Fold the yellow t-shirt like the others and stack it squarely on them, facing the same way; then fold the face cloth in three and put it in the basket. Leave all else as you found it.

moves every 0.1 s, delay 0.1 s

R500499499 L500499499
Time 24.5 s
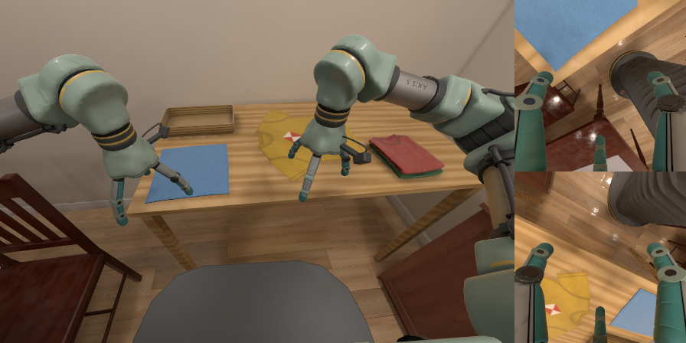C546 R534586330500600500400500494142t500418647i571541647m429541647e600545314 L437590317500600500600500506142t500582647i571459647m429459647e375545289 E497546

B502497500
B506490500
B511481500
B517472500
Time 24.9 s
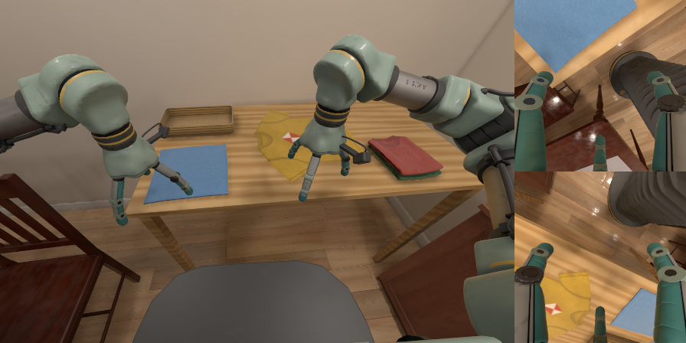C546 R534586330501600500400501494142t500418647i571541647m429541647e600545314 L438590318501600500600499506142t500582647i571459647m429459647e376545289 E497546

B523463500
B527455500
B530450500
L501498498 B533446500
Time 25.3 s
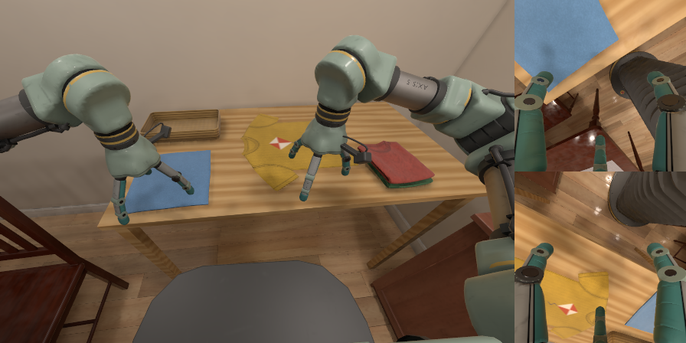C546 R534587331500600500400500495142t500418647i571541647m429541647e598545312 L438590318500600500600500506142t500582647i571459647m429459647e373545288 E497546

B534444500
B534443500
B534444500
B532446500
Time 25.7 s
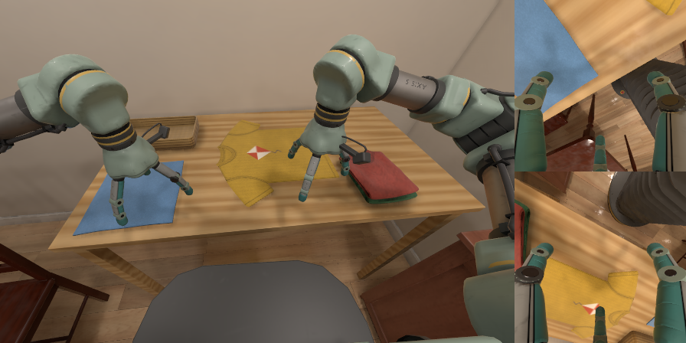C546 R534587330500600500400500494142t500418647i571541647m429541647e597545311 L437590317500600500600500506142t500582647i571459647m429459647e372545286 E497546

B530451500
B526457500
B522464500
B516473500
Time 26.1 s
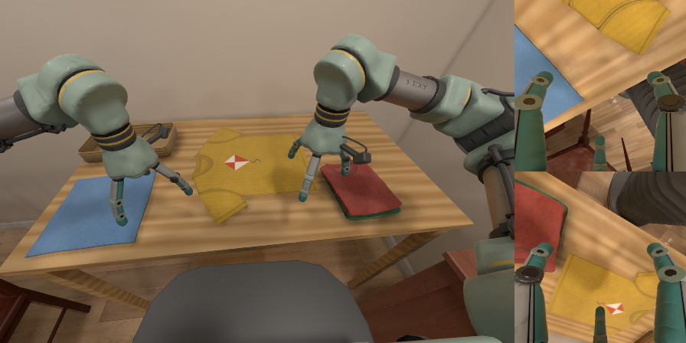C547 R533587330500600499400500494142t500418647i571541647m429541647e596544311 L437589317500600500600500506142t500582647i571459647m429459647e372545286 E497546

B511483500
B505492500
hold
hold
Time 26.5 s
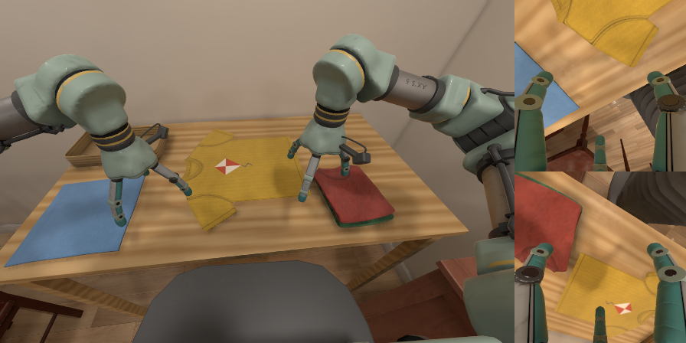C547 R533587329500600500400500494142t500418647i571541647m429541647e598544313 L436589317500600500600500506142t500582647i571459647m429459647e373545287 E497546

hold
hold
hold
hold
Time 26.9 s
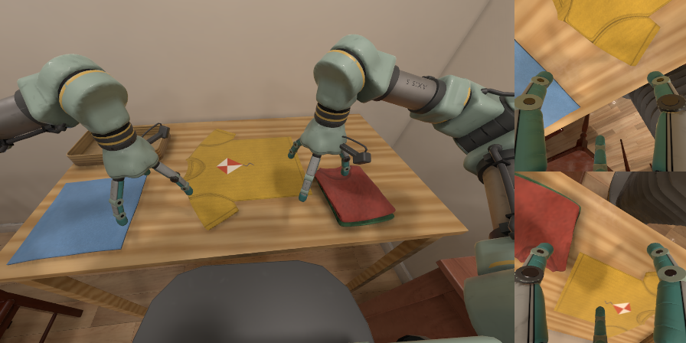C546 R534586330500600500400500494142t500418647i571541647m429541647e600545314 L437590317500600500600500506142t500582647i571459647m429459647e375545289 E497546

hold
hold
R499499504t500502500i498499500m502499500 L501500505500497500500t500498500i498501500m502501500
R500500511t500505501i494497502m506497502 L503501512500494500500t500495502i494504503m506504503
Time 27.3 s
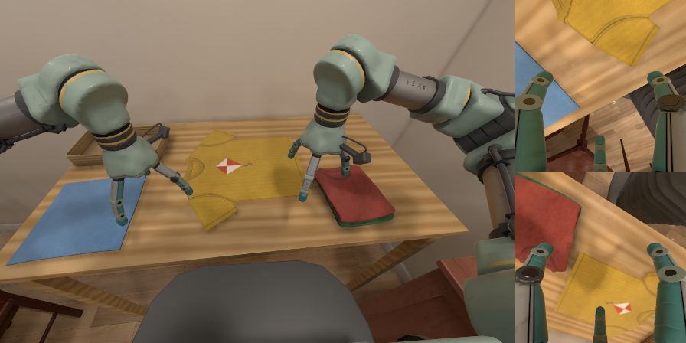C546 R534587330500600500400500494142t500418647i571541647m429541647e600545314 L437590317500600500600500506142t500582647i571459647m429459647e375545289 E497546

R500501517t500503500i498499500m502499500 L506502519500491500500t500497500i497502500m503502500
R500502520t500504501i494497502m506497502 L507503522500489500500t500496501i494503502m506503502
R499503522500499500500t500514503i482489504m518489504 L507504525500487500500t500487503i482510504m518510504
R498505523t500505499i496498499m504498499 L507505526501485500500t500495499i497502499m503501499
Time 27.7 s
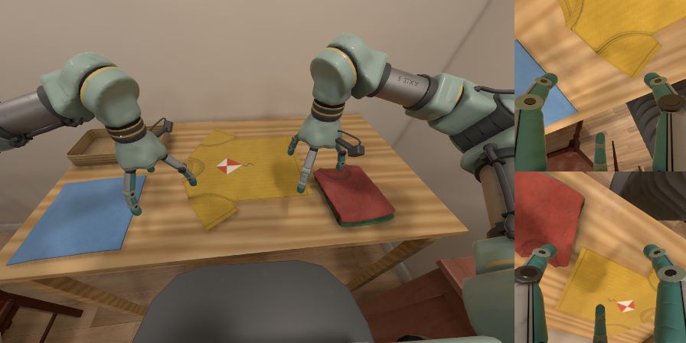C546 R533587337500600499400500494136t500423647i566538648m435538648e598544314 L439591325500600499598500518136t500577648i565462648m435462648e378546292 E497546

R498506524501499500500t500507499i498499499m502499499 L507507527501483500500t500492498i496503497m504503497
R499508524501499500500t500503500i497498500m503498500 L507509528501482500500t500500499i500500499m500500499
R499511524t500497499i503502498m497502498 L508511527500481500500t500503499i503498498m496498498
R499513524t500504499i495497498m505497498 L507512527500481500500t500496499i496502499m503502499
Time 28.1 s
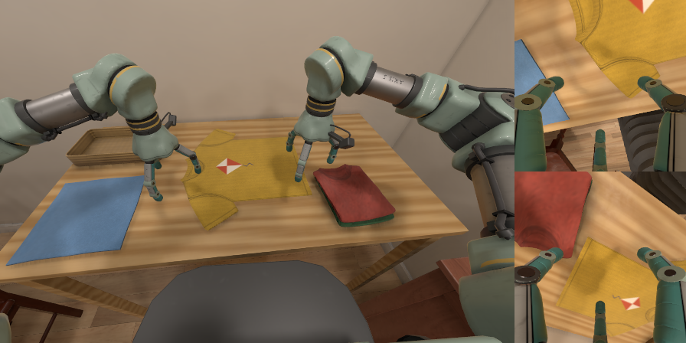C546 R533590346500600499400500493118t500432648i558533649m442533649e595545316 L441594335500600500592500539119t500569647i558467648m442466648e383548297 E497546

R499515522500499500500t500510499i496498498m504498498 L507514525501480500500t500489499i493504499m506504499
R499517520t500512500i493496499m507496499 L506515523501480501500t500487499i492505499m508505499
R499519517501499500500t500509499i491495499m509495499 L505516519501479500500t500490500i491505500m509505500
R499520515501499500500t500506500i491494500m509494500 L505517516501480500500t500494500i490506500m510505500
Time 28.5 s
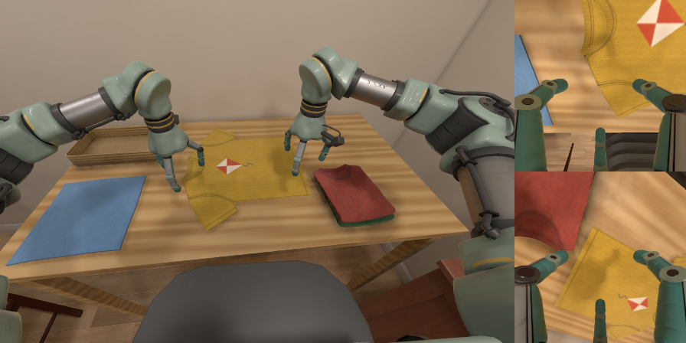C547 R532597354500600499400500492104t500441647i553531647m447531647e592547318 L444600345500600500579500561104t500559646i552470647m447470647e388552302 E497546

R499521512501499500500t500504500i490494500m510494500 L504519513501481500500t500496500i490506500m510506500
R499522510t500505500i489494500m511494500 L504519511500482500500t500495500i490506500m510506500
R500523507t500506500i490495500m510495500 L502519508500482500500t500494500i495502500m509505500
R500522505501499500500t500507500 L502518506500484500500t500492500i496502500e508519504
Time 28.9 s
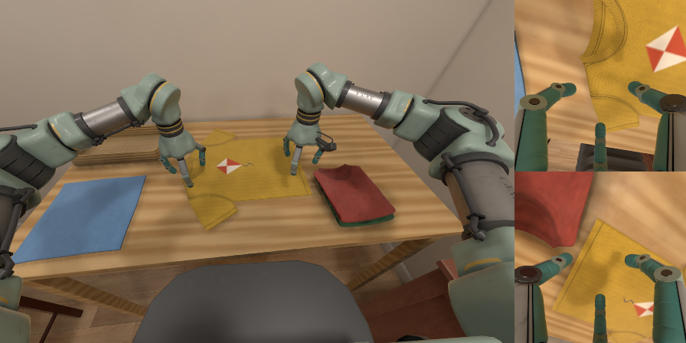C547 R532606360500600500400500491079t500448647i539523647m461523647e589553319 L445608350500600499560500580080t500552646i540477647m460477647e392559305 E497546

R500521503t500508500i496497500m504497500 L502517503501486500500t500491500i495502500m504502500e506520502
R500519501t500511500i496497500m504497500 L501515502501487500500t500488500i496503500m505503500
R500516500t500511500i496497500m504497500 L500513501501489500500t500489500i496503500
R500513499t500505500i496498500m504498500 L500511500500491500500t500495500i496503500m505503500
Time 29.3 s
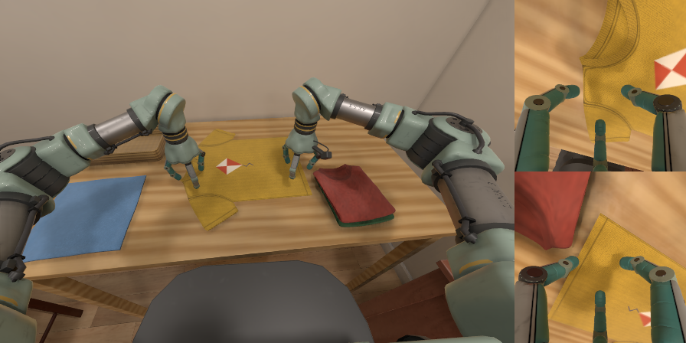C547 R532613361500600500401500490065t500458647i535520647m465520647e589557319 L446614352500600500546500589066t500541647i536479647m465480647e394564305 E497546

R500508499t500504499i495497499m505497499 L500506499500494500500i497501500m502501500
Rt500508498i488493497m512493497 Lt500493498i490506497m510506497
Rt500501500i499500500m501500500 Lt500498500i497501500m501501500
Rt500500501 L500499498t500495499i493504498m507504498
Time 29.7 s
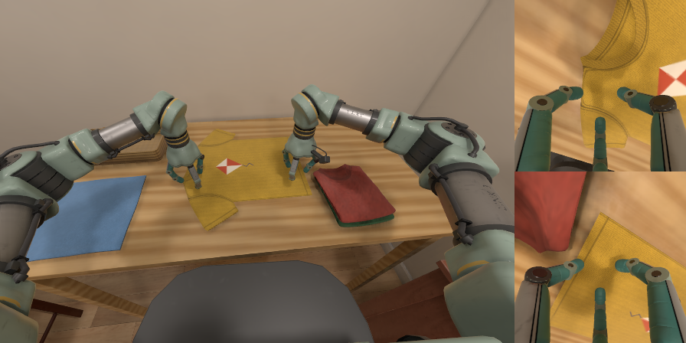C547 R532616361500600500401500490048t500466646i527515645m473515645e589560319 L446616352500600500540500592052t500535646i530483646m471483646e394566304 E497546

Rt500497501 Lt500502501i502499501m497498501
Lt500502501
hold
R500498498 L500498499
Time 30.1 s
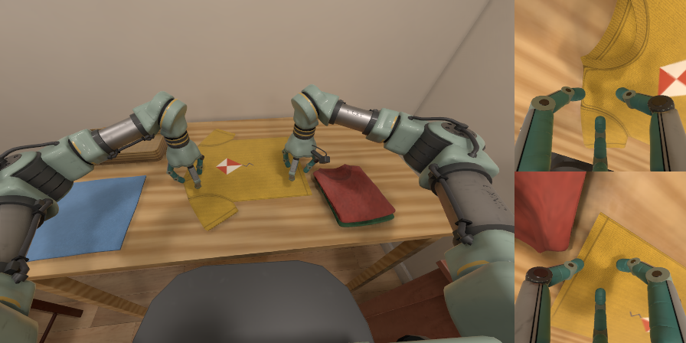C547 R532616361500600500401500490055t500464647i531518647m469518647e589560319 L446617352500600500540500592054t500536647i530483646m470482646e394567304 E497546

R501497498 L501497498i501499500
hold
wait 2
R498500499 L501501500
R496502499500499500500 L502504500
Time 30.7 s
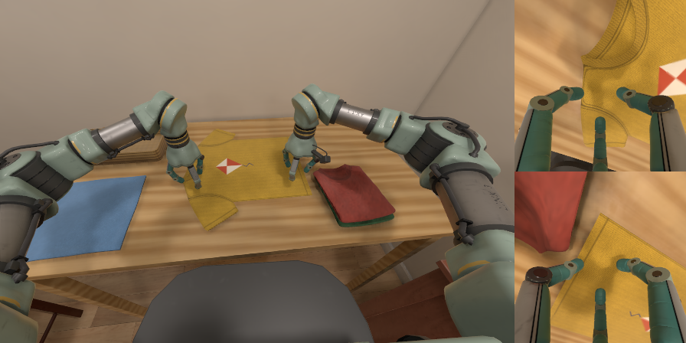C547 R532616361500600500401500490055t500464647i531518647m469518647e589560319 L446616351500600500540500592055t500536647i531482646m469482646e394566305 E497546

R494506499 L502507500
R494508499 L503509500
R495511499 L503510500
R497512498 L503512499500501501500
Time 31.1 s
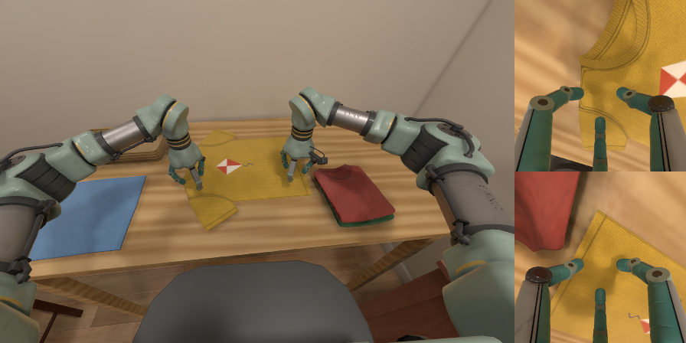C547 R530618361500600500401500489055t500464647i531518647m469518647e587561320 L446619352500600500540500592055t500536647i531482646m469482646e394568305 E497546

R498512498500500501500 L501511499
R499510498 L501509499
R500506499
R500502499500500500500 L500501499
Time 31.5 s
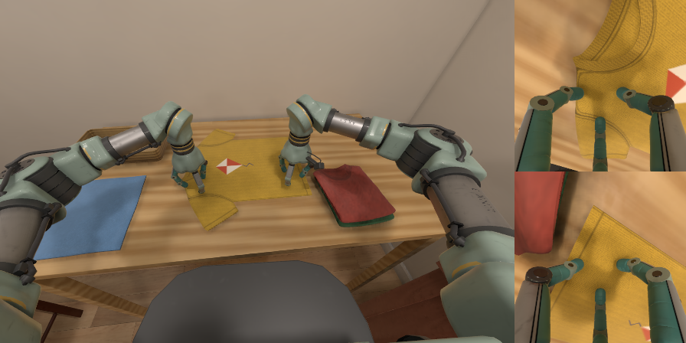C547 R529623361500600500401500489055t500464647i531518647m469518647e587564319 L447623352499600500541501591055t500536647i531482646m469482646e395570305 E497546

hold
hold
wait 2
R500500499 L501499499
R500501499 L501500499
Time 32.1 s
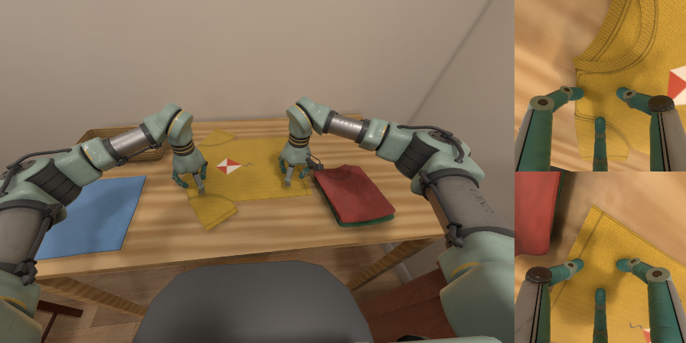C547 R529624361500600500401500489055t500464647i531518647m469518647e587565319 L447624352499600500541500591055t500536647i531482646m469482646e395571305 E497546

R500502499
R501502499 L500500498
R501503499
L500500499
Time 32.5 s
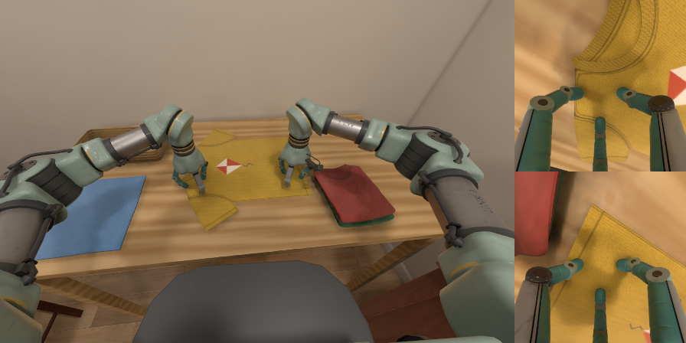C546 R529624361500600500401500489055t500464647i531518647m469518647e586565319 L447624352499600500541500591055t500536647i531482646m469482646e396571305 E497546

Ri501500500m499500500
hold
R500502499 L500500499
hold
L500500499m499500500
Ri501500501
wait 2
L500501499
R501503499t500501500m498500501
Ri501501501 Lt500500499
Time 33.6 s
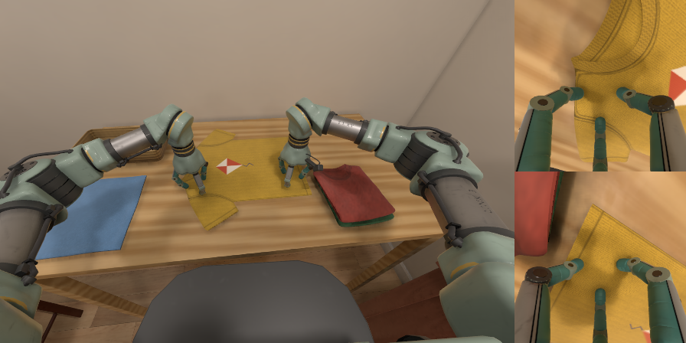C546 R529625361500600500401500489056t500464647i531518647m469518646e586565320 L447625352500600500541500591055t500536647i531482646m469482646e395571305 E497546

L500500499
Lm499499501
hold
R500503499t500504499i496497499m504498499 L501501499t500497500i495503499m505503499
Rt500512497i485492495m514492495 Lt500486496i482511493m519511493
R499503498t500521493i474485489m526485489 L501501499t500476491i470518485m531518485
Rt500527488i467481481m533481481 L501500500t500472488i468519481m533519481
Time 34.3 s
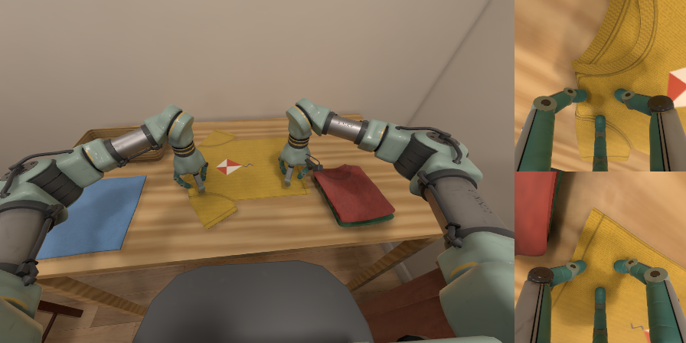C546 R529625361500600500401500489040t500471645i523514644m476514644e586565320 L447625352500600500541500591036t500528644i521488643m479488643e396571305 E497546

R499501498t500523490i473484484m527484484 L502499499t500479491i477513486m523513486
R499500499t500513496i487492494m513492494 L502499499t500490498i487506496m512505496
R499500498t500508499i491496498m509496498 L502500498
R498501499t500507499i492496498m508496498 L502500499t500492498i488505496m512504496
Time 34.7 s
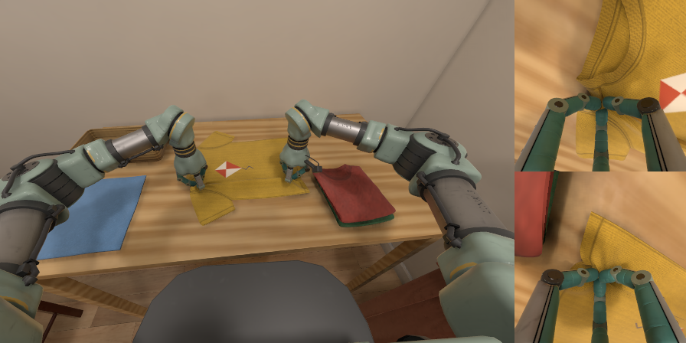C546 R528626361500600500401500489000t500488641i506502638m494502638e586566320 L448625352499600500541500591004t500513642i508498639m492498639e396572305 E497546

R498502499t500509498i491496498m508496498 L502501499t500489496i487505495m513505495
Rt500507500i494498501m505498501 Lt500492499i491503499m510502499
R499503499t500506500i496499501m504499501 L502502500t500493499i492502499m508502499
R498504499t500502500i501501502m499501502 L502502500t500499501i498500501m502499501
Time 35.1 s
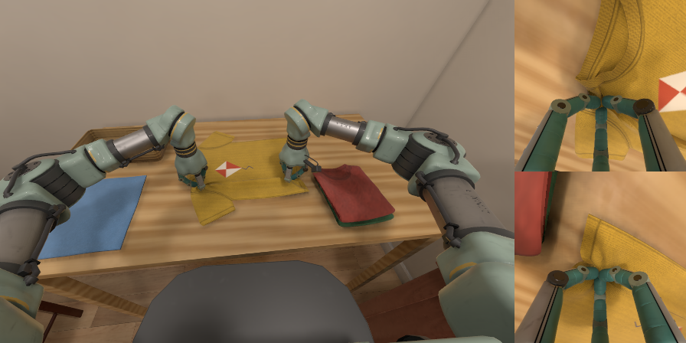C546 R528625361500600500401500489000t500489644i506504642m494503642e585566320 L448625353499600500541500591003t500511644i508496643m492497643e396572306 E497546

Rt500499502i505503504m495503504 L502502500t500498500i498500500
R498504499t500497502i506503504m493503504 L502502500t500491496i490505494m510505494
R498503498t500499501i501500501m498500501 L502502499t500484491i481511486m520511486
Rt500509496i488493493m512492493 L502501499t500478486i474515478m526515478
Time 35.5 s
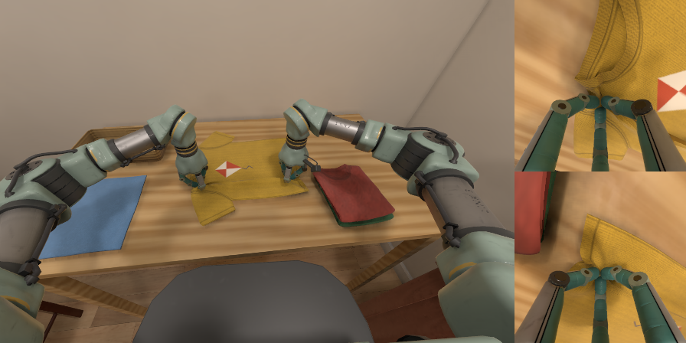C546 R528625361500600500401500489004t500489644i508505644m492505644e585566321 L449625353499600500541500591003t500510644i508495643m492495643e397572306 E497546

R498503498t500519489i477487482m523486482 L503501499m526515478
Rt500522486i473485477m527484477 Lm526515478
R498502498t500522486i474484477
Li474516478
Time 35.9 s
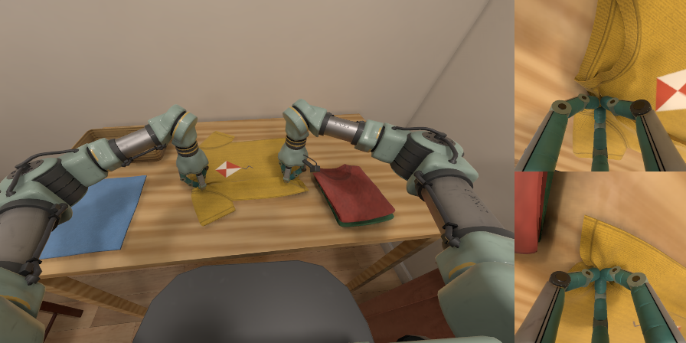C546 R527625361500600500401500489000t500491644i506504643m494504643e585566320 L449625353499600500541500591002t500509644i508495643m492495643e397571306 E497546

R499503499
R499503499
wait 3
R499499499 L502498499500500499500
R498494499 L503494500
R498489500 L502488501
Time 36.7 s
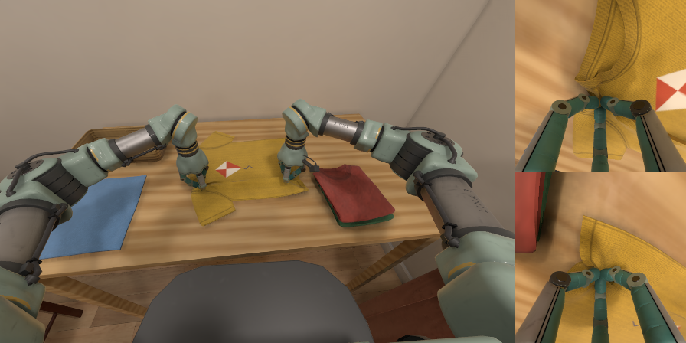C546 R527625361500600500401500489000t500491644i506504643m494504643e584566321 L449625353500600500541500591002t500509644i508495643m492495643e397571306 E497546

R499483500 L501483501
R500478500501500500500 L500478500501500500500
R500475500 L500476499502500500500
R500473500501500500500 L500473499
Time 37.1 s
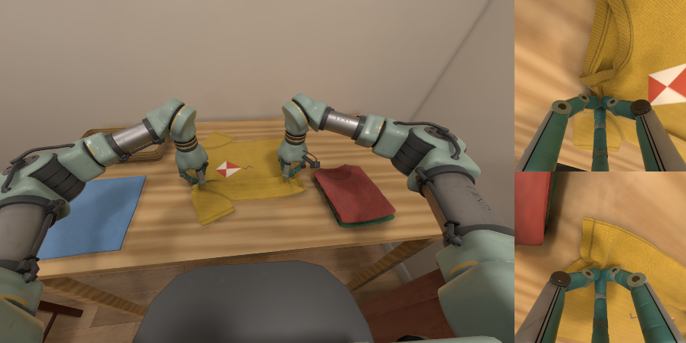C547 R526620361500600500401500489000t500492644i506504643m494504643e584562320 L450620353500600500541500591002t500509644i508495643m492495643e397568306 E497546

R499471500501500500500 L500470500
R499468500502500500500 L499468500501500500500
R499466499 L499466499502500500500
R499464497502500500500 L498464497
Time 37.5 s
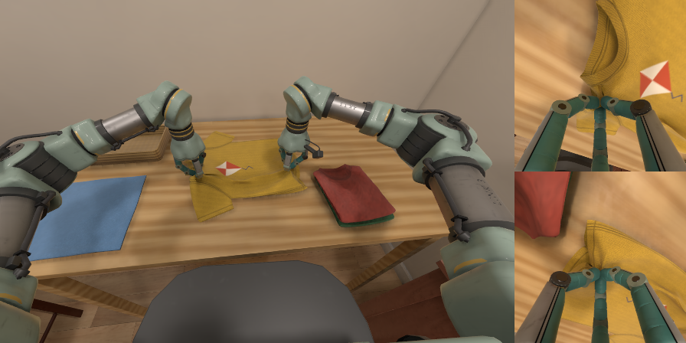C547 R526609362500600502401500489000t500492644i506504643m494504643e584554321 L450608353500600502541498591002t500509644i508495643m492495643e396560307 E497546

R499462496 L498462496502500500500
R498461495502500500500 L498461495
R498460495502500500500 L498460495502499501500
R498460493502500500500 L498460493502500501500e500478499
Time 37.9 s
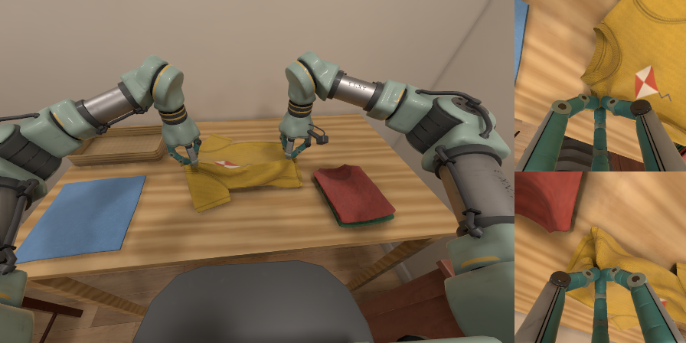C547 R525597361500600504401500489000t500491644i506504643m494504643e584547321 L449596353500600505541496591002t500509644i508495643m492495643e395553307 E497546

R498459492502500501500 L498459492502500501500
R498459491502500501500 L498459491502500500500
R498460491502500500500 L498459491502500500500
R498461490502500500500t500522485 L498461490502500500500
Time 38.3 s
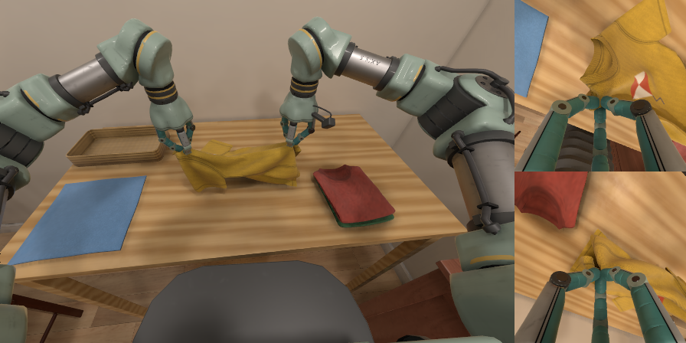C547 R524583359499600507401500489000t500491644i506504643m494504643e585538320 L448582351500600507540493591002t500509644i508495643m492495643e395544306 E497546

R498461489502500500500 L498462489502500500500
R498463489502500500500 L497463488502500500500
R498464489502500500500 L498463489502500501500
R498466489502500500500 L498465489502500501500
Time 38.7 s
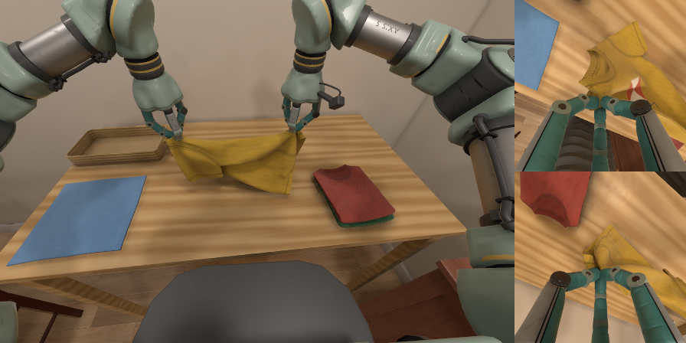C547 R524569356499600510401500489000t500491644i505504643m495504643e584529318 L447568347500599510541491591002t500509644i508495643m492495643e394534303 E497546

R498467489502500500500 L499467489502500500500
R499469489502500500500 L498469489502500500500
R499471490502500501500 L498471490
R499473491 L499473491502500500500
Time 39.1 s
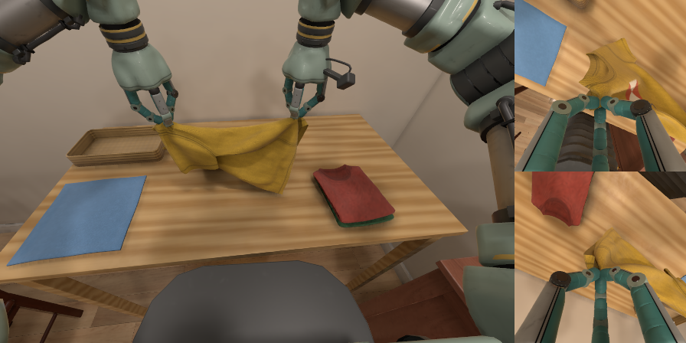C546 R523555352499599513401500489000t500491644i505504643m495504643e583519314 L446555343499599513541488591002t500509644i508495643m492495643e393524299 E497546

R499475491502500500500 L500475491
R500477492 L500478492502500501500
R500480493 L500480493
R500482494501500500500 L500482494
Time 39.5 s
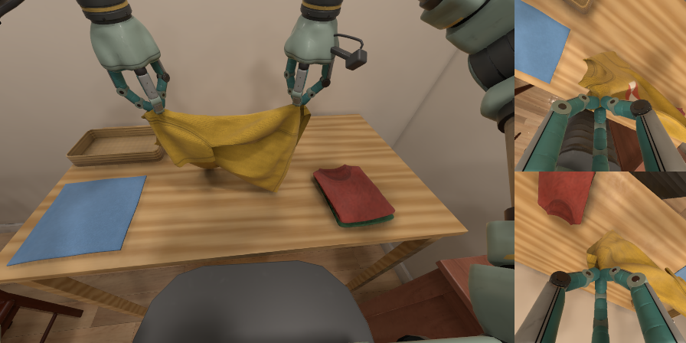C546 R522548349499599514401500489000t500491644i505504643m495504643e582514313 L446547341499599515541487590002t500509644i508495643m492495643e394519297 E497546

R500484494 L500484494501500500500
R501486495502500501500 L500486495
R501488496 L500488495501500500500
R501490497 L501490496501500500500
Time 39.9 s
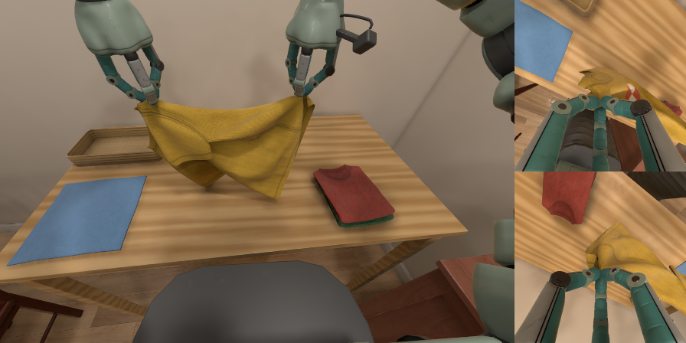C546 R522542348498599516401500489000t500491644i505504643m495504643e582510311 L446542339499599516541486590002t500509644i508495643m492495643e394515295 E497546

R500492497 L501492497
Rm525484477
hold
hold
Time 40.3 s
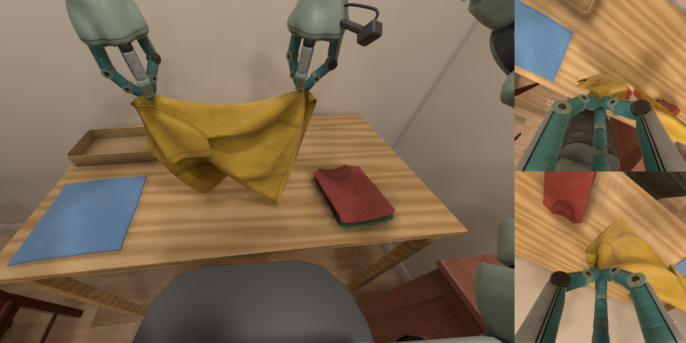C546 R522539347498599516401500489000t500491644i505504643m495504643e582509310 L446539339499599517541485590002t500509644i508495643m492495643e394513295 E497546

hold
hold
Ri474485477
hold
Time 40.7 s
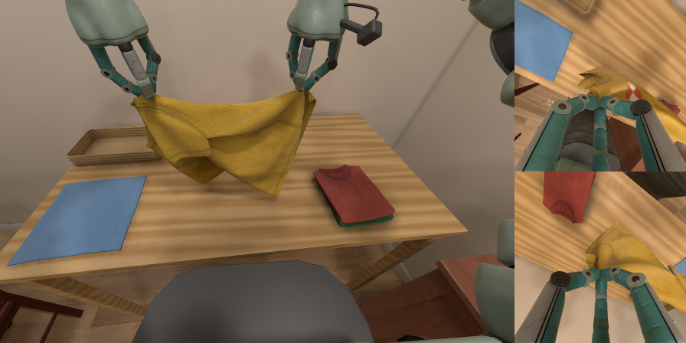C546 R522539347498599516401500489000t500491644i505504643m495505643e582509310 L446539339499599517541485590002t500509644i508495643m492495643e395513294 E497546

hold
hold
hold
hold
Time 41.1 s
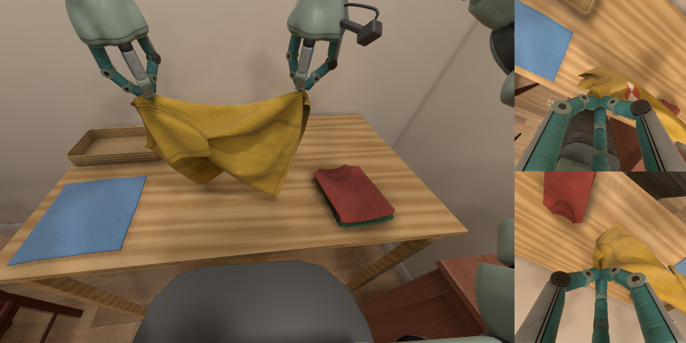C546 R522539347498599516401500489000t500491644i505504643m495505643e582509310 L446539339499599517541485590002t500509644i508495643m492495643e395513295 E497546

hold
hold
hold
hold
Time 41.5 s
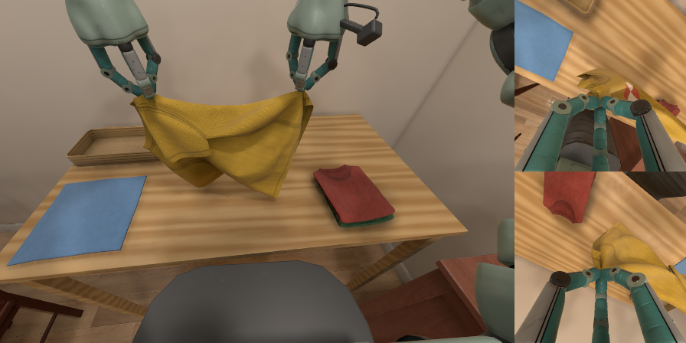C546 R522539347498599516401500489000t500491644i505504643m495505643e582509310 L446539339499599517541485590002t500509644i508495643m492495643e395513294 E497546

hold
hold
hold
hold
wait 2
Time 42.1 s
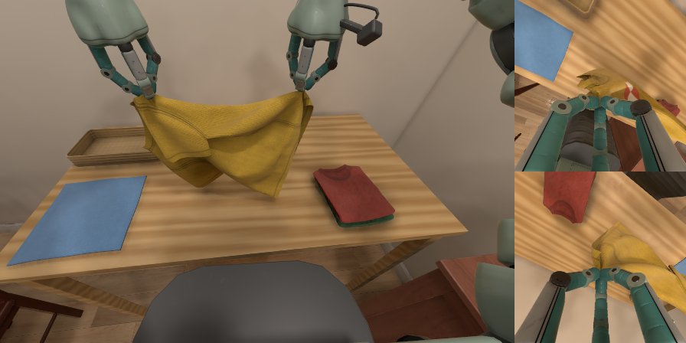C546 R522539347498599516401500489000t500491644i505503643m495505643e582509310 L446539339499599517541485590002t500509644i508495643m492495643e395513294 E497546

hold
hold
hold
hold
hold
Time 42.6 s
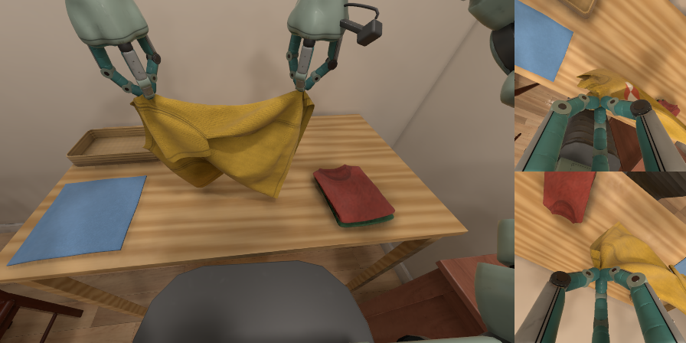C546 R522539347498599516401500489000t500491644i505503643m495505643e582509310 L446539339499599517541485590002t500509644i508495643m492495643e395513294 E497546

hold
hold
hold
hold
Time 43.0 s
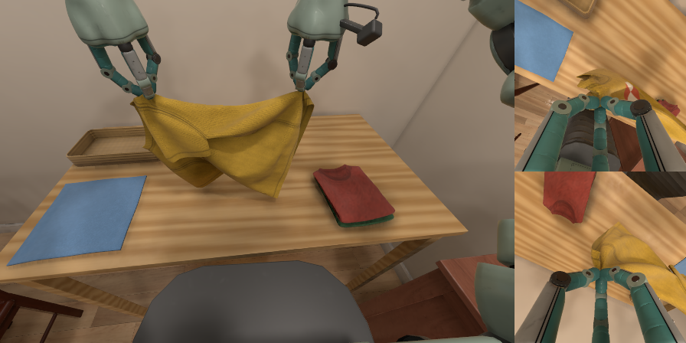C546 R522539347498599516401500489000t500491644i505503643m495505643e582509310 L446539339499599517541485590002t500509644i508495643m492495643e395513294 E497546

hold
hold
hold
hold
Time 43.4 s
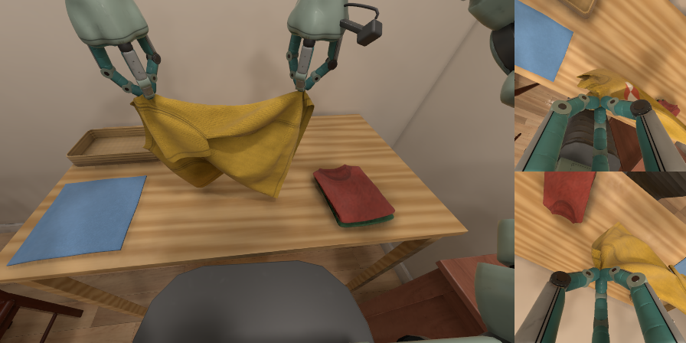C546 R522539347498599516401500489000t500491644i505503643m495504643e582509310 L446539339499599517541485590002t500509644i508495643m492495643e395513294 E497546

hold
hold
hold
hold
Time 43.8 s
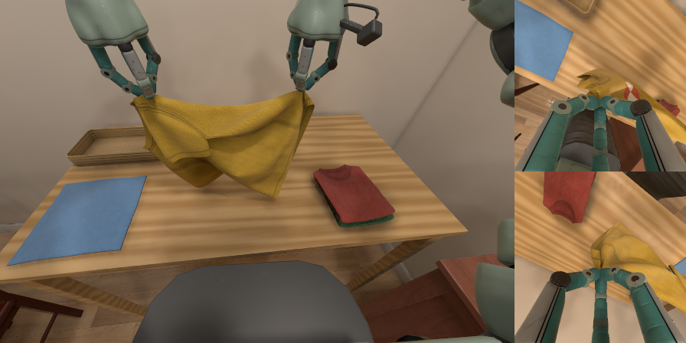C546 R522539347498599516401500489000t500494642i505501642m495502643e582509310 L446539339499599517541485590002t500509644i508495643m492495643e395513294 E497546

Rt500519487m525486478
hold
Rt500497504i501502504m498501504
hold
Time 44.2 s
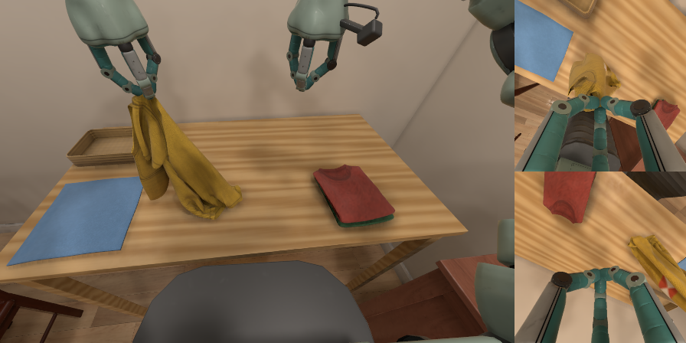C546 R522539347498599516401500489000t500494643i506502643m495503643e582509310 L446539339499599517541485590002t500509644i508495643m492495643e395513294 E497546

Rt500499503i500501503m499500503
Rt500504501i496499501m503498501
Rt500505499i496499499m503498499
Rt500513492i483491489m516491489
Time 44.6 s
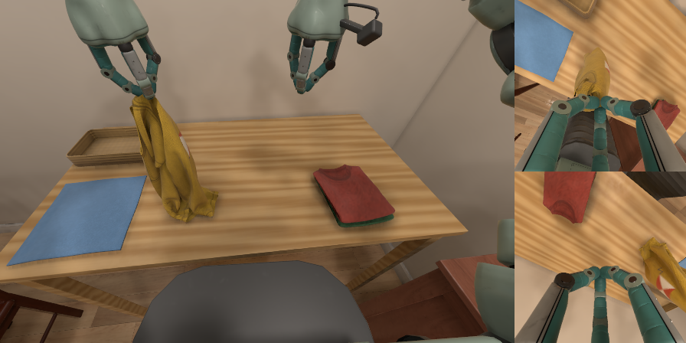C546 R522539347498599516401500489000t500492648i507504648m493504648e582509310 L446539339499599517541485590002t500509644i508495643m492495643e395513295 E497546

Rt500524484i471483476m529483476
Rt500529479i465480467m534480467
Rm533480469
Rm533481469
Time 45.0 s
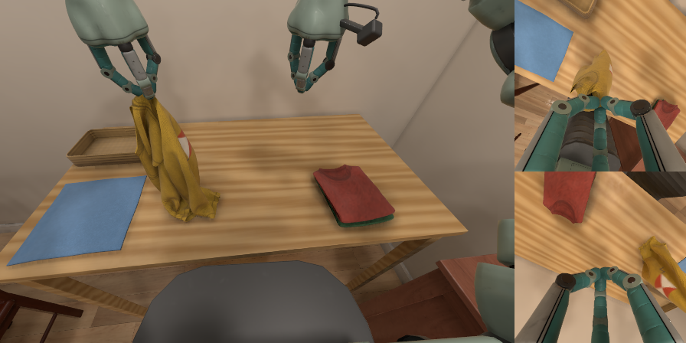C546 R522539347498599516401500489000t500494646i505503646m495503646e582509310 L446539339499599517541485590002t500509644i508495643m492495643e395513294 E497546

Rt500527481
hold
hold
hold
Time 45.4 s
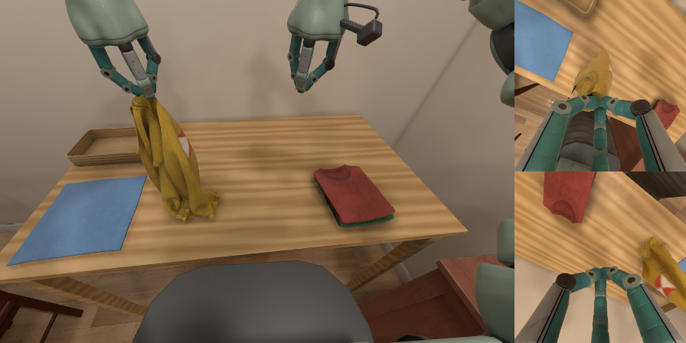C546 R522539347498599516401500489000t500494646i505503646m495503646e582509310 L446539339499599517541485590002t500509644i508495643m492495643e395513294 E497546

hold
hold
hold
hold
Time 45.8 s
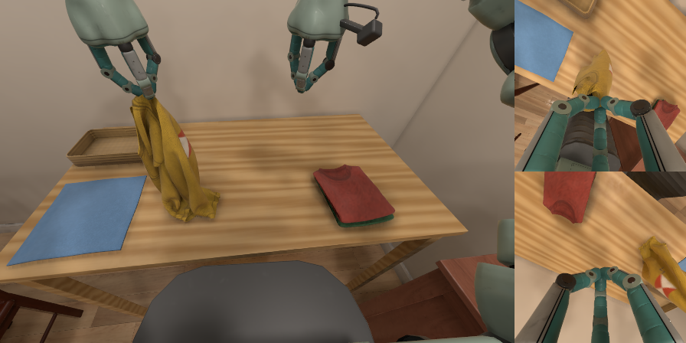C546 R522539347498599516401500489000t500494646i505503646m495503646e582509310 L446539339499599517541485590002t500509644i508495643m492495643e395513294 E497546

hold
hold
hold
hold
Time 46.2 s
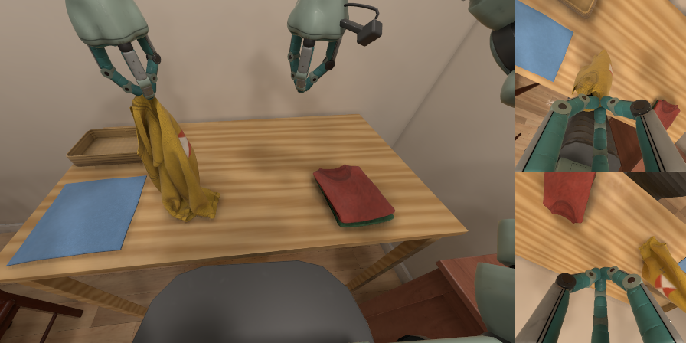C546 R522539347498599516401500489000t500494646i505503646m495503646e582509310 L446539339499599517541485590002t500509644i508495643m492495643e395513294 E497546

hold
hold
R501496498 L500495498
R501499499 L500499499
hold
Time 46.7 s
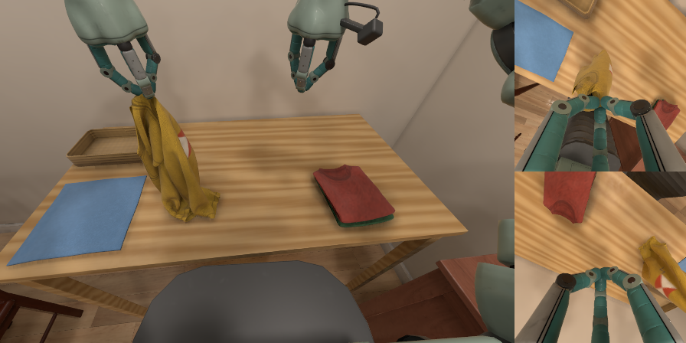C546 R522539347498599516401500489000t500494646i505503646m495503646e582509310 L446538339499599517541485590002t500509644i508495643m492495643e395512294 E497546

R500501499 L501501499
hold
hold
hold
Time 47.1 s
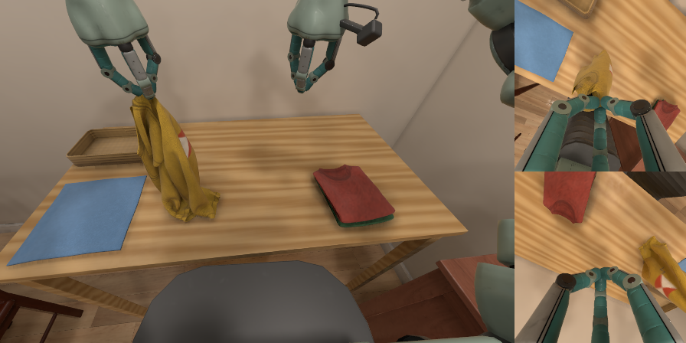C546 R522539347498599516401500489000t500494646i505503646m495503646e582509310 L446539339499599517541485590002t500509644i508495643m492495643e395513294 E497546

hold
hold
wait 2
R501497498 L500497498
R501492498e498494501 L500492498e501494502
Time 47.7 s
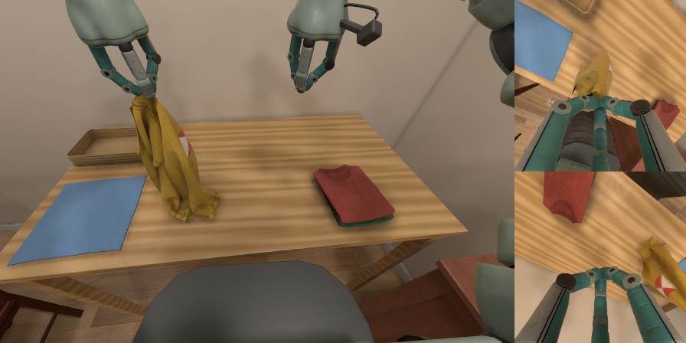C546 R522539347498599516401500489000t500494646i505503646m495503646e582509310 L446539339499599517541485590002t500509644i508495643m492495643e395513294 E497546

R500484498e498486501 L501484498e501487502
R500476498e498479501 L501476499e502479502
R500471498e497474500 L501471499e503474501
R501470499e497474500 L500470499e503473500
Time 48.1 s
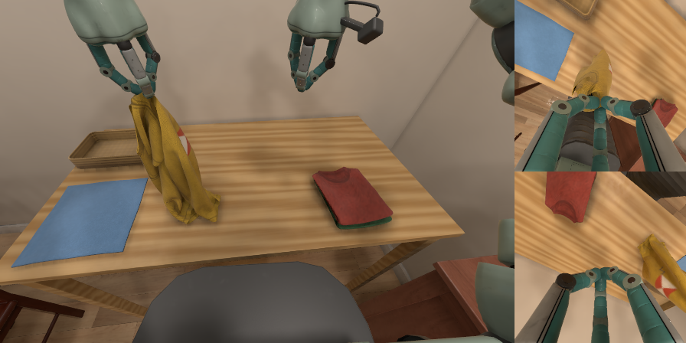C546 R522539347498599516401500489000t500494646i505503646m495503646e582508309 L446538339499599517541485590002t500509644i508495643m492495643e395512294 E497546

R501472499e497475501 L500472498e502475501
R501475499e498477502 L501475498e501477502
R500474499e498476502 L501474499e502476502
R500474499e498476502 L501474499e502475502
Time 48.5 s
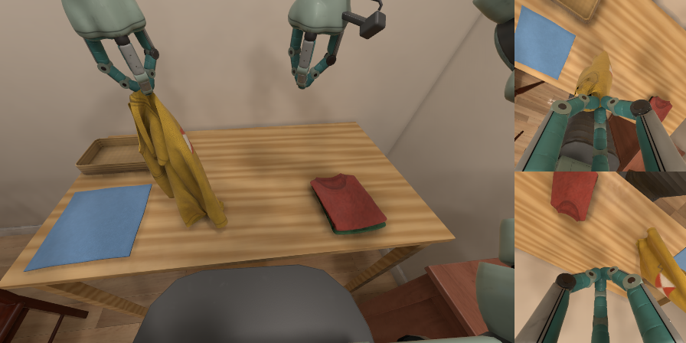C546 R522537347498599516401500489000t500494646i505503646m495503646e581507309 L446537339499599517541485590002t500509644i508495643m492495643e395511294 E497546

R500475498e499476502 L500474499e501476502
R501473498e499475501 L500473498e501475502
R501474498e499476501 L500473498e501476502
R501474498e498477501 L501474498e502476502
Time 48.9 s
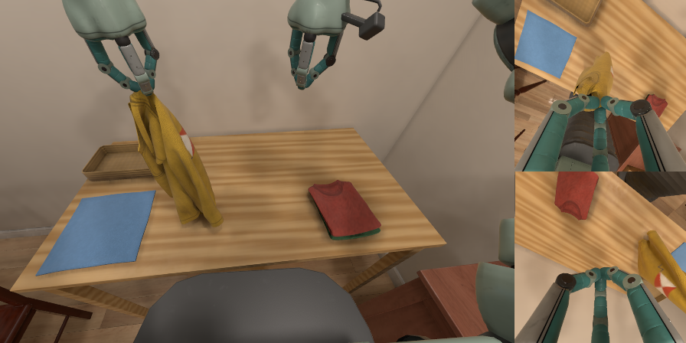C546 R522538347498599516401500489000t500494646i505503646m495503646e581507309 L446537339499599517541485590002t500509644i508495643m492495643e395511294 E497546

R500477498e498479502 L501476499e501478502
R500479499e499480503 L501479499e501480503
R500484499e500484504 L501484499e499484504
hold
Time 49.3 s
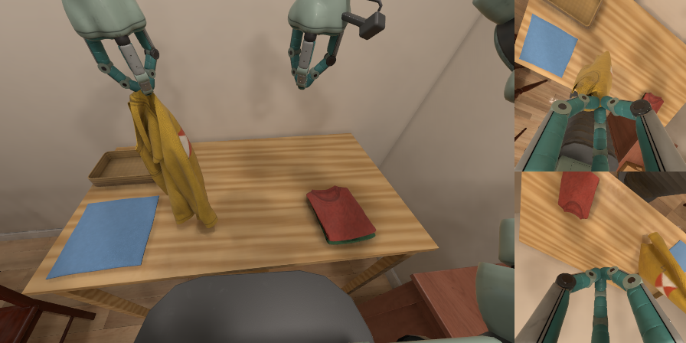C546 R522538347498599516401500489000t500494646i505503646m495503646e581508309 L446537339499599517541485590002t500509644i508495643m492495643e395511294 E497546

L500497498
hold
hold
R501497498
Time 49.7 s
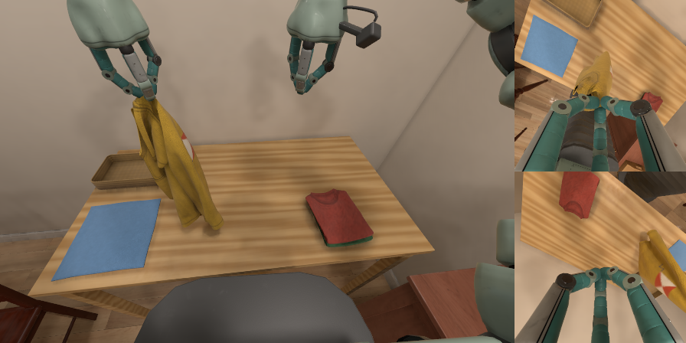C546 R522540347498599516401500489000t500494646i505503646m495503646e582509310 L446540339499599517541485590002t500509644i508495643m492495643e394513294 E497546

hold
hold
R500502498502497502500t500525483i469482472m531482473 L502498499499496500500
R498505498503495503500t500522485i472484476m527484477 L503498500498491499500e506495501
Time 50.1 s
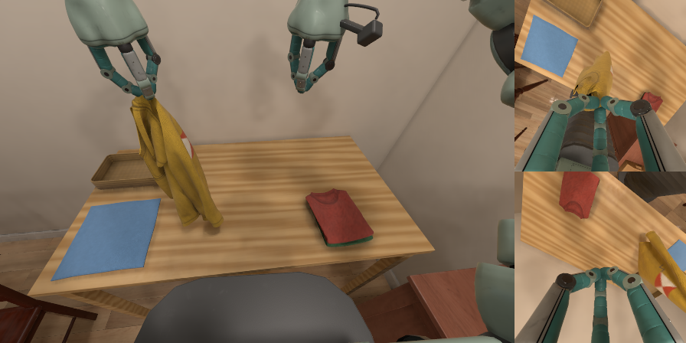C546 R522539347498599516401500489000t500494646i505503646m495503646e582509310 L446539339499599517541485590002t500509644i508495643m492495643e394513294 E497546

R498508498504493504500t500516490i478488483m521487484 L503499500498487499500
R498508497505493504500t500505496i492496494m507495494 L504499500498487499500
R498508497505492505500t500495500i504503499m496502499 L504499500498486499500
R497508497505492505500t500496500i504503500m496502500 L504499500498485499500
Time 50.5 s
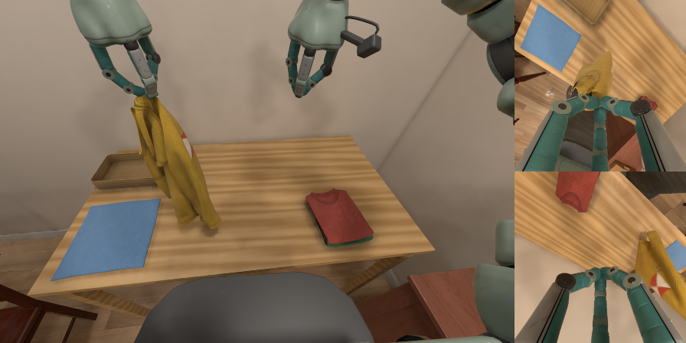C546 R521542347492598521402496481000t500493646i506503647m495503646e585513311 L447539339498599514528487595002t500509644i508495643m492495643e396511294 E497546

R497509497505491505500t500494501i505504501m494503501 L503500500498485498500
R497510497505491505500t500495501i504503501m495503501 L503500500497485498500
R497510497505491506500t500495500i504502500m495503500 L503500500497484498500e506496502
R496511497505491506500i503502500m497502500 L504499500497483498500
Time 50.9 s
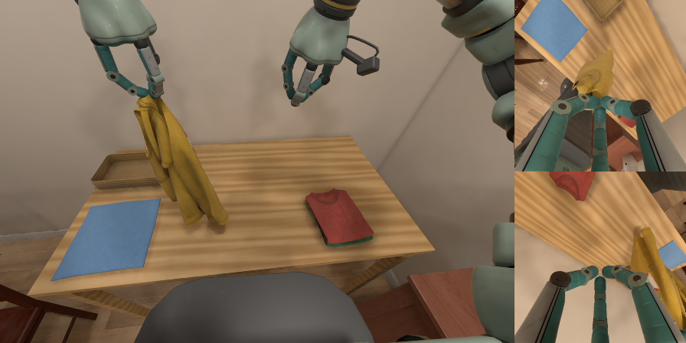C546 R520546347484595526405492470009t500487647i511506647m489506647e590520312 L448540340498599510509490599002t500509644i508495643m493495643e398511296 E497546

R497511497506490506500t500497500i504502500m497502500 L504499499498483498500
R497512497506490506500t500496500i504502500m496502500 L504499499498482497500
R497512497506490506500 L503500500498482497500
R496512497506490506500t500496500i503502500m497502500 L503500500498482497500e504501503
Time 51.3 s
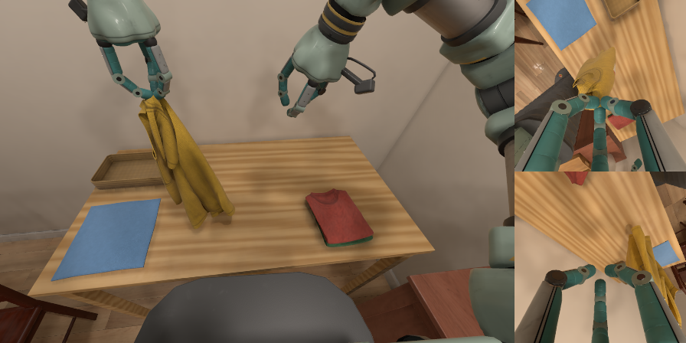C546 R518551346473592530410487458018t500483647i515509647m486508646e594528313 L449540340498600507487493599002t500509644i508495643m493495643e399511297 E497546

R496512498507489507500t500497500i503502500m497502500 L503500500498482497500
R495512497507489507500t500496500i504502500m496502500 L503499500499481497500
R496513497507489507500 L504500500499481496500
R496513497506489506500t500496500i504502500m496502500 L504500500499481496500
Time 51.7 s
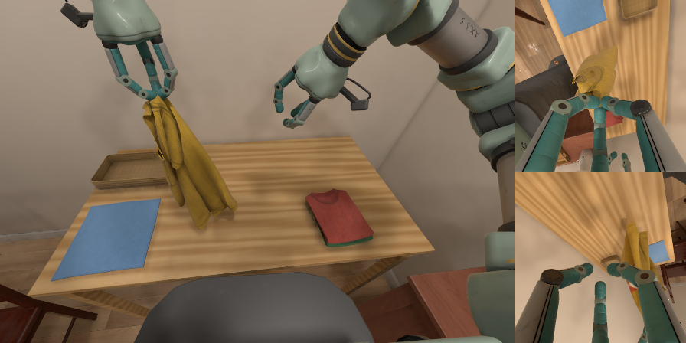C546 R516556346460585533419484443027t500478646i519511646m481511646e600539312 L450541340502600504461497592002t500509644i508495643m493495643e400512298 E497546

R496513498506489506500 L504500500499480496500
R495513497507489507500t500496500i504502500m496502500 L503500500499480496500
R495513497507489507500 L503500500499480496500
R496513497507489507500t500496500i504502500m496502500 L503500500499481496500
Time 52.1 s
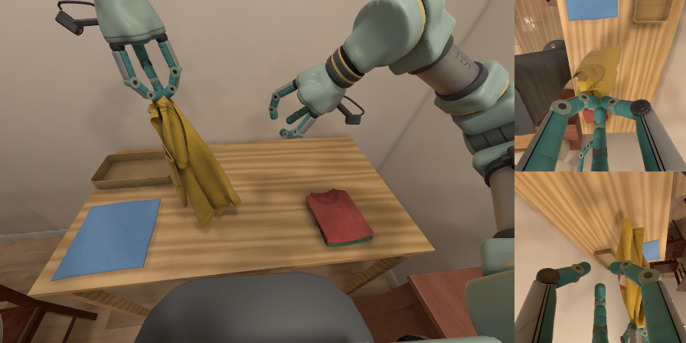C546 R514561345450580533428483433034t500475647i522512646m478512646e603547311 L452541341505600504441500581002t500509644i508496643m493495643e400514299 E497546

R496513498507489507500 L504500500500481496500e500504502
R496513498507489507500t500496500i504502500m497502500 L504500500500481496500e499503501
R496513498506489506500 L503500499501481496500
R495513497506489506500t500496500i503502500m497502500 L503500499501481496500
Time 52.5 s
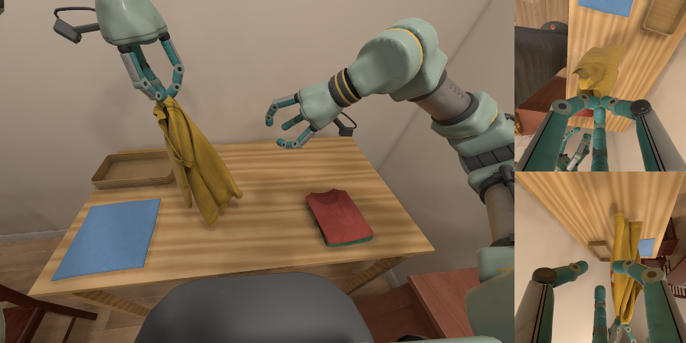C546 R512566345439572532440484422043t500471647i526514646m474514646e607557308 L453542342509599505423504564002t500509644i508496643m493495643e399516300 E497546

R495513498506490506500 L503500499501481496500
R495513498507490507500t500496500i503502500m496502500 L503500500501481496500
R496512498507490507500 L503500500501481496500
R496513498506490506500t500496500i504502500m497502500 L503500499501482496500
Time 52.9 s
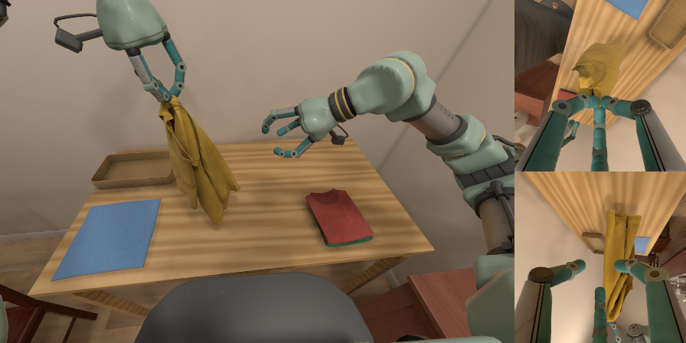C546 R510571345429564529452486413050t500466647i529516647m471516646e610566306 L454542342513599509410508544002t500509644i508496643m493495643e398519301 E497546

R496512498506490506500m498502500 L503500499502483497500
R496512498506490506500t500497500i503502500m497502500 L503500499502483497500
R496511498506490506500 L503499499502483497500
R496510498506491505500t500497500i503502500m497502500 L503500499501484497500e500502501
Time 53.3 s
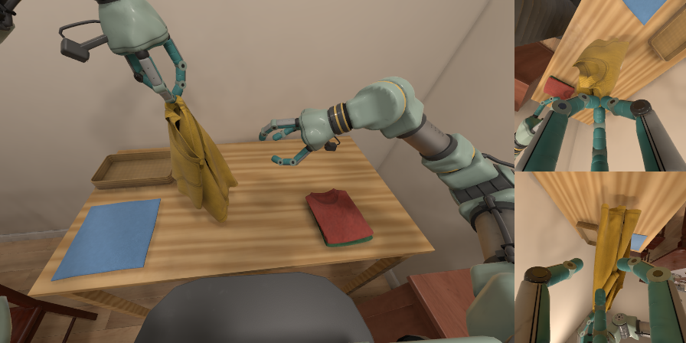C546 R508576344420555523467490406059t500462647i533519647m468519646e611576302 L456543343515598514403512520002t500509644i508496643m494495643e398523302 E497546

R496510498505492505500 L503500499502485498500
R496510498505492505500t500497500i503502500m497502500 L502500499502485498500
R495510498505492505500m498501500 L502500499502486498500
R496509498505492505500t500497500i502501500m497501500 L502500499502486498500
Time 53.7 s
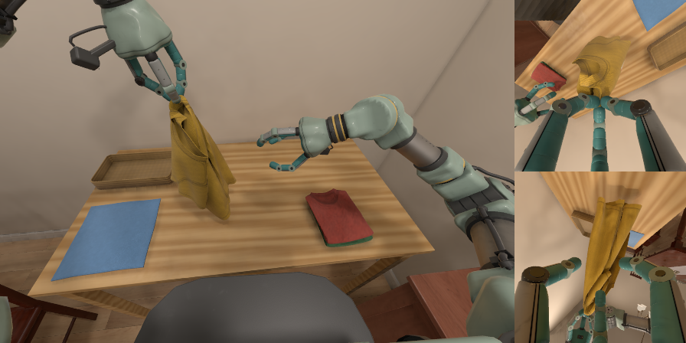C546 R507580344415549518476494403064t500460647i535520647m465520646e611580300 L457543343514597519401514503002t500509644i509496643m494495643e397523302 E497546

R496509498504492505500t500498500m498501500 L502499499502487498500
R497508499504493504500i501501500 L502499499502488498500
R498505499503496503500 L502499499
L501499498501496499500
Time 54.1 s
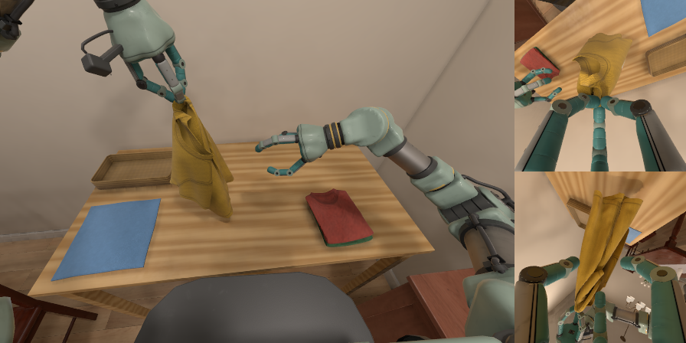C546 R506583344411543512486499401069t500457647i536521647m463521646e610586298 L458543344513596523402517486002t500509644i509496643m494495643e398525303 E497546

hold
hold
L499499499
hold
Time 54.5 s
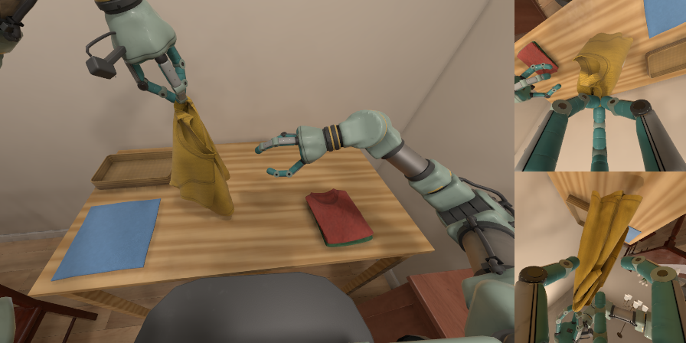C546 R505584344410542511488500401069t500457647i537521647m463521646e610587298 L458543343513596525403517483002t500509644i509496643m494495643e398525303 E497546

hold
R499499498
L499499498
hold
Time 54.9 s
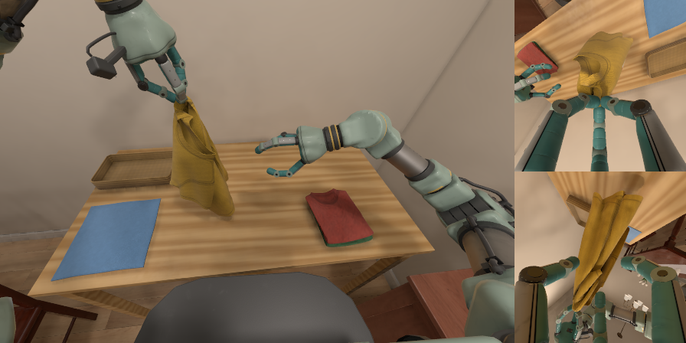C546 R505584344410542511488500401069t500457647i537521647m463521646e610587298 L458544344513596525403518483002t500509644i509496643m494495643e398525303 E497546

hold
hold
hold
hold
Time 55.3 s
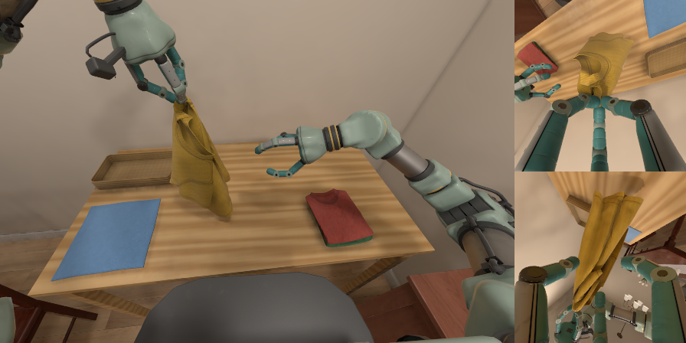C546 R505584344410542511488500401069t500457647i537521647m463521646e610587298 L458544344513596525403518483002t500509644i509496643m494495643e398525303 E497546

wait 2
R499499498t500501500m501500500
R496501494
R492504489501501502500
R488508485501502503500t500504499i495497499m505497499
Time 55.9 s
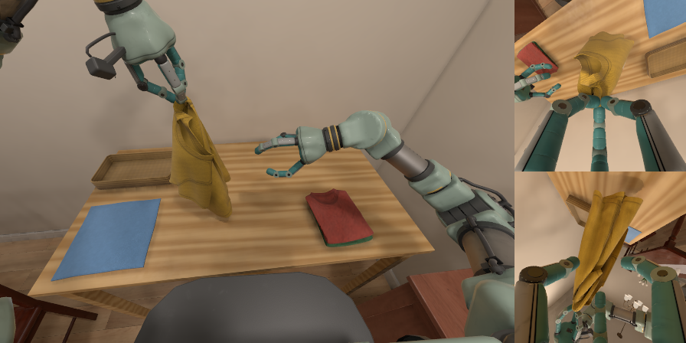C546 R505584343410542511488500401069t500458647i537521647m463521646e610587298 L458544344513596525403518483002t500509644i509496643m494495643e397525303 E497546

R486510483501504504500t500503500i498498500m502498500
R484510481501504505500t500506499i493495499m507496499
R483510480501504505500t500502501i499499501m501499501
R481511480501504506500t500504499i494497499m506497499
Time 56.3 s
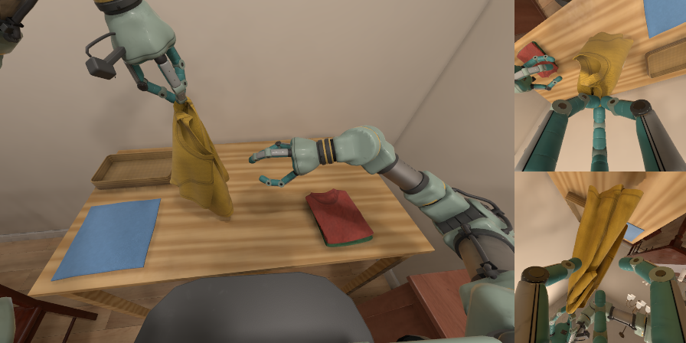C546 R500588338409537515484501401061t500461646i534519646m467519646e610592295 L458544344513596525403518483002t500509644i509496643m494495643e398525303 E497546

R480511481501504506500t500501501i499500501m500500501
R479511482502505506500t500504499i495497499m505497499
R478510484502505506500t500501501i500500501m500500501
R478509485502505506500t500503499i495497499m505497499
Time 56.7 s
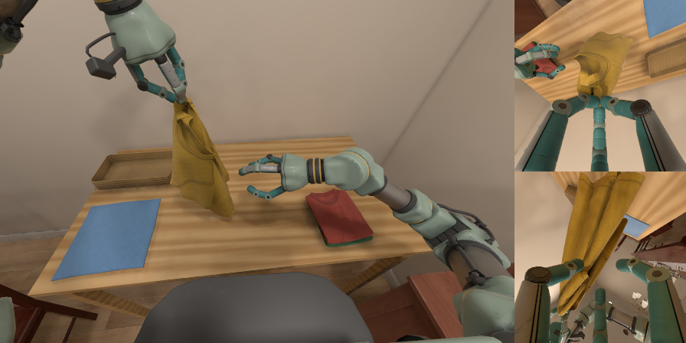C546 R493592332407530521478501402054t500465646i530517646m470517646e607601292 L458544344513596525403518483002t500509644i509496643m494495643e398525303 E497546

R478508487501505506500t500501501i500500501m500500501
R480507489501505506500t500503499i495497499m504497499
R481505491501504506500t500501501i500500501m500500501
R482504493502504505500t500503499i495498499m504498499
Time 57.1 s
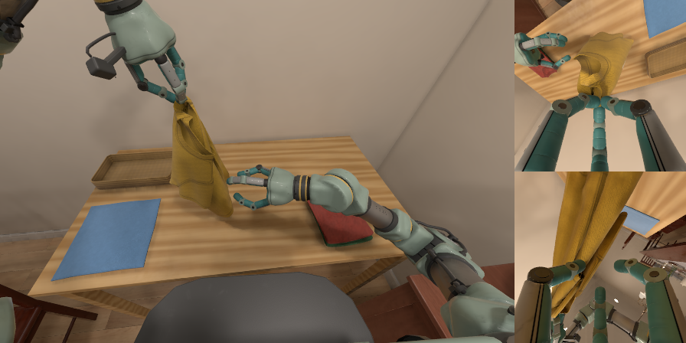C546 R485596327406523527472501404048t500467646i527516646m472516646e599612288 L458544344513596525403518483002t500509644i509496643m494495643e398525303 E497546

R483503494502504504500t500501501i501501501m500500501
R485503495501503504500
R488502497500503504500i502501500
R493500498
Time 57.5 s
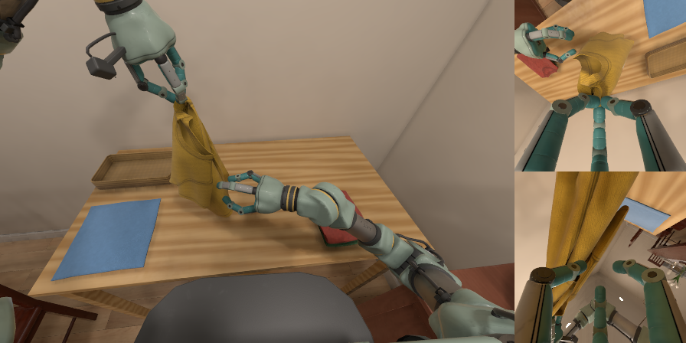C546 R479597326407516532468501405045t500469647i526515647m474515647e591621284 L458544344513596525403518483002t500509644i509496643m494495643e398525303 E497546

hold
R500498499501500500500
Re503496504
hold
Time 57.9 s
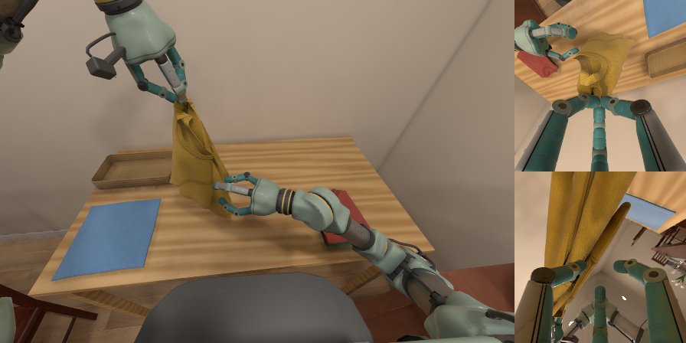C546 R477597325407514533466500406046t500469647i527516646m473515647e589623283 L458544344513596525403518483002t500509644i509496643m494495643e398525303 E497546

hold
R500499498
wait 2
R496499499
R491499500
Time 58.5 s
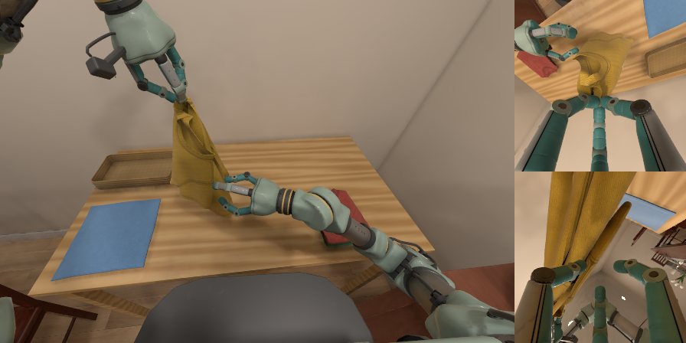C546 R477597325407514533466500406046t500469647i527516646m473515647e589622283 L458544344513596525403518483002t500509644i509496643m494495643e398525303 E497546

R486500500
R484500501
R481500501
R480499501
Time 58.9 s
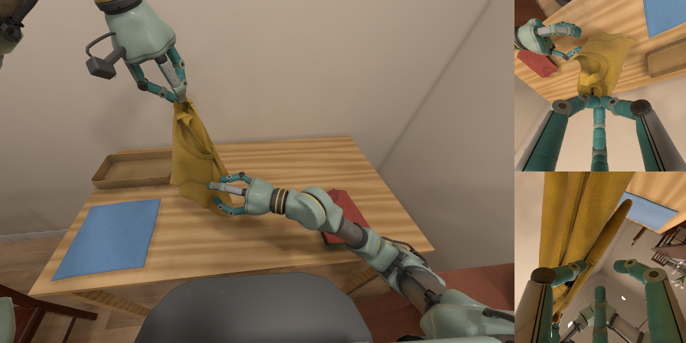C546 R472598326407514533466500406046t500469647i527516646m473515647e583624285 L458544344513596525403518483002t500509644i509496643m494495643e398525303 E497546

R479500502
R480500502
R481500502e481501508
R482500502e483500508
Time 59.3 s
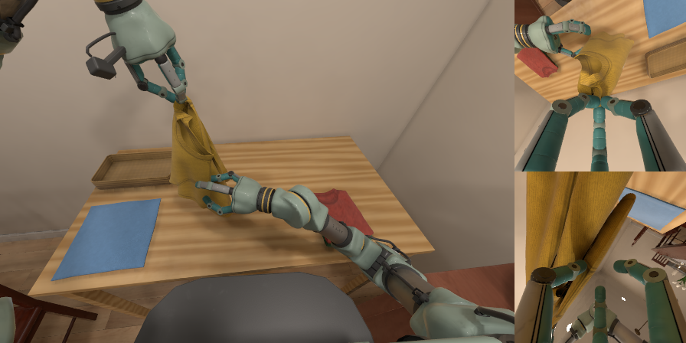C546 R464598327407514533466500406046t500469647i527516646m473515647e575626287 L458544344513596525403518483002t500509644i509496643m494495643e398525303 E497546

R485500502
R488500502
R493499500
hold
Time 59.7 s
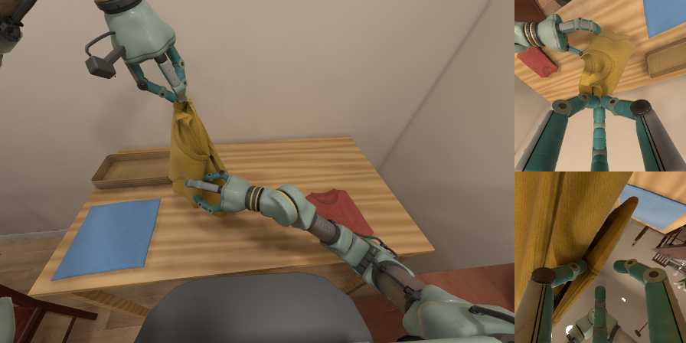C546 R459599328407514533466500406046t500469647i527516646m473515647e571626289 L458543344513596525403518483002t500509644i509496643m494495643e398525303 E497546

hold
hold
hold
hold
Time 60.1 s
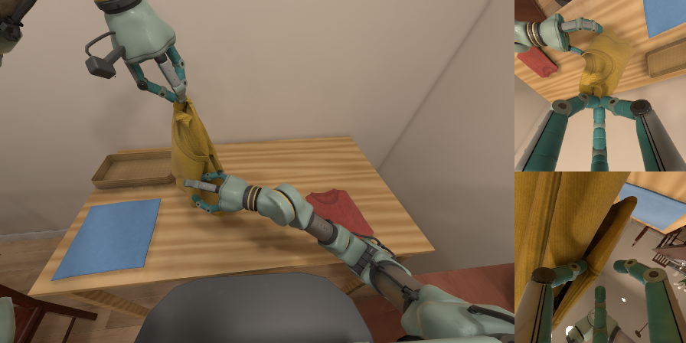C546 R458599329407514533466500406046t500469647i527516646m473515647e570626289 L458543344513596525403518483002t500509644i509496643m494495643e398525303 E497546

R502498499
hold
hold
hold
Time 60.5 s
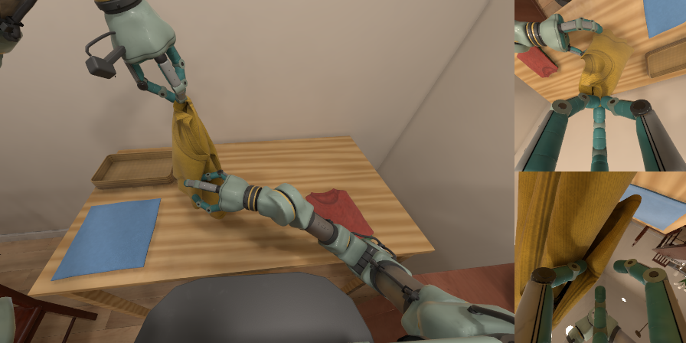C546 R458598329407514533466500406046t500469647i527516646m473515647e570626289 L458543344513596525403518483002t500509644i509496643m494495643e398525303 E497546

hold
hold
hold
hold
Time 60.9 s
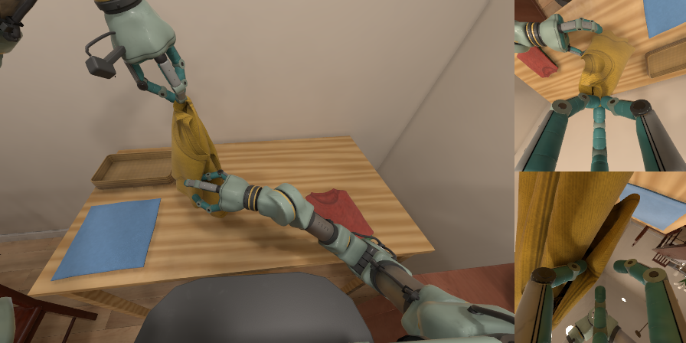C546 R459598329407514533466500406046t500469647i527516646m473515647e570626289 L458543344513596525403518483002t500509644i509496643m494495643e398525303 E497546

hold
hold
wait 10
R499499499
R497499499t500503500i498498501m502499500
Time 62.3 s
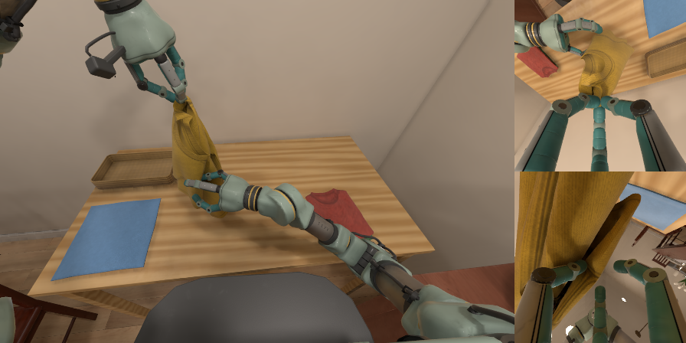C546 R459598329407514533466500406046t500469647i527516646m473515647e570626289 L458543344513596525403518483002t500509644i509496643m494495643e398525303 E497546

R495499500t500505499i495497499m506496498
R495499500t500504500i498499500m504498500
R495500500t500506500i495497500m505497500
R496500499
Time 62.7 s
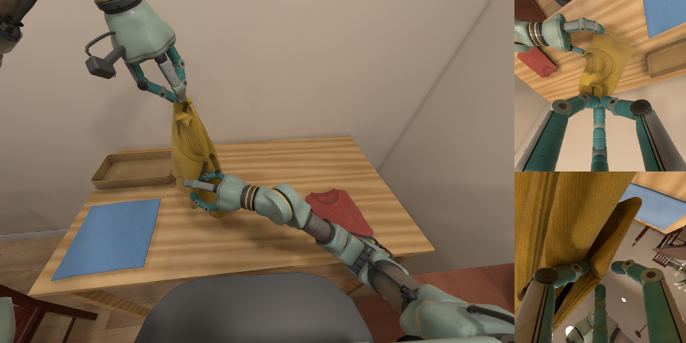C546 R457599329407514533466500406037t500473647i524514646m478513646e569626289 L458543344513596525403518483002t500509644i509496643m494495643e398525303 E497546

R497499499i496498500
Rt500505498i494497497m507496497
Rt500511496i488493494m513492494
Rt500515493i482490491m519489490
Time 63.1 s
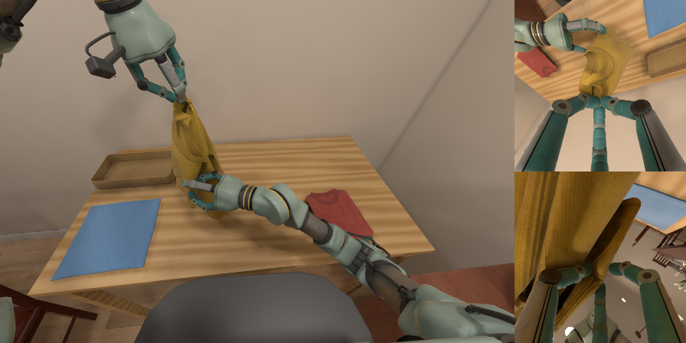C546 R455599329407514533466500406026t500479646i518511645m483510645e567626289 L458543344513596525403518483002t500509644i509496643m494495643e398525303 E497546

Rt500520490i476486485m524486484
Rt500520488i477486483m524487482
Rt500518490i481489486
hold
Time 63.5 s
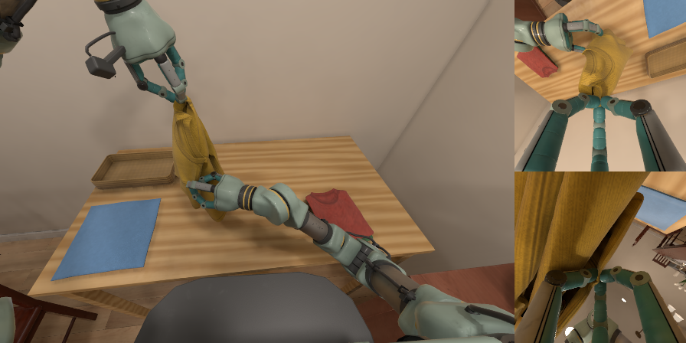C546 R455599329407514533466500406000t500490642i506504639m494504640e567626289 L458543344513596525403518483002t500509644i509496643m494495643e398525303 E497546

Ri481488485m521487484
Rt500518489i480488484
Rt500519489m522487483
Rt500519488m522487482
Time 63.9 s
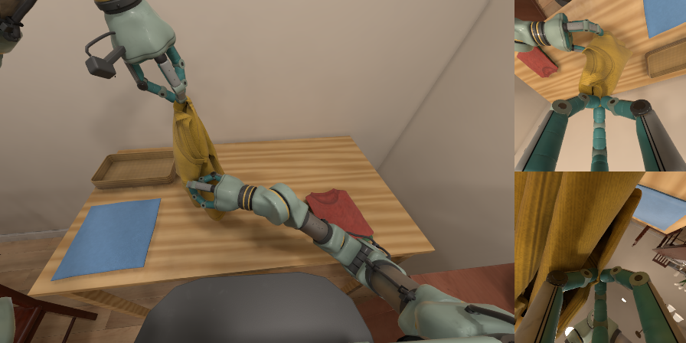C546 R455599329407514533466500406000t500490642i506504640m494504641e567626289 L458543344513596525403518483002t500509644i509496643m494495643e398525303 E497546

Rt500520488i479487483
hold
hold
Rm523486481
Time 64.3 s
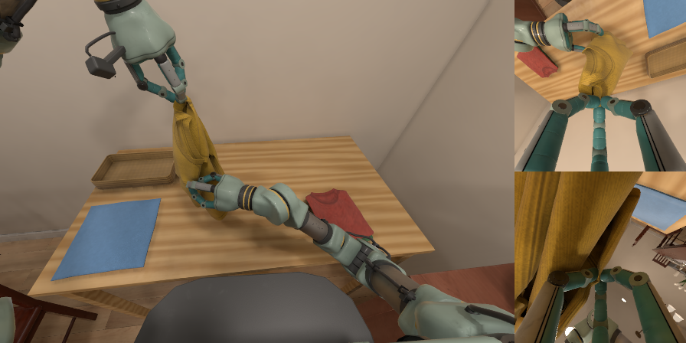C546 R455599329407514533466500406000t500490643i506504641m494504641e567626289 L458543344513596525403518483002t500509644i509496643m494495643e398525303 E497546

Rt500520487
Ri478486482
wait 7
R508498502500498500500 L502498501
R516497505499495499500 L503499504500501500500
R523495508499493498500 L504499506500501499500
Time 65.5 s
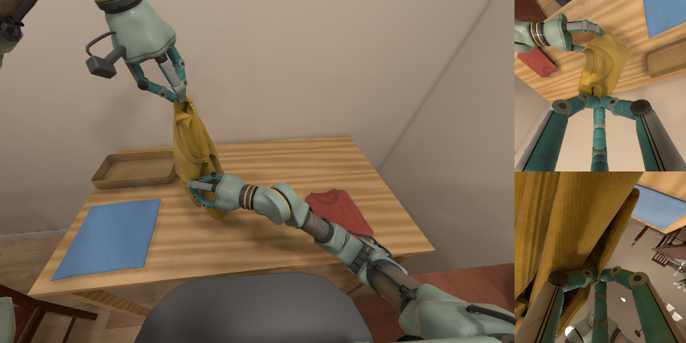C546 R457599330406514532468500405000t500490643i506504641m495504642e568626290 L458543344513596525403518483002t500509644i509496643m494495643e398525303 E497546

R525494508499492498500e535471520 L505499507501502498500
R526493508500492498500 L506499508
R527492508499492497500 L506498508501501498500
R528490507499492496500t500521487 L507498508501501498500
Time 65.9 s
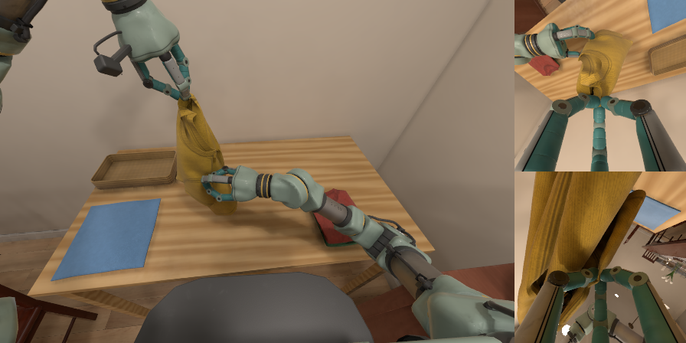C546 R466597333404517523477500403000t500490643i506504641m495504642e580617295 L459544347515596525403520485002t500509644i509496643m494495643e399526304 E497546

R530488507498492495500 L508499508501502498500
R531487507498493495500 L508499509501502498500
R532485507497493494500m524485480 L509499510501502498500
R533484506497494494500 L510499510501502497500
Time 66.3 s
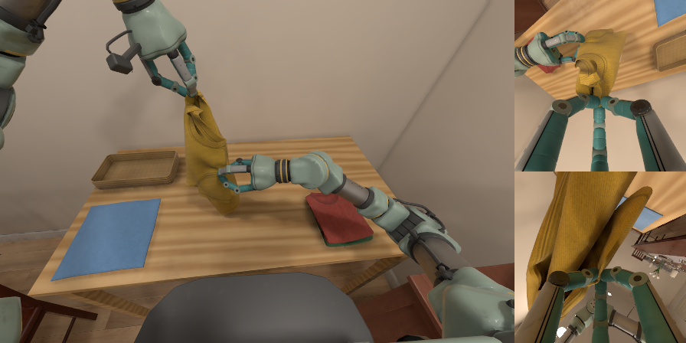C546 R477594336404524513486498401000t500491643i506504642m495504642e592605300 L462543351518595525403522487002t500509644i509496643m494495643e402527306 E497546

R533482505497495493500t500521486 L512500510501502497500
R533481503496496492500i477486481m524485479 L512500510501502497500
R533480502496496491500 L514499510501502497500
R533479501495498490500 L515499510501502497500
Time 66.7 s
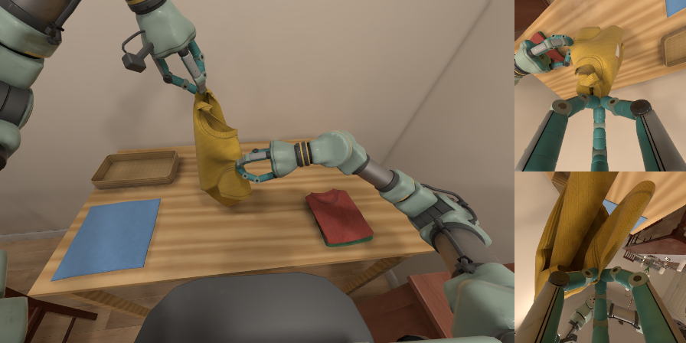C546 R489588338406533506492495400000t500490644i506504642m495504642e601594301 L467544355523594525404526490002t500509644i509496643m494495643e405528308 E497546

R532477501495499489500 L516500510501502497500
R532476500495501489500 L517500510501502497500
R531476498494502488500 L517500511501502497500
R530476496494503488500i477486480 L519500510502502497500
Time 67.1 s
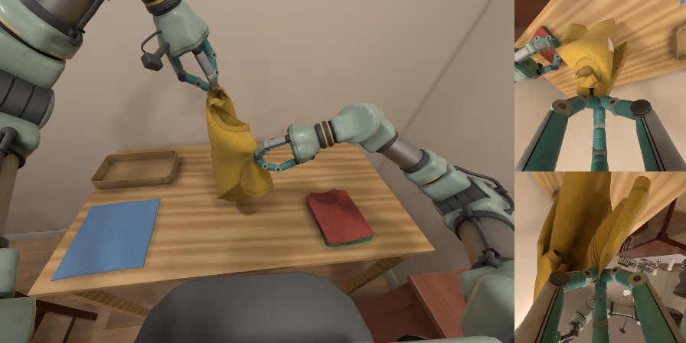C546 R501580338411546503491489401000t500490644i506504642m495504642e608582302 L473544360527593525405529493002t500509644i509496643m494495643e410529310 E497546

R528475495494504487500 L520501510502502497500
R527474494494505486500 L521501509501502496500
R526474494494507486500 L521501510501502496500
R524475493494508486500 L522501509501502496500
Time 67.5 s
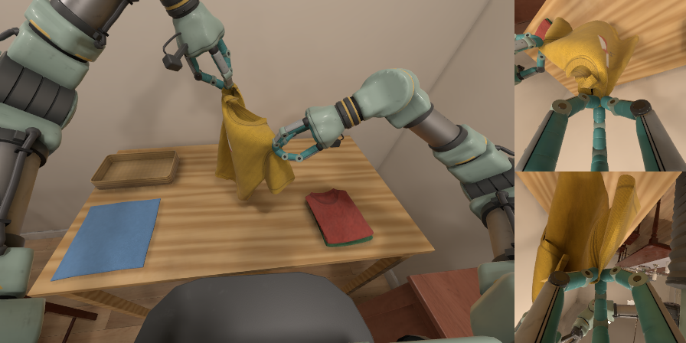C546 R512572337420560504483484403000t500490644i506504642m495504642e613569302 L481545364531591526406533496002t500509644i509496643m494495643e416531313 E497546

R522476492494510486500 L523501508502502497500
R521476491494511485500 L524501507501502497500
R519477490495511486500 L525501507501502497500
R517478490495512486500 L525501507501503496500
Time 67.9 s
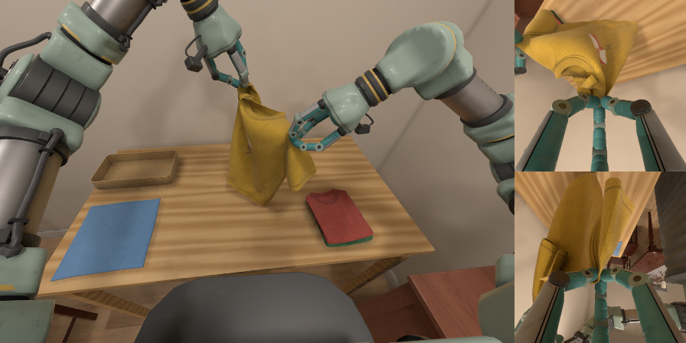C547 R521564335433574508468481407000t500490644i506504642m495504642e615555301 L490546368535590526407537498002t500509644i509496643m494495643e423532316 E497546

R515479489495513486500 L525502507502503496500
R513481489496514486500 L525502506501502496500
R511482489496514487500 L525502505501502497500
R509484489497514487500 L524501505501502497500
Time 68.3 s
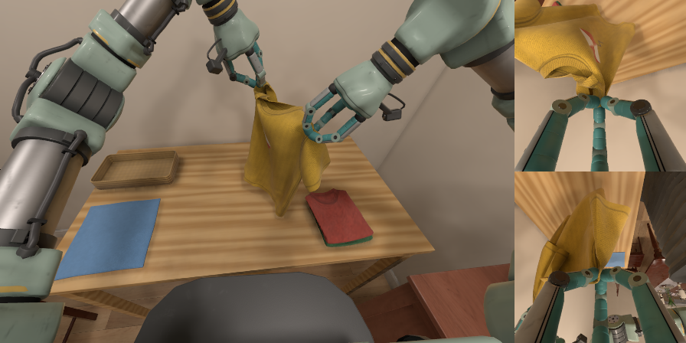C546 R528557331449585513449483415000t500490644i506504642m495504642e615543301 L500547371540588525409541502002t500509644i509496643m494495643e430534317 E497546

R508485489497514488500 L524502504502502497500
R507488489497514488500 L524502503502502497500
R505489490498514489500 L524502502501502497500
R504491491499514490500 L523501502501502497500
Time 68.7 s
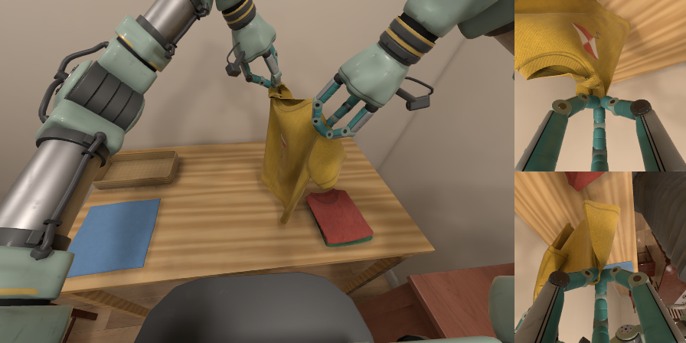C546 R532553328465592518433489427000t500490644i506504642m495504642e612532301 L509548373544586526410544505002t500509644i509496643m494495643e438535319 E497546

R503492491499514491500 L522502502501501497500
R502494491499514491500 L521502502501501497500
R501495492500513492500 L521502501501502497500
R500496493500513492500 L519501501
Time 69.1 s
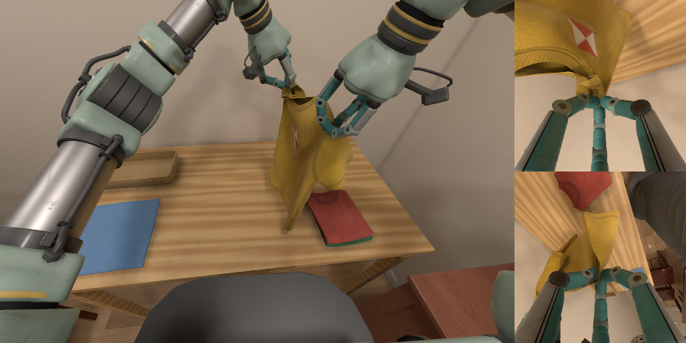C546 R534551326480596521420496440000t500490644i506504642m495504642e608524301 L518549375547585525412547507002t500509644i509496643m494495643e445536319 E497546

R499497493500512493500 L518501500501501498500
R499498494500511494500 L517501500501501498500
R499499494501510495500 L516501499501501498500
R499500495501510495500 L515501499501501498500
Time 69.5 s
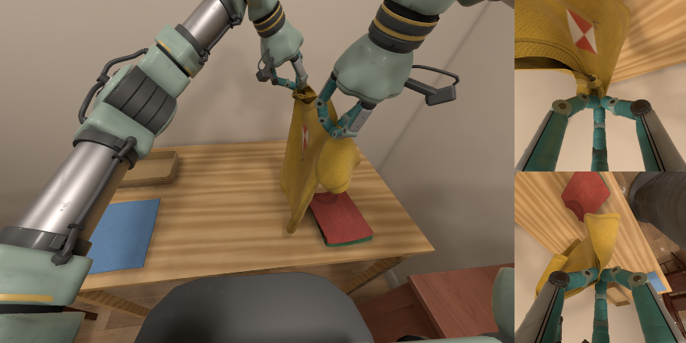C546 R535550324492597524411504455000t500490644i506504642m495504642e604518302 L526550375550583525413549509002t500509644i509496643m494495643e452536319 E497546

R498500495501509496500 L513501499501501498500
R498499497501506497500
L502499498
hold
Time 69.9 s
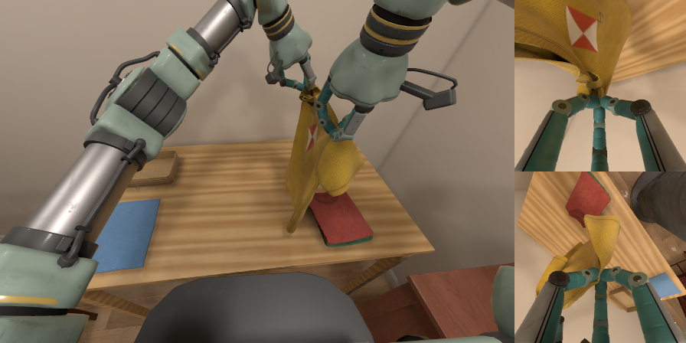C546 R535550323498597526408508462000t500490644i506504642m495504642e601515302 L530551376551582525414551511002t500509644i509496643m494495643e455537319 E497546

hold
hold
R498499498
R497499498
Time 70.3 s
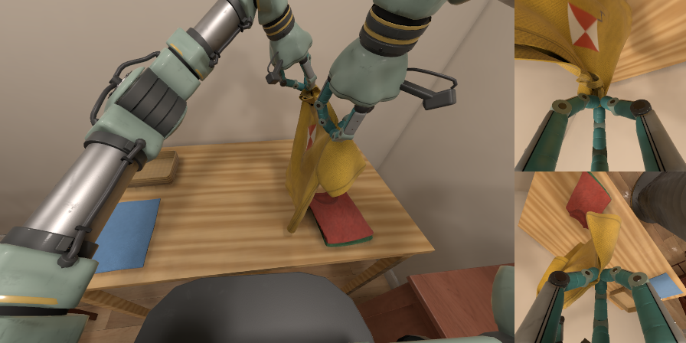C546 R535550323498597526408509462000t500490644i506504642m495504642e601515302 L530551376551582525414551511002t500509644i509496643m494495643e455537319 E497546

R496499498 L498498497
hold
hold
L498499498
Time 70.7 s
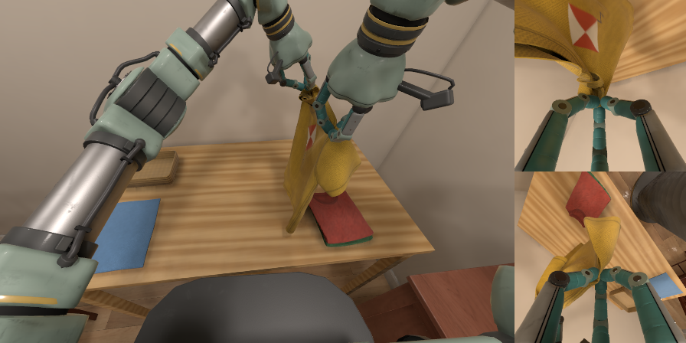C546 R534551323498597526408509462000t500490644i506504642m495504642e601515303 L530551375551582525414551510002t500509644i509496643m494495643e455537319 E497546

hold
hold
R492507497 L491506497499500500500
R484515496499499501500 L483514497499500501500
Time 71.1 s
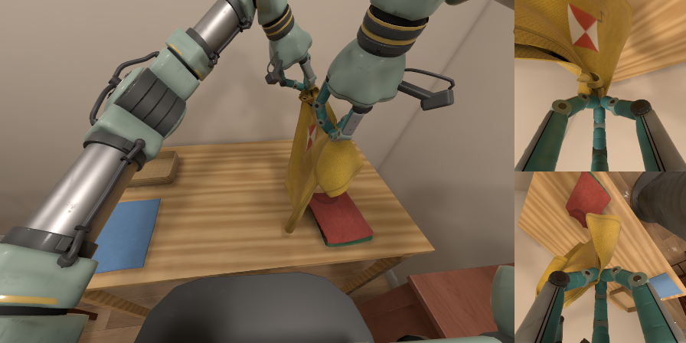C546 R534551323498597526408508462000t500490644i506504642m495504642e601515303 L530551375551582525414551511002t500509644i509496643m494495643e455537319 E497546

R477522496 L476521497498500501500
R474523497498499502500 L474523497498501501500
R472525497499499502500 L473526496498501501500
R472527496499499503500 L472527496498501502500
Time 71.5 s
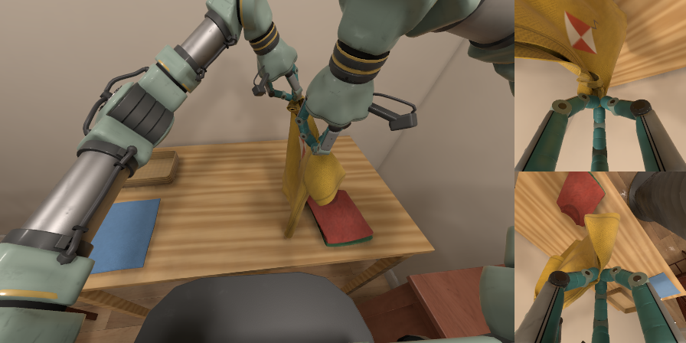C546 R526559322497597524408506461000t500490644i506504642m495504642e596520308 L522559375550583523414550510002t500509644i509496643m494495643e447543320 E497546

R471529495499499503500 L471528495498500502500
R470531495498499503500 L469530495498500502500
R468532495498499502500 L467532495498500502500
R466534496498499502500 L466533496497501502500
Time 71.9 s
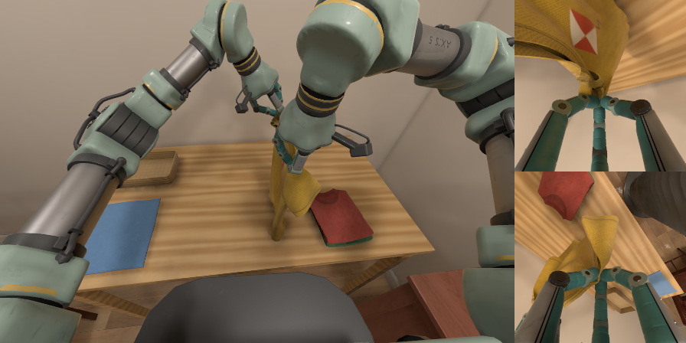C546 R514572321493597522408502460000t500490644i506504642m495504642e585530317 L510572374548585521412547509002t500509644i509496643m494495643e434554320 E497546

R465535496499499503500 L464534496497501502500e475527495
R464536496499498503500 L464535496497501502500
R464537495498498503500 L463537495498500502500
R463538495498499503500 L463537495498500502500
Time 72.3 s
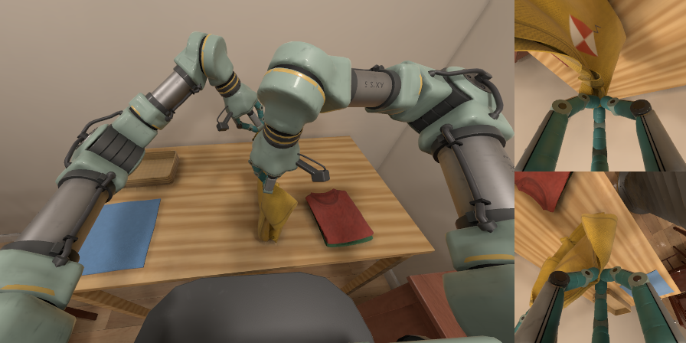C547 R503584320490597520409499458000t500490644i506504642m495504642e577538322 L499584373546587517411546508002t500509644i509496643m494495643e427562318 E497546

R463539494498499503500 L462539495497500502500
R462539495499499503500 L462538495497501502500
R462539495499498504500 L462539495497501503500
R462540495498498504500 L462539496497501503500
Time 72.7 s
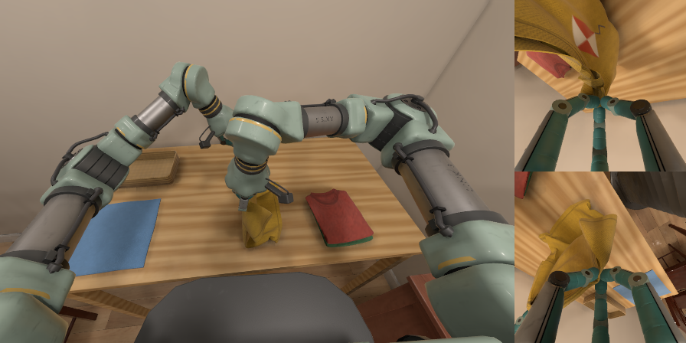C547 R489599319486598517410495457000t500490644i506504642m495504642e565549326 L484599371544589514410544507002t500509644i509496643m494495643e416571314 E497546

R463540495498499504500 L462539496497500503500
R463540495498499503500 L462539495497500502500
R464539495499499503500 L462538495498500502500
R464538495499498503500 L463538496498500502500
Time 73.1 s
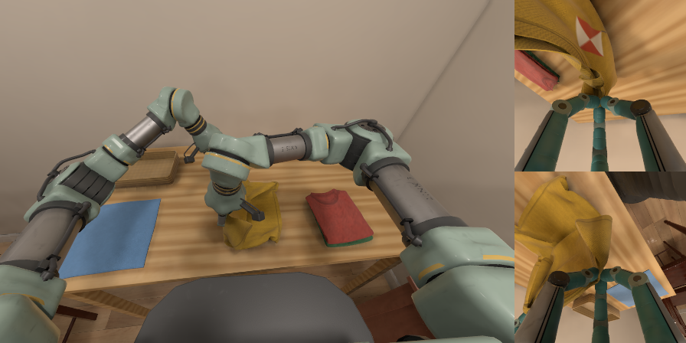C547 R475615317482597514411490456000t500490644i506504642m495504642e554563326 L470614370542590511409541506002t500509644i509496643m494495643e407578309 E497546

R465537495499498504500 L464537496498500503500
R465537496498498504500 L465537496497501503500
R467536496 L466535496
R468535496498499503500 L467534496498500502500
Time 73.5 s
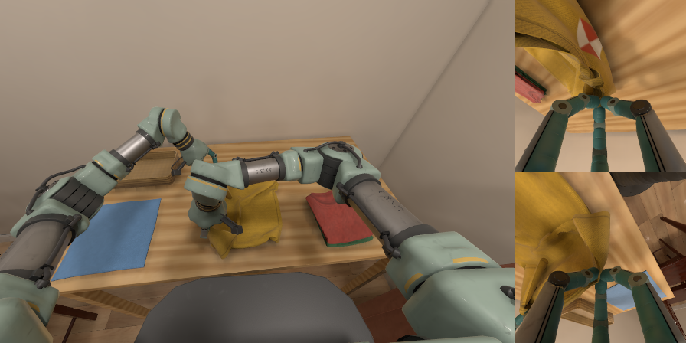C546 R461629316478597512412486454000t500490644i506504642m495504642e544575324 L456628369539592507408539505002t500509644i509496643m494495643e401583304 E497546

R469533496499499503500 L469533495498500502500
R470532496499499503500 L470531496498500503500
R472530496499499503500 L472530496498500502500
R474528496499499503500 L473528497498500502500
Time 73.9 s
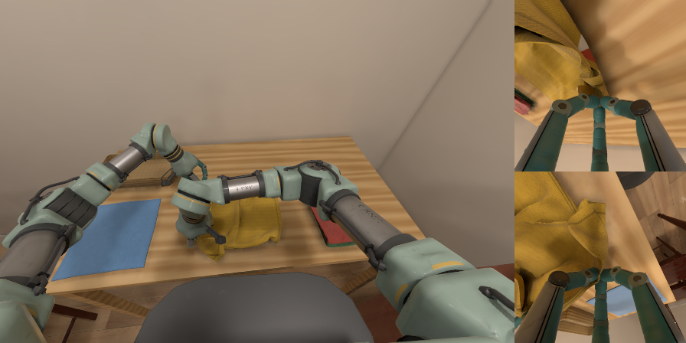C546 R449642315475596509414482453000t500490644i506504642m495504642e535585319 L444641368537593505407537504002t500509644i509496643m494495643e397587299 E497546

R475526496499499503500 L474526497498500502500
R477525497499499503500 L476524496
R478523497 L478522496499501502500
R481520497499499502500 L481520497
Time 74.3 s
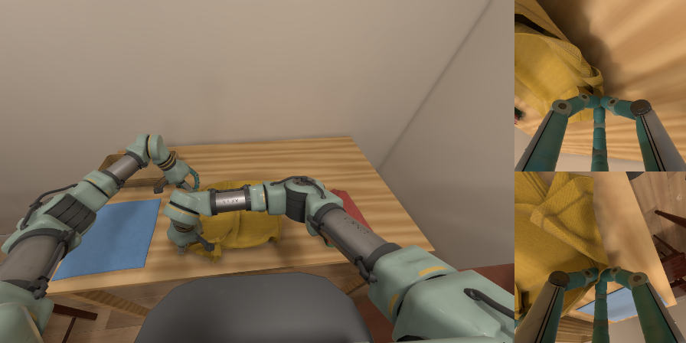C546 R440652314472596507415479452000t500490644i506504642m495504642e527593314 L435651367535594503406535504002t500509644i509496643m494495643e396590297 E497546

R488513497 L488513498
R496505498500500501500
hold
hold
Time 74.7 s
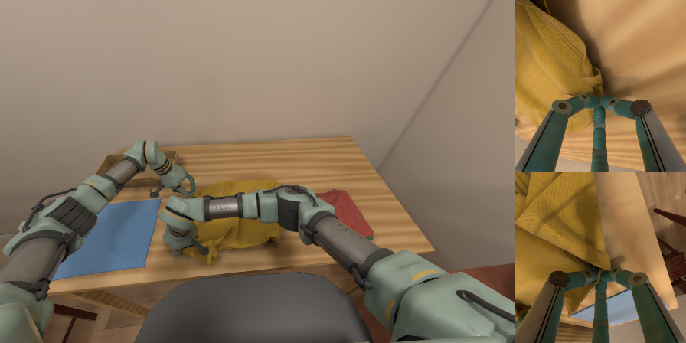C546 R435657314471595506415477452000t500490644i506504642m495504642e523597310 L430656367534594502406534504002t500509644i509496643m494495643e396591297 E497546

hold
L501498498
hold
R501498500
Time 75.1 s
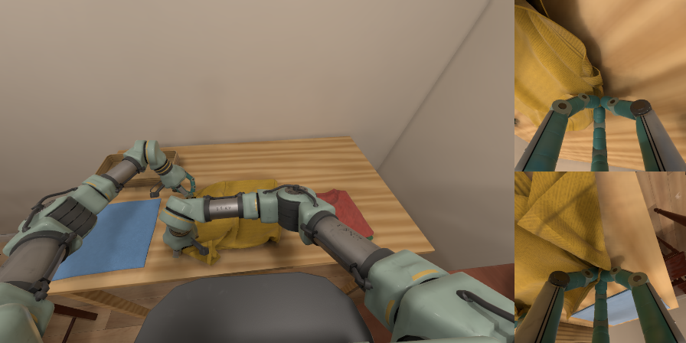C546 R435657314471595506415477452000t500490644i506504642m495504642e523597310 L430656367534594502406534504002t500509644i509496643m494495643e396591297 E497546

R502498500
R503498500
hold
hold
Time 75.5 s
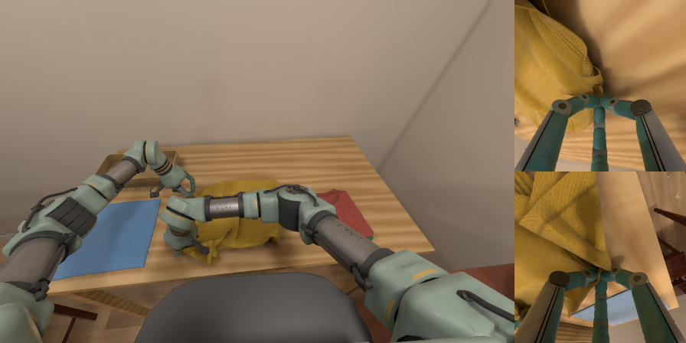C546 R436657314471595506415477452000t500490644i506504642m495504642e523597310 L430656367534594502406534504002t500509644i509496643m494495643e396591297 E497546

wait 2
R499499499 L499500499
R498500499 L498502499
R497501498 L497503498
R497501498i478486481m523485480 L498503498
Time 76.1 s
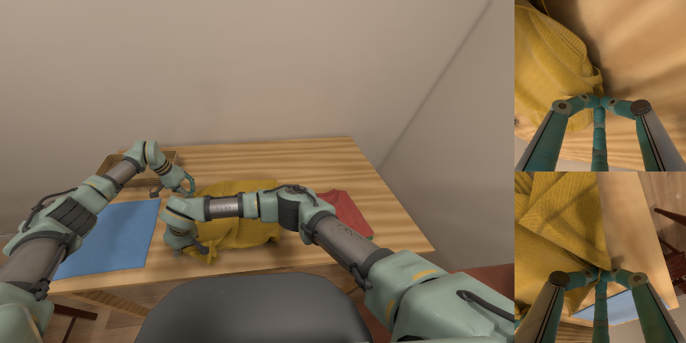C546 R435657314471595506415477452000t500490644i506504642m495504642e523597310 L430657367534594502406534504002t500509644i509496643m494495643e396591297 E497546

Rt500515491i484490488m517489487 L498502498t500485491i480511486m518512486
R500500499t500501499i499499499m501498499 Lt500499499i495502498m502503498
R501499499t500485502i516508504m484508504 Lt500516502i513492503m485493503
Rt500482503i519510505m481510505 Lt500518502i515490503m482491503
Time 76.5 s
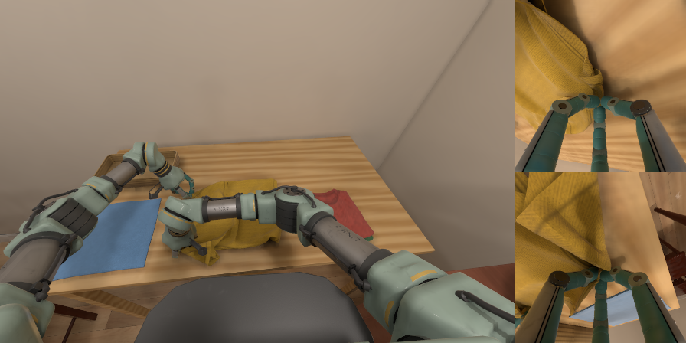C546 R434658314471595506415477452000t500490644i506504642m495504642e522597309 L429658367534594502406534504003t500510644i509496643m493495643e396592296 E497546

Rt500483502i518510504m480510504 Lt500518502i517488503m481489503
Rt500493501i508505502m491505502 Lt500507501i508495502m491495502
Rt500499500i502501500 Lt500500501i502499501m498499501
Rt500497500i504502500m496502500 Lt500504500i504498500m496498500
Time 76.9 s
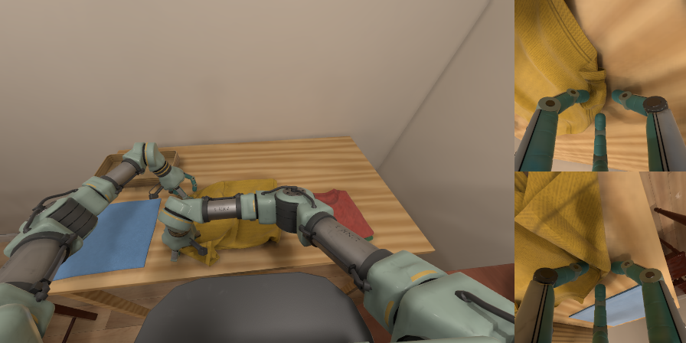C546 R434658314471595506415477452040t500472646i524514647m476514647e522597309 L429658367534594502406534504041t500529646i524486647m475486646e396592296 E497546

Rt500494500i506503500m495503500 Lt500506500i505497500m496497500
hold
Ri503502500 Lt500504500
Rt500497500i503502500m497502500 Lt500505500i503498500m497498500
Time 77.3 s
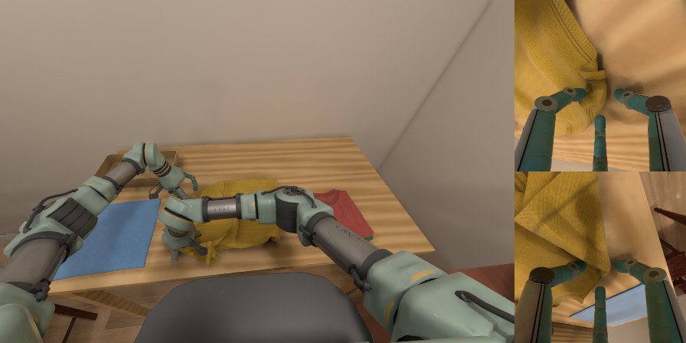C546 R434658314471595506415477452050t500467646i529516647m472516647e522597309 L429658367534594502406534504049t500532646i529483647m472483647e396592297 E497546

Rt500496500i503502500m496502500 Lt500507501i504498500m496498500
Ri503502500 Lt500508501
Lt500508501
R501498499
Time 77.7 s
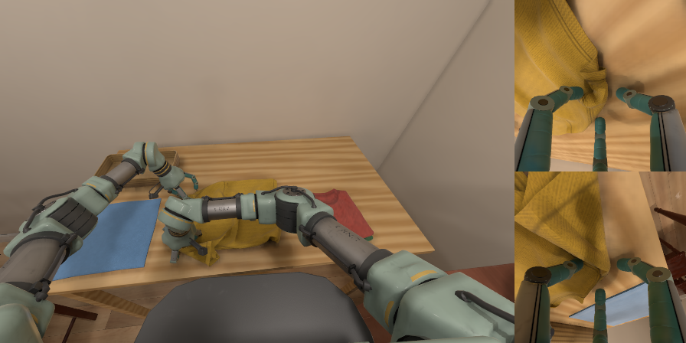C546 R434658314471595506415477452058t500463646i532519647m468519647e522597310 L429658367534594502406534504058t500536646i532481647m468481647e396592297 E497546

R501492499 L500497498t500507501
R501485499500501499500 L499494498499501501500
R502478500 L498491498500502502500
R503475499499501499500i501500500 L498488499500502502500t500501500m499500500
R505471500499502498500 L497486498501502502500t500497500
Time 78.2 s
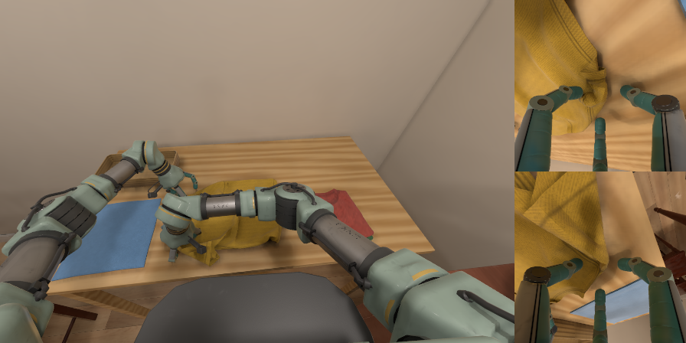C546 R434654314472596507415478453059t500462646i532519647m467519647e521594311 L428657367533594501406533505062t500542647i533481647m468481647e396591297 E497546

R508469500 L497485497500503502500t500496500
R510468501499502498500 L496483496500504503500
R513468502499502498500t500499500i501501500m499501500 L495482496501504503500i501499500m499499500
R516468503499502497500 L495482495501504503500
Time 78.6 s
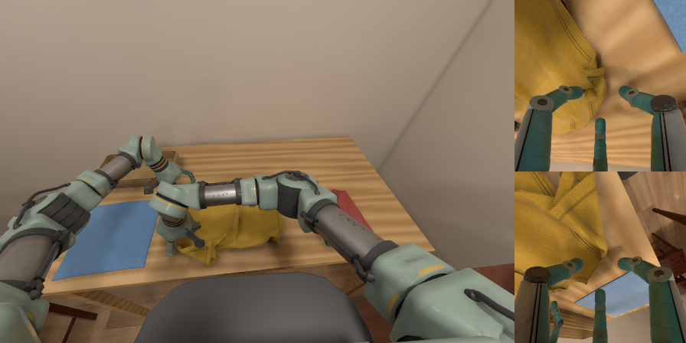C546 R436643314474596506413479455059t500462646i533519647m467519647e522587314 L426652366530595500405530508061t500539647i533481647m467481647e394588297 E497546

R520468504499502497500 L495482494501504503500e495493500
R524469505499503497500t500499500 L494481493500504504500e495492500
R528471505499503497500t500499500m499500500 L493481491500504504500t500501500i501500500
R533475506499503496500 L493480490500505504500
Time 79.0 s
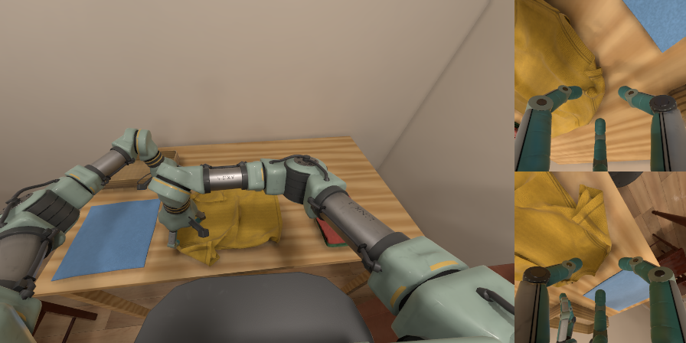C546 R444630316478597506411482458062t500461646i534520647m467519647e528577320 L423645364526597500404525514062t500539647i533481647m466480647e390583296 E497546

R538477507498503496500t500499500m499501500 L493480489501505504500i501499500m499500500
R542480508498503496500 L493482488501506504500
R546483509499503496500t500499500i501501500m499501500 L492483487501506504500t500501500m499499500
R550487510499503496500 L492483486500506505500
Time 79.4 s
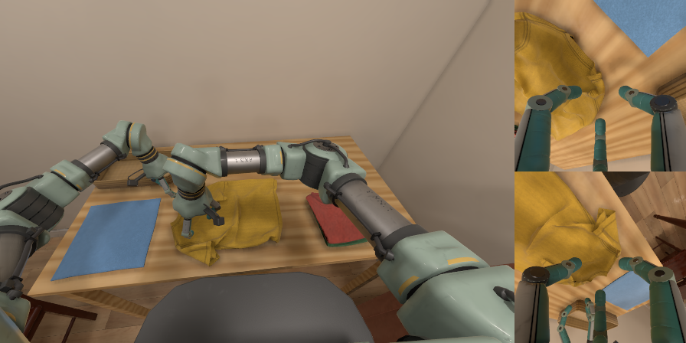C546 R456623319482598505409485462063t500460646i534520647m466520647e536572323 L420639361521598499404521520063t500540647i534480647m466480647e386580294 E497546

R553490510499504496500t500499500 L491484484500505505500i501500500m499499500
R556493510498504496500 L492485483500505504500
R558496509498503496500t500499500i501500500m499500500 L491486481501505504500t500501500
R559498510498503496500 L491487480501505504500
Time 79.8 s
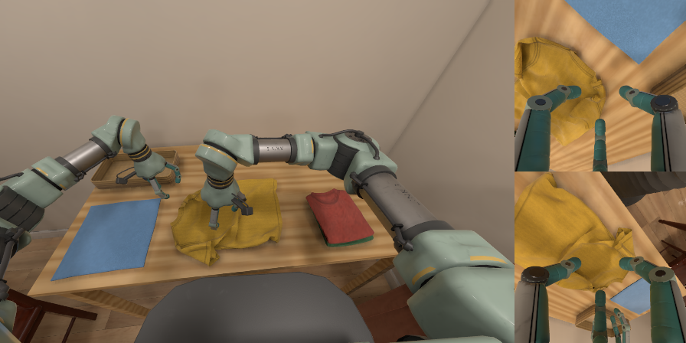C546 R475620323487599504407489466065t500460646i535520647m465520647e553568325 L417633356516599499405515527065t500540647i535480647m465480647e381576291 E497546

R559500509499503496500t500499500i501501500 L491488480501505504500i501499500m499500500
R559501509499503496500m499501500 L491490480500505504500
R558503508499503497500t500499500i501501500 L492491479500505504500t500501500i501499500
R556504507499503497500 L492492479500505504500m499499500
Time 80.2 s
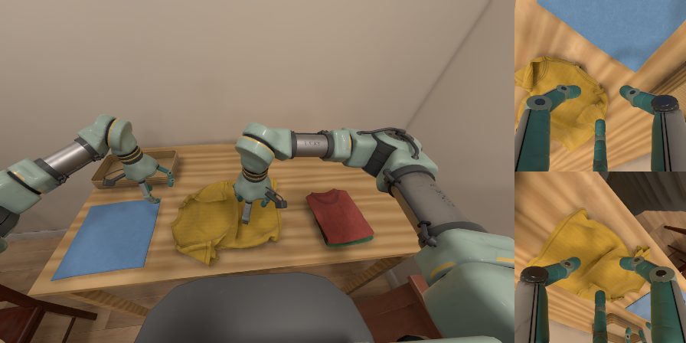C546 R497620327491600503405493470066t500459646i535521647m465520647e572567324 L413629349510599499406510533066t500541647i535479647m464480647e375572286 E497546

R554504506499503497500 L493493479500505504500
R551504505499502497500 L493494480500504504500
R549504505499502497500t500499500i501500500m499500500 L493495480500504503500t500501500i501500500
R544504504499502497500 L494496482501503503500
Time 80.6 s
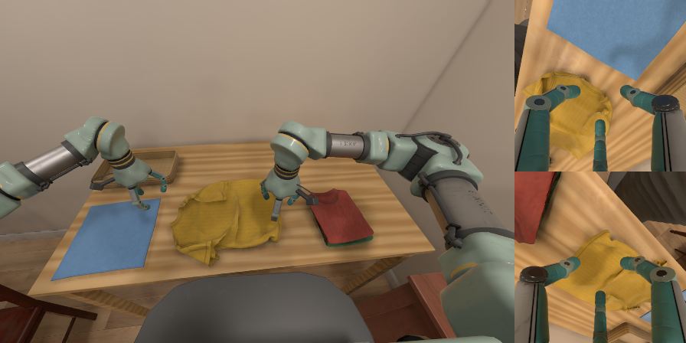C546 R516621330495600502404495473067t500458646i536521647m464521647e589566318 L409627342505600499408505539067t500542647i536479647m464479647e371570281 E497546

R540503503499502497500 L495497483501503502500
R535503502499502498500e523493487 L495497484500503502500
R532502501499502498500e522494487 L496498485500503502500
R527502501 L496498488500502502500
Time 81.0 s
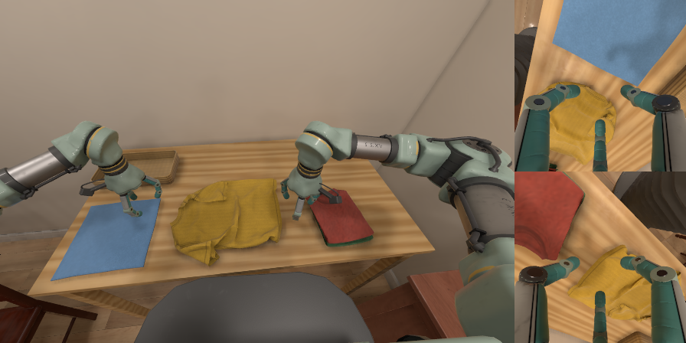C546 R532623331498600501403498476068t500458646i537521647m464521647e601564313 L407627336502600500410502543068t500542647i536479647m464479647e367569276 E497546

R522501501500501499500 L497498490500502501500
R513501500 L498498493500501501500
R506499499500500499500
hold
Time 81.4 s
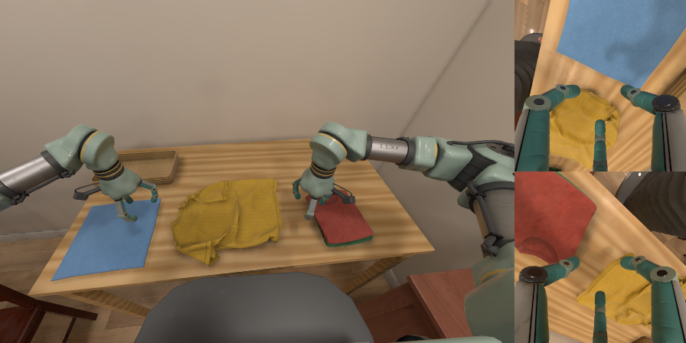C546 R540624332499600500403499477068t500458646i537521647m463521647e607564309 L405626332500600500411500545068t500542647i536479647m464479647e366568274 E497546

hold
R500499499
hold
hold
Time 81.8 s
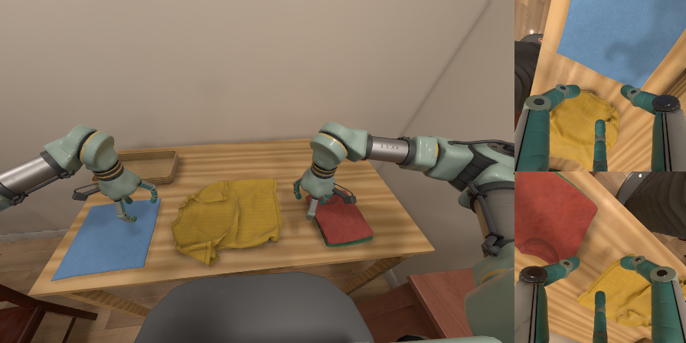C546 R540624332500600500403500477069t500458646i537521647m463521647e607563309 L405627332500600500411500545068t500542647i536479647m464479647e366568273 E497546

L502498499
L504498500
hold
hold
hold
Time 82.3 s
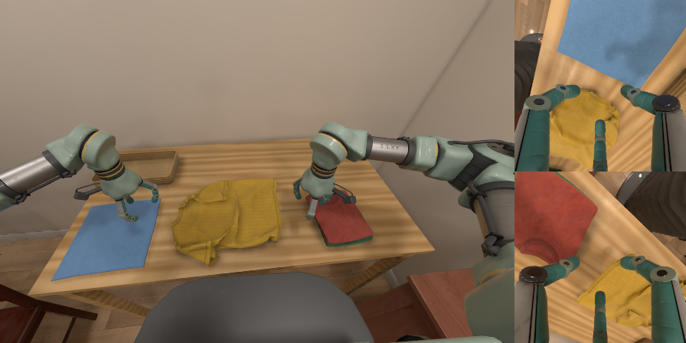C546 R540624332500600500403500477069t500458646i537521647m463521647e607563309 L406626332500600500411500545068t500542647i536479647m464479647e366568274 E497546

B501501500
B506510500
B513522500
B518531500
B519531500
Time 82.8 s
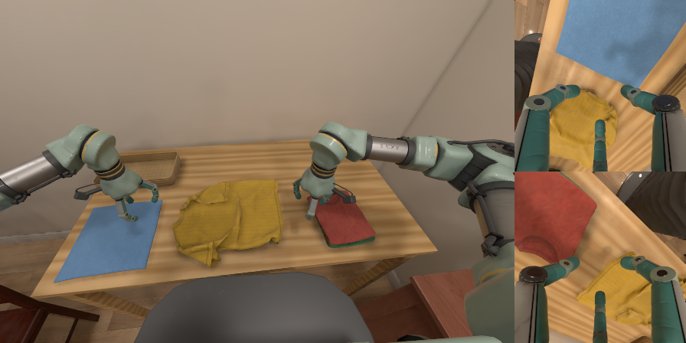C546 R539624333499600500403499477069t500458646i537521647m463521647e603564310 L405625333499600500411499545068t500542647i536479647m464479647e363568276 E497546

B514523500
hold
hold
hold
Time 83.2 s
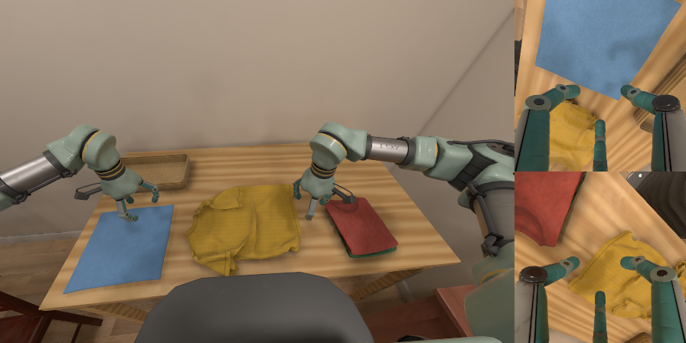C547 R542624331501600499403501477069t500458646i537521647m463521647e612563306 L408628331501600499411502545068t500543647i536479647m464479647e371568271 E497546

hold
hold
hold
hold
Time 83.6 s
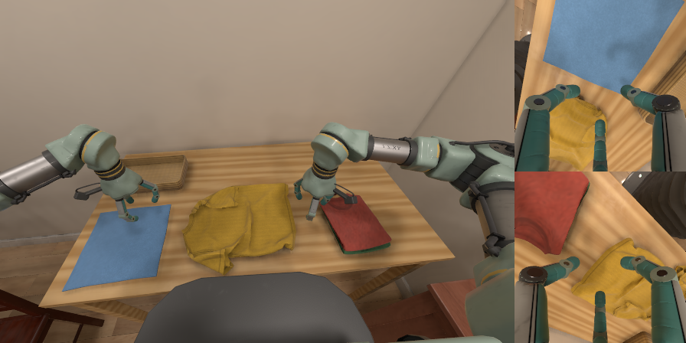C546 R539624332499600500403499477069t500458646i537521647m463521647e604564310 L405626333499600500411499545068t500543647i536479647m464479647e364568275 E497546

hold
hold
L504496496
hold
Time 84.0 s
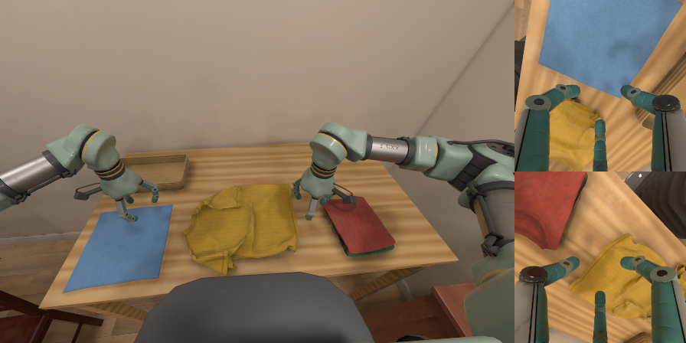C547 R540624332500600500403500477069t500458646i537521647m463521647e608563308 L406627332500600499411500545068t500543647i536479647m464479647e367568273 E497546

hold
R497500506500499500500 L508500504500502500500
R494501513500498500500t500501500i499499500m502499500 L518501507500505500500t500499500
R492502519500497500500i499500500m501500500 L527501511500508500500
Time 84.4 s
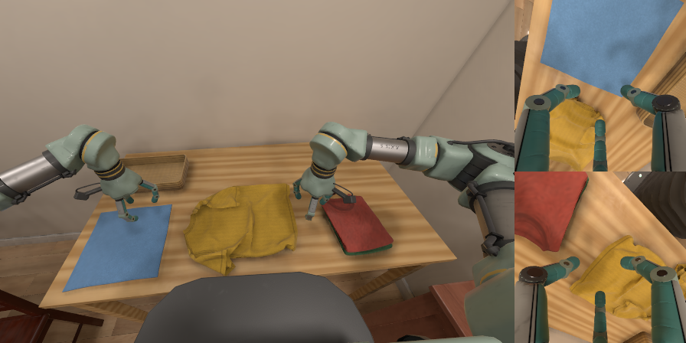C546 R540624333500600500403500477069t500458646i537521647m463521647e606563309 L406626333500600500411500545068t500543647i536479647m464479647e366568275 E497546

R492503522500497500500t500500501 L533502512500509500500i498501500m501501500
R493504525500497500500t500504500i495497499m505497499 L538502514500510500500t500499500i499500500
R492505526500496500500t500501500i500499500m501499500 L541503515500511500500
R491506528501495500500t500505499i495497499m506497499 L543504516500513500500t500495499i495503499m505503499
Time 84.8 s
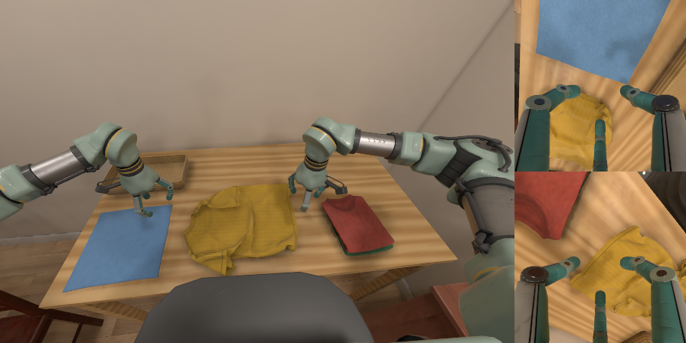C546 R537626340500600499404500473066t500459647i535521646m465520647e602564312 L418628337500600499416500555067t500542647i536480647m464479647e373570283 E497546

R489508530501495500500t500501500i500500501m501500500 L545506517501514500500t500497500i498501500m502501500
R489509532501495500500t500504499i495497499m505497499 L545507517501515500500t500494499i493504499m506504499
R489510531500495500500t500500501i500500501m500500501 L545509517501516500500t500499500i499501500m501501500
R490511530501494500500t500504499i496498499m504497499 L544510517500516500500t500496499i495503499m505503499
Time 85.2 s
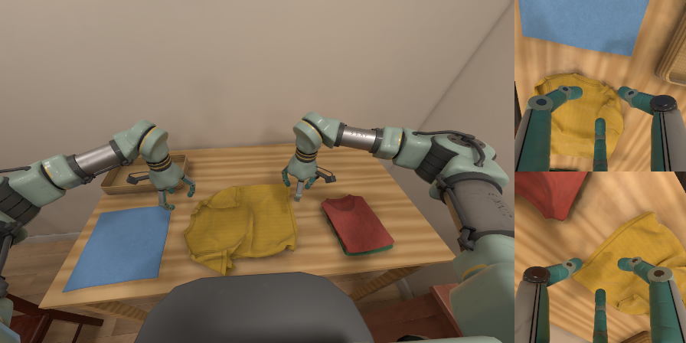C546 R533630353500600499406500466057t500463646i532518646m470518646e591565317 L436631345500600500429500570057t500537646i531482646m468482646e386572297 E497546

R491513529501494500500t500499500i500500501m499500500 L543511517500517500500t500500501i499500500m500500501
R492514528501494500500t500504499i495497499m504497499 L541512515500517500500t500496499i495503499m504502499
R492515526501494500500t500499500i501500500m499500500 L539514514501517500500t500501500i501500500m499499500
R493516524501494500500t500504500i496498499m505498499 L535515513501516499500t500499500m500500501
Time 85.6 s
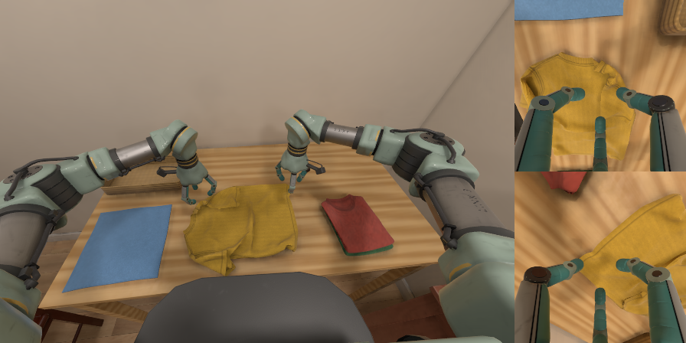C547 R529634363500600499408500460054t500464646i530517646m471517646e584566320 L449635350499600499444500583053t500535647i529483646m470483646e396574304 E497546

R494517521501495500500t500502501i500500501m500501501 L531516512501516499500t500501501i501499501m499499501
R495516519501495500500t500502500i496498500m504498500 L527516510500515500500t500496499i495503499m505503499
R496516516500495500500t500507498i489494497m509494497 L524516509500515500500t500498500i498501500m502501500
R497516514500495500500t500502500i498499500m502499500 L521515507501514500500t500495499i494503498m507504498
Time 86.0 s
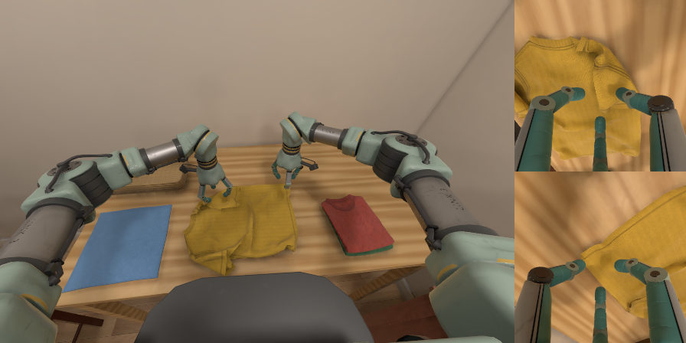C547 R527642373500600500412500453047t500467646i527516646m474516646e574570322 L463642356500600499464501593049t500533646i527484646m472484646e411577311 E497546

R497516511501496500500t500499501i501501501m498501501 L517515506501513500500t500499501i501499501m500500501
R498514509501496500500t500498501i505503502 L514514505501511500500t500498499i496502499m504502499
R499512507501496500500 L512512504500510500500t500501501i502499501m498499501
R499511506500497500500t500501500 L509511502500509500500
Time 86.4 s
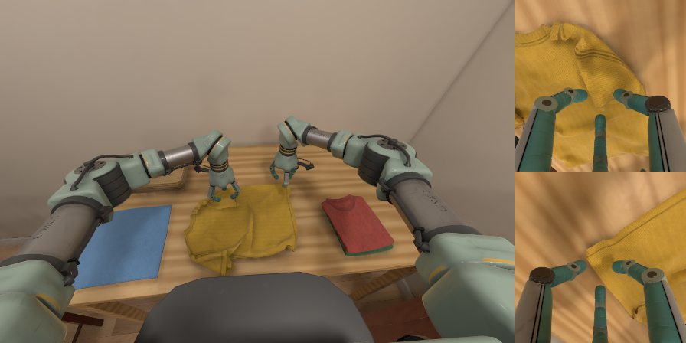C547 R526647377500600500414500448045t500468646i526515646m474515646e569573323 L468647358499600500478500598044t500531646i526485646m474485646e416579312 E497546

R499509504500498500500 L507509502501507500500t500500501i502499501m498499501
L504505500501504499500
R500501499501499500500
hold
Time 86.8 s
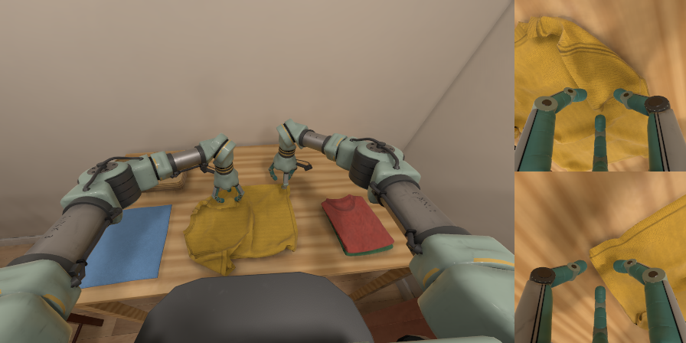C547 R525651379500600499416500446046t500469646i527515647m474515647e565575323 L471651359500600500487500599046t500531647i527484646m473485647e419580313 E497546

L500498499500500500500
R500498499
hold
hold
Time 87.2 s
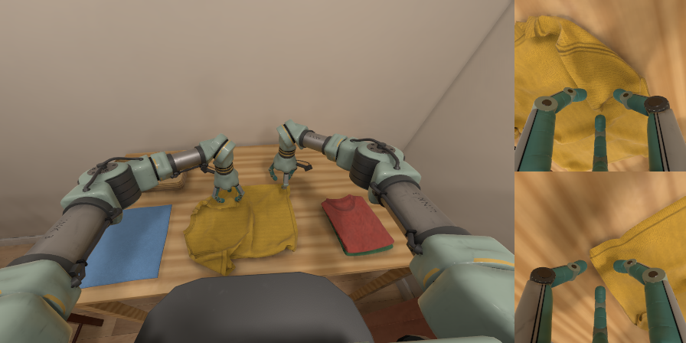C547 R526651380500600500416500445046t500469646i527515647m474515647e565575323 L471651360500600500488500599046t500531647i527484646m473484647e419581313 E497546

R500498498
hold
L499499498
L498499498
hold
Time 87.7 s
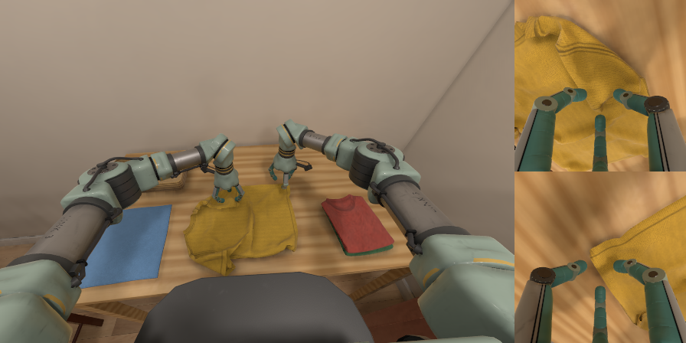C547 R526651380500600500416500445046t500469646i527515647m474515647e565575323 L471651360500600500488500599046t500531647i527484646m473484647e419581313 E497546

hold
hold
R501500496 L500500498
R501503494 L499502498
R502506492 L499506498
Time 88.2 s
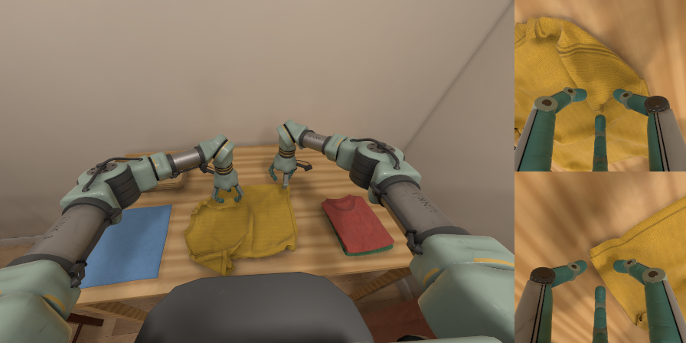C547 R526651379500600500416500445046t500469646i527515647m474515647e565575323 L471652359500600500488500599046t500531647i527484646m473484647e419581313 E497546

R501509492 L499508498
R502512493 L500511497
R501514494 L500512497
R501513496 L499512498
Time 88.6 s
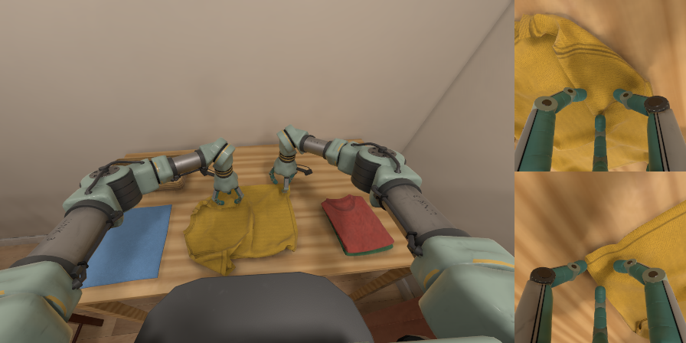C547 R526656377500600500416500445046t500469646i527515647m474515647e567577322 L471655359500600500488500599046t500531647i527484646m473484647e419583312 E497546

R500511496 L499510499
R500506497
hold
L500499498
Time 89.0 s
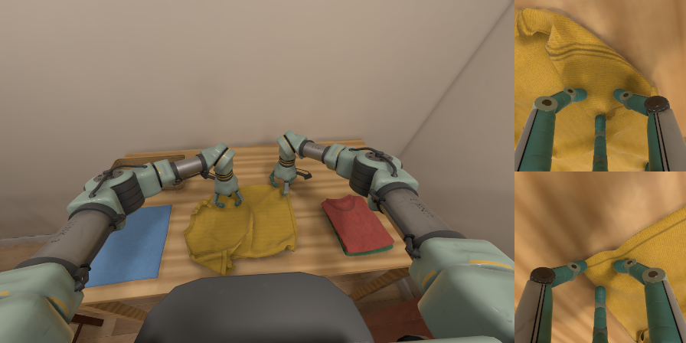C547 R526660377500600500416500445046t500469646i527515647m474515647e566580321 L470659359500600500488500599046t500531647i527484646m473484647e420585311 E497546

hold
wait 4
R499498498
hold
hold
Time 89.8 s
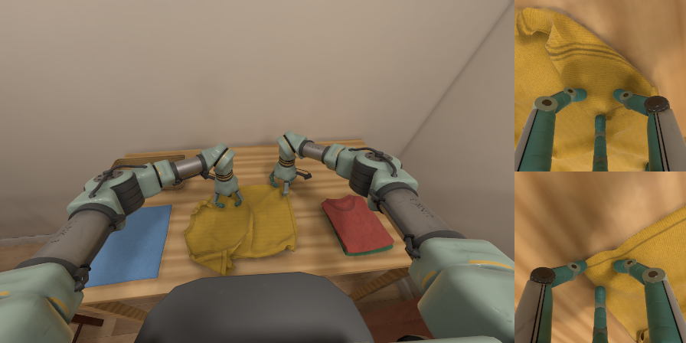C547 R526660377500600500416500445046t500469646i527515647m474515647e566580321 L470659359500600500488500599046t500531647i527484646m473485647e420585311 E497546

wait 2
R500500498 L500499499
R500502498 L500500499
R500503498
R500504498 L500500498
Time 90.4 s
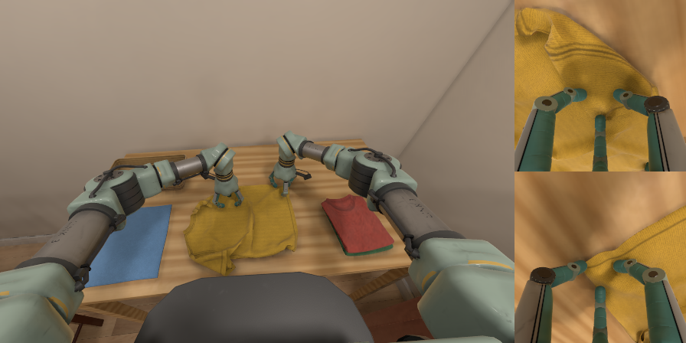C547 R526660377500600500416500445046t500469646i527515647m474515646e566581321 L470659359500600500488500599046t500531647i527484646m473485647e420585311 E497546

L500501498
R500504498 L500501499
hold
R501504498 L500501499
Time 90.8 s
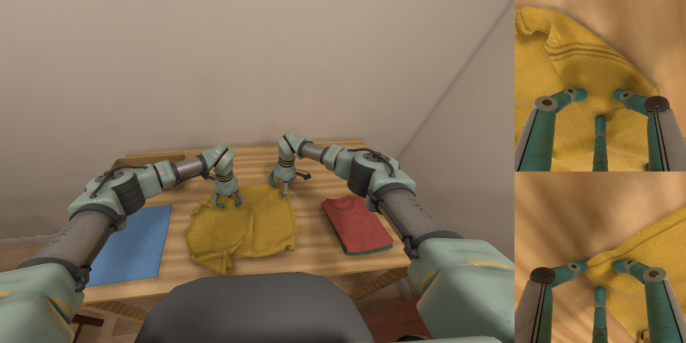C546 R526660377500600500416500445045t500469646i527515646m474515646e565581322 L470660360500600500488500599045t500531647i527485646m473485647e420586312 E497546

Rm499501501 L500501499t500501500
Ri500502501
Rm498502501 L500501499
Rm499501501 Lt500499500m501500500
Rt500504499i495498499m505498499 Lt500496499i495503499m505503499
Rt500513496i484492494m516491494 L500502499t500488496i485508494m515508494
Rt500521492i474486488m526486487 Lt500481493i477513489m523513489
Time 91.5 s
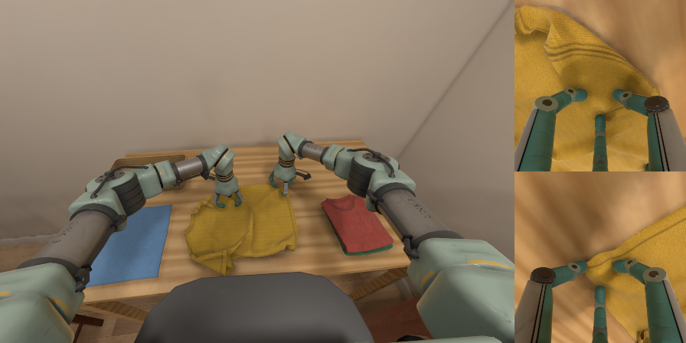C546 R526660377500600500416500445042t500471646i526514646m475514646e565581322 L471660360500600500488500599041t500529646i525486646m475486646e420586312 E497546

Rt500519492i476487488m524486487 Li480511490
Rt500516493i481489490m519489489 Lt500485494i483510491m517510491
R501500498t500506499i492496498m509495497 Lt500494499i493504498m507504498
R501501498t500502501i497500501m504499500 L499499498t500499501i498501501m502500501
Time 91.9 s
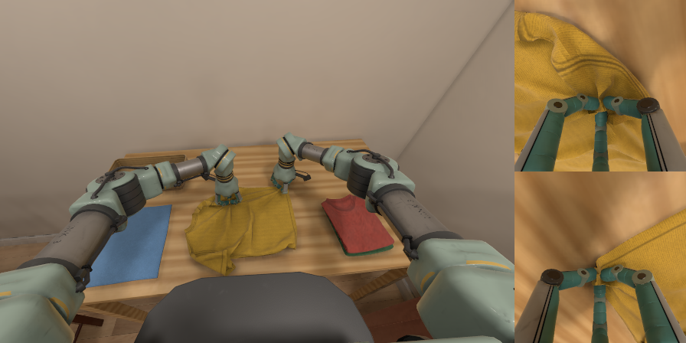C547 R526662377500600500416500445005t500487640i508503639m491504639e565581321 L471661359500600500488500599005t500513641i508496639m491496639e421586311 E497546

R500502498t500500502i500502502m501500502 Lt500501502i500499503m500499503
R500503497t500499502i501502502m500501502 L500501499t500501502i502499503m499498503
R500504497i502503503m499501503 Lt500501502i502498503m498497503
Rt500498502i503503503m498502503 L500502499t500502502i502498502
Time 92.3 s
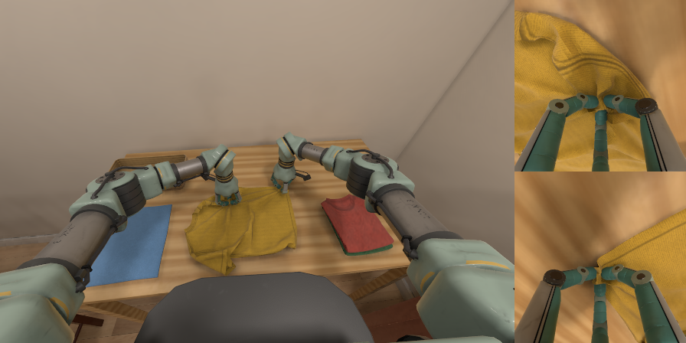C546 R526662378500600501416500445007t500487643i510505642m491505642e565582322 L471661360500600500488500599009t500514644i511494643m490495643e421586312 E497546

Rt500496503i504503503m497502503 Li503498502m497497503
Rm496503503 Lt500503502
R500504498t500493503i506505504m493504504 Lt500505502i505497502m495496503
Rt500491503i508506504m491506504 Lt500508503i507496503m493495503
Rt500491503i508506504m490506504 L500502499t500508502i507496502m492495502
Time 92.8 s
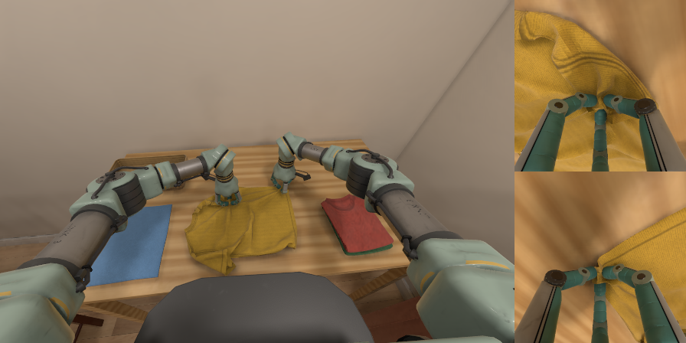C546 R526661378500600501416500445010t500486644i511506643m490506643e565582322 L471660360500600500488500599013t500515645i513493644m488493644e421586312 E497546

R501505497t500491503i509506504m490506504 L500501499t500508502i508496502m491495502
R501505497t500492503i510506504m490506504 Lt500508502i507496503m491496503
R501504497t500492503i510507504m489507504 Lt500507502i507496503m492496503
Rt500494502i508506504m492505503 Lt500505502
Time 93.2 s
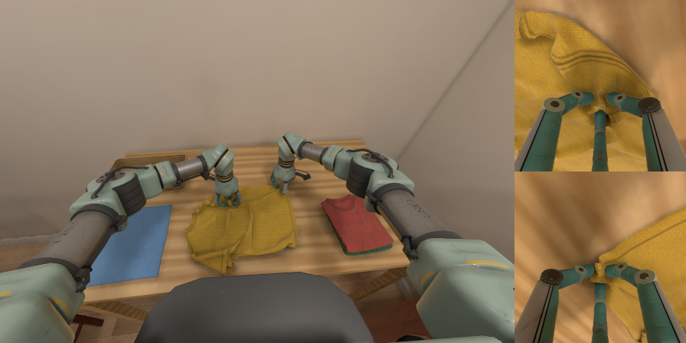C546 R526661378500600501416500445021t500480646i515509644m485509645e565581322 L471660360500600500488500599025t500521646i517490645m483490645e421586312 E497546

Rt500502500i499500501m501500501 Lt500498499i497501499m502502499
R501505497t500511496i489493495m512493495 L500502499t500487495i485508493m514509493
R501504497t500519491i480488488m521488488 Lt500479490i476514485m524514485
Rt500519490i478487486m523487486 L500501499t500480489i476514483m524514483
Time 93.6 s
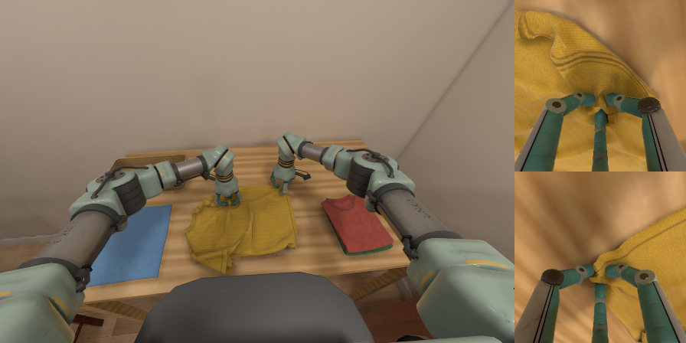C546 R526661377500600500416500445007t500487643i509505642m491505642e565581322 L470661360500600500488500599005t500512642i509495642m491496641e421586312 E497546

Rt500517491i479488486m521488485 Lt500482490i478513483m522512484
R501501497t500515492i481490487m520489486 L500499498t500484491i479512484m521511485
R501502497m519489487 L500500498i479512485
R501503498t500514492i482490488m519490487
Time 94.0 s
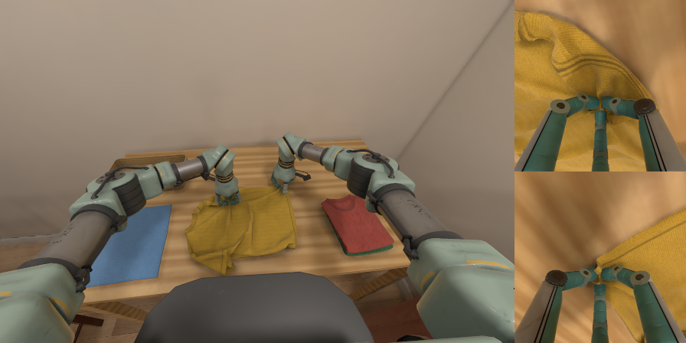C546 R526661377500600500416500445004t500489643i508504641m491505642e565581321 L471661359500600500488500599004t500511642i508496641m492496641e421586311 E497546

Rt500513493i484491489m517491489 L500501499t500485492i480511486m520510486
R501504498t500512494i485492491m516491490 Lt500486492i481510487m519510487
Rt500511495i486492492m515492491 Lt500486493i482510488m518509489
Rt500510495i486493492m514492492 Lt500487494i483509489m517509490
Rt500517490i478488484m523487484 L500502499t500482490i478513483m522512483
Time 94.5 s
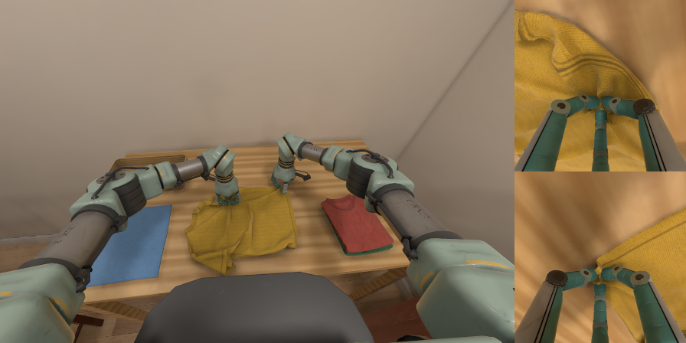C546 R526661378500600500416500445004t500489643i508504642m491505642e565582322 L471661360500600500488500599004t500511643i508496642m492496642e421586312 E497546

Rt500519488i476487481m525486481 Lt500480488i476514481m524513481
Rt500520488i476486481m525486480 L500502499i475514480m525513480
R501504498 L500501499
Rt500520487 Lm525514480
Ri475486481 Lt500480487
R501503497
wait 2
R501504498 L500500498
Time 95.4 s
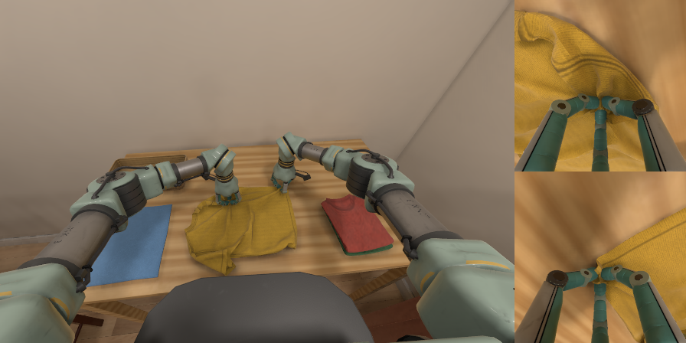C546 R526661377500600500416500445004t500489643i508504642m492505642e565581322 L471661360500600500488500599003t500511643i508495642m492496642e421586312 E497546

hold
hold
L500501499
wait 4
R501501497 L500498498
R501497497 L499495498
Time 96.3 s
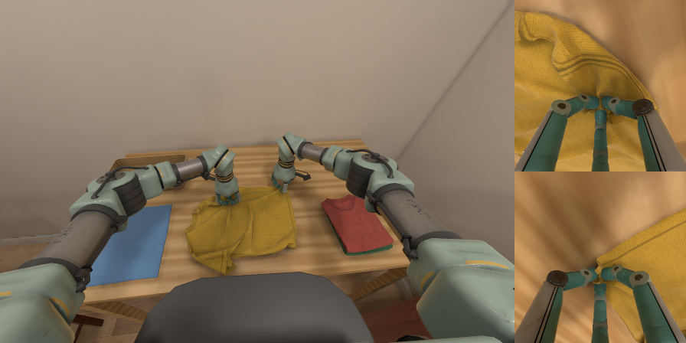C546 R526661378500600500416500445004t500489643i508504642m492505642e565582322 L471661360500600500488500599003t500511643i508495642m492496642e421586312 E497546

R501493497m525486480 L499491498
R501488496 L499488498
R501484494 L499485497
R501483493i475487480 L498484496
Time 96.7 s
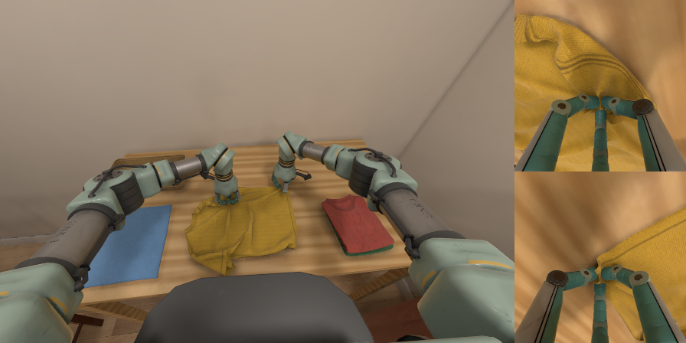C547 R526660376500600500416500445003t500489643i508504642m492504642e567580321 L470658359500600500488500599003t500511643i508496642m492496642e419585311 E497546

R502484492 L499484497
R502487492 L499486497
R502490493 L499488498
R502492494 L499490498
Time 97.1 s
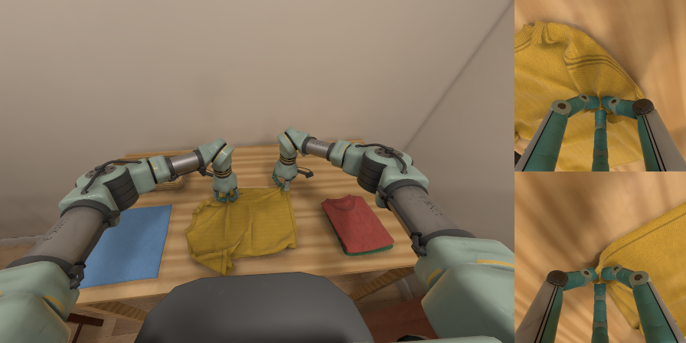C547 R527655374500600500416500445003t500489643i508504642m492504642e571577322 L470653358500600500488500599003t500511643i508496642m492496642e418582312 E497546

R501494495
hold
R500498498
hold
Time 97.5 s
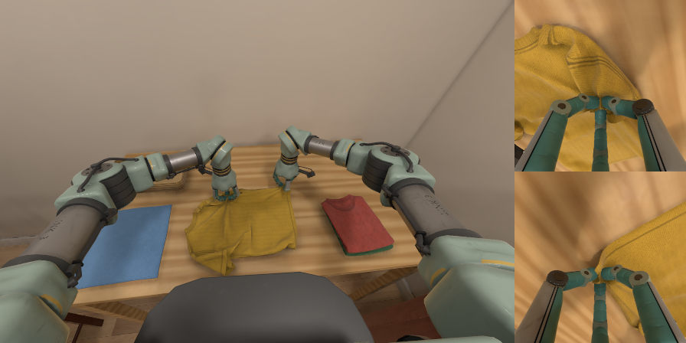C547 R527653373500600500416500445003t500489643i508504642m492504642e573576321 L470651358500600500488500599003t500511643i508496642m492496642e417580312 E497546

hold
L500502499
L500505500
L501509501
L501511501
L502512501
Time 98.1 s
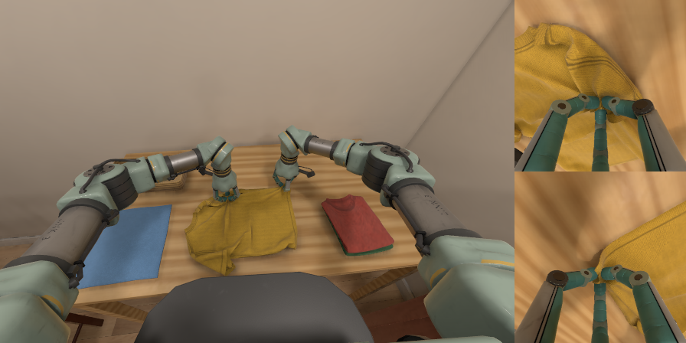C547 R527653373500600500416500445003t500489643i508504642m492504642e573576321 L470653358500600500488500599003t500511643i508496642m492496642e418581312 E497546

L502512501
L501511501
L501508500t500481489i477513482m523513482
L500504500t500484491i480512485m520511486
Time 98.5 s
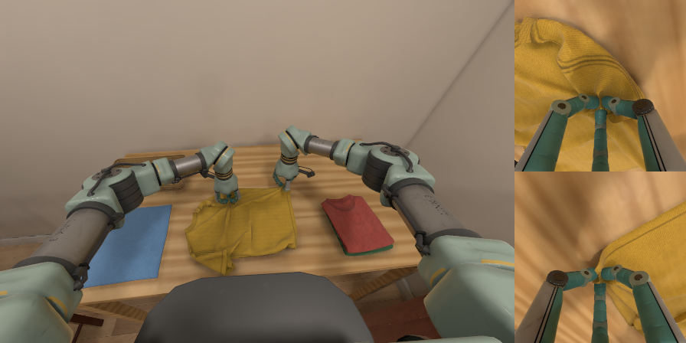C547 R527653373500600500416500445003t500489643i508504642m492504642e573576321 L470658359500600500488500599003t500511643i508496642m492496642e420584312 E497546

Lt500486492i481511487m518510487
Lt500491495i487507492m513507492
Lt500502500i500500499m500499500
Lt500511503i510494504m490493504
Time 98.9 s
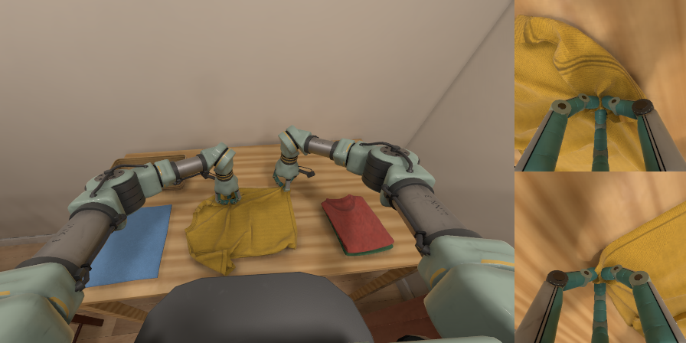C547 R527653373500600500416500445003t500489643i508504642m492504642e573576321 L470659360500600500488500599004t500511644i508495643m491496643e420585312 E497546

Lt500512503i512493504m488492504
Lt500511503i512492504m488492504
Lt500504501i506496501m494497501
Li502499500
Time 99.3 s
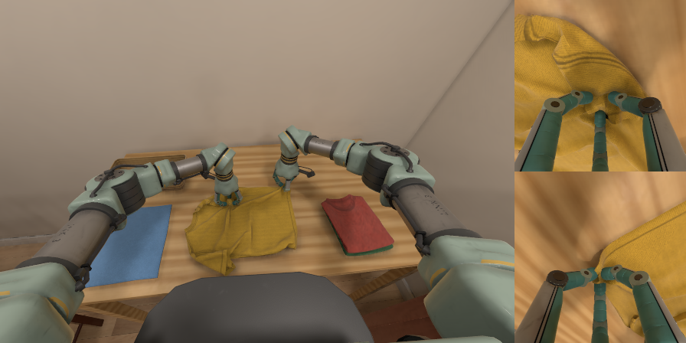C547 R527653373500600500416500445003t500489643i508504642m492504642e573576321 L470659360500600500488500599029t500523647i519489647m481489647e420585312 E497546

Lt500503500i504498500m496498500
hold
Li503499500m496497501
Lm497498500
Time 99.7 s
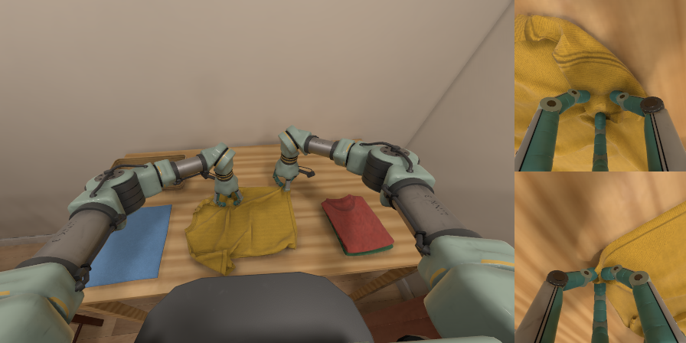C547 R527653373500600500416500445003t500489643i508504642m492504642e573576321 L470659360500600500488500599036t500526647i523487646m477487647e420585312 E497546

Lt500504500i503498500m495497500
Lm495497500
Lm495497500
hold
Lt500502500i502499500m497498500
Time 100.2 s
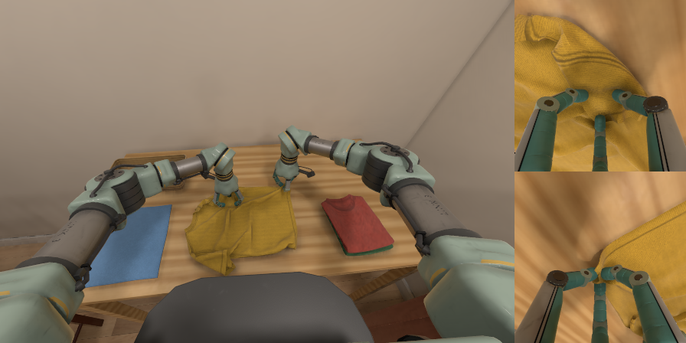C547 R527653373500600500416500445003t500489643i508504642m492504642e573576321 L470659360500600500488500599043t500529647i525486646m473484646e420585312 E497546

hold
Li502499500m498500501
Lm499500501
Lm500501501
L500495499500503500500m501501500
L500491499500507500500
L500486499500511500500m501501500
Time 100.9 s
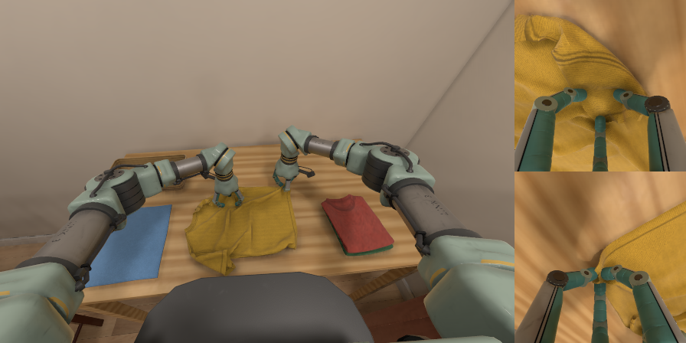C547 R527653373500600500416500445003t500489643i508504642m492504642e573576321 L470659360500600500489500599047t500531647i527485646m471484647e420585312 E497546

L500484500500513500500m502501500
L500483501500515500500
L500483502500517500500
L500483503500519500500
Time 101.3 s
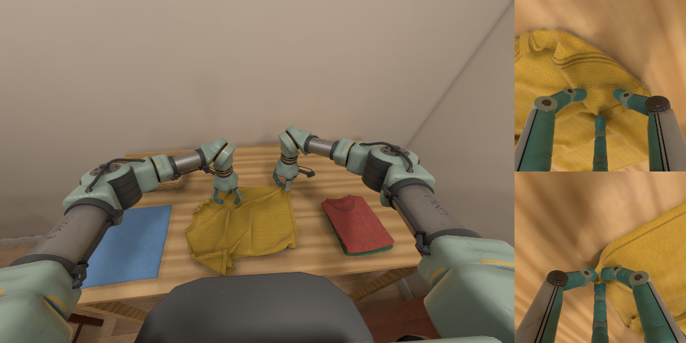C547 R527653373500600500416500445003t500489643i508504642m492504642e573576321 L471654360500600500504500600046t500531647i527484646m473485647e420581313 E497546

L500485505500520500500
L500487507500521500500
L500490509500521500500
L500492510500521500500
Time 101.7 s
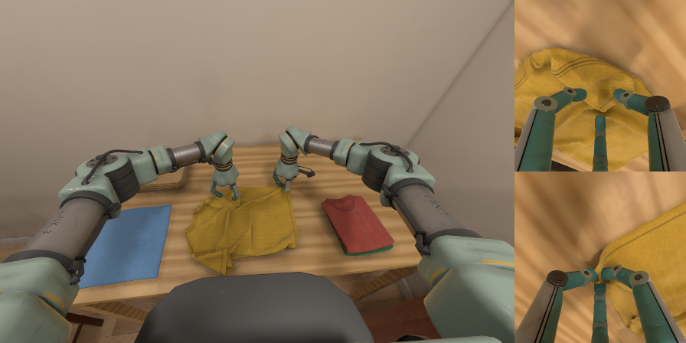C547 R527653373500600500416500445003t500489643i508504642m492504642e573576321 L471649362500600500529500596046t500531647i527484646m473485647e420576314 E497546

L501495510500521500500
L501498511501520500500
L500501511501518500500
L500502512500517500500
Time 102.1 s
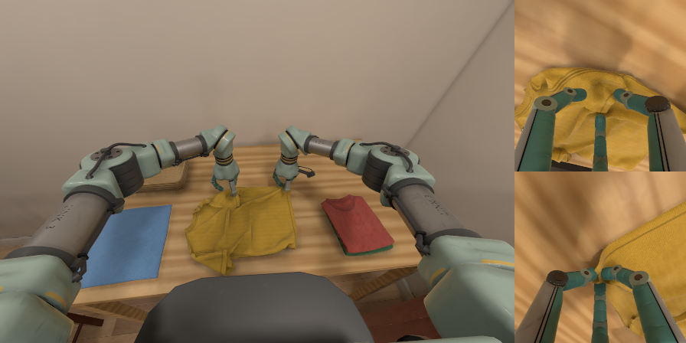C547 R527653373500600500416500445003t500489643i508504642m492504642e573576321 L471647367500600500554500584046t500531647i527484646m473485647e423573316 E497546

L500503511500515500500
L500503509500512500500
L500503507501510500500
L500502504
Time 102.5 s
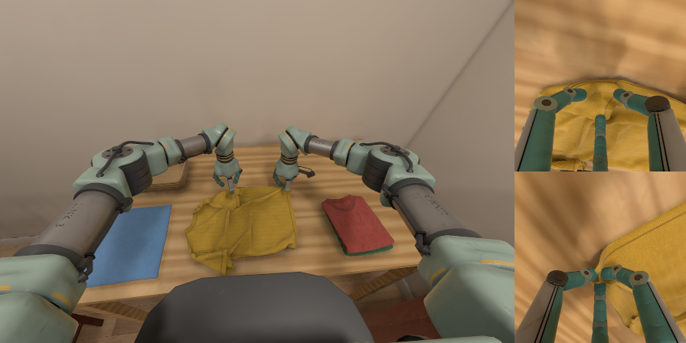C547 R527653373500600500416500445003t500489643i508504642m492504642e573576321 L471649371500600500569500572046t500531647i527484646m473485647e428573317 E497546

hold
L500499498500501500500
hold
hold
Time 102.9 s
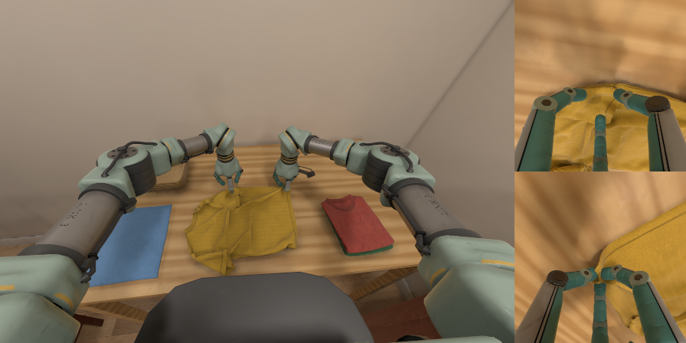C547 R527653373500600500416500445003t500489643i508504642m492504642e573576321 L471650373500600500573500568046t500531647i527484646m473485647e430573317 E497546

L501501498
L503504498500501500500
L505509497500502500500
L505511496500503500500
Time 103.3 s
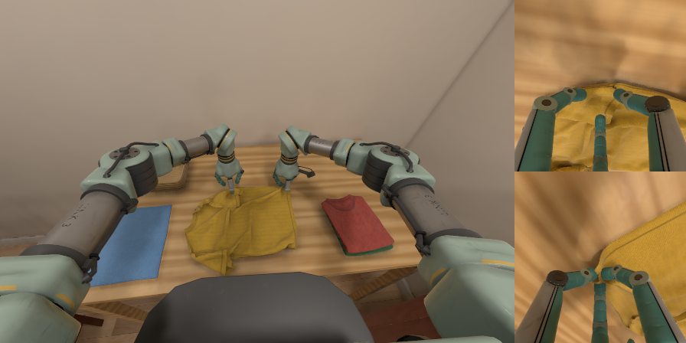C547 R527653373500600500416500445003t500489643i508504642m492504642e573576321 L472652372500600500574500567046t500531647i527484646m473485647e431574317 E497546

L504514497500503500500
L503514497500503500500
L502513497500503500500
L500510497
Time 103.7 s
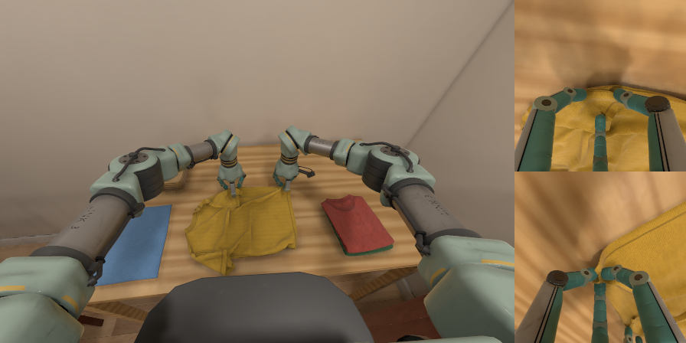C547 R527653373500600500416500445003t500489643i508504642m492504642e573576321 L473657372500600499576501565046t500531647i527484646m473485647e434577317 E497546

L500506498
hold
hold
hold
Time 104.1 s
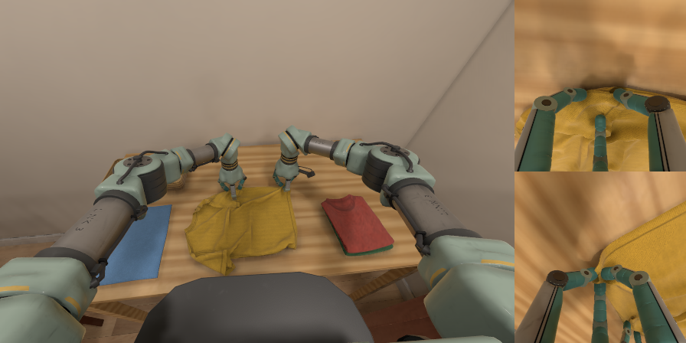C547 R527653373500600500416500445003t500489643i508504642m492504642e573576321 L474659372500600500577501564046t500531647i527484646m473485647e435579316 E497546

hold
L499500498
L499501498
hold
L500501498
hold
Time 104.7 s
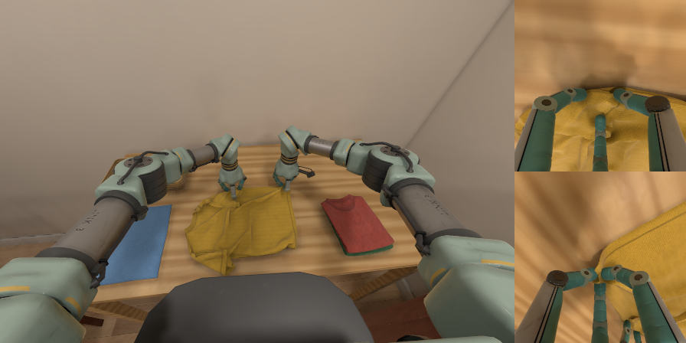C547 R527653373500600500416500445003t500489643i508504642m492504642e573576321 L473660372500600499577501564046t500531647i527484646m473485647e435579316 E497546

hold
L499502498
hold
Li499500501
Lt500497500i497501500m502501500
Lt500492498i491505497m509506497
L499502499t500484494i481511491m520512491
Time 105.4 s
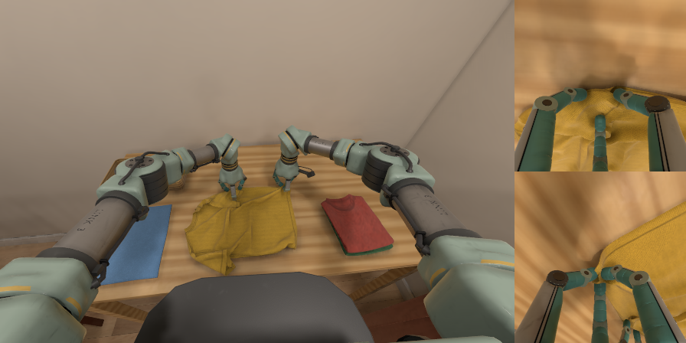C546 R527653373500600500416500445003t500489643i508504642m492504642e572576322 L474660372500600499577501564044t500530647i526485647m474485646e435579317 E497546

Lt500481492i476514488m524514488
L499501498t500489496i486508494m514508494
Lt500498501i498501501m502501501
L499500498t500502503i502498503m498498504
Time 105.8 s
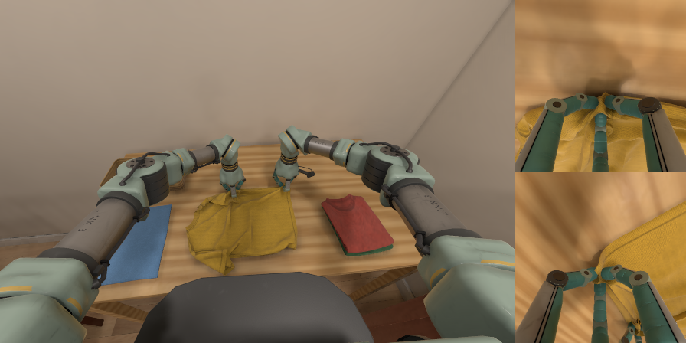C547 R527653373500600500416500445003t500489643i508504642m492504642e573576321 L474661372500600499577501564009t500515641i510495640m490496640e435580316 E497546

L499501498t500503503i503498503m497497504
Li503498503m497497503
Li503498502m496497503
L500502498t500503502
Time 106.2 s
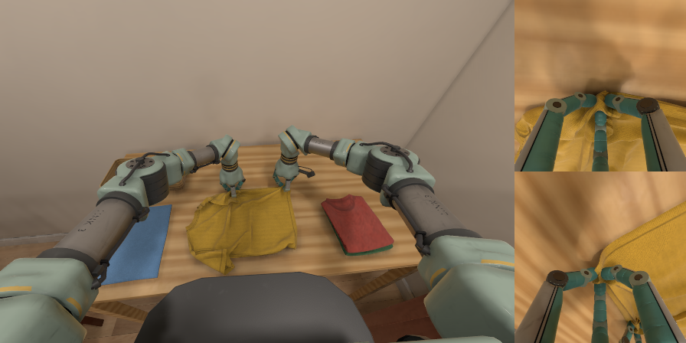C546 R527653373500600500416500445003t500489643i508504642m492504642e573576322 L473661372500600500577500564013t500516644i514492644m489494642e436580317 E497546

Lt500504502i503498502m495496503
Lt500507502i506497502m492495503
L499503497t500509503i507496503m490494504
L499503497t500509503i508496502m489494504
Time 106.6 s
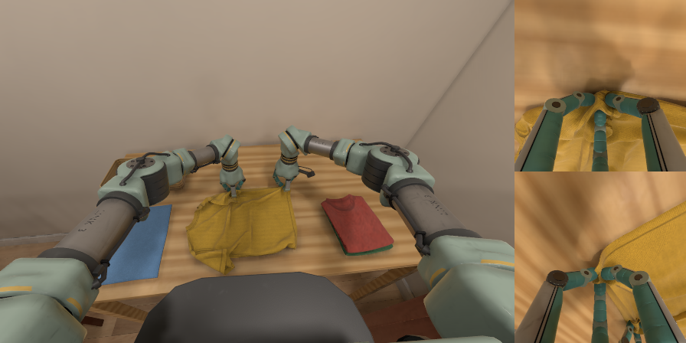C546 R527653373500600500416500445003t500489643i508504642m492504642e572576322 L474661373500600500577500564018t500518644i516491645m487492643e436580317 E497546

L499502497t500508503i507496502m489494504
L499503497500500500500t500504502i503499501m494497503
L499503497t500498500i495503499m502501501
L499503497t500491497i487508495m510505497
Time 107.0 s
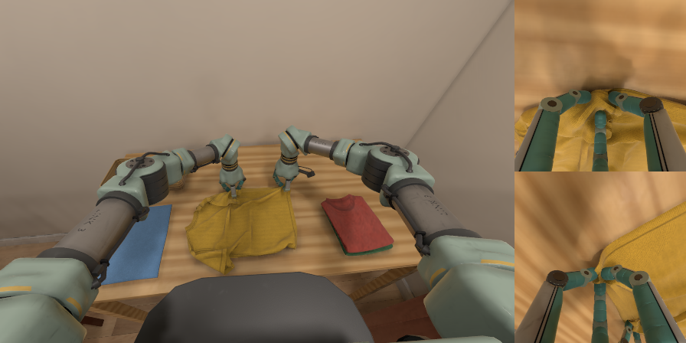C546 R527653373500600500416500445003t500489643i508504642m492504642e572576322 L474660373500600500577500564028t500522646i520488646m482490644e436580317 E497546

L499502497t500486494i481511490m516509492
Lt500485493i481511489m518510490
Lt500487494i483510490m516509490
L499501498t500490496i486507493m513507493
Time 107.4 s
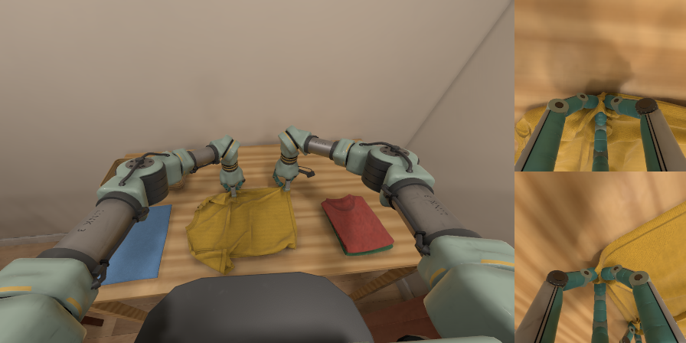C547 R527653373500600500416500445003t500489643i508504642m492504642e572576321 L474661372500600500577500564007t500513642i510495642m490496641e435580316 E497546

Lt500492497i488506494m511505494
Lt500494498i490504496m509504496
L499502498t500496499i493503497m506502498
Lt500495498i492503496m507503497
Lt500489495i485508491m514507492
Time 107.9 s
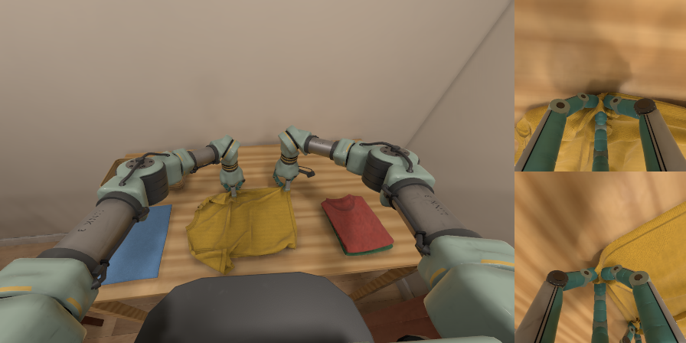C546 R527653373500600500416500445003t500489643i508504642m492504642e572576322 L474661373500600500577500564006t500512643i510495643m491496642e436580317 E497546

Lt500486493i481510488m518509489
Lt500481488i475514481m525513481
Lt500480488i474514480m526514480
Lt500480487i474514479
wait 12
R500498501 L498500499
R500498503 L497498501
R500497505 L496495503
R500497505 L496492503
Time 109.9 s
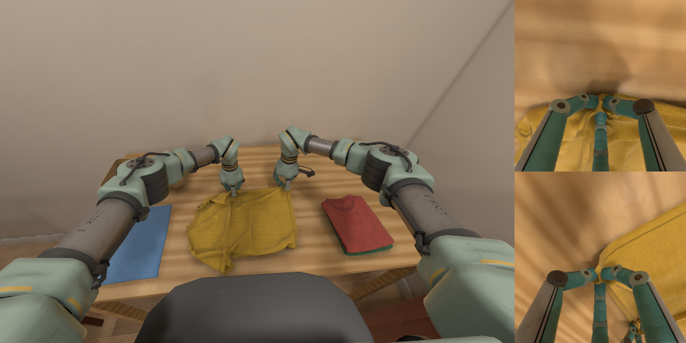C546 R527653374500600500416500445003t500489643i508504642m492504642e572576322 L473661373500600500577500564005t500511643i509496642m491496642e436580317 E497546

R500496504 L495488503
R501495503 L495486503
R501493502 L495484502
R501492501 L496483501
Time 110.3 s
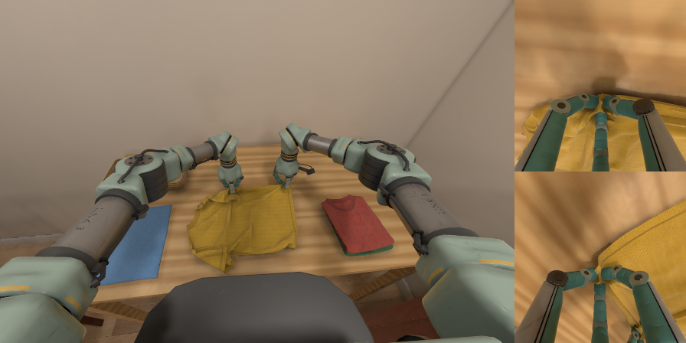C547 R527652376500600500416500445003t500489643i508504642m492504642e570575322 L472658374500600500577500564004t500511643i509496642m491497642e436578317 E497546

R501490500 L496483499
R501489498 L496483498
R501489496 L497483497
R501489494 L497483496
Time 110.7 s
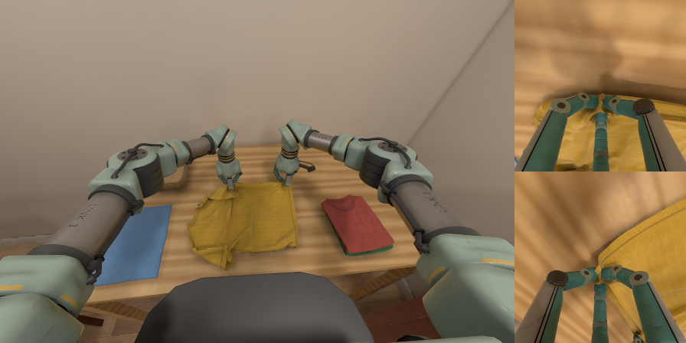C547 R528649377500600500416500445003t500489643i508504642m492504642e571574322 L471652375500600500577500564004t500511643i509496642m491497642e433574317 E497546

R501489493 L498485494
R501489493 L498486494
R501490493 L498488494
R501491494 L498490494
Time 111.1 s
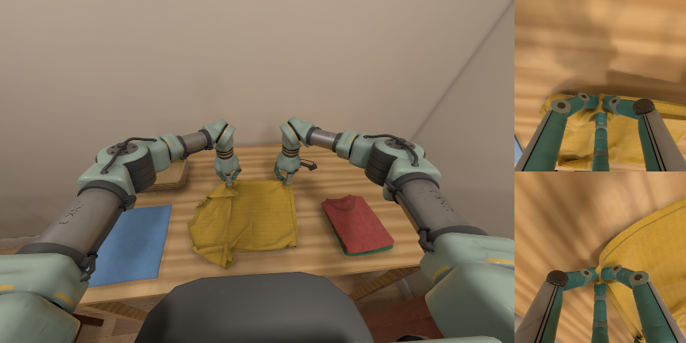C547 R528645375500600500416500445004t500489643i508504642m492504642e574571322 L470646374500600500577500564004t500511643i509496642m491497642e429570318 E497546

R501494495 L499493495
hold
R500498498
hold
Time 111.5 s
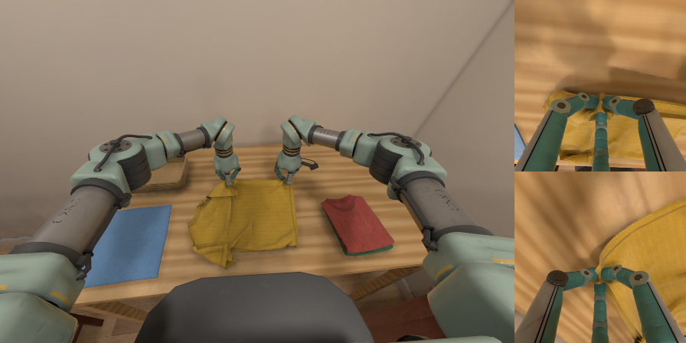C547 R528643374500600500416500445004t500489643i508504642m492504642e575570322 L470644373500600500577500564004t500511643i509496642m491497642e428569318 E497546

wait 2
R500499496502500500500 L499499496502501500500
R500500493504500500500 L499500494504501500500
R501501490505500500500 L499501491506500500500
R500502489506500500500 L500501489507500500500
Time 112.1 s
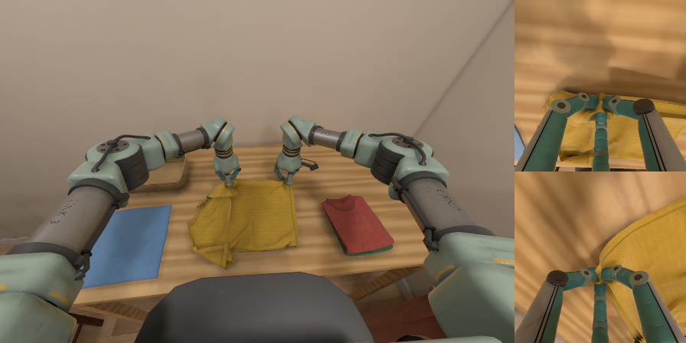C547 R528644373500600502416501445004t500489643i508504642m492504642e576570321 L470645372500600502578499563004t500511643i509496642m491497642e426569317 E497546

R500503488508500500500 L500502488508500501500
R500504487509500500500 L501503486509500501500
R500506486510500501500 L501504486510500501500
R500507485510500501500 L501505485510500500500
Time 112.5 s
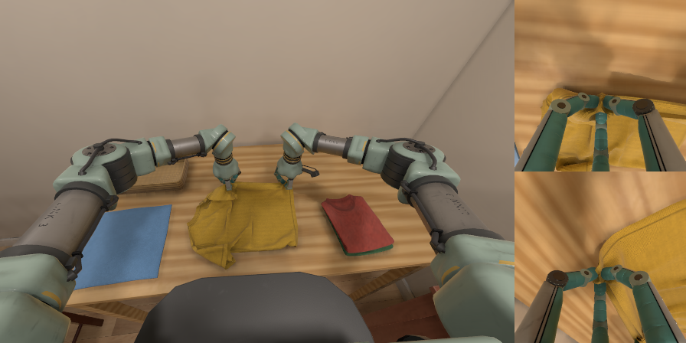C547 R528645369500599511416506446003t500489643i508504642m492504642e582572319 L471646369499599512578493563004t500511643i509496642m491497642e420570316 E497546

R500507485511500501500 L501506486510500500500
R500508486511500500500 L500507486511500500500
R500509487511500500500 L500508487511500501500
R500510488511500501500 L500508487511500501500
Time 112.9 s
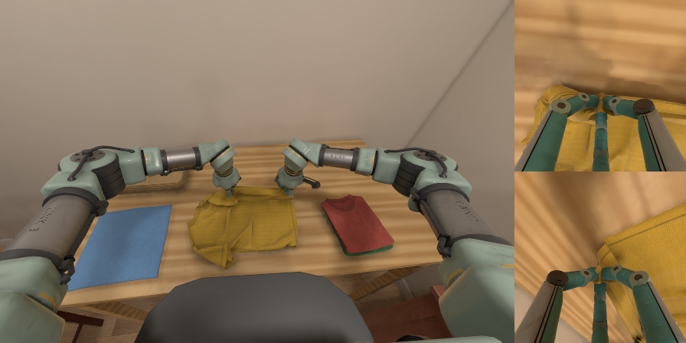C547 R528648365499597525416513447003t500489643i508504642m492504642e588576316 L471648365499597525578485561004t500511643i509496642m491497642e414573313 E497546

R500510489511500501500 L501509488510500501500
R500510490510500501500 L501508490510500500500
R500509491509500500500 L500508491509500500500
R500508493508500500500 L499508492508500500500
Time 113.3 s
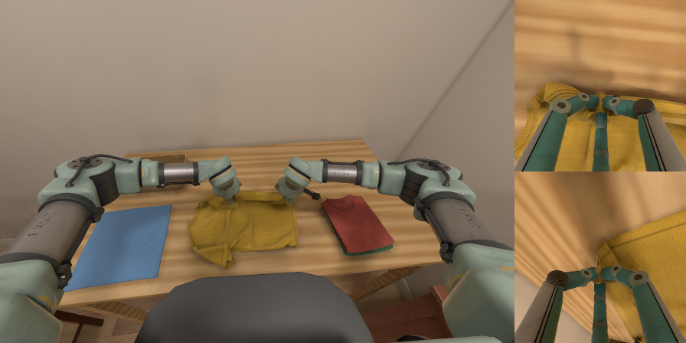C546 R528652362498593538416519449003t500489643i508504642m492504642e592580313 L471651361498593538578478559004t500511643i509496642m491497642e411576312 E497546

R499507494506500500500e500501500 L500507494507500500500t500480487
R500506495505500500500e498493504 L500505495505500500500e501504499
Re498491504 L500503496503500500500e502500501
R500501497 Le502499501
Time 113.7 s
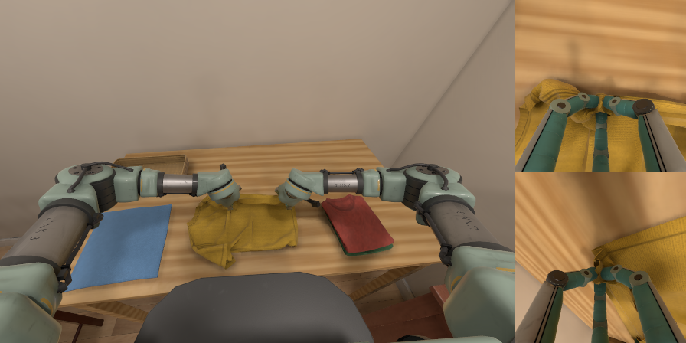C546 R528655360498589546416523451003t500489643i508504642m492504642e593581313 L471654359498589546578473557004t500511643i509496642m491497642e410579310 E497546

hold
hold
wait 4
R500495503499500500500 L499495502499500500500
R500492506498500500500 L499492505497500500500
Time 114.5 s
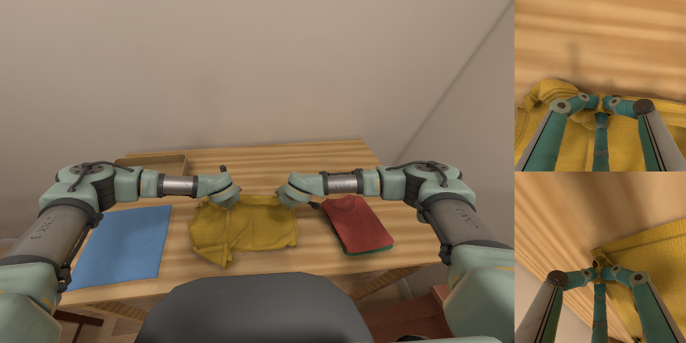C546 R528656360498589546416524451003t500489643i508504642m492504642e592580313 L472655359498588547578472556004t500511643i509496642m491497642e410578310 E497546

R499489510496500500500 L499490509496500500500
R498490512495500500500 L500489512494500500500
R498489515494500500500 L500489514493500500500
R498490516493500500500 L500489515493500500500
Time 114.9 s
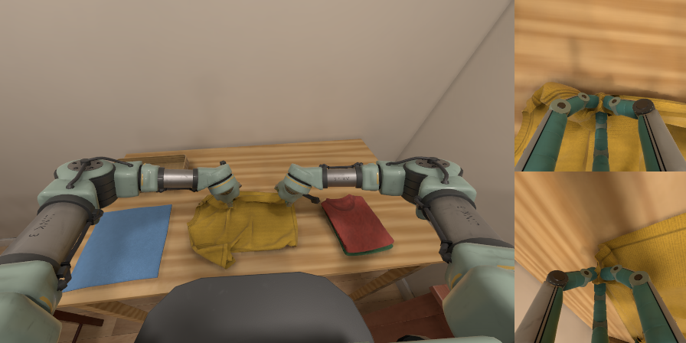C546 R528653363498591542416521450003t500489643i508504642m492504642e591578314 L471652362498591542578475557004t500511643i509496642m491497642e411576312 E497546

R498492517492499500500 L499492516492500500500
R499495518491499499500 L499494517492500499500
R499498518491500499500 L499498517491500499500
R498501517491500500500 L499501517492500500500
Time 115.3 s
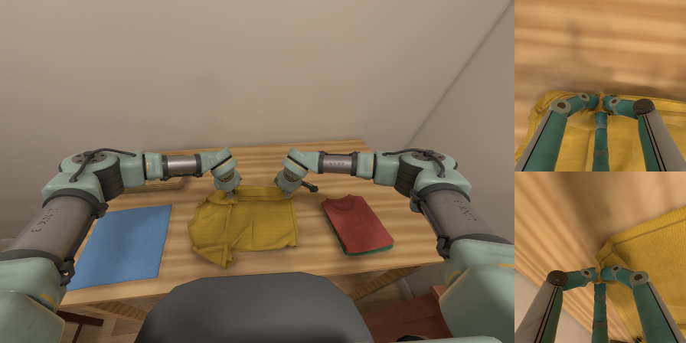C547 R527651370498594533416516448003t500489643i508504642m492504642e587575317 L471650368498594533578481560004t500511643i509496642m491497642e415573314 E497546

R498504516492500500500 L499505516492500500500
R499506515493500500500 L499507516492500500500
R499508513493500499500 L499509514493500499500
R500510511494500499500 L499509512494500500500
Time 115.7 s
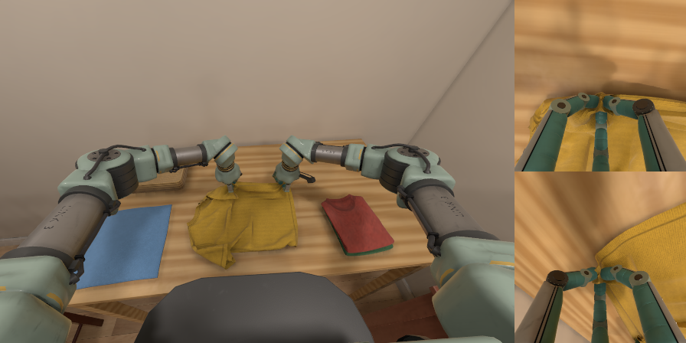C547 R527653376498597522416511446003t500489643i508504642m492504642e580575319 L471652375498598522578487562004t500511643i509496642m491497642e422573315 E497546

R499509509495500500500 L499509509495500500500
R499507506497500500500 L499507506496500500500
R499503501 L499503501499500500500
R500499496502500500500 L500499496503500500500
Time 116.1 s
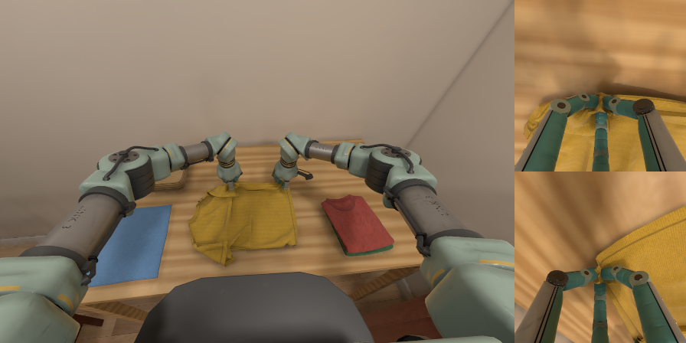C547 R526656380499599515416507446003t500489643i508504642m492504642e573577321 L471655379499599515578492562004t500511643i509496642m491497642e430576316 E497546

R501497492505500500500 L499497492505500501500
R501496489506500500500 L500496490506500500500
R501496487507500500500e513498497 L500496488507500500500
R501496487507500500500 L500496487508500500500
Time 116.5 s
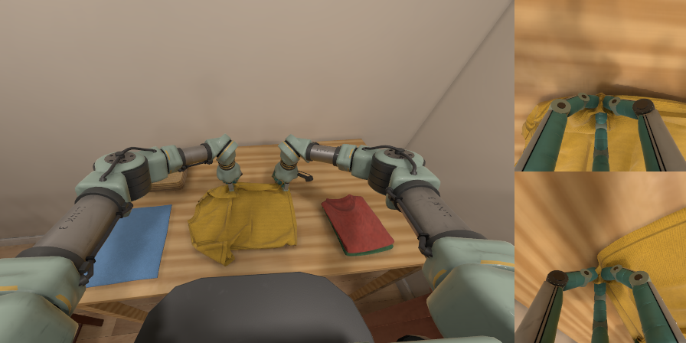C547 R526656378499598519416509446003t500489643i508504642m492504642e577577320 L471655377498598519578489562004t500511643i509496642m491497642e426576316 E497546

R501496486508500500500 L500496486508500501500
R501497485509500501500 L500497485508500501500
R501499484509500501500 L501498484508500501500
R501499484509500501500 L501499484509500500500
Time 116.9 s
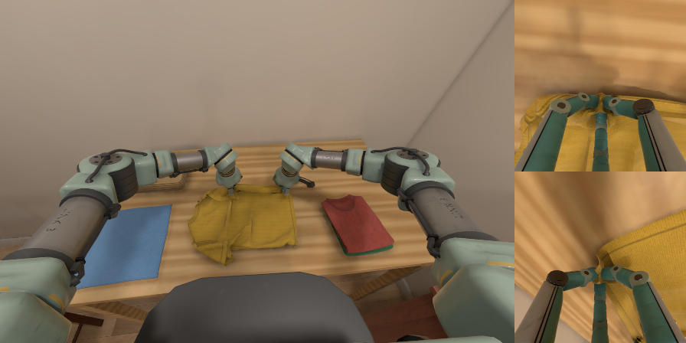C547 R527655374498596529416515447003t500489643i508504642m492504642e583576318 L471654373498596529578484560004t500511643i509496642m491497642e420575314 E497546

R501500485508500500500 L501499485509500500500
R500500485508500500500 L500500485508500500500
R500501487507500500500 L500500486507500500500
R500501488507500501500 L500501488506500500500
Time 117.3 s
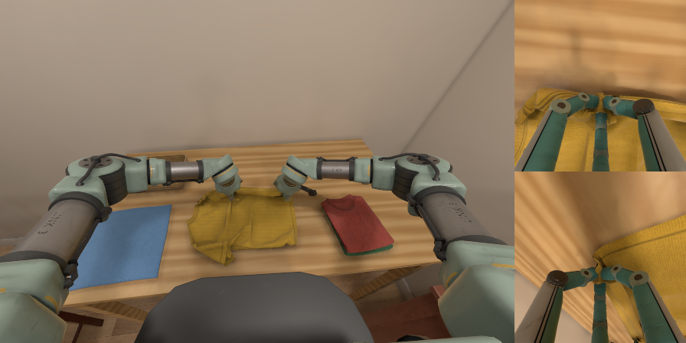C547 R527656369498592540416520449003t500489643i508504642m492504642e588578316 L472654368497592539578477558004t500511643i509496642m491497642e415576313 E497546

R500500490506500501500 L500501490506500500500
R500500491504500500500 L500501491
R500500494502500500500 L501500494503500500500
R500499497501500500500
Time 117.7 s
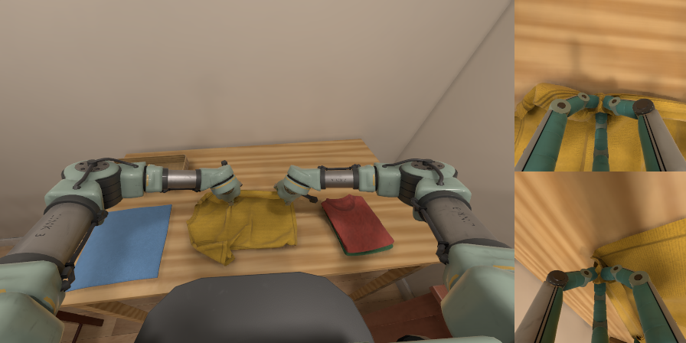C546 R527656366497589546416523451003t500489643i508504642m492504642e591580314 L472655365498589546578473556004t500511643i509496642m492497642e412578312 E497546

hold
L500498499
hold
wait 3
R500499503498500499500 L499498503497500501500
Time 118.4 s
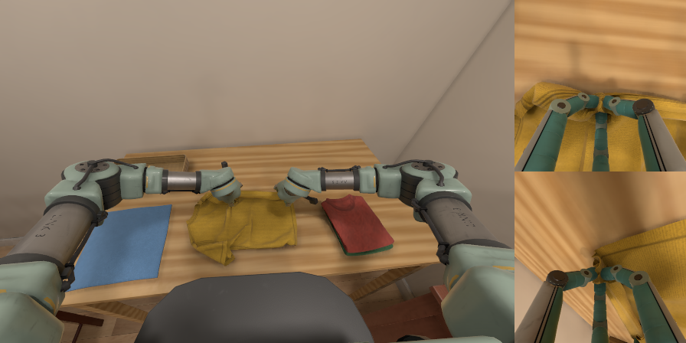C546 R527656365497588547416523451003t500489643i508504642m492504642e591580314 L472655364498588547578472556004t500511643i509496642m492497642e412578312 E497546

R499498508495500499500 L498497507495500500500
R499497513492500499500 L498497512492500500500
R499498515489500499500 L498498513489500500500
R499499516487500499500e480490511 L498499515487500500500
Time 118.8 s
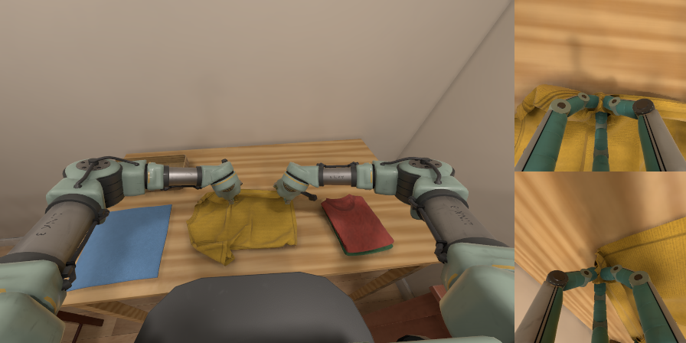C546 R527656369498591541416520450003t500489643i508504642m492504642e587578316 L472655368497591540578477558004t500511643i509496642m492497642e415576313 E497546

R498499517486500499500 L499500515486500499500
R499501515486500499500 L499502515486500499500
R499503513486500499500 L499504513486500499500
R499504511486500499500 L499505511487500499500
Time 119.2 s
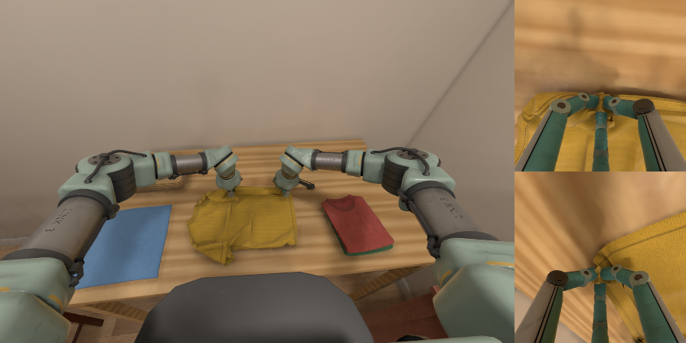C547 R527657374499597526416513447003t500489643i508504642m492504642e581576319 L471656372498597525578486561004t500511643i509496642m491497642e421575315 E497546

R499505509488500499500 L499506508488500499500
R499505506490500499500 L499506505490500499500
R500504503492500500500t500519488i477488482m523487482 L500505503492500500500t500482489i475513481m524512481
R500502500t500516491i480490486m520488486 Lt500484490i478511484m522511484
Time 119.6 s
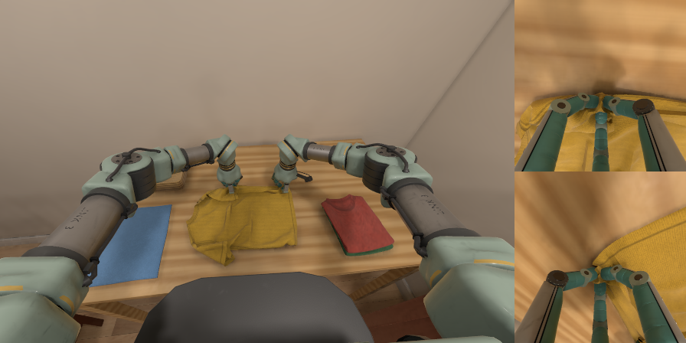C547 R527659377500600510416505445003t500489643i508504642m492504642e571576321 L471658376499600509578495563004t500511643i509496642m491497642e431577316 E497546

R500500499t500515492i482490487m519489487 L500500499498500500500t500485492i479511486m520510486
R500499499t500510495i487494492m513493492 L498499499t500490495i485507491m515506491
R501498501t500498500i500501500m500501500 L498499500t500502501i499499500m501499500
R501499502t500489503i510507504m490506504 L498498502t500510503i509493503m490493503
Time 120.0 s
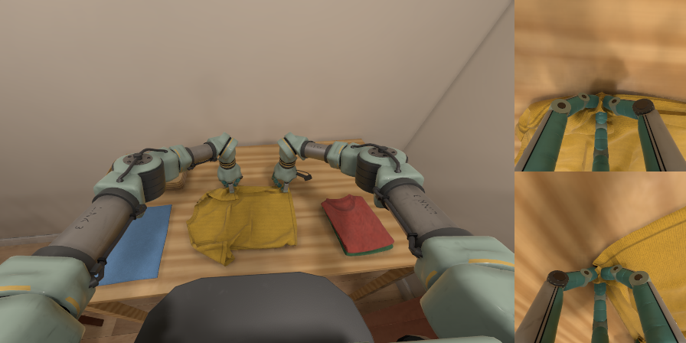C547 R526660378500600506416503445004t500489644i509504643m492505643e568577322 L471659376499600505578498563005t500511644i509496643m491497643e435577317 E497546

R501499503i510507504m489506504 L497498503t500510503i510493503m490492503
R501499503t500485503i515510504m484509504 L497498503t500515502i515490503m485489503
R501498502t500495500i509506502m493504501 L497499502t500506501i506496502m490492502
R502499502t500493500i514508502m493504501 L497499502t500507500i507496501m487491501
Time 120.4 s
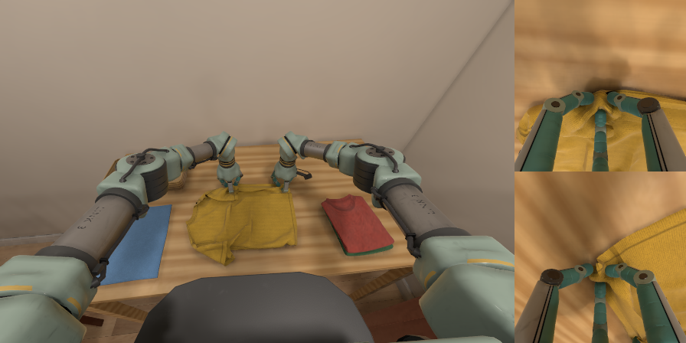C547 R527660380500600506416503445025t500478647i516509645m482510646e567577322 L470659378499600505578498563027t500522647i519489646m482490646e436577317 E497546

R502500502t500498500m498501500 L497499501m489493501
R501500502t500495500i513507501m496503500 L497499502t500505500i504498500m489493501
R501500502i511505501 L498499502t500503500m492495500
R501500501i510504501 L498499501
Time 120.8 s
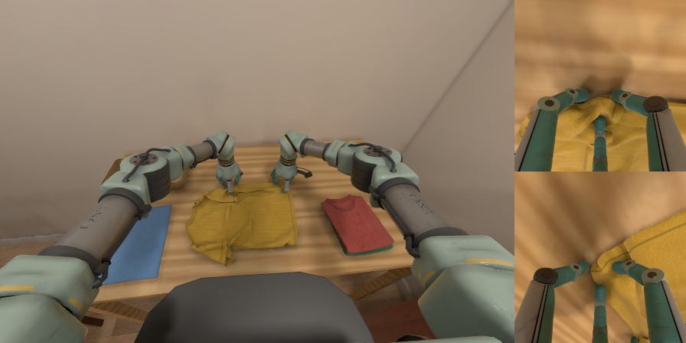C547 R528660382500600506416503445043t500471647i527516646m475514647e565577323 L469659380499600505578497563047t500530647i526485647m470483647e439578317 E497546

Lm497497501
Rm499500500 Lm499499501
Ri504500501 L499499498m501500501
Ri503500501 Lm502500501
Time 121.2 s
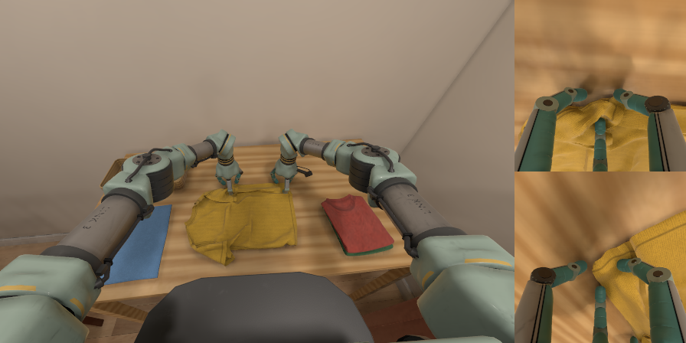C547 R528660382500600505416503445049t500469647i531518646m473516647e565577323 L469659381499600505578498563050t500531647i527485647m468481646e439578317 E497546

R500501498i502499502 Lm503500501
Ri501499502 Lm504501501
Ri500498502
R501501498500500499500 Lm504502500
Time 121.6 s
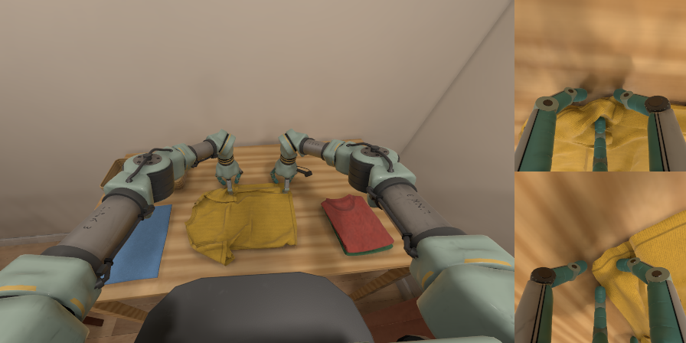C546 R528660382500600505416502445049t500469647i531518647m473515647e564577323 L469659381499600505578498563048t500531647i527485647m470482647e440578318 E497546

R501499498i499498501 L499497498501499500500
R501496498 L499493497501498500500m504502500
R501490498i498498500 L498488496501496500500
R501484496500500500500i497498499 L499483495501495500500
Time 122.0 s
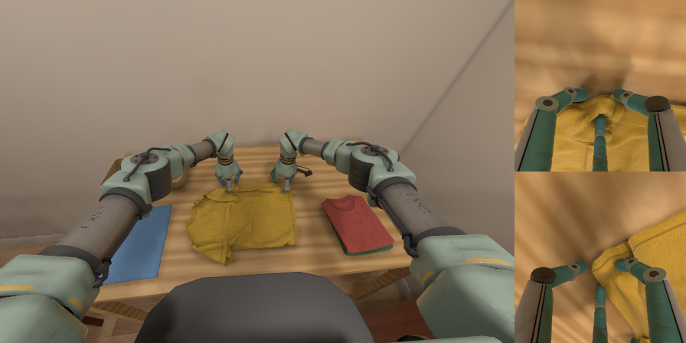C547 R528659382500600505416503445047t500469647i529516648m473515647e564577323 L469658380499600505577497564046t500531647i527485647m473484647e438577317 E497546

R501479494i497499499 L499479493500493500500m500500499
R501476491t500501500m501500500 L499476490500493499500t500499500i499500500
R501475488 L499475487500492499500
R502475486i499500500m501499500 L497475484500491499500
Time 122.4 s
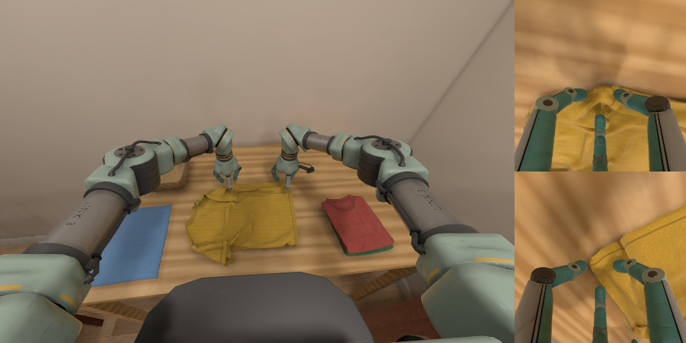C547 R528651380500600505416503445045t500470646i527515647m474515647e570571323 L469650377499600505570497571044t500530647i526485647m474485646e430571318 E497546

R502475482499500500500 L497475480499489500500t500499500
R502475479m501499500 L496476475499489500500
R503476474 L496477470499488500500m501501500
R504477470499500500500i499500500 L495478465499488499500i499501499m500500501
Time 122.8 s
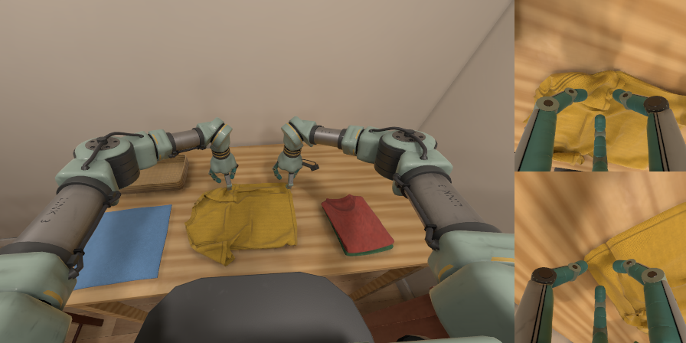C547 R529643374500600504416503445043t500470646i526515647m474515647e576566322 L468643371499600505561497579044t500530647i526485647m474485646e423567317 E497546

R504479465t500501500 L495480460499487499500t500498500i496503499m502502500
R504481462i499499500m501500500 L495482457499487499500t500494498i492505497m506504498
R505485459499500500500t500502500i496498499m504498499 L495485454499487500500t500498499i498501499m503502499
R505488457498500500500t500501500i499499500m501500500 L495488451499487500500t500501500i502499500m500500501
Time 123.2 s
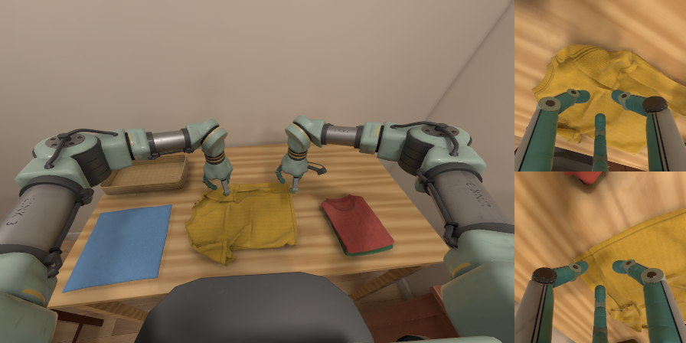C547 R531636361500600504416502445042t500471646i525514647m475514647e586561320 L466636357499600504547496588035t500526646i521488645m477487646e411563314 E497546

R505491455t500502500i496498499m503498499 L494492449498487500500t500502501m498499501
R505493454t500501500i501500500m499500500 L494495449498487499500t500502501i502499501m499499501
R505496454 L495498449498487499500t500499500i498501500m503502499
R505499455499500500500i501500500m499500500 L495500450499487499500t500495498i493504498m508504497
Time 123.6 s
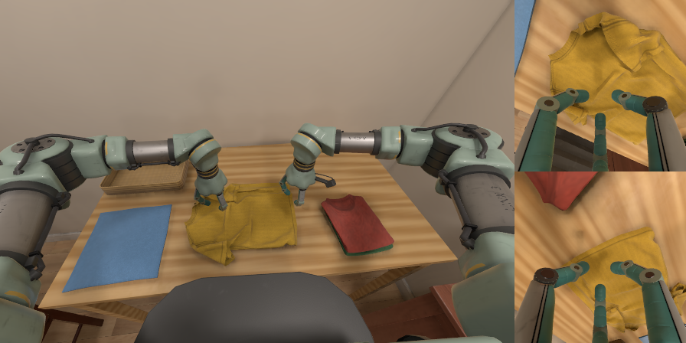C546 R532633345500600503416502445037t500473646i523513646m477513646e594559316 L464633339499600503531497595039t500528646i524486646m476486647e402562310 E497546

R505502457498500500500 L496502453499487500500t500498500i499501500m502501499
R505503459 L496503456499488500500t500500501i502499501m498499501
R504505463 L498505460499489500500
R503506466 L498506463499489500500i502499501
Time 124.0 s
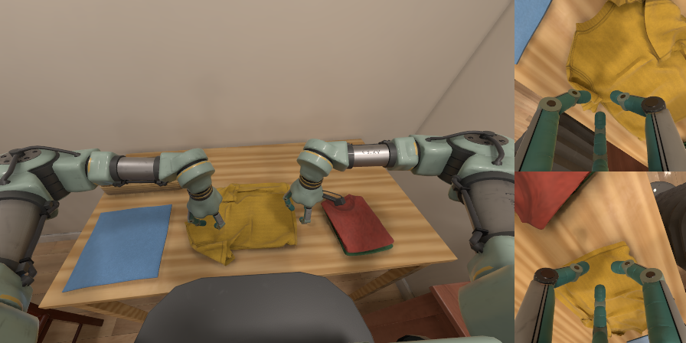C546 R534634330500600501416501445038t500473646i524513646m476513646e600561313 L462634322499600502516498599034t500526646i522487646m479488646e396565306 E497546

R502507469499500500500t500502499i497499499m503499499 L499508467499490499500
R502507473t500506498i493496497m507496497 L499508471499491499500
R502507477t500502499i497499499m502499499 L499508476499492500500
R501507480t500504499i495497498m505497498 L500507480499493500500i499500500
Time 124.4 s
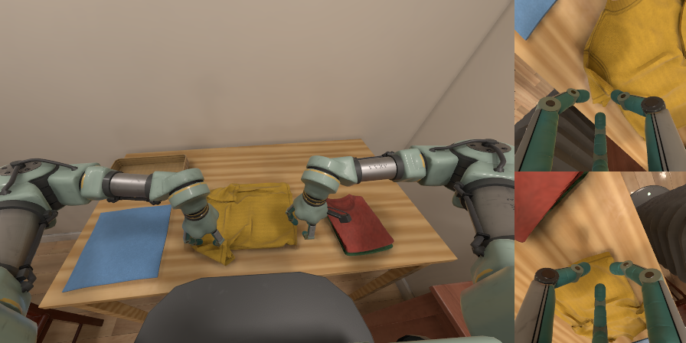C546 R535638318500600501416501445029t500477645i519511644m481511644e603564311 L462638309500600501502499600037t500527647i523487646m477487647e393571303 E497546

R501506484t500497501i503502502m497502502 L500506483499494500500
R501505487499500500500 L500505487500495500500
R501503491e499501500 L500503491500497500500
Rt500499501i502501501 L500502495
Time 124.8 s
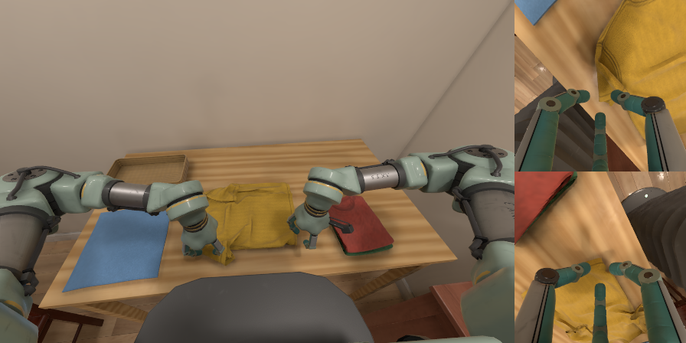C546 R536640314500600500416500445033t500475646i521512646m479512646e604566310 L462640305500600501495499600036t500527647i522487646m477487647e393574302 E497546

hold
R499499499
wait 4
R500500499
hold
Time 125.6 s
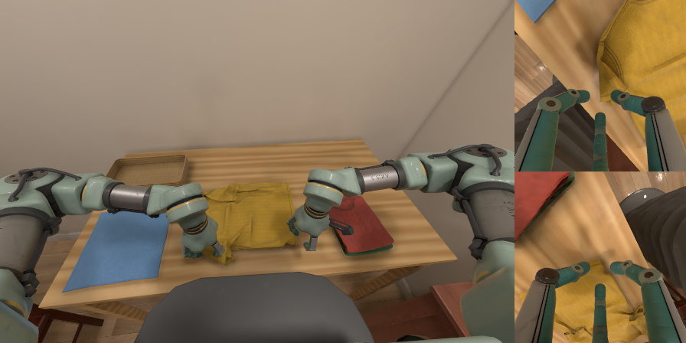C546 R536640313500600500416500445035t500474647i522513647m478513646e604566310 L462640304500600501495499600036t500527647i522487646m477487647e393574302 E497546

hold
hold
R497499500500494500500 L501499499
R495500500500489500500 L503500498
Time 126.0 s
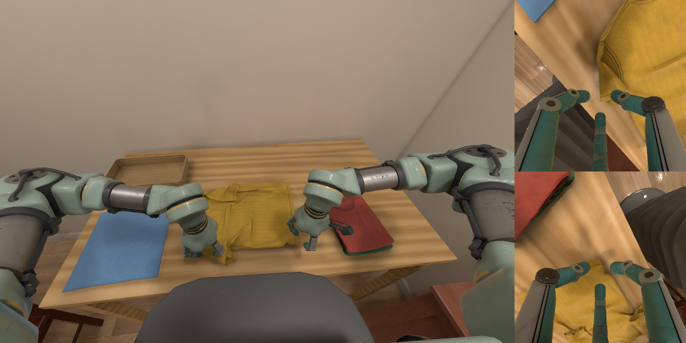C546 R536640313500600500416500445035t500474647i522513647m478513646e604566310 L462640304500600501495499600036t500527647i522487646m477487647e393574302 E497546

R493501501500484500500 L504501498
R493502501501483500500 L504502498
R493503502501481500500 L505503499
R492504502500480500500 L505504499
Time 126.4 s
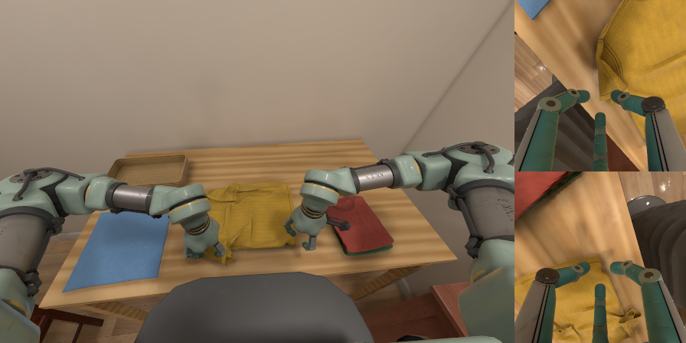C546 R534641314500600500427500432035t500474647i522513647m478513646e601566312 L463641304500600501495499600036t500527647i522487646m477487647e394575303 E497546

R492505501500479500500 L506505499
R493506501500478500500 L505506498
R494507500500477500500 L505508498
R494508500500477500500 L504509499
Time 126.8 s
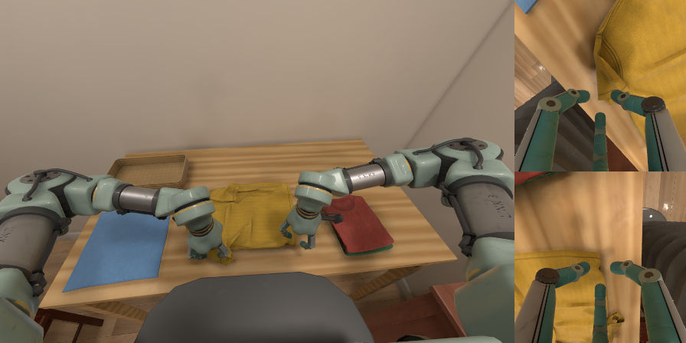C546 R531644315500600500451500413035t500474647i522513647m478513646e597565314 L465644304500600500495499600036t500527647i522487646m477487647e396577304 E497546

R495509500500478500500e490496506 L504510499
R496509500500478500500 L503511499500499500500
R497510500501479500500 L502512498
R498510500501479500500 L502512498
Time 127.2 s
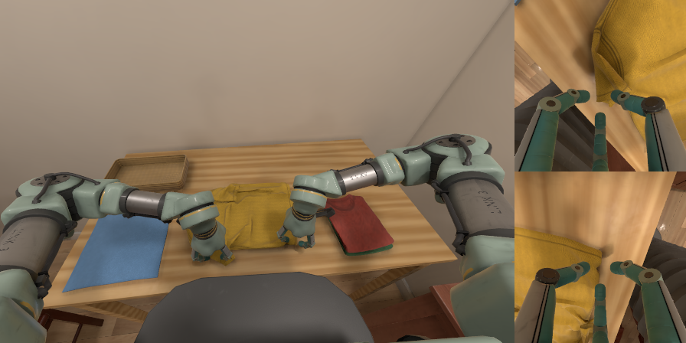C546 R529647315500600500474500403035t500474647i522513647m478513646e594564316 L467647304500600500495500600036t500527647i522487646m477487647e398580304 E497546

R498511500500480500500 L502511499
R498510499500481500500 L501510499
R499510499500483500500 L500509499
R500509499500485500500 L500507499
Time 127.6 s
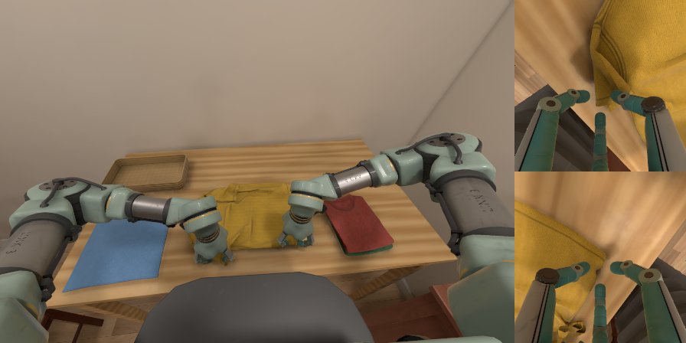C546 R528651316500600500500500400035t500474647i522513647m478513646e592564317 L467652304500600500494500600036t500527647i522487646m477487647e398583303 E497546

R500506499500490500500 L500504499
hold
hold
hold
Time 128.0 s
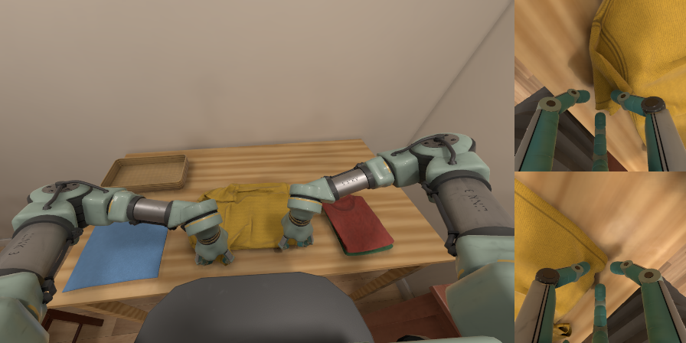C546 R528654316500600500514500401035t500474647i522513647m478513646e591565318 L467654304500600500494500600036t500527647i522487646m477487647e399584302 E497546

R499502499 L500502499
R499506499 L500506499
R500509499 L500509499
R500511499 L500511499500501499500
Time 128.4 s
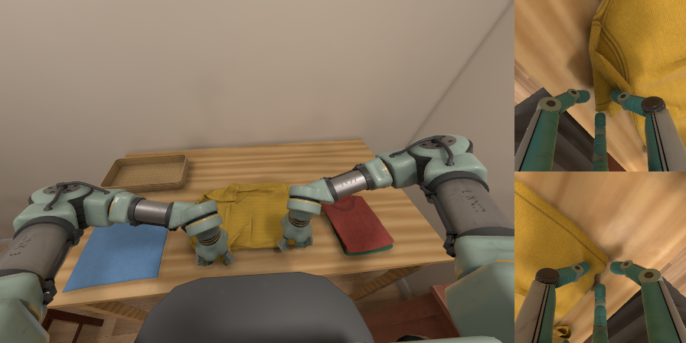C546 R528656316500600500514500401035t500474647i522513647m478513646e591566318 L467656304500600500494500600036t500527647i522487646m477487647e399585302 E497546

R500511498 L500510499
R500509498 L499509499
R500505499
hold
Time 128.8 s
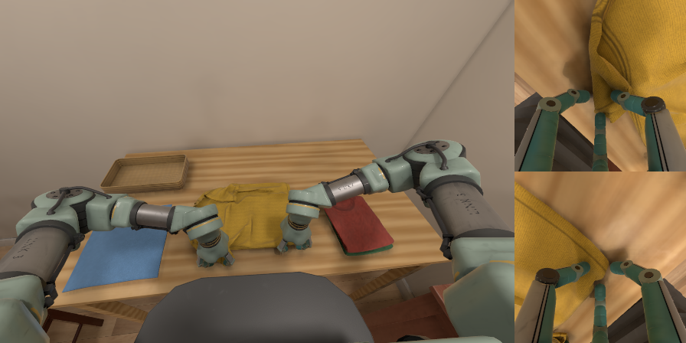C546 R528660316500600500514500401035t500474647i522513647m478513646e590569317 L467660304501600500495500600036t500526647i522487646m477487647e398587301 E497546

L500500498
Lt500499500
hold
L500500499499500500500
R500501499
R500502499t500499500
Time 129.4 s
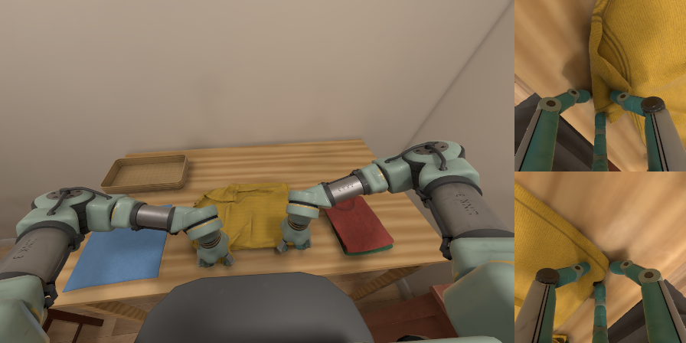C546 R528660316500600500514500401035t500474646i522513647m478513646e590569317 L467660304501600500495500600036t500526647i522487646m477487647e398588301 E497546

R500503498
R500504498
L500501498
hold
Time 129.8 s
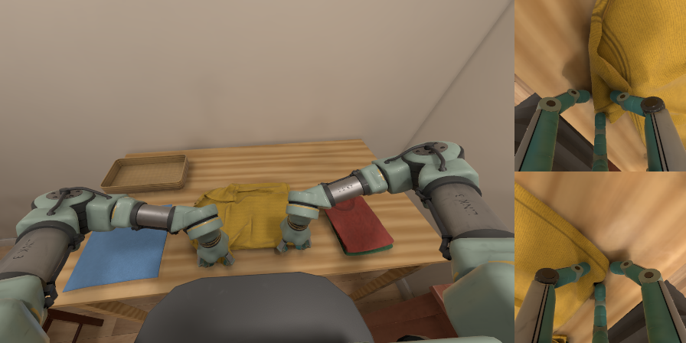C546 R528661316500600501514501401035t500475646i522513646m478513646e590570317 L467660304501600500495500600036t500526647i522487646m477487647e398588301 E497546

R501502498t500498501
Lt500501500
R501503498t500498502
Rt500501501i498499500m502499500 Lt500498500i498501500m502501500
Rt500506498i490494496m510494496 Lt500493498i492505497m509505497
Rt500515494i479488490m520488490 Lt500485494i482510491m518510491
Rt500519491i475486485m524486486 Lt500481491i477514486m524514486
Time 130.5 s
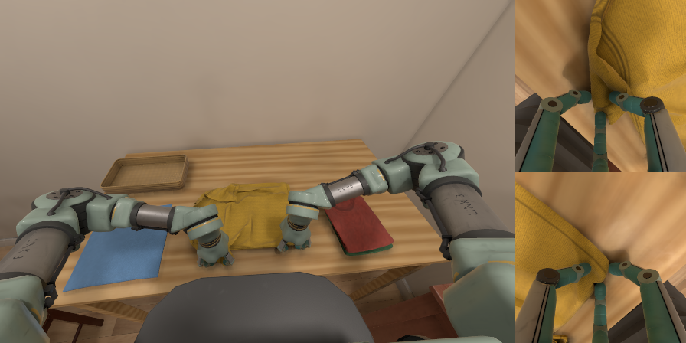C546 R528661316500600501514501401025t500478645i517510645m483510645e590570317 L467660304501600500495500600027t500522645i518489645m482489645e398588301 E497546

Rt500517492i480488487m520488487 Lt500484493i480512488m520511488
R500500498t500510496i486493492m514494492 Lt500491497i489506495m511506494
R500501499t500507498i490495495m511496495 L500499499t500494499i492504497m509504497
R500502499t500505499i492497497m508497497 L500500499t500496499i494502498m506503498
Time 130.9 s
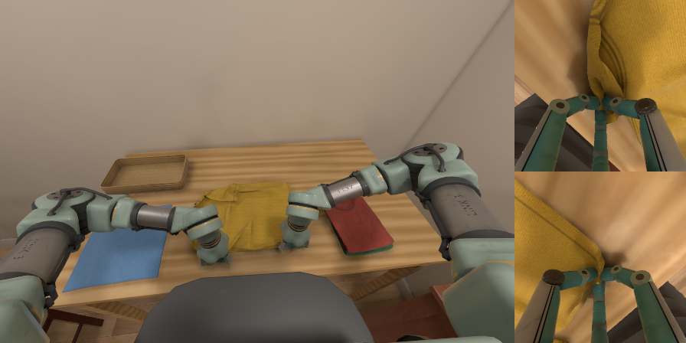C546 R528661316500600500514500401004t500488642i508504641m491503641e590570317 L467660304501600500495500600003t500511642i508496641m492496641e398588301 E497546

Rt500502500i495498499m506499499 L500501499t500498500i497501500m503501500
Rt500500501i498500500m502500500 Lt500500501i499499501m501500501
R500503498t500498502i500501501m500501501 Lt500501502i501498502m499499502
Rt500497503i502501502m499502502 L500501499t500502502i502498502m498498502
Ri501500501m500501501 Li503498502
Rt500500501i498498499m503499499 L500501499t500504502i503498502m497498502
R500503498t500502500i494496497m506497497 Lt500505503i504498503m496498503
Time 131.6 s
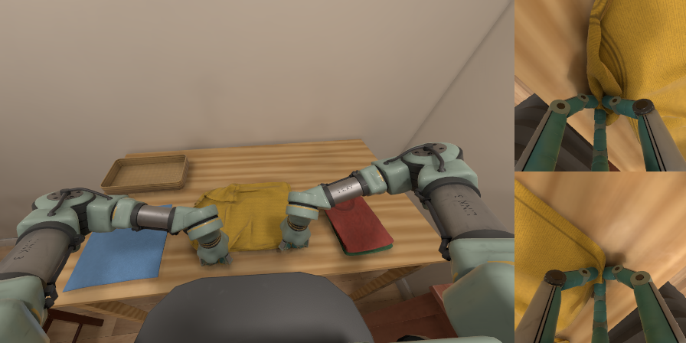C546 R528661316500600501514501401007t500488643i509506643m490505644e590570318 L467661304501600500495500600008t500512644i510494644m490494644e398588301 E497546

Rt500508497i487492492m513493492 Lt500501501i498501500m501501500
Rt500511495i483490489m517490489 Lt500497499i492505496m508505496
Rm516491489 Lt500495498i489507494m511506494
Rt500513493i481489486m519489486 L500500499t500494498i490506494m510506494
Rt500518490i475486480m525486480 Lt500488494i484509489m517510489
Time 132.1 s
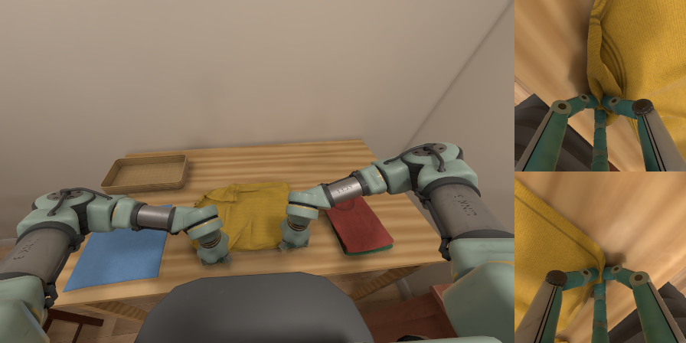C546 R528661316500600501514501401004t500489642i508505643m492504643e590570317 L467661304501600500495500600004t500510643i508495644m492495644e398588301 E497546

Rt500519489i474485479m526486479 L500501498t500483491i478513483m522513483
Lt500480487i474515478m527515478
Lt500479487i473516477m527516477
Ri474485478
Rm526485478
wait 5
R501501497 L500498498500501500500
R501499497t500519488 L499495497500502500500
R502497497 L499492496500503501500
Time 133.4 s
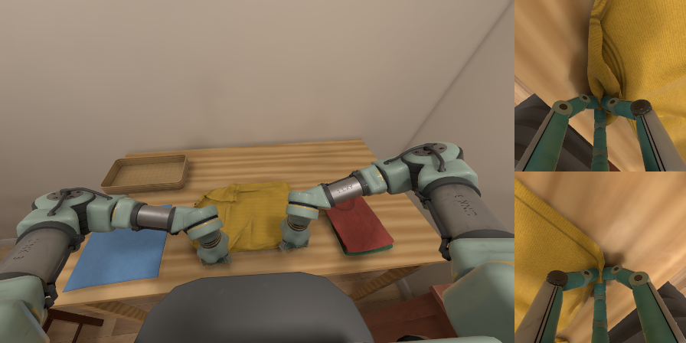C546 R528661316500600501514500401003t500490642i508505643m492504643e590570317 L467660304501600500496500600002t500509643i507495644m492495644e398588301 E497546

R502495498 L498489495500504501500
R503493499 L499487494500505500500
R503491499500500501500 L498487493500506500500
R503491498 L497487493500506500500
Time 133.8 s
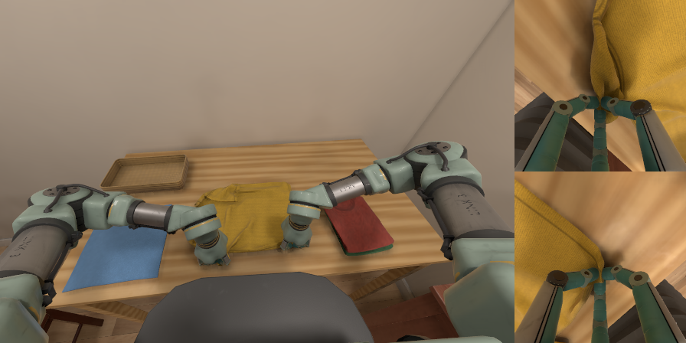C546 R529660316500600500514500401003t500490642i508505643m492504643e591569317 L467657302500600500501500600002t500509643i507495644m492495644e398586301 E497546

R504492498 L496488493500506500500
R505493498 L496489491500507500500
R505493498 L495490491500507500500
R505494497 L495491490500507501500
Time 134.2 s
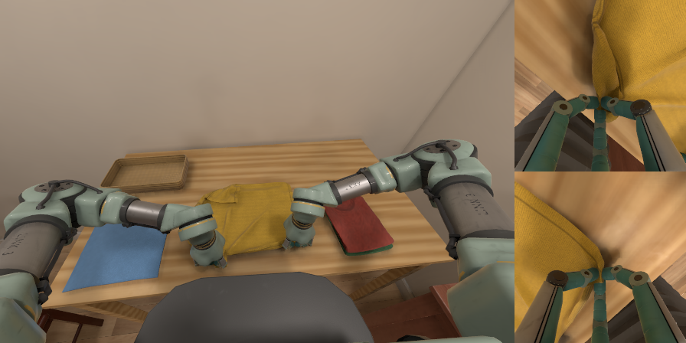C546 R531657315499600500514500401003t500490642i508505643m492504643e594567316 L465652299500600500511500599002t500509643i507495644m492495644e396582302 E497546

R505495497 L495493490500506501500
R506497497 L495495491500505500500
R505497497 L495496492500505500500
R505498497 L496496493500504500500
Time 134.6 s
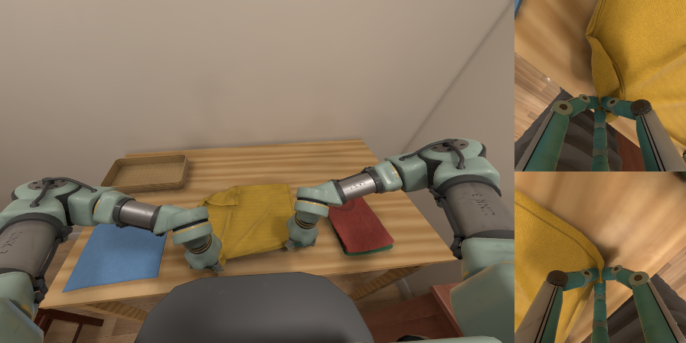C546 R532656315499600500514500401003t500490642i508505643m492504643e595566315 L463651297500600500517500599002t500509643i507495644m492495644e395581302 E497546

L497497494500503500500
R503499499
R501499499 L499499497
hold
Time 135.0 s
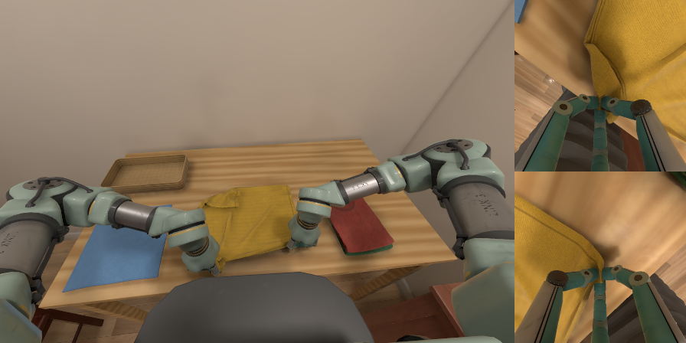C546 R533656315499600500514500401003t500490642i508505643m492504643e597566315 L462650295500600500520500598002t500509643i507495644m492495644e394580301 E497546

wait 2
R500498500499500500500 L500497501499500500500
R500497501498500500500 L500494504498499500500
R500497502497501500500 L499491508497498501500
R499497503496501500500 L499490510497498501500
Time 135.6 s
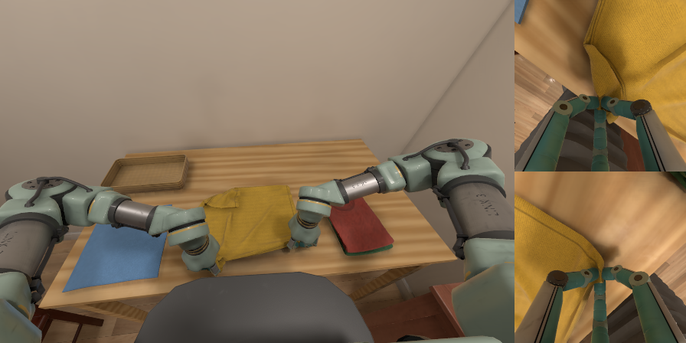C546 R533655315500600499514499401003t500490642i508505643m492504643e597566315 L462649296500600499520501598002t500509643i507495644m492495644e394579301 E497546

R499497504496500499500 L499490512497498500500
R499496505496500499500 L500489514497498500500
R500496506495500499500 L499489516496497500500
R500496507494500500500 L499490518496497501500
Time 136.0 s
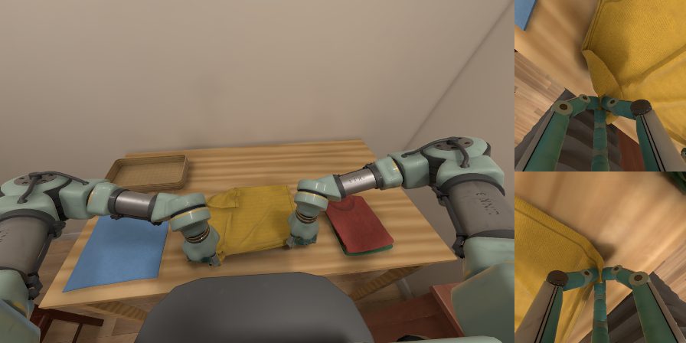C546 R533655316500600494514494401003t500490642i508505643m492504643e596565315 L462646300500600495517505598002t500509643i507495644m492495644e393576302 E497546

R499497507494500500500 L499491521495496500500
R499497508494500500500 L499492524495496500500
R499498509494500499500 L498494526495496500500
R499498510494500499500 L498495527495496501500
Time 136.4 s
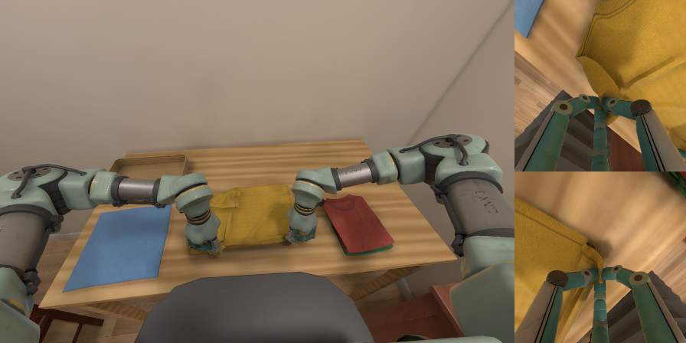C546 R533654319500599486514486402003t500490642i508505643m492504643e594564316 L462643308500599488512512599002t500509643i507495644m492495644e394573303 E497546

R499499510493500499500 L498498528495496501500
R499499510493500500500 L499500528495496501500
R500500510493500500500 L499502528495496500500
R500500509494500500500 L499504528495496500500
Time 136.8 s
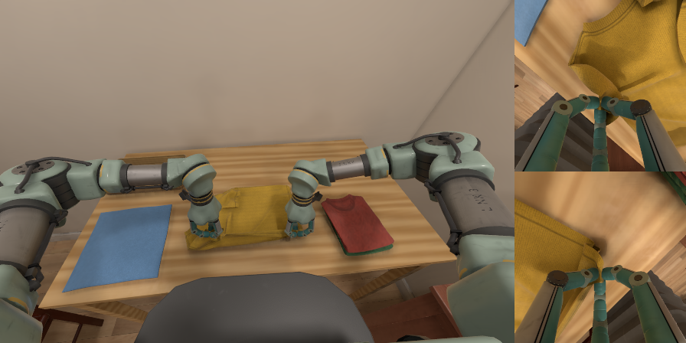C546 R532654323501597477514477404003t500490642i508505643m492504643e591564317 L461642319499598481507519598002t500509643i507495644m492495644e397571305 E497546

R499501509494500500500 L499507527495496500500
R499501509494500500500 L498509526496496501500
R499502509494500499500 L498510524496497501500
R499502508494500499500 L498511523496497501500
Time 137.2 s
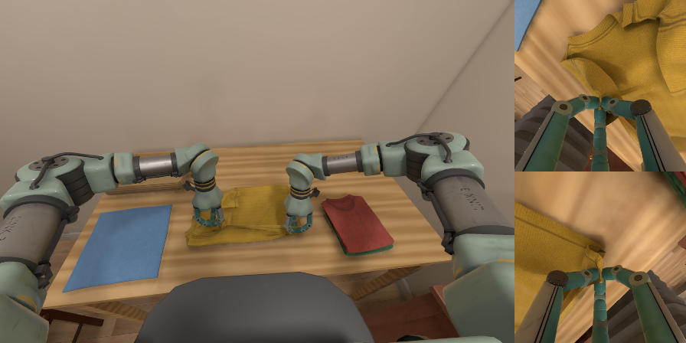C546 R532654326501595469513469406003t500490642i508505643m492504643e588565319 L461645329500597475502525597002t500509643i507495644m492495644e402572308 E497546

R499502507495500499500 L499512520496497500500
R499502506495500500500 L499513518496497500500
R500502505496500500500 L499512515497497500500
R500502504496500500500 L499511513498497501500
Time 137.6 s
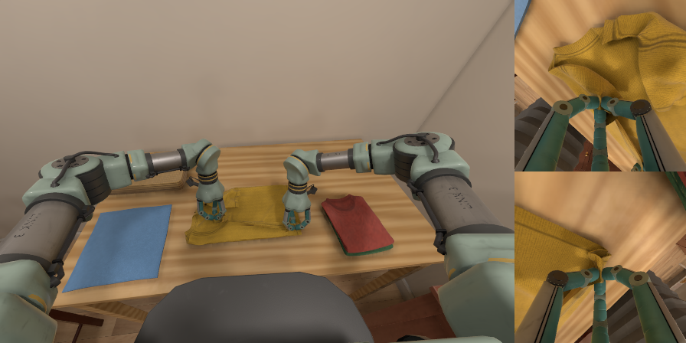C547 R532655329502593462513462408003t500490642i508505643m492504643e584566320 L460650337501595469498531595001t500509643i507495644m492495644e408574311 E497546

R500502503497500500500 L499510511498498501500
R500502502497500500500 L499509508
L499506504499499500500
hold
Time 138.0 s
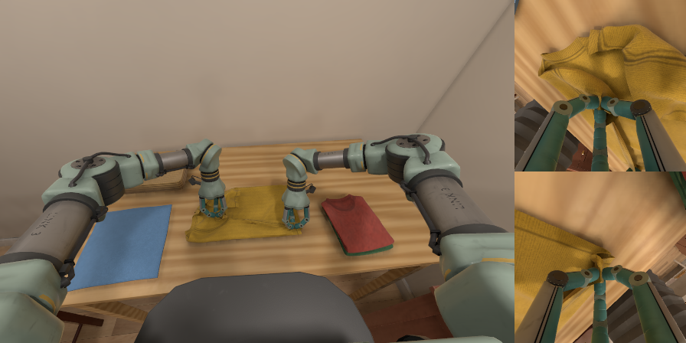C547 R532657331502591458513458410003t500490642i508505643m492504643e581568321 L460654342501594466496534594001t500509643i507495644m492495644e414576312 E497546

hold
L500498499
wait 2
Rt500518489i475485479m525486479 Lt500484491i478513483m523513483
R500498500i475486480m524487480 Lt500487493i482511487m519511487
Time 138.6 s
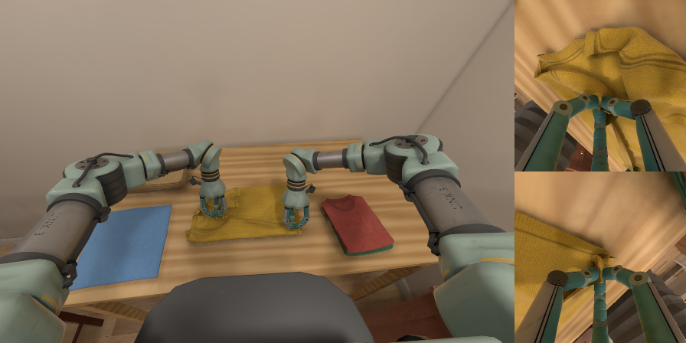C547 R532657331502590457513457410003t500490642i508505643m492504643e581568321 L460655342501594466495535594002t500509643i507495644m492495644e414577312 E497546

R500498501t500514492i479488484m521488484 L500499501t500490494i485509489m516510489
R500498503t500505498i490494494m510495494 L499498502t500496499i493504496m508505496
R500498504t500489503i508505502m492505502 L499498504t500511502i509495501m492495501
R499498506t500488504i511506503m490507503 L499498505t500513503i511494503m490494503
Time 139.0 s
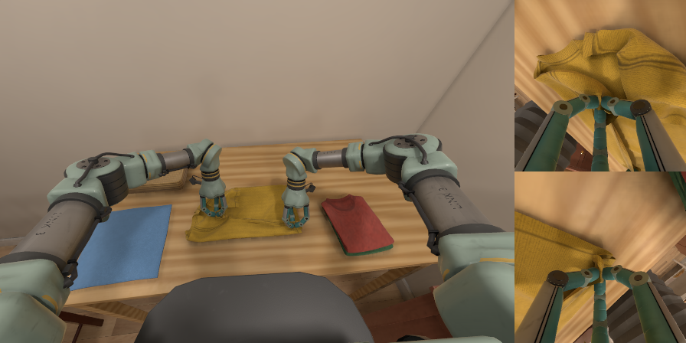C547 R532657333502590457513458410005t500489643i509505643m491504644e580568321 L460655343501594466495535594004t500511644i508495644m491495645e415576313 E497546

R499498507t500483504i516509504m484510504 L500498505t500515502i514492502m487492502
R499498507t500490502i511506502m489507502 L500498505t500510501i511494502m489494502
R500497507i506503501m494503501 L500498505m494497500
R500497506t500500499i501501500 L500498505t500502500i503499500
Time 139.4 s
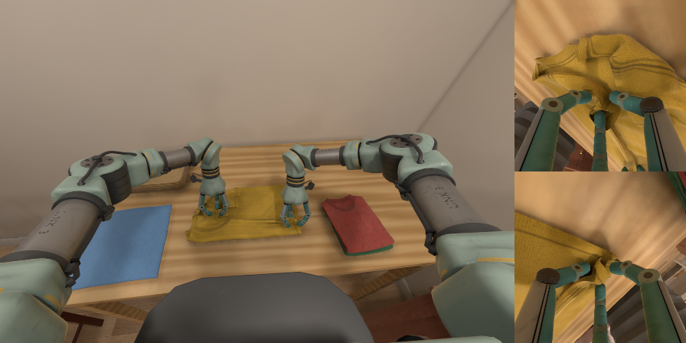C547 R532656336502590457513457411037t500473647i523513646m477513647e578568322 L460655346501594465495535594035t500526646i522487647m478487647e417576313 E497546

R500498505t500501500 L500498504
R499498503 L500498503
hold
R500498500
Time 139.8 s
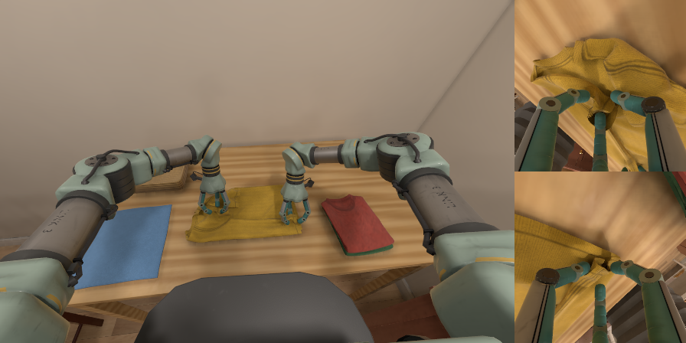C547 R531656337502590457513457411036t500474647i522513647m477513647e577568322 L460655348501594465495535594036t500526646i523487646m478487646e418576314 E497546

hold
R500499499
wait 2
R500496499501502499500 L499496500501502499500
R500493500502505499500 L499492500501504499500
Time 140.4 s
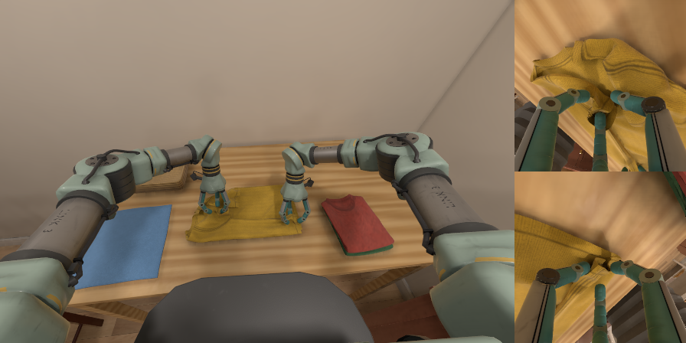C547 R531656338502590457513457410036t500474647i522513647m477513647e577568322 L460654348501594466495534594036t500526646i523487646m478487646e419576314 E497546

R500489502502507498500 L500489501502506499500
R500487503502508498500 L501487502502506499500
R499486505503509498500 L502486504503507499500
R499486507504510498500 L502486505503508499500
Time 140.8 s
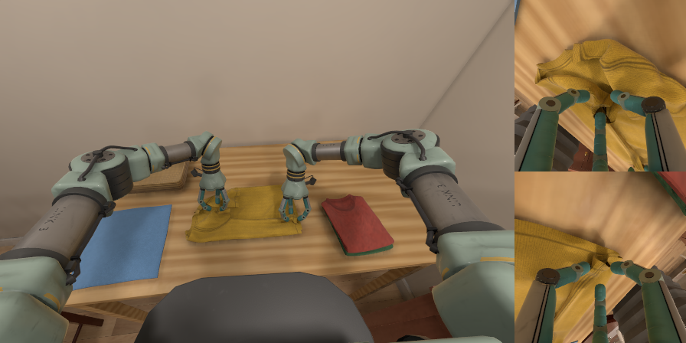C547 R531653339500591460504460409036t500474647i522513647m477513647e578566322 L460651349500595468502532595036t500526646i523487646m478487646e418573314 E497546

R499485510504511498500 L503486506503510499500
R499485512504512498500 L504486508503510498500
R499486514504513497500 L505487509503511498500
R498486516505514497500 L506487511504511498500
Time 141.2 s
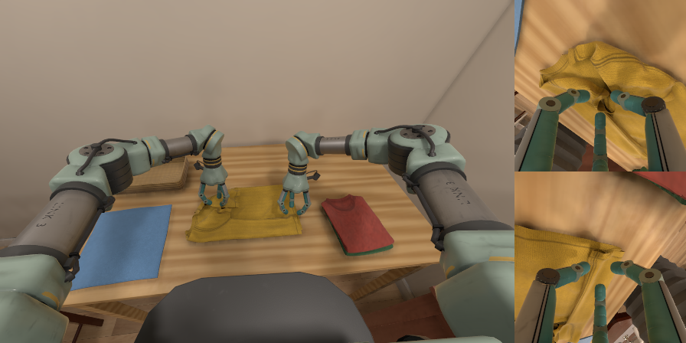C547 R531648344497593464490464407036t500474647i522513647m477513647e580563322 L461646352499596471514529595036t500526646i523487646m478487646e419570316 E497546

R498487518505515497500 L507488512505512498500
R497489520505515497500 L508489513505513498500
R498491522506516497500 L509491514505513498500
R497492524506516496500 L509493515504513498500
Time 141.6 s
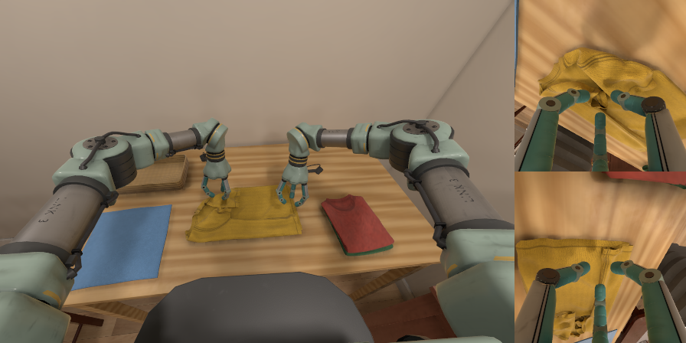C547 R530644351495596471471471409036t500474647i522513647m477513647e580560322 L464643357497597477530523593036t500526646i523487646m478487646e422566317 E497546

R497493525506516496500 L510496515504513498500
R497495525506516497500 L510497515505514498500
R497498525506517497500 L510499515505514498500
R497501524506517497500 L509501515505513498500
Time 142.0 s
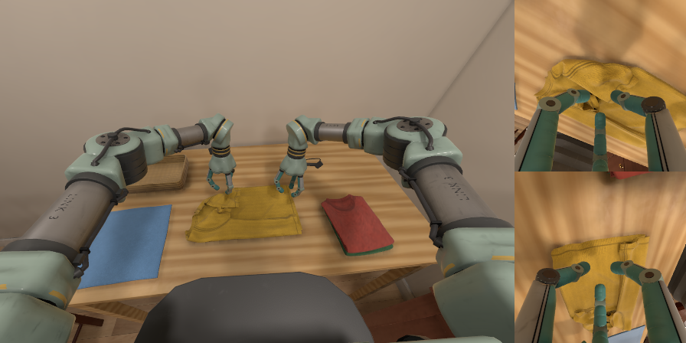C547 R529642361494598479451479415036t500474647i522513647m477513647e577560323 L467642364496598483546517587036t500526646i523487646m478487646e428565318 E497546

R497503523506516496500 L509503514505513497500
R497504521506515496500 L508506513505513497500
R497506519505515497500 L508507512505512498500
R497507518505515497500 L506508511505512498500
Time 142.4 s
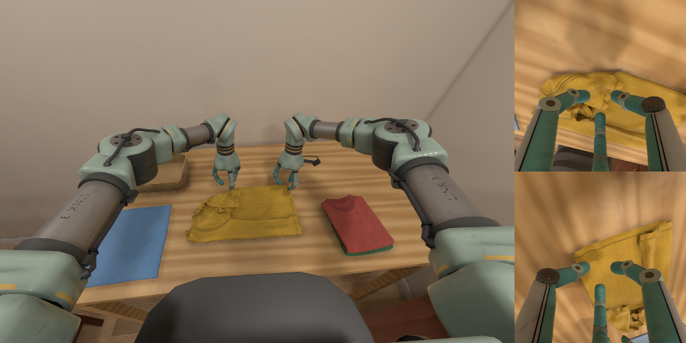C547 R528644371495599487434487426036t500474647i522513647m477513647e572561324 L471643370497599489561510579036t500526646i523487646m478487646e433566319 E497546

R498509516505514497500 L505509510504511498500
R498509513505513497500 L504510509504511498500
R499510510505512497500 L504510507504510498500
R499510508504511498500 L503510505504509499500
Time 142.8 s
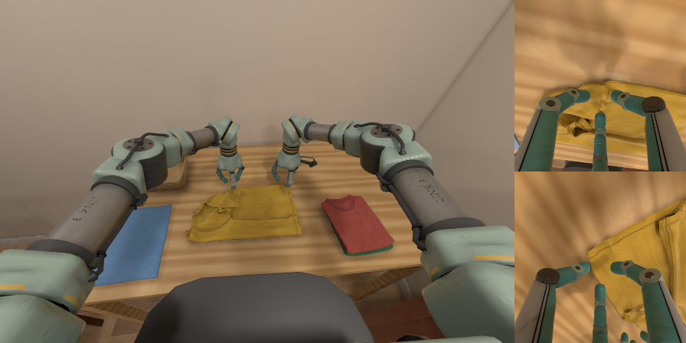C547 R527648378498600494420495440036t500474647i522513647m477513647e566565325 L473648375498600495573504568036t500526646i523487646m478487646e439570319 E497546

R499509506504510498500 L501510503503508499500
R499509505504509498500 L500509503503507499500
R499508503503508498500 L500508502502506499500
R499507501502506499500 L500507501502505499500
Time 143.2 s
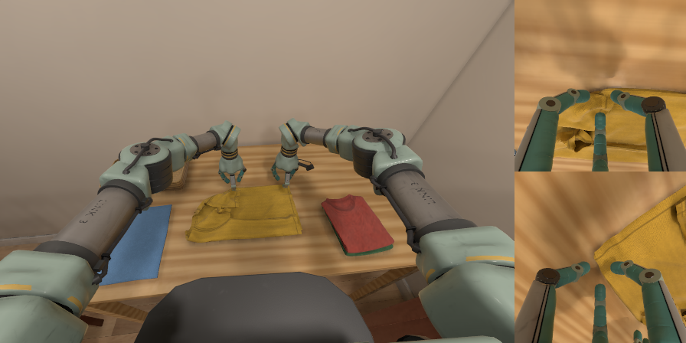C547 R527652380499600498414499449036t500474647i522513647m477513647e564567325 L474652377499600498578502562036t500526646i523487646m478487646e440572318 E497546

R499503500502504499500 L500504499502504499500
hold
R500499498
hold
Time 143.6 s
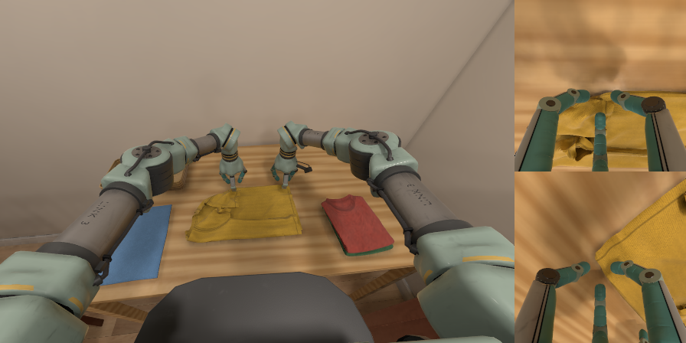C547 R527654381500600500412501453036t500474647i522513647m477513647e562569324 L474654378500600500581500558036t500526646i523487646m478487646e440573318 E497546

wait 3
R500498497 L499498497
R500497496 L499498496
hold
hold
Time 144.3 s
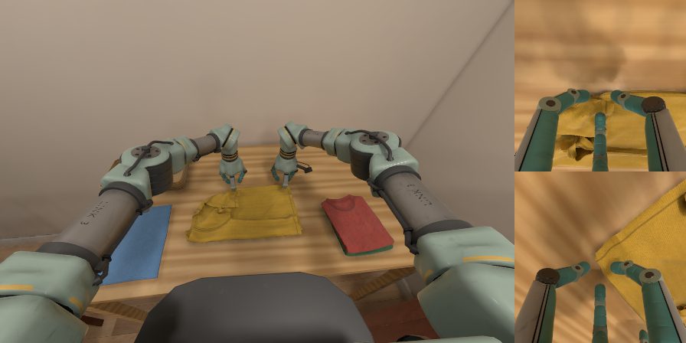C547 R527654381500600500412501453036t500474647i522513647m477513647e563569324 L474654378500600500581500559036t500526646i523487646m478487646e440573318 E497546

hold
R500502498 L499501497
R500506498 L500505497
R499511497 L501510496500499500500
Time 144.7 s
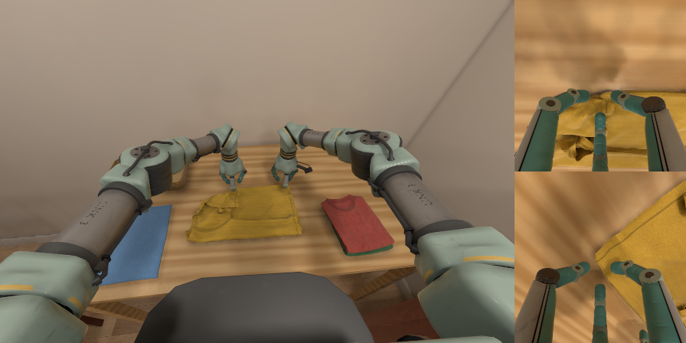C547 R527654381500600500412501453036t500474647i522513647m477513647e563569324 L474654377500600500581500559036t500526646i523487646m478487646e439573318 E497546

R499513496 L501512495
R499512496499499500500 L501511495
R500509497 L501508496500500500500
R499505497 L500504496
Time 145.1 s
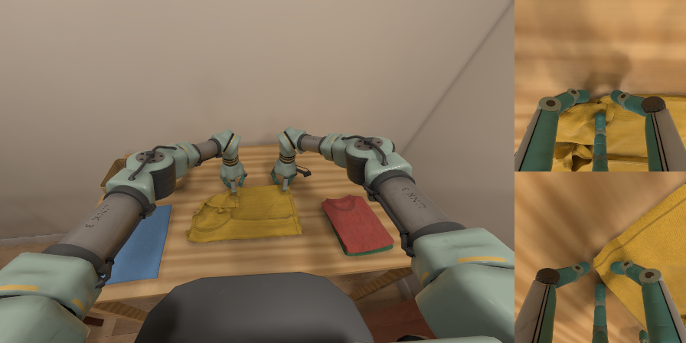C547 R527659380500600499412500452036t500474647i522513647m477513647e560573324 L474659377500600500581500559036t500526646i523487646m478487646e442577317 E497546

hold
hold
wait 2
R500499498 L499499498
R500501498 L500500498
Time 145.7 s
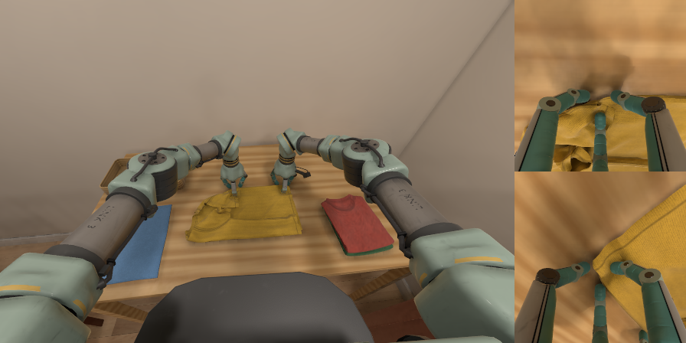C547 R527660380500600499412500452036t500474647i522513646m477513647e560573324 L474660377500600500581500559036t500526646i523487646m478487646e442577317 E497546

R500502497i501501501 L500501497m499499501
hold
L499501497
R500502498m501500500 L499501498
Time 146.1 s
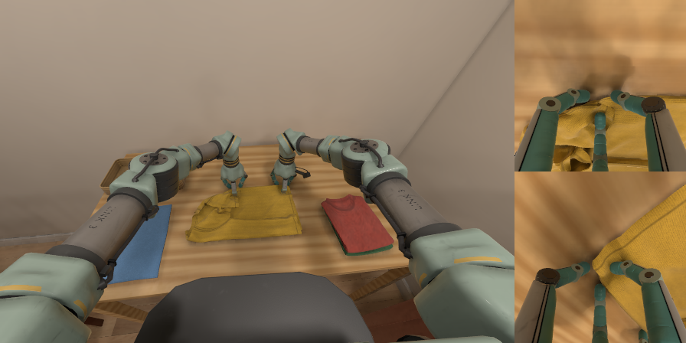C546 R527660380500600499412500452035t500474647i522512646m477513647e560574324 L474660377500600500581500559036t500526646i523487646m478487646e442578318 E497546

L499502498
R500503498
Ri502502502
Lm498498502
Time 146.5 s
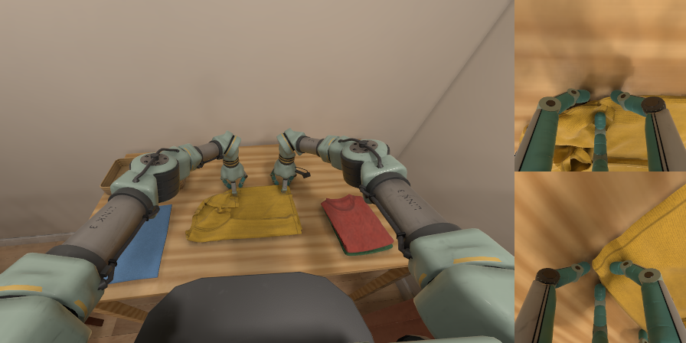C546 R527660381500600499412500452035t500474647i522512646m477513647e559574324 L474660377500600500581500559035t500526646i523487646m479488646e443578318 E497546

R501502498t500503499i499500500m503499499 Lt500496499i496502499m503502500
R501502498501500500500t500508497i492496497m509495496 Lt500488495i485508493m514508494
Rt500512495i486493494m515491493 Lt500481491i476513487m523513487
R500502499t500513495i484491493m516491492 Lt500482492i478512487m522512487
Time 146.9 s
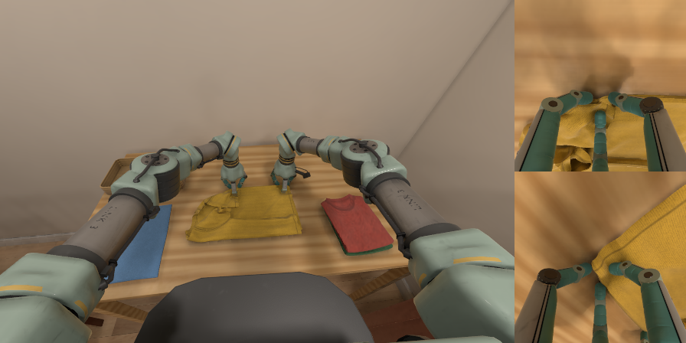C546 R527661381500600499412500452025t500479645i518510644m482510645e559574324 L474661377500600499581500559019t500519644i515491643m485492643e443578318 E497546

Rt500498502i503502503m497502503 Lt500485494i483510490m518510489
R500500498t500499502i500500502m500501502 L500499497t500492497i487506493m513506493
Rt500506498i491495496m509495496 L499499497t500495499i490504496m511504496
R501502497t500509496i488493494m514492492 L499500497t500497500i493503498m507502498
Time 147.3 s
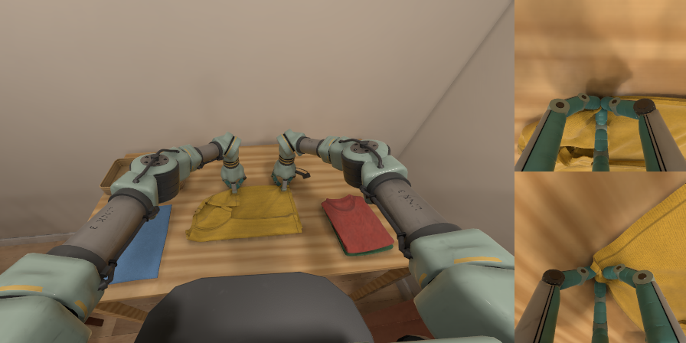C547 R527661380500600500412500452012t500485644i511506643m488507644e560574324 L474661376500600500581500559002t500510641i509497640m492497640e443578317 E497546

Rt500505498i494497497m508496496 L500501498t500500501i496500500m504500500
R500502498t500501501i498499501m502499500 Lt500501501i498499501m502499501
R500503498t500498502i501501502m500501501 Lt500502502i500498502m500498502
Rt500497502i502502502m499501501 L500502497t500504502i501498502m498497502
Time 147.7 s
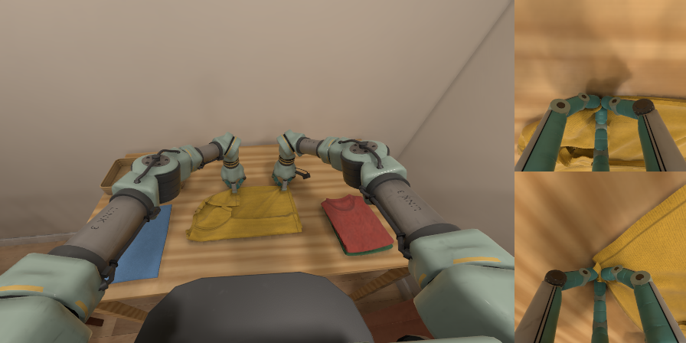C546 R527661381500600500412500452005t500488643i509504642m491505643e559575324 L474661377500600500581500559004t500510643i510496642m492497642e443578318 E497546

Rt500497502i503502502m499501501 Lt500504503i502497502m497497503
Rt500496502i504503503m498502502 Lm497496503
L500503498m496496503
Rt500495502i505503503m497503502 Lt500506502i502498501m495495503
Rt500497502i503502502m499501501 Lt500504502i500500501m497497503
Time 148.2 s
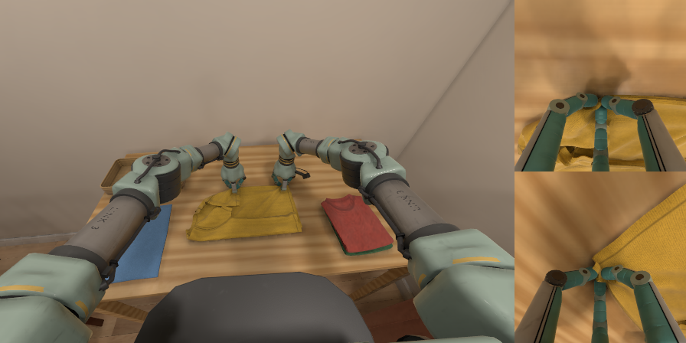C546 R527661381500600500412500452007t500487644i509505643m490505644e559575325 L474661377500600500581500559006t500511644i512493645m492497642e444579318 E497546

R501503497t500504499i495498498m507497497 L499502497t500500501i496502499m501499501
Rt500510496i488493494m514492492 Lt500496499i491505496m505502498
Rt500512494i485492491m517491489 Lt500494497i489506493m508503496
R500503497t500518489i478487483m524486481 Lt500489494i483510488m515507491
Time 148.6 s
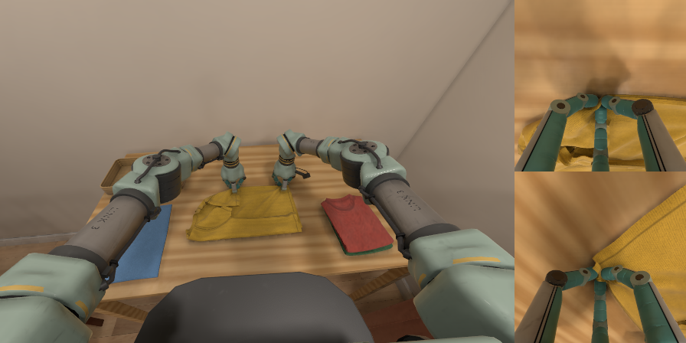C546 R527661381500600500412500452004t500489643i508504642m491505643e559575324 L474661377500600500581500559004t500510644i510494645m492497643e444578318 E497546

Rt500519488i476487481m526486479 Lt500487493i480511486m517509489
Rt500520487i475486480m526486478 Lt500481489i474515479m524512482
Lt500480487i472516477m525513480
R500503497
Lt500481488
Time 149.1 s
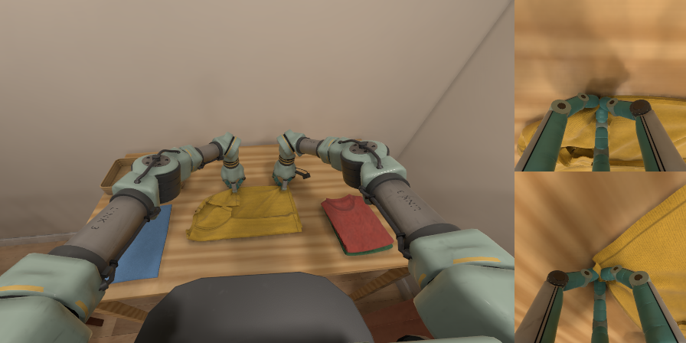C546 R527662381500600500412500452002t500490643i508504642m492504643e559575324 L474661377500600500581500559000t500507643i510495644m494499642e443579318 E497546

L499502497
hold
hold
R500504497 Lt500481487
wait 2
R501501497501500500500 L499499497
R501499496502500500500 L499496496502500501500
R501496495503500500500 L499493495503500501500
R501492494504500500500 L499489494504500500500
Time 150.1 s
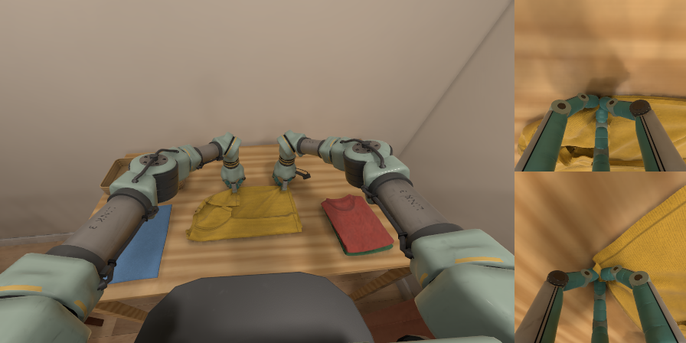C547 R527661380500600502412501452002t500490643i508504642m492504643e561574324 L474661377500600502581499559000t500507643i510495644m494499642e442578317 E497546

R501489493505500500500 L500487492505500500500
R501488491505500501500 L499487490506500500500
R501489490506500501500 L499488489506500501500
R501489489507500501500 L499489487506500500500
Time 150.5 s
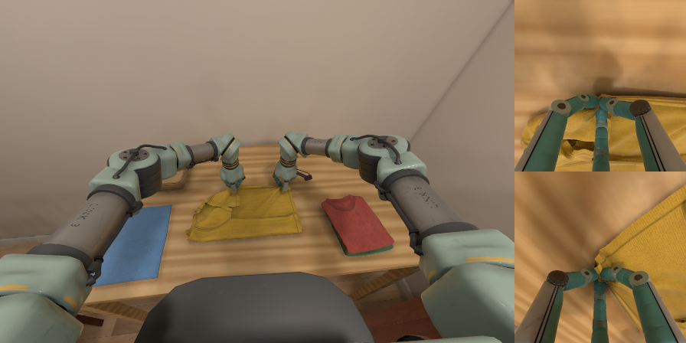C547 R527658378500600508412503453002t500490643i508504642m492504643e568571323 L474657374499600508581496559000t500507643i510495644m494499642e433575317 E497546

R501491487507500500500 L500490486506500500500
R502492485507500500500 L500491485507500500500
R502494484507500500500 L500493484507500501500
R501495483507500501500 L500495482507500501500
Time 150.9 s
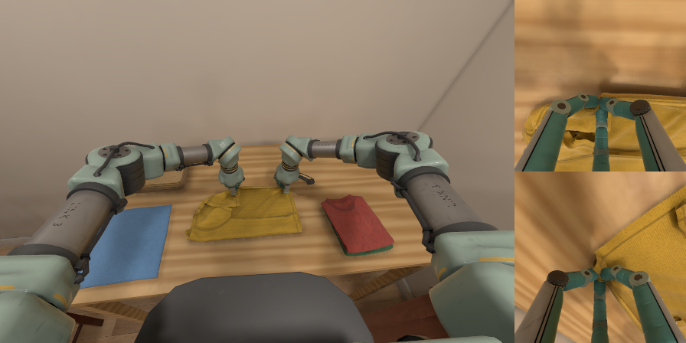C547 R528655374499599517412507453002t500490643i508504642m492504643e576567322 L474654370499599517581491558000t500507643i510495644m494499642e425572317 E497546

R501497482507500501500 L500496480507500500500
R502498482507500501500 L500497480507500500500
R501500483507500500500 L500499481507500500500i471516476
R501501483507500500500 L500501482507500501500
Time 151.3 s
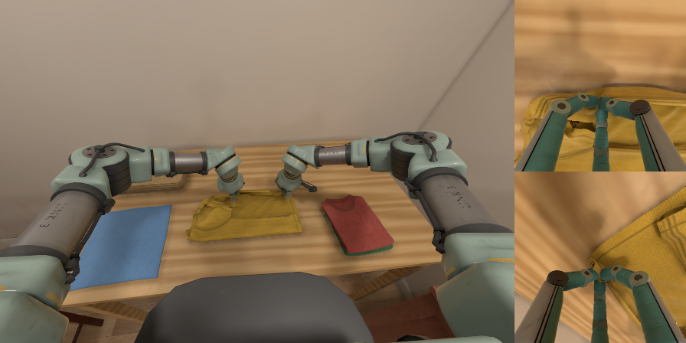C547 R528655369498597526412511454002t500490643i508504642m492504643e583566321 L474653364498597526581486557000t500507643i510495644m494499642e419571315 E497546

R501503484506500500500 L501503482506500501500
R501503485506500501500e506504497 L501503484506500501500
R501504486505500501500e504503498 L500503485505500500500
R500503488505500500500 L500503487504500500500
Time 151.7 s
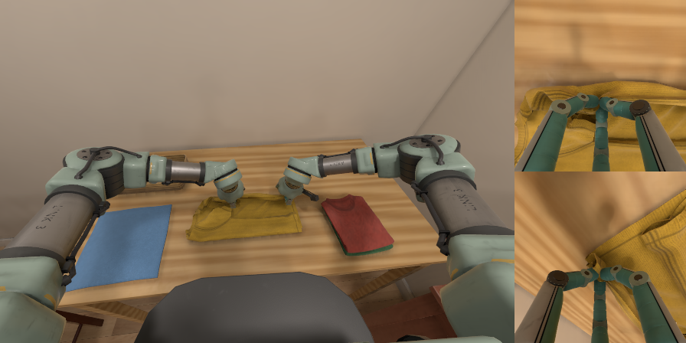C547 R529656364498594534412514455002t500490643i508504642m492504643e586567319 L475654358497594534581482556000t500507643i510495644m494499642e416571314 E497546

R500503490504500500500 L500503489504500500500
R500502492503500500500 L500502491
R500501494 L500501494502500500500
hold
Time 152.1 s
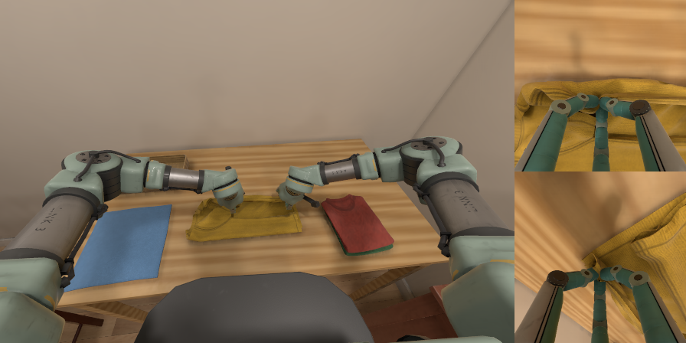C546 R529657360498592538412516456002t500490643i508504642m492504643e588568318 L475655355498593538581480555000t500507643i510495644m494499642e414573314 E497546

L500499498
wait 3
R500498499
R500499500 L499499500
hold
hold
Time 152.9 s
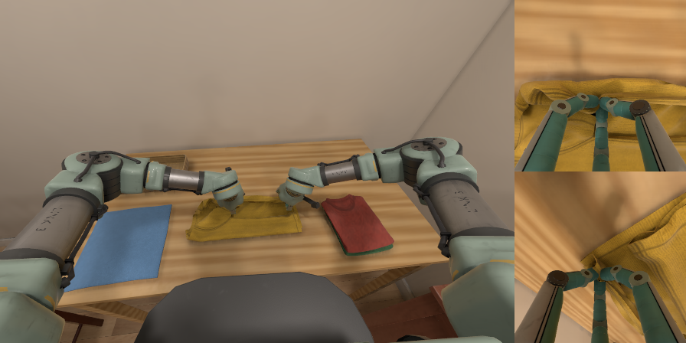C546 R529658360498592538412516456002t500490643i508504642m492504643e588568318 L475655355498592538581480555000t500507643i510495644m494499642e414573314 E497546

hold
R500498496 L500498496
R500497494t500519488i476487481 L500498493t500483489i474515479m522510483
R500497493i477487482m525486480 L500498492t500486492i478513484m519508487
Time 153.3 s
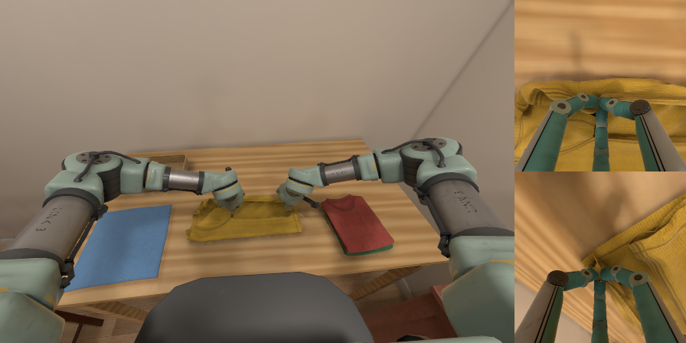C547 R529658360498592538412516456002t500490643i508504642m492504643e588568318 L475655354498592538581479555000t500507643i510495644m494499642e414573313 E497546

R500498494t500518489i477488483m524487481 L500498493t500488493i479512486m517507489
R500498494t500512493i484491489m518491487 L500498494t500493496i485508491m511504494
R500498494t500499500i499500500m502499498 L500498494t500503501i497501498m499497501
R500498494t500487503i512508504m488508503 L500498493t500516503i510494502m486489504
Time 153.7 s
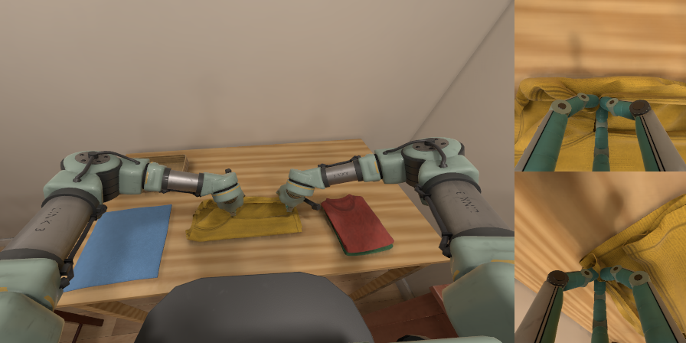C546 R529657358498592538412516456003t500490643i508504642m492504643e589568318 L475655352498592538581479555001t500508643i510495645m494499642e414573313 E497546

R501498493t500489504i511508505m489507504 L500498492t500511503i507496502m489491504
R501498492t500485503i516510504m485510503 L500497491t500516503i514492502m484488504
R500498491t500493501i508505502m492505501 L500497491t500508501i508495501m491494502
R500498492 L500498492t500505500m495497500
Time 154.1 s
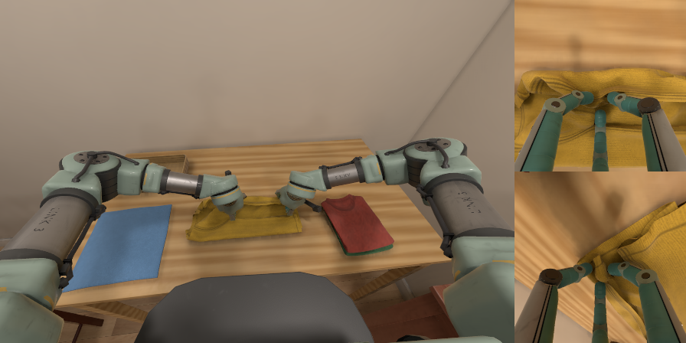C546 R529657356498592538412516456032t500476647i521512647m480512647e590568317 L475655350498592538581480555030t500523647i519489646m480489646e413573313 E497546

R500498493m499500500 L500498492m499500500
R500498494 L500498493
R500497495 L500498494
R500494495 L500495495499498500500
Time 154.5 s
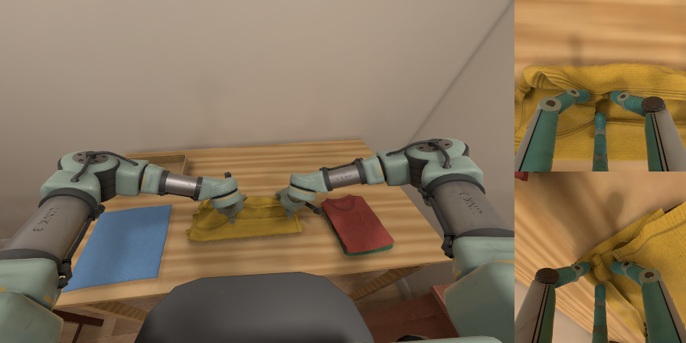C546 R529657354498592538412516456036t500474646i523513647m477513646e590568317 L475654347498592538581479555036t500526646i523487647m477487647e413573313 E497546

R500490495498500500500 L500490495498496499500
R499486493497500500500 L501485495497494499500
R499483491496499499500 L501483495497493498500
R498481489495499499500e500485502 L501482496496491498500
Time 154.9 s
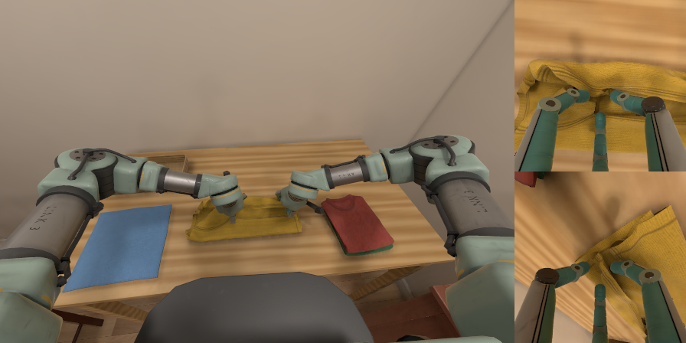C546 R529653352498593536412515455036t500474646i523513647m477513646e591566317 L475651346496593535578480560036t500526646i523487647m477487647e413571313 E497546

R498480488495499499500e500483502 L500480497495490498500
R497479485494499499500e499484502 L501478498494489498500
R497479483494498499500e501484501 L501478499494489497500
R496479481493498500500e500484501 L501478502494488497500
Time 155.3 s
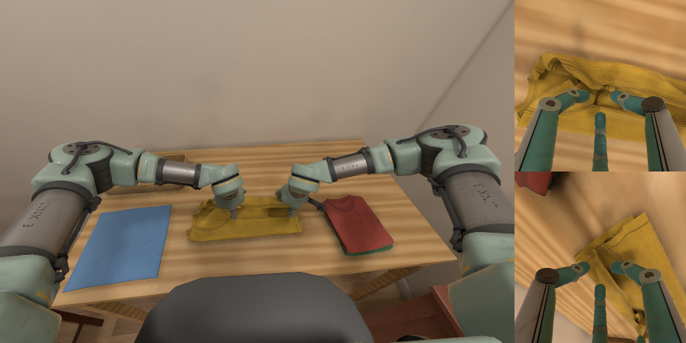C546 R529647347498596529413513453036t500474646i523513647m477513646e592560318 L476644345495596529569482570036t500526646i523487647m477487647e413567314 E497546

R496479480493498499500 L501479505494487497500
R495480479493499499500 L501480507493487497500
R495481478492499499500 L501481509493486497500
R495483477492499499500 L501483510493486497500
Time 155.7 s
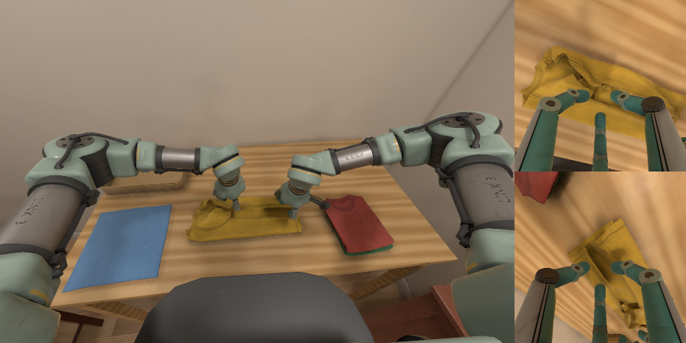C546 R527639340498598521414509450036t500474646i523513647m477513646e591554318 L476637347495598520556486582036t500526646i523487647m477487647e414564315 E497546

R495485477492498499500 L501485511494487497500
R496487478493498499500 L501487511494488497500
R496490479493498500500 L500489511494488497500
R497492480494499500500 L500491511494488497500
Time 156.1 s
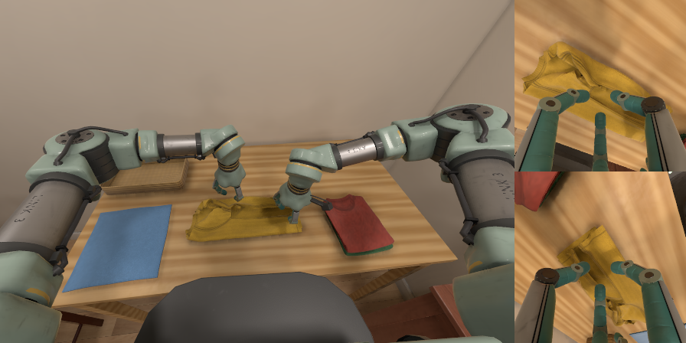C546 R526634332499599511415505448036t500474646i523513647m477513646e591550318 L477632351496599511540492591036t500526646i523487647m477487647e415562316 E497546

R498494482494499499500 L500493511495489497500
R498495484495499499500 L500495510496490498500
R499496486495499499500 L499496509496492498500
R499497488496499500500 L499497507497493498500
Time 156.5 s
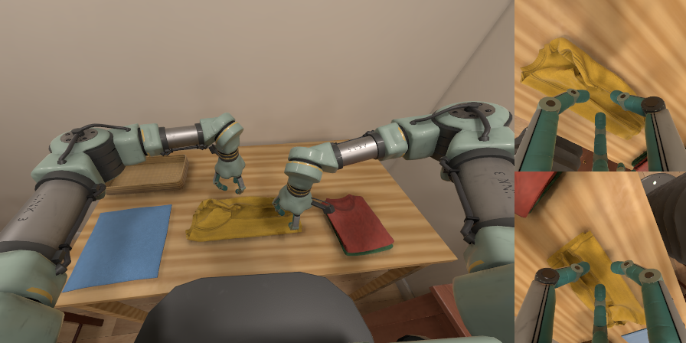C546 R525633326500600504416502446036t500474646i523513647m477513646e591549318 L477630355498600504527497596036t500526646i523487647m477487647e418561316 E497546

R500498490497499500500 L499498505497494499500
L500499503
R500499496499500500500
hold
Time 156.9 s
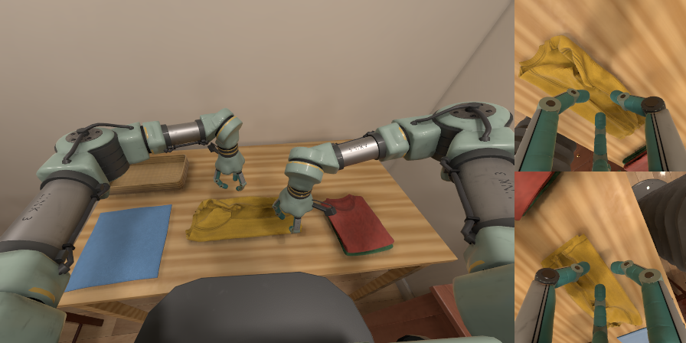C547 R525632323500600501416500445036t500474646i523513647m477513646e591550318 L477630358499600500521500598036t500526646i523487647m477487647e420562317 E497546

L499498498
hold
hold
B501492500
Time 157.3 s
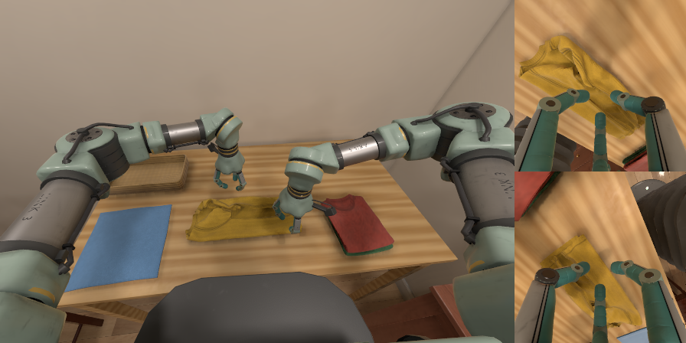C547 R525632322500600500416500446036t500474646i523513647m477513646e591550318 L477630357499600500521500598036t500526646i523487647m477487647e420561317 E497546

B501478500
L503499500500500500500 B501464501
B501456500
B502453500
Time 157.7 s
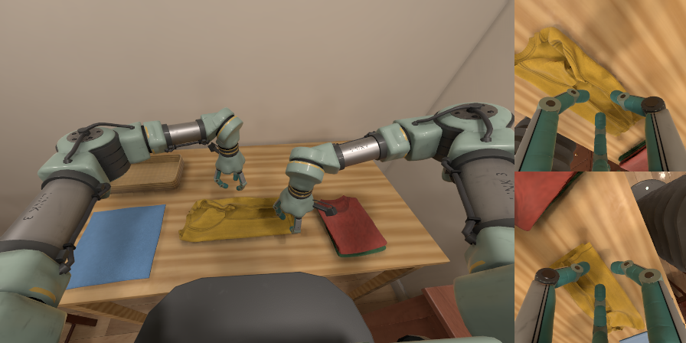C546 R527632323500600500416501446036t500474646i523513647m477513646e592550318 L479630358500600500521500598036t500526646i523487647m477487647e421561317 E497546

R503499499 B502457500
L496499498 B501467500
B500481500
hold
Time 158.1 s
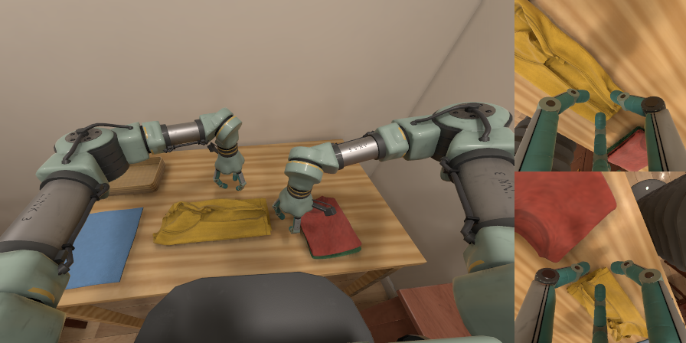C547 R523632322499600500416499446036t500474646i523513647m477513646e586550318 L475629357499600500521500598036t500526646i523487647m477487647e415561316 E497546

hold
hold
hold
hold
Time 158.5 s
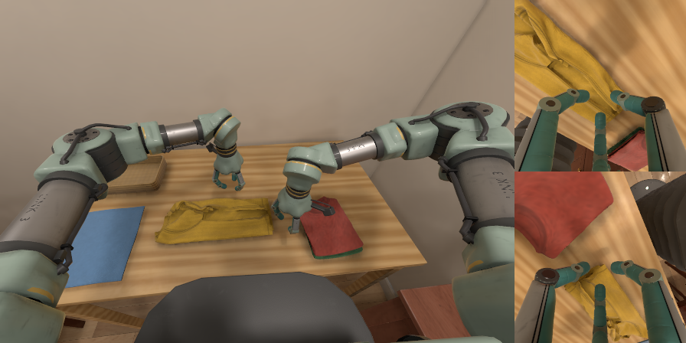C546 R525632323500600501416501446036t500474646i523513647m477513646e592550319 L477630357500600500521500598036t500526646i523487647m477487647e421562317 E497546

hold
hold
hold
hold
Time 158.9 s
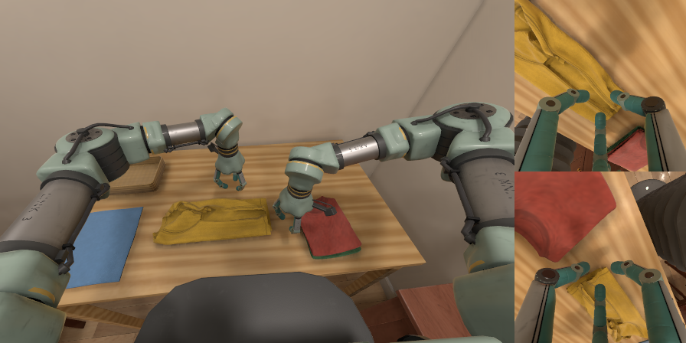C547 R525632323499600500416500446036t500474646i523513647m477513646e590550318 L477630357499600500521500598036t500526646i523487647m477487647e419562317 E497546

R493500499 L504501499
R491502501501500500500 L513503500500498500500
R489505502 L522505501500497500500
R488507503502500500500 L525506502500497500500
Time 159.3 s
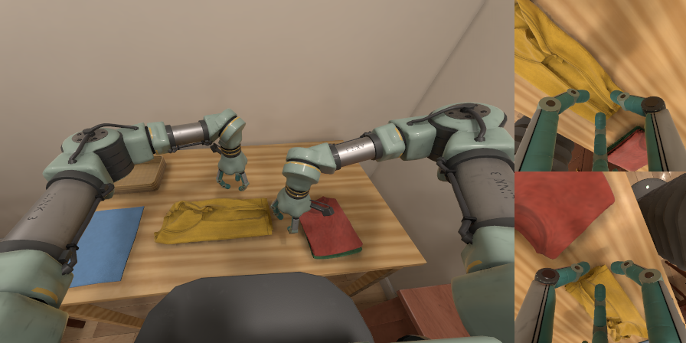C546 R523633323500600501416500446036t500474646i523513647m477513646e590550319 L480631358500600500520500598036t500526646i523487647m477487647e422562318 E497546

R485509503502499500500 L527508503500497500500
R483510503503499500500 L527510503500496500500
R483512502503499500500 L527513502501495500500
R483513502503499500500 L527515502501495499500
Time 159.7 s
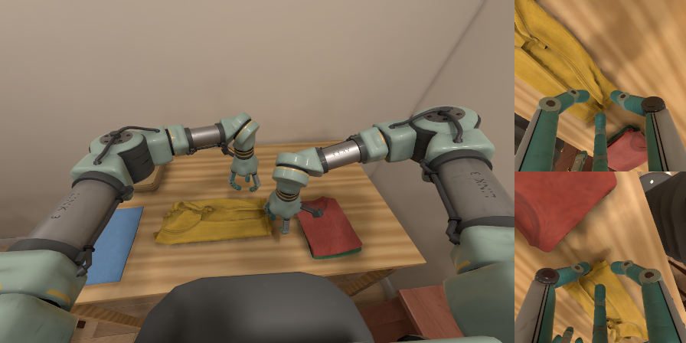C547 R517637325500600504417502445036t500474646i523513647m477513646e584553321 L490634359499600500515500599036t500526646i523487647m477487647e431565319 E497546

R484515502503499500500 L525516502501495499500
R486515502503499500500 L523517502500495500500
R488516502503499500500 L519518501500495500500
R490516501503499500500 L516519500500495500500
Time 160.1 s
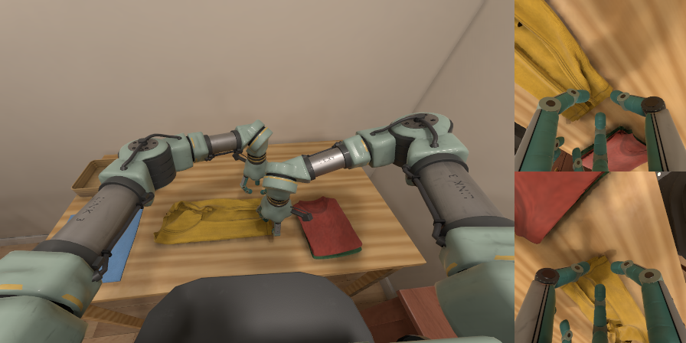C547 R512643326500600507417504444036t500474646i523513647m477513646e578557323 L499641360500600500509500600036t500526646i523487647m477487647e442569319 E497546

R492517501 L512519500501495499500
R494516500502500500500 L509518500501495500500
R495515499502499500500 L506517500501496500500
R497514499503499500500 L504516499500496500500
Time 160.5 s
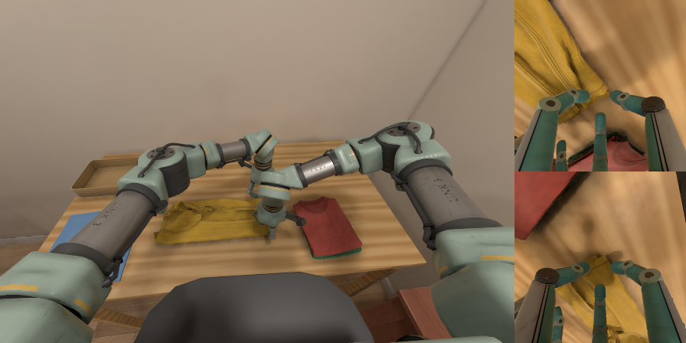C547 R509650327500600510418505443036t500474646i523513647m477513646e573563324 L504649361500600500502500600036t500526646i523487647m477487647e450575318 E497546

R498512499 L502513498500497499500
R499509499 L501510498
R499505499501500500500 L500505499501499500500
R499501499 L499502499
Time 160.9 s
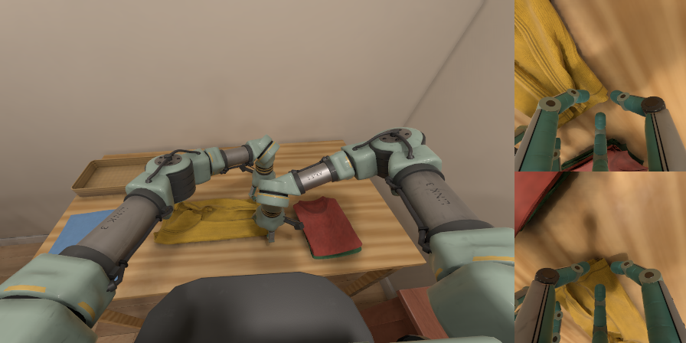C547 R509654327500599512418506443036t500474646i523513647m477513646e572566323 L505654361501600500499500600036t500526646i523487647m477487647e451578317 E497546

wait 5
L500498498
hold
hold
R500502499e499501500 L500501498
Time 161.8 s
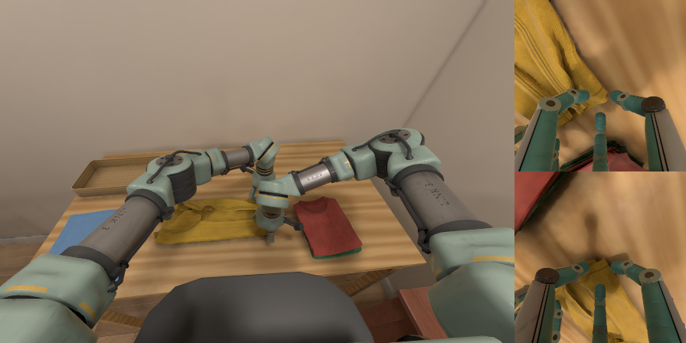C547 R509654327500599512418507443036t500474646i523513647m477513646e572566323 L505654361500600500498500600036t500526646i523487647m477487647e452579317 E497546

R500505499e498502500 L500505498
R500509499 L500509498
R500511498 L500511498
R500511498 L500510498
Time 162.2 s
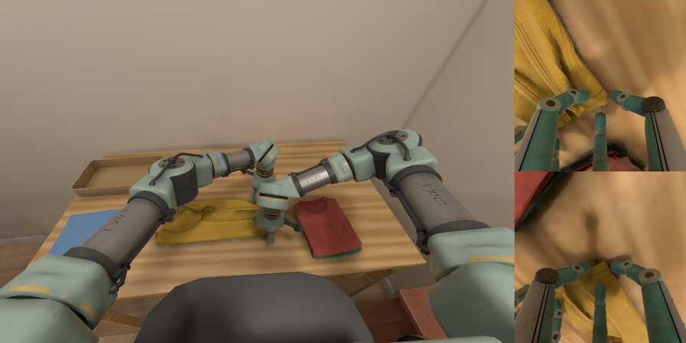C547 R509657327500599512418507443036t500474646i523513647m477513646e572567323 L505657361500600500498500600036t500526646i523487647m477487647e453580316 E497546

R500508499 L500508498499499500500
R500504499 L500505498
R500501499
hold
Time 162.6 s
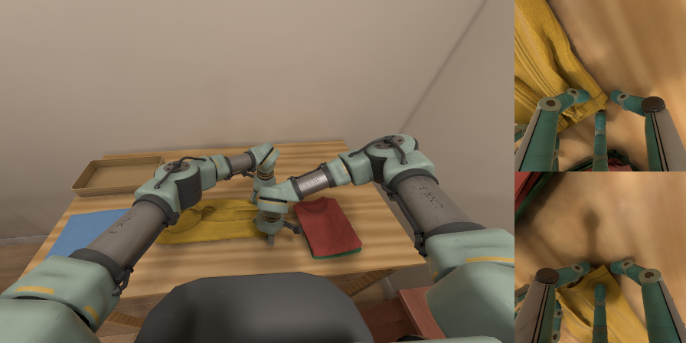C547 R509660327500599512418507443036t500474646i522513647m477513646e572570323 L505660361500600499497501600036t500526646i523487646m477487647e455582316 E497546

Li499500500
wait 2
R500501499i501500500
R500502499 L499500498i499500501
Rm501501500
R500502500 L499501499i499499501
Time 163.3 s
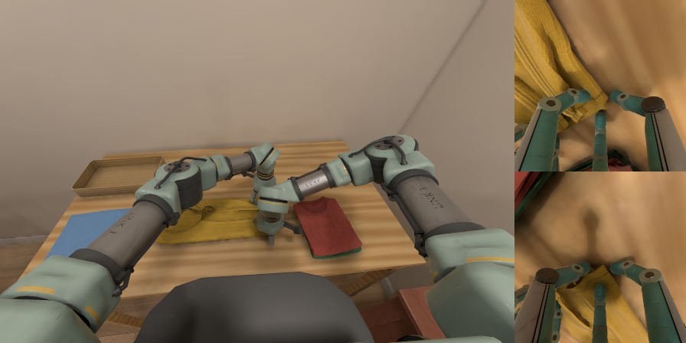C546 R509660327500599512418507443036t500474647i522513646m477513646e572570323 L505660361500600499498501600036t500526646i523488646m477487647e455582316 E497546

Ri501500501
R500503500 L500501499
hold
hold
Ri502500502 Li500499501
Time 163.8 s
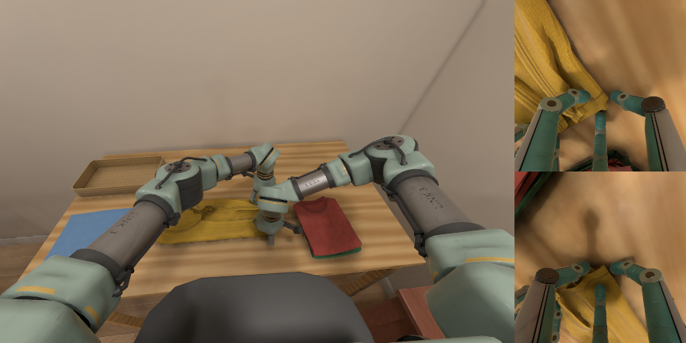C546 R509660327499599512418506443036t500474647i522513646m478513646e572570324 L505660362500600499498501600035t500526646i522487647m477487647e456582316 E497546

R500502500t500503500i499499501m503499500 Lt500498500i498500500m502501500
Rt500508497i492495497m510494496 Lt500496499i494503498m506503498
R500503500t500516493i481489491m520489490 Lt500498500i498501500m502501500
Rt500520490i476486486m525486485 Lt500495499i493504498m507504498
Rt500512495i485492492m515491492 Lt500501501i502499501m499499501
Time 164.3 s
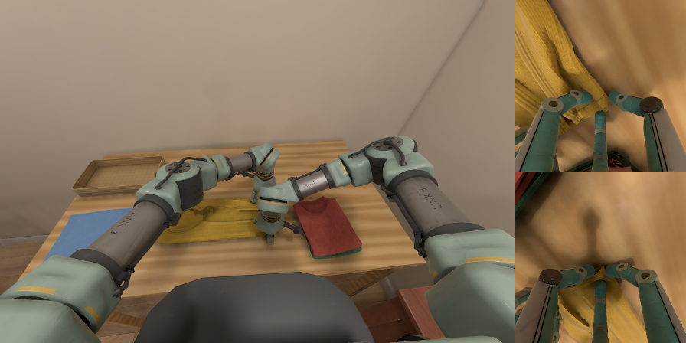C546 R509661327500599512418507443011t500485642i511506641m490506641e572571323 L506660361500600499498501600029t500523646i519489645m481489646e456582316 E497546

R500500498t500502501i496499500m504498500 L499500498t500501501
R500501499t500499502i500501502m500501502 L499500498i504498502
R499503499t500497502i503503503m497502503 Li504498502
R499504500t500496503i504503504m496503504
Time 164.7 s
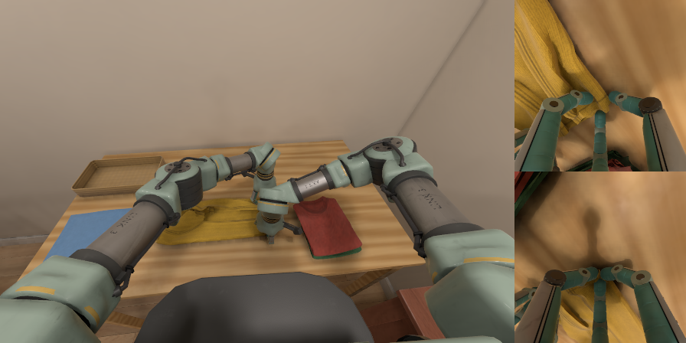C546 R509662327500599512418507443005t500488642i509504641m492504641e572571323 L506660361500600499498501600028t500523647i518490645m481489646e455582316 E497546

Ri504503503m495503504 L499501498i504497503
Lt500498500i501499502m502501500
Rt500495503i505503503m494504504 Lt500495498i498501499m505503498
R500503499i505504503m493504504 L499502499t500496500i499500501m503502500
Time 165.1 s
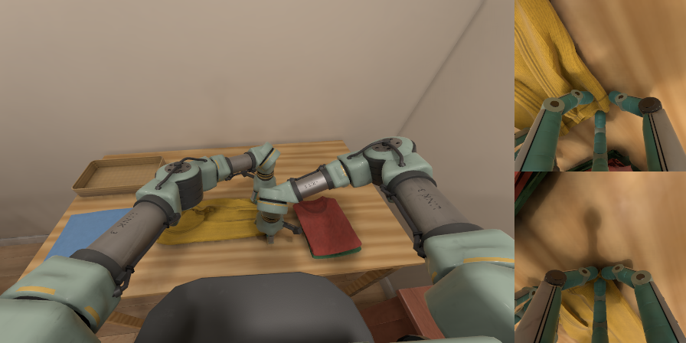C546 R509661328500599513418507443006t500487643i510505643m491504642e571571324 L506660362500600499498501600027t500522647i518490646m481489647e455582316 E497546

Rt500494504i507505505m491506506 Lt500494498i494503498m507504497
Rt500493504i507505505m490507506 Lt500487494i483509492m516509491
Rt500493504i508506505m490507506 Lt500478488i474515483m526515482
Rt500496502i506504503m493505504 L499500500t500480488i475514482m525514482
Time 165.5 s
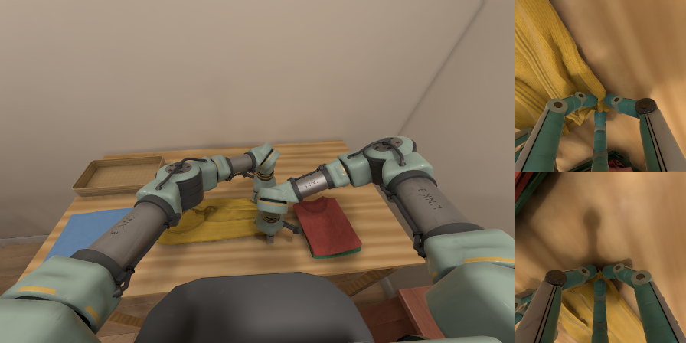C546 R509661328500599513418507443011t500485645i511506644m489506644e571571324 L506661361500600499498501600006t500512643i509495642m491495642e456583316 E497546

R501504499t500503499i497499499m503499500 Lt500482490i478512484m522512484
Rt500509496i490495495m510495495 L499499499t500483490
R501503498t500512494i486493492m513493492 L499500499t500484491i479511485m520512485
Rt500509496i489494494m510495495 L499501499t500485491i480511486m519511486
R500503498t500507497i492496495m508496496 Lt500486492i482510488m518510488
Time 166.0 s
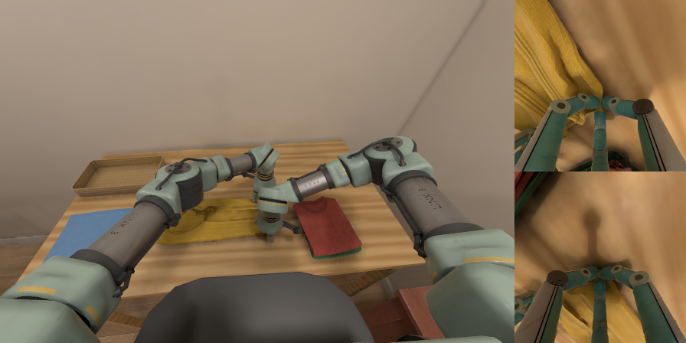C546 R509661328500599513418507443004t500488644i508505643m492504642e572571323 L506661361500600499498501600003t500510643i508496642m492496642e455583315 E497546

R500503498t500509496i489494494m511495495 Lt500483490i479511485m521512485
Rt500516491i480489486m519490487 Lt500481489i476513482m523513482
Rt500520488i476486481m524487482 Lt500480488i475513481m524514481
Rt500522486i474485478m525486479 Lt500480487m524514480
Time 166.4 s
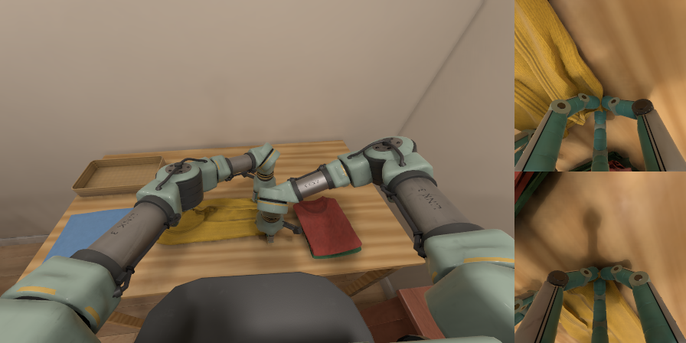C546 R509661328500599513418507443003t500489644i508505643m492504643e572571323 L506661362500600499498501600003t500510643i508496642m492496642e455583316 E497546

R500504498m526486479 Li475514480m525514480
hold
hold
R500503498
L499502499
hold
R500504498 L499501498
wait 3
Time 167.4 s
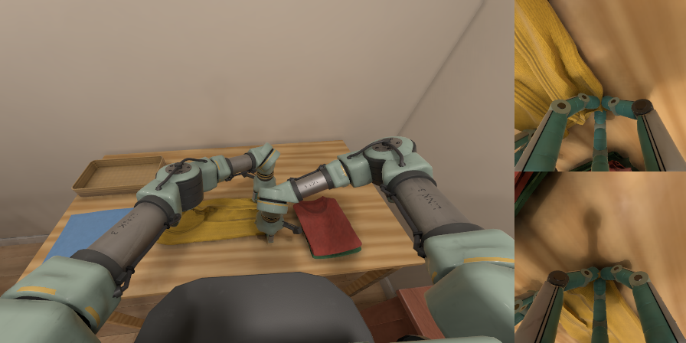C546 R509661328500599513418507443003t500489644i508505643m493503642e571571323 L506661362500600499498501600003t500510643i508496642m492496642e455583316 E497546

R497498498499500501500 L496496499500500499500
R494493497 L492491498
R491487498 L489485498501500498500
R488482498500500502500t500520488i476486481m523488482 L487481498t500480487
R486480497t500514492i482490488m517491489 L486479497500500498500
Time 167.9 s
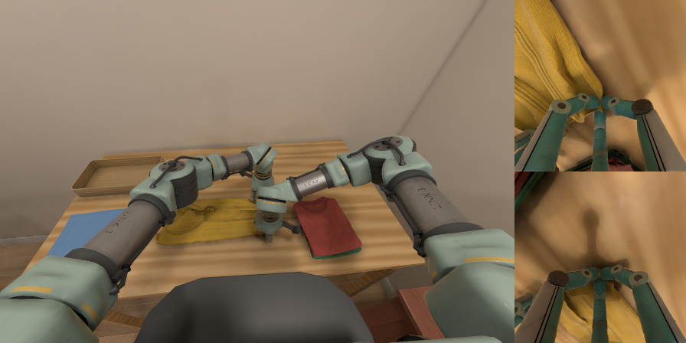C547 R507659327499599512418506443003t500489644i508504643m493503642e571570323 L503659361501600500498500600003t500510643i508496642m493496642e451581316 E497546

R486479497500500502500t500508496i489494494m510495495 L485478497500500498500
R485477498500500502500i490494494m509496495 L484478497500500498500
R484477498500500502500i489494494 L483478497500500498500
R481477497500499502500 L481477498500500498500
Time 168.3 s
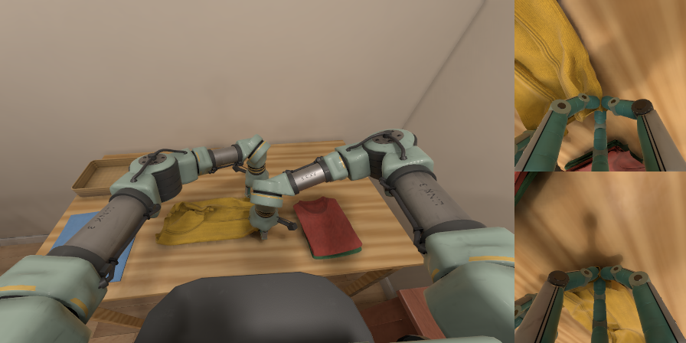C546 R503652327496599512418504443004t500489644i508504644m492503643e569567324 L499651361504600500498500600003t500510643i508496642m493496642e442577318 E497546

R480476497500499502500 L480476497500500497500
R479476497500500503500m510495494 L478476497500500497500
R478476497500500503500 L477476497500500497500
R477477497499500503500e486487503 L476477497500501497500
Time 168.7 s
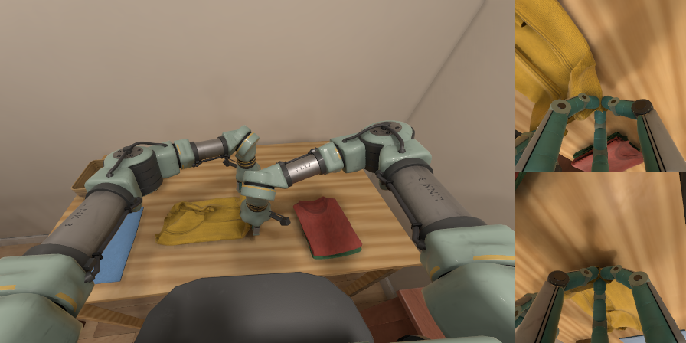C547 R495644326493599512418501442004t500489644i508504644m492503643e565563325 L492643360507600501498499600002t500510643i508496642m493496642e432573318 E497546

R476477497499500503500e483489502 L475477497500501497500
R474478497500500503500e481491502 L474478497500500497500
R473478497500500503500e483491502 L473478497500500497500
R472483496500500503500 L472484496500500497500
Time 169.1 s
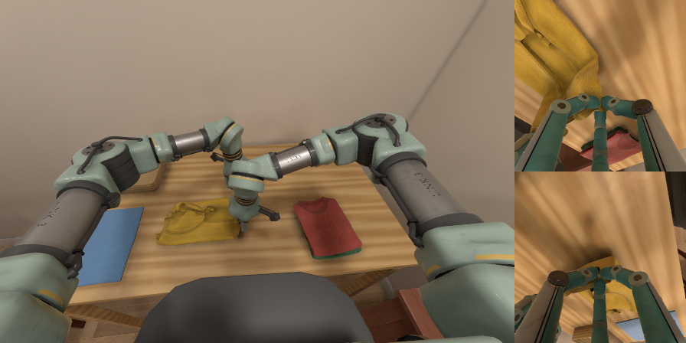C546 R485635326489599512418498443004t500489644i508504644m492503643e557558326 L482634360511599501498499600002t500510643i508496642m493496642e418568316 E497546

R471483496500500504500 L471483496500500497500
R471483497500499504500 L470483497500500496500
R471486496500499504500 L470486497500500496500
R470490496500500503500 L470490497500500496500
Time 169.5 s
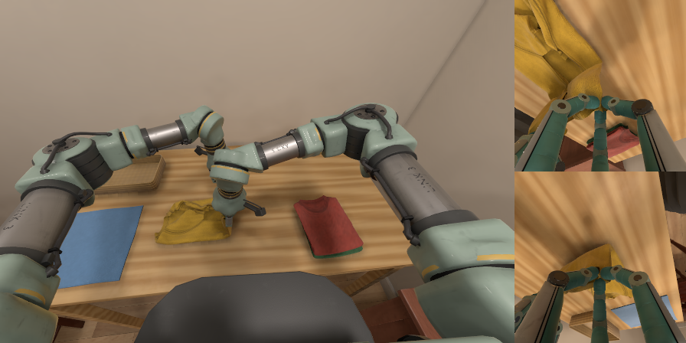C547 R476628325485598511419494442004t500489644i508504644m492503643e552554327 L472627359515599501498499600002t500510643i508496642m493496642e409565313 E497546

R470492496500500503500 L470492497500500497500
R470494496499500504500 L470494496500500497500
R470496497499500504500 L470496496500500497500
R470499497500500504500 L470499496500500497500
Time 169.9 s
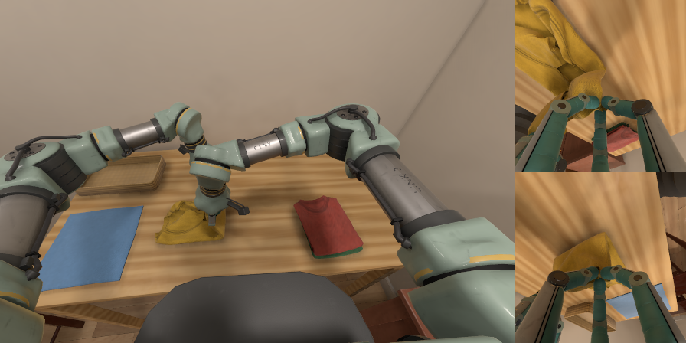C546 R464625324481598511419491442003t500489644i508504644m492503643e544555326 L461625358520598501498499600002t500510643i508496642m493496642e399564308 E497546

R471501496500500504500 L470502497500500496500
R471504496500499504500 L471504497500500496500
R472506496500499504500 L472506497500500497500
R473508497500500504500 L473509497500500497500
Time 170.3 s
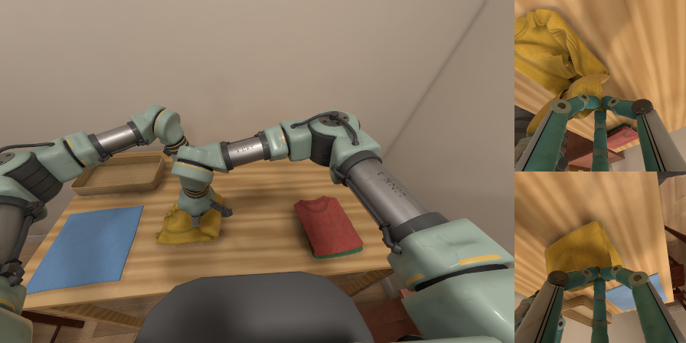C546 R453626323477597510420487442003t500489644i508504644m492503643e535558325 L450625357525597501498499600002t500510643i508496642m493496642e390565302 E497546

R474510497500500504500 L473511497501500497500
R475513496500500503500 L474513497501500497500
R476514496500500503500 L475514497500500497500
R477515496500500503500 L477516497500500497500
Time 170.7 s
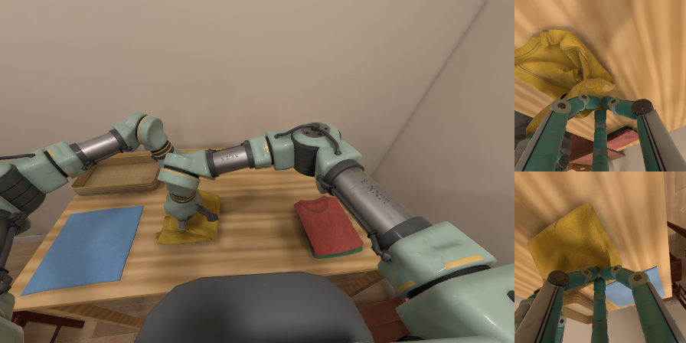C546 R442630322473596509421483442003t500489644i508504644m492503643e528563323 L439630357528596502498499600002t500510643i508496642m493496642e384568296 E497546

R478516497500500504500 L478517497500500497500
R480518498 L480518498501500497500
R481518498500500503500 L481518498
R483519497500500503500 L482519498501500498500
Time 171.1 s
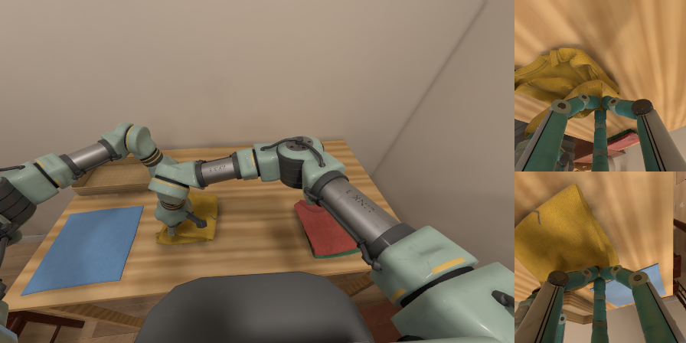C546 R434636322469595509421480442003t500489644i508504644m492503643e521569320 L431636356532595502498499600002t500510643i508496642m493496642e381571292 E497546

R484519497t500509496 L483519497500500498500
R485518497501500502500 L485519497500500498500
R486517498501500502500 L486517498500500498500
R488517498500500503500m511495494 L488517498
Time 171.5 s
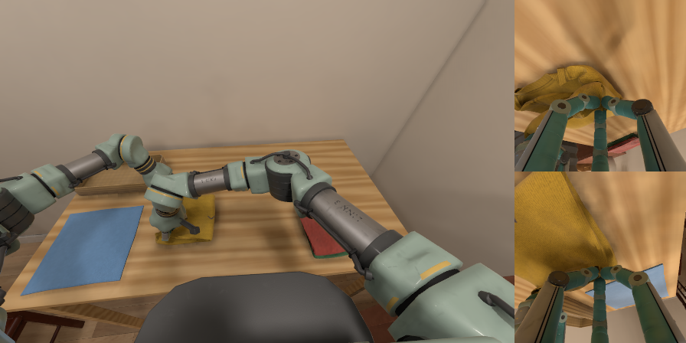C546 R427644321467594509422478442003t500489645i508505644m492503643e516575316 L424644356535594502498499600002t500510643i508496642m493496642e380575289 E497546

R490516498t500509495i488493493 L489516499501500499500
R491515497500500502500 L491515498501500499500
R493512498 L492512498501500499500
R496508498t500510495e493504492 L495507498
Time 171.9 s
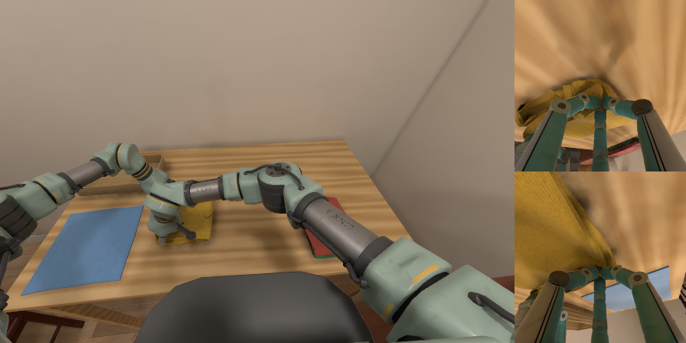C546 R422650321464593509422476442003t500489645i508505644m492504643e512581312 L420651356537593502498498600002t500510643i508496642m493496642e380578288 E497546

hold
L501499499
hold
hold
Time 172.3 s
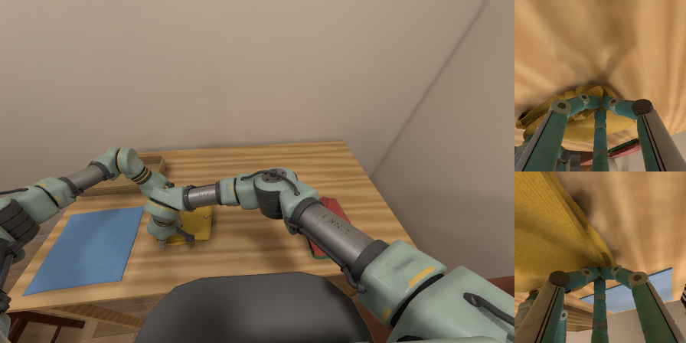C546 R421654321464593509423476442003t500489645i508505644m492504643e511583311 L418654356537593502498498600002t500510643i508496642m493496642e380580288 E497546

hold
hold
R502498499 L502498499
R503498499 L503498500
hold
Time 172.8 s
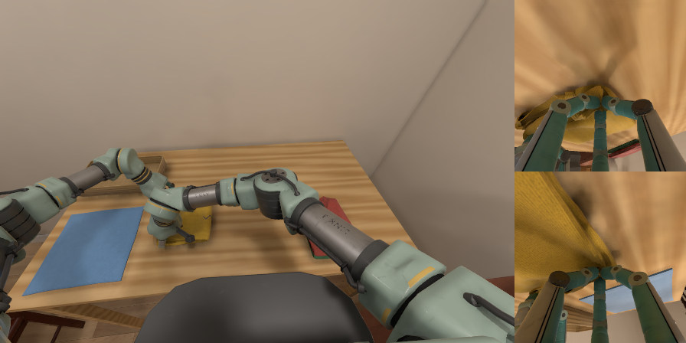C546 R421654321464593509422476442003t500489645i508505644m492504643e511583311 L418654356537593502498498600002t500510643i508496642m493496642e380580288 E497546

hold
hold
L501498498500500499500
hold
hold
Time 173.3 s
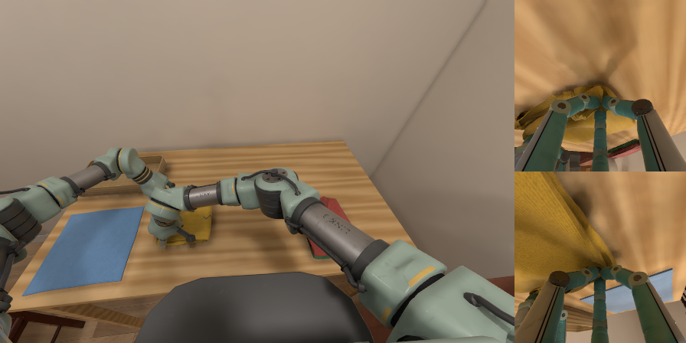C546 R421654321464593509422476442003t500489645i508505644m492504643e511583311 L419654356538592502498498600002t500510643i508496642m493496642e380580288 E497546

hold
R501498498t500508496i490494494m510495495 L501498499i475513481m524514480
R500497498t500507497i491495495m508496496 L500498499t500481488i476513482m523513481
R498497498t500503498i495497497m504499498 L498498499t500487493i483509489m517509489
R497497499t500497500i502501500m497503501 L497498498t500500499i498500499m502501499
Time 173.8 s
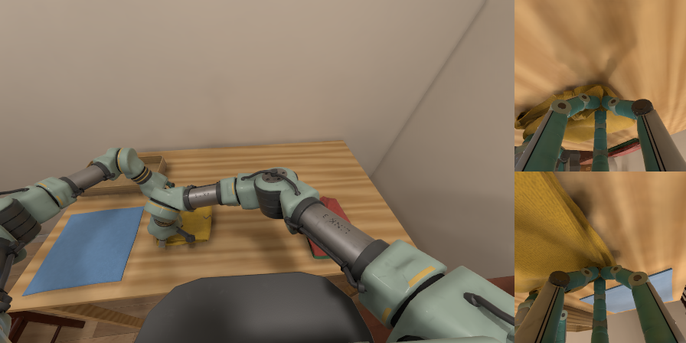C546 R421654321464593509422476442004t500489645i509505644m492504644e511583311 L418654356538592502498498600002t500510643i508496642m493496642e380580288 E497546

R496497499t500487501i512507502m487508503 L495497498t500513503i512492504m488493504
R496497499t500493502i508505503m492506503 L495497498t500511503i510493504m489493504
R495496498t500488501i512507502m488507502 L495497499t500516503i515490504m483490504
R496496498t500494501 L496497499t500508501i508495502m491495502
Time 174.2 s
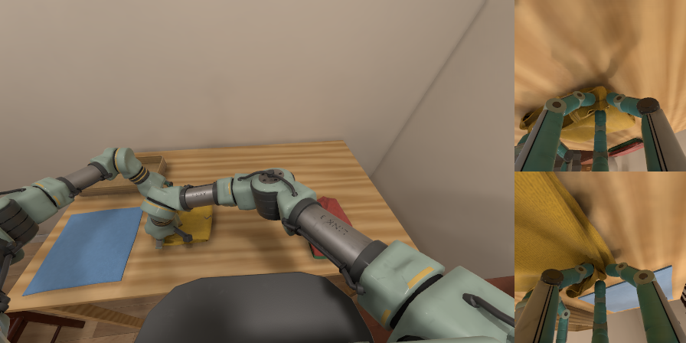C546 R419653321464593509422476442023t500480646i517509646m483510646e509582310 L417654356538592502498498600023t500521646i517490646m484491646e380580287 E497546

R497497498t500495500m495503500 L497497499t500504500m496497500
R499497499t500498500 L498497498500500501500
R500493499 L499493498
R502487499500500499500t500499500i501501500m499501500 L499488498500500502500m499500500
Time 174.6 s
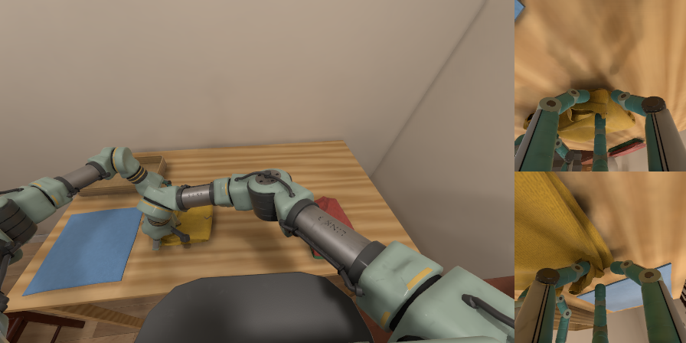C546 R417653321464593509422476442036t500474647i523513647m478513647e508582309 L415653356538593502498498600037t500527647i523486647m478487647e379579287 E497546

R503482499500501498500 L499483499500500503500
R504479499500501497500t500499500i501501500m499501500 L500481500500500504500t500501500i501500500
R506478498500501497500 L502480501499500504500m499499500
R508477498500501497500t500498500i501501500m498501500 L504479501499500504500t500502500i502499500m498499500
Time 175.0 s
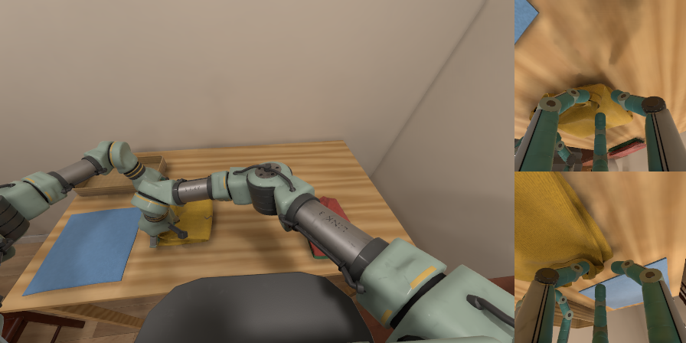C546 R418646321467594509421478443038t500473647i524514647m477514647e507576311 L414647356534594502498498600038t500527647i523486647m477487647e378575288 E497546

R512478499500502496500 L507478502500500504500
R515478499500502495500t500498500i502501500m498501500 L509478503500500505500t500502500i502499500m498499500
R519479499500502495500 L512479505500500505500
R522480498500502495500t500498500i502501500m498501500 L515480506499500506500t500502500i502499500m498499500
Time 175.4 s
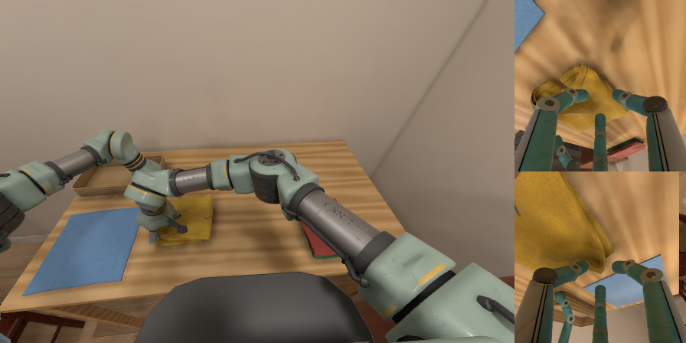C546 R422639321472595510419482444042t500471647i525515647m475515647e508571313 L416641357529596502498499600042t500529647i525486647m475486647e378572289 E497546

R526483499500502495500 L519482506499500506500m499499500
R529485499500502495500t500498500i502501500m498501500 L522483507500500506500t500502500i502499500m498499500
R532488498500502494500 L525486508500500506500
R534490499500502494500t500498500i502501500 L527488509500500506500t500502500i502499500m498499500
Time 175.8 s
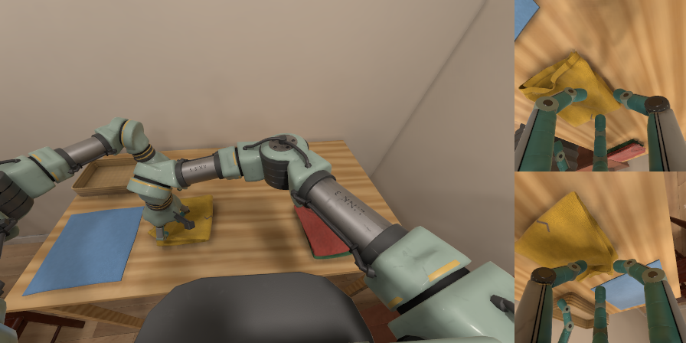C546 R432633321478597511417487446046t500469647i527516647m473516647e513565317 L422635360522598501498499600046t500531647i527485647m473485647e382568294 E497546

R536492499500502494500m499500500 L530490508499500506500
R538494499500502494500t500498500i502501500m498501500 L531492508499500506500t500502500
R539496499500502494500 L532494508500500506500m499499500
R538497500500502495500t500498500m498501500 L532495507500500506500t500502500i502499500m498499500
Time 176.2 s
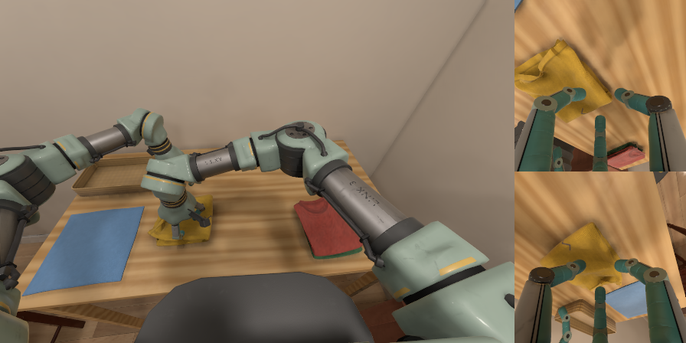C546 R445631321486598511414494449050t500467647i528517647m472516647e521560321 L433632364514599500498500600049t500533647i528484647m472484647e389565301 E497546

R537499500500502495500 L531497506500500506500t500501500
R536500500500502495500i501501500m499501500 L530498505500500505500t500501500
R534501499500502495500t500499500 L528499504500500505500t500501500
R531501499500502496500t500499500i502501500m499501500 L526499503500500504500m499499500
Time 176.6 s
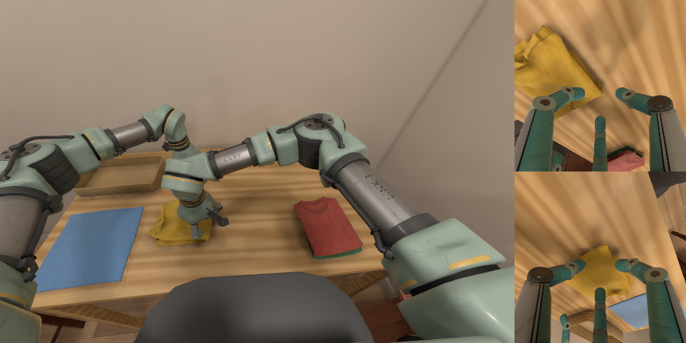C547 R458631321492599512413499451053t500465647i529517647m470517647e530558323 L443631366508600500498500600053t500534647i530483647m470483647e398563307 E497546

R528501500500501496500 L523499502500500504500t500501500
R525501500500501496500t500499500 L521500501500500504500t500501500i501499500
R522500500500501497500m499500500 L518500500500500503500
R518500500500501498500 L515500500500500502500
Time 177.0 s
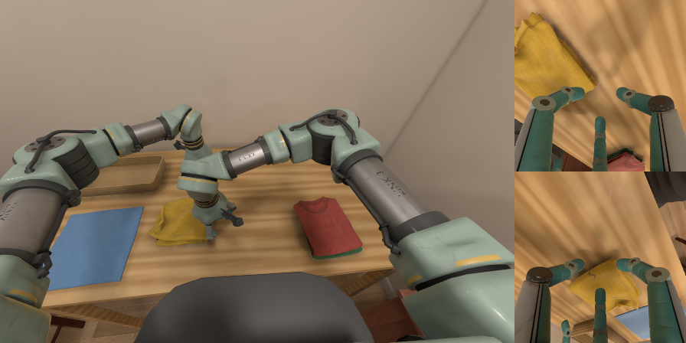C547 R468632321497599512412503452055t500464647i531518647m469518647e536556325 L451632368502600500498500600055t500536647i530482647m469482647e406563312 E497546

R511500499 L509499499
R505499499 L505499499500500501500
hold
hold
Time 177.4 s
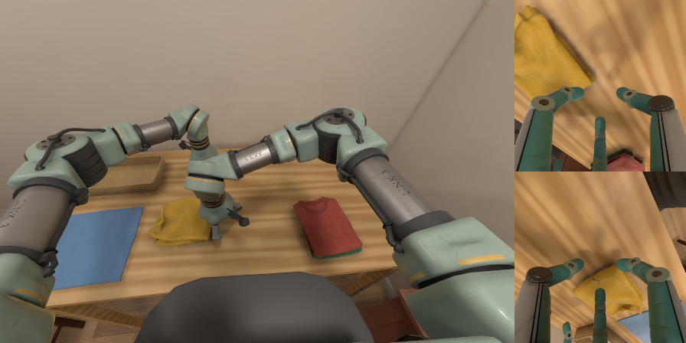C547 R472632321498599512412504453056t500464647i531518647m469518647e539556326 L454632368501600500498500600055t500536647i531482647m469482647e409563313 E497546

hold
E498500
E481498
E453496
E425494
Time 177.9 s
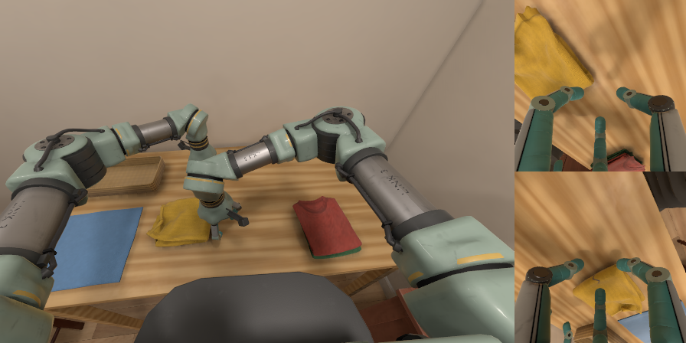C546 R470632321498599512413504451056t500464647i531518647m469518647e538556326 L452632367501600500496500600055t500536647i531482647m469482647e408563312 E496546

E413493
E422494
E450496
R502499499
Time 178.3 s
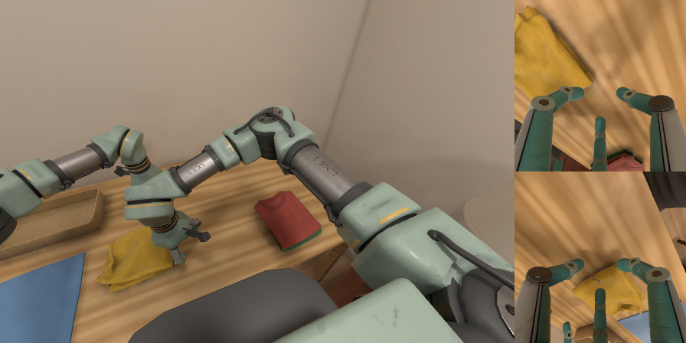C545 R439633304494599510436504424056t500464647i531518647m469518647e501556333 L406633341501600500461500592055t500536647i531482647m469482647e385563274 E475544

hold
hold
hold
hold
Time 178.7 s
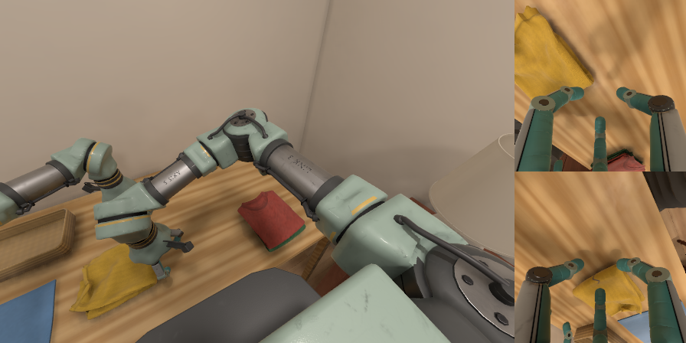C544 R436633301494599510440504420056t500464647i531518647m469518647e495557333 L400633336501600500456500590055t500536647i531482647m469482647e383563268 E472544

hold
R497500498500499500500 L502500497
R493502497500498500500 L502501495499501501500
R489504495500497501500 L502504492499502502500
R487506495499496501500 L502505491498503502500
R485507494499495502500 L503507489498503502500
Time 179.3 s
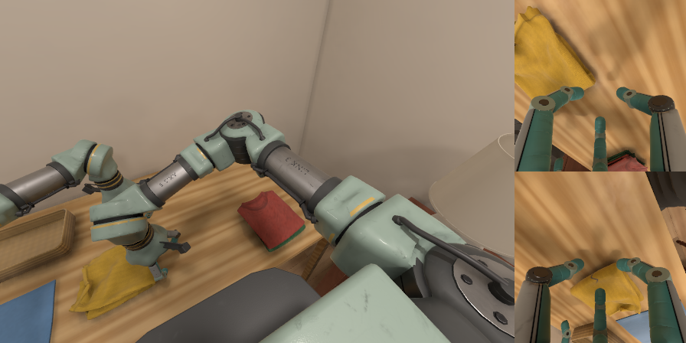C544 R433634300493599510441504419056t500464647i531518647m469518647e493557332 L400634335500600499458501591055t500536647i531482647m469482647e382564268 E472544

R484509494499494502500t500501500i499499500m501500500 L504509489498503502500t500499500i499501500
R484511494499494502500 L504512489498503502500
R485513494499493502500i498499499m502499499 L504513490498503502500m501501500
R486515494499493502500i499500500m501499500 L503514490498503502500
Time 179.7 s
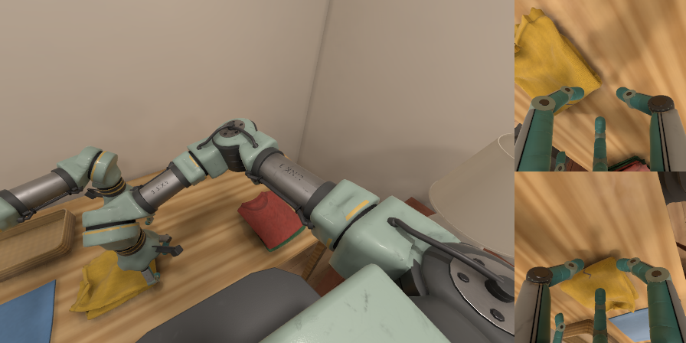C544 R426638298491599508448502415054t500465647i530517647m469518647e489562329 L401638331497600496462502592054t500535647i530483647m469482647e382566267 E472544

R488516494499493502500 L504515491498504503500
R490516496499494502500 L504516492497504503500
R492516496498494502500t500501500 L504516493t500499500
R494515497499494502500 L503516494498503502500
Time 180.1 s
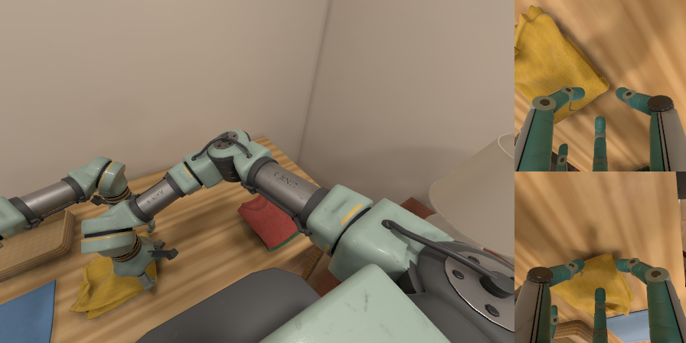C544 R422644297489599505455500411053t500465647i530518647m470517647e487566327 L402644328494600494465504594053t500535647i530483647m470483647e382568267 E472544

R496514497499495502500 L503515495498503502500
R498512498499496502500 L503512496
R499510499499497501500 L503509497499501501500
L502505498
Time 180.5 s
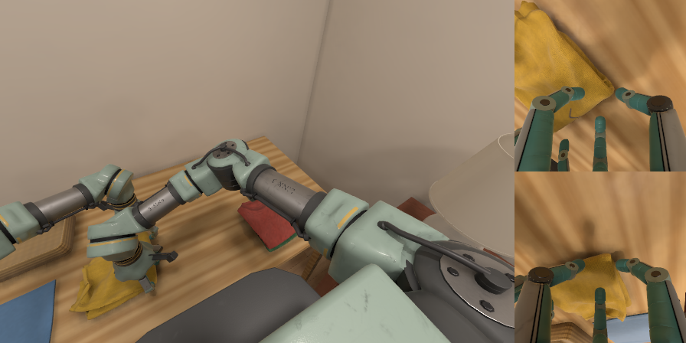C544 R419650296486599502461497408053t500466647i530518647m470517647e487572325 L402650326492599492468505595053t500534647i530483647m470483647e384571268 E472544

R501501499 L502502499500501501500
hold
hold
hold
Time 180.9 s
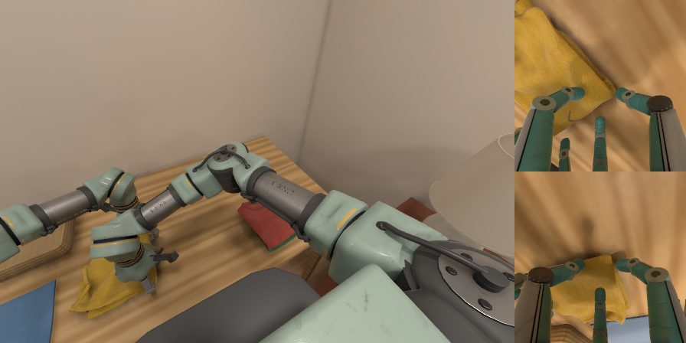C544 R419652295486599502462497407053t500466647i530518647m470517647e487572325 L402651326491599491469505595053t500534647i530483647m470483647e384572268 E472544

R502502500 L501501499
R501505499 L501504499
R501509499500500501500 L501509499
R501511499 L501511499
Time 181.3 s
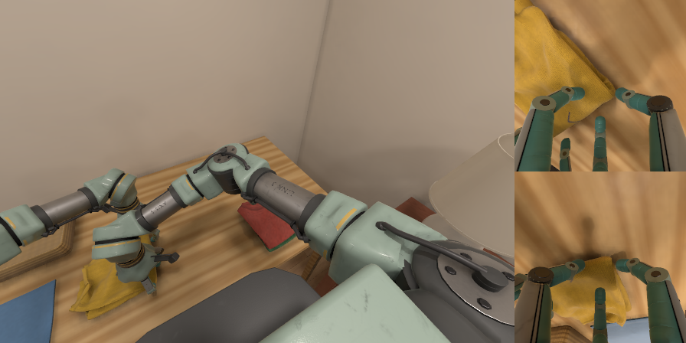C544 R419653295486599502462497407053t500466647i530518647m470517647e487573325 L402653326491599491469505595053t500534647i530483647m470483647e384572268 E472544

R501512499 L500512499
R501511499 L501512499
R501510498 L501510499
R501508499 L501508499
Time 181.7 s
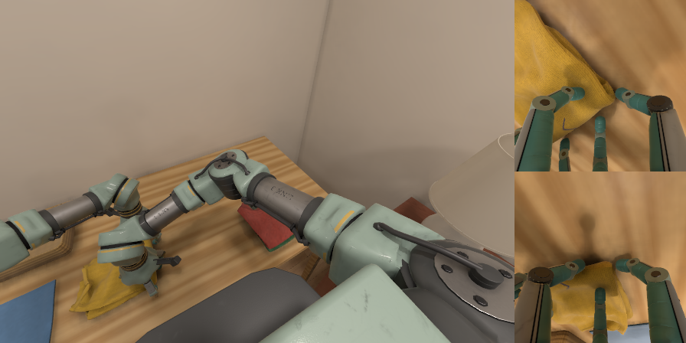C544 R418658295485599502462496407053t500466647i530518647m470517647e487576324 L402658326491599491469505595053t500534647i530483647m470483647e385575268 E472544

Li499500499
L501502498
hold
hold
hold
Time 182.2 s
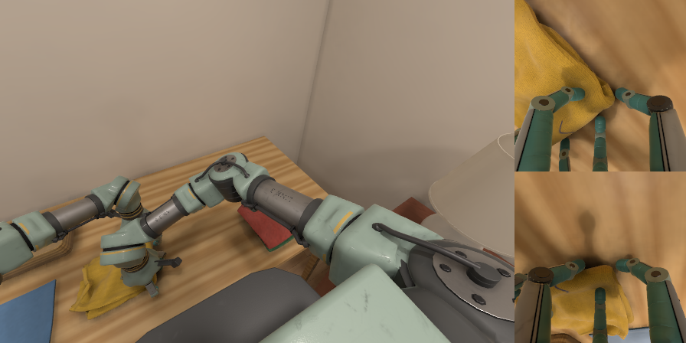C544 R418660295485599502462496407052t500466647i530518647m470517647e487578323 L401659326490599491469505595052t500534647i529483646m470483647e386577268 E472544

R501500500
R501502500 L502500499i500500501
R501504499 L502501499
R501504499
R501504500 Li500500501
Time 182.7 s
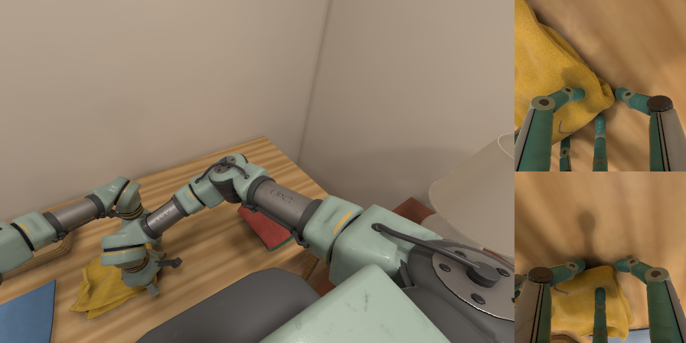C544 R418660295485599502462496407052t500466647i529517646m471517647e487579323 L401659326490599491469505595052t500534647i530483646m470483647e386577268 E472544

Rm500501500 L501502499
hold
hold
L501502499500500499500
Ri501501501
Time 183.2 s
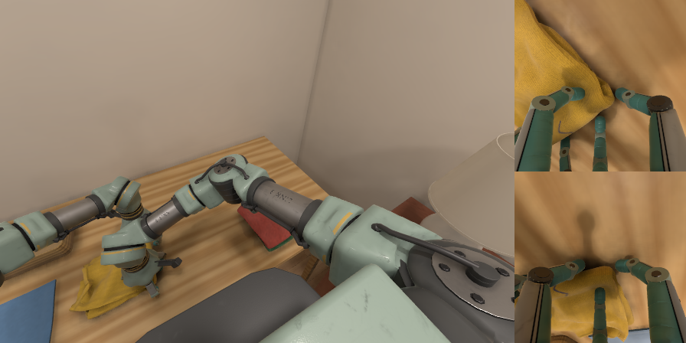C544 R418661295485599501462496407052t500466647i529517646m471516647e486579323 L401660326490599491469505595052t500534647i530483647m470483647e385577269 E472544

R500504500
Rm500502500
R501503500t500503499i499499500m503499499 Lt500498499i497501499m503502499
Rt500510497i489494497m512493496 Lt500491497i488507496m512507496
Rt500519493i478488491m523487490 Lt500498499i497502499m504502499
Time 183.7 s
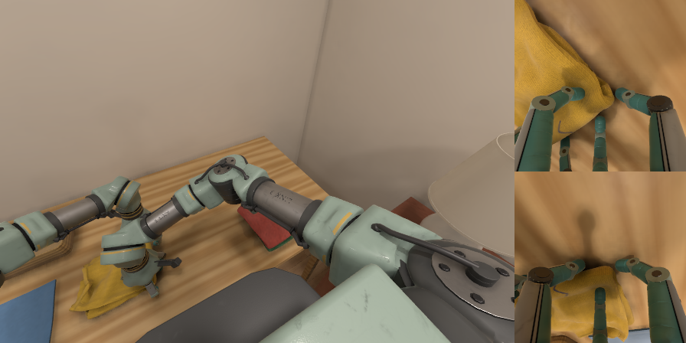C544 R418661295485599501462496407050t500467646i529516645m472516646e486579323 L401660326490599491469506595050t500533646i529483646m471484646e386577269 E472544

Rt500523490i471484486m529484485 Lt500491498i488507497m512506496
R502501500t500513495i484491493m517491492 Lt500487496i483510494m516509493
R502501499t500502502i499499502m503499502 Lt500488496i485509494m514508494
R502501499t500496505i506504506m497503505 Lt500494499i491506498m506504498
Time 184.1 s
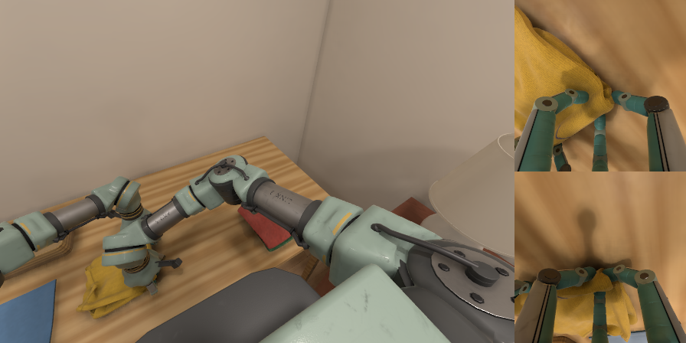C544 R418662296485599502462496407009t500485640i509505638m489505638e487580323 L401660326491599491469506595029t500524644i520487643m483490643e386577268 E472544

R502502499t500496504i506504505m496504505 Lt500500502i498502501m500500502
Rt500499502m497503504 L501501500t500503503i500501502m498498503
R501503499t500501501i501501502 Li501500502m498498502
Ri502501502 L501502499i501500502m498498502
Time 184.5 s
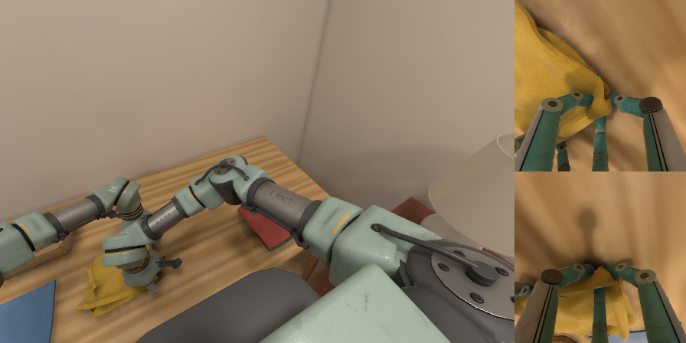C544 R417662296485599502462496407016t500482644i514508643m488506642e486580323 L401660326491599491469506595022t500520644i517490643m485492643e385577268 E472544

R501504500t500499501i502501502m497503503 L501502499t500501501i502500502m498498501
Rt500498501i503502502m496504504 Lt500501501i502500502
Rt500494501i506504502m493505504 Lt500503501i504499502m497498501
R501503499t500491502i509505503m490507504 Lt500505501i506497503m495497502
Rt500490502i509506503m489508504 Lt500505501m495496502
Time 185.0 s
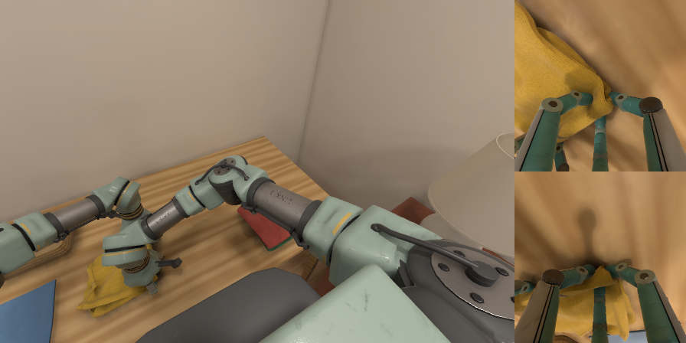C544 R417661296485599502462496407016t500482645i514508644m488506643e486580323 L401660326491599491469506595027t500522646i518489644m482490645e385577269 E472544

Rt500491502i509505503m488508504 Li507497503m496497501
Rt500492502i510505503m488509504 Li507496503
Rt500492502i511505503m488508504 Li508496503
Ri511505503m489508504 Li509496504
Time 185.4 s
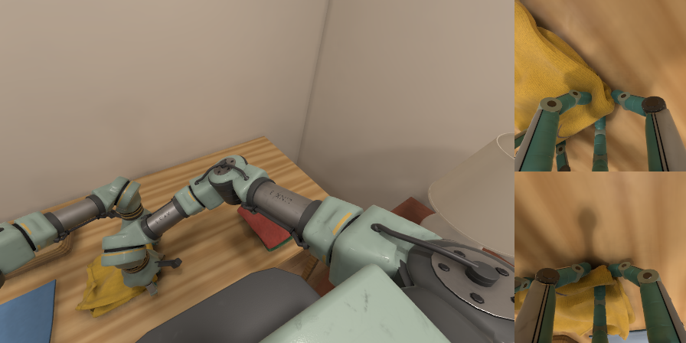C544 R417661296485599502462496407029t500475646i518511645m481510644e486579323 L401660326491599491469506595035t500527647i520488645m477486647e385577269 E472544

Rt500501500i501500501m500501501 Lt500496499i501500501m505503498
R502504500t500512496i488493495m514492495 Lt500489496i490506496m514508494
Rt500521491i477486487m526485486 Lt500482493i481511491m522513489
Rt500524488i472483482m531483481 Lt500483493i480512490m521512489
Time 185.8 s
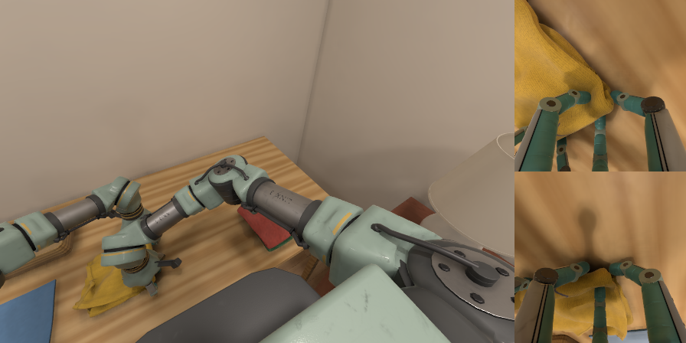C544 R417661296484599502462496407032t500476646i519511645m477512645e486579323 L401660326491599491469506595030t500523646i520488644m481489645e385577269 E472544

Rt500520490i477487484m526486483 Lt500481490i475515484m523513485
R503502499t500515493i483491489m521490488 L502502500t500486492i477514486m520511487
Rt500513494i485492491m519491490 L502502500t500489495i480512489m517509490
R502503499t500511495i487493492m517492491 Lt500492497i483510492m514507493
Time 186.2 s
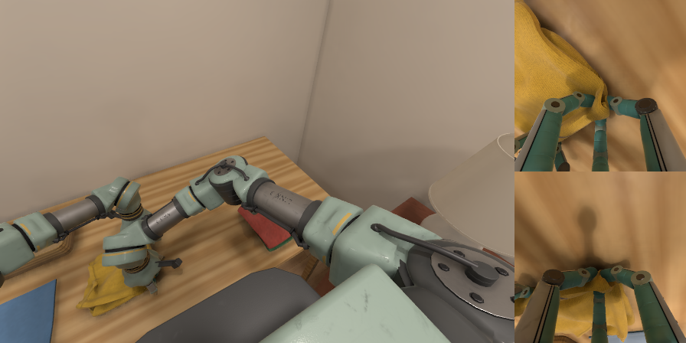C544 R418662296485599502462496407007t500487642i507504639m488505641e487580323 L401660326491599491469506595010t500512642i514492642m490495641e386577268 E472544

Rt500509497i490494495m514494494 Lt500493497i486508493m511506494
R502504499t500506498i494497497m511496496 L501502500t500494498i487507495m510505496
Rt500513494i486492491m518491490 Lt500487494i479512488m518509489
Rt500515492i483491489m521490488 L501501500t500485492i476514485m521511486
Rt500519489i479488484m525487483 Lt500481489i472516480m525513481
Rt500520488i478488483m526487482 Lt500481488i472517479m526514480
R503503500 Lt500480488i472517479
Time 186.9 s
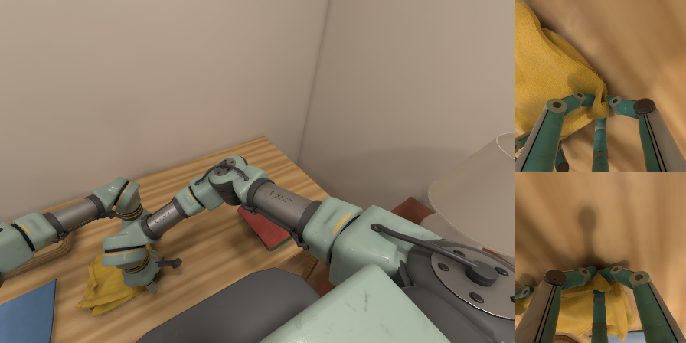C544 R417662296484599502462496407006t500487643i507504641m488505642e486580323 L401660326491599491469506595009t500512643i513492643m490495643e385577269 E472544

Rm526487482
R502504500i478487483
R502504499 Li471517479
hold
hold
Rt500520488i478487482m527486481
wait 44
R499495498500500500500 L498496498
R495486496 L494490496501500499500
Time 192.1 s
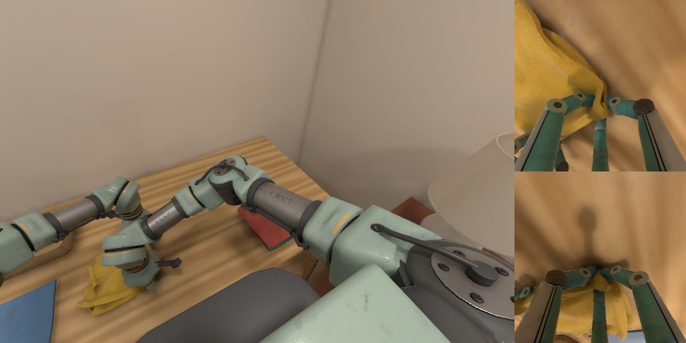C544 R417661296484599502462496407006t500487643i507504641m488505642e486580323 L401660326491599491469506595009t500511643i513492643m490495643e385577269 E472544

R491478493 L491482494502500498500
R490472492500500501500t500519489i479489484m524488483 L489475493502500498500
R490468492t500513493i485492491m518492489 L489468493502500498500
R491466492t500507497i492496496m511496495 L489465493502500498500m527514479
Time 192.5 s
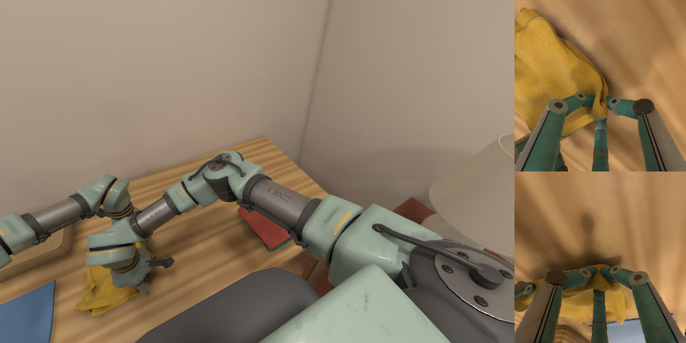C544 R414652293484599502462496407006t500487644i507503642m488505643e484574321 L398652323493599493469505595008t500511643i512493644m490495643e380572263 E472544

R491464493500500501500 L490462494502500498500
R492462494500500502500 L491461494502500497500
R493461495t500509496m512495494 L493459496502500497500
R495460495500500502500 L494458496502500497500t500480488
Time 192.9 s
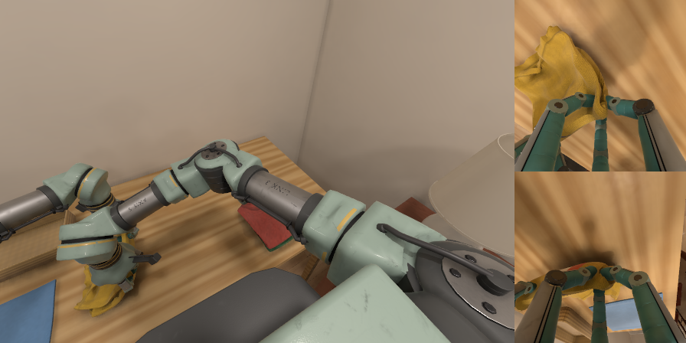C544 R410639291482598503462495407007t500486645i507504642m488505644e481565321 L394639321497600495469503595008t500511643i512493644m490495643e375564258 E472544

R497460496 L496458497502500497500
R500460498501500502500m513495494 L499458498502500497500
R502462499i491495495 L501460499503500497500
R504463501500500502500 L504461501503500497500t500480487i471517478
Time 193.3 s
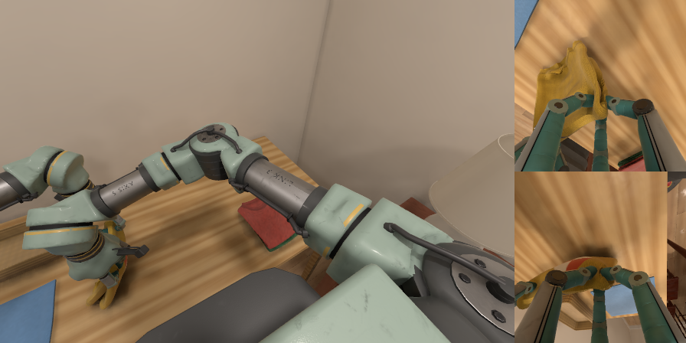C544 R409627290480598503463495407007t500486645i507504643m488505644e481558322 L393627320500600497469502595008t500511643i512493644m490495643e373558255 E472544

R506466502t500510496 L506464502502500497500
R509468503500500501500 L508467503502500497500
R511472503500500501500t500510495m513494493 L509471504502500497500
R512475504500500502500t500510495i490495494 L511475504502500497500
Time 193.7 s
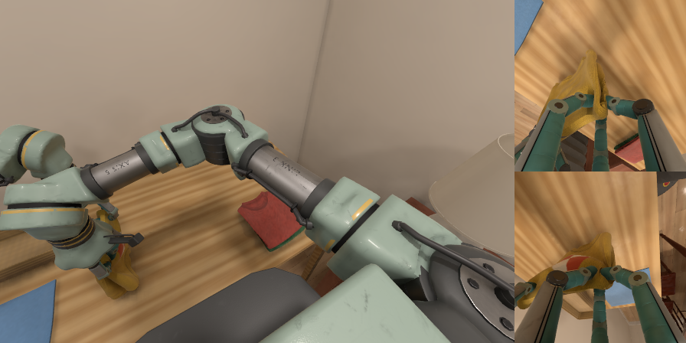C544 R410614291478598503463495407007t500487645i508504643m488505644e483550324 L394614321504600501470501595008t500511643i512493644m490495643e372551254 E472544

R513479505m514494493 L512478505502500498500
R514482505 L514482506502500498500
R514485506501500501500 L514485506502500498500
R514488505 L514488506502500498500
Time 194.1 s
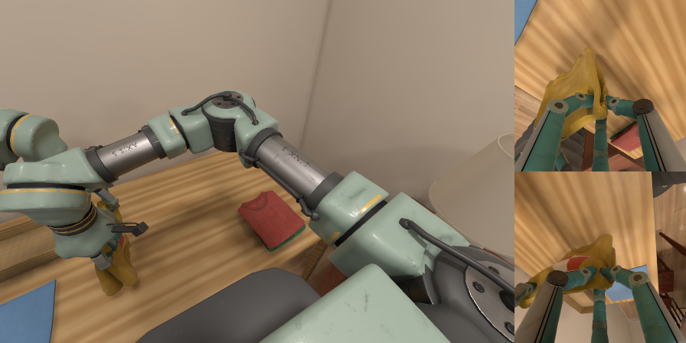C544 R415607294476597504463494407007t500487645i507504643m488505645e489544328 L399606324507600503470499595008t500511643i512493644m490495643e372548255 E472544

R513490505 L513490505
R512493505500499501500 L512492505501500499500
R513495506500498501500 L510494505501498499500
R514496507501496500500 L509496505501496499500
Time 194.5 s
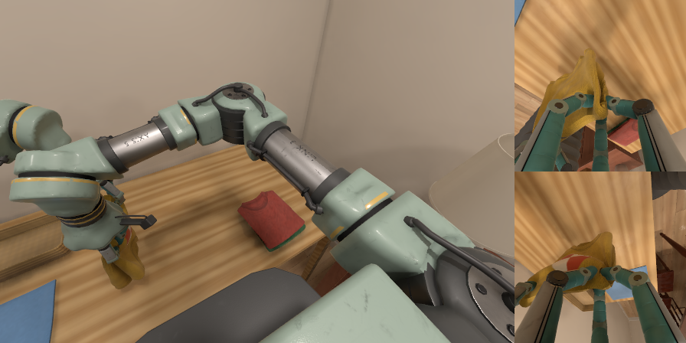C544 R419604296475597504463494407007t500487645i507504643m488505645e492542330 L403604326509600505469498595008t500511643i512493644m490495643e373547256 E472544

R515497507501495499500 L510497504501495499500
R516497508502494499500 L510497505501494500500
R518497510502494499500 L511497506501493500500
R520496511502493499500 L512497506500493500500
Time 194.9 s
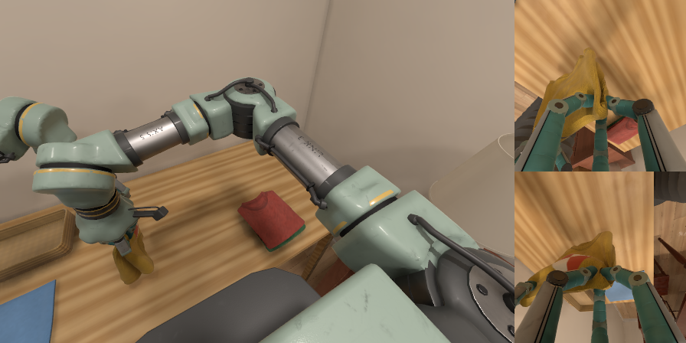C544 R424604299476597504469496405007t500487645i507504643m488505645e496541333 L406603328509599506463498593008t500511643i512493644m490495643e375547258 E472544

R522496513502492499500 L513497507500492499500
R523496514502492499500 L514496508501491499500
R524496515502491499500 L515496509501491499500
R524497516502491499500 L516496509501490499500
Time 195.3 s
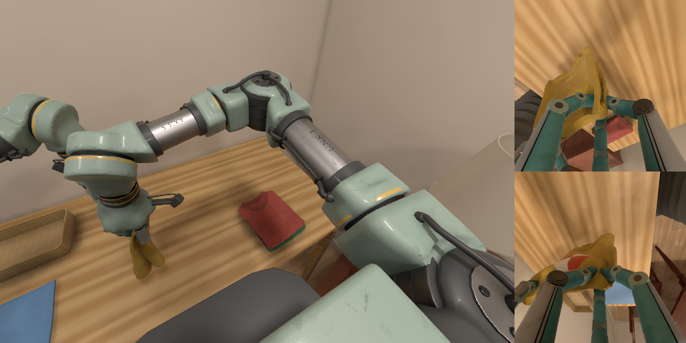C544 R432603305476597504480499402007t500487645i507504643m488505645e506539338 L411602331510599508452498588008t500511643i512493644m490495643e377547262 E472544

R525497518502490499500 L516496509501490499500
R527496520503490499500 L517496510501489499500
R528496521503489498500 L517497511501489499500
R528496522503488498500 L519497512501488499500
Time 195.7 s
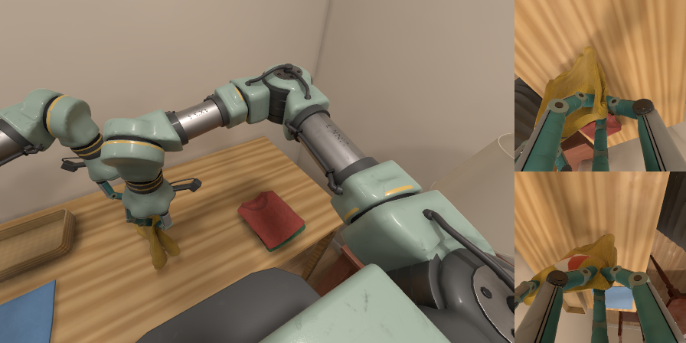C544 R440602311477597504491502400007t500487645i507504643m488505645e513538341 L415601335510599510442498582008t500511643i512494644m490495643e379548265 E472544

R528497523503488498500i490494494 L519497512501488499500
R529497525503488499500 L520496512501487499500
R529497526503488498500 L519497512501487499500
R529497526503487498500 L520497512502487498500
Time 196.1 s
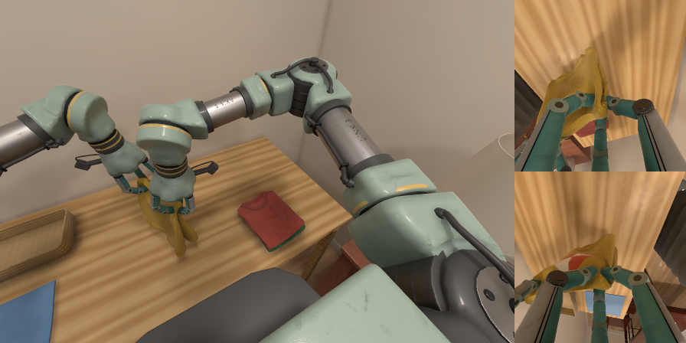C544 R450601320478598504507506400007t500487645i507504643m488505645e525536344 L422601339509599512430498571008t500511643i513494644m490495643e383549269 E472544

R529497527503487498500 L521497513502487498500
R529497528503487498500 L521497513502486498500
R528497529503486498500 L521498513501486498500
R528497530503486498500i490494494e531495500 L521498513501486497500
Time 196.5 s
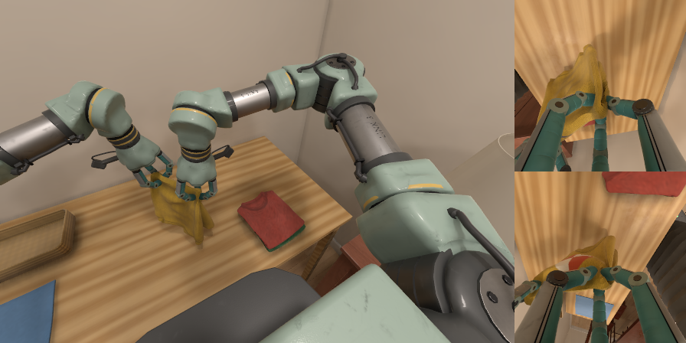C544 R460601331480598504524509403007t500487645i507504643m488505645e538535346 L429600345509598515419499558008t500511643i513495644m491495643e388550274 E472544

R528499530503486498500 L522499513501486497500
R527499530503486498500t500510495 L522499513501485497500
R526499529503486498500 L522499512501486498500
R525499529503486498500 L522499512502486498500
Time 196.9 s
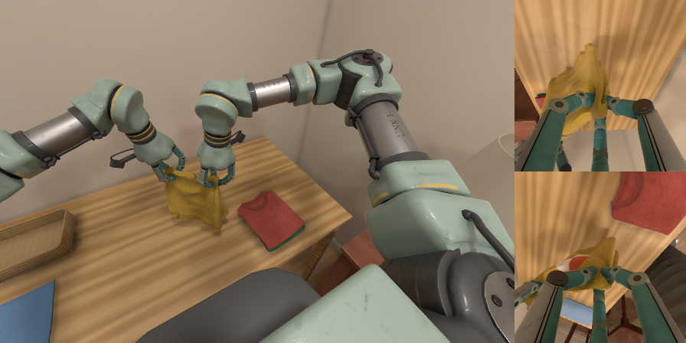C544 R470600342481598504541512410007t500487645i507504643m488505645e549533345 L437600350510598518409502542008t500511643i514495644m491495643e394551279 E472544

R525499529503486498500 L522499511502486497500
R524499529503486498500 L521500511502486497500
R523500528503486498500 L521500510501486497500
R521500527503486498500 L522501510501486497500
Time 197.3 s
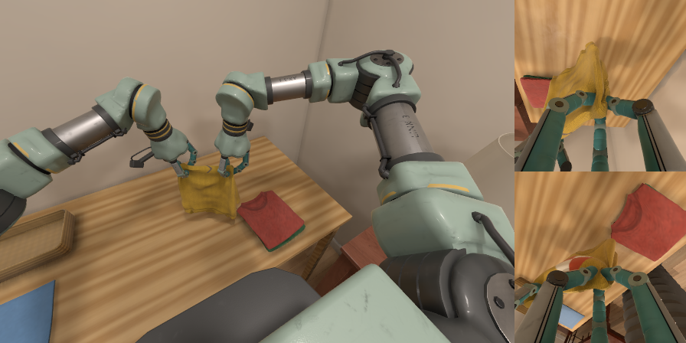C544 R479601354483598504557513419007t500487645i507504643m488505645e558533345 L445600355510597521403504526007t500511643i514496644m492495643e400552283 E472544

R521501527503486498500m515494492e506501499 L521501509501486497500m525515479e520511511
R520500526503487498500 L521501508502487496500i469514477
R519501524503487499500 L521501507502487496500
R517500522503487499500 L520501507501487497500
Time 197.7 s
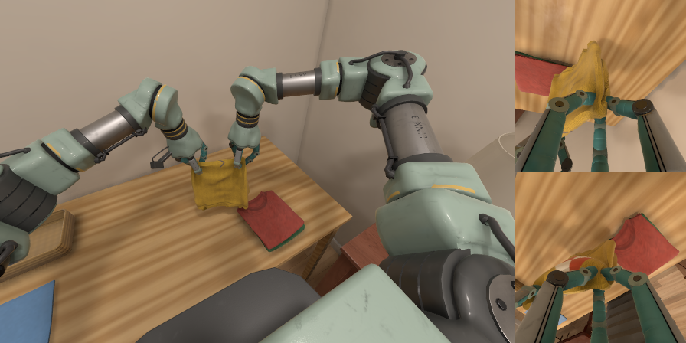C545 R487601364484599504571514431007t500487645i507505643m487505645e563533343 L453601359510597524401508508007t500511643i514496644m492495643e407555287 E472544

R517501521503488498500 L520501507501488497500
R516501521503488498500 L520501506501488497500
R515502519502489498500 L519502505501489497500
R513502518502489498500 L518502504501489497500
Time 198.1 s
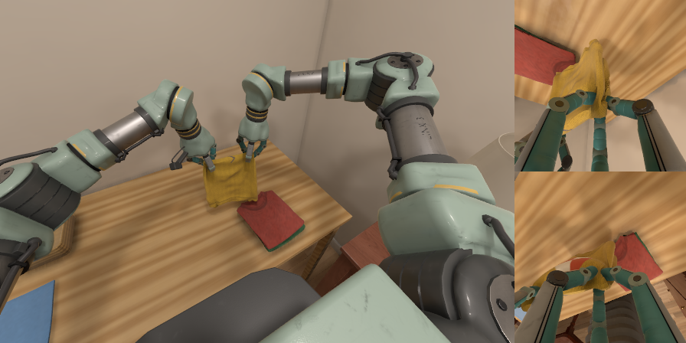C545 R493602373485599505581515443007t500487645i507505643m487504645e566534343 L461602362510596526401512493007t500511643i515496644m492495643e413557290 E472544

R513502516502490498500t500510495 L517502503501490497500
R512501515502490499500 L516502503501490497500
R511501513502490499500 L515502502501491497500
R510502512502491499500 L515502502501491497500
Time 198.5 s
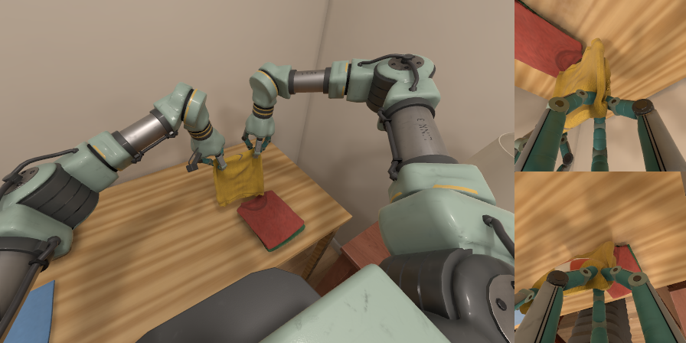C545 R498604379486599505588514455007t500487645i507505643m487504645e568535343 L468603364510595528403516480007t500511643i515497644m493495643e419559292 E472544

R509502510502492499500 L514501501501492497500
R509502509501492499500 L513501501501492498500
R508501508501493499500 L511501500501493498500
R507501507501494499500 L511501500501494498500
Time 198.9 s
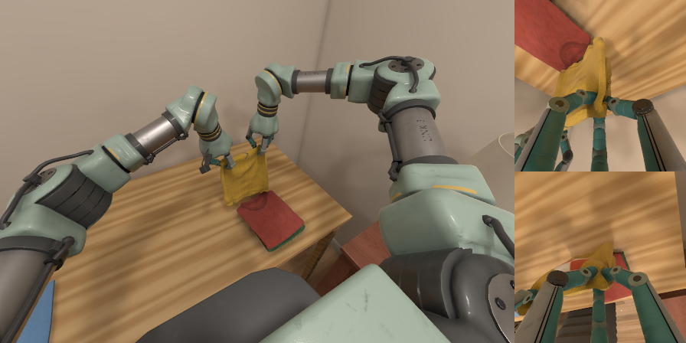C545 R502605384487599505593514465007t500487645i507505643m487504645e568535343 L473604366510595530407519470007t500510643i515497644m493494643e423561293 E472544

R505501506501494499500 L510501499501495498500e509498503
R504501504501495499500 L508501499501495498500e507498502
R502499502 Le505497502
R501499500 L502499498
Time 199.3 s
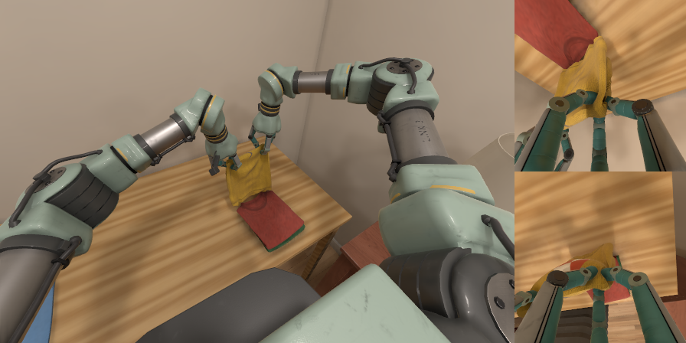C545 R504606386488599505595513472007t500487645i507505643m487504645e568536343 L476606366510594532409522464007t500510643i515497644m493494643e425561294 E472544

hold
hold
R500498498500499500500
hold
hold
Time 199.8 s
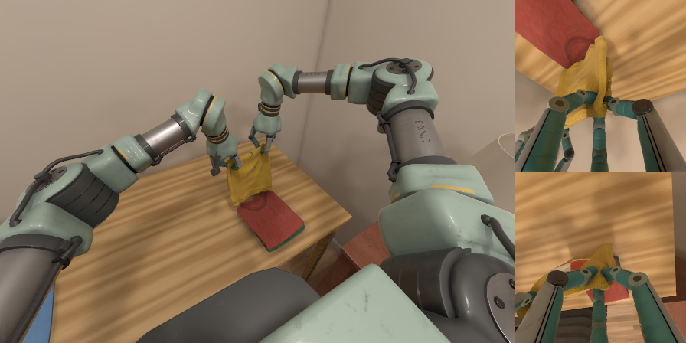C545 R504606387488599505595513472007t500487645i507505643m487504645e568536343 L477606366510594532409522464007t500510643i515497644m493494643e426561294 E472544

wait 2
R499498497 L498499497
L497499496
R498498497
hold
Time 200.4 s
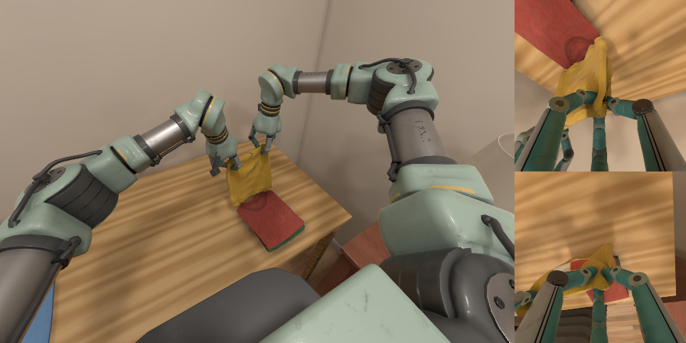C545 R504606386488599505595513473007t500487645i507505643m487504645e568536343 L476606366510594532409522464007t500510643i515497644m493494643e425561294 E472544

hold
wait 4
R501501497 L500501496
R502504495 L501504495
R504506493501500500500 L503507493
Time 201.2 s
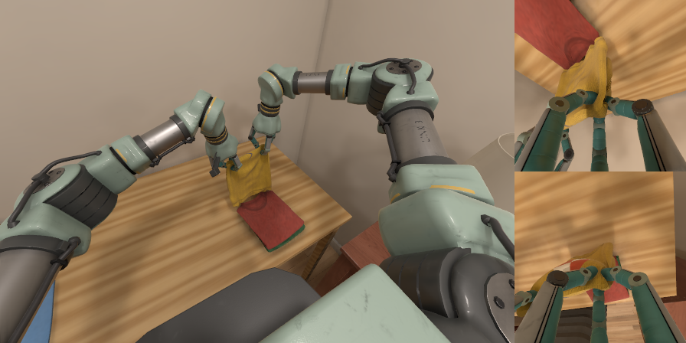C545 R504607386488599505595513473007t500487645i507505643m487504645e569537343 L476607365510594532409522464007t500510643i515497644m493494643e425562294 E472544

R504507492 L503508493
R505508492 L504509491500499501500
R505510491 L505510490
R506511490501500500500 L506511489
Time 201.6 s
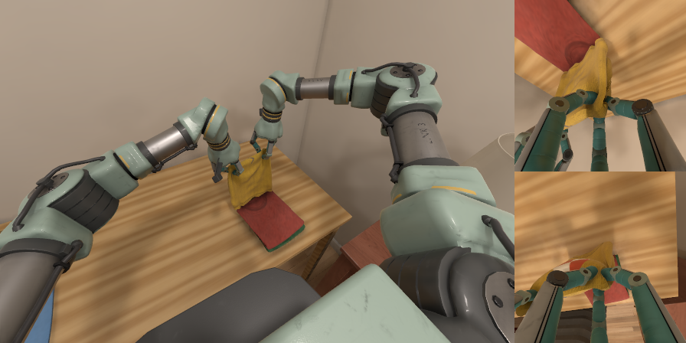C545 R506611383488599506595513473007t500487645i507505643m487504645e571538342 L478611363509594532410521463007t500510643i515497644m493494643e424564293 E472544

R507513488 L507512488
R509514487501500501500 L508513487
R510515485501500501500 L509515485
R511515484 L510516484501500501500
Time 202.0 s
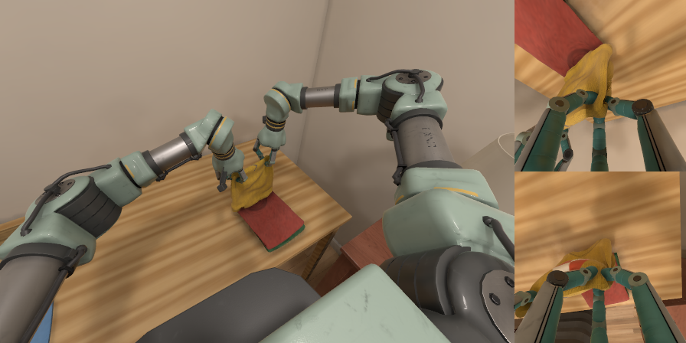C545 R508616380487599507595514473007t500487645i507505643m487504645e575541342 L481615360509594532410521463007t500510643i515497644m493494643e424567293 E472544

R511516483501500500500 L511516482
R512517482501501500500 L512517481
R512517480 L512517480
R514518479501500501500 L513518480
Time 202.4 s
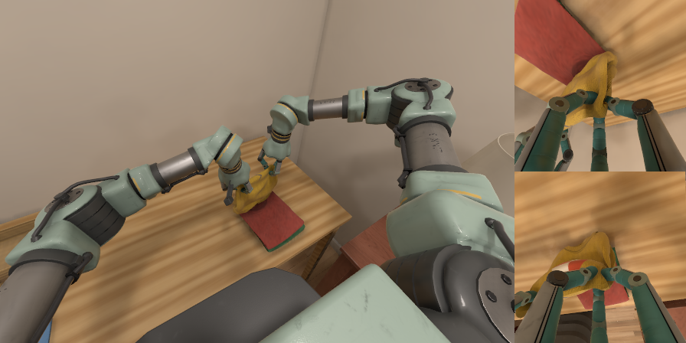C545 R512622374487599508595515472007t500487645i507505643m487504645e580544340 L485622354508594533409521463007t500510643i515497644m493494643e424572292 E472544

R514518479501500501500 L514518479500500501500
R515518479 L515518478
R515517478501500500500 L515518477
R515518477501500500500e513507493 L514518477
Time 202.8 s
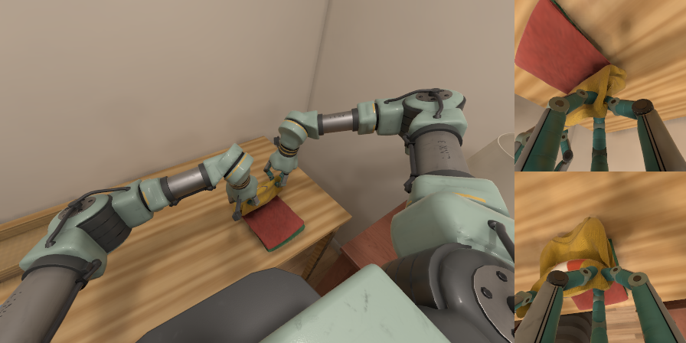C544 R518629367486599509595516473007t500487645i507505643m487504645e587548337 L490629347507594533409520463007t500510643i515497644m493494643e425577291 E472544

R515517477502500501500 L514517478500499501500
R514516478 L514516478
R514515479 L515515478
R514514480 L514514479
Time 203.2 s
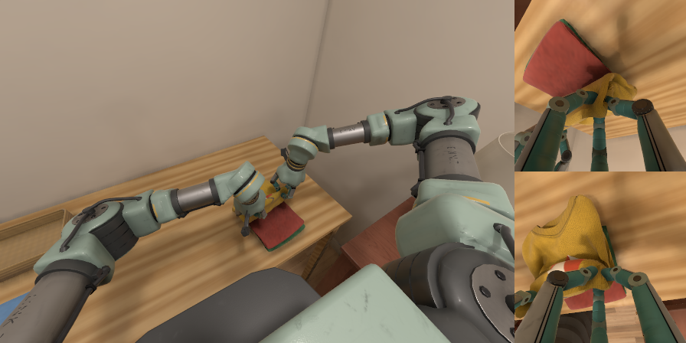C544 R523636359485598511595518473007t500487645i507505643m487504645e593550334 L496636339506594533409519462007t500510643i515497644m493494643e428582291 E472544

R514514480501500500500 L514513480
R513512481 L512512481
R512511481501500500500 L512511481501500501500
R511509483 L510510483
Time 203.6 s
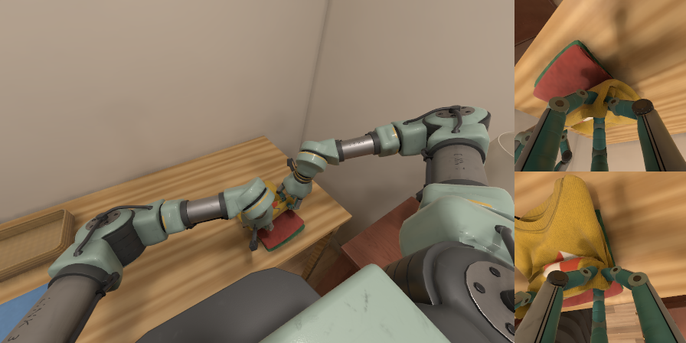C544 R528641353485598512595518473007t500487645i507505643m487504645e598554330 L501641333506594533409519462007t500510643i515497644m493494643e430586290 E472544

R510508484 L510509484
R509508486501500501500 L509507486
R508507487 L508507487e507501500
R508506489 L507506488
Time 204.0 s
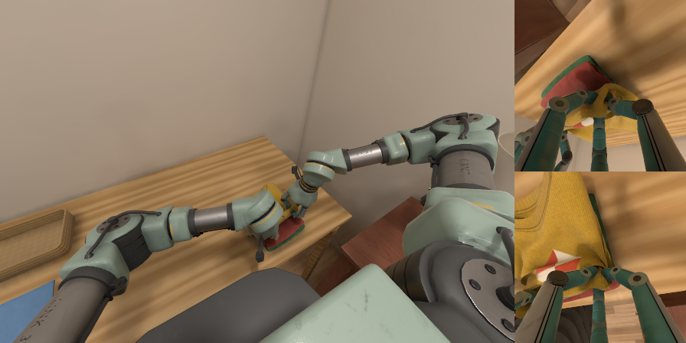C544 R532645348484598513594519473007t500487645i507505643m487504645e602556327 L504645327505594533409518463007t500510643i515497644m493494643e433589289 E472544

R506504490 L506504490
R504502493 L503502492
hold
hold
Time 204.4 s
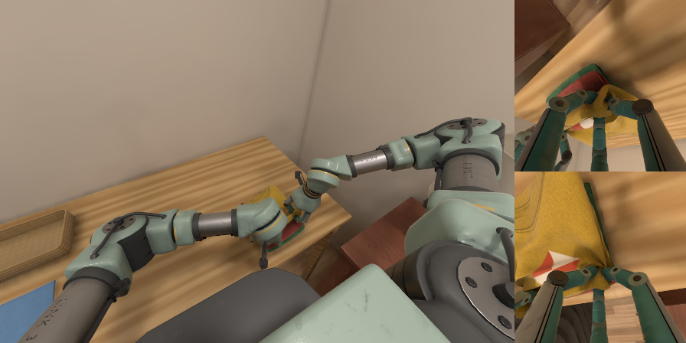C544 R534647345484598513594519473007t500487645i507505643m487504645e605557325 L506647325505594534409518463007t500510643i515497644m493494643e435590289 E472544

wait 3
R500498498m514495493 L500499498
R501499497t500509496i492495495m513496494 L501499497499501500500t500481488
R502499496499501499500t500505497i496497497m509498496 L501499496498502500500t500487493i475509485m517512487
R503499495498502498500t500498500i504502501m501502500 L502499495497502499500t500501500i491499497m501503498
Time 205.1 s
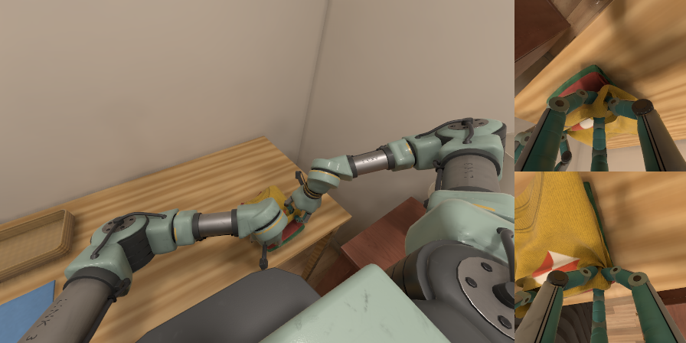C544 R534647345484598513594519473007t500487645i507505643m487505645e605557325 L507647324505594533409518463007t500510643i515497644m493494643e435590289 E472544

R504498495497502498500t500489501i514507503m492507501 L502498493496503498500t500513503i504491502m487495503
R504497494496502498500t500493501i510506503m495505501 L502498492495503498500t500512504i503492502m488495504
R505497493496502498500t500485501i516509502m488509501 L503498492495504498500t500521503i511488501m481490503
R504497493496502498500t500495501i506504501m495503501 L503498492495504498500t500512502i506493500m488493502
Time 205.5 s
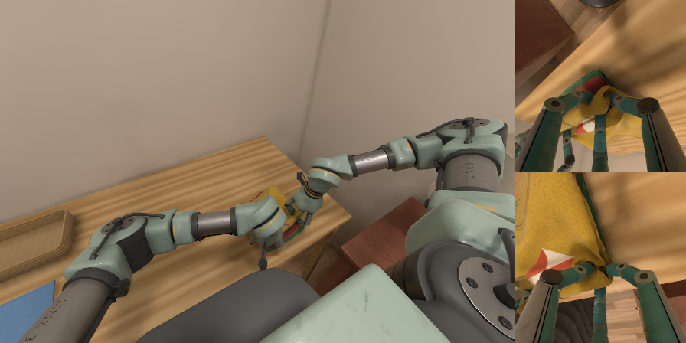C544 R536647343486599509594516470025t500479646i517510646m482510646e605557325 L507647322508596527408518466025t500520646i519490646m483490646e434590289 E472544

R505498493496502498500t500489500i510506500m490506500 L503498492495504498500t500518500i510493500m483490500
R504498494496502498500t500491500i508505500m491505500 L503497493496504498500t500512500i508496500m491495500
R504498494497502499500 L503498494496504498500t500505500i506498500m496498500
R503497495498502499500t500496500 L502497495497503499500t500499500
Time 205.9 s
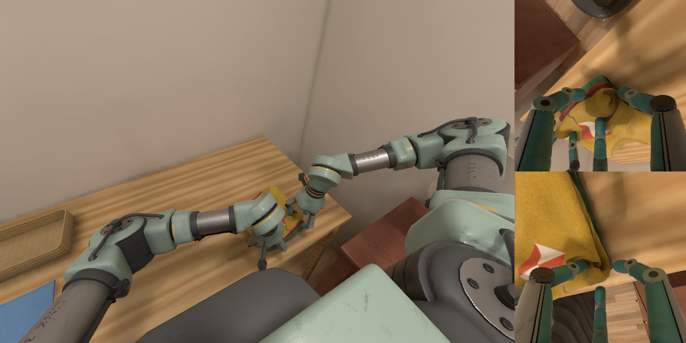C544 R538647341489599504594512467050t500466647i528516647m472516646e605557324 L509647320512597521407518469058t500539647i529482647m467481647e434591289 E472544

R502492496499503499500i502501500 L500492495498503500500t500497500
R500486498499504499500t500501500m501500500 L499485496499504501500t500497500m502501500
R499481498499505499500m501500500 L497480496499506501500t500496499i495503499m505503499
R499477498499506499500i499499500 L496477496499507501500t500498500i499501500m502501500
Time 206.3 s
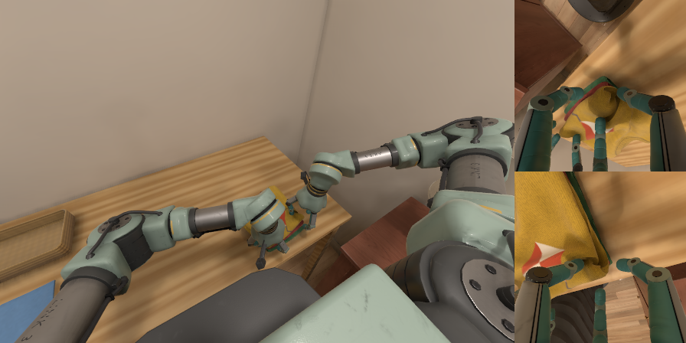C544 R538644340490599503592510463055t500465647i531518647m469518646e606556324 L509644318513598518405517473056t500536647i531482646m469482647e434589290 E472544

R499475499500508499500m501499500 L494475495499507502500t500496499i496503499m504502499
R498473501500509499500m500499500 L492474495499508502500t500500501i500500501m501500500
R497472502499510499500t500504499i495497499m504497499 L489473494499509502500i501500500m500499500
R496470503499510499500t500502500i498499500m502499500 L486474493499510502500t500500501i500500501m500500501
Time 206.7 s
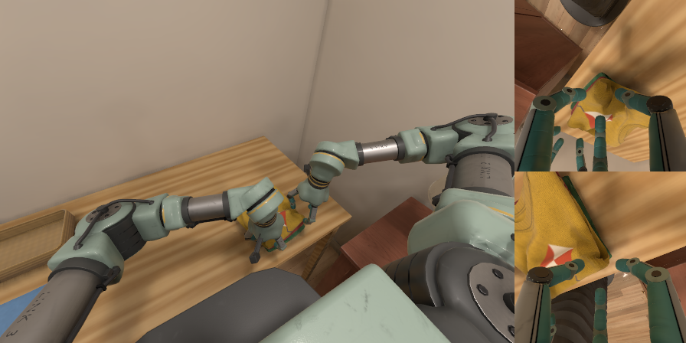C544 R538635341491600503588509453053t500465647i530517647m470517646e607554323 L507635317512598515403515483049t500533647i528484646m472484646e432582292 E472544

R495470504499511499500t500504499i495497499m505497499e498488502 L482475492498511503500i501500500
R494470506499511499500t500501500i500500501m500500501e496487504 L479476492498511503500t500498499i499500500m500501500
R494471509499512499500t500503499i496498499m503498499e492487506 L475478492498512503500m501501500
R493472510499513498500t500499500i500501500m499501500 L472480491498512503500t500498500
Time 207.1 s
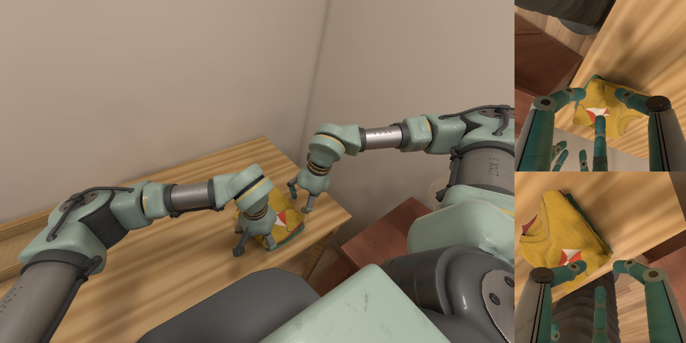C544 R537624343493600503581508441046t500469646i527515646m473515646e607550323 L500626315511599512401511496049t500533647i528484647m472484647e426574293 E472544

R492473512499513498500t500502500i496498499m504498499 L468484490498512503500t500495499i495503499m506503499
R491475513499513499500t500498501i501500501m499501501 L465486490498512503500t500498500i498501500m502501500
R490477514499513499500t500503500i496497499m504498499 L463488490498513503500t500496499i494504499m506503498
R490479515499513499500t500501501i501500501m500500501 L462491490498513503500t500501500i501500500m500500501
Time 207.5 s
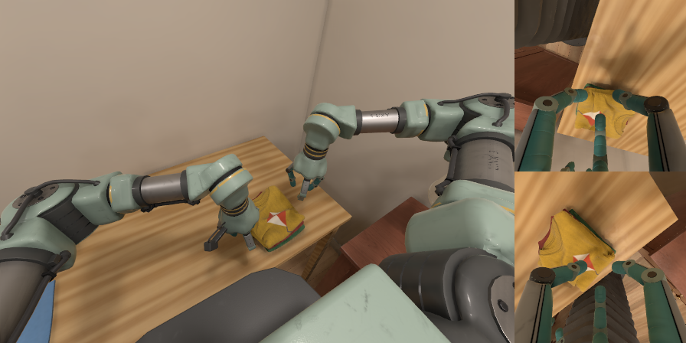C544 R533614349495600502568505427043t500469646i525514646m475515646e603545326 L487620311508599507401507514042t500529646i525485646m475486646e414566290 E472544

R489481516499513498500t500504499i495498499m504497499 L461493491498513503500t500500501i500500501m499500500
R489483517500513498500t500501501i501501501m500500501 L460496491498512503500t500501500i501500500m499500500
R489486517500513498500t500501500 L459497491498512503500t500497499i495503499m504502498
R490488516499512499500t500499501i501500501 L460499491499512503500t500499500i499500500m500499500
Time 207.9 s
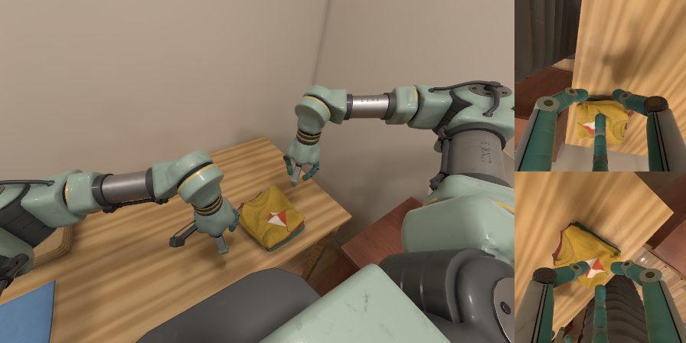C544 R530609355497600502557503418038t500472646i523513646m476513646e598542329 L474619309506600504404505527041t500529646i525486646m476486646e405562286 E472544

R490490515499512499500t500501500i501500500 L462499492499511503500t500496499i496502499m504502499
R491492515499511499500i499499500m501500500 L465500493499510503500t500499501i501499501m499500501
R491494514500510499500 L467500494498509503500t500498499i496502499m503502499
R492495513500509499500t500501500 L470501494498509502500t500502501i501499501m498499501
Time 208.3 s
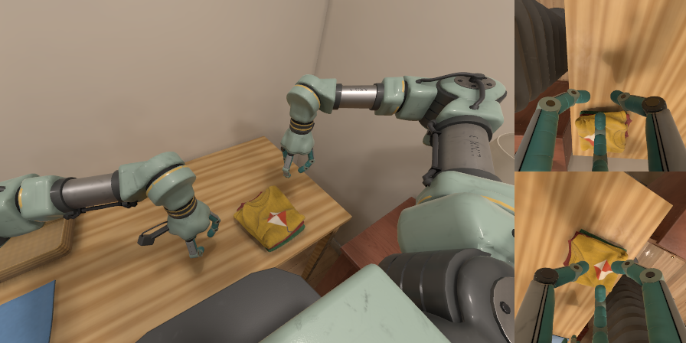C544 R527606361499600501544501410039t500472647i524513647m476514647e593540333 L460619306503600502409502541036t500526646i522487646m478487646e394559280 E472544

R492496511500508499500t500501500m501499500 L473501495499508502500t500500501m499499501
R493497510500508499500i499499500 L476501495499507502500t500501501i501500501
R494498508500507499500t500501500i499500500 L479501496499506502500t500496499i495503499m504502499
R496498507500505500500 L483500496499506501500t500499500i500501500m501500500
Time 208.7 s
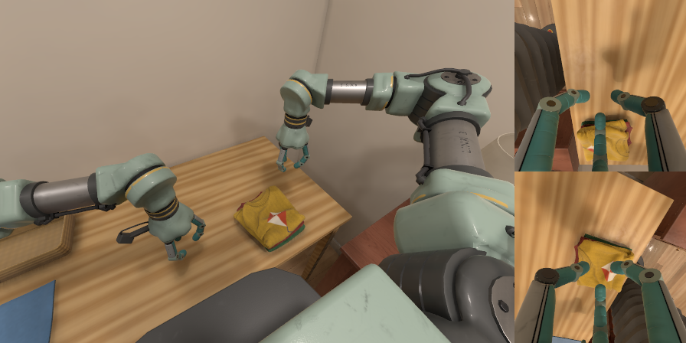C544 R524605366500600501534500406037t500473647i523513647m477513647e589539335 L451620305501600500413501550037t500527647i522487647m477487647e388556274 E472544

R498498503500503500500 L489500497i501500500
R499498501
hold
hold
hold
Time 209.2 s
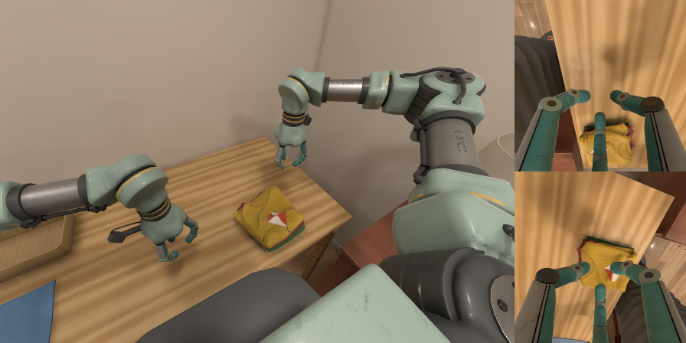C544 R524605368500600500530500405036t500474647i522513647m477513646e587539336 L447620304500600499415500553035t500526647i522487647m478487646e385555272 E472544

hold
hold
L499499499
hold
hold
L500499499
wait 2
R496501496500499500500t500499500i502501500m499501500
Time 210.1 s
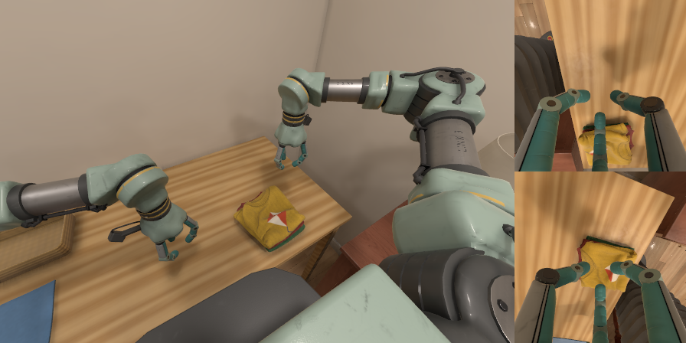C544 R524605368500600500530500405036t500474647i522513647m477513646e587539336 L447620305500600499415500553035t500526647i522487647m478487646e385555272 E472544

R493504493500498500500t500496500i504502500m497502500
R490507490500497500500
R489508489500496500500t500497500m497502500
R487511488500496500500t500496500i503502500m497502500
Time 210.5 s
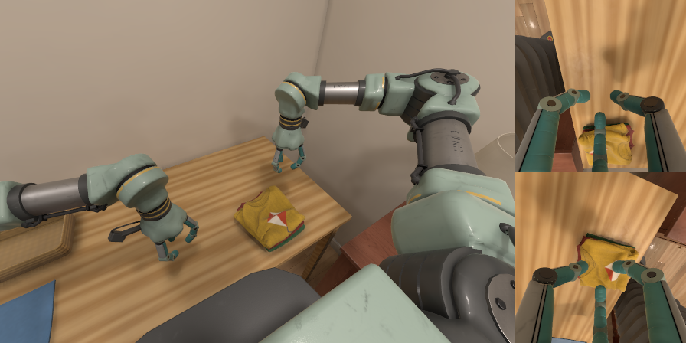C544 R521607366500600500533500406043t500471647i525515647m475515647e586539337 L447620305500600499415500553035t500526647i522487647m478487646e385555272 E472544

R486513487500495500500i503502500m496502500
R485516487500494500500t500495500i505503500m495503500
R485518487500494500500i503502500m497502500e487507507
R486520487500494500500t500494500i506503500m494503500e486507507
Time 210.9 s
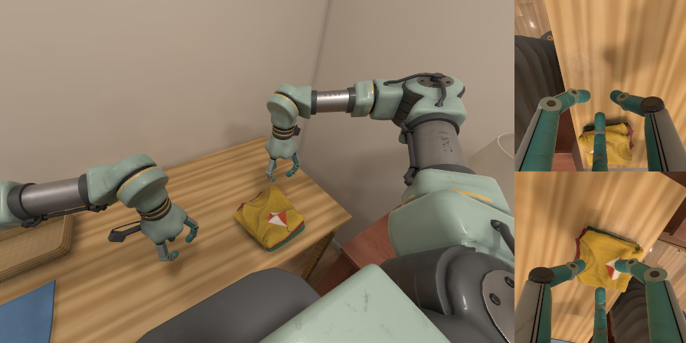C544 R516614361500600500540500408053t500465647i530517647m470518647e581542340 L447620305500600499415500553035t500526647i522487647m478487646e385556272 E472544

R486522488500494500500t500497500i503502500m497501500
R487524489500493500500t500493500i507504500m494503500
R488525489500493501500t500497500i503502500m497502500
R490526490500493501500t500492500i507504500m493504500
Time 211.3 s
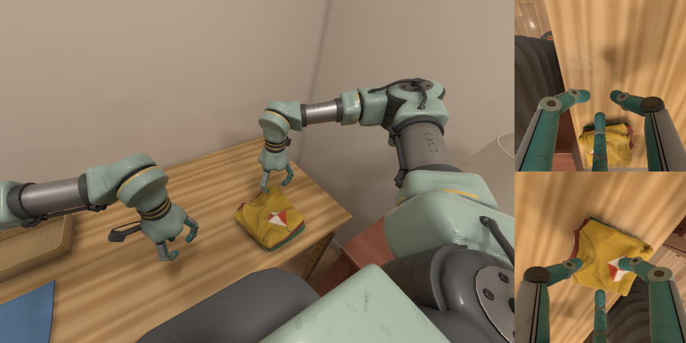C544 R511623357501600500548500412065t500459647i535521647m465520647e577546342 L447620305500600499415500553035t500526647i522487647m478487646e385555272 E472544

R491526492500494500500t500497500i503501500m497502500
R493525494501494500500t500492500i507504500m493504500
R494524494501495500500t500497500i503502500m497502500
R495522495500495500500t500493500i506503500m494503500
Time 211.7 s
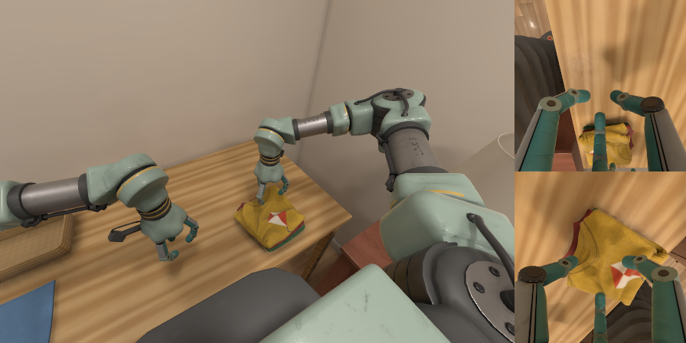C544 R508633355500600500555500416078t500453647i541524647m459523647e574551343 L447620305500600499415500553035t500526647i522487647m478487646e385555272 E472544

R496520496500496500500t500497500i503502500m497502500
R497517497500496500500t500495500i504503500m496503500
R498515497500497500500i503502500m497502500
R499508498
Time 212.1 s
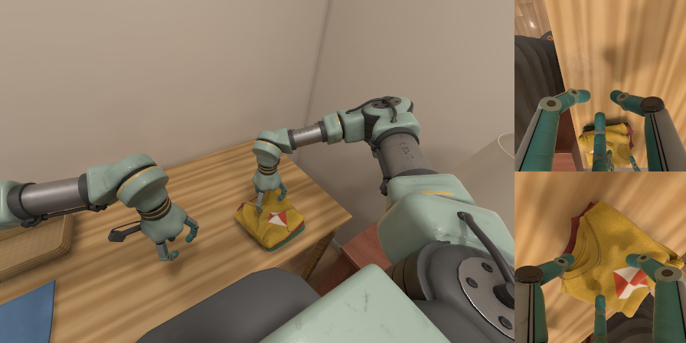C544 R507639354501600500558499419086t500448647i544526647m456526647e572554344 L447620305500600499415500553035t500526647i522487647m478487646e385555272 E472544

hold
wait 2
R500499498
R499501498
R499504499
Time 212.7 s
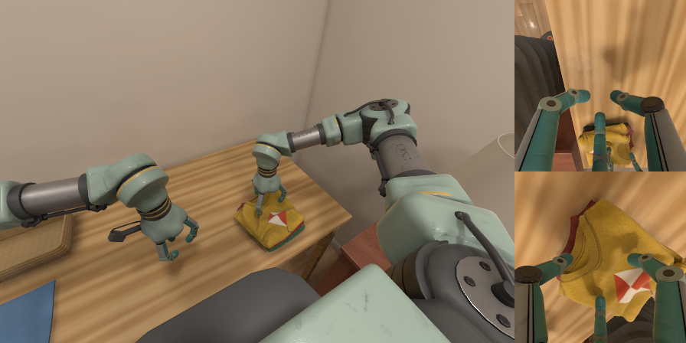C544 R507641354500600500559500419090t500447647i546527647m454527647e571556344 L447620305500600499415500553035t500526647i522487647m478487646e385555272 E472544

R499505499
R500505499
R500505498501499501500
R500505498
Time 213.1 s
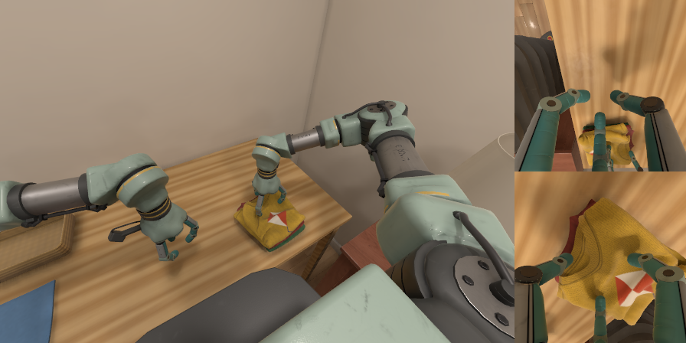C544 R507643354500600500559500419090t500447647i546527647m454527647e571557344 L447620305500600499415500553035t500526647i522487647m478487646e385555272 E472544

R500505498
R500505498
R499506499
R499506499
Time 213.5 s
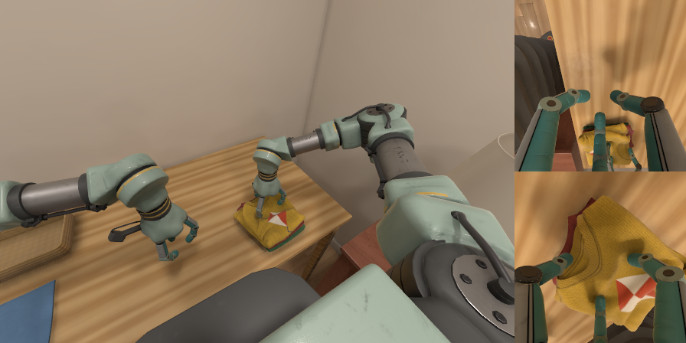C544 R507646354500600500560501420090t500447647i546527647m454527647e571559344 L447620305500600499415500553035t500526647i522487647m478487646e385555272 E472544

R499506498
R500505498
hold
hold
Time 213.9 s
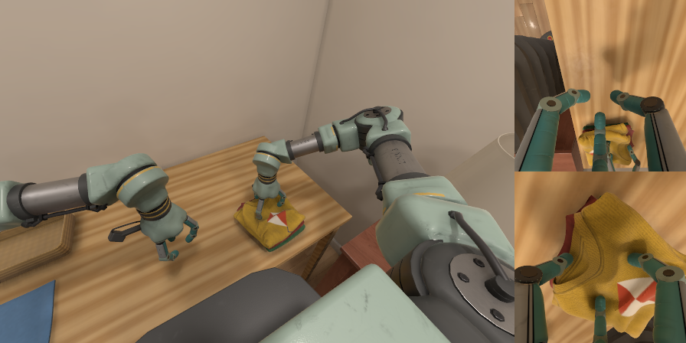C544 R507648354500600500560501420090t500447647i546527647m454527647e571560344 L447620305500600499415500553035t500526647i522487647m478487646e385555272 E472544

hold
R500499499
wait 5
R500498498i500500499m500499500
R500498499
hold
R498498501
R497498502
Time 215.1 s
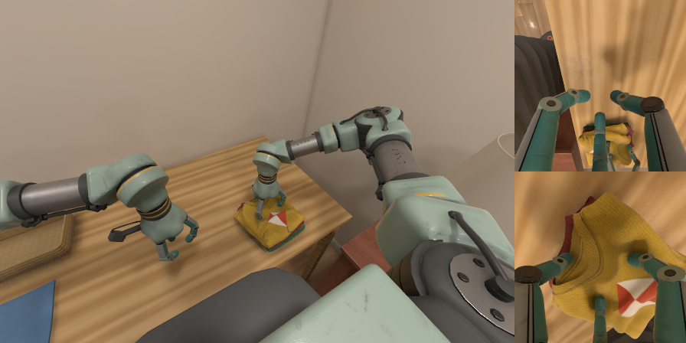C544 R507648355500600500560500420090t500447647i546526646m454526647e571560344 L447620305500600499415500553035t500526647i522487647m478487646e385555272 E472544

R496498502
R496499503i500500501
R496499503
R497499503
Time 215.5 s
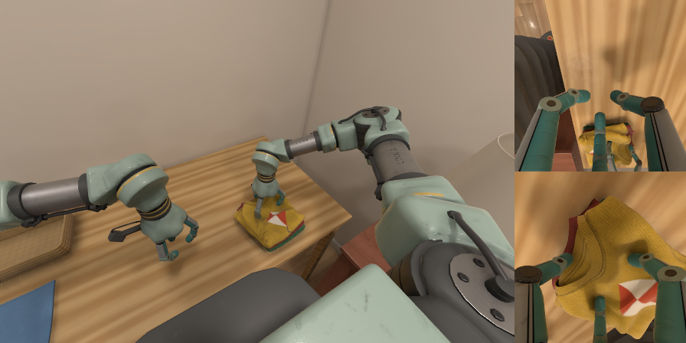C544 R506648356500600500560500420090t500447647i546527646m454526647e569560345 L447620305500600499415500553035t500526647i522487647m478487646e385555272 E472544

R497499503
R497499503i500499500
R496499503i500498500
R497498503
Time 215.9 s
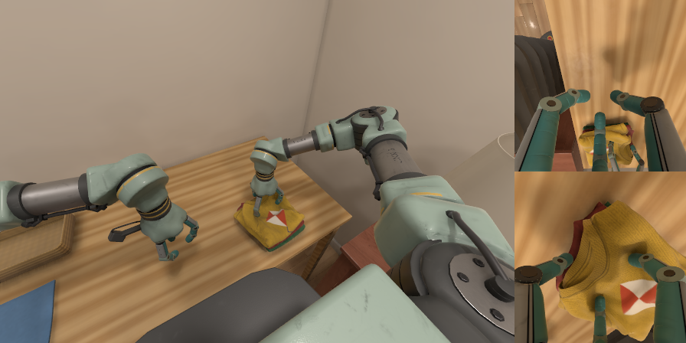C544 R505648357500600500560501420090t500447647i546528647m454526647e568560345 L447620305500600499415500553035t500526647i522487647m478487646e385555272 E472544

R497498502
hold
Ri500498500
hold
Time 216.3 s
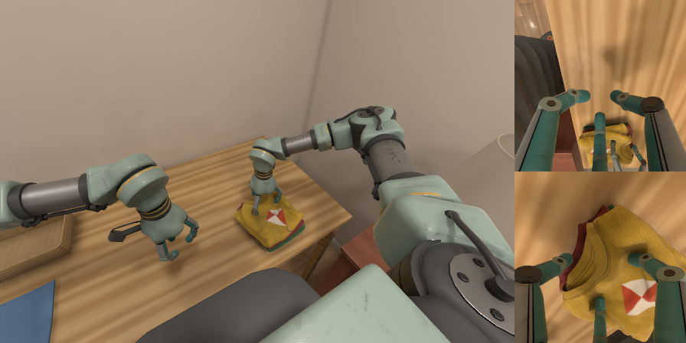C544 R504648359500600500560501420090t500447647i546527647m454526647e567560345 L447620305500600499415500553035t500526647i522487647m478487646e385555272 E472544

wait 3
R500493499500501500500 L502502502502502499500t500498500i499500500m501501500
R500486499500503500500 L504505506503505499500t500495498i494503498m505503498
R500479499500504500500 L506508509504507498500t500499500i498501500m501501500
R501476499500505500500i499500500 L507510510505509497500
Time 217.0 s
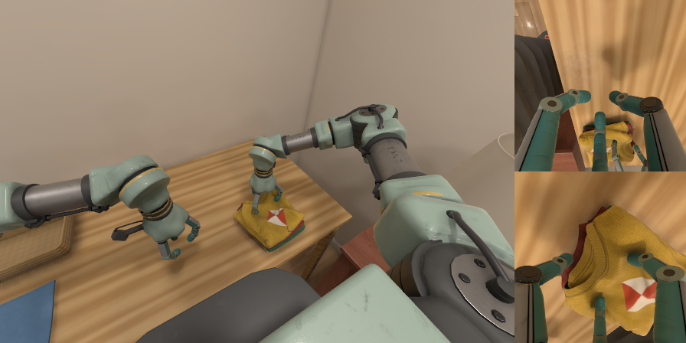C544 R504645359500600500558501418090t500447647i546526647m454526647e568559345 L448621306501600501417500556030t500523646i520489646m480488646e386556272 E472544

R502474499500505500500i500501500 L509512511506510497500
R503472500500506500500 L510514512506511497500
R505470500500506500500 L511516514506511497500
R506469501500507500500t500503500i497499500m503499500 L511517515507512496500
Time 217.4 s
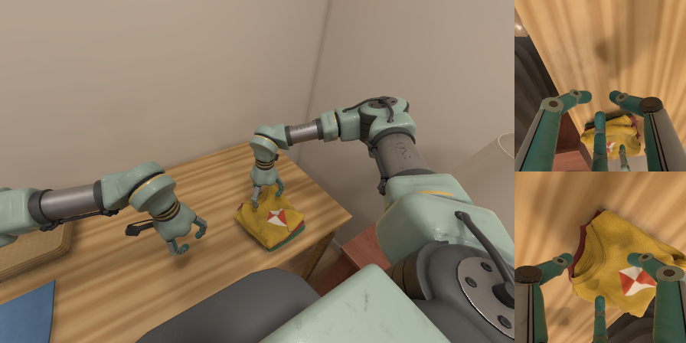C544 R505636359499600500552501415090t500447647i546526647m454526647e570555345 L452626312505600508425499567031t500524647i520489646m480488646e387560273 E472544

R507469501500508500500t500506500i492496500m508496500 L511519515508513496500
R509470502500508499500t500503500i497499500m503499500 L512520515508513496500
R510471502500508499500t500505500i496498500m504498500 L513521515508514496500
R511472503500508500500t500505499i494497499m506497499 L513520516509514495500
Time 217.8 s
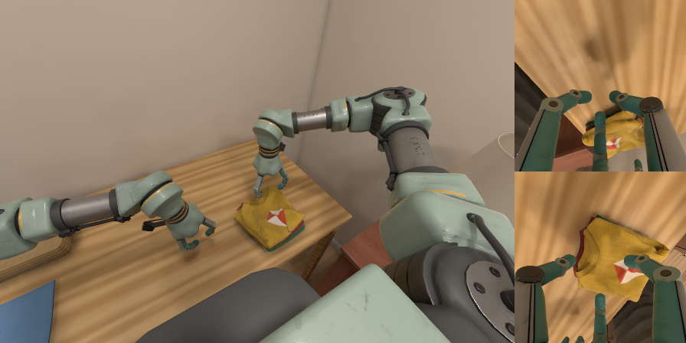C544 R508624360500600501542501409080t500451647i541524647m459524647e575548343 L457635319513598516439495579031t500524647i520489646m480488646e389568274 E472544

R512474504500509500500t500515497i482489496m518490496 L513520515509514495500
R513477504500509500500t500505500i496497500m504497500 L513520515509514496500
R513480504500509500500t500504501i497498501m503498501 L513520514508514496500
R513483504499508500500t500501501i498499501m502499501 L513519513508514496500
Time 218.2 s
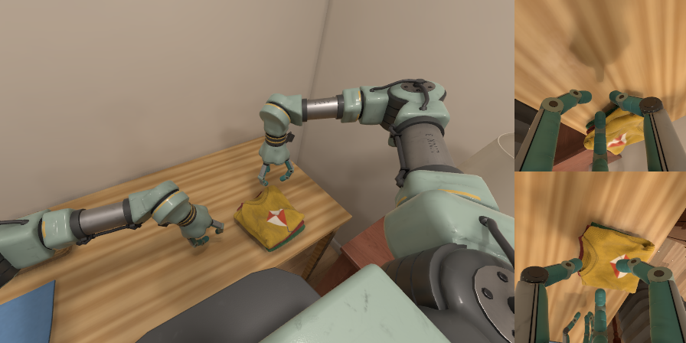C544 R512616362499600501533501406058t500461646i531518645m469518645e578545341 L462642325521595523452490587031t500524647i520489646m480488646e390574274 E472544

R513485504499508499500t500513498i484491496m516491496 L512517512508513496500
R512487504500507499500t500505500i496498500m504498500 L512515510508513496500
R511490504500507499500t500504500i498499501m502499501 L511513509507512496500
R510492503500506500500t500502501i501501502m499500502 L510511508507511496500
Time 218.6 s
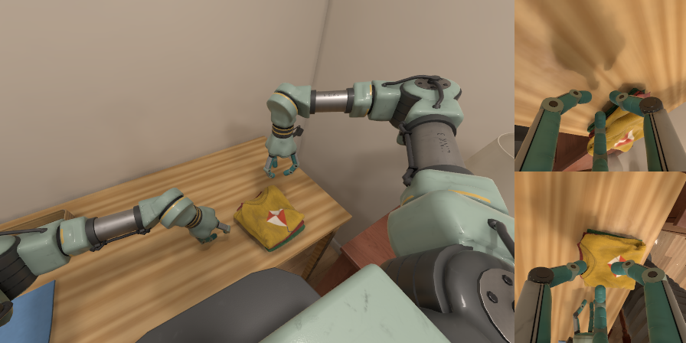C544 R517612364500600500523500403042t500468646i524514645m476514645e582543339 L466648329530592527467483593031t500524647i520489646m480488646e392581273 E472544

R509495503500506500500m501499501 L509509507506510497500
R508496502500505500500t500504500i497498500m503498500 L508507506506509497500
R506497502500505500500t500504500 L507505505505508497500
R505497501500504500500t500507498i491495497m509495497 L506504504505507498500
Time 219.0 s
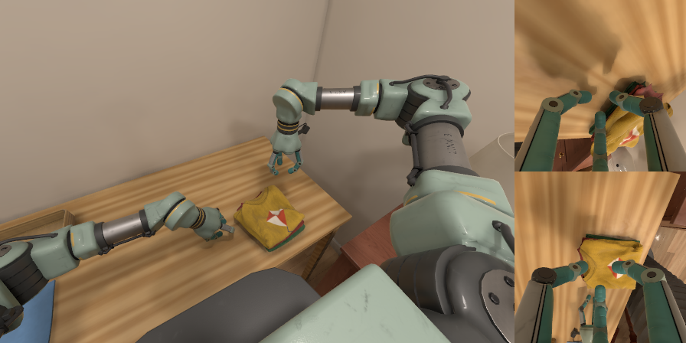C544 R521610366500600500516500401040t500471646i524514646m476514646e585542338 L470652333537588529478478595031t500524647i520489646m480488646e394586272 E472544

Rt500502500i499499500m501500500 L506501504503505499500
Rt500505498i493496497m508496497 L507500503
Rt500498502i503502502m497502502 L508499504
Rt500498501 L509498505
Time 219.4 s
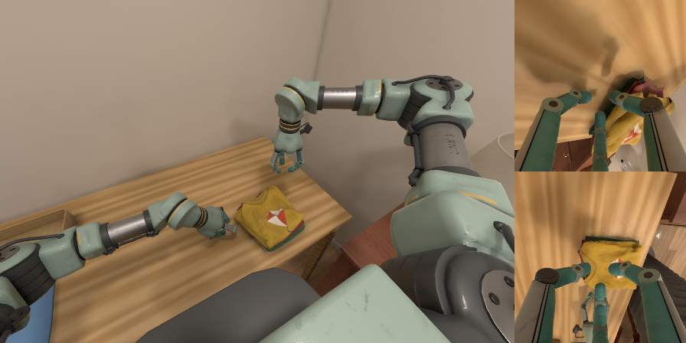C544 R522610366500600500513500401028t500477645i519511645m482511645e586542337 L473653335540587530484475595031t500524647i520489646m480488646e396587273 E472544

L510498506
Rt500499500 L510498507
L511498507
L511498507
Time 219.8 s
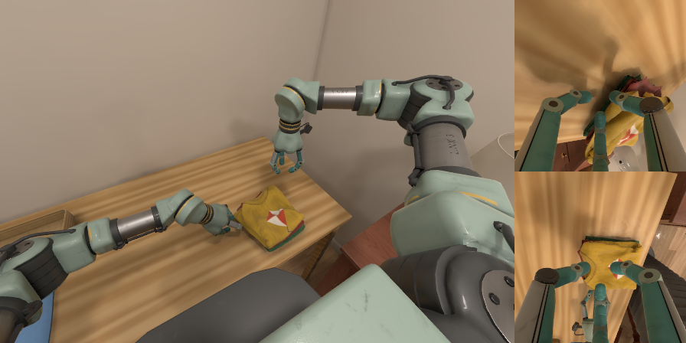C544 R522610366500600500514500401035t500474646i522513647m478513647e586542337 L476653338540587530484475595031t500524647i520489646m480488646e399588275 E472544

L511499506
L510499506
L508499505
L507498504
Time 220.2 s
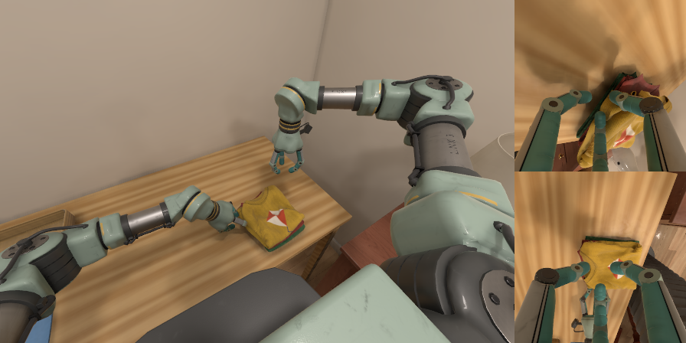C544 R521610366500600500514500401035t500474646i522513647m478513647e586542337 L481653341540587530484475595031t500524647i520489646m480488646e404588279 E472544

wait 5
Lm499500501
hold
hold
L498498496499500501500
L495498494499500502500
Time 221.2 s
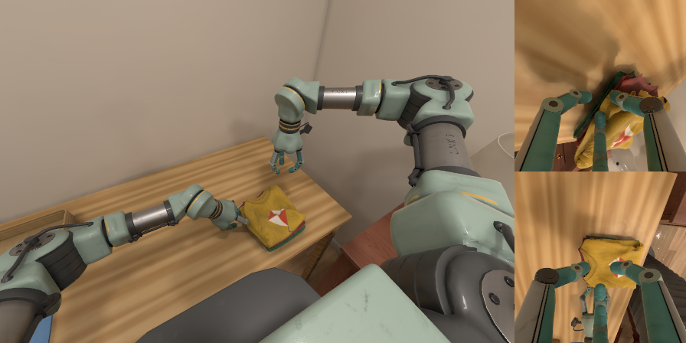C544 R521610366500600500514500401035t500474646i522513647m478513647e586542337 L482653341540587530484475595031t500524647i520489646m479488647e405588279 E472544

L491496492498500503500
L489495490497500504500
L486493489496500505500m500500499
L484491487496500505500
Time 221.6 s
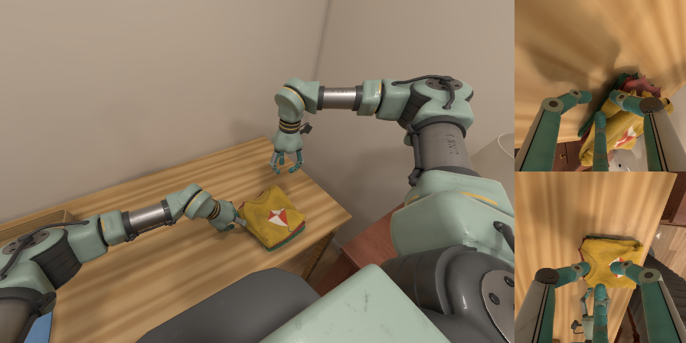C544 R521610366500600500514500401035t500474646i522513647m478513647e585542337 L479652339537589528484477596032t500524647i520489646m479488647e404586279 E472544

L481488486495500506500
L480485484495500506500
L478481482495501507500e488473501
L476479480494501507500
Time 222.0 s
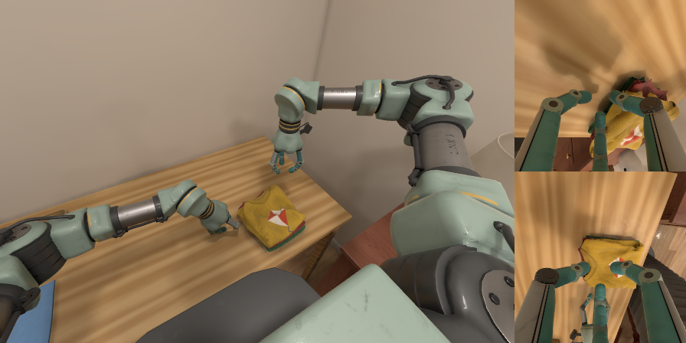C544 R521610366500600500514500401035t500474646i522513647m478513647e586542337 L473649335531593522486481597032t500524647i520489646m479488646e400580279 E472544

L474476480494501507500
L472475479494500507500
L470474478495500507500
L470474477495500507500
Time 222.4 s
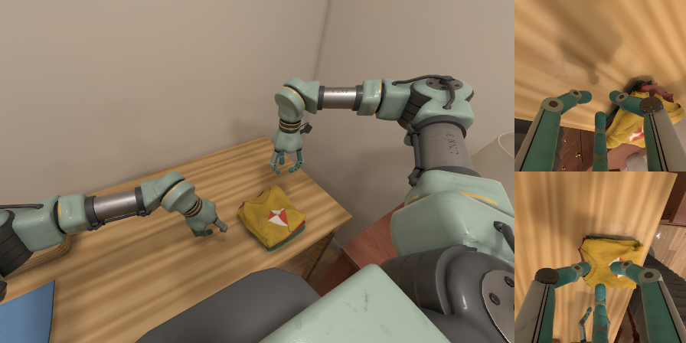C544 R522610366500600500514500401035t500474646i522513647m478513647e586542337 L463641328522596516488487598032t500524647i520489646m479488646e394569278 E472544

L471475477495501506500
L472476478495501506500
L473478480495500505500
L475480482496500505500
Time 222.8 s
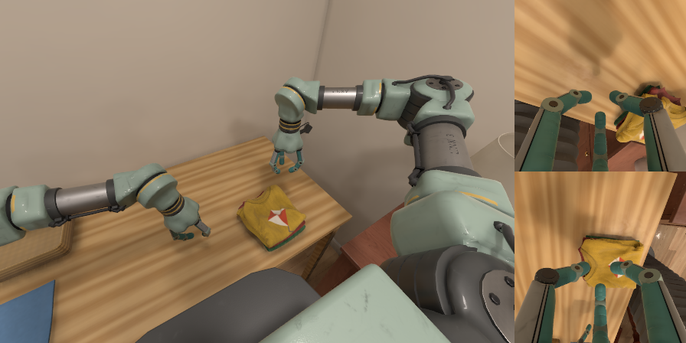C544 R522610366500600500514500401035t500474646i522513647m478513647e586542337 L452632320514598510489492599032t500524647i520489646m479488646e387558274 E472544

L478483484496500504500
L482486486497500504500
L489491491
L495495495
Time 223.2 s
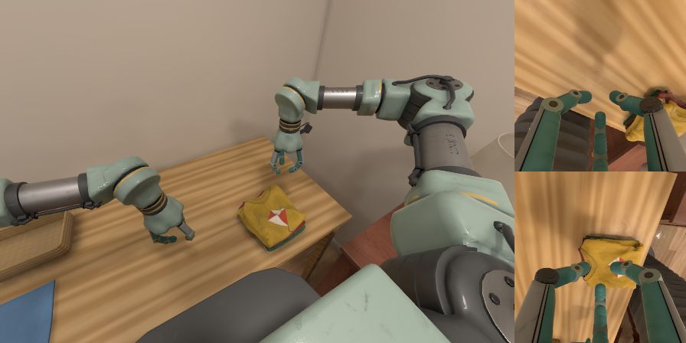C544 R522610366500600500514500401035t500474646i522513647m478513647e586542338 L444626314509599505489496599032t500524647i520489646m479488646e383551270 E472544

hold
hold
hold
R497500495501499500500 L495499494500499500500
R495500490501498500500 L491499488499497500500i501499500
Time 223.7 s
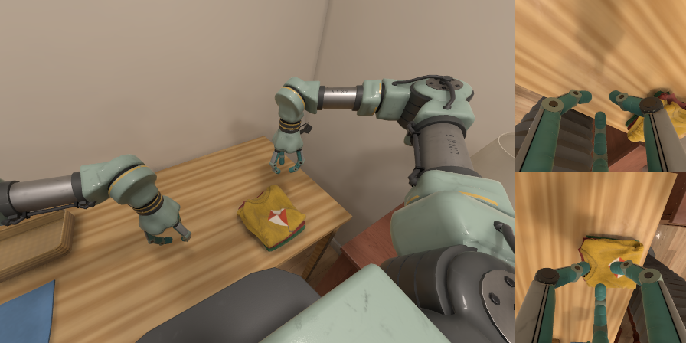C544 R522610366500600500514500401035t500474646i522513647m478513647e586542337 L442625313508600504490496599032t500524647i520489646m479488646e383550269 E472544

R492501486500496500500 L486499482499495501500
R491502483500495500500e493497503 L483499479499493501500
R490503480500494500500e493497503 L480499475499492501500
R489503478500494500500e492501504 L477499473499492501500t500501500
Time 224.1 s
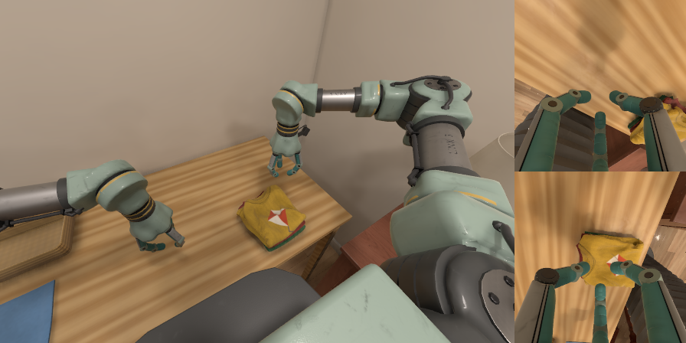C544 R519611362500600500519500402036t500474646i522513647m478513647e585542338 L437625307507600504483498598032t500524647i521488647m479488646e377550263 E472544

R488503476500493500500e490504505 L475499470499491501500
R487504475500493500500e490502505 L474499469499490502500
R486505474500492500500 L473499468498489502500
R486505473500492500500 L473499467498489502500i501500500m499499500
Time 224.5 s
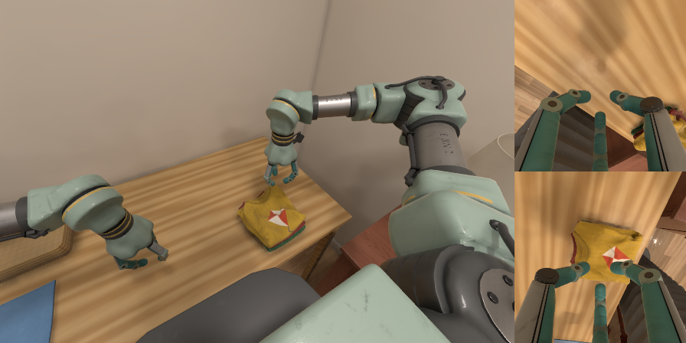C544 R515613355500600500526500403036t500474646i522513647m478513647e583543339 L429625298505600503473498596033t500525647i521488647m479488646e371550255 E472544

R486505474500492500500 L473499467498490501500
R486504474500492500500 L473499467499490501500
R487504476500493500500 L474499469499490502500
R488504477500493500500 L476499471499491502500t500501500i501499500m499500500
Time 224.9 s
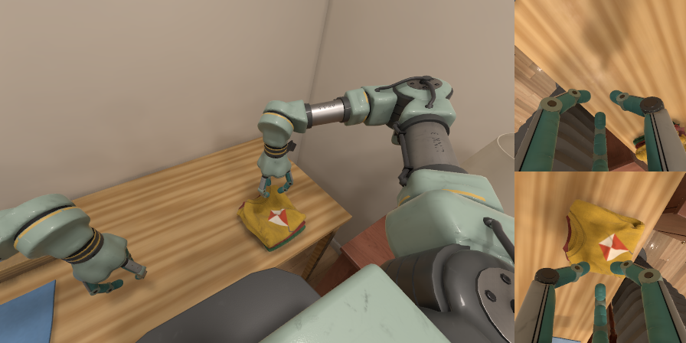C544 R510615346500600500536500407036t500474646i522513647m478513647e579543341 L419625286503600502460500592034t500525647i522488647m478487646e365550242 E472544

R490504479500494500500 L479499474498492502500
R491503481500494500500 L481499477498493501500
R493502484500495500500 L484499480499494501500
R494502488 L488499484499495501500
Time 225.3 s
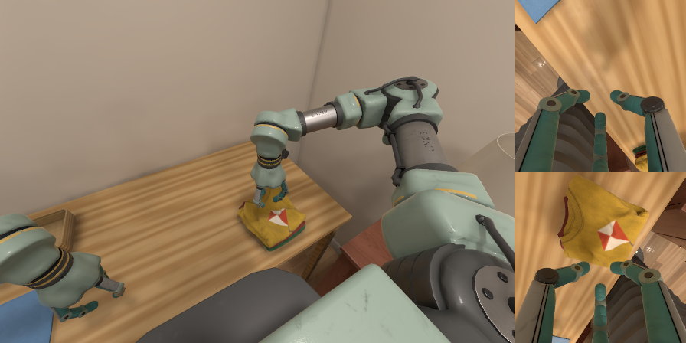C544 R506617338500600500544500410036t500474646i522513647m478513647e575544343 L411625277501600500450500587036t500526647i523487647m478487646e361550230 E472544

R497501492500498500500 L493499490
hold
hold
hold
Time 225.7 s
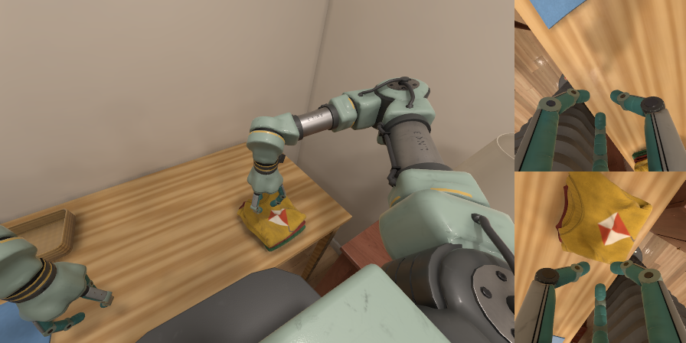C544 R504618335500600501547500412036t500474646i522513647m478513647e573545344 L407625273500600500446500584036t500526647i523487647m477487646e359550224 E472544

hold
hold
hold
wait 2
E508502
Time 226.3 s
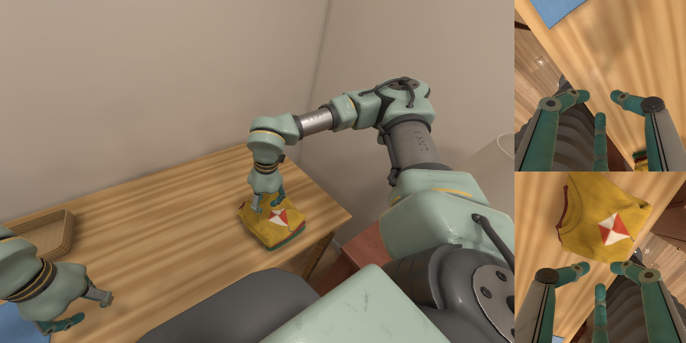C544 R504618335500600500547500412036t500474646i522513647m478513647e573545344 L407625273500600499446500584036t500526647i523487647m477487646e359550224 E472544

E532506
E564512
L501499499 E592517
E602520
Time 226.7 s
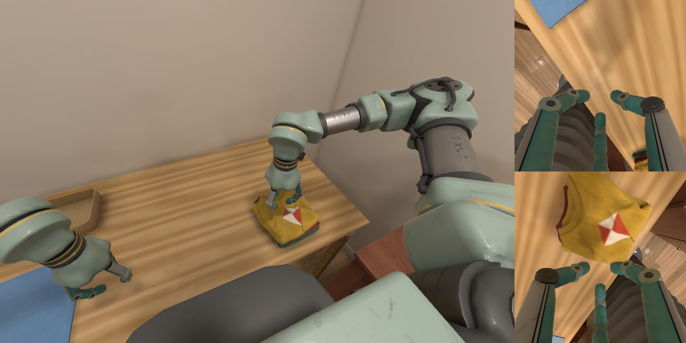C546 R521617333500600500532500405036t500474646i522513647m478513647e590544331 L415624287500600499461500592036t500526647i523487647m477487646e360549247 E481546

L501499499 E590518
R500499499 E559512
hold
hold
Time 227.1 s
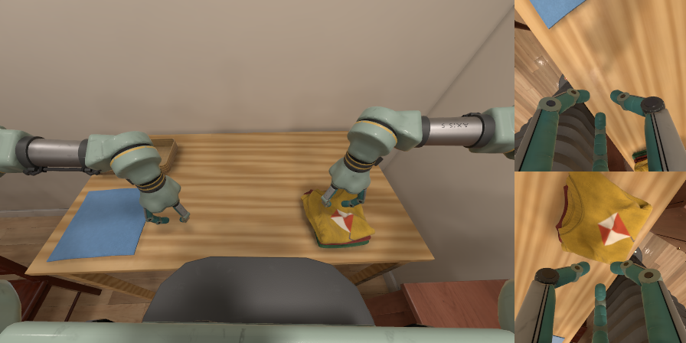C550 R556616320501600500497500400036t500474646i522513647m478513647e620542293 L441623313500600500495500600036t500526647i523487647m477487646e376548295 E502550

hold
hold
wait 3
B500503500
B499510500
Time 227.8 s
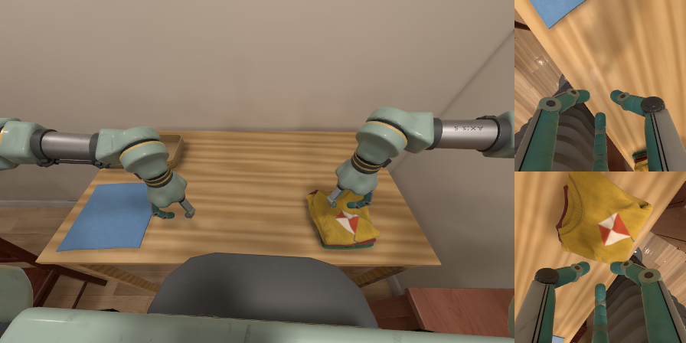C550 R558616318501600500495500400036t500474646i522513647m478513647e621542291 L443623315500600500497500600036t500526647i523487647m477487646e377548298 E503550

B499518500
B499525500
B498533500
B497540500
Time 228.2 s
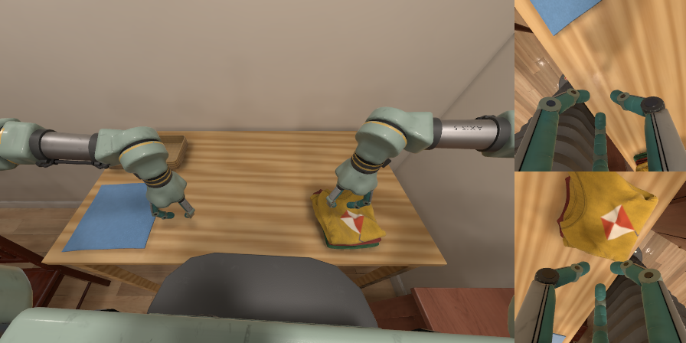C550 R557616318500600500495500400036t500474646i522513647m478513647e619542291 L442623315499600500497500600036t500526647i523487647m477487646e375548297 E503550

B497545500
B497550501
B497555501
B496559500
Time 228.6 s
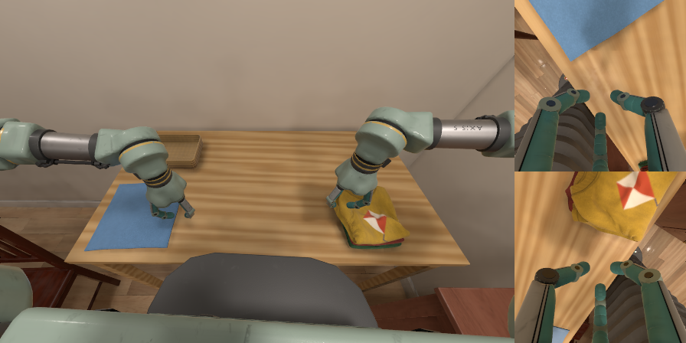C550 R558616318501600500495500400036t500474646i522513647m478513647e621542291 L443623315500600500497500600036t500526647i523487647m477487646e376548297 E503550

B496562500
B496564500
B496566500
B496566501
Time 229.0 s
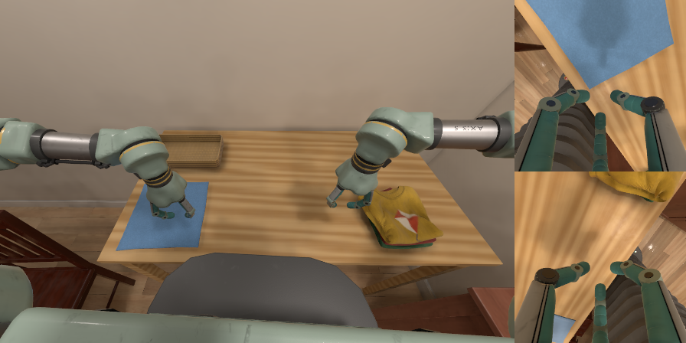C550 R558616318500600500495500400036t500474646i522513647m478513647e621542291 L443623315500600500497500600036t500526647i523487647m477487646e377548298 E503550

B496565501
B496563500
B496561500
B496558500
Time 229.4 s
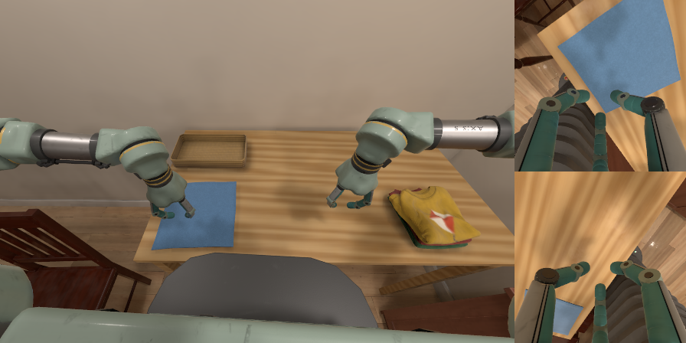C550 R558616318501600500495500400036t500474646i522513647m478513647e622542291 L443623315500600499497501600036t500526647i523487647m477487646e378548298 E503550

B497554500
B497548500
B497542501
B498536500
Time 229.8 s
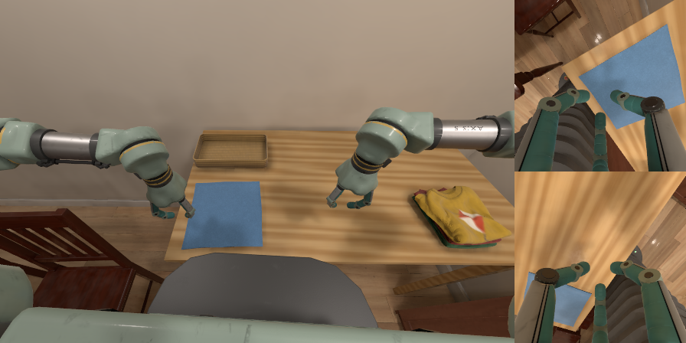C550 R559615318501600500495500400036t500474646i522513647m478513647e620542291 L444623315500600499497501600036t500526647i523487647m477487646e376548298 E503550

B498530500
B499523500
B499515500
B500507500
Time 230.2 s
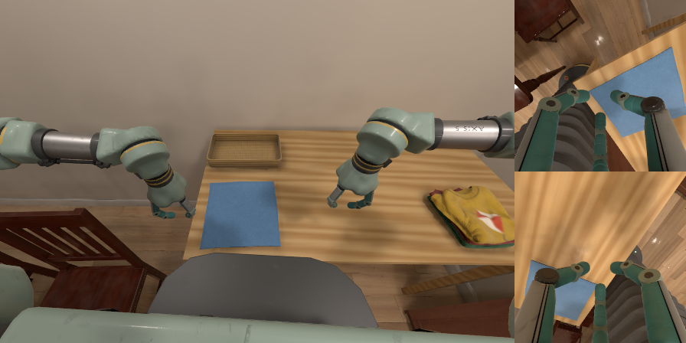C550 R559616318501600500495500400036t500474646i522513647m478513647e623543291 L444623315500600500497500600036t500526647i523487647m477487646e378548298 E503550

hold
hold
hold
hold
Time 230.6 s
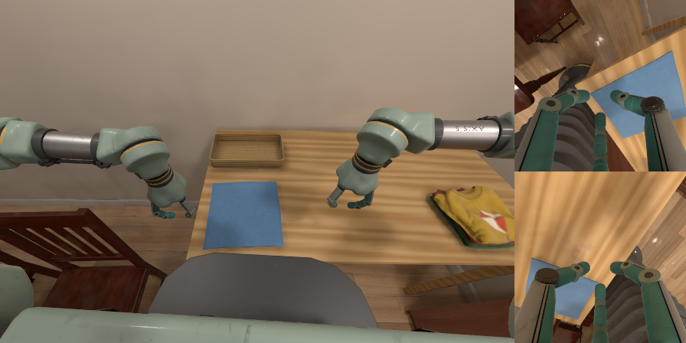C550 R559616318501600500495500400036t500474646i522513647m478513647e622542291 L443623315500600499497500600036t500526647i523487647m477487646e377548298 E503550

hold
R489501496 L502501496
R481505493 L507503493
R473509491500499500500 L512505491
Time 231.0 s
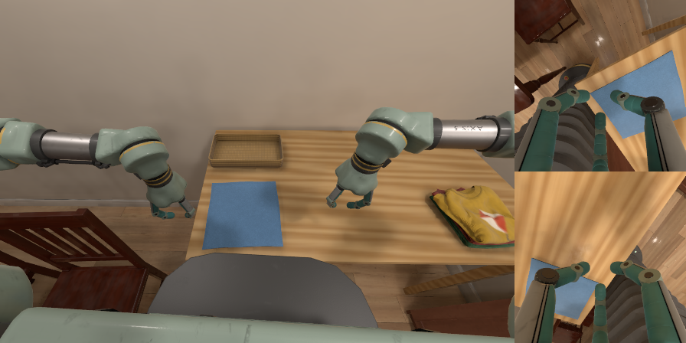C550 R557616318501600500495500400036t500474646i522513647m478513647e619543293 L444623314500600500497500600036t500526647i523487647m477487646e378548299 E503550

R469511490 L514507490
R465512488500499500500 L515509488
R462514487500499500500 L516510487
R460516486500498501500 L516512486
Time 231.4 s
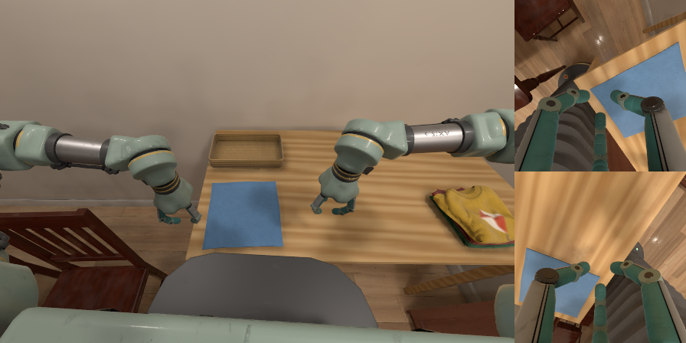C550 R546620315501600500496500400036t500474646i522513647m478513647e612546300 L448626311500600500497500600036t500526647i523487647m477487646e380550301 E503550

R459518486 L516513487
R460519486500498501500 L516515487
R462521486 L516516487
R465522487500498500500 L515517488
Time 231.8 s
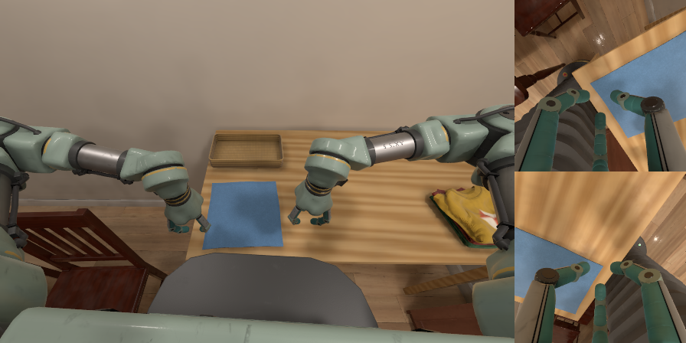C550 R530628310500600500498500400036t500474646i522513647m478513647e596554311 L455632306500600500497500600036t500526647i523487647m477487646e388557308 E503550

R468523488 L514518489
R472523489 L513518490
R475524489501499500500 L511519491501499499500
R480524490501498501500 L509519492
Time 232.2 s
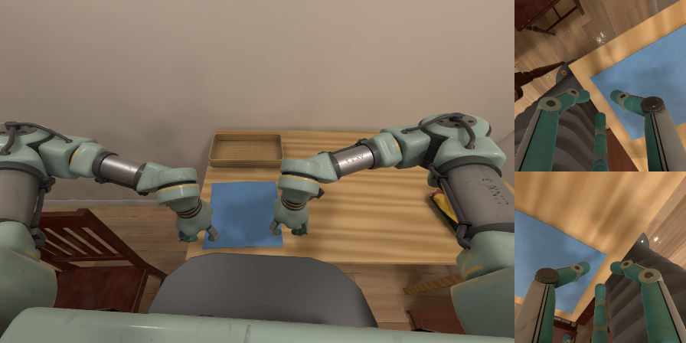C550 R518637306501600500500500400036t500474646i522513647m478513647e584563316 L460639303500600499497501600036t500526647i523487647m477487646e393563311 E503550

R483523491500498501500e481516504 L507519493
R488521493500498501500e485516501 L506518495500500500500
R491520494e488516500 L505518496
R494518495500499500500 L504516497
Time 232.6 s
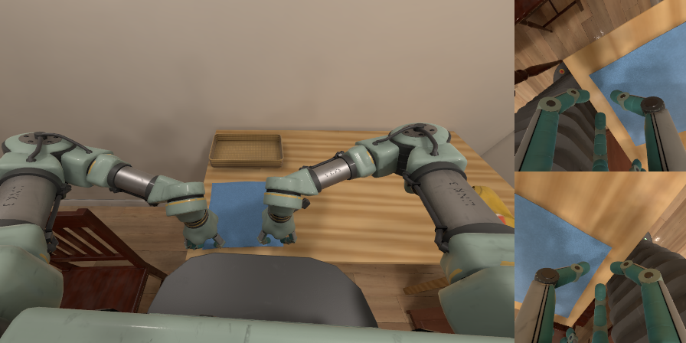C550 R512645303500600500502500400036t500474646i522513647m478513647e578567317 L462646301500600500496500600036t500526647i523487647m477487646e395568311 E503550

R496517496500499500500 L503515498
R498514497 L502512498
R500512497 L501509499e502504500
L500505499e500501500
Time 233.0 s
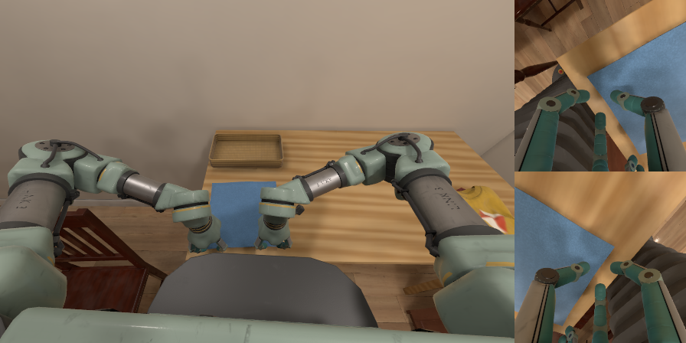C550 R510652302501600500503500400036t500474646i522513647m478513647e575574317 L463652300500600500497500600036t500526647i523487647m477487646e397573311 E503550

R501502498 Le501498501
hold
hold
hold
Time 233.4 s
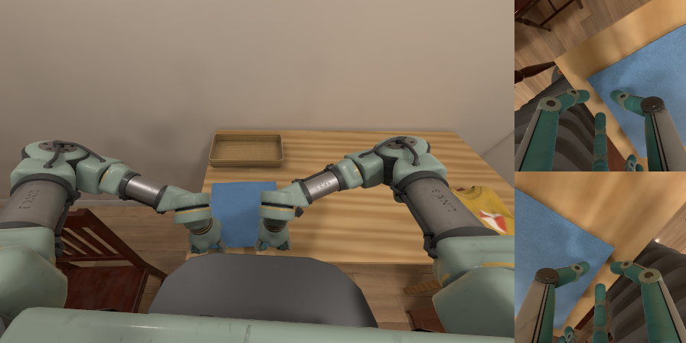C550 R510653302500600500503500400036t500474646i522513647m478513647e575574316 L463653300500600500497500600036t500526647i523487647m477487646e397573311 E503550

R501502499 L501502498
R501505499 L502505498
R502509499 L502509499
R502511500 L502510499
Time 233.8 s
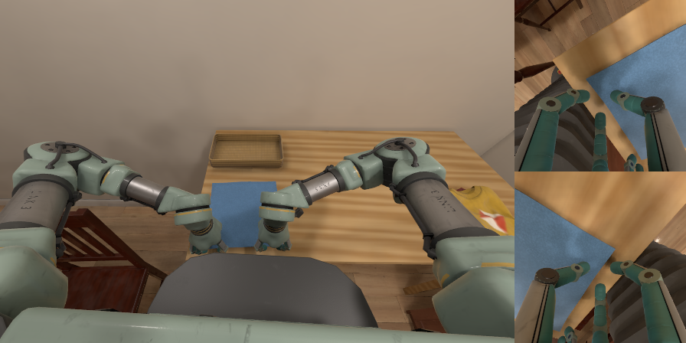C550 R510655302500600500503500400036t500474646i522513647m478513647e575575316 L463655300500600500497500600036t500526647i523487647m477487646e397574311 E503550

R502510500 L502509499
R501508499501499501500 L502507499
R501504499 L502504499
hold
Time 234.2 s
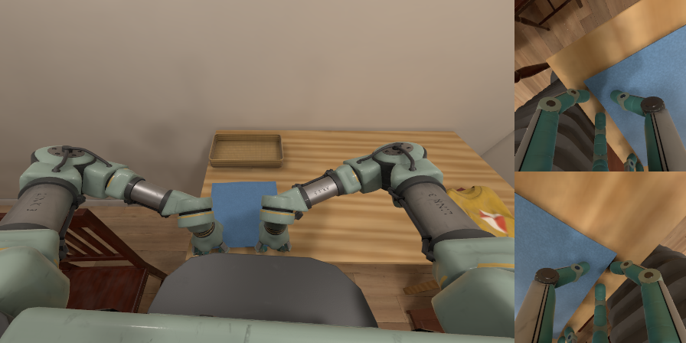C550 R511659302500600500504500400035t500474646i522513647m478513647e576578315 L463658300500600500497500600036t500526647i523487647m477487646e398576311 E503550

R500500499500500500500 L501500498
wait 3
R501501498t500499501 L500500499
R501502498
hold
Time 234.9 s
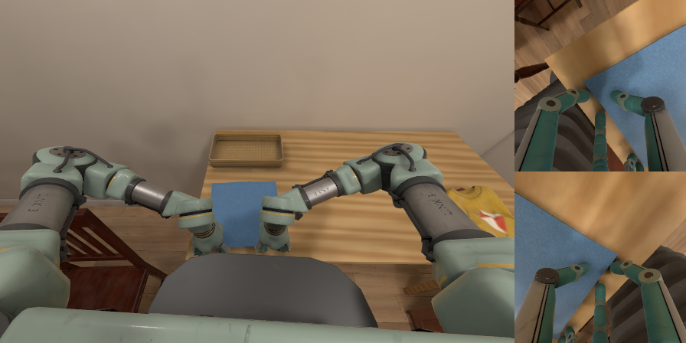C550 R511659302500600501504501400035t500474646i522513647m478513647e576578315 L464659300500600500497500600036t500526647i523487647m477487646e398577311 E503550

L500501499
R501503499
Rt500499501
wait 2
R501502498
Ri500499500m501499500 Lt500498500i498501500m502501500
R500503499t500505499i492495497m508495497 L500501499t500496499i494504498m506503498
R500503500t500512495i484490492m516490492 L500501500t500497500i497502500m502501500
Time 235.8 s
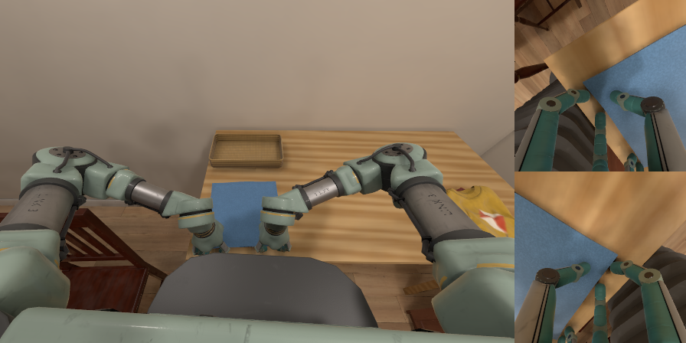C550 R511659303500600501504501400034t500475646i522513647m478513647e576578315 L464659301500600501497500600034t500525646i522487647m478488646e398577311 E503550

R500503501t500521490i474485484m526485484 L500501501t500496499i494503498m505503498
R501502501t500524487i472484479m528484479 L500500501t500486494i482510491m517510491
R501500502t500518490i479488485m521488485 L500500501t500476488i471517480m529517481
R501501502t500517491 L500500501t500476487i472516479m528516480
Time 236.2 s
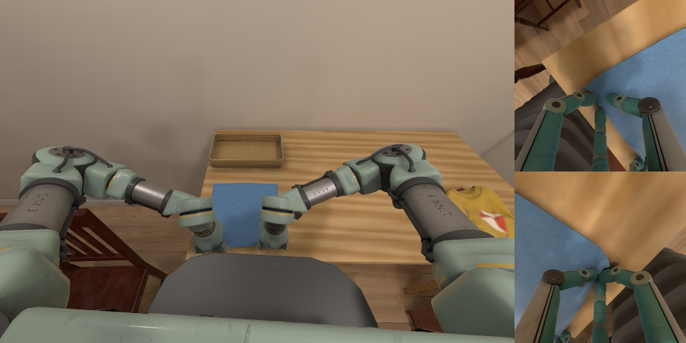C550 R511660303500600501504501400001t500488641i506504639m494503639e576578315 L463659301500600500497500600000t500510641i506497639m494497639e398577311 E503550

R500502502 L500500502t500484491i481511486m519510486
R500502503t500518490i481488485m520488485 L501500503t500488494i484508489m516508490
Ri480488485 L501499503t500509506i509494508m491493508
R501503504m521488484 L501499503t500505506i506495508m493494508
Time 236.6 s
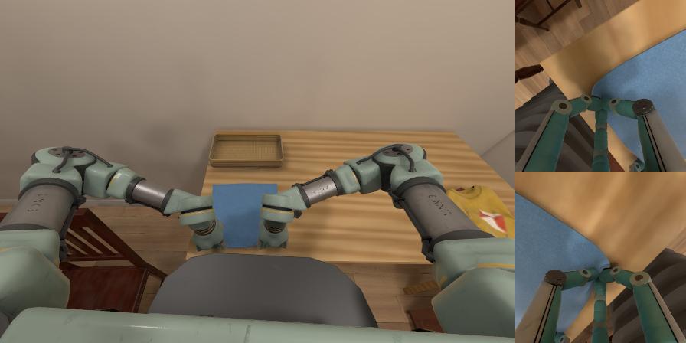C550 R511660304500600500504500400001t500489642i506504640m494504640e576578316 L463660303500600500497500600000t500508641i505498639m494499639e398577311 E503550

R501503504t500518489i479487484m521487483 L500500503t500501504i505496506m495495506
R501502505t500519489i479487483 L500501503t500497503i501499503m499499503
R501502505 L500502503t500497502i499501502m500500502
Rm522487483 L500502503t500497502m501501502
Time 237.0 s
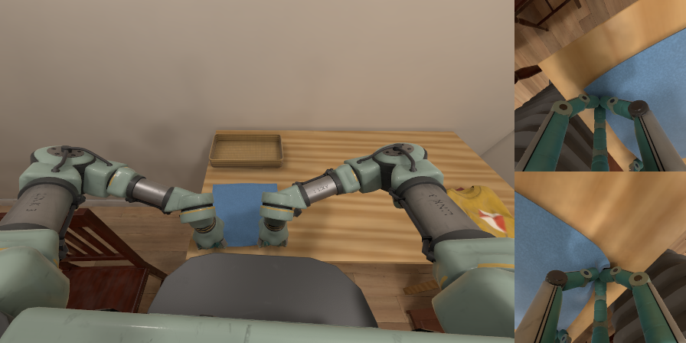C550 R511660306500600500504500400000t500489643i505504641m494504641e576578316 L463659304500600500497500600003t500507645i508494645m491494645e398576312 E503550

R500503503t500519488m522486482 L500502502t500497501i498503501m502502501
Ri478486482 L500502501t500496501i497503501m503503501
L500502501t500495500i497504500m504504500
R501503501 L500502501i496505500m504504500
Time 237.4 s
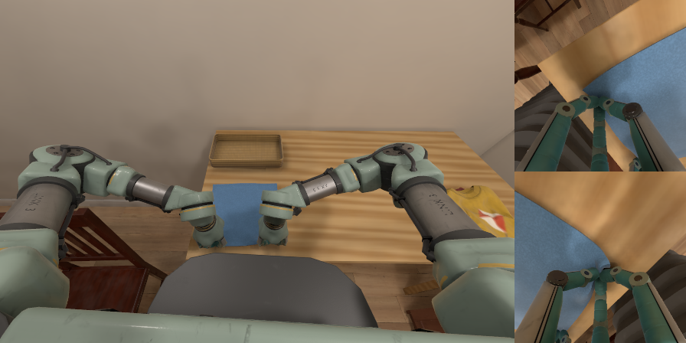C550 R510660307500600500504500400000t500490643i506504641m494504641e576578316 L463659305500600500497500600000t500505647i507494648m492494647e398576312 E503550

Li495506499m506505499
L500502500i494506499m506505499
Lt500495498i495505497m505505497
Lt500483490i481513486m519513486
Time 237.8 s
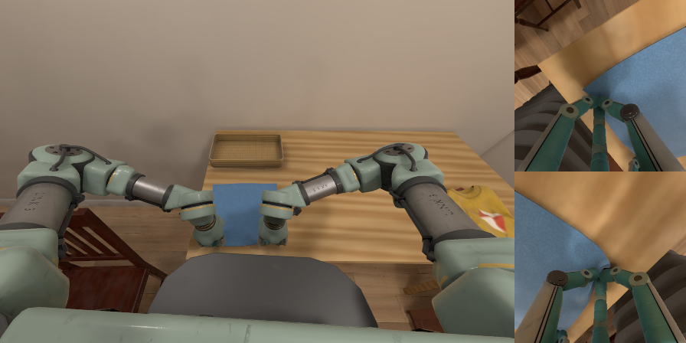C550 R510660307500600500504500400000t500490643i505504641m494504641e576578316 L463658305500600500497500600000t500505649i505495649m494495649e398575312 E503550

Lt500473481i469520472m530520472
L500499500t500468476i464523464m535522465
L500497499
L500497499t500470477i465523465m535522466
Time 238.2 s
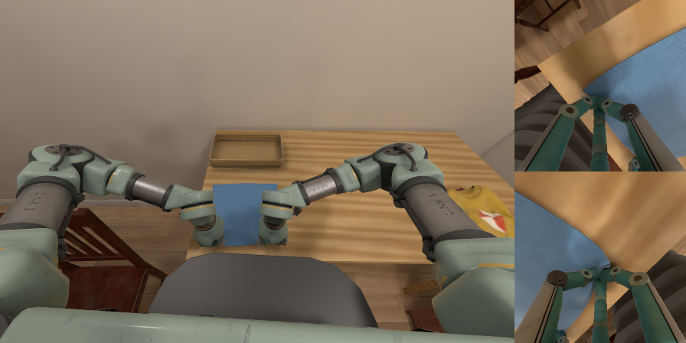C550 R511660306500600500504500400000t500490643i505504641m494504641e576578316 L463658305500600500497500600000t500503648i504494648m495495648e398575312 E503550

L500495499t500478484i473519475m527517476
L500492499t500491493i487510490m513509490
L501493498t500511499i506499498m495498498
L501496497t500503499i501501499m500501499
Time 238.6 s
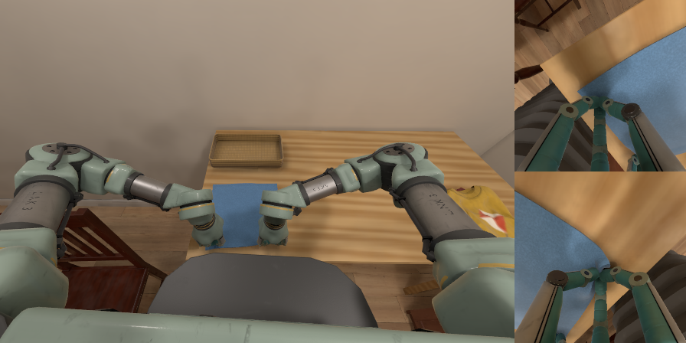C550 R511660306500600500504500400000t500490643i505504641m494504641e576578316 L463656305500600500497500600000t500505647i505495648m494496648e398574312 E503550

L501498496500499501500t500509499i508497499m493496499
L501498495t500503500i504498500m497498500
L502498495t500511500i511494500m490494500
L502498495t500503500i504498500m496498500
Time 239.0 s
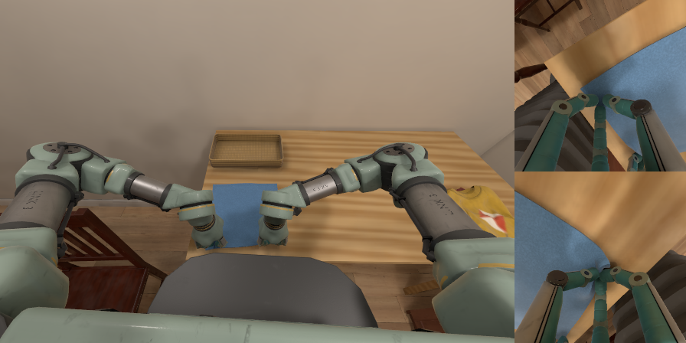C550 R511660306500600500504500400000t500490643i505504641m494504641e576578316 L463656304500600500496500600009t500513646i511493646m489494646e398574312 E503550

L502499496t500510500i509495500m491495500
L501499496t500512500i510494500m489494500
Lt500511500
hold
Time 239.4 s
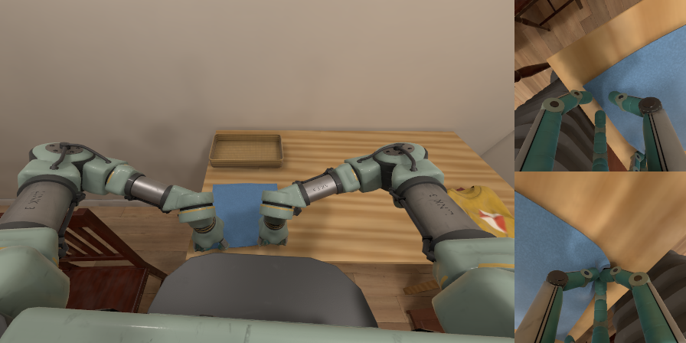C550 R511660306500600500504500400000t500490643i505504641m494504641e576578316 L464656302500600500496500600033t500525647i521488646m479488646e399575312 E503550

hold
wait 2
L503500501
L506501502
L508503502
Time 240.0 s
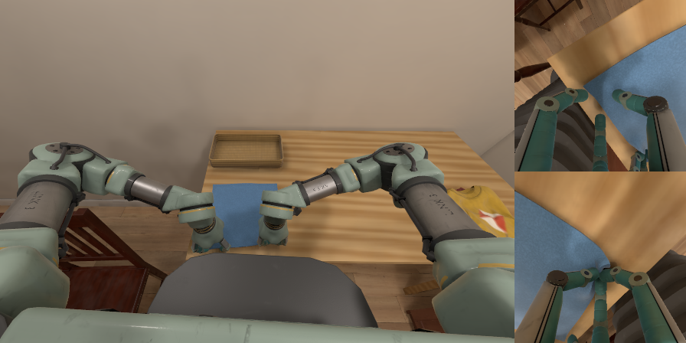C550 R511660306500600500504500400000t500490643i505504641m494504641e576578316 L464656302500600500496500600042t500529646i525485647m475485646e399575312 E503550

L507505501
L505506501
L503506500501501500500
L502504500
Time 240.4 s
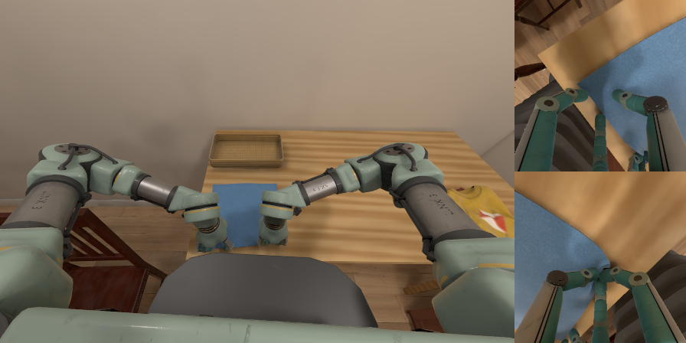C550 R511660306500600500504500400000t500490643i505504641m494504641e576578316 L466658303500600500496500600042t500529646i525485647m475485646e401577313 E503550

L501502499
hold
hold
Lm500500501
hold
L500502499
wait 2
Lm500499500
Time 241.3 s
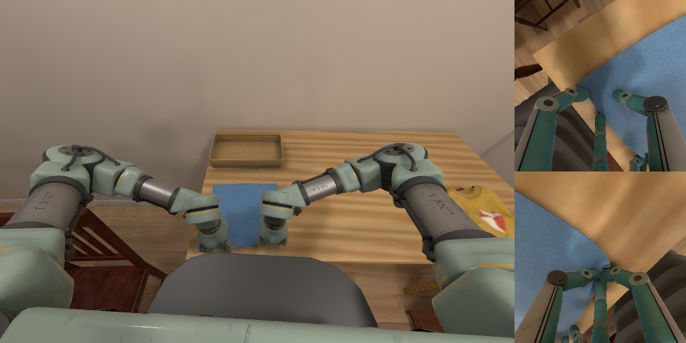C550 R510660306500600500504500400000t500490643i505504641m494504641e576578316 L467659303500600501497499600042t500529646i525485647m475486647e402577313 E503550

hold
Li500500501
Lm499499501
Lt500501501
L500502500t500497499i496503499m504502499
Lt500489497i487508495m513507495
L500502501t500480492i476514488m524514488
L500501501t500474487i469518480m531518480
L500500501t500478489i475514483m526515483
L501500501t500487494i483508490m517509490
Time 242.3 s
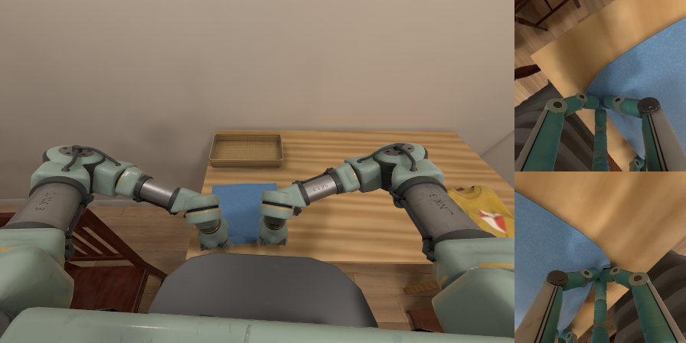C550 R511660306500600500504500400000t500490643i505504641m494504641e576578316 L467659304500600501497499600006t500513641i510496640m490496640e402578313 E503550

L501501501i482508490m518509490
L501501501t500487494
L500501501t500483491i478510484m522512485
L500501502
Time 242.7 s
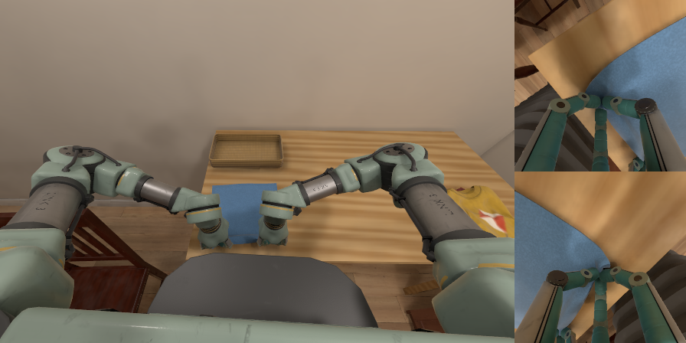C550 R511660306500600500504500400000t500490643i505504641m494504641e576578316 L467660304500600501497499600005t500512642i509497641m491495641e402578313 E503550

L500502502t500482489i476511482m524513483
L500502502t500482489i476512482
L500502502
L500502502
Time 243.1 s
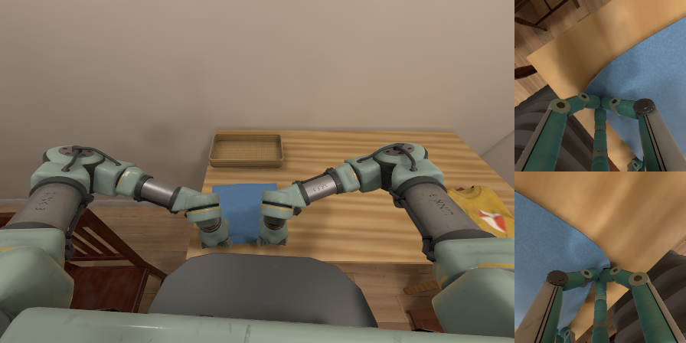C550 R510660307500600500504500400000t500490643i505504641m494504641e576578316 L467660305500600501497499600005t500511642i509496641m491495641e402578313 E503550

L500502502t500482489
L500502502
L500502502
L500502502
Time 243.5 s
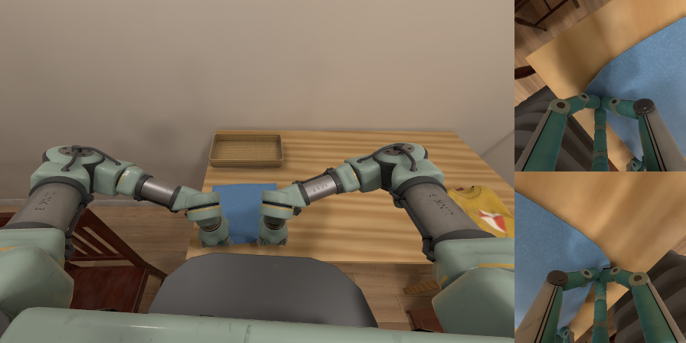C550 R510660307500600500504500400000t500490643i505504641m494504641e576578316 L467660306500600501497499600005t500511642i509496642m491495641e402577313 E503550

L500502502
hold
hold
Rm523486481
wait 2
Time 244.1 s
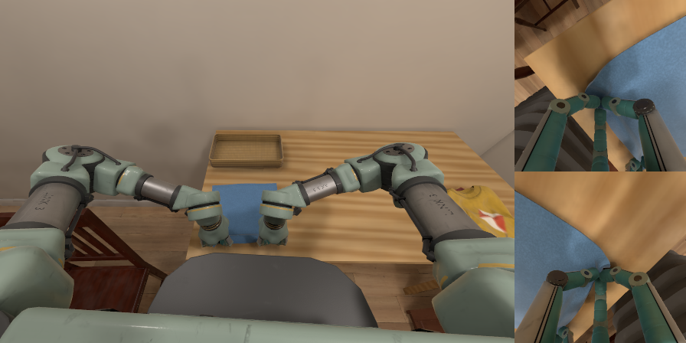C550 R510660307500600500504500400000t500490643i505504641m494504641e576578316 L467660306500600501497499600005t500511642i509496642m491495641e402577313 E503550

R501500501499500500500 L499499501499500500500
R501497502497500500500 L499496502497500500500
R501494504496500499500 L499493504496499500500
R501491504495500499500t500520488 L499490504495499500500i475512481m525514482
R500489505495500499500 L499489504495500500500t500481488
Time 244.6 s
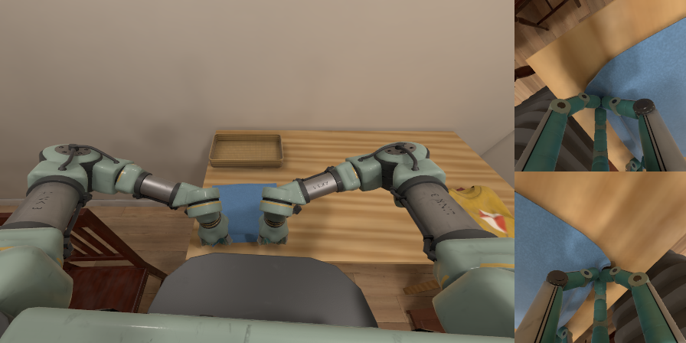C550 R511659307500600497504497400000t500490643i505504641m494503642e576577315 L466659306500600498497502600005t500511643i509497642m491495642e401576313 E503550

R500489505494500500500 L500488504494500500500m525514481
R500489508494500500500t500520487i478486481 L500489506493500500500i475512480
R501490510493501500500m524486480 L500489509492500499500t500480488
R501491512492501500500 L499491510492500499500
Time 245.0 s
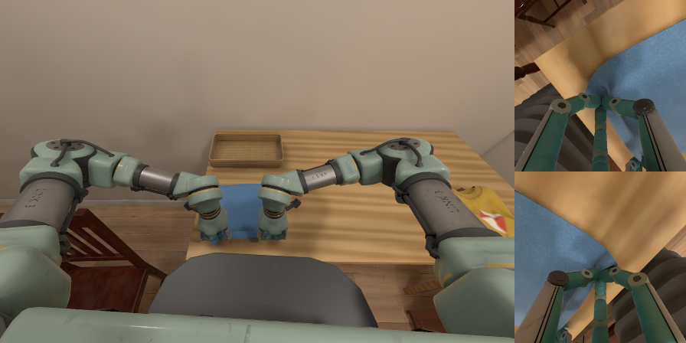C550 R511655309501599490504490401000t500490643i505504641m494504642e577575316 L466655308500600490496510599005t500511643i509497642m491495642e400573313 E503550

R501493513491500500500 L499492512492500500500
R500494514491500499500 L499494513492500500500
R500496515492500499500 L500496514491500500500
R500498516492500500500 L500498514491500500500m526515480
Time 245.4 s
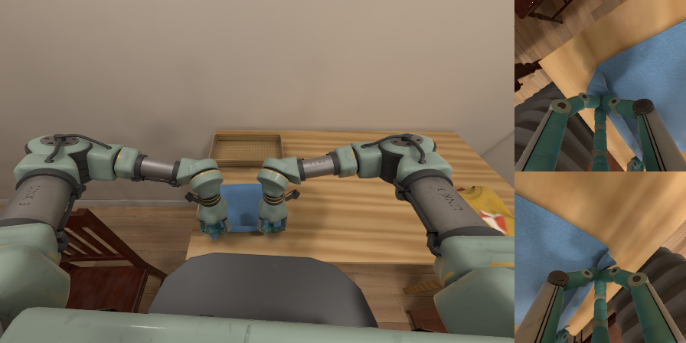C550 R511653314501598479504479402000t500490643i505504641m494504642e576573317 L466652313501598480496520598005t500511643i509497642m491495642e400571314 E503550

R500500516492500500500 L500499514492500500500
R501501516492500500500 L500501514492500500500
R500502515493500500500 L500502513493500499500
R500504514493500500500 L500504512493500499500
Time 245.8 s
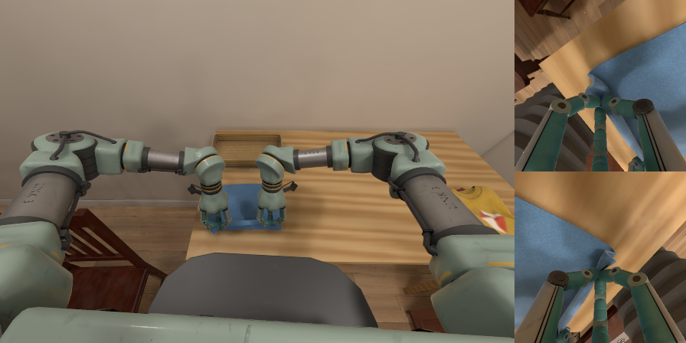C551 R510653320501595468504468405000t500490643i504504641m494504642e571573318 L465652318501595468496532594004t500511643i509497643m491495642e404571316 E503550

R500504512493500499500 L500504511494500500500
R500505510494500499500 L500505510494500500500
R501504509495500500500 L500504508495500500500
R501504507496500500500 L500504506496500500500
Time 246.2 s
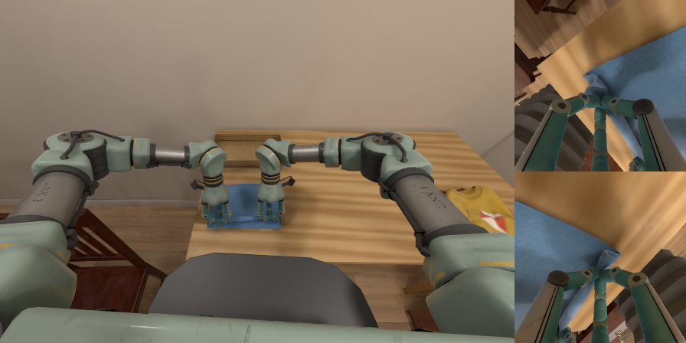C551 R510654324502592460503460408000t500490643i504503641m494503642e567573318 L465654322502592461496539592004t500511643i509496643m491495642e407572317 E503550

R501503506497500500500 L500503505497500500500
L500502502498500500500i474513479
hold
hold
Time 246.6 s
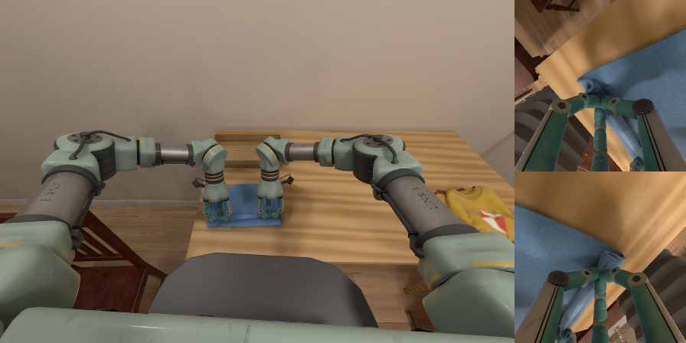C551 R510656327502590456503456410000t500490643i504503641m494503642e564575318 L465656324502590456497544590004t500511643i509496643m491495642e409573317 E503550

hold
R501499499
Rt500519488i479487482m523487481
R501499500t500517490i481488485m521488484 L501499500
R501499500t500516490i482489486m519489485 L501499501i475513480
R501499502t500511494i489493492m513492491 L500498502t500486492i481509487m519511487
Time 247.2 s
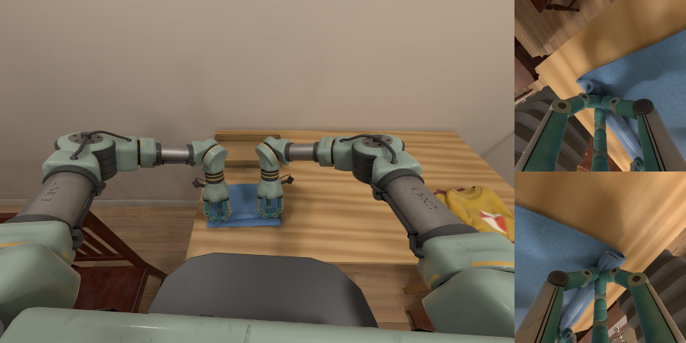C551 R510656327502590456503456410000t500490643i504503642m494503642e564575318 L465656325502590456497544590004t500511643i509496643m491495642e409573317 E503550

R501498504t500499500i502500501m499500500 L500498504t500501500i497500499m503502499
R501498506t500487503i515508505m486508504 L500498506t500513503i511492503m489494503
R500497507t500490503i514507505m488507504 L500498508t500512504i510492504m490494504
R500498508t500485502i517509504m484509503 L500498509t500515504i516489504m485491504
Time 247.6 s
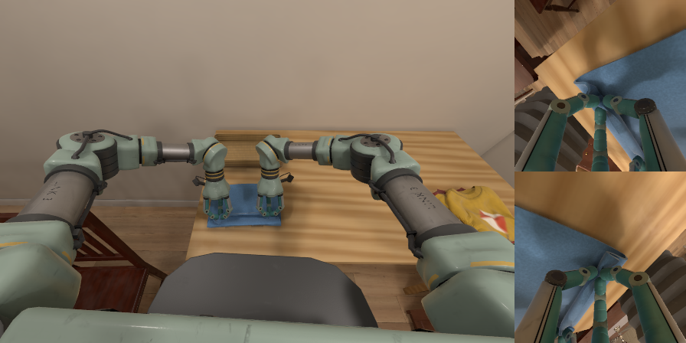C551 R510656329502590456503456410012t500483645i511506644m488507644e563575318 L465656327502590456497544590014t500517645i512493644m487493644e410573318 E503550

R500498508t500493501i509505502m491505502 L500497509t500507501i509495502m492495502
R500498508 L501497507t500503500i504498500
R500497507m499501500 L501498506
R501498505 L501498505
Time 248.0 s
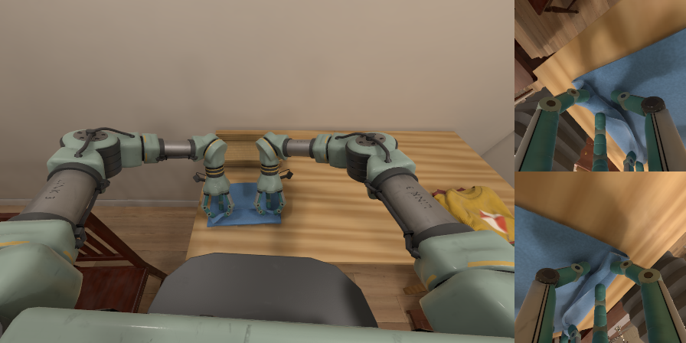C551 R510656333502590456503456410036t500474647i522513647m477513647e560574319 L465655330502590456497544590037t500526647i523487647m477487647e412572319 E503550

R501498503 L500498504m501500500
R501496503 L500496504
R500494503 L500494503
R500492504 L500492504
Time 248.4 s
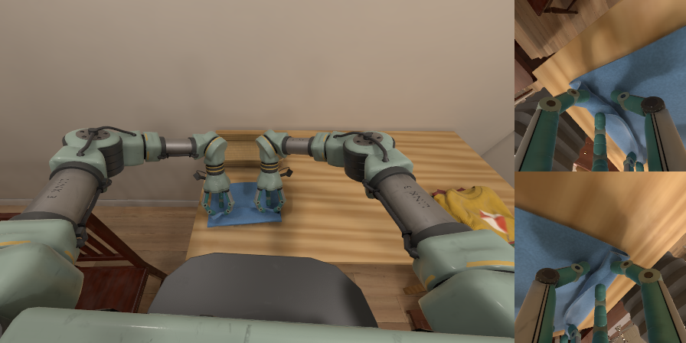C551 R510655335502590456503456410036t500474647i522513647m478513646e559574319 L465655332502590456497544590037t500526647i523487647m478487647e413572319 E503550

R500491505500501500500 L500491505
R501490506501502500500 L500490506500502500500
R501489506502504499500m499500500 L500489507501504499500m499500500
R501488507503509498500 L501489508504509498500
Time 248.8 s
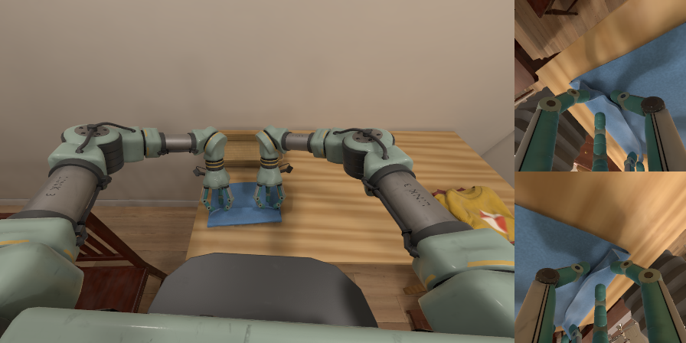C551 R510652337501590457502457410036t500474647i522513647m478513646e558572319 L465652335502590456498544590036t500526647i523487647m478487647e413570320 E503550

R500488508505513497500 L501488508506513497500
R500488509506516497500 L500488509507516497500
R500488509507517497500t500499500i501501500 L499488510507517497500t500501500i501500500
R500488510508517496500 L499488511507517497500
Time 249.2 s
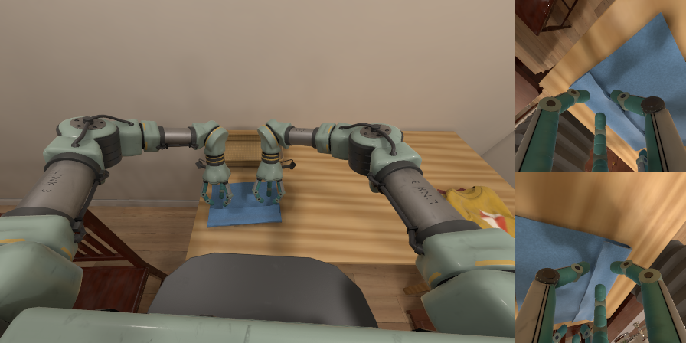C551 R509648341498593462485462408036t500474647i522513647m477513647e560569320 L464648339498593463514537592037t500526647i523487647m477487647e414566321 E503550

R500489511508518496500 L500489512507518496500
R499490512508518496500 L500490513507518496500
R500491512507519497500t500499500m499501500 L499491513508518496500i501499500m499500500
R500492513507518496500 L499493514508518496500
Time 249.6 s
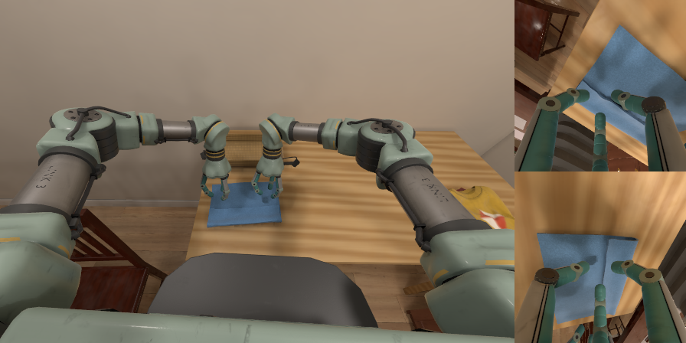C551 R509645346495596473463473411038t500473647i523514647m477513647e564567320 L464645344495596472537528589038t500527647i524487647m477487647e414561321 E503550

R499494513507518496500 L498494514508518496500
R498495513508518496500 L499495514507518496500
R499497513508517497500i501500500 L498497513507517497500t500501500m499499500
R499498513507517497500 L499498513507517497500
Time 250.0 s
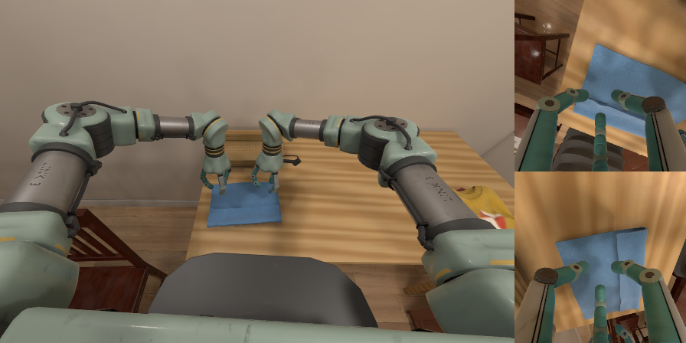C551 R508643352495598483442483421039t500472647i523514647m476514647e565565320 L463643350495598482558517580039t500527647i524486647m476487647e413558321 E503550

R500500512506516497500 L499499513507516497500
R499501511506515497500 L499500513507515497500
R500502511506514497500t500499500i501501500m499500500 L499502511506514497500t500501500
R500503510506513497500 L499503510506513497500
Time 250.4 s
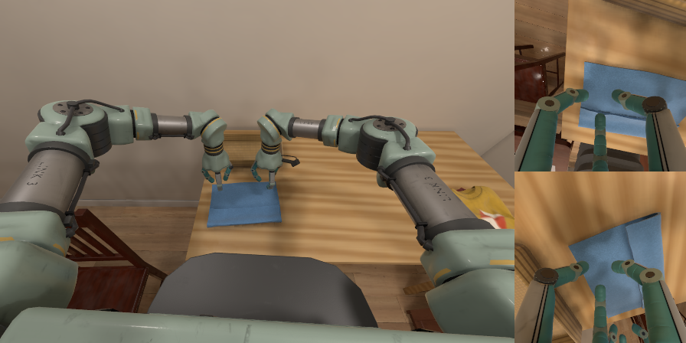C551 R508644358497600492425493435040t500472647i524514647m476514647e563566320 L463644356497600493575507566041t500528647i524486647m475486647e412558321 E503550

R500504509505512497500 L499504509505511497500
R500504507505510498500 L500504508505510498500
R500503506504509498500 L501503507504509498500
R500501503
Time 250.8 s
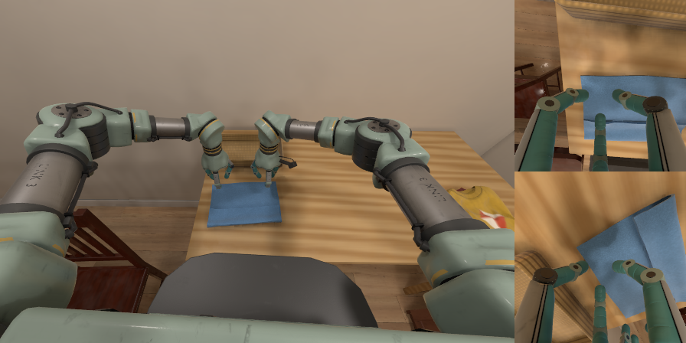C551 R508646361499600498417498444042t500471647i525515647m475514647e562566320 L462645360499600498583502556041t500529647i524486647m475486647e411559321 E503550

R501500501 L501500501
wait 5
L501498498
hold
L501498498
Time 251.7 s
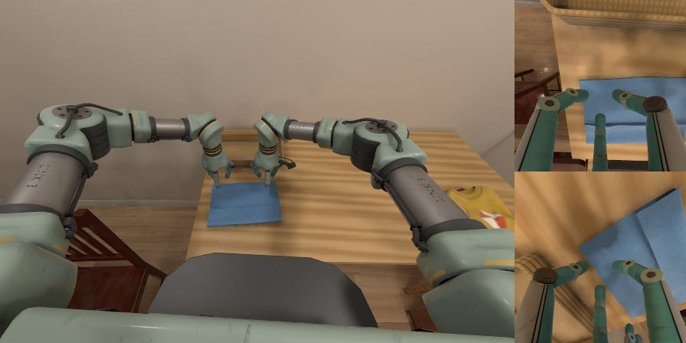C551 R508646362500600499415500447042t500471647i525515647m475514647e561567320 L463646361500600500585500553041t500529647i524486647m475486647e411559320 E503550

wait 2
R501501499 L501501499
R501504501501500500500 L501505500
R500509502 L501509501
R500512503 L501512501
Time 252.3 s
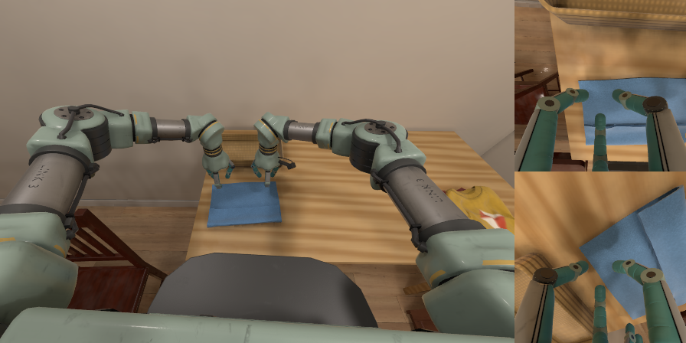C551 R508647363500600500415500447042t500471647i525515647m475514647e561567320 L463647361500600500585500553041t500529647i524486647m475486647e412560321 E503550

R500514503500499500500 L501514502501499500500
R500515503 L502515501
R500515502501499500500 L502515501
R501514500501499500500 L501514500
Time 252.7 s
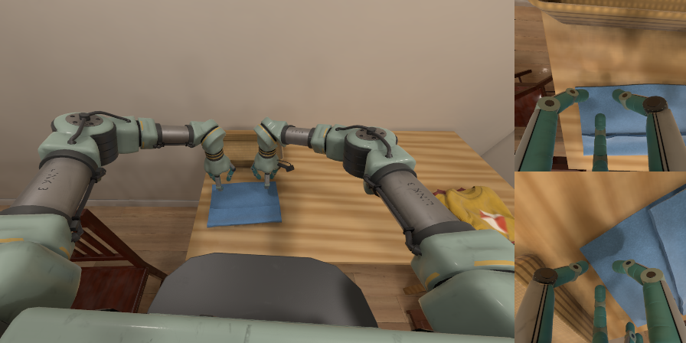C551 R507653364500600500416500446042t500471647i525515647m475514647e558571319 L463653362500600500584500554041t500529647i524486647m475486647e413563321 E503550

R501511500 L501512499500499500500
R501508499 L501509499
R501504499 L501504499
R501501499
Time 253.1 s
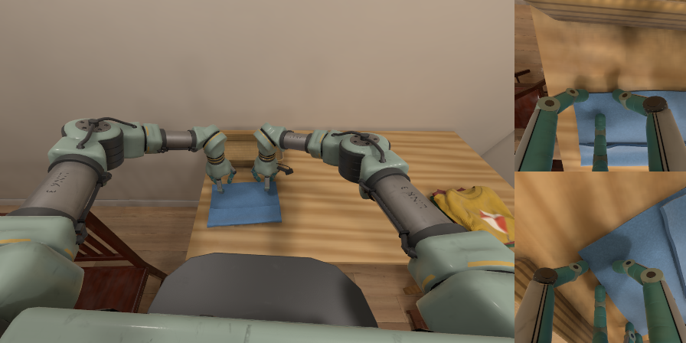C551 R507658365500600500416500446042t500471647i525515647m475514647e556574319 L463658362500600500584500555041t500529647i524486647m475486647e415567321 E503550

hold
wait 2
R501499498
R501501498 L501501498
R501502498 L501502498
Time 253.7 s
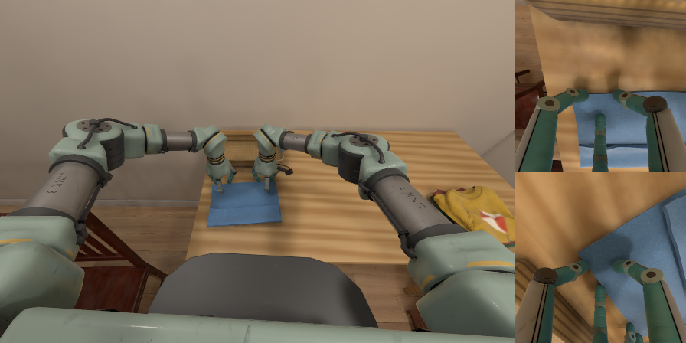C551 R507658365500600501416500446042t500471647i525515647m475514647e556575319 L463658362500600500584500555041t500529647i524486647m475486647e415567321 E503550

R501503498 L501502498
R501503498 L500501499i501500500
L500502499
R501503499i500500499m500501500 Li501499500
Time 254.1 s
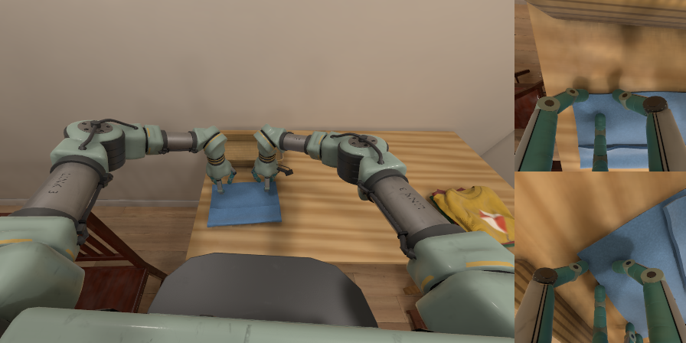C550 R507659365500600501416500446041t500471647i525514647m475514647e556576319 L463659363500600500584500555041t500529647i525486647m476486647e415568321 E503550

L500503499m499499500
R501504499t500503499i497498499m504499499 Lt500496499i496502499m504502499
Rt500509497i489494497m510494496 Lt500492497i490506496m510506496
Rt500515494i482490493m518490492 Lt500487495i484509493m516509493
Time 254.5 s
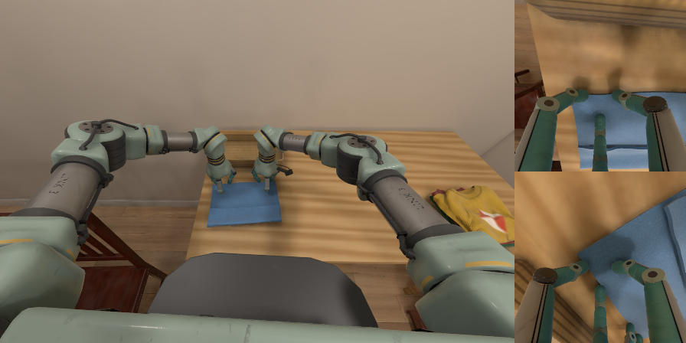C550 R507659366500600501416500446036t500474646i522513645m478513645e555576319 L463659363500600500584500555035t500526646i522488645m478487645e415568321 E503550

R501503498t500516494i480489491m520488491 Lt500487495i485509493m516509493
R502502498t500516493i481489489m521487488 L500502498t500484493i483510490m518510490
R501501498t500508497i490494495m511493495 L500501498t500489496i489506495m511507495
R502501498t500502501i495498500m505498500 L500501498t500495499i494502499m505503499
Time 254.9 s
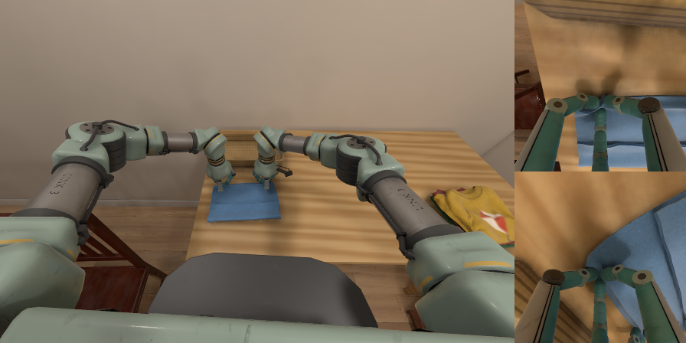C551 R507660365500600500416500446005t500488641i509504639m491505640e555576318 L463660362500600500584500555008t500515642i510496640m491495640e415569321 E503550

R502502498t500498502i499501502m501500502 L500501498t500499501i498499501m501500501
Rt500497503i501502503m499501503 L500502498t500501502i501498502m499498502
R502504498i502502502m498502502 Lt500502502i502497503m498498503
Rt500497502i503503503m497503503 L500503499t500503502i503496503m497497503
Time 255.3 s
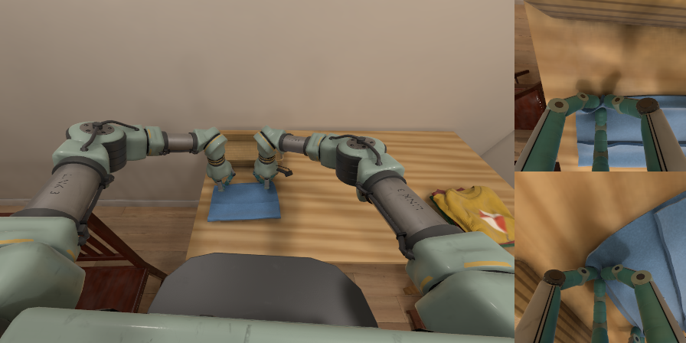C550 R507660366500600501416500446008t500486644i509505642m490505642e555577319 L463660363500600501584499555010t500515643i511495642m489495642e415569321 E503550

Rt500497502i504503503m496503503 Lt500503502i504496503m497497503
Lm497497502
Rt500495503i506504504m494504504 Lt500505503i505496503m495496503
R501504498t500493502i508505504m492505504 Lt500506503i506496503m493495503
Rt500492502i509506504 Lt500507503i507495503
Rt500492502i510506504m491506504 Lt500507503i507495503m493495503
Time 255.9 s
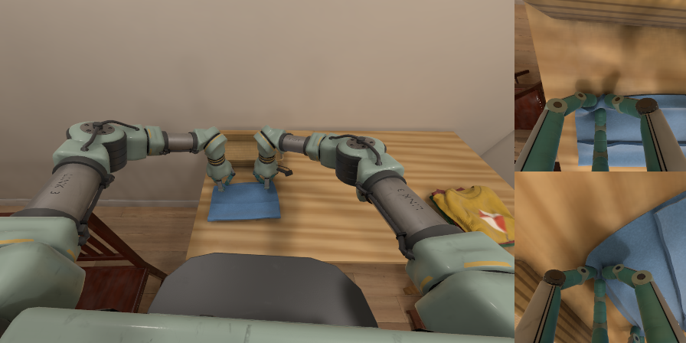C550 R507660366500600501416500446012t500484645i511506643m488506643e555576319 L463659363500600501584499555015t500516644i514493644m486493644e415569322 E503550

Rt500493502i511507504m490506504 L500503498t500508503i507495503m493495503
R501504498t500499501i503502502m497502502 Lt500502501i501499501m498499501
Rt500506499i495497499m505497499 Lt500496499i494503498m506504498
Rt500513495i486492494m514492494 Lt500490496i486508494m514508494
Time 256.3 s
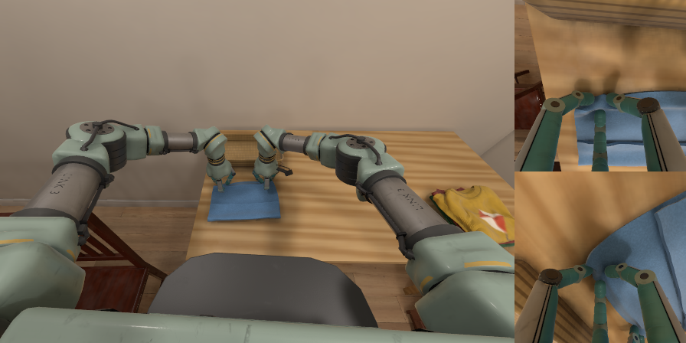C550 R507660366500600501416500446019t500479646i514508644m486508644e555576319 L463659363500600500584500555021t500518645i516491645m484491645e415569322 E503550

Rt500518492i481489489m519489489 L500503498t500486494i482510490m518510490
Rt500518490i479488486m521488486 Lt500482491i478512485m522513485
Rt500513493i482491489m518491489 Lt500485492i481510488m519510487
Rt500517490i478488484m523488484 L499502498t500481489i477512483m523513482
Ri477488483m523488483 L499503498t500480488i475513481m524513481
Rt500519488i475487481m525487481 Lm525513481
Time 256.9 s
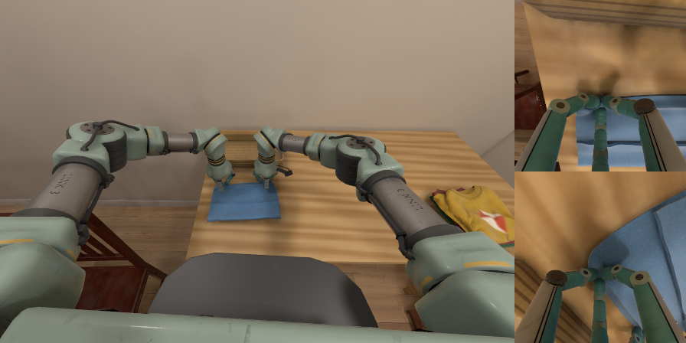C550 R507660366500600501416500446004t500489643i508504642m491504642e555576319 L463660363500600500584499555005t500512643i509496642m491496642e415569321 E503550

R502504498i475486481m525487480
Rt500519488 Lt500480488
Lm525513480
hold
L499504498
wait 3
R502505498 L499503498
hold
hold
R502502497 L499500498501500501500
R502499496501500499500 L499497497
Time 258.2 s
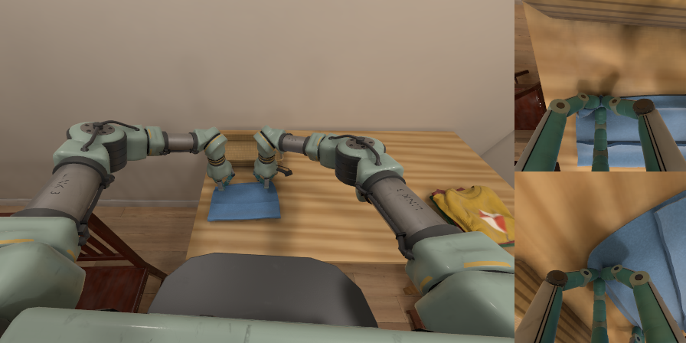C550 R507660366500600501416500446004t500489643i508504642m491503642e555576319 L463660363500600501584499555005t500511643i510496642m491496642e415569321 E503550

R503495494503500500500 L499494495502500500500
R503492493503500500500i475486480 L499491494503500500500
R502489491504500500500t500520488 L500488492504500500500m525514480
R501487490504500500500i475484480m521491484 L501487490504500501500t500480487
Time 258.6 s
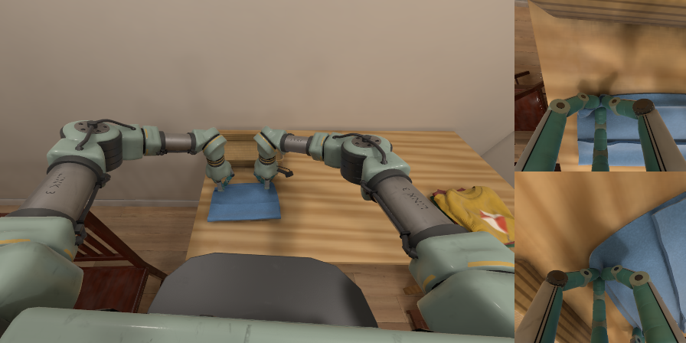C551 R508659364500600503416502446000t500490642i507506642m496499640e558575318 L463658361500600503584498555005t500511643i510495642m492496642e413567320 E503550

R501487489505500500500 L500487489505500501500
R502488488505500500500t500518489 L501488488505500501500i474514480
R501489485505500500500m521492484 L501490487505500500500
R502490484505500500500t500519488 L501491485505500500500
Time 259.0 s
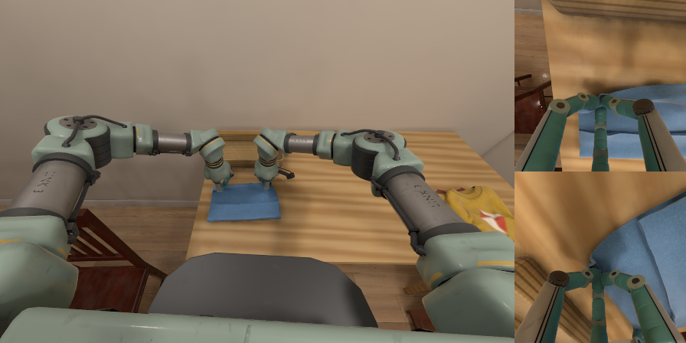C551 R508655361500600509416505446000t500491643i500506640m496498639e564572319 L463654358499600509584496555005t500511643i510496642m492496642e409564319 E503550

R501499499500500500500t500496503i509499506m494508507 L501499499500500500500
Rt500498503i508498506m496507507
Ri506497505m497506506
Rt500503501i500496501m500503503
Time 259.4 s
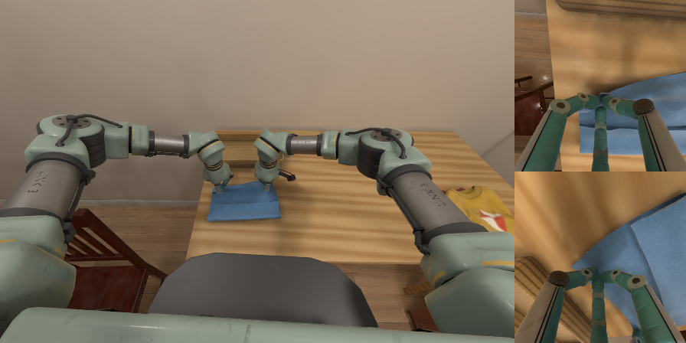C550 R508654360500599511416506446003t500488646i506507645m493501644e565572319 L463653357499599511583495555005t500511643i510496642m492496642e408564319 E503550

Rt500504500i497497500m503499500
Rt500501500i500499500m500501500
R500497499500500500500t500490500i510506500m491506500 L500498499
R499496502499500500500t500494500i505503500m495503500 L500500501499500500500
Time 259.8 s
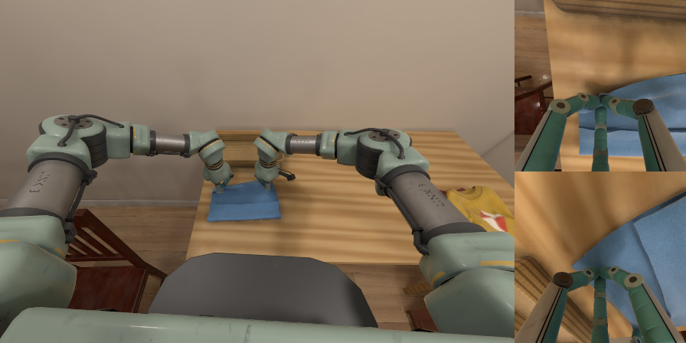C551 R508654360500599511416506446001t500491647i507504647m493504647e565572319 L463653357499599510584495555005t500511643i510496642m492496642e409564319 E503550

R498495504498500500500t500493500i508505500m493504500 L500501503498500500500
R498495506497500500500i503502500 L501503503497500500500
R498496506497500500500t500492500i509505500m491505500 L500503504497500500500
R498496507497500500500t500494500i505503500m495503500 L500504504497500500500
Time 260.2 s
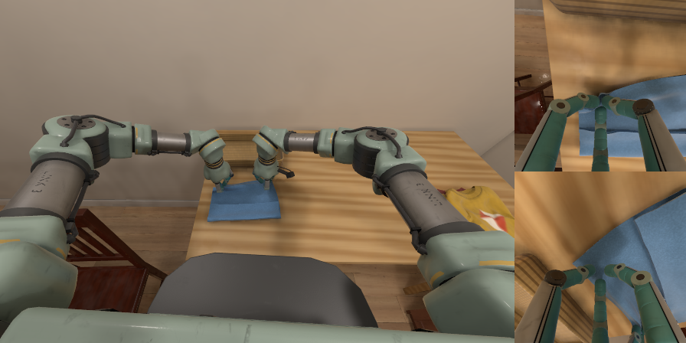C551 R507653362500600508416505446019t500482646i515509647m485509646e562571319 L463654358499600508584496555005t500511643i510496642m492496642e410565319 E503550

R497497507497500500500t500492500i508504500m492504500 L500503505497500500500
R497499508497500500500t500495500i504503500m496502500 L501504505497500500500
R497501507497500500500t500492500i508505500m492504500 L501503505497500500500
R497503506497500501500t500492500i508505500m492505500 L500503504
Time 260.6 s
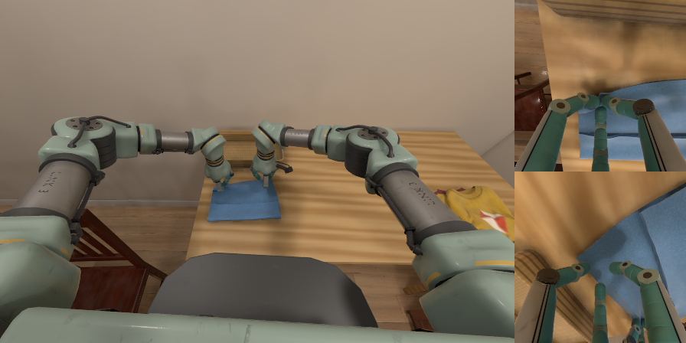C551 R506652365500600504416503446035t500474647i522512647m478512646e558571319 L463656360500600504584498555005t500511643i510496642m492496643e412566320 E503550

R498503505498500501500 L500502503498500500500
R499502504498499500500 L500502502
R500501502 L501501501499500500500
hold
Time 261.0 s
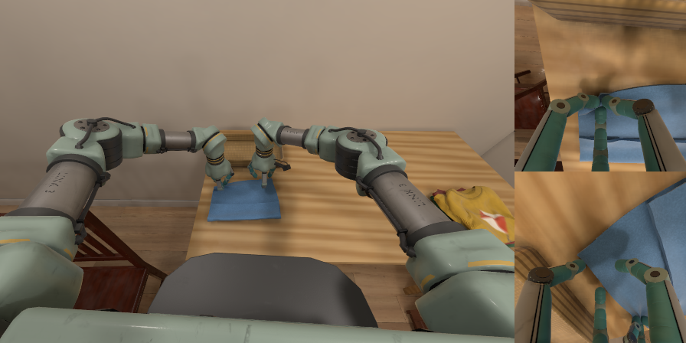C551 R505654367500600501416500445051t500466647i529517647m471517646e553572319 L463658362500600501584500555005t500511643i510496642m492496643e414567320 E503550

hold
L500498499500500500500
hold
hold
hold
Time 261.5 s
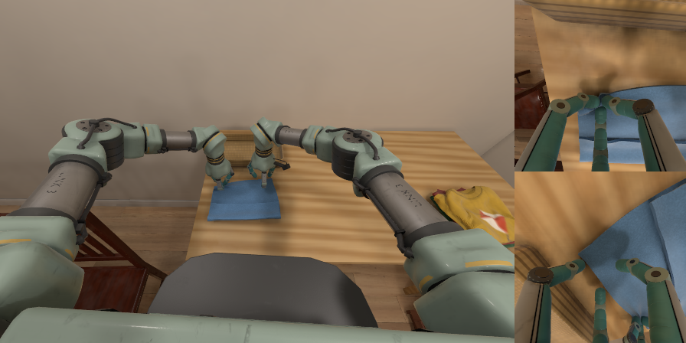C551 R505654367500600500417500445052t500466647i530517647m470517646e552573319 L463658362500600500584500555005t500511643i510496642m492496643e415567321 E503550

hold
R501501498
R501503498
R501505497500501500500
R501506497
R501507497
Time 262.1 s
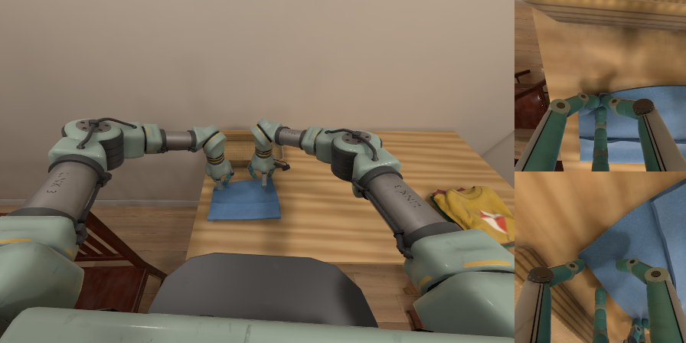C551 R505655367500600500416500445052t500466647i530517647m470517646e552573319 L463658362500600500584500555005t500511643i510496642m492496643e415567321 E503550

R500505498
R500502498
hold
R501499498
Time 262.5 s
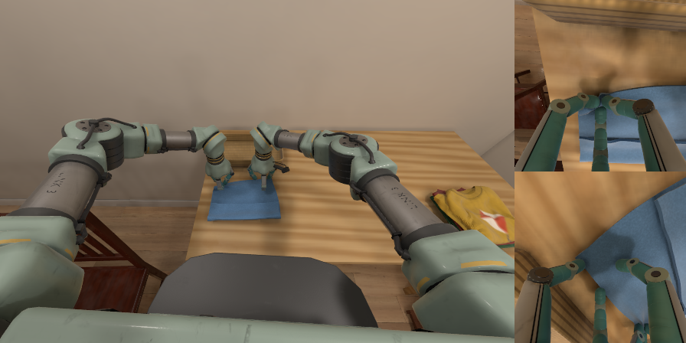C551 R504658367500600500416500446052t500466647i530517647m470517646e551575319 L463658362500600500584500555005t500511643i510496642m492496643e415567321 E503550

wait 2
R501499498
R501501498
R501502498
R501503498
R501503498
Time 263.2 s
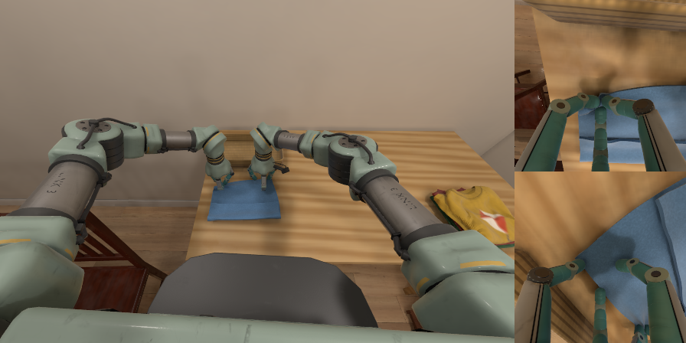C551 R504659367500600500416500446052t500466647i529517646m470517646e550576318 L463658363500600500584500555005t500511643i510496642m492496643e415567321 E503550

R501503498
L501499499
hold
Rt500504499i496497499m504497499
R502504497t500512496i485491495m515491495
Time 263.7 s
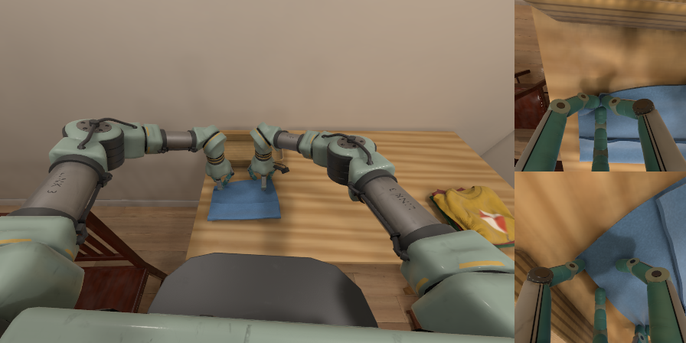C550 R504659368500600500416500446051t500466646i529517646m471517646e550576319 L463658363500600500584500555005t500511643i510496642m492496643e415567321 E503550

R502503496t500522492i474485488m526485488
R502503496t500527488i468482481m532482481
R502501496t500522490i475486484m526485484 Lt500479487
R502500497t500511496i486493494m514492493
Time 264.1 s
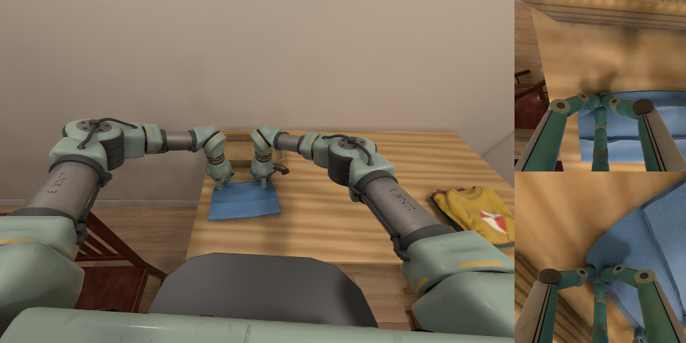C551 R504660366500600500416500445006t500488639i509504637m491505638e551576318 L463658362500600500584500555005t500511643i510496642m492496643e415567321 E503550

R502501496t500508498i488494495m512494495
R502502496t500508498i488494496m512494496
Rt500510497i488494496m512494496
R503503496t500508499i491497499m509496499
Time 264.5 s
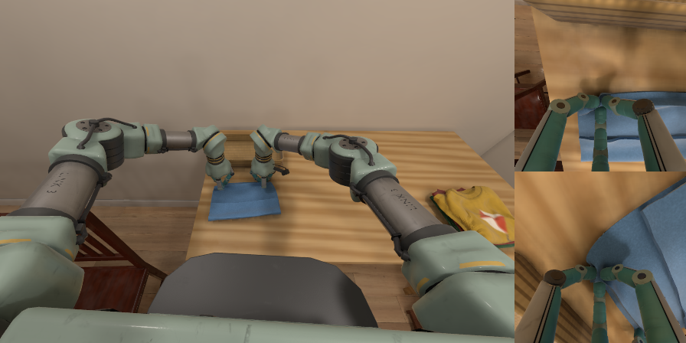C550 R505660367500600501416500446006t500487642i509504640m491504640e551576319 L463658363500600500584500555005t500511643i510495642m492496643e415567321 E503550

Rt500506499i493497499m507497499
R503504495t500502500i498500501m502500501
Rt500501501i503503502m497502502
R503505495t500504500i499500500m502500500
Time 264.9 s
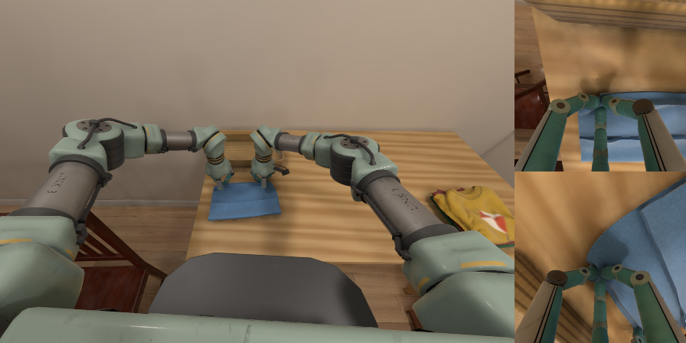C550 R505659366500600501416501445007t500488644i510505643m490506643e552576319 L463658363500600500584500555005t500511643i510495642m492496643e415567321 E503550

R503504494t500511496i490494494m511494494
R503504494t500519490i479487485m522487485
R503504494t500523486i474484479m526484479
R503504494m526484479
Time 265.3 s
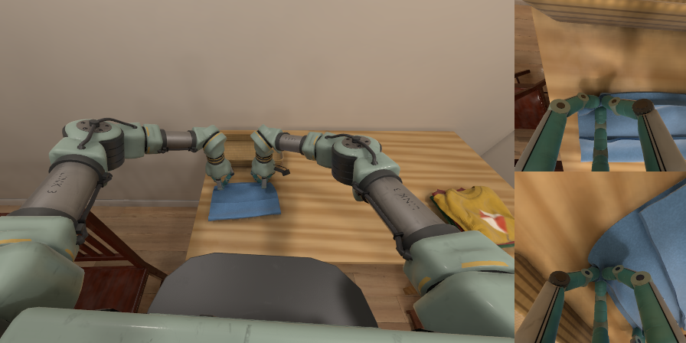C550 R505659366500600501416501445005t500491644i509506643m491506643e553576319 L463658363500600500584500555005t500511643i510495642m492496643e415567321 E503550

Rt500522486
R502503494
hold
R502504495t500522485
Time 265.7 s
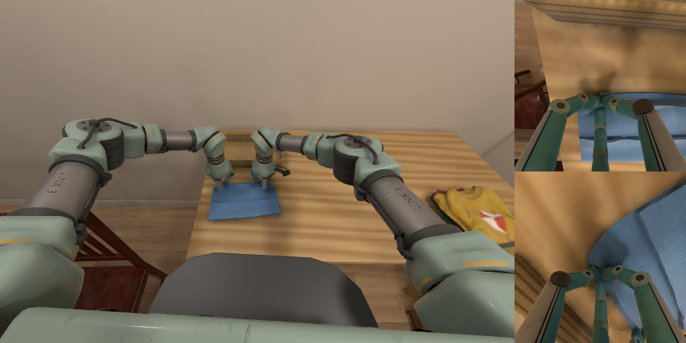C550 R505659365500600501416501446005t500491644i509507643m491507643e553576319 L463658363500600500584500555005t500511643i510495642m492496643e415567321 E503550

hold
hold
R502503496
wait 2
R502501495 L501497498
R502499494500500500500 L501494497501500500500
R502496494502500500500 L501492496502500500500
R502493494503500501500 L501491495503500500500
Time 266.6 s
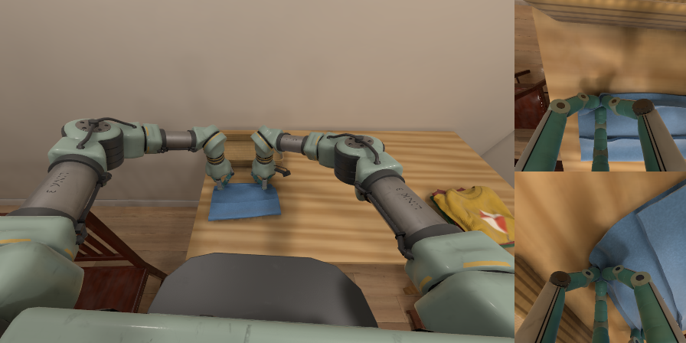C551 R505659364500600501416501445005t500491644i509507643m491507643e554576319 L463657362500600501584500555005t500511643i510495642m492496643e414567321 E503550

R502491494503500501500 L501491494504500500500
R502490493503500500500 L501490492504500500500
R502490492504499500500 L501490491504500500500
R502490491505499500500 L501490490504500500500
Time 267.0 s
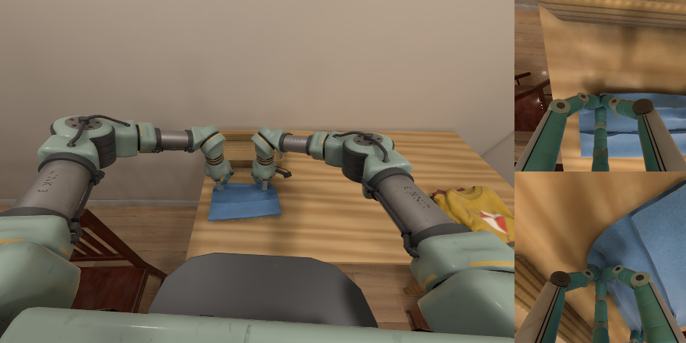C551 R505657363499600505416502446005t500491644i509507643m491507643e558574319 L463654361500600505584497555005t500511643i510495642m492496643e411565320 E503550

R502491490505499500500 L501492488505499501500
R502491489505500500500 L501492487505499501500
R502492487505500500500 L502493485505499501500
R502493486505500500500 L502494484505500500500
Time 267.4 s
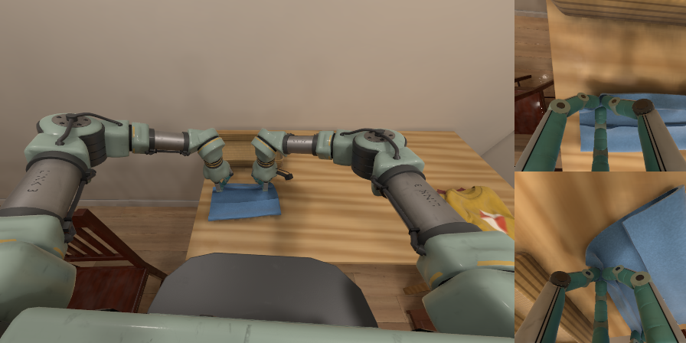C551 R506654359499599512417506445005t500491644i509507643m491507643e565571319 L463651357499599512583494555005t500511643i510495642m492496643e407562319 E503550

R502495485505499500500 L502496483505500500500
R502496484505499500500 L502497482505500500500
R503498484505500500500 L502498482506500500500
R502499484505500500500 L502499482506499500500
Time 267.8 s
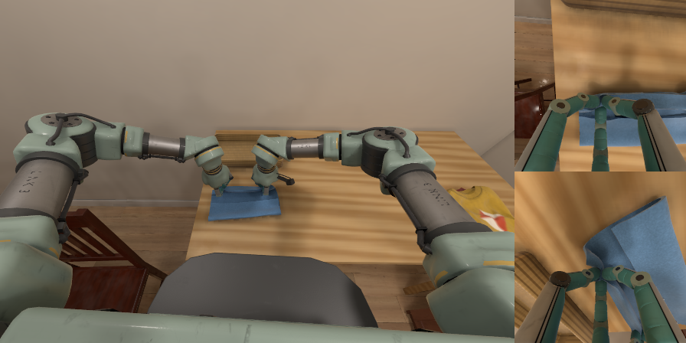C551 R506652354499598518417510445005t500491644i509507643m491507643e569570318 L464650351500598518583490555005t500511643i510496642m492496643e404562317 E503550

R502500484505500500500 L501501482505499500500
R502501484505499500500 L502502482505500501500
R502502485505499500500 L502503482505500501500
R502502486505499500500 L502503483505500500500
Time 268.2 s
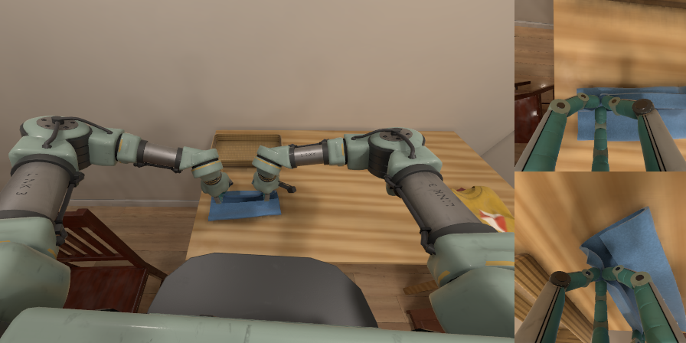C551 R507652350499597524417513445005t500491644i509506643m491506643e571571318 L464651346499597524583487555005t500511643i510496643m492496643e403563317 E503550

R502502487504500501500 L501503485504499500500
R502503488504500501500 L501503487504499500500
R501503489503500500500 L501503488503500500500
R501503490503500500500 L501504489503500500500
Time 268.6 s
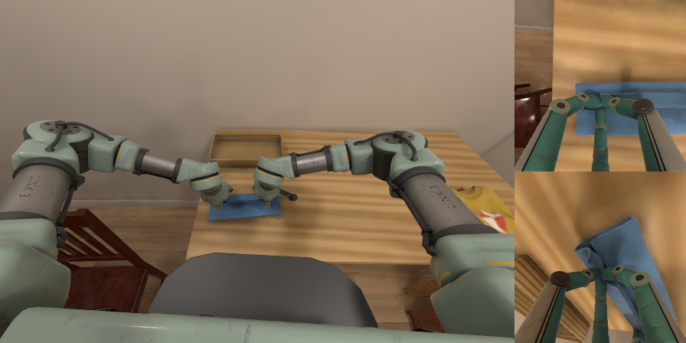C550 R507654346498596529417515446005t500491644i509506643m491506643e573572317 L464652341499595530582484554004t500511643i510496643m492496643e403565316 E503550

R501502492503500500500 L501503491503500500500
R501502493 L501503492
hold
L500500497501500501500
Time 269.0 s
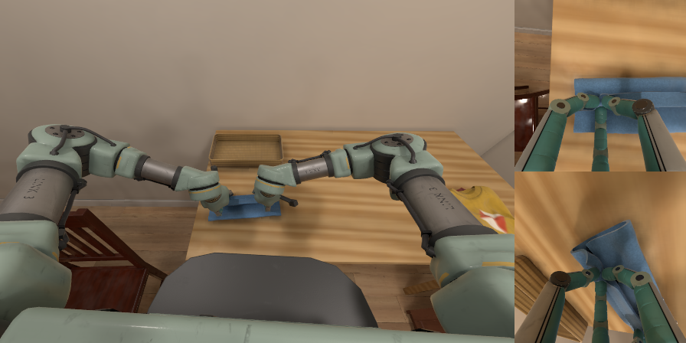C550 R507655343499594533417517446005t500491644i509506643m491506643e573573317 L465654338499594533582482554004t500511643i510496643m492496643e403567316 E503550

hold
R501499499
hold
hold
hold
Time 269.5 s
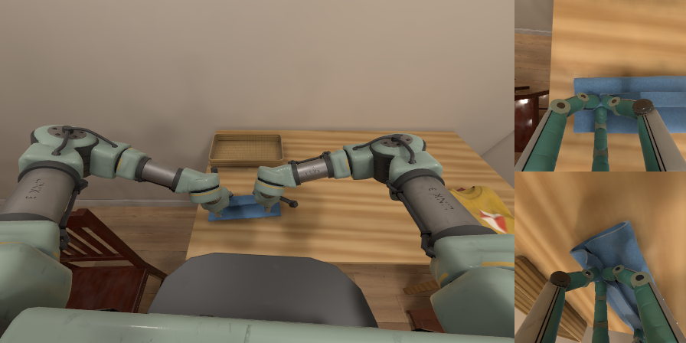C550 R507655343499594533417517446005t500491644i509506643m491506643e573573317 L465654337499594534583482553004t500511643i510496643m492496643e403567316 E503550

R501498496 L501499498499500500500
R501498494499499500500 L501499497498500500500
R501498492 L500499497498500500500
R501498492498499499500 L500499497497499500500
R501498492498500499500 L500500497
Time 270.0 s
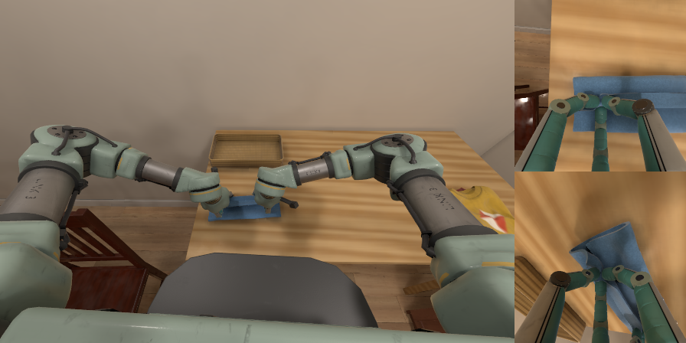C550 R507655341498595532418517446005t500491644i509506643m491506643e573573317 L465654337499595532583483554004t500511643i510496643m492496643e403567316 E503550

R501498493t500521486i476485481m524485480 L500500497498500500500
R501498494499500500500t500519488i479486484m522486483 L500500496498500500500
R501498495499500500500t500517490i480487486m521487485 L500499496t500480487i474514480m524513480
R501498495t500511493i486490490m515490490 L501498495499500500500t500486492i481510487m518509487
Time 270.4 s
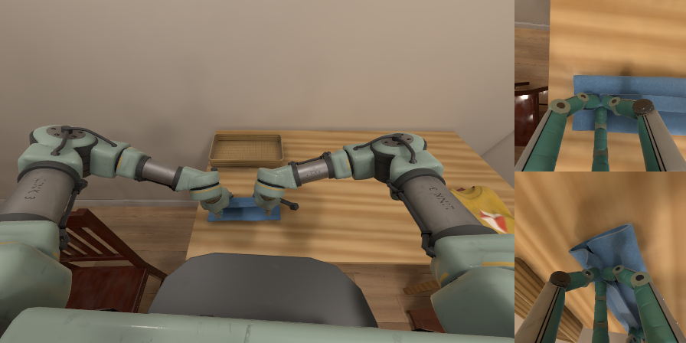C550 R507655339499595530418516445005t500491644i509507643m491506643e573573317 L465655336499596529582484555004t500511643i510496643m492496643e403567316 E503550

R501498494499500500500t500499499i498498499m502498499 L501498494499500500500t500500499i496501498m502500498e501498501
R501498492498500500500t500486502i511505503m489505503 L501498492498500500500t500512503i510493504m488492504e500497501
R501498490497500500500t500489502i509504503m492504503 L501498490498500500500t500511503m489493504e501498501
R501498489497500500500t500484503i515508504m486508503 L501498489497500500500t500515503i515490504m485490504
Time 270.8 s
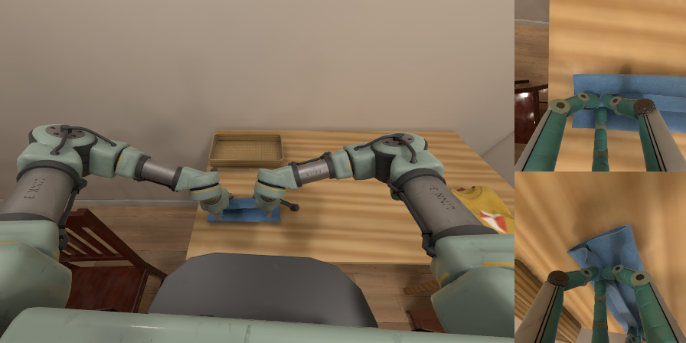C550 R508655336499596528418515445015t500484645i513508644m487508645e573573317 L465655334499596527582485555015t500517645i513493644m487493644e403566316 E503550

R501498489497500500500t500492501i508505502m492505501e500496501 L501498489t500507501i508495501m492495501
R501498490t500496500i505503500m495503500e500496501 L501497490498500500500t500503500m496498500
R500498491498500500500m499501500e500500500 L501498491498500500500
R500499492498500500500e501503499 L501498493498500500500i499500500m501500500
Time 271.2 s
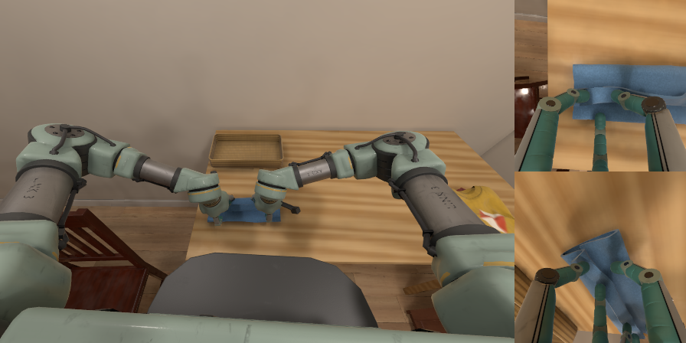C550 R508654333499597525418514444037t500473647i523513647m477513647e573572317 L465654331499597525582487556037t500527647i523487646m477487647e403566316 E503550

R501498494e500500500 L501498494498500500500m501500500
R501497495498500500500e501499500 L501496495498500500500
R501495495498500500500 L501495495498500500500
R500494495497500500500i499500500 L501493495498500500500
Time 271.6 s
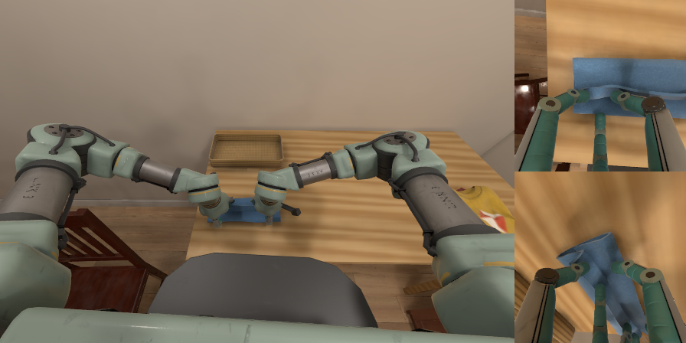C550 R508654331499597523418512444037t500474646i523513646m477513647e574572317 L465654329499598522582488556036t500526647i523487646m477487647e402566316 E503550

R501492495497500500500 L501493495497500500500
R501492495497500500500 L501492495496500500500
R501491495497499500500i501500500 L501491495496499500500i501500500m499500500
R501491496496496499500 L501490495496496499500
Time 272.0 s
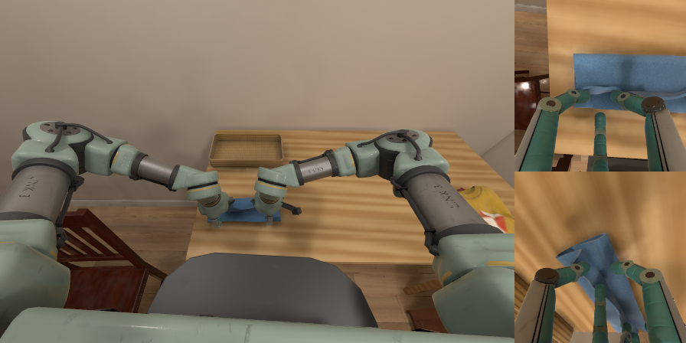C550 R508652330499598519418510444036t500474646i522513646m477513647e574571317 L465652327499598518582490556036t500526647i522487646m478487647e402565316 E503550

R501489496496491498500t500499500m499500500 L501490496496491498500t500501500m499499500
R500489497497486498500 L502490497497486498500i501499500
R500489497498483497500t500498500i501501500m498501500 L502489497498484498500t500502500i502499500m499499500
R500489498499482497500 L503489497499482498500
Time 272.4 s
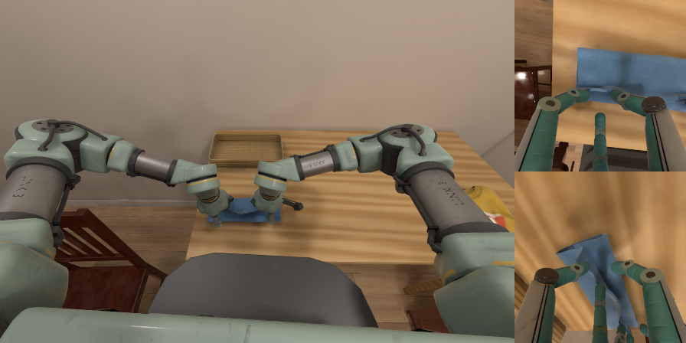C550 R508648328500599514426509433038t500473646i523513646m476513647e574566318 L465648326500599513574491567038t500527647i523486646m477486647e401564315 E503550

R500489499499481497500t500498500i502501500m498501500 L502489498500481497500t500502500i502499500m498499500
R500490499500481497500 L502490498500480497500
R501491500500481497500t500498500i502501500m498501500 L502491499500481497500t500502500i502499500m498499500
R500491500501481498500m499501500 L503491500500481498500
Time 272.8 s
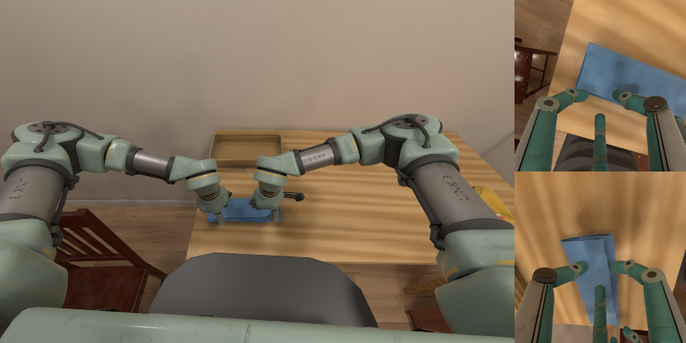C550 R508645328500599513442511419042t500471646i525514646m475514647e573562319 L466645325500599513558490581042t500529647i525486646m475485647e400564315 E503550

R500492502500481498500t500498500i502501500m498501500 L503492501501481498500t500502500m498499500
R501494502500481498500m499501500 L503493501501481498500
R501495503500481497500t500498500i502501500m499501500 L502495502501481498500t500502500i501499500m498499500
R501496502501482498500e497490501 L501496502500482498500
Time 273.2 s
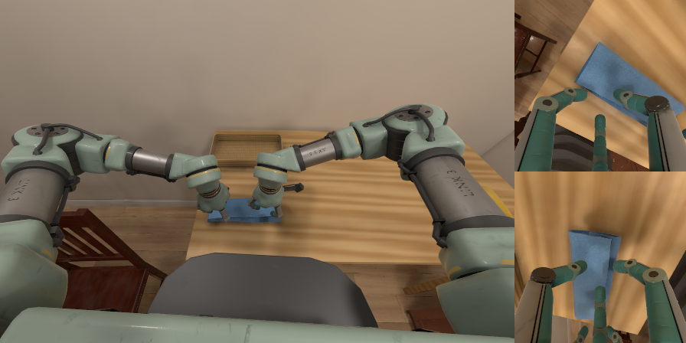C550 R507643329500599513464512408046t500469646i527515646m473515647e572558320 L467643326500599513536488592046t500531647i526485647m473484647e400565314 E503550

R500497502501483498500t500498500m499501499e496490501 L501498502500483498500i502499500
R500498503501484498500 L501499502500484498500t500501500
R500499503500485498500i501501500m498501500 L502500503501485498500t500501500m499499500
R501501502500487498500t500499500 L501501503501487498500t500501500
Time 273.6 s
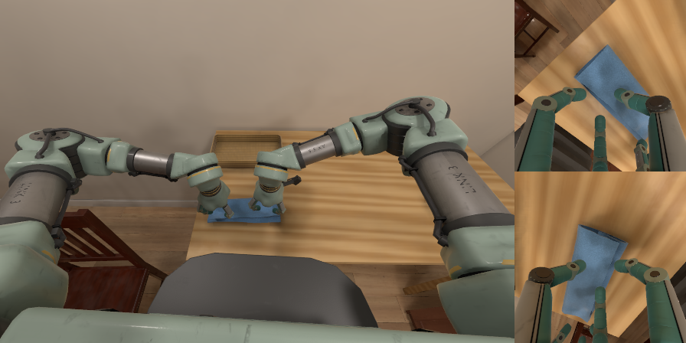C550 R507643331500599514486514402049t500467646i528516646m472516646e571555320 L467643327500599513514487598049t500532647i528484647m472484647e399568314 E503550

R501502502500488498500i501501500 L501501502501488498500t500501500i501499500m499499500
R500502502501489499500 L501501502500489499500m499500500
R500501502501490499500 L501501501500490499500
R501500501 L501500501
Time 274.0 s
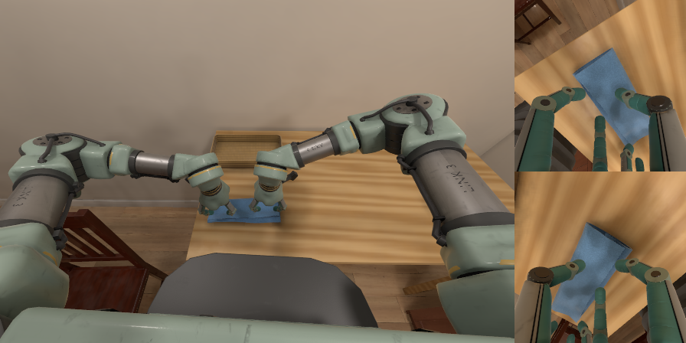C550 R507644332500599514502514401051t500466646i529517646m471517647e570554320 L467644329500599514498486599051t500533647i529483647m471483647e399571313 E503550

hold
hold
R501499499500500500500
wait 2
R501500496t500499500i501500500 L501501498t500501500
R500502494m499501500 L501503496i501500500m499499500
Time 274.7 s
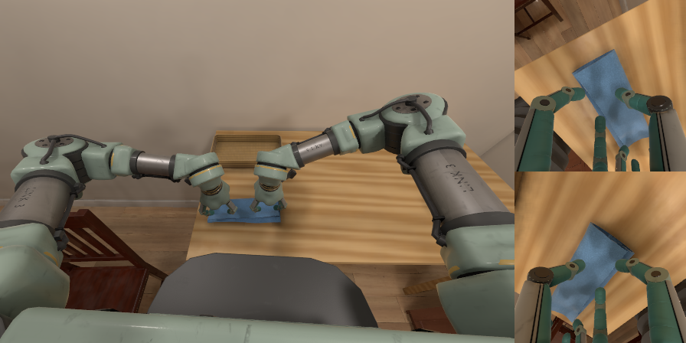C550 R507644332500599514508514401051t500466646i529517646m471517647e570554320 L467644329500599514493486599051t500534647i529483647m471483647e399571313 E503550

R501505491500501500500 L501505495500501500500
R500506490t500499500i501501500m498501500 L500506494t500501500i501499500
R500508489500502500500t500499500 L500508494500502500500t500501500m499500500
R500510490500502500500t500498500i502501500 L500510493t500502500i502499500m498499500
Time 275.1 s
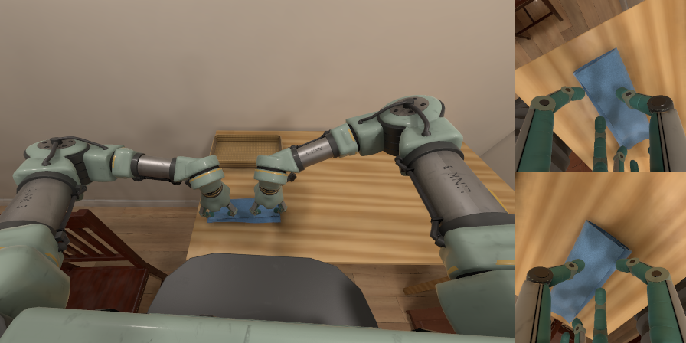C550 R507646330500599514507514401053t500465646i530517646m470518647e570555320 L467646328500599514493486599053t500535647i530483647m470482647e399573313 E503550

R501512490500502500500 L501512494500502501500
R501513491500502500500t500498500m499501500 L501513494500502501500t500502500
R501514491500502501500t500499500 L501514495500502500500
R501514493500502501500t500499500i501501500m498501500 L500513496501502500500i501499500m499499500
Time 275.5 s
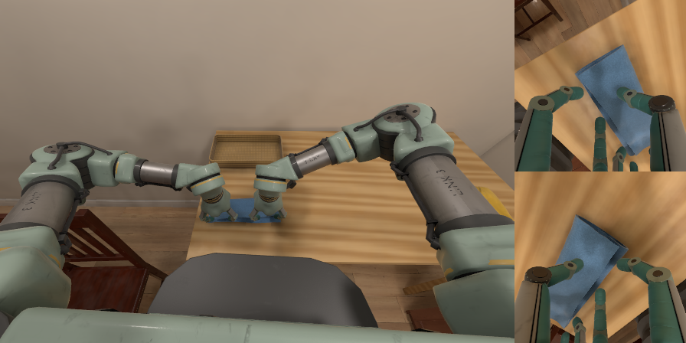C550 R507651327500599514504514401057t500463646i532518646m469518647e569559320 L467651326499599513496487599057t500537647i532482647m468482647e400576312 E503550

R501513495 L500513497
R500512497500502500500m499500500 L501512498500502500500
R500509498 L501509498
R500507498 L501507498500501500500
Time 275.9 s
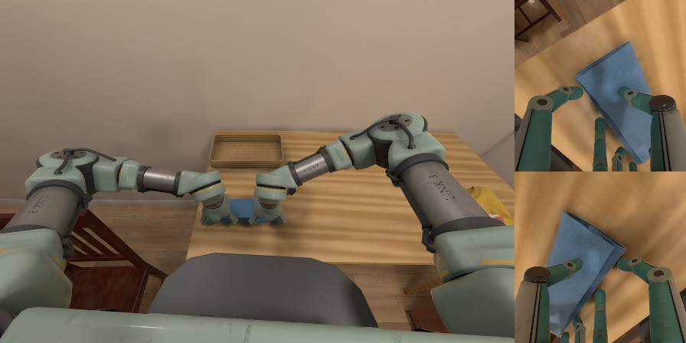C550 R507656325500599514502514401059t500463646i532519646m467519647e569564320 L467656325500599514498486599059t500537647i532481647m468481647e400579311 E503550

hold
L501501499
R501499499
hold
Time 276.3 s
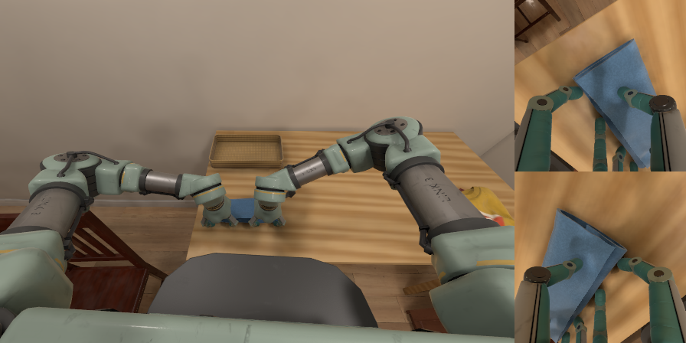C550 R507658325500599514501514401059t500462647i532519646m467519647e568566320 L467658325500599514499486599059t500537647i532481647m467481647e400580311 E503550

hold
R501500499
R500501499 L500499499
R500502500 L500500499
R500503500
R501503499 L501500499
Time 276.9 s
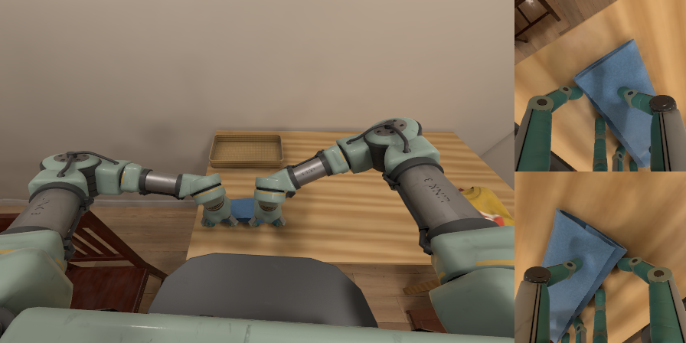C550 R507659325500599514501514401059t500463646i532519646m467519647e568566320 L467659325500599514499486599059t500537647i532481647m467481647e400581311 E503550

R501504499
R501504499 L501500499
hold
L500500500
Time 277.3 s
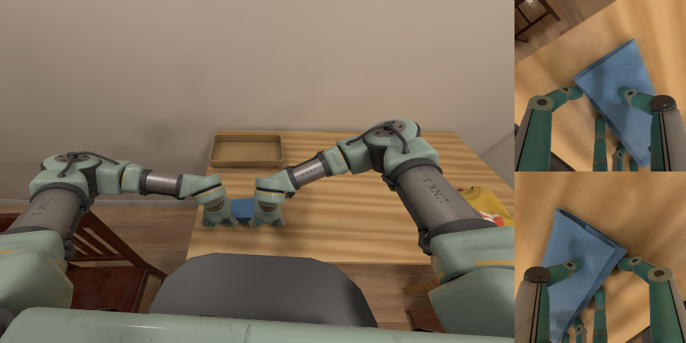C550 R507660326500599514501514401059t500463646i533519646m468518646e568567320 L467659326500599514499486599059t500537647i532481647m467481647e400581311 E503550

R501503499 L500500500
hold
Ri500500501m500501501 Lt500501500
Rt500499501
Ri500501501
hold
Ri500501501m499501501
L501500500
Rt500499500 L501501500
L501502500
Rm499502501
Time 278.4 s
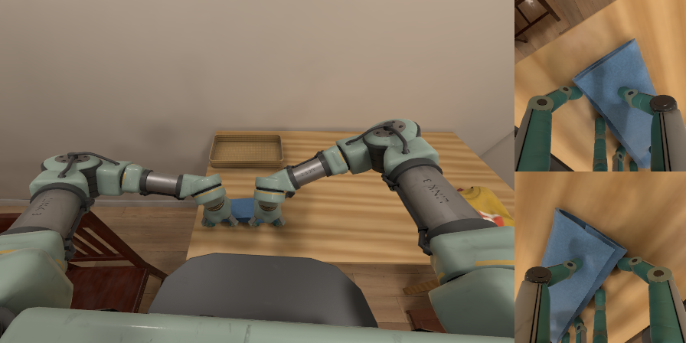C550 R507660326500599514501514401059t500462647i533518647m468518647e568567320 L467659326500599514499486599059t500538646i533481647m468481647e400581311 E503550

L501502499
hold
Lm500501500
L500503500
Rt500499500
Lm499500500
Ri500502501
hold
R502503500t500503499i496498499m504498499 Lt500497499i496503499m504503499
Rt500509498i489494497m511494497 L501502500t500489497i486508496m514508496
R501504500t500515496i482490494m518490494 Lt500481494i477514491m523514491
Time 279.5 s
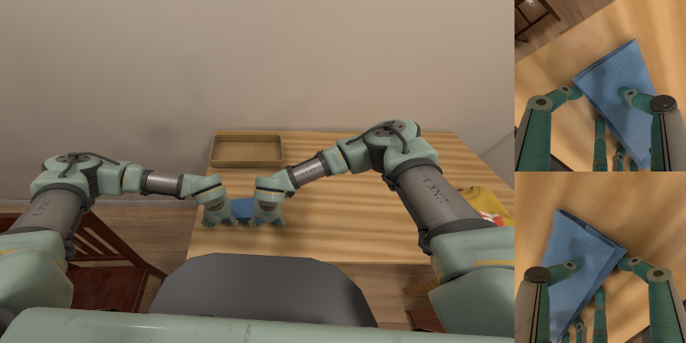C550 R507660326500599514501514401057t500463646i532518646m468518646e568567320 L467660326500599514499486599057t500537646i532482646m469482646e401581311 E503550

Rt500515496i483490494m518490494 Lt500480494i477513491m523513491
R501502498t500509498i491495497m510494497 Lt500488497i488507496m512507496
R502503496t500504500i499499501m502499501 L500501497t500496501i499501502m502501502
R502503496t500500502i503502503m498501503 Lt500500502i503498504m498498503
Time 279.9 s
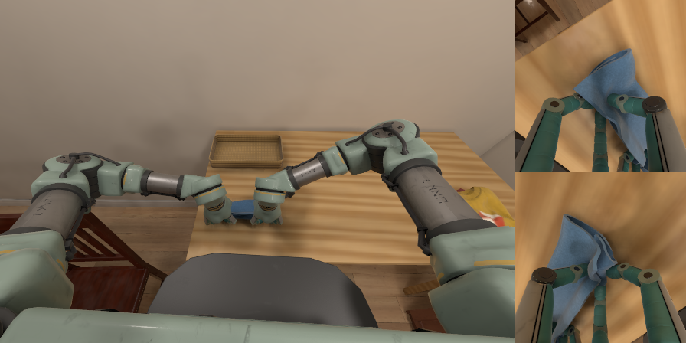C551 R507660326500599515501515401024t500476643i515509641m484509642e568567319 L467660326500599514499486599016t500520642i512493640m487493640e401581310 E503550

R502504497t500499502i504502503m497502502 L500502498t500501502i504497504m497497503
Ri504502503m497502502 Lt500501502i504498503m496497503
L500503499t500501502i504498502m496498503
R502505498t500499501i503502501m497502501 Lt500502502i504499502m496498502
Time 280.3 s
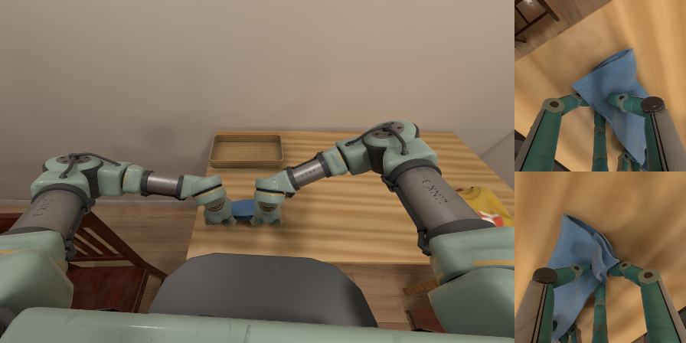C550 R507660327500599515501515401030t500475644i519511644m481511644e568567320 L467660326500599515499485599023t500522644i516490644m484490644e401582311 E503550

Ri503502501m497502501 Li503499502
Rt500498502i504502502 Lt500503502i503499501m497499501
Rt500496502i506503502m494503502 Lt500506502i505497501m495498501
R502505498t500493502i508504502m492505502 L500503500t500510502i508495501m492496501
Ri509505502m492505502 Lt500511502i509495501m492495501
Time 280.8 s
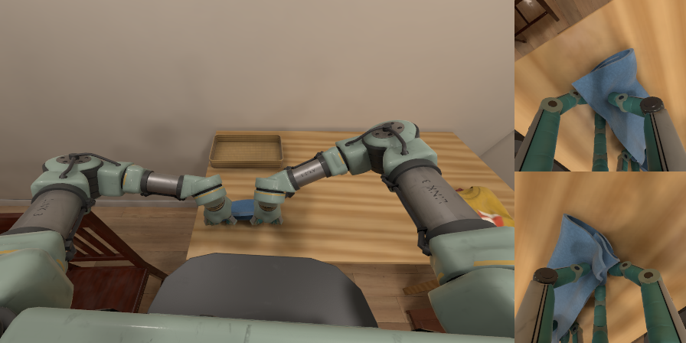C550 R507660327500599515501515401032t500475645i520511645m480511645e568567320 L467660326500599515499485599030t500522645i520488645m479488645e401582311 E503550

Rt500492502i509506502m491505502 Lt500511502i509495501m492495501
R502505499t500492502i510506502m491506502 Lt500510502i508496501m493496501
Rt500492503i510506503m490506503 L500502499t500508502i508496502m493496502
Rt500492502i510506503m490506503 Lt500507502i507496502
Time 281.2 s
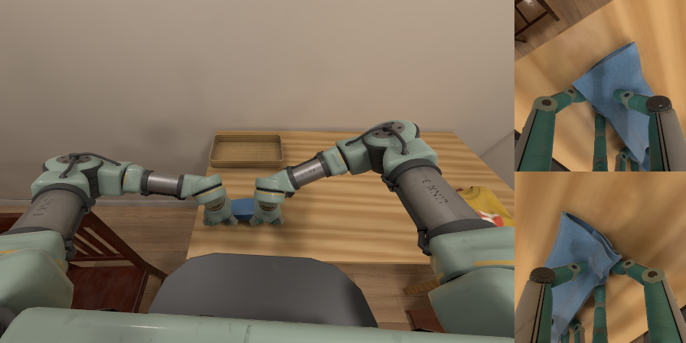C550 R507660327500599515501515401041t500470645i524514645m476514645e568567320 L467660327500599514499486599045t500532646i526485645m474485645e401582311 E503550

R502505498t500500501i500500501m500500501 L499503499t500498500i498501500m502501500
R502505498t500509498i491495498m509495498 Lt500486496i484509494m516509494
Rt500516495i482490493m518490493 Lt500476490i472516486m528516486
Rt500520493i479488490m522488490 L500502499t500474489i471517483m530517483
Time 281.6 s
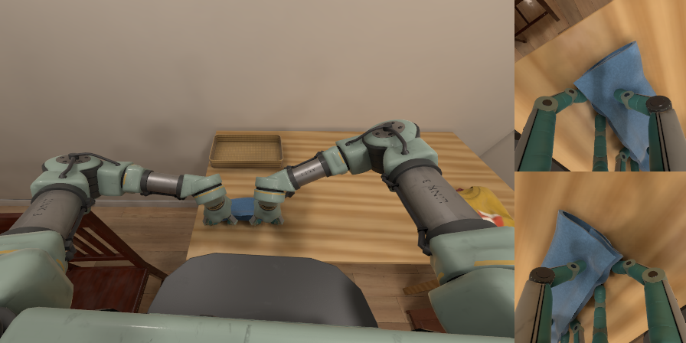C550 R507660327500599515501515401038t500470646i522513645m478513645e568567320 L467660327500599515499486599033t500528645i520488643m480489644e400581311 E503550

Rt500522491i479488488m522487488 Lt500480491i479512488m521512487
R502503496t500514495i489493495m512493494 L500501498t500489497i489506496m512506495
R502504496t500507499i496497500m504498500 Lt500495500i495502500m506502499
Rt500503501i500500502m500500502 L500502498t500498501i499500502m503500501
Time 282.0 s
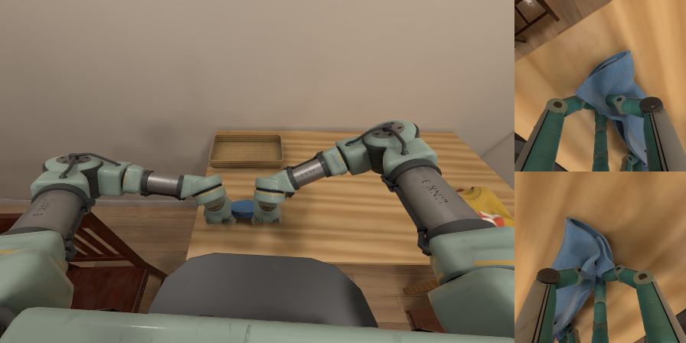C550 R507660327500599515501515401012t500481643i509506640m490506640e568567320 L467660327500599514499486599011t500518643i510495640m489495641e401582311 E503550

R502505497t500502501i502501502m498501502 Lt500498501i500499502m501499502
Rt500501501i504501502m497501502 Lt500498501i501499502m500499502
Rt500501501i504501502m496501502 Lt500499501i502499502m500499501
Rt500499501i506502503m494503503 Lt500502502i505498503m496498502
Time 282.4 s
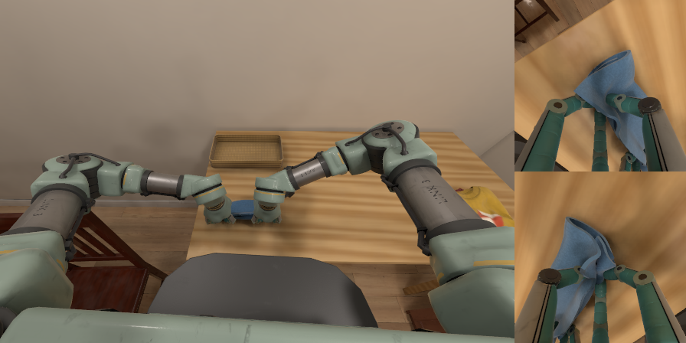C550 R507660327500599516501516401015t500480644i511508642m489507642e568567320 L467660327500599515499485599014t500518644i511493643m488493643e400582311 E503550

Rt500496503i509504504m492504504 L500503499t500506502i508496503m493496503
R502505498i509504503m492504503 Lt500507503i508496503m492496503
Rt500495503i508503503m493503503 Lt500508503i508496502m492496502
Rt500494503i507503502m493503502 Lt500508503i506497501
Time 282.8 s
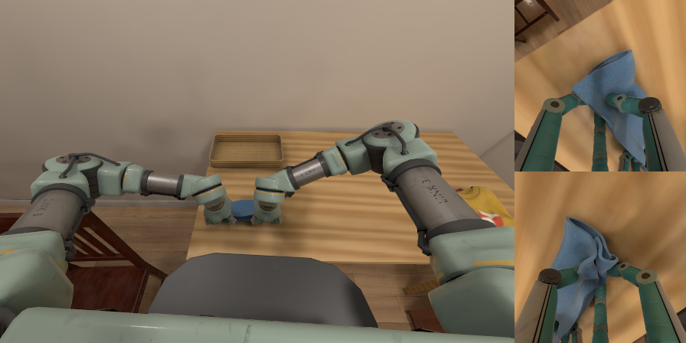C550 R507660328500599516501516401025t500480645i518511645m483511645e568567320 L467660327500599515499485599024t500519644i518489646m482489646e400582311 E503550

Rt500499501i499499500m501499500 L500503500t500503502i499501500m502501500
Rt500505499i491495497m509495497 Lt500496499i491506496m510506496
R502505499t500511496i484491492m516490492 L500502501t500489496i482511491m518511491
Rt500512495i483490491m517490490 Lt500485493i478513487m522513487
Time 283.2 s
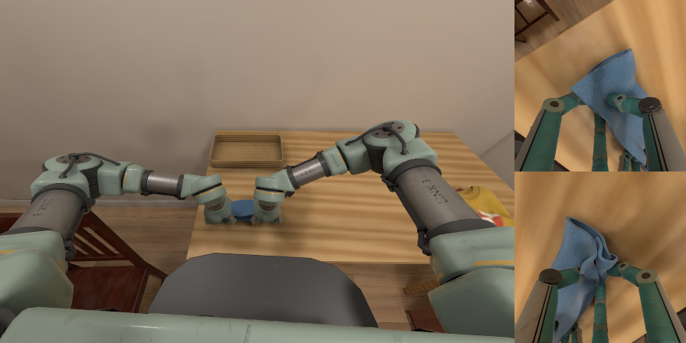C550 R507660328500599516501516401017t500482644i513508644m487508644e568567320 L467660327500599515499485599016t500518644i513493643m487492643e401581311 E503550

Rt500518491i478487485m522487485 L500502498t500480489i476514483m525514482
Rt500518491i479487485m521488485 L500502497t500482491i479512485m523513484
Rt500521489i476485482m524486482 Lt500480490i477513483m525513482
Rt500521488i476485481m525486481 L500503498t500480489i477513482m526514481
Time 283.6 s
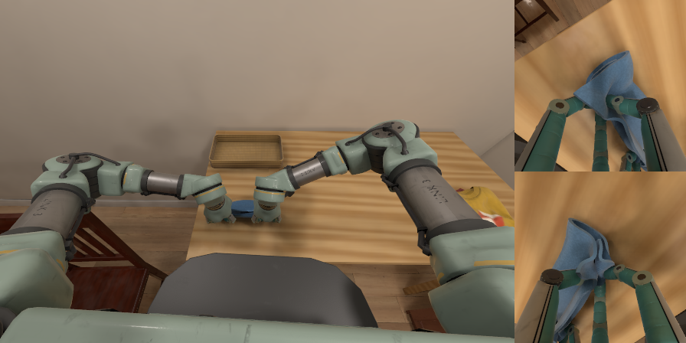C550 R507660328499599516501516401011t500484643i511507643m489506642e568567320 L467660327500599515499485599009t500515643i509495642m489495642e401581311 E503550

R503505497t500521488 Li476513482
Rt500521488i476485480m525486481 L499502499t500480488
hold
R502505498 L499503499i476514481m526514480
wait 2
R503505498
hold
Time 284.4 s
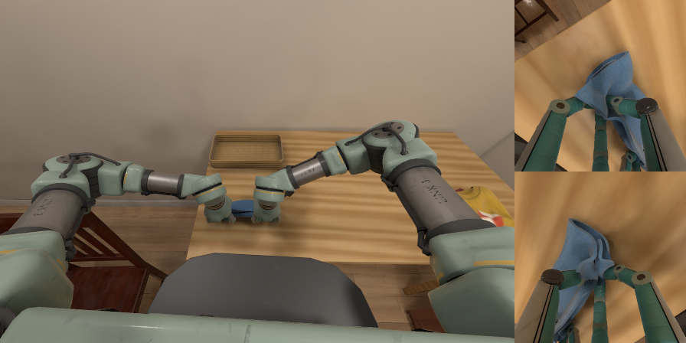C550 R507660328499599515501515401010t500485643i510507643m489506642e568567320 L467660328500599515499485599009t500514643i509495642m489495643e401582311 E503550

hold
L499503499
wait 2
R503503498 L499500500
R503500499 L500497500
R503496500 L500493501
R503491502 L500489502
R503486503 L500485504
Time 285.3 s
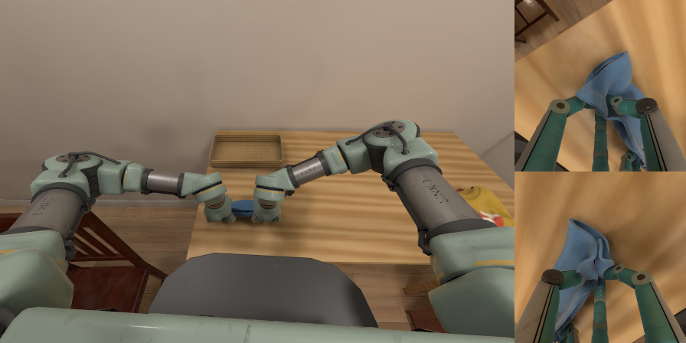C550 R507660328499599515502515401010t500485643i510507643m489506642e568567320 L468659328500599514499486599008t500514643i509495642m489495643e401581311 E503550

R502483504 L499481505
R502480506 L499479506
R502478508 L500477508
R502475511 L500475511
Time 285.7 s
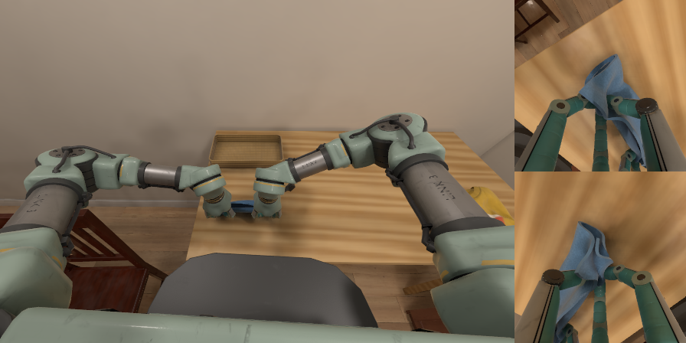C550 R507653330500599514502514401010t500485643i510507643m489505642e569561320 L467652330500599514499486599008t500514643i509495642m489495642e400576312 E503550

R502474513 L500474514
R502474516 L499474516
R502474519 L500473519
R502474522501501500500 L499473522501500500500
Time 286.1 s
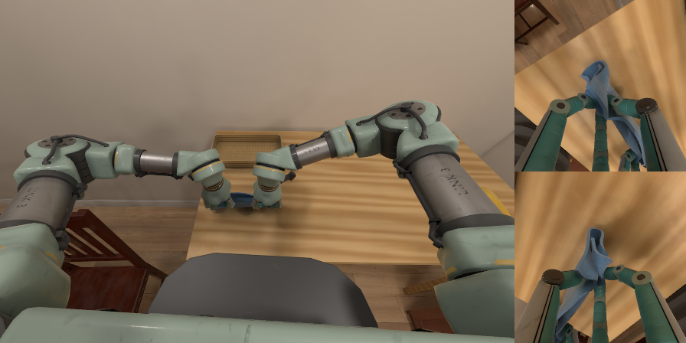C550 R507645335500599514502514401010t500485643i510507643m489505642e570555320 L467644335500599514499486599008t500514643i509495642m489495642e400570314 E503550

R502474524502501500500 L500473525503500501500
R502475528504501500500 L499475527504500501500
R502476530505500500500 L500476530505500500500
R502477532506500499500 L499477532506500500500
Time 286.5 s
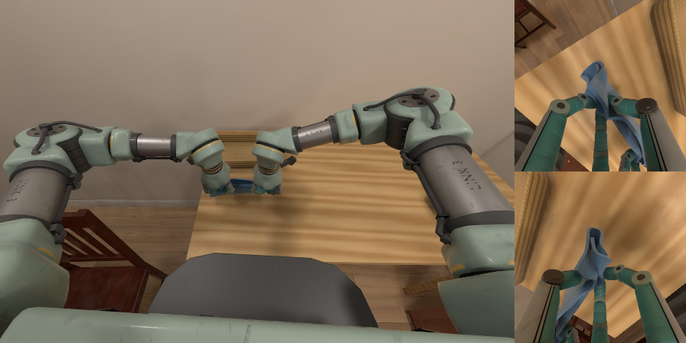C551 R507637344500599516501516401010t500485643i510507643m489505642e570550320 L467636343500599516499484599008t500514643i509495642m489495642e401565315 E503550

R501479534506501499500 L499478535507500500500
R501481536507501500500 L499480537507500500500
R501483538507501500500 L499483538507500500500
R502485539507500500500 L499485539508500501500
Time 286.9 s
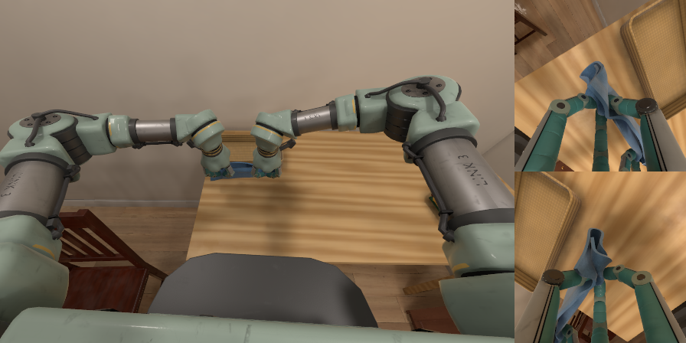C551 R506629356500597524501524403010t500485643i510506643m489505642e568546320 L467628356500597524500476597008t500514643i509496642m489495642e403560316 E503550

R502487540507500500500t500521488 L499487540508500501500t500479488
R502490540507501500500 L500489541508500500500
R502492539507501500500 L499491541507500500500
R502494538507501500500i476485481m526486481 L499494540507500500500m527514480
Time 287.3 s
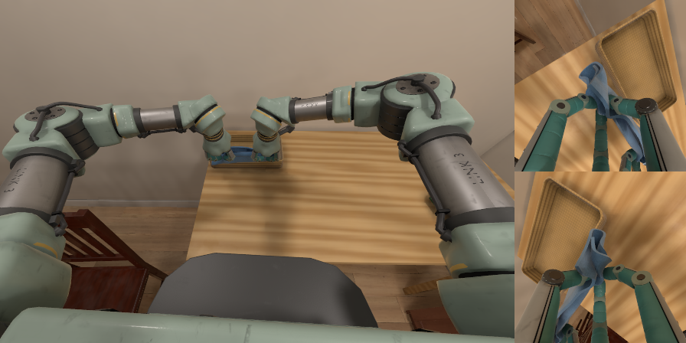C551 R506625372500595531501531405010t500485643i510506643m489505642e565545321 L467624371500595532500468595008t500514643i509496642m489495642e406558318 E503550

R502496538507501500500 L499495539507500500500
R502497537507500500500 L499496537507500500500
R503498535507500500500t500522487i475485480 L500497535507500501500
R503499533507500500500 L500499533507500501500i476513481
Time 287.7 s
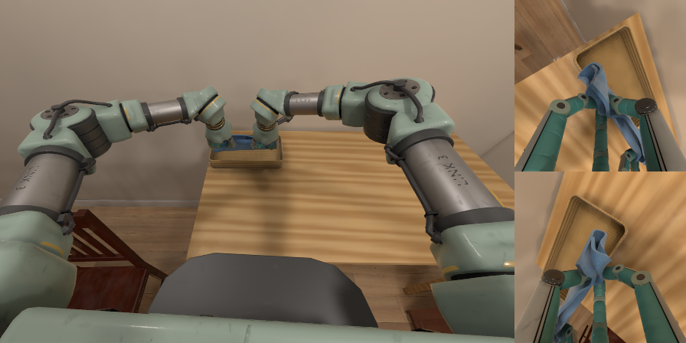C551 R506624386500592538500538408009t500485644i510506643m490505642e559548321 L467622386500592539500461592008t500514644i509496642m489496643e411559320 E503550

R503500531506501500500 L500500532507500500500
R503500529506501500500 L500500530506500500500
R503501526505501499500 L500500527505500500500
R503502523505501499500 L500500524505500500500
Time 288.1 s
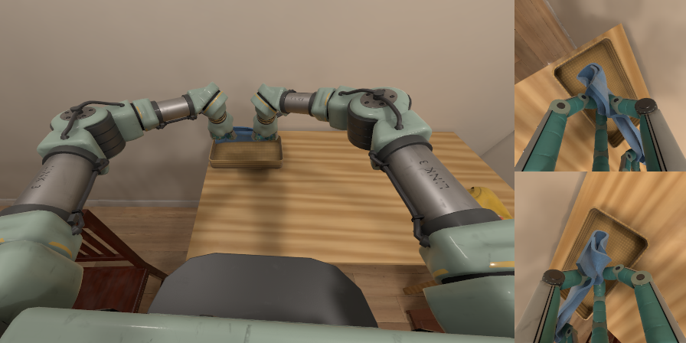C551 R506624398500589545500545411009t500485644i510506642m490504642e553552321 L467623399500589545500455589008t500514644i508496642m489496643e417561322 E503550

R503501521505501500500 L500501522505500500500
R503501518505500500500m526487480 L500501519505500501500
R504500516504500500500 L500501517504500501500
R504500513504500500500 L500500514504500500500
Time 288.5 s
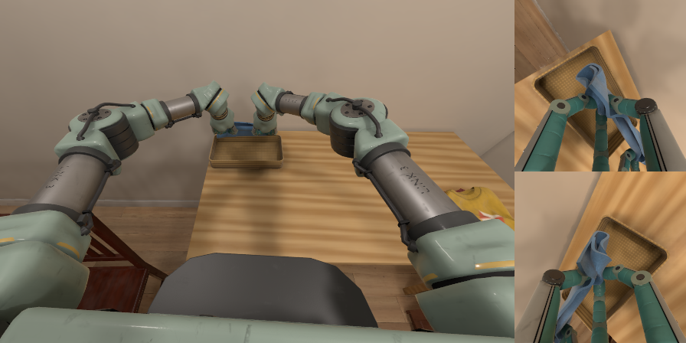C551 R506625408501587550500550413009t500484644i510506642m490504642e544558321 L467624408500586550501450586008t500514644i508496642m489496643e423563324 E503550

R504500510 L500499511503500500500
R504500507 L500499508503500500500
R504500503502501500500 L500499506t500478487
R503499500 Li476513481
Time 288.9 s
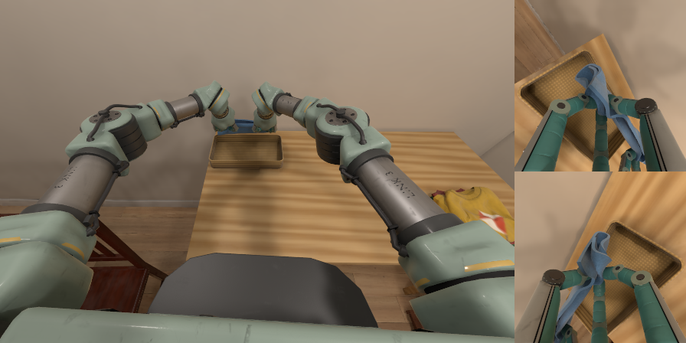C551 R507626413501585552500552415009t500484644i510505642m490504642e539561320 L467624413500585553501447585008t500514644i508496642m489496643e426564324 E503550

hold
hold
R504498496
hold
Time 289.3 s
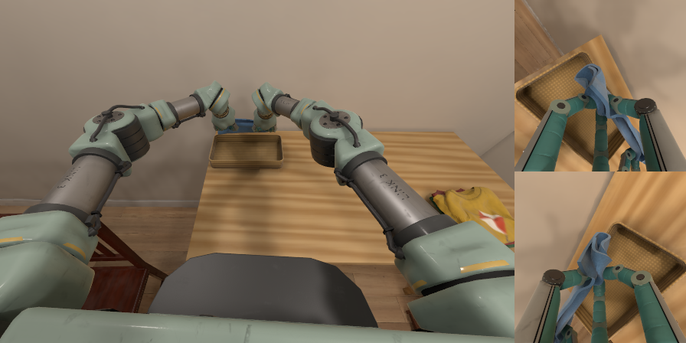C551 R507626414501585553499553415009t500484644i510505642m490504642e537562319 L467624414501584553501447584008t500514644i508496642m489496643e427565324 E503550

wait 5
R503497496
Re495504499 L499497498e505501501
Re497504500 Le505502502
Re500506500 Le504505502
Re501507501 Le504507502
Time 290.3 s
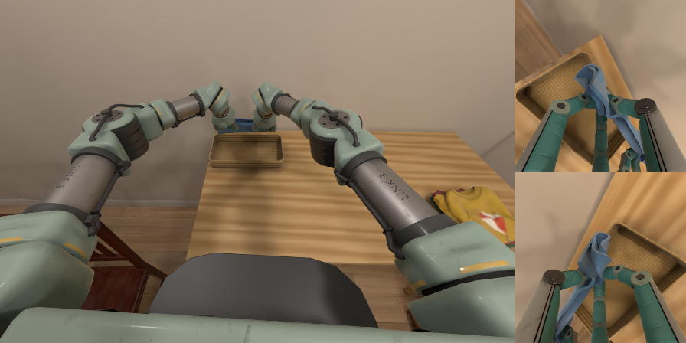C551 R507625414501585553499553415009t500484644i510505642m490504642e537561319 L467624414500584554501446584008t500514644i508496642m489496643e426564324 E503550

R504496496e501508501 Le503509502
Re501509501 Le503510502
Re501510501 L500496499e504509502
Re500511500 Le504509502
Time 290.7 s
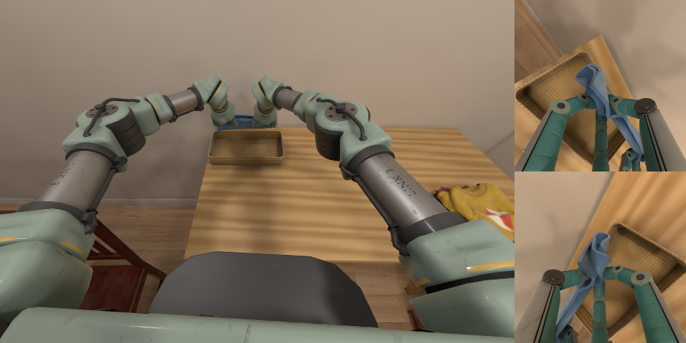C551 R507619414501585553499553415009t500484644i510505642m490504642e539557320 L467618414500584554501446584008t500514644i508496642m489496643e426561324 E503550

Re499511500 Le504509502
Re498511500 L500496498e503510501
Re497513500 Le504512501
Re497514499 Le505513501
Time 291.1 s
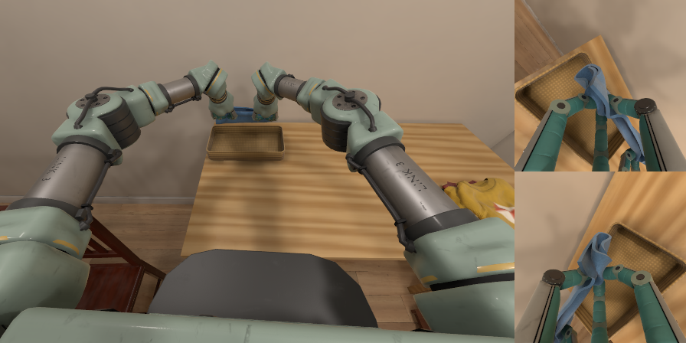C551 R507611414501585553499553415009t500484644i510505642m490504642e541551321 L467610414501584554501446584008t500514644i508496642m489496643e425555325 E503550

Re496515499 Le505513501
Re495514499 Le505511501
R503497497e494513499 L499497498e506510501
R503498497e494511499 Le506507501
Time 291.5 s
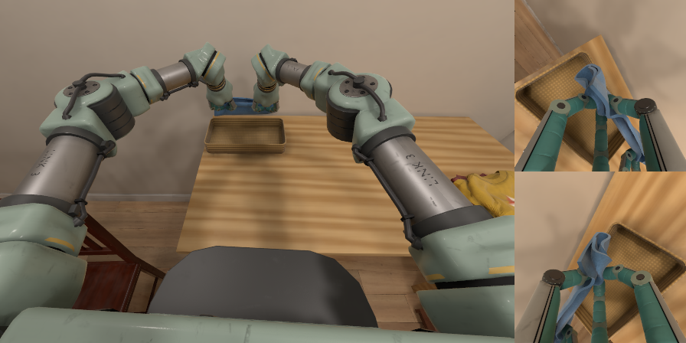C551 R507601414501585553499553415009t500484644i510505642m490504642e542545320 L467600414501584554501446584008t500514644i508496642m489496643e425549325 E503550

Re494510499 L500498498e506507501
L500498499
hold
hold
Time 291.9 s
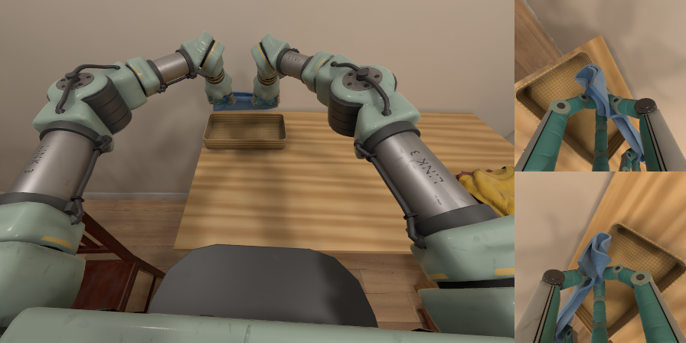C551 R507596414501585553499553415009t500484644i510505642m490504642e541542320 L467595414501584554501446584008t500514644i508496642m489496643e425546325 E503550

hold
hold
hold
R502500495 L499500498
R502501494 L499501497
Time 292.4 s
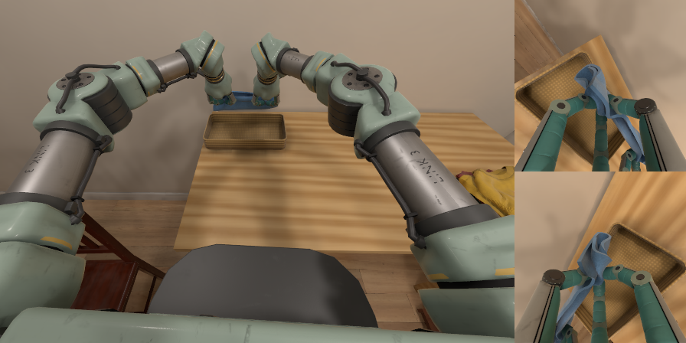C551 R507596414501585553499553415009t500484644i510505642m490504642e541542320 L467595414501584554501446584008t500514644i508496642m489496643e425547325 E503550

R503503492 L500502497
R503504492 L500503497
R502506491 L500506497
R502507492 L500508496
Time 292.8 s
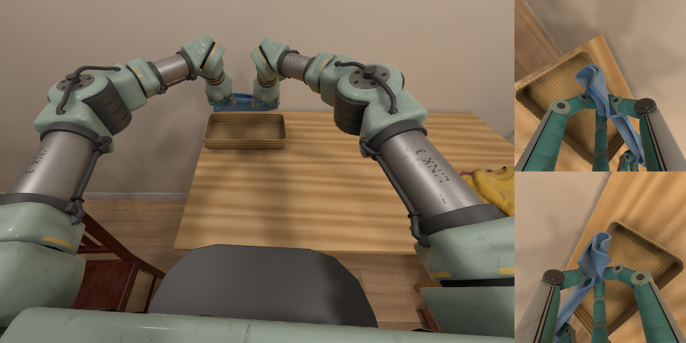C551 R507597412501585553499553415009t500484644i510505642m490504642e544542320 L467596413501584554501446584008t500514644i508496642m489496643e425547325 E503550

R502510492 L500511496
R502513492 L500513497
R502516492 L500516498
R502517493 L500518498
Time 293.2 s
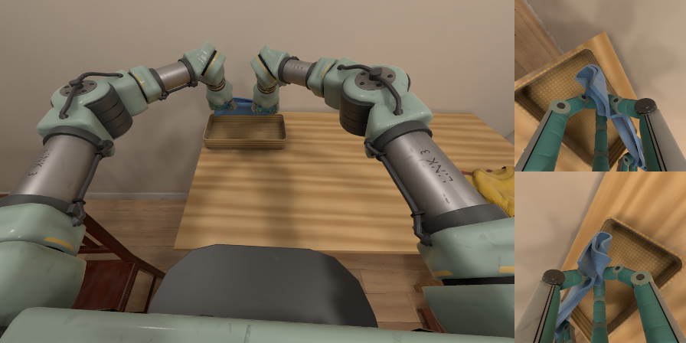C551 R507603410501585553499553415009t500484644i510505642m490504642e547543321 L467602413500584554501446584008t500514644i508496642m489496643e424551325 E503550

R501519494 L500520498
R501520495 L500521497
R501521495499500500500 L499521497
R502521496498500500500 L499522497499499500500
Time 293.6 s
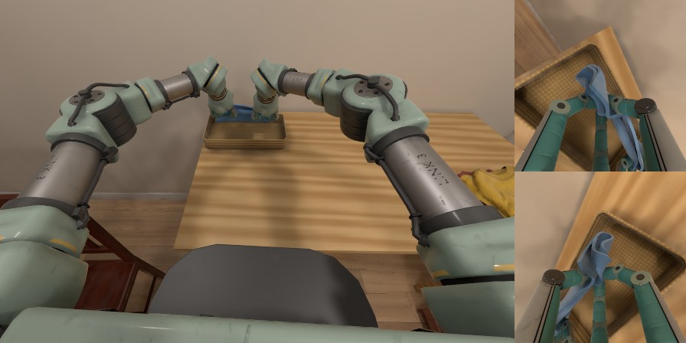C551 R506610409501585553499553415009t500484644i510505642m490504642e548547321 L467610412500584554501446584008t500514644i508496642m489496643e424555325 E503550

R501520496497500500500 L500521497497499500500
R501520496497500500500 L500520496496499500500
R502518496496500500500 L500519495495500500500
R502516496496500500500 L500517494495500500500
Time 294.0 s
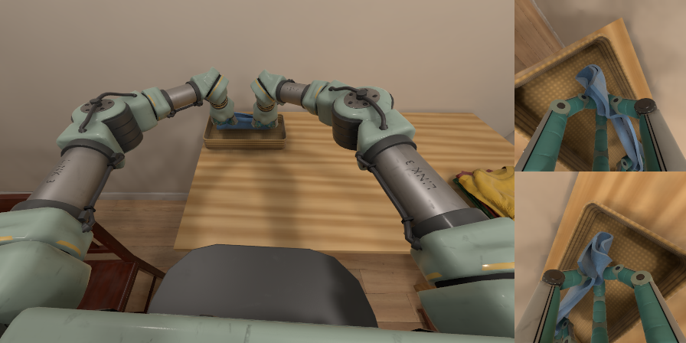C551 R506617408501587550499550413009t500484644i510505642m490504642e546551321 L467617412500586550500450586008t500514644i508496642m489496643e425558325 E503550

R502513496496500500500 L500514494496500501500
R501512495496500500500 L500512493496499500500
R502510495497500500500 L500510493496500500500
R502508495497500500500 L500508493497500500500
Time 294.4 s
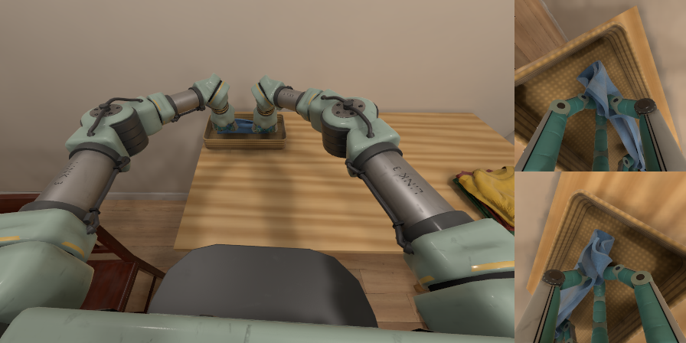C551 R506623407501589545499545411009t500485644i510506642m490505642e542556321 L467623410500589545500455589008t500514644i508495642m489495643e427561325 E503550

R502506495497500500500 L500506493497500500500
R502504495 L500504493
R501502495499500500500m526486480 L500503494498500500500
R502501495499500500500 L500502494
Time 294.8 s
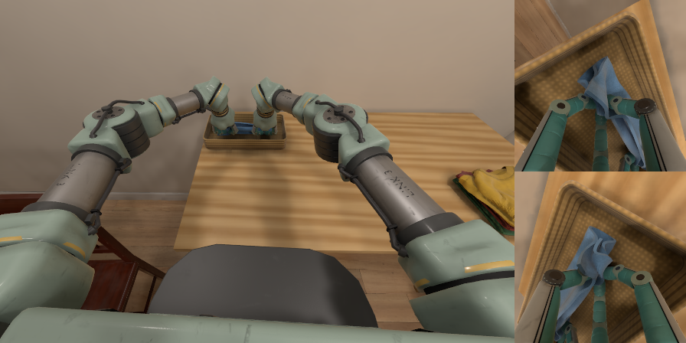C551 R506626407501591542500542409009t500485644i510506643m490505642e539559320 L467626408500591542500458591008t500514644i508495642m489495643e428562325 E503550

hold
hold
R502499496
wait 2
R502498494499500501500 L500498497499499500500
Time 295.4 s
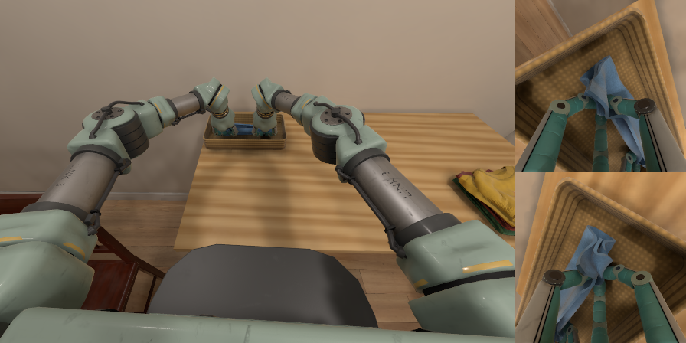C551 R506627407501591541500541409009t500485644i510506643m490505643e537560320 L467626407500591541501459591008t500514644i508495642m489495643e427563325 E503550

R502499493 L500499495
R502499492498500501500 L500499494498500501500
R502499491 L500499493498500501500
R501498491498500500500 L500499493497500500500
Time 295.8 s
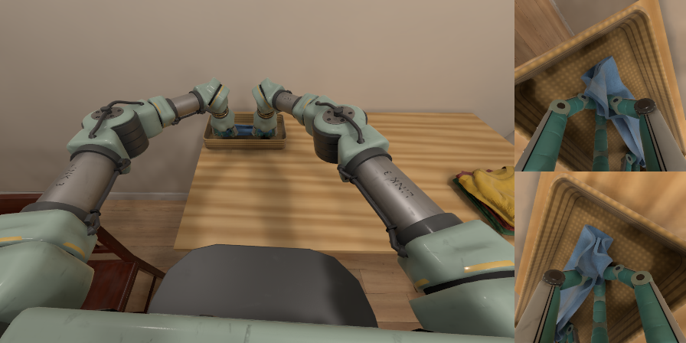C551 R506627406500592539499539408009t500485644i510506643m490505643e539559320 L467627406500592540500460592008t500514644i508495642m489495643e427563325 E503550

R502498491 L500499493
R501498493498500500500 L500498495498500500500t500479487i476514481m527514480
R502498494t500522487m526486480 L500497495t500480488i477513482m526514481
R501497494t500516491i482489487m519490487 L501497496498500500500t500486492i483510489m519510488
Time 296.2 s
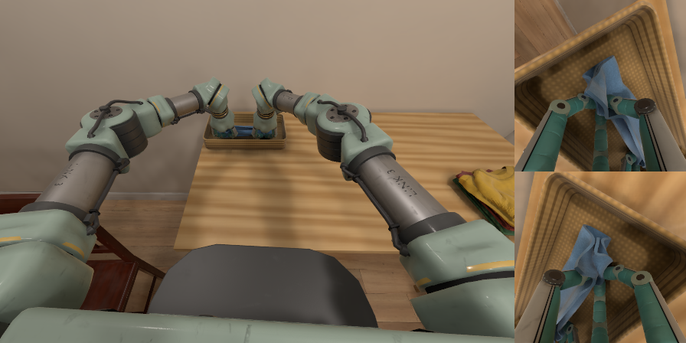C551 R506627404500593537500537407009t500485644i510506643m490505643e540559320 L467627405500593537500463593008t500514644i508495642m489495643e427562325 E503550

R502496493498500500500t500502499i498498499m503499499 L501496495498500500500t500499499i499501499m504501498
R502495492t500492502i510505503m491506503 L501496495498500500500t500509502i511494504m492494503
R501495492497500500500t500491503i511506504m489507504 L500495494498500500500t500509502i512493504m491493503
R501496492497500500500t500490502i514507503m487508503 L500495493497500500500t500511503i514491504m488492503
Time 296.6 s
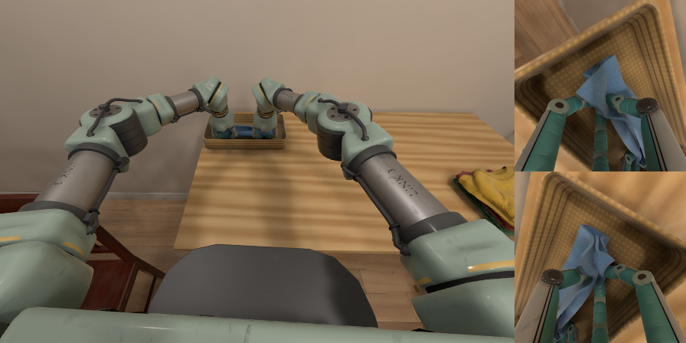C551 R506626402500594535500535406019t500480645i514509645m486508645e540558320 L467626403500594535500465594018t500519645i514493644m485492645e427561325 E503550

R500496492497500501500i509504502m492505502 L501495493t500507501i508495501m492495501
R500496492498500501500t500498500i503502500m497502500 L501496494498500500500t500503500i503498500m497498500
R501495492498500500500i499500500 L501496495498500500500
R502495492m501499500 L501495495498500500500t500499500
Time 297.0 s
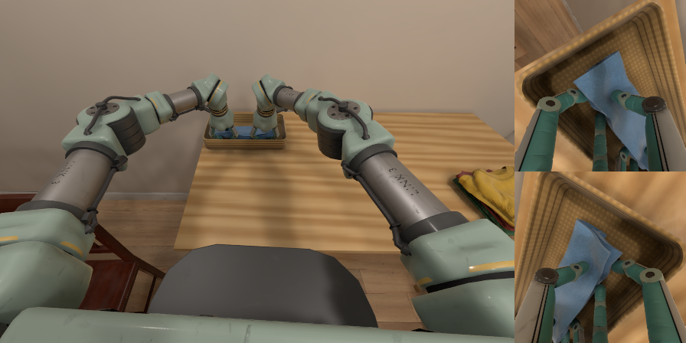C551 R506625401500595532499532405039t500473647i524514647m476514647e540557320 L467625402500595532500468595038t500527647i523487647m477487646e426560325 E503550

R502494493t500501500 L501494495
R502492493 L501492494
R501490492499500500500 L500490494499500500500
R501487491 L500487493
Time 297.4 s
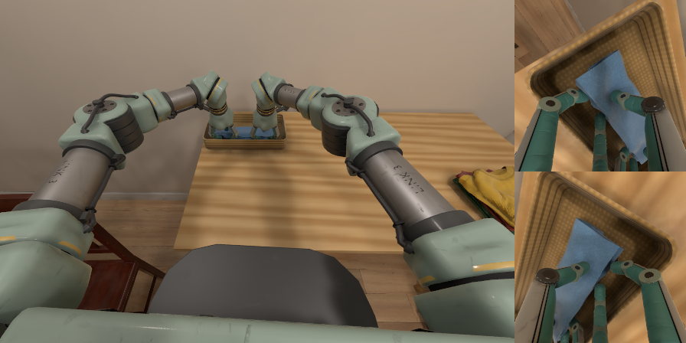C551 R506623399500595531499531405036t500474647i522513647m477513647e542554321 L467623400500595530500470595037t500526647i523487647m477487646e425558325 E503550

R501486491 L500485492
R502484490499500500500 L500484491499500500500
R502482490 L500482491
R502480490498500501500 L500480491
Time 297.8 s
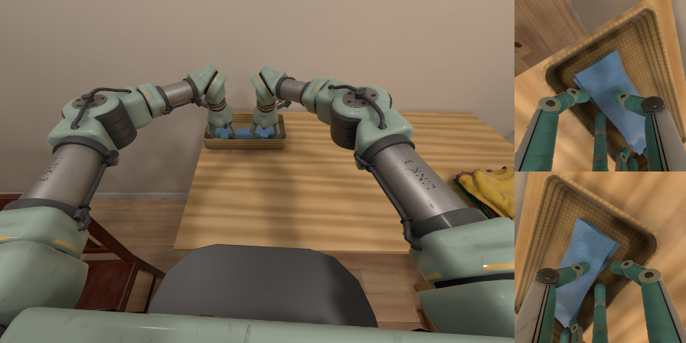C551 R506619397500596530499530404036t500474647i522513647m477513647e545551321 L466619398500596529500471596037t500526647i523487647m477487646e423556324 E503550

R502478490 L500478491499500501500
R503476490 L498477491498500501500
R503476490499500500500 L498476492498500500500
R504476491 L497476492
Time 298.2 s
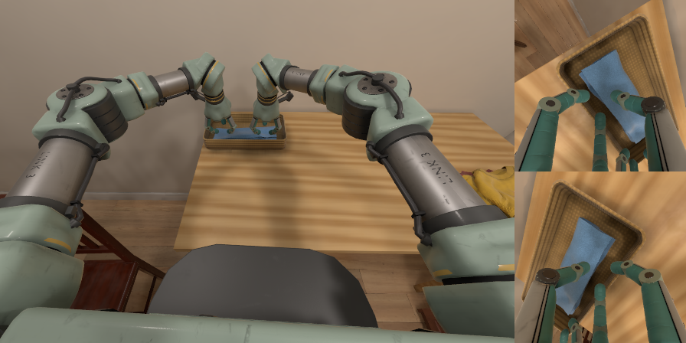C551 R506611394500596528499528404036t500474647i522513647m477513647e549545321 L466611395500596528500472596037t500526647i523487647m477487646e421551324 E503550

R503477493499500500500 L498477493499500500500
R503478493499500500500 L498478494
R503480494499500500500 L498480495499500500500
R504483495 L498482496499500500500
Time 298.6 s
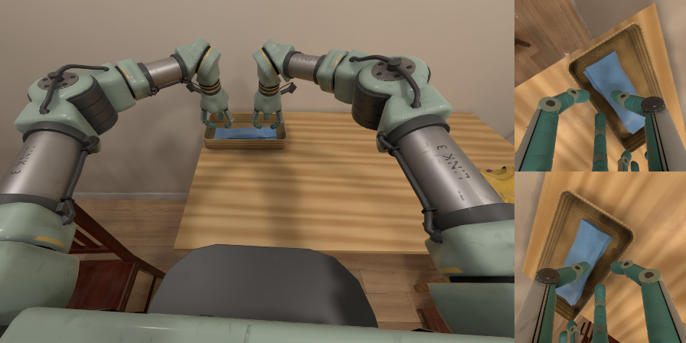C551 R507603392500596527499527404036t500474647i522513647m477513647e551539321 L465603393500596527500473596037t500526647i523487647m477487646e419546323 E503550

R504485496499500500500 L498485496
L499490497
R502495497
hold
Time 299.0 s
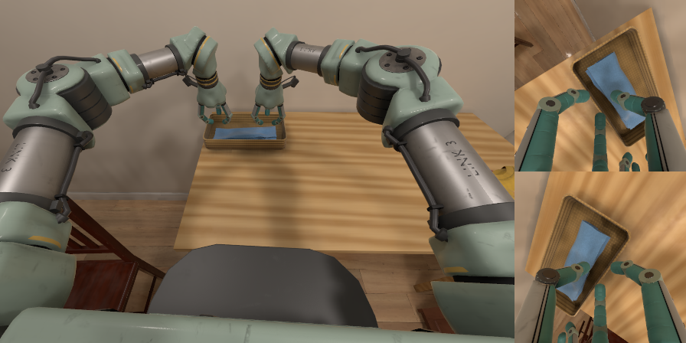C551 R508599391500597526499526403036t500474647i522513647m477513647e552536320 L464599393500597526500474597037t500526647i523487647m477487646e418542323 E503550

hold
hold
R503498495t500498500i502501500m499501500 L499498495t500502500i501499500m499499500
R506497491t500496500i503502500m497502500 L498497491499500500500t500504500i504498500m496498500
R509496486499500500500t500495500i505502500m495503500 L496495486t500505500
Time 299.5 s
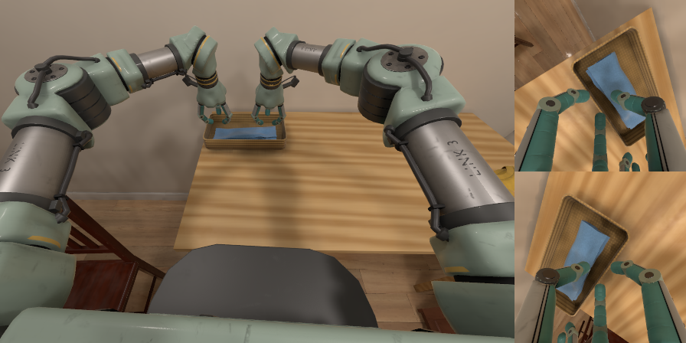C551 R509599390500597526499526403037t500473647i523514647m477513647e553536320 L464598392500597526500474597038t500527647i523486647m477486646e418542323 E503550

R511495482t500497500i503501500m497502500 L495494482i503498500
R514494478t500493500i507504500m493504500 L493494478499500500500t500507500i506496500m494496500
R516493475498500500500t500497500i503502500m497502500 L492493475498500500500t500504500i504498500m496498500
R518492472t500490500i509505500m491505500 L491492472t500511500i510494500m490494500
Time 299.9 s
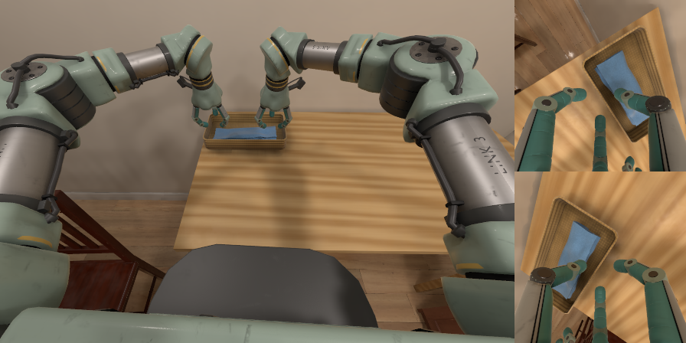C551 R513597384500597525499525403050t500467647i529516647m471516647e561533319 L461597386500597524500476597050t500534647i528483647m471484646e413541321 E503550

R519492470497500500500t500497500i502501500m498501500 L490492470498500500500t500503500i503498500m497498500
R521491467497500500500t500490500i509505500m492505500 L488491467497500500500t500510500i509495500m491495500
R522491465497500500500t500498500i502502500m498502500 L488491465t500503500i503498500m497498500
R523491464497500500500t500490500i509505500m491506500 L488490464497500500500t500511500i510494500m490494500
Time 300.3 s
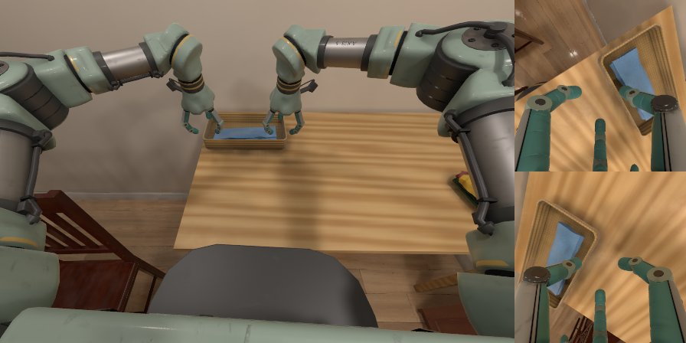C551 R519594373500598522499522402065t500459647i535520647m465520647e572528316 L457594375500598522500478598067t500542647i536479647m464479647e404539317 E503550

R523490464497500500500t500498500i502502500m497502500 L488490463497500500500t500503500i503498500m497498500
R523490464497500500500t500490500i509505500m491505500 L487490463497500500500t500510500i509495500m491495500
R522491465497500500500t500497499i503502499m497501499 L487491464497500500500t500503500i503498500m497498500
R521492466497500500500t500490499i510505499m491505499 L488491466497500500500t500511500i510495500m490494500
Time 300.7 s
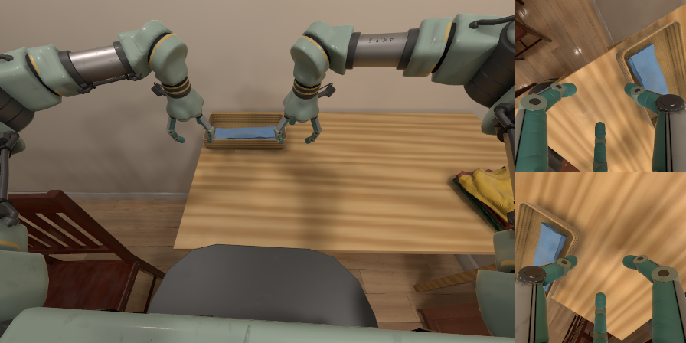C551 R528591361500598519499519402080t500452647i541524647m459524647e585524311 L452591361500598519500481598084t500550647i543475647m457475647e395537311 E503550

R520492468497500500500t500497500i503502500m497502500 L489492467t500503500i504498500m496498500
R519492470t500489500i510505500m490506500 L490492470497500500500t500510500i510495500m490495500
R518493473498500500500t500497500i503502500m497502500 L490493473t500503500i503498500m497498500
R515493477498500500500t500490500i509505500m491505500 L492493476t500511500i510494500m490494500
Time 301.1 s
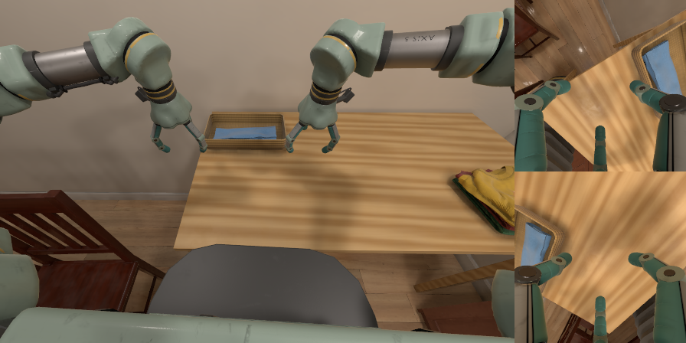C550 R536589348500599516499516401099t500442647i550529647m450529647e597521304 L447588349500599516500484599104t500560647i552470647m448470647e386535304 E503550

R513495480t500497500i503502500m497502500 L493495479498501501500t500503500i502498500m498498500
R510495484t500489500i509505500m490505500 L495495484t500510500i509495500m491495500
R508496488499500500500t500486500i514508499m486508499 L496496488t500515499i513492499m487493499
R505497493t500483501i517510500m483510500 L498497493t500514500i515492499m485492499
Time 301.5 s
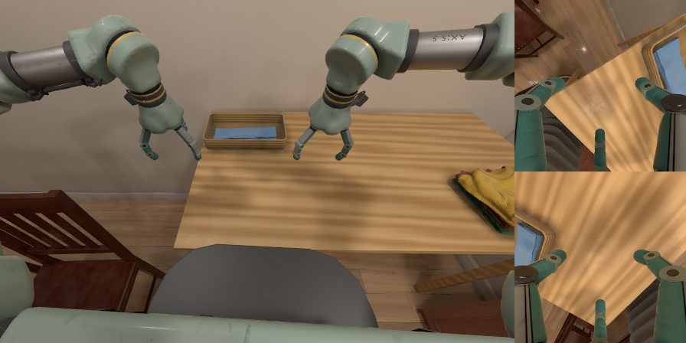C550 R539587343500599515499515401114t500434647i556532647m444533647e601520302 L445587343500599514501486599118t500567647i558466647m442466647e384534302 E503550

R502499496 Lt500509500
Rt500494500 Lt500505500
Rt500496499m499500500 Li501499500
Rt500498499
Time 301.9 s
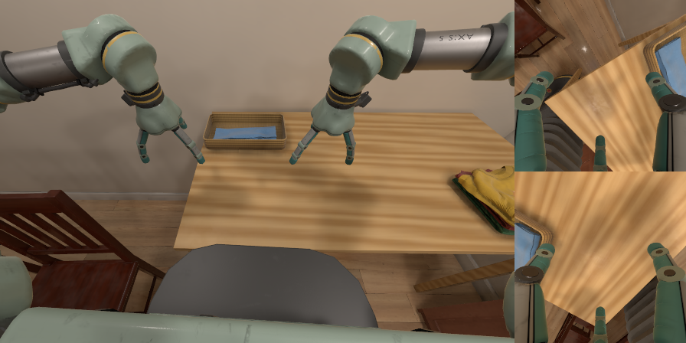C550 R540587342500599514499514401142t500420647i571541647m429542647e602520301 L445587342500599514501486599142t500581647i571459646m429459646e383534301 E503550

hold
hold
hold
hold
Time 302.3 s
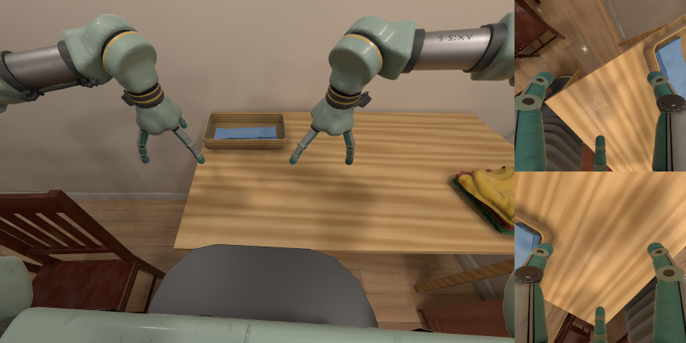C550 R540587342500599514499514401142t500418647i571541647m429541647e602520301 L445587342500599514501486599142t500582647i571459646m429459646e383534301 E503550

hold
hold
hold
hold
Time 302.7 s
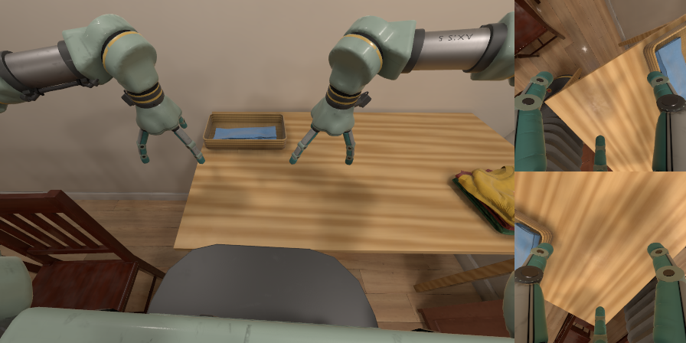C550 R540587342500599514499514401142t500418647i571541647m429541647e602520301 L445587342500599514501486599142t500582647i571459646m429459646e383534301 E503550

done
